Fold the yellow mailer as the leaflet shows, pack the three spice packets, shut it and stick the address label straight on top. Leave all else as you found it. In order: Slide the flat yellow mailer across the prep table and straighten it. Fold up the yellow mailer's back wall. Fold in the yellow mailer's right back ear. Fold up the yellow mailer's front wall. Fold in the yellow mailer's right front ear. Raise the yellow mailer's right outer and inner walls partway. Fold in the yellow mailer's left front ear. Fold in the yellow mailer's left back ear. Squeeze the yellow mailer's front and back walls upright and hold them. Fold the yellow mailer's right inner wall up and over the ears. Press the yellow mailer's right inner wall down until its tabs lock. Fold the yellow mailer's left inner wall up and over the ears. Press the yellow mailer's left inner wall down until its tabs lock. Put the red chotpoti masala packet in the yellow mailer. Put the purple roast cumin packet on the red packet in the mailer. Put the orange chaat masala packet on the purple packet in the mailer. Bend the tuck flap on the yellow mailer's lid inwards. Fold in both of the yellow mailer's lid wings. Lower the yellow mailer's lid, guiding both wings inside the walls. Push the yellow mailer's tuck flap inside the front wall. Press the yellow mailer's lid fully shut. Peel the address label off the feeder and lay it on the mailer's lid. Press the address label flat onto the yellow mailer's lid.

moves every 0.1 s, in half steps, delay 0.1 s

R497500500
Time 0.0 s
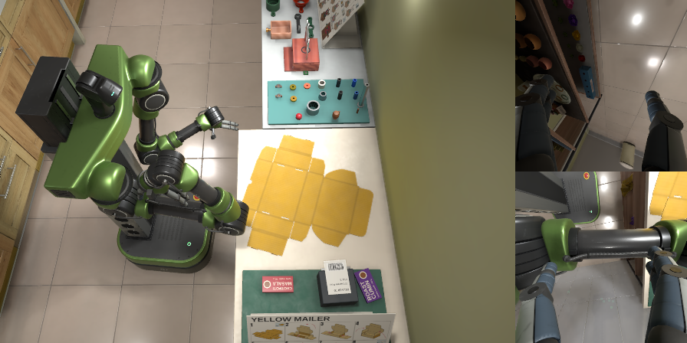C563 R415792374500600500600500490126t500425646i512574647m488574647e468814366 L441942539536588531407533515126t500575645i512426647m488426647e361897480

R497498500 L500498500
R497492500e500494500 L497492500e500492500
R497482500e500484500 L497482500e500484500
R497474500e500476500 L497474500e500474500
R497466500e500468500 L500466500e500466500
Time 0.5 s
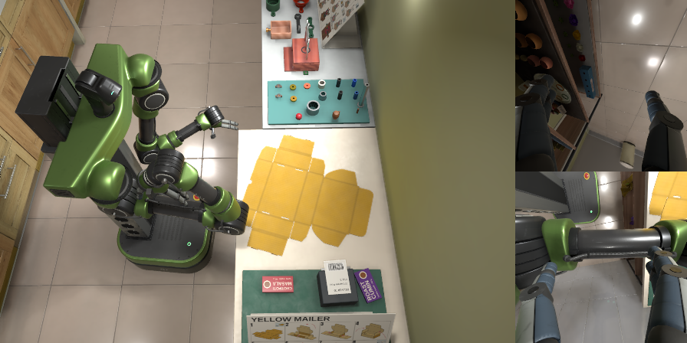C563 R415790374500600500600500490126t500425646i512574647m488574647e468812366 L441940539536588531407533515126t500575645i512426647m488426647e361894480

R499458501e500460500 L500458500e500458500
R499450501e500452500 L500450500e501452501
R497444500e500446500 L499444501e501450501
R497438500e500440500 L499438501e501450501
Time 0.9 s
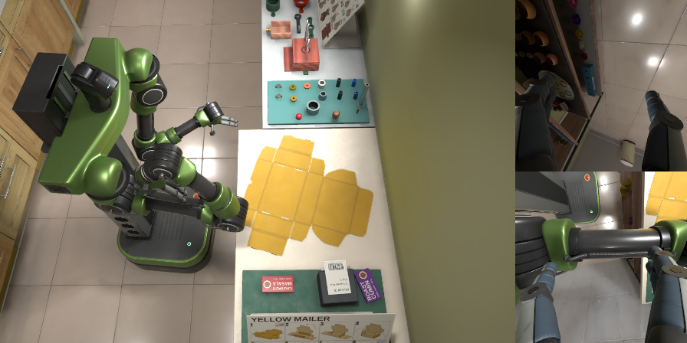C563 R415781374500600500600500490126t500425646i512574647m488574647e468803367 L441931539536588531407533515126t500575645i512426647m488426647e361886480

R497440500e500442500 L497440500e501450501
R497446500e500448500 L499446499e500450500
R497452500e500454500 L499452499e500450500
R497452500e500454500 L500452500e500450500
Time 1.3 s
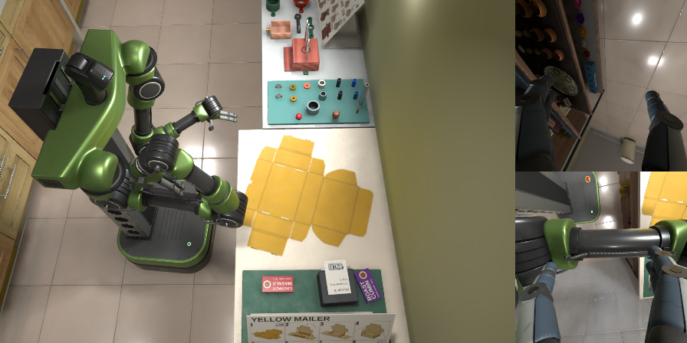C563 R415771374500600500600500490126t500425646i512574647m488574647e468793366 L441921539536588531407533515126t500575645i512426647m488426647e361877480

R499450499e500452500 L500450500e501450501
R497448500e500450500 L499448501e501450501
R499446501e500448500 L499446501e500450500
R499448501e500450500 L499448501e500450500
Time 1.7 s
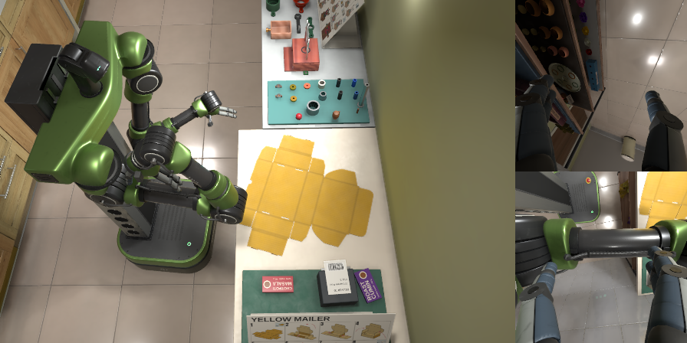C563 R415762374500600500600500490126t500425646i512574647m488574647e468784366 L441912539536588531407533515126t500575645i512426647m488426647e361868480

R497448500e500450500 L499448499e500450500
R497450500e500452500 L499450499e500450500
R497452500e500454500 L499452499e500450500
R497450500e500452500 L499450501e501450501
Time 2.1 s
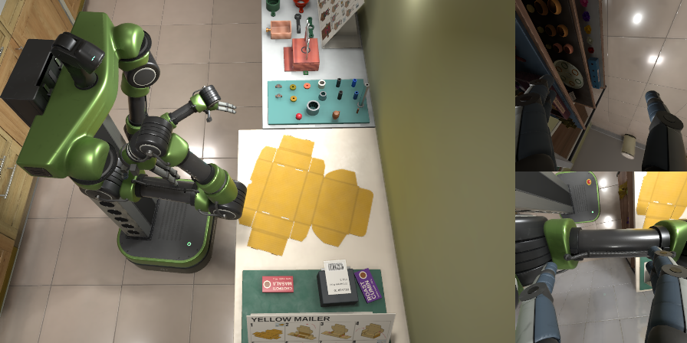C563 R415752374500600500600500490126t500425646i512574647m488574647e468774366 L441902539536588531407533515126t500575645i512426647m488426647e361858480

R497450500e500452500 L499450501e500450500
R497448500e500450500 L499446501e501450501
R497450500e500452500 L499450499e500450500
R497452500e500454500 L499452499e500450500
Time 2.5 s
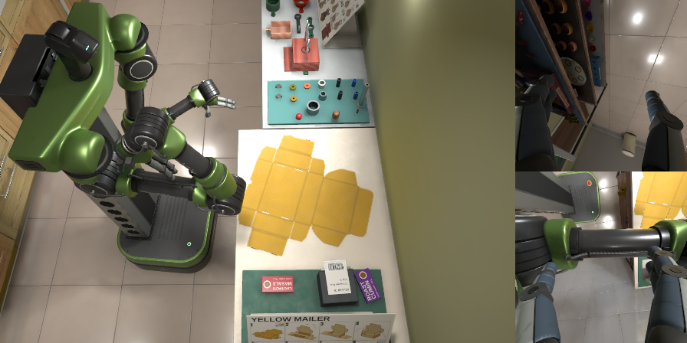C563 R415743374500600500600500490126t500425646i512574647m488574647e468765366 L441893539536588531407533515126t500575645i512426647m488426647e361849480

R497450500e500452500 L499452499e500450500
R497448500e500450500 L499448501e501450501
R497446500e500448500 L499446501e501450501
R497448500e500450500 L499448501e501450501
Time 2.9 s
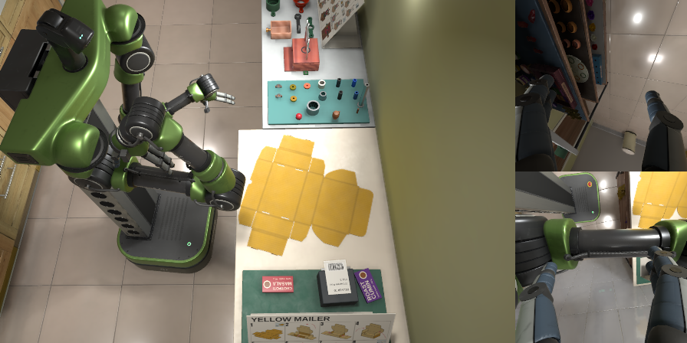C563 R415734374500600500600500490126t500425646i512574647m488574647e468756366 L441884539536588531407533515126t500575645i512426647m488426647e361840480

R497450500e500452500 L499450501e500450500
R497452500e500454500 L497452500e500450500
R499450501e500452500 L499450499e500450500
R499450501e500452500 L499450499e500450500
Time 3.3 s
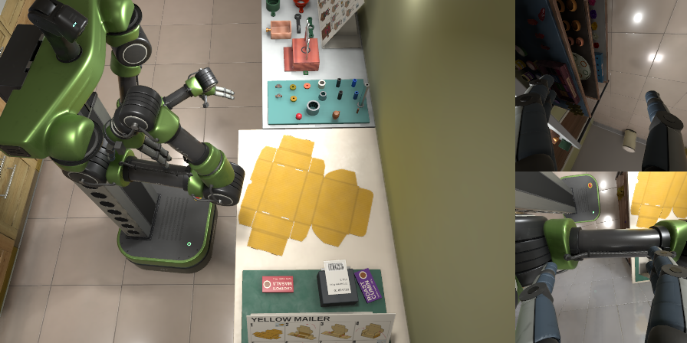C563 R415725374500600500600500490126t500425646i512574647m488574647e468747366 L441875539536588531407533515126t500575645i512426647m488426647e361831480

R497448500e500450500 L500448500e501450501
R497450500e500452500 L499448501e501450501
R497450500e500452500 L499450501e500450500
R497452500e500454500 L497452500e500450500
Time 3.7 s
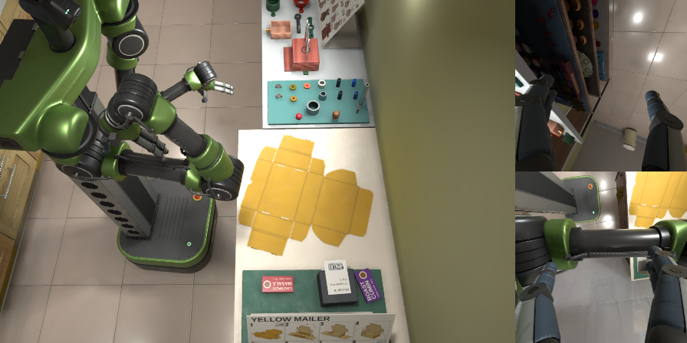C563 R415716374500600500600500490126t500425646i512574647m488574647e468738366 L441866539536588531407533515126t500575645i512426647m488426647e361822480

R497454500e500456500 L497456500e500450500
R497462500e499464501 L497462500e500450500
R497470500e499472501 L497470500e500462500
R497480500 L499480499e500476500
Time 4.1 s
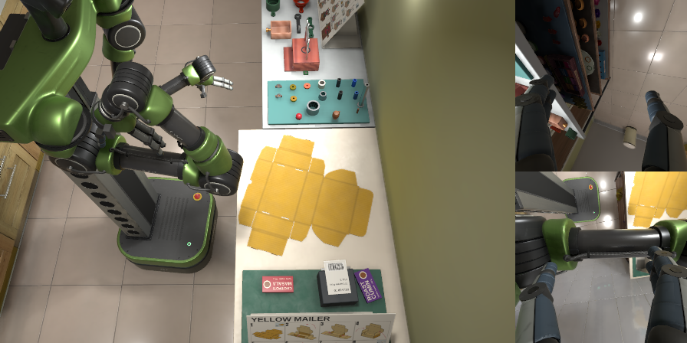C563 R415709374500600500600500490126t500425646i512574647m488574647e468731366 L441859539536588531407533515126t500575645i512426647m488426647e361813479

L500488500
L500494500
hold
hold
R500482503503502514500
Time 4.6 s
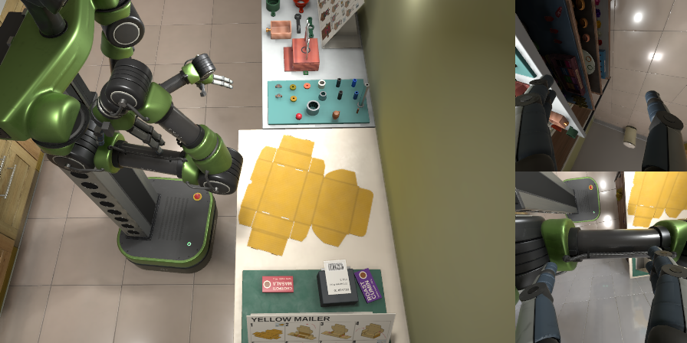C563 R415708374500600500600500490126t500425646i512574647m488574647e468730366 L441857539536588531407533515126t500575645i512426647m488426647e361812480

R505468507508504529500
R509464511512508540500
R513468515513510542500
R514474521515514540500
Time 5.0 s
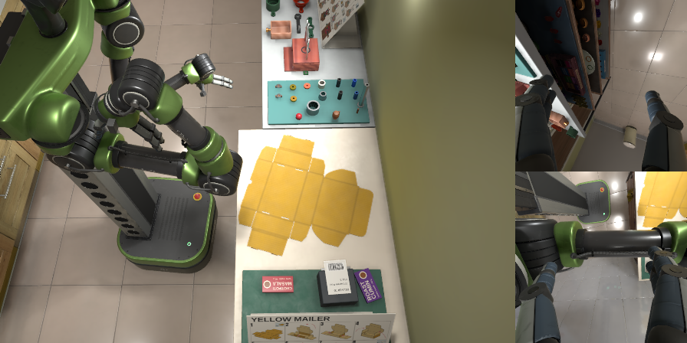C563 R416703376482598506598519488126t500425646i512574647m488574647e467734366 L441857539536588531407533515126t500575645i512426647m488426647e361812480

R515478525516516536500
R514484529517520535500
R514488532519522533500
R519492533518526530500
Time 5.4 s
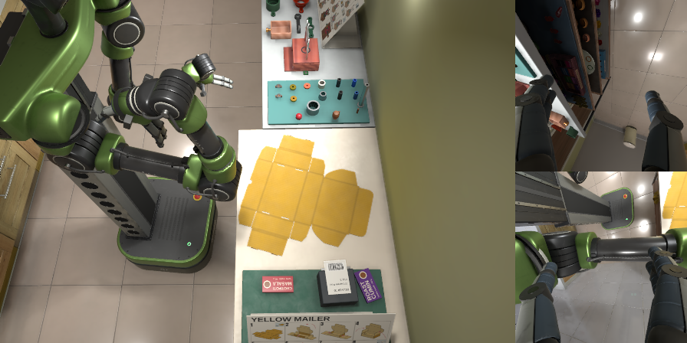C563 R419699381461590518589542481126t500425646i512574647m488574647e466742365 L441857539536588531407533515126t500575645i512426647m488426647e361812480

R523496534518530527500
R529500537518534522500
R533502535518536519500
R537502534518538516500
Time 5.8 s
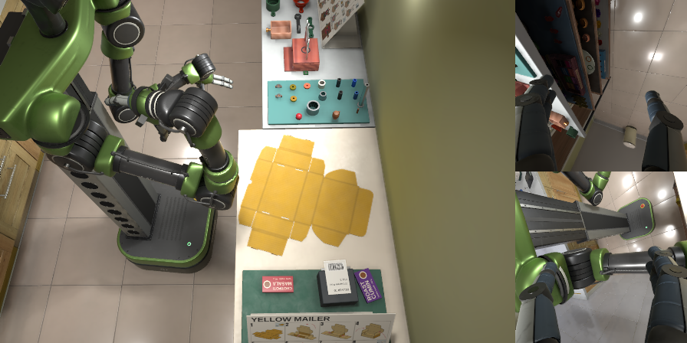C563 R424698387452580537575559471126t500425646i512574647m488574647e463751362 L441857539536588531407533515126t500575645i512426647m488426647e361812480

R541502529516538515500
R547504526515540513500
R551506524515540513500
R555508523516542512500
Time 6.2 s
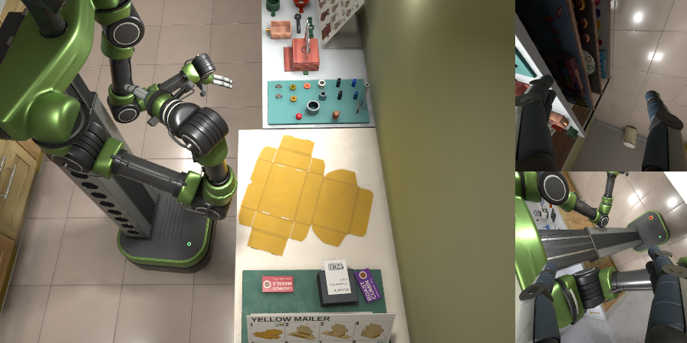C563 R432699393456570555561569461126t500425646i512574647m488574647e459758357 L441857539536588531407533515126t500575645i512426647m488426647e361812480

R558508520515542511500
R562510515516542509500
R567512512515542508500
R570514509515542508500
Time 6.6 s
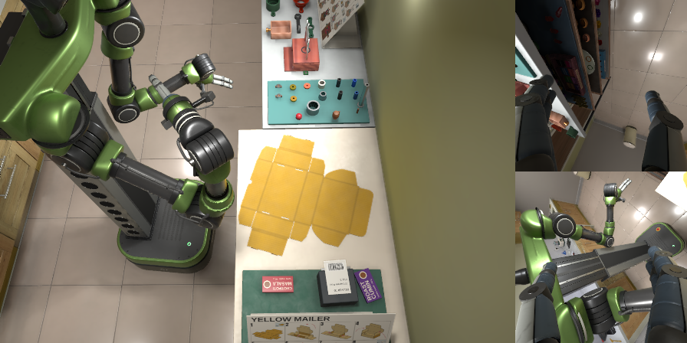C563 R444700397468561572544577454126t500425646i512574647m488574647e454765354 L441857539536588531407533515126t500575645i512426647m488426647e361812480

R573516506513542509500
R574520502516542509500
R577522502516542509500
R579526502517540508500
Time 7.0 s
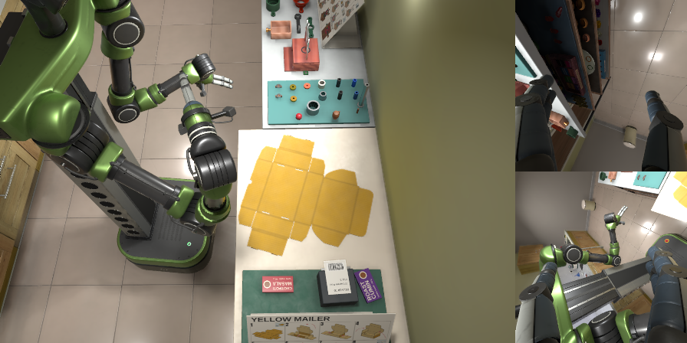C563 R458704398485553584527584452126t500425646i512574647m488574647e449772352 L441857539536588531407533515126t500575645i512426647m488426647e361812480

R582528502517540508500
R584532500517540508500
R585534499519542506500
R583536495517542505500
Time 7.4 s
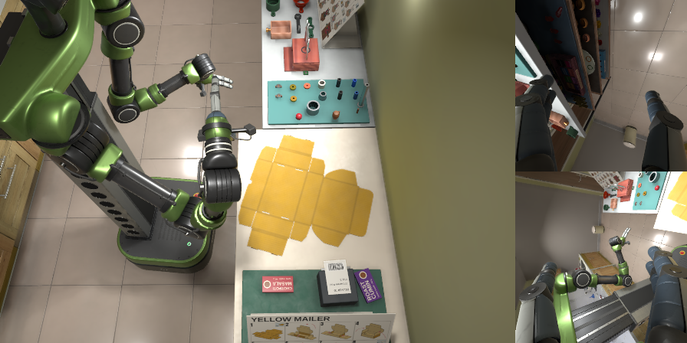C563 R475709398504543590511590457126t500425646i512574647m488574647e442781354 L441857539536588531407533515126t500575645i512426647m488426647e361812480

R584538490517542502500
R581540485514542502500
R580542481514542502500
R577544475513544501500
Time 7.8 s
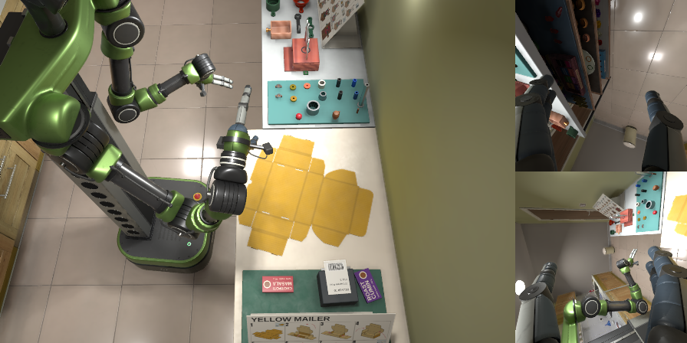C563 R491716396527533590499594466126t500425646i512574647m488574647e435789357 L441857539536588531407533515126t500575645i512426647m488426647e361812480

R575548468514544499500
R571550464511544499500
R567552459510544498500
R562552456510544498500
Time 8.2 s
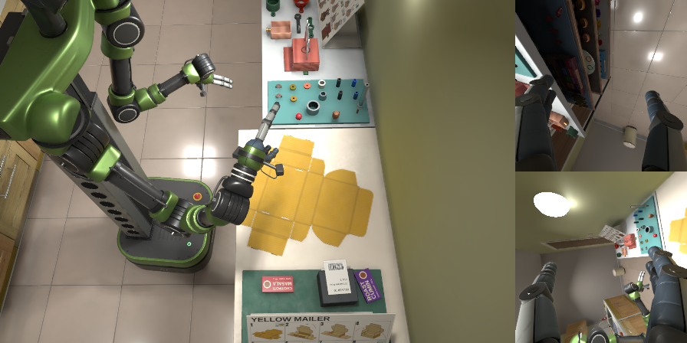C563 R506725389551526582491596475126t500425646i512574647m488574647e427797360 L441857539536588531407533515126t500575645i512426647m488426647e361812480

R557554452510544498500
R550556448510544498500
R544554443510544498500
R535552440511544497500
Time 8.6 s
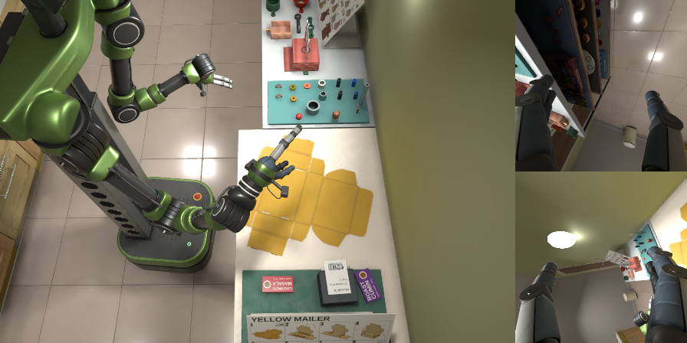C563 R517735380571521567486598484126t500425646i512574647m488574647e419803364 L441857539536588531407533515126t500575645i512426647m488426647e361812480

R530552441514544497500
R523556445518542498500
R519560450521540500500
R516570455523538502500
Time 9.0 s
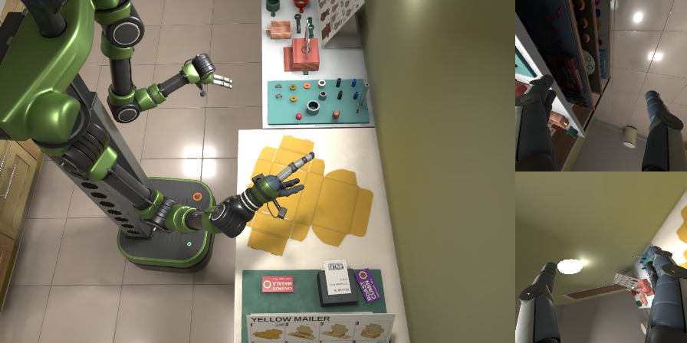C563 R523744368587514547485599498126t500425646i512574647m488574647e408809369 L441857539536588531407533515126t500575645i512426647m488426647e361812480

R515578460524538506500
R513586465526536507500
R508590470526536510500
R504596471525536512500
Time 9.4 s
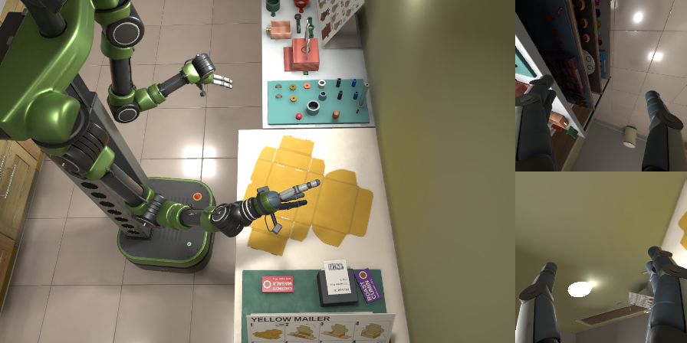C563 R526759360595511528484597517126t500425646i512574647m488574647e398813375 L441857539536588531407533515126t500575645i512426647m488426647e361812480

R502594474523536513500 L501498501500502500500
R500584476523532513500 L526494502500512503500
R499572477523530510500 L551488503502526504500
R500564476523530510500 L575482504500536506500
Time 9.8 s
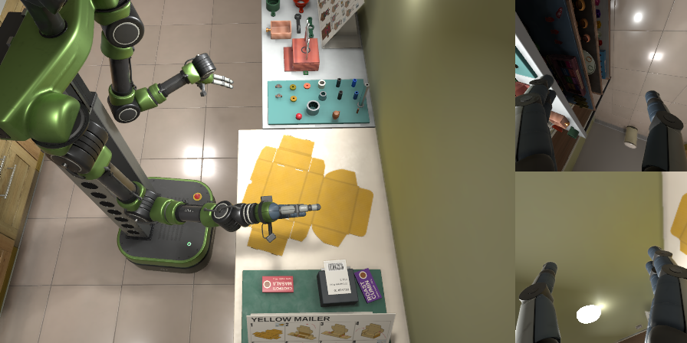C563 R527776355598516509482592536126t500425646i512574647m488574647e391815378 L444857539537588530407532519126t500575645i512426647m488426647e364813482

R500560473526532510500 L585480504502540507500
R497562476529532513500 L591478501503542508500
R496562480532530513500 L592476497505542507500
R494566489532528513500 L593476493505544507500
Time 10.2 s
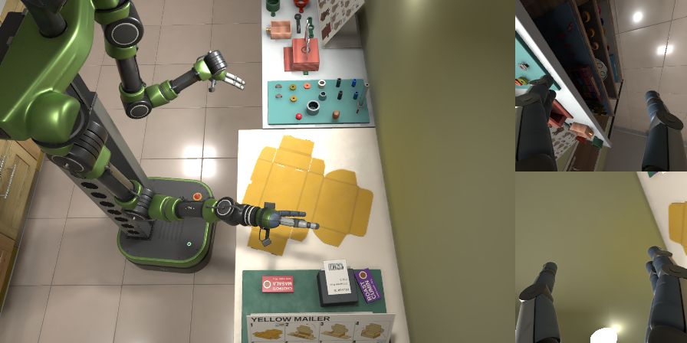C563 R527787350597522494485583554126t500425646i512574647m488574647e389815380 L460853539539590521414527542126t500575645i512426647m488426647e376815489

R491570495533526514500 L596474490505544507500
R487574499533524517500 L596474487506544505500
R486578503535524518500 L594474483506542505500
R483580504533524520500 L592474479507542507500
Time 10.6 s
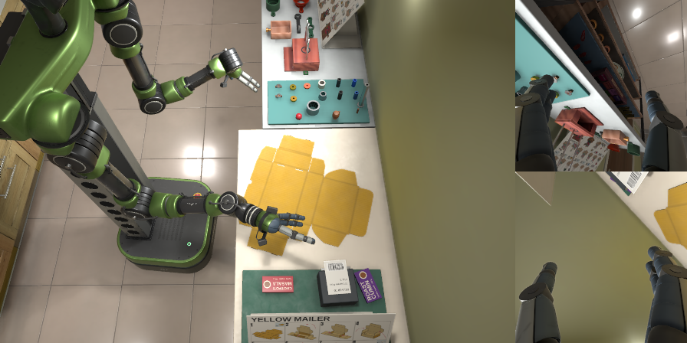C563 R525801349593533484488568572126t500425646i512574647m488574647e388815381 L477849537540591513428522565126t500575645i512426647m488426647e390816494

R479582505532524521500 L592472476509544505500
R472584504531522523500 L592474470509544502500
R468584503531524523500 L590478466509544502500
R465582500529524521500 L590482463509542502500
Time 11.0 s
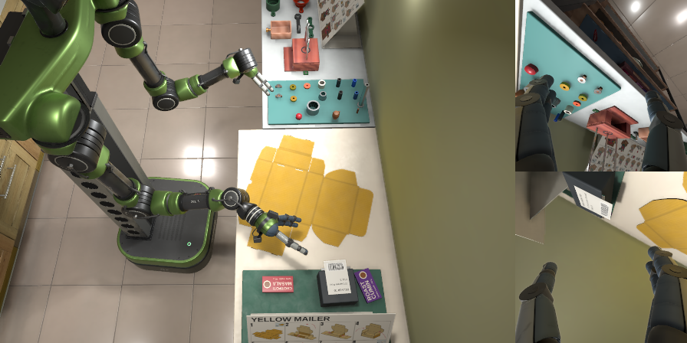C563 R521816350585548479492551586126t500425646i512574647m488574647e388815382 L495845532539592507448516584126t500575645i512426647m488426647e402815496

R462580498528526523500 L589486459507544504500
R459576498527526524500 L590492455507544504500
R457572499527526524500 L588498451506544503500
R458566502527528524500 L584502446506544500500
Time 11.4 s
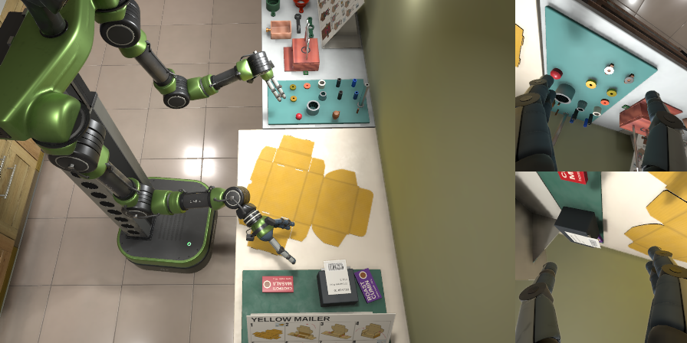C563 R514831349574563476501534594126t500425646i512574647m488574647e388815382 L511843524537593501472510596126t500575645i512426647m488426647e414812496

R461560505528528523500 L581504441506544500500
R462552509528528523500 L579504437506544500500
R462548512528528523500 L576502434506542497500
R464542516527528524500 L573502431505542494500
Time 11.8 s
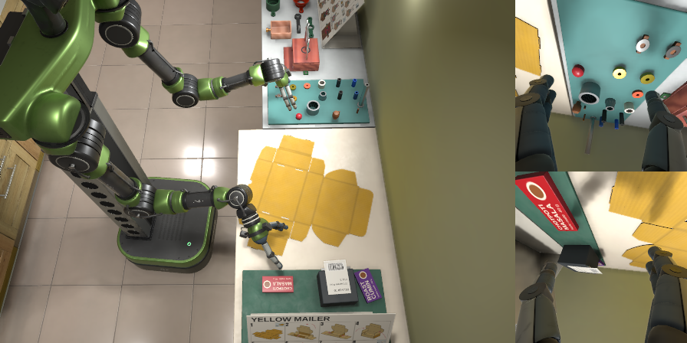C563 R507843351560577477514518597126t500425646i512574647m488574647e391815382 L527844513536593494500506600126t500575645i512426647m488426647e423808494

R466536520527528524500 L570500429505544494500
R469530523527528521500 L569500425505544494500
R470524527527530521500 L568500422505544491500
R476516521519524517500 L552500439504534493500
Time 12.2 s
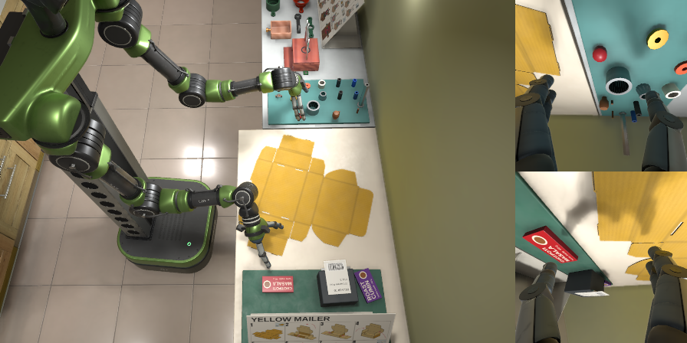C563 R501850354544588482530505595126t500425646i512574647m488574647e396814383 L540844500536592488527502596126t500575645i512426647m488426647e430805491

R486506512512512511500 L528498466
R493502505504504504500
R497498500
hold
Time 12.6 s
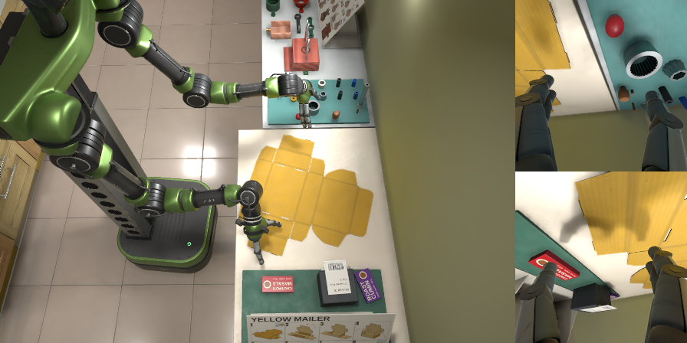C563 R498852357537591485538500593126t500425646i512574647m488574647e398813383 L545844493537592485538500593126t500575645i512426647m488426647e432804490

hold
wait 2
L497498500
hold
L494498500
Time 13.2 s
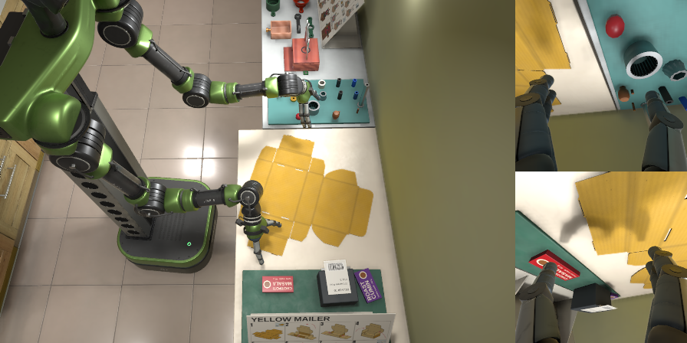C563 R498852357537591485538500593126t500425646i512574647m488574647e398813382 L545844493537592485538500593126t500575645i512426647m488426647e432804490

hold
L497498500
hold
Lt500497499i500492496m500492496
Lt500490502i500481490m500481490
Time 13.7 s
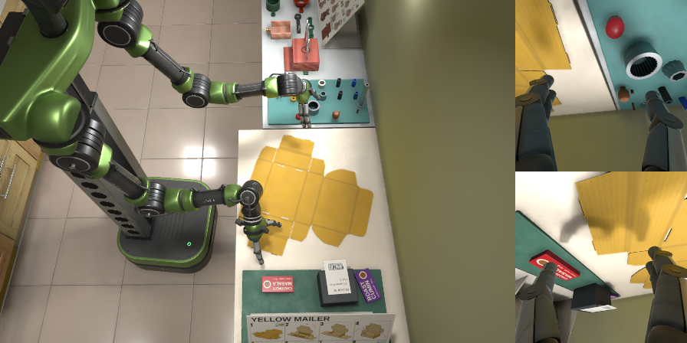C563 R498852357537591485538500593126t500425646i512574647m488574647e398813382 L545844493537592485538500593126t500574645i512425646m488425646e432804490

Lt500470507i500481489m500481489
Lt500469505i500481488m500481488
Lt500469502i500486489m500486489
Lt500469498i500490492m500490492
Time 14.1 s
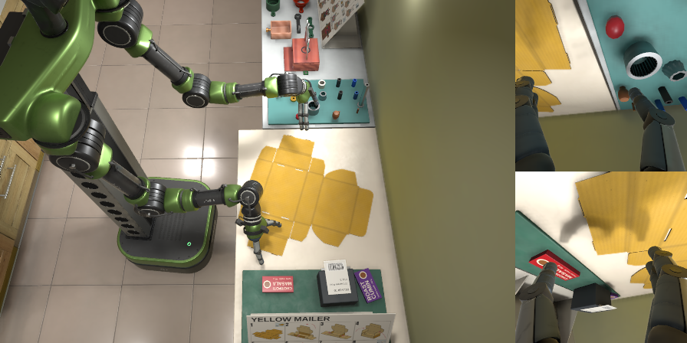C563 R498852357537591485538500593126t500425646i512574647m488574647e398813382 L545844493537592485538500593123t500542651i512401632m488401632e432804490

Lt500470495
Lt500471492
Lt500472489
Lt500474486
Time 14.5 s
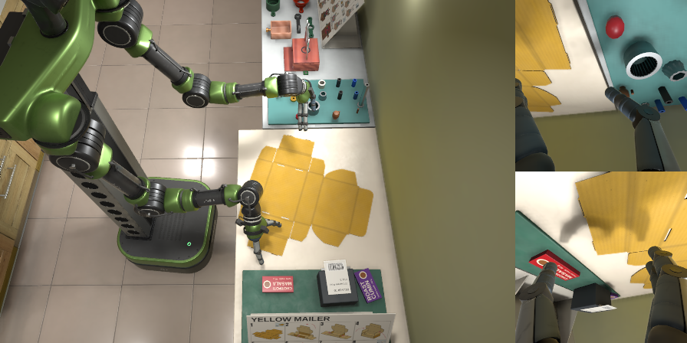C563 R498852357537591485538500593126t500425646i512574647m488574647e398813382 L545844493537592485538500593092t500506643i512396628m488396628e432804490

Lt500476484
Lt500478482
Lt500483481
hold
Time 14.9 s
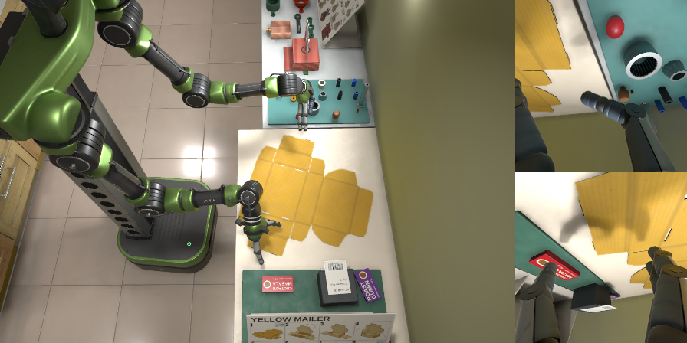C563 R498852357537591485538500593126t500425646i512574647m488574647e398813382 L545844493537592485538500593064t500478623i512396628m488396628e432804490

Rt500503499i500509496m500509496
Rt500509502i500519490m500519490
Rt500530506i500519489m500519489
Rt500531506i500519488m500519488
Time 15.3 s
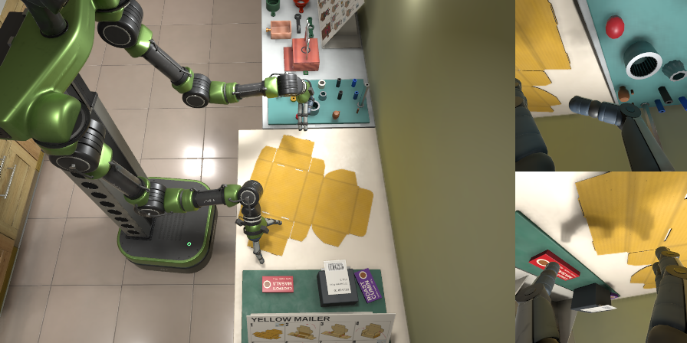C563 R498852357537591485538500593126t500436648i512589639m488589639e398813382 L545844493537592485538500593060t500473615i512396628m488396628e432804490

Rt500531503i500515489m500515489
Rt500531498
Rt500530495
Rt500529492
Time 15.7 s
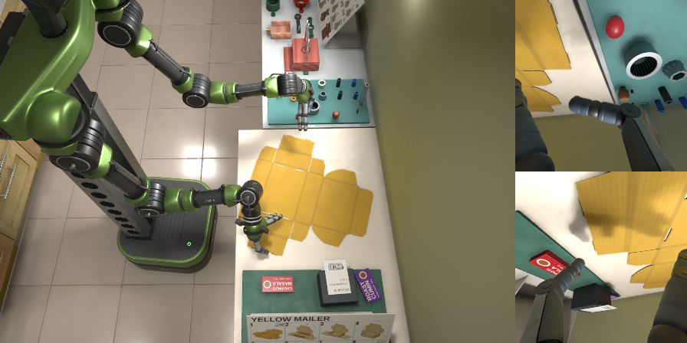C563 R498852357537591485538500593109t500477650i512603629m488603629e398813382 L545844493537592485538500593060t500473615i512396628m488396628e432804490

Rt500528489
Rt500526486
Rt500524484
Rt500522482
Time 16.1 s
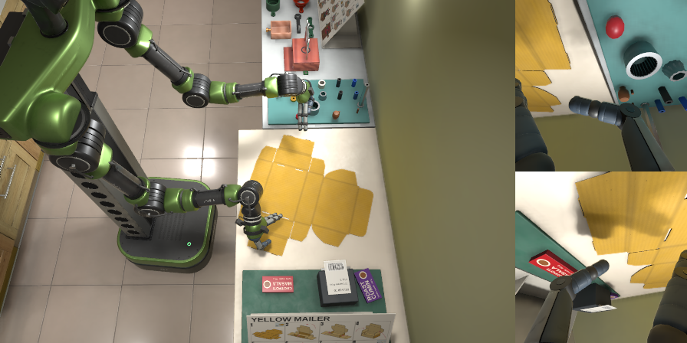C563 R498852357537591485538500593077t500510635i512603629m488603629e398813382 L545844493537592485538500593060t500473615i512396628m488396628e432804490

Rt500517482
Rt500511486
Rt500505492
hold
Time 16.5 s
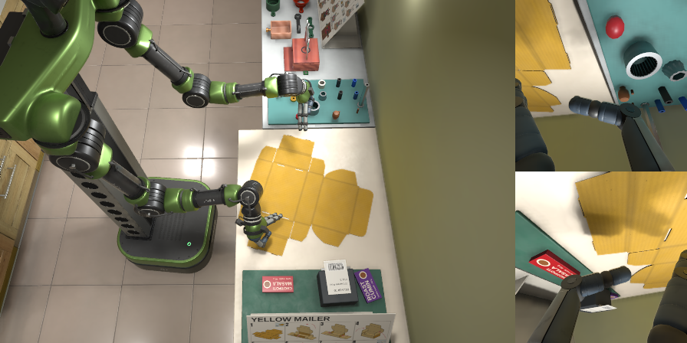C563 R498852357537591485538500593060t500527616i512603629m488603629e398813382 L545844493537592485538500593060t500473615i512396628m488396628e432804490

R497498500
hold
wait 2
B501495502
B503483507
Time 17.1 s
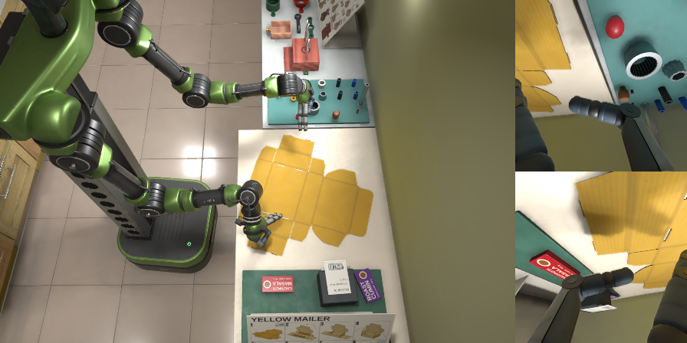C563 R498851357537591485538500593059t500527616i512603629m488603629e398813382 L545844493537591484538500593060t500473615i512396628m488396628e432804490

B506467514
B509455519
B510449520
B510451519
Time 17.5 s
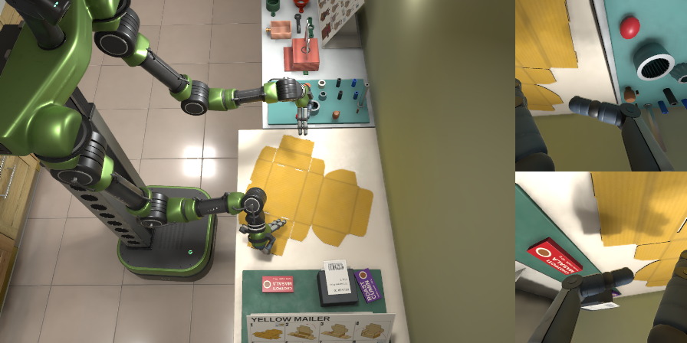C563 R504852345538591487533500594059t500527616i512603629m488603629e403813366 L544844484538592487533500594060t500473615i512396628m488396628e431804475

B508460516
B505474511
hold
hold
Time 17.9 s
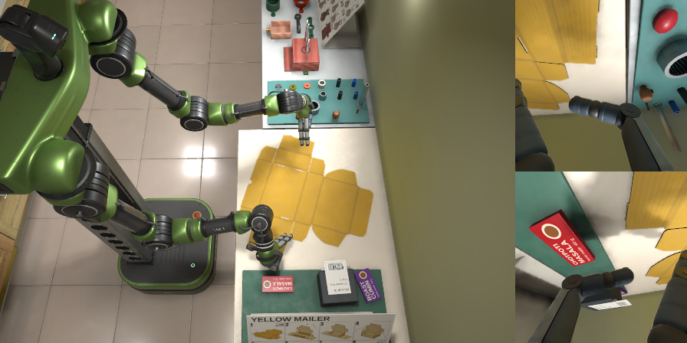C563 R509852337539592488530500595059t500527616i512603629m488603629e407813355 L544844477538592488530500596060t500473615i512396628m488396628e431804465

hold
hold
hold
hold
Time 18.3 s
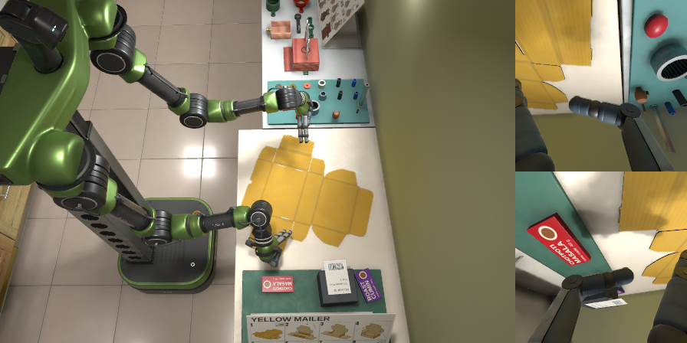C563 R509851339539591488530500595059t500527616i512603629m488603629e407813356 L543844480538591488530501596060t500473615i512396628m488396628e431804466

hold
hold
hold
hold
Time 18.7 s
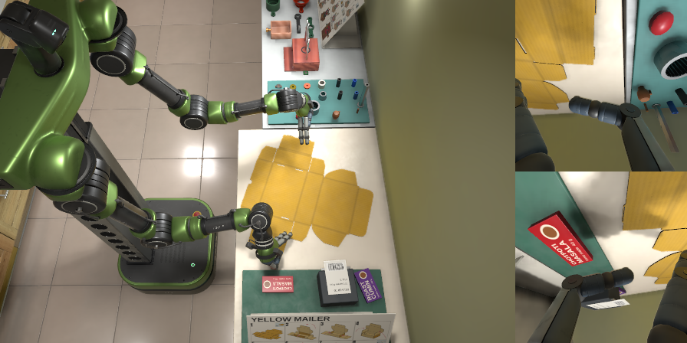C563 R509852338539591488530500595059t500527616i512603629m488603629e407813355 L543844478538592488530500596060t500473615i512396628m488396628e431804466

hold
hold
R517522491 L524520500
R532546486 L550544502
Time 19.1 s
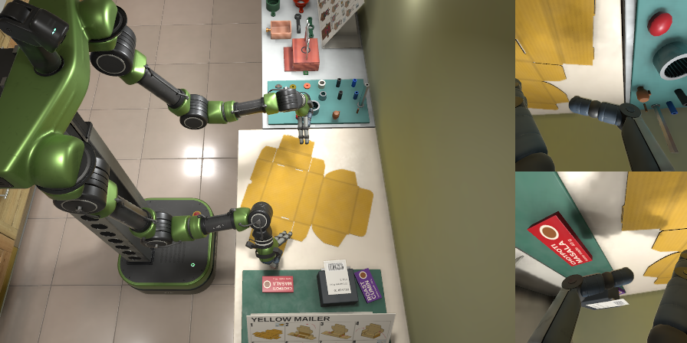C563 R509853338539591488530500595059t500527616i512603629m488603629e407813356 L544845479538592488530500596060t500473615i512396628m488396628e432804466

R539566484 L565564503
R532568486 L565570503
R518548492 L558574501
R506524497 L548574501
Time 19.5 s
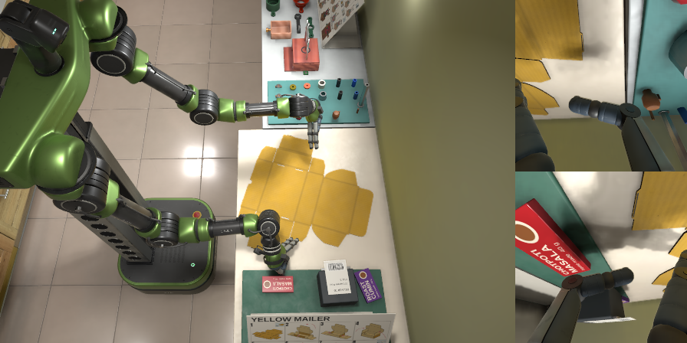C563 R516864335538592488530500595059t500527616i512603629m488603629e413811355 L557858479538592488530501596060t500473615i512396628m488396628e444795466

R499514499 L530558500
R496518499 L511542499
R497524500 L500530500
R497526500 L492526500501500499500
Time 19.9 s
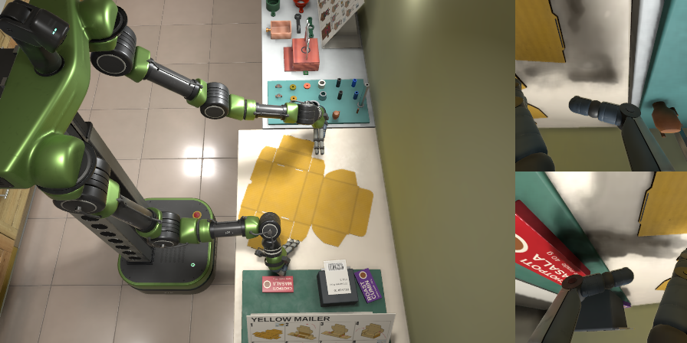C563 R516868335539591488530500595059t500527616i512603629m488603629e413811355 L561868479538592488530500596060t500473615i512396628m488396628e452788466

R490516493500496500500 L465516500501496499500
R478506488500490500500 L432506500501490499500
R472498486500488500500i500502498 L405498500500488500500
R469498483500486500500i500502497 L398496499500488500500i500501501
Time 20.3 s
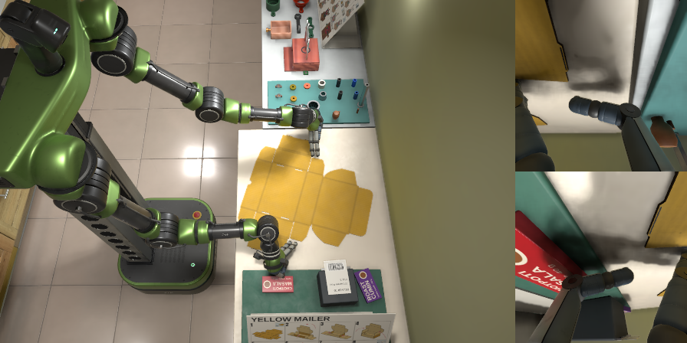C563 R513870334539592490525500597060t500527616i512604628m488603629e409813354 L552870479539591490525500597060t500473615i512396628m488396628e441798466

R471498484499486499500 L398496499500488500500
R472500486500486500500i500503497 L404498499500486500500
R474498487500488500500i500504496 L404500499500486500500
R472500486500488500500 L404500499500486500500
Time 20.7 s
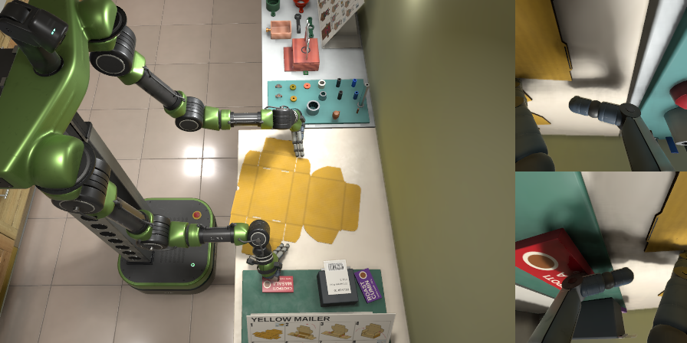C563 R508870331540592493517500599060t500527616i512606626m488603629e403814354 L534870479540591493517500599059t500473615i512397629m488396628e422808465

R471498487499486499500i500501499 L402500498500488500500i500499499
R470498489499486499500i500498501 L404498496500488500500
R470498489500488500500i500497503 L402498495500488500500i500500499
R471500490500488500500t500499501i500497502 L405498495500486500500i500500499
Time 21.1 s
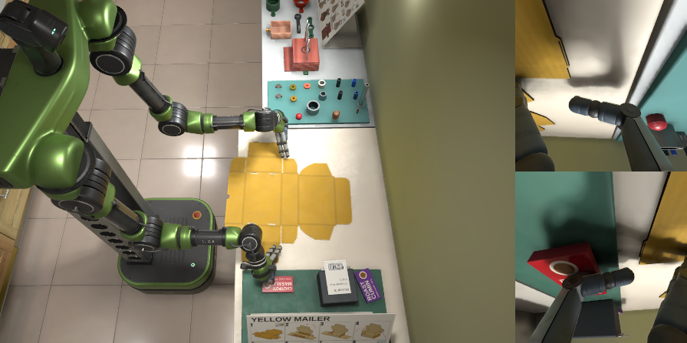C563 R503869329540591496509500600060t500527615i512605626m488603629e396815353 L516869479541591496509500600060t500473615i512396628m488396628e405814464

R470500492500486500500t500499502i500497503 L405500495501486501500
R473498491500488500500t500498502 L411498494501488501500
R484490494500492500500t500498503i500498503 L442488496500492500500i500500501
R498482496 L477478498i500504504
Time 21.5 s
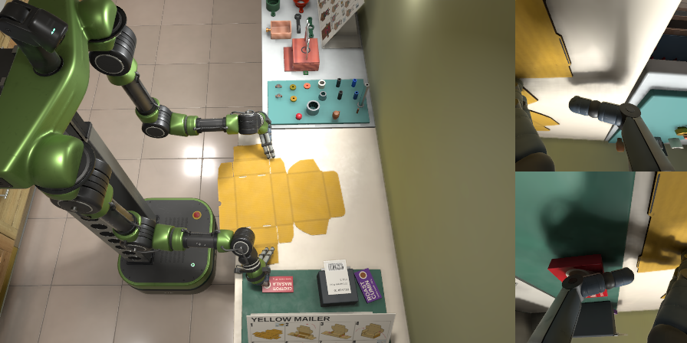C563 R499869328540592499502500600060t500526616i512603628m488603629e391816353 L501869478541591500501500600059t500473615i512397628m488396628e391816464

R504482498i500499501 L501480499i500502503
Rt500501499i500500499 Li500499499
Rt500501498
Ri500504497
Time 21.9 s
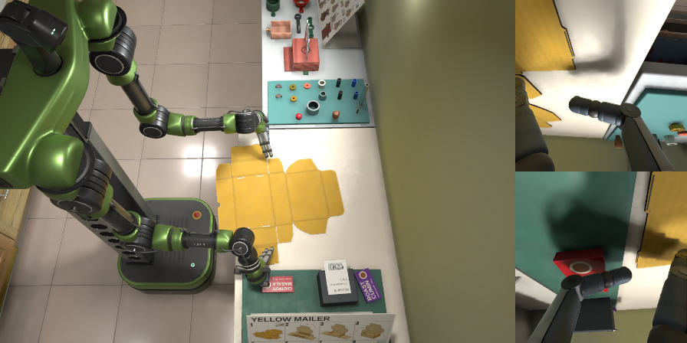C563 R500867328540592499501500600058t500526617i512600632m488603629e391816353 L501867478541591500501500600059t500473615i512398629m488396628e392816464

Rt500501499i500505495
Ri500504496 L497498500
R500492500i500501499e500492500 L499492501e503492500
R500480500e500480500 L500480500e503480500
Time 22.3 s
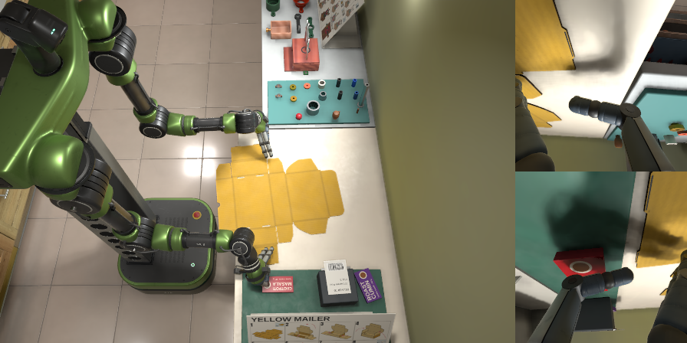C563 R500866328540591499501500600059t500527616i512604628m488603629e391815353 L501866478541591500501500600059t500473615i512397628m488396628e392815464

R500464500e500464500 L500464500e503464500
R497450500e500454500 L497450500e503454500
R497438500e500450500 L497438500e503450500
R497436500e500450500 L497438500e503450500
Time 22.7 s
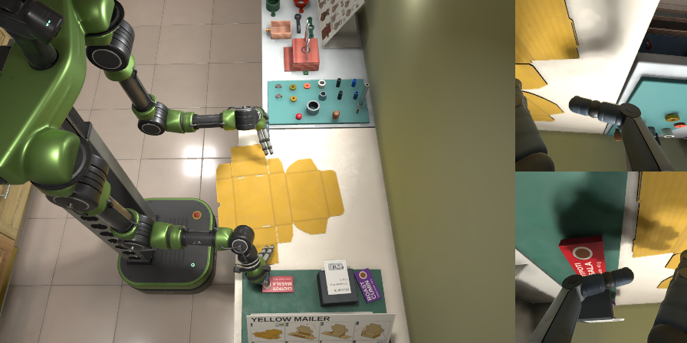C563 R500858328541591499501500600059t500527616i512603628m488603629e391808353 L501858478541591500501500600059t500473615i512397628m488396628e392808464

R497442500e500450500 L497444500e503450500
R499448501e500450500 L500448500e503450500
R500452500e500450500 L500450500e503450500
R500452500e500450500 L499450501e503450500
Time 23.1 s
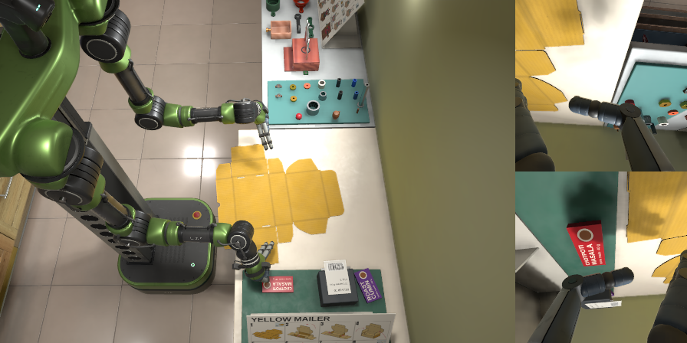C563 R500848328540591499501500600059t500527616i512603628m488603629e391799353 L501848478541591500501500600059t500473615i512397628m488396628e392799464

R499450499e500450500 L497450500e503450500
R497448500e500450500 L497448500e503450500
R497450500e500450500 L497450500e503450500
R497450500e500450500 L497450500e503450500
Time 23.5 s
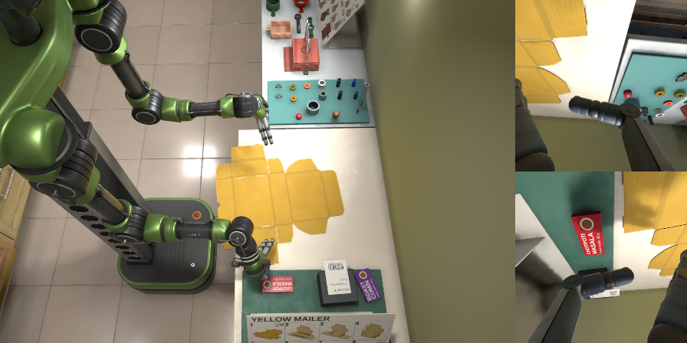C563 R500839328540591499501500600059t500527616i512603628m488603629e391790353 L501839478541591500501500600059t500473615i512397628m488396628e392790464

R497452500e500450500 L497454500e503450500
R499460501e500450500 L499460499e503450500
R499474501e500462500 L499474499e503462500
hold
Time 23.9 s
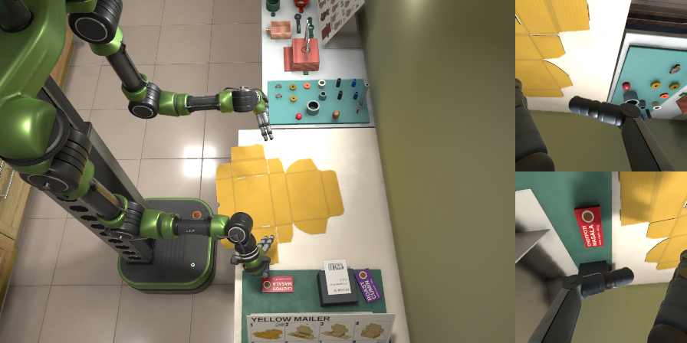C563 R500832328540591499501500600059t500527616i512603628m488603629e391781353 L501832478541591500501500600059t500473615i512397628m488396628e392781464

hold
hold
R499496499 L499496501
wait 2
R491524524503496506500 L482526478498498509500
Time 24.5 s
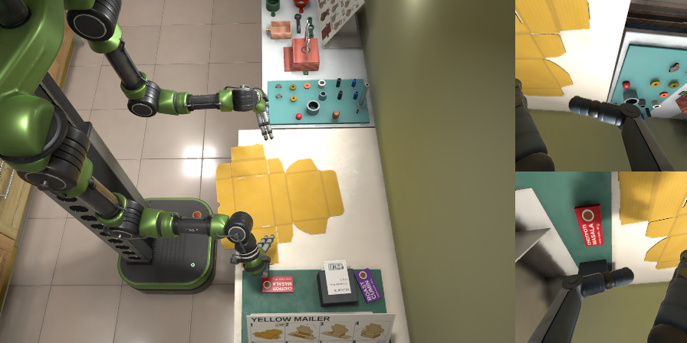C563 R500832328540591499501500600059t500527616i512603628m488603629e391781353 L501831478541591500501500600059t500473615i512397628m488396628e392781464

R487552550505494513500 L467554456495498514500
R482574567507492520500 L456574441494496519500
R482578567505492521500 L455578440492496520500
R482578567505492524500 L455578440491494522500
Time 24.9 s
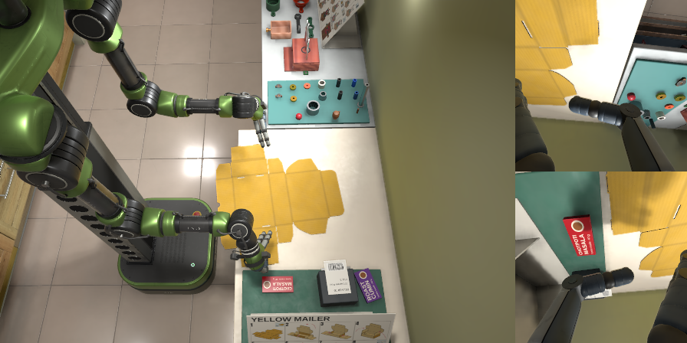C563 R497841336533594503498497600059t500527616i512603628m488603629e393780354 L496841471533594498499503600059t500473615i512397628m488396628e392781463

R482580565505492524500 L458580443490494523500
R485582562507490525500 L459582444490494526500
R484584559507490525500 L461584445490494526500
R486584557508490527500 L464586448489494527500
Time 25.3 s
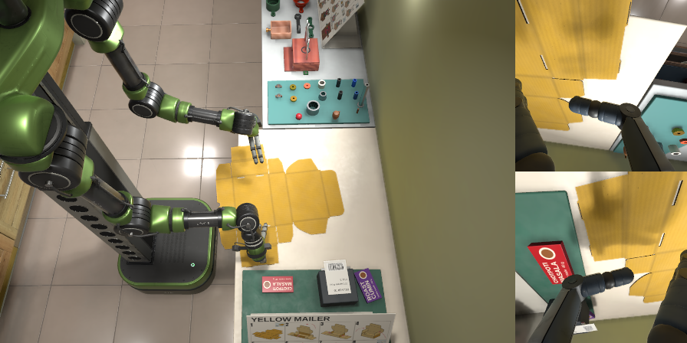C563 R494857348518598508493493600059t500527616i512603628m488603629e401779355 L488857460519598494494508600059t500473615i512397628m488396628e397780462

R487582553508490527500 L467584453490494526500
R490564534507492520500 L476566470492496517500
R494544516 L487544485
R496530504 L496530496497500503500
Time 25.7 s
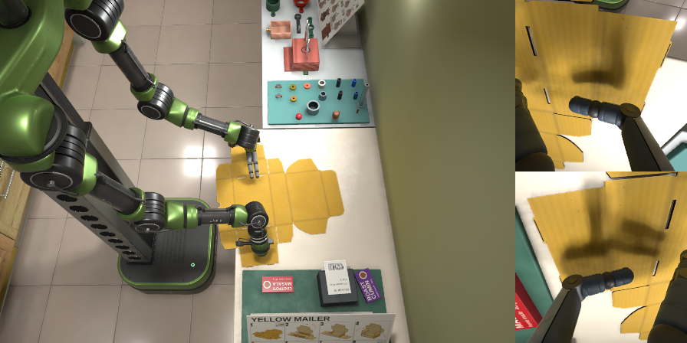C563 R493871357503599513489488599059t500527616i512603628m488603629e411777357 L482871453505599489490511599059t500473615i512397628m488396628e404779460

R494524500 L497524500
R497514500 L497514500
Rm500501499
Rm500502497 L497504500t500500501i500502502m500502501
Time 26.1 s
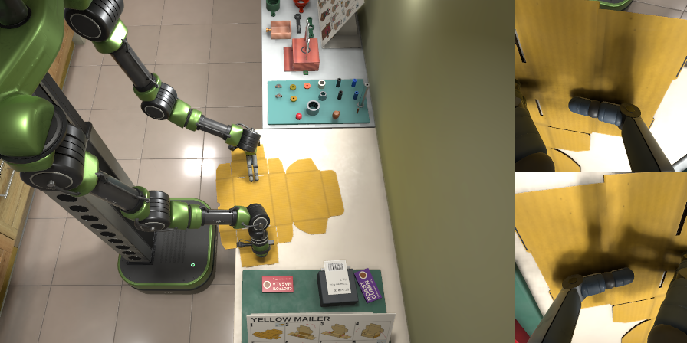C563 R492874357502599514489487598060t500528615i512604627m488604628e413776357 L482874452505599487490513599060t500473615i512395627m488396627e406778459

Rt500498501i500498502 Lt500500502i500503503m500502502
Rt500497503i500497503m500503497 Lt500500503i500504504m500503503
R494502500497502500500i500497502m500504495 Lt500501504i500505505m500504504
R477502498497506500500t500497504i500499500m500504496 L494502500503506500500t500502505
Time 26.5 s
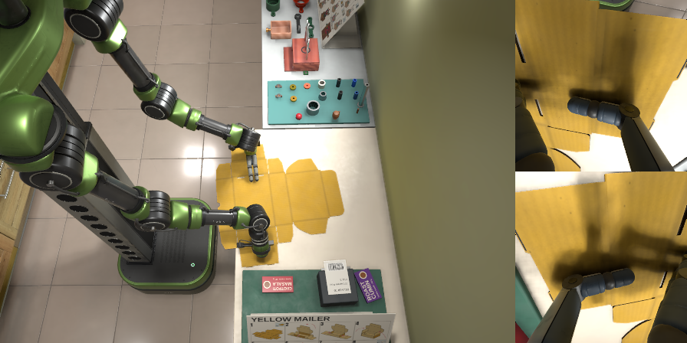C563 R492874357502599514488486598060t500527614i512604627m488605627e413776357 L482874452505599487490514599059t500472615i512396628m488396628e406778460

R457502494497510500500 L491504498503510500500
R442504493497514500500 L487504496504514501500
R434504492497514500500t500501501i500499502m500497503 L484506496504516501500
R433504493497514500500i500496505 L484506496506516500500t500501499i500498497m500499498
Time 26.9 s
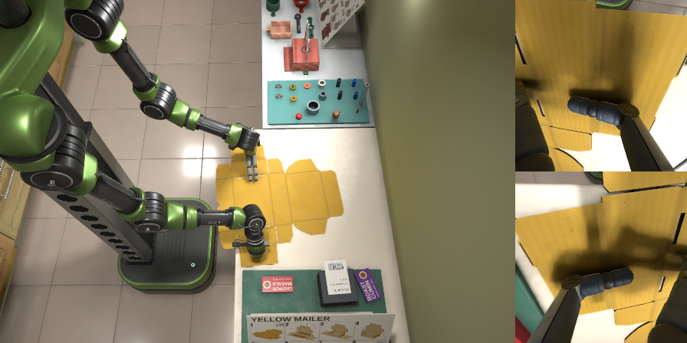C563 R486874356503599514495486599062t500527615i512604628m488608624e405778356 L481874452504599486496514599057t500472616i512397629m488397629e404779460

R437504494497514500500t500501502i500494506 L484506496506516500500t500502499i500496496m500498498
R457502496t500499504i500492507 Lt500503499i500496496m500498498
Rt500498504i500494505m500499500 Lt500504500i500496496m500498498
R489504498t500497504i500500499m500499501 L496502499503502500500t500504502i500499499m500500501
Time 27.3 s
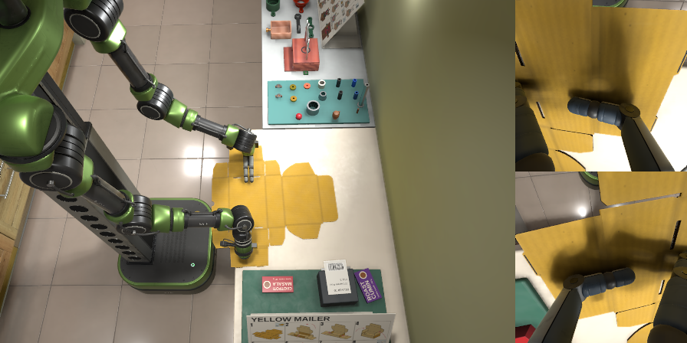C563 R477874356504599514503486599058t500528616i512603629m488604628e398780356 L480875451503599487503513599062t500473613i512394625m488395626e402779460

Lt500503505m500502503
L497500500
R491504498497500500500
R484506499497502500500 L499502501503504500500t500497504i500504504m500500499
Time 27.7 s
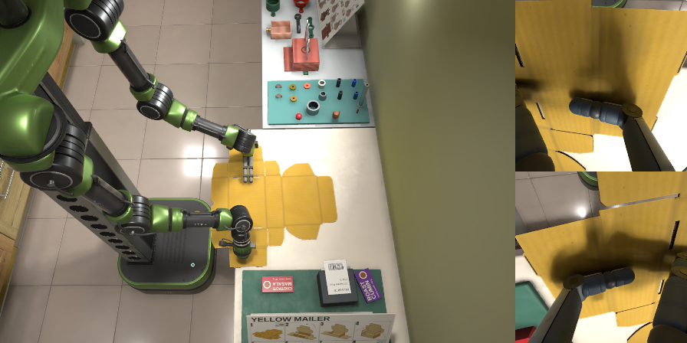C563 R477874356504599514503486599058t500528616i512603629m488604628e397780355 L480875451503599487503513599063t500474614i512393625m488395627e402779460

R476506500497506500500 L501502501503508500500t500496504m500497497
R470506500497508500500t500498499i500506494 L503504500503510500500t500496505
R469506501497508500500t500497499 L503504500503508500500t500499505i500502502
R477504501t500497499 Lt500504505i500501500m500499499
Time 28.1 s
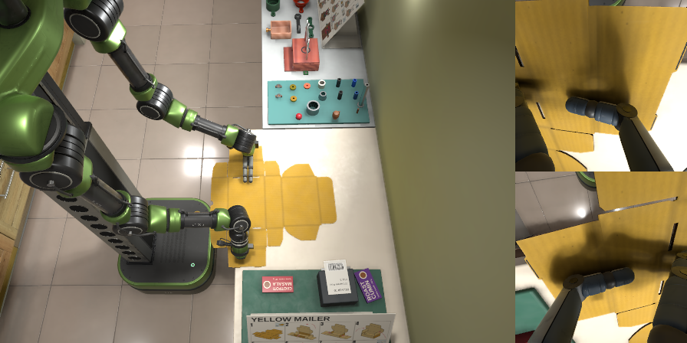C563 R474874356505599514507486599060t500528615i512605627m488604628e394780355 L480875451502599487508513599057t500468615i512394626m488393625e402779460

Rt500497501i500502498m500502497 Lt500507506i500500499m500502502
Rt500498503m500502498 L497502500503502500500
Rt500499505i500498501m500500499 L499502501
Rt500502503i500496503m500498502
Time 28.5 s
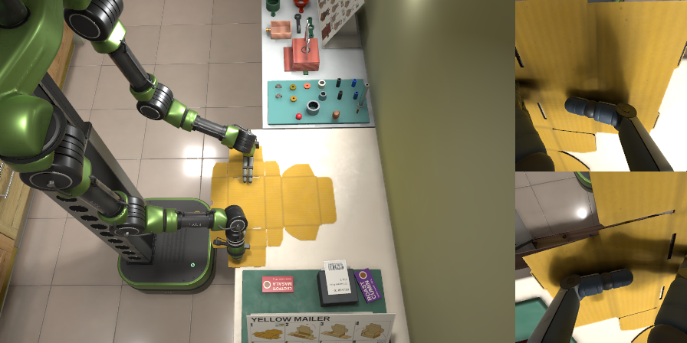C563 R472875356505599513509487599064t500526613i512607625m488606625e393780355 L480874451502599487509513599058t500470616i512396627m488394626e402779460

R494502500t500502505i500497503
R490502502497502500500t500502505i500496504 L499504504503502500500
R486502503497504500500t500500505i500495505 L502504504503504500500
R482504505497506500500t500497505i500494506 L502504504503506500500
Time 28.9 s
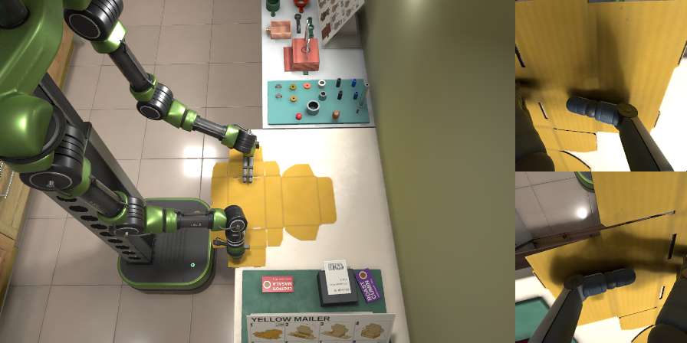C563 R471874355505599513509487599057t500530616i512605627m488605627e392780355 L481874451502599487510513599058t500471616i512396627m488395627e402779460

R479504505499506501500t500493505i500493506 L502506504501506499500
Ri500493506
R487506502
L500504503503502500500
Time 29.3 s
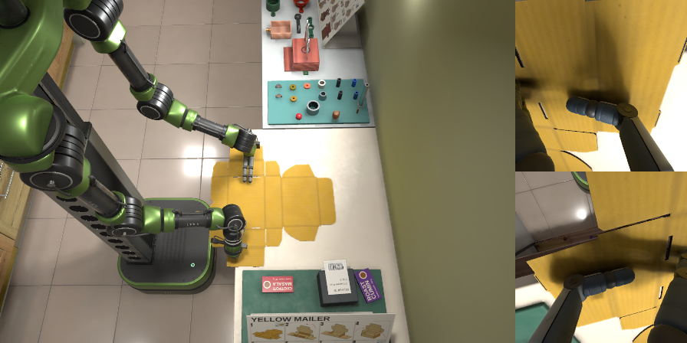C563 R470874356506599513513486598059t500527616i512602629m488604628e391781355 L481874451502599486513513598058t500470615i512396627m488395627e402779460

hold
hold
R493484499 L497482503
R498466496496498499500 L496464499503498500500
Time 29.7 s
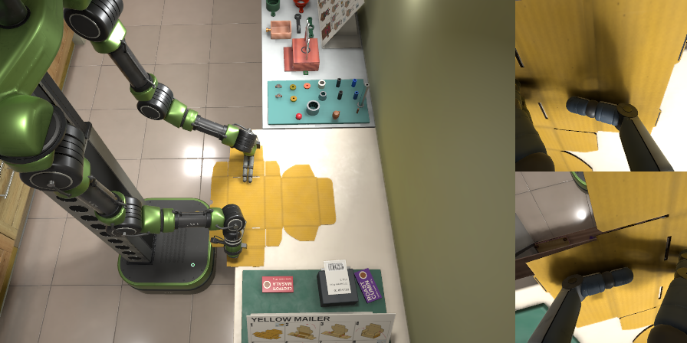C563 R469874356505599514513486598059t500527617i512602629m488604628e391781355 L481874451502599487514513598058t500471616i512396627m488395627e402779460

R534458480497492494500t500497503i500503497 L486460479504486498500i500500501m500502502
R573462461498488490500i500505495 L478468456504472496500i500499500
R601468448498486487500i500505496 L472480439503464494500m500501501
R608472444498484487500 L471484433501462493500
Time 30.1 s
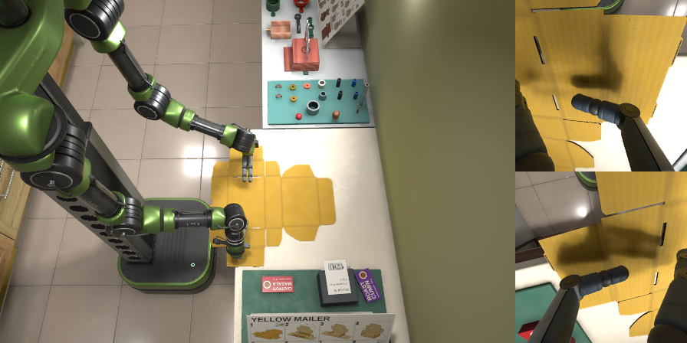C563 R477867352508599513508487599063t500523621i512603629m488604628e395780355 L479868447505599489503511599061t500475621i512395627m488396628e399780460

R611476444498486487500 L471488431501462493500
R611478447498488487500 L471490428500462494500
R611486449498494487500 L471494428500460494500
R612496454499496489500 L472496426498460493500
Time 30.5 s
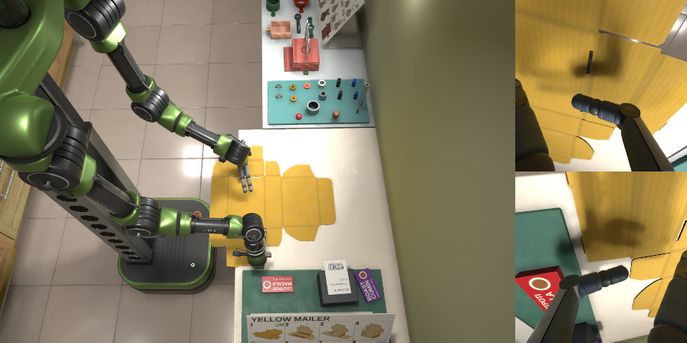C563 R498864342514598513499487599064t500523621i512604628m488604628e410777353 L474866434512599492479511597061t500475621i512396628m488396628e398780457

R607514462498494490500 L474500428498462493500
R599528474498490493500 L475504429497466494500
R569526487498492496500 L477508427495466493500
L478512423495464493500
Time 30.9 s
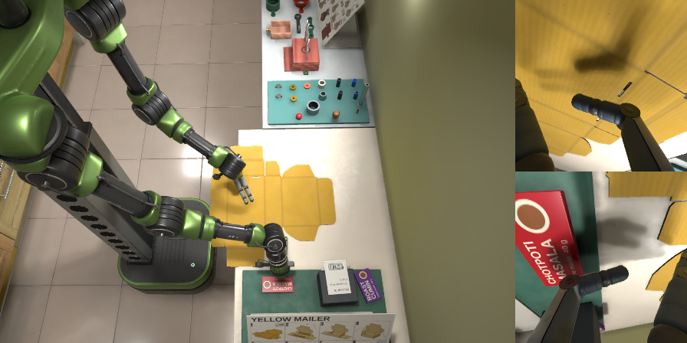C563 R517867335519597513493488599064t500523621i512604628m488604628e432768350 L470866421518598495458513590061t500475621i512396628m488396628e401779453

R506502500499498499500 L476516419495462490500
L478520418495462490500
L480524439495472493500
L490526466497484497500
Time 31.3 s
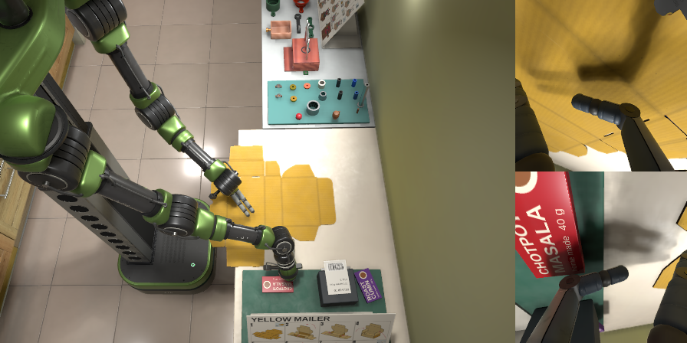C563 R520868335519597513492489599064t500523621i512604628m488604628e434767350 L466870406525597498439518577061t500475621i512396628m488396628e405777446

L497528492
L500528500
L500522503498500490500t500501501
L501516501499502477500
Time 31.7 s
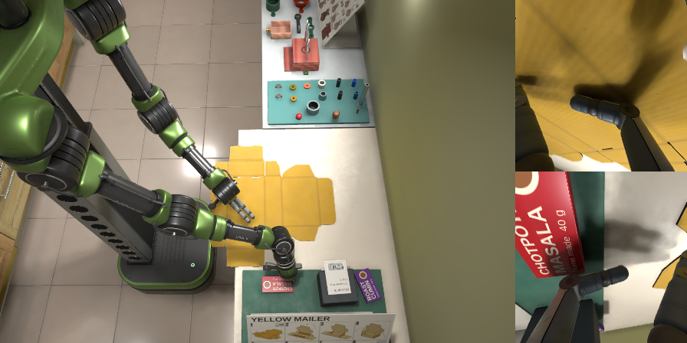C563 R520868335519597513492489599064t500523621i512604628m488604628e434766350 L465874403526597498436519574058t500472617i512396628m488396628e406776444

L500512503500502467500
L501510501500500465500
L501510501501500463500
R499500501 L503510503501500463500
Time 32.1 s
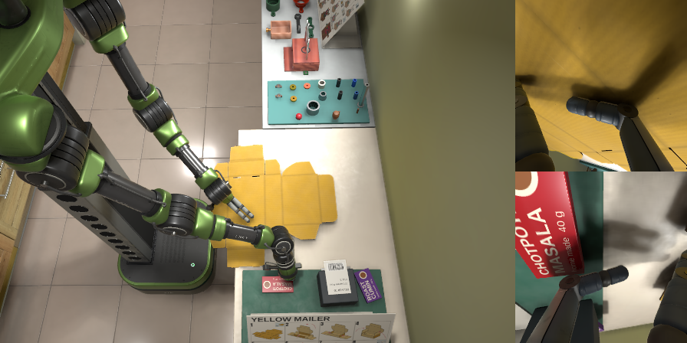C563 R520868335519597513492489599064t500523621i512604628m488604628e434766350 L466875403544590497441532574057t500471615i512396628m488396628e400778448

R495502517506492503500 L504508501501502463500
R491506540513478506500 L504508501501502463500
R491508554520470508500 L506508503502500462500
R497506557524466506500 L506508503502500462500
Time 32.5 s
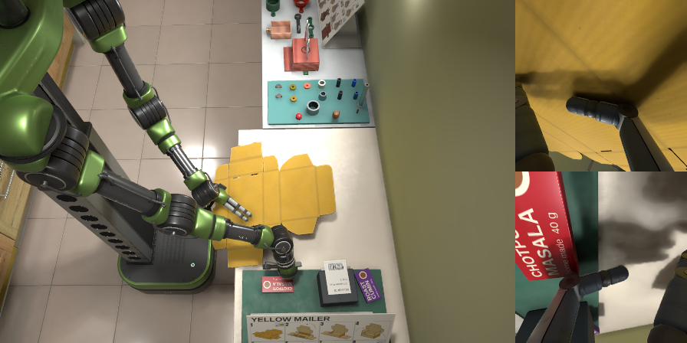C563 R519868339516597519484484597064t500523621i512604628m488604628e434767351 L467875403564577497450545574057t500471615i512396628m488396628e395779450

R504502555526466504500 L506506503501500472500
R507498555528466501500 L504506501501502484500
R506494556530468503500
R506490559530470503500
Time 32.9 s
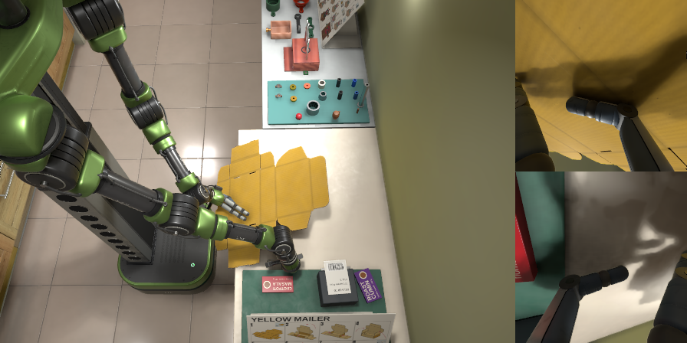C563 R519869350507593537465468588064t500523621i512604628m488604628e437764350 L468875403575566497457552574057t500470615i512396628m488396628e394779451

R503480562531472501500
R499470564533474500500
R497472548524482500500 L503506503502500504500
R496480526 L504508501502500507500
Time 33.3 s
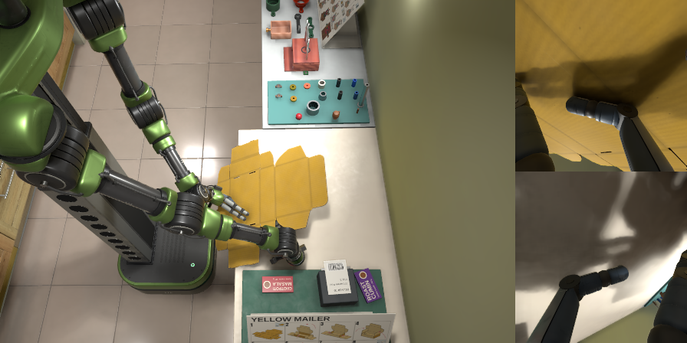C563 R520865361499584554451452573064t500523621i512604628m488604628e440763350 L468875403575566496458552574057t500470615i512396628m488396628e394779451

R496488507503500500500 L504510501503500514500
R496494502499504499500 L504510501502498518500
R498498496496506499500i500503497 L501510501503498524500i500498498
R497504494493506499500 L501510501506498529500
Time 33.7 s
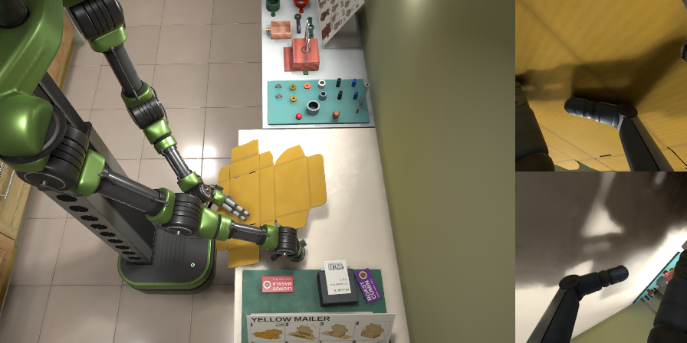C563 R519863363499583556451451572063t500523621i512603629m488604628e437765350 L468876403569572496453549574057t500469613i512395626m488396628e395779451

R497508492490508499500 L501510501507498534500i500499499
R497508492490508499500 L501510501507498536500m500500499
R495508493489506498500i500503497 L501510501509498538500
R493510493487506499500 L499510501512498540500m500503502
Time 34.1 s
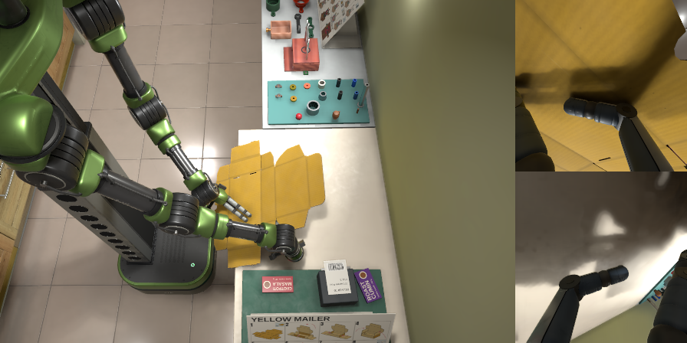C563 R519864362502586551454455577064t500523621i512603629m488604628e435766351 L467876403555583497445539574060t500469612i512391623m488393624e398779449

R488512492487506499500 L499512501513498542500
R488512492487506499500 L497512503513498545500
R485514492487506499500 L497514503513498545500
R484514494487506499500 L497512503513498545500
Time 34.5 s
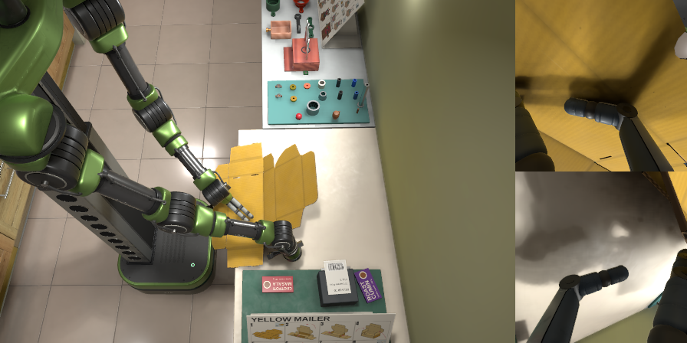C563 R518866360504590544457461582062t500523621i512601631m488604628e433767352 L466875403536593499439525575060t500470612i512391623m488394625e405777444

R486512495492506500500i500505495 L497514503513500536500
L497514503
L497516503512500514500
Li500506506m500502503
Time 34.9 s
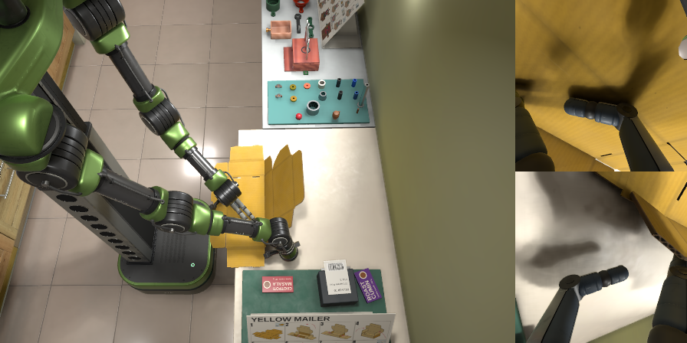C563 R516869359505592540461466585061t500523621i512598633m488604628e431768353 L465875403522597500436515575059t500469612i512391623m488395626e410774441

Ri500507494 Lm500504504
Li500508507m500506506
R489496498503504500500 L506514505513508504500i500511510m500509509
R474494493507512501500 L515514508517520496500i500515513m500510510
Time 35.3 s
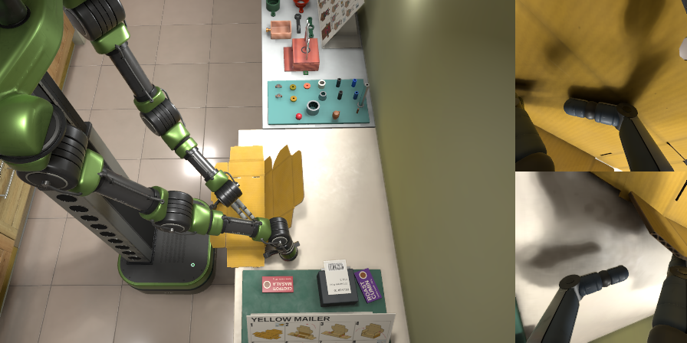C563 R516869359505592539461466585061t500523621i512598633m488604628e431769353 L465875403522598501435514575059t500470612i512392623m488394626e410774440

R463494490510518501500i500506494 L522514515521530489500i500517514m500511509
R457492491511518502500i500505495 L524516519521534486500m500505504
R457492494506514503500i500503496 L525516520522536485500
R457492494502510504500i500504495 L525516520522536485500
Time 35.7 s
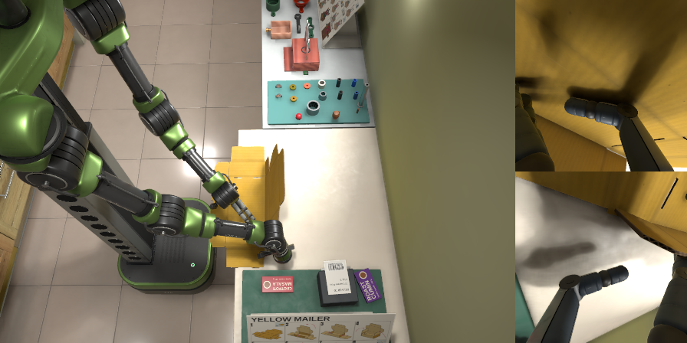C563 R510867358509590543470461587061t500523621i512599632m488604628e421773352 L470875404533594501451516585054t500470613i512395627m488401632e408775441

R457492494496506502500i500507493 L526516519522536485500i500502502m500493494
R457490494492504500500i500507494 L526516519520538483500m500491491
R457490494489500501500i500506496 L528516517520538481500i500504504
R457492494486500501500 L529514513517538478500i500508508m500499499
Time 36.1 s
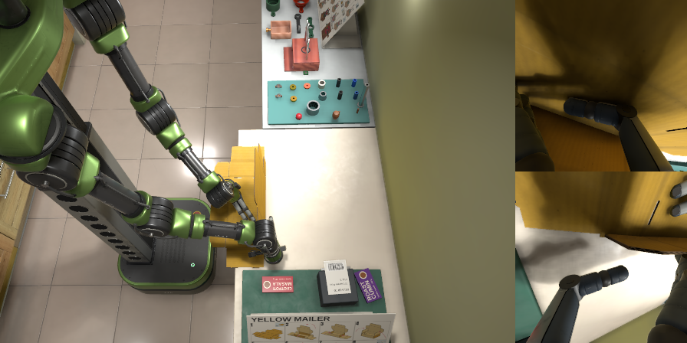C563 R503866357510591540475464590062t500523621i512600630m488604628e412777353 L476875406545589498472516595057t500469611i512393624m488395627e405777444

R456498495483498501500i500504497 L530512511516538477500i500511510
R457506496482496502500i500503497 L530512508513538477500i500515513m500499499
R467506497485496502500i500503498 L530512506513538477500
Ri500501499 L529514504513536477500
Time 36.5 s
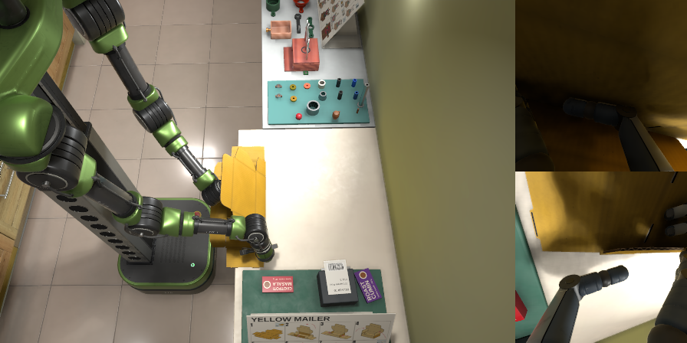C563 R496866356509595530476473593064t500523621i512603628m488604628e405778354 L482874406557581489496516599057t500469612i512393625m488396628e401778447

Ri500499501 L519514506512528481500
L509516508
R494504500i500497503
Ri500496504
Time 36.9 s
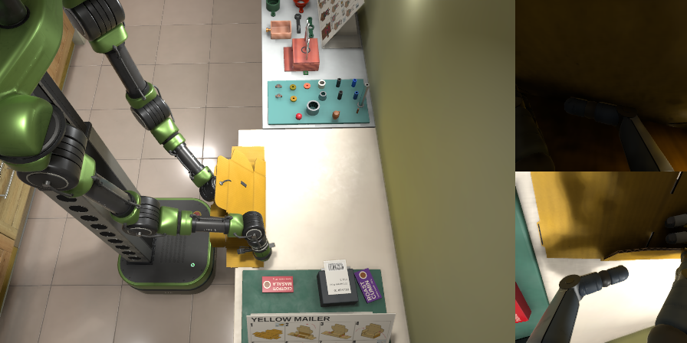C563 R495866355509596528476475594064t500523621i512603628m488604628e405778354 L486873405563575481511516598057t500469613i512394626m488396628e400778449

R507502501504496498500i500496504
R523500502510496498500
R538502502514498497500i500497502
R545508504515500498500i500498501
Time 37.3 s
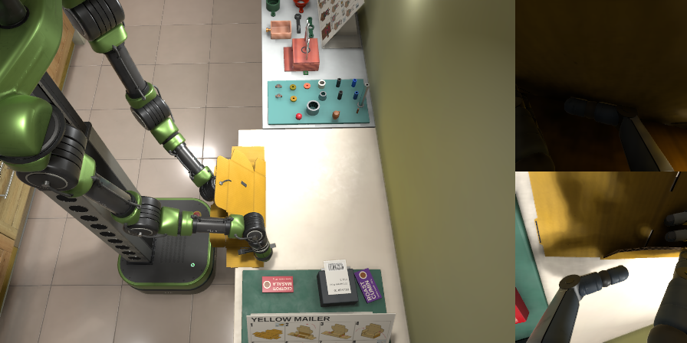C563 R497866356509594532475471592063t500523621i512602630m488604628e408778354 L486873405563575480512516598057t500470613i512394626m488396628e400778449

R545514504517502499500i500501499
R545518504517504502500i500503497
R542520498513506504500i500505496
R539522492506510505500i500504496
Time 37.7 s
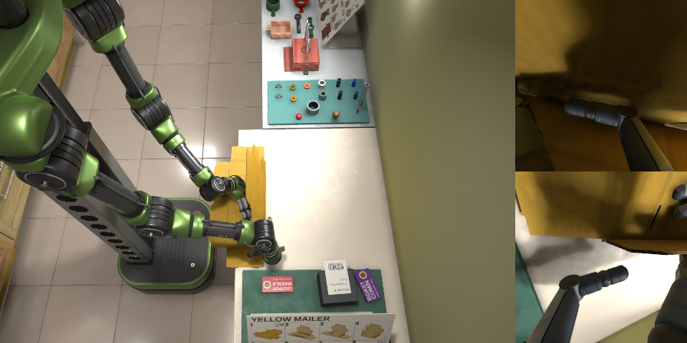C563 R506868356509590542477461589064t500523621i512603628m488604628e420774352 L486873405563575480512516598057t500469613i512394626m488396628e400778449

R535522483496512504500
R527518473486514503500i500500501
R518502462477516501500i500498502
R508480453472518501500i500497503
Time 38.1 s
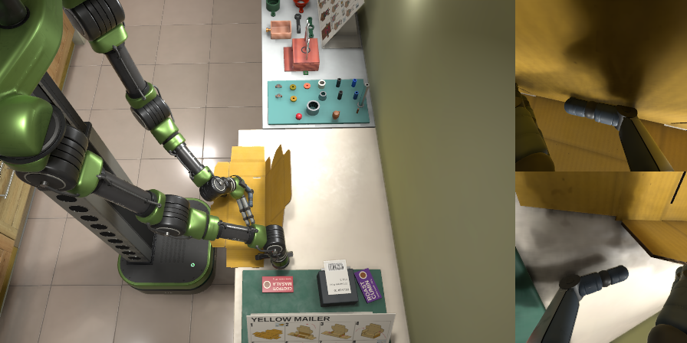C563 R512872353510592539485463592065t500523621i512607625m488604628e431768351 L486873405563575480512516598057t500469613i512394626m488396628e400778449

R501474460476514500500
R499482477i500501499
hold
hold
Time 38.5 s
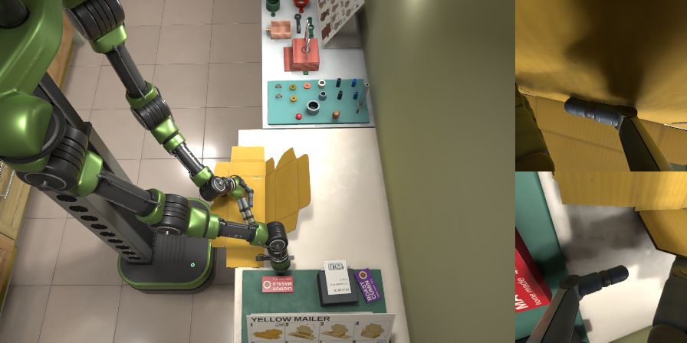C563 R512869346512596527493474596063t500523621i512602630m488604628e428770352 L486873405563575480512516598057t500470613i512394626m488396628e400778449

Ri500502498
hold
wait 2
R501502501
hold
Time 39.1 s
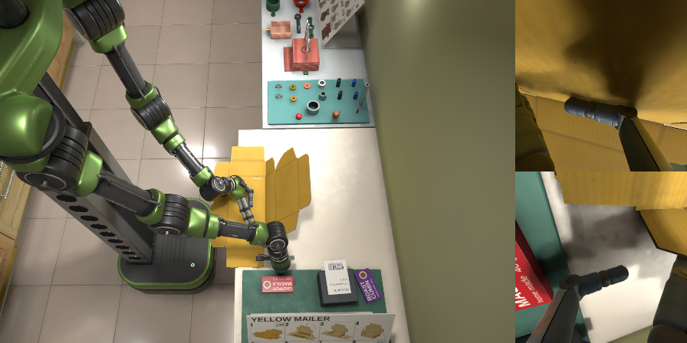C563 R512869346512596526493474596063t500523621i512602629m488604628e428770352 L486873405563575480512516598057t500470613i512394626m488396628e400778449

hold
hold
L496494510
L496472513513502501500
L496458529512500514500i500503503m500500499
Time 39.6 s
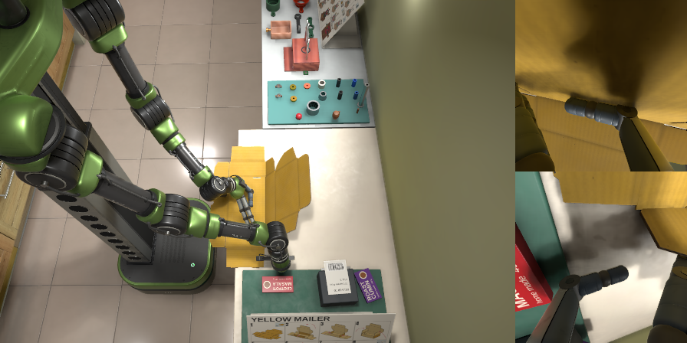C563 R512869346512596526493474596063t500523621i512602629m488604628e429770352 L486872406562576481512515598058t500472617i512396628m488396628e399779450

L495456541507498528500
L491466549506496538500i500495496m500499499
L492480547503498541500t500501500i500497497m500496496
L494494543503498544500m500496496
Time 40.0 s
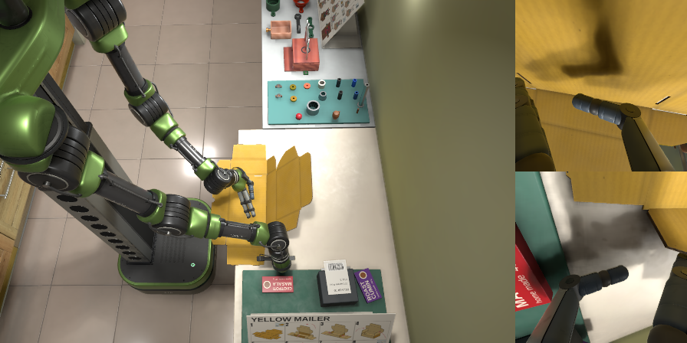C563 R513869346512596526493474596063t500523621i512602629m488604628e428770352 L485866413548586485508512599060t500475621i512397629m488399631e397780455

L496502537503498544500
L494510533503498544500i500497497
L496516529502500542500
L496518526500500538500
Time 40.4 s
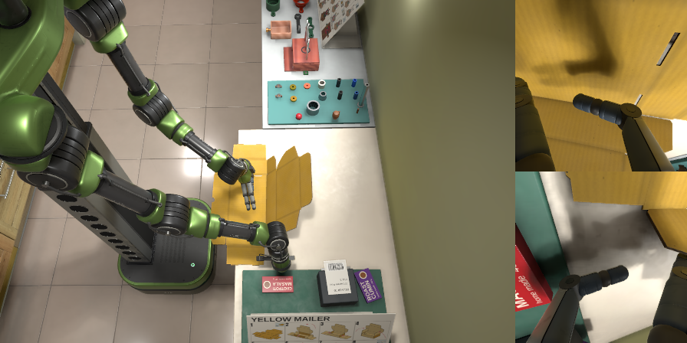C563 R513869346512596526493474596063t500523621i512602629m488604628e428770352 L484867419523597487504512599060t500476621i512399630m488399630e404778452

R496498499497502500500 L495520520500500533500
R489500482486506501500 L495524514
R481500464474510498500 L496528507500500508500
R467494456472512499500 L497532503
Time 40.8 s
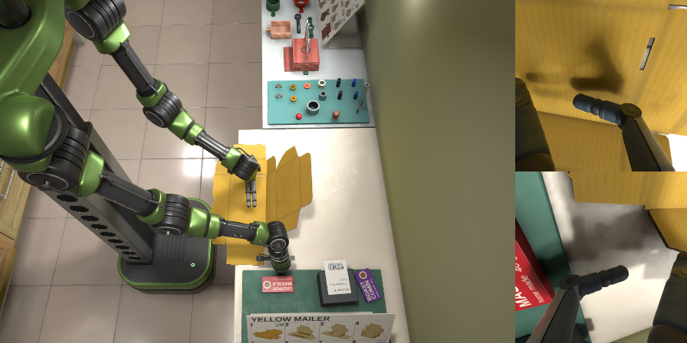C563 R512869344512597521495479598063t500523621i512602629m488604628e427770352 L483871423505599487502512599060t500476621i512398630m488399630e412776450

R451486461476510497500 L497532500
R439476477 L497536500i500497497m500496496
R430472496493502499500i500505494 L496540499i500496495m500494494
R430476517 L494536500
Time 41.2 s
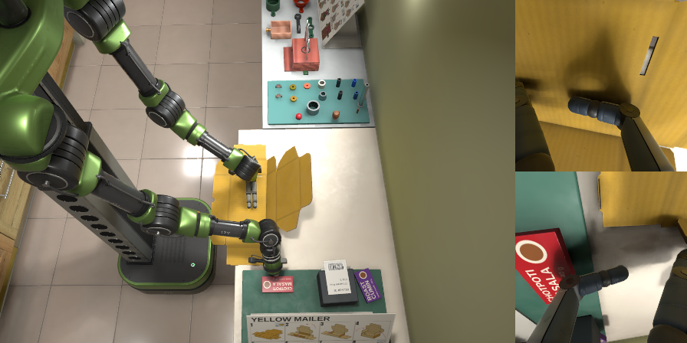C563 R503866338515599508500492600063t500523621i512602630m488604628e414776353 L483875423505599485502515599059t500471612i512394626m488395627e414775449

R435484536
R441494550501502501500i500506494 Li500498497m500499499
R446500556501506501500
R449506556503518500500i500505495
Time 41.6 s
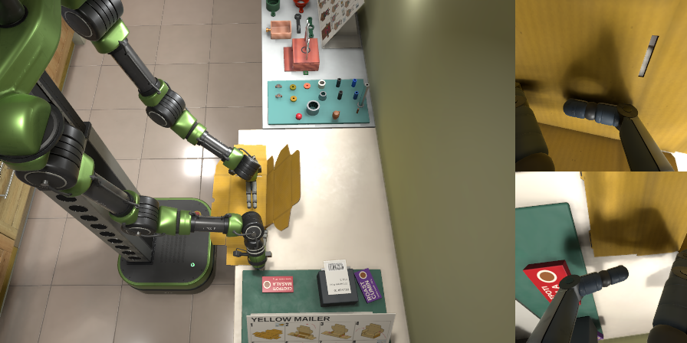C563 R491863345515599507501493600064t500523621i512604628m488604628e401779355 L483876423505599485502515599059t500469610i512393624m488393624e415775449

R450512552506530497500i500502498
R457518550507538498500
R465520547507540498500i500499500
R474522547507540498500i500498502
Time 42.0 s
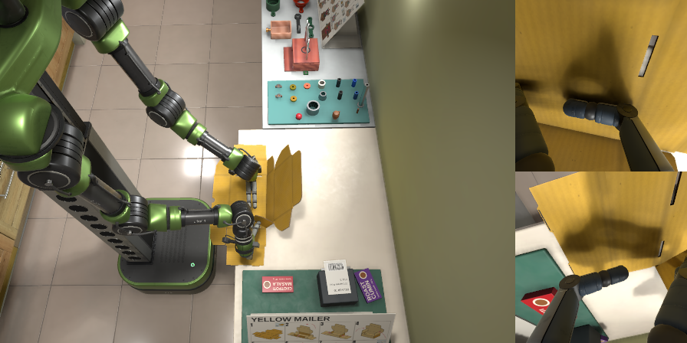C563 R482865355518598507520490598065t500523621i512607625m488603628e396780356 L483876423506599485502515599059t500469610i512393624m488392624e415775449

R481526545508542497500i500497502
R492530544510542498500i500498502m500501499
R501530541510538498500
R504522528506526500500
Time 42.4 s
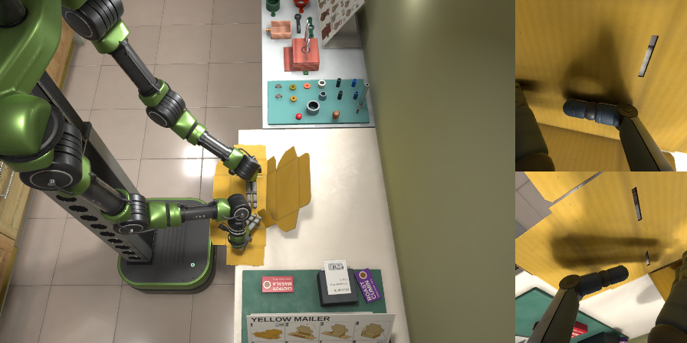C563 R479870363522597507544484588064t500523621i512604627m488604628e398780357 L483876423505599485502515599059t500469610i512393624m488392624e415775449

R503510514503512500500
Rm500499501
R498500496501498501500
R478496488497488506500m500498502
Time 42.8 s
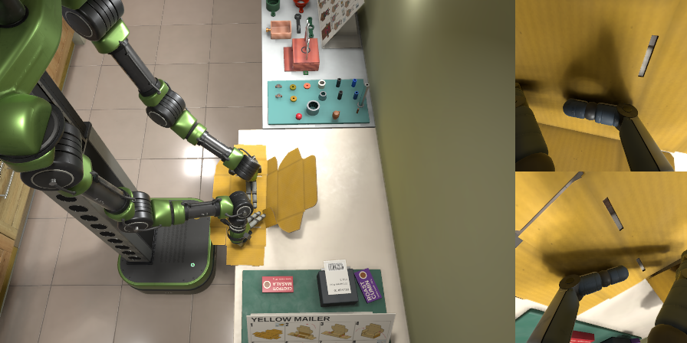C563 R479872366523597507551482584064t500523621i512604628m488604628e399780358 L483876423505599485502515599059t500469610i512393624m488392624e415775449

R458488481495476509500m500498502
R457474479493466507500m500497502
R472458480493464502500m500498501
R480434477494478500500m500501499
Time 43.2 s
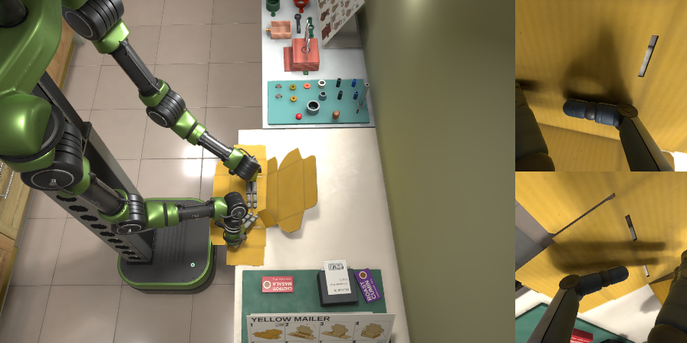C563 R472868363518598507538486591062t500523621i512604628m488601630e390781355 L483876423505599485502515599059t500469610i512393624m488392624e415775449

R475420471497498500500
R450442463500514500500m500502498
R423478457501522499500m500501499
R405516459503526497500
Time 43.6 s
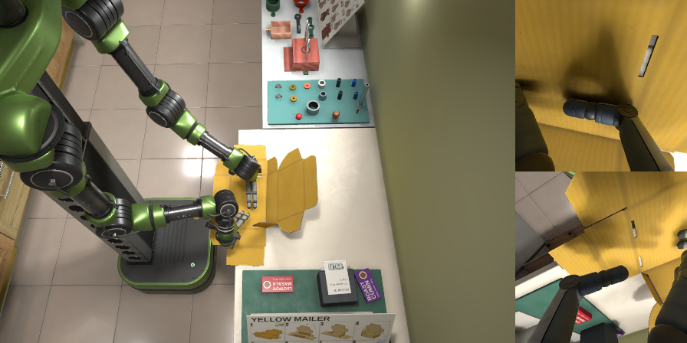C563 R465857358519598506537487592063t500523621i512604628m488603629e378781352 L483876423505599485502515599059t500469610i512393624m488392624e415775449

R395534470504526496500
R393542487505524494500
R391542501504522493500
R390542508505522491500
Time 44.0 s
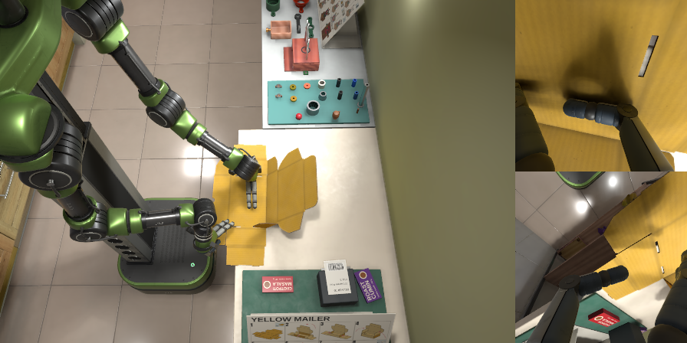C563 R446862354523597505550484585064t500523621i512604628m488604628e360778349 L483876423505599485502515599059t500469610i512393624m488392624e415775449

R392544512507522490500
R396552516511524491500
R406562523512522492500
R432576527514518494500
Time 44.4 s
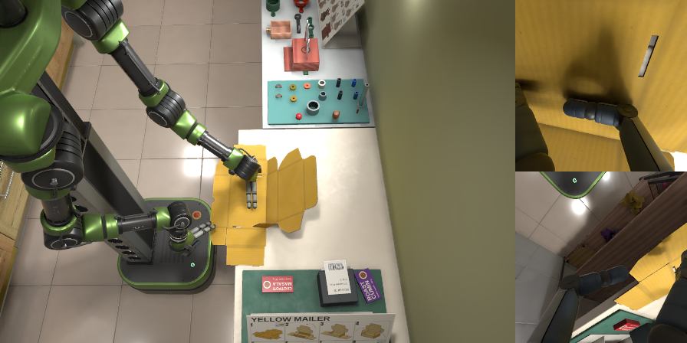C563 R426870357530595505561477576064t500523621i512604628m488604628e348773340 L483876423505599485502515599059t500469610i512393624m488392624e415775449

R462586536514510494500
R504582549515504495500
R536566565513500498500
R552540582
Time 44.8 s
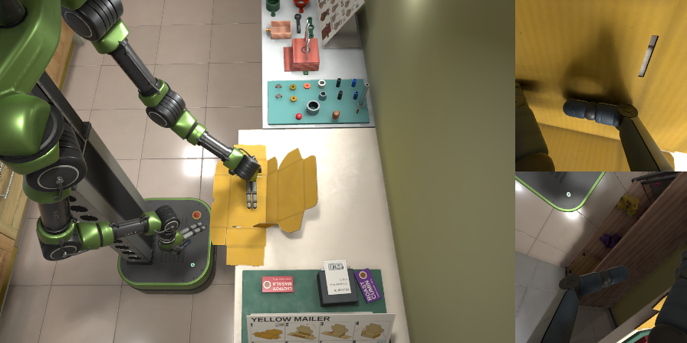C563 R421885364535593511564468570064t500523621i512604628m488604628e356775338 L483876423505599485502515599059t500469610i512393624m488392624e415775449

R552518591
R537504566
R519500533
hold
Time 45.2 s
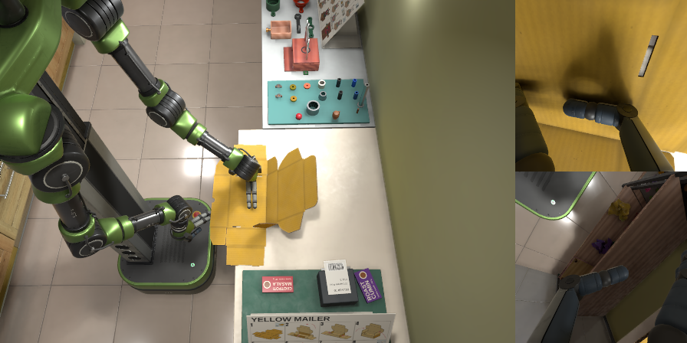C563 R429888378535593513564467569064t500523621i512604628m488604628e367778341 L483876423505599485502515599059t500469610i512393624m488392624e415775449

R503500500
hold
hold
hold
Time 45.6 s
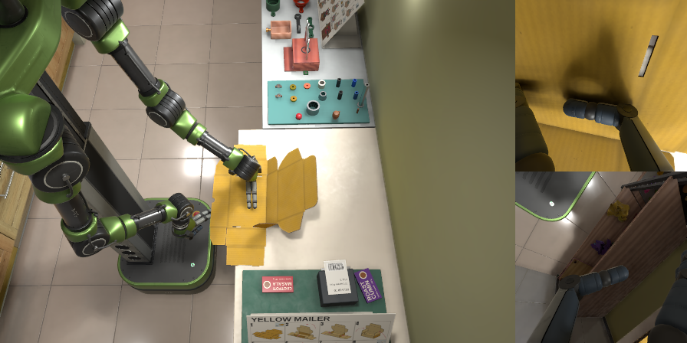C563 R429888378534593513564466569064t500523621i512604628m488604628e367778341 L483876423505599485502515599059t500469610i512393624m488392624e415775449

R506502497
R507502495
hold
hold
hold
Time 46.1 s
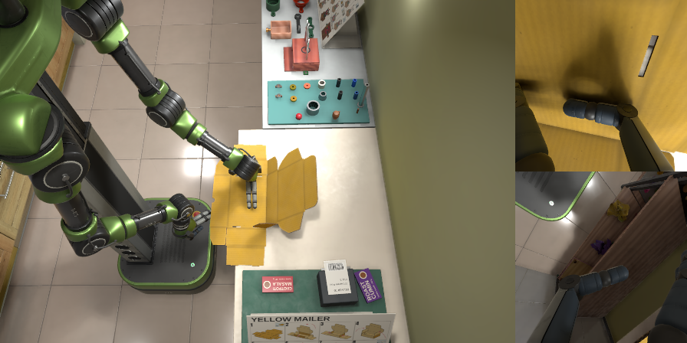C563 R429888378534593513564467569064t500523621i512604628m488603628e367778341 L483876423505599485502515599059t500469610i512393624m488392624e415775449

R499472510500502500500m500499501
R497442519m500497503
R504420517501502501500m500497503
R517416508502502504500m500499501
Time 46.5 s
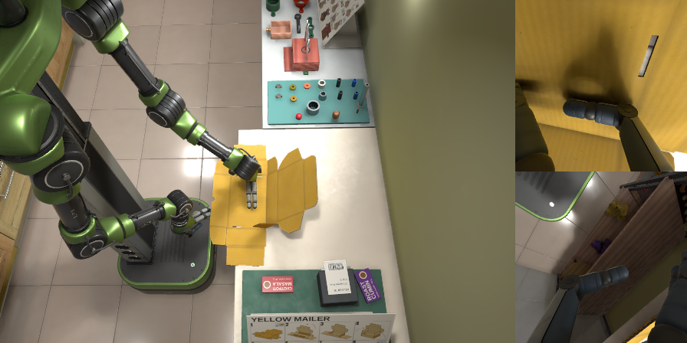C563 R428880380534593513565467569060t500523621i512604628m488597634e365778338 L483876423505599485502515599059t500469610i512393624m488392624e415775449

R538418502499502510500m500506495
R555426499495502514500m500513488
R575442498492504517500m500516486
R589462500490504517500m500515486
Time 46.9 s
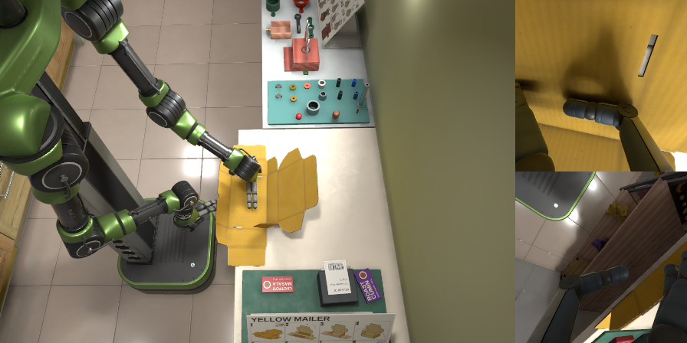C563 R436867380526596510568474569060t500523621i512604628m488595635e366778342 L483876423506599485502515599059t500469610i512393624m488392624e415775448

R595494500491504516500m500513489
R589518500494502513500
R561524499m500508493
R532514497497502503500m500506493
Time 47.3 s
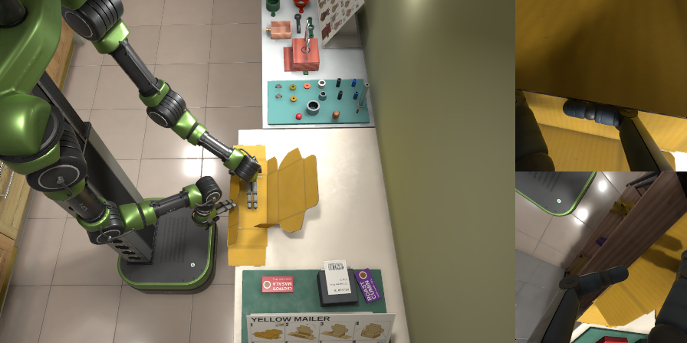C563 R450867380519598506570483569066t500523621i512604628m488608624e380781352 L484876423505599485501515599059t500469610i512393624m488392624e415774448

R511508497m500501499
Rm500499500
hold
R506502500m500497503
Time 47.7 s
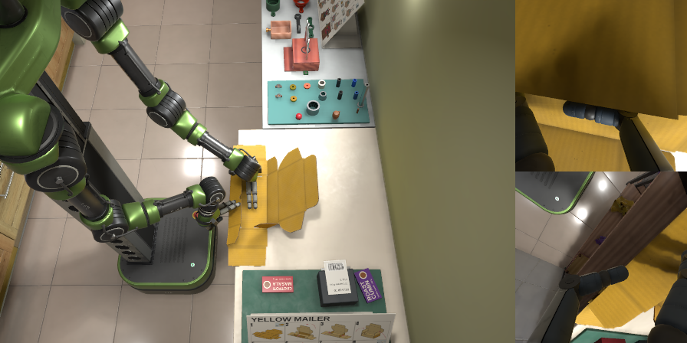C563 R450868380520598506569482570065t500523621i512604628m488607625e380781352 L484876423506599485501515599059t500469610i512393624m488392624e415774448

R491492498499504501500m500495504
R474482496497504500500m500497503
R457482494497502497500m500495505
R449490491497500494500m500495505
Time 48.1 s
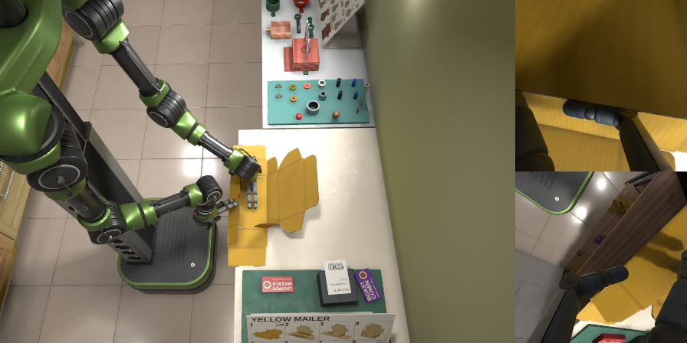C563 R446865380522597505569481569064t500523621i512604628m488605627e375780349 L484876423505599485501515599059t500469610i512392624m488392624e415775448

R444498484497496494500m500493506
R447504478498492496500m500494505
R455514470499490499500m500498502
R464522459497488500500m500503498
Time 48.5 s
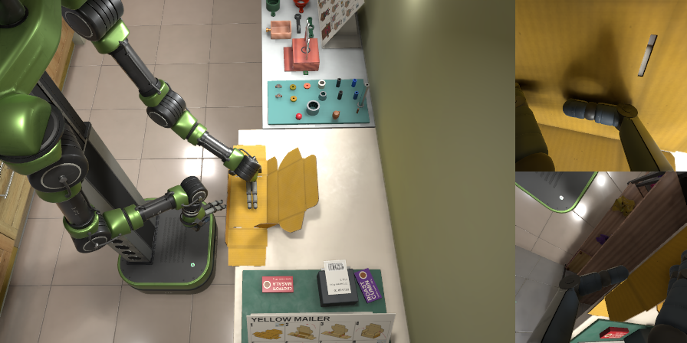C563 R436865376525597505566480572061t500523621i512604628m488599632e366778342 L484876423506599485501515599060t500469610i512392624m488392624e415775448

R474526433497488500500m500504496
R481526407497488500500m500503497
R495516390496486499500m500502498
R503506389496484499500m500504496
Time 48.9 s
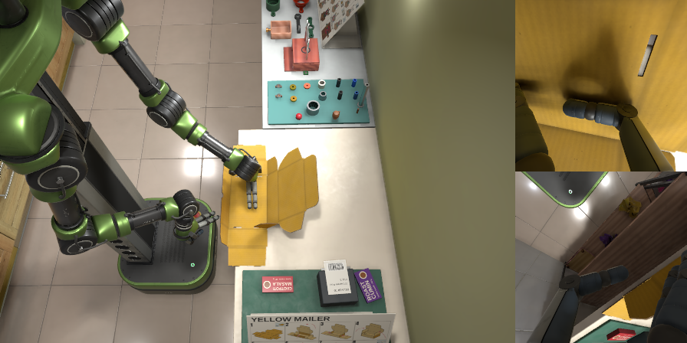C563 R432869362525597505560481578062t500523621i512604628m488600631e357776343 L484876423506599485501515599060t500469610i512392624m488392624e415775448

R506500422496488499500
hold
hold
hold
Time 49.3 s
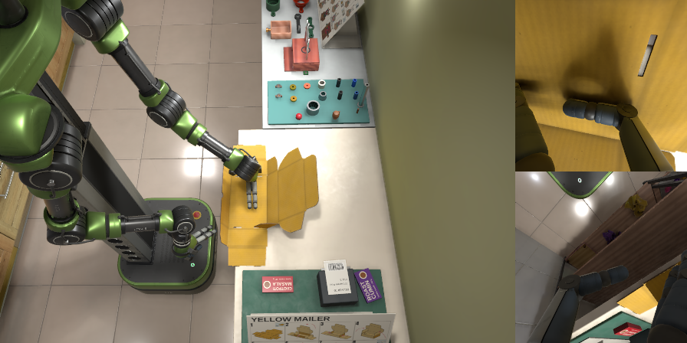C563 R433869352525597505555481581062t500523621i512604628m488601631e353775347 L484876423505599485501515599060t500469610i512392624m488392624e415774448

hold
L483530498
L474528498
L466530499
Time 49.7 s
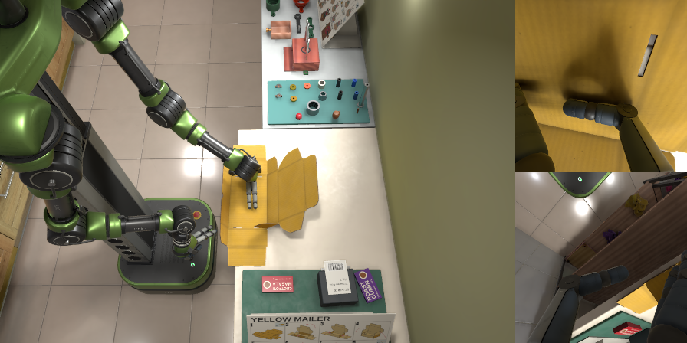C563 R433869352525597505555482581062t500523621i512604628m488601631e353775347 L483876423506599485502515599060t500469610i512393624m488392624e414775449

L460530502
L469530504
L480528504
L486528506
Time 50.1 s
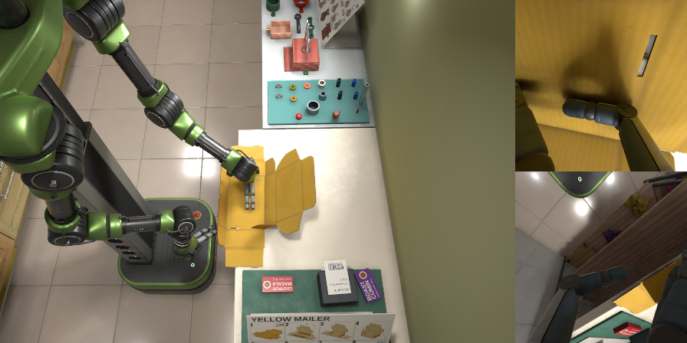C563 R433869352525597505556482581062t500523621i512604628m488601631e353775347 L481876422505599486502514599059t500469610i512392624m488392624e413775449

hold
hold
hold
R509504473500492503500
R519506450499484504500 L485528505
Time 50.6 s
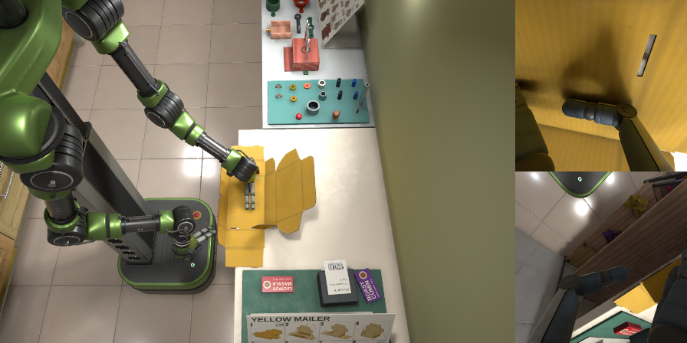C563 R433869351525597505555482581062t500523621i512604628m488601631e353775348 L481876422505599486502514599059t500469610i512392624m488392624e413775449

R537500442499476504500
R553490456496472504500
R569482471494470503500
R576482485492470503500m500505495
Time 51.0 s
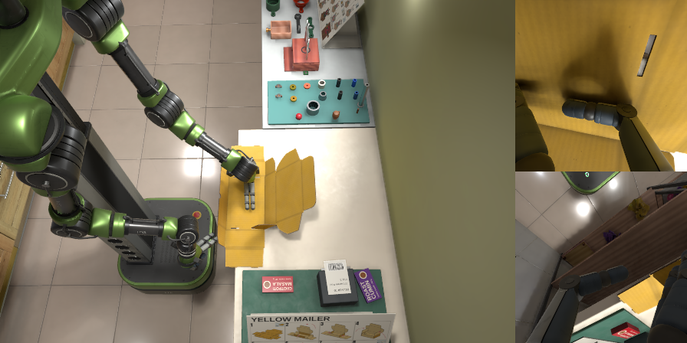C563 R440868342521597508543484589062t500523621i512604628m488601631e358777354 L481876422505599486502514599059t500469610i512392624m488392624e413775449

R581484498490466502500m500506493
R582488507492464503500
R582490517493462502500
R580492524494462503500m500506493
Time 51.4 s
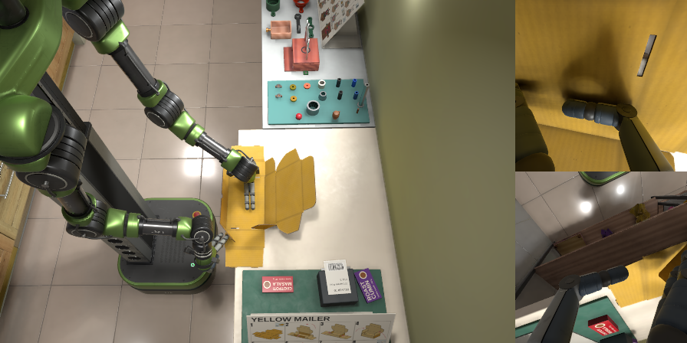C563 R454866342517598507522489597063t500523621i512604628m488602630e369780353 L481876422505599486502514599059t500469610i512392624m488392624e413775449

R577494535494462503500
R571496541493462502500
R565500548493462499500
R558504552494462497500
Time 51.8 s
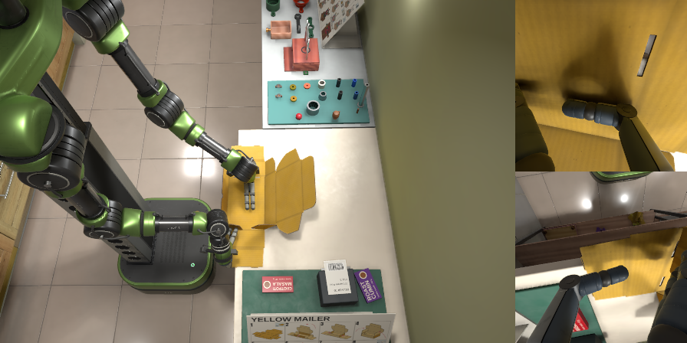C563 R468865347514599507498493600063t500523621i512603628m488603628e380781353 L481876422505599486502514599059t500469610i512392624m488392624e413775449

R546506553496462496500
R535506551496460496500m500503497
R524506548494460497500i500502498m500502498
R515506546494458497500i500503497m500501499
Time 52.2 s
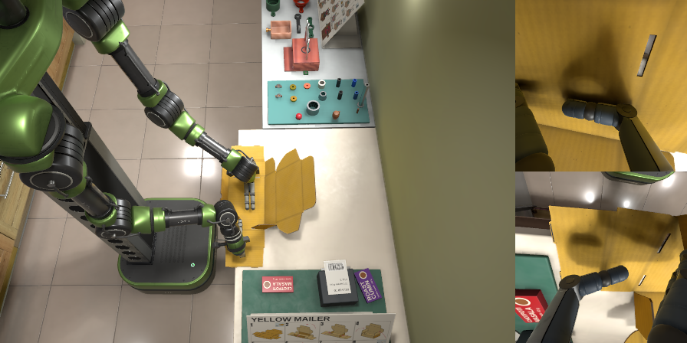C563 R476866357514599507473497596063t500523621i512603629m488604628e384781354 L481876422505599486502514599059t500469610i512392624m488392624e413775449

R505510545494458497500i500503497
R499510543496462496500i500502498m500500499
R497508530497474497500i500499501
Ri500496504
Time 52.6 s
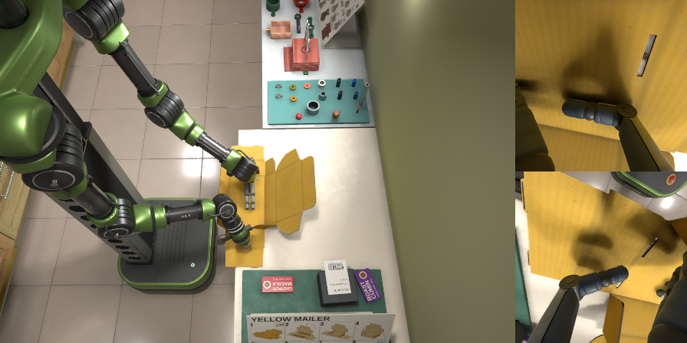C563 R477867365514599507450501587064t500523621i512605627m488602630e384781354 L481876422505599486502514599059t500469610i512392624m488392624e413775449

Ri500494506m500504496
R503500500500502500500i500494506
R519496491503512497500
R537490483504524496500i500499501m500503497
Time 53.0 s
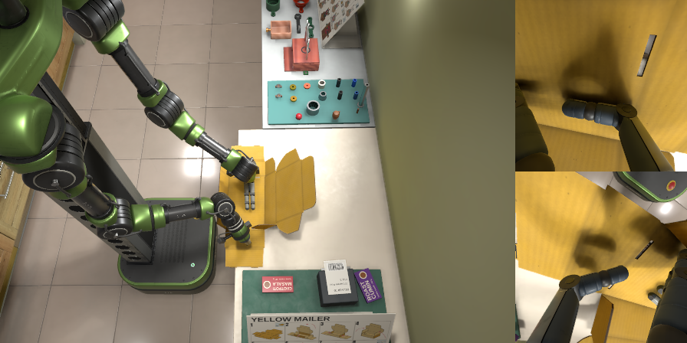C563 R477868365514599507448501586061t500523621i512600632m488602630e384781354 L481876422505599486502514599059t500469610i512392624m488392624e413775449

R536480478504534496500i500504495m500503497
R523468483506538497500i500506494
R502442483507538498500i500506494
R486420482507536495500i500507493
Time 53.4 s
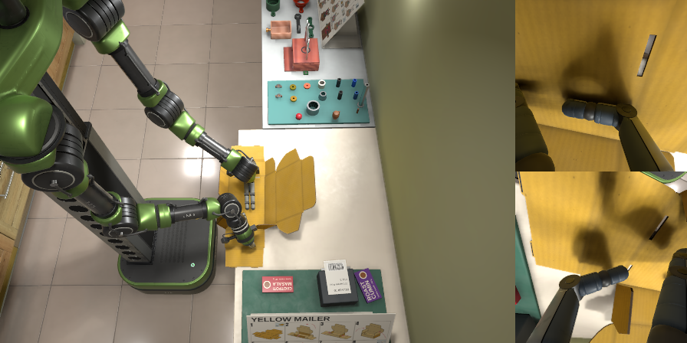C563 R483863362518598507467499594061t500523621i512600632m488602630e387781355 L481876422505599486502514599059t500469609i512392623m488392624e413775449

R471422479507538495500
R462440476507540495500i500505495
R448464469505540494500i500503497
R436478463505540494500m500502498
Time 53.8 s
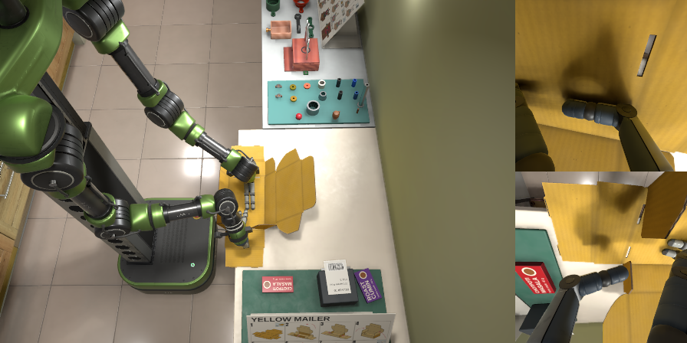C563 R478850358523597507491495599063t500523621i512603629m488602629e379781353 L481876422505599486502514599059t500469609i512392623m488392624e413775449

R423488460504540493500i500502498
R417494460503542494500
R416502462504542496500
R416508464507540495500
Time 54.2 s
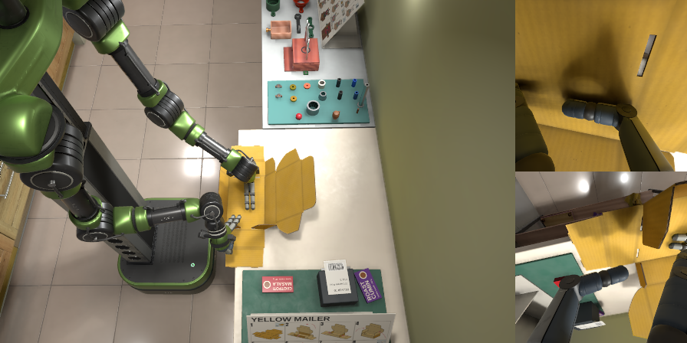C563 R464848351529596503516492598062t500523621i512602629m488602630e366779350 L481876422505599486502514599059t500469610i512392623m488392624e413775449

R416518470510540495500
R418526474510540495500
R421532477510540495500
R425536478511540497500
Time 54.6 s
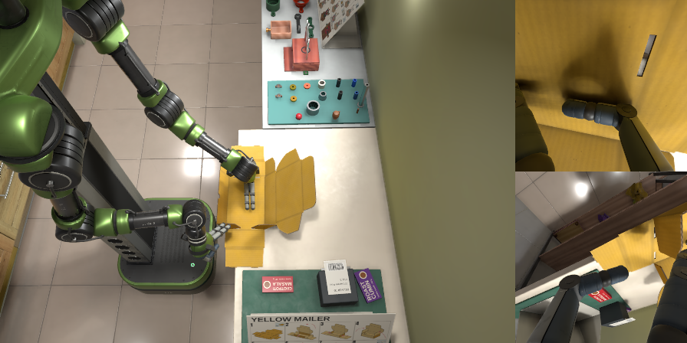C563 R449851345532595501540486590062t500523621i512602629m488602630e353776350 L481876422505599486502514599059t500469610i512392623m488392624e413775449

R431542481513540495500i500502498
R438546482514538497500
R447554481514538497500
R455562484515538498500
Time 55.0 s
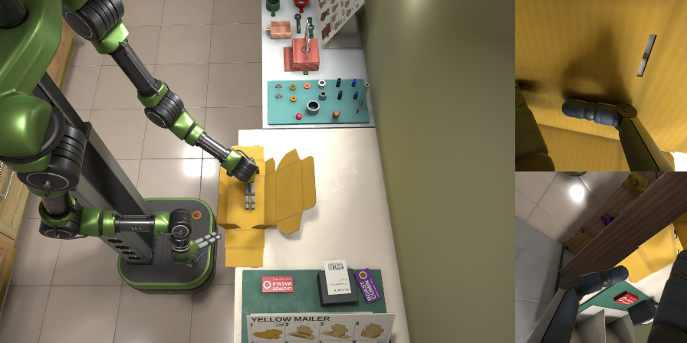C563 R436859341535594500561477576062t500523621i512602629m488602630e346773354 L481876422505599486502514599059t500469610i512392624m488392624e413775449

R461576486514540499500
R470586489514538499500
R488596492513536501500
R511598497511530502500
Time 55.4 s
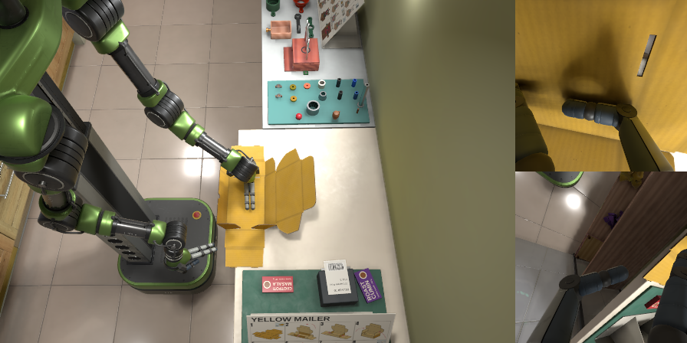C563 R429873339536593500577470557062t500523621i512602629m488602630e350774359 L481876422505599486502514599059t500469610i512392624m488392624e413775449

R552576499507520504500
R579538499
R569484495
R536442493499498501500
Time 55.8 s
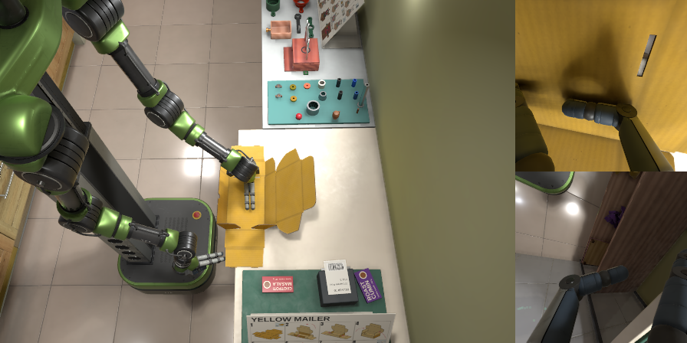C563 R439885338535594499583469546062t500523621i512602629m488602630e364779357 L481876422505599486502514599059t500469610i512392623m488392624e413775449

R513418495497494503500m500504496
R507410504497490506500m500505494
R509412517496488507500
R511414529496486507500i500506494m500505495
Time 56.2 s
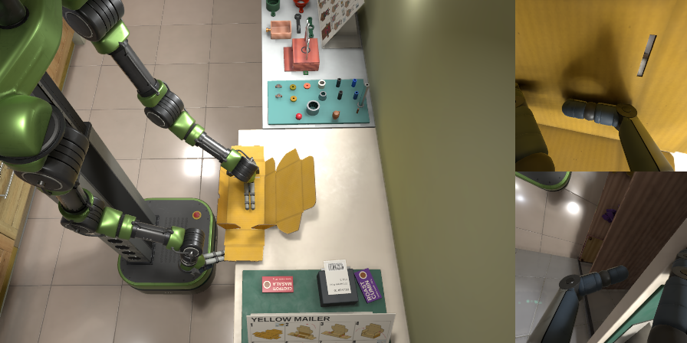C563 R442871338533595500582472550062t500523621i512601631m488603628e360778357 L481876422505599486502514599059t500469610i512392624m488392624e413775449

R513422542496486507500m500503496
R513428555496486507500m500501498
R512440567496484507500m500499501
R512452570496482507500m500501499
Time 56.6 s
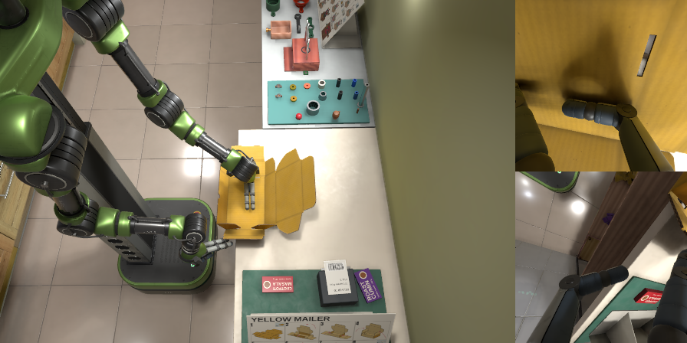C563 R444857345528596499579478558063t500523621i512603629m488603629e359777352 L481876422505599486502514599059t500469610i512392624m488392624e413775449

R508472551497488506500
R504488525m500502498
R502498507501498501500
hold
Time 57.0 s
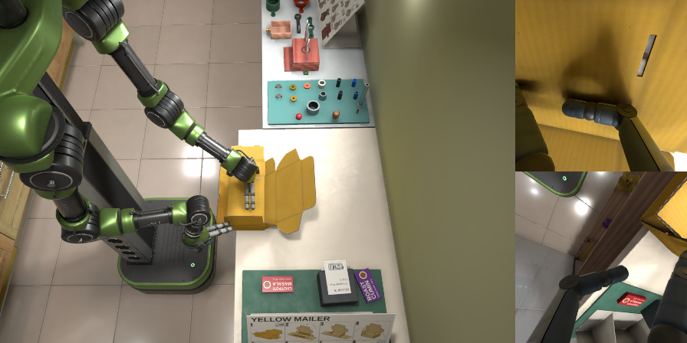C563 R445852353525597499575481563063t500523621i512604628m488603629e361778350 L481876422505599486502514599059t500469610i512392623m488392624e413775449

hold
R484518467501504499500
R466534436501506496500
R434532432500504494500
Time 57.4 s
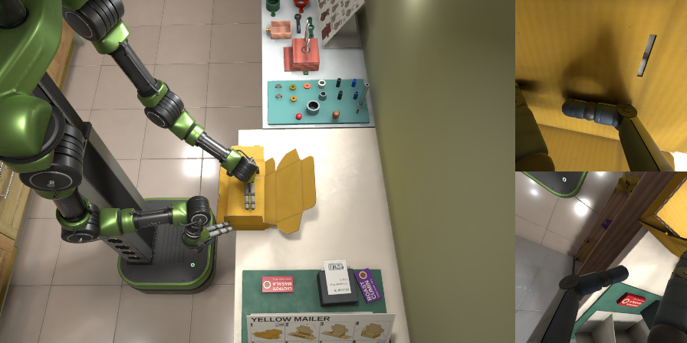C563 R443853350525597500576480562064t500523621i512605627m488603629e358777351 L481876422505599486502514599059t500469610i512392623m488392624e413775449

R419512456497496494500 L486522506
R436482493494482497500 L490488517508500500500
R470462527490468499500 L493448531510500498500
R507456549489460501500i500499500 L501412544513502495500i500500501m500505504
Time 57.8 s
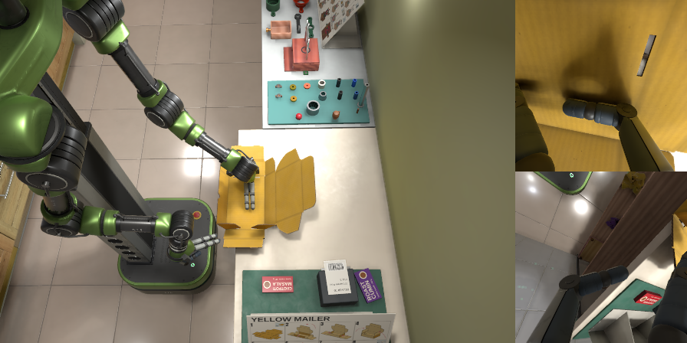C563 R432854344528596500572479566064t500523621i512605627m488603629e346773351 L480874424505599488501512599061t500471615i512393625m488392624e410777451

R528466558489458501500i500499501 L501394550510500492500i500499499m500504504
R555476561490458502500 L483400560508496491500i500501501
R578486566492458506500i500502498 L462412568505488491500i500503503
R594490569493460507500i500501499 L438430574502484491500
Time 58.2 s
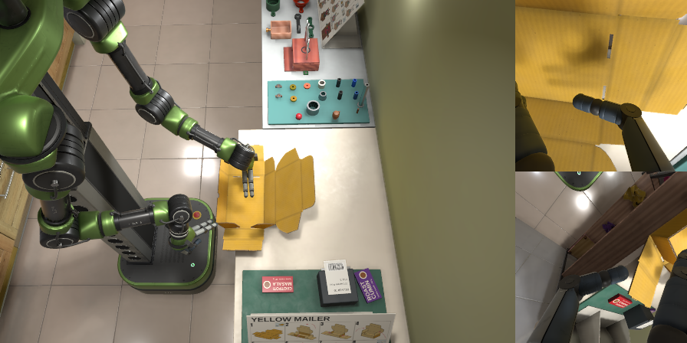C563 R438848354527596500552485584063t500523621i512603629m488603629e354775344 L480857433509599493501507600064t500476621i512394626m488396628e397780458

R600492572495462509500 L423448576501480490500
R598498573498462509500i500501499 L412470576500480492500
R594508575499462510500 L404488575495480493500
R589524575502462510500 L399502573493484496500
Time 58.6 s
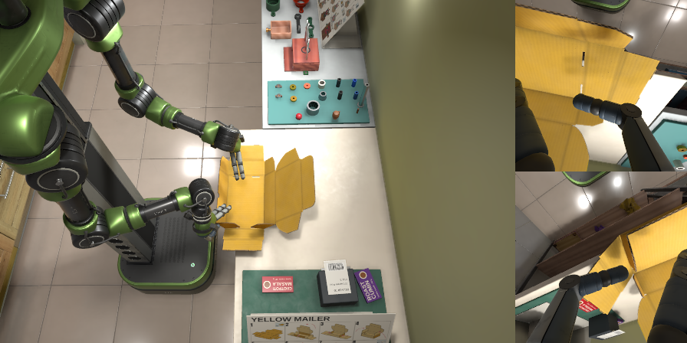C563 R457848367521598503531490595063t500523621i512603629m488603629e374780349 L466848447515599494489508599062t500476621i512397628m488396628e378781467

R584540574505464510500 L396510570493486496500
R577556573506468511500 L398514567493488496500
R570564569509472511500 L403522566491486498500
R548564549506480508500 L416546559494486497500
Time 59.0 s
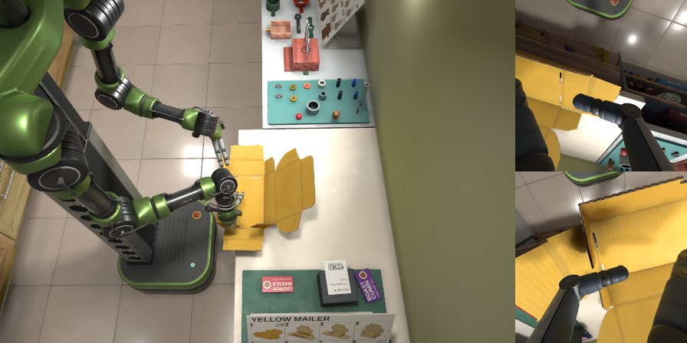C563 R472856381512599510510489599063t500523621i512603629m488603629e393780358 L448850460518598490481513597062t500476621i512397628m488396628e358777472

R524560527503486506500 L437572548497486497500
R509560514502492504500 L469594523500490500500
R505556510502494504500 L497596497503494503500
R503552506 L508568488
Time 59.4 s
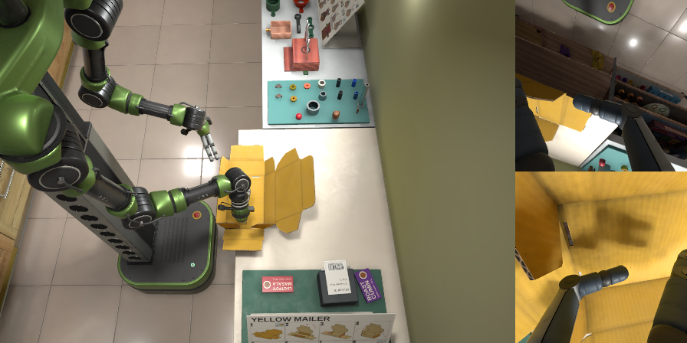C563 R477867386507599512502487599063t500523621i512603629m488603629e402779362 L439863467519598489473516595062t500476621i512397628m488396628e355776470

R501546501
R500544500 L500508497
R497538500
R493532499i500504496m500503497
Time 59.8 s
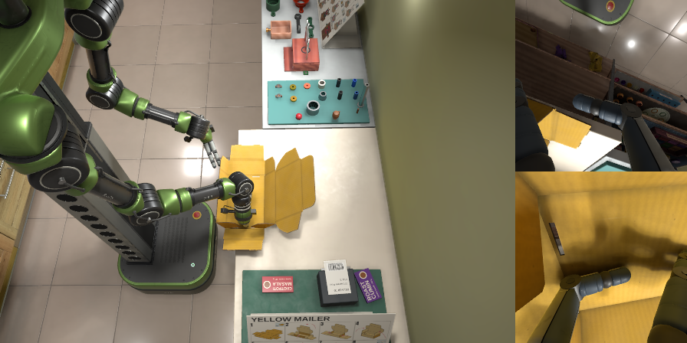C563 R478874387506599514501486599060t500527615i512604627m488604628e405778364 L440870466519598491473514595062t500476621i512397628m488396628e358776470

Rm500503496
L503500500
hold
R493522499i500499501m500503497
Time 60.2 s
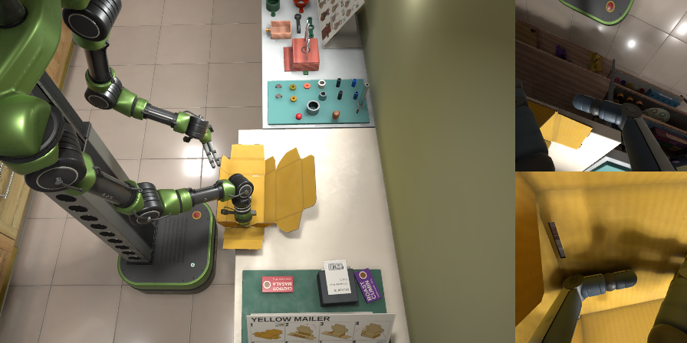C563 R478875387506599515501485599061t500529611i512608624m488606626e406778364 L439870466519598491473514595062t500476621i512397628m488396628e358777470

hold
hold
Ri500494505m500497503 L503500500
Ri500492507m500495504
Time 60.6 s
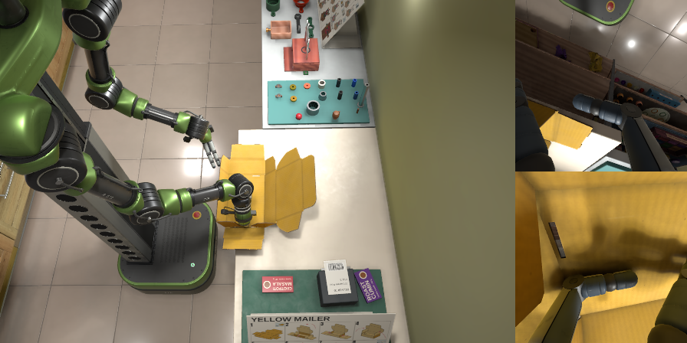C563 R478875387507599514501486599062t500529610i512608624m488608624e406778364 L439870466519598491473514595062t500476621i512397628m488396628e358777470

Ri500490509m500496504
Ri500486512m500494505 L503500500
Ri500484513m500492507
Rm500490509
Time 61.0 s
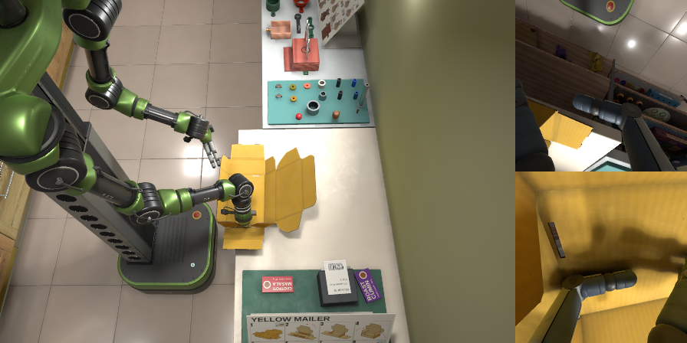C563 R478875387507599515501485599060t500528611i512606626m488605627e406778364 L440870466519598491473514595062t500476621i512397628m488396628e358777470

hold
L515498508500506500500
L534492522501516501500
L554488527501520501500
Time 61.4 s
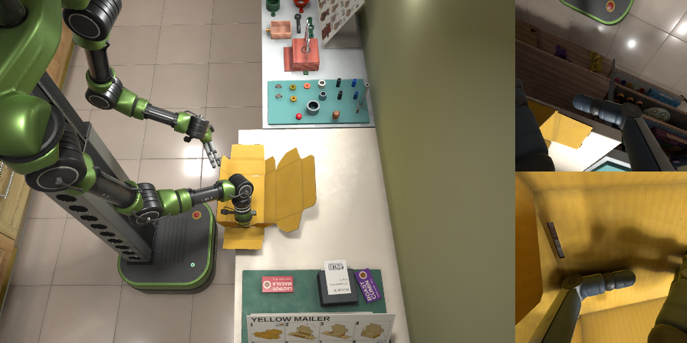C563 R478875387507598516500484599059t500528612i512604627m488603628e405778364 L441870467519598490475514596062t500476621i512397628m488396628e359777469

L568484521500520503500
L574486505499520501500
L579488491497520500500
L575492477497522500500
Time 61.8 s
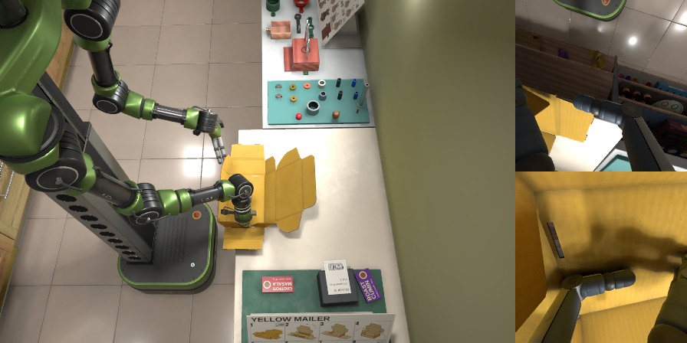C563 R478875387507598516500484599059t500528612i512604627m488603629e405778364 L452867469516598488488514598062t500476621i512397628m488397629e367779466

L573494467500522500500
L570496458501522501500
L567496453503524500500
L561500450504528498500
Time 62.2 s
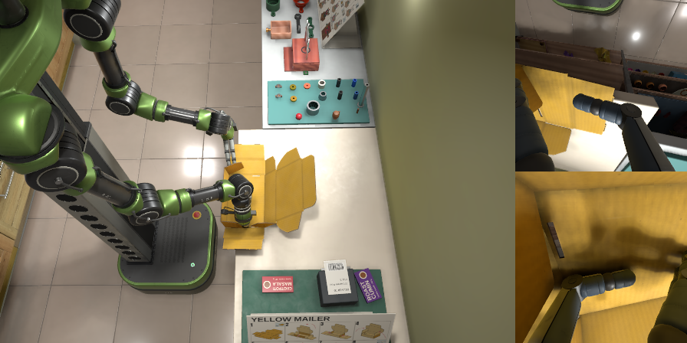C563 R478875387507598516500484599059t500528612i512604627m488603629e405778364 L465866463514598486502514599062t500476621i512397628m488397629e379781465

L556504448504532496500
L547506448505536494500i500498498m500499498
L537506450505538494500
L527506452505538494500i500499498m500499499
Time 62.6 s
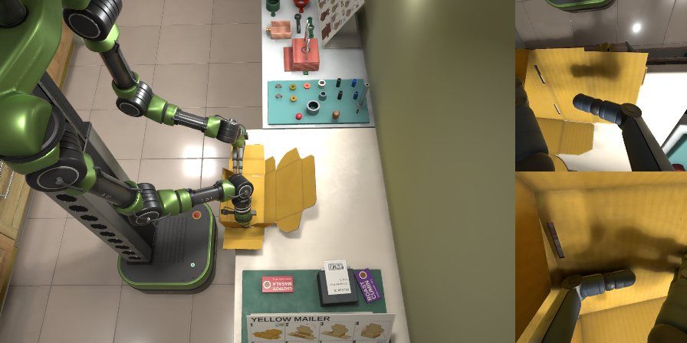C563 R478875387507598516500484599059t500528612i512604627m488603629e405778364 L475866454513598486523511597062t500476621i512397629m488397628e386781464

L520506454505538494500i500500499
L511508456505540494500i500501500m500500501
L502512456505540494500i500498498m500501501
L498512466504532496500i500495496
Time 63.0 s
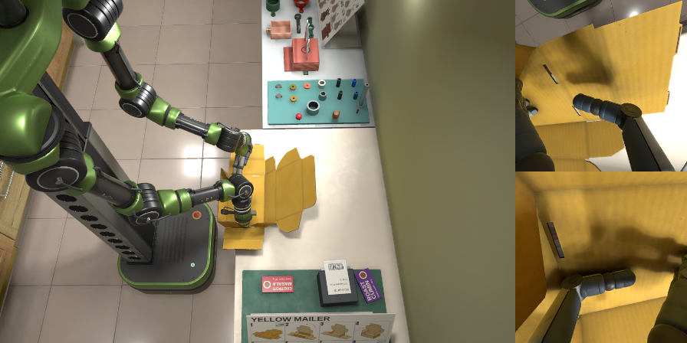C563 R478875387507598516500484599059t500528612i512604627m488603629e405778364 L478868446513598486546507588062t500476621i512398629m488395627e387781464

L499506480503518497500
Li500498498m500498497
hold
L512500505499494499500i500502502
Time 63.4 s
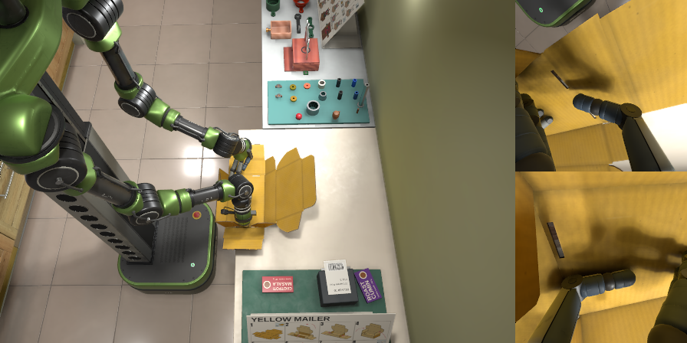C563 R478875387507598516500484599059t500528612i512604627m488603629e405778364 L478869442513598486556504583062t500476621i512394626m488400631e386781464

L533496514496482496500i500505505
L543488518496470496500i500506506
L535478518494464500500i500506506
L522470523492462506500i500501501
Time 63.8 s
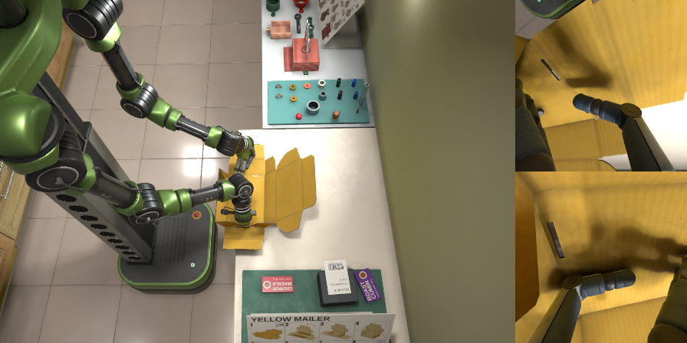C563 R478875387507598516500484599059t500528612i512604627m488603629e405778364 L483867444516598486546505589059t500476621i512399631m488400631e390781462

L520460534489462512500i500497497
L522454556488462513500
L528448577489464512500i500495495
L541454586495470509500
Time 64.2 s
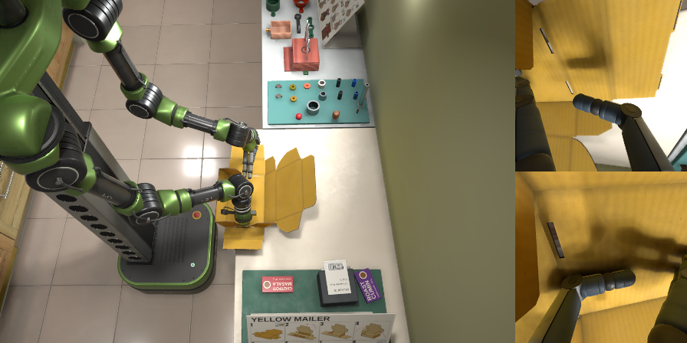C563 R478875387507598516500484599059t500528612i512604627m488603629e405778364 L486860452514597483522514596058t500476621i512401632m488400631e394780462

L563466582496476507500
L585480570496482504500i500495495
L602488557497488503500
L603512542500492500500
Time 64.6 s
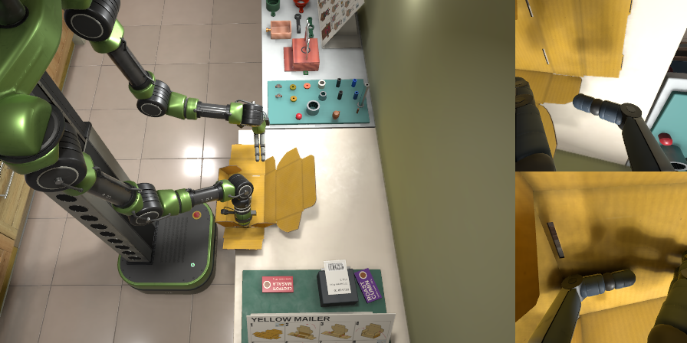C563 R478875387507598516500484599059t500528612i512604627m488603629e405778364 L498854466513597481508518598059t500476621i512400631m488400631e409778463

L593544528506496500500
L561574513511496499500
L521588500517498499500
L483572492516498501500
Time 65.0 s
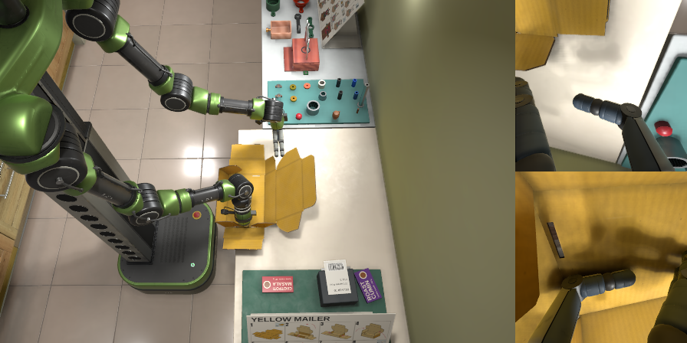C563 R478875387507598516500484599059t500528612i512604627m488603628e405778363 L514862471513598485504515599059t500476621i512399631m488400631e428771463

L457534491508500500500
L441498490501500499500
L433478488496500499500i500493493
L432474479
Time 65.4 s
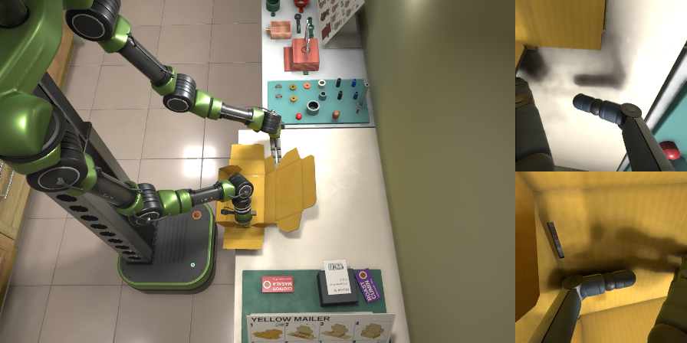C563 R478875387507598516500484599059t500528612i512604627m488603628e405778363 L506868469514599490504510599059t500476621i512399631m488400631e418775462

L436476466
L440486453499500501500
L444494446497496500500
L448502444497486500500
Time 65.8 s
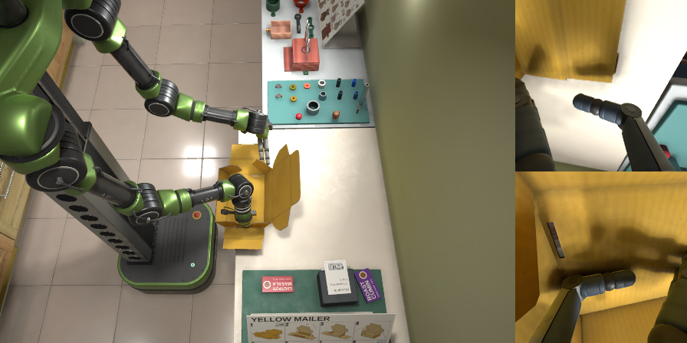C563 R478875387507598516500484599059t500528612i512604627m488603628e405778363 L494864463514598488503512599060t500476621i512397629m488400631e404779462

L451508447494474500500
L455514451494466500500
L461520454493462499500m500493494
L468522455493460499500i500498498
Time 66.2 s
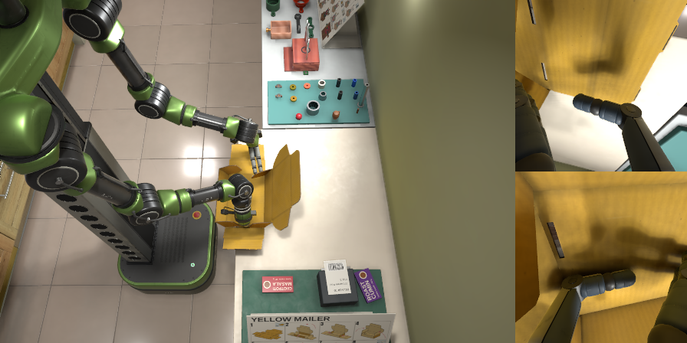C563 R478875387507598516500484599059t500528612i512604627m488603628e405778364 L485865454516598488487515598061t500476621i512395627m488400632e399780461

L474524455492460500500i500500499
L482528454492460500500m500495495
L492532455492460500500i500500499m500496496
L498528463493468502500
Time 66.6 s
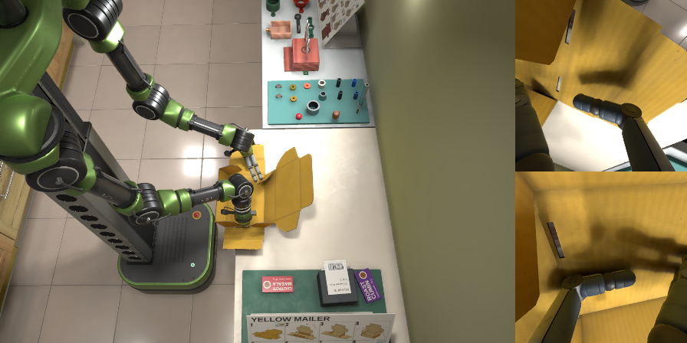C563 R478875387507598516500484599059t500528612i512604627m488603628e405778364 L481870446520597488463519591062t500476621i512398630m488395627e401779459

L502516480496482502500i500496496m500498498
L501506493m500500499
hold
L485498505500506503500m500502502
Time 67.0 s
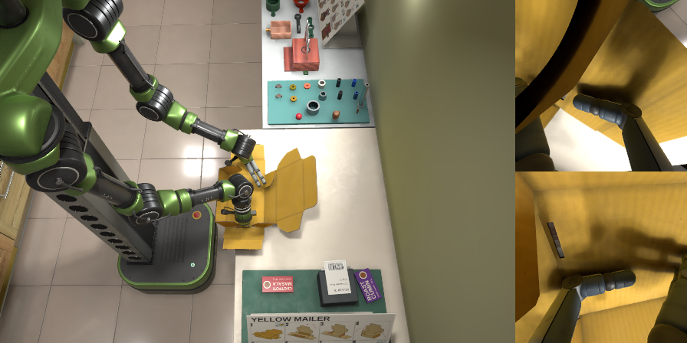C563 R478875387507598516500484599059t500528612i512604627m488603628e405778364 L481873442522597487453522585063t500476621i512398630m488394625e403779458

L460494515503516506500i500497497m500503502
L449484521506528505500m500499500
L461468519507538501500
L487446518506540500500m500499500
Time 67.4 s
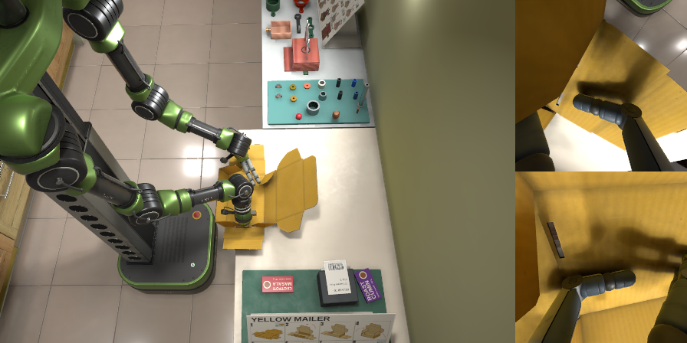C563 R478875387507598516500484599059t500528612i512604627m488603628e405778364 L474871445518598487463519591062t500476621i512398630m488395627e394780461

L506422517503540500500m500501501
R493512496 L517414520499538501500m500502502
R493492496 L517424523494540500500
R491478516 L514442529493542499500m500499499
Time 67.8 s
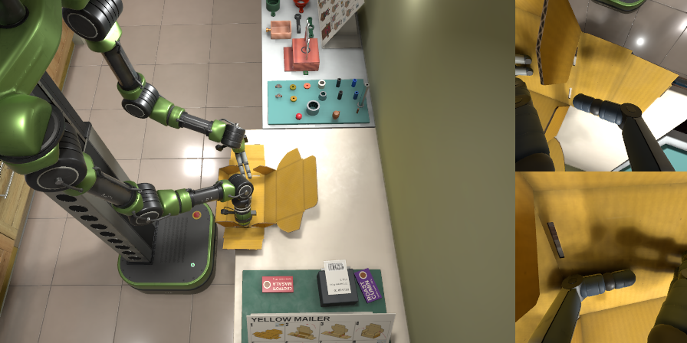C563 R478875387507598516500484599058t500527614i512603628m488602629e405778363 L474857448514598484487518597061t500476621i512398630m488397629e388781464

R490472550492502500500i500502498m500503497 L510458534493544496500m500499499
R490486564494502500500i500508493m500505495 L506466535494544495500
R492510547t500499501m500507493 L502474534493542493500
R497532519i500504496m500503497 L501482528494534495500
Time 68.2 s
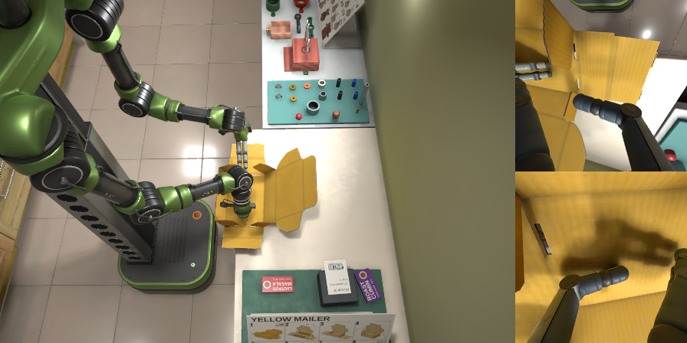C563 R477872395506599513501487599063t500523620i512604628m488602629e406777367 L477849454510596476514523596061t500476621i512398630m488397629e383781465

R499542504i500499500m500501499 L499492516496520496500
R497540497i500498502m500499501 L500498506500508497500
R494532497i500497503
R494528497i500494506m500496504
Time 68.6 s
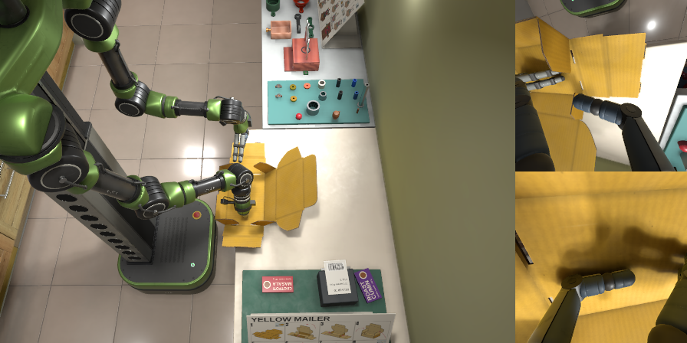C563 R477875396506599515501485599061t500529611i512607625m488606626e409776368 L476848456509596472526525593061t500476621i512398630m488397629e382781465

Ri500491509m500494506 L503502500
Ri500489510
Ri500485513m500492508
Ri500491508m500490509
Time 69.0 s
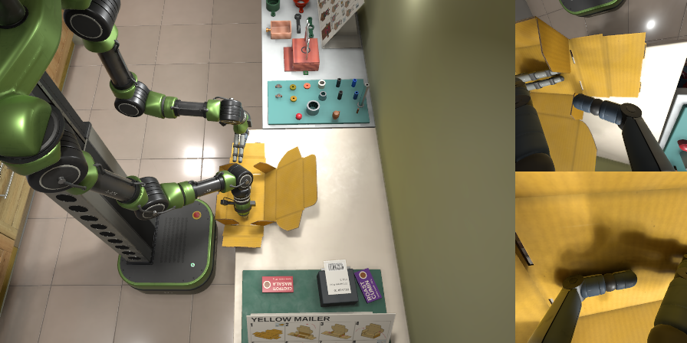C563 R477875396506599516501484599060t500529611i512605626m488605627e408777368 L476848456509596472526524593061t500476621i512398629m488397629e382781465

hold
R494528497 L504502501501500499500i500498498
Ri500505495m500504496 L510504507504502496500
L516508512510504492500
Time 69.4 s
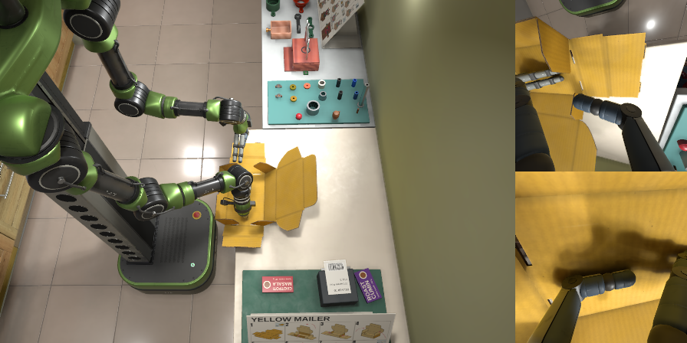C563 R477875397507598517501483599059t500528612i512604628m488603629e408777367 L477848457510596473526524594061t500476621i512398629m488397629e382781465

L526510519515506487500
Ri500501499 L535510521520508481500
L544510523526514475500
Ri500499501 L551508522530520470500
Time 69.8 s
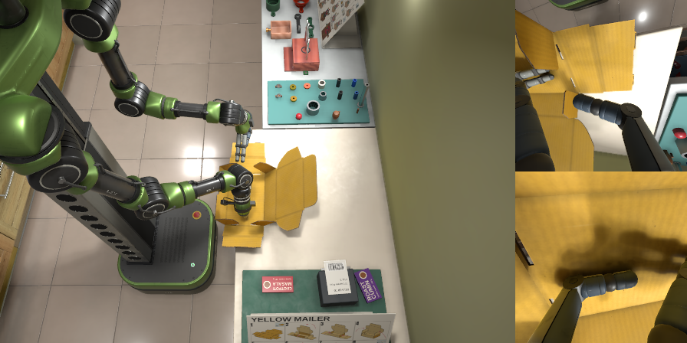C563 R477876396507599514501486599061t500529610i512608624m488607625e409776368 L482849460518597482532512594061t500476621i512398630m488397629e382781465

L556506516532526467500
L560504506535534464500
L562500489536544463500
L559500470535554464500
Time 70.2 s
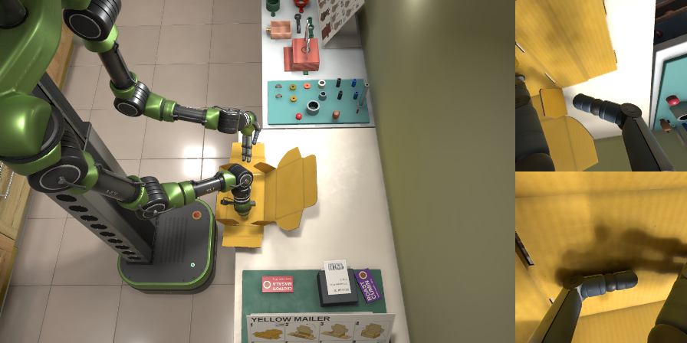C563 R477876396507599514501486599062t500529610i512608623m488607625e409776368 L492850463536593497548485586061t500476621i512398630m488397629e382781465

L553502448534564466500
L545502433528570469500
L538498432524572473500m500498498
L531498436517572478500
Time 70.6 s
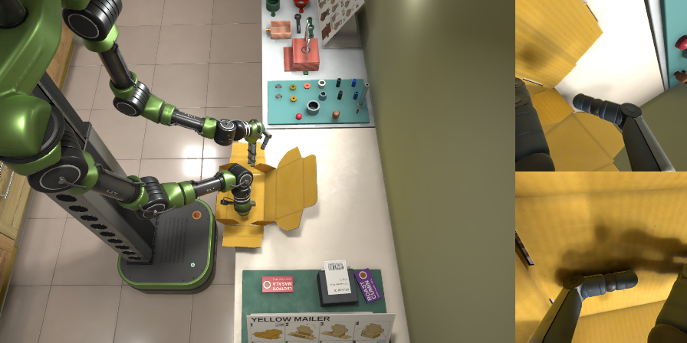C563 R477876396507599514501486599062t500529610i512608623m488607625e409776368 L502850453554584497571457556061t500476621i512398630m488397629e381781465

L523502439511570485500
L512508448497562494500
L506510467485552502500m500499499
L497512489471540508500
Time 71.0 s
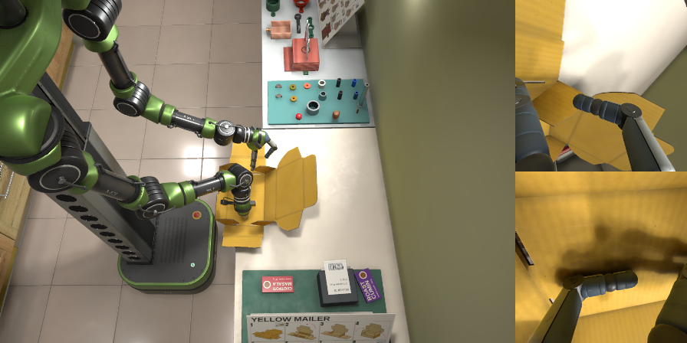C563 R477876396507599514501486599062t500529610i512608623m488607625e409776368 L505850442555580477583449522061t500476621i512398630m488397629e382781465

L486512503467534516500
L474514511464530522500
L461514516467528524500
L453512519467526527500
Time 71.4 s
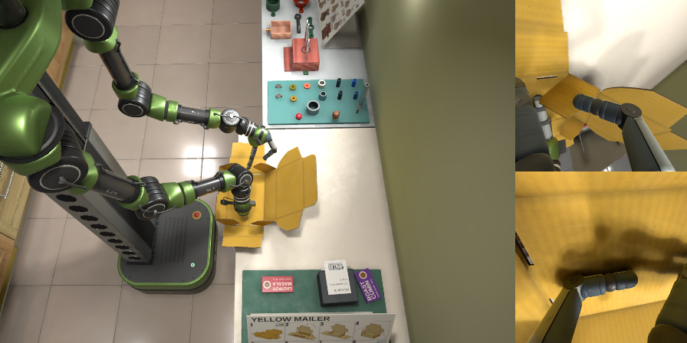C563 R477876396507599514501486599062t500529610i512608623m488607625e409776368 L502852442540577451591461512061t500476621i512398629m488397629e385781464

L446508521469522528500
L443506521473520530500
L443504521476518529500
L446502521477516528500
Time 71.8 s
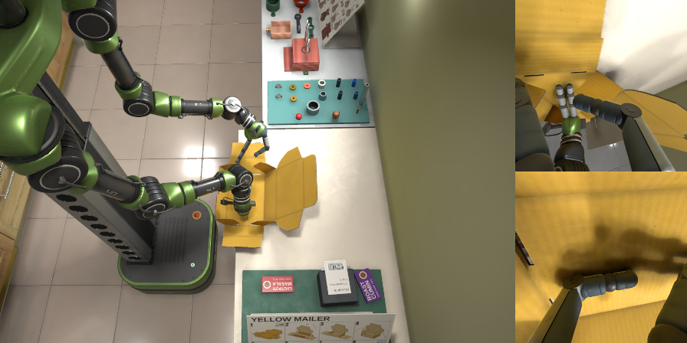C563 R477876396507599514501486599062t500529610i512608623m488607625e409776368 L491853445519572433598479505061t500476621i512398629m488398629e388781465

L449500521480514525500
L456498519483510522500
L464496516487508518500
L472498513489506515500
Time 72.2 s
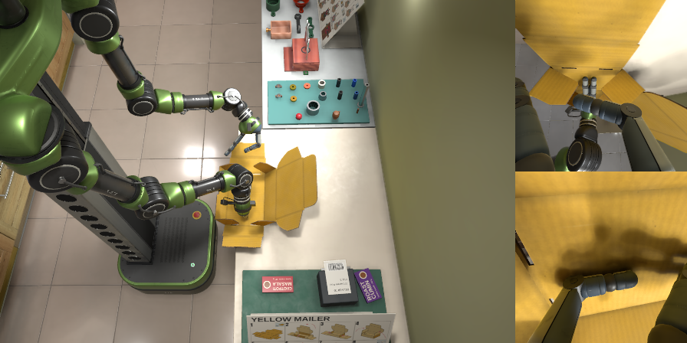C563 R477876396507599514501486599062t500529610i512608623m488607625e409776368 L481853449503564424600494499061t500476621i512398629m488398629e389781466

L482500508493504510500
hold
L499500501
hold
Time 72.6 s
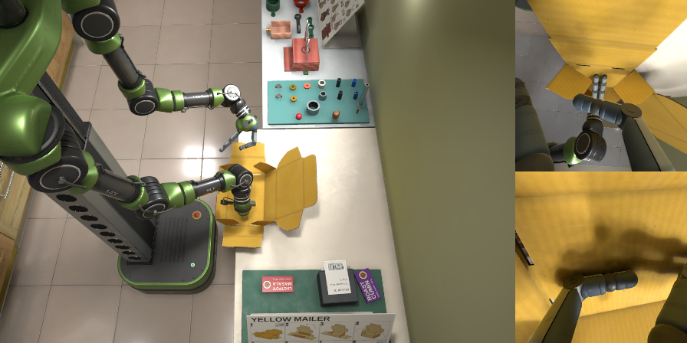C563 R477876396507599514501486599062t500529610i512608623m488607625e409776368 L478852450498561421600500497061t500476621i512398629m488398629e390781466

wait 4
L503502500
hold
hold
hold
Lt500508508
Lt500539526i500499499
Lt500590524i500499498
Lt500611500i500500499m500498498
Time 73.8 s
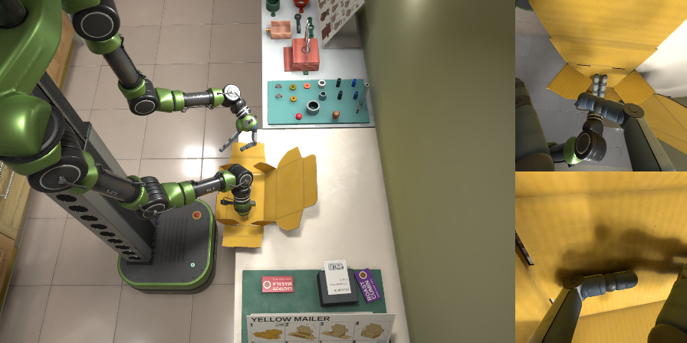C563 R477876396507599514501486599062t500529610i512608623m488607625e409776368 L478853450498562421600500497082t500497639i512398629m488398629e390781466

hold
Lt500542482
Lt500519486
hold
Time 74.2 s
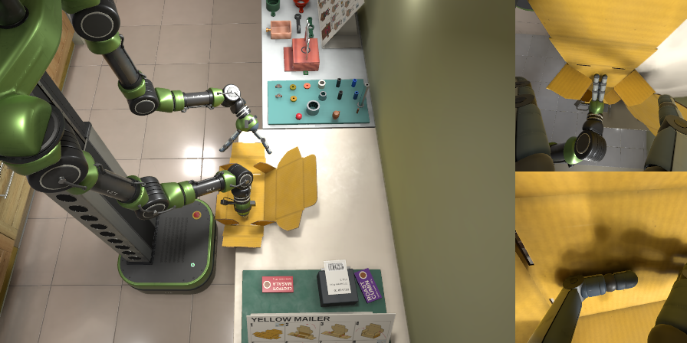C563 R477876396507599514501486599062t500529610i512608623m488607625e409776368 L478853450498562421600500497126t500595633i512401633m488397629e390781466

L503502500
L517510496503510500500
L538522491507522501500
L545532487509534502500
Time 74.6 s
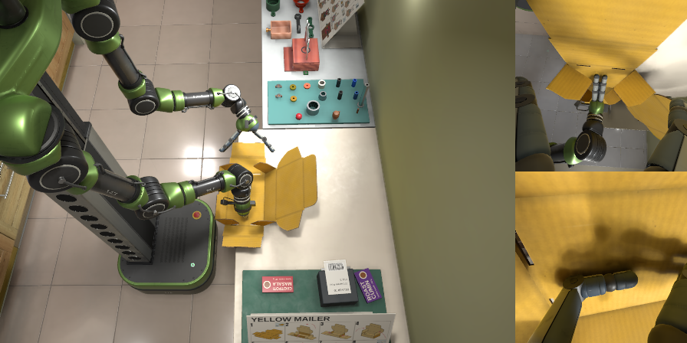C563 R477875396507599514501486599062t500529610i512608623m488607625e409776368 L479853449495562422600500494126t500601628i512402633m488397629e395780468

L537542483511538502500
L522548476509530502500
L507550469507518501500
L501542457
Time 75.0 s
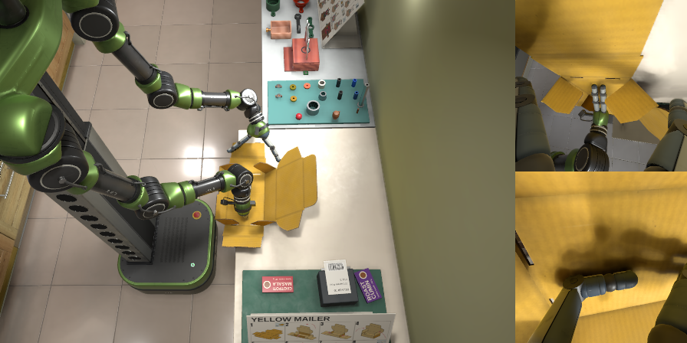C563 R477876396506599514501486599062t500529610i512608623m488607625e409776368 L485861446479566428596502473126t500601628i512402633m488397629e411777471

L499530448
L492514455497498494500
L482500475494498486500
L471496490491496481500
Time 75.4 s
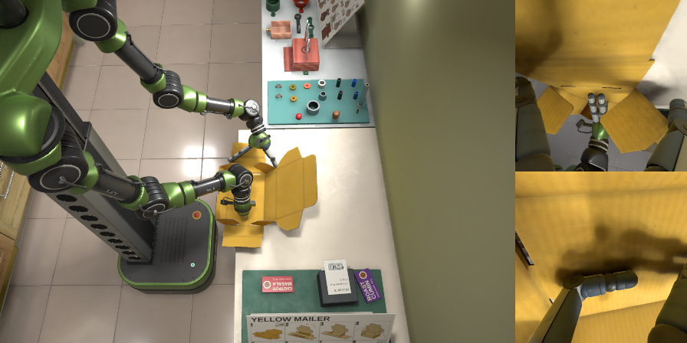C563 R477876396506599514501486599062t500529610i512608623m488607625e409776368 L484866438479567429596500472126t500601628i512402633m488397629e410777469

L469496493486492479500
L468500487485486484500t500502498
L472500483484482488500i500499498
L476500478484478491500t500503498i500496496
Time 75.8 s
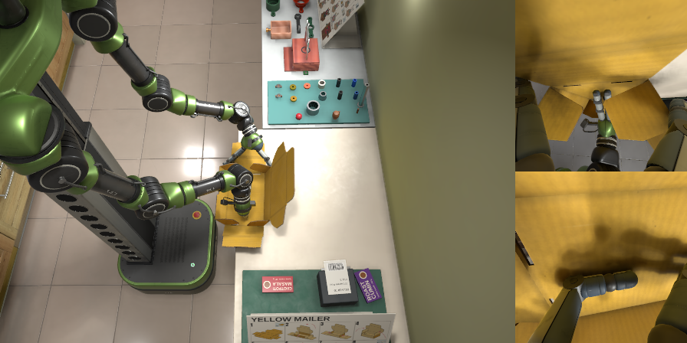C563 R477876396507599514501486599062t500529610i512608623m488607625e409776368 L478865436491563423597487478126t500601628i512402633m488397629e399780467

L480500474484474494500
L488500478487478496500t500502499
hold
L500500494t500498501m500498497
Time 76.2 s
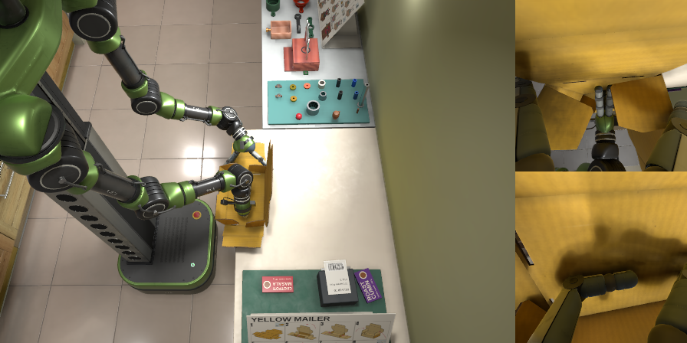C563 R477876396507599514501486599062t500529610i512608623m488607625e409776368 L475865432504556417598483494126t500606624i512402633m488396628e392781466

Lt500497502m500498497
Lm500499497
Lt500498501m500499497
Lm500499496
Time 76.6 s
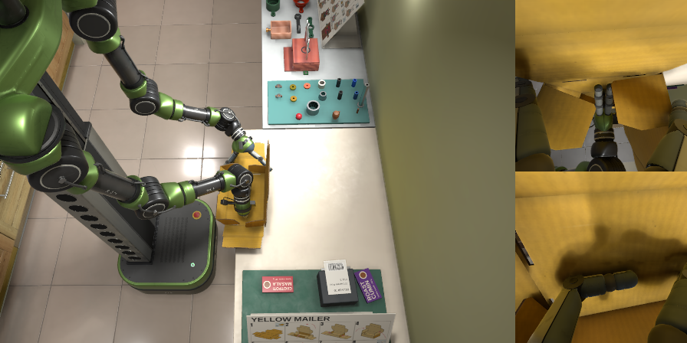C563 R477876396506599514501486599062t500529610i512608623m488607625e409776368 L475865432505555417598482494126t500602627i512402633m488396628e392781466

Lt500501499m500499496
Lm500499495
L500502494t500499500i500501499m500501499
L504498493499504504500t500499500i500509503m500502500
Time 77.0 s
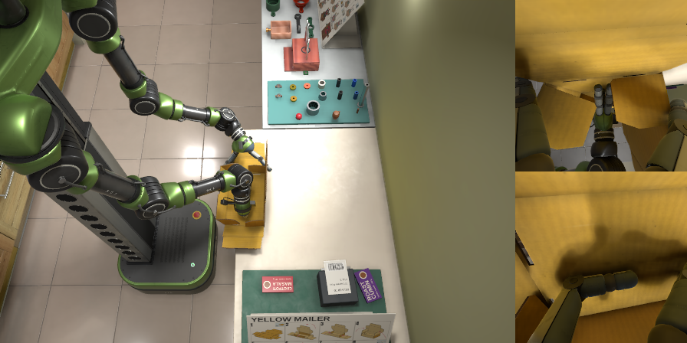C563 R477876396506599514501486599062t500529610i512608623m488607625e409776368 L475864432505555417598482495126t500601628i512403634m488396628e392781466

L504494490495506509500i500508503
L506490487493508510500t500502499
L506490484493508510500i500504501
L508490485493510510500t500495503i500507504m500500499
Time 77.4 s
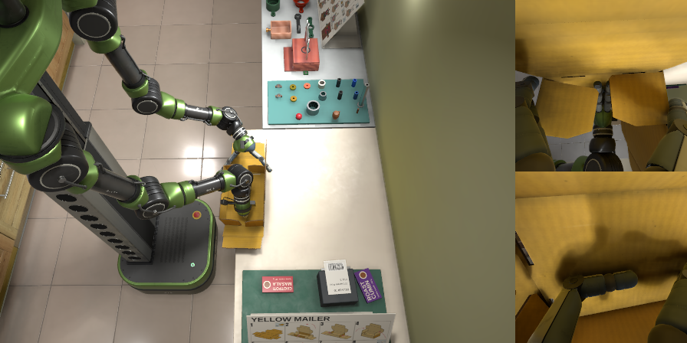C563 R477876396506599514501486599062t500529610i512608623m488607625e409776368 L476863431501552414599487493126t500602627i512412638m488399631e395780466

L507492490494510513500t500490507i500508504m500500499
L507492490494510513500
L505494491494512513500t500496503
L505494491493510510500i500504503m500497497
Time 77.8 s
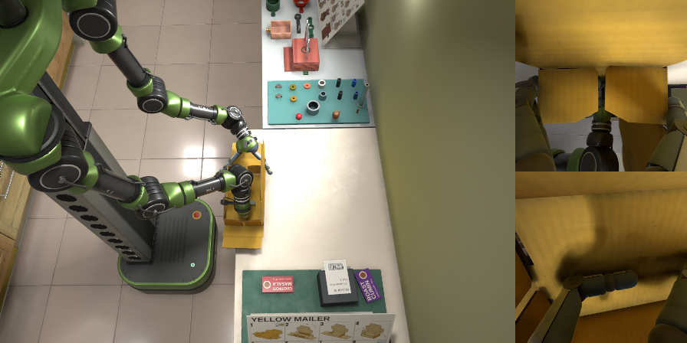C563 R477876396506599514501486599062t500529610i512608623m488607625e409776368 L477861430493547412599493488126t500597631i512416640m488402633e400780468

L504494493495508509500
L505496494495508506500
L505496494495506506500
L505494494495506506500i500506503m500496496
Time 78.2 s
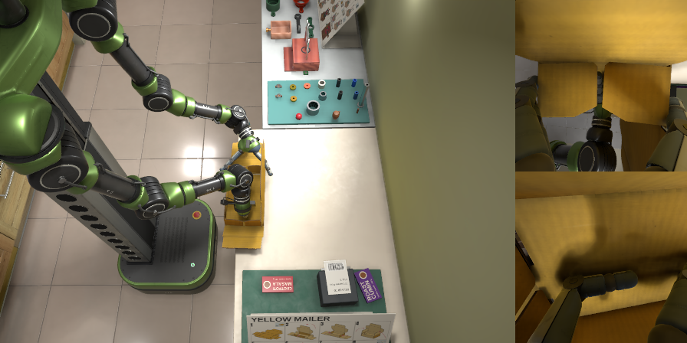C563 R477876396507599514502486599062t500529610i512608623m488607625e409776368 L477860430488543411599496485126t500597631i512415640m488402633e405779469

L505494494495506506500
hold
hold
hold
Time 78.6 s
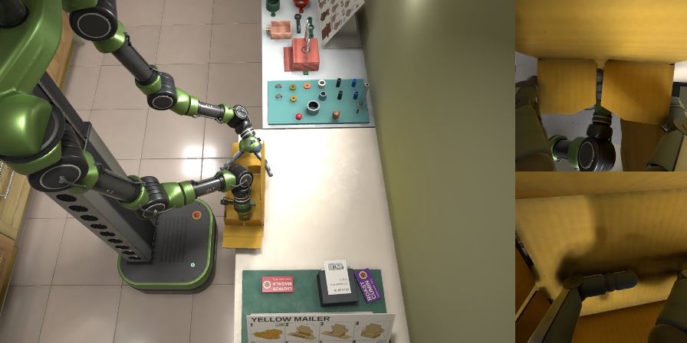C563 R477876396506599514502486599062t500529610i512608623m488607625e409776368 L477860430486540410599498483126t500596631i512415640m488401632e407778469

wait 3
Li500507503m500496495
hold
hold
R494502500
R494474500496500499500
R491438495490504493500i500495505m500497503
R491404489485508484500m500497503 Lt500497502m500501499
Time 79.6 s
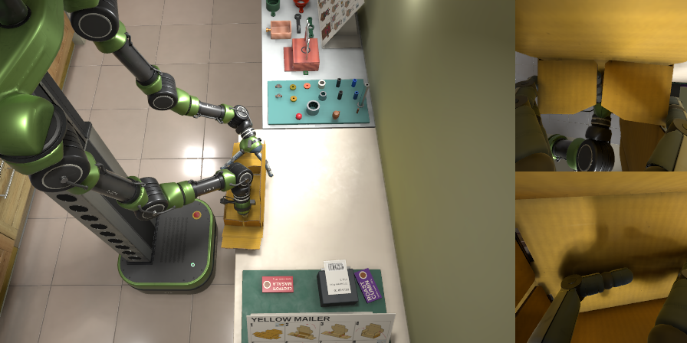C563 R477871396507599512502488599066t500524619i512607625m488606626e405778367 L478860429485540410598498483126t500596632i512416640m488401632e407778469

R492386488485510475500
R500382492486506471500i500499501
R520386493487502472500 L497498500
R539394495490498472500
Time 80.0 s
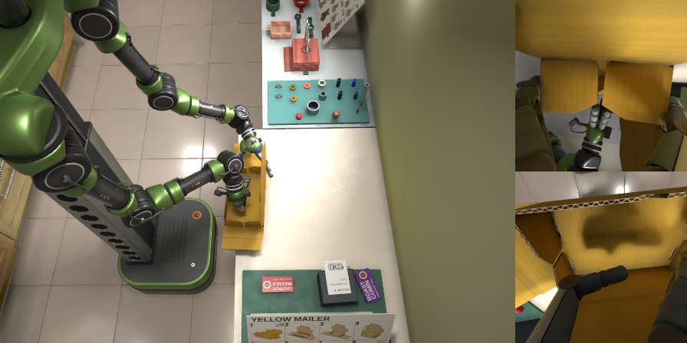C563 R478851395524597502505496600064t500523621i512604628m488603629e396780362 L477859429485540410598498482126t500595632i512417641m488404635e407778469

R562406494493498475500 Lt500497502i500505503m500496496
R576420494495498479500
R591438489496498483500
R594458486498500487500 Li500506503m500497496
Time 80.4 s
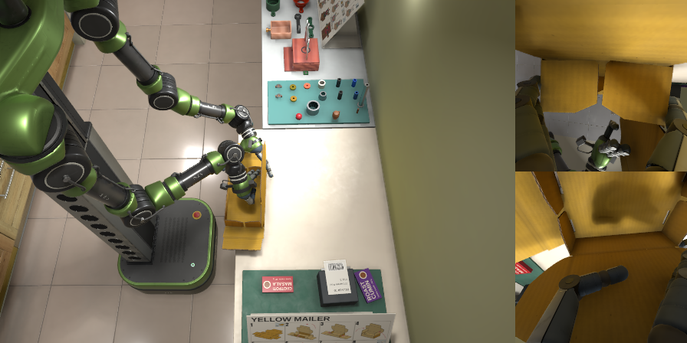C563 R491836393536593499503500600064t500523621i512604628m488603629e399779364 L478859429485540410598498482126t500595632i512417641m488404635e407778469

R567476488m500502497
R528490490m500504495 Lt500496503m500499498
R474502481503504503500m500504496 Lt500496503i500500499m500500499
R433506466505510507500m500504496 Lt500495503i500500499m500501499
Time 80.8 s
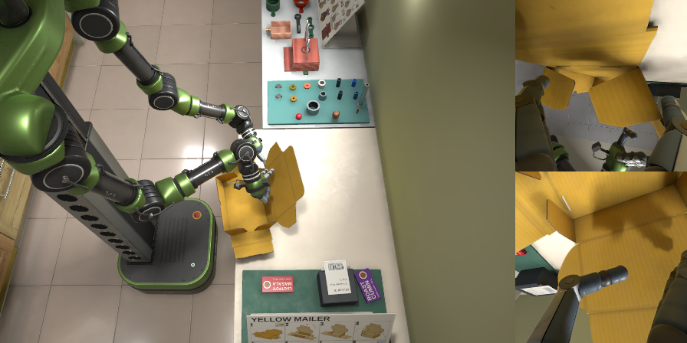C563 R499833391538592499504499600064t500523621i512604628m488603629e403778365 L478860429485540410598498482126t500591635i512422644m488407637e407778469

R411510455506514508500m500502498 Lt500495503i500501500m500501499
R413510453505516507500 Lt500495502m500500498
R443508470 Lt500497503i500493498m500504501
Rm500501499 Li500493497
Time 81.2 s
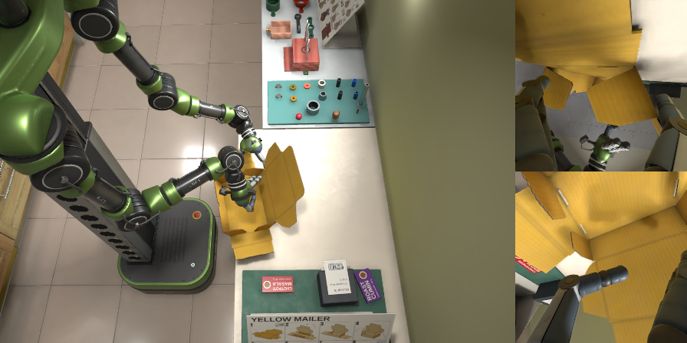C563 R484835384535594499512497599064t500523621i512604628m488603629e392780359 L478859429485541410598498482126t500586638i512421643m488412640e407778469

R496500499501502501500 Lt500499502m500504501
hold
hold
hold
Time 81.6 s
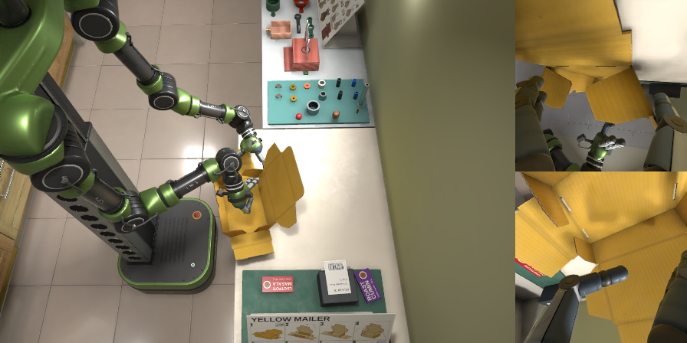C563 R484835384534594499513496599064t500523621i512604628m488603629e392780359 L478860429485540410598498482126t500585640i512416640m488416641e407778469

R487520496502490507500 L492496520t500502498i500498499m500498499
R481540494503482514500 L489494542t500511492i500490493m500490493
R477558495505476518500 L486490563t500519486i500482488m500482488
R480562498505474521500 L484486572t500515489
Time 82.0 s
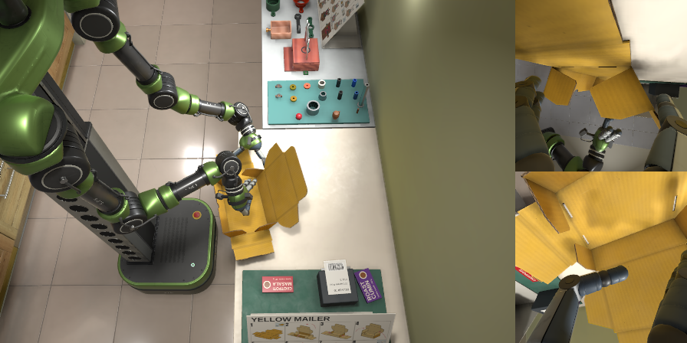C563 R482841383527596504505495600064t500523621i512604628m488603629e391781358 L477859436485541410598498483126t500595633i512407635m488407635e407778471

R482566502505472521500 L482482570
R485568505507472520500 L483480563
R489570509508474521500 L483478557
R492572512507476520500 L485480552501500501500
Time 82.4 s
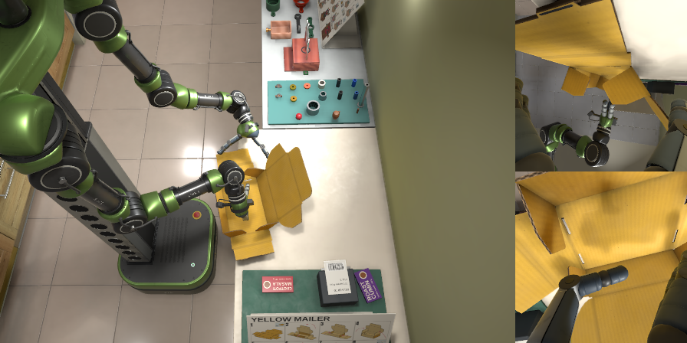C563 R479853385513599511488490599064t500523621i512604628m488603629e393780358 L474855448485541410598498483126t500602627i512398629m488398629e404778473

R496568516505482515500 L496484529508494500500
R502562518502488510500 L504490504517490499500
R504556520500494506500 L511492485524486500500
R505554518500496503500 L512492478527484500500
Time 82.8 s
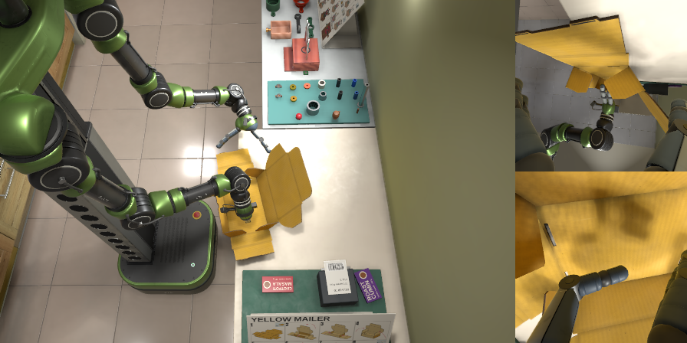C563 R479865388504599513480488597064t500523621i512604628m488603629e400779362 L475854451489548413599500488126t500602627i512398629m488398629e397780470

R502552513499496501500 L512492478525482499500
R500550506500498500500 L512492481523482499500
R499548501 L508494488517488499500
R500546500
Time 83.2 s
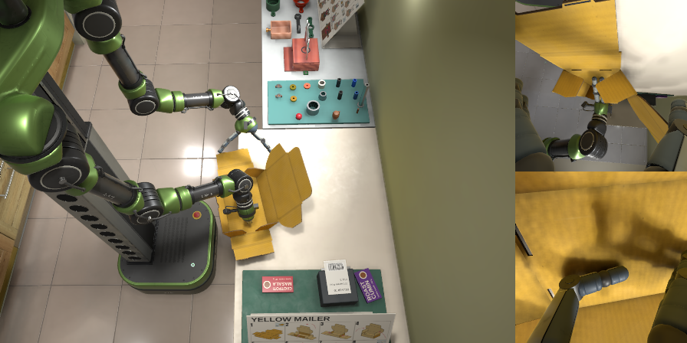C563 R480874390503599514479487597061t500526616i512604627m488603629e405778365 L477853448498561421600500498126t500602627i512398629m488398629e388781465

R496538499i500499501m500504496
R494532500i500495504m500503497
Ri500494505m500501498
R493528502i500492507m500500499 L504502501
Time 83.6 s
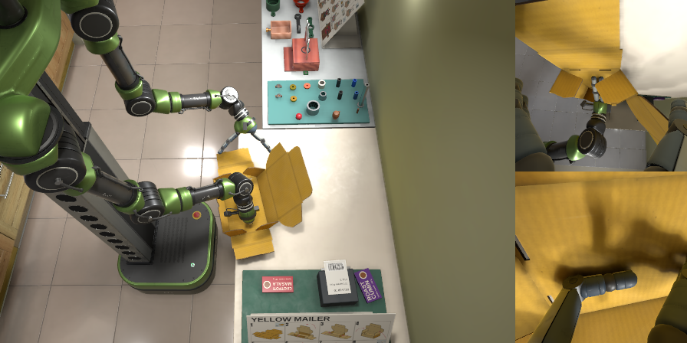C563 R480875389503599515479486597061t500529610i512607625m488607625e406777365 L477853448499562421600500498126t500602627i512398629m488398629e388781465

Ri500488510m500497502
R493528505496504502500i500485513m500497503
R492528515493516502500
R490528526493530502500
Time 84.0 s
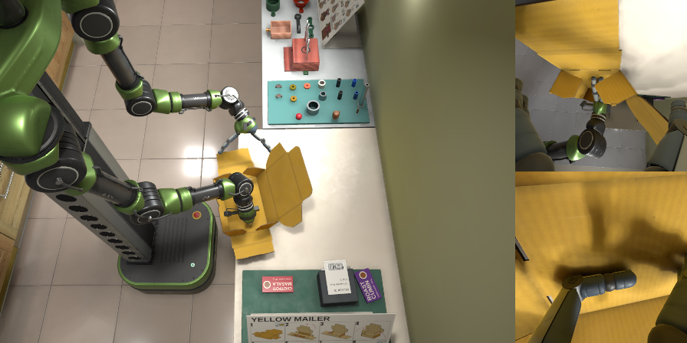C563 R480875390503599517481484597060t500528611i512605626m488605627e407777365 L477853448499562421600500498126t500602627i512398629m488398629e388781465

R490528534493542502500i500497503m500497503
R489528533493544502500i500495504m500496504
R487528518492532500500m500495505
R486528501493518502500m500494506
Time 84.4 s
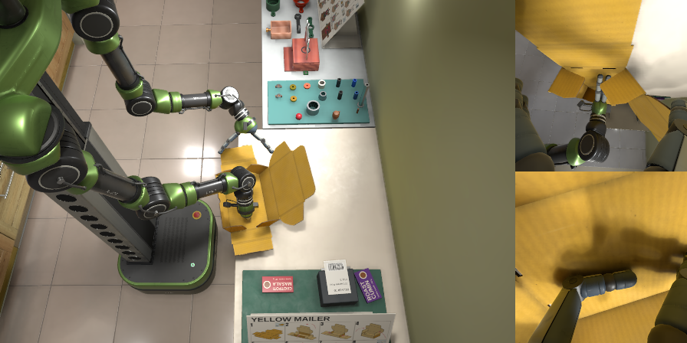C563 R480875396507599515503485599060t500528611i512606626m488605627e411776368 L477853448499562421600500498126t500602627i512398629m488398629e388781465

Ri500491507m500493507
Ri500489509
hold
hold
R487506494 L486500495500490500500
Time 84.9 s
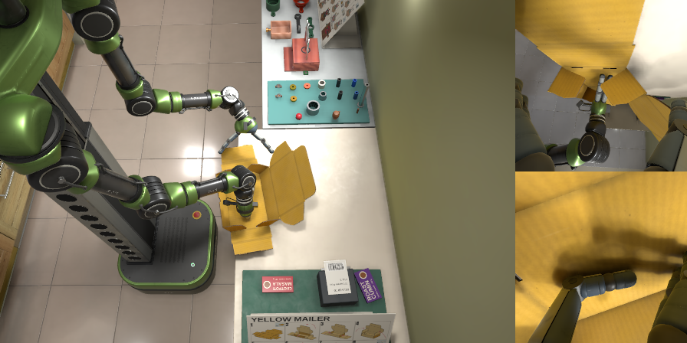C563 R480875396507598516505484599059t500528611i512605627m488604628e410776368 L477853448499562421600500498126t500602627i512398629m488398629e388781465

R487486494492500503500 L470500492500480500500
R487478494490490502500i500499501m500504496 L458500489500474500500
R491478495493476499500i500499502m500506494 L456496489499474499500
R494480497496468499500t500497503i500500501m500506494 L467496492499482499500
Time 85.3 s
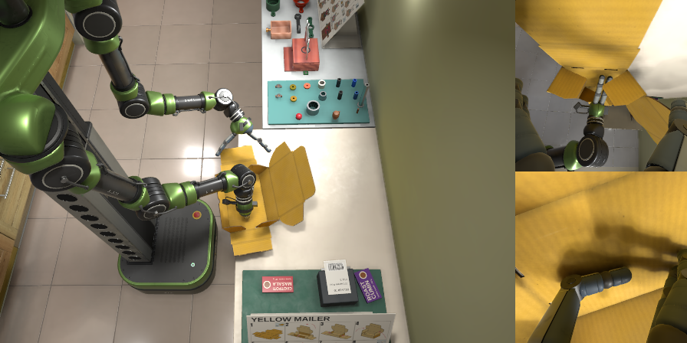C563 R478873395505599514501486599061t500524620i512601630m488602630e407777367 L473853447508562422600500510126t500602627i512398629m488398629e376781461

R497484500497466500500i500502499m500504496
R500504500499476499500m500501499
R500526500 L500502500
R500542500m500499501
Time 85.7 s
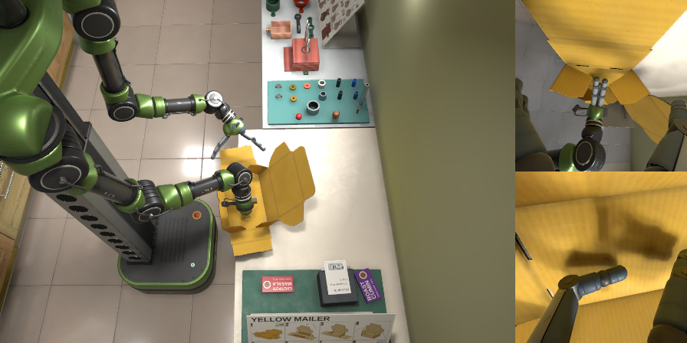C563 R478872395503599513484488598065t500522621i512602629m488605627e406777366 L470853446513561422599500516126t500602627i512398629m488398629e373780460

R499542501500500500500
R494536500i500504496
R491530498m500502498
hold
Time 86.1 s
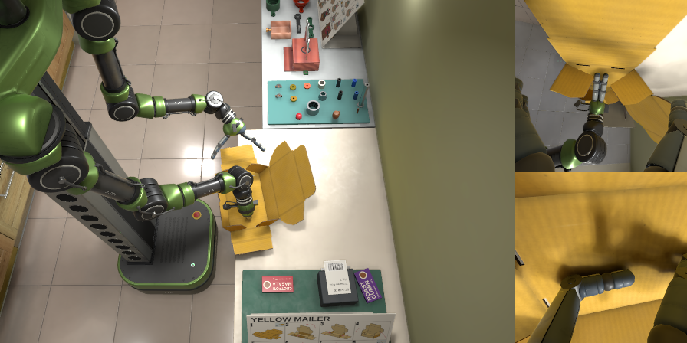C563 R479875395504599516483485597062t500527612i512607625m488606626e408777367 L469852446512561422599500516126t500602627i512398629m488398629e373780460

hold
Ri500499501
L506502500501502501500
L520512496504514501500
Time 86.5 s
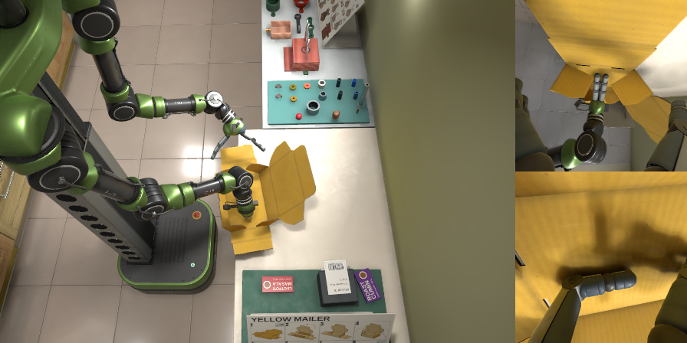C563 R479875395504599515483486598063t500528610i512608624m488607625e408777367 L469853446512561422599500516126t500602627i512398629m488398629e373780460

L537524495508526500500
L539534492511534499500
L531542487510536501500
L517546478507524501500
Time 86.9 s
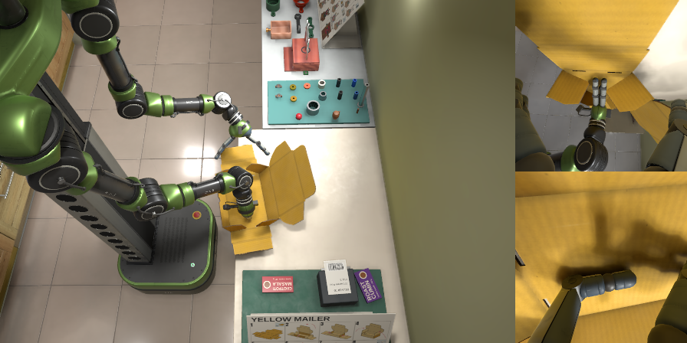C563 R479875395504599515483486598063t500528610i512608624m488607625e408777367 L474857445500565424600499500126t500602627i512398629m488398629e386781465

L508548467
L506536454
L506522449500500497500
L494508459497500489500
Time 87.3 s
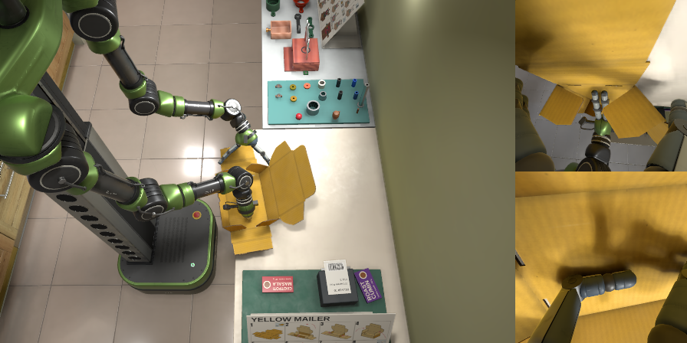C563 R479875395504599515483486598063t500528610i512608624m488607625e408777367 L476865438494567426600500492126t500602627i512398629m488398629e392781466

L478500474493498480500
L468498479489488476500
L469498475485480478500
L476500467482472484500
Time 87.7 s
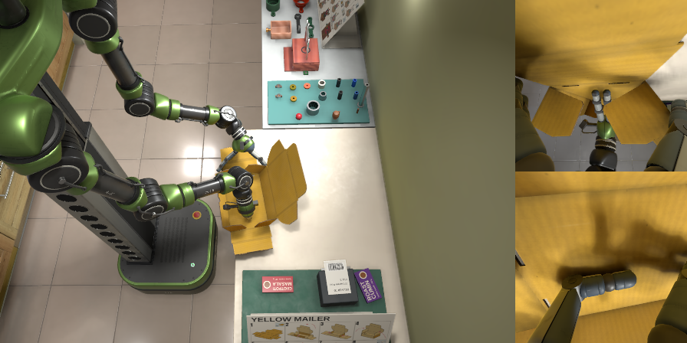C563 R479875395504599515483486598063t500528610i512608624m488607624e408777367 L473865433504563423599488496126t500603627i512398629m488398629e383781464

L481500467483468490500
L489500476488478495500
L494500489494490497500
L500500497499498499500t500501500
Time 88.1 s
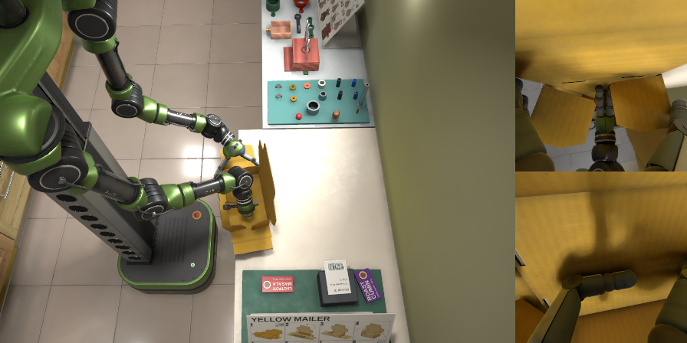C563 R479875395504599515483486598063t500528610i512608624m488607624e408777367 L470865428521555419598483514126t500603627i512398629m488398629e377780463

hold
L501500499
Lt500498501
Lt500493505i500505503m500505503
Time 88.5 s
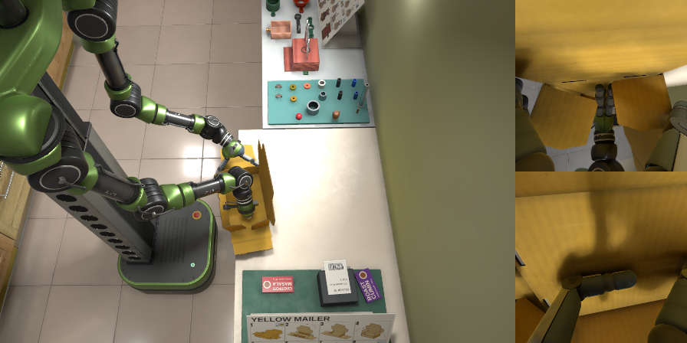C563 R479875395504599515483486598063t500528610i512608624m488607624e408777367 L470865428522555419597483515126t500605625i512398629m488398629e376780463

L503496497497504503500t500485510i500513508m500513508
L507492495493506505500t500496503i500513509
L507490493492508506500t500503498i500512508m500501500
L508488491492510506500t500497502i500499500m500498499
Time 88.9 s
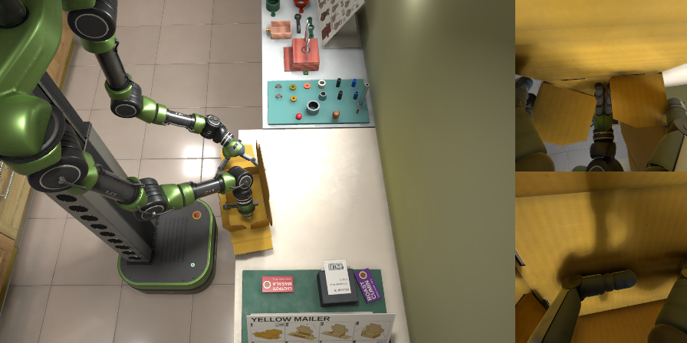C563 R479875395504599515483486598063t500528610i512608624m488607624e408777367 L470864428520553418598485514126t500598630i512409636m488407635e378781463

L511488491492510509500t500494504m500497498
L510490492492510509500t500489507i500498498m500502501
L507492493491510510500t500494504m500505503
L505494494491512510500
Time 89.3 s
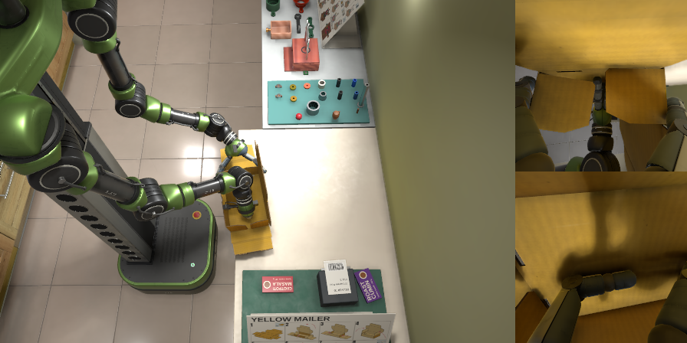C563 R479875395504599515483486598063t500528610i512608624m488607624e408777367 L472862427514549414599490510126t500595632i512409636m488405633e382781464

L504494496492510509500
L504494496493508507500t500498502
L503494497493506505500t500495503i500503501m500505503
L503494497493506505500
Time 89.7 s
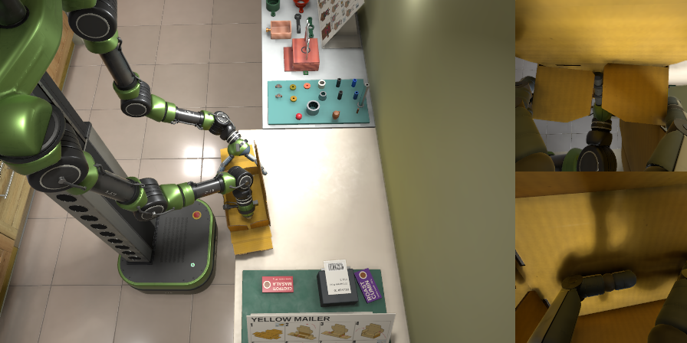C563 R479875395504599515483486598063t500528610i512608624m488607624e408777367 L472860426507545411600495506126t500595632i512410636m488407634e386781464

L503496497493506505500
L503496497493506505500t500497502i500502502
L503496497i500503502
Li500504503
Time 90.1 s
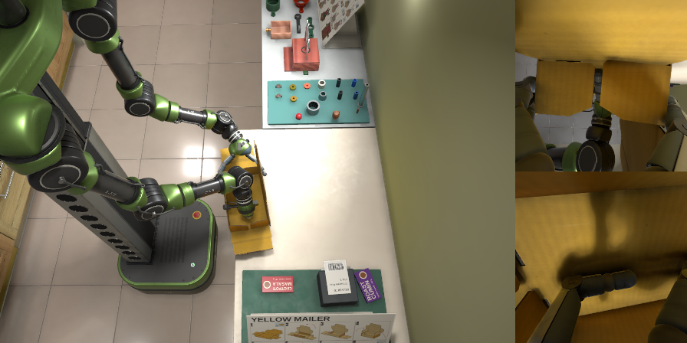C563 R479875395504599515483486598063t500528610i512608624m488607624e408777367 L472860426504541409600498503126t500592634i512412637m488410636e389781465

Lt500497502i500505503m500504502
Lt500496503i500506503
Lt500495503i500507503
Lt500495503i500507503m500504502
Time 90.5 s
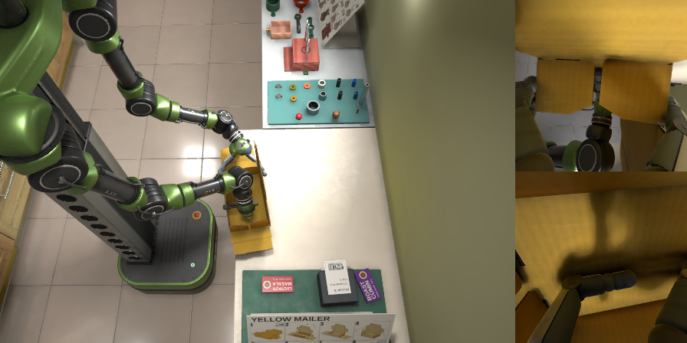C563 R479875395504599515483486598063t500528610i512608624m488607624e408777367 L472859426503541409600498503126t500591634i512413638m488411636e389781465

Lt500494503i500507503
Lt500495503i500508504m500503502
Lt500494503i500509504m500503502
Lt500494504i500510505m500504503
Li500511505
R492520500 Lt500493504i500512506m500505503
R492500500
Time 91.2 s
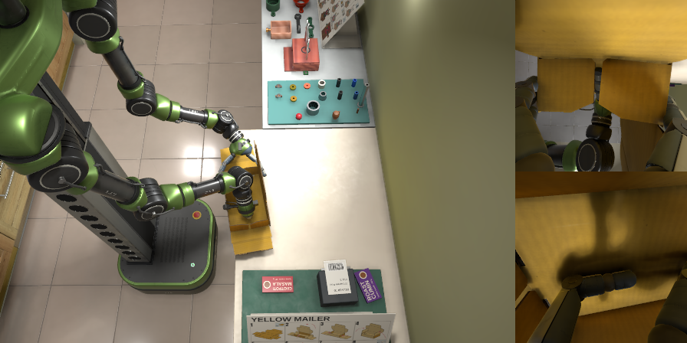C563 R479875395504599515483486598063t500528611i512608624m488607625e408777367 L473859426503541409600498503126t500589635i512415639m488413638e389781465

R492474500 Lt500491505i500514507m500506503
R491446498488502495500i500493506m500496504 Li500516507m500507503
R491422492484504488500i500495504 L500500497t500491505i500517507m500508504
R490412488482506484500i500498502 L501500499501504499500t500490505i500518507
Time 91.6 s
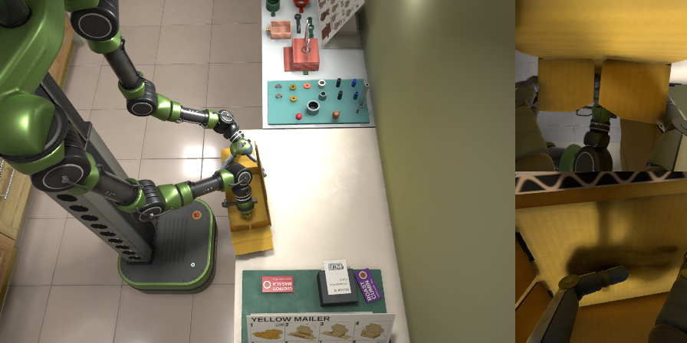C563 R478867395506599509483492598065t500522621i512602629m488605627e403778365 L473859426503541409600499503126t500588636i512415639m488414638e389781465

R488414481486508482500m500499501 L504500501500508500500
R486420468494510483500 L509500502500510500500
R482428454499514486500 L511500502500512500500t500491505i500519507
R480436441504516487500 L510500501500512500500
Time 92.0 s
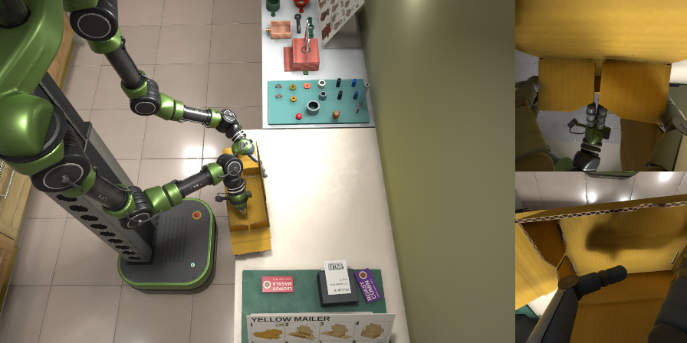C563 R476853390517599503489498599065t500522621i512604628m488604628e393780360 L474859426498540409600499497126t500587636i512415639m488414638e394780466

R479446437505516488500 L510500501501512499500
R484466453504512493500 L510500501501512499500
L510500501500512497500
R497496494 L510500501499512499500t500491505i500519508m500505503
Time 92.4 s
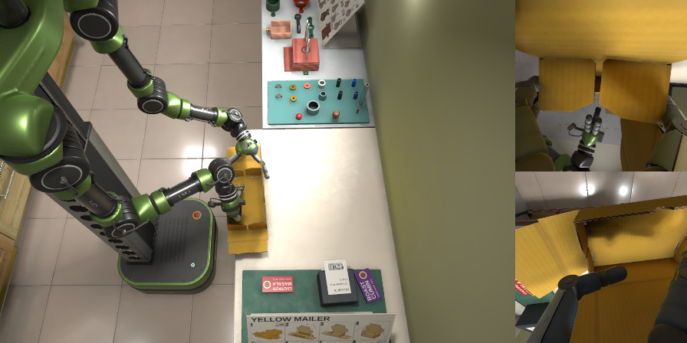C563 R473845381522597505496496600065t500522621i512604628m488604628e385781355 L476859426491541409599498490126t500588636i512416639m488414638e400780467

L511500502500510500500
L507500501500508500500
Lt500492505i500521508
hold
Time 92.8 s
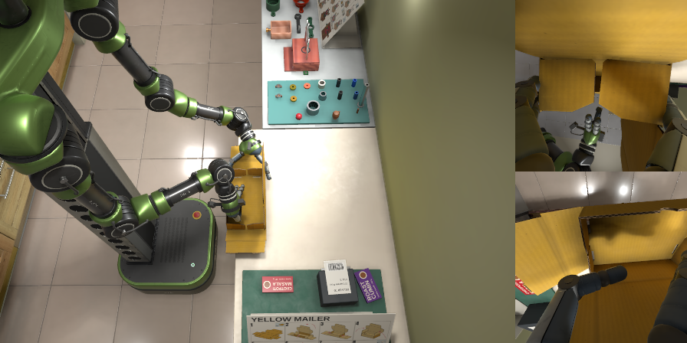C563 R474845381522597504497497600065t500522621i512604628m488604628e386781355 L478859427486540409599499485126t500588636i512416640m488414639e405779468

hold
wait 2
Lm500504501
hold
R497500500
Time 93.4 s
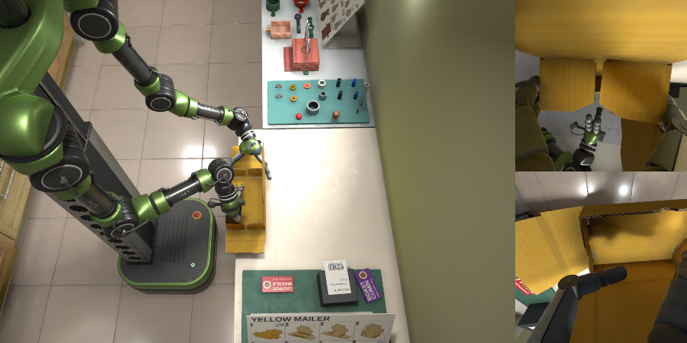C563 R474845381522597504496497600065t500522621i512604628m488604628e386781355 L478859427486540410599499484126t500590636i512416640m488415638e405779468

R494498500
hold
hold
hold
R483496490501514499500
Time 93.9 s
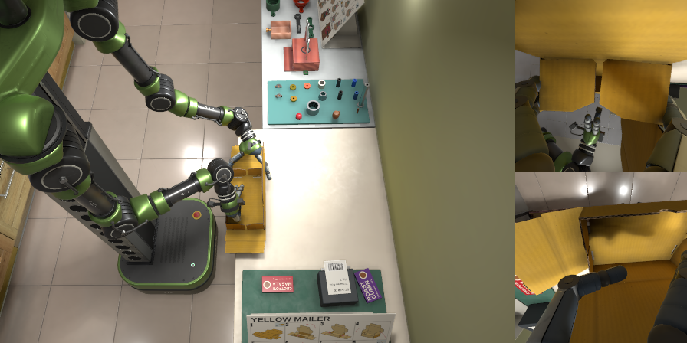C563 R473845381522597504496497600065t500522621i512604628m488604628e385781355 L478859427486540410599499484126t500590635i512416640m488415638e405779468

R467492480501528499500
R453490471504538498500
R447490466504540498500
R443494459507542498500
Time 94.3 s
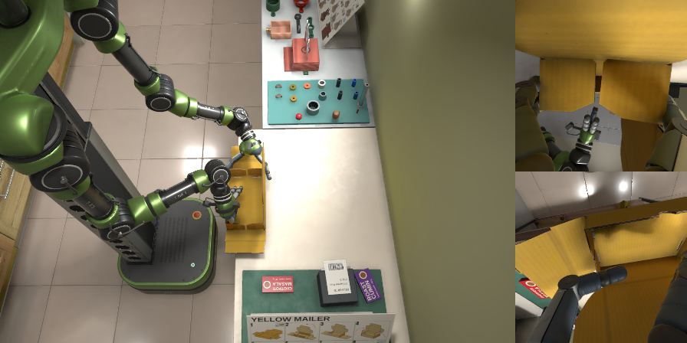C563 R467844378523597502513495599065t500522621i512604628m488604628e380781352 L478859427486540410599499484126t500590636i512416640m488415638e405779468

R438498452507540498500
R428502443508538497500
R418504436508536497500
R413506429508534497500
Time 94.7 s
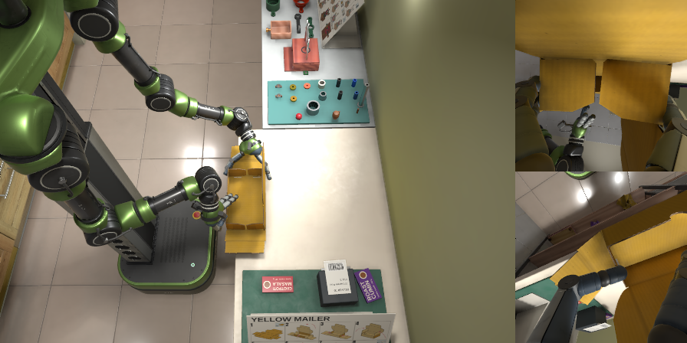C563 R456844369526597500537490592065t500522621i512604628m488604628e368779346 L478859427486540410599499484126t500589636i512416640m488415638e405779468

R414510428508534497500
R420520430510536495500
R427532434511538497500
R433550439513538498500
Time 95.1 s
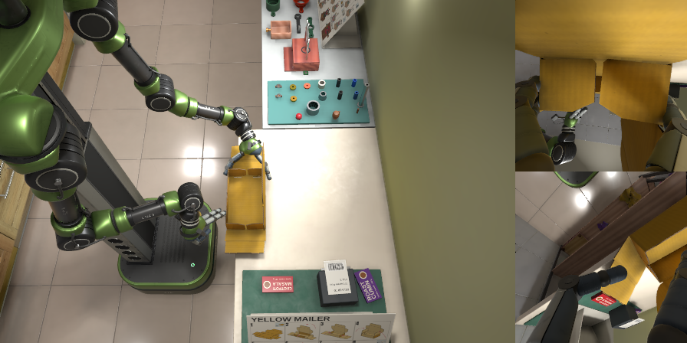C563 R441846356528596501556483581065t500522621i512604628m488604628e352775345 L478859427486540410599499484126t500590636i512416640m488415638e406779468

R439566445514538499500
R448580447514536499500
R459586447516534501500
R482590448517530499500
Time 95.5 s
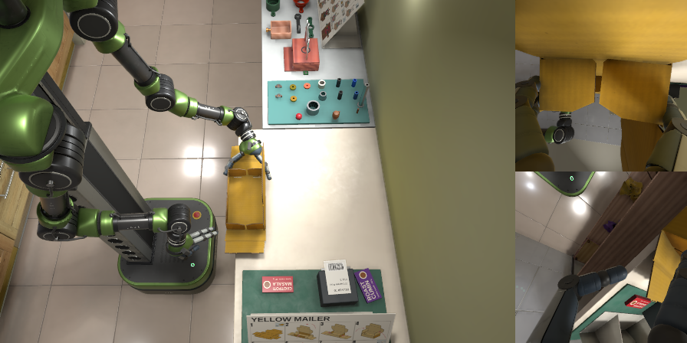C563 R430859346529596503573476564065t500522621i512604628m488604628e346773354 L478859427486540410599499484126t500590636i512416640m488415638e406779468

R508586453516526501500
R534558469511516502500
R554526485
R565504497503502503500
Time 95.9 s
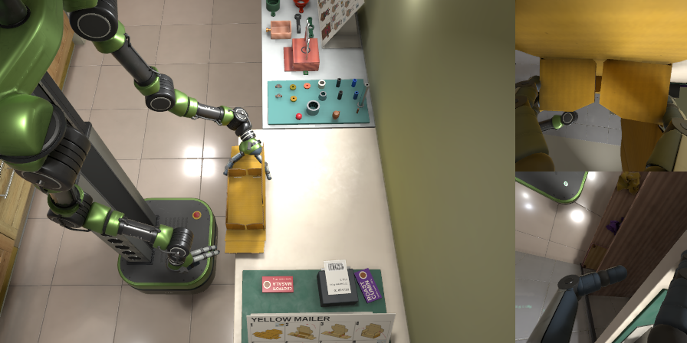C563 R433872339529595508582471550065t500522621i512604628m488604628e357777360 L478859427486540410599499484126t500590635i512416640m488415638e405779468

R565494500503498503500
R552474502503486503500
R540452504506474503500
R531446504507464501500
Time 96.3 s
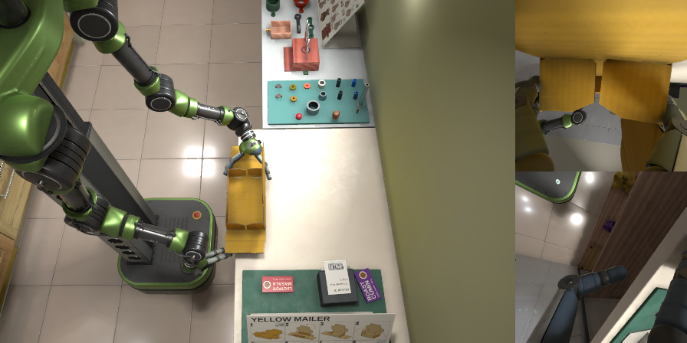C563 R444870338527596511580472553065t500522621i512604628m488604628e365779358 L478859427486540410599499484126t500590636i512416640m488415638e405779468

R531454501506460500500
R534466501506456500500
R537474501504456498500 Lt500491505i500522508m500502502
R538478502504456498500i500501499
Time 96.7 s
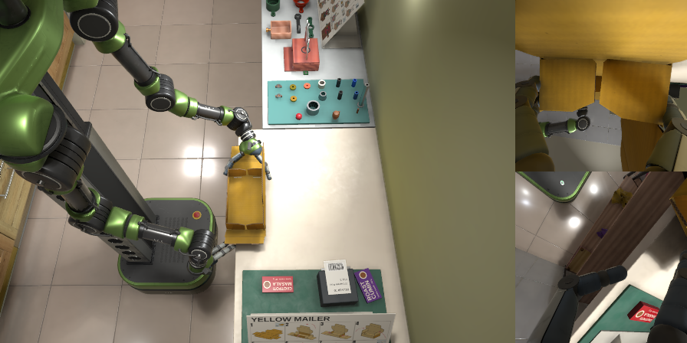C563 R450862339522595521564470571065t500522621i512603629m488604628e368779357 L478859427486540410599499484126t500590635i512416640m488415638e405779468

R540482507507456498500i500500499
R540484512508456497500i500500499
R542488519510458495500
R542492528511458497500i500504496
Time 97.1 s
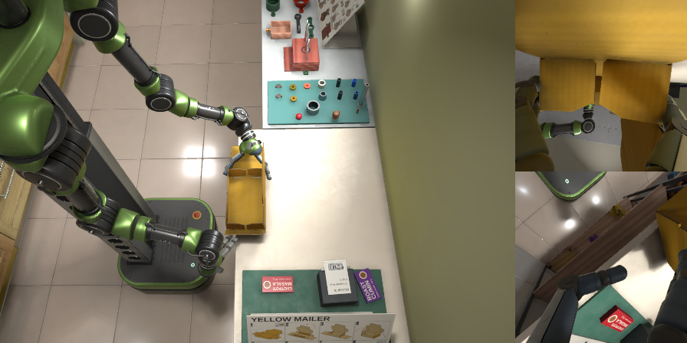C563 R457859341517594530542466584063t500522621i512601630m488604628e374780356 L478859427486540410599499484126t500589636i512416640m488414638e405779468

R541496535514458497500i500506495
R542500546517460496500i500504497
R539502549517464496500i500501500
R526502537511476497500i500498502
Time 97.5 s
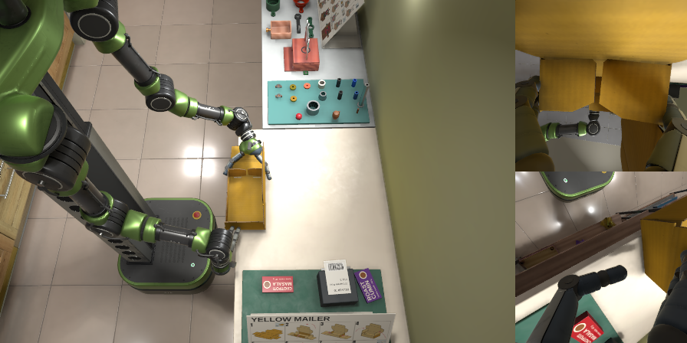C563 R465859348509590542518457589065t500522621i512603628m488604628e381781354 L478859427486540410599499484126t500589635i512416640m488414638e405779468

R512500519i500498503
Ri500500501
hold
Ri500505496
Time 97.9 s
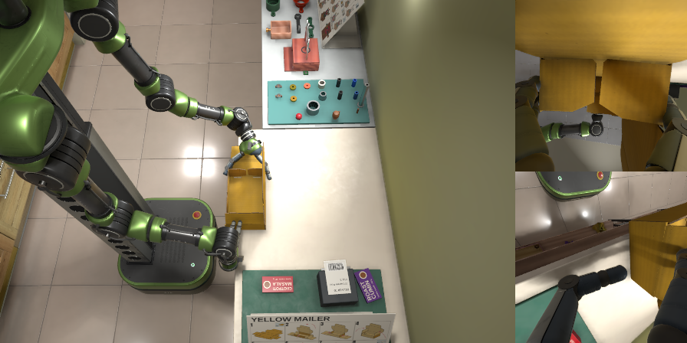C563 R468859351507589546510454588063t500522621i512601631m488604628e383781354 L478859427486540410599499484126t500590635i512416640m488414638e405779468

Ri500507493 Li500521508m500502501
R499500504500500500500i500506494
R508504515504488498500i500502497
R518508530510478495500i500499500
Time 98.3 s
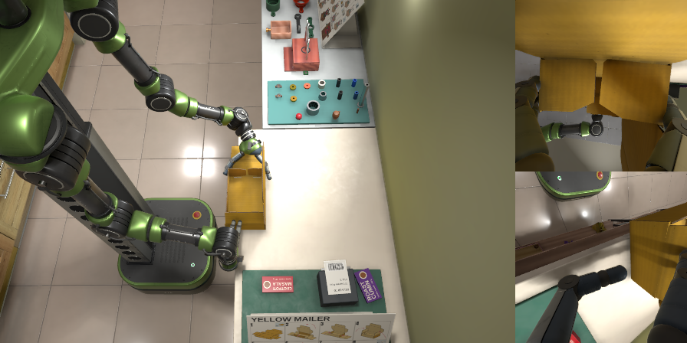C563 R468859352506588546510453588065t500522621i512604628m488604628e383781354 L478859427486540410599499484126t500590635i512416640m488414638e405779468

R516514547513480495500
R508520559514488499500i500503498
R500522559i500505496m500501499
R497522554503498500500i500505496m500502497
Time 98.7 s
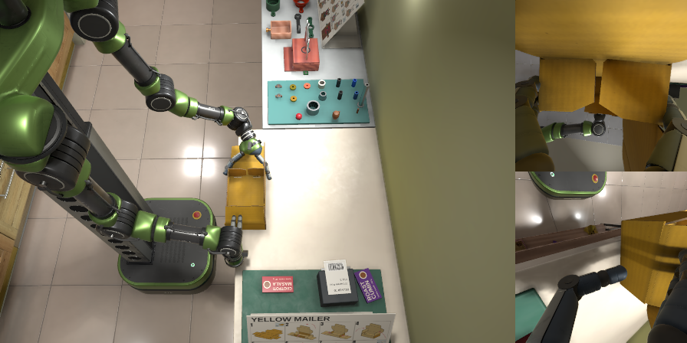C563 R471862360502584555499445584065t500522621i512604627m488604628e387781354 L478859427486540410599499484126t500589635i512416640m488414638e406779468

R497518551498500496500i500503497
R495512547i500500501m500498501
R494506533i500496504m500497502
Ri500496504m500501499
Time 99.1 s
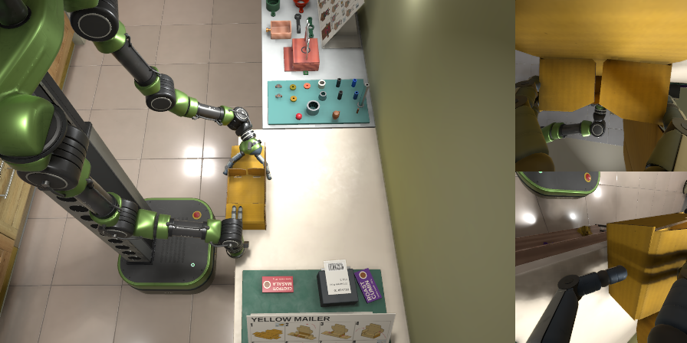C563 R471864369503583556498444583067t500522621i512607625m488604627e386781354 L478859427486540410599499484126t500589635i512416640m488414638e406779468

Rm500503497
Rm500501500
Rt500499501i500497502m500497503
Ri500496504m500494506 Lm500501500
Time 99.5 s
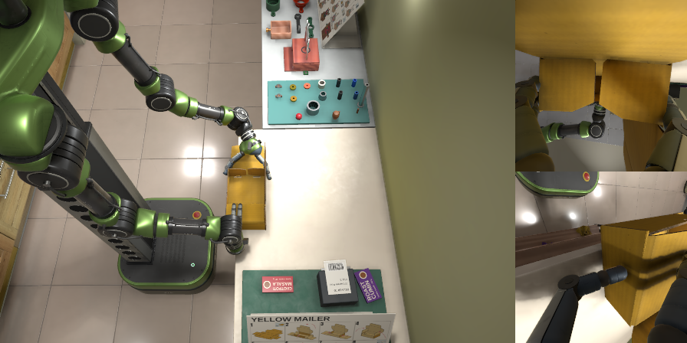C563 R470864370503583555498445583067t500522621i512605626m488605626e386781354 L478859427486540410599499484126t500589635i512416640m488414638e406779468

R499500499496500502500i500494505 Lt500493504i500516506
R497498497486502501500t500498501i500493506 Lt500498501i500505502
R498496496476502500500i500495504 Lt500501500i500499500m500499500
R497494494469502499500m500497502 Lt500502499i500498499m500498499
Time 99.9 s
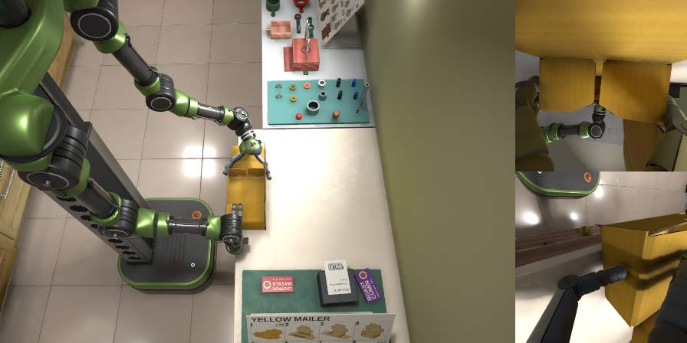C563 R470864370503586552499448586065t500520622i512602630m488602630e386781354 L478859427486540410599499484126t500590635i512415639m488413638e406779468

R497494494466502499500i500499501m500502498 Lt500503498i500497498m500496498
R497494494465502500500i500502498m500503496 Lt500504498i500497497m500495497
R497494494467502500500 Lt500510494i500484490m500487492
R498496496477502501500i500503498m500501499 Lt500511492i500486491
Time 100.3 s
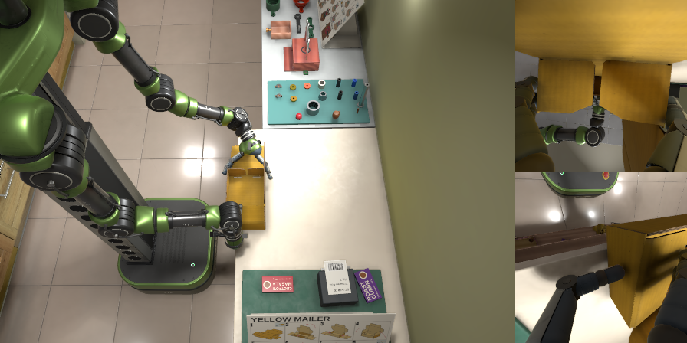C563 R470863368504594533499467594067t500519623i512603628m488603629e386781354 L478860427486540410599498484126t500596632i512411637m488408635e405779468

R499498499489500501500 Lt500509493m500492495
Rm500497503 Lt500505495
R499500499499500499500i500498502m500494506
Ri500496504
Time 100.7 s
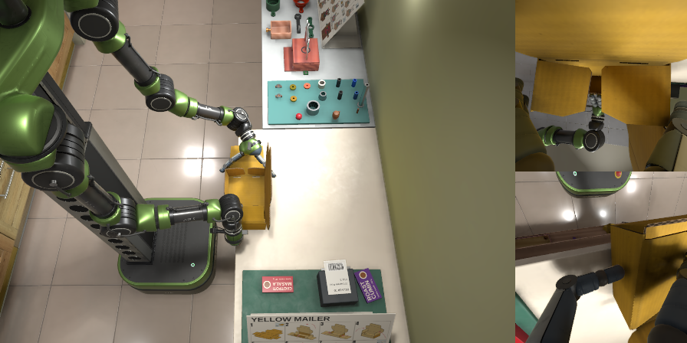C563 R470863368503596526500474596069t500519623i512606626m488604628e386781354 L478860427486540409599498484126t500607623i512398629m488398629e405779468

Ri500498502m500494506 Lt500499501
Lt500498502
Rm500496503
Ri500501499m500504496 Lt500497502
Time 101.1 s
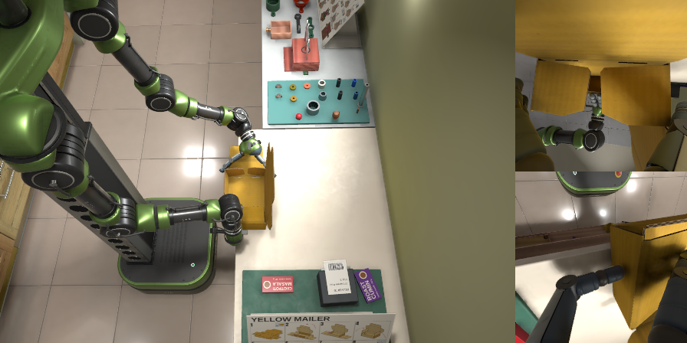C563 R470863368504596527500473596065t500519623i512603629m488600631e386781354 L478859427486540409599498484126t500606624i512398629m488398629e405779468

Rm500507494 L497498500t500497502
L496498499
Ri500503497m500505495
Ri500504496m500501499 L496498499t500503498
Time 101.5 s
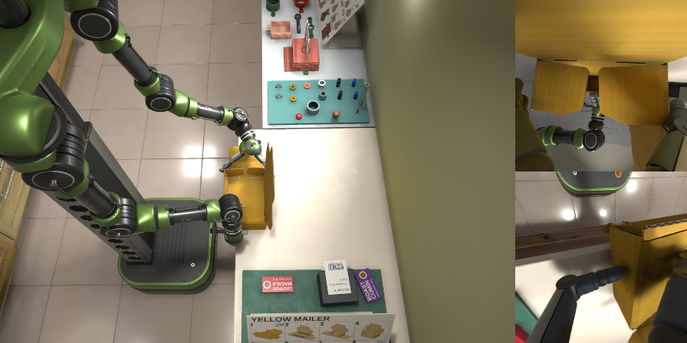C563 R470863368504596526500474596068t500519623i512604628m488605627e386781354 L477859427486540410599498484126t500600629i512398629m488398629e405779468

R499500501m500499501 Lt500504497
Rm500497503
Rm500497503 Lt500501499
Ri500499500m500494505 L496494513503494500500
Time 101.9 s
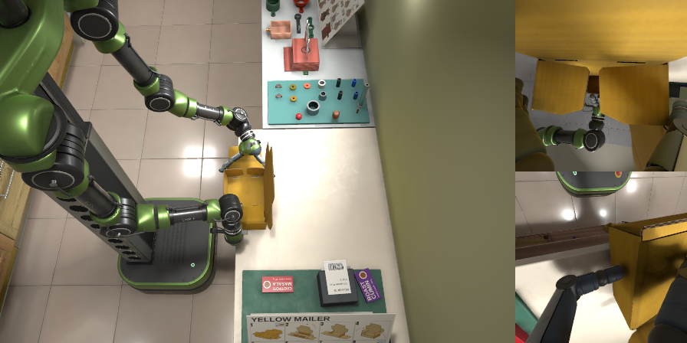C563 R470863368504596526500474596070t500519623i512607625m488606626e386781354 L477859427486540409599498484126t500604626i512398629m488398629e405779468

Ri500498502m500495504 L493486534508486500500
Ri500498502 L488480554514476499500t500499501
Rm500495504 L486476563517472499500
Rt500498501i500503496 L480474563517476499500
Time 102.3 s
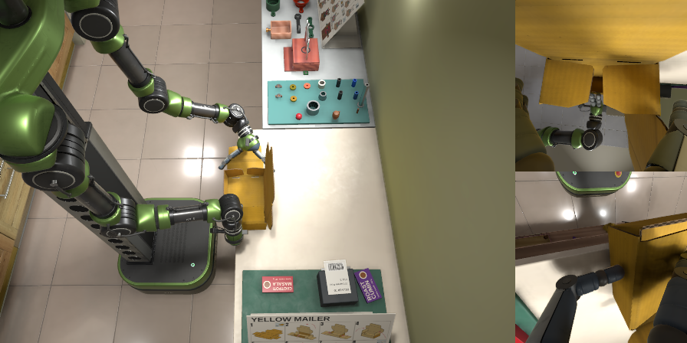C563 R470863368504596526500474596068t500519623i512604628m488603628e386781354 L476857434495546411600499494126t500604626i512398629m488398629e392781466

Rt500496502m500497504 L473470559518486501500
Rt500496502 L467470557520496502500
Ri500503497 L463470556521500503500
Ri500502498m500499501 L468476544519500503500
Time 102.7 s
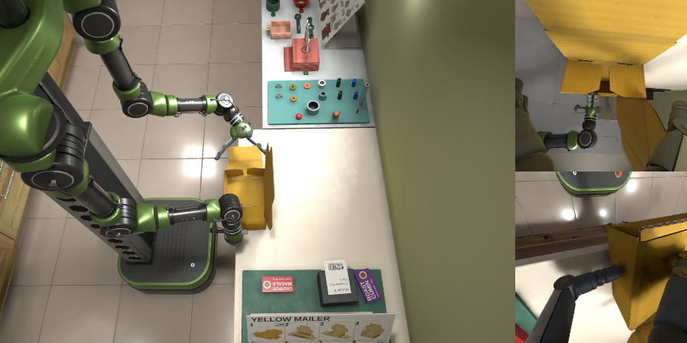C563 R470863368504596526500474596071t500515625i512604628m488602629e386781354 L472852445502556417600499502126t500603626i512398629m488398629e381781462

Ri500501499m500500501 L480484525
Rm500501499 L492494509
Rm500501499
Ri500504496m500504496
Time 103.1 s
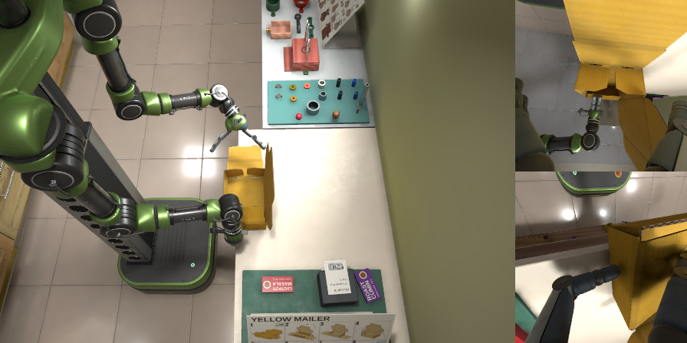C563 R470863368504596526500474596072t500515625i512604628m488603629e386781354 L469850449502561421600500503126t500603626i512398629m488398629e378781461

hold
Ri500503497 Lt500485512i500500501
Rm500501499 Lt500483512
Ri500499501 Lt500483512i500499500
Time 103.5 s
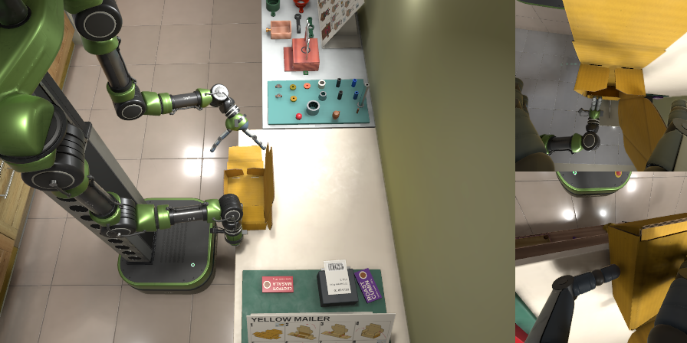C563 R470863368504596526500474596076t500515625i512608624m488607625e386781354 L469850449502561421600500502126t500597632i512397629m488398629e378781461

Lt500482510i500499499
Lt500481509
Ri500498502 Lt500481507i500499498
Ri500497502m500499501 Lt500480506i500496496
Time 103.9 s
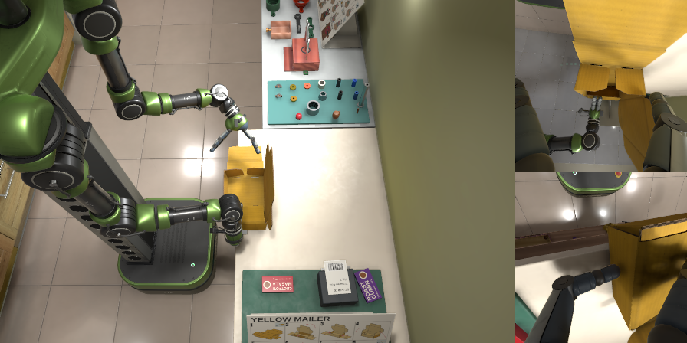C563 R470863368504596526500474596076t500515625i512608624m488607625e386781354 L469850449502561421600500502126t500574645i512398630m488398629e378781461

Rm500497502 Lt500480505i500496496
Ri500496503m500497503 Lt500480503
Rm500498502 Lt500480502i500496496
Lt500480500
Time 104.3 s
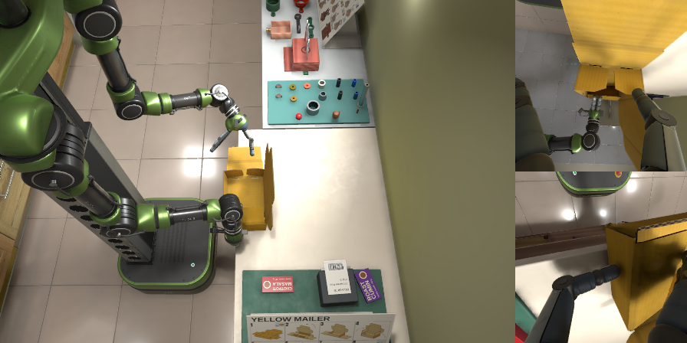C563 R470863368504596526500474596072t500515625i512603628m488605627e386781354 L469850449502561421600500502126t500550651i512397629m488398629e378781461

Ri500499501 Lt500480499
Ri500496504 Lt500480498i500498498
Ri500494506 Lt500481496
Lt500481495
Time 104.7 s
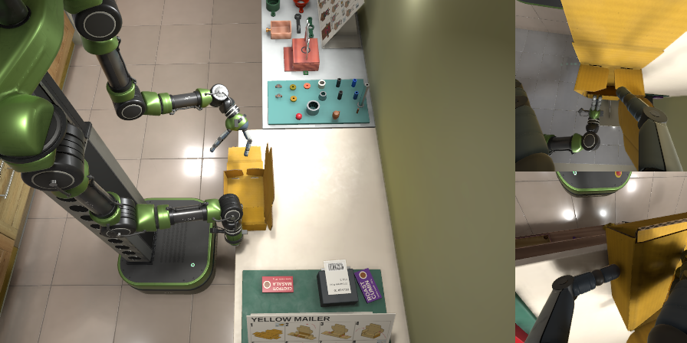C563 R470863368504596526500474596072t500515625i512603628m488604628e386781354 L469850449502561421600500502112t500526650i512396627m488398629e378781461

Lt500482494
Ri500497502 Lt500482493
Ri500501500 Lt500483492
Ri500503497 Lt500484490
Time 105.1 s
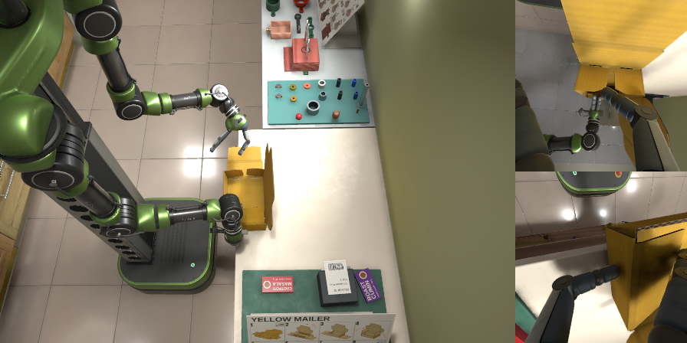C563 R470863368504596526500474596071t500515625i512601631m488604628e386781354 L469850449502561421600500502089t500503643i512395627m488398629e378781461

Ri500505495 Lt500484489
Ri500505495 Lt500485488
Lt500486488
Ri500500501m500499501 Lt500488487
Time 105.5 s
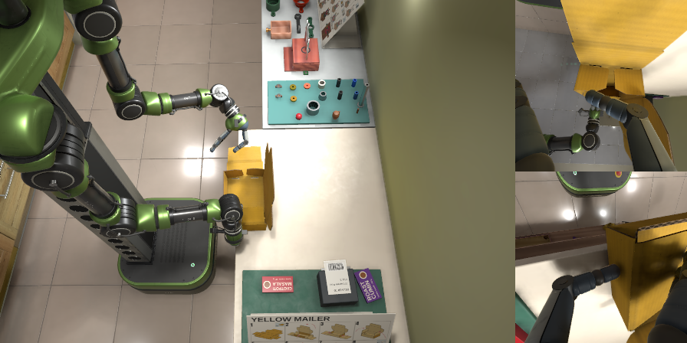C563 R470863368504596526500474596074t500515625i512606626m488605627e386781354 L469850449502561421600500502070t500484629i512395627m488398629e378781461

Ri500498502m500498501 Lt500491489
Ri500497503m500499500 Lt500495492
Rm500498501
Rt500498501i500504496
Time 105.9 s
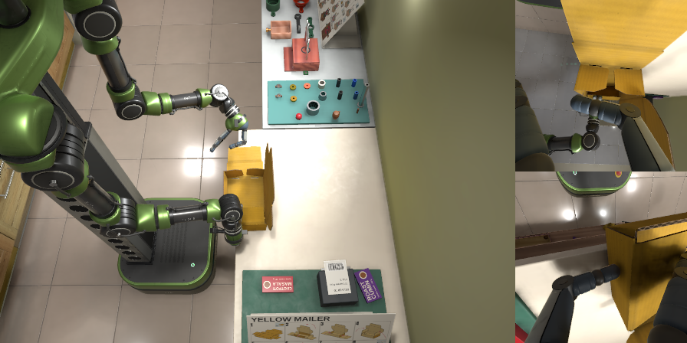C563 R470863368504596526500474596072t500515625i512604628m488603628e386781354 L469850449502561421600500502059t500473617i512395627m488398629e378781461

Rt500497501
Rt500496502m500499502
Rt500497501i500501499m500496505 L504496498500498497500
Ri500497502m500494506 L513494495501494493500
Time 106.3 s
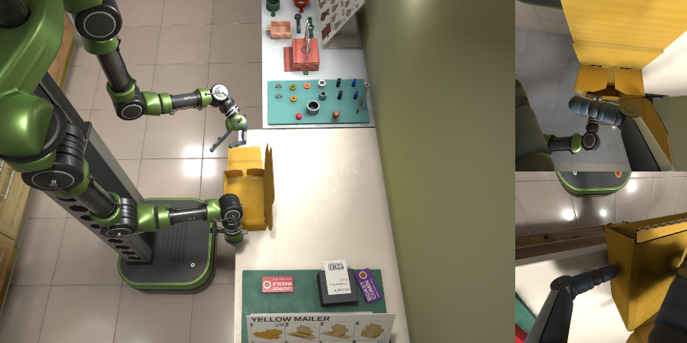C563 R470863368504596526500474596078t500511627i512608624m488604627e386781354 L469850449502561421600500503059t500473616i512395627m488398629e378781461

Ri500496503 L522490493501488487500
Ri500497502m500496503 L532484491499484483500
Ri500499501m500500499 L541478491498478479500
Rm500504495 L549474493497472476500
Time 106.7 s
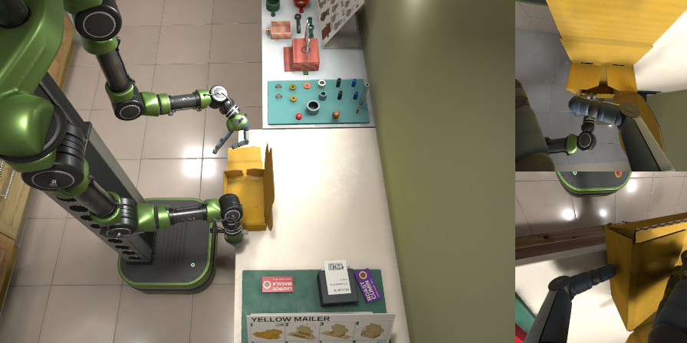C563 R470863368504596526500474596074t500510627i512603628m488601631e386781354 L474848448513561421599492510059t500473616i512395627m488398629e376780461

Rm500501498 L551470498499464475500
Rm500502498 L551468503497458476500
Ri500499502m500505496 L546468512496452480500
Rm500503498 L538472521497448486500
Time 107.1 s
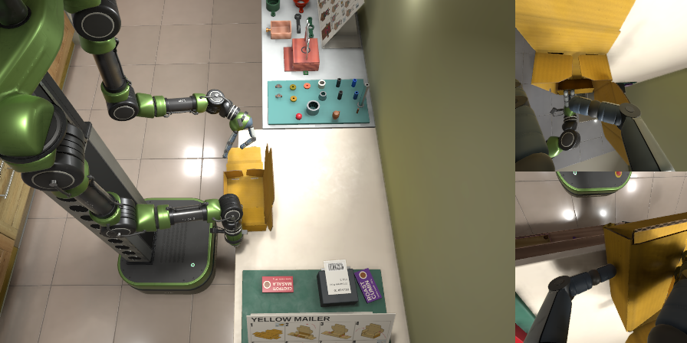C563 R470863368504596526500474596076t500510627i512604627m488603628e386781354 L484843448539556427592478532059t500473616i512395627m488398629e371780460

Rm500502499 L527478530495444493500
Ri500497503m500498502 L516490539494442500500
Ri500496504 L504500547495442509500
Ri500494505m500498502 L492512550498444517500
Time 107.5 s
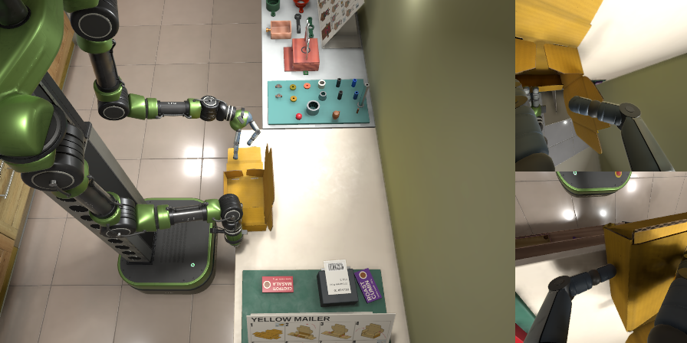C563 R470863368504596526500474596078t500510627i512605627m488605627e386781354 L490839454563552443575477562059t500473616i512395627m488398629e364778460

Ri500498501m500501498 L487516553501446525500
Ri500502497m500503497 L483520552503450530500
Ri500500499m500502498 L480518546504456534500
Ri500501499m500505495 L478516539507460536500
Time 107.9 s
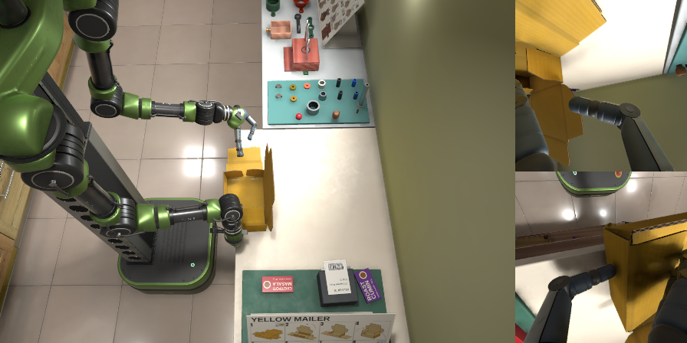C563 R470863368504596526500474596076t500510627i512603628m488603628e386781354 L488843464570563465554486583059t500473616i512395627m488398629e360778462

Ri500503498m500504496 L476512532508466539500
Ri500501500m500501498 L473508524506470541500
Ri500498502m500498501 L468504514505476539500
Ri500495505m500497502 L463502505503480538500
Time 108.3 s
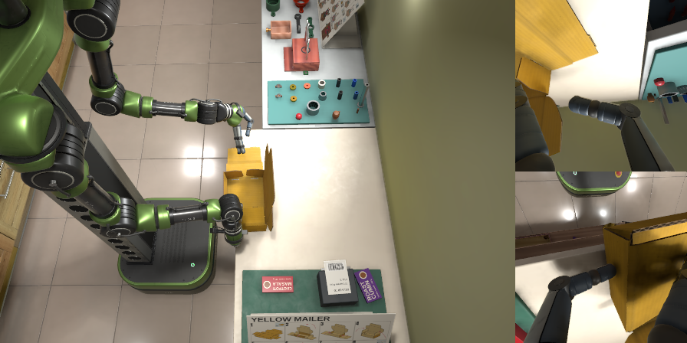C563 R470863368504596526500474596079t500510627i512607625m488605626e386781354 L484846470558579482537494592059t500473616i512395627m488398629e362778465

Ri500492507m500498503 L462500498500484535500
Ri500492507m500497503 L461498492499488534500
Ri500494505m500499502 L464498489497492530500
Rm500501500 L468496487497494524500
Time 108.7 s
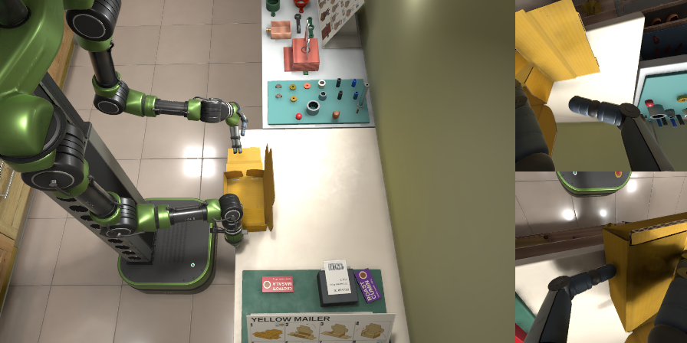C563 R470863368504596526500474596075t500510627i512602630m488602629e386781354 L477846470541590487529501596059t500473616i512395627m488398629e365779466

Ri500498501 L473496489498496520500
Ri500500499 L480496492498496514500
Ri500502498 L487496496
L493498499499500504500
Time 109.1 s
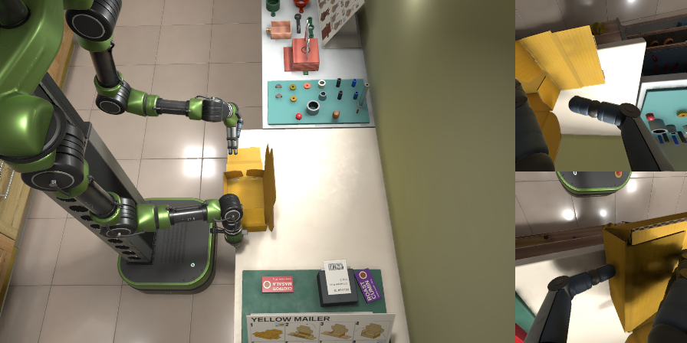C563 R470863368504596526500474596076t500510627i512602629m488603629e386781354 L472846468530594487526505596059t500473616i512395627m488398629e366779466

Rm500504496
Rm500505495
hold
Ri500499501m500502497
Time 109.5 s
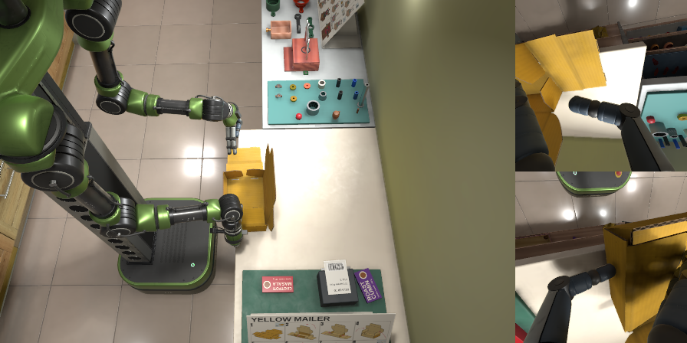C563 R470863368504596526500474596078t500510627i512604627m488606626e386781354 L472846468529595486526506596059t500473616i512395627m488398629e366779466

Ri500497503m500499501 L501500487500498500500i500501500m500499499
Ri500495505m500498502 L509504454496492502500
Ri500494506 L516506420494488503500
Ri500494506 L521508400493484505500i500497497
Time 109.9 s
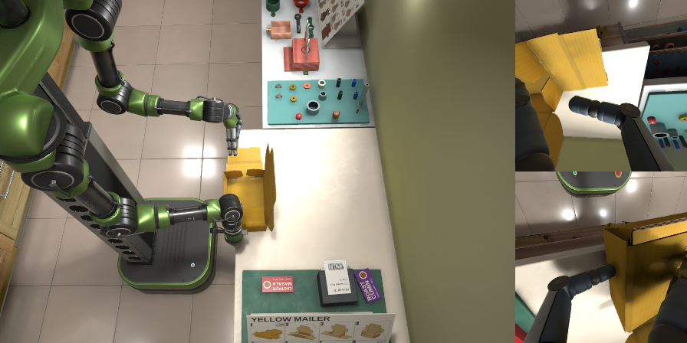C563 R470863368504596526500474596077t500510627i512603628m488604628e386781354 L473846463529595486523507597057t500473616i512399631m488398628e369779467

L520510394492484506500
L522510393489484506500
L520510394489484506500
L520510394490484508500
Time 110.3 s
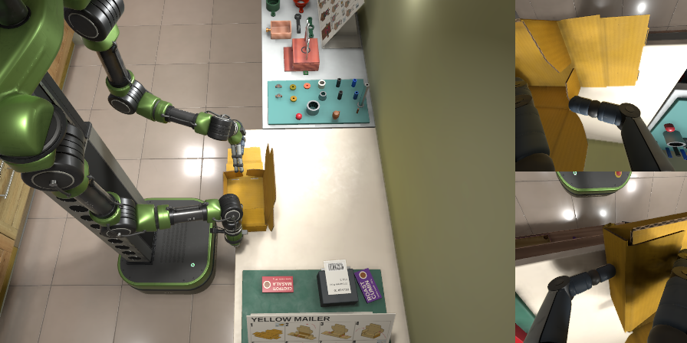C563 R470863368504596526500474596076t500510627i512601630m488603628e386781354 L477848444527595484513512598058t500473616i512399630m488398628e381781466

L520510394490486508500
L520510394490486508500
L519514396492488509500
L519526401493490510500
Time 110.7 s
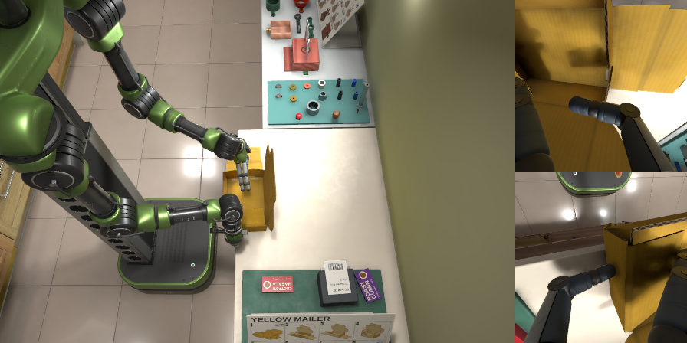C563 R470863368504596526500474596076t500510627i512601631m488603628e386781354 L480851425525595482503518598058t500473616i512398630m488398628e394780459

L516536417496496510500
L507540447498498509500
L502538477499500507500
L497538494502500507500
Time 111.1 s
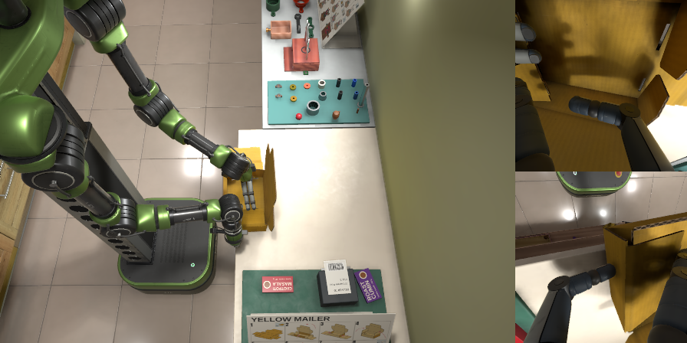C563 R470863368504596526500474596076t500510627i512601631m488603628e386781354 L483857411520596481498519598058t500473616i512398630m488398628e404778451

R499500501503498500500 L496532499503500506500
R500502497516496501500 L497520500i500495495
R503504494528492501500i500505495m500501499 Li500495495
R507504493537490501500
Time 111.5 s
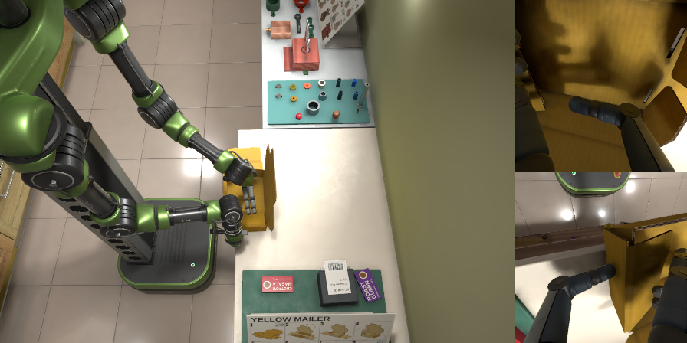C563 R470863368503595532498468595074t500510627i512598633m488603628e386781354 L483862411517597482498519598059t500473616i512395627m488398628e406777450

R510498483534490501500
R513484453 Lm500499500
R518476424504498498500 Lm500502503
R528480407493500499500 Lm500505505
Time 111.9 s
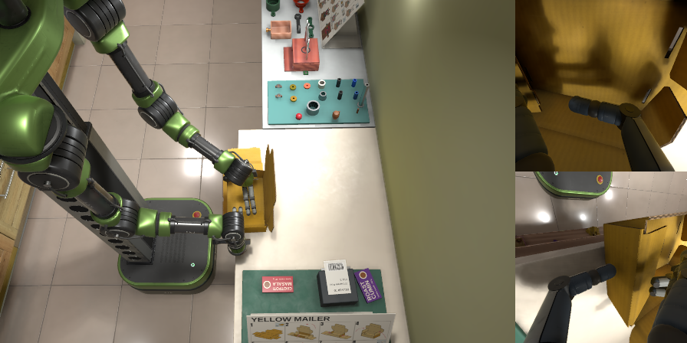C563 R472862363500588548494452587076t500510627i512603628m488603629e388781354 L483862411517597482498519598062t500473616i512392624m488396628e406777450

R540498409487500499500 Li500501501m500504504
R552524423487500499500
R552540442490500499500 Lm500501501
R535530467 Li500499499m500496496
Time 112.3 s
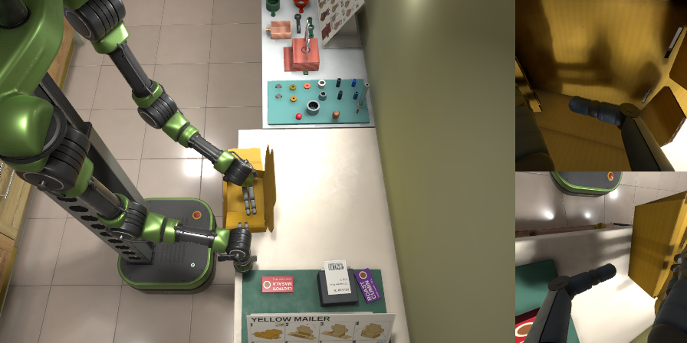C563 R480863347501590543494457590077t500510627i512604628m488603629e398780351 L483862411517597482498519598060t500473616i512393625m488398630e406777450

hold
Lm500496496
R496498502
hold
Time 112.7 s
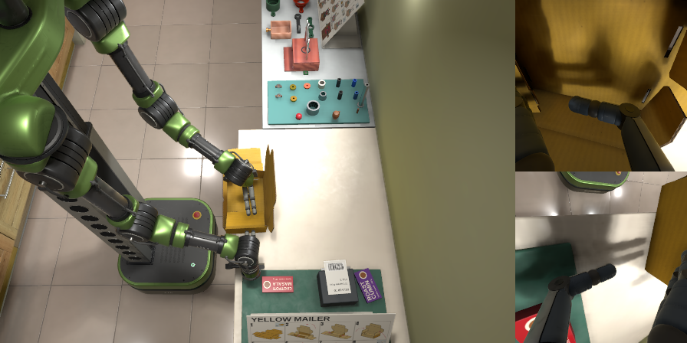C563 R483866344501591542494459591077t500510627i512604628m488603629e401779351 L483862411517597482498519598063t500473616i512392623m488395627e406777450

Li500505505m500502502
Li500506506
R500498503 Li500506506
Li500507507
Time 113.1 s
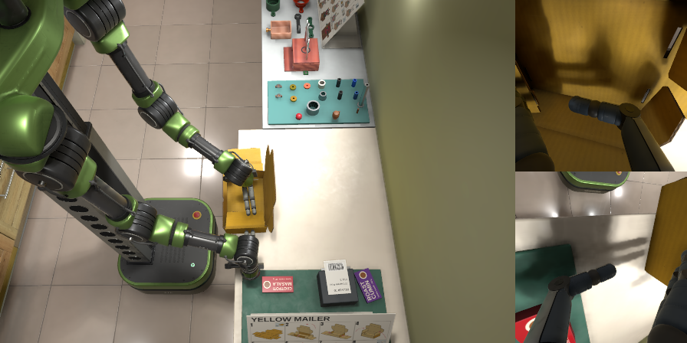C563 R483866344501591541494459591077t500510627i512604628m488603629e401779351 L483862411517597482498519598061t500473616i512393625m488396627e406777450

hold
Li500506505
Li500502502
Li500497497
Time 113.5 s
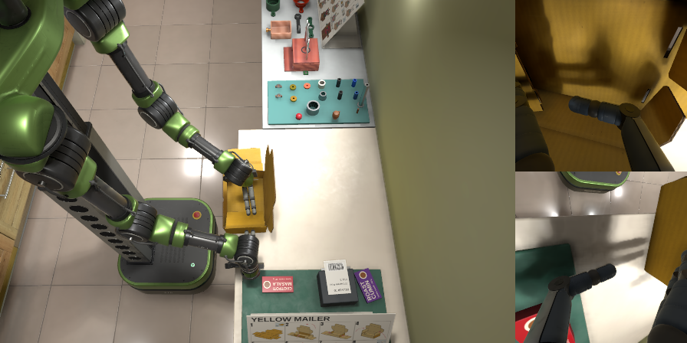C563 R483866344501591541494459591077t500510627i512604628m488603629e401779351 L483862411517597482498519598059t500473616i512397628m488396628e406777450

R499500501 Li500495495
R504504504 Li500498497
R512512511500502500500
R512512516 Lm500497497
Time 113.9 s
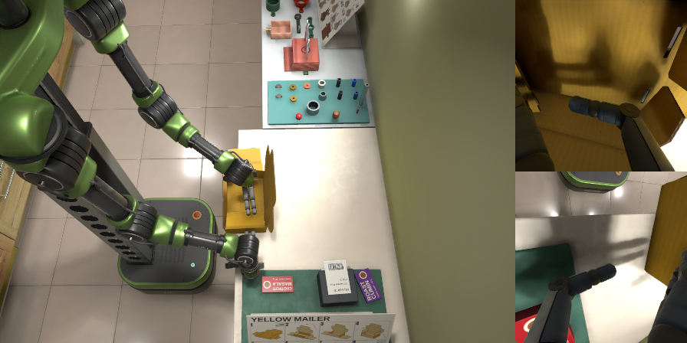C563 R484867344501591541494459591077t500510627i512604628m488603629e402779351 L483862411517597482498519598061t500473616i512393625m488396628e406777450

R505508521 Li500498498m500498498
R501500517 L490506499500490503500i500497497m500500499
L481512497500478508500i500497497m500502502
Ri500500501 L474516493501468511500i500499499
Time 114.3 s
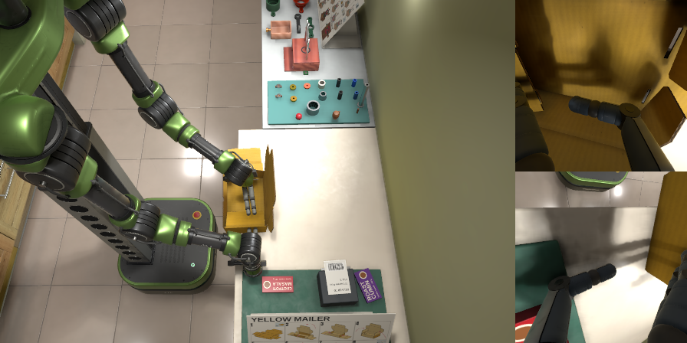C563 R485868347501591542494458591076t500510627i512603628m488603629e403779351 L482863411516597482494519598061t500473616i512393625m488396627e407777449

Rm500504496 L471518490501464511500m500501501
Ri500500501 L470520489501462511500
Ri500501500 L471520487502460510500m500501501
Ri500501499 L474518484502460510500i500502502
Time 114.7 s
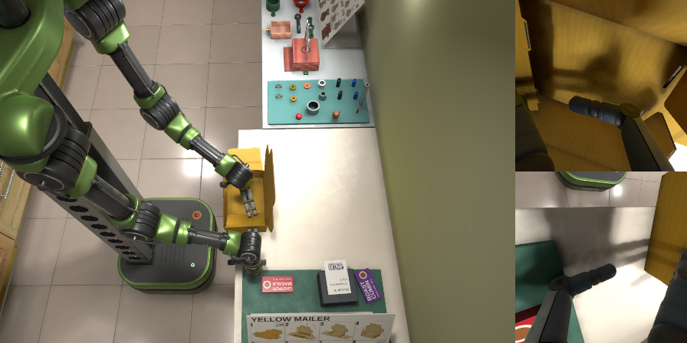C563 R485868347501591542495458591077t500510627i512603629m488604628e404779351 L477866409513598485472519594062t500473616i512391623m488397629e409776447

L474518484502460510500
Ri500501499 L475518480502460510500
L476516476503460508500i500504504
L477514471505460510500i500505505
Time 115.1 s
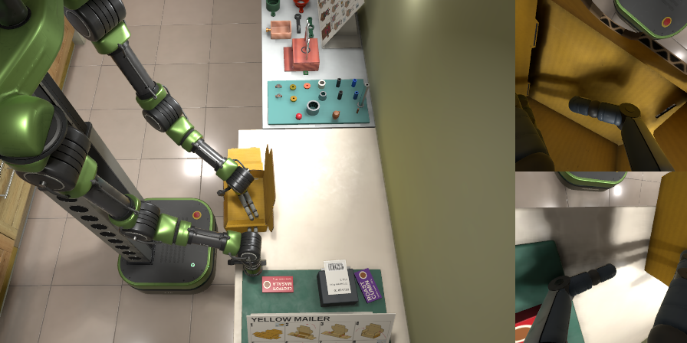C563 R485868347501591542495458591077t500510627i512603628m488604628e404779351 L472870406511599488449517584062t500473616i512391623m488397629e412774444

L479510467505460510500i500506506
Ri500500499 L481508461503462508500i500509508
L482506454500466506500i500510509
L488500457499476504500i500510508
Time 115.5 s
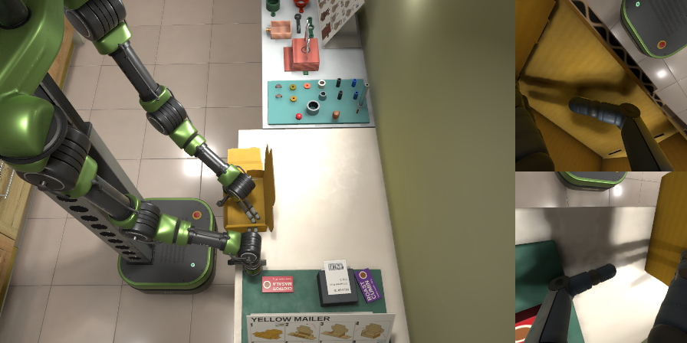C563 R485868347501591542495458591077t500510627i512603628m488604628e404779351 L469872400510599492429513569059t500473616i512398629m488397629e417771438

R497498506i500501499 L494494465500488503500i500505504m500500499
R498500509 L499490469i500499499
R498500511m500503497 L500492470i500491492m500499499
R498502514i500500501 L500490467i500486488
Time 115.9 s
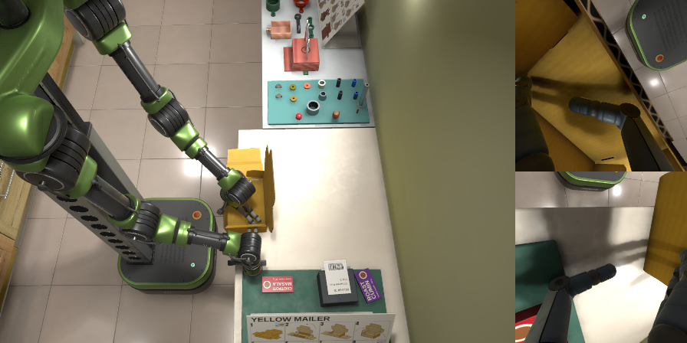C563 R485868347501590543495457590075t500510627i512602629m488602630e404779351 L468871395510599492421513561054t500473616i512406636m488397629e418770437

R498502517i500498503 L501490466i500486488
Rm500504496 L503490473i500487489
Ri500501499m500505495 L502490477i500486487
R496502513492500500500i500505495 Li500486487
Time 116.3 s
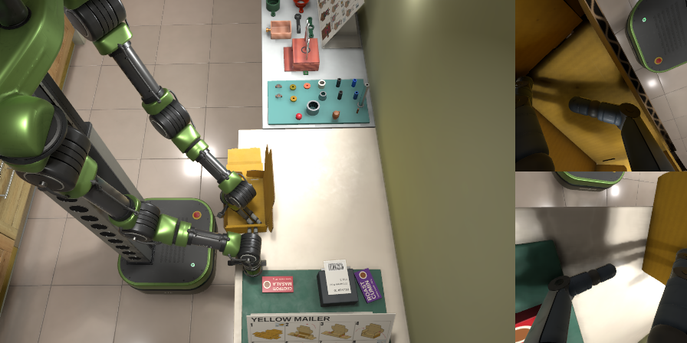C563 R485868348502590544494456589073t500510627i512600632m488600631e403779351 L468870392509599493420512559054t500473616i512406636m488396628e420769434

Ri500506494 Li500485487
Ri500506494 Li500486489
Ri500506494 Li500488490
R496504510 L500504494i500485487
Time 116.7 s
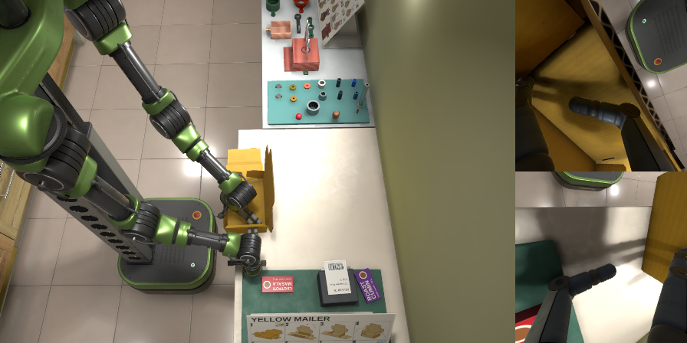C563 R485868348502590544495456589073t500510627i512600631m488601631e403779351 L468870392509599493420512559054t500473616i512407637m488396628e420769434

R497504506i500506494 L499516507
R497504503 L498526514i500491492
R497500497i500506494 L499526516
R489484498496498502500 L499518510i500494494
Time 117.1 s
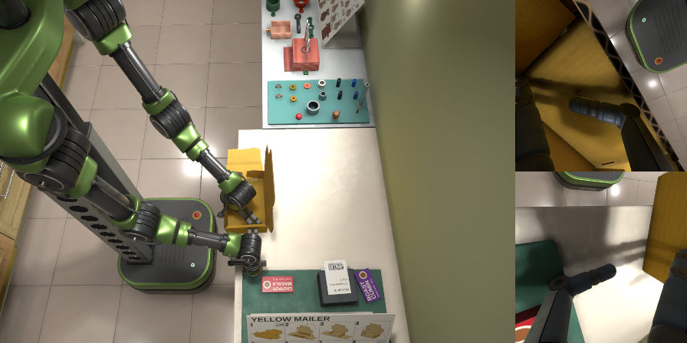C563 R485868347501590543495457590075t500510627i512602630m488602630e404779351 L468873393509599492422513561058t500473616i512400631m488396628e421768434

R476462500501498501500i500502498 Li500493493
R467460519 L496506504i500494494
R462476541503500503500 Lm500502502
R471496544m500500499 Lt500502503m500503502
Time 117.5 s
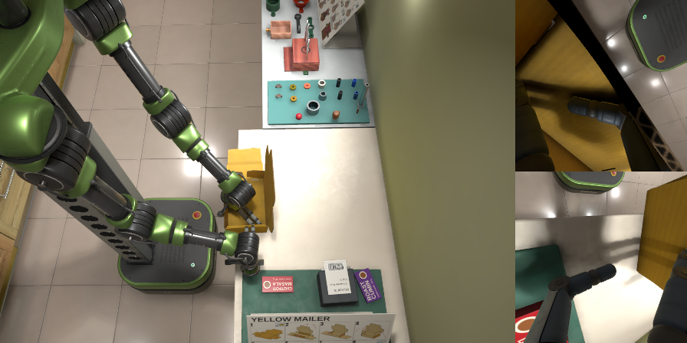C563 R481863349501590544495456590077t500510627i512603629m488605627e397780352 L468875394510599491423513563060t500472614i512395627m488394626e421768434

R482512529m500499501 Lt500503504i500498497m500502501
R491520510497500500500 Lt500505506m500502502
R496526502494500500500m500501499 Lt500506507m500505504
R499526499493500499500i500503496m500501499 Lt500506508i500496496m500506506
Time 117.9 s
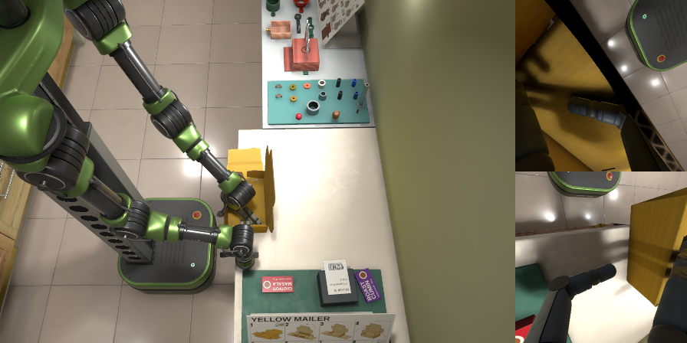C563 R478865353500590543495457590077t500510627i512604628m488604628e396780353 L468875394510599491423513563060t500473615i512396628m488395627e421768434

R499530499490500499500i500503497m500503497
R496536499487500499500i500501499
R496540499486500501500i500499501 Lt500499500i500501500m500501500
R494534500486500501500i500495505 Li500498498m500500499
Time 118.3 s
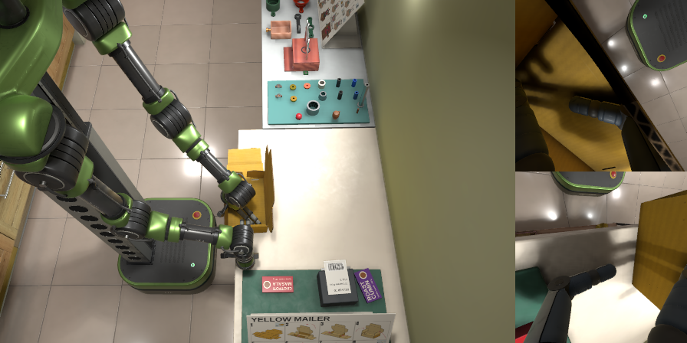C563 R479868353501591542494458591085t500510627i512612619m488612619e397780353 L468874394510599491423513563060t500473616i512396628m488396628e422768434

Ri500495505 Li500500499
Ri500494507m500492508 Li500502501m500502501
R492528500 Lt500501502i500503502
Lt500502502i500501501m500502502
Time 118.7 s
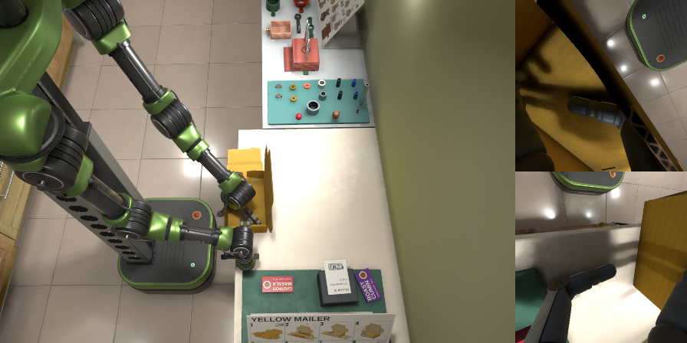C563 R479869353501590544493457590085t500510627i512613618m488611620e398780352 L468874394510599491423513563058t500472615i512396627m488397628e422768433

Lt500503503m500504504
Lt500501500m500499500
Lt500501501i500502502m500501501
R493510499483504504500 L497488506i500504505
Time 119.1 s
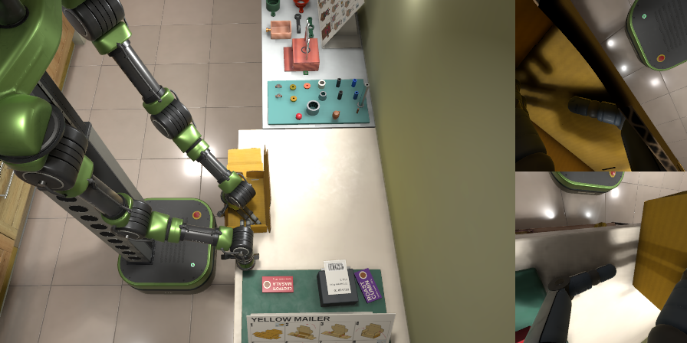C563 R479869353501590544493456590085t500510627i512613618m488611620e398780352 L468874394510599491423513563060t500473615i512396627m488395627e422767433

R493488499486504503500 L499468510t500502503i500506507m500503503
R496464499489502501500i500492509m500492508 L504454520501510499500m500503503
R499448501493502499500i500491509m500488511 L510454531503522494500t500501501i500501501m500501501
R499452501497500497500m500490509 L510458542505530491500t500499499i500497497m500500499
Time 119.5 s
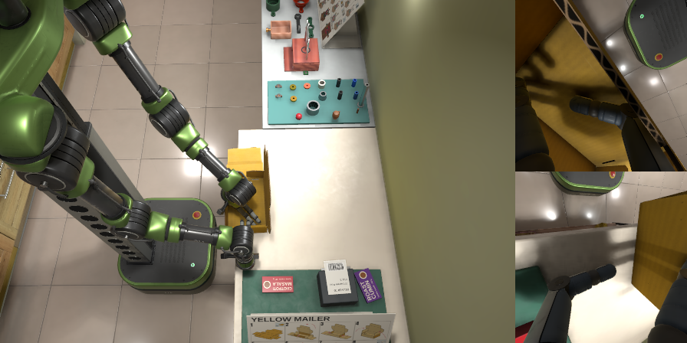C563 R479865353501591542494458591078t500510627i512606626m488604627e395780353 L468869396509599492426512566058t500474617i512401632m488398629e416772439

R497470503499500499500i500499501m500498502 L511460548505534488500
Ri500504496m500503497 L512460549505536488500i500495496m500498499
Rm500505496 L514462550507536490500i500495495
R500500500m500504497 L512462552509536490500i500497497
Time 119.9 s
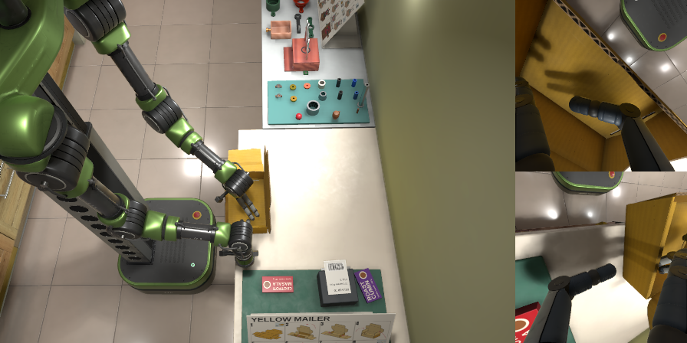C563 R479860353501591541494459591074t500510627i512601631m488601631e393780353 L471862405514599492442515580058t500473616i512399630m488397628e408776446

L510462555509534490500
R496492507490500499500 L497462565509530490500
R491482516476502497500 L487466580508522491500
R487478523466502496500 L475474590504512493500
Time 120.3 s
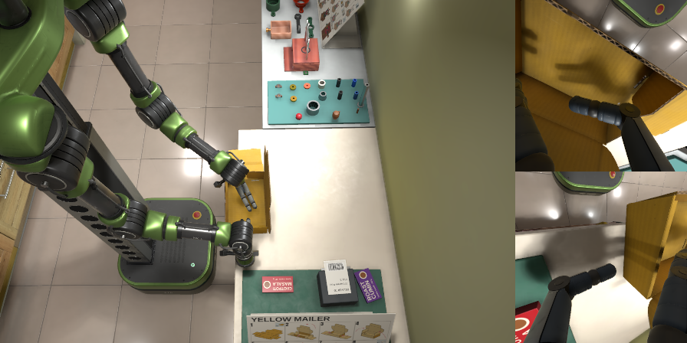C563 R479860353502592538494462592075t500510627i512601630m488604628e392781354 L473855415518598494461513591059t500473616i512397628m488396628e399779454

R488478525462502495500 L468482598501502496500
R493484523460502496500 L461494602498490496500
R494492522460502496500 L455504605498478496500
R497500521462502498500 L438504595497470494500
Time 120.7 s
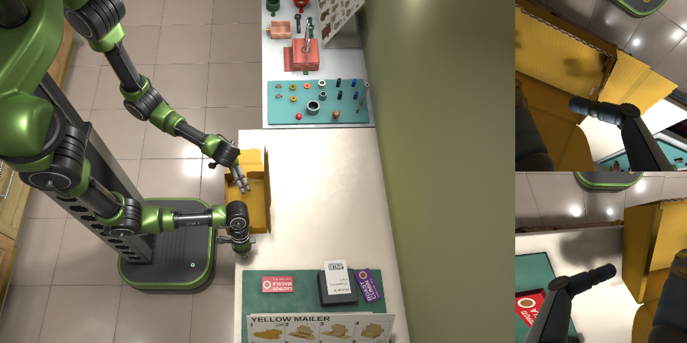C563 R477856357504599515495486599075t500510627i512601630m488604628e390781355 L467852433521598494461514591059t500473616i512397628m488396628e386781464

R497508521462502498500 L420494579500464492500
R497524519463502499500 L401490561499462489500
R498544514467502497500 L392496550501460487500
R496550513474500498500 L389512545497462489500
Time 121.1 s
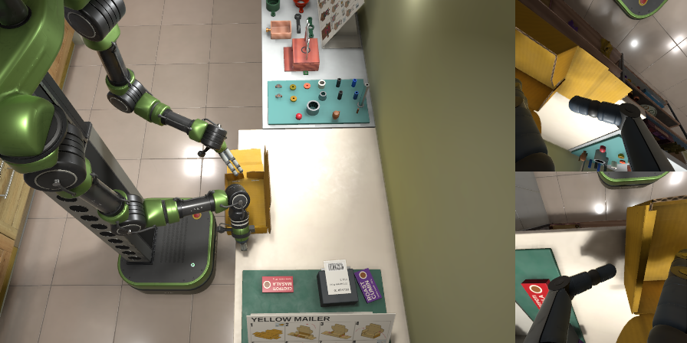C563 R477859360505599491496510599075t500510627i512601630m488604628e395780358 L453851447527596498443518580059t500473616i512397628m488396628e368779472

R498544511483500498500 L393530540495464490500
R499530510490500499500 L401552540491464492500
L414570541490464493500
Ri500506494m500502498 L433586541488466495500
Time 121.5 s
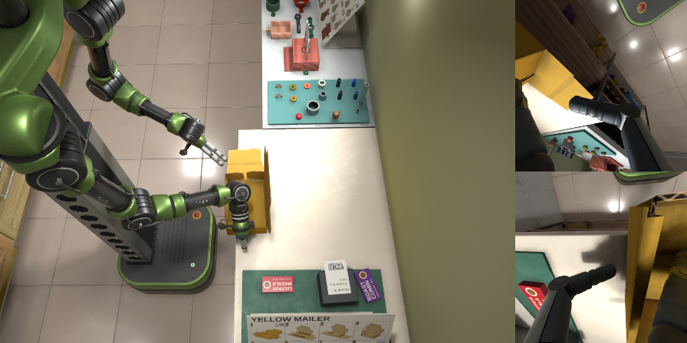C563 R477866362506598481496520598076t500510627i512603629m488604628e400779360 L434858455533594502427525564059t500473616i512397628m488396628e353774479

Rm500503497 L451598539490468496500
Ri500504496 L476606532490474499500
Ri500500499 L501610523492480500500
Ri500499501 L542588514494486503500
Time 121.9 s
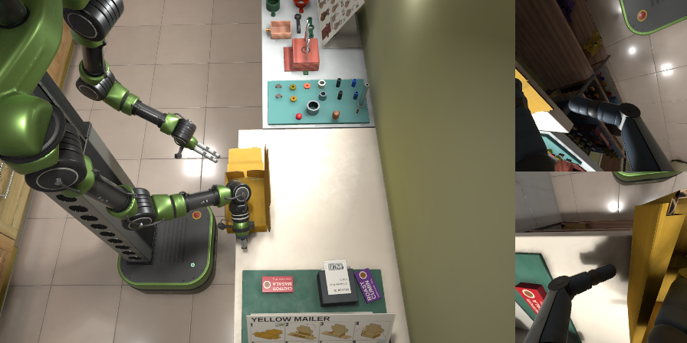C563 R477867362506598481497519598081t500510627i512608624m488607625e400779360 L427876462535594502417530547059t500473616i512397628m488396628e352775474

Ri500497503 L577554508
L574504508
L540462507500500500500
L512434505497504500500
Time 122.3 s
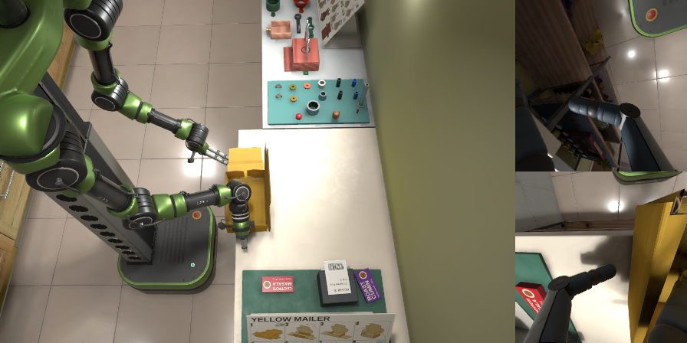C563 R477867362506598481496519598081t500510627i512608623m488608624e400779360 L438884464533594502415529543059t500473616i512397628m488397628e363778468

L504422498494510500500
L513424495492520503500m500499498
L524430492489530506500i500499499m500499498
L534442496489536506500i500496497m500499499
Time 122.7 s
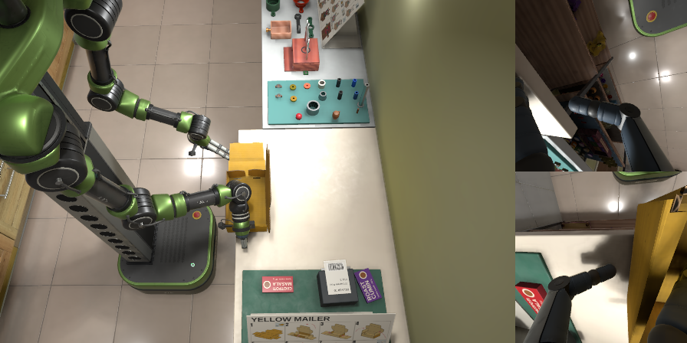C563 R477866362507598481497519598081t500510627i512608623m488608624e400779360 L439871464532595496418530549057t500473616i512399630m488398629e359777467

L537454498490540505500i500493494m500497498
L537466501494542503500i500492492m500498499
L537474504494542503500i500495494m500500501
Ri500492508m500496504 L540478501493542502500i500497496
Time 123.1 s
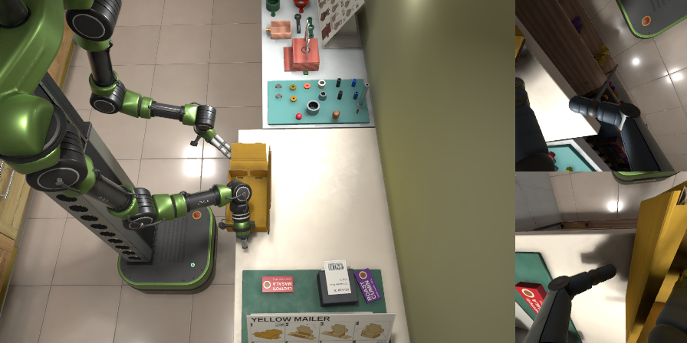C563 R477866362507598482497518598081t500510627i512609623m488608624e400779360 L446863463525595483431530566059t500473616i512398629m488395627e363778465

Ri500486512 L540480498494542500500i500496496
Ri500483514 L541482494493542499500i500494495
Ri500483514m500497503 L542486490491542498500i500495496
Ri500484512m500498501 L544490481489542498500i500496496
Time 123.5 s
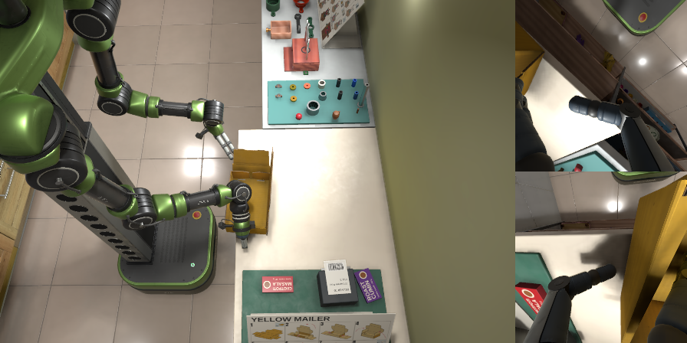C563 R477866362507598482497518598077t500510627i512604628m488605627e400779360 L453860463519594473451533581059t500473616i512397628m488396628e369779464

Ri500487511m500500499 L545494471487542496500i500498498
L545498460486540498500i500501501
Ri500502498m500501500 L544502451484538496500i500504504
Ri500503496 L543506450484538494500i500506506
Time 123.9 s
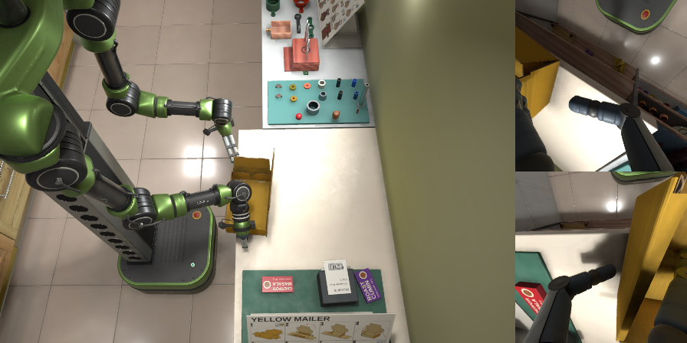C563 R477866362506598482497518598075t500510627i512602630m488603628e400779360 L462859457511591461474540588059t500473616i512397629m488396628e377781464

Ri500502497 L539508451484538491500i500506506
Ri500498501 L529512448483530492500i500503503
Ri500501500m500497502 L517518437484518496500i500496497
Ri500503497m500499500 L508522434493508499500i500490490
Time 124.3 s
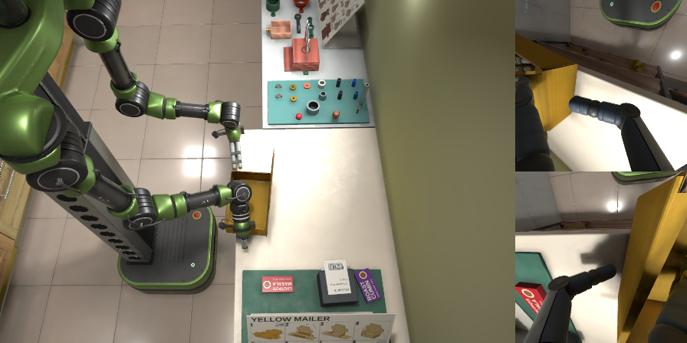C563 R477866362506598482497518598076t500510627i512603628m488604628e400779360 L468861448505586449495551586056t500473616i512404635m488396628e383781464

Ri500502499 L501524442506502500500i500494494
Ri500499501 L499518450520498499500i500494493
L499508459531498499500i500494494
Ri500501498m500500501 L499500472533498500500
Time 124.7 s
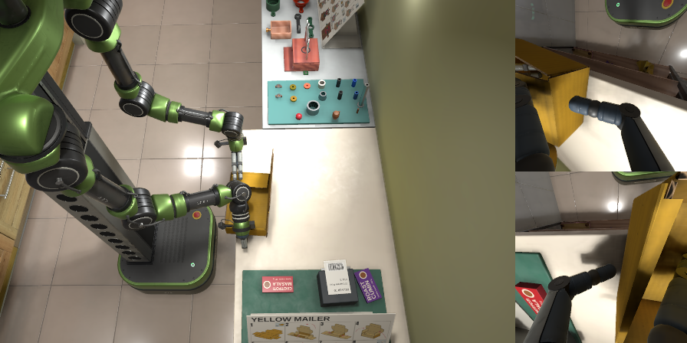C563 R477866362506598482497519598078t500510627i512606626m488603628e400779360 L469864438505588452497548588059t500473616i512397628m488396628e386781464

L499496486530498500500
L499496499526498502500i500499498m500502501
L499496501523500502500t500500499m500504503
L499498501518500501500i500501501m500505505
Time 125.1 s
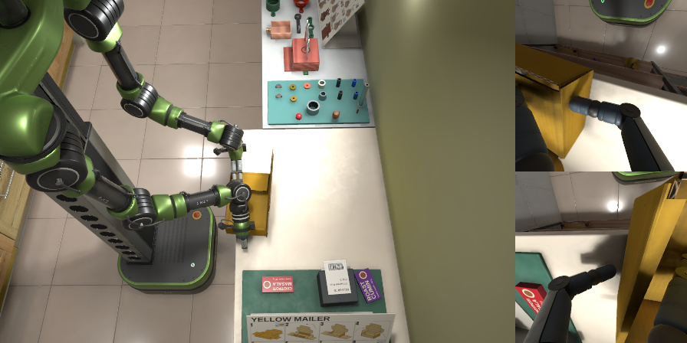C563 R477866362507598482497519598078t500510627i512606626m488604628e400779360 L469864436505595469496532595061t500473616i512394626m488395627e389781463

Lt500499499i500497497m500505505
Lt500499499
Li500497497
L499500499501500501500t500499500i500501501m500502502
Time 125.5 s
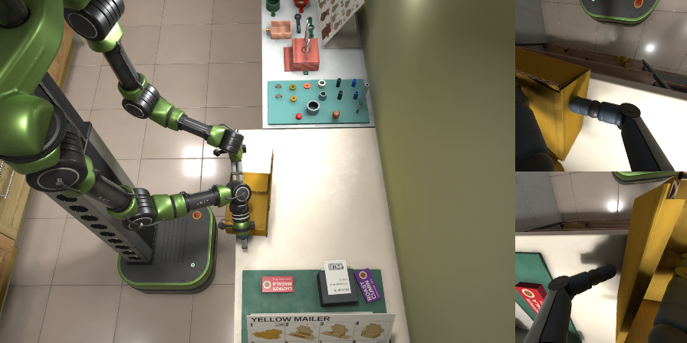C563 R477866362507598482497519598078t500510627i512606626m488604628e400779360 L469864436505596474497526597060t500473615i512393625m488398629e389781463

Li500503503m500501501
hold
hold
L499500499
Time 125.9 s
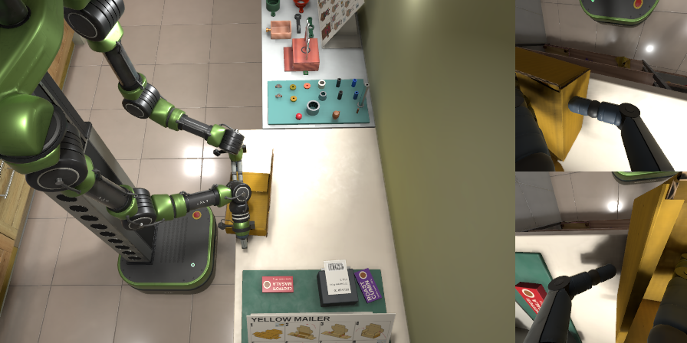C563 R477866362507598482497519598078t500510627i512606626m488604628e400779360 L469863436505597474496526597059t500473615i512395627m488398630e390781463

hold
R494502497496502502500
R488496489499512501500
R483484480503520500500
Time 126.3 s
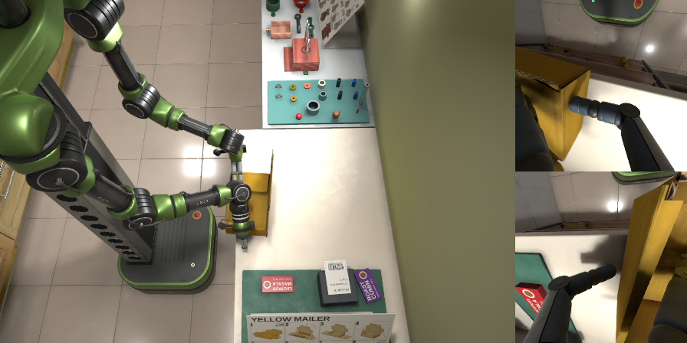C563 R477866362506598482499518598078t500510627i512605626m488604628e400779360 L469863436504597474497526597058t500473615i512396627m488398630e390781463

R486460479513520495500m500501499 Lt500501500i500501501m500497497
R495440487519512491500 Lm500494494
R504438498525504485500i500502498m500500499
R510448509526498480500m500499500
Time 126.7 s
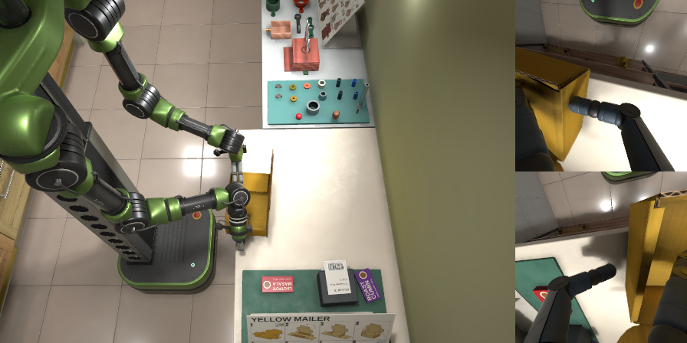C563 R476858359509599492509507599077t500510627i512603628m488604628e392780356 L469863436504597474497526597061t500473615i512396628m488395627e390781463

R514464526527496479500i500502498m500500499 Li500501500
R519476544529494480500i500502498m500503497 Li500499499m500500499
R521484563526496486500 Li500501500m500501501
R522488580521496492500i500501498 Li500503502
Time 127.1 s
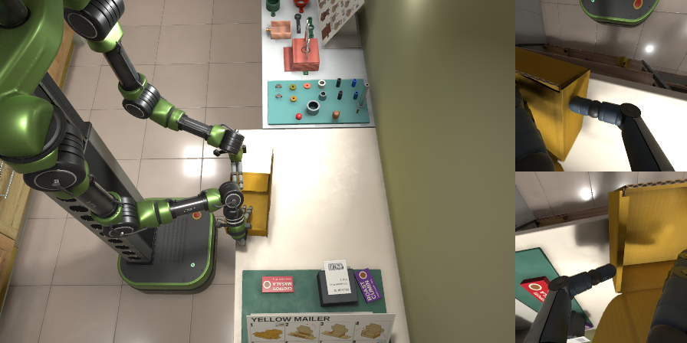C563 R479852367521597509506489599075t500510627i512603629m488601631e387781355 L469863436504597475496526597061t500473615i512395626m488395627e390781462

R523490588517496494500 Li500502501m500497496
R523496591514496497500 Lt500499500i500502502m500497497
R520512585510498501500i500504496
R516528574507500507500 Lt500498500i500503504m500499499
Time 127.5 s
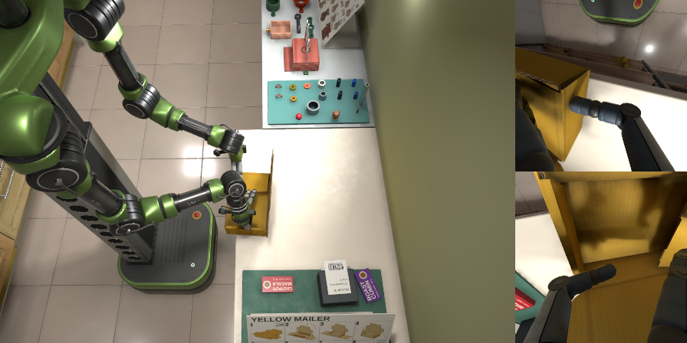C563 R484852383523596518504481598074t500510627i512601631m488602630e393780358 L469863436504597475496526597061t500473616i512396627m488394626e390781463

R508536548503500508500 Li500506506m500502502
R503538524
R497536506499500504500i500503497
R496534502497500506500 L501500499499500499500
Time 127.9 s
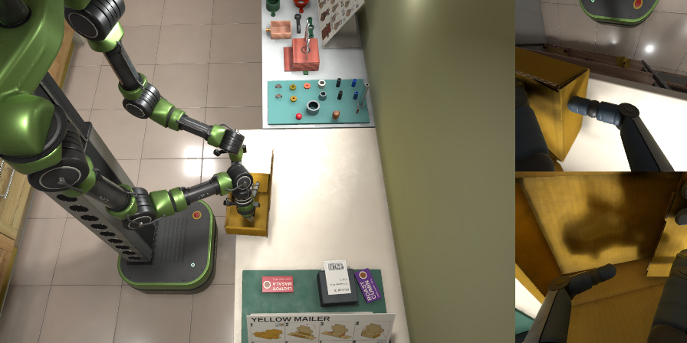C563 R485859389519596519504480598075t500510627i512602630m488602630e399779361 L469864436504597475496526597057t500472616i512398630m488396628e390781463

R497522500 L513502495487506499500
Ri500504496 L527504492475514501500
Ri500505495 L536504490465520500500t500502499i500496496
Ri500505495 L539500495465520500500t500503499
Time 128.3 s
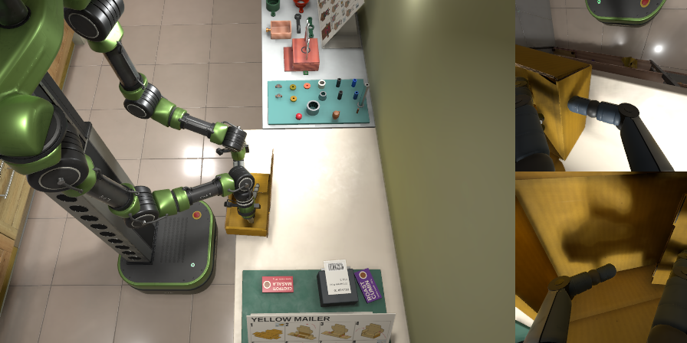C563 R485862389517597518505481598076t500510627i512604628m488602630e401779362 L473864434502592462503538592056t500472616i512401632m488396628e392781462

L532486527477514498500t500503499
Ri500501499m500505495 L529474564493506499500t500501500
Rm500505494 L528478591504502498500t500499500
L537494596510500498500t500498501
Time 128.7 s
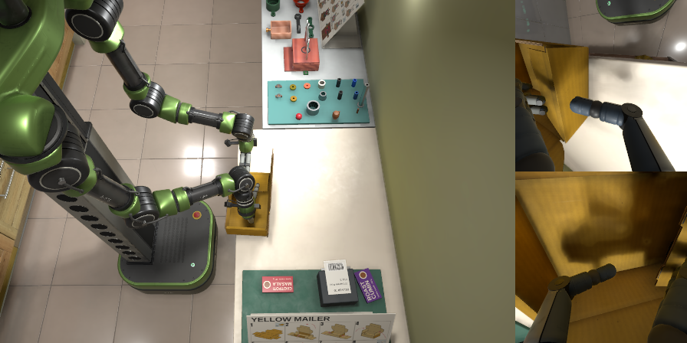C563 R485862389517597518505480598079t500510627i512608624m488604628e401779362 L479861443499589454509546588061t500474615i512397628m488396628e395780463

L549520583513500498500
Rm500504496 L555538564511498499500
L540534536508498500500
hold
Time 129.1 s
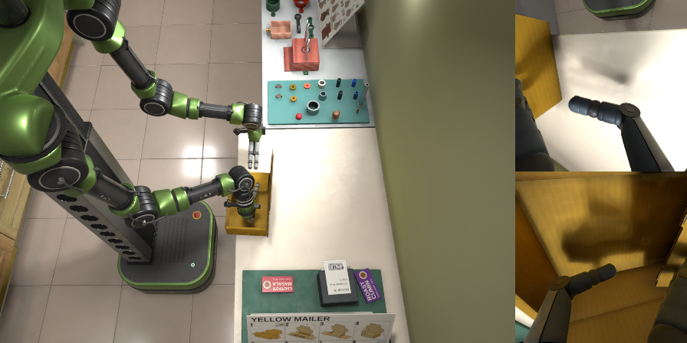C563 R485862389517597518505481598080t500510627i512608624m488606626e401779362 L488866456500591459508541591059t500473616i512397628m488396628e405779464

Rm500500499
Rm500497503
hold
Rm500500499
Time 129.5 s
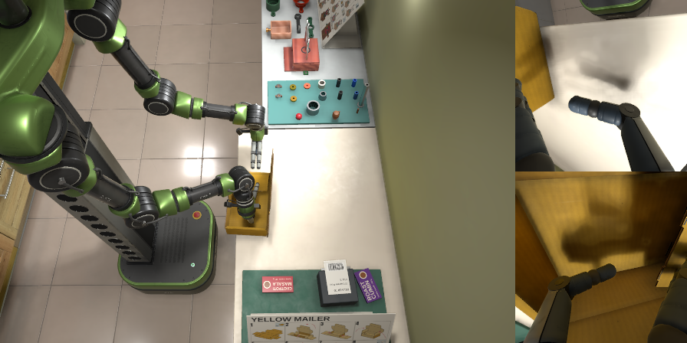C563 R485862389517597518505480598079t500510627i512608624m488604628e401779362 L489867456500592460508540591059t500473616i512397628m488396628e406779464

Rm500503496
Rm500504496 L505504494
Rm500505495 L513510482
Rm500504496 L514512475
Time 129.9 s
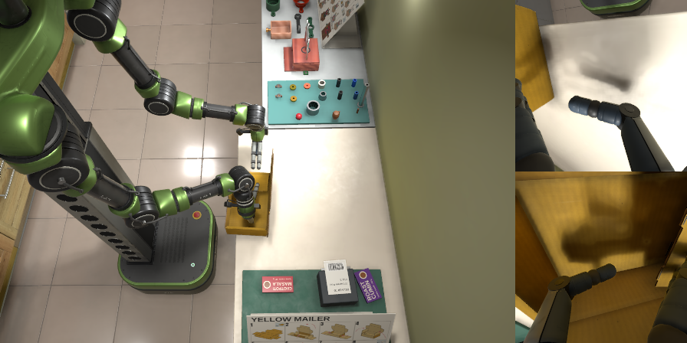C563 R485862389517597518505480598080t500510627i512608624m488606626e401779362 L490868455500592460508540591059t500473616i512397628m488396628e407778464

Rm500501499 L507508474
R493504499500506503500m500497503 L502502480
R484510499499520507500m500496504
R477516501499530510500 Lm500498497
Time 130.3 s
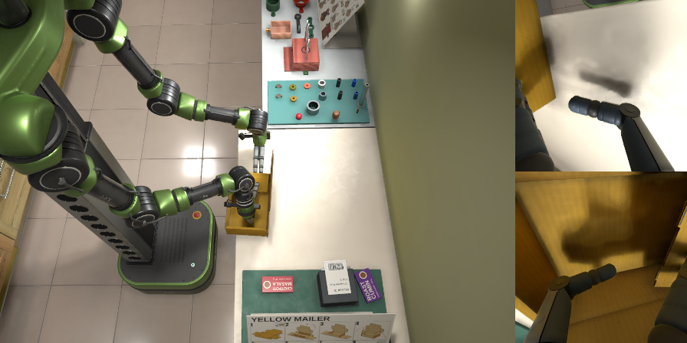C563 R484863389516597518510480598080t500510627i512608624m488605626e401779362 L491869451500592460508540591059t500473616i512397628m488396628e409778463

R473518503501536511500
R473520506501538511500m500498502 Lm500499499
R473520508498540511500m500497502 Lm500501501
R474520514496540510500m500499501 Lm500498499
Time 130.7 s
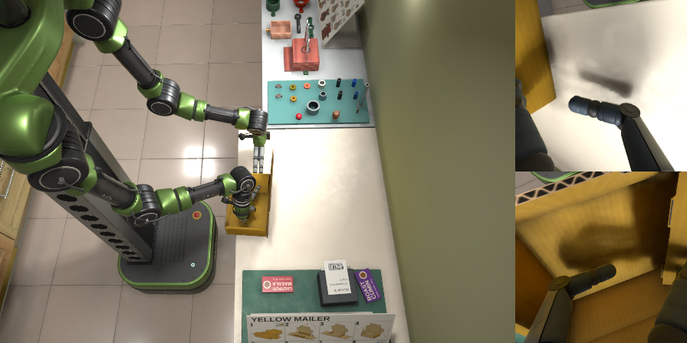C563 R479866390514598516533481593079t500510627i512609623m488603628e404778363 L491869451500591460508540591059t500473616i512397628m488396628e409778463

R474520517498540509500m500499500 Lm500497497
R476518521498540509500m500501499 Lm500496496
R476516524498540509500
R477514528496540510500
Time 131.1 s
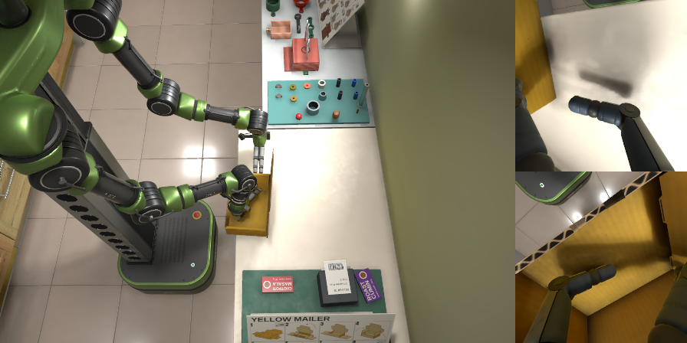C563 R475869394512599512555483582079t500510627i512609623m488603628e407777365 L491869451500591460508540591059t500473616i512397628m488396628e409778463

R479512532496540510500i500498502
R481508539498538509500
R482506546499534507500
R487504547500526506500i500501498 L498498496500500500500m500497498
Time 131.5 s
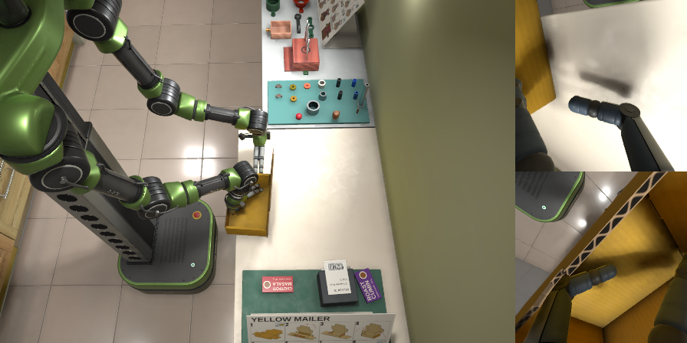C563 R471871400511599509574486565077t500511626i512606626m488604628e410776368 L491868452500591459508541591058t500473616i512398629m488397628e410778463

R494500543 L497500492i500498498
R499496540497502503500i500504496 L497502486i500495495
R503494538i500506494 L496504483i500493494m500495495
R503492538i500506493 L496504480m500495495
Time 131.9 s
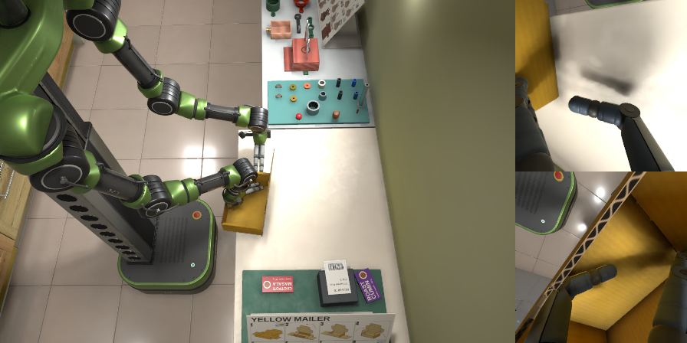C563 R471870404512599511580484558075t500511626i512601630m488604628e410776369 L491868452500590457508543590055t500473616i512402632m488399630e410778463

R503490538i500505495 L496504480i500491492
R503490530i500504496 Li500488488
R501494525 L496502483i500494494
Ri500507494 Lm500495495
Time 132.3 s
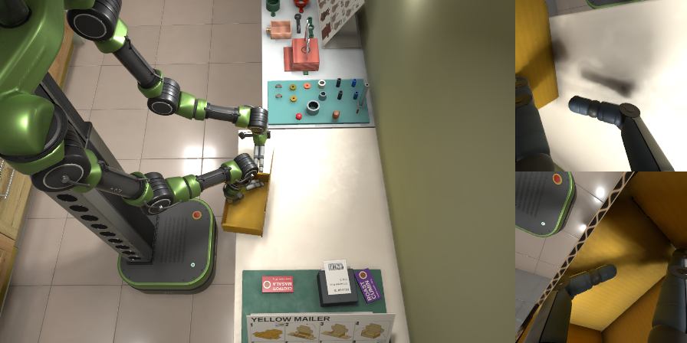C563 R471869407512599509581485556073t500511627i512597634m488604628e412775371 L491868452500590456508544590056t500473616i512401633m488398629e410778463

Ri500507494
Ri500507494 Li500493494
Ri500506494
R499508510 L498504487
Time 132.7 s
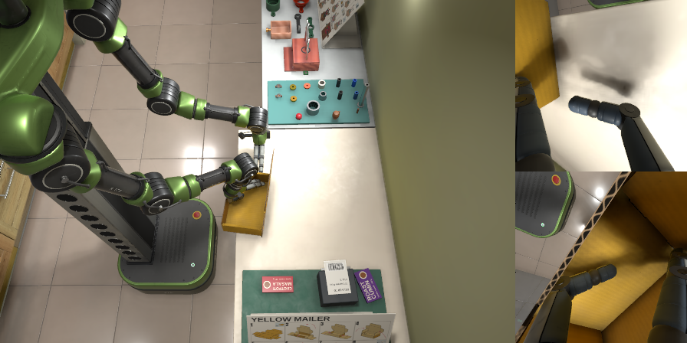C563 R471869408512599510582485556072t500510627i512596635m488604628e412775371 L491868451500590456508544589055t500473616i512402633m488399630e409778463

R498520496 L497504492
R497530486i500510491 L498504496
R495532485i500510491 L497502500
R497526489 L493488502506500500500i500494494m500497497
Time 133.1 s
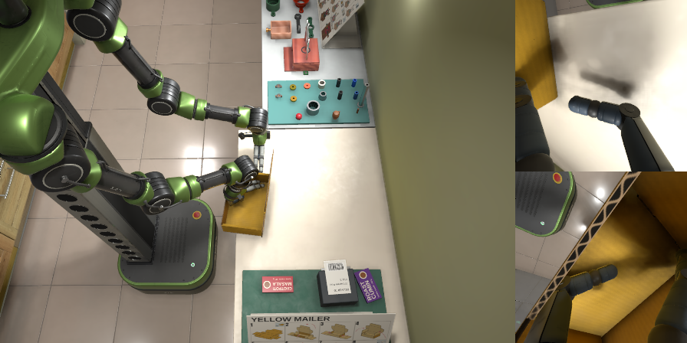C563 R471872406511599510580485558072t500514623i512602629m488604628e413775371 L491869452500590457508543590058t500473616i512399631m488396627e410778463

Ri500505496 L480466501501500501500i500494494
Ri500501500 L471460487497500503500
Ri500498502 L464472462
L468492455i500496496m500501501
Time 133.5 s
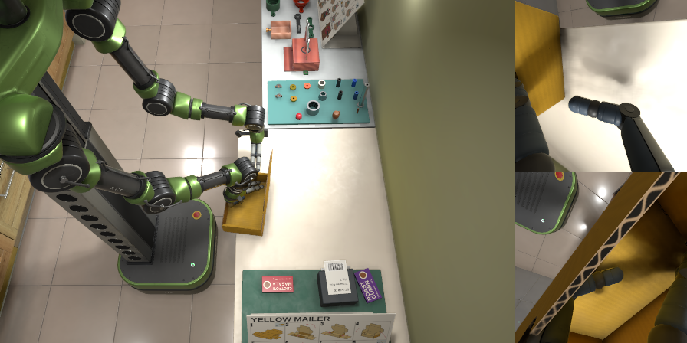C563 R470873405511599509579486560070t500517619i512605627m488604628e414774372 L486863450499590457507543590061t500473616i512395627m488394625e404779463

L479508467i500499498m500502502
L490518488501500501500i500501501
Ri500501499 L497524497504500501500i500502502m500502502
Ri500502498 L500528500507500501500
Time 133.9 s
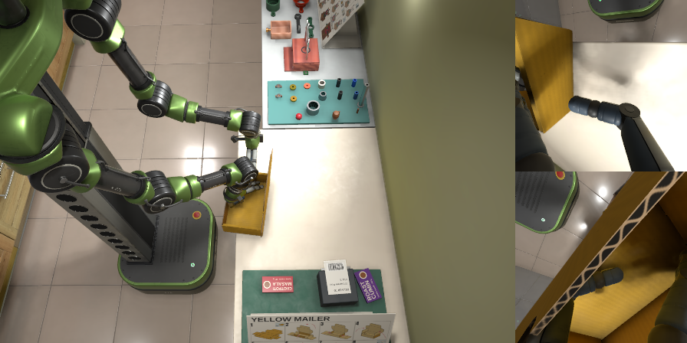C563 R470873405510599509578486561069t500517619i512603629m488604628e414774372 L483866446498591458507542590061t500473616i512395627m488395627e402779462

L501528501508500500500
Ri500503497 L497532503511500499500i500504504m500502502
L497536503513498501500m500504504
Ri500501499 L496536502513498501500i500510511m500508508
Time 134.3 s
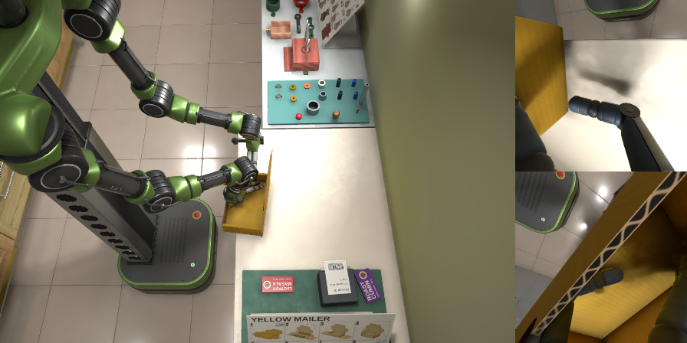C563 R470873405511599509578486561070t500517619i512604628m488604628e414774372 L484868446499591459509541591067t500473616i512389620m488389620e404779462

Ri500499501 Li500514514m500511512
Ri500497503 Li500516516m500515515
Ri500496504 L493532502m500517516
Ri500500501
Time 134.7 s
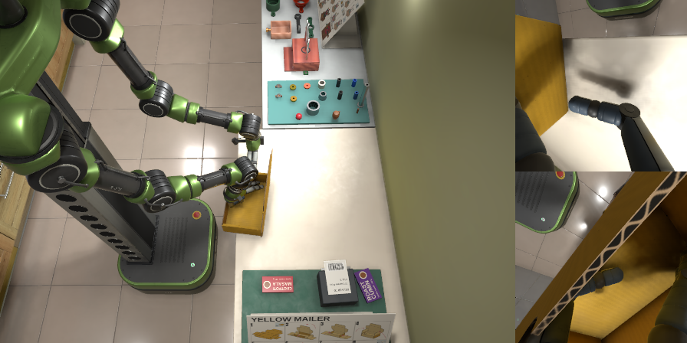C563 R470873405511599509578486561069t500517619i512602630m488604628e415774372 L484869446500590457509543590067t500473616i512389620m488389620e404779462

Ri500502499
hold
hold
R503496481496490496500 L496506504517500505500
R507482463494478489500 L497482506514504505500
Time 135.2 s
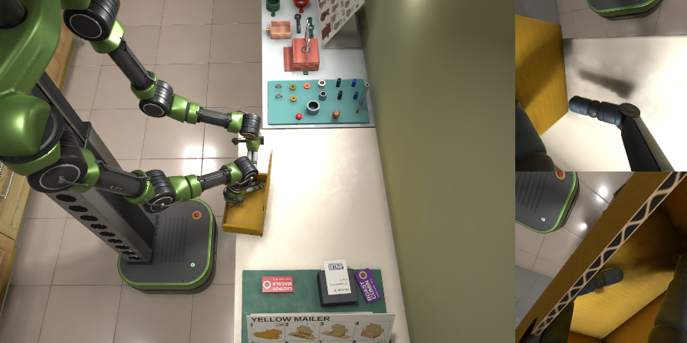C563 R471873405511599509578486561070t500517619i512603629m488604628e414774372 L484869446500590457509543590067t500473616i512389620m488389620e404779462

R510480450489468485500 L502458507511506502500
R515486448488462486500 L502444510507508501500i500506506m500505505
R519490452487460488500 L499444528i500499499m500498498
R521492457488460489500 L495452550i500497497m500495495
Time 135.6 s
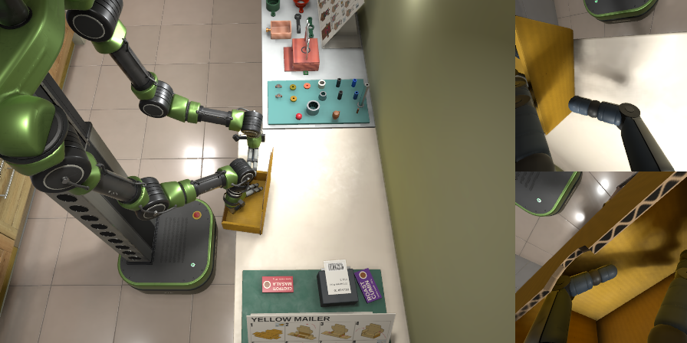C563 R473870397517598505563485576076t500511626i512603628m488604628e406778367 L485862447497591459512541591055t500473616i512400632m488401632e401780463

R524492459488460489500 L492462566i500498498
R528492463487460488500 L492468566500500500500
R529494465485460489500 L495478544i500499499
R532492467485460489500 Li500499499
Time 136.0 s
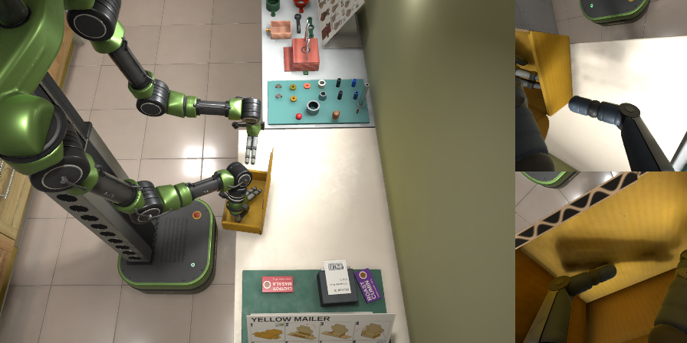C563 R478869389522597503541488590076t500510627i512603628m488604628e403778365 L484855458497592460513540591058t500473616i512398629m488397628e399780464

R535490470485460489500
R538490473485460489500
R540490474485460489500
R540490480487462491500
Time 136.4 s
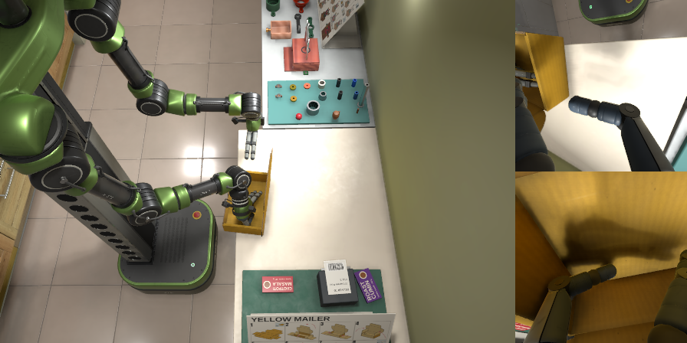C563 R485867384527596500516495599076t500510627i512603628m488604628e402779364 L484854459496592460513540591059t500473616i512397628m488397628e399780464

R538492488490474493500
R537496498
R547498505499492499500
R558500507501490499500
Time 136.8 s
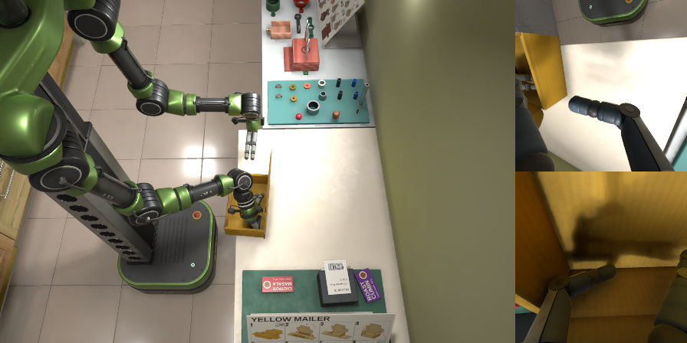C563 R493866382531595499501500600076t500510627i512603628m488604628e406778365 L484854459496592460513540591059t500473616i512397628m488397628e399780464

R566500508501488499500
R567500507499488499500
R568498505499488499500 L497498500
R563498506500488500500
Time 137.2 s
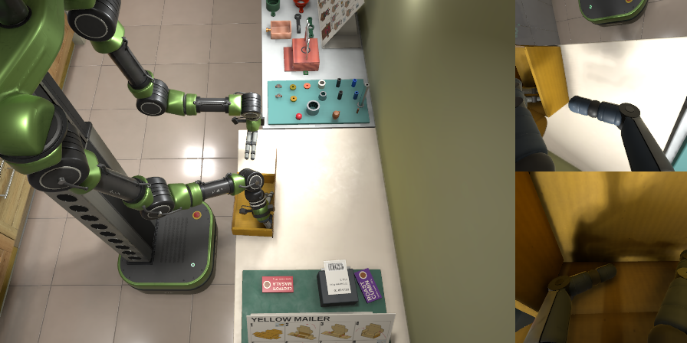C563 R505867383531595502494500600076t500510627i512603628m488604628e418773369 L484854459496592460513540591059t500473616i512397628m488397628e399780464

R529498504
R493490502
R469458499
R464418497
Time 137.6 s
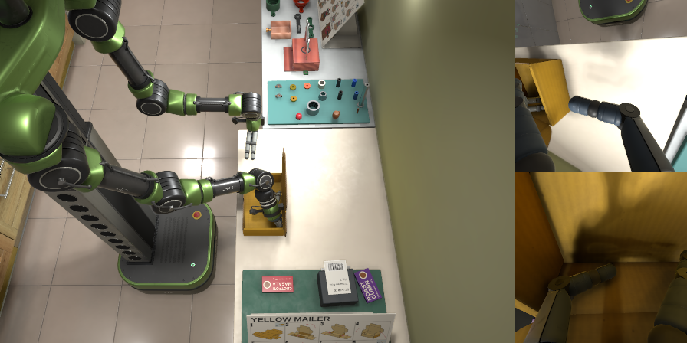C563 R509866384530595503489500599076t500510627i512603628m488604628e418773369 L484854460496592460513540591059t500473616i512397628m488397628e399780464

R466392499
R467390500
R479424500
R489462501
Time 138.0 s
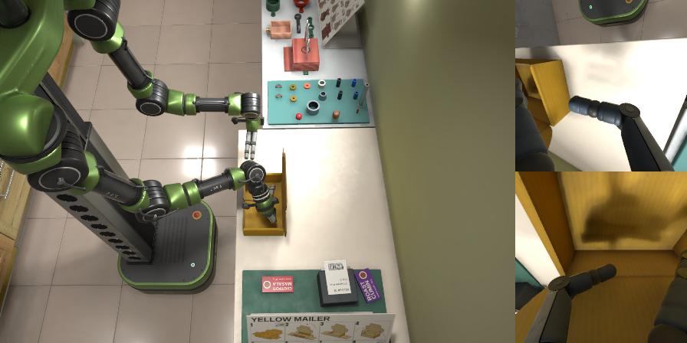C563 R504847384531595503489500599076t500510627i512603628m488604628e407777364 L484854460496592460513540591059t500473616i512397628m488397628e399780464

L500500500
hold
hold
hold
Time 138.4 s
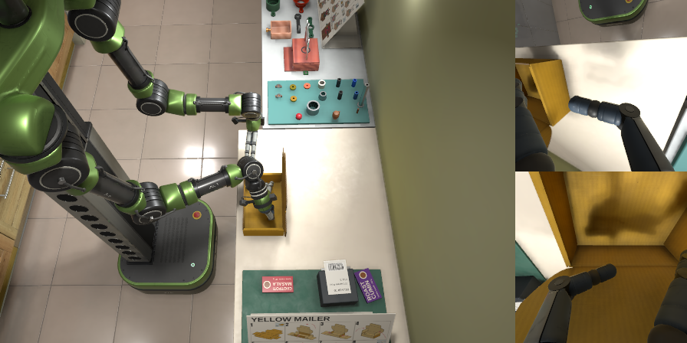C563 R503845384531595503489500599076t500510627i512603628m488604628e406778364 L484854460496592460513540591059t500473616i512397628m488397628e399780464

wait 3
R499498499 L497498500
hold
R497498497
hold
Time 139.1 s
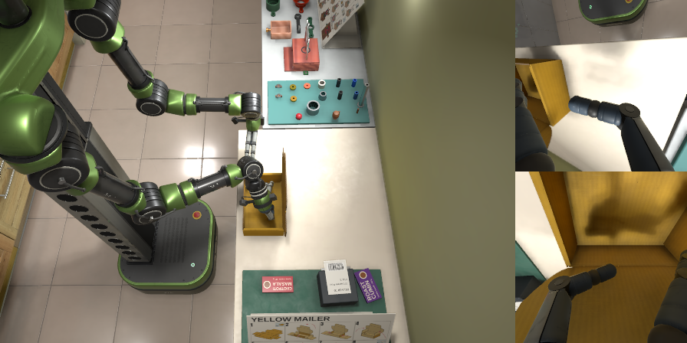C563 R503845384531595503489500599076t500510627i512603628m488604628e406778364 L484854460496592460513540591059t500473616i512397628m488397628e399780464

hold
R488462489499498499500t500459518i500462518m500462519 L462484498506504497500
R478432474497498497500t500447519i500459518m500458519 L425468496511508494500
R475442442498500496500 L390462500514508494500
R480478412501504496500t500476503i500481503m500481503 L377464499514506494500
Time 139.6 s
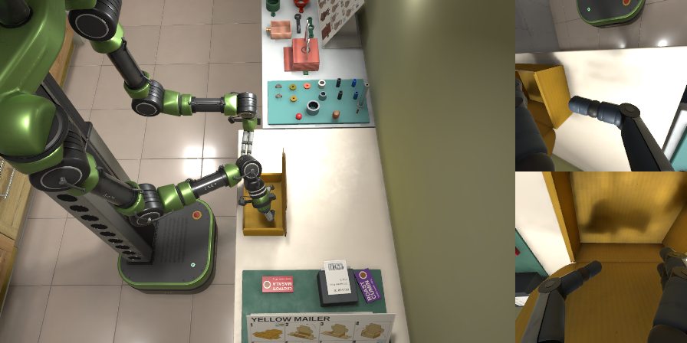C563 R501838381532595503489501599082t500472645i512570645m488570645e401779361 L476851460497593464516536592059t500473616i512397628m488397628e386781464

R492508393501506499500i500486501m500486501 L373468503513504495500
R502522385501508499500i500487500m500488500 L376468503511504497500
R507526385499510499500i500488500m500488500 L377466504510504498500
R509526386500510497500i500488500m500488500 L383468507510504498500
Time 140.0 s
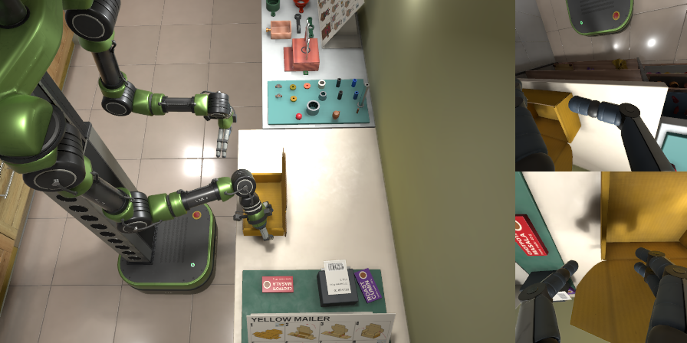C563 R500839362533594503492500600078t500457645i512552646m488553647e396780357 L454845461500596471520528594059t500473616i512397628m488397628e362778466

R507526388500510497500t500504499i500498500m500498500 L420476505
R506526386501512496500t500511499i500494500m500494500 L459488503
R512524386500512494500t500501500i500499500m500499500
R517522386498512496500t500496501i500496500m500496500 L497500500500500500500
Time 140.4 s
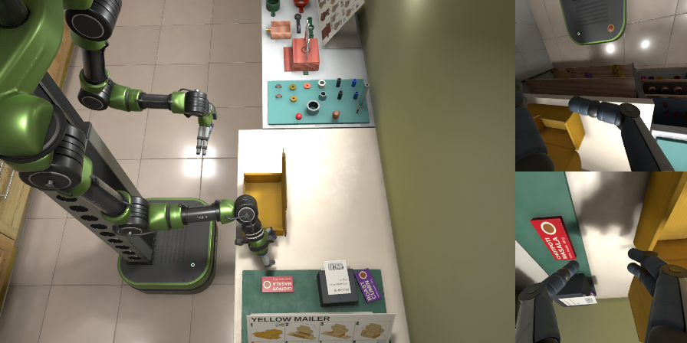C563 R501844341535594501499499600064t500463645i512545646m488545647e397780354 L441841462500597475522525594059t500473616i512397628m488397628e351775468

R518528394498506496500 L500500500
R513532409498500496500
R504526442
R499510472
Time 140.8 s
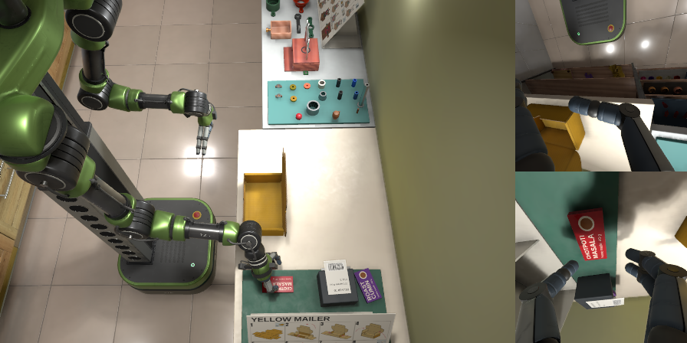C563 R504849323537593500502499600068t500458646i512542647m488542647e400779352 L441841462500597475522525595059t500473616i512397628m488397628e351774468

hold
hold
hold
R499500501
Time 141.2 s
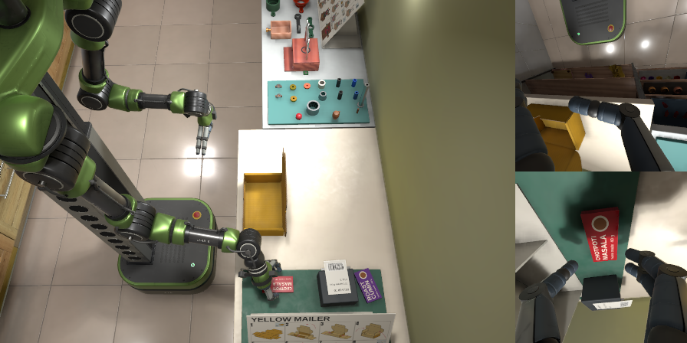C563 R504850321537593500502500600068t500457646i512542647m488542647e400779351 L441841462500597475522525595059t500473616i512397628m488397628e351774468

hold
R499500501 L497500500
L497502500
R500498503
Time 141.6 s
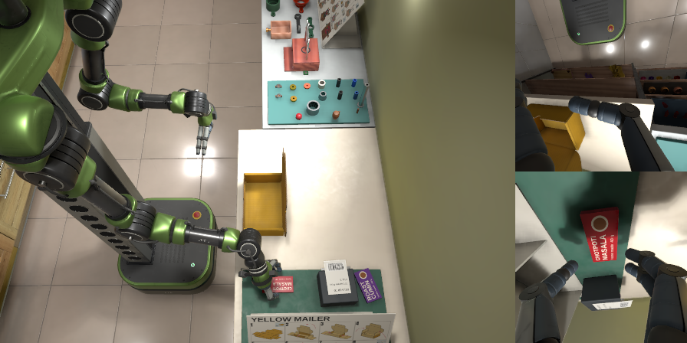C563 R504850321537593499502500600068t500457646i512542647m488542647e400779351 L441841462500597475522525595059t500473616i512397628m488397628e351774468

hold
L500498500
hold
hold
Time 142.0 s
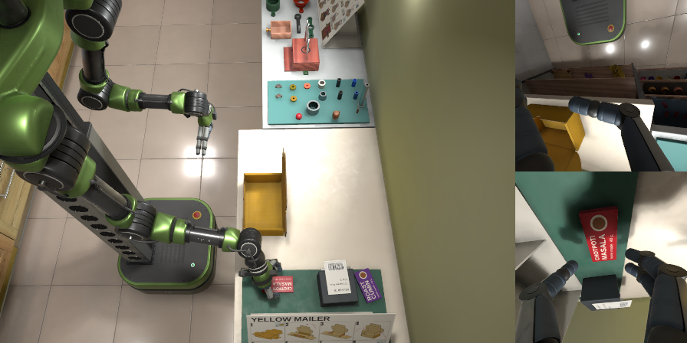C563 R505850321537593499502500600068t500457646i512542647m488542647e401779351 L441841462500597475522525595059t500473616i512397628m488397628e351775468

R499532504501498499500
R500560508501496499500
R499564507
R499546504
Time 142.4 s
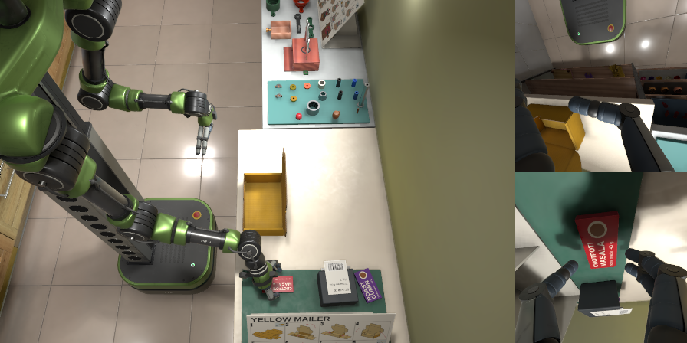C563 R505858322538593501500499600068t500457646i512542647m488542647e403779351 L441841462500597475522525595059t500473616i512397628m488397628e351775468

R499532501
R499526501
R497518500
R497508500
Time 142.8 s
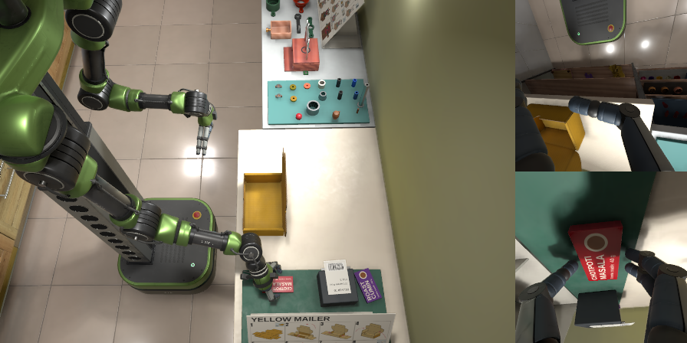C563 R505863323538593501500499600068t500457646i512542646m488542647e405778351 L441841462500597475522525595059t500473616i512397628m488397628e351775468

hold
hold
Rt500504500i500496501m500496500
Rt500505500i500495501m500495500
Rm500495500
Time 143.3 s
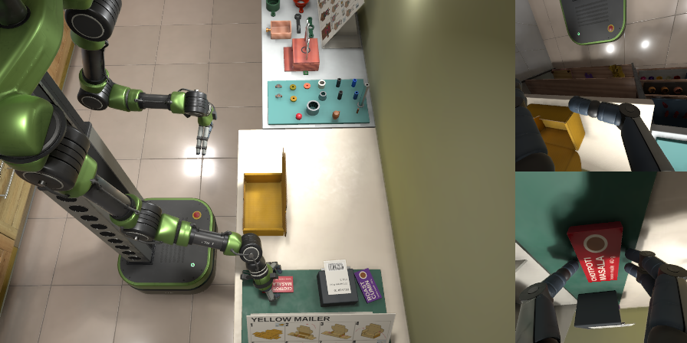C563 R505863323538593501500499600064t500460646i512542646m488540647e405778351 L441841462500597475522525595059t500473616i512397628m488397628e351775468

R497504500497500500500t500505500i500495500m500495500
Rt500505500i500495500m500495500
Rt500505500m500495500
Rt500505500i500500501m500495500
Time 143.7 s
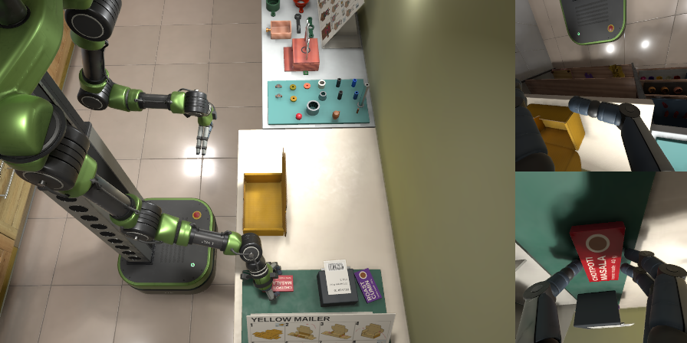C563 R505863323538593501500499600056t500465646i512541646m488535647e405778351 L441841462500597475522525594059t500473616i512397628m488397628e351775468

R497504497t500502499i500499500m500499499
Rt500505499i500496500m500496499
Rt500507498i500492500m500493499
Rt500508498i500491500m500492499
Ri500490500m500491499
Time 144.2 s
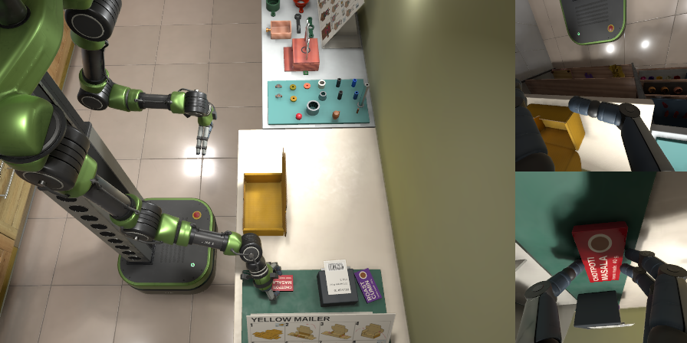C563 R505863323538593501500499600053t500468645i512541646m488535646e405778351 L441841462500597475522525594059t500473616i512397628m488397628e351775468

R496502499t500507499
R496492499m500491499
R496478499t500507499m500490499
R499466499
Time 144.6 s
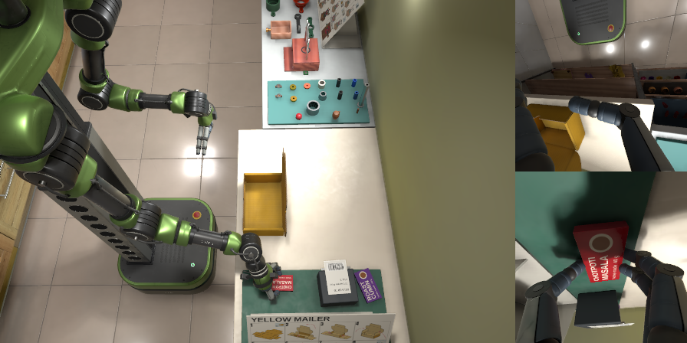C563 R505862322538593501500499600048t500469645i512538647m488531646e404779351 L441841462500597475522525595059t500473616i512397628m488397628e351775468

R499462499t500508499i500492499
R499470501
hold
hold
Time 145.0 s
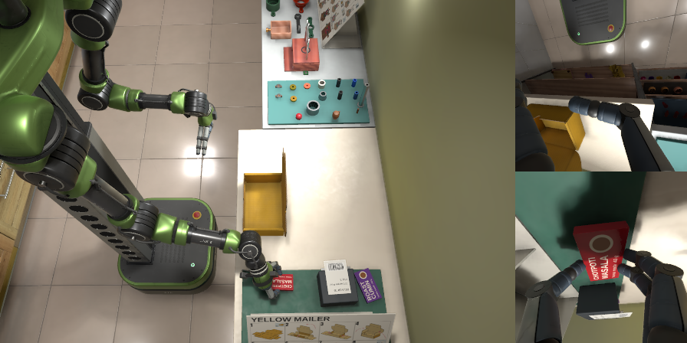C563 R505857322538593500500500600048t500469645i512537647m488531647e402779351 L441841462500597475522525595059t500473616i512397628m488397628e351775468

hold
R499500499
R497494503500502500500
R491468522499512499500
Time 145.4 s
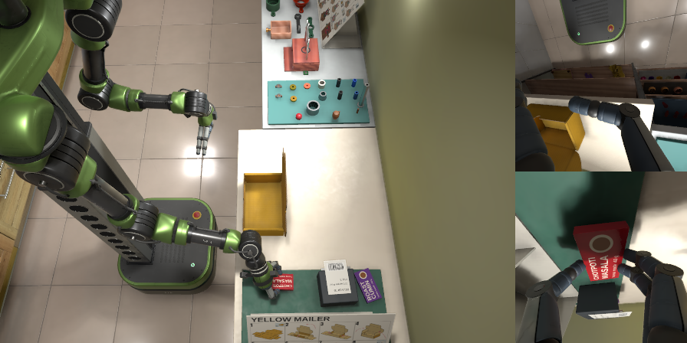C563 R505857322537593500500500600048t500469645i512537647m488531647e402779351 L441841462500597475522525595059t500473616i512397628m488397628e351775468

R482444543497520500500
R462450571499522504500
R446468589500516508500
R437476599500512508500
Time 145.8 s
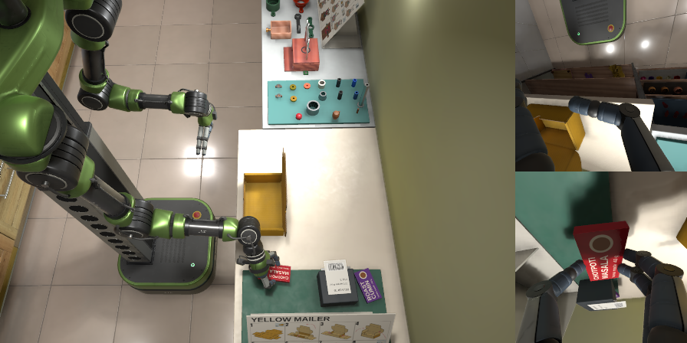C563 R499849333535593495512501599048t500469645i512537647m488531647e397780354 L441841462500597475522525595059t500473616i512397628m488397628e351775468

R444466603499508507500
R457458607
R474458612500498503500
R484470618503494500500
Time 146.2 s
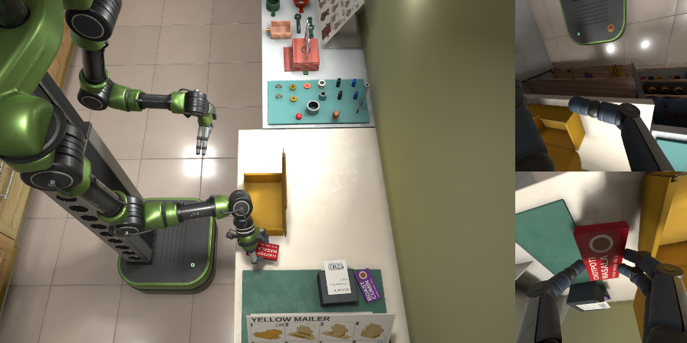C563 R491842353532594493515503599048t500469645i512538647m488531647e392780356 L441841462500597475522525595059t500473616i512397628m488397628e351775468

R487484624504490501500
R489492625507486501500
R492490625507486501500
R500482625504486498500
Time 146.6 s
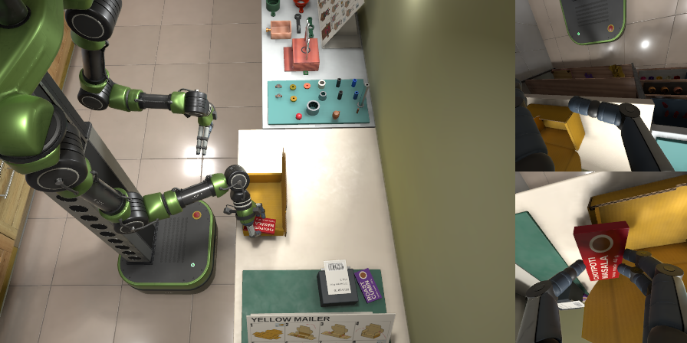C563 R490840375533594497508500600048t500469645i512538647m488531647e395780359 L441841462500597475522525595059t500473616i512397628m488397628e351775468

R507482620501488496500
R518510605501490493500
R525546582500492492500
R522574550
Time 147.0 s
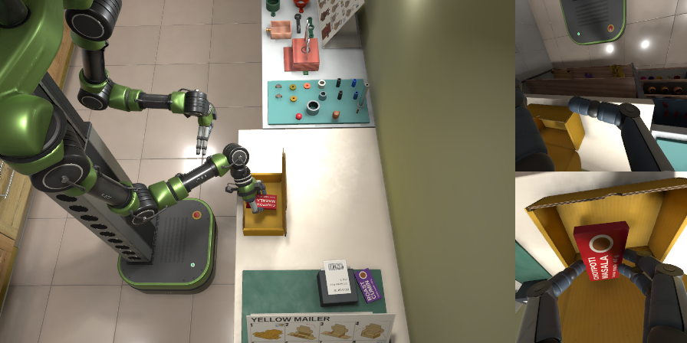C563 R493842395536593499502500600048t500469645i512538647m488531647e402778366 L441841462500597475522525595059t500473616i512397628m488397628e351775468

R511582521
R500584503
R497582497
R497564497
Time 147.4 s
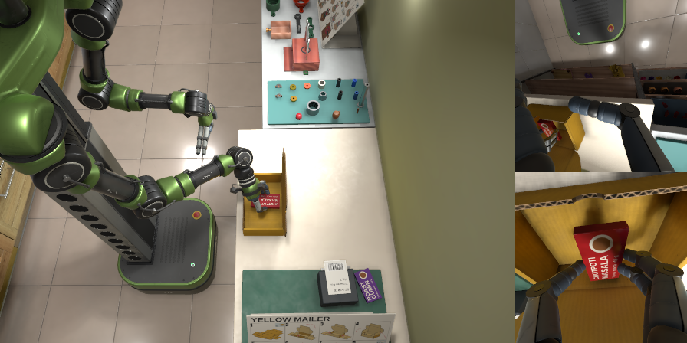C563 R495857398537593500501500600048t500469645i512538647m488531647e407777370 L441841462500597475522525595059t500473616i512397628m488397628e351775468

R499542499
R499526499
R497520497
R499512499
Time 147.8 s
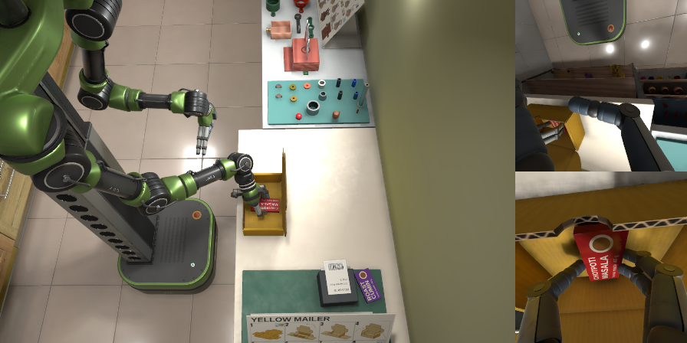C563 R495864398538593500501500600048t500469645i512537647m488531646e409776371 L441841462500597475522525594059t500473616i512397628m488397628e351775468

hold
R497506497
hold
hold
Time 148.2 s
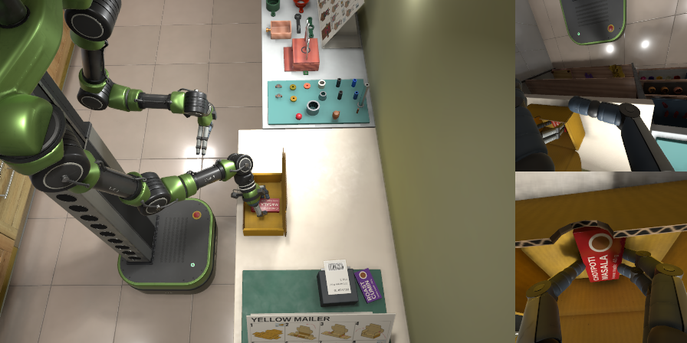C563 R495864398538592501501499600048t500469645i512537647m488531646e409776371 L441841462500597475522525594059t500473616i512397628m488397628e351775468

Rt500504500i500496500m500497500
Rt500501500i500499500m500500501
Rt500499500i500502500m500502500
Rt500498500i500503500m500503500
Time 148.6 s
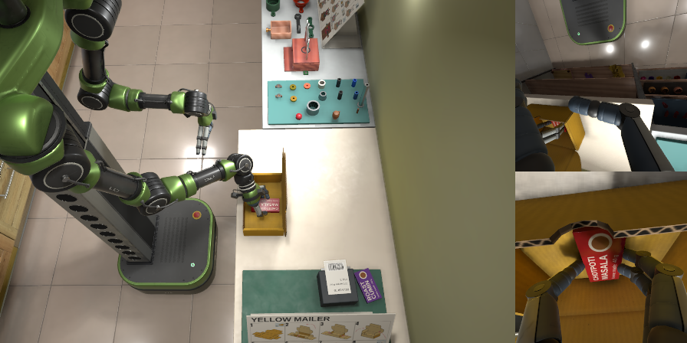C563 R495864398538593501501499600051t500467646i512538647m488531646e409776371 L441841462500597475522525594059t500473616i512397628m488397628e351775468

Rt500496500i500504500m500505500
Rt500490500i500508500m500511501
Ri500505500m500513502
Ri500501500m500513502
Ri500498500m500509501
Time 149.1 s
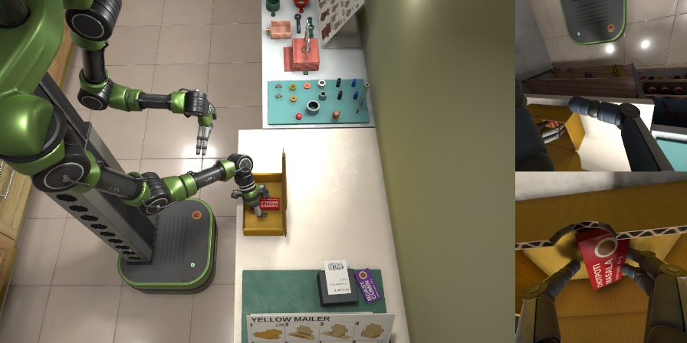C563 R495864398538593501501499600067t500458646i512543646m488541647e409776371 L441841462500597475522525594059t500473616i512397628m488397628e351775468

Rm500501500
Rm500497499
hold
R497488497
R497462497i500498500m500499500
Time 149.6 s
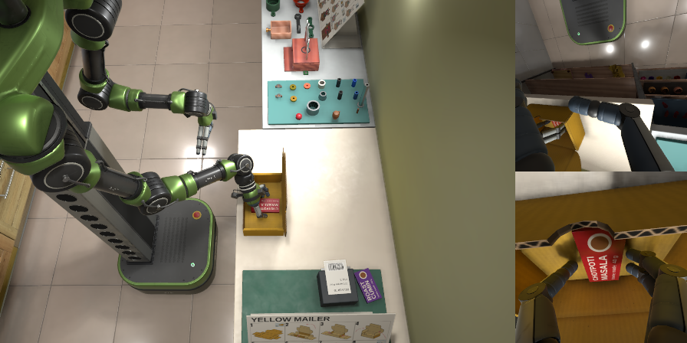C563 R495864398537593501501499600069t500457646i512543646m488543646e409776371 L441841462500597475522525594059t500473616i512397628m488397628e351775468

R499438499
R497426500i500500501
R497424500i500501500
R497424500
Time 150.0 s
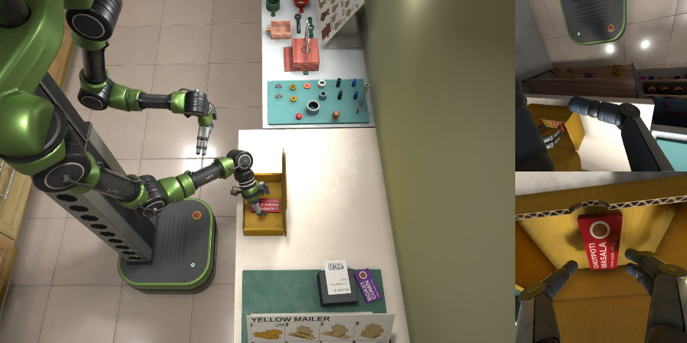C563 R495854398537593500501500600068t500457646i512542647m488542646e405777368 L441841462500597475522525594059t500473616i512397628m488397628e351775468

R499440499
R500466500
R499488499
hold
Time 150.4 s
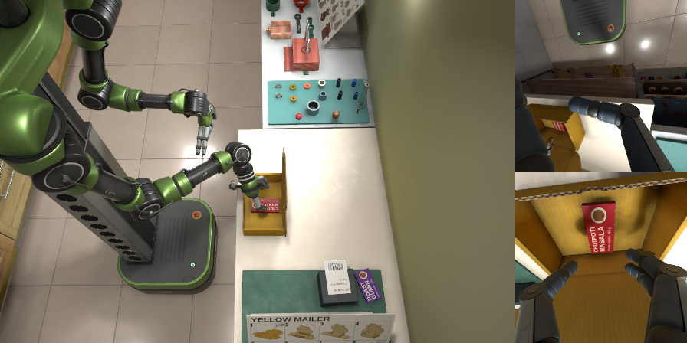C563 R495845398537593500501500600068t500457646i512542646m488542646e404778367 L441841462500597475522525594059t500473616i512397628m488397628e351775468

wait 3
R499498499
hold
hold
R501454487500494500500t500491500i500508500m500508500
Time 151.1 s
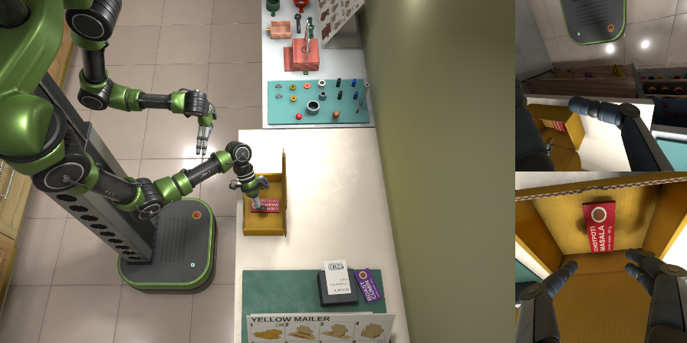C563 R495844398537593500501500600068t500457646i512542646m488542646e404778367 L441841462500597475522525594059t500473616i512397628m488397628e351775468

R504412474497490500500t500483500i500517500m500517500
R509388454t500476499i500521500m500524500
R513390439t500482500i500520500m500517500
R515396427t500488500i500513500m500512500
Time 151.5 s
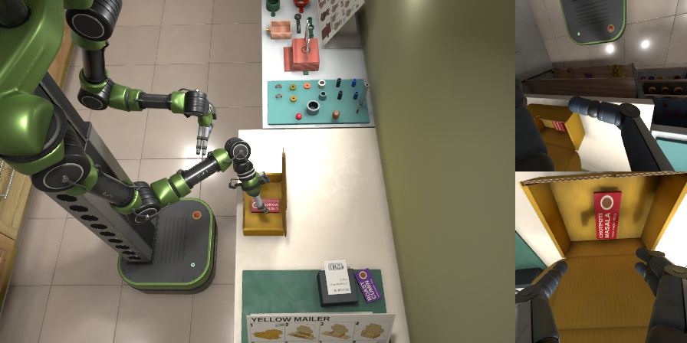C563 R496827391537593501496501600112t500435646i512563647m488564647e401779364 L441841462500597475522525594059t500473616i512397628m488397628e351775468

R516398423t500494500m500506500
R515398421
R513400420499502501500
R515400419
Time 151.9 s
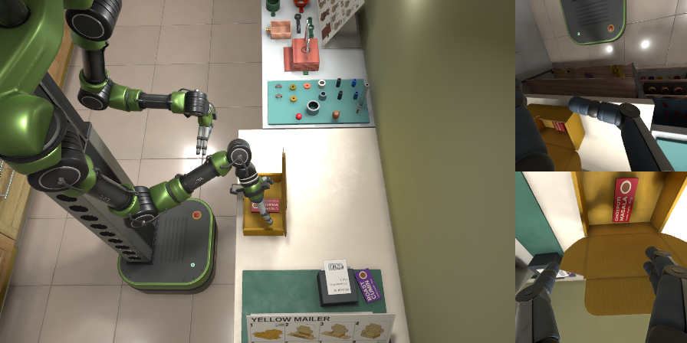C563 R499809377537593501496501600124t500429646i512570647m488570647e401779361 L441841462500597475522525594059t500473616i512397628m488397628e351775468

R516402417500502500500
R519402417
R522404417501504499500
R523406415
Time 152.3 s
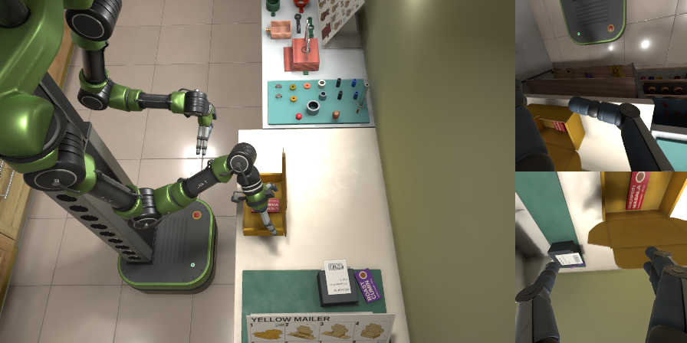C563 R503791362537593501497500600125t500428646i512570647m488570647e407778360 L441841462500597475522525594059t500473616i512397628m488397628e351775468

R524406414500506497500
R524406414
R520412421
R512440446
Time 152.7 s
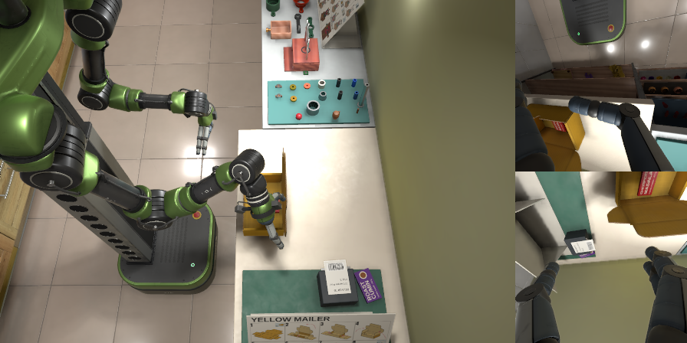C563 R507774346538593500500500600125t500428646i512570647m488570647e418775357 L441841462500597475522525594059t500473616i512397628m488397628e351775468

R504470474
hold
hold
hold
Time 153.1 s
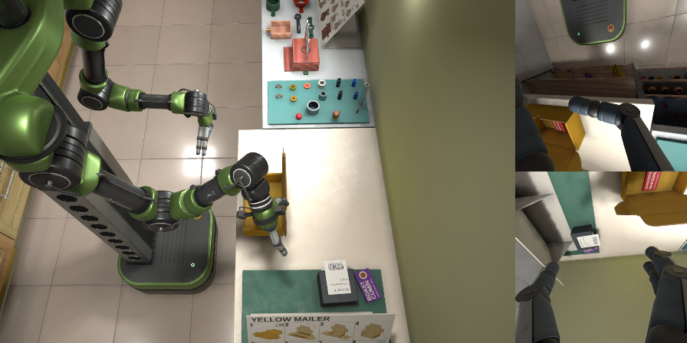C563 R508771343537593500500500600125t500428646i512570647m488570647e420774356 L441841462500597475522525595059t500473616i512397628m488397628e351775468

R497500500
hold
B501497502
B504487510
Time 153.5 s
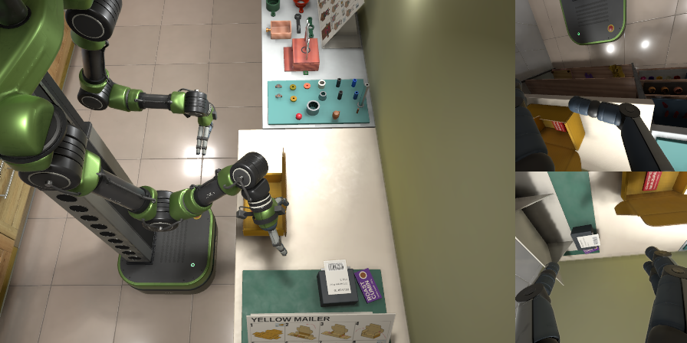C563 R508771343538593500500500600125t500428646i512570647m488570647e420774356 L441841462500597475521525595059t500473616i512397628m488397628e351775467

B507474520
B511461529
B515452536
B517445541
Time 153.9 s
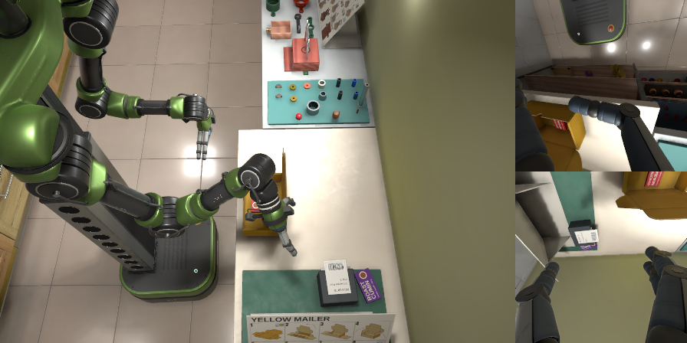C563 R517771340538593503492500600125t500428646i512570647m488570647e429774345 L441841453503597475514525596059t500473616i512397628m488397628e351775451

B518443543
B518444543
B516449540
B513456534
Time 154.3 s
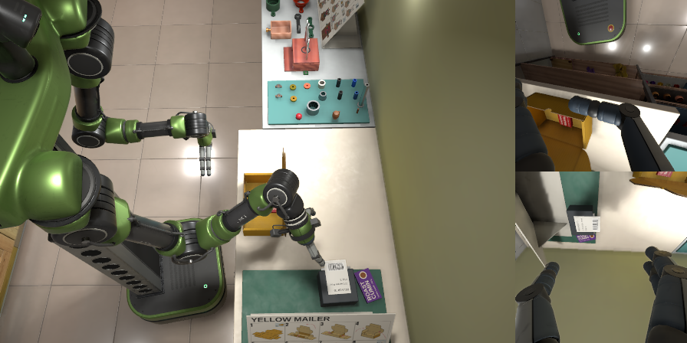C563 R534771334537593508479500598125t500428646i512570647m488570647e445774330 L443841437506597476501524597059t500473616i512397628m488397628e354775424

B510467526
B506479516
hold
hold
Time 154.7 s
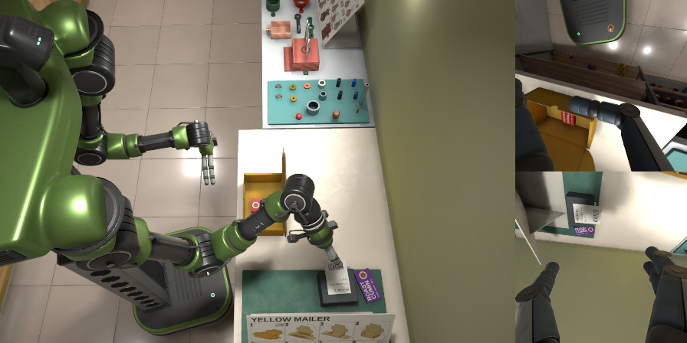C563 R541771333536593510474500596125t500428646i512570647m488570647e452774324 L445841431507597476496524597059t500473616i512397628m488397628e356774413

hold
hold
hold
hold
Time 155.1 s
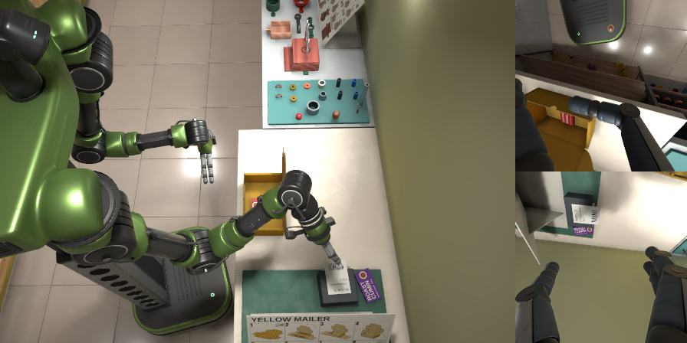C563 R539771335536593510474500596125t500428646i512570647m488570647e452774325 L444841432507597475496525597059t500473616i512397628m488397628e356775414

hold
hold
hold
hold
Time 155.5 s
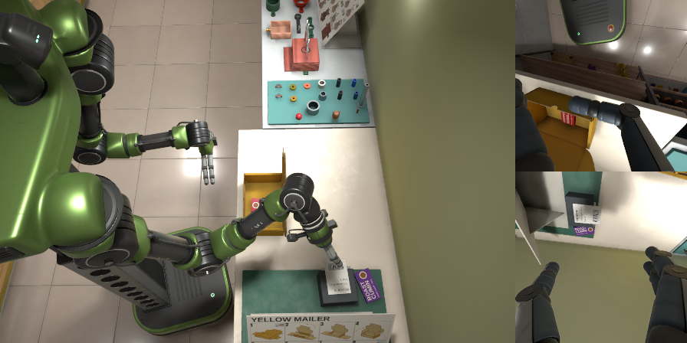C563 R540771334536593510474500597125t500428646i512570647m488570647e452774324 L444841431507597476496524597059t500473616i512397628m488397628e356775414

hold
hold
hold
R499506499e500506500 L499506499e500506500
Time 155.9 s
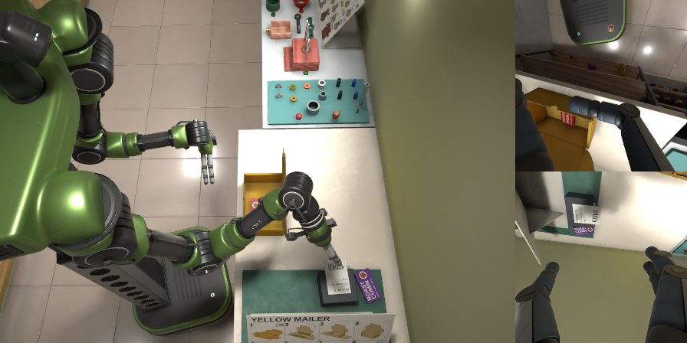C563 R540771335536593510474500597125t500428646i512570647m488570647e452774324 L444841432507597476496525597059t500473616i512397628m488397628e356775414

R499516499e500518500 L499516499e500518500
R497530500e500530500 L497530500e500532500
R497540500e500542500 L497542500e500542500
R497552500e499548499 L499552499e501548501
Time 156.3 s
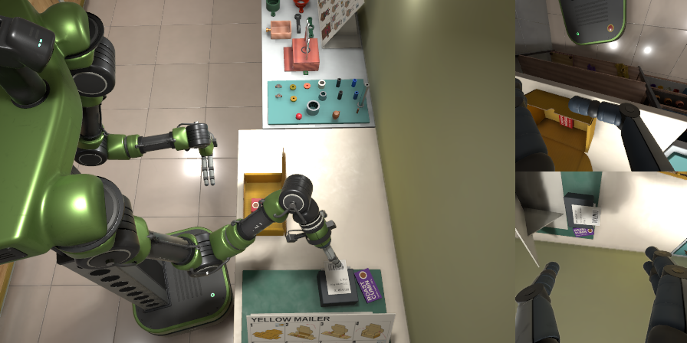C563 R540776335536593510474500597125t500428646i512570647m488570647e451778324 L444846432507597476496525597059t500473616i512397628m488397628e356779414

R499558499e494552497 L499558499e501550501
R499556499e496550499 L500554500e503550500
R497550497e499550499 L500550500e501548499
R496548499e500548500 L499548499e500548500
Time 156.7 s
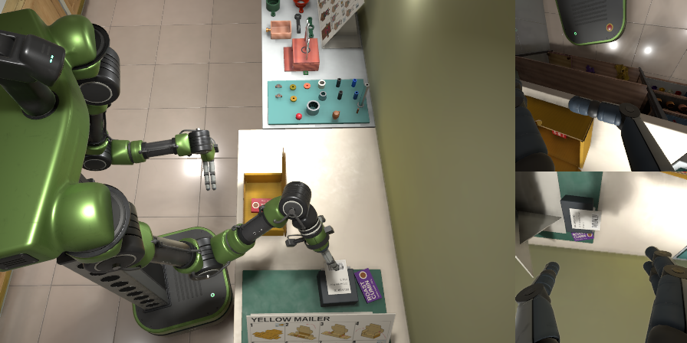C563 R540786335536593510474500597125t500428646i512570647m488570647e451788324 L444856432507597476496525597059t500473616i512397628m488397628e356788414

R497544500e501548501 L497546500e500548500
R497546500e501548501 L497548500e500548500
R499548499e500548500 L497548500e500550500
R499546499e501548501 L499546499e500550500
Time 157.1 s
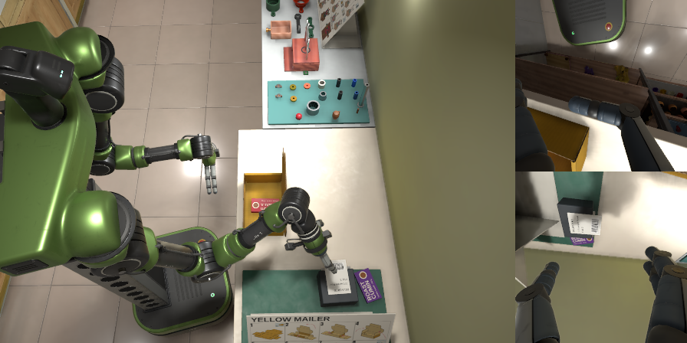C563 R540795335536593510474500597125t500428646i512570647m488570647e451796324 L444865432507597476496525597059t500473616i512397628m488397628e356797414

R499546499e501548501 L499546499e500550500
R499546499e501548501 L499548499e500550500
R497548500e500550500 L499548499e500550500
R497550500e500550500 L499550499e500550500
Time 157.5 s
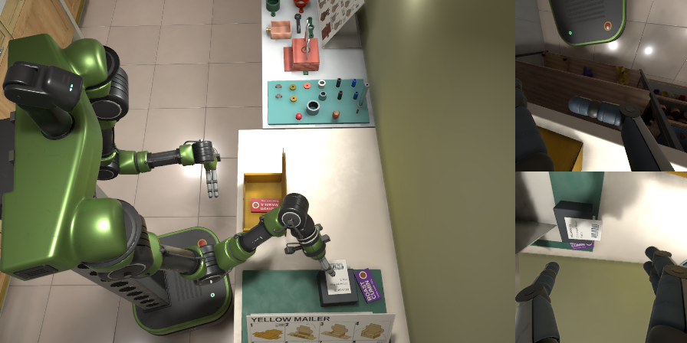C563 R540804334536593510474500597125t500428646i512570647m488570647e451805324 L444874432507597476496525597059t500473616i512397628m488397628e356806414

R497548500e500550500 L497550500e500550500
R499546499e501550501 L499548501e501550499
R499546499e501550501 L499546501e501550499
R499546499e503550500 L500546500e501550501
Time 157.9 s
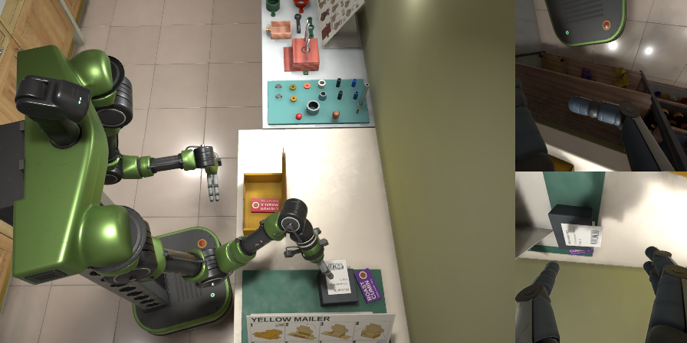C563 R540813335536593510474500597125t500428646i512570647m488570647e451815324 L444883432507597476496525597059t500473616i512397628m488397628e356815414

R499542499e504548501 L499540499e500550500
R497530500e507540501 L499530499e500544500
R497516500e506524503 L499518499e500528500
hold
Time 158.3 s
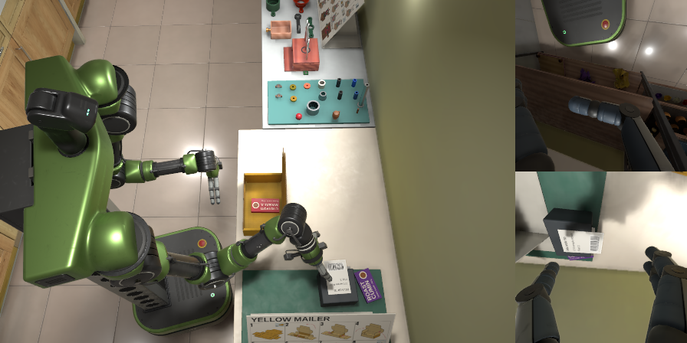C563 R540819335536593510474500597125t500428646i512570647m488570647e452822324 L444889432507597476496525597059t500473616i512397628m488397628e356823414

hold
R499500499
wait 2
R504504498
R536520490499502504500
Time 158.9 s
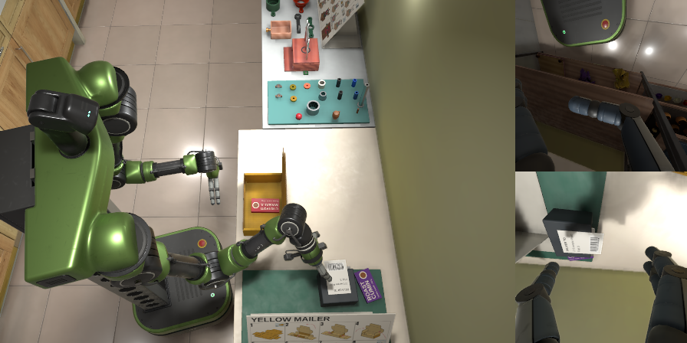C563 R540819334536593510474500597125t500428646i512570647m488570647e452822324 L444890432507597476496525597059t500473616i512397628m488397628e356823414

R571538481499506510500
R598550473499506513500
R605556471498504514500
R606556469499504513500
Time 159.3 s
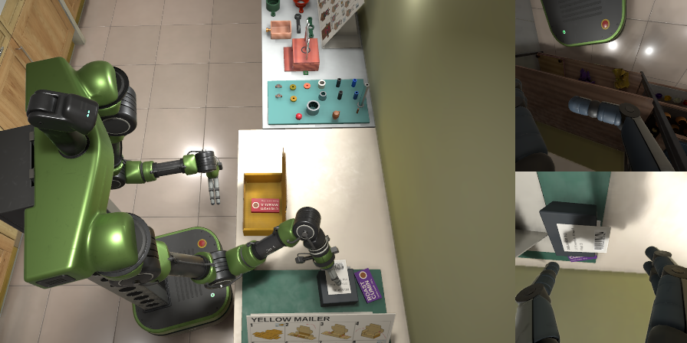C563 R553826331531595508476499597125t500428646i512570647m488570647e462817324 L444890432507597476496525597059t500473616i512397628m488397628e356823414

R603556467499506513500
R602556465499504510500
R599558466499502510500
R588562466498498509500
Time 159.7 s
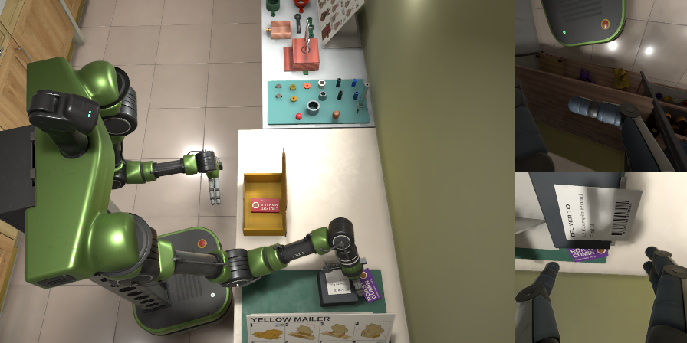C563 R572837325522597507479498598125t500428646i512570647m488570647e477808323 L444890432507597476496525597059t500473616i512397628m488397628e356823414

R574564470499494507500
R546556479495484509500
R522542490492474509500
R506524497492478506500
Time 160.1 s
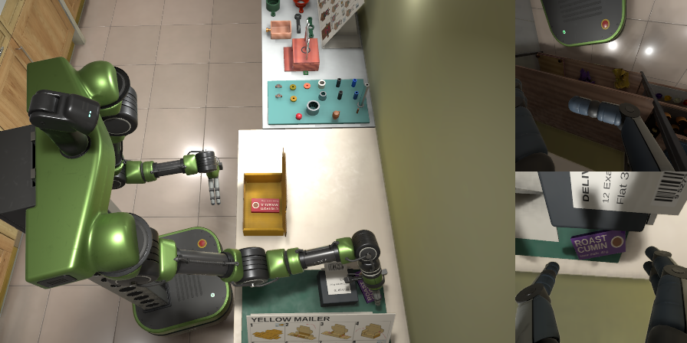C563 R584848320515599506473498596125t500428646i512570647m488570647e486800322 L444890431507597476496525597059t500473616i512397628m488397628e356823414

hold
hold
hold
hold
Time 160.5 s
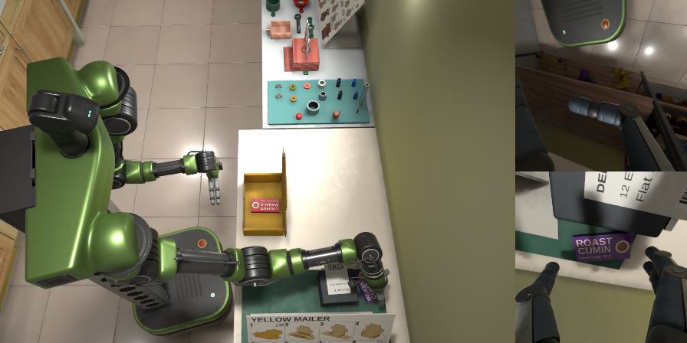C563 R585851320513599504466500594125t500428646i512570647m488570647e486799322 L444890432507597476496525597059t500473616i512397628m488397628e356823414

R499530504
R500558508500502500500
R499564510
R499546504
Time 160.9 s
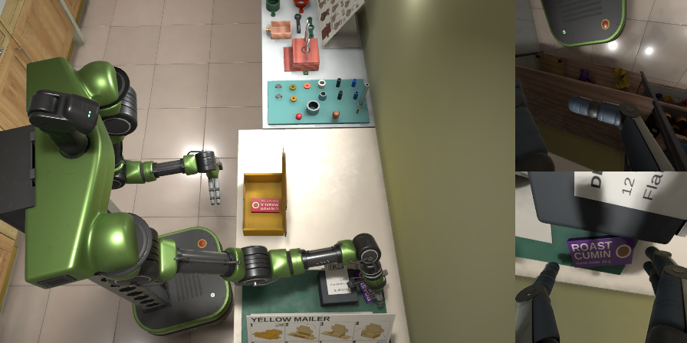C563 R585859321513599504467500594125t500428646i512570647m488570647e486799323 L444890432507597476496525597059t500473616i512397628m488397628e356823414

R499532501
R497526500
R497516500
hold
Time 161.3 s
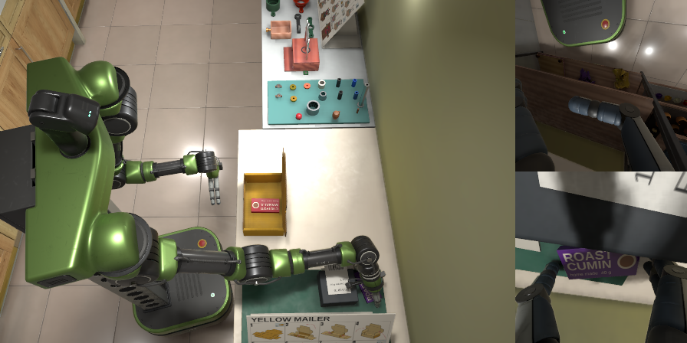C563 R585864321513599504467500594125t500428646i512570647m488570647e487798323 L444890432507597476496525597059t500473616i512397628m488397628e356823414

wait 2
Rt500505500i500496500m500495500
hold
Rt500504500i500496500m500496500
Rt500504500i500496500m500496500
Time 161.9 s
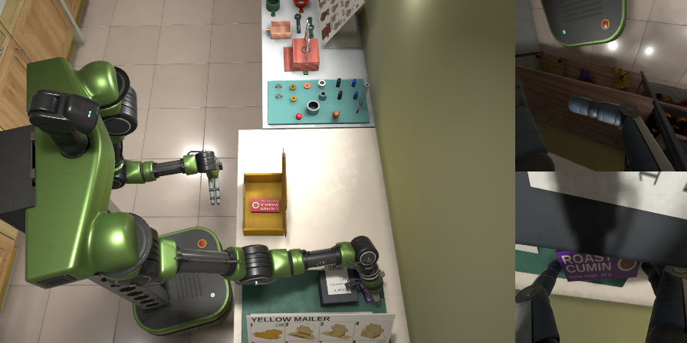C563 R585864321513599504467500594116t500433646i512567647m488565647e487798323 L444890432507597476496525597059t500473616i512397628m488397628e356823414

Rt500504500i500495500m500496500
Rt500504500i500495500m500496500
Rt500504500i500495500m500496500
Rt500499500i500495500m500501500
R499498499t500501500i500498500m500499500
Rt500505501i500496501m500496501
Rt500510501i500493502m500493501
Ri500491502m500492501
Rt500509501i500490502m500491501
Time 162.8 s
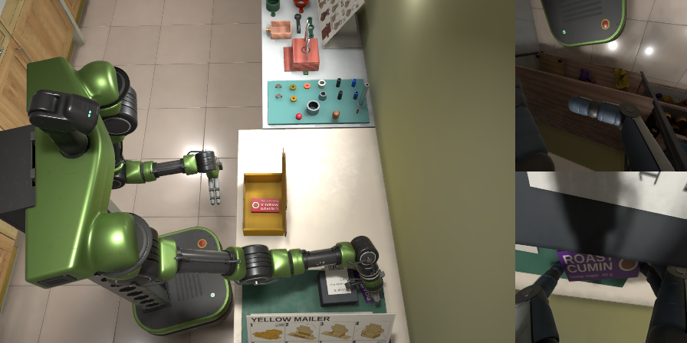C563 R585864321513599504467500594106t500439646i512563646m488562647e487798323 L444890432507597476496525597059t500473616i512397628m488397628e356823414

Ri500489501m500490501
R499492499t500507501
R499478499
R499464499
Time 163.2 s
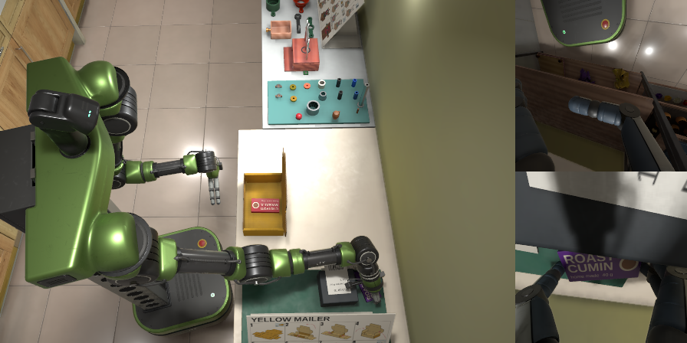C563 R585864321513599504467500594105t500440646i512562646m488561647e487798323 L444890432507597476496525597059t500473616i512397628m488397628e356823414

R497460500t500509501i500492501m500492501
R497466500
hold
hold
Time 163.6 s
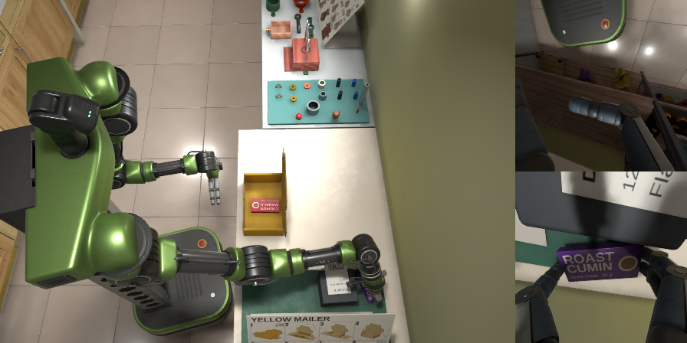C563 R585858321513599504467500594105t500439645i512561646m488560647e486799323 L444890431507597476496525597059t500473616i512397628m488397628e356823414

hold
hold
R497492500 L497492500
R497480500e503482500 L497482500e503484500
R497468500e503466500 L497470500e503470500
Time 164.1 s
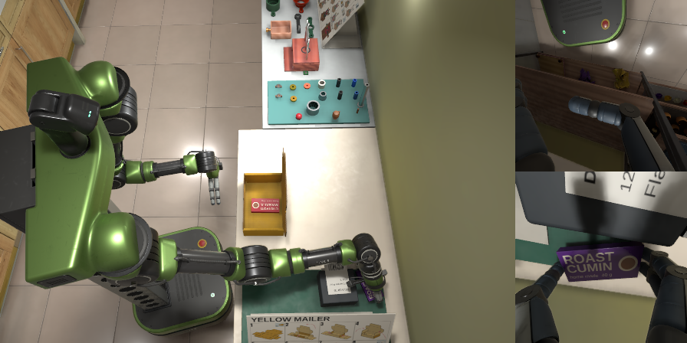C563 R585857321513599504467500594105t500439645i512561646m488560647e486798323 L444889432507597476496525597059t500473616i512397628m488397628e356822414

R499456499e503452500 L500458500e503456500
R499446499e503450500 L500448500e503452500
R499438499e503448500 L499440499e501452501
R497438500e503450500 L497440500e500452500
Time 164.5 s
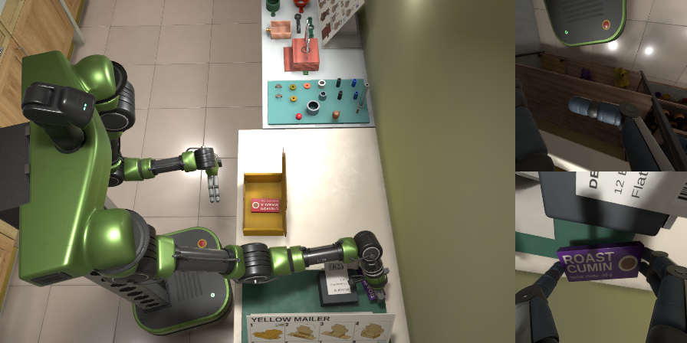C563 R585849321513599504467500594105t500439645i512561646m488560647e486790323 L444881432507597476496525597059t500473616i512397628m488397628e356814414

R497448500e503450500 L497448500e503452500
R497452500e503450500 L499452501e503452500
R497450500e503448500 L500452500e503452500
R497448500e503448500 L500450500e503452500
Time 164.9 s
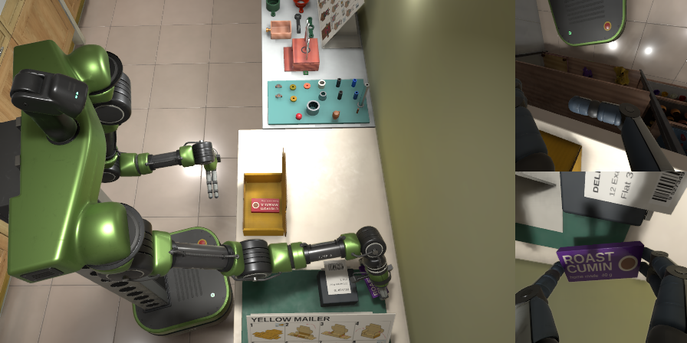C563 R585839321513599504467500594105t500439645i512561646m488560647e486781323 L444871432507597476496525597059t500473616i512397628m488397628e356805414

R497446500e503448500 L499448499e501452501
R497450500e503448500 L497450500e501452501
R497450500e503448500 L497452500e501452501
R497450500e503448500 L497452500e503452500
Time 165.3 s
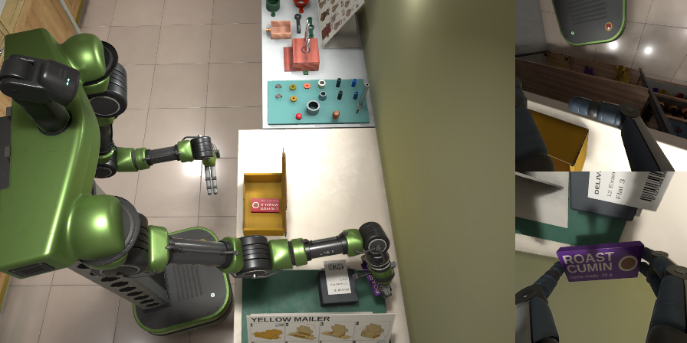C563 R585830321513599504467500594105t500439645i512561646m488560647e486772323 L444862432507597476496525597059t500473616i512397628m488397628e356796414

R497448500e503448500 L499450499e503452500
R497450500e503448500 L499452499e503452500
R499450499e503448500 L497452500e503452500
R499452499e503448500 L499452501e503452500
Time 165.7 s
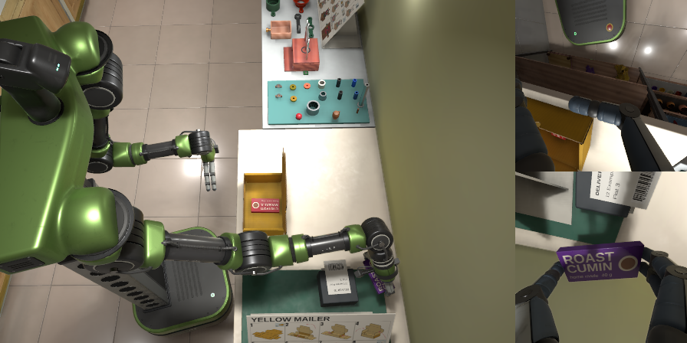C563 R585821321513599504467500594105t500439645i512561646m488560647e486763323 L444853431507597476496525597059t500473616i512397628m488397628e356787414

R499448499e503448500 L499450501e503452500
R497448500e503448500 L499450499e503452500
R497454500e503448500 L499456499e503452500
R497466500e503452500 L497466500e503456500
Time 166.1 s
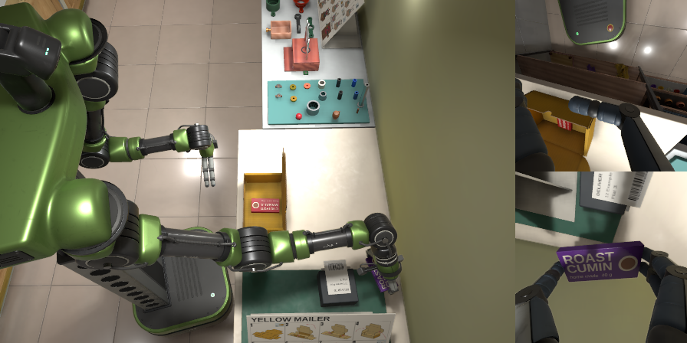C563 R585812321513599504467500594105t500439645i512561646m488560647e486754323 L444844432507597476496525597059t500473616i512397628m488397628e356778414

R497478500e503466500 L497480500e503470500
hold
hold
hold
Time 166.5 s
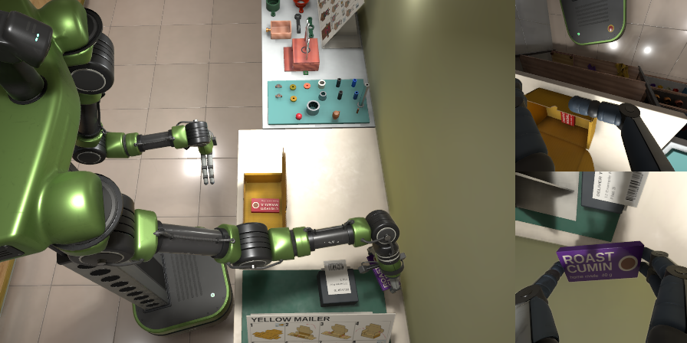C563 R585809321513599504467500594105t500439645i512561646m488560647e486750323 L444841431507597476496525597059t500473616i512397628m488397628e356774414

R485492543499496501500
R470488586499492504500
R456484617499490504500
R450482620496490504500
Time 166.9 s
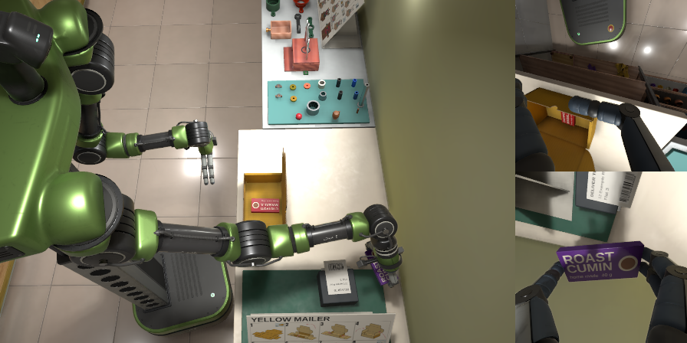C563 R582808330511599504464500593105t500439645i512561646m488560647e484752328 L444841431507597476496524597059t500473616i512397628m488397628e356774414

R446480619496490504500
R443480616496490502500
R440480613496490502500
R439480609496488502500
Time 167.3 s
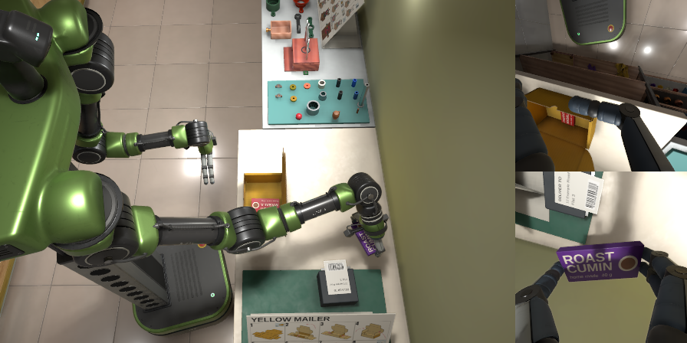C563 R573805352510600502459502591105t500439645i512561646m488560647e478754337 L444841432507597476496525597059t500473616i512397628m488397628e356774414

R437476611497488500500
R436478609499488499500
R434476608499486499500
R433476607500486500500
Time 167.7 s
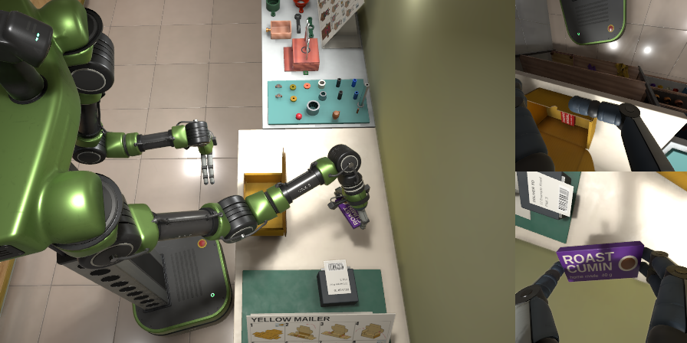C563 R562801372510600500452504588105t500439645i512561646m488560647e472756346 L444841432507597476496525597059t500473616i512397628m488397628e356774414

R431476605503484500500
R431476605503484500500
R428476603503484500500
R425474600503484500500
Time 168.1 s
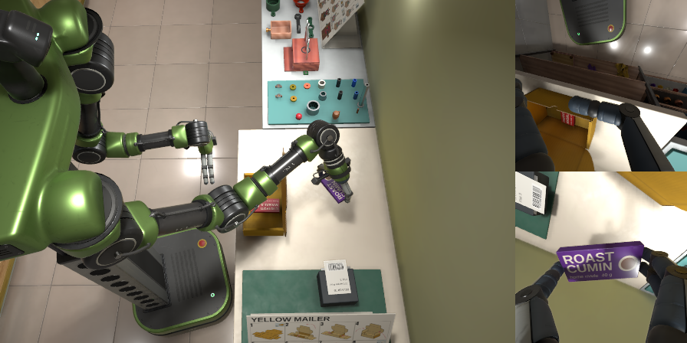C563 R550797392510599502443504582105t500439645i512561646m488560647e466756353 L444841432507597476496525597059t500473616i512397628m488397628e356774414

R421474596503484497500
R418472593503484497500
R414472589503484497500t500509502i500494502
R411474586503486497500
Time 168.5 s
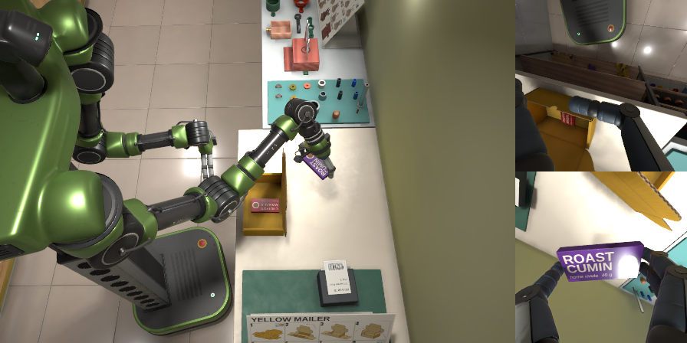C563 R536793410512599504435504576105t500439645i512561646m488560647e459756360 L444841432507597476496525597059t500473616i512397628m488397628e356774414

R406476582504486496500
R403480580504486496500
R399488576508484497500
R396496570508486500500
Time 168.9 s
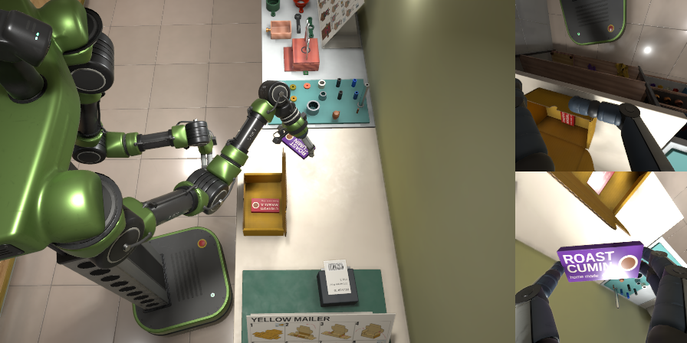C563 R519789426514599507429505570105t500439646i512561647m488561646e451757365 L444841432507597476496525597059t500473616i512397628m488397628e356774414

R392512559510486504500
R395528545512488508500
R407556510512496511500
R425576475509504514500
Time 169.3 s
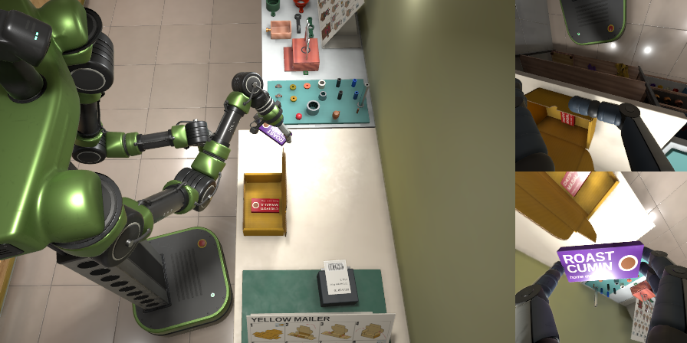C563 R500792437511598515423499564105t500439646i512561647m488561646e442761365 L444841432507597476496525597059t500473616i512397628m488397628e356774414

R453586439505514513500
R475586418502522510500
R493584404497528506500
R501580401496530504500
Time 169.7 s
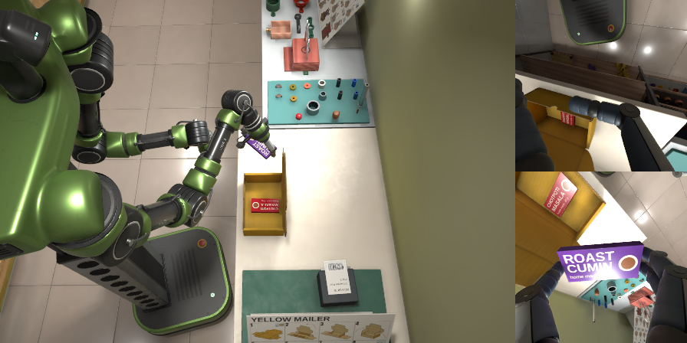C563 R492807427506598517430492571105t500439646i512561647m488561646e438769353 L444841432507597476496525597059t500473616i512397628m488397628e356774414

R505580402493532502500
R508582405493534499500
R511590413491538498500
R513598423493538496500
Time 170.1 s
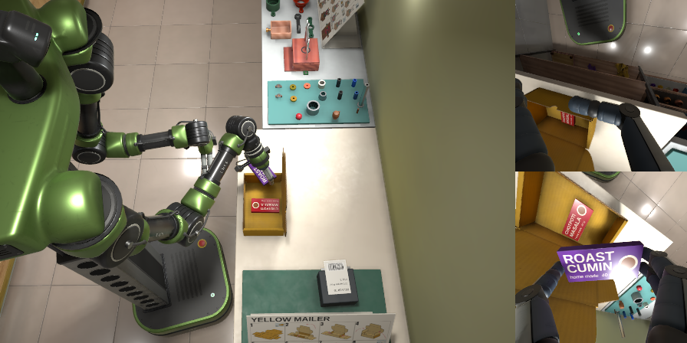C563 R493823409508599512446494584105t500439646i512561647m488561646e435774342 L444841432507597476496525597059t500473616i512397628m488397628e356774414

R513608439493538496500
R511612453494534495500
R506600473496524496500
R501582487
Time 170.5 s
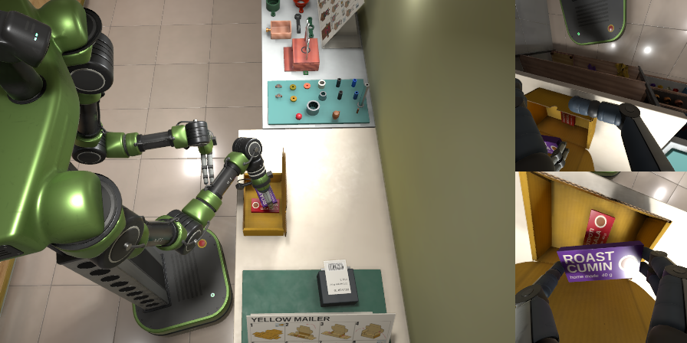C563 R495843399512599505467499594105t500439646i512561647m488561646e436774341 L444841432507597476496525597059t500473616i512397628m488397628e356774414

R498568496
R497562497
R499548499
R499534499
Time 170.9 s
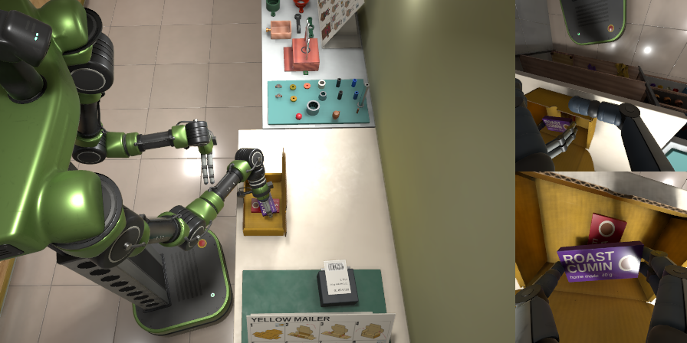C563 R496856398513599504470500595105t500439646i512561647m488561646e438773344 L444841432507597476496525597059t500473616i512397628m488397628e356774414

R499526499
R499522499
Ri500494500m500491502
R499504499
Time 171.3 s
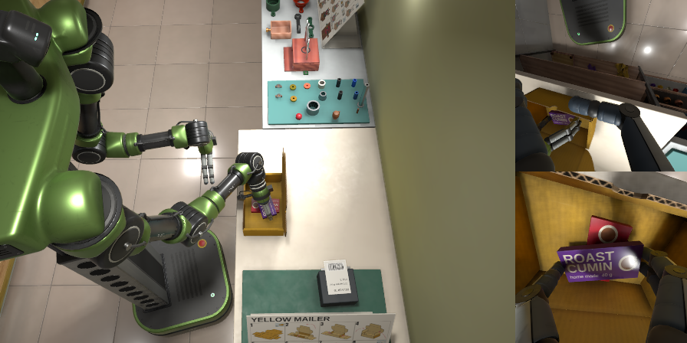C563 R496861398513599504470500595105t500439646i512561647m488561646e439772346 L444841432507597476496525597059t500473616i512397628m488397628e356774414

hold
hold
Rt500505501i500497501m500496501
Rt500501500i500500501m500500499
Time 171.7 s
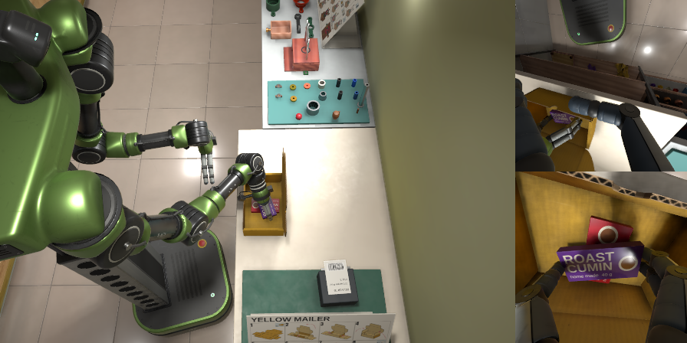C563 R496861398513599504470500595105t500439646i512561646m488561647e439772346 L444841432507597476496525597059t500473616i512397628m488397628e356774414

Rt500498500i500501500m500501500
Rt500497500i500502500m500502500
Rt500496500i500503500m500503501
Rt500492500i500507500m500507500
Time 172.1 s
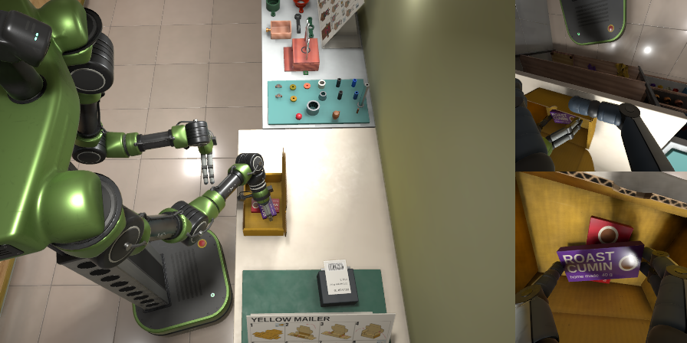C563 R496861398513599504470500595110t500436646i512563646m488563647e439772346 L444841432507597476496525597059t500473616i512397628m488397628e356774414

hold
Rt500496500
hold
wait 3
R499482499
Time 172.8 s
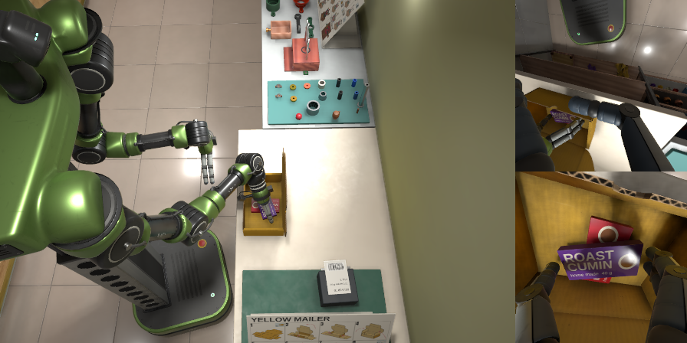C563 R496861398513599504470500595124t500429646i512570646m488570647e439772346 L444841432507597476496525597059t500473616i512397628m488397628e356774414

R499450499
R499422499501500499500
R500410497
R498426496
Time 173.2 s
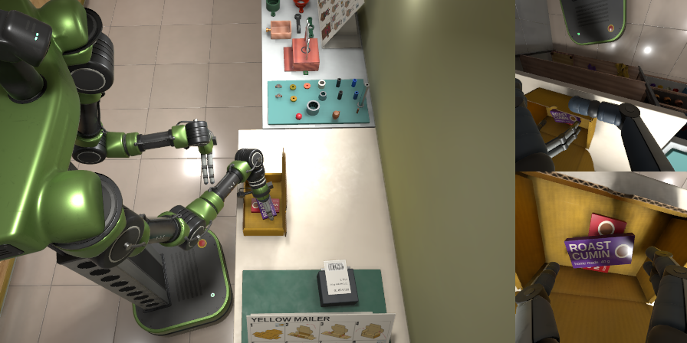C563 R496850398514599505470499595124t500429646i512570646m488570647e437774342 L444841432507597476496525597059t500473616i512397628m488397628e356774414

R498456496
R499484499
hold
hold
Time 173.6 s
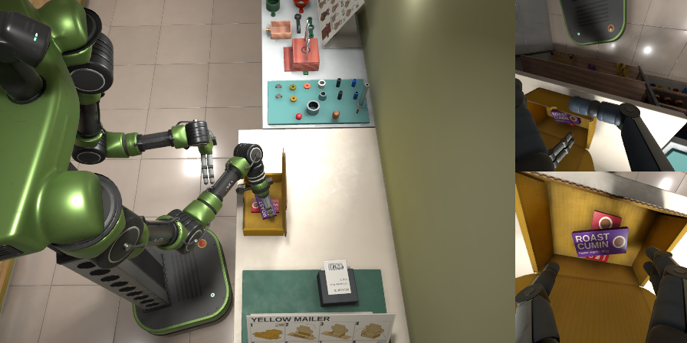C563 R496845398514599505470499595124t500429646i512570646m488570647e436775341 L444841432507597476496525597059t500473616i512397628m488397628e356774414

hold
R499458483503488500500t500508500i500491500m500491500
R501422463507478498500t500512500i500487500m500488500
R507406433507478498500t500511500i500488500m500488500
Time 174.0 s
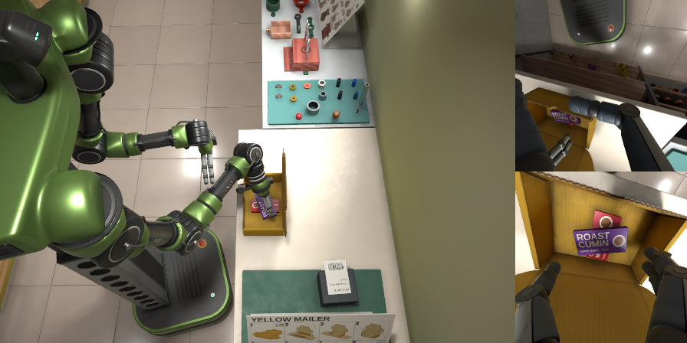C563 R496838396513599507464498593109t500436646i512562647m488562647e434776337 L444841432507597476496525597059t500473616i512397628m488397628e356774414

R510416409507488498500t500511500i500488500m500489500
R515430392t500511500i500488500m500488500
R519440384503504500500t500511500i500488500m500488500
R523448383501508501500t500511500i500495500m500490500
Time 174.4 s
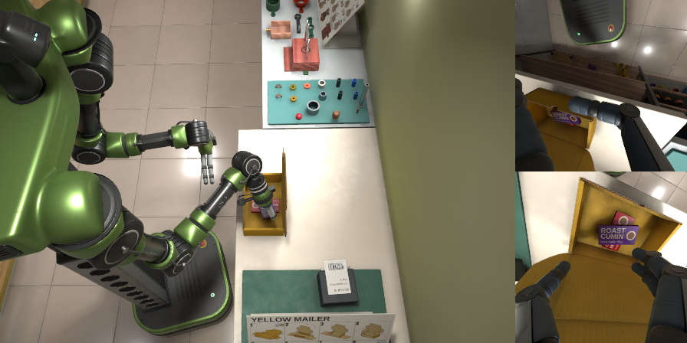C563 R498825378513598512460495591082t500449646i512548647m488548647e427780324 L444841432507597476496525597059t500473616i512397628m488397628e356774414

R524452384500512500500t500504500i500495500m500495500
R529452385499514499500t500504500i500496500m500497500
R533452387498514496500t500504500i500495500m500496500
R537450388498514496500t500502500i500498500m500499500
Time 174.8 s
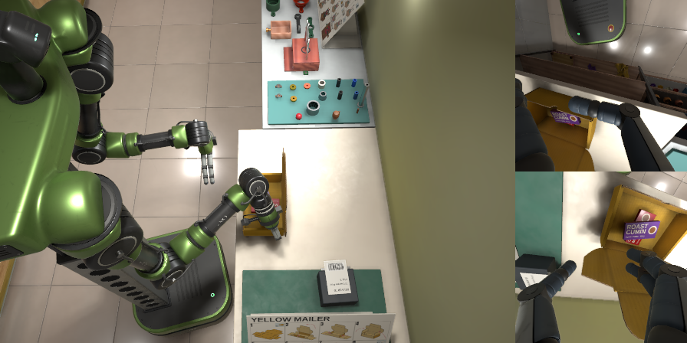C563 R504816357514598511467494594070t500456646i512543647m488543647e423780317 L444841432507597476496525597059t500473616i512397628m488397628e356774414

R541450389498514496500t500505500i500496500m500495500
R544450392496516496500t500500499i500500501m500501500
R549450393496516496500t500499500i500501500m500501500
R552450396497516494500t500498500i500501500
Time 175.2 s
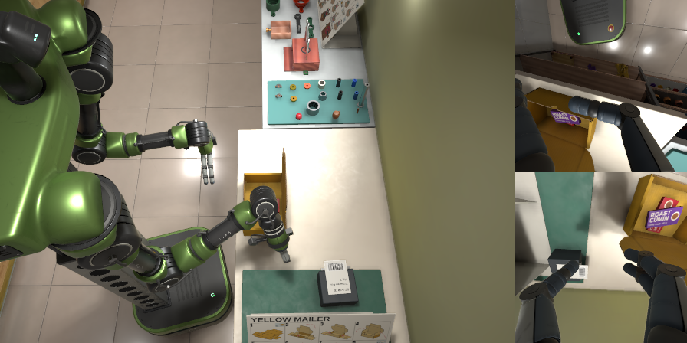C563 R512807337517598509476496597067t500458645i512542647m488541647e424780316 L444841432507597476496525597059t500473616i512397628m488397628e356774414

R552448396498516496500
R550450394501518496500
R547452392501518496500
R544456389503516497500
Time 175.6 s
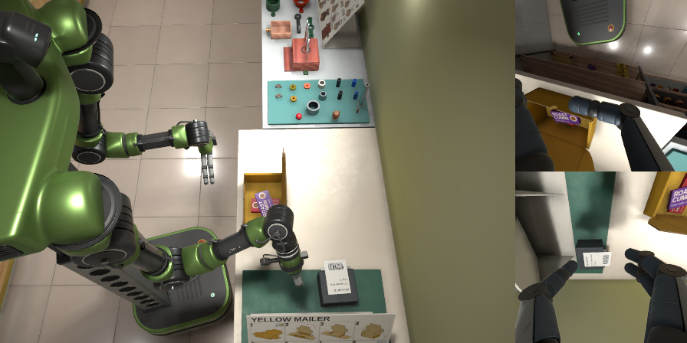C563 R521798318520598508486495599068t500457646i512542647m488542647e431780315 L444841432507597476496525597059t500473616i512397628m488397628e356774414

R543458388503516497500
R543466385504514496500
R541472383503512494500
R540482382501508496500
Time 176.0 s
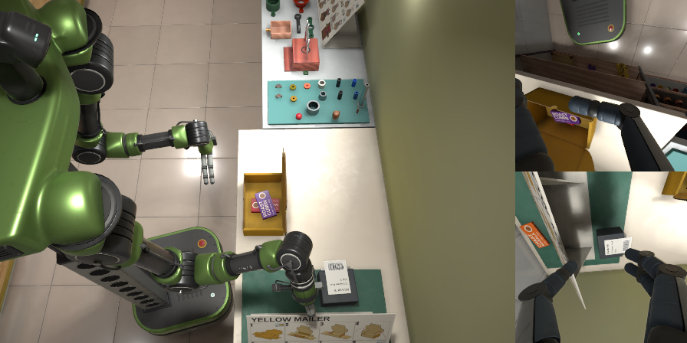C563 R530792297523597508495493600068t500457646i512542647m488542647e440778312 L444841432507597476496525597059t500473616i512397628m488397628e356774414

R538492381500506494500
R538508381498502496500
R537524382496500496500
R534540388494496497500
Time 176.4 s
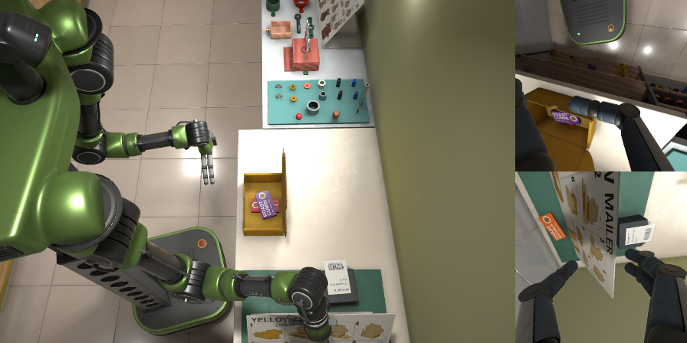C563 R537793275525596508496493600068t500457646i512542647m488542647e447776306 L444841431507597476496525597059t500473616i512397628m488397628e356774414

R529556394493494499500
R525570401493490499500
R520582407493490499500
R516592417494488500500
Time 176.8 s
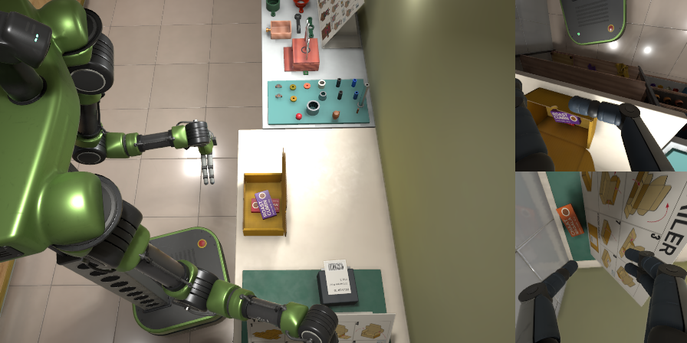C563 R542805256525597506491496600068t500457646i512542647m488542647e449774300 L444841431507597476496525597059t500473616i512397628m488397628e356774414

R511598426494488500500
R508606434496488499500
R507610442496488496500
R506614449497486494500
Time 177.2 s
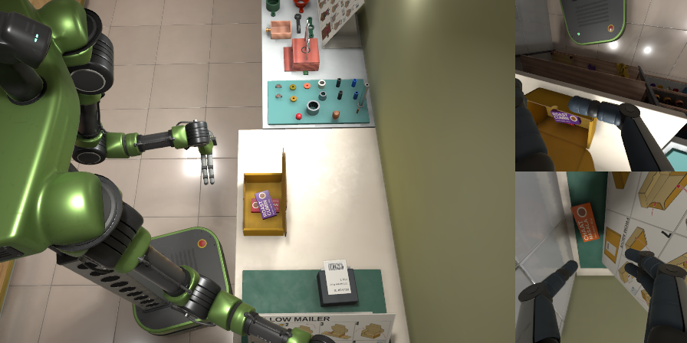C563 R544823242524597506484498599068t500457646i512542647m488542647e451773296 L444841431507597476496525597059t500473616i512397628m488397628e356774414

R505618459497486494500
R501624469500486494500
R500618479501486493500
R498582490501490493500
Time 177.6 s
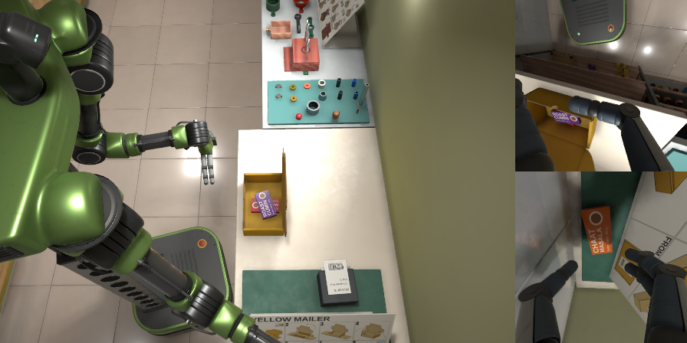C563 R545845235526596508475499597068t500457646i512542647m488542647e454771291 L444841431507597476496525597059t500473616i512397628m488397628e356774414

R499538499
hold
hold
hold
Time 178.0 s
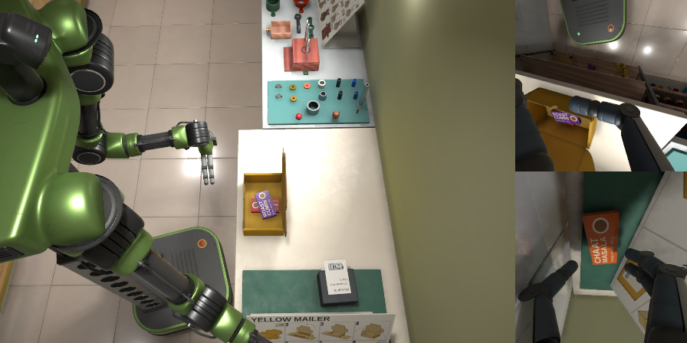C563 R545850235528596508473499596068t500457646i512542647m488542647e454770290 L444841431507597476496525597059t500473616i512397628m488397628e356774414

hold
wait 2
R497498503
hold
hold
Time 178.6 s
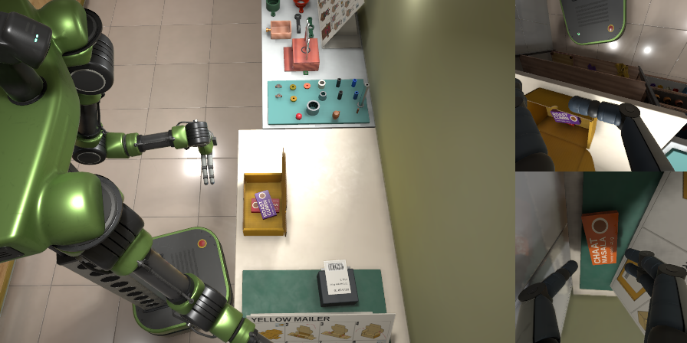C563 R545850235528596508473500596068t500457646i512542647m488542647e454770290 L444841431507597476496524597059t500473616i512397628m488397628e356774414

hold
R503530506
R506558508
R506562508 L499500501
R503544506
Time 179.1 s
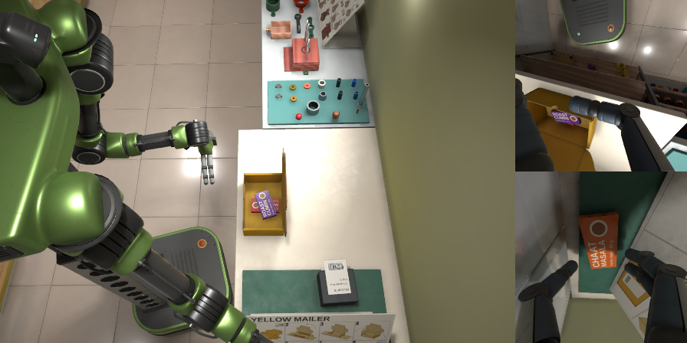C563 R546857236528596508473499596068t500457646i512542647m488542647e459768288 L444841431507597476496525597059t500473616i512397628m488397628e356774414

R500532503
R497526503
R496516502
R496506502
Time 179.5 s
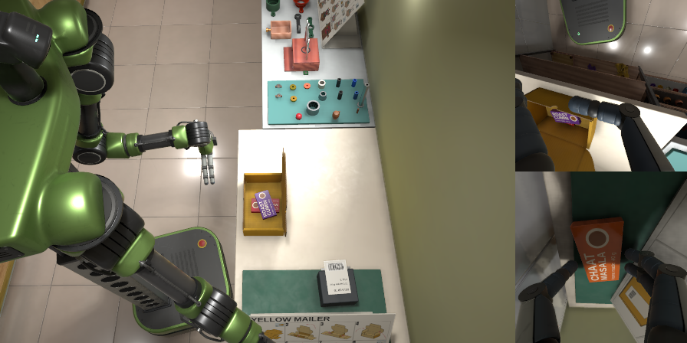C563 R547863236528596508473499596068t500457646i512542646m488542647e462765286 L444841431507597476496525597059t500473616i512397628m488397628e356774414

hold
hold
Rt500504500i500496501m500496500
Rt500505500i500495501m500495500
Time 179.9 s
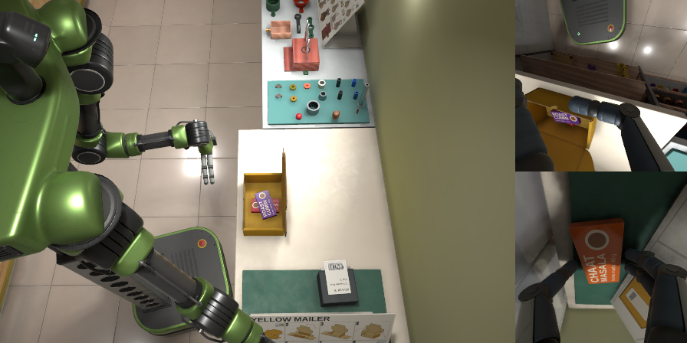C563 R547863236528596509473499596068t500457646i512542646m488542647e463764286 L444841432507597476496525597059t500473616i512397628m488397628e356774414

Rt500505500m500495500
Rt500505500i500495500m500495500
Rt500505500i500495500m500495500
Rt500505500m500495500
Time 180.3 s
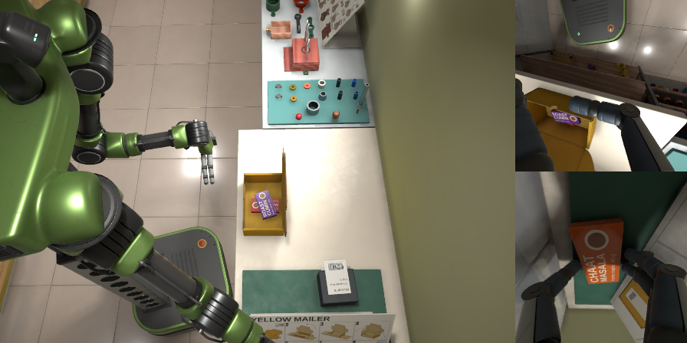C563 R546863236528596509473499596058t500463646i512541646m488536647e463764286 L444841432507597476496525597059t500473616i512397628m488397628e356774414

Rt500505500i500499500m500495500
Rt500502499i500497500m500498499
Rt500505499i500494500m500495499
Rt500508498i500491500m500492499
Rm500492499
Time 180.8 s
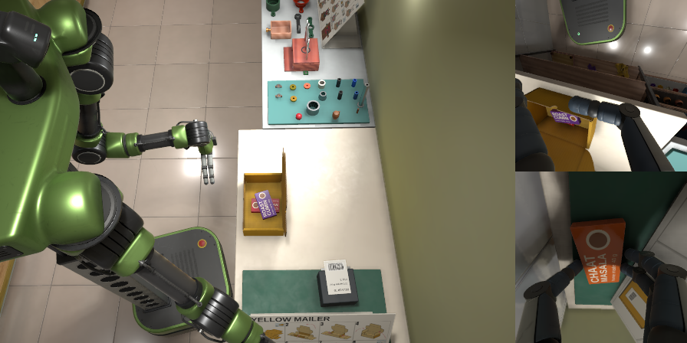C563 R547863236528596509473499596055t500466645i512541646m488535647e463764286 L444841432507597476496525597059t500473616i512397628m488397628e356774414

Rt500508499i500490500m500491499
R497500500
R497488500m500490499
R497476500
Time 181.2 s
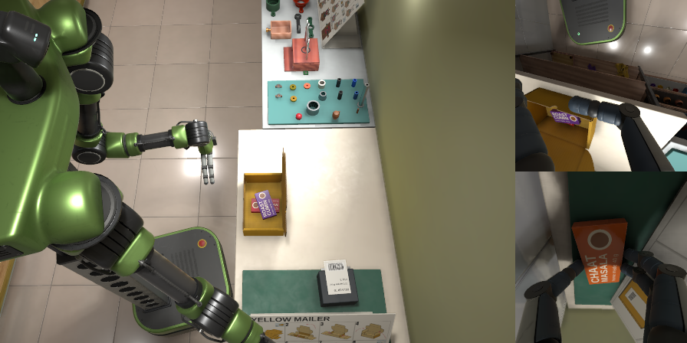C563 R546863236528596509473499596052t500468645i512538646m488535647e462765286 L444841432507597476496525597059t500473616i512397628m488397628e356774414

R497464500t500508498i500496499m500489498
R496460502t500509498i500494499
R496470502t500509498i500492499
hold
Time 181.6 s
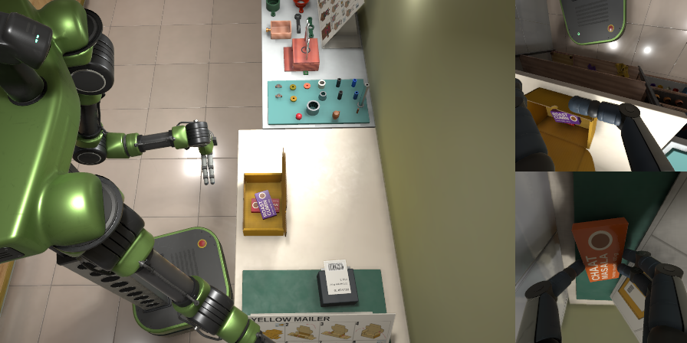C563 R546858236528596508473499596048t500469645i512537647m488531646e458768289 L444841431507597476496524597059t500473616i512397628m488397628e356774414

R499494501
hold
hold
R499452507500508503500
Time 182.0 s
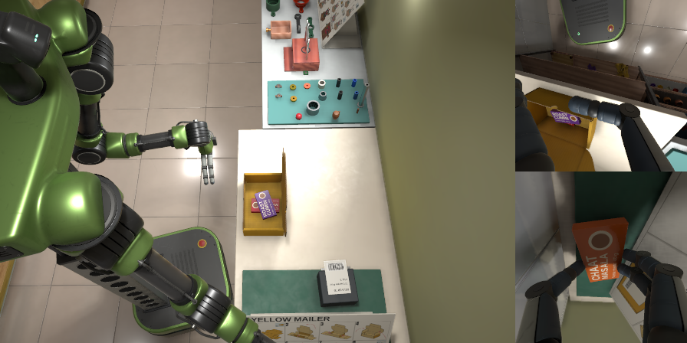C563 R546857236528596508473500596048t500469645i512537647m488531646e458768289 L444841431507597476496524597059t500473616i512397628m488397628e356774414

R496408516497514506500
R494378527499518507500
R488376537500518506500
R487376545502518504500
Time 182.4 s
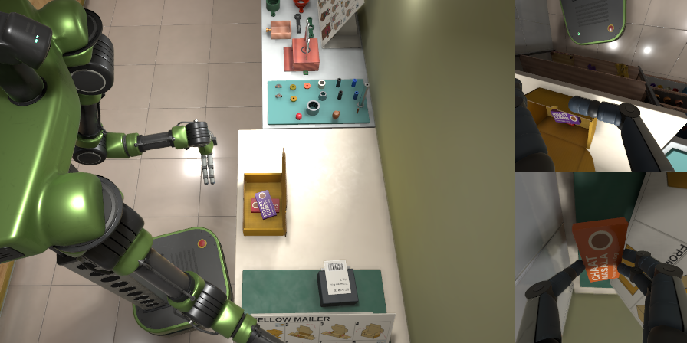C563 R546842239526596505481499598048t500469645i512537647m488531646e452772294 L444841431507597476496524597059t500473616i512397628m488397628e356774414

R484380550503516503500
R484384556503516500500
R483388560506514497500
R481392569506514497500
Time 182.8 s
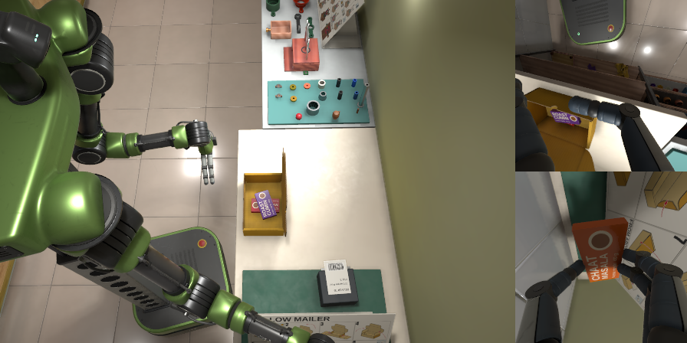C563 R544820248526596504492498600048t500469645i512537647m488531646e448774299 L444841431507597476496524597059t500473616i512397628m488397628e356774414

R478394575507512495500
R474402582507510495500
R469410588507508495500
R465422595506506497500
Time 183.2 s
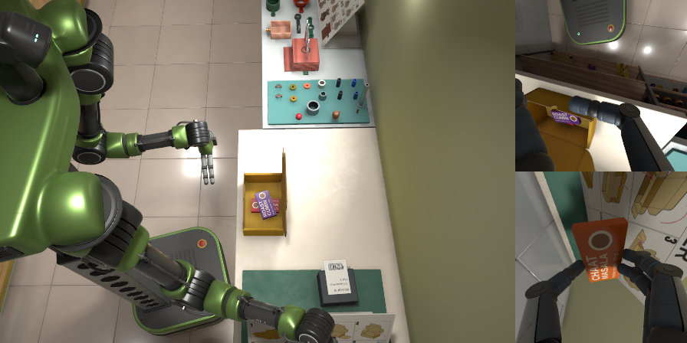C563 R540802262530595505499495600048t500469645i512537647m488531646e445776304 L444841431507597476496524597059t500473616i512397628m488397628e356774414

R459434601506504497500
R456450608
R452464613504498501500
R449480616503496503500
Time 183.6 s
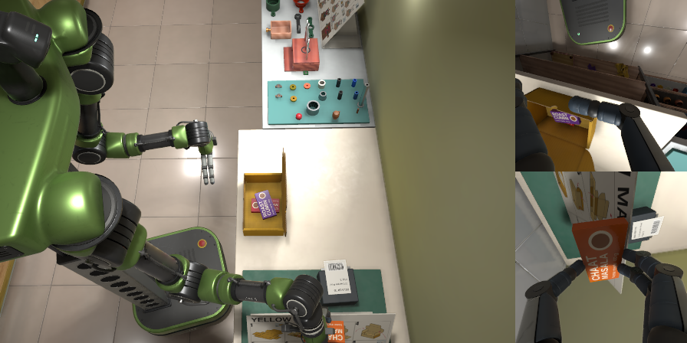C563 R533791281532595507501492600048t500469645i512537647m488531646e440778309 L444841431507597476496524597059t500473616i512397628m488397628e356774414

R448494617502494504500
R446508619500492503500
R446516616497488503500
R443524613496486504500
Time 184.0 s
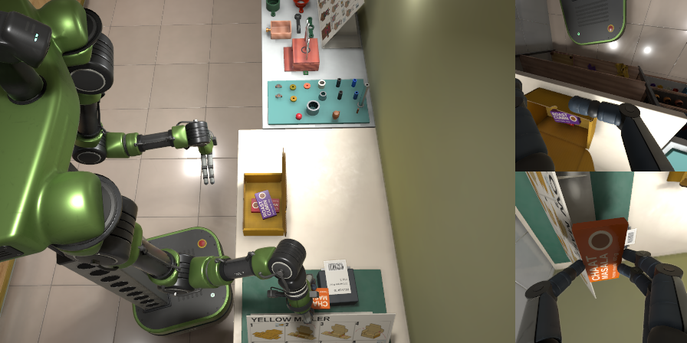C563 R524790302530595508498492600048t500469645i512537647m488531646e431780313 L444841432507597476496525597059t500473616i512397628m488397628e356774414

R443530610494484503500
R441534609496480502500
R440534608494478500500
R439534606497476500500
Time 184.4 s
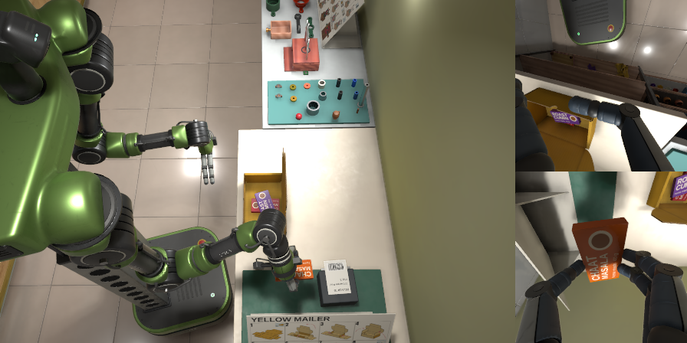C563 R514795323528596507487496599048t500469645i512537647m488531646e421781314 L444841432507597476496525597059t500473616i512397628m488397628e356774414

R439536606497476500500
R440538605500474500500
R440538605500474500500
R443540605501474501500
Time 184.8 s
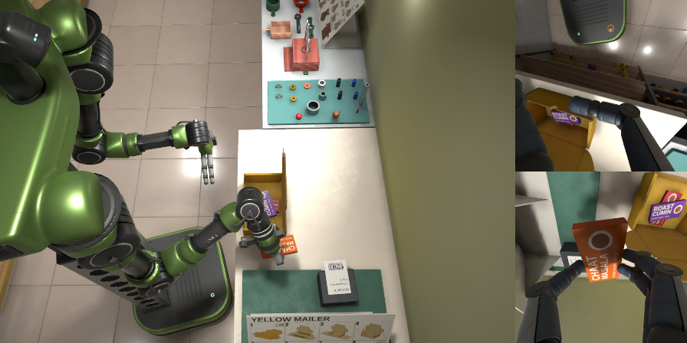C563 R503802342527596509472499596048t500469645i512537647m488531646e415781311 L444841432507597476496525597059t500473616i512397628m488397628e356774414

R444542606503474503500
R450544609503478503500
R459546611503482503500
R470548613501486501500
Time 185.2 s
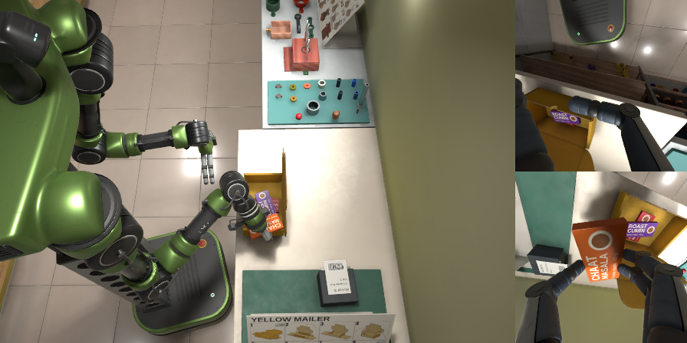C563 R494810362524596513458498591048t500469645i512537647m488531646e416781311 L444841432507597476496525597059t500473616i512397628m488397628e356774414

R480552614
R491558611501498499500
R501566606503504497500
R510578596501510496500
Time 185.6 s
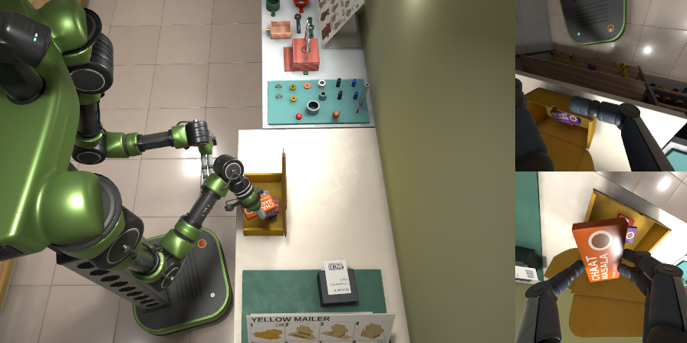C563 R491820382524596514455498589048t500469645i512537647m488531646e423780321 L444841432507597476496525597059t500473616i512397628m488397628e356774414

R517590583500516497500
R520602559499520499500
R519610536500524500500
R512610516501518499500
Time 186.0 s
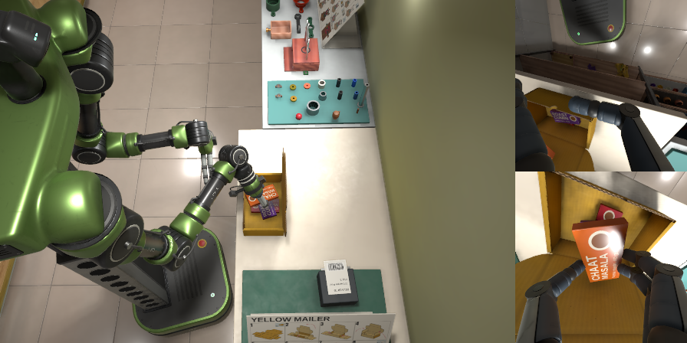C563 R494837397527596511464500593048t500469645i512537647m488531646e430777334 L444841432507597476496525597059t500473616i512397628m488397628e356774414

R504600504
R499572499
R497544497
R497526497
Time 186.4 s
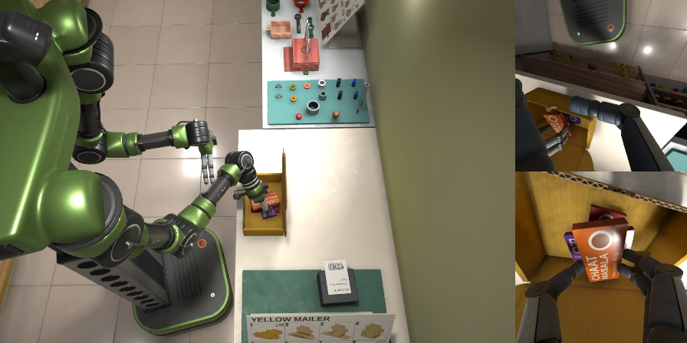C563 R496854398528595509470500595048t500469645i512537647m488531646e433776339 L444841432507597476496525597059t500473616i512397628m488397628e356774414

R497520497t500508499i500491498m500493499
R499514499
hold
hold
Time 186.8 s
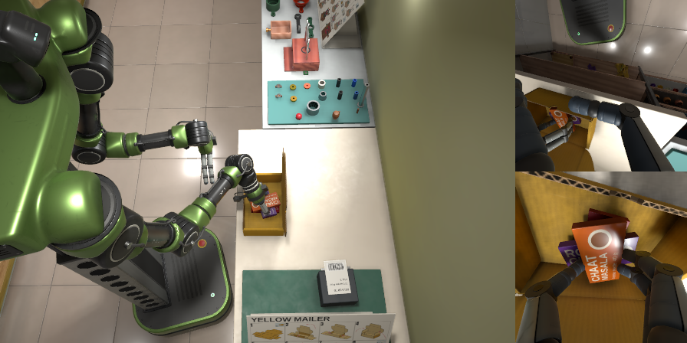C563 R496857398529595510470499595048t500468645i512536646m488530646e433776339 L444841432507597476496525597059t500473616i512397628m488397628e356774414

hold
Rt500504499i500497499m500497500
Rt500501500i500500501m500499500
Rt500499500i500501500m500502500
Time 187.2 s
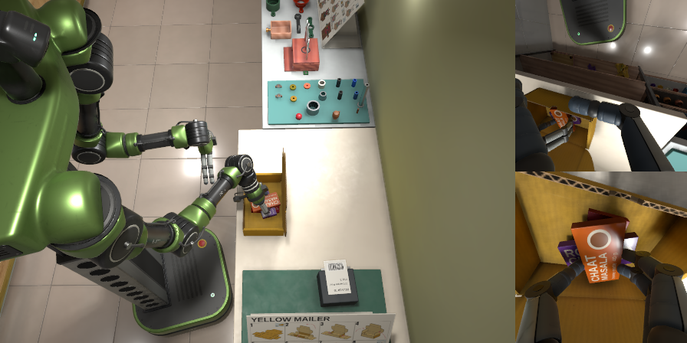C563 R496857398529595511470499595049t500467645i512537646m488530645e433776339 L444841432507597476496525597059t500473616i512397628m488397628e356774414

Rt500497500i500503500m500503500
Rt500496500i500504500m500505501
Rt500491500i500508500m500511501
Ri500505500m500513502
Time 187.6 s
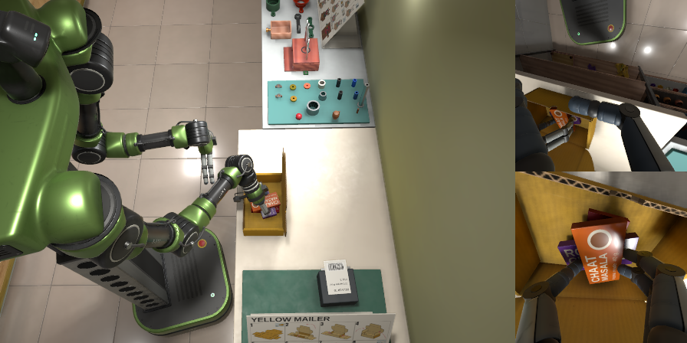C563 R496857398529595511470499595057t500462645i512541647m488533645e433776339 L444841432507597476496525597059t500473616i512397628m488397628e356774414

Ri500501500m500514502
Rm500510501
Rm500503500
Ri500498500m500497500
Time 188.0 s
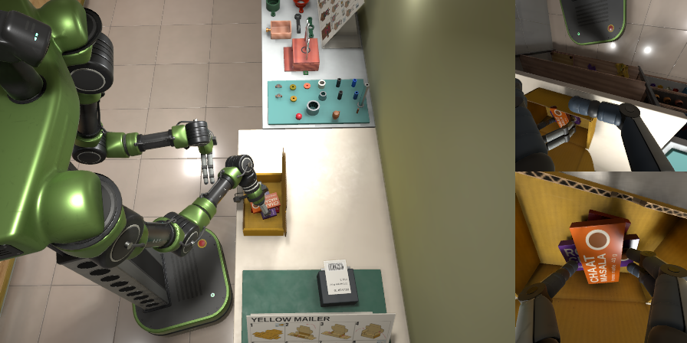C563 R495858398528595510470499595071t500457645i512543646m488547647e433776339 L444841432507597476496525597059t500473616i512397628m488397628e356774414

hold
R500486497
R500460497i500498501m500498500
R499438499
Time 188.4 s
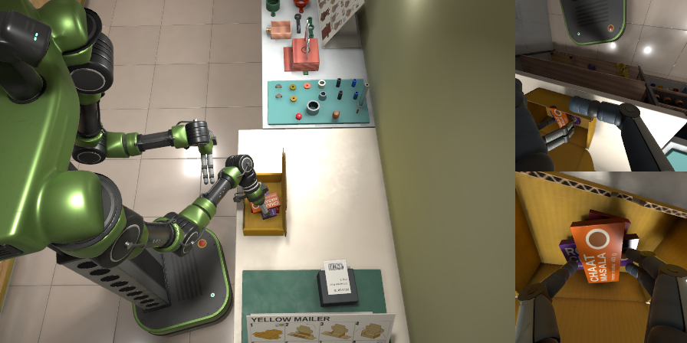C563 R496855398528595510470499595068t500457645i512542646m488543647e433776339 L444841432507597476496525597059t500473616i512397628m488397628e356774414

R497428497i500500501
R497440497i500501500
R499464499
hold
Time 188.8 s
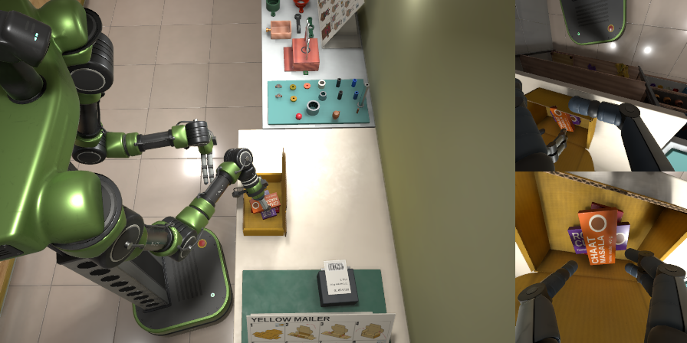C563 R495845398528595510470499595068t500457645i512542647m488542647e431777336 L444841432507597476496525597059t500473616i512397628m488397628e356774414

hold
hold
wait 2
R498498496
hold
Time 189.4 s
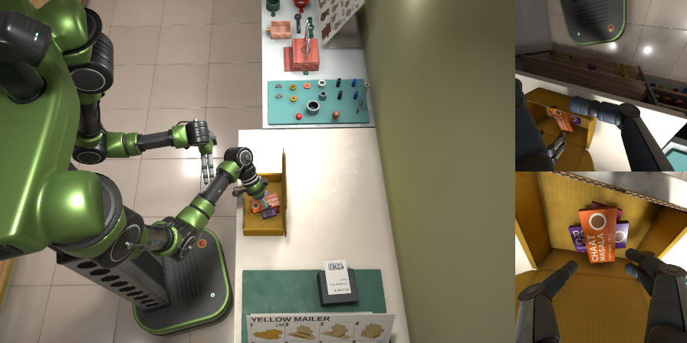C563 R496844398528595510470499595068t500457645i512542647m488542647e431777336 L444841432507597476496525597059t500473616i512397628m488397628e356774414

hold
hold
Rt500511500i500510500m500510500
Rt500517502i500512501m500512501
Rt500521499i500517499m500517499
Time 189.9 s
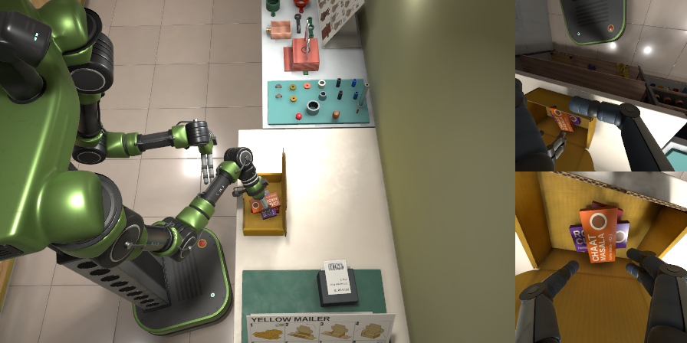C563 R496844398528595510470499595067t500465646i512550647m488549647e431777336 L444841432507597476496525597059t500473616i512397628m488397628e356774414

Rt500527492i500521496m500520496
Rt500527490i500521495m500520495
Rt500525488i500520494m500520494
Rt500522487i500517494m500516495
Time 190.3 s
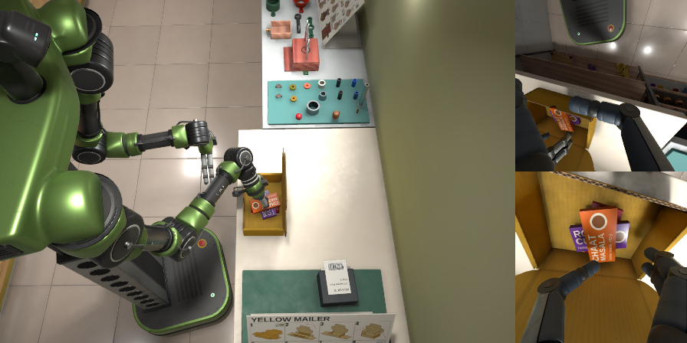C563 R496844398528595510470499595059t500497637i512573643m488572643e431777336 L444841432507597476496525597059t500473616i512397628m488397628e356774414

Rt500520487i500514495m500513496
Rt500517488i500511496m500510497
Rt500515489i500509496m500509496
Rt500512490i500509496m500509496
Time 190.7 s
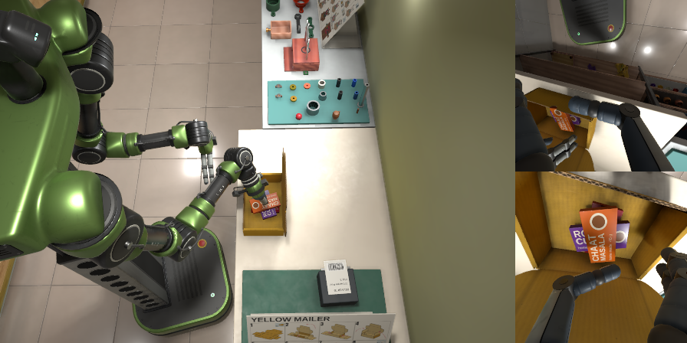C563 R496844398528595510470499595052t500519622i512589638m488587638e431777336 L444841432507597476496525597059t500473616i512397628m488397628e356774414

Ri500508495m500508495
Ri500508495m500507496
Ri500504498m500502500
Ri500506496m500505498
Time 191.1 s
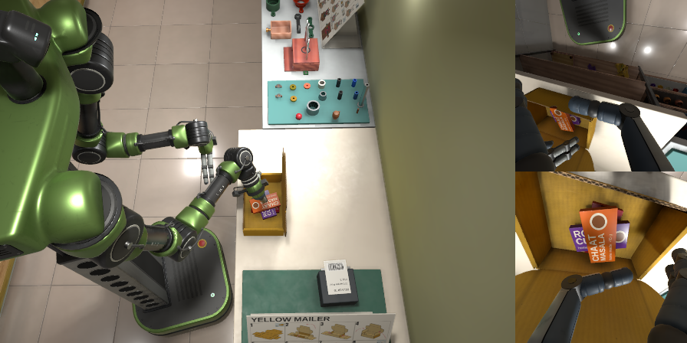C563 R496844398528595510470499595054t500527616i512599632m488596634e431777336 L444841432507597476496525597059t500473616i512397628m488397628e356774414

Ri500505496m500506496
Rm500507495
hold
hold
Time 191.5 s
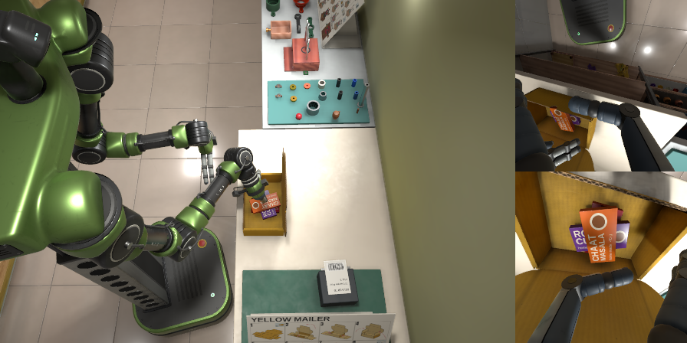C563 R496844398528595510470499595060t500527616i512603628m488603628e431777336 L444841432507597476496525597059t500473616i512397628m488397628e356774414

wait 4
R499494499 L499494499
R499482499e501482501 L499480499e500482500
R497464497e501464501 L499464499e500464500
R497450497e500450500 L497450497e500450500
R497448497e501448501 L497450497e500448500
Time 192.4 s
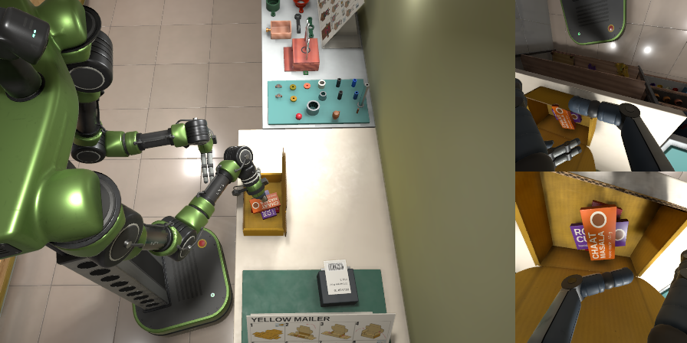C563 R496840398528595510470499595060t500527616i512603628m488603628e431772336 L444837432507597476496525597059t500473616i512397628m488397628e356769414

R499458499e501456501 L497458497e500456500
R499474499e501472501 L499474499e500472500
hold
hold
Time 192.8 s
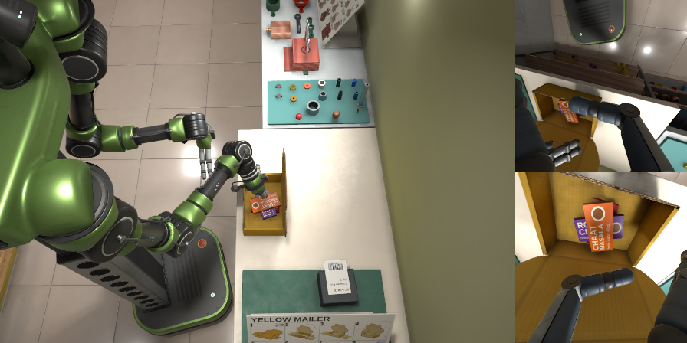C563 R495834398528595510470499595060t500527616i512603628m488603628e431766336 L444830432507597476496525597059t500473616i512397628m488397628e356763414

hold
B500502498
B501509492
B503522483
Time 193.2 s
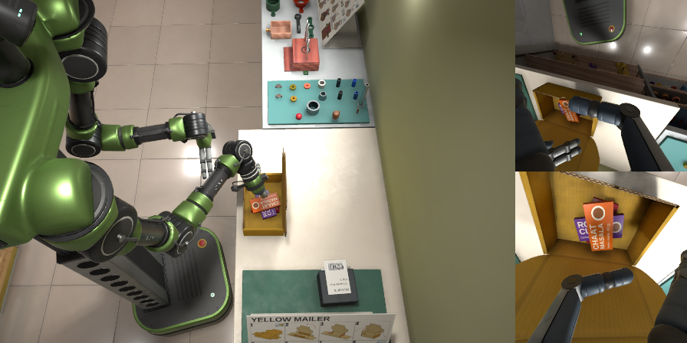C563 R496833398528595510471499596060t500527616i512603628m488603628e431766337 L445830432507597476497524597059t500473616i512397628m488397628e356764416

B504534473
B505544465
R498500511 B507551459
B508555456
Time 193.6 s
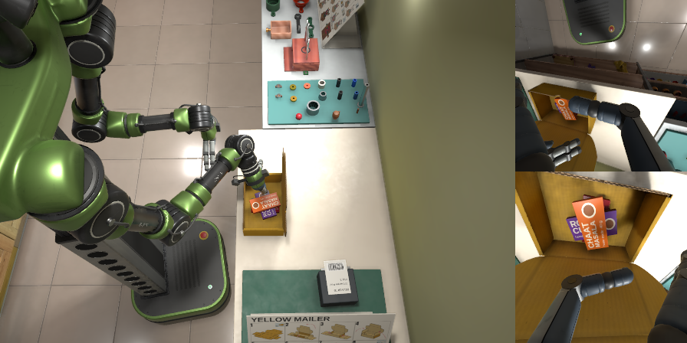C563 R497833405529595507480499598060t500527616i512603628m488603628e426766351 L449830444504597475507524597059t500473616i512397628m488397628e360763436

B508555456
B507551459
B506545464
B504535471
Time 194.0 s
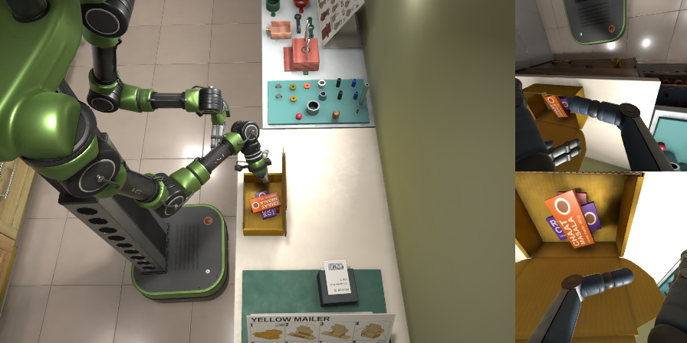C563 R499834414530595502493500600060t500527616i512603628m488603628e422766368 L457830459501597474519525595059t500473616i512397628m488397628e368764461

B503524480
R497498494500500500500 B501512490
hold
hold
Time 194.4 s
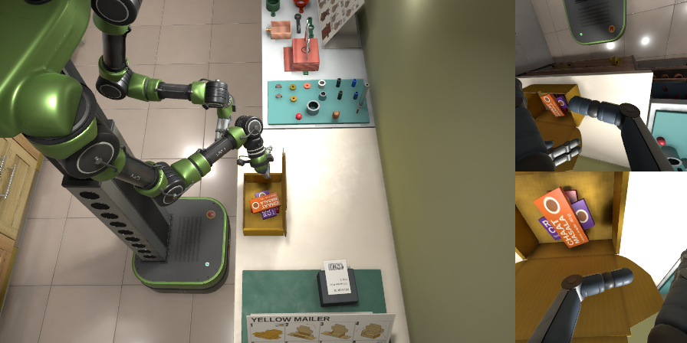C563 R500834416530596501497500600060t500527616i512603628m488603628e421766373 L460830462500597474522525594059t500473616i512397628m488397628e370763469

hold
hold
hold
hold
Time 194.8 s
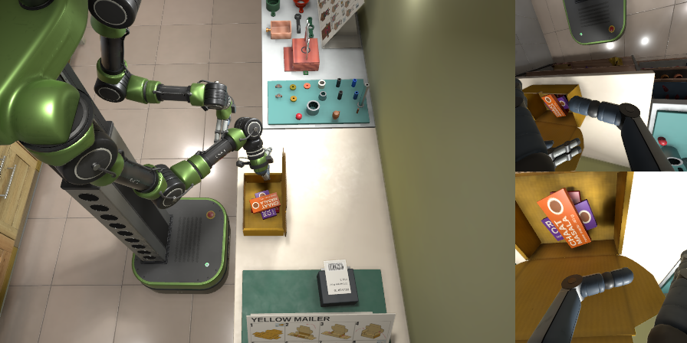C563 R500834415530596501496500600060t500527616i512603628m488603628e422766373 L460830461500597475522525594059t500473616i512397628m488397628e370764468

hold
R497498497
hold
hold
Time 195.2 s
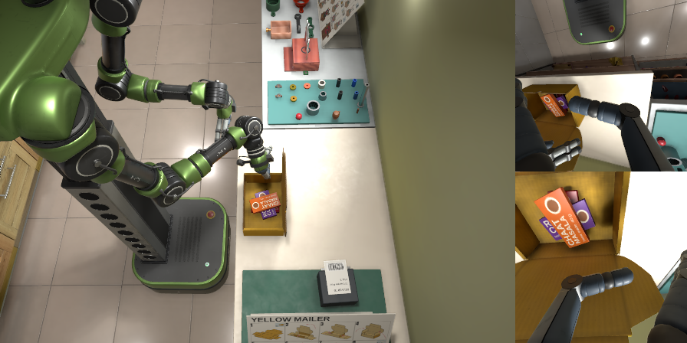C563 R500834415530596501496500600060t500527616i512603628m488603628e422766373 L460830462500597475522525594059t500473616i512397628m488397628e370763468

hold
R504494457502498504500 L512518460497486500500
R510488415505498510500 L525538422496472502500
R513484382506498514500 L532550394496462502500
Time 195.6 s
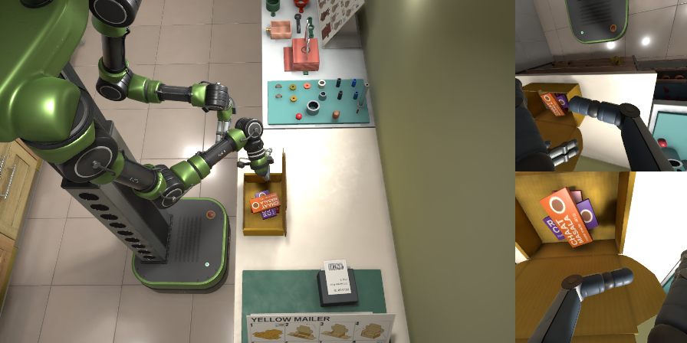C563 R501833409527596502496499600060t500527616i512603628m488603628e420767369 L462833456502596473515526595059t500473616i512397628m488397628e374765471

R513484376508500512500 L533548387496460502500
R510482376506500511500 L530544384496458502500
R504480377505498513500 L526542386493456502500
R501476380505496513500 L520538389493456502500
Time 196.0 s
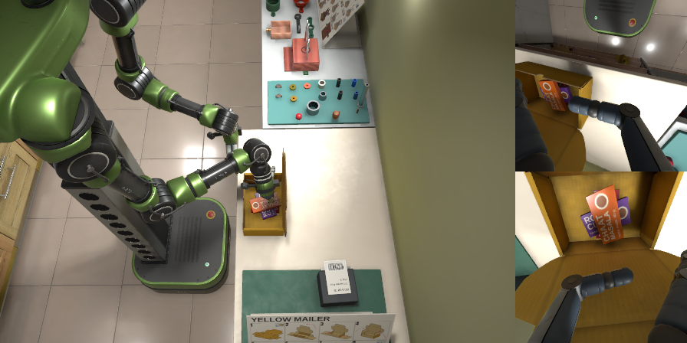C563 R503830387519598507495493600060t500527616i512603628m488603628e415769361 L468842435508596473490528595059t500473616i512397628m488397628e389768472

R499476380503494511500 L519534393492456503500
R500474381505496510500 L516528396490456505500
R503474381505498510500 L514526402490456505500
R503472381505496510500 L511524413490458505500
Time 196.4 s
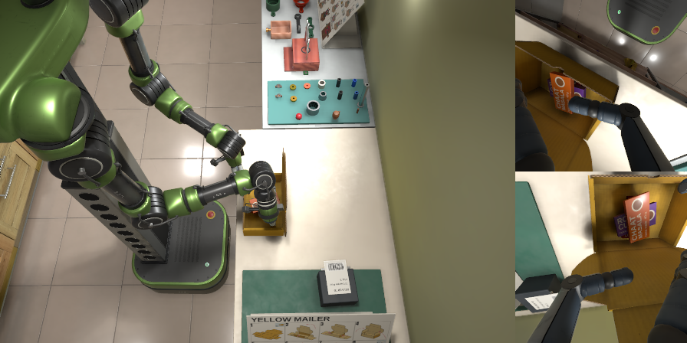C563 R503825365511599512493489599060t500527616i512603628m488603628e411769356 L471848416514595471463532587059t500473616i512397628m488397628e402770466

R504470382505494510500 L509524430492458506500
R519470387508496510500 L505520456493456507500
R536470401510502509500 L502518477496458507500
R548480438511510515500 L498512493497472506500
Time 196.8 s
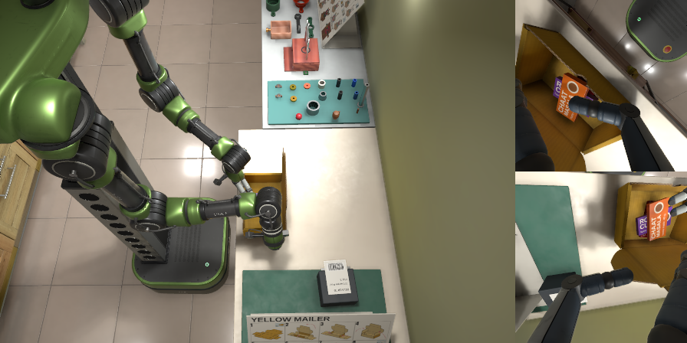C563 R506820344505598518492483598060t500527616i512603628m488603628e416769354 L472852406518594472440533573059t500473616i512397628m488397628e408770461

R548488476507514520500
R534494501502512515500
hold
R502498504
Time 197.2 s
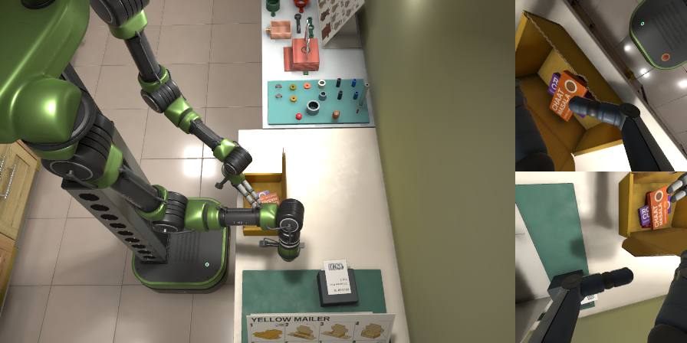C563 R513819341497598521500479598060t500527616i512603628m488603628e428766353 L473853406518595473435532569059t500473616i512397628m488397628e409770461

hold
hold
hold
hold
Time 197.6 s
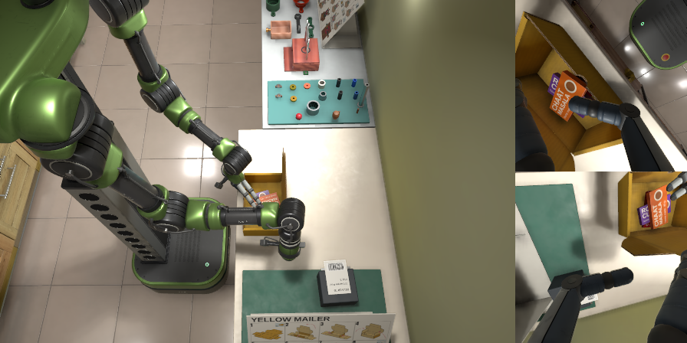C563 R513819341497598521501480598060t500527616i512603628m488603628e428766353 L472853406518594473436532569059t500473616i512397628m488397628e409770461

L501500501
R499498504
hold
R497498503 L499498501
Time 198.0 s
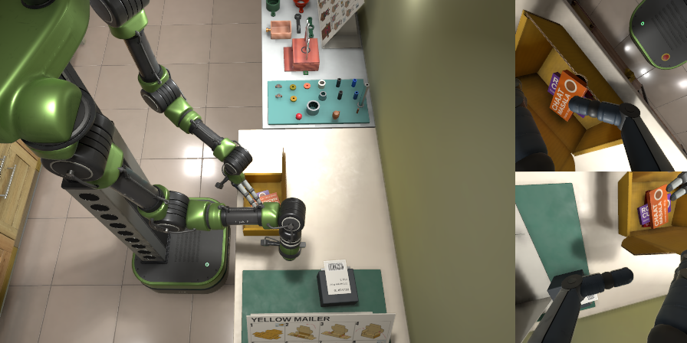C563 R513819342497598520500480598060t500527616i512603628m488603628e428766353 L473853406518594473436532569059t500473616i512397628m488397628e409770461

hold
hold
R498498509 L512510492499498501500
R498498520 L523522486499496504500
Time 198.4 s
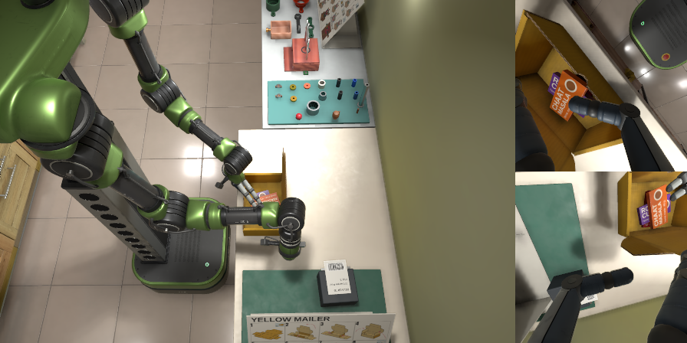C563 R513819342497598520500480598060t500527616i512603628m488603628e428766353 L473853405518594473435532569059t500473616i512397628m488397628e410770460

R497500536501500501500 L522524488
R499500548 L513520495
R497500557 L504516498
R496500561 L500516503
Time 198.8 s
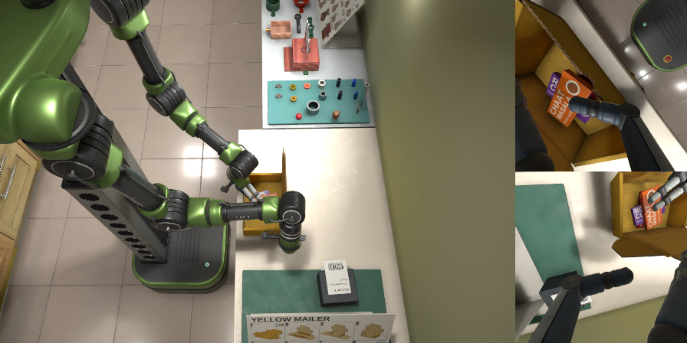C563 R513819349497598521501479598060t500527616i512603628m488603628e428766355 L477858404517595473434531568059t500473616i512397628m488397628e415769457

R494500560 L499510501
R498500555500500497500 Lt500501501
R502502537501500484500 Lt500503503
R505502518500500470500 Lt500505506
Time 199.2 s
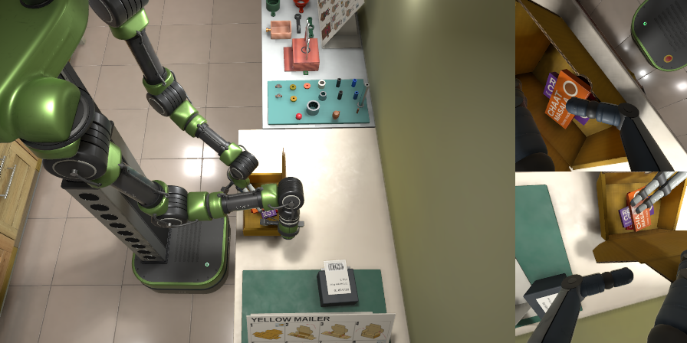C563 R513819359500598521500479598060t500527616i512603628m488603628e427766357 L476858404517595473434531568057t500471613i512397628m488397628e415769456

R503502506501500460500 Lt500507508
R501500501501500457500 Lt500508510
R503500500501500457500 Lt500509510
R506502500501500457500m500500499 Lt500508510
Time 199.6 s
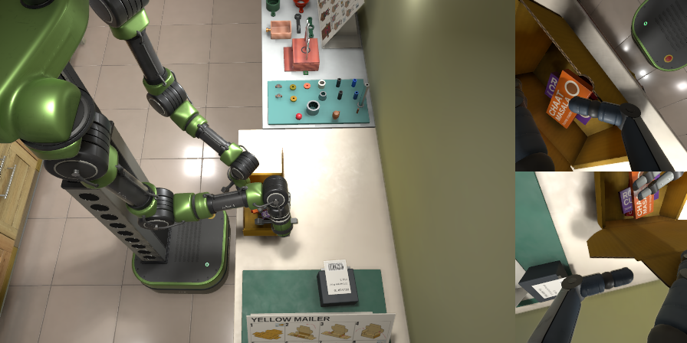C563 R514820360524595521495480598060t500527616i512604628m488604628e415769356 L477858403517595473434531568060t500474616i512397628m488397628e415769456

R510502501501500457500 Lt500506508
R513502501499502456500i500498502m500499500 Lt500504507
R514502502499502456500i500496504m500501499 Lt500502504
R516504504499502456500i500493506m500505496 Lt500500502
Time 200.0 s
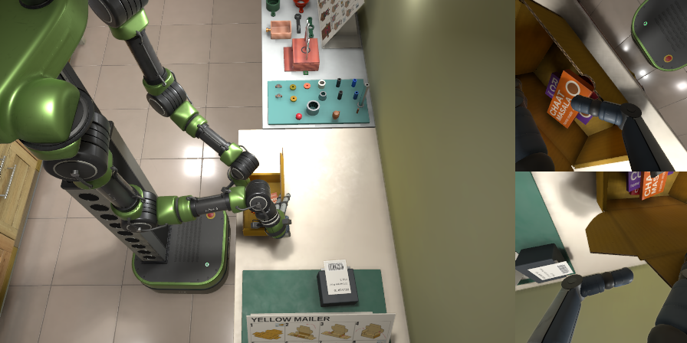C563 R517820359547585522489481598061t500527616i512606625m488602628e403770354 L477858403517595473434531568060t500474618i512397628m488397628e415769456

R517504502499502456500i500490509m500502499 Lt500500499
R518506501498504455500 Lt500500499
R518508501498504455500 Lt500501499
R521510500498504455500i500499501m500496504 Lt500502501
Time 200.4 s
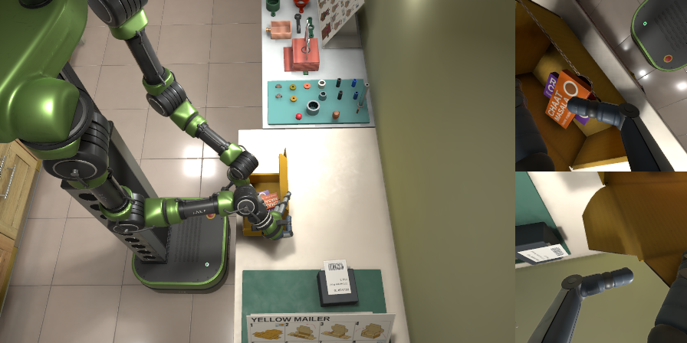C563 R521819360568570522485484597061t500527616i512603629m488606625e395770353 L476858404517595473434531568058t500472614i512397628m488397628e415769456

R524508500498504455500m500493506 Lt500504503
R525508499498502455500i500501499 Lt500505506
R527508500498502455500i500499500m500494505 Lt500507509
R527510500498502455500 Lt500507511
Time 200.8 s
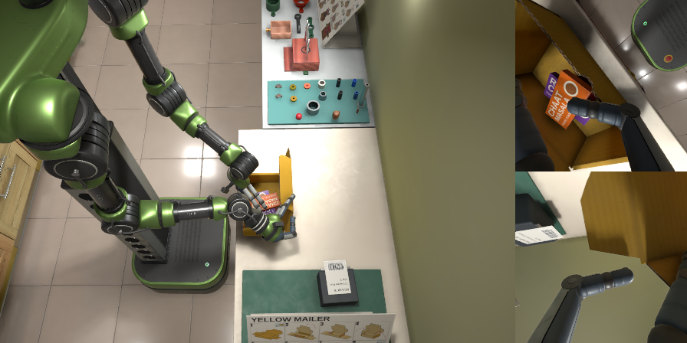C563 R526819359584549522481488598059t500527616i512606626m488601630e392769353 L477858404517595473434531568059t500473614i512397628m488397628e415769456

R528510501498502455500i500496503m500501500 Lt500507511
R528510501498502455500 Lt500506510
R530512500497502456500 Lt500505508
R531514501497502456500 Lt500503505
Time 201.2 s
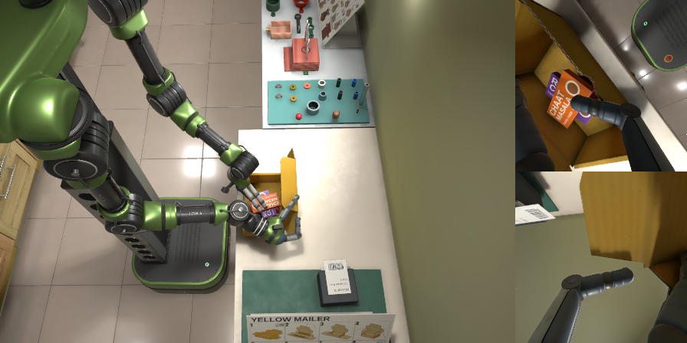C563 R531820360594525521480493598059t500527616i512603628m488603629e397770354 L477857404517595473434531568060t500474619i512397628m488397628e415769456

R533516500497502456500 Lt500502501
R530516503498500458500 Lt500501498
R520512502496500469500i500501500m500503497
R509506502496500483500i500497503m500504495 Lt500502500
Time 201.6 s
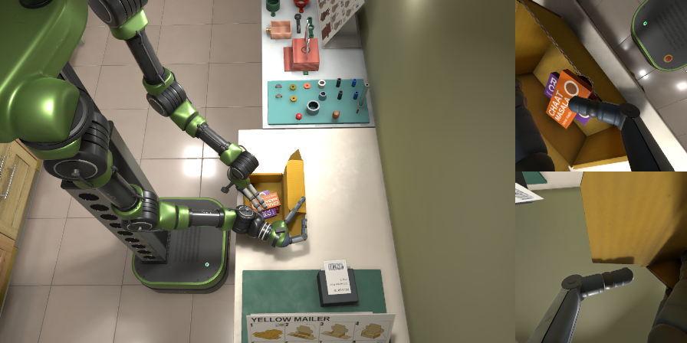C563 R536822360598503521479497598059t500527616i512605627m488601631e409770355 L477858404517595473434531568058t500472614i512397628m488397628e415769456

Ri500494506m500504496
R493498502496502499500m500500499
R465488500495502509500i500492507m500501499
R431476499495502520500i500492507m500503498
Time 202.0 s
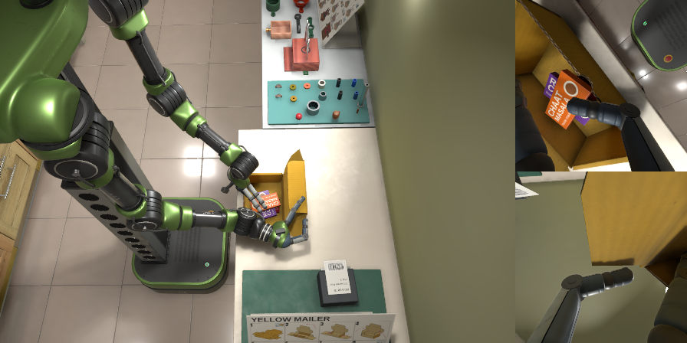C563 R535821360598503521479498598059t500527616i512603629m488602629e407770355 L477858404517595473434531568058t500472613i512397628m488397628e415769456

R405472497496502526500
R395476496495502523500
R394488495498500517500i500506494m500498502
R400500485498500514500i500506494m500495504
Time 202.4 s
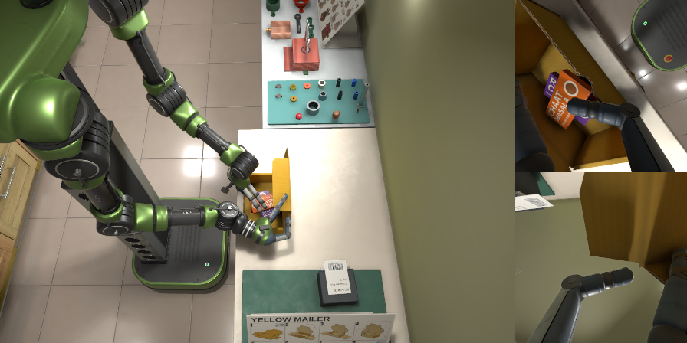C563 R517818360596518521479496598058t500527616i512598633m488605626e384768351 L477858404517595473434531568058t500472612i512397628m488397628e415769456

R427504461499500518500i500507494m500495505
R462504435500502524500i500502498m500495503
R495498422499500528500m500498501
R516492420497500530500i500499501m500500499
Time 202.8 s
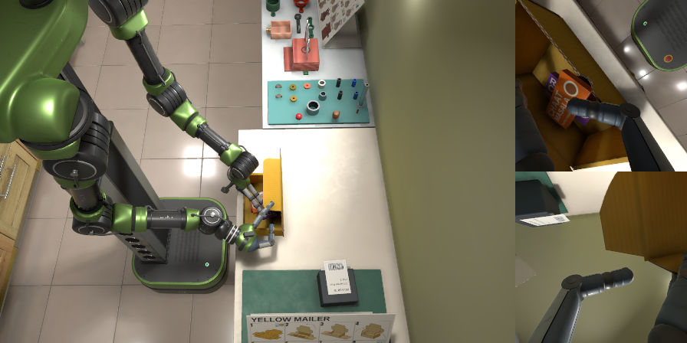C563 R508819350593532521481492598058t500527616i512604627m488600631e374766354 L477858404517595473434531568058t500472613i512397628m488397628e415769456

R521488441498500523500m500504496
Rm500506495
Rm500503498
R499500499499500501500
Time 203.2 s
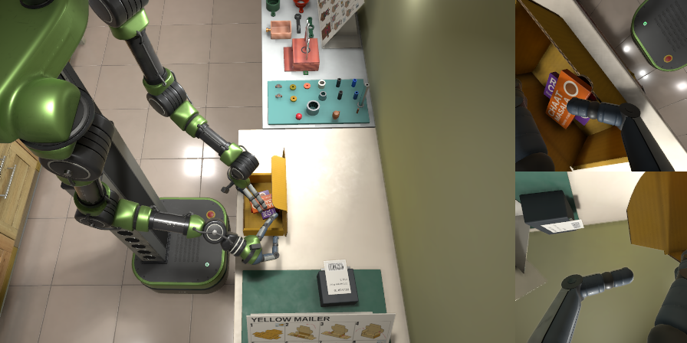C563 R511818342589541521481491598061t500527616i512604628m488605627e376766357 L477858404517595473434531568058t500472613i512397628m488397628e415769456

hold
Rm500499501
hold
R495516487498504509500 L499492501
R489540468494512522500 L497476503
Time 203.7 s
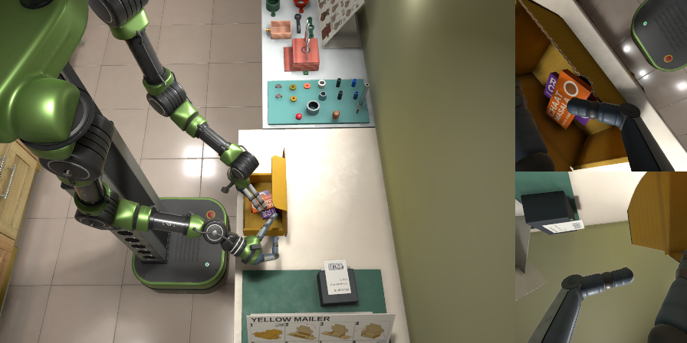C563 R511818342589541520482491598060t500527616i512604628m488604628e376766357 L477858404517595473434531568058t500472613i512397628m488397628e415769456

R485556451493518531500 L507454525503510500500
R482560446493520537500 L521438557506522500500
R483558447495518538500 L537436587507530498500
R488554454496516540500 L549444601507534498500
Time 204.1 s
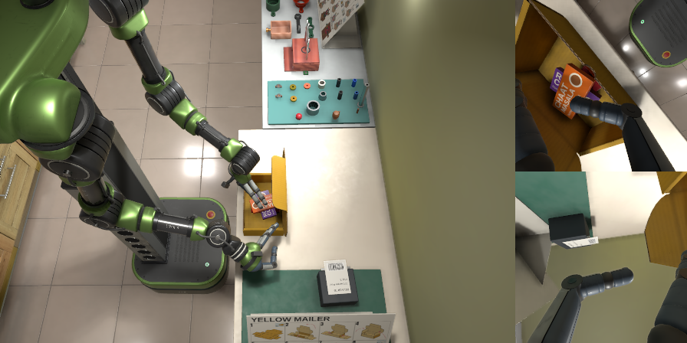C563 R508828333581558510493492599060t500527616i512604628m488604628e381768358 L479850410514595473440530574061t500474616i512397628m488397628e412769459

R497546459499514543500 L553450605508536497500
R503538467502512542500 L552452607510538498500
R509528476503510544500 L547450605510534498500
R515518484505506542500 L543446607507526501500
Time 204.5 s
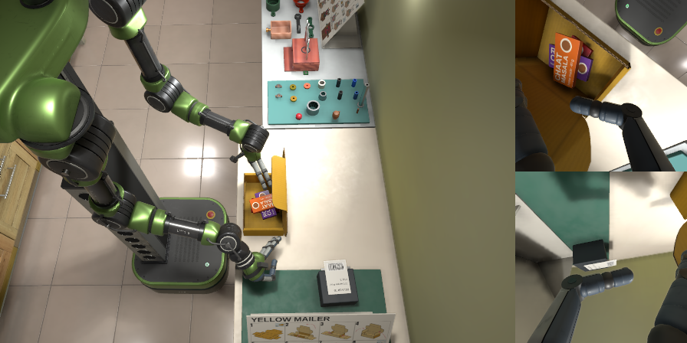C563 R507837326564577504504492600060t500527616i512604628m488604628e392769356 L489841429509596474459527587061t500474616i512397628m488397628e412769461

R517508491505502542500 L540440607504526498500
R517498494508498542500 L538436607503528494500
R515490498508496542500 L538436607498528493500
R514480499508494542500 L542438606495524493500
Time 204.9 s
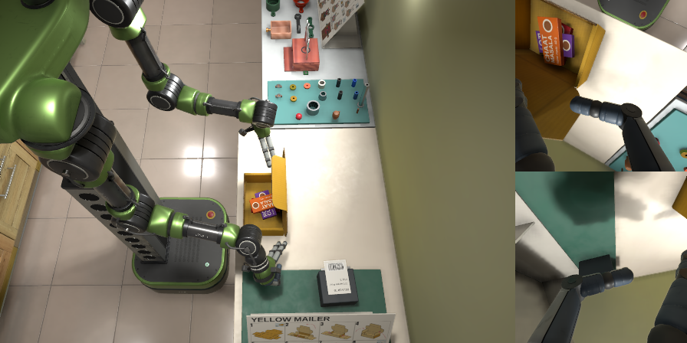C563 R510839324541591507507489599060t500527616i512604628m488604628e406770353 L497830448506596474475526593061t500474616i512397628m488397628e413769463

R513472504509492541500 L557458598496520496500
R516464509512490540500 L572486584499520499500
R517458520513486539500 L572514555509522502500
R520452532515482538500 L562532524517528502500
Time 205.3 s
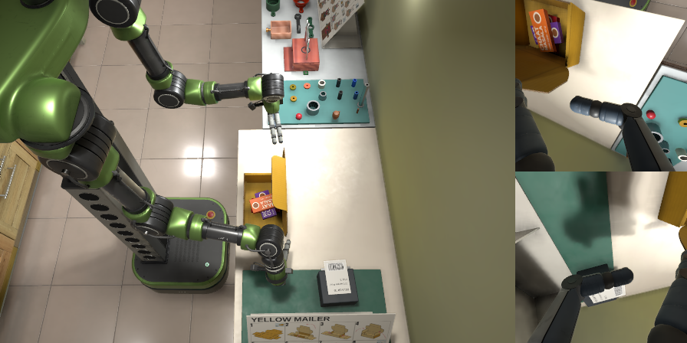C563 R512834325517598514505485599060t500527616i512604628m488604628e421768351 L508824465504596471488529595061t500475616i512397628m488397628e423768465

R514460529510486528500 L538530502517524502500
L515516498511514499500
R497490506502498504500
hold
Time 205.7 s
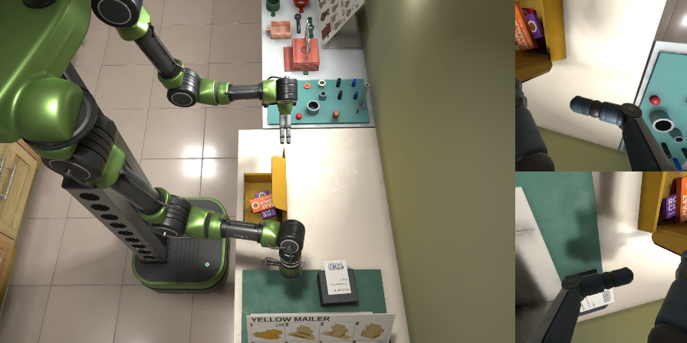C563 R515829329500598520500480598060t500527616i512604628m488604628e429766350 L515828466499598479500521598061t500475616i512397628m488397628e428767464

L496498499
hold
hold
hold
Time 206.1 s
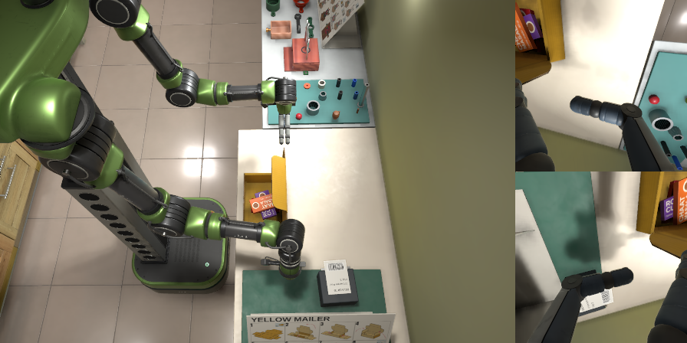C563 R514828329500598521500479598060t500527616i512604628m488604628e429766350 L514828466500598480500520598061t500475616i512397628m488397628e428767464

R500502497
hold
hold
hold
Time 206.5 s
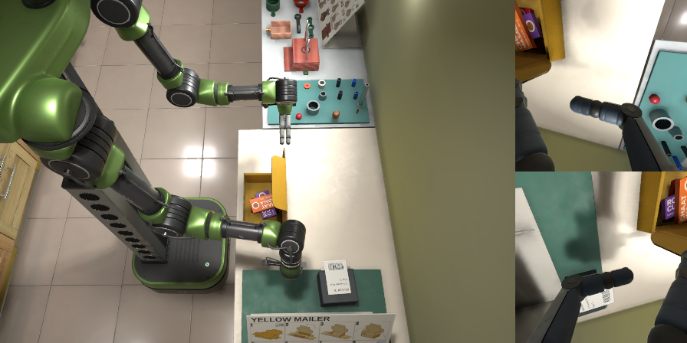C563 R514829329500598521500479598060t500527616i512604628m488604628e429766350 L515828466500598480500520598061t500475616i512397628m488397628e428767464

hold
R498510514 L498512487
R497522530 L499522472
R495530538 L498530463
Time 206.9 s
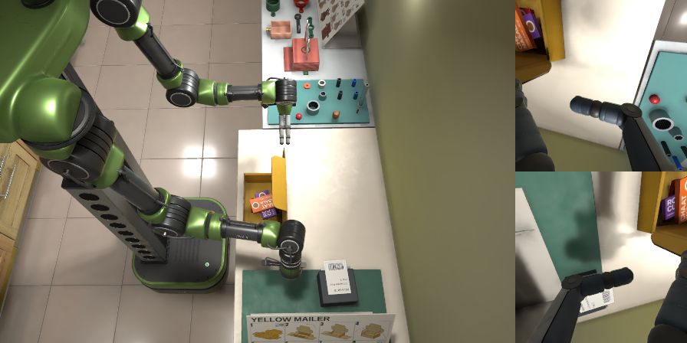C563 R514830330500598521500479598060t500527616i512604628m488604628e429766350 L514830465500598480500520598061t500475616i512397628m488397628e428767463

R495532538 L498532460
R495532538 L498532460
R496532540 L498532460
R496530540 L498530460500502500500
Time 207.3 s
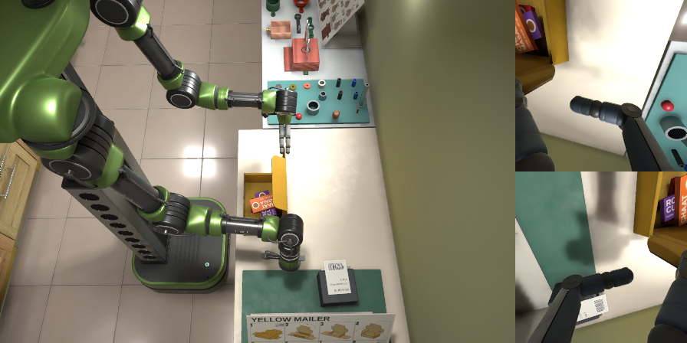C563 R514836337500598521500479598060t500527616i512604628m488604628e428766352 L514836458500598480500520598061t500475616i512397628m488397628e429766462

R495528538500504500500 L495528463499500499500
R483520528503516500500 L485520472496486499500
R470512516506528500500 L470512486494472500500
R461506508507538498500 L461506492493462499500
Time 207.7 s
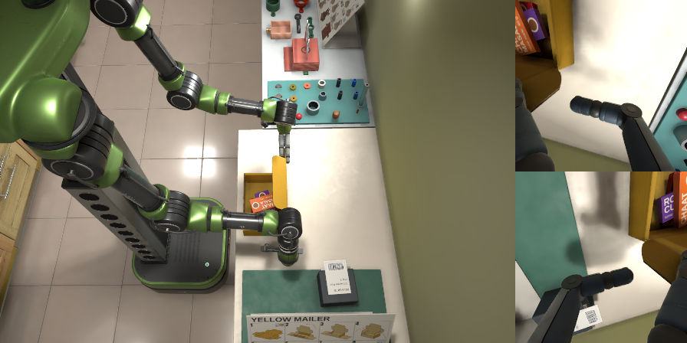C563 R513841343501598521506479598060t500527616i512604628m488604628e427766353 L513840452501598478496522598061t500475616i512397628m488397628e428767461

R458504508507540498500m500499501 L457504494493460499500
R458504510507542498500i500499501 L459504492493458499500i500499499
R462504512507542498500i500499500m500498502 L461506489493458499500m500502502
R464506513508542497500 L464506486491458498500i500498498m500504504
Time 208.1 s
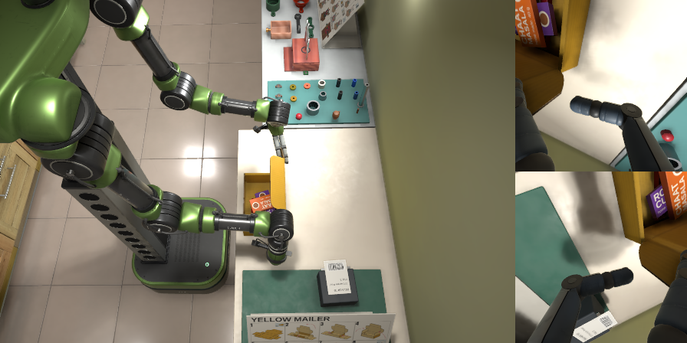C563 R505842345508597525530474592059t500527616i512603629m488604628e420768353 L506841450508597475472526592060t500475616i512397629m488396628e422768462

R464508516510540495500m500498502 L464508483490458496500i500497497m500505505
R464508519510542495500 L465508482491460495500i500497497m500505505
R464508522510542495500 L465506479490460493500
R467508524508542494500 L466506478491460492500
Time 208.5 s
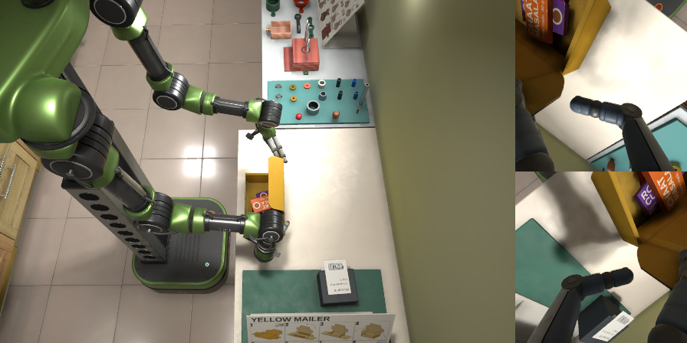C563 R499843348517595527551468580058t500527616i512601629m488603629e413769354 L500843447517595473450531581059t500475616i512397628m488400631e415769463

R469508526510540492500 L469506475491458492500
R470508527510540492500 L470508473491458492500
R473506530508542491500 L473508470491458492500
R475506531507542493500 L476506470491460492500
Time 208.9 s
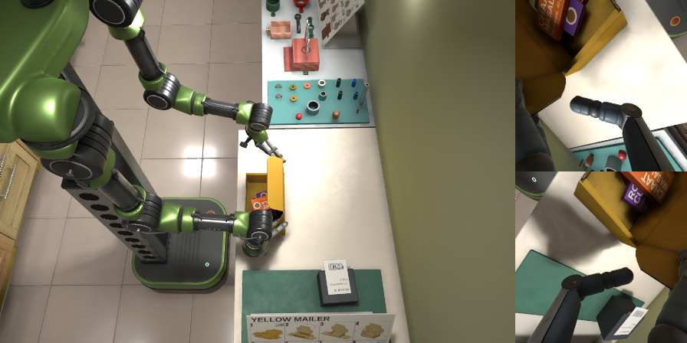C563 R494844353528592526568461563058t500527616i512601630m488603629e405770354 L495844442528592474433538564058t500475616i512397628m488401632e407770464

R476506532505542491500 L477506469492460490500
R479506532507540490500i500500501m500502498 L479506467492460490500
R482508535507540490500i500497503m500503497 L480508466494458489500i500499499m500494494
R483508536507540490500i500496504 L483506465494458489500
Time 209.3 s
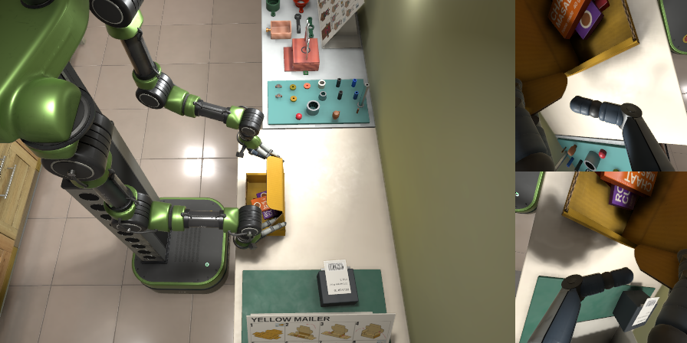C563 R491846359540589521579455542058t500527616i512601630m488603628e397770354 L491845436539590479422545543058t500475616i512397628m488401632e402770465

R487506532504536490500i500498502 L487506469495464490500m500494494
R493500510501512496500i500500501 L495500490498488496500i500500501m500494494
R502494486499484501500i500504497m500499501 L502496515500516503500i500502502m500494493
R507492469496464507500 L507492534503534508500
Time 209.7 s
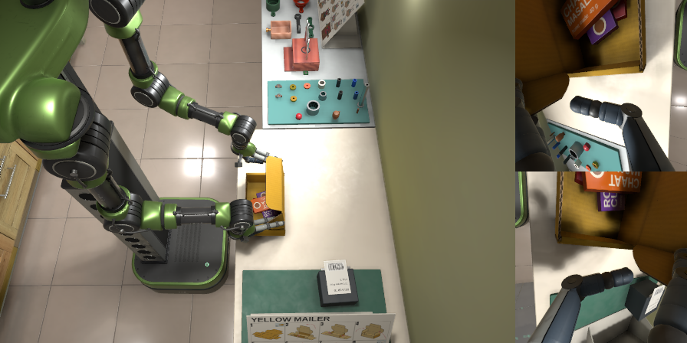C563 R489846363546587516583451528058t500527616i512599632m488605626e395770354 L490846433546587484418549529060t500475616i512397629m488397629e400770466

R508492461495458509500 L508492539505542510500
R509490457493458510500i500505495m500497502 L509490541506542508500
R508488456493460510500m500497503 L508490545508542510500
R509486454492460509500i500505495m500497503 L506488546509540511500i500498498m500495495
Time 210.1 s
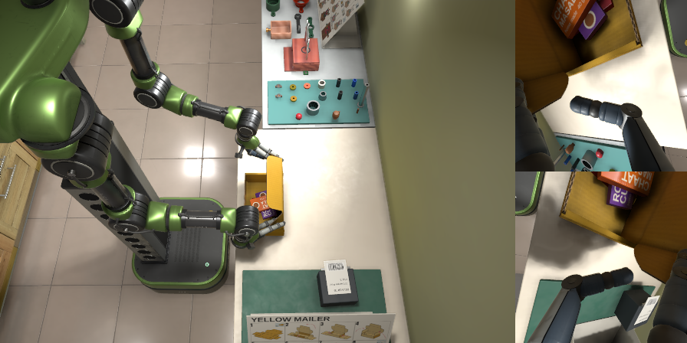C563 R491845356536590524575457550059t500527616i512602630m488603628e400770354 L492845439536590475426543551060t500475616i512398629m488396628e403770465

R508484453491460510500i500505494 L507486549510540512500i500496496
R507482447488462510500m500499501 L507482552512538511500i500495495m500496496
R503478440485464513500m500502499 L503478559513536512500i500496496m500500499
R491472430481470515500i500505495m500504496 L492470571519532515500i500499499
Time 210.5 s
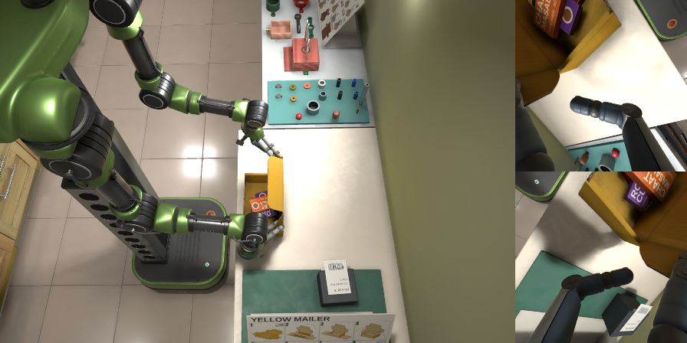C563 R492842347523594526562466570059t500527616i512604628m488601630e406770354 L493842448522594474439534571064t500475616i512394626m488392624e407770464

R482466424478476515500i500505495m500502498 L482466576522524515500i500502502m500502502
R485474446485486511500i500503497 L483474555517514510500m500501501
R489486474i500498502m500502498 L489486527m500501501
Ri500496504
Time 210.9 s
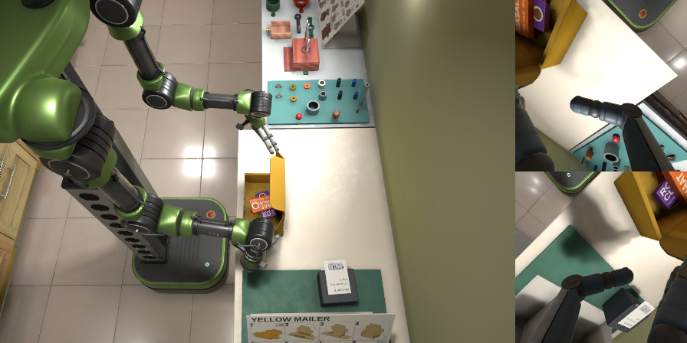C563 R490838335512598518554478581061t500527616i512607624m488602630e408770353 L491837460512598482447522582062t500475616i512395627m488395627e408770464

Li500501501
hold
hold
hold
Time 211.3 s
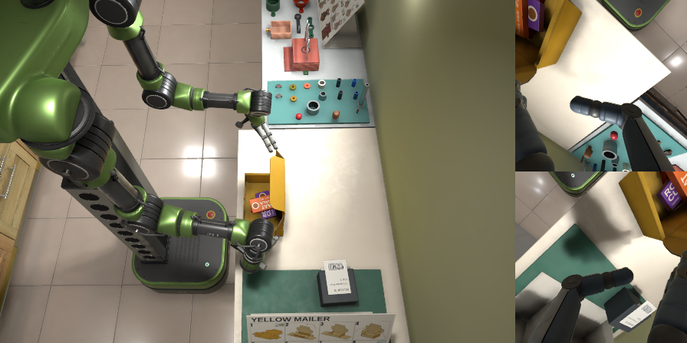C563 R490838335511598518554479581059t500527616i512604628m488602630e408770353 L490837460511598483447521582061t500475616i512396628m488396628e408770464

L496500499
R496498502
hold
hold
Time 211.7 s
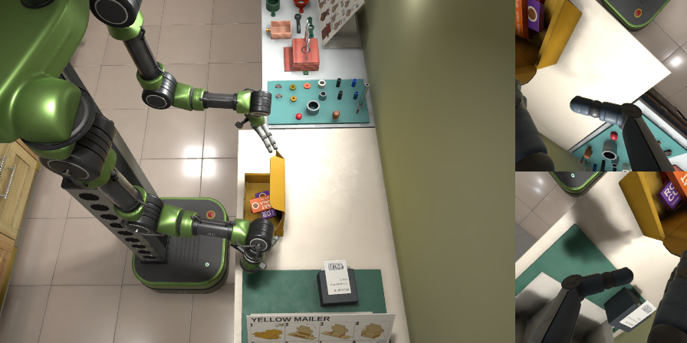C563 R489838335511598518554479581059t500527616i512604628m488602629e408770353 L490837460511598483447521582061t500475616i512396628m488396628e408770464

hold
R491500486505512494500 L492502512493490493500
R486502474511524491500 L488504522487480488500
R489502474515532487500 L494506519481472485500
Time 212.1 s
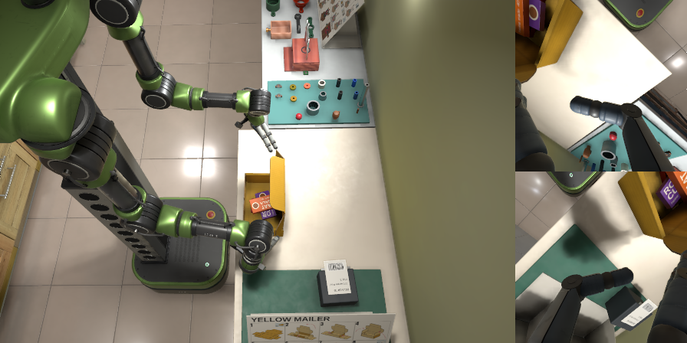C563 R489838333515597520559475577059t500527616i512604628m488602629e406770353 L490838462516597480444525578061t500475616i512396628m488396628e405770465

R501502487516532485500 L507504507481468485500
R516500506520532483500 L524500492479468484500
R532498521522530482500 L533498481479470484500
R540496531523528480500 L540496471478474483500
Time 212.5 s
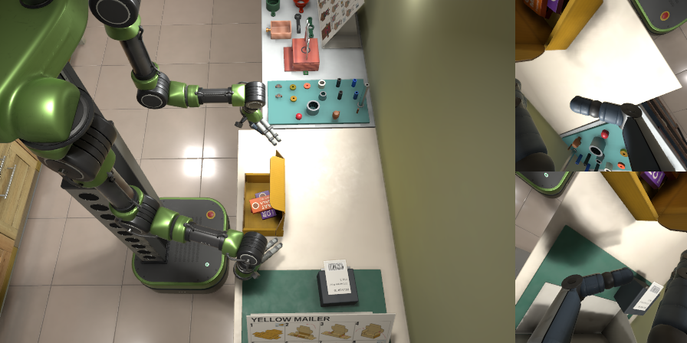C563 R491838333530592527569460560059t500527616i512604628m488602629e405770353 L493838461529591472433540562061t500475616i512396628m488396628e403770465

R541494538524524479500 L542494465476476481500
R539494541526524480500 L542492460474476481500
R540492542527524482500 L541492458472476483500
R539490543527526482500 L540490456472476483500
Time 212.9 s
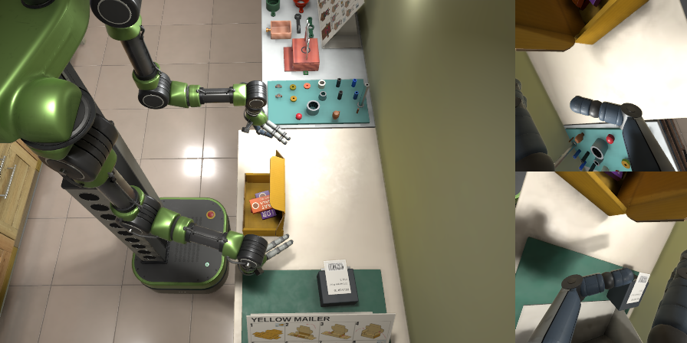C563 R500837340545582534572444541059t500527616i512604628m488603629e405770353 L501837454544582464430556544061t500475616i512396628m488396628e404770465

R539490543529524483500 L540490456471478484500
R536490544529524486500 L538488456470478486500
R532490545531524487500 L532488456470476489500
R525488555531524487500 L524488446470478489500
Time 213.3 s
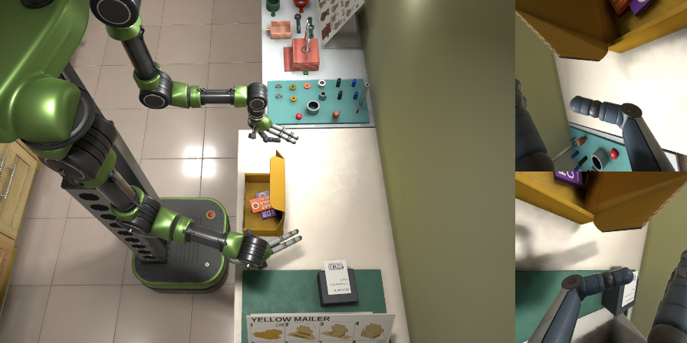C563 R507835348558571540570431519059t500527616i512604628m488603629e405770353 L509835445556571457430568522061t500475616i512396628m488396628e404770465

R516490563529520489500 L517488437470480489500
R503492559521514492500 L503492440478488491500
R491494549 L491494451
R478498539504494498500 L478498461497506497500
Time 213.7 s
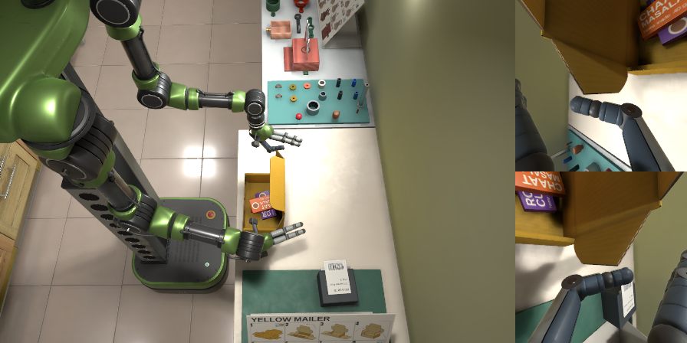C563 R509834359566562543568426502059t500527616i512604628m488603629e401770354 L511834435564562454432574506061t500474616i512396628m488396628e402770465

R472498537501484499500 L471498466499516499500
R475500537501478499500 L473500464499522499500
R481500542500476500500t500500501 L481500461500526500500
R488500543500474500500t500500502 L488500460500526500500
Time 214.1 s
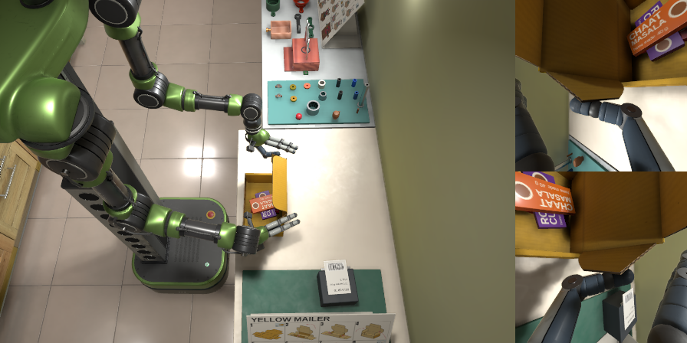C563 R505833366561561550567426509059t500527615i512604628m488603629e399770355 L506833428558561446434574513061t500474615i512396628m488396628e401770465

R495500541500474500500 L494500459499526501500
R497500530500482500500 L497498473
R499498516500490500500t500499502 L498498485500508500500
Rt500498502 Li500501501
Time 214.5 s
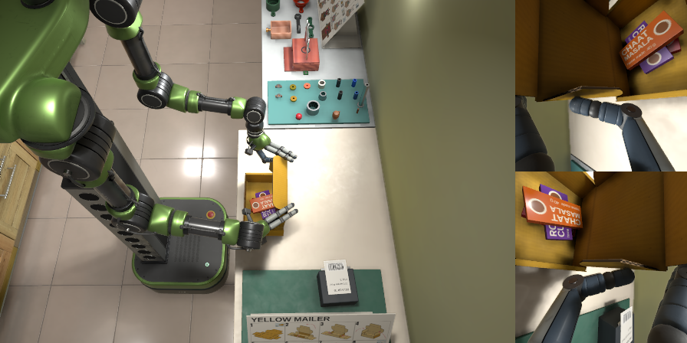C563 R504834371555561557565426517059t500528615i512604627m488603629e401770354 L506833423551561440435574520061t500474615i512396627m488396628e404770465

Rt500497502i500500499 Li500502502
Li500503503
Ri500499501
Ri500501500 Li500504503
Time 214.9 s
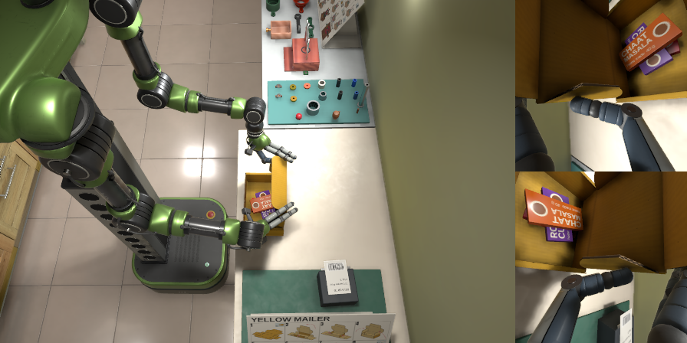C563 R504833372554561558565426517060t500526616i512604627m488603629e401770354 L505833423551561439436574520061t500475616i512396628m488396628e404770465

Rt500499502
R493504502500500494500t500500502i500499501 L493504499501500496500
R479514505499500483500t500501502i500499501 L479514500502500483500
R465524506499500472500i500502498 L465522500501500472500i500497498
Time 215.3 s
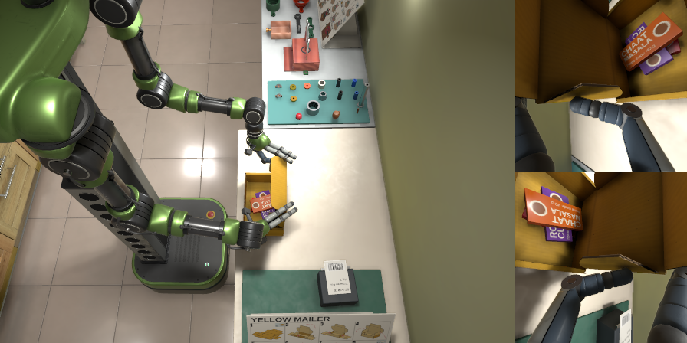C563 R503834372556559558562423517059t500527615i512605627m488603629e399770355 L505834423553559439438576520059t500474615i512399630m488396628e402770465

R454528506498500463500t500500502 L453528501501500460500i500499499
R453530504498500458500 L453530501501500457500i500500501
R458534505498500455500t500498502 L456534501501500455500
R462536503498500458500 L460536499499500459500i500503503
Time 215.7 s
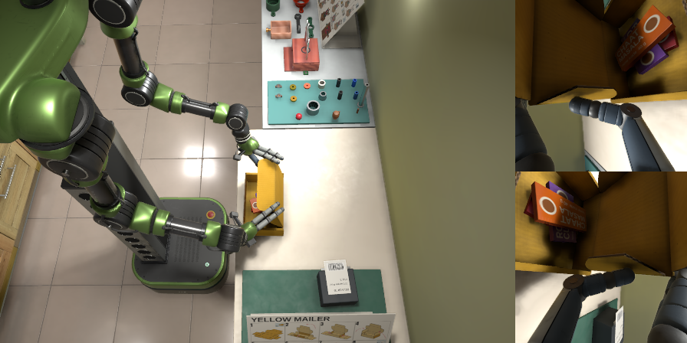C563 R496839372569543558541411517060t500528616i512608624m488603629e386768357 L497839423566543439459589519061t500474615i512395627m488396628e388768468

R462540500497502465500 L462540500501500466500
R460538499496502478500t500499499i500496504m500502498 L460538502502498477500
R457534499497502497500m500504496 L459534501503498494500
R459526501499500513500t500500498 L459526501502498513500
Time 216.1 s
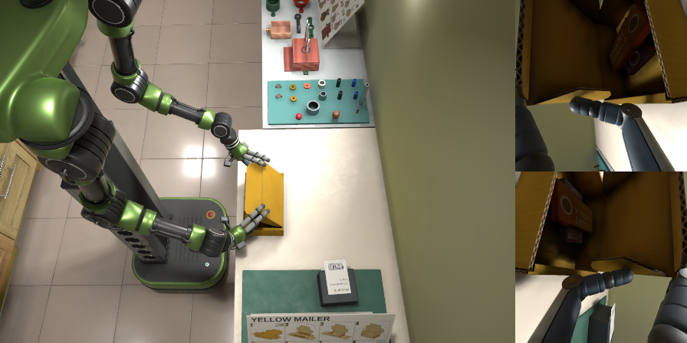C563 R489845373575533558527406518061t500527615i512606626m488605627e380767359 L490845423572532439473595519060t500474615i512397629m488396628e382767470

R456520501498500526500i500497503 L456520501503500527500i500499499
R456516498500500533500m500501499 L455516502502500534500
R456514498499500537500t500500501i500499500m500498501 L456514503502500537500i500498498
R456514498500500538500 L458514502502500537500
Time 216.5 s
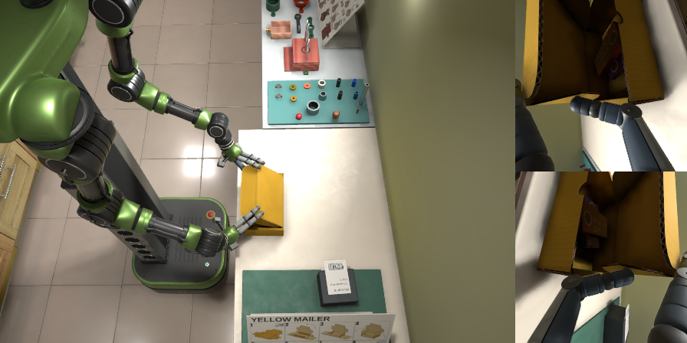C563 R481849373568546558544412518061t500527614i512605627m488606626e378766360 L482849423565546439456588519061t500474615i512396628m488396627e380767470

R457514499500500538500 L458512502500500538500i500501500m500502502
R460516499500500538500t500500501i500499502m500499502 L459516501500500538500i500502502m500505505
R463520499500500535500i500498503m500499502 L463520502500500535500i500503503m500506506
R467526500500500533500i500494506m500496505 L467526500500500533500i500504504m500506506
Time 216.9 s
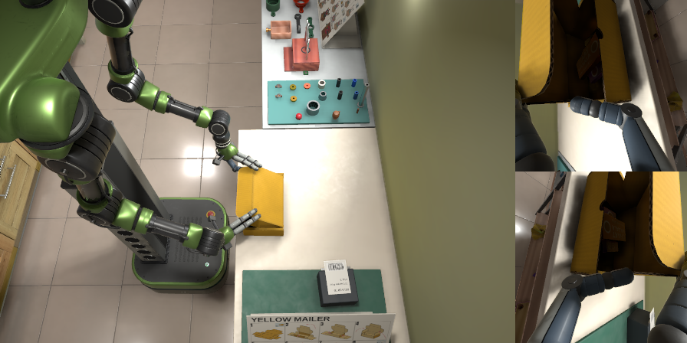C563 R473852372555560558563424517061t500527615i512606626m488605627e378767359 L474852424553560440437575520061t500474616i512395627m488397629e381767470

R472532501500500530500 L472532499501500528500i500505505
R476538503500500524500i500493506 L474536498503502524500i500505504m500502502
R477540501499500518500i500501499m500499501 L476540500501502517500i500499500m500497497
R480536501499498513500i500506494m500502498 L479536500501502511500i500497498m500494494
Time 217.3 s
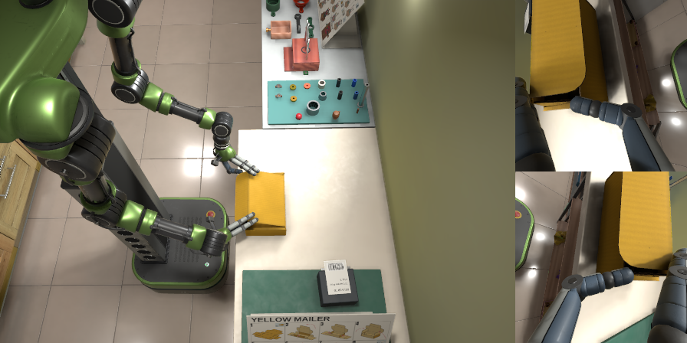C563 R468858373546567558574435516055t500527616i512599633m488601631e382767359 L469858424543567440427565520057t500474616i512401632m488400631e384768469

R489522501i500507494m500503497 L486522501m500494493
R493502499i500507494m500503496 L490500502500500503500i500498498m500494493
R491474495i500506494m500501498 L492474506m500494494
R488452489i500501499m500502498 L488452510i500498498
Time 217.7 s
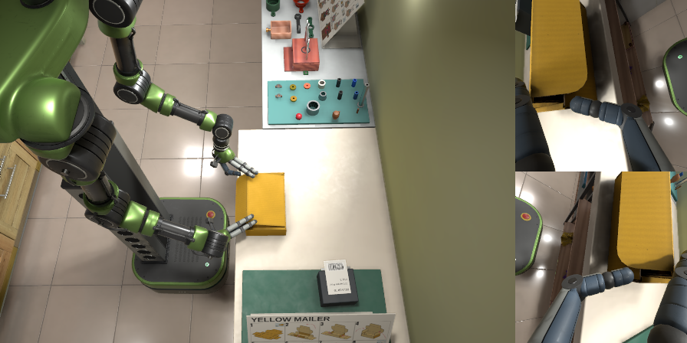C563 R466860372544569558576437517060t500527616i512605627m488603628e382768359 L467859424541569440425563520060t500475616i512398630m488396628e384768469

R484440488m500502499 L485440513i500494494m500496496
R487436488i500499501m500501500 L486436512i500495495m500501500
R490434493i500499501m500499501 L492434509i500497497m500504503
R497434497m500498502 L497434503i500499499m500503503
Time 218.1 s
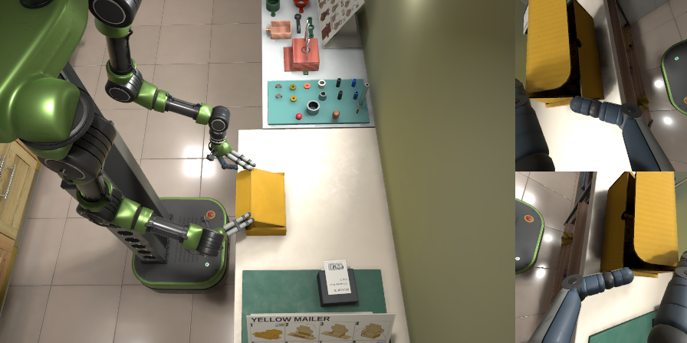C563 R464848370543569558576437517060t500527616i512604628m488605627e376766361 L465848426541569440425563520061t500475616i512396628m488395627e377766469

R500432500 L500432500
R501440501 L500442500i500499499
R499462501 L500462500i500499499m500501501
hold
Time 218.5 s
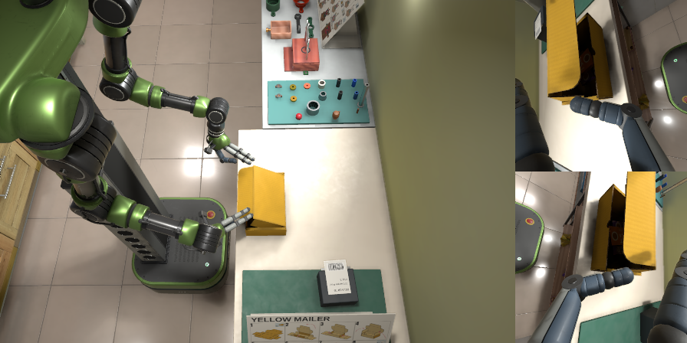C563 R464838370543569558576437518060t500527616i512604628m488604628e373765362 L465838427541569440425563520061t500475616i512397628m488396628e374765470

hold
hold
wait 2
R501500499
hold
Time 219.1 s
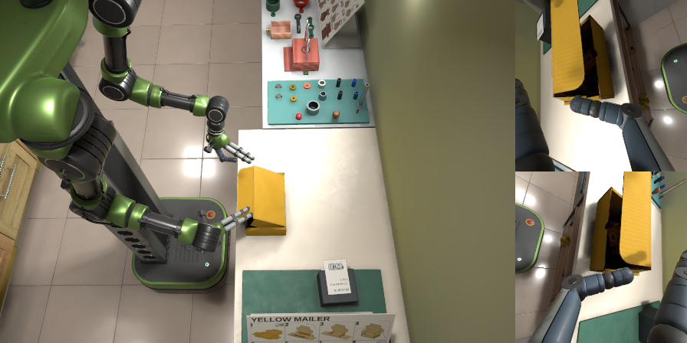C563 R464837370543569558576437517060t500527616i512604628m488604628e373765362 L465837426541569440425563520061t500475616i512397628m488397628e373765470

hold
hold
R511492529487500499500 L539516514507502501500
R521484560476500497500 L578532525514504499500
R527478584467500497500 L609542532521512498500
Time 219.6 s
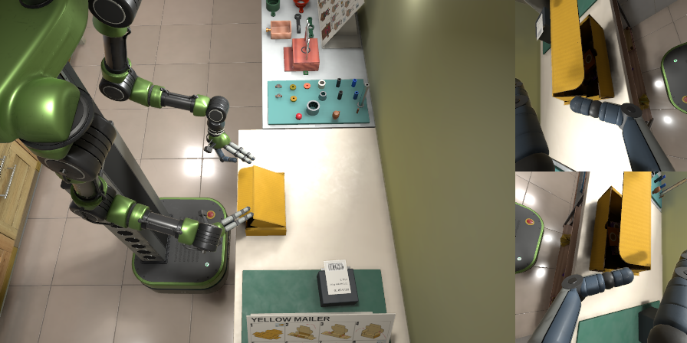C563 R465837373544571555576438520060t500527616i512604628m488604628e372765358 L469839428541570441425562522061t500475616i512397628m488397628e380767468

R526478591467500497500 L613546530525520496500
R519482595469500496500 L612546526529524494500
R510490596470500494500 L607548522531526493500
R502512581470502494500 L606546520532528494500
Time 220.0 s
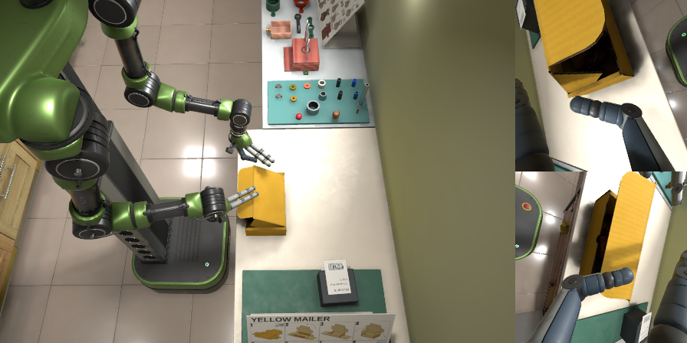C563 R470834389545580539575442533060t500527616i512604628m488604628e378766345 L489848433536577448431560541061t500475616i512397628m488396628e402770465

R499534561472504499500 L607542519531530496500
R496532534482504499500 L603538518531532496500
L596534514530532497500
L580528505531532496500
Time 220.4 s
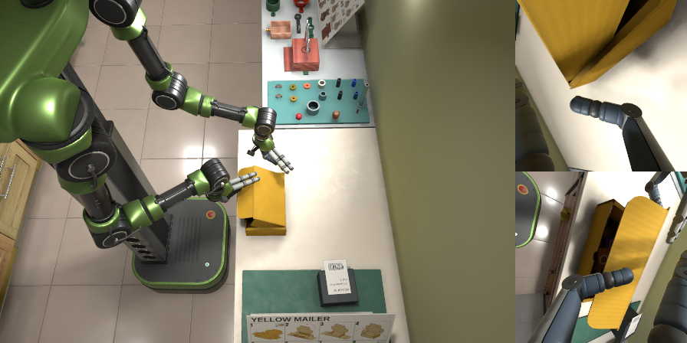C563 R470838399547585525575447540060t500527616i512604628m488604628e387768344 L508856436529585457443552564061t500475616i512397628m488396628e425767461

R497500497500500500500 L565522494529532494500
L547516486527534492500
L536512484522536493500
L525512482520538493500
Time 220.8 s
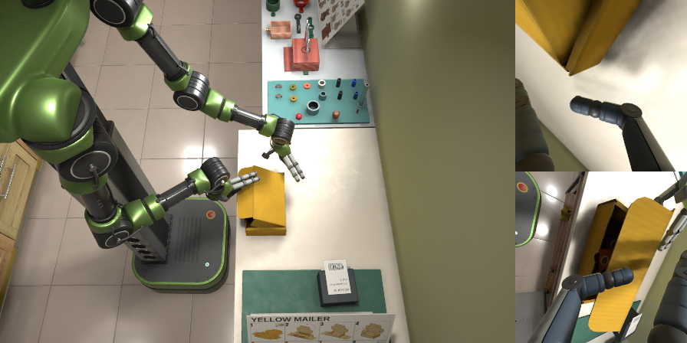C563 R470839398547585525575447540060t500527616i512604628m488604628e386768344 L520861436524591467460541582061t500475616i512397628m488396628e440762456

L519512479517540496500
L516512477517540496500
L514510472515540495500
L511512470517538494500
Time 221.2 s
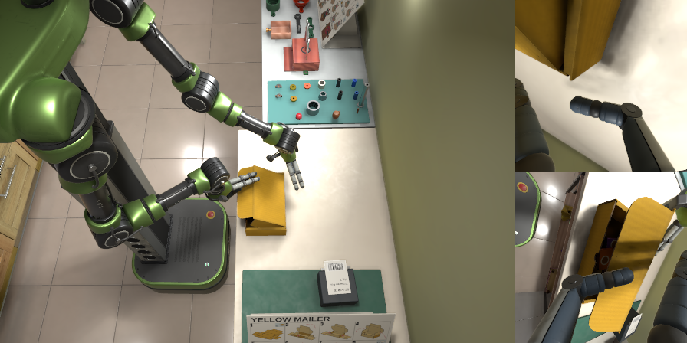C563 R470839398547585525575447540060t500527616i512604628m488604628e386768344 L524863432519594471483532593061t500475616i512397628m488396628e447758451

L504512466517536494500
L487512469513524495500
R499500501 L473512476506512497500
R506512500501500496500 L474510487
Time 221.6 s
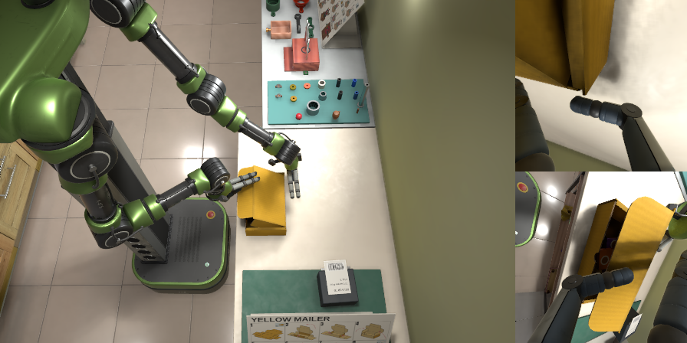C563 R470839398547585525575447540060t500527616i512604628m488604628e386768344 L524866426517596476503523597061t500475616i512397628m488396628e449757447

R514524499503500494500
R517534499505500488500
R518538501508500485500 Li500496496
R523534502508500485500
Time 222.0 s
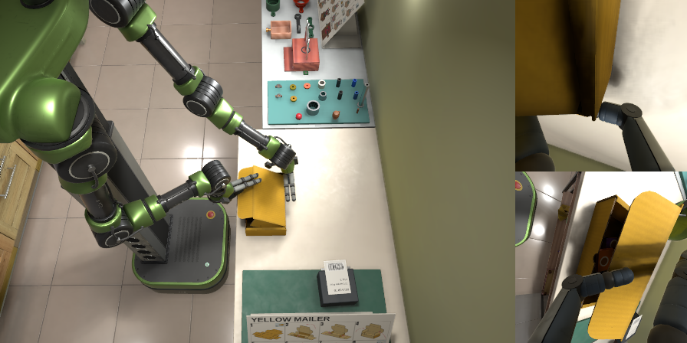C563 R473843398551582527572443539059t500528615i512604628m488604628e386768344 L522867425517596476504523597061t500475616i512397628m488396628e448757447

R528526501t500499501 L497498500
R530522500499500501500t500498503 Li500499498
R524524500494500513500t500497505
R510532498491500519500t500496506 Li500498498
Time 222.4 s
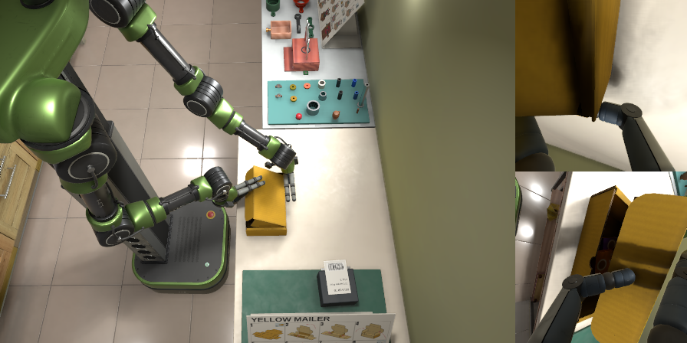C563 R478848398554579528570439538059t500528614i512604628m488604628e390769347 L522867425517596476503523597061t500475616i512395627m488396628e448757447

R497538500491500519500t500495507 Li500496496
R486540501491500516500t500496507i500501499 Li500496496
R480538501494500513500i500503497 Li500498498
R484526499495500509500t500501500
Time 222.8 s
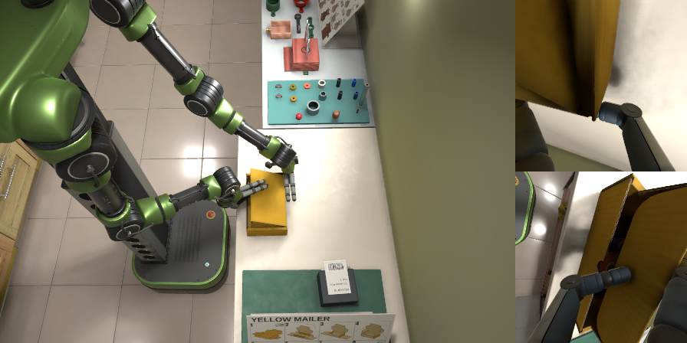C563 R477855398545586524576449541063t500524620i512604627m488604628e395769350 L522867425517596476503524597062t500475616i512394626m488396628e448757447

R490512499t500505495
Rt500507490
Rt500508487
Rt500507485
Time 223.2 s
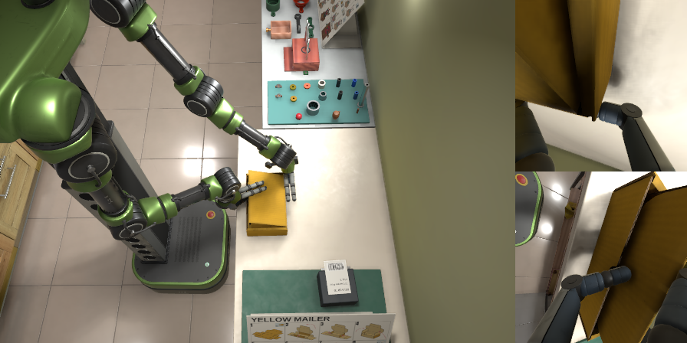C563 R475857398543587523577451541061t500528616i512608624m488604628e395770350 L522867425517596476503523597062t500475616i512394626m488396628e448757447

hold
L499494501
L509466505503500497500
L516434509507500493500
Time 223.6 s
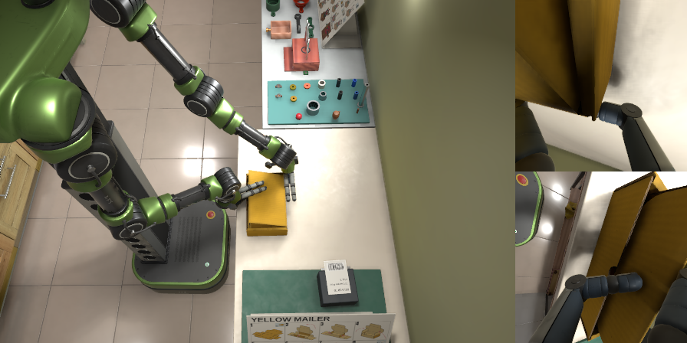C563 R475857398543587523577451541057t500532605i512608624m488604628e395770350 L522866425517596476503523597062t500475616i512394626m488396628e447758447

L504414517511498491500
Rt500492516i500495505 L477412525512498492500
Rt500486521m500501498 L448428534513498495500i500502502
Rt500484522 L425446538511498497500i500503502
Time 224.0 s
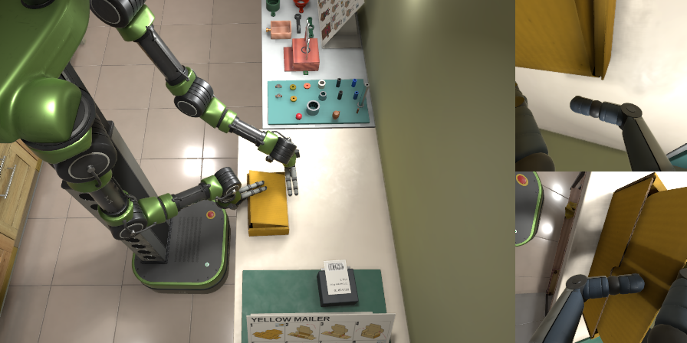C563 R475857398543587523577451541058t500530610i512606626m488604628e396770350 L522852428522596483503517599062t500475616i512394625m488396628e433765453

Rt500481520i500497503m500500499 L411470538508498500500i500503502
Rt500498503i500498501m500500501 L410488534504498504500i500501501
Rt500507493i500500499 L436508523
R494504500t500508491i500503496 L468522511
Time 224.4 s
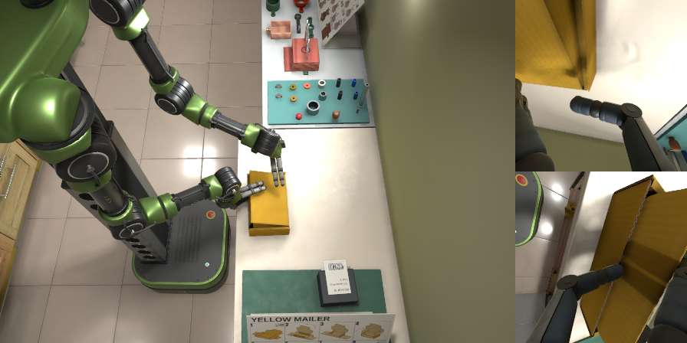C563 R475857398543587523577451541068t500519625i512603628m488604627e396770351 L507847435521597487502512599061t500475616i512396628m488396628e417769459

R484498499i500505495 L493522502
R469490496t500503496
R458476486 L499502499
R455462475t500501499i500502498 L496500499501500501500
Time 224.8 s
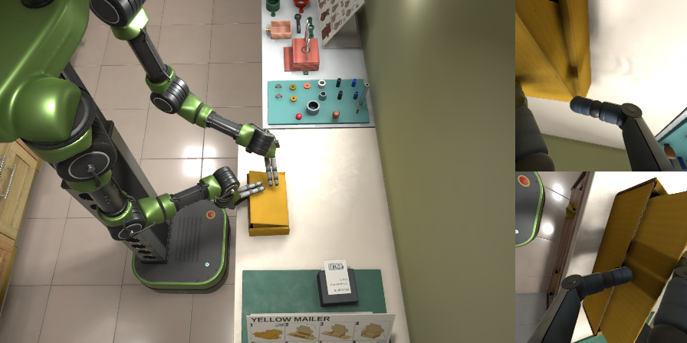C563 R472856398543588523577452541061t500526617i512606626m488604628e392769348 L505850436521597488502512599061t500475616i512396628m488396628e417769459

R455454470i500499501 L494510500500500506500
R459452465i500497503 L496520502501500511500
R470464456 L497526500501500514500
R479476446 L497528500501500514500i500502501
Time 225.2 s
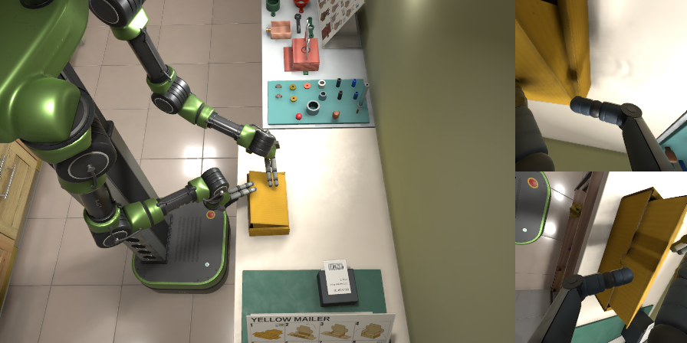C563 R464848392543587523577451541060t500527616i512605627m488604628e382767343 L504852436517598488501512599062t500475616i512394626m488396628e421768458

R484484440 L497530500501500514500i500504503
R486486444 L497522500502500513500i500507507
R490490461 L500490500503500506500i500511510
L496458499504500496500i500514512
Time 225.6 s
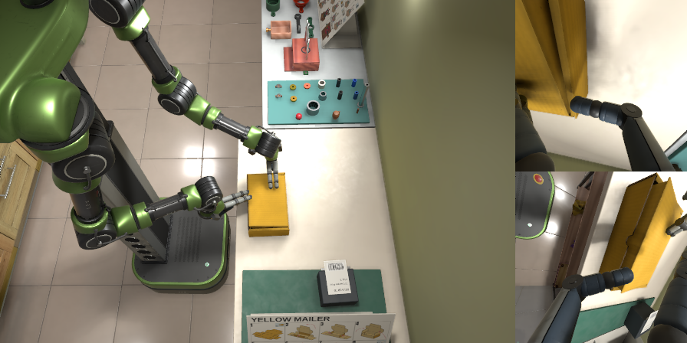C563 R462845382543588523577452541060t500527616i512604628m488604628e375765343 L504856435508599486500514599063t500475616i512393625m488396628e425767456

L468448490i500515512
L437456480i500503502
L414466476i500494495
L414474476i500490492
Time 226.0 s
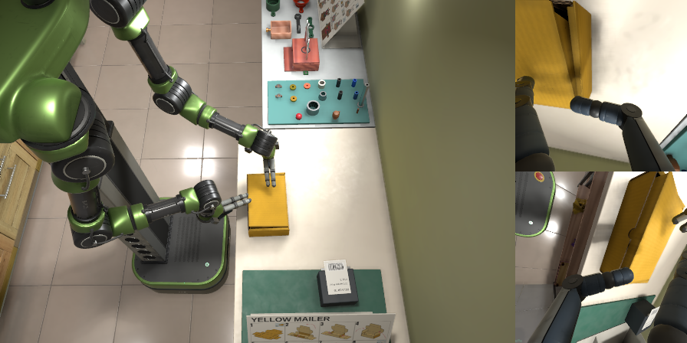C563 R461845380543588523577452541060t500527616i512604628m488604628e374765343 L498848433511599488501512599056t500475616i512406636m488396628e415769459

L437496483
L467520492500500503500
L487536496499500504500
L494540497i500499499
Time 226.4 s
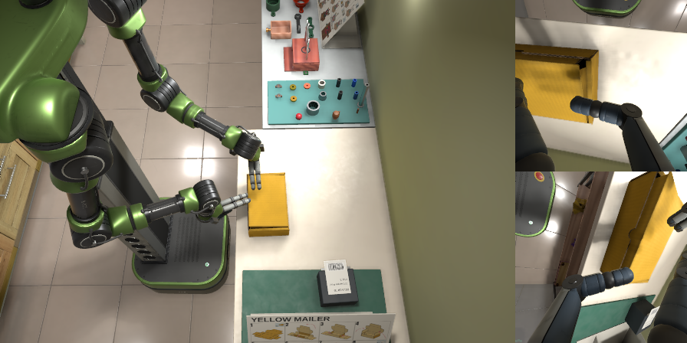C563 R461845380543587523577452541060t500527616i512604628m488604628e374765343 L487848431510599488501512599060t500475616i512397629m488396628e410770461

L496540499500500503500
L496540499500500503500
L494542500
L494542500500500503500i500502502
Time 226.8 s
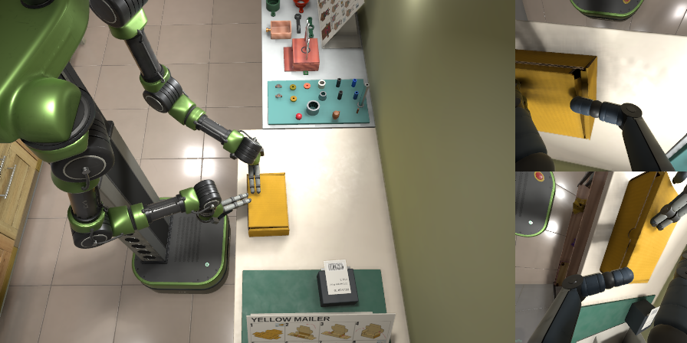C563 R461845380543588523577452541060t500527616i512604628m488604628e374765343 L487856430508599488501512599061t500475616i512395627m488396628e412769460

L494530500i500503503
L494514500i500505505m500501501
L494486500i500507506m500503502
L496460499i500508507m500504503
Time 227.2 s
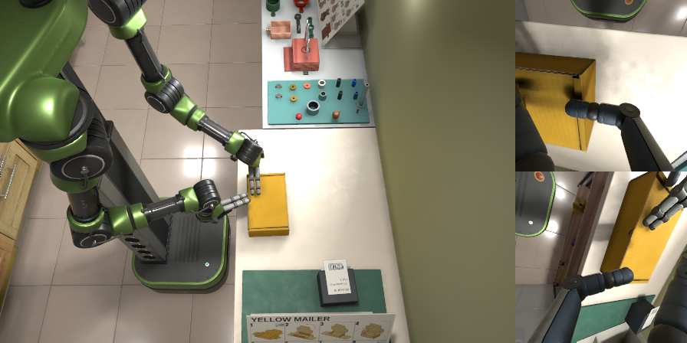C563 R461845380543587523577452541060t500527616i512604628m488604628e374765343 L487859430507599486500514599059t500472610i512395627m488395627e413769460

L497438500i500508507
L497432500i500501500m500499499
L496452502i500496497
Li500494495
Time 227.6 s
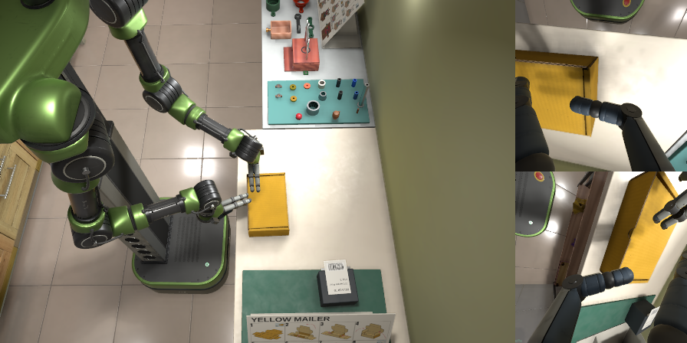C563 R461845380543588523577452541060t500527616i512604628m488604628e374765343 L486849430507599488500512599057t500474616i512402633m488398629e410770461

L499494501m500499499
hold
hold
Lm500499500
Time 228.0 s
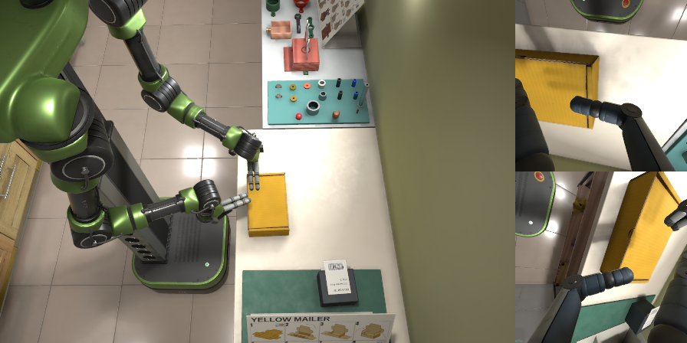C563 R461845380543588523577452541060t500527616i512604628m488604628e374765343 L486847430507599488500512599060t500474616i512397628m488397628e410770461

R499500501500502500500t500485514i500471517m500471517 L497496500
R503498500496514504500t500453529i500458518m500458518 L497476500
R508496500492526509500i500463514 L496454504500502500500
R521494498489536509500t500468515i500479504m500479504 L485448522496512499500
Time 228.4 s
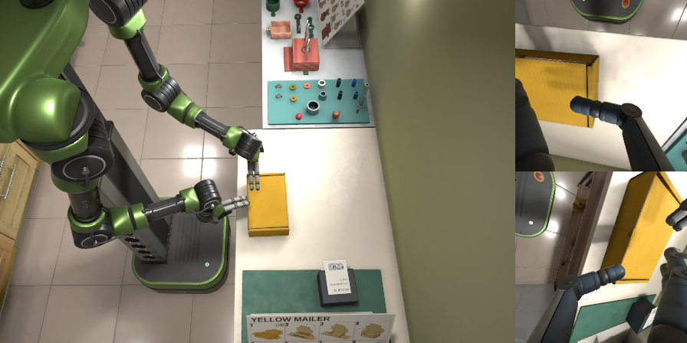C563 R462845380542588519580453538054t500501637i512573645m488573645e376766343 L486845430507599488500512599061t500474616i512397629m488396628e409770462

R534492496488540508500i500485501m500486501 L468456544492522500500
R548490492489540503500i500487500m500487500 L447466570490526502500
R556490489489540501500i500487500m500487500 L431470588490524502500
R563488487489540498500i500487500m500488500 L420472597490520502500
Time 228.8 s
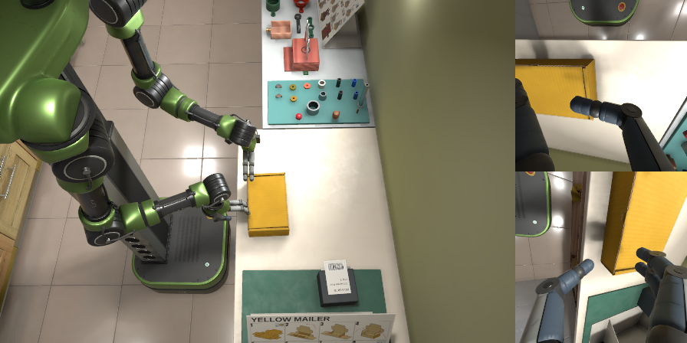C563 R469844378542591503589459520055t500481645i512553646m488553646e385768347 L480837439504598482513517598061t500474616i512397629m488396628e395769469

R567486485487542499500i500487500m500487500 L413470596490516502500
R573484482487542499500i500487500m500488500 L411468592492510503500
R574484481487542496500i500488500m500488500 L415470582493508502500
R575484479486540495500i500488500m500488500 L440478554
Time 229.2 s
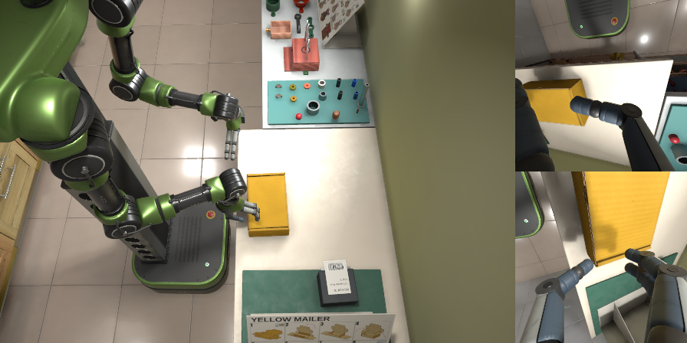C563 R481841375540590485591459500041t500480645i512538646m488539646e398770353 L465832456501597476521524595061t500474616i512397629m488396628e374765470

R575482479486540495500i500488500m500488500 L469490526
R575482479486538495500i500488500m500488500 L492496506500500500500
R574480481484538494500i500493500m500492500
R571478481484538491500t500506498i500497499m500497499
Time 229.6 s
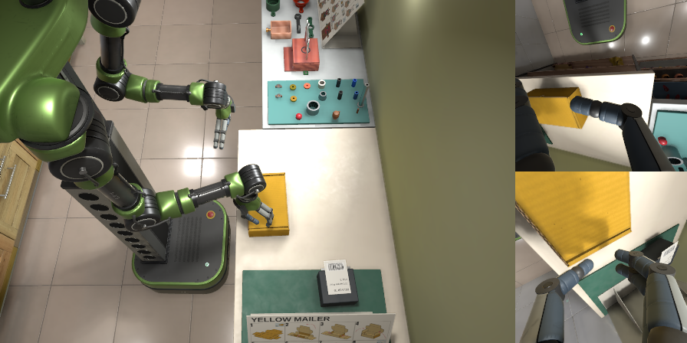C563 R495838371537587467588455481027t500480645i512524646m488525646e412769358 L459830462500597474523525594061t500475616i512397629m488396628e370763468

R568476481485538489500t500499500i500498500m500498500
R566476478484538488500t500503499i500498500m500497500
R566474478484538488500t500507497i500493498m500493498
R567472477484538488500t500498501i500498501m500498501
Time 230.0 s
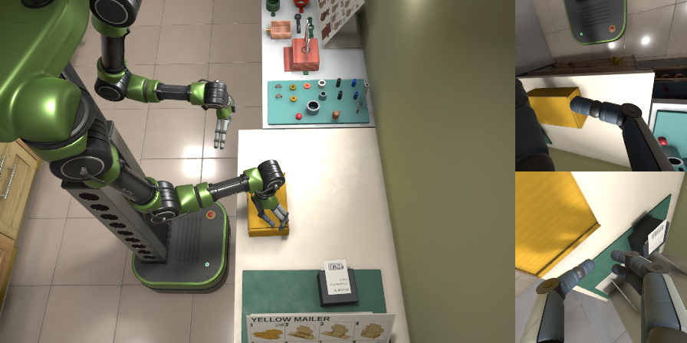C563 R508834367532580450578448466022t500483645i512521646m488521646e425767362 L460830462500597474523525594061t500475616i512397629m488396628e370763468

R570468477484536485500t500500501i500499500m500498500 L499500499
R570466477484536485500t500494502i500501501m500501501
R568464476482534484500
R568462476482534481500
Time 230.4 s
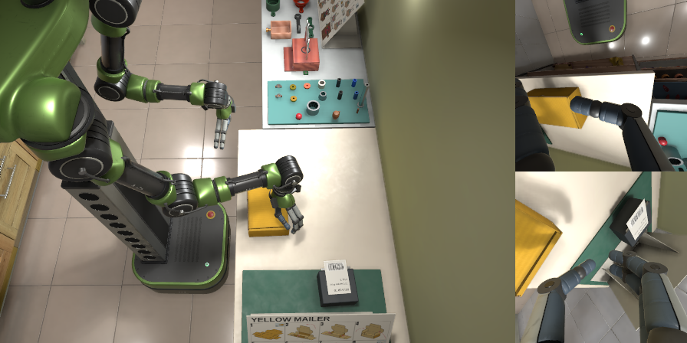C563 R521828362525572435564437455020t500482645i512519646m488519646e439762366 L460830461500597474523525594061t500475616i512397629m488396628e370763469

R567460474482534481500
R564458474483532480500
R563458476485532478500
R561456474483530477500
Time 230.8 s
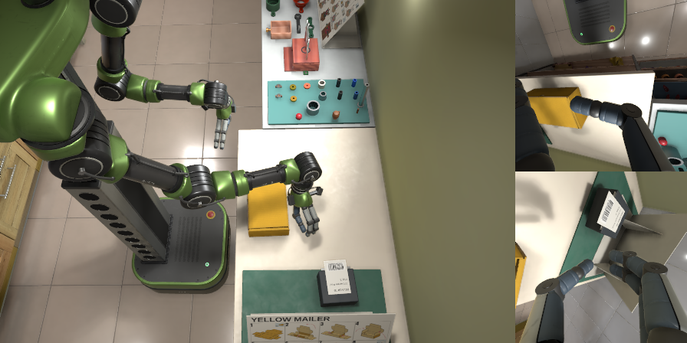C563 R533821357517561423545425451022t500480645i512519646m488519646e452754368 L460830461500597474523525594061t500475616i512397629m488396628e370763469

R561454474483530474500
R560452473485530472500
R560450473486528471500
R561446472486526471500
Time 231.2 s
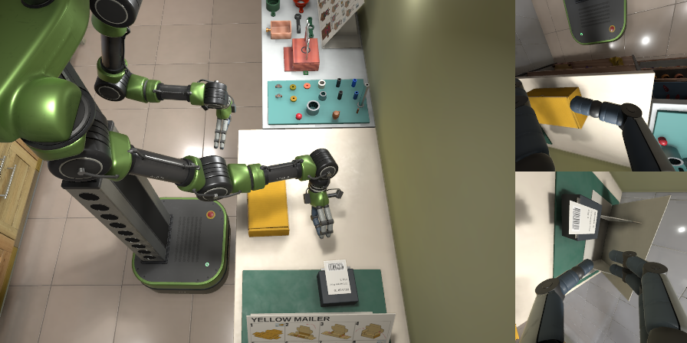C563 R544813352510550414523415453022t500480645i512519646m488519646e463745370 L460830461500597474523525594061t500475616i512397629m488396628e370763469

R561446472486522471500
R541462478491516481500
R518480489
R500494497500502497500
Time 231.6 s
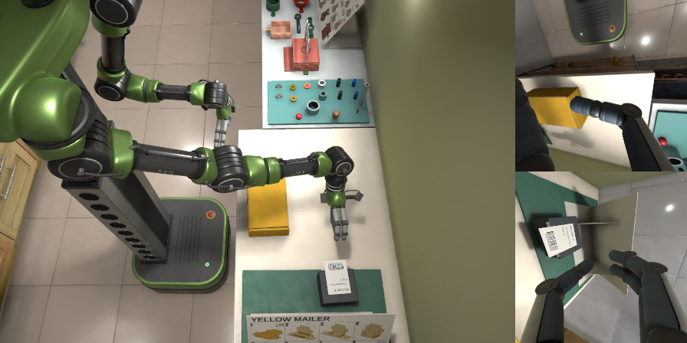C563 R554805347506542410504409458022t500480645i512519646m488519646e473736371 L460830461500597474523525594061t500474616i512397629m488396628e370763469

hold
hold
R499498499
R499504499e503504500 L499506499e503508500
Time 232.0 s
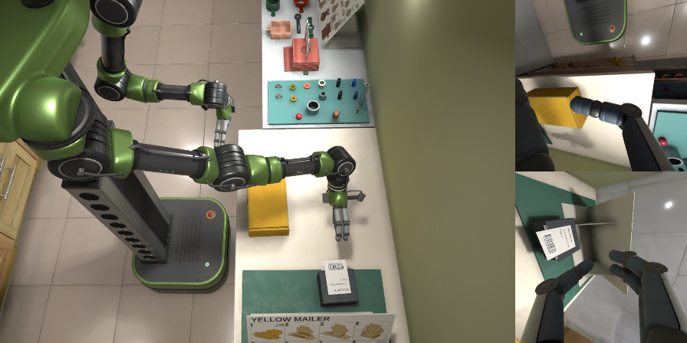C563 R554804347506542410503409458022t500480645i512519646m488519646e472736371 L459830461500597474523525594061t500475616i512397629m488396628e370763469

R499516499e501514501 L499516499e503518500
R497530500e500530500 L499530499e503532500
R497542500e501540501 L497542500e503544500
R497552500e504544501 L497554500e503552500
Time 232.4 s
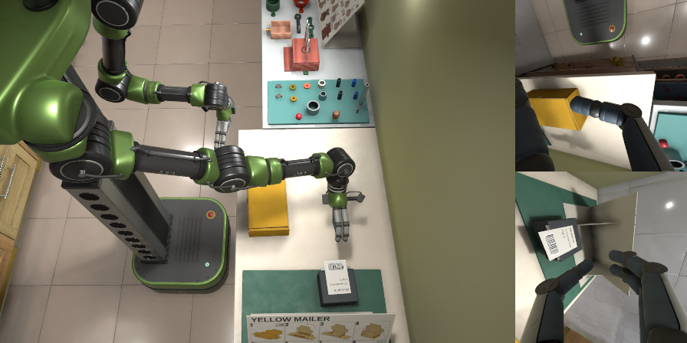C563 R554808347506542410503409458022t500480645i512519646m488519646e472741371 L459834461500597474523525594061t500474616i512397629m488396628e370768469

R499562499e509540502 L497564500e504554498
R499560499e509540502 L499562499e504554498
R499556499e504546501 L500556500e504554498
R496550499e500552500 L499550499e503554500
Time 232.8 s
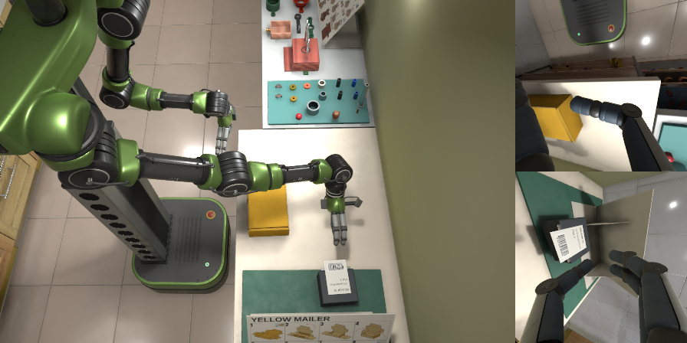C563 R554819347506542410503409458022t500480645i512519646m488519646e473749372 L459845461500597474523525594061t500474616i512397629m488396628e370778468

R496552499e501550501 L499552499e503552500
R496548499e500550500 L499548499e503552500
R497550500e503546500 L497550500e503552500
R499548499e501548501 L497550500e503552500
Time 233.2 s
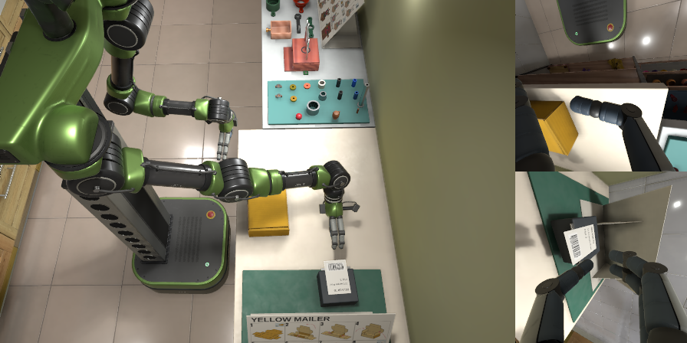C563 R554829347506542410503409458022t500480645i512519646m488519646e473759372 L460854461500597474523525594061t500475616i512397629m488396628e370787469

R499552499e503548500 L497552500e503552500
R499550499e500550500 L499552499e503554500
R496552499e500552500 L499552499e503554500
R496548499e500552500 L499550499e503552500
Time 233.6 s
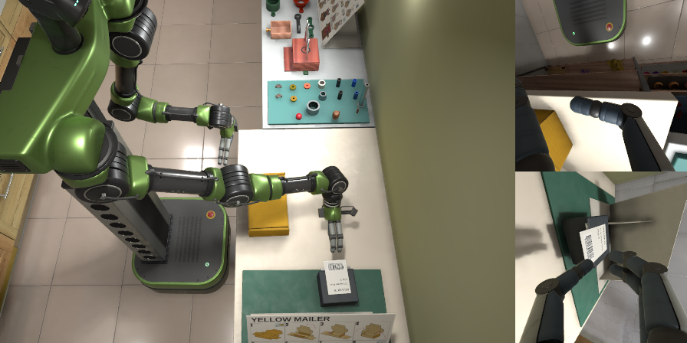C563 R554839347506542410503409458022t500480645i512519646m488519646e473769372 L459864461500597474523525594061t500475616i512397629m488396628e370797469

R496548499e500550500 L499548499e503552500
R497542500e497554500 L499542499e503550500
R497532500e493554499 L499532499e501548499
R499518499e496536499 L497520500e501532499
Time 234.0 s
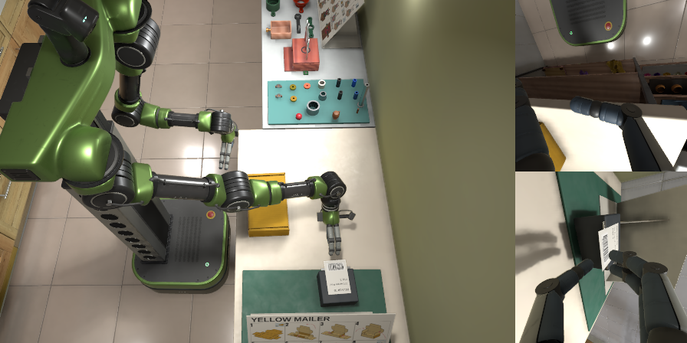C563 R554847347506542410503409458022t500480645i512519646m488519646e472779371 L459873461500597474523525594061t500474616i512397629m488396628e370806469

Re500514500 L497508500
hold
hold
hold
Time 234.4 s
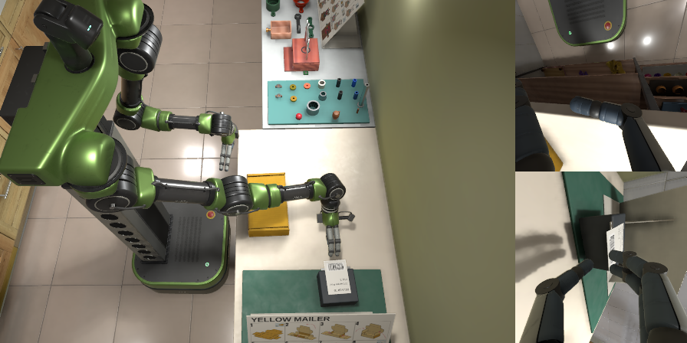C563 R554849347506542410503409458022t500480645i512519646m488519646e472781371 L459874461500597474523525594061t500474616i512397629m488396628e369808469

hold
R496498499500498497500
hold
hold
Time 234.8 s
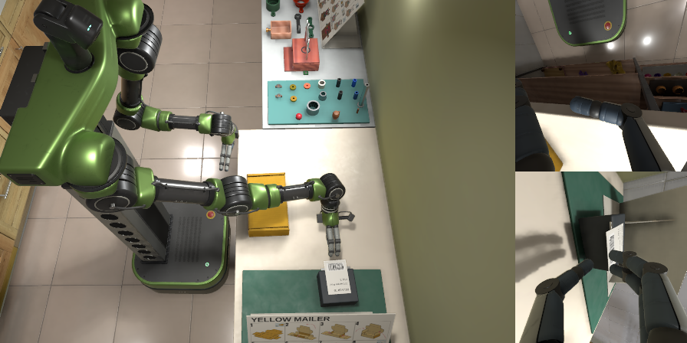C563 R554849347507542410503409458022t500480645i512519646m488519646e471783371 L459875461500597474523525594061t500475616i512397629m488396628e370808469

hold
hold
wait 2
R496498499
hold
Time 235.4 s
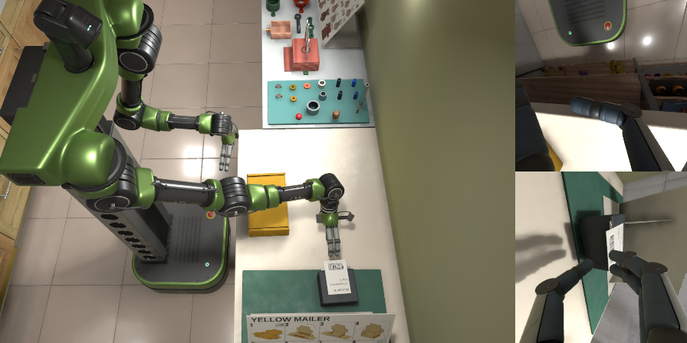C563 R554849347507542410502409458022t500480645i512519646m488519646e470783371 L459875461500597474523525594061t500475616i512397629m488396628e370808469

hold
hold
R499498486
R503496473
R505496462500502500500
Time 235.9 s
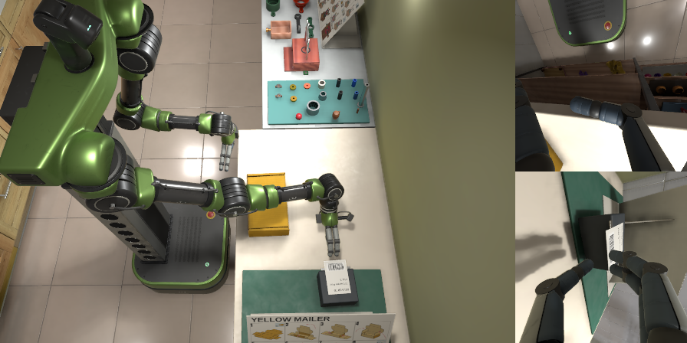C563 R554849346507542410502409458022t500480645i512519646m488519646e470784370 L459875461500597474523525594061t500475616i512397629m488396628e370808469

R505496462
R503496467
R502498474
R499498480
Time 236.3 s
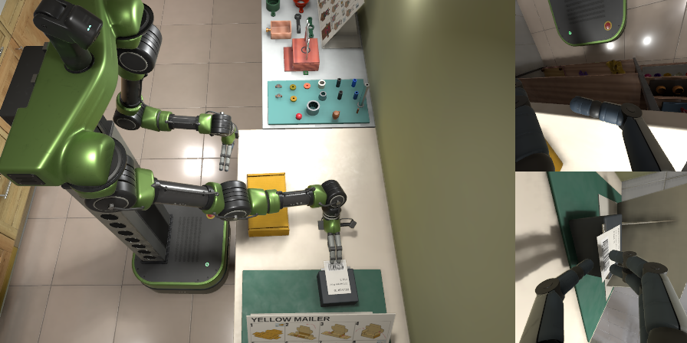C563 R555848340506542410502409458022t500480645i512519646m488519646e471784367 L459875461500597474523525594061t500475616i512397629m488396628e370808469

R498498482
R497498486
hold
hold
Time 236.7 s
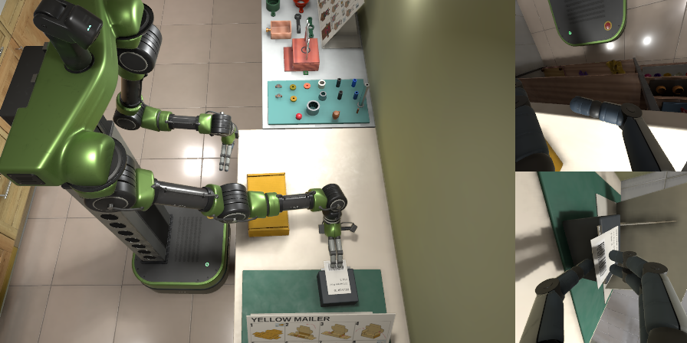C563 R555848337506542410502409458022t500480645i512519646m488519646e470784366 L459875461500597474523525594061t500475616i512397629m488396628e370808469

hold
Rt500504500i500497500m500496500
Rt500505500i500496500
Ri500496500m500496500
Rt500505500i500496500m500496500
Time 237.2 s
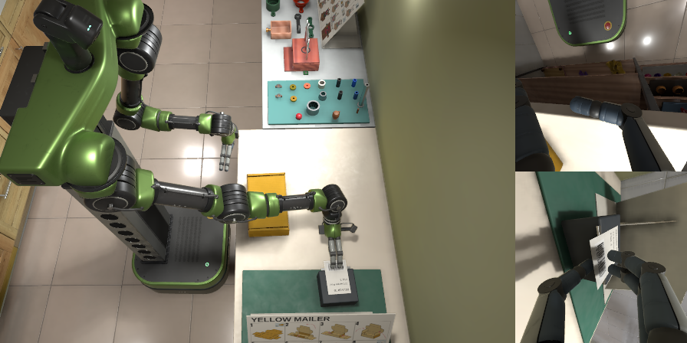C563 R555848337506542410502409458015t500484645i512516646m488516646e470784366 L459875461500597474523525594061t500474616i512397629m488396628e370808469

Rt500505500i500496500m500496500
Rt500505500i500496500m500496500
Rt500505500i500496500m500495500
Rt500505500i500496500m500495500
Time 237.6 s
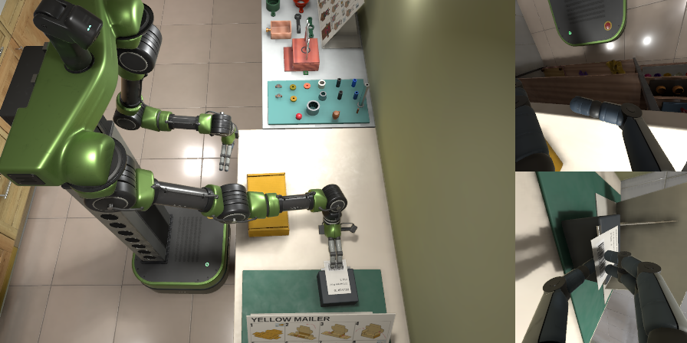C563 R555848337506542410502409458004t500490645i512512646m488511646e470784366 L459875461500597474523525594061t500475616i512397629m488396628e370808469

Rt500505500i500496500m500495500
Ri500496500m500495500
Rt500500499i500495500m500500499
Rt500503499i500499500m500498499
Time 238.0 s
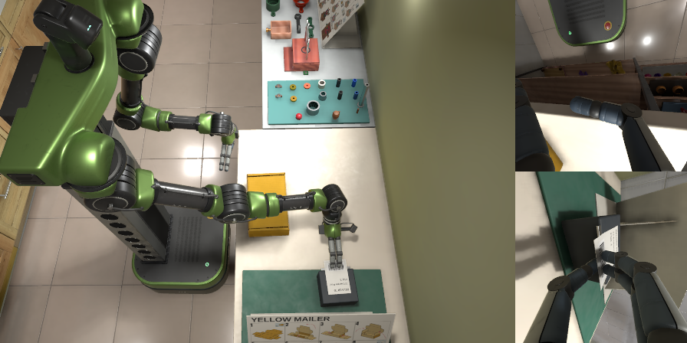C563 R555848337506542410502409458000t500492646i512508647m488509647e470784366 L459875461500597474523525594061t500474616i512397629m488396628e370808469

Rt500506497i500498498m500496498
Rt500507497i500498498m500495498
Ri500496498
hold
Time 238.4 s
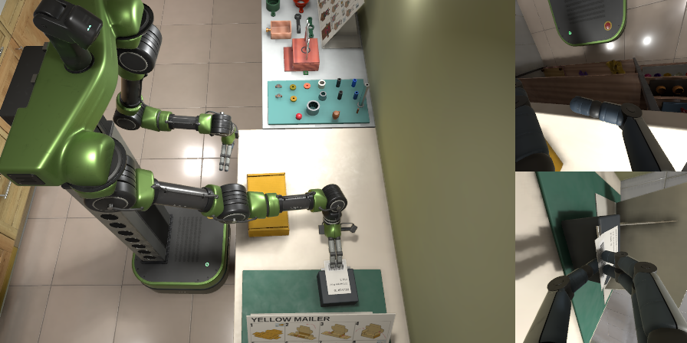C563 R555848337506542409502409458000t500494645i512509646m488509647e470784366 L459875461500597474523525594061t500475616i512397629m488396628e370808469

Rt500505498
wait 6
R499492499
R499482499
R499476499
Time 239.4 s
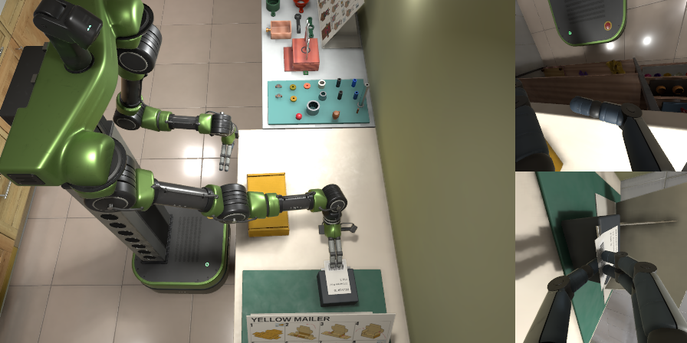C563 R555848337506542409502409458000t500494645i512509646m488509647e470785366 L459875461500597474523525594061t500475616i512397629m488396628e370808469

R499474499
R497474500
R499474499
R498468496501500501500
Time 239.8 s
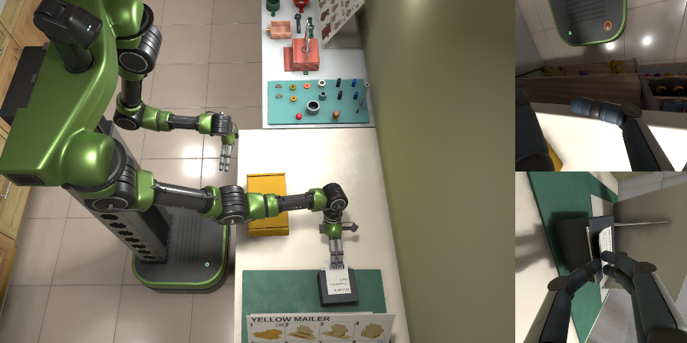C563 R555843336506542410502409458000t500494645i512508646m488508646e468786365 L459875461500597474523525594061t500474616i512397629m488396628e370808469

R498464490504500501500
R498460487
R498460487506500500500
R498458487
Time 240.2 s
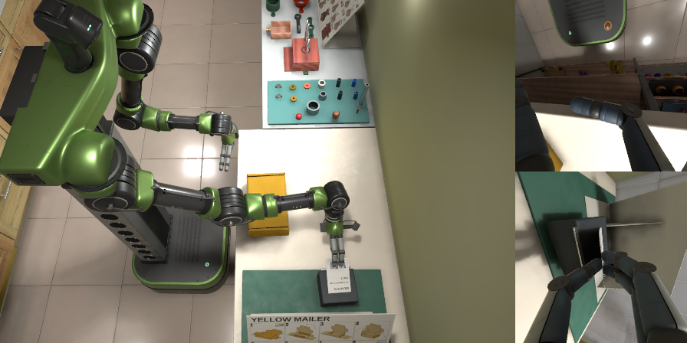C563 R555837335506544411503410456000t500494645i512508646m488508646e467788364 L459875461500597474523525594061t500475616i512397629m488396628e370808469

R499456489506500500500
R499450489508500500500
R499442489513500501500
R498438490514500502500
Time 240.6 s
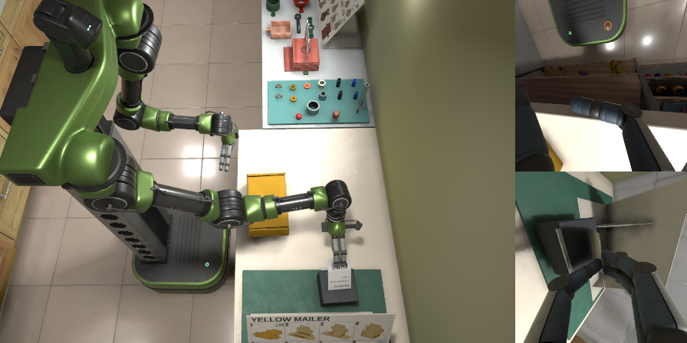C563 R556829333506549413503413451000t500494645i512508646m488508646e467789362 L459875461500597474523525594061t500474616i512397629m488396628e370808469

R498440490514500502500
R498458493510500501500
hold
hold
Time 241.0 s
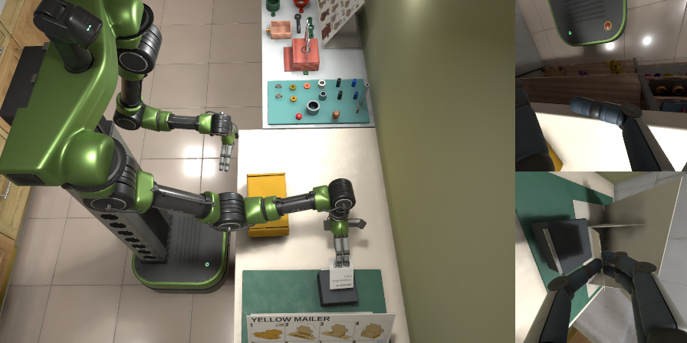C563 R556820332506556417504417445000t500494645i512508646m488508646e468788360 L459875461500597474523525594061t500474616i512397629m488396628e370808469

hold
hold
R497496500 L499496499
R497488500e503486500 L499488499e503488500
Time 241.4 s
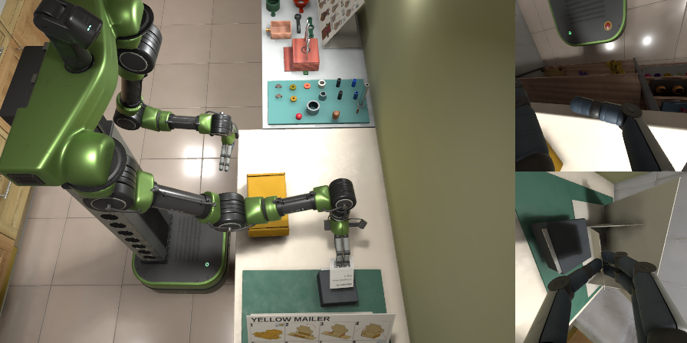C563 R556820332506556417504417445000t500494645i512508646m488508646e468788360 L459875461500597474523525594061t500475616i512397629m488396628e370808469

R497474500e503472500 L500476500e503476500
R499460499e503456500 L499462501e504460498
R497450500e503450500 L497450500e503454500
R497440500e504446498 L497440500e503450500
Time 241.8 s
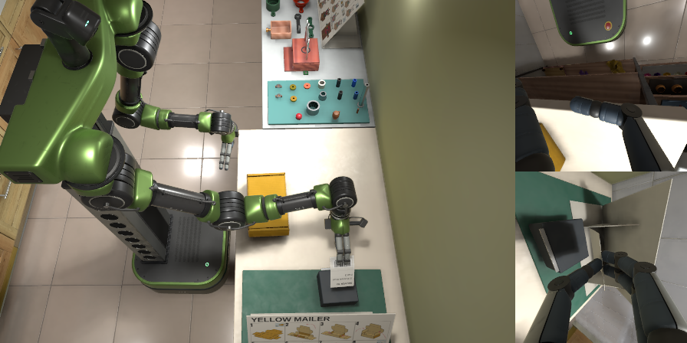C563 R556815332506555417504417445000t500494645i512508646m488508646e468782360 L460870461500597474523525594061t500474616i512397629m488396628e370802468

R497438500e503446500 L499440499e503450500
R499440499e504446498 L499440499e503450500
R499446499e503446500 L499444499e503452500
R499450499e503448500 L499450501e503452500
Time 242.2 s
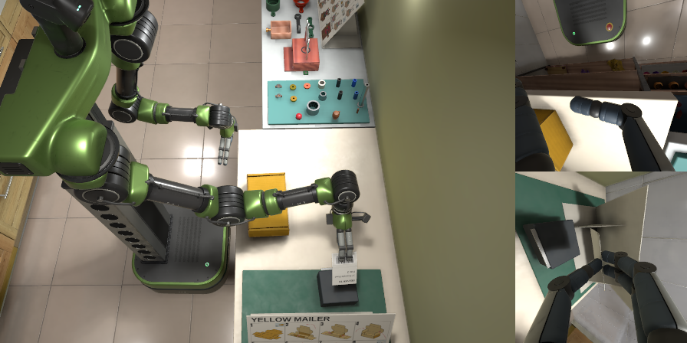C563 R556804332506556417503417445000t500494645i512508646m488508646e468772360 L459859461500597474523525594061t500474616i512397629m488396628e370793469

R497452500e503448500 L499452501e503452500
R497450500e503448500 L497452500e503452500
R497448500e503448500 L499450499e503452500
R496448499e503448500 L499450499e503452500
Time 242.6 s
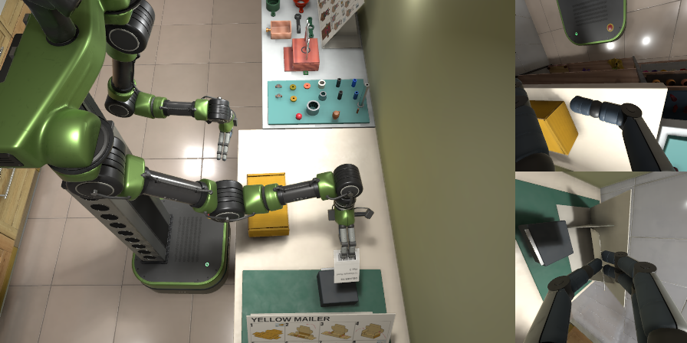C563 R556795332506555417504417445000t500494645i512508646m488508646e468763360 L459850461500597474523525594061t500474616i512397629m488396628e369784469

R496450499e501448499 L499450499e503452500
R497450500e503448500 L497450500e503452500
R497450500t500503499i500495498m500495498e503448500 L497450500e503452500
R497450500e503448500 L497450500e503452500
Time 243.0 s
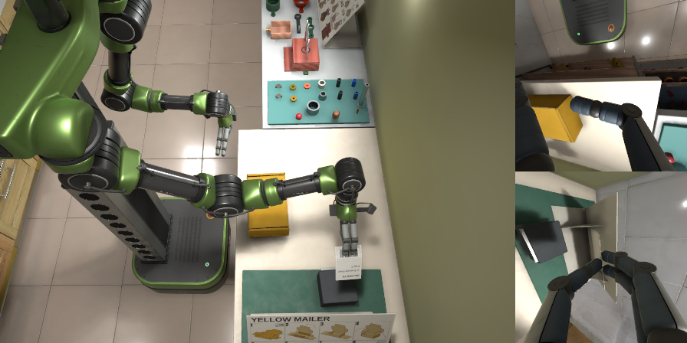C563 R556786332506555417504417445000t500494645i512508646m488508646e468754360 L459841461500597474523525594061t500474616i512397629m488396628e369775469

R497450500e503448500 L499450499e503452500
R497454500e503448500 L499454499e503452500
R499462499e501448499 L497462500e504452498
R499474499e501462499 L499474501e504464498
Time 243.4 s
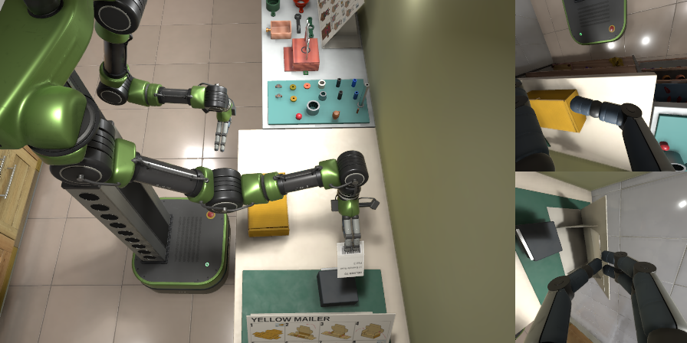C563 R556778332506555417503417445000t500494645i512508646m488508646e468745360 L459832461500597474523525594061t500474616i512397629m488396628e370766469

hold
hold
R497496500 L499498499
R497496500
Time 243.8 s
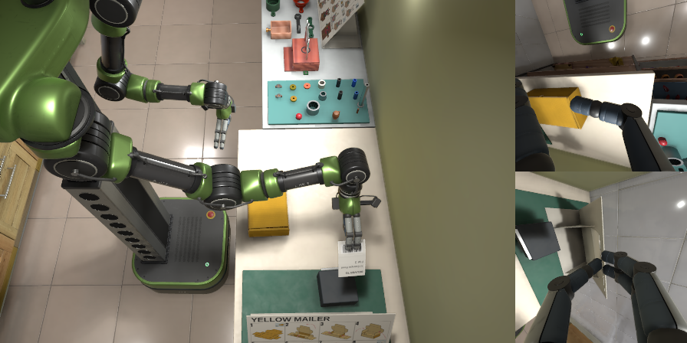C563 R556776332506555417504417445000t500494645i512508646m488508646e468743360 L460830461500597474523525594061t500475616i512397629m488396628e370763468

hold
hold
R479524527504488501500 L535514483504498501500
R459552554506476503500 L571528464509496502500
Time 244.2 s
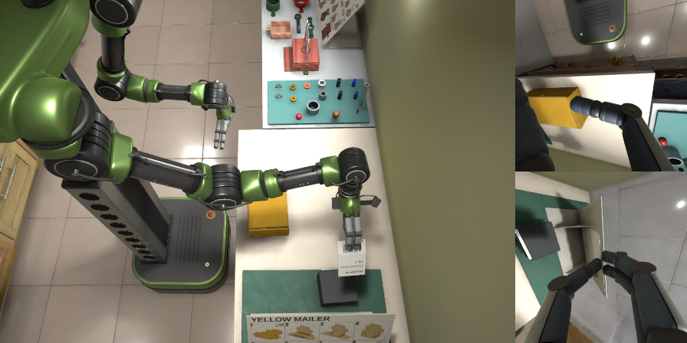C563 R555776333507556418504417444000t500494645i512508646m488508646e466744361 L461831461500597475522524594061t500475616i512397629m488396628e371764469

R444574573507464504500 L598536451511492502500
R444574576506460503500 L602536447511490502500
R441570574507460501500 L601534443513488501500
R440566572507460501500 L599532439513486501500
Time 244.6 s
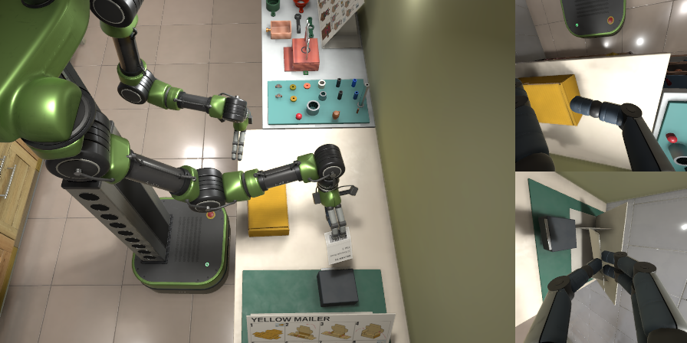C563 R546790347525560424519420444000t500494645i512508646m488508646e451756363 L479838451500598482517518597061t500475616i512397629m488396628e394769468

R435562568506460500500 L598528437513484501500
R435560568504458498500 L595528437513480501500
R434556564504458498500 L582530445516476501500
R435552563503458497500 L562532456517474502500
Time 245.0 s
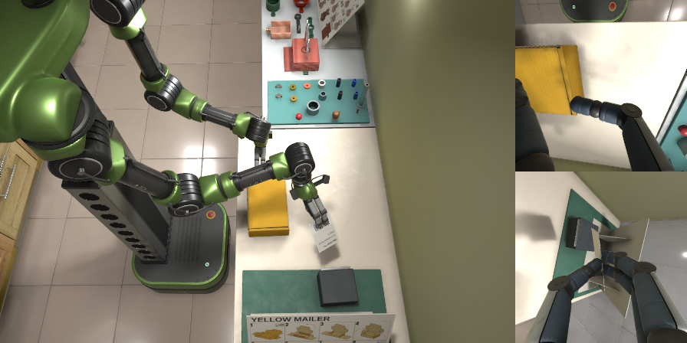C563 R535801360544562435533421448000t500494645i512508646m488508646e434764363 L496844440500600491504509600061t500475616i512397629m488396628e417769459

R435548560503458497500 L536522476511482502500
R433544558500458497500 L514510488
R432540557500460497500
R432538554498460496500 L497498500
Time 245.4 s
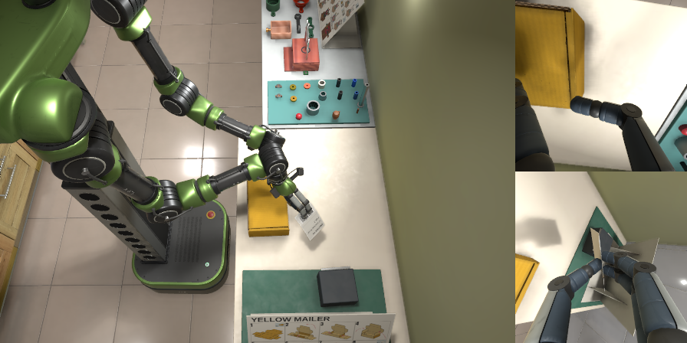C563 R524810371561561449545421458000t500494645i512508646m488508646e417768360 L501847437500600496496504600061t500475616i512397629m488396628e426767455

R429536552500458494500 L496498502500500500500
R429534549498458493500
R430532547497458494500
R431530546497458494500
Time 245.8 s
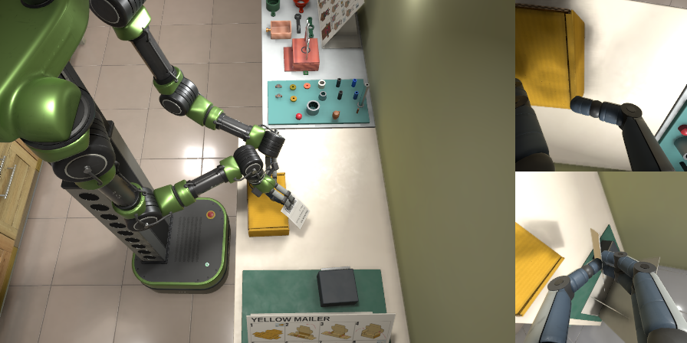C563 R512816381574558466551419472000t500494645i512508646m488508646e403770355 L501847437500600496496504600061t500475616i512397629m488396628e426767455

R433528544497458494500
R434526540495460493500
R439524534495460490500
R446520529495460490500
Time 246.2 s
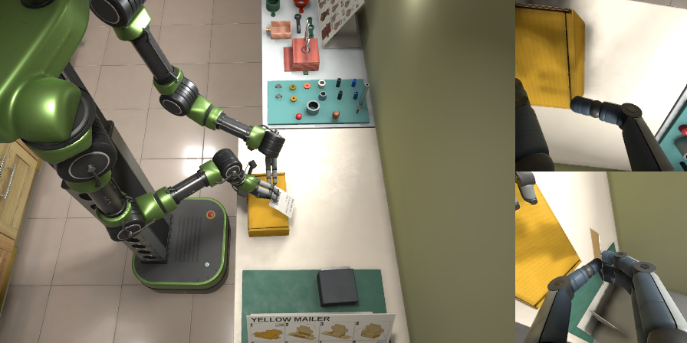C563 R500821389583554485553416488000t500494645i512508646m488508646e392769348 L501847437500600496496504600061t500475616i512397629m488396628e426767455

R460516520497460486500
R474510514496464483500
R486506506497476486500
hold
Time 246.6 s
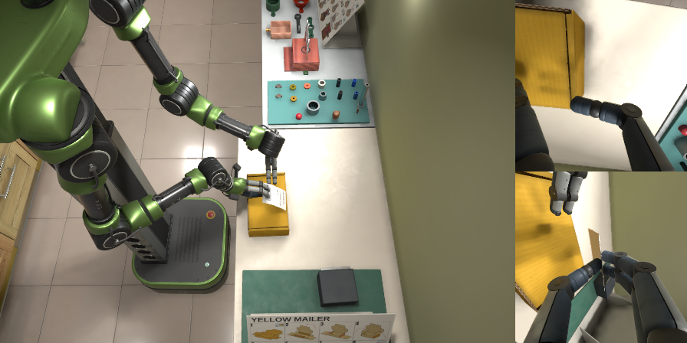C563 R495824392589546502546411501000t500494645i512508646m488508646e384767342 L501847437500600496496504600061t500475616i512397629m488396628e426767455

hold
hold
hold
hold
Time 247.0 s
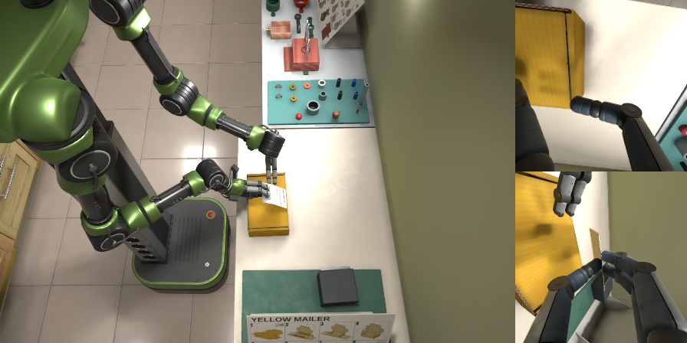C563 R495824392589546503546411502000t500494645i512508646m488508646e384767342 L501847437500600496496504600061t500475616i512397629m488396628e426767455

R500514500500500497500
R501528499501500493500
R500538497
R494540497
R490542499
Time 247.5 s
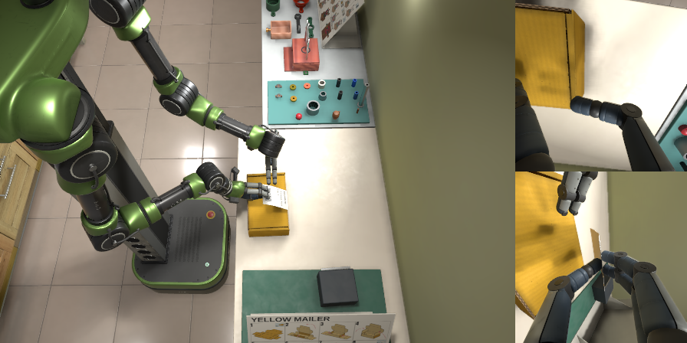C563 R495829392590543503543410501000t500494645i512508646m488508646e385767342 L501847437500600496496504600061t500475616i512397629m488396628e426767455

R486540501
R482538499500500503500
R479536500499500507500 L500500494
R476536500498500511500 L501506463
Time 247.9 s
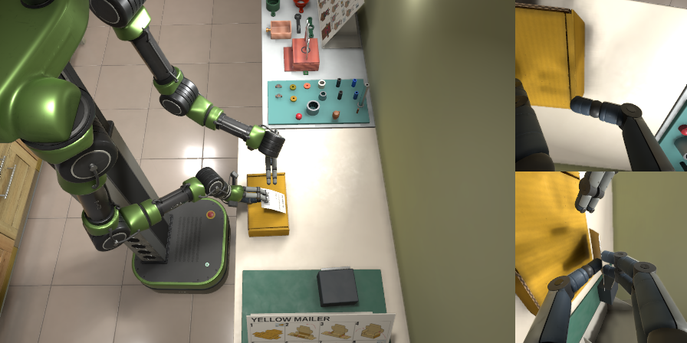C563 R493836392590544503544410501000t500494645i512508646m488508646e385767342 L501847437500600496496504600061t500475616i512397629m488396628e426767455

R477534501498500514500 L504514430
R479534500498500520500 L505518405
R482532499500500524500 L504520404500498500500
R487522499499500518500 L502526432
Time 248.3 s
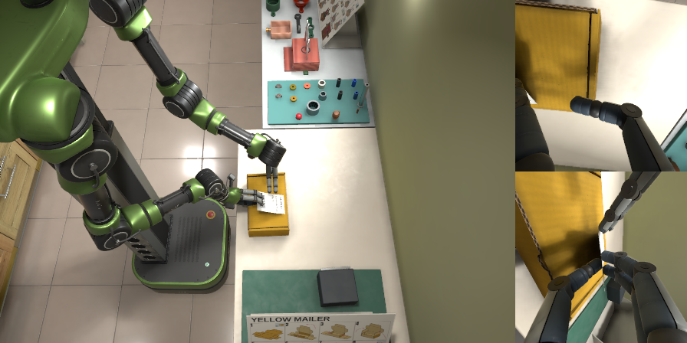C563 R489843392585552503552415502000t500494645i512508646m488508646e387768343 L502849425500600497496503600061t500475616i512397629m488396628e433764448

L500532467
R496500502500500503500 L498536493
L497536503
L496536504i500498497
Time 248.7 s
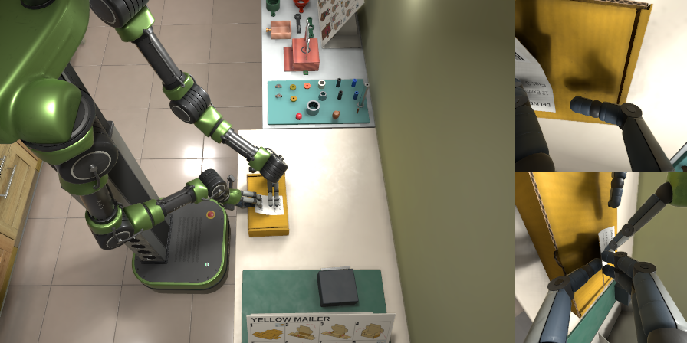C563 R488845392582558503558418502000t500494645i512508646m488508646e387768344 L502855418500600496496504600062t500475616i512394626m488396628e438761444

R499498501 L496540504m500498498
Rt500505498m500497499 L496534502i500501500
Li500500501
hold
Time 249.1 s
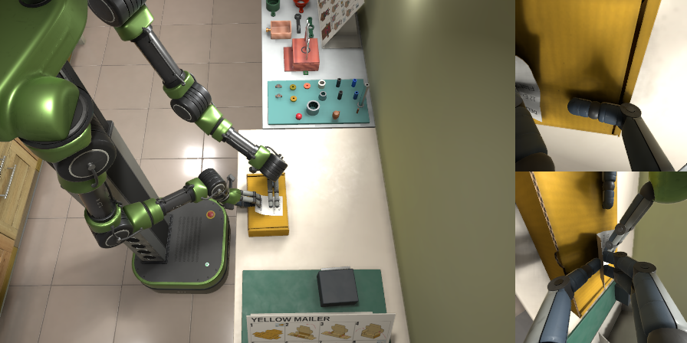C563 R488845392582558503558418502000t500493646i512508646m488507646e387768344 L503859418500600491496509599066t500472611i512389620m488389621e438761445

Li500503504m500505505
Li500505505m500507507
Rt500504498i500497498m500498499
R499498499t500501500i500499500m500499500 L494522500i500508508m500509509
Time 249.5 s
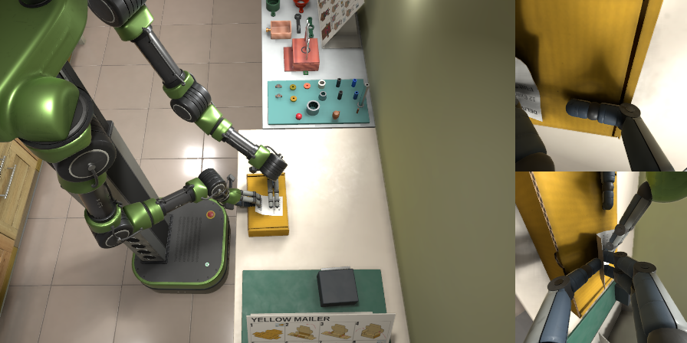C563 R488845392582558503558418502000t500493646i512508646m488507646e387768344 L503859418501600490496510599065t500472611i512389620m488390621e438761445

R499496499500500503500t500499500i500501500m500501500 L493526502i500507508m500513512
R497494497t500498500i500502500m500502500 L493528502m500517515
R497494497500500503500t500497499i500504500m500504500 Li500507508
R497496497500500503500t500497499i500505500m500505500 Li500510511
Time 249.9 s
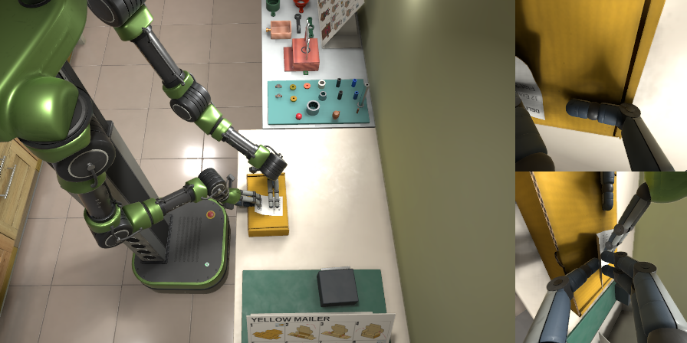C563 R488845392581558503558419502002t500489647i512509646m488508646e387768344 L503859418501599489496511599065t500472610i512389620m488391622e438761445

R504502498500500500500t500489498i500512500m500512500 L501502499500500500500i500513513
Rt500489498i500509501m500510501
Rt500490498 L501504501i500504504m500505505
R497498500m500503500 Li500498498m500504504
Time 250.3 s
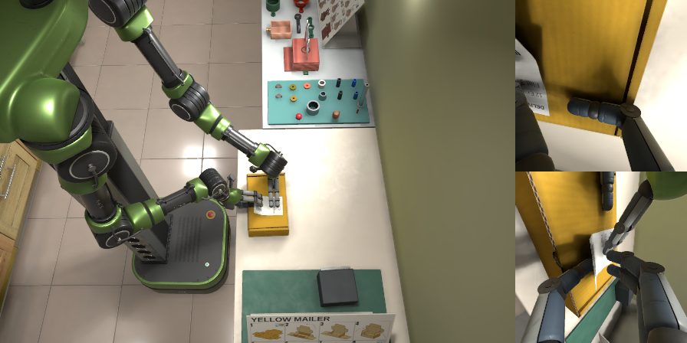C563 R488845392581558503558419502024t500478645i512519646m488518647e387768344 L503858417501599485497515599060t500473613i512395627m488396628e436762446

Li500497497m500505504
L497506503510498501500
R494498500499500501500t500501500 L496510504514498502500m500503503
R492498500500500503500t500502500 L493516507519498503500i500501501m500507506
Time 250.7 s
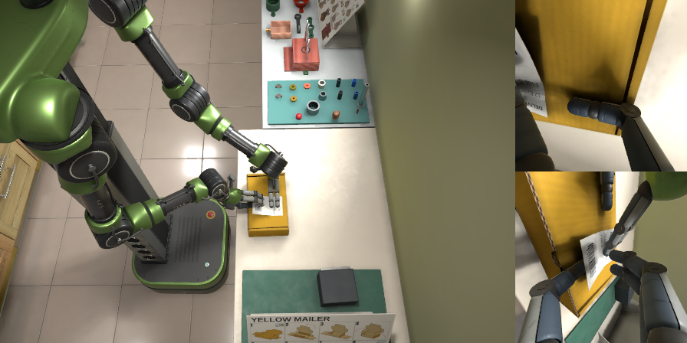C563 R488845392581558503558419502028t500474645i512520647m488520646e387768344 L503858417501599487497513599062t500473613i512392624m488394626e437762445

R489496501499500504500t500503500 L492520509523496502500
R487496499499500504500t500503500 L489522509524496503500i500507507m500507507
R482494499t500503500 Li500510510m500512511
R474496498 L490524508521498503500i500514513m500516514
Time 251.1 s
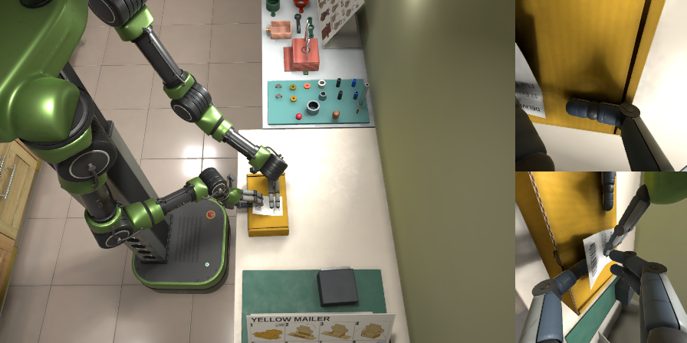C563 R488844392580559502559420503026t500477646i512520647m488520646e387768344 L503859418501600492496509600065t500472611i512389620m488389621e438761444

R470496497t500502499 L490522508i500516515
R500500500500500500500t500502499 L500500500500500500500m500516516
L513500495504500496500i500517515
hold
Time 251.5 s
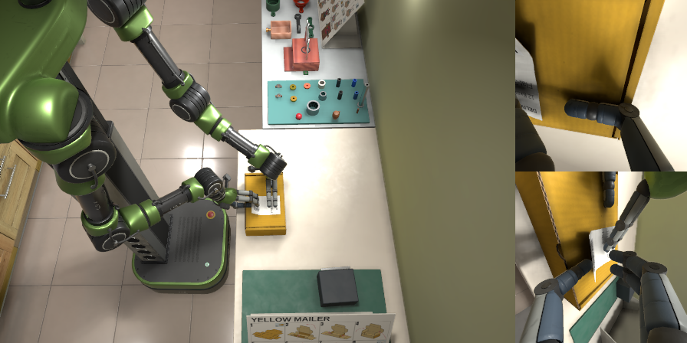C563 R485844391580559503559420503024t500479645i512520647m488520646e386768343 L501859418500599489496511599064t500472611i512391623m488390622e436762446

Li500505505m500505505
Li500504504m500501501
L497508503m500499498
Li500507507
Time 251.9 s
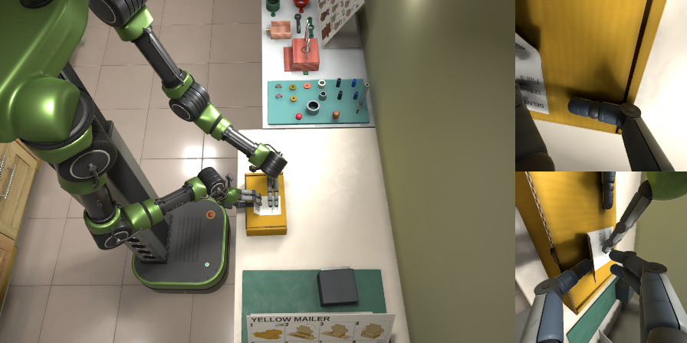C563 R487844392580560502560420503023t500479645i512520647m488520646e386768343 L502858418500599487497513599062t500473613i512394626m488393625e436762446

Rt500499500 L497510503i500509507m500502502
R500500500 L497516503i500506506m500504504
L497520503
L497524503i500496496m500506506
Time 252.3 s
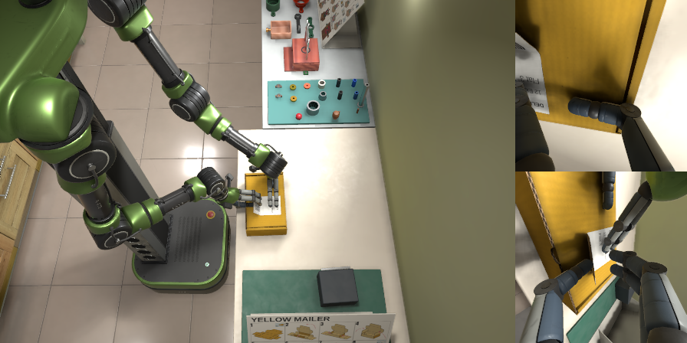C563 R486844392580559502559420503024t500479645i512520647m488520646e387768343 L502858418500599487497513599062t500473613i512394626m488393625e437762446

Li500498498m500510509
Lm500514512
Li500502501m500516514
Lm500517514
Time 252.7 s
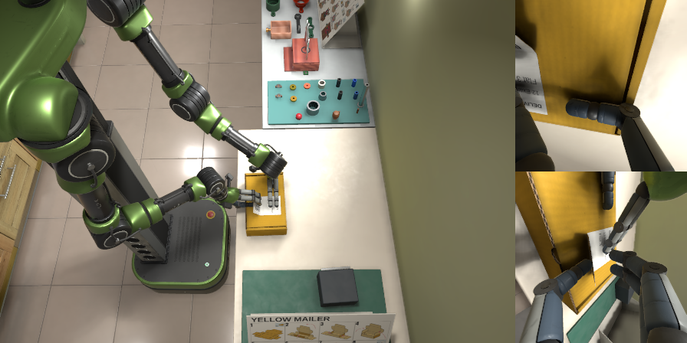C563 R486844392580559502559420503024t500478645i512520647m488520646e387768343 L503859418500599487497513599063t500472611i512391623m488392624e437761446

Li500501501
hold
R496500499
R487500499
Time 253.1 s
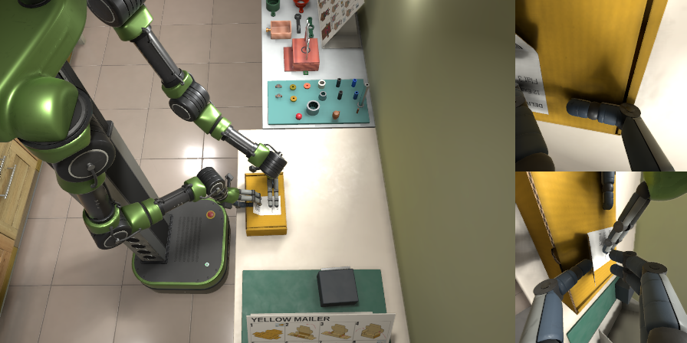C563 R486844392580559502559420503024t500478645i512520647m488520646e386768343 L503859418500599487497513599062t500472611i512393624m488393625e437762446

R479500500
R475500501
R475500501500500503500
R476500503
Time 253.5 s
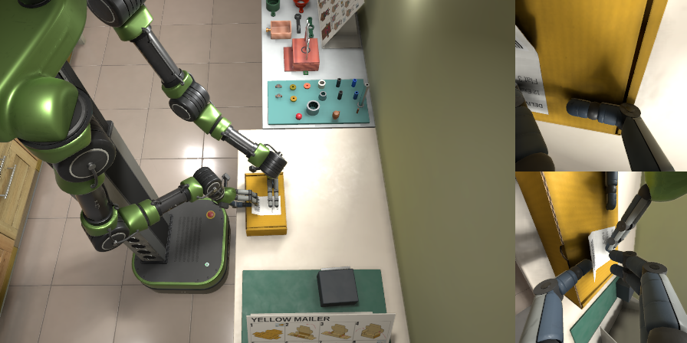C563 R482844392580560502559420503024t500478645i512520647m488520646e384767340 L503859418500599487497513599062t500472611i512392624m488393625e437762446

R459488501500500500500
R435472497500500497500
R415456496501500496500
R408452494501500496500
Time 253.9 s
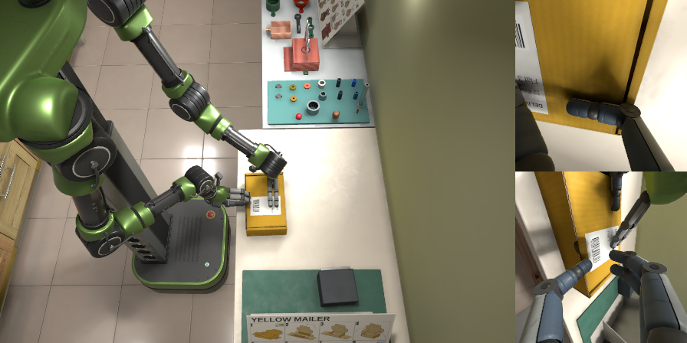C563 R473840392581559502559419503024t500478645i512520647m488520646e381764331 L503859418500599487497513599062t500472611i512392624m488393625e437762446

R430462493501500496500
R466480496
hold
hold
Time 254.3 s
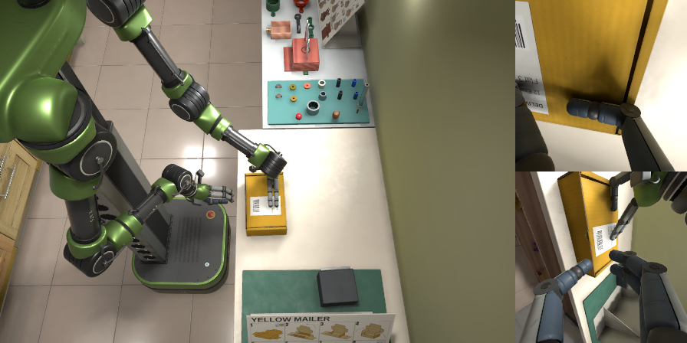C563 R461834391582557502557418502024t500478645i512520647m488520646e381761322 L503859418500599487497513599062t500472611i512392624m488393625e437762446

hold
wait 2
R504502501
R507504501
hold
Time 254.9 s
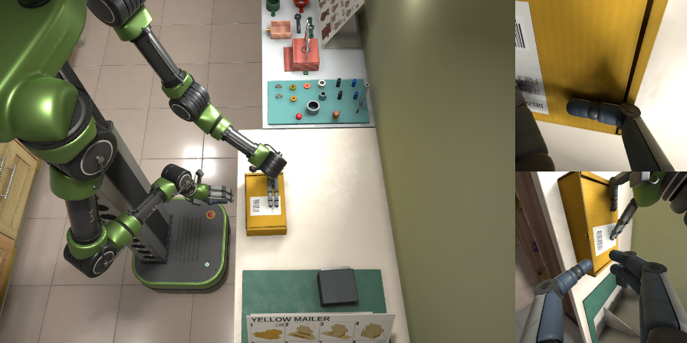C563 R461834392582557502557418502024t500478645i512520647m488520646e381762323 L503859418501599487497513599062t500472611i512392624m488393625e437762446

hold
hold
L496506504516498504500
L496490507521498503500
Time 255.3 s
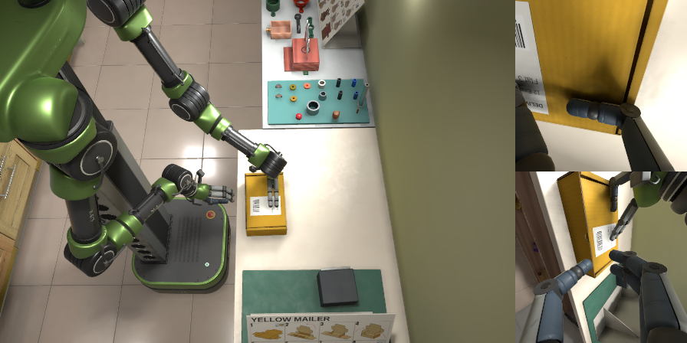C563 R462835392582557502557418502024t500478645i512520647m488520646e381762323 L503858418500599487497513599062t500472612i512393624m488393625e437762446

L495476509526498504500i500503502m500504504
L491470510526498502500i500501501m500507507
L464476507i500498498m500509508
L435486503m500510509
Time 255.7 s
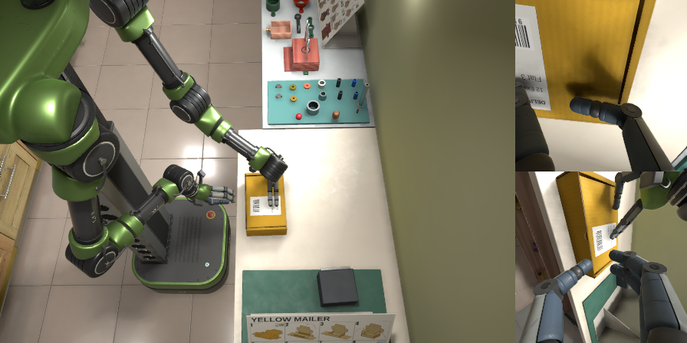C563 R463835391582558502558418502024t500478645i512520647m488520646e381762323 L501854419500600499496501600061t500474616i512395627m488397629e435762445

L414496503i500497497
L412502501504500501500i500502502m500504503
L438514500i500504503m500495495
L469526501m500494494
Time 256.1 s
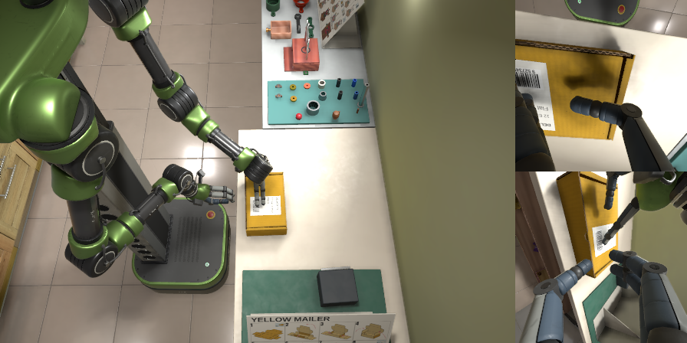C563 R462834392582557502557418502024t500478645i512520647m488520646e381762323 L487854419500600500496500600060t500474616i512395627m488399631e424766449

L492536500i500501501m500498498
L496538502i500501501m500503502
L496532502i500504504
L494522503i500510509
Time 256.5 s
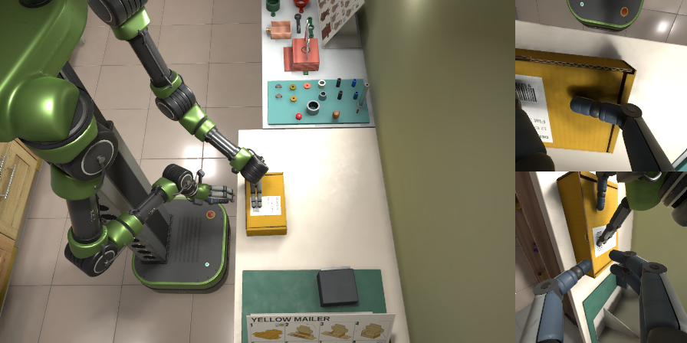C563 R462834392582557502557418502024t500478645i512520647m488520646e381762323 L487857419500600495496505600065t500474616i512392624m488392624e424766450

L494496503i500511510m500508507
R501500499 L502474504i500512511m500511510
L533474506m500513511
L563484506
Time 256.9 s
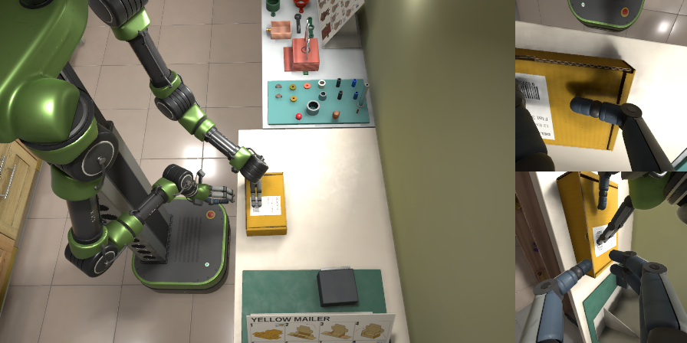C563 R462835391582557502557418502024t500478645i512520647m488520646e381762323 L488854419500600498496502600058t500474616i512400631m488399630e424766450

L557506506i500495495m500496497
L530524506i500492492m500492493
L509534505i500494494m500491491
L500536503i500498498
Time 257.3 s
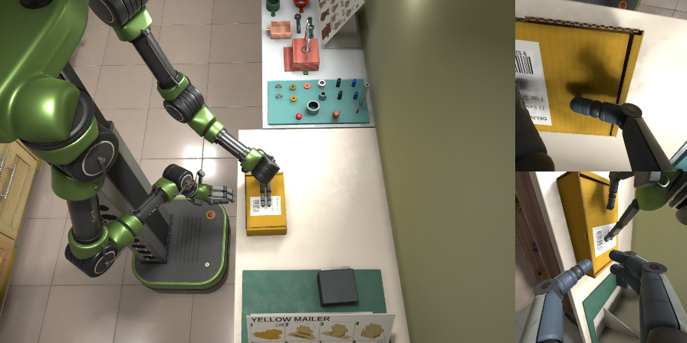C563 R462834392582557502557418502024t500478645i512520647m488520646e381762323 L496856419499600498497502600065t500474616i512393624m488391623e432763446

L497530503m500503502
L496520502m500508508
L496496502i500507507
L502474504i500512511m500513512
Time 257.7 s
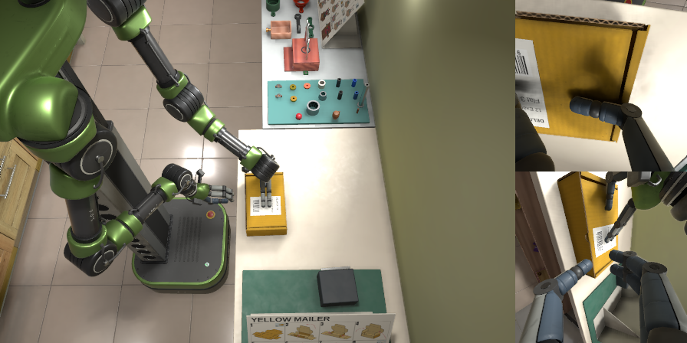C563 R462835392582557502557418502024t500478645i512520647m488520646e381762323 L496857419500600495497505600066t500474615i512392623m488391622e431764447

L531472504i500517515m500517515
L560482506i500517514m500517514
L554504506m500514510
L529524507i500505503m500508505
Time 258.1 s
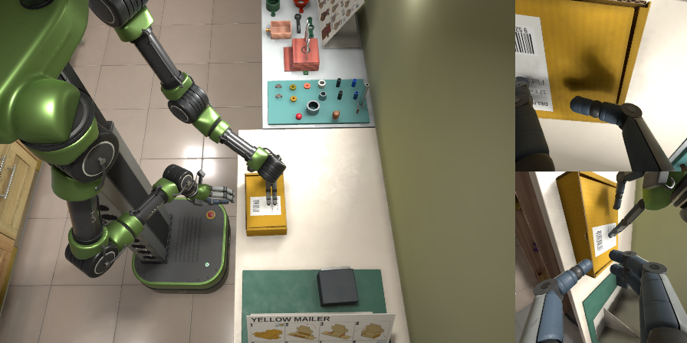C563 R462834391582557502557418502024t500478645i512520647m488520646e381762323 L504853419499600498497501600055t500474616i512403634m488402633e438761443

L507538507
L499544507i500492493m500492492
L499540504i500494494m500493494
L496526504i500496496m500498499
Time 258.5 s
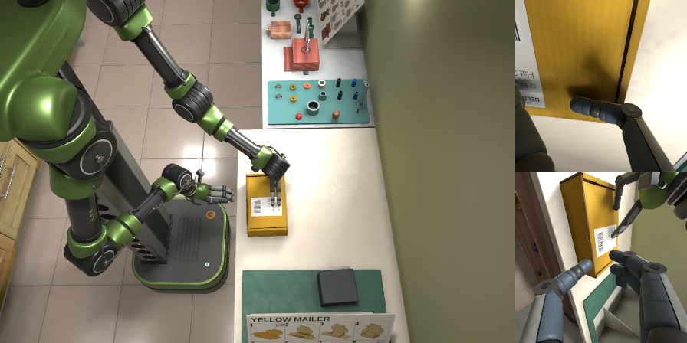C563 R462834392582557502557418502024t500478645i512520647m488520646e381762323 L505857419501600494497506600065t500474615i512391623m488391623e441759443

L494490503i500501501m500504504
L492460506i500506506m500512512
L484444523i500510509m500517515
L475444545i500504504m500505504
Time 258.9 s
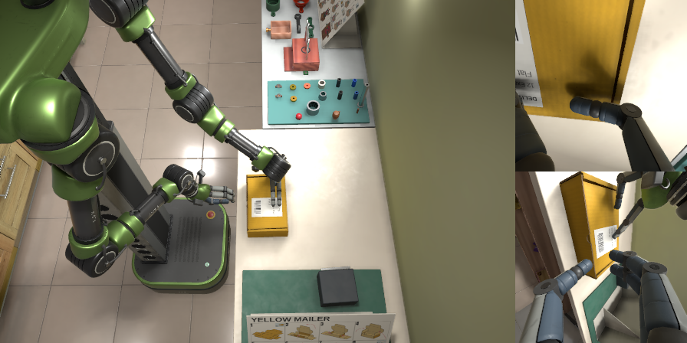C563 R463835391582558502558418502024t500478645i512520647m488520646e381762323 L505852420500600499496501600060t500474616i512396627m488399630e438761444

L465452563m500498498
L465456568m500494495
L466458567
L469460561
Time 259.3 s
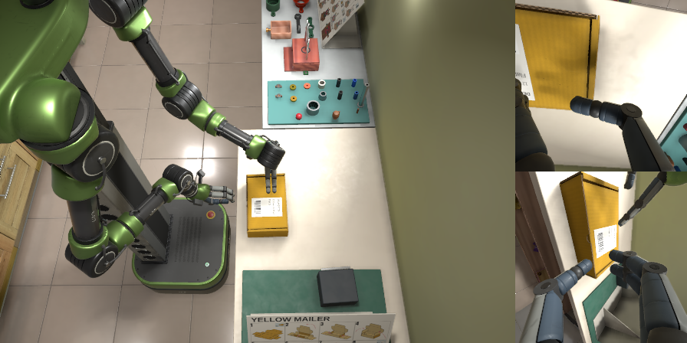C563 R462834392582557502557418502024t500478645i512520647m488520646e381762323 L499844432500600501496499600061t500474616i512396628m488397628e426766453

L478472542
hold
hold
hold
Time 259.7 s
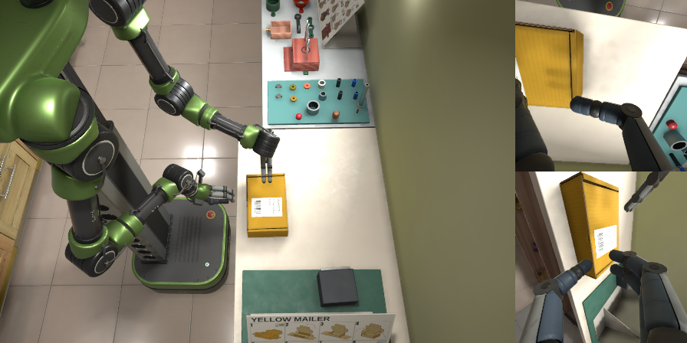C563 R462835392582558502557418502024t500478645i512520647m488520646e381762323 L496841437499600501496499600061t500474616i512396628m488397628e422768456

R497462500t500496500i500505499m500505500 L481480526t500515515i500523514m500523514
R499428501t500487500i500513499m500513500 L464462551t500559532i500541518m500540518
R496432502t500480500i500521500m500521500 L451448569t500578528i500537515m500536515
Rt500482500i500519500m500519500 L447444573t500564515
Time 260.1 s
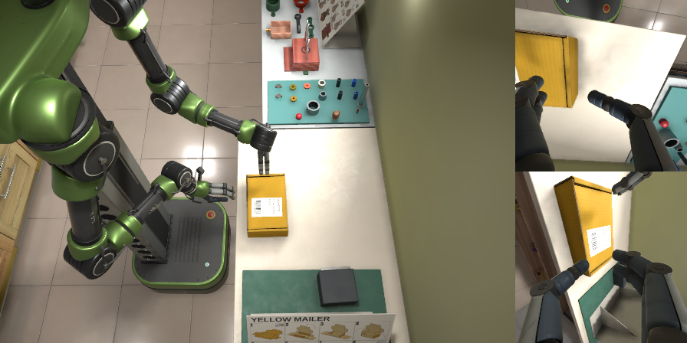C563 R462826392582558503558418502046t500467645i512531646m488531647e379761321 L492835444499600501496499600074t500521646i512430645m488429645e414769460

R497492500m500512500 L448444572t500543500i500507502
L452450567
Ri500502500 L468466547
Lt500504499
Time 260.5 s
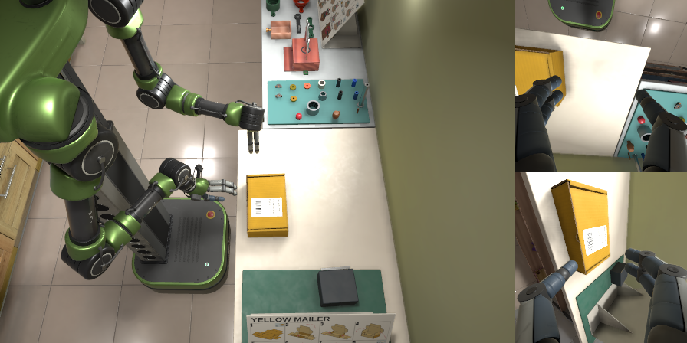C563 R462825392582558502557418502069t500456645i512542646m488542647e379761321 L484826456499600501496499600109t500563646i512437647m488436647e403770465

hold
hold
hold
hold
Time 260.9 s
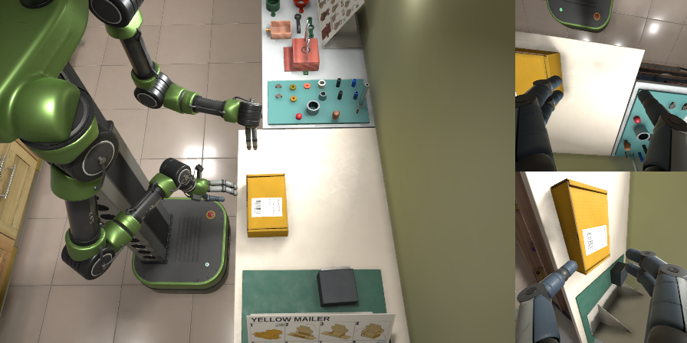C563 R462825391582558502557418502069t500456645i512543646m488543647e379761321 L483826457499600501496499600110t500564646i512437647m488436647e403770465

R496498502
R493498502
hold
hold
hold
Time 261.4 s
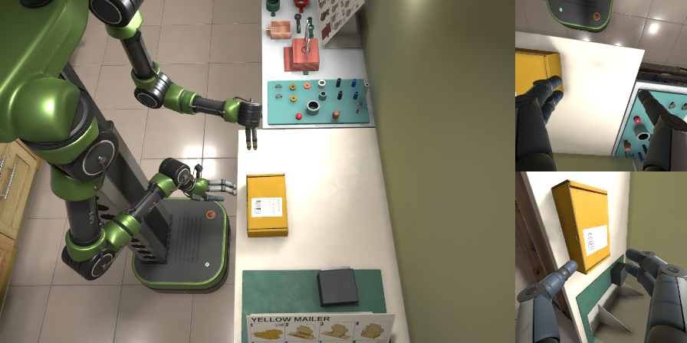C563 R462824392582557502557418502069t500456645i512543646m488543647e380760320 L483826457499600501496499600110t500564646i512437647m488436647e403770465

hold
hold
L497498500
hold
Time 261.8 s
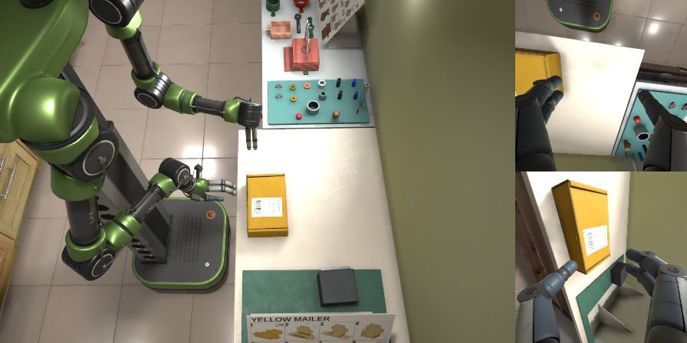C563 R462825392582557502557418502069t500456645i512543646m488543647e380760320 L483826457499600501496499600110t500564646i512437647m488436647e403770465

hold
hold
hold
hold
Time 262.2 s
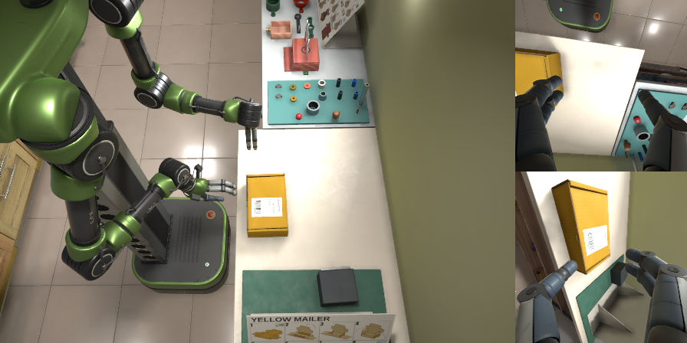C563 R462825392582557502557418502069t500456645i512543646m488543647e380760320 L483826456499600501496499600110t500564646i512437647m488436647e403770465

done
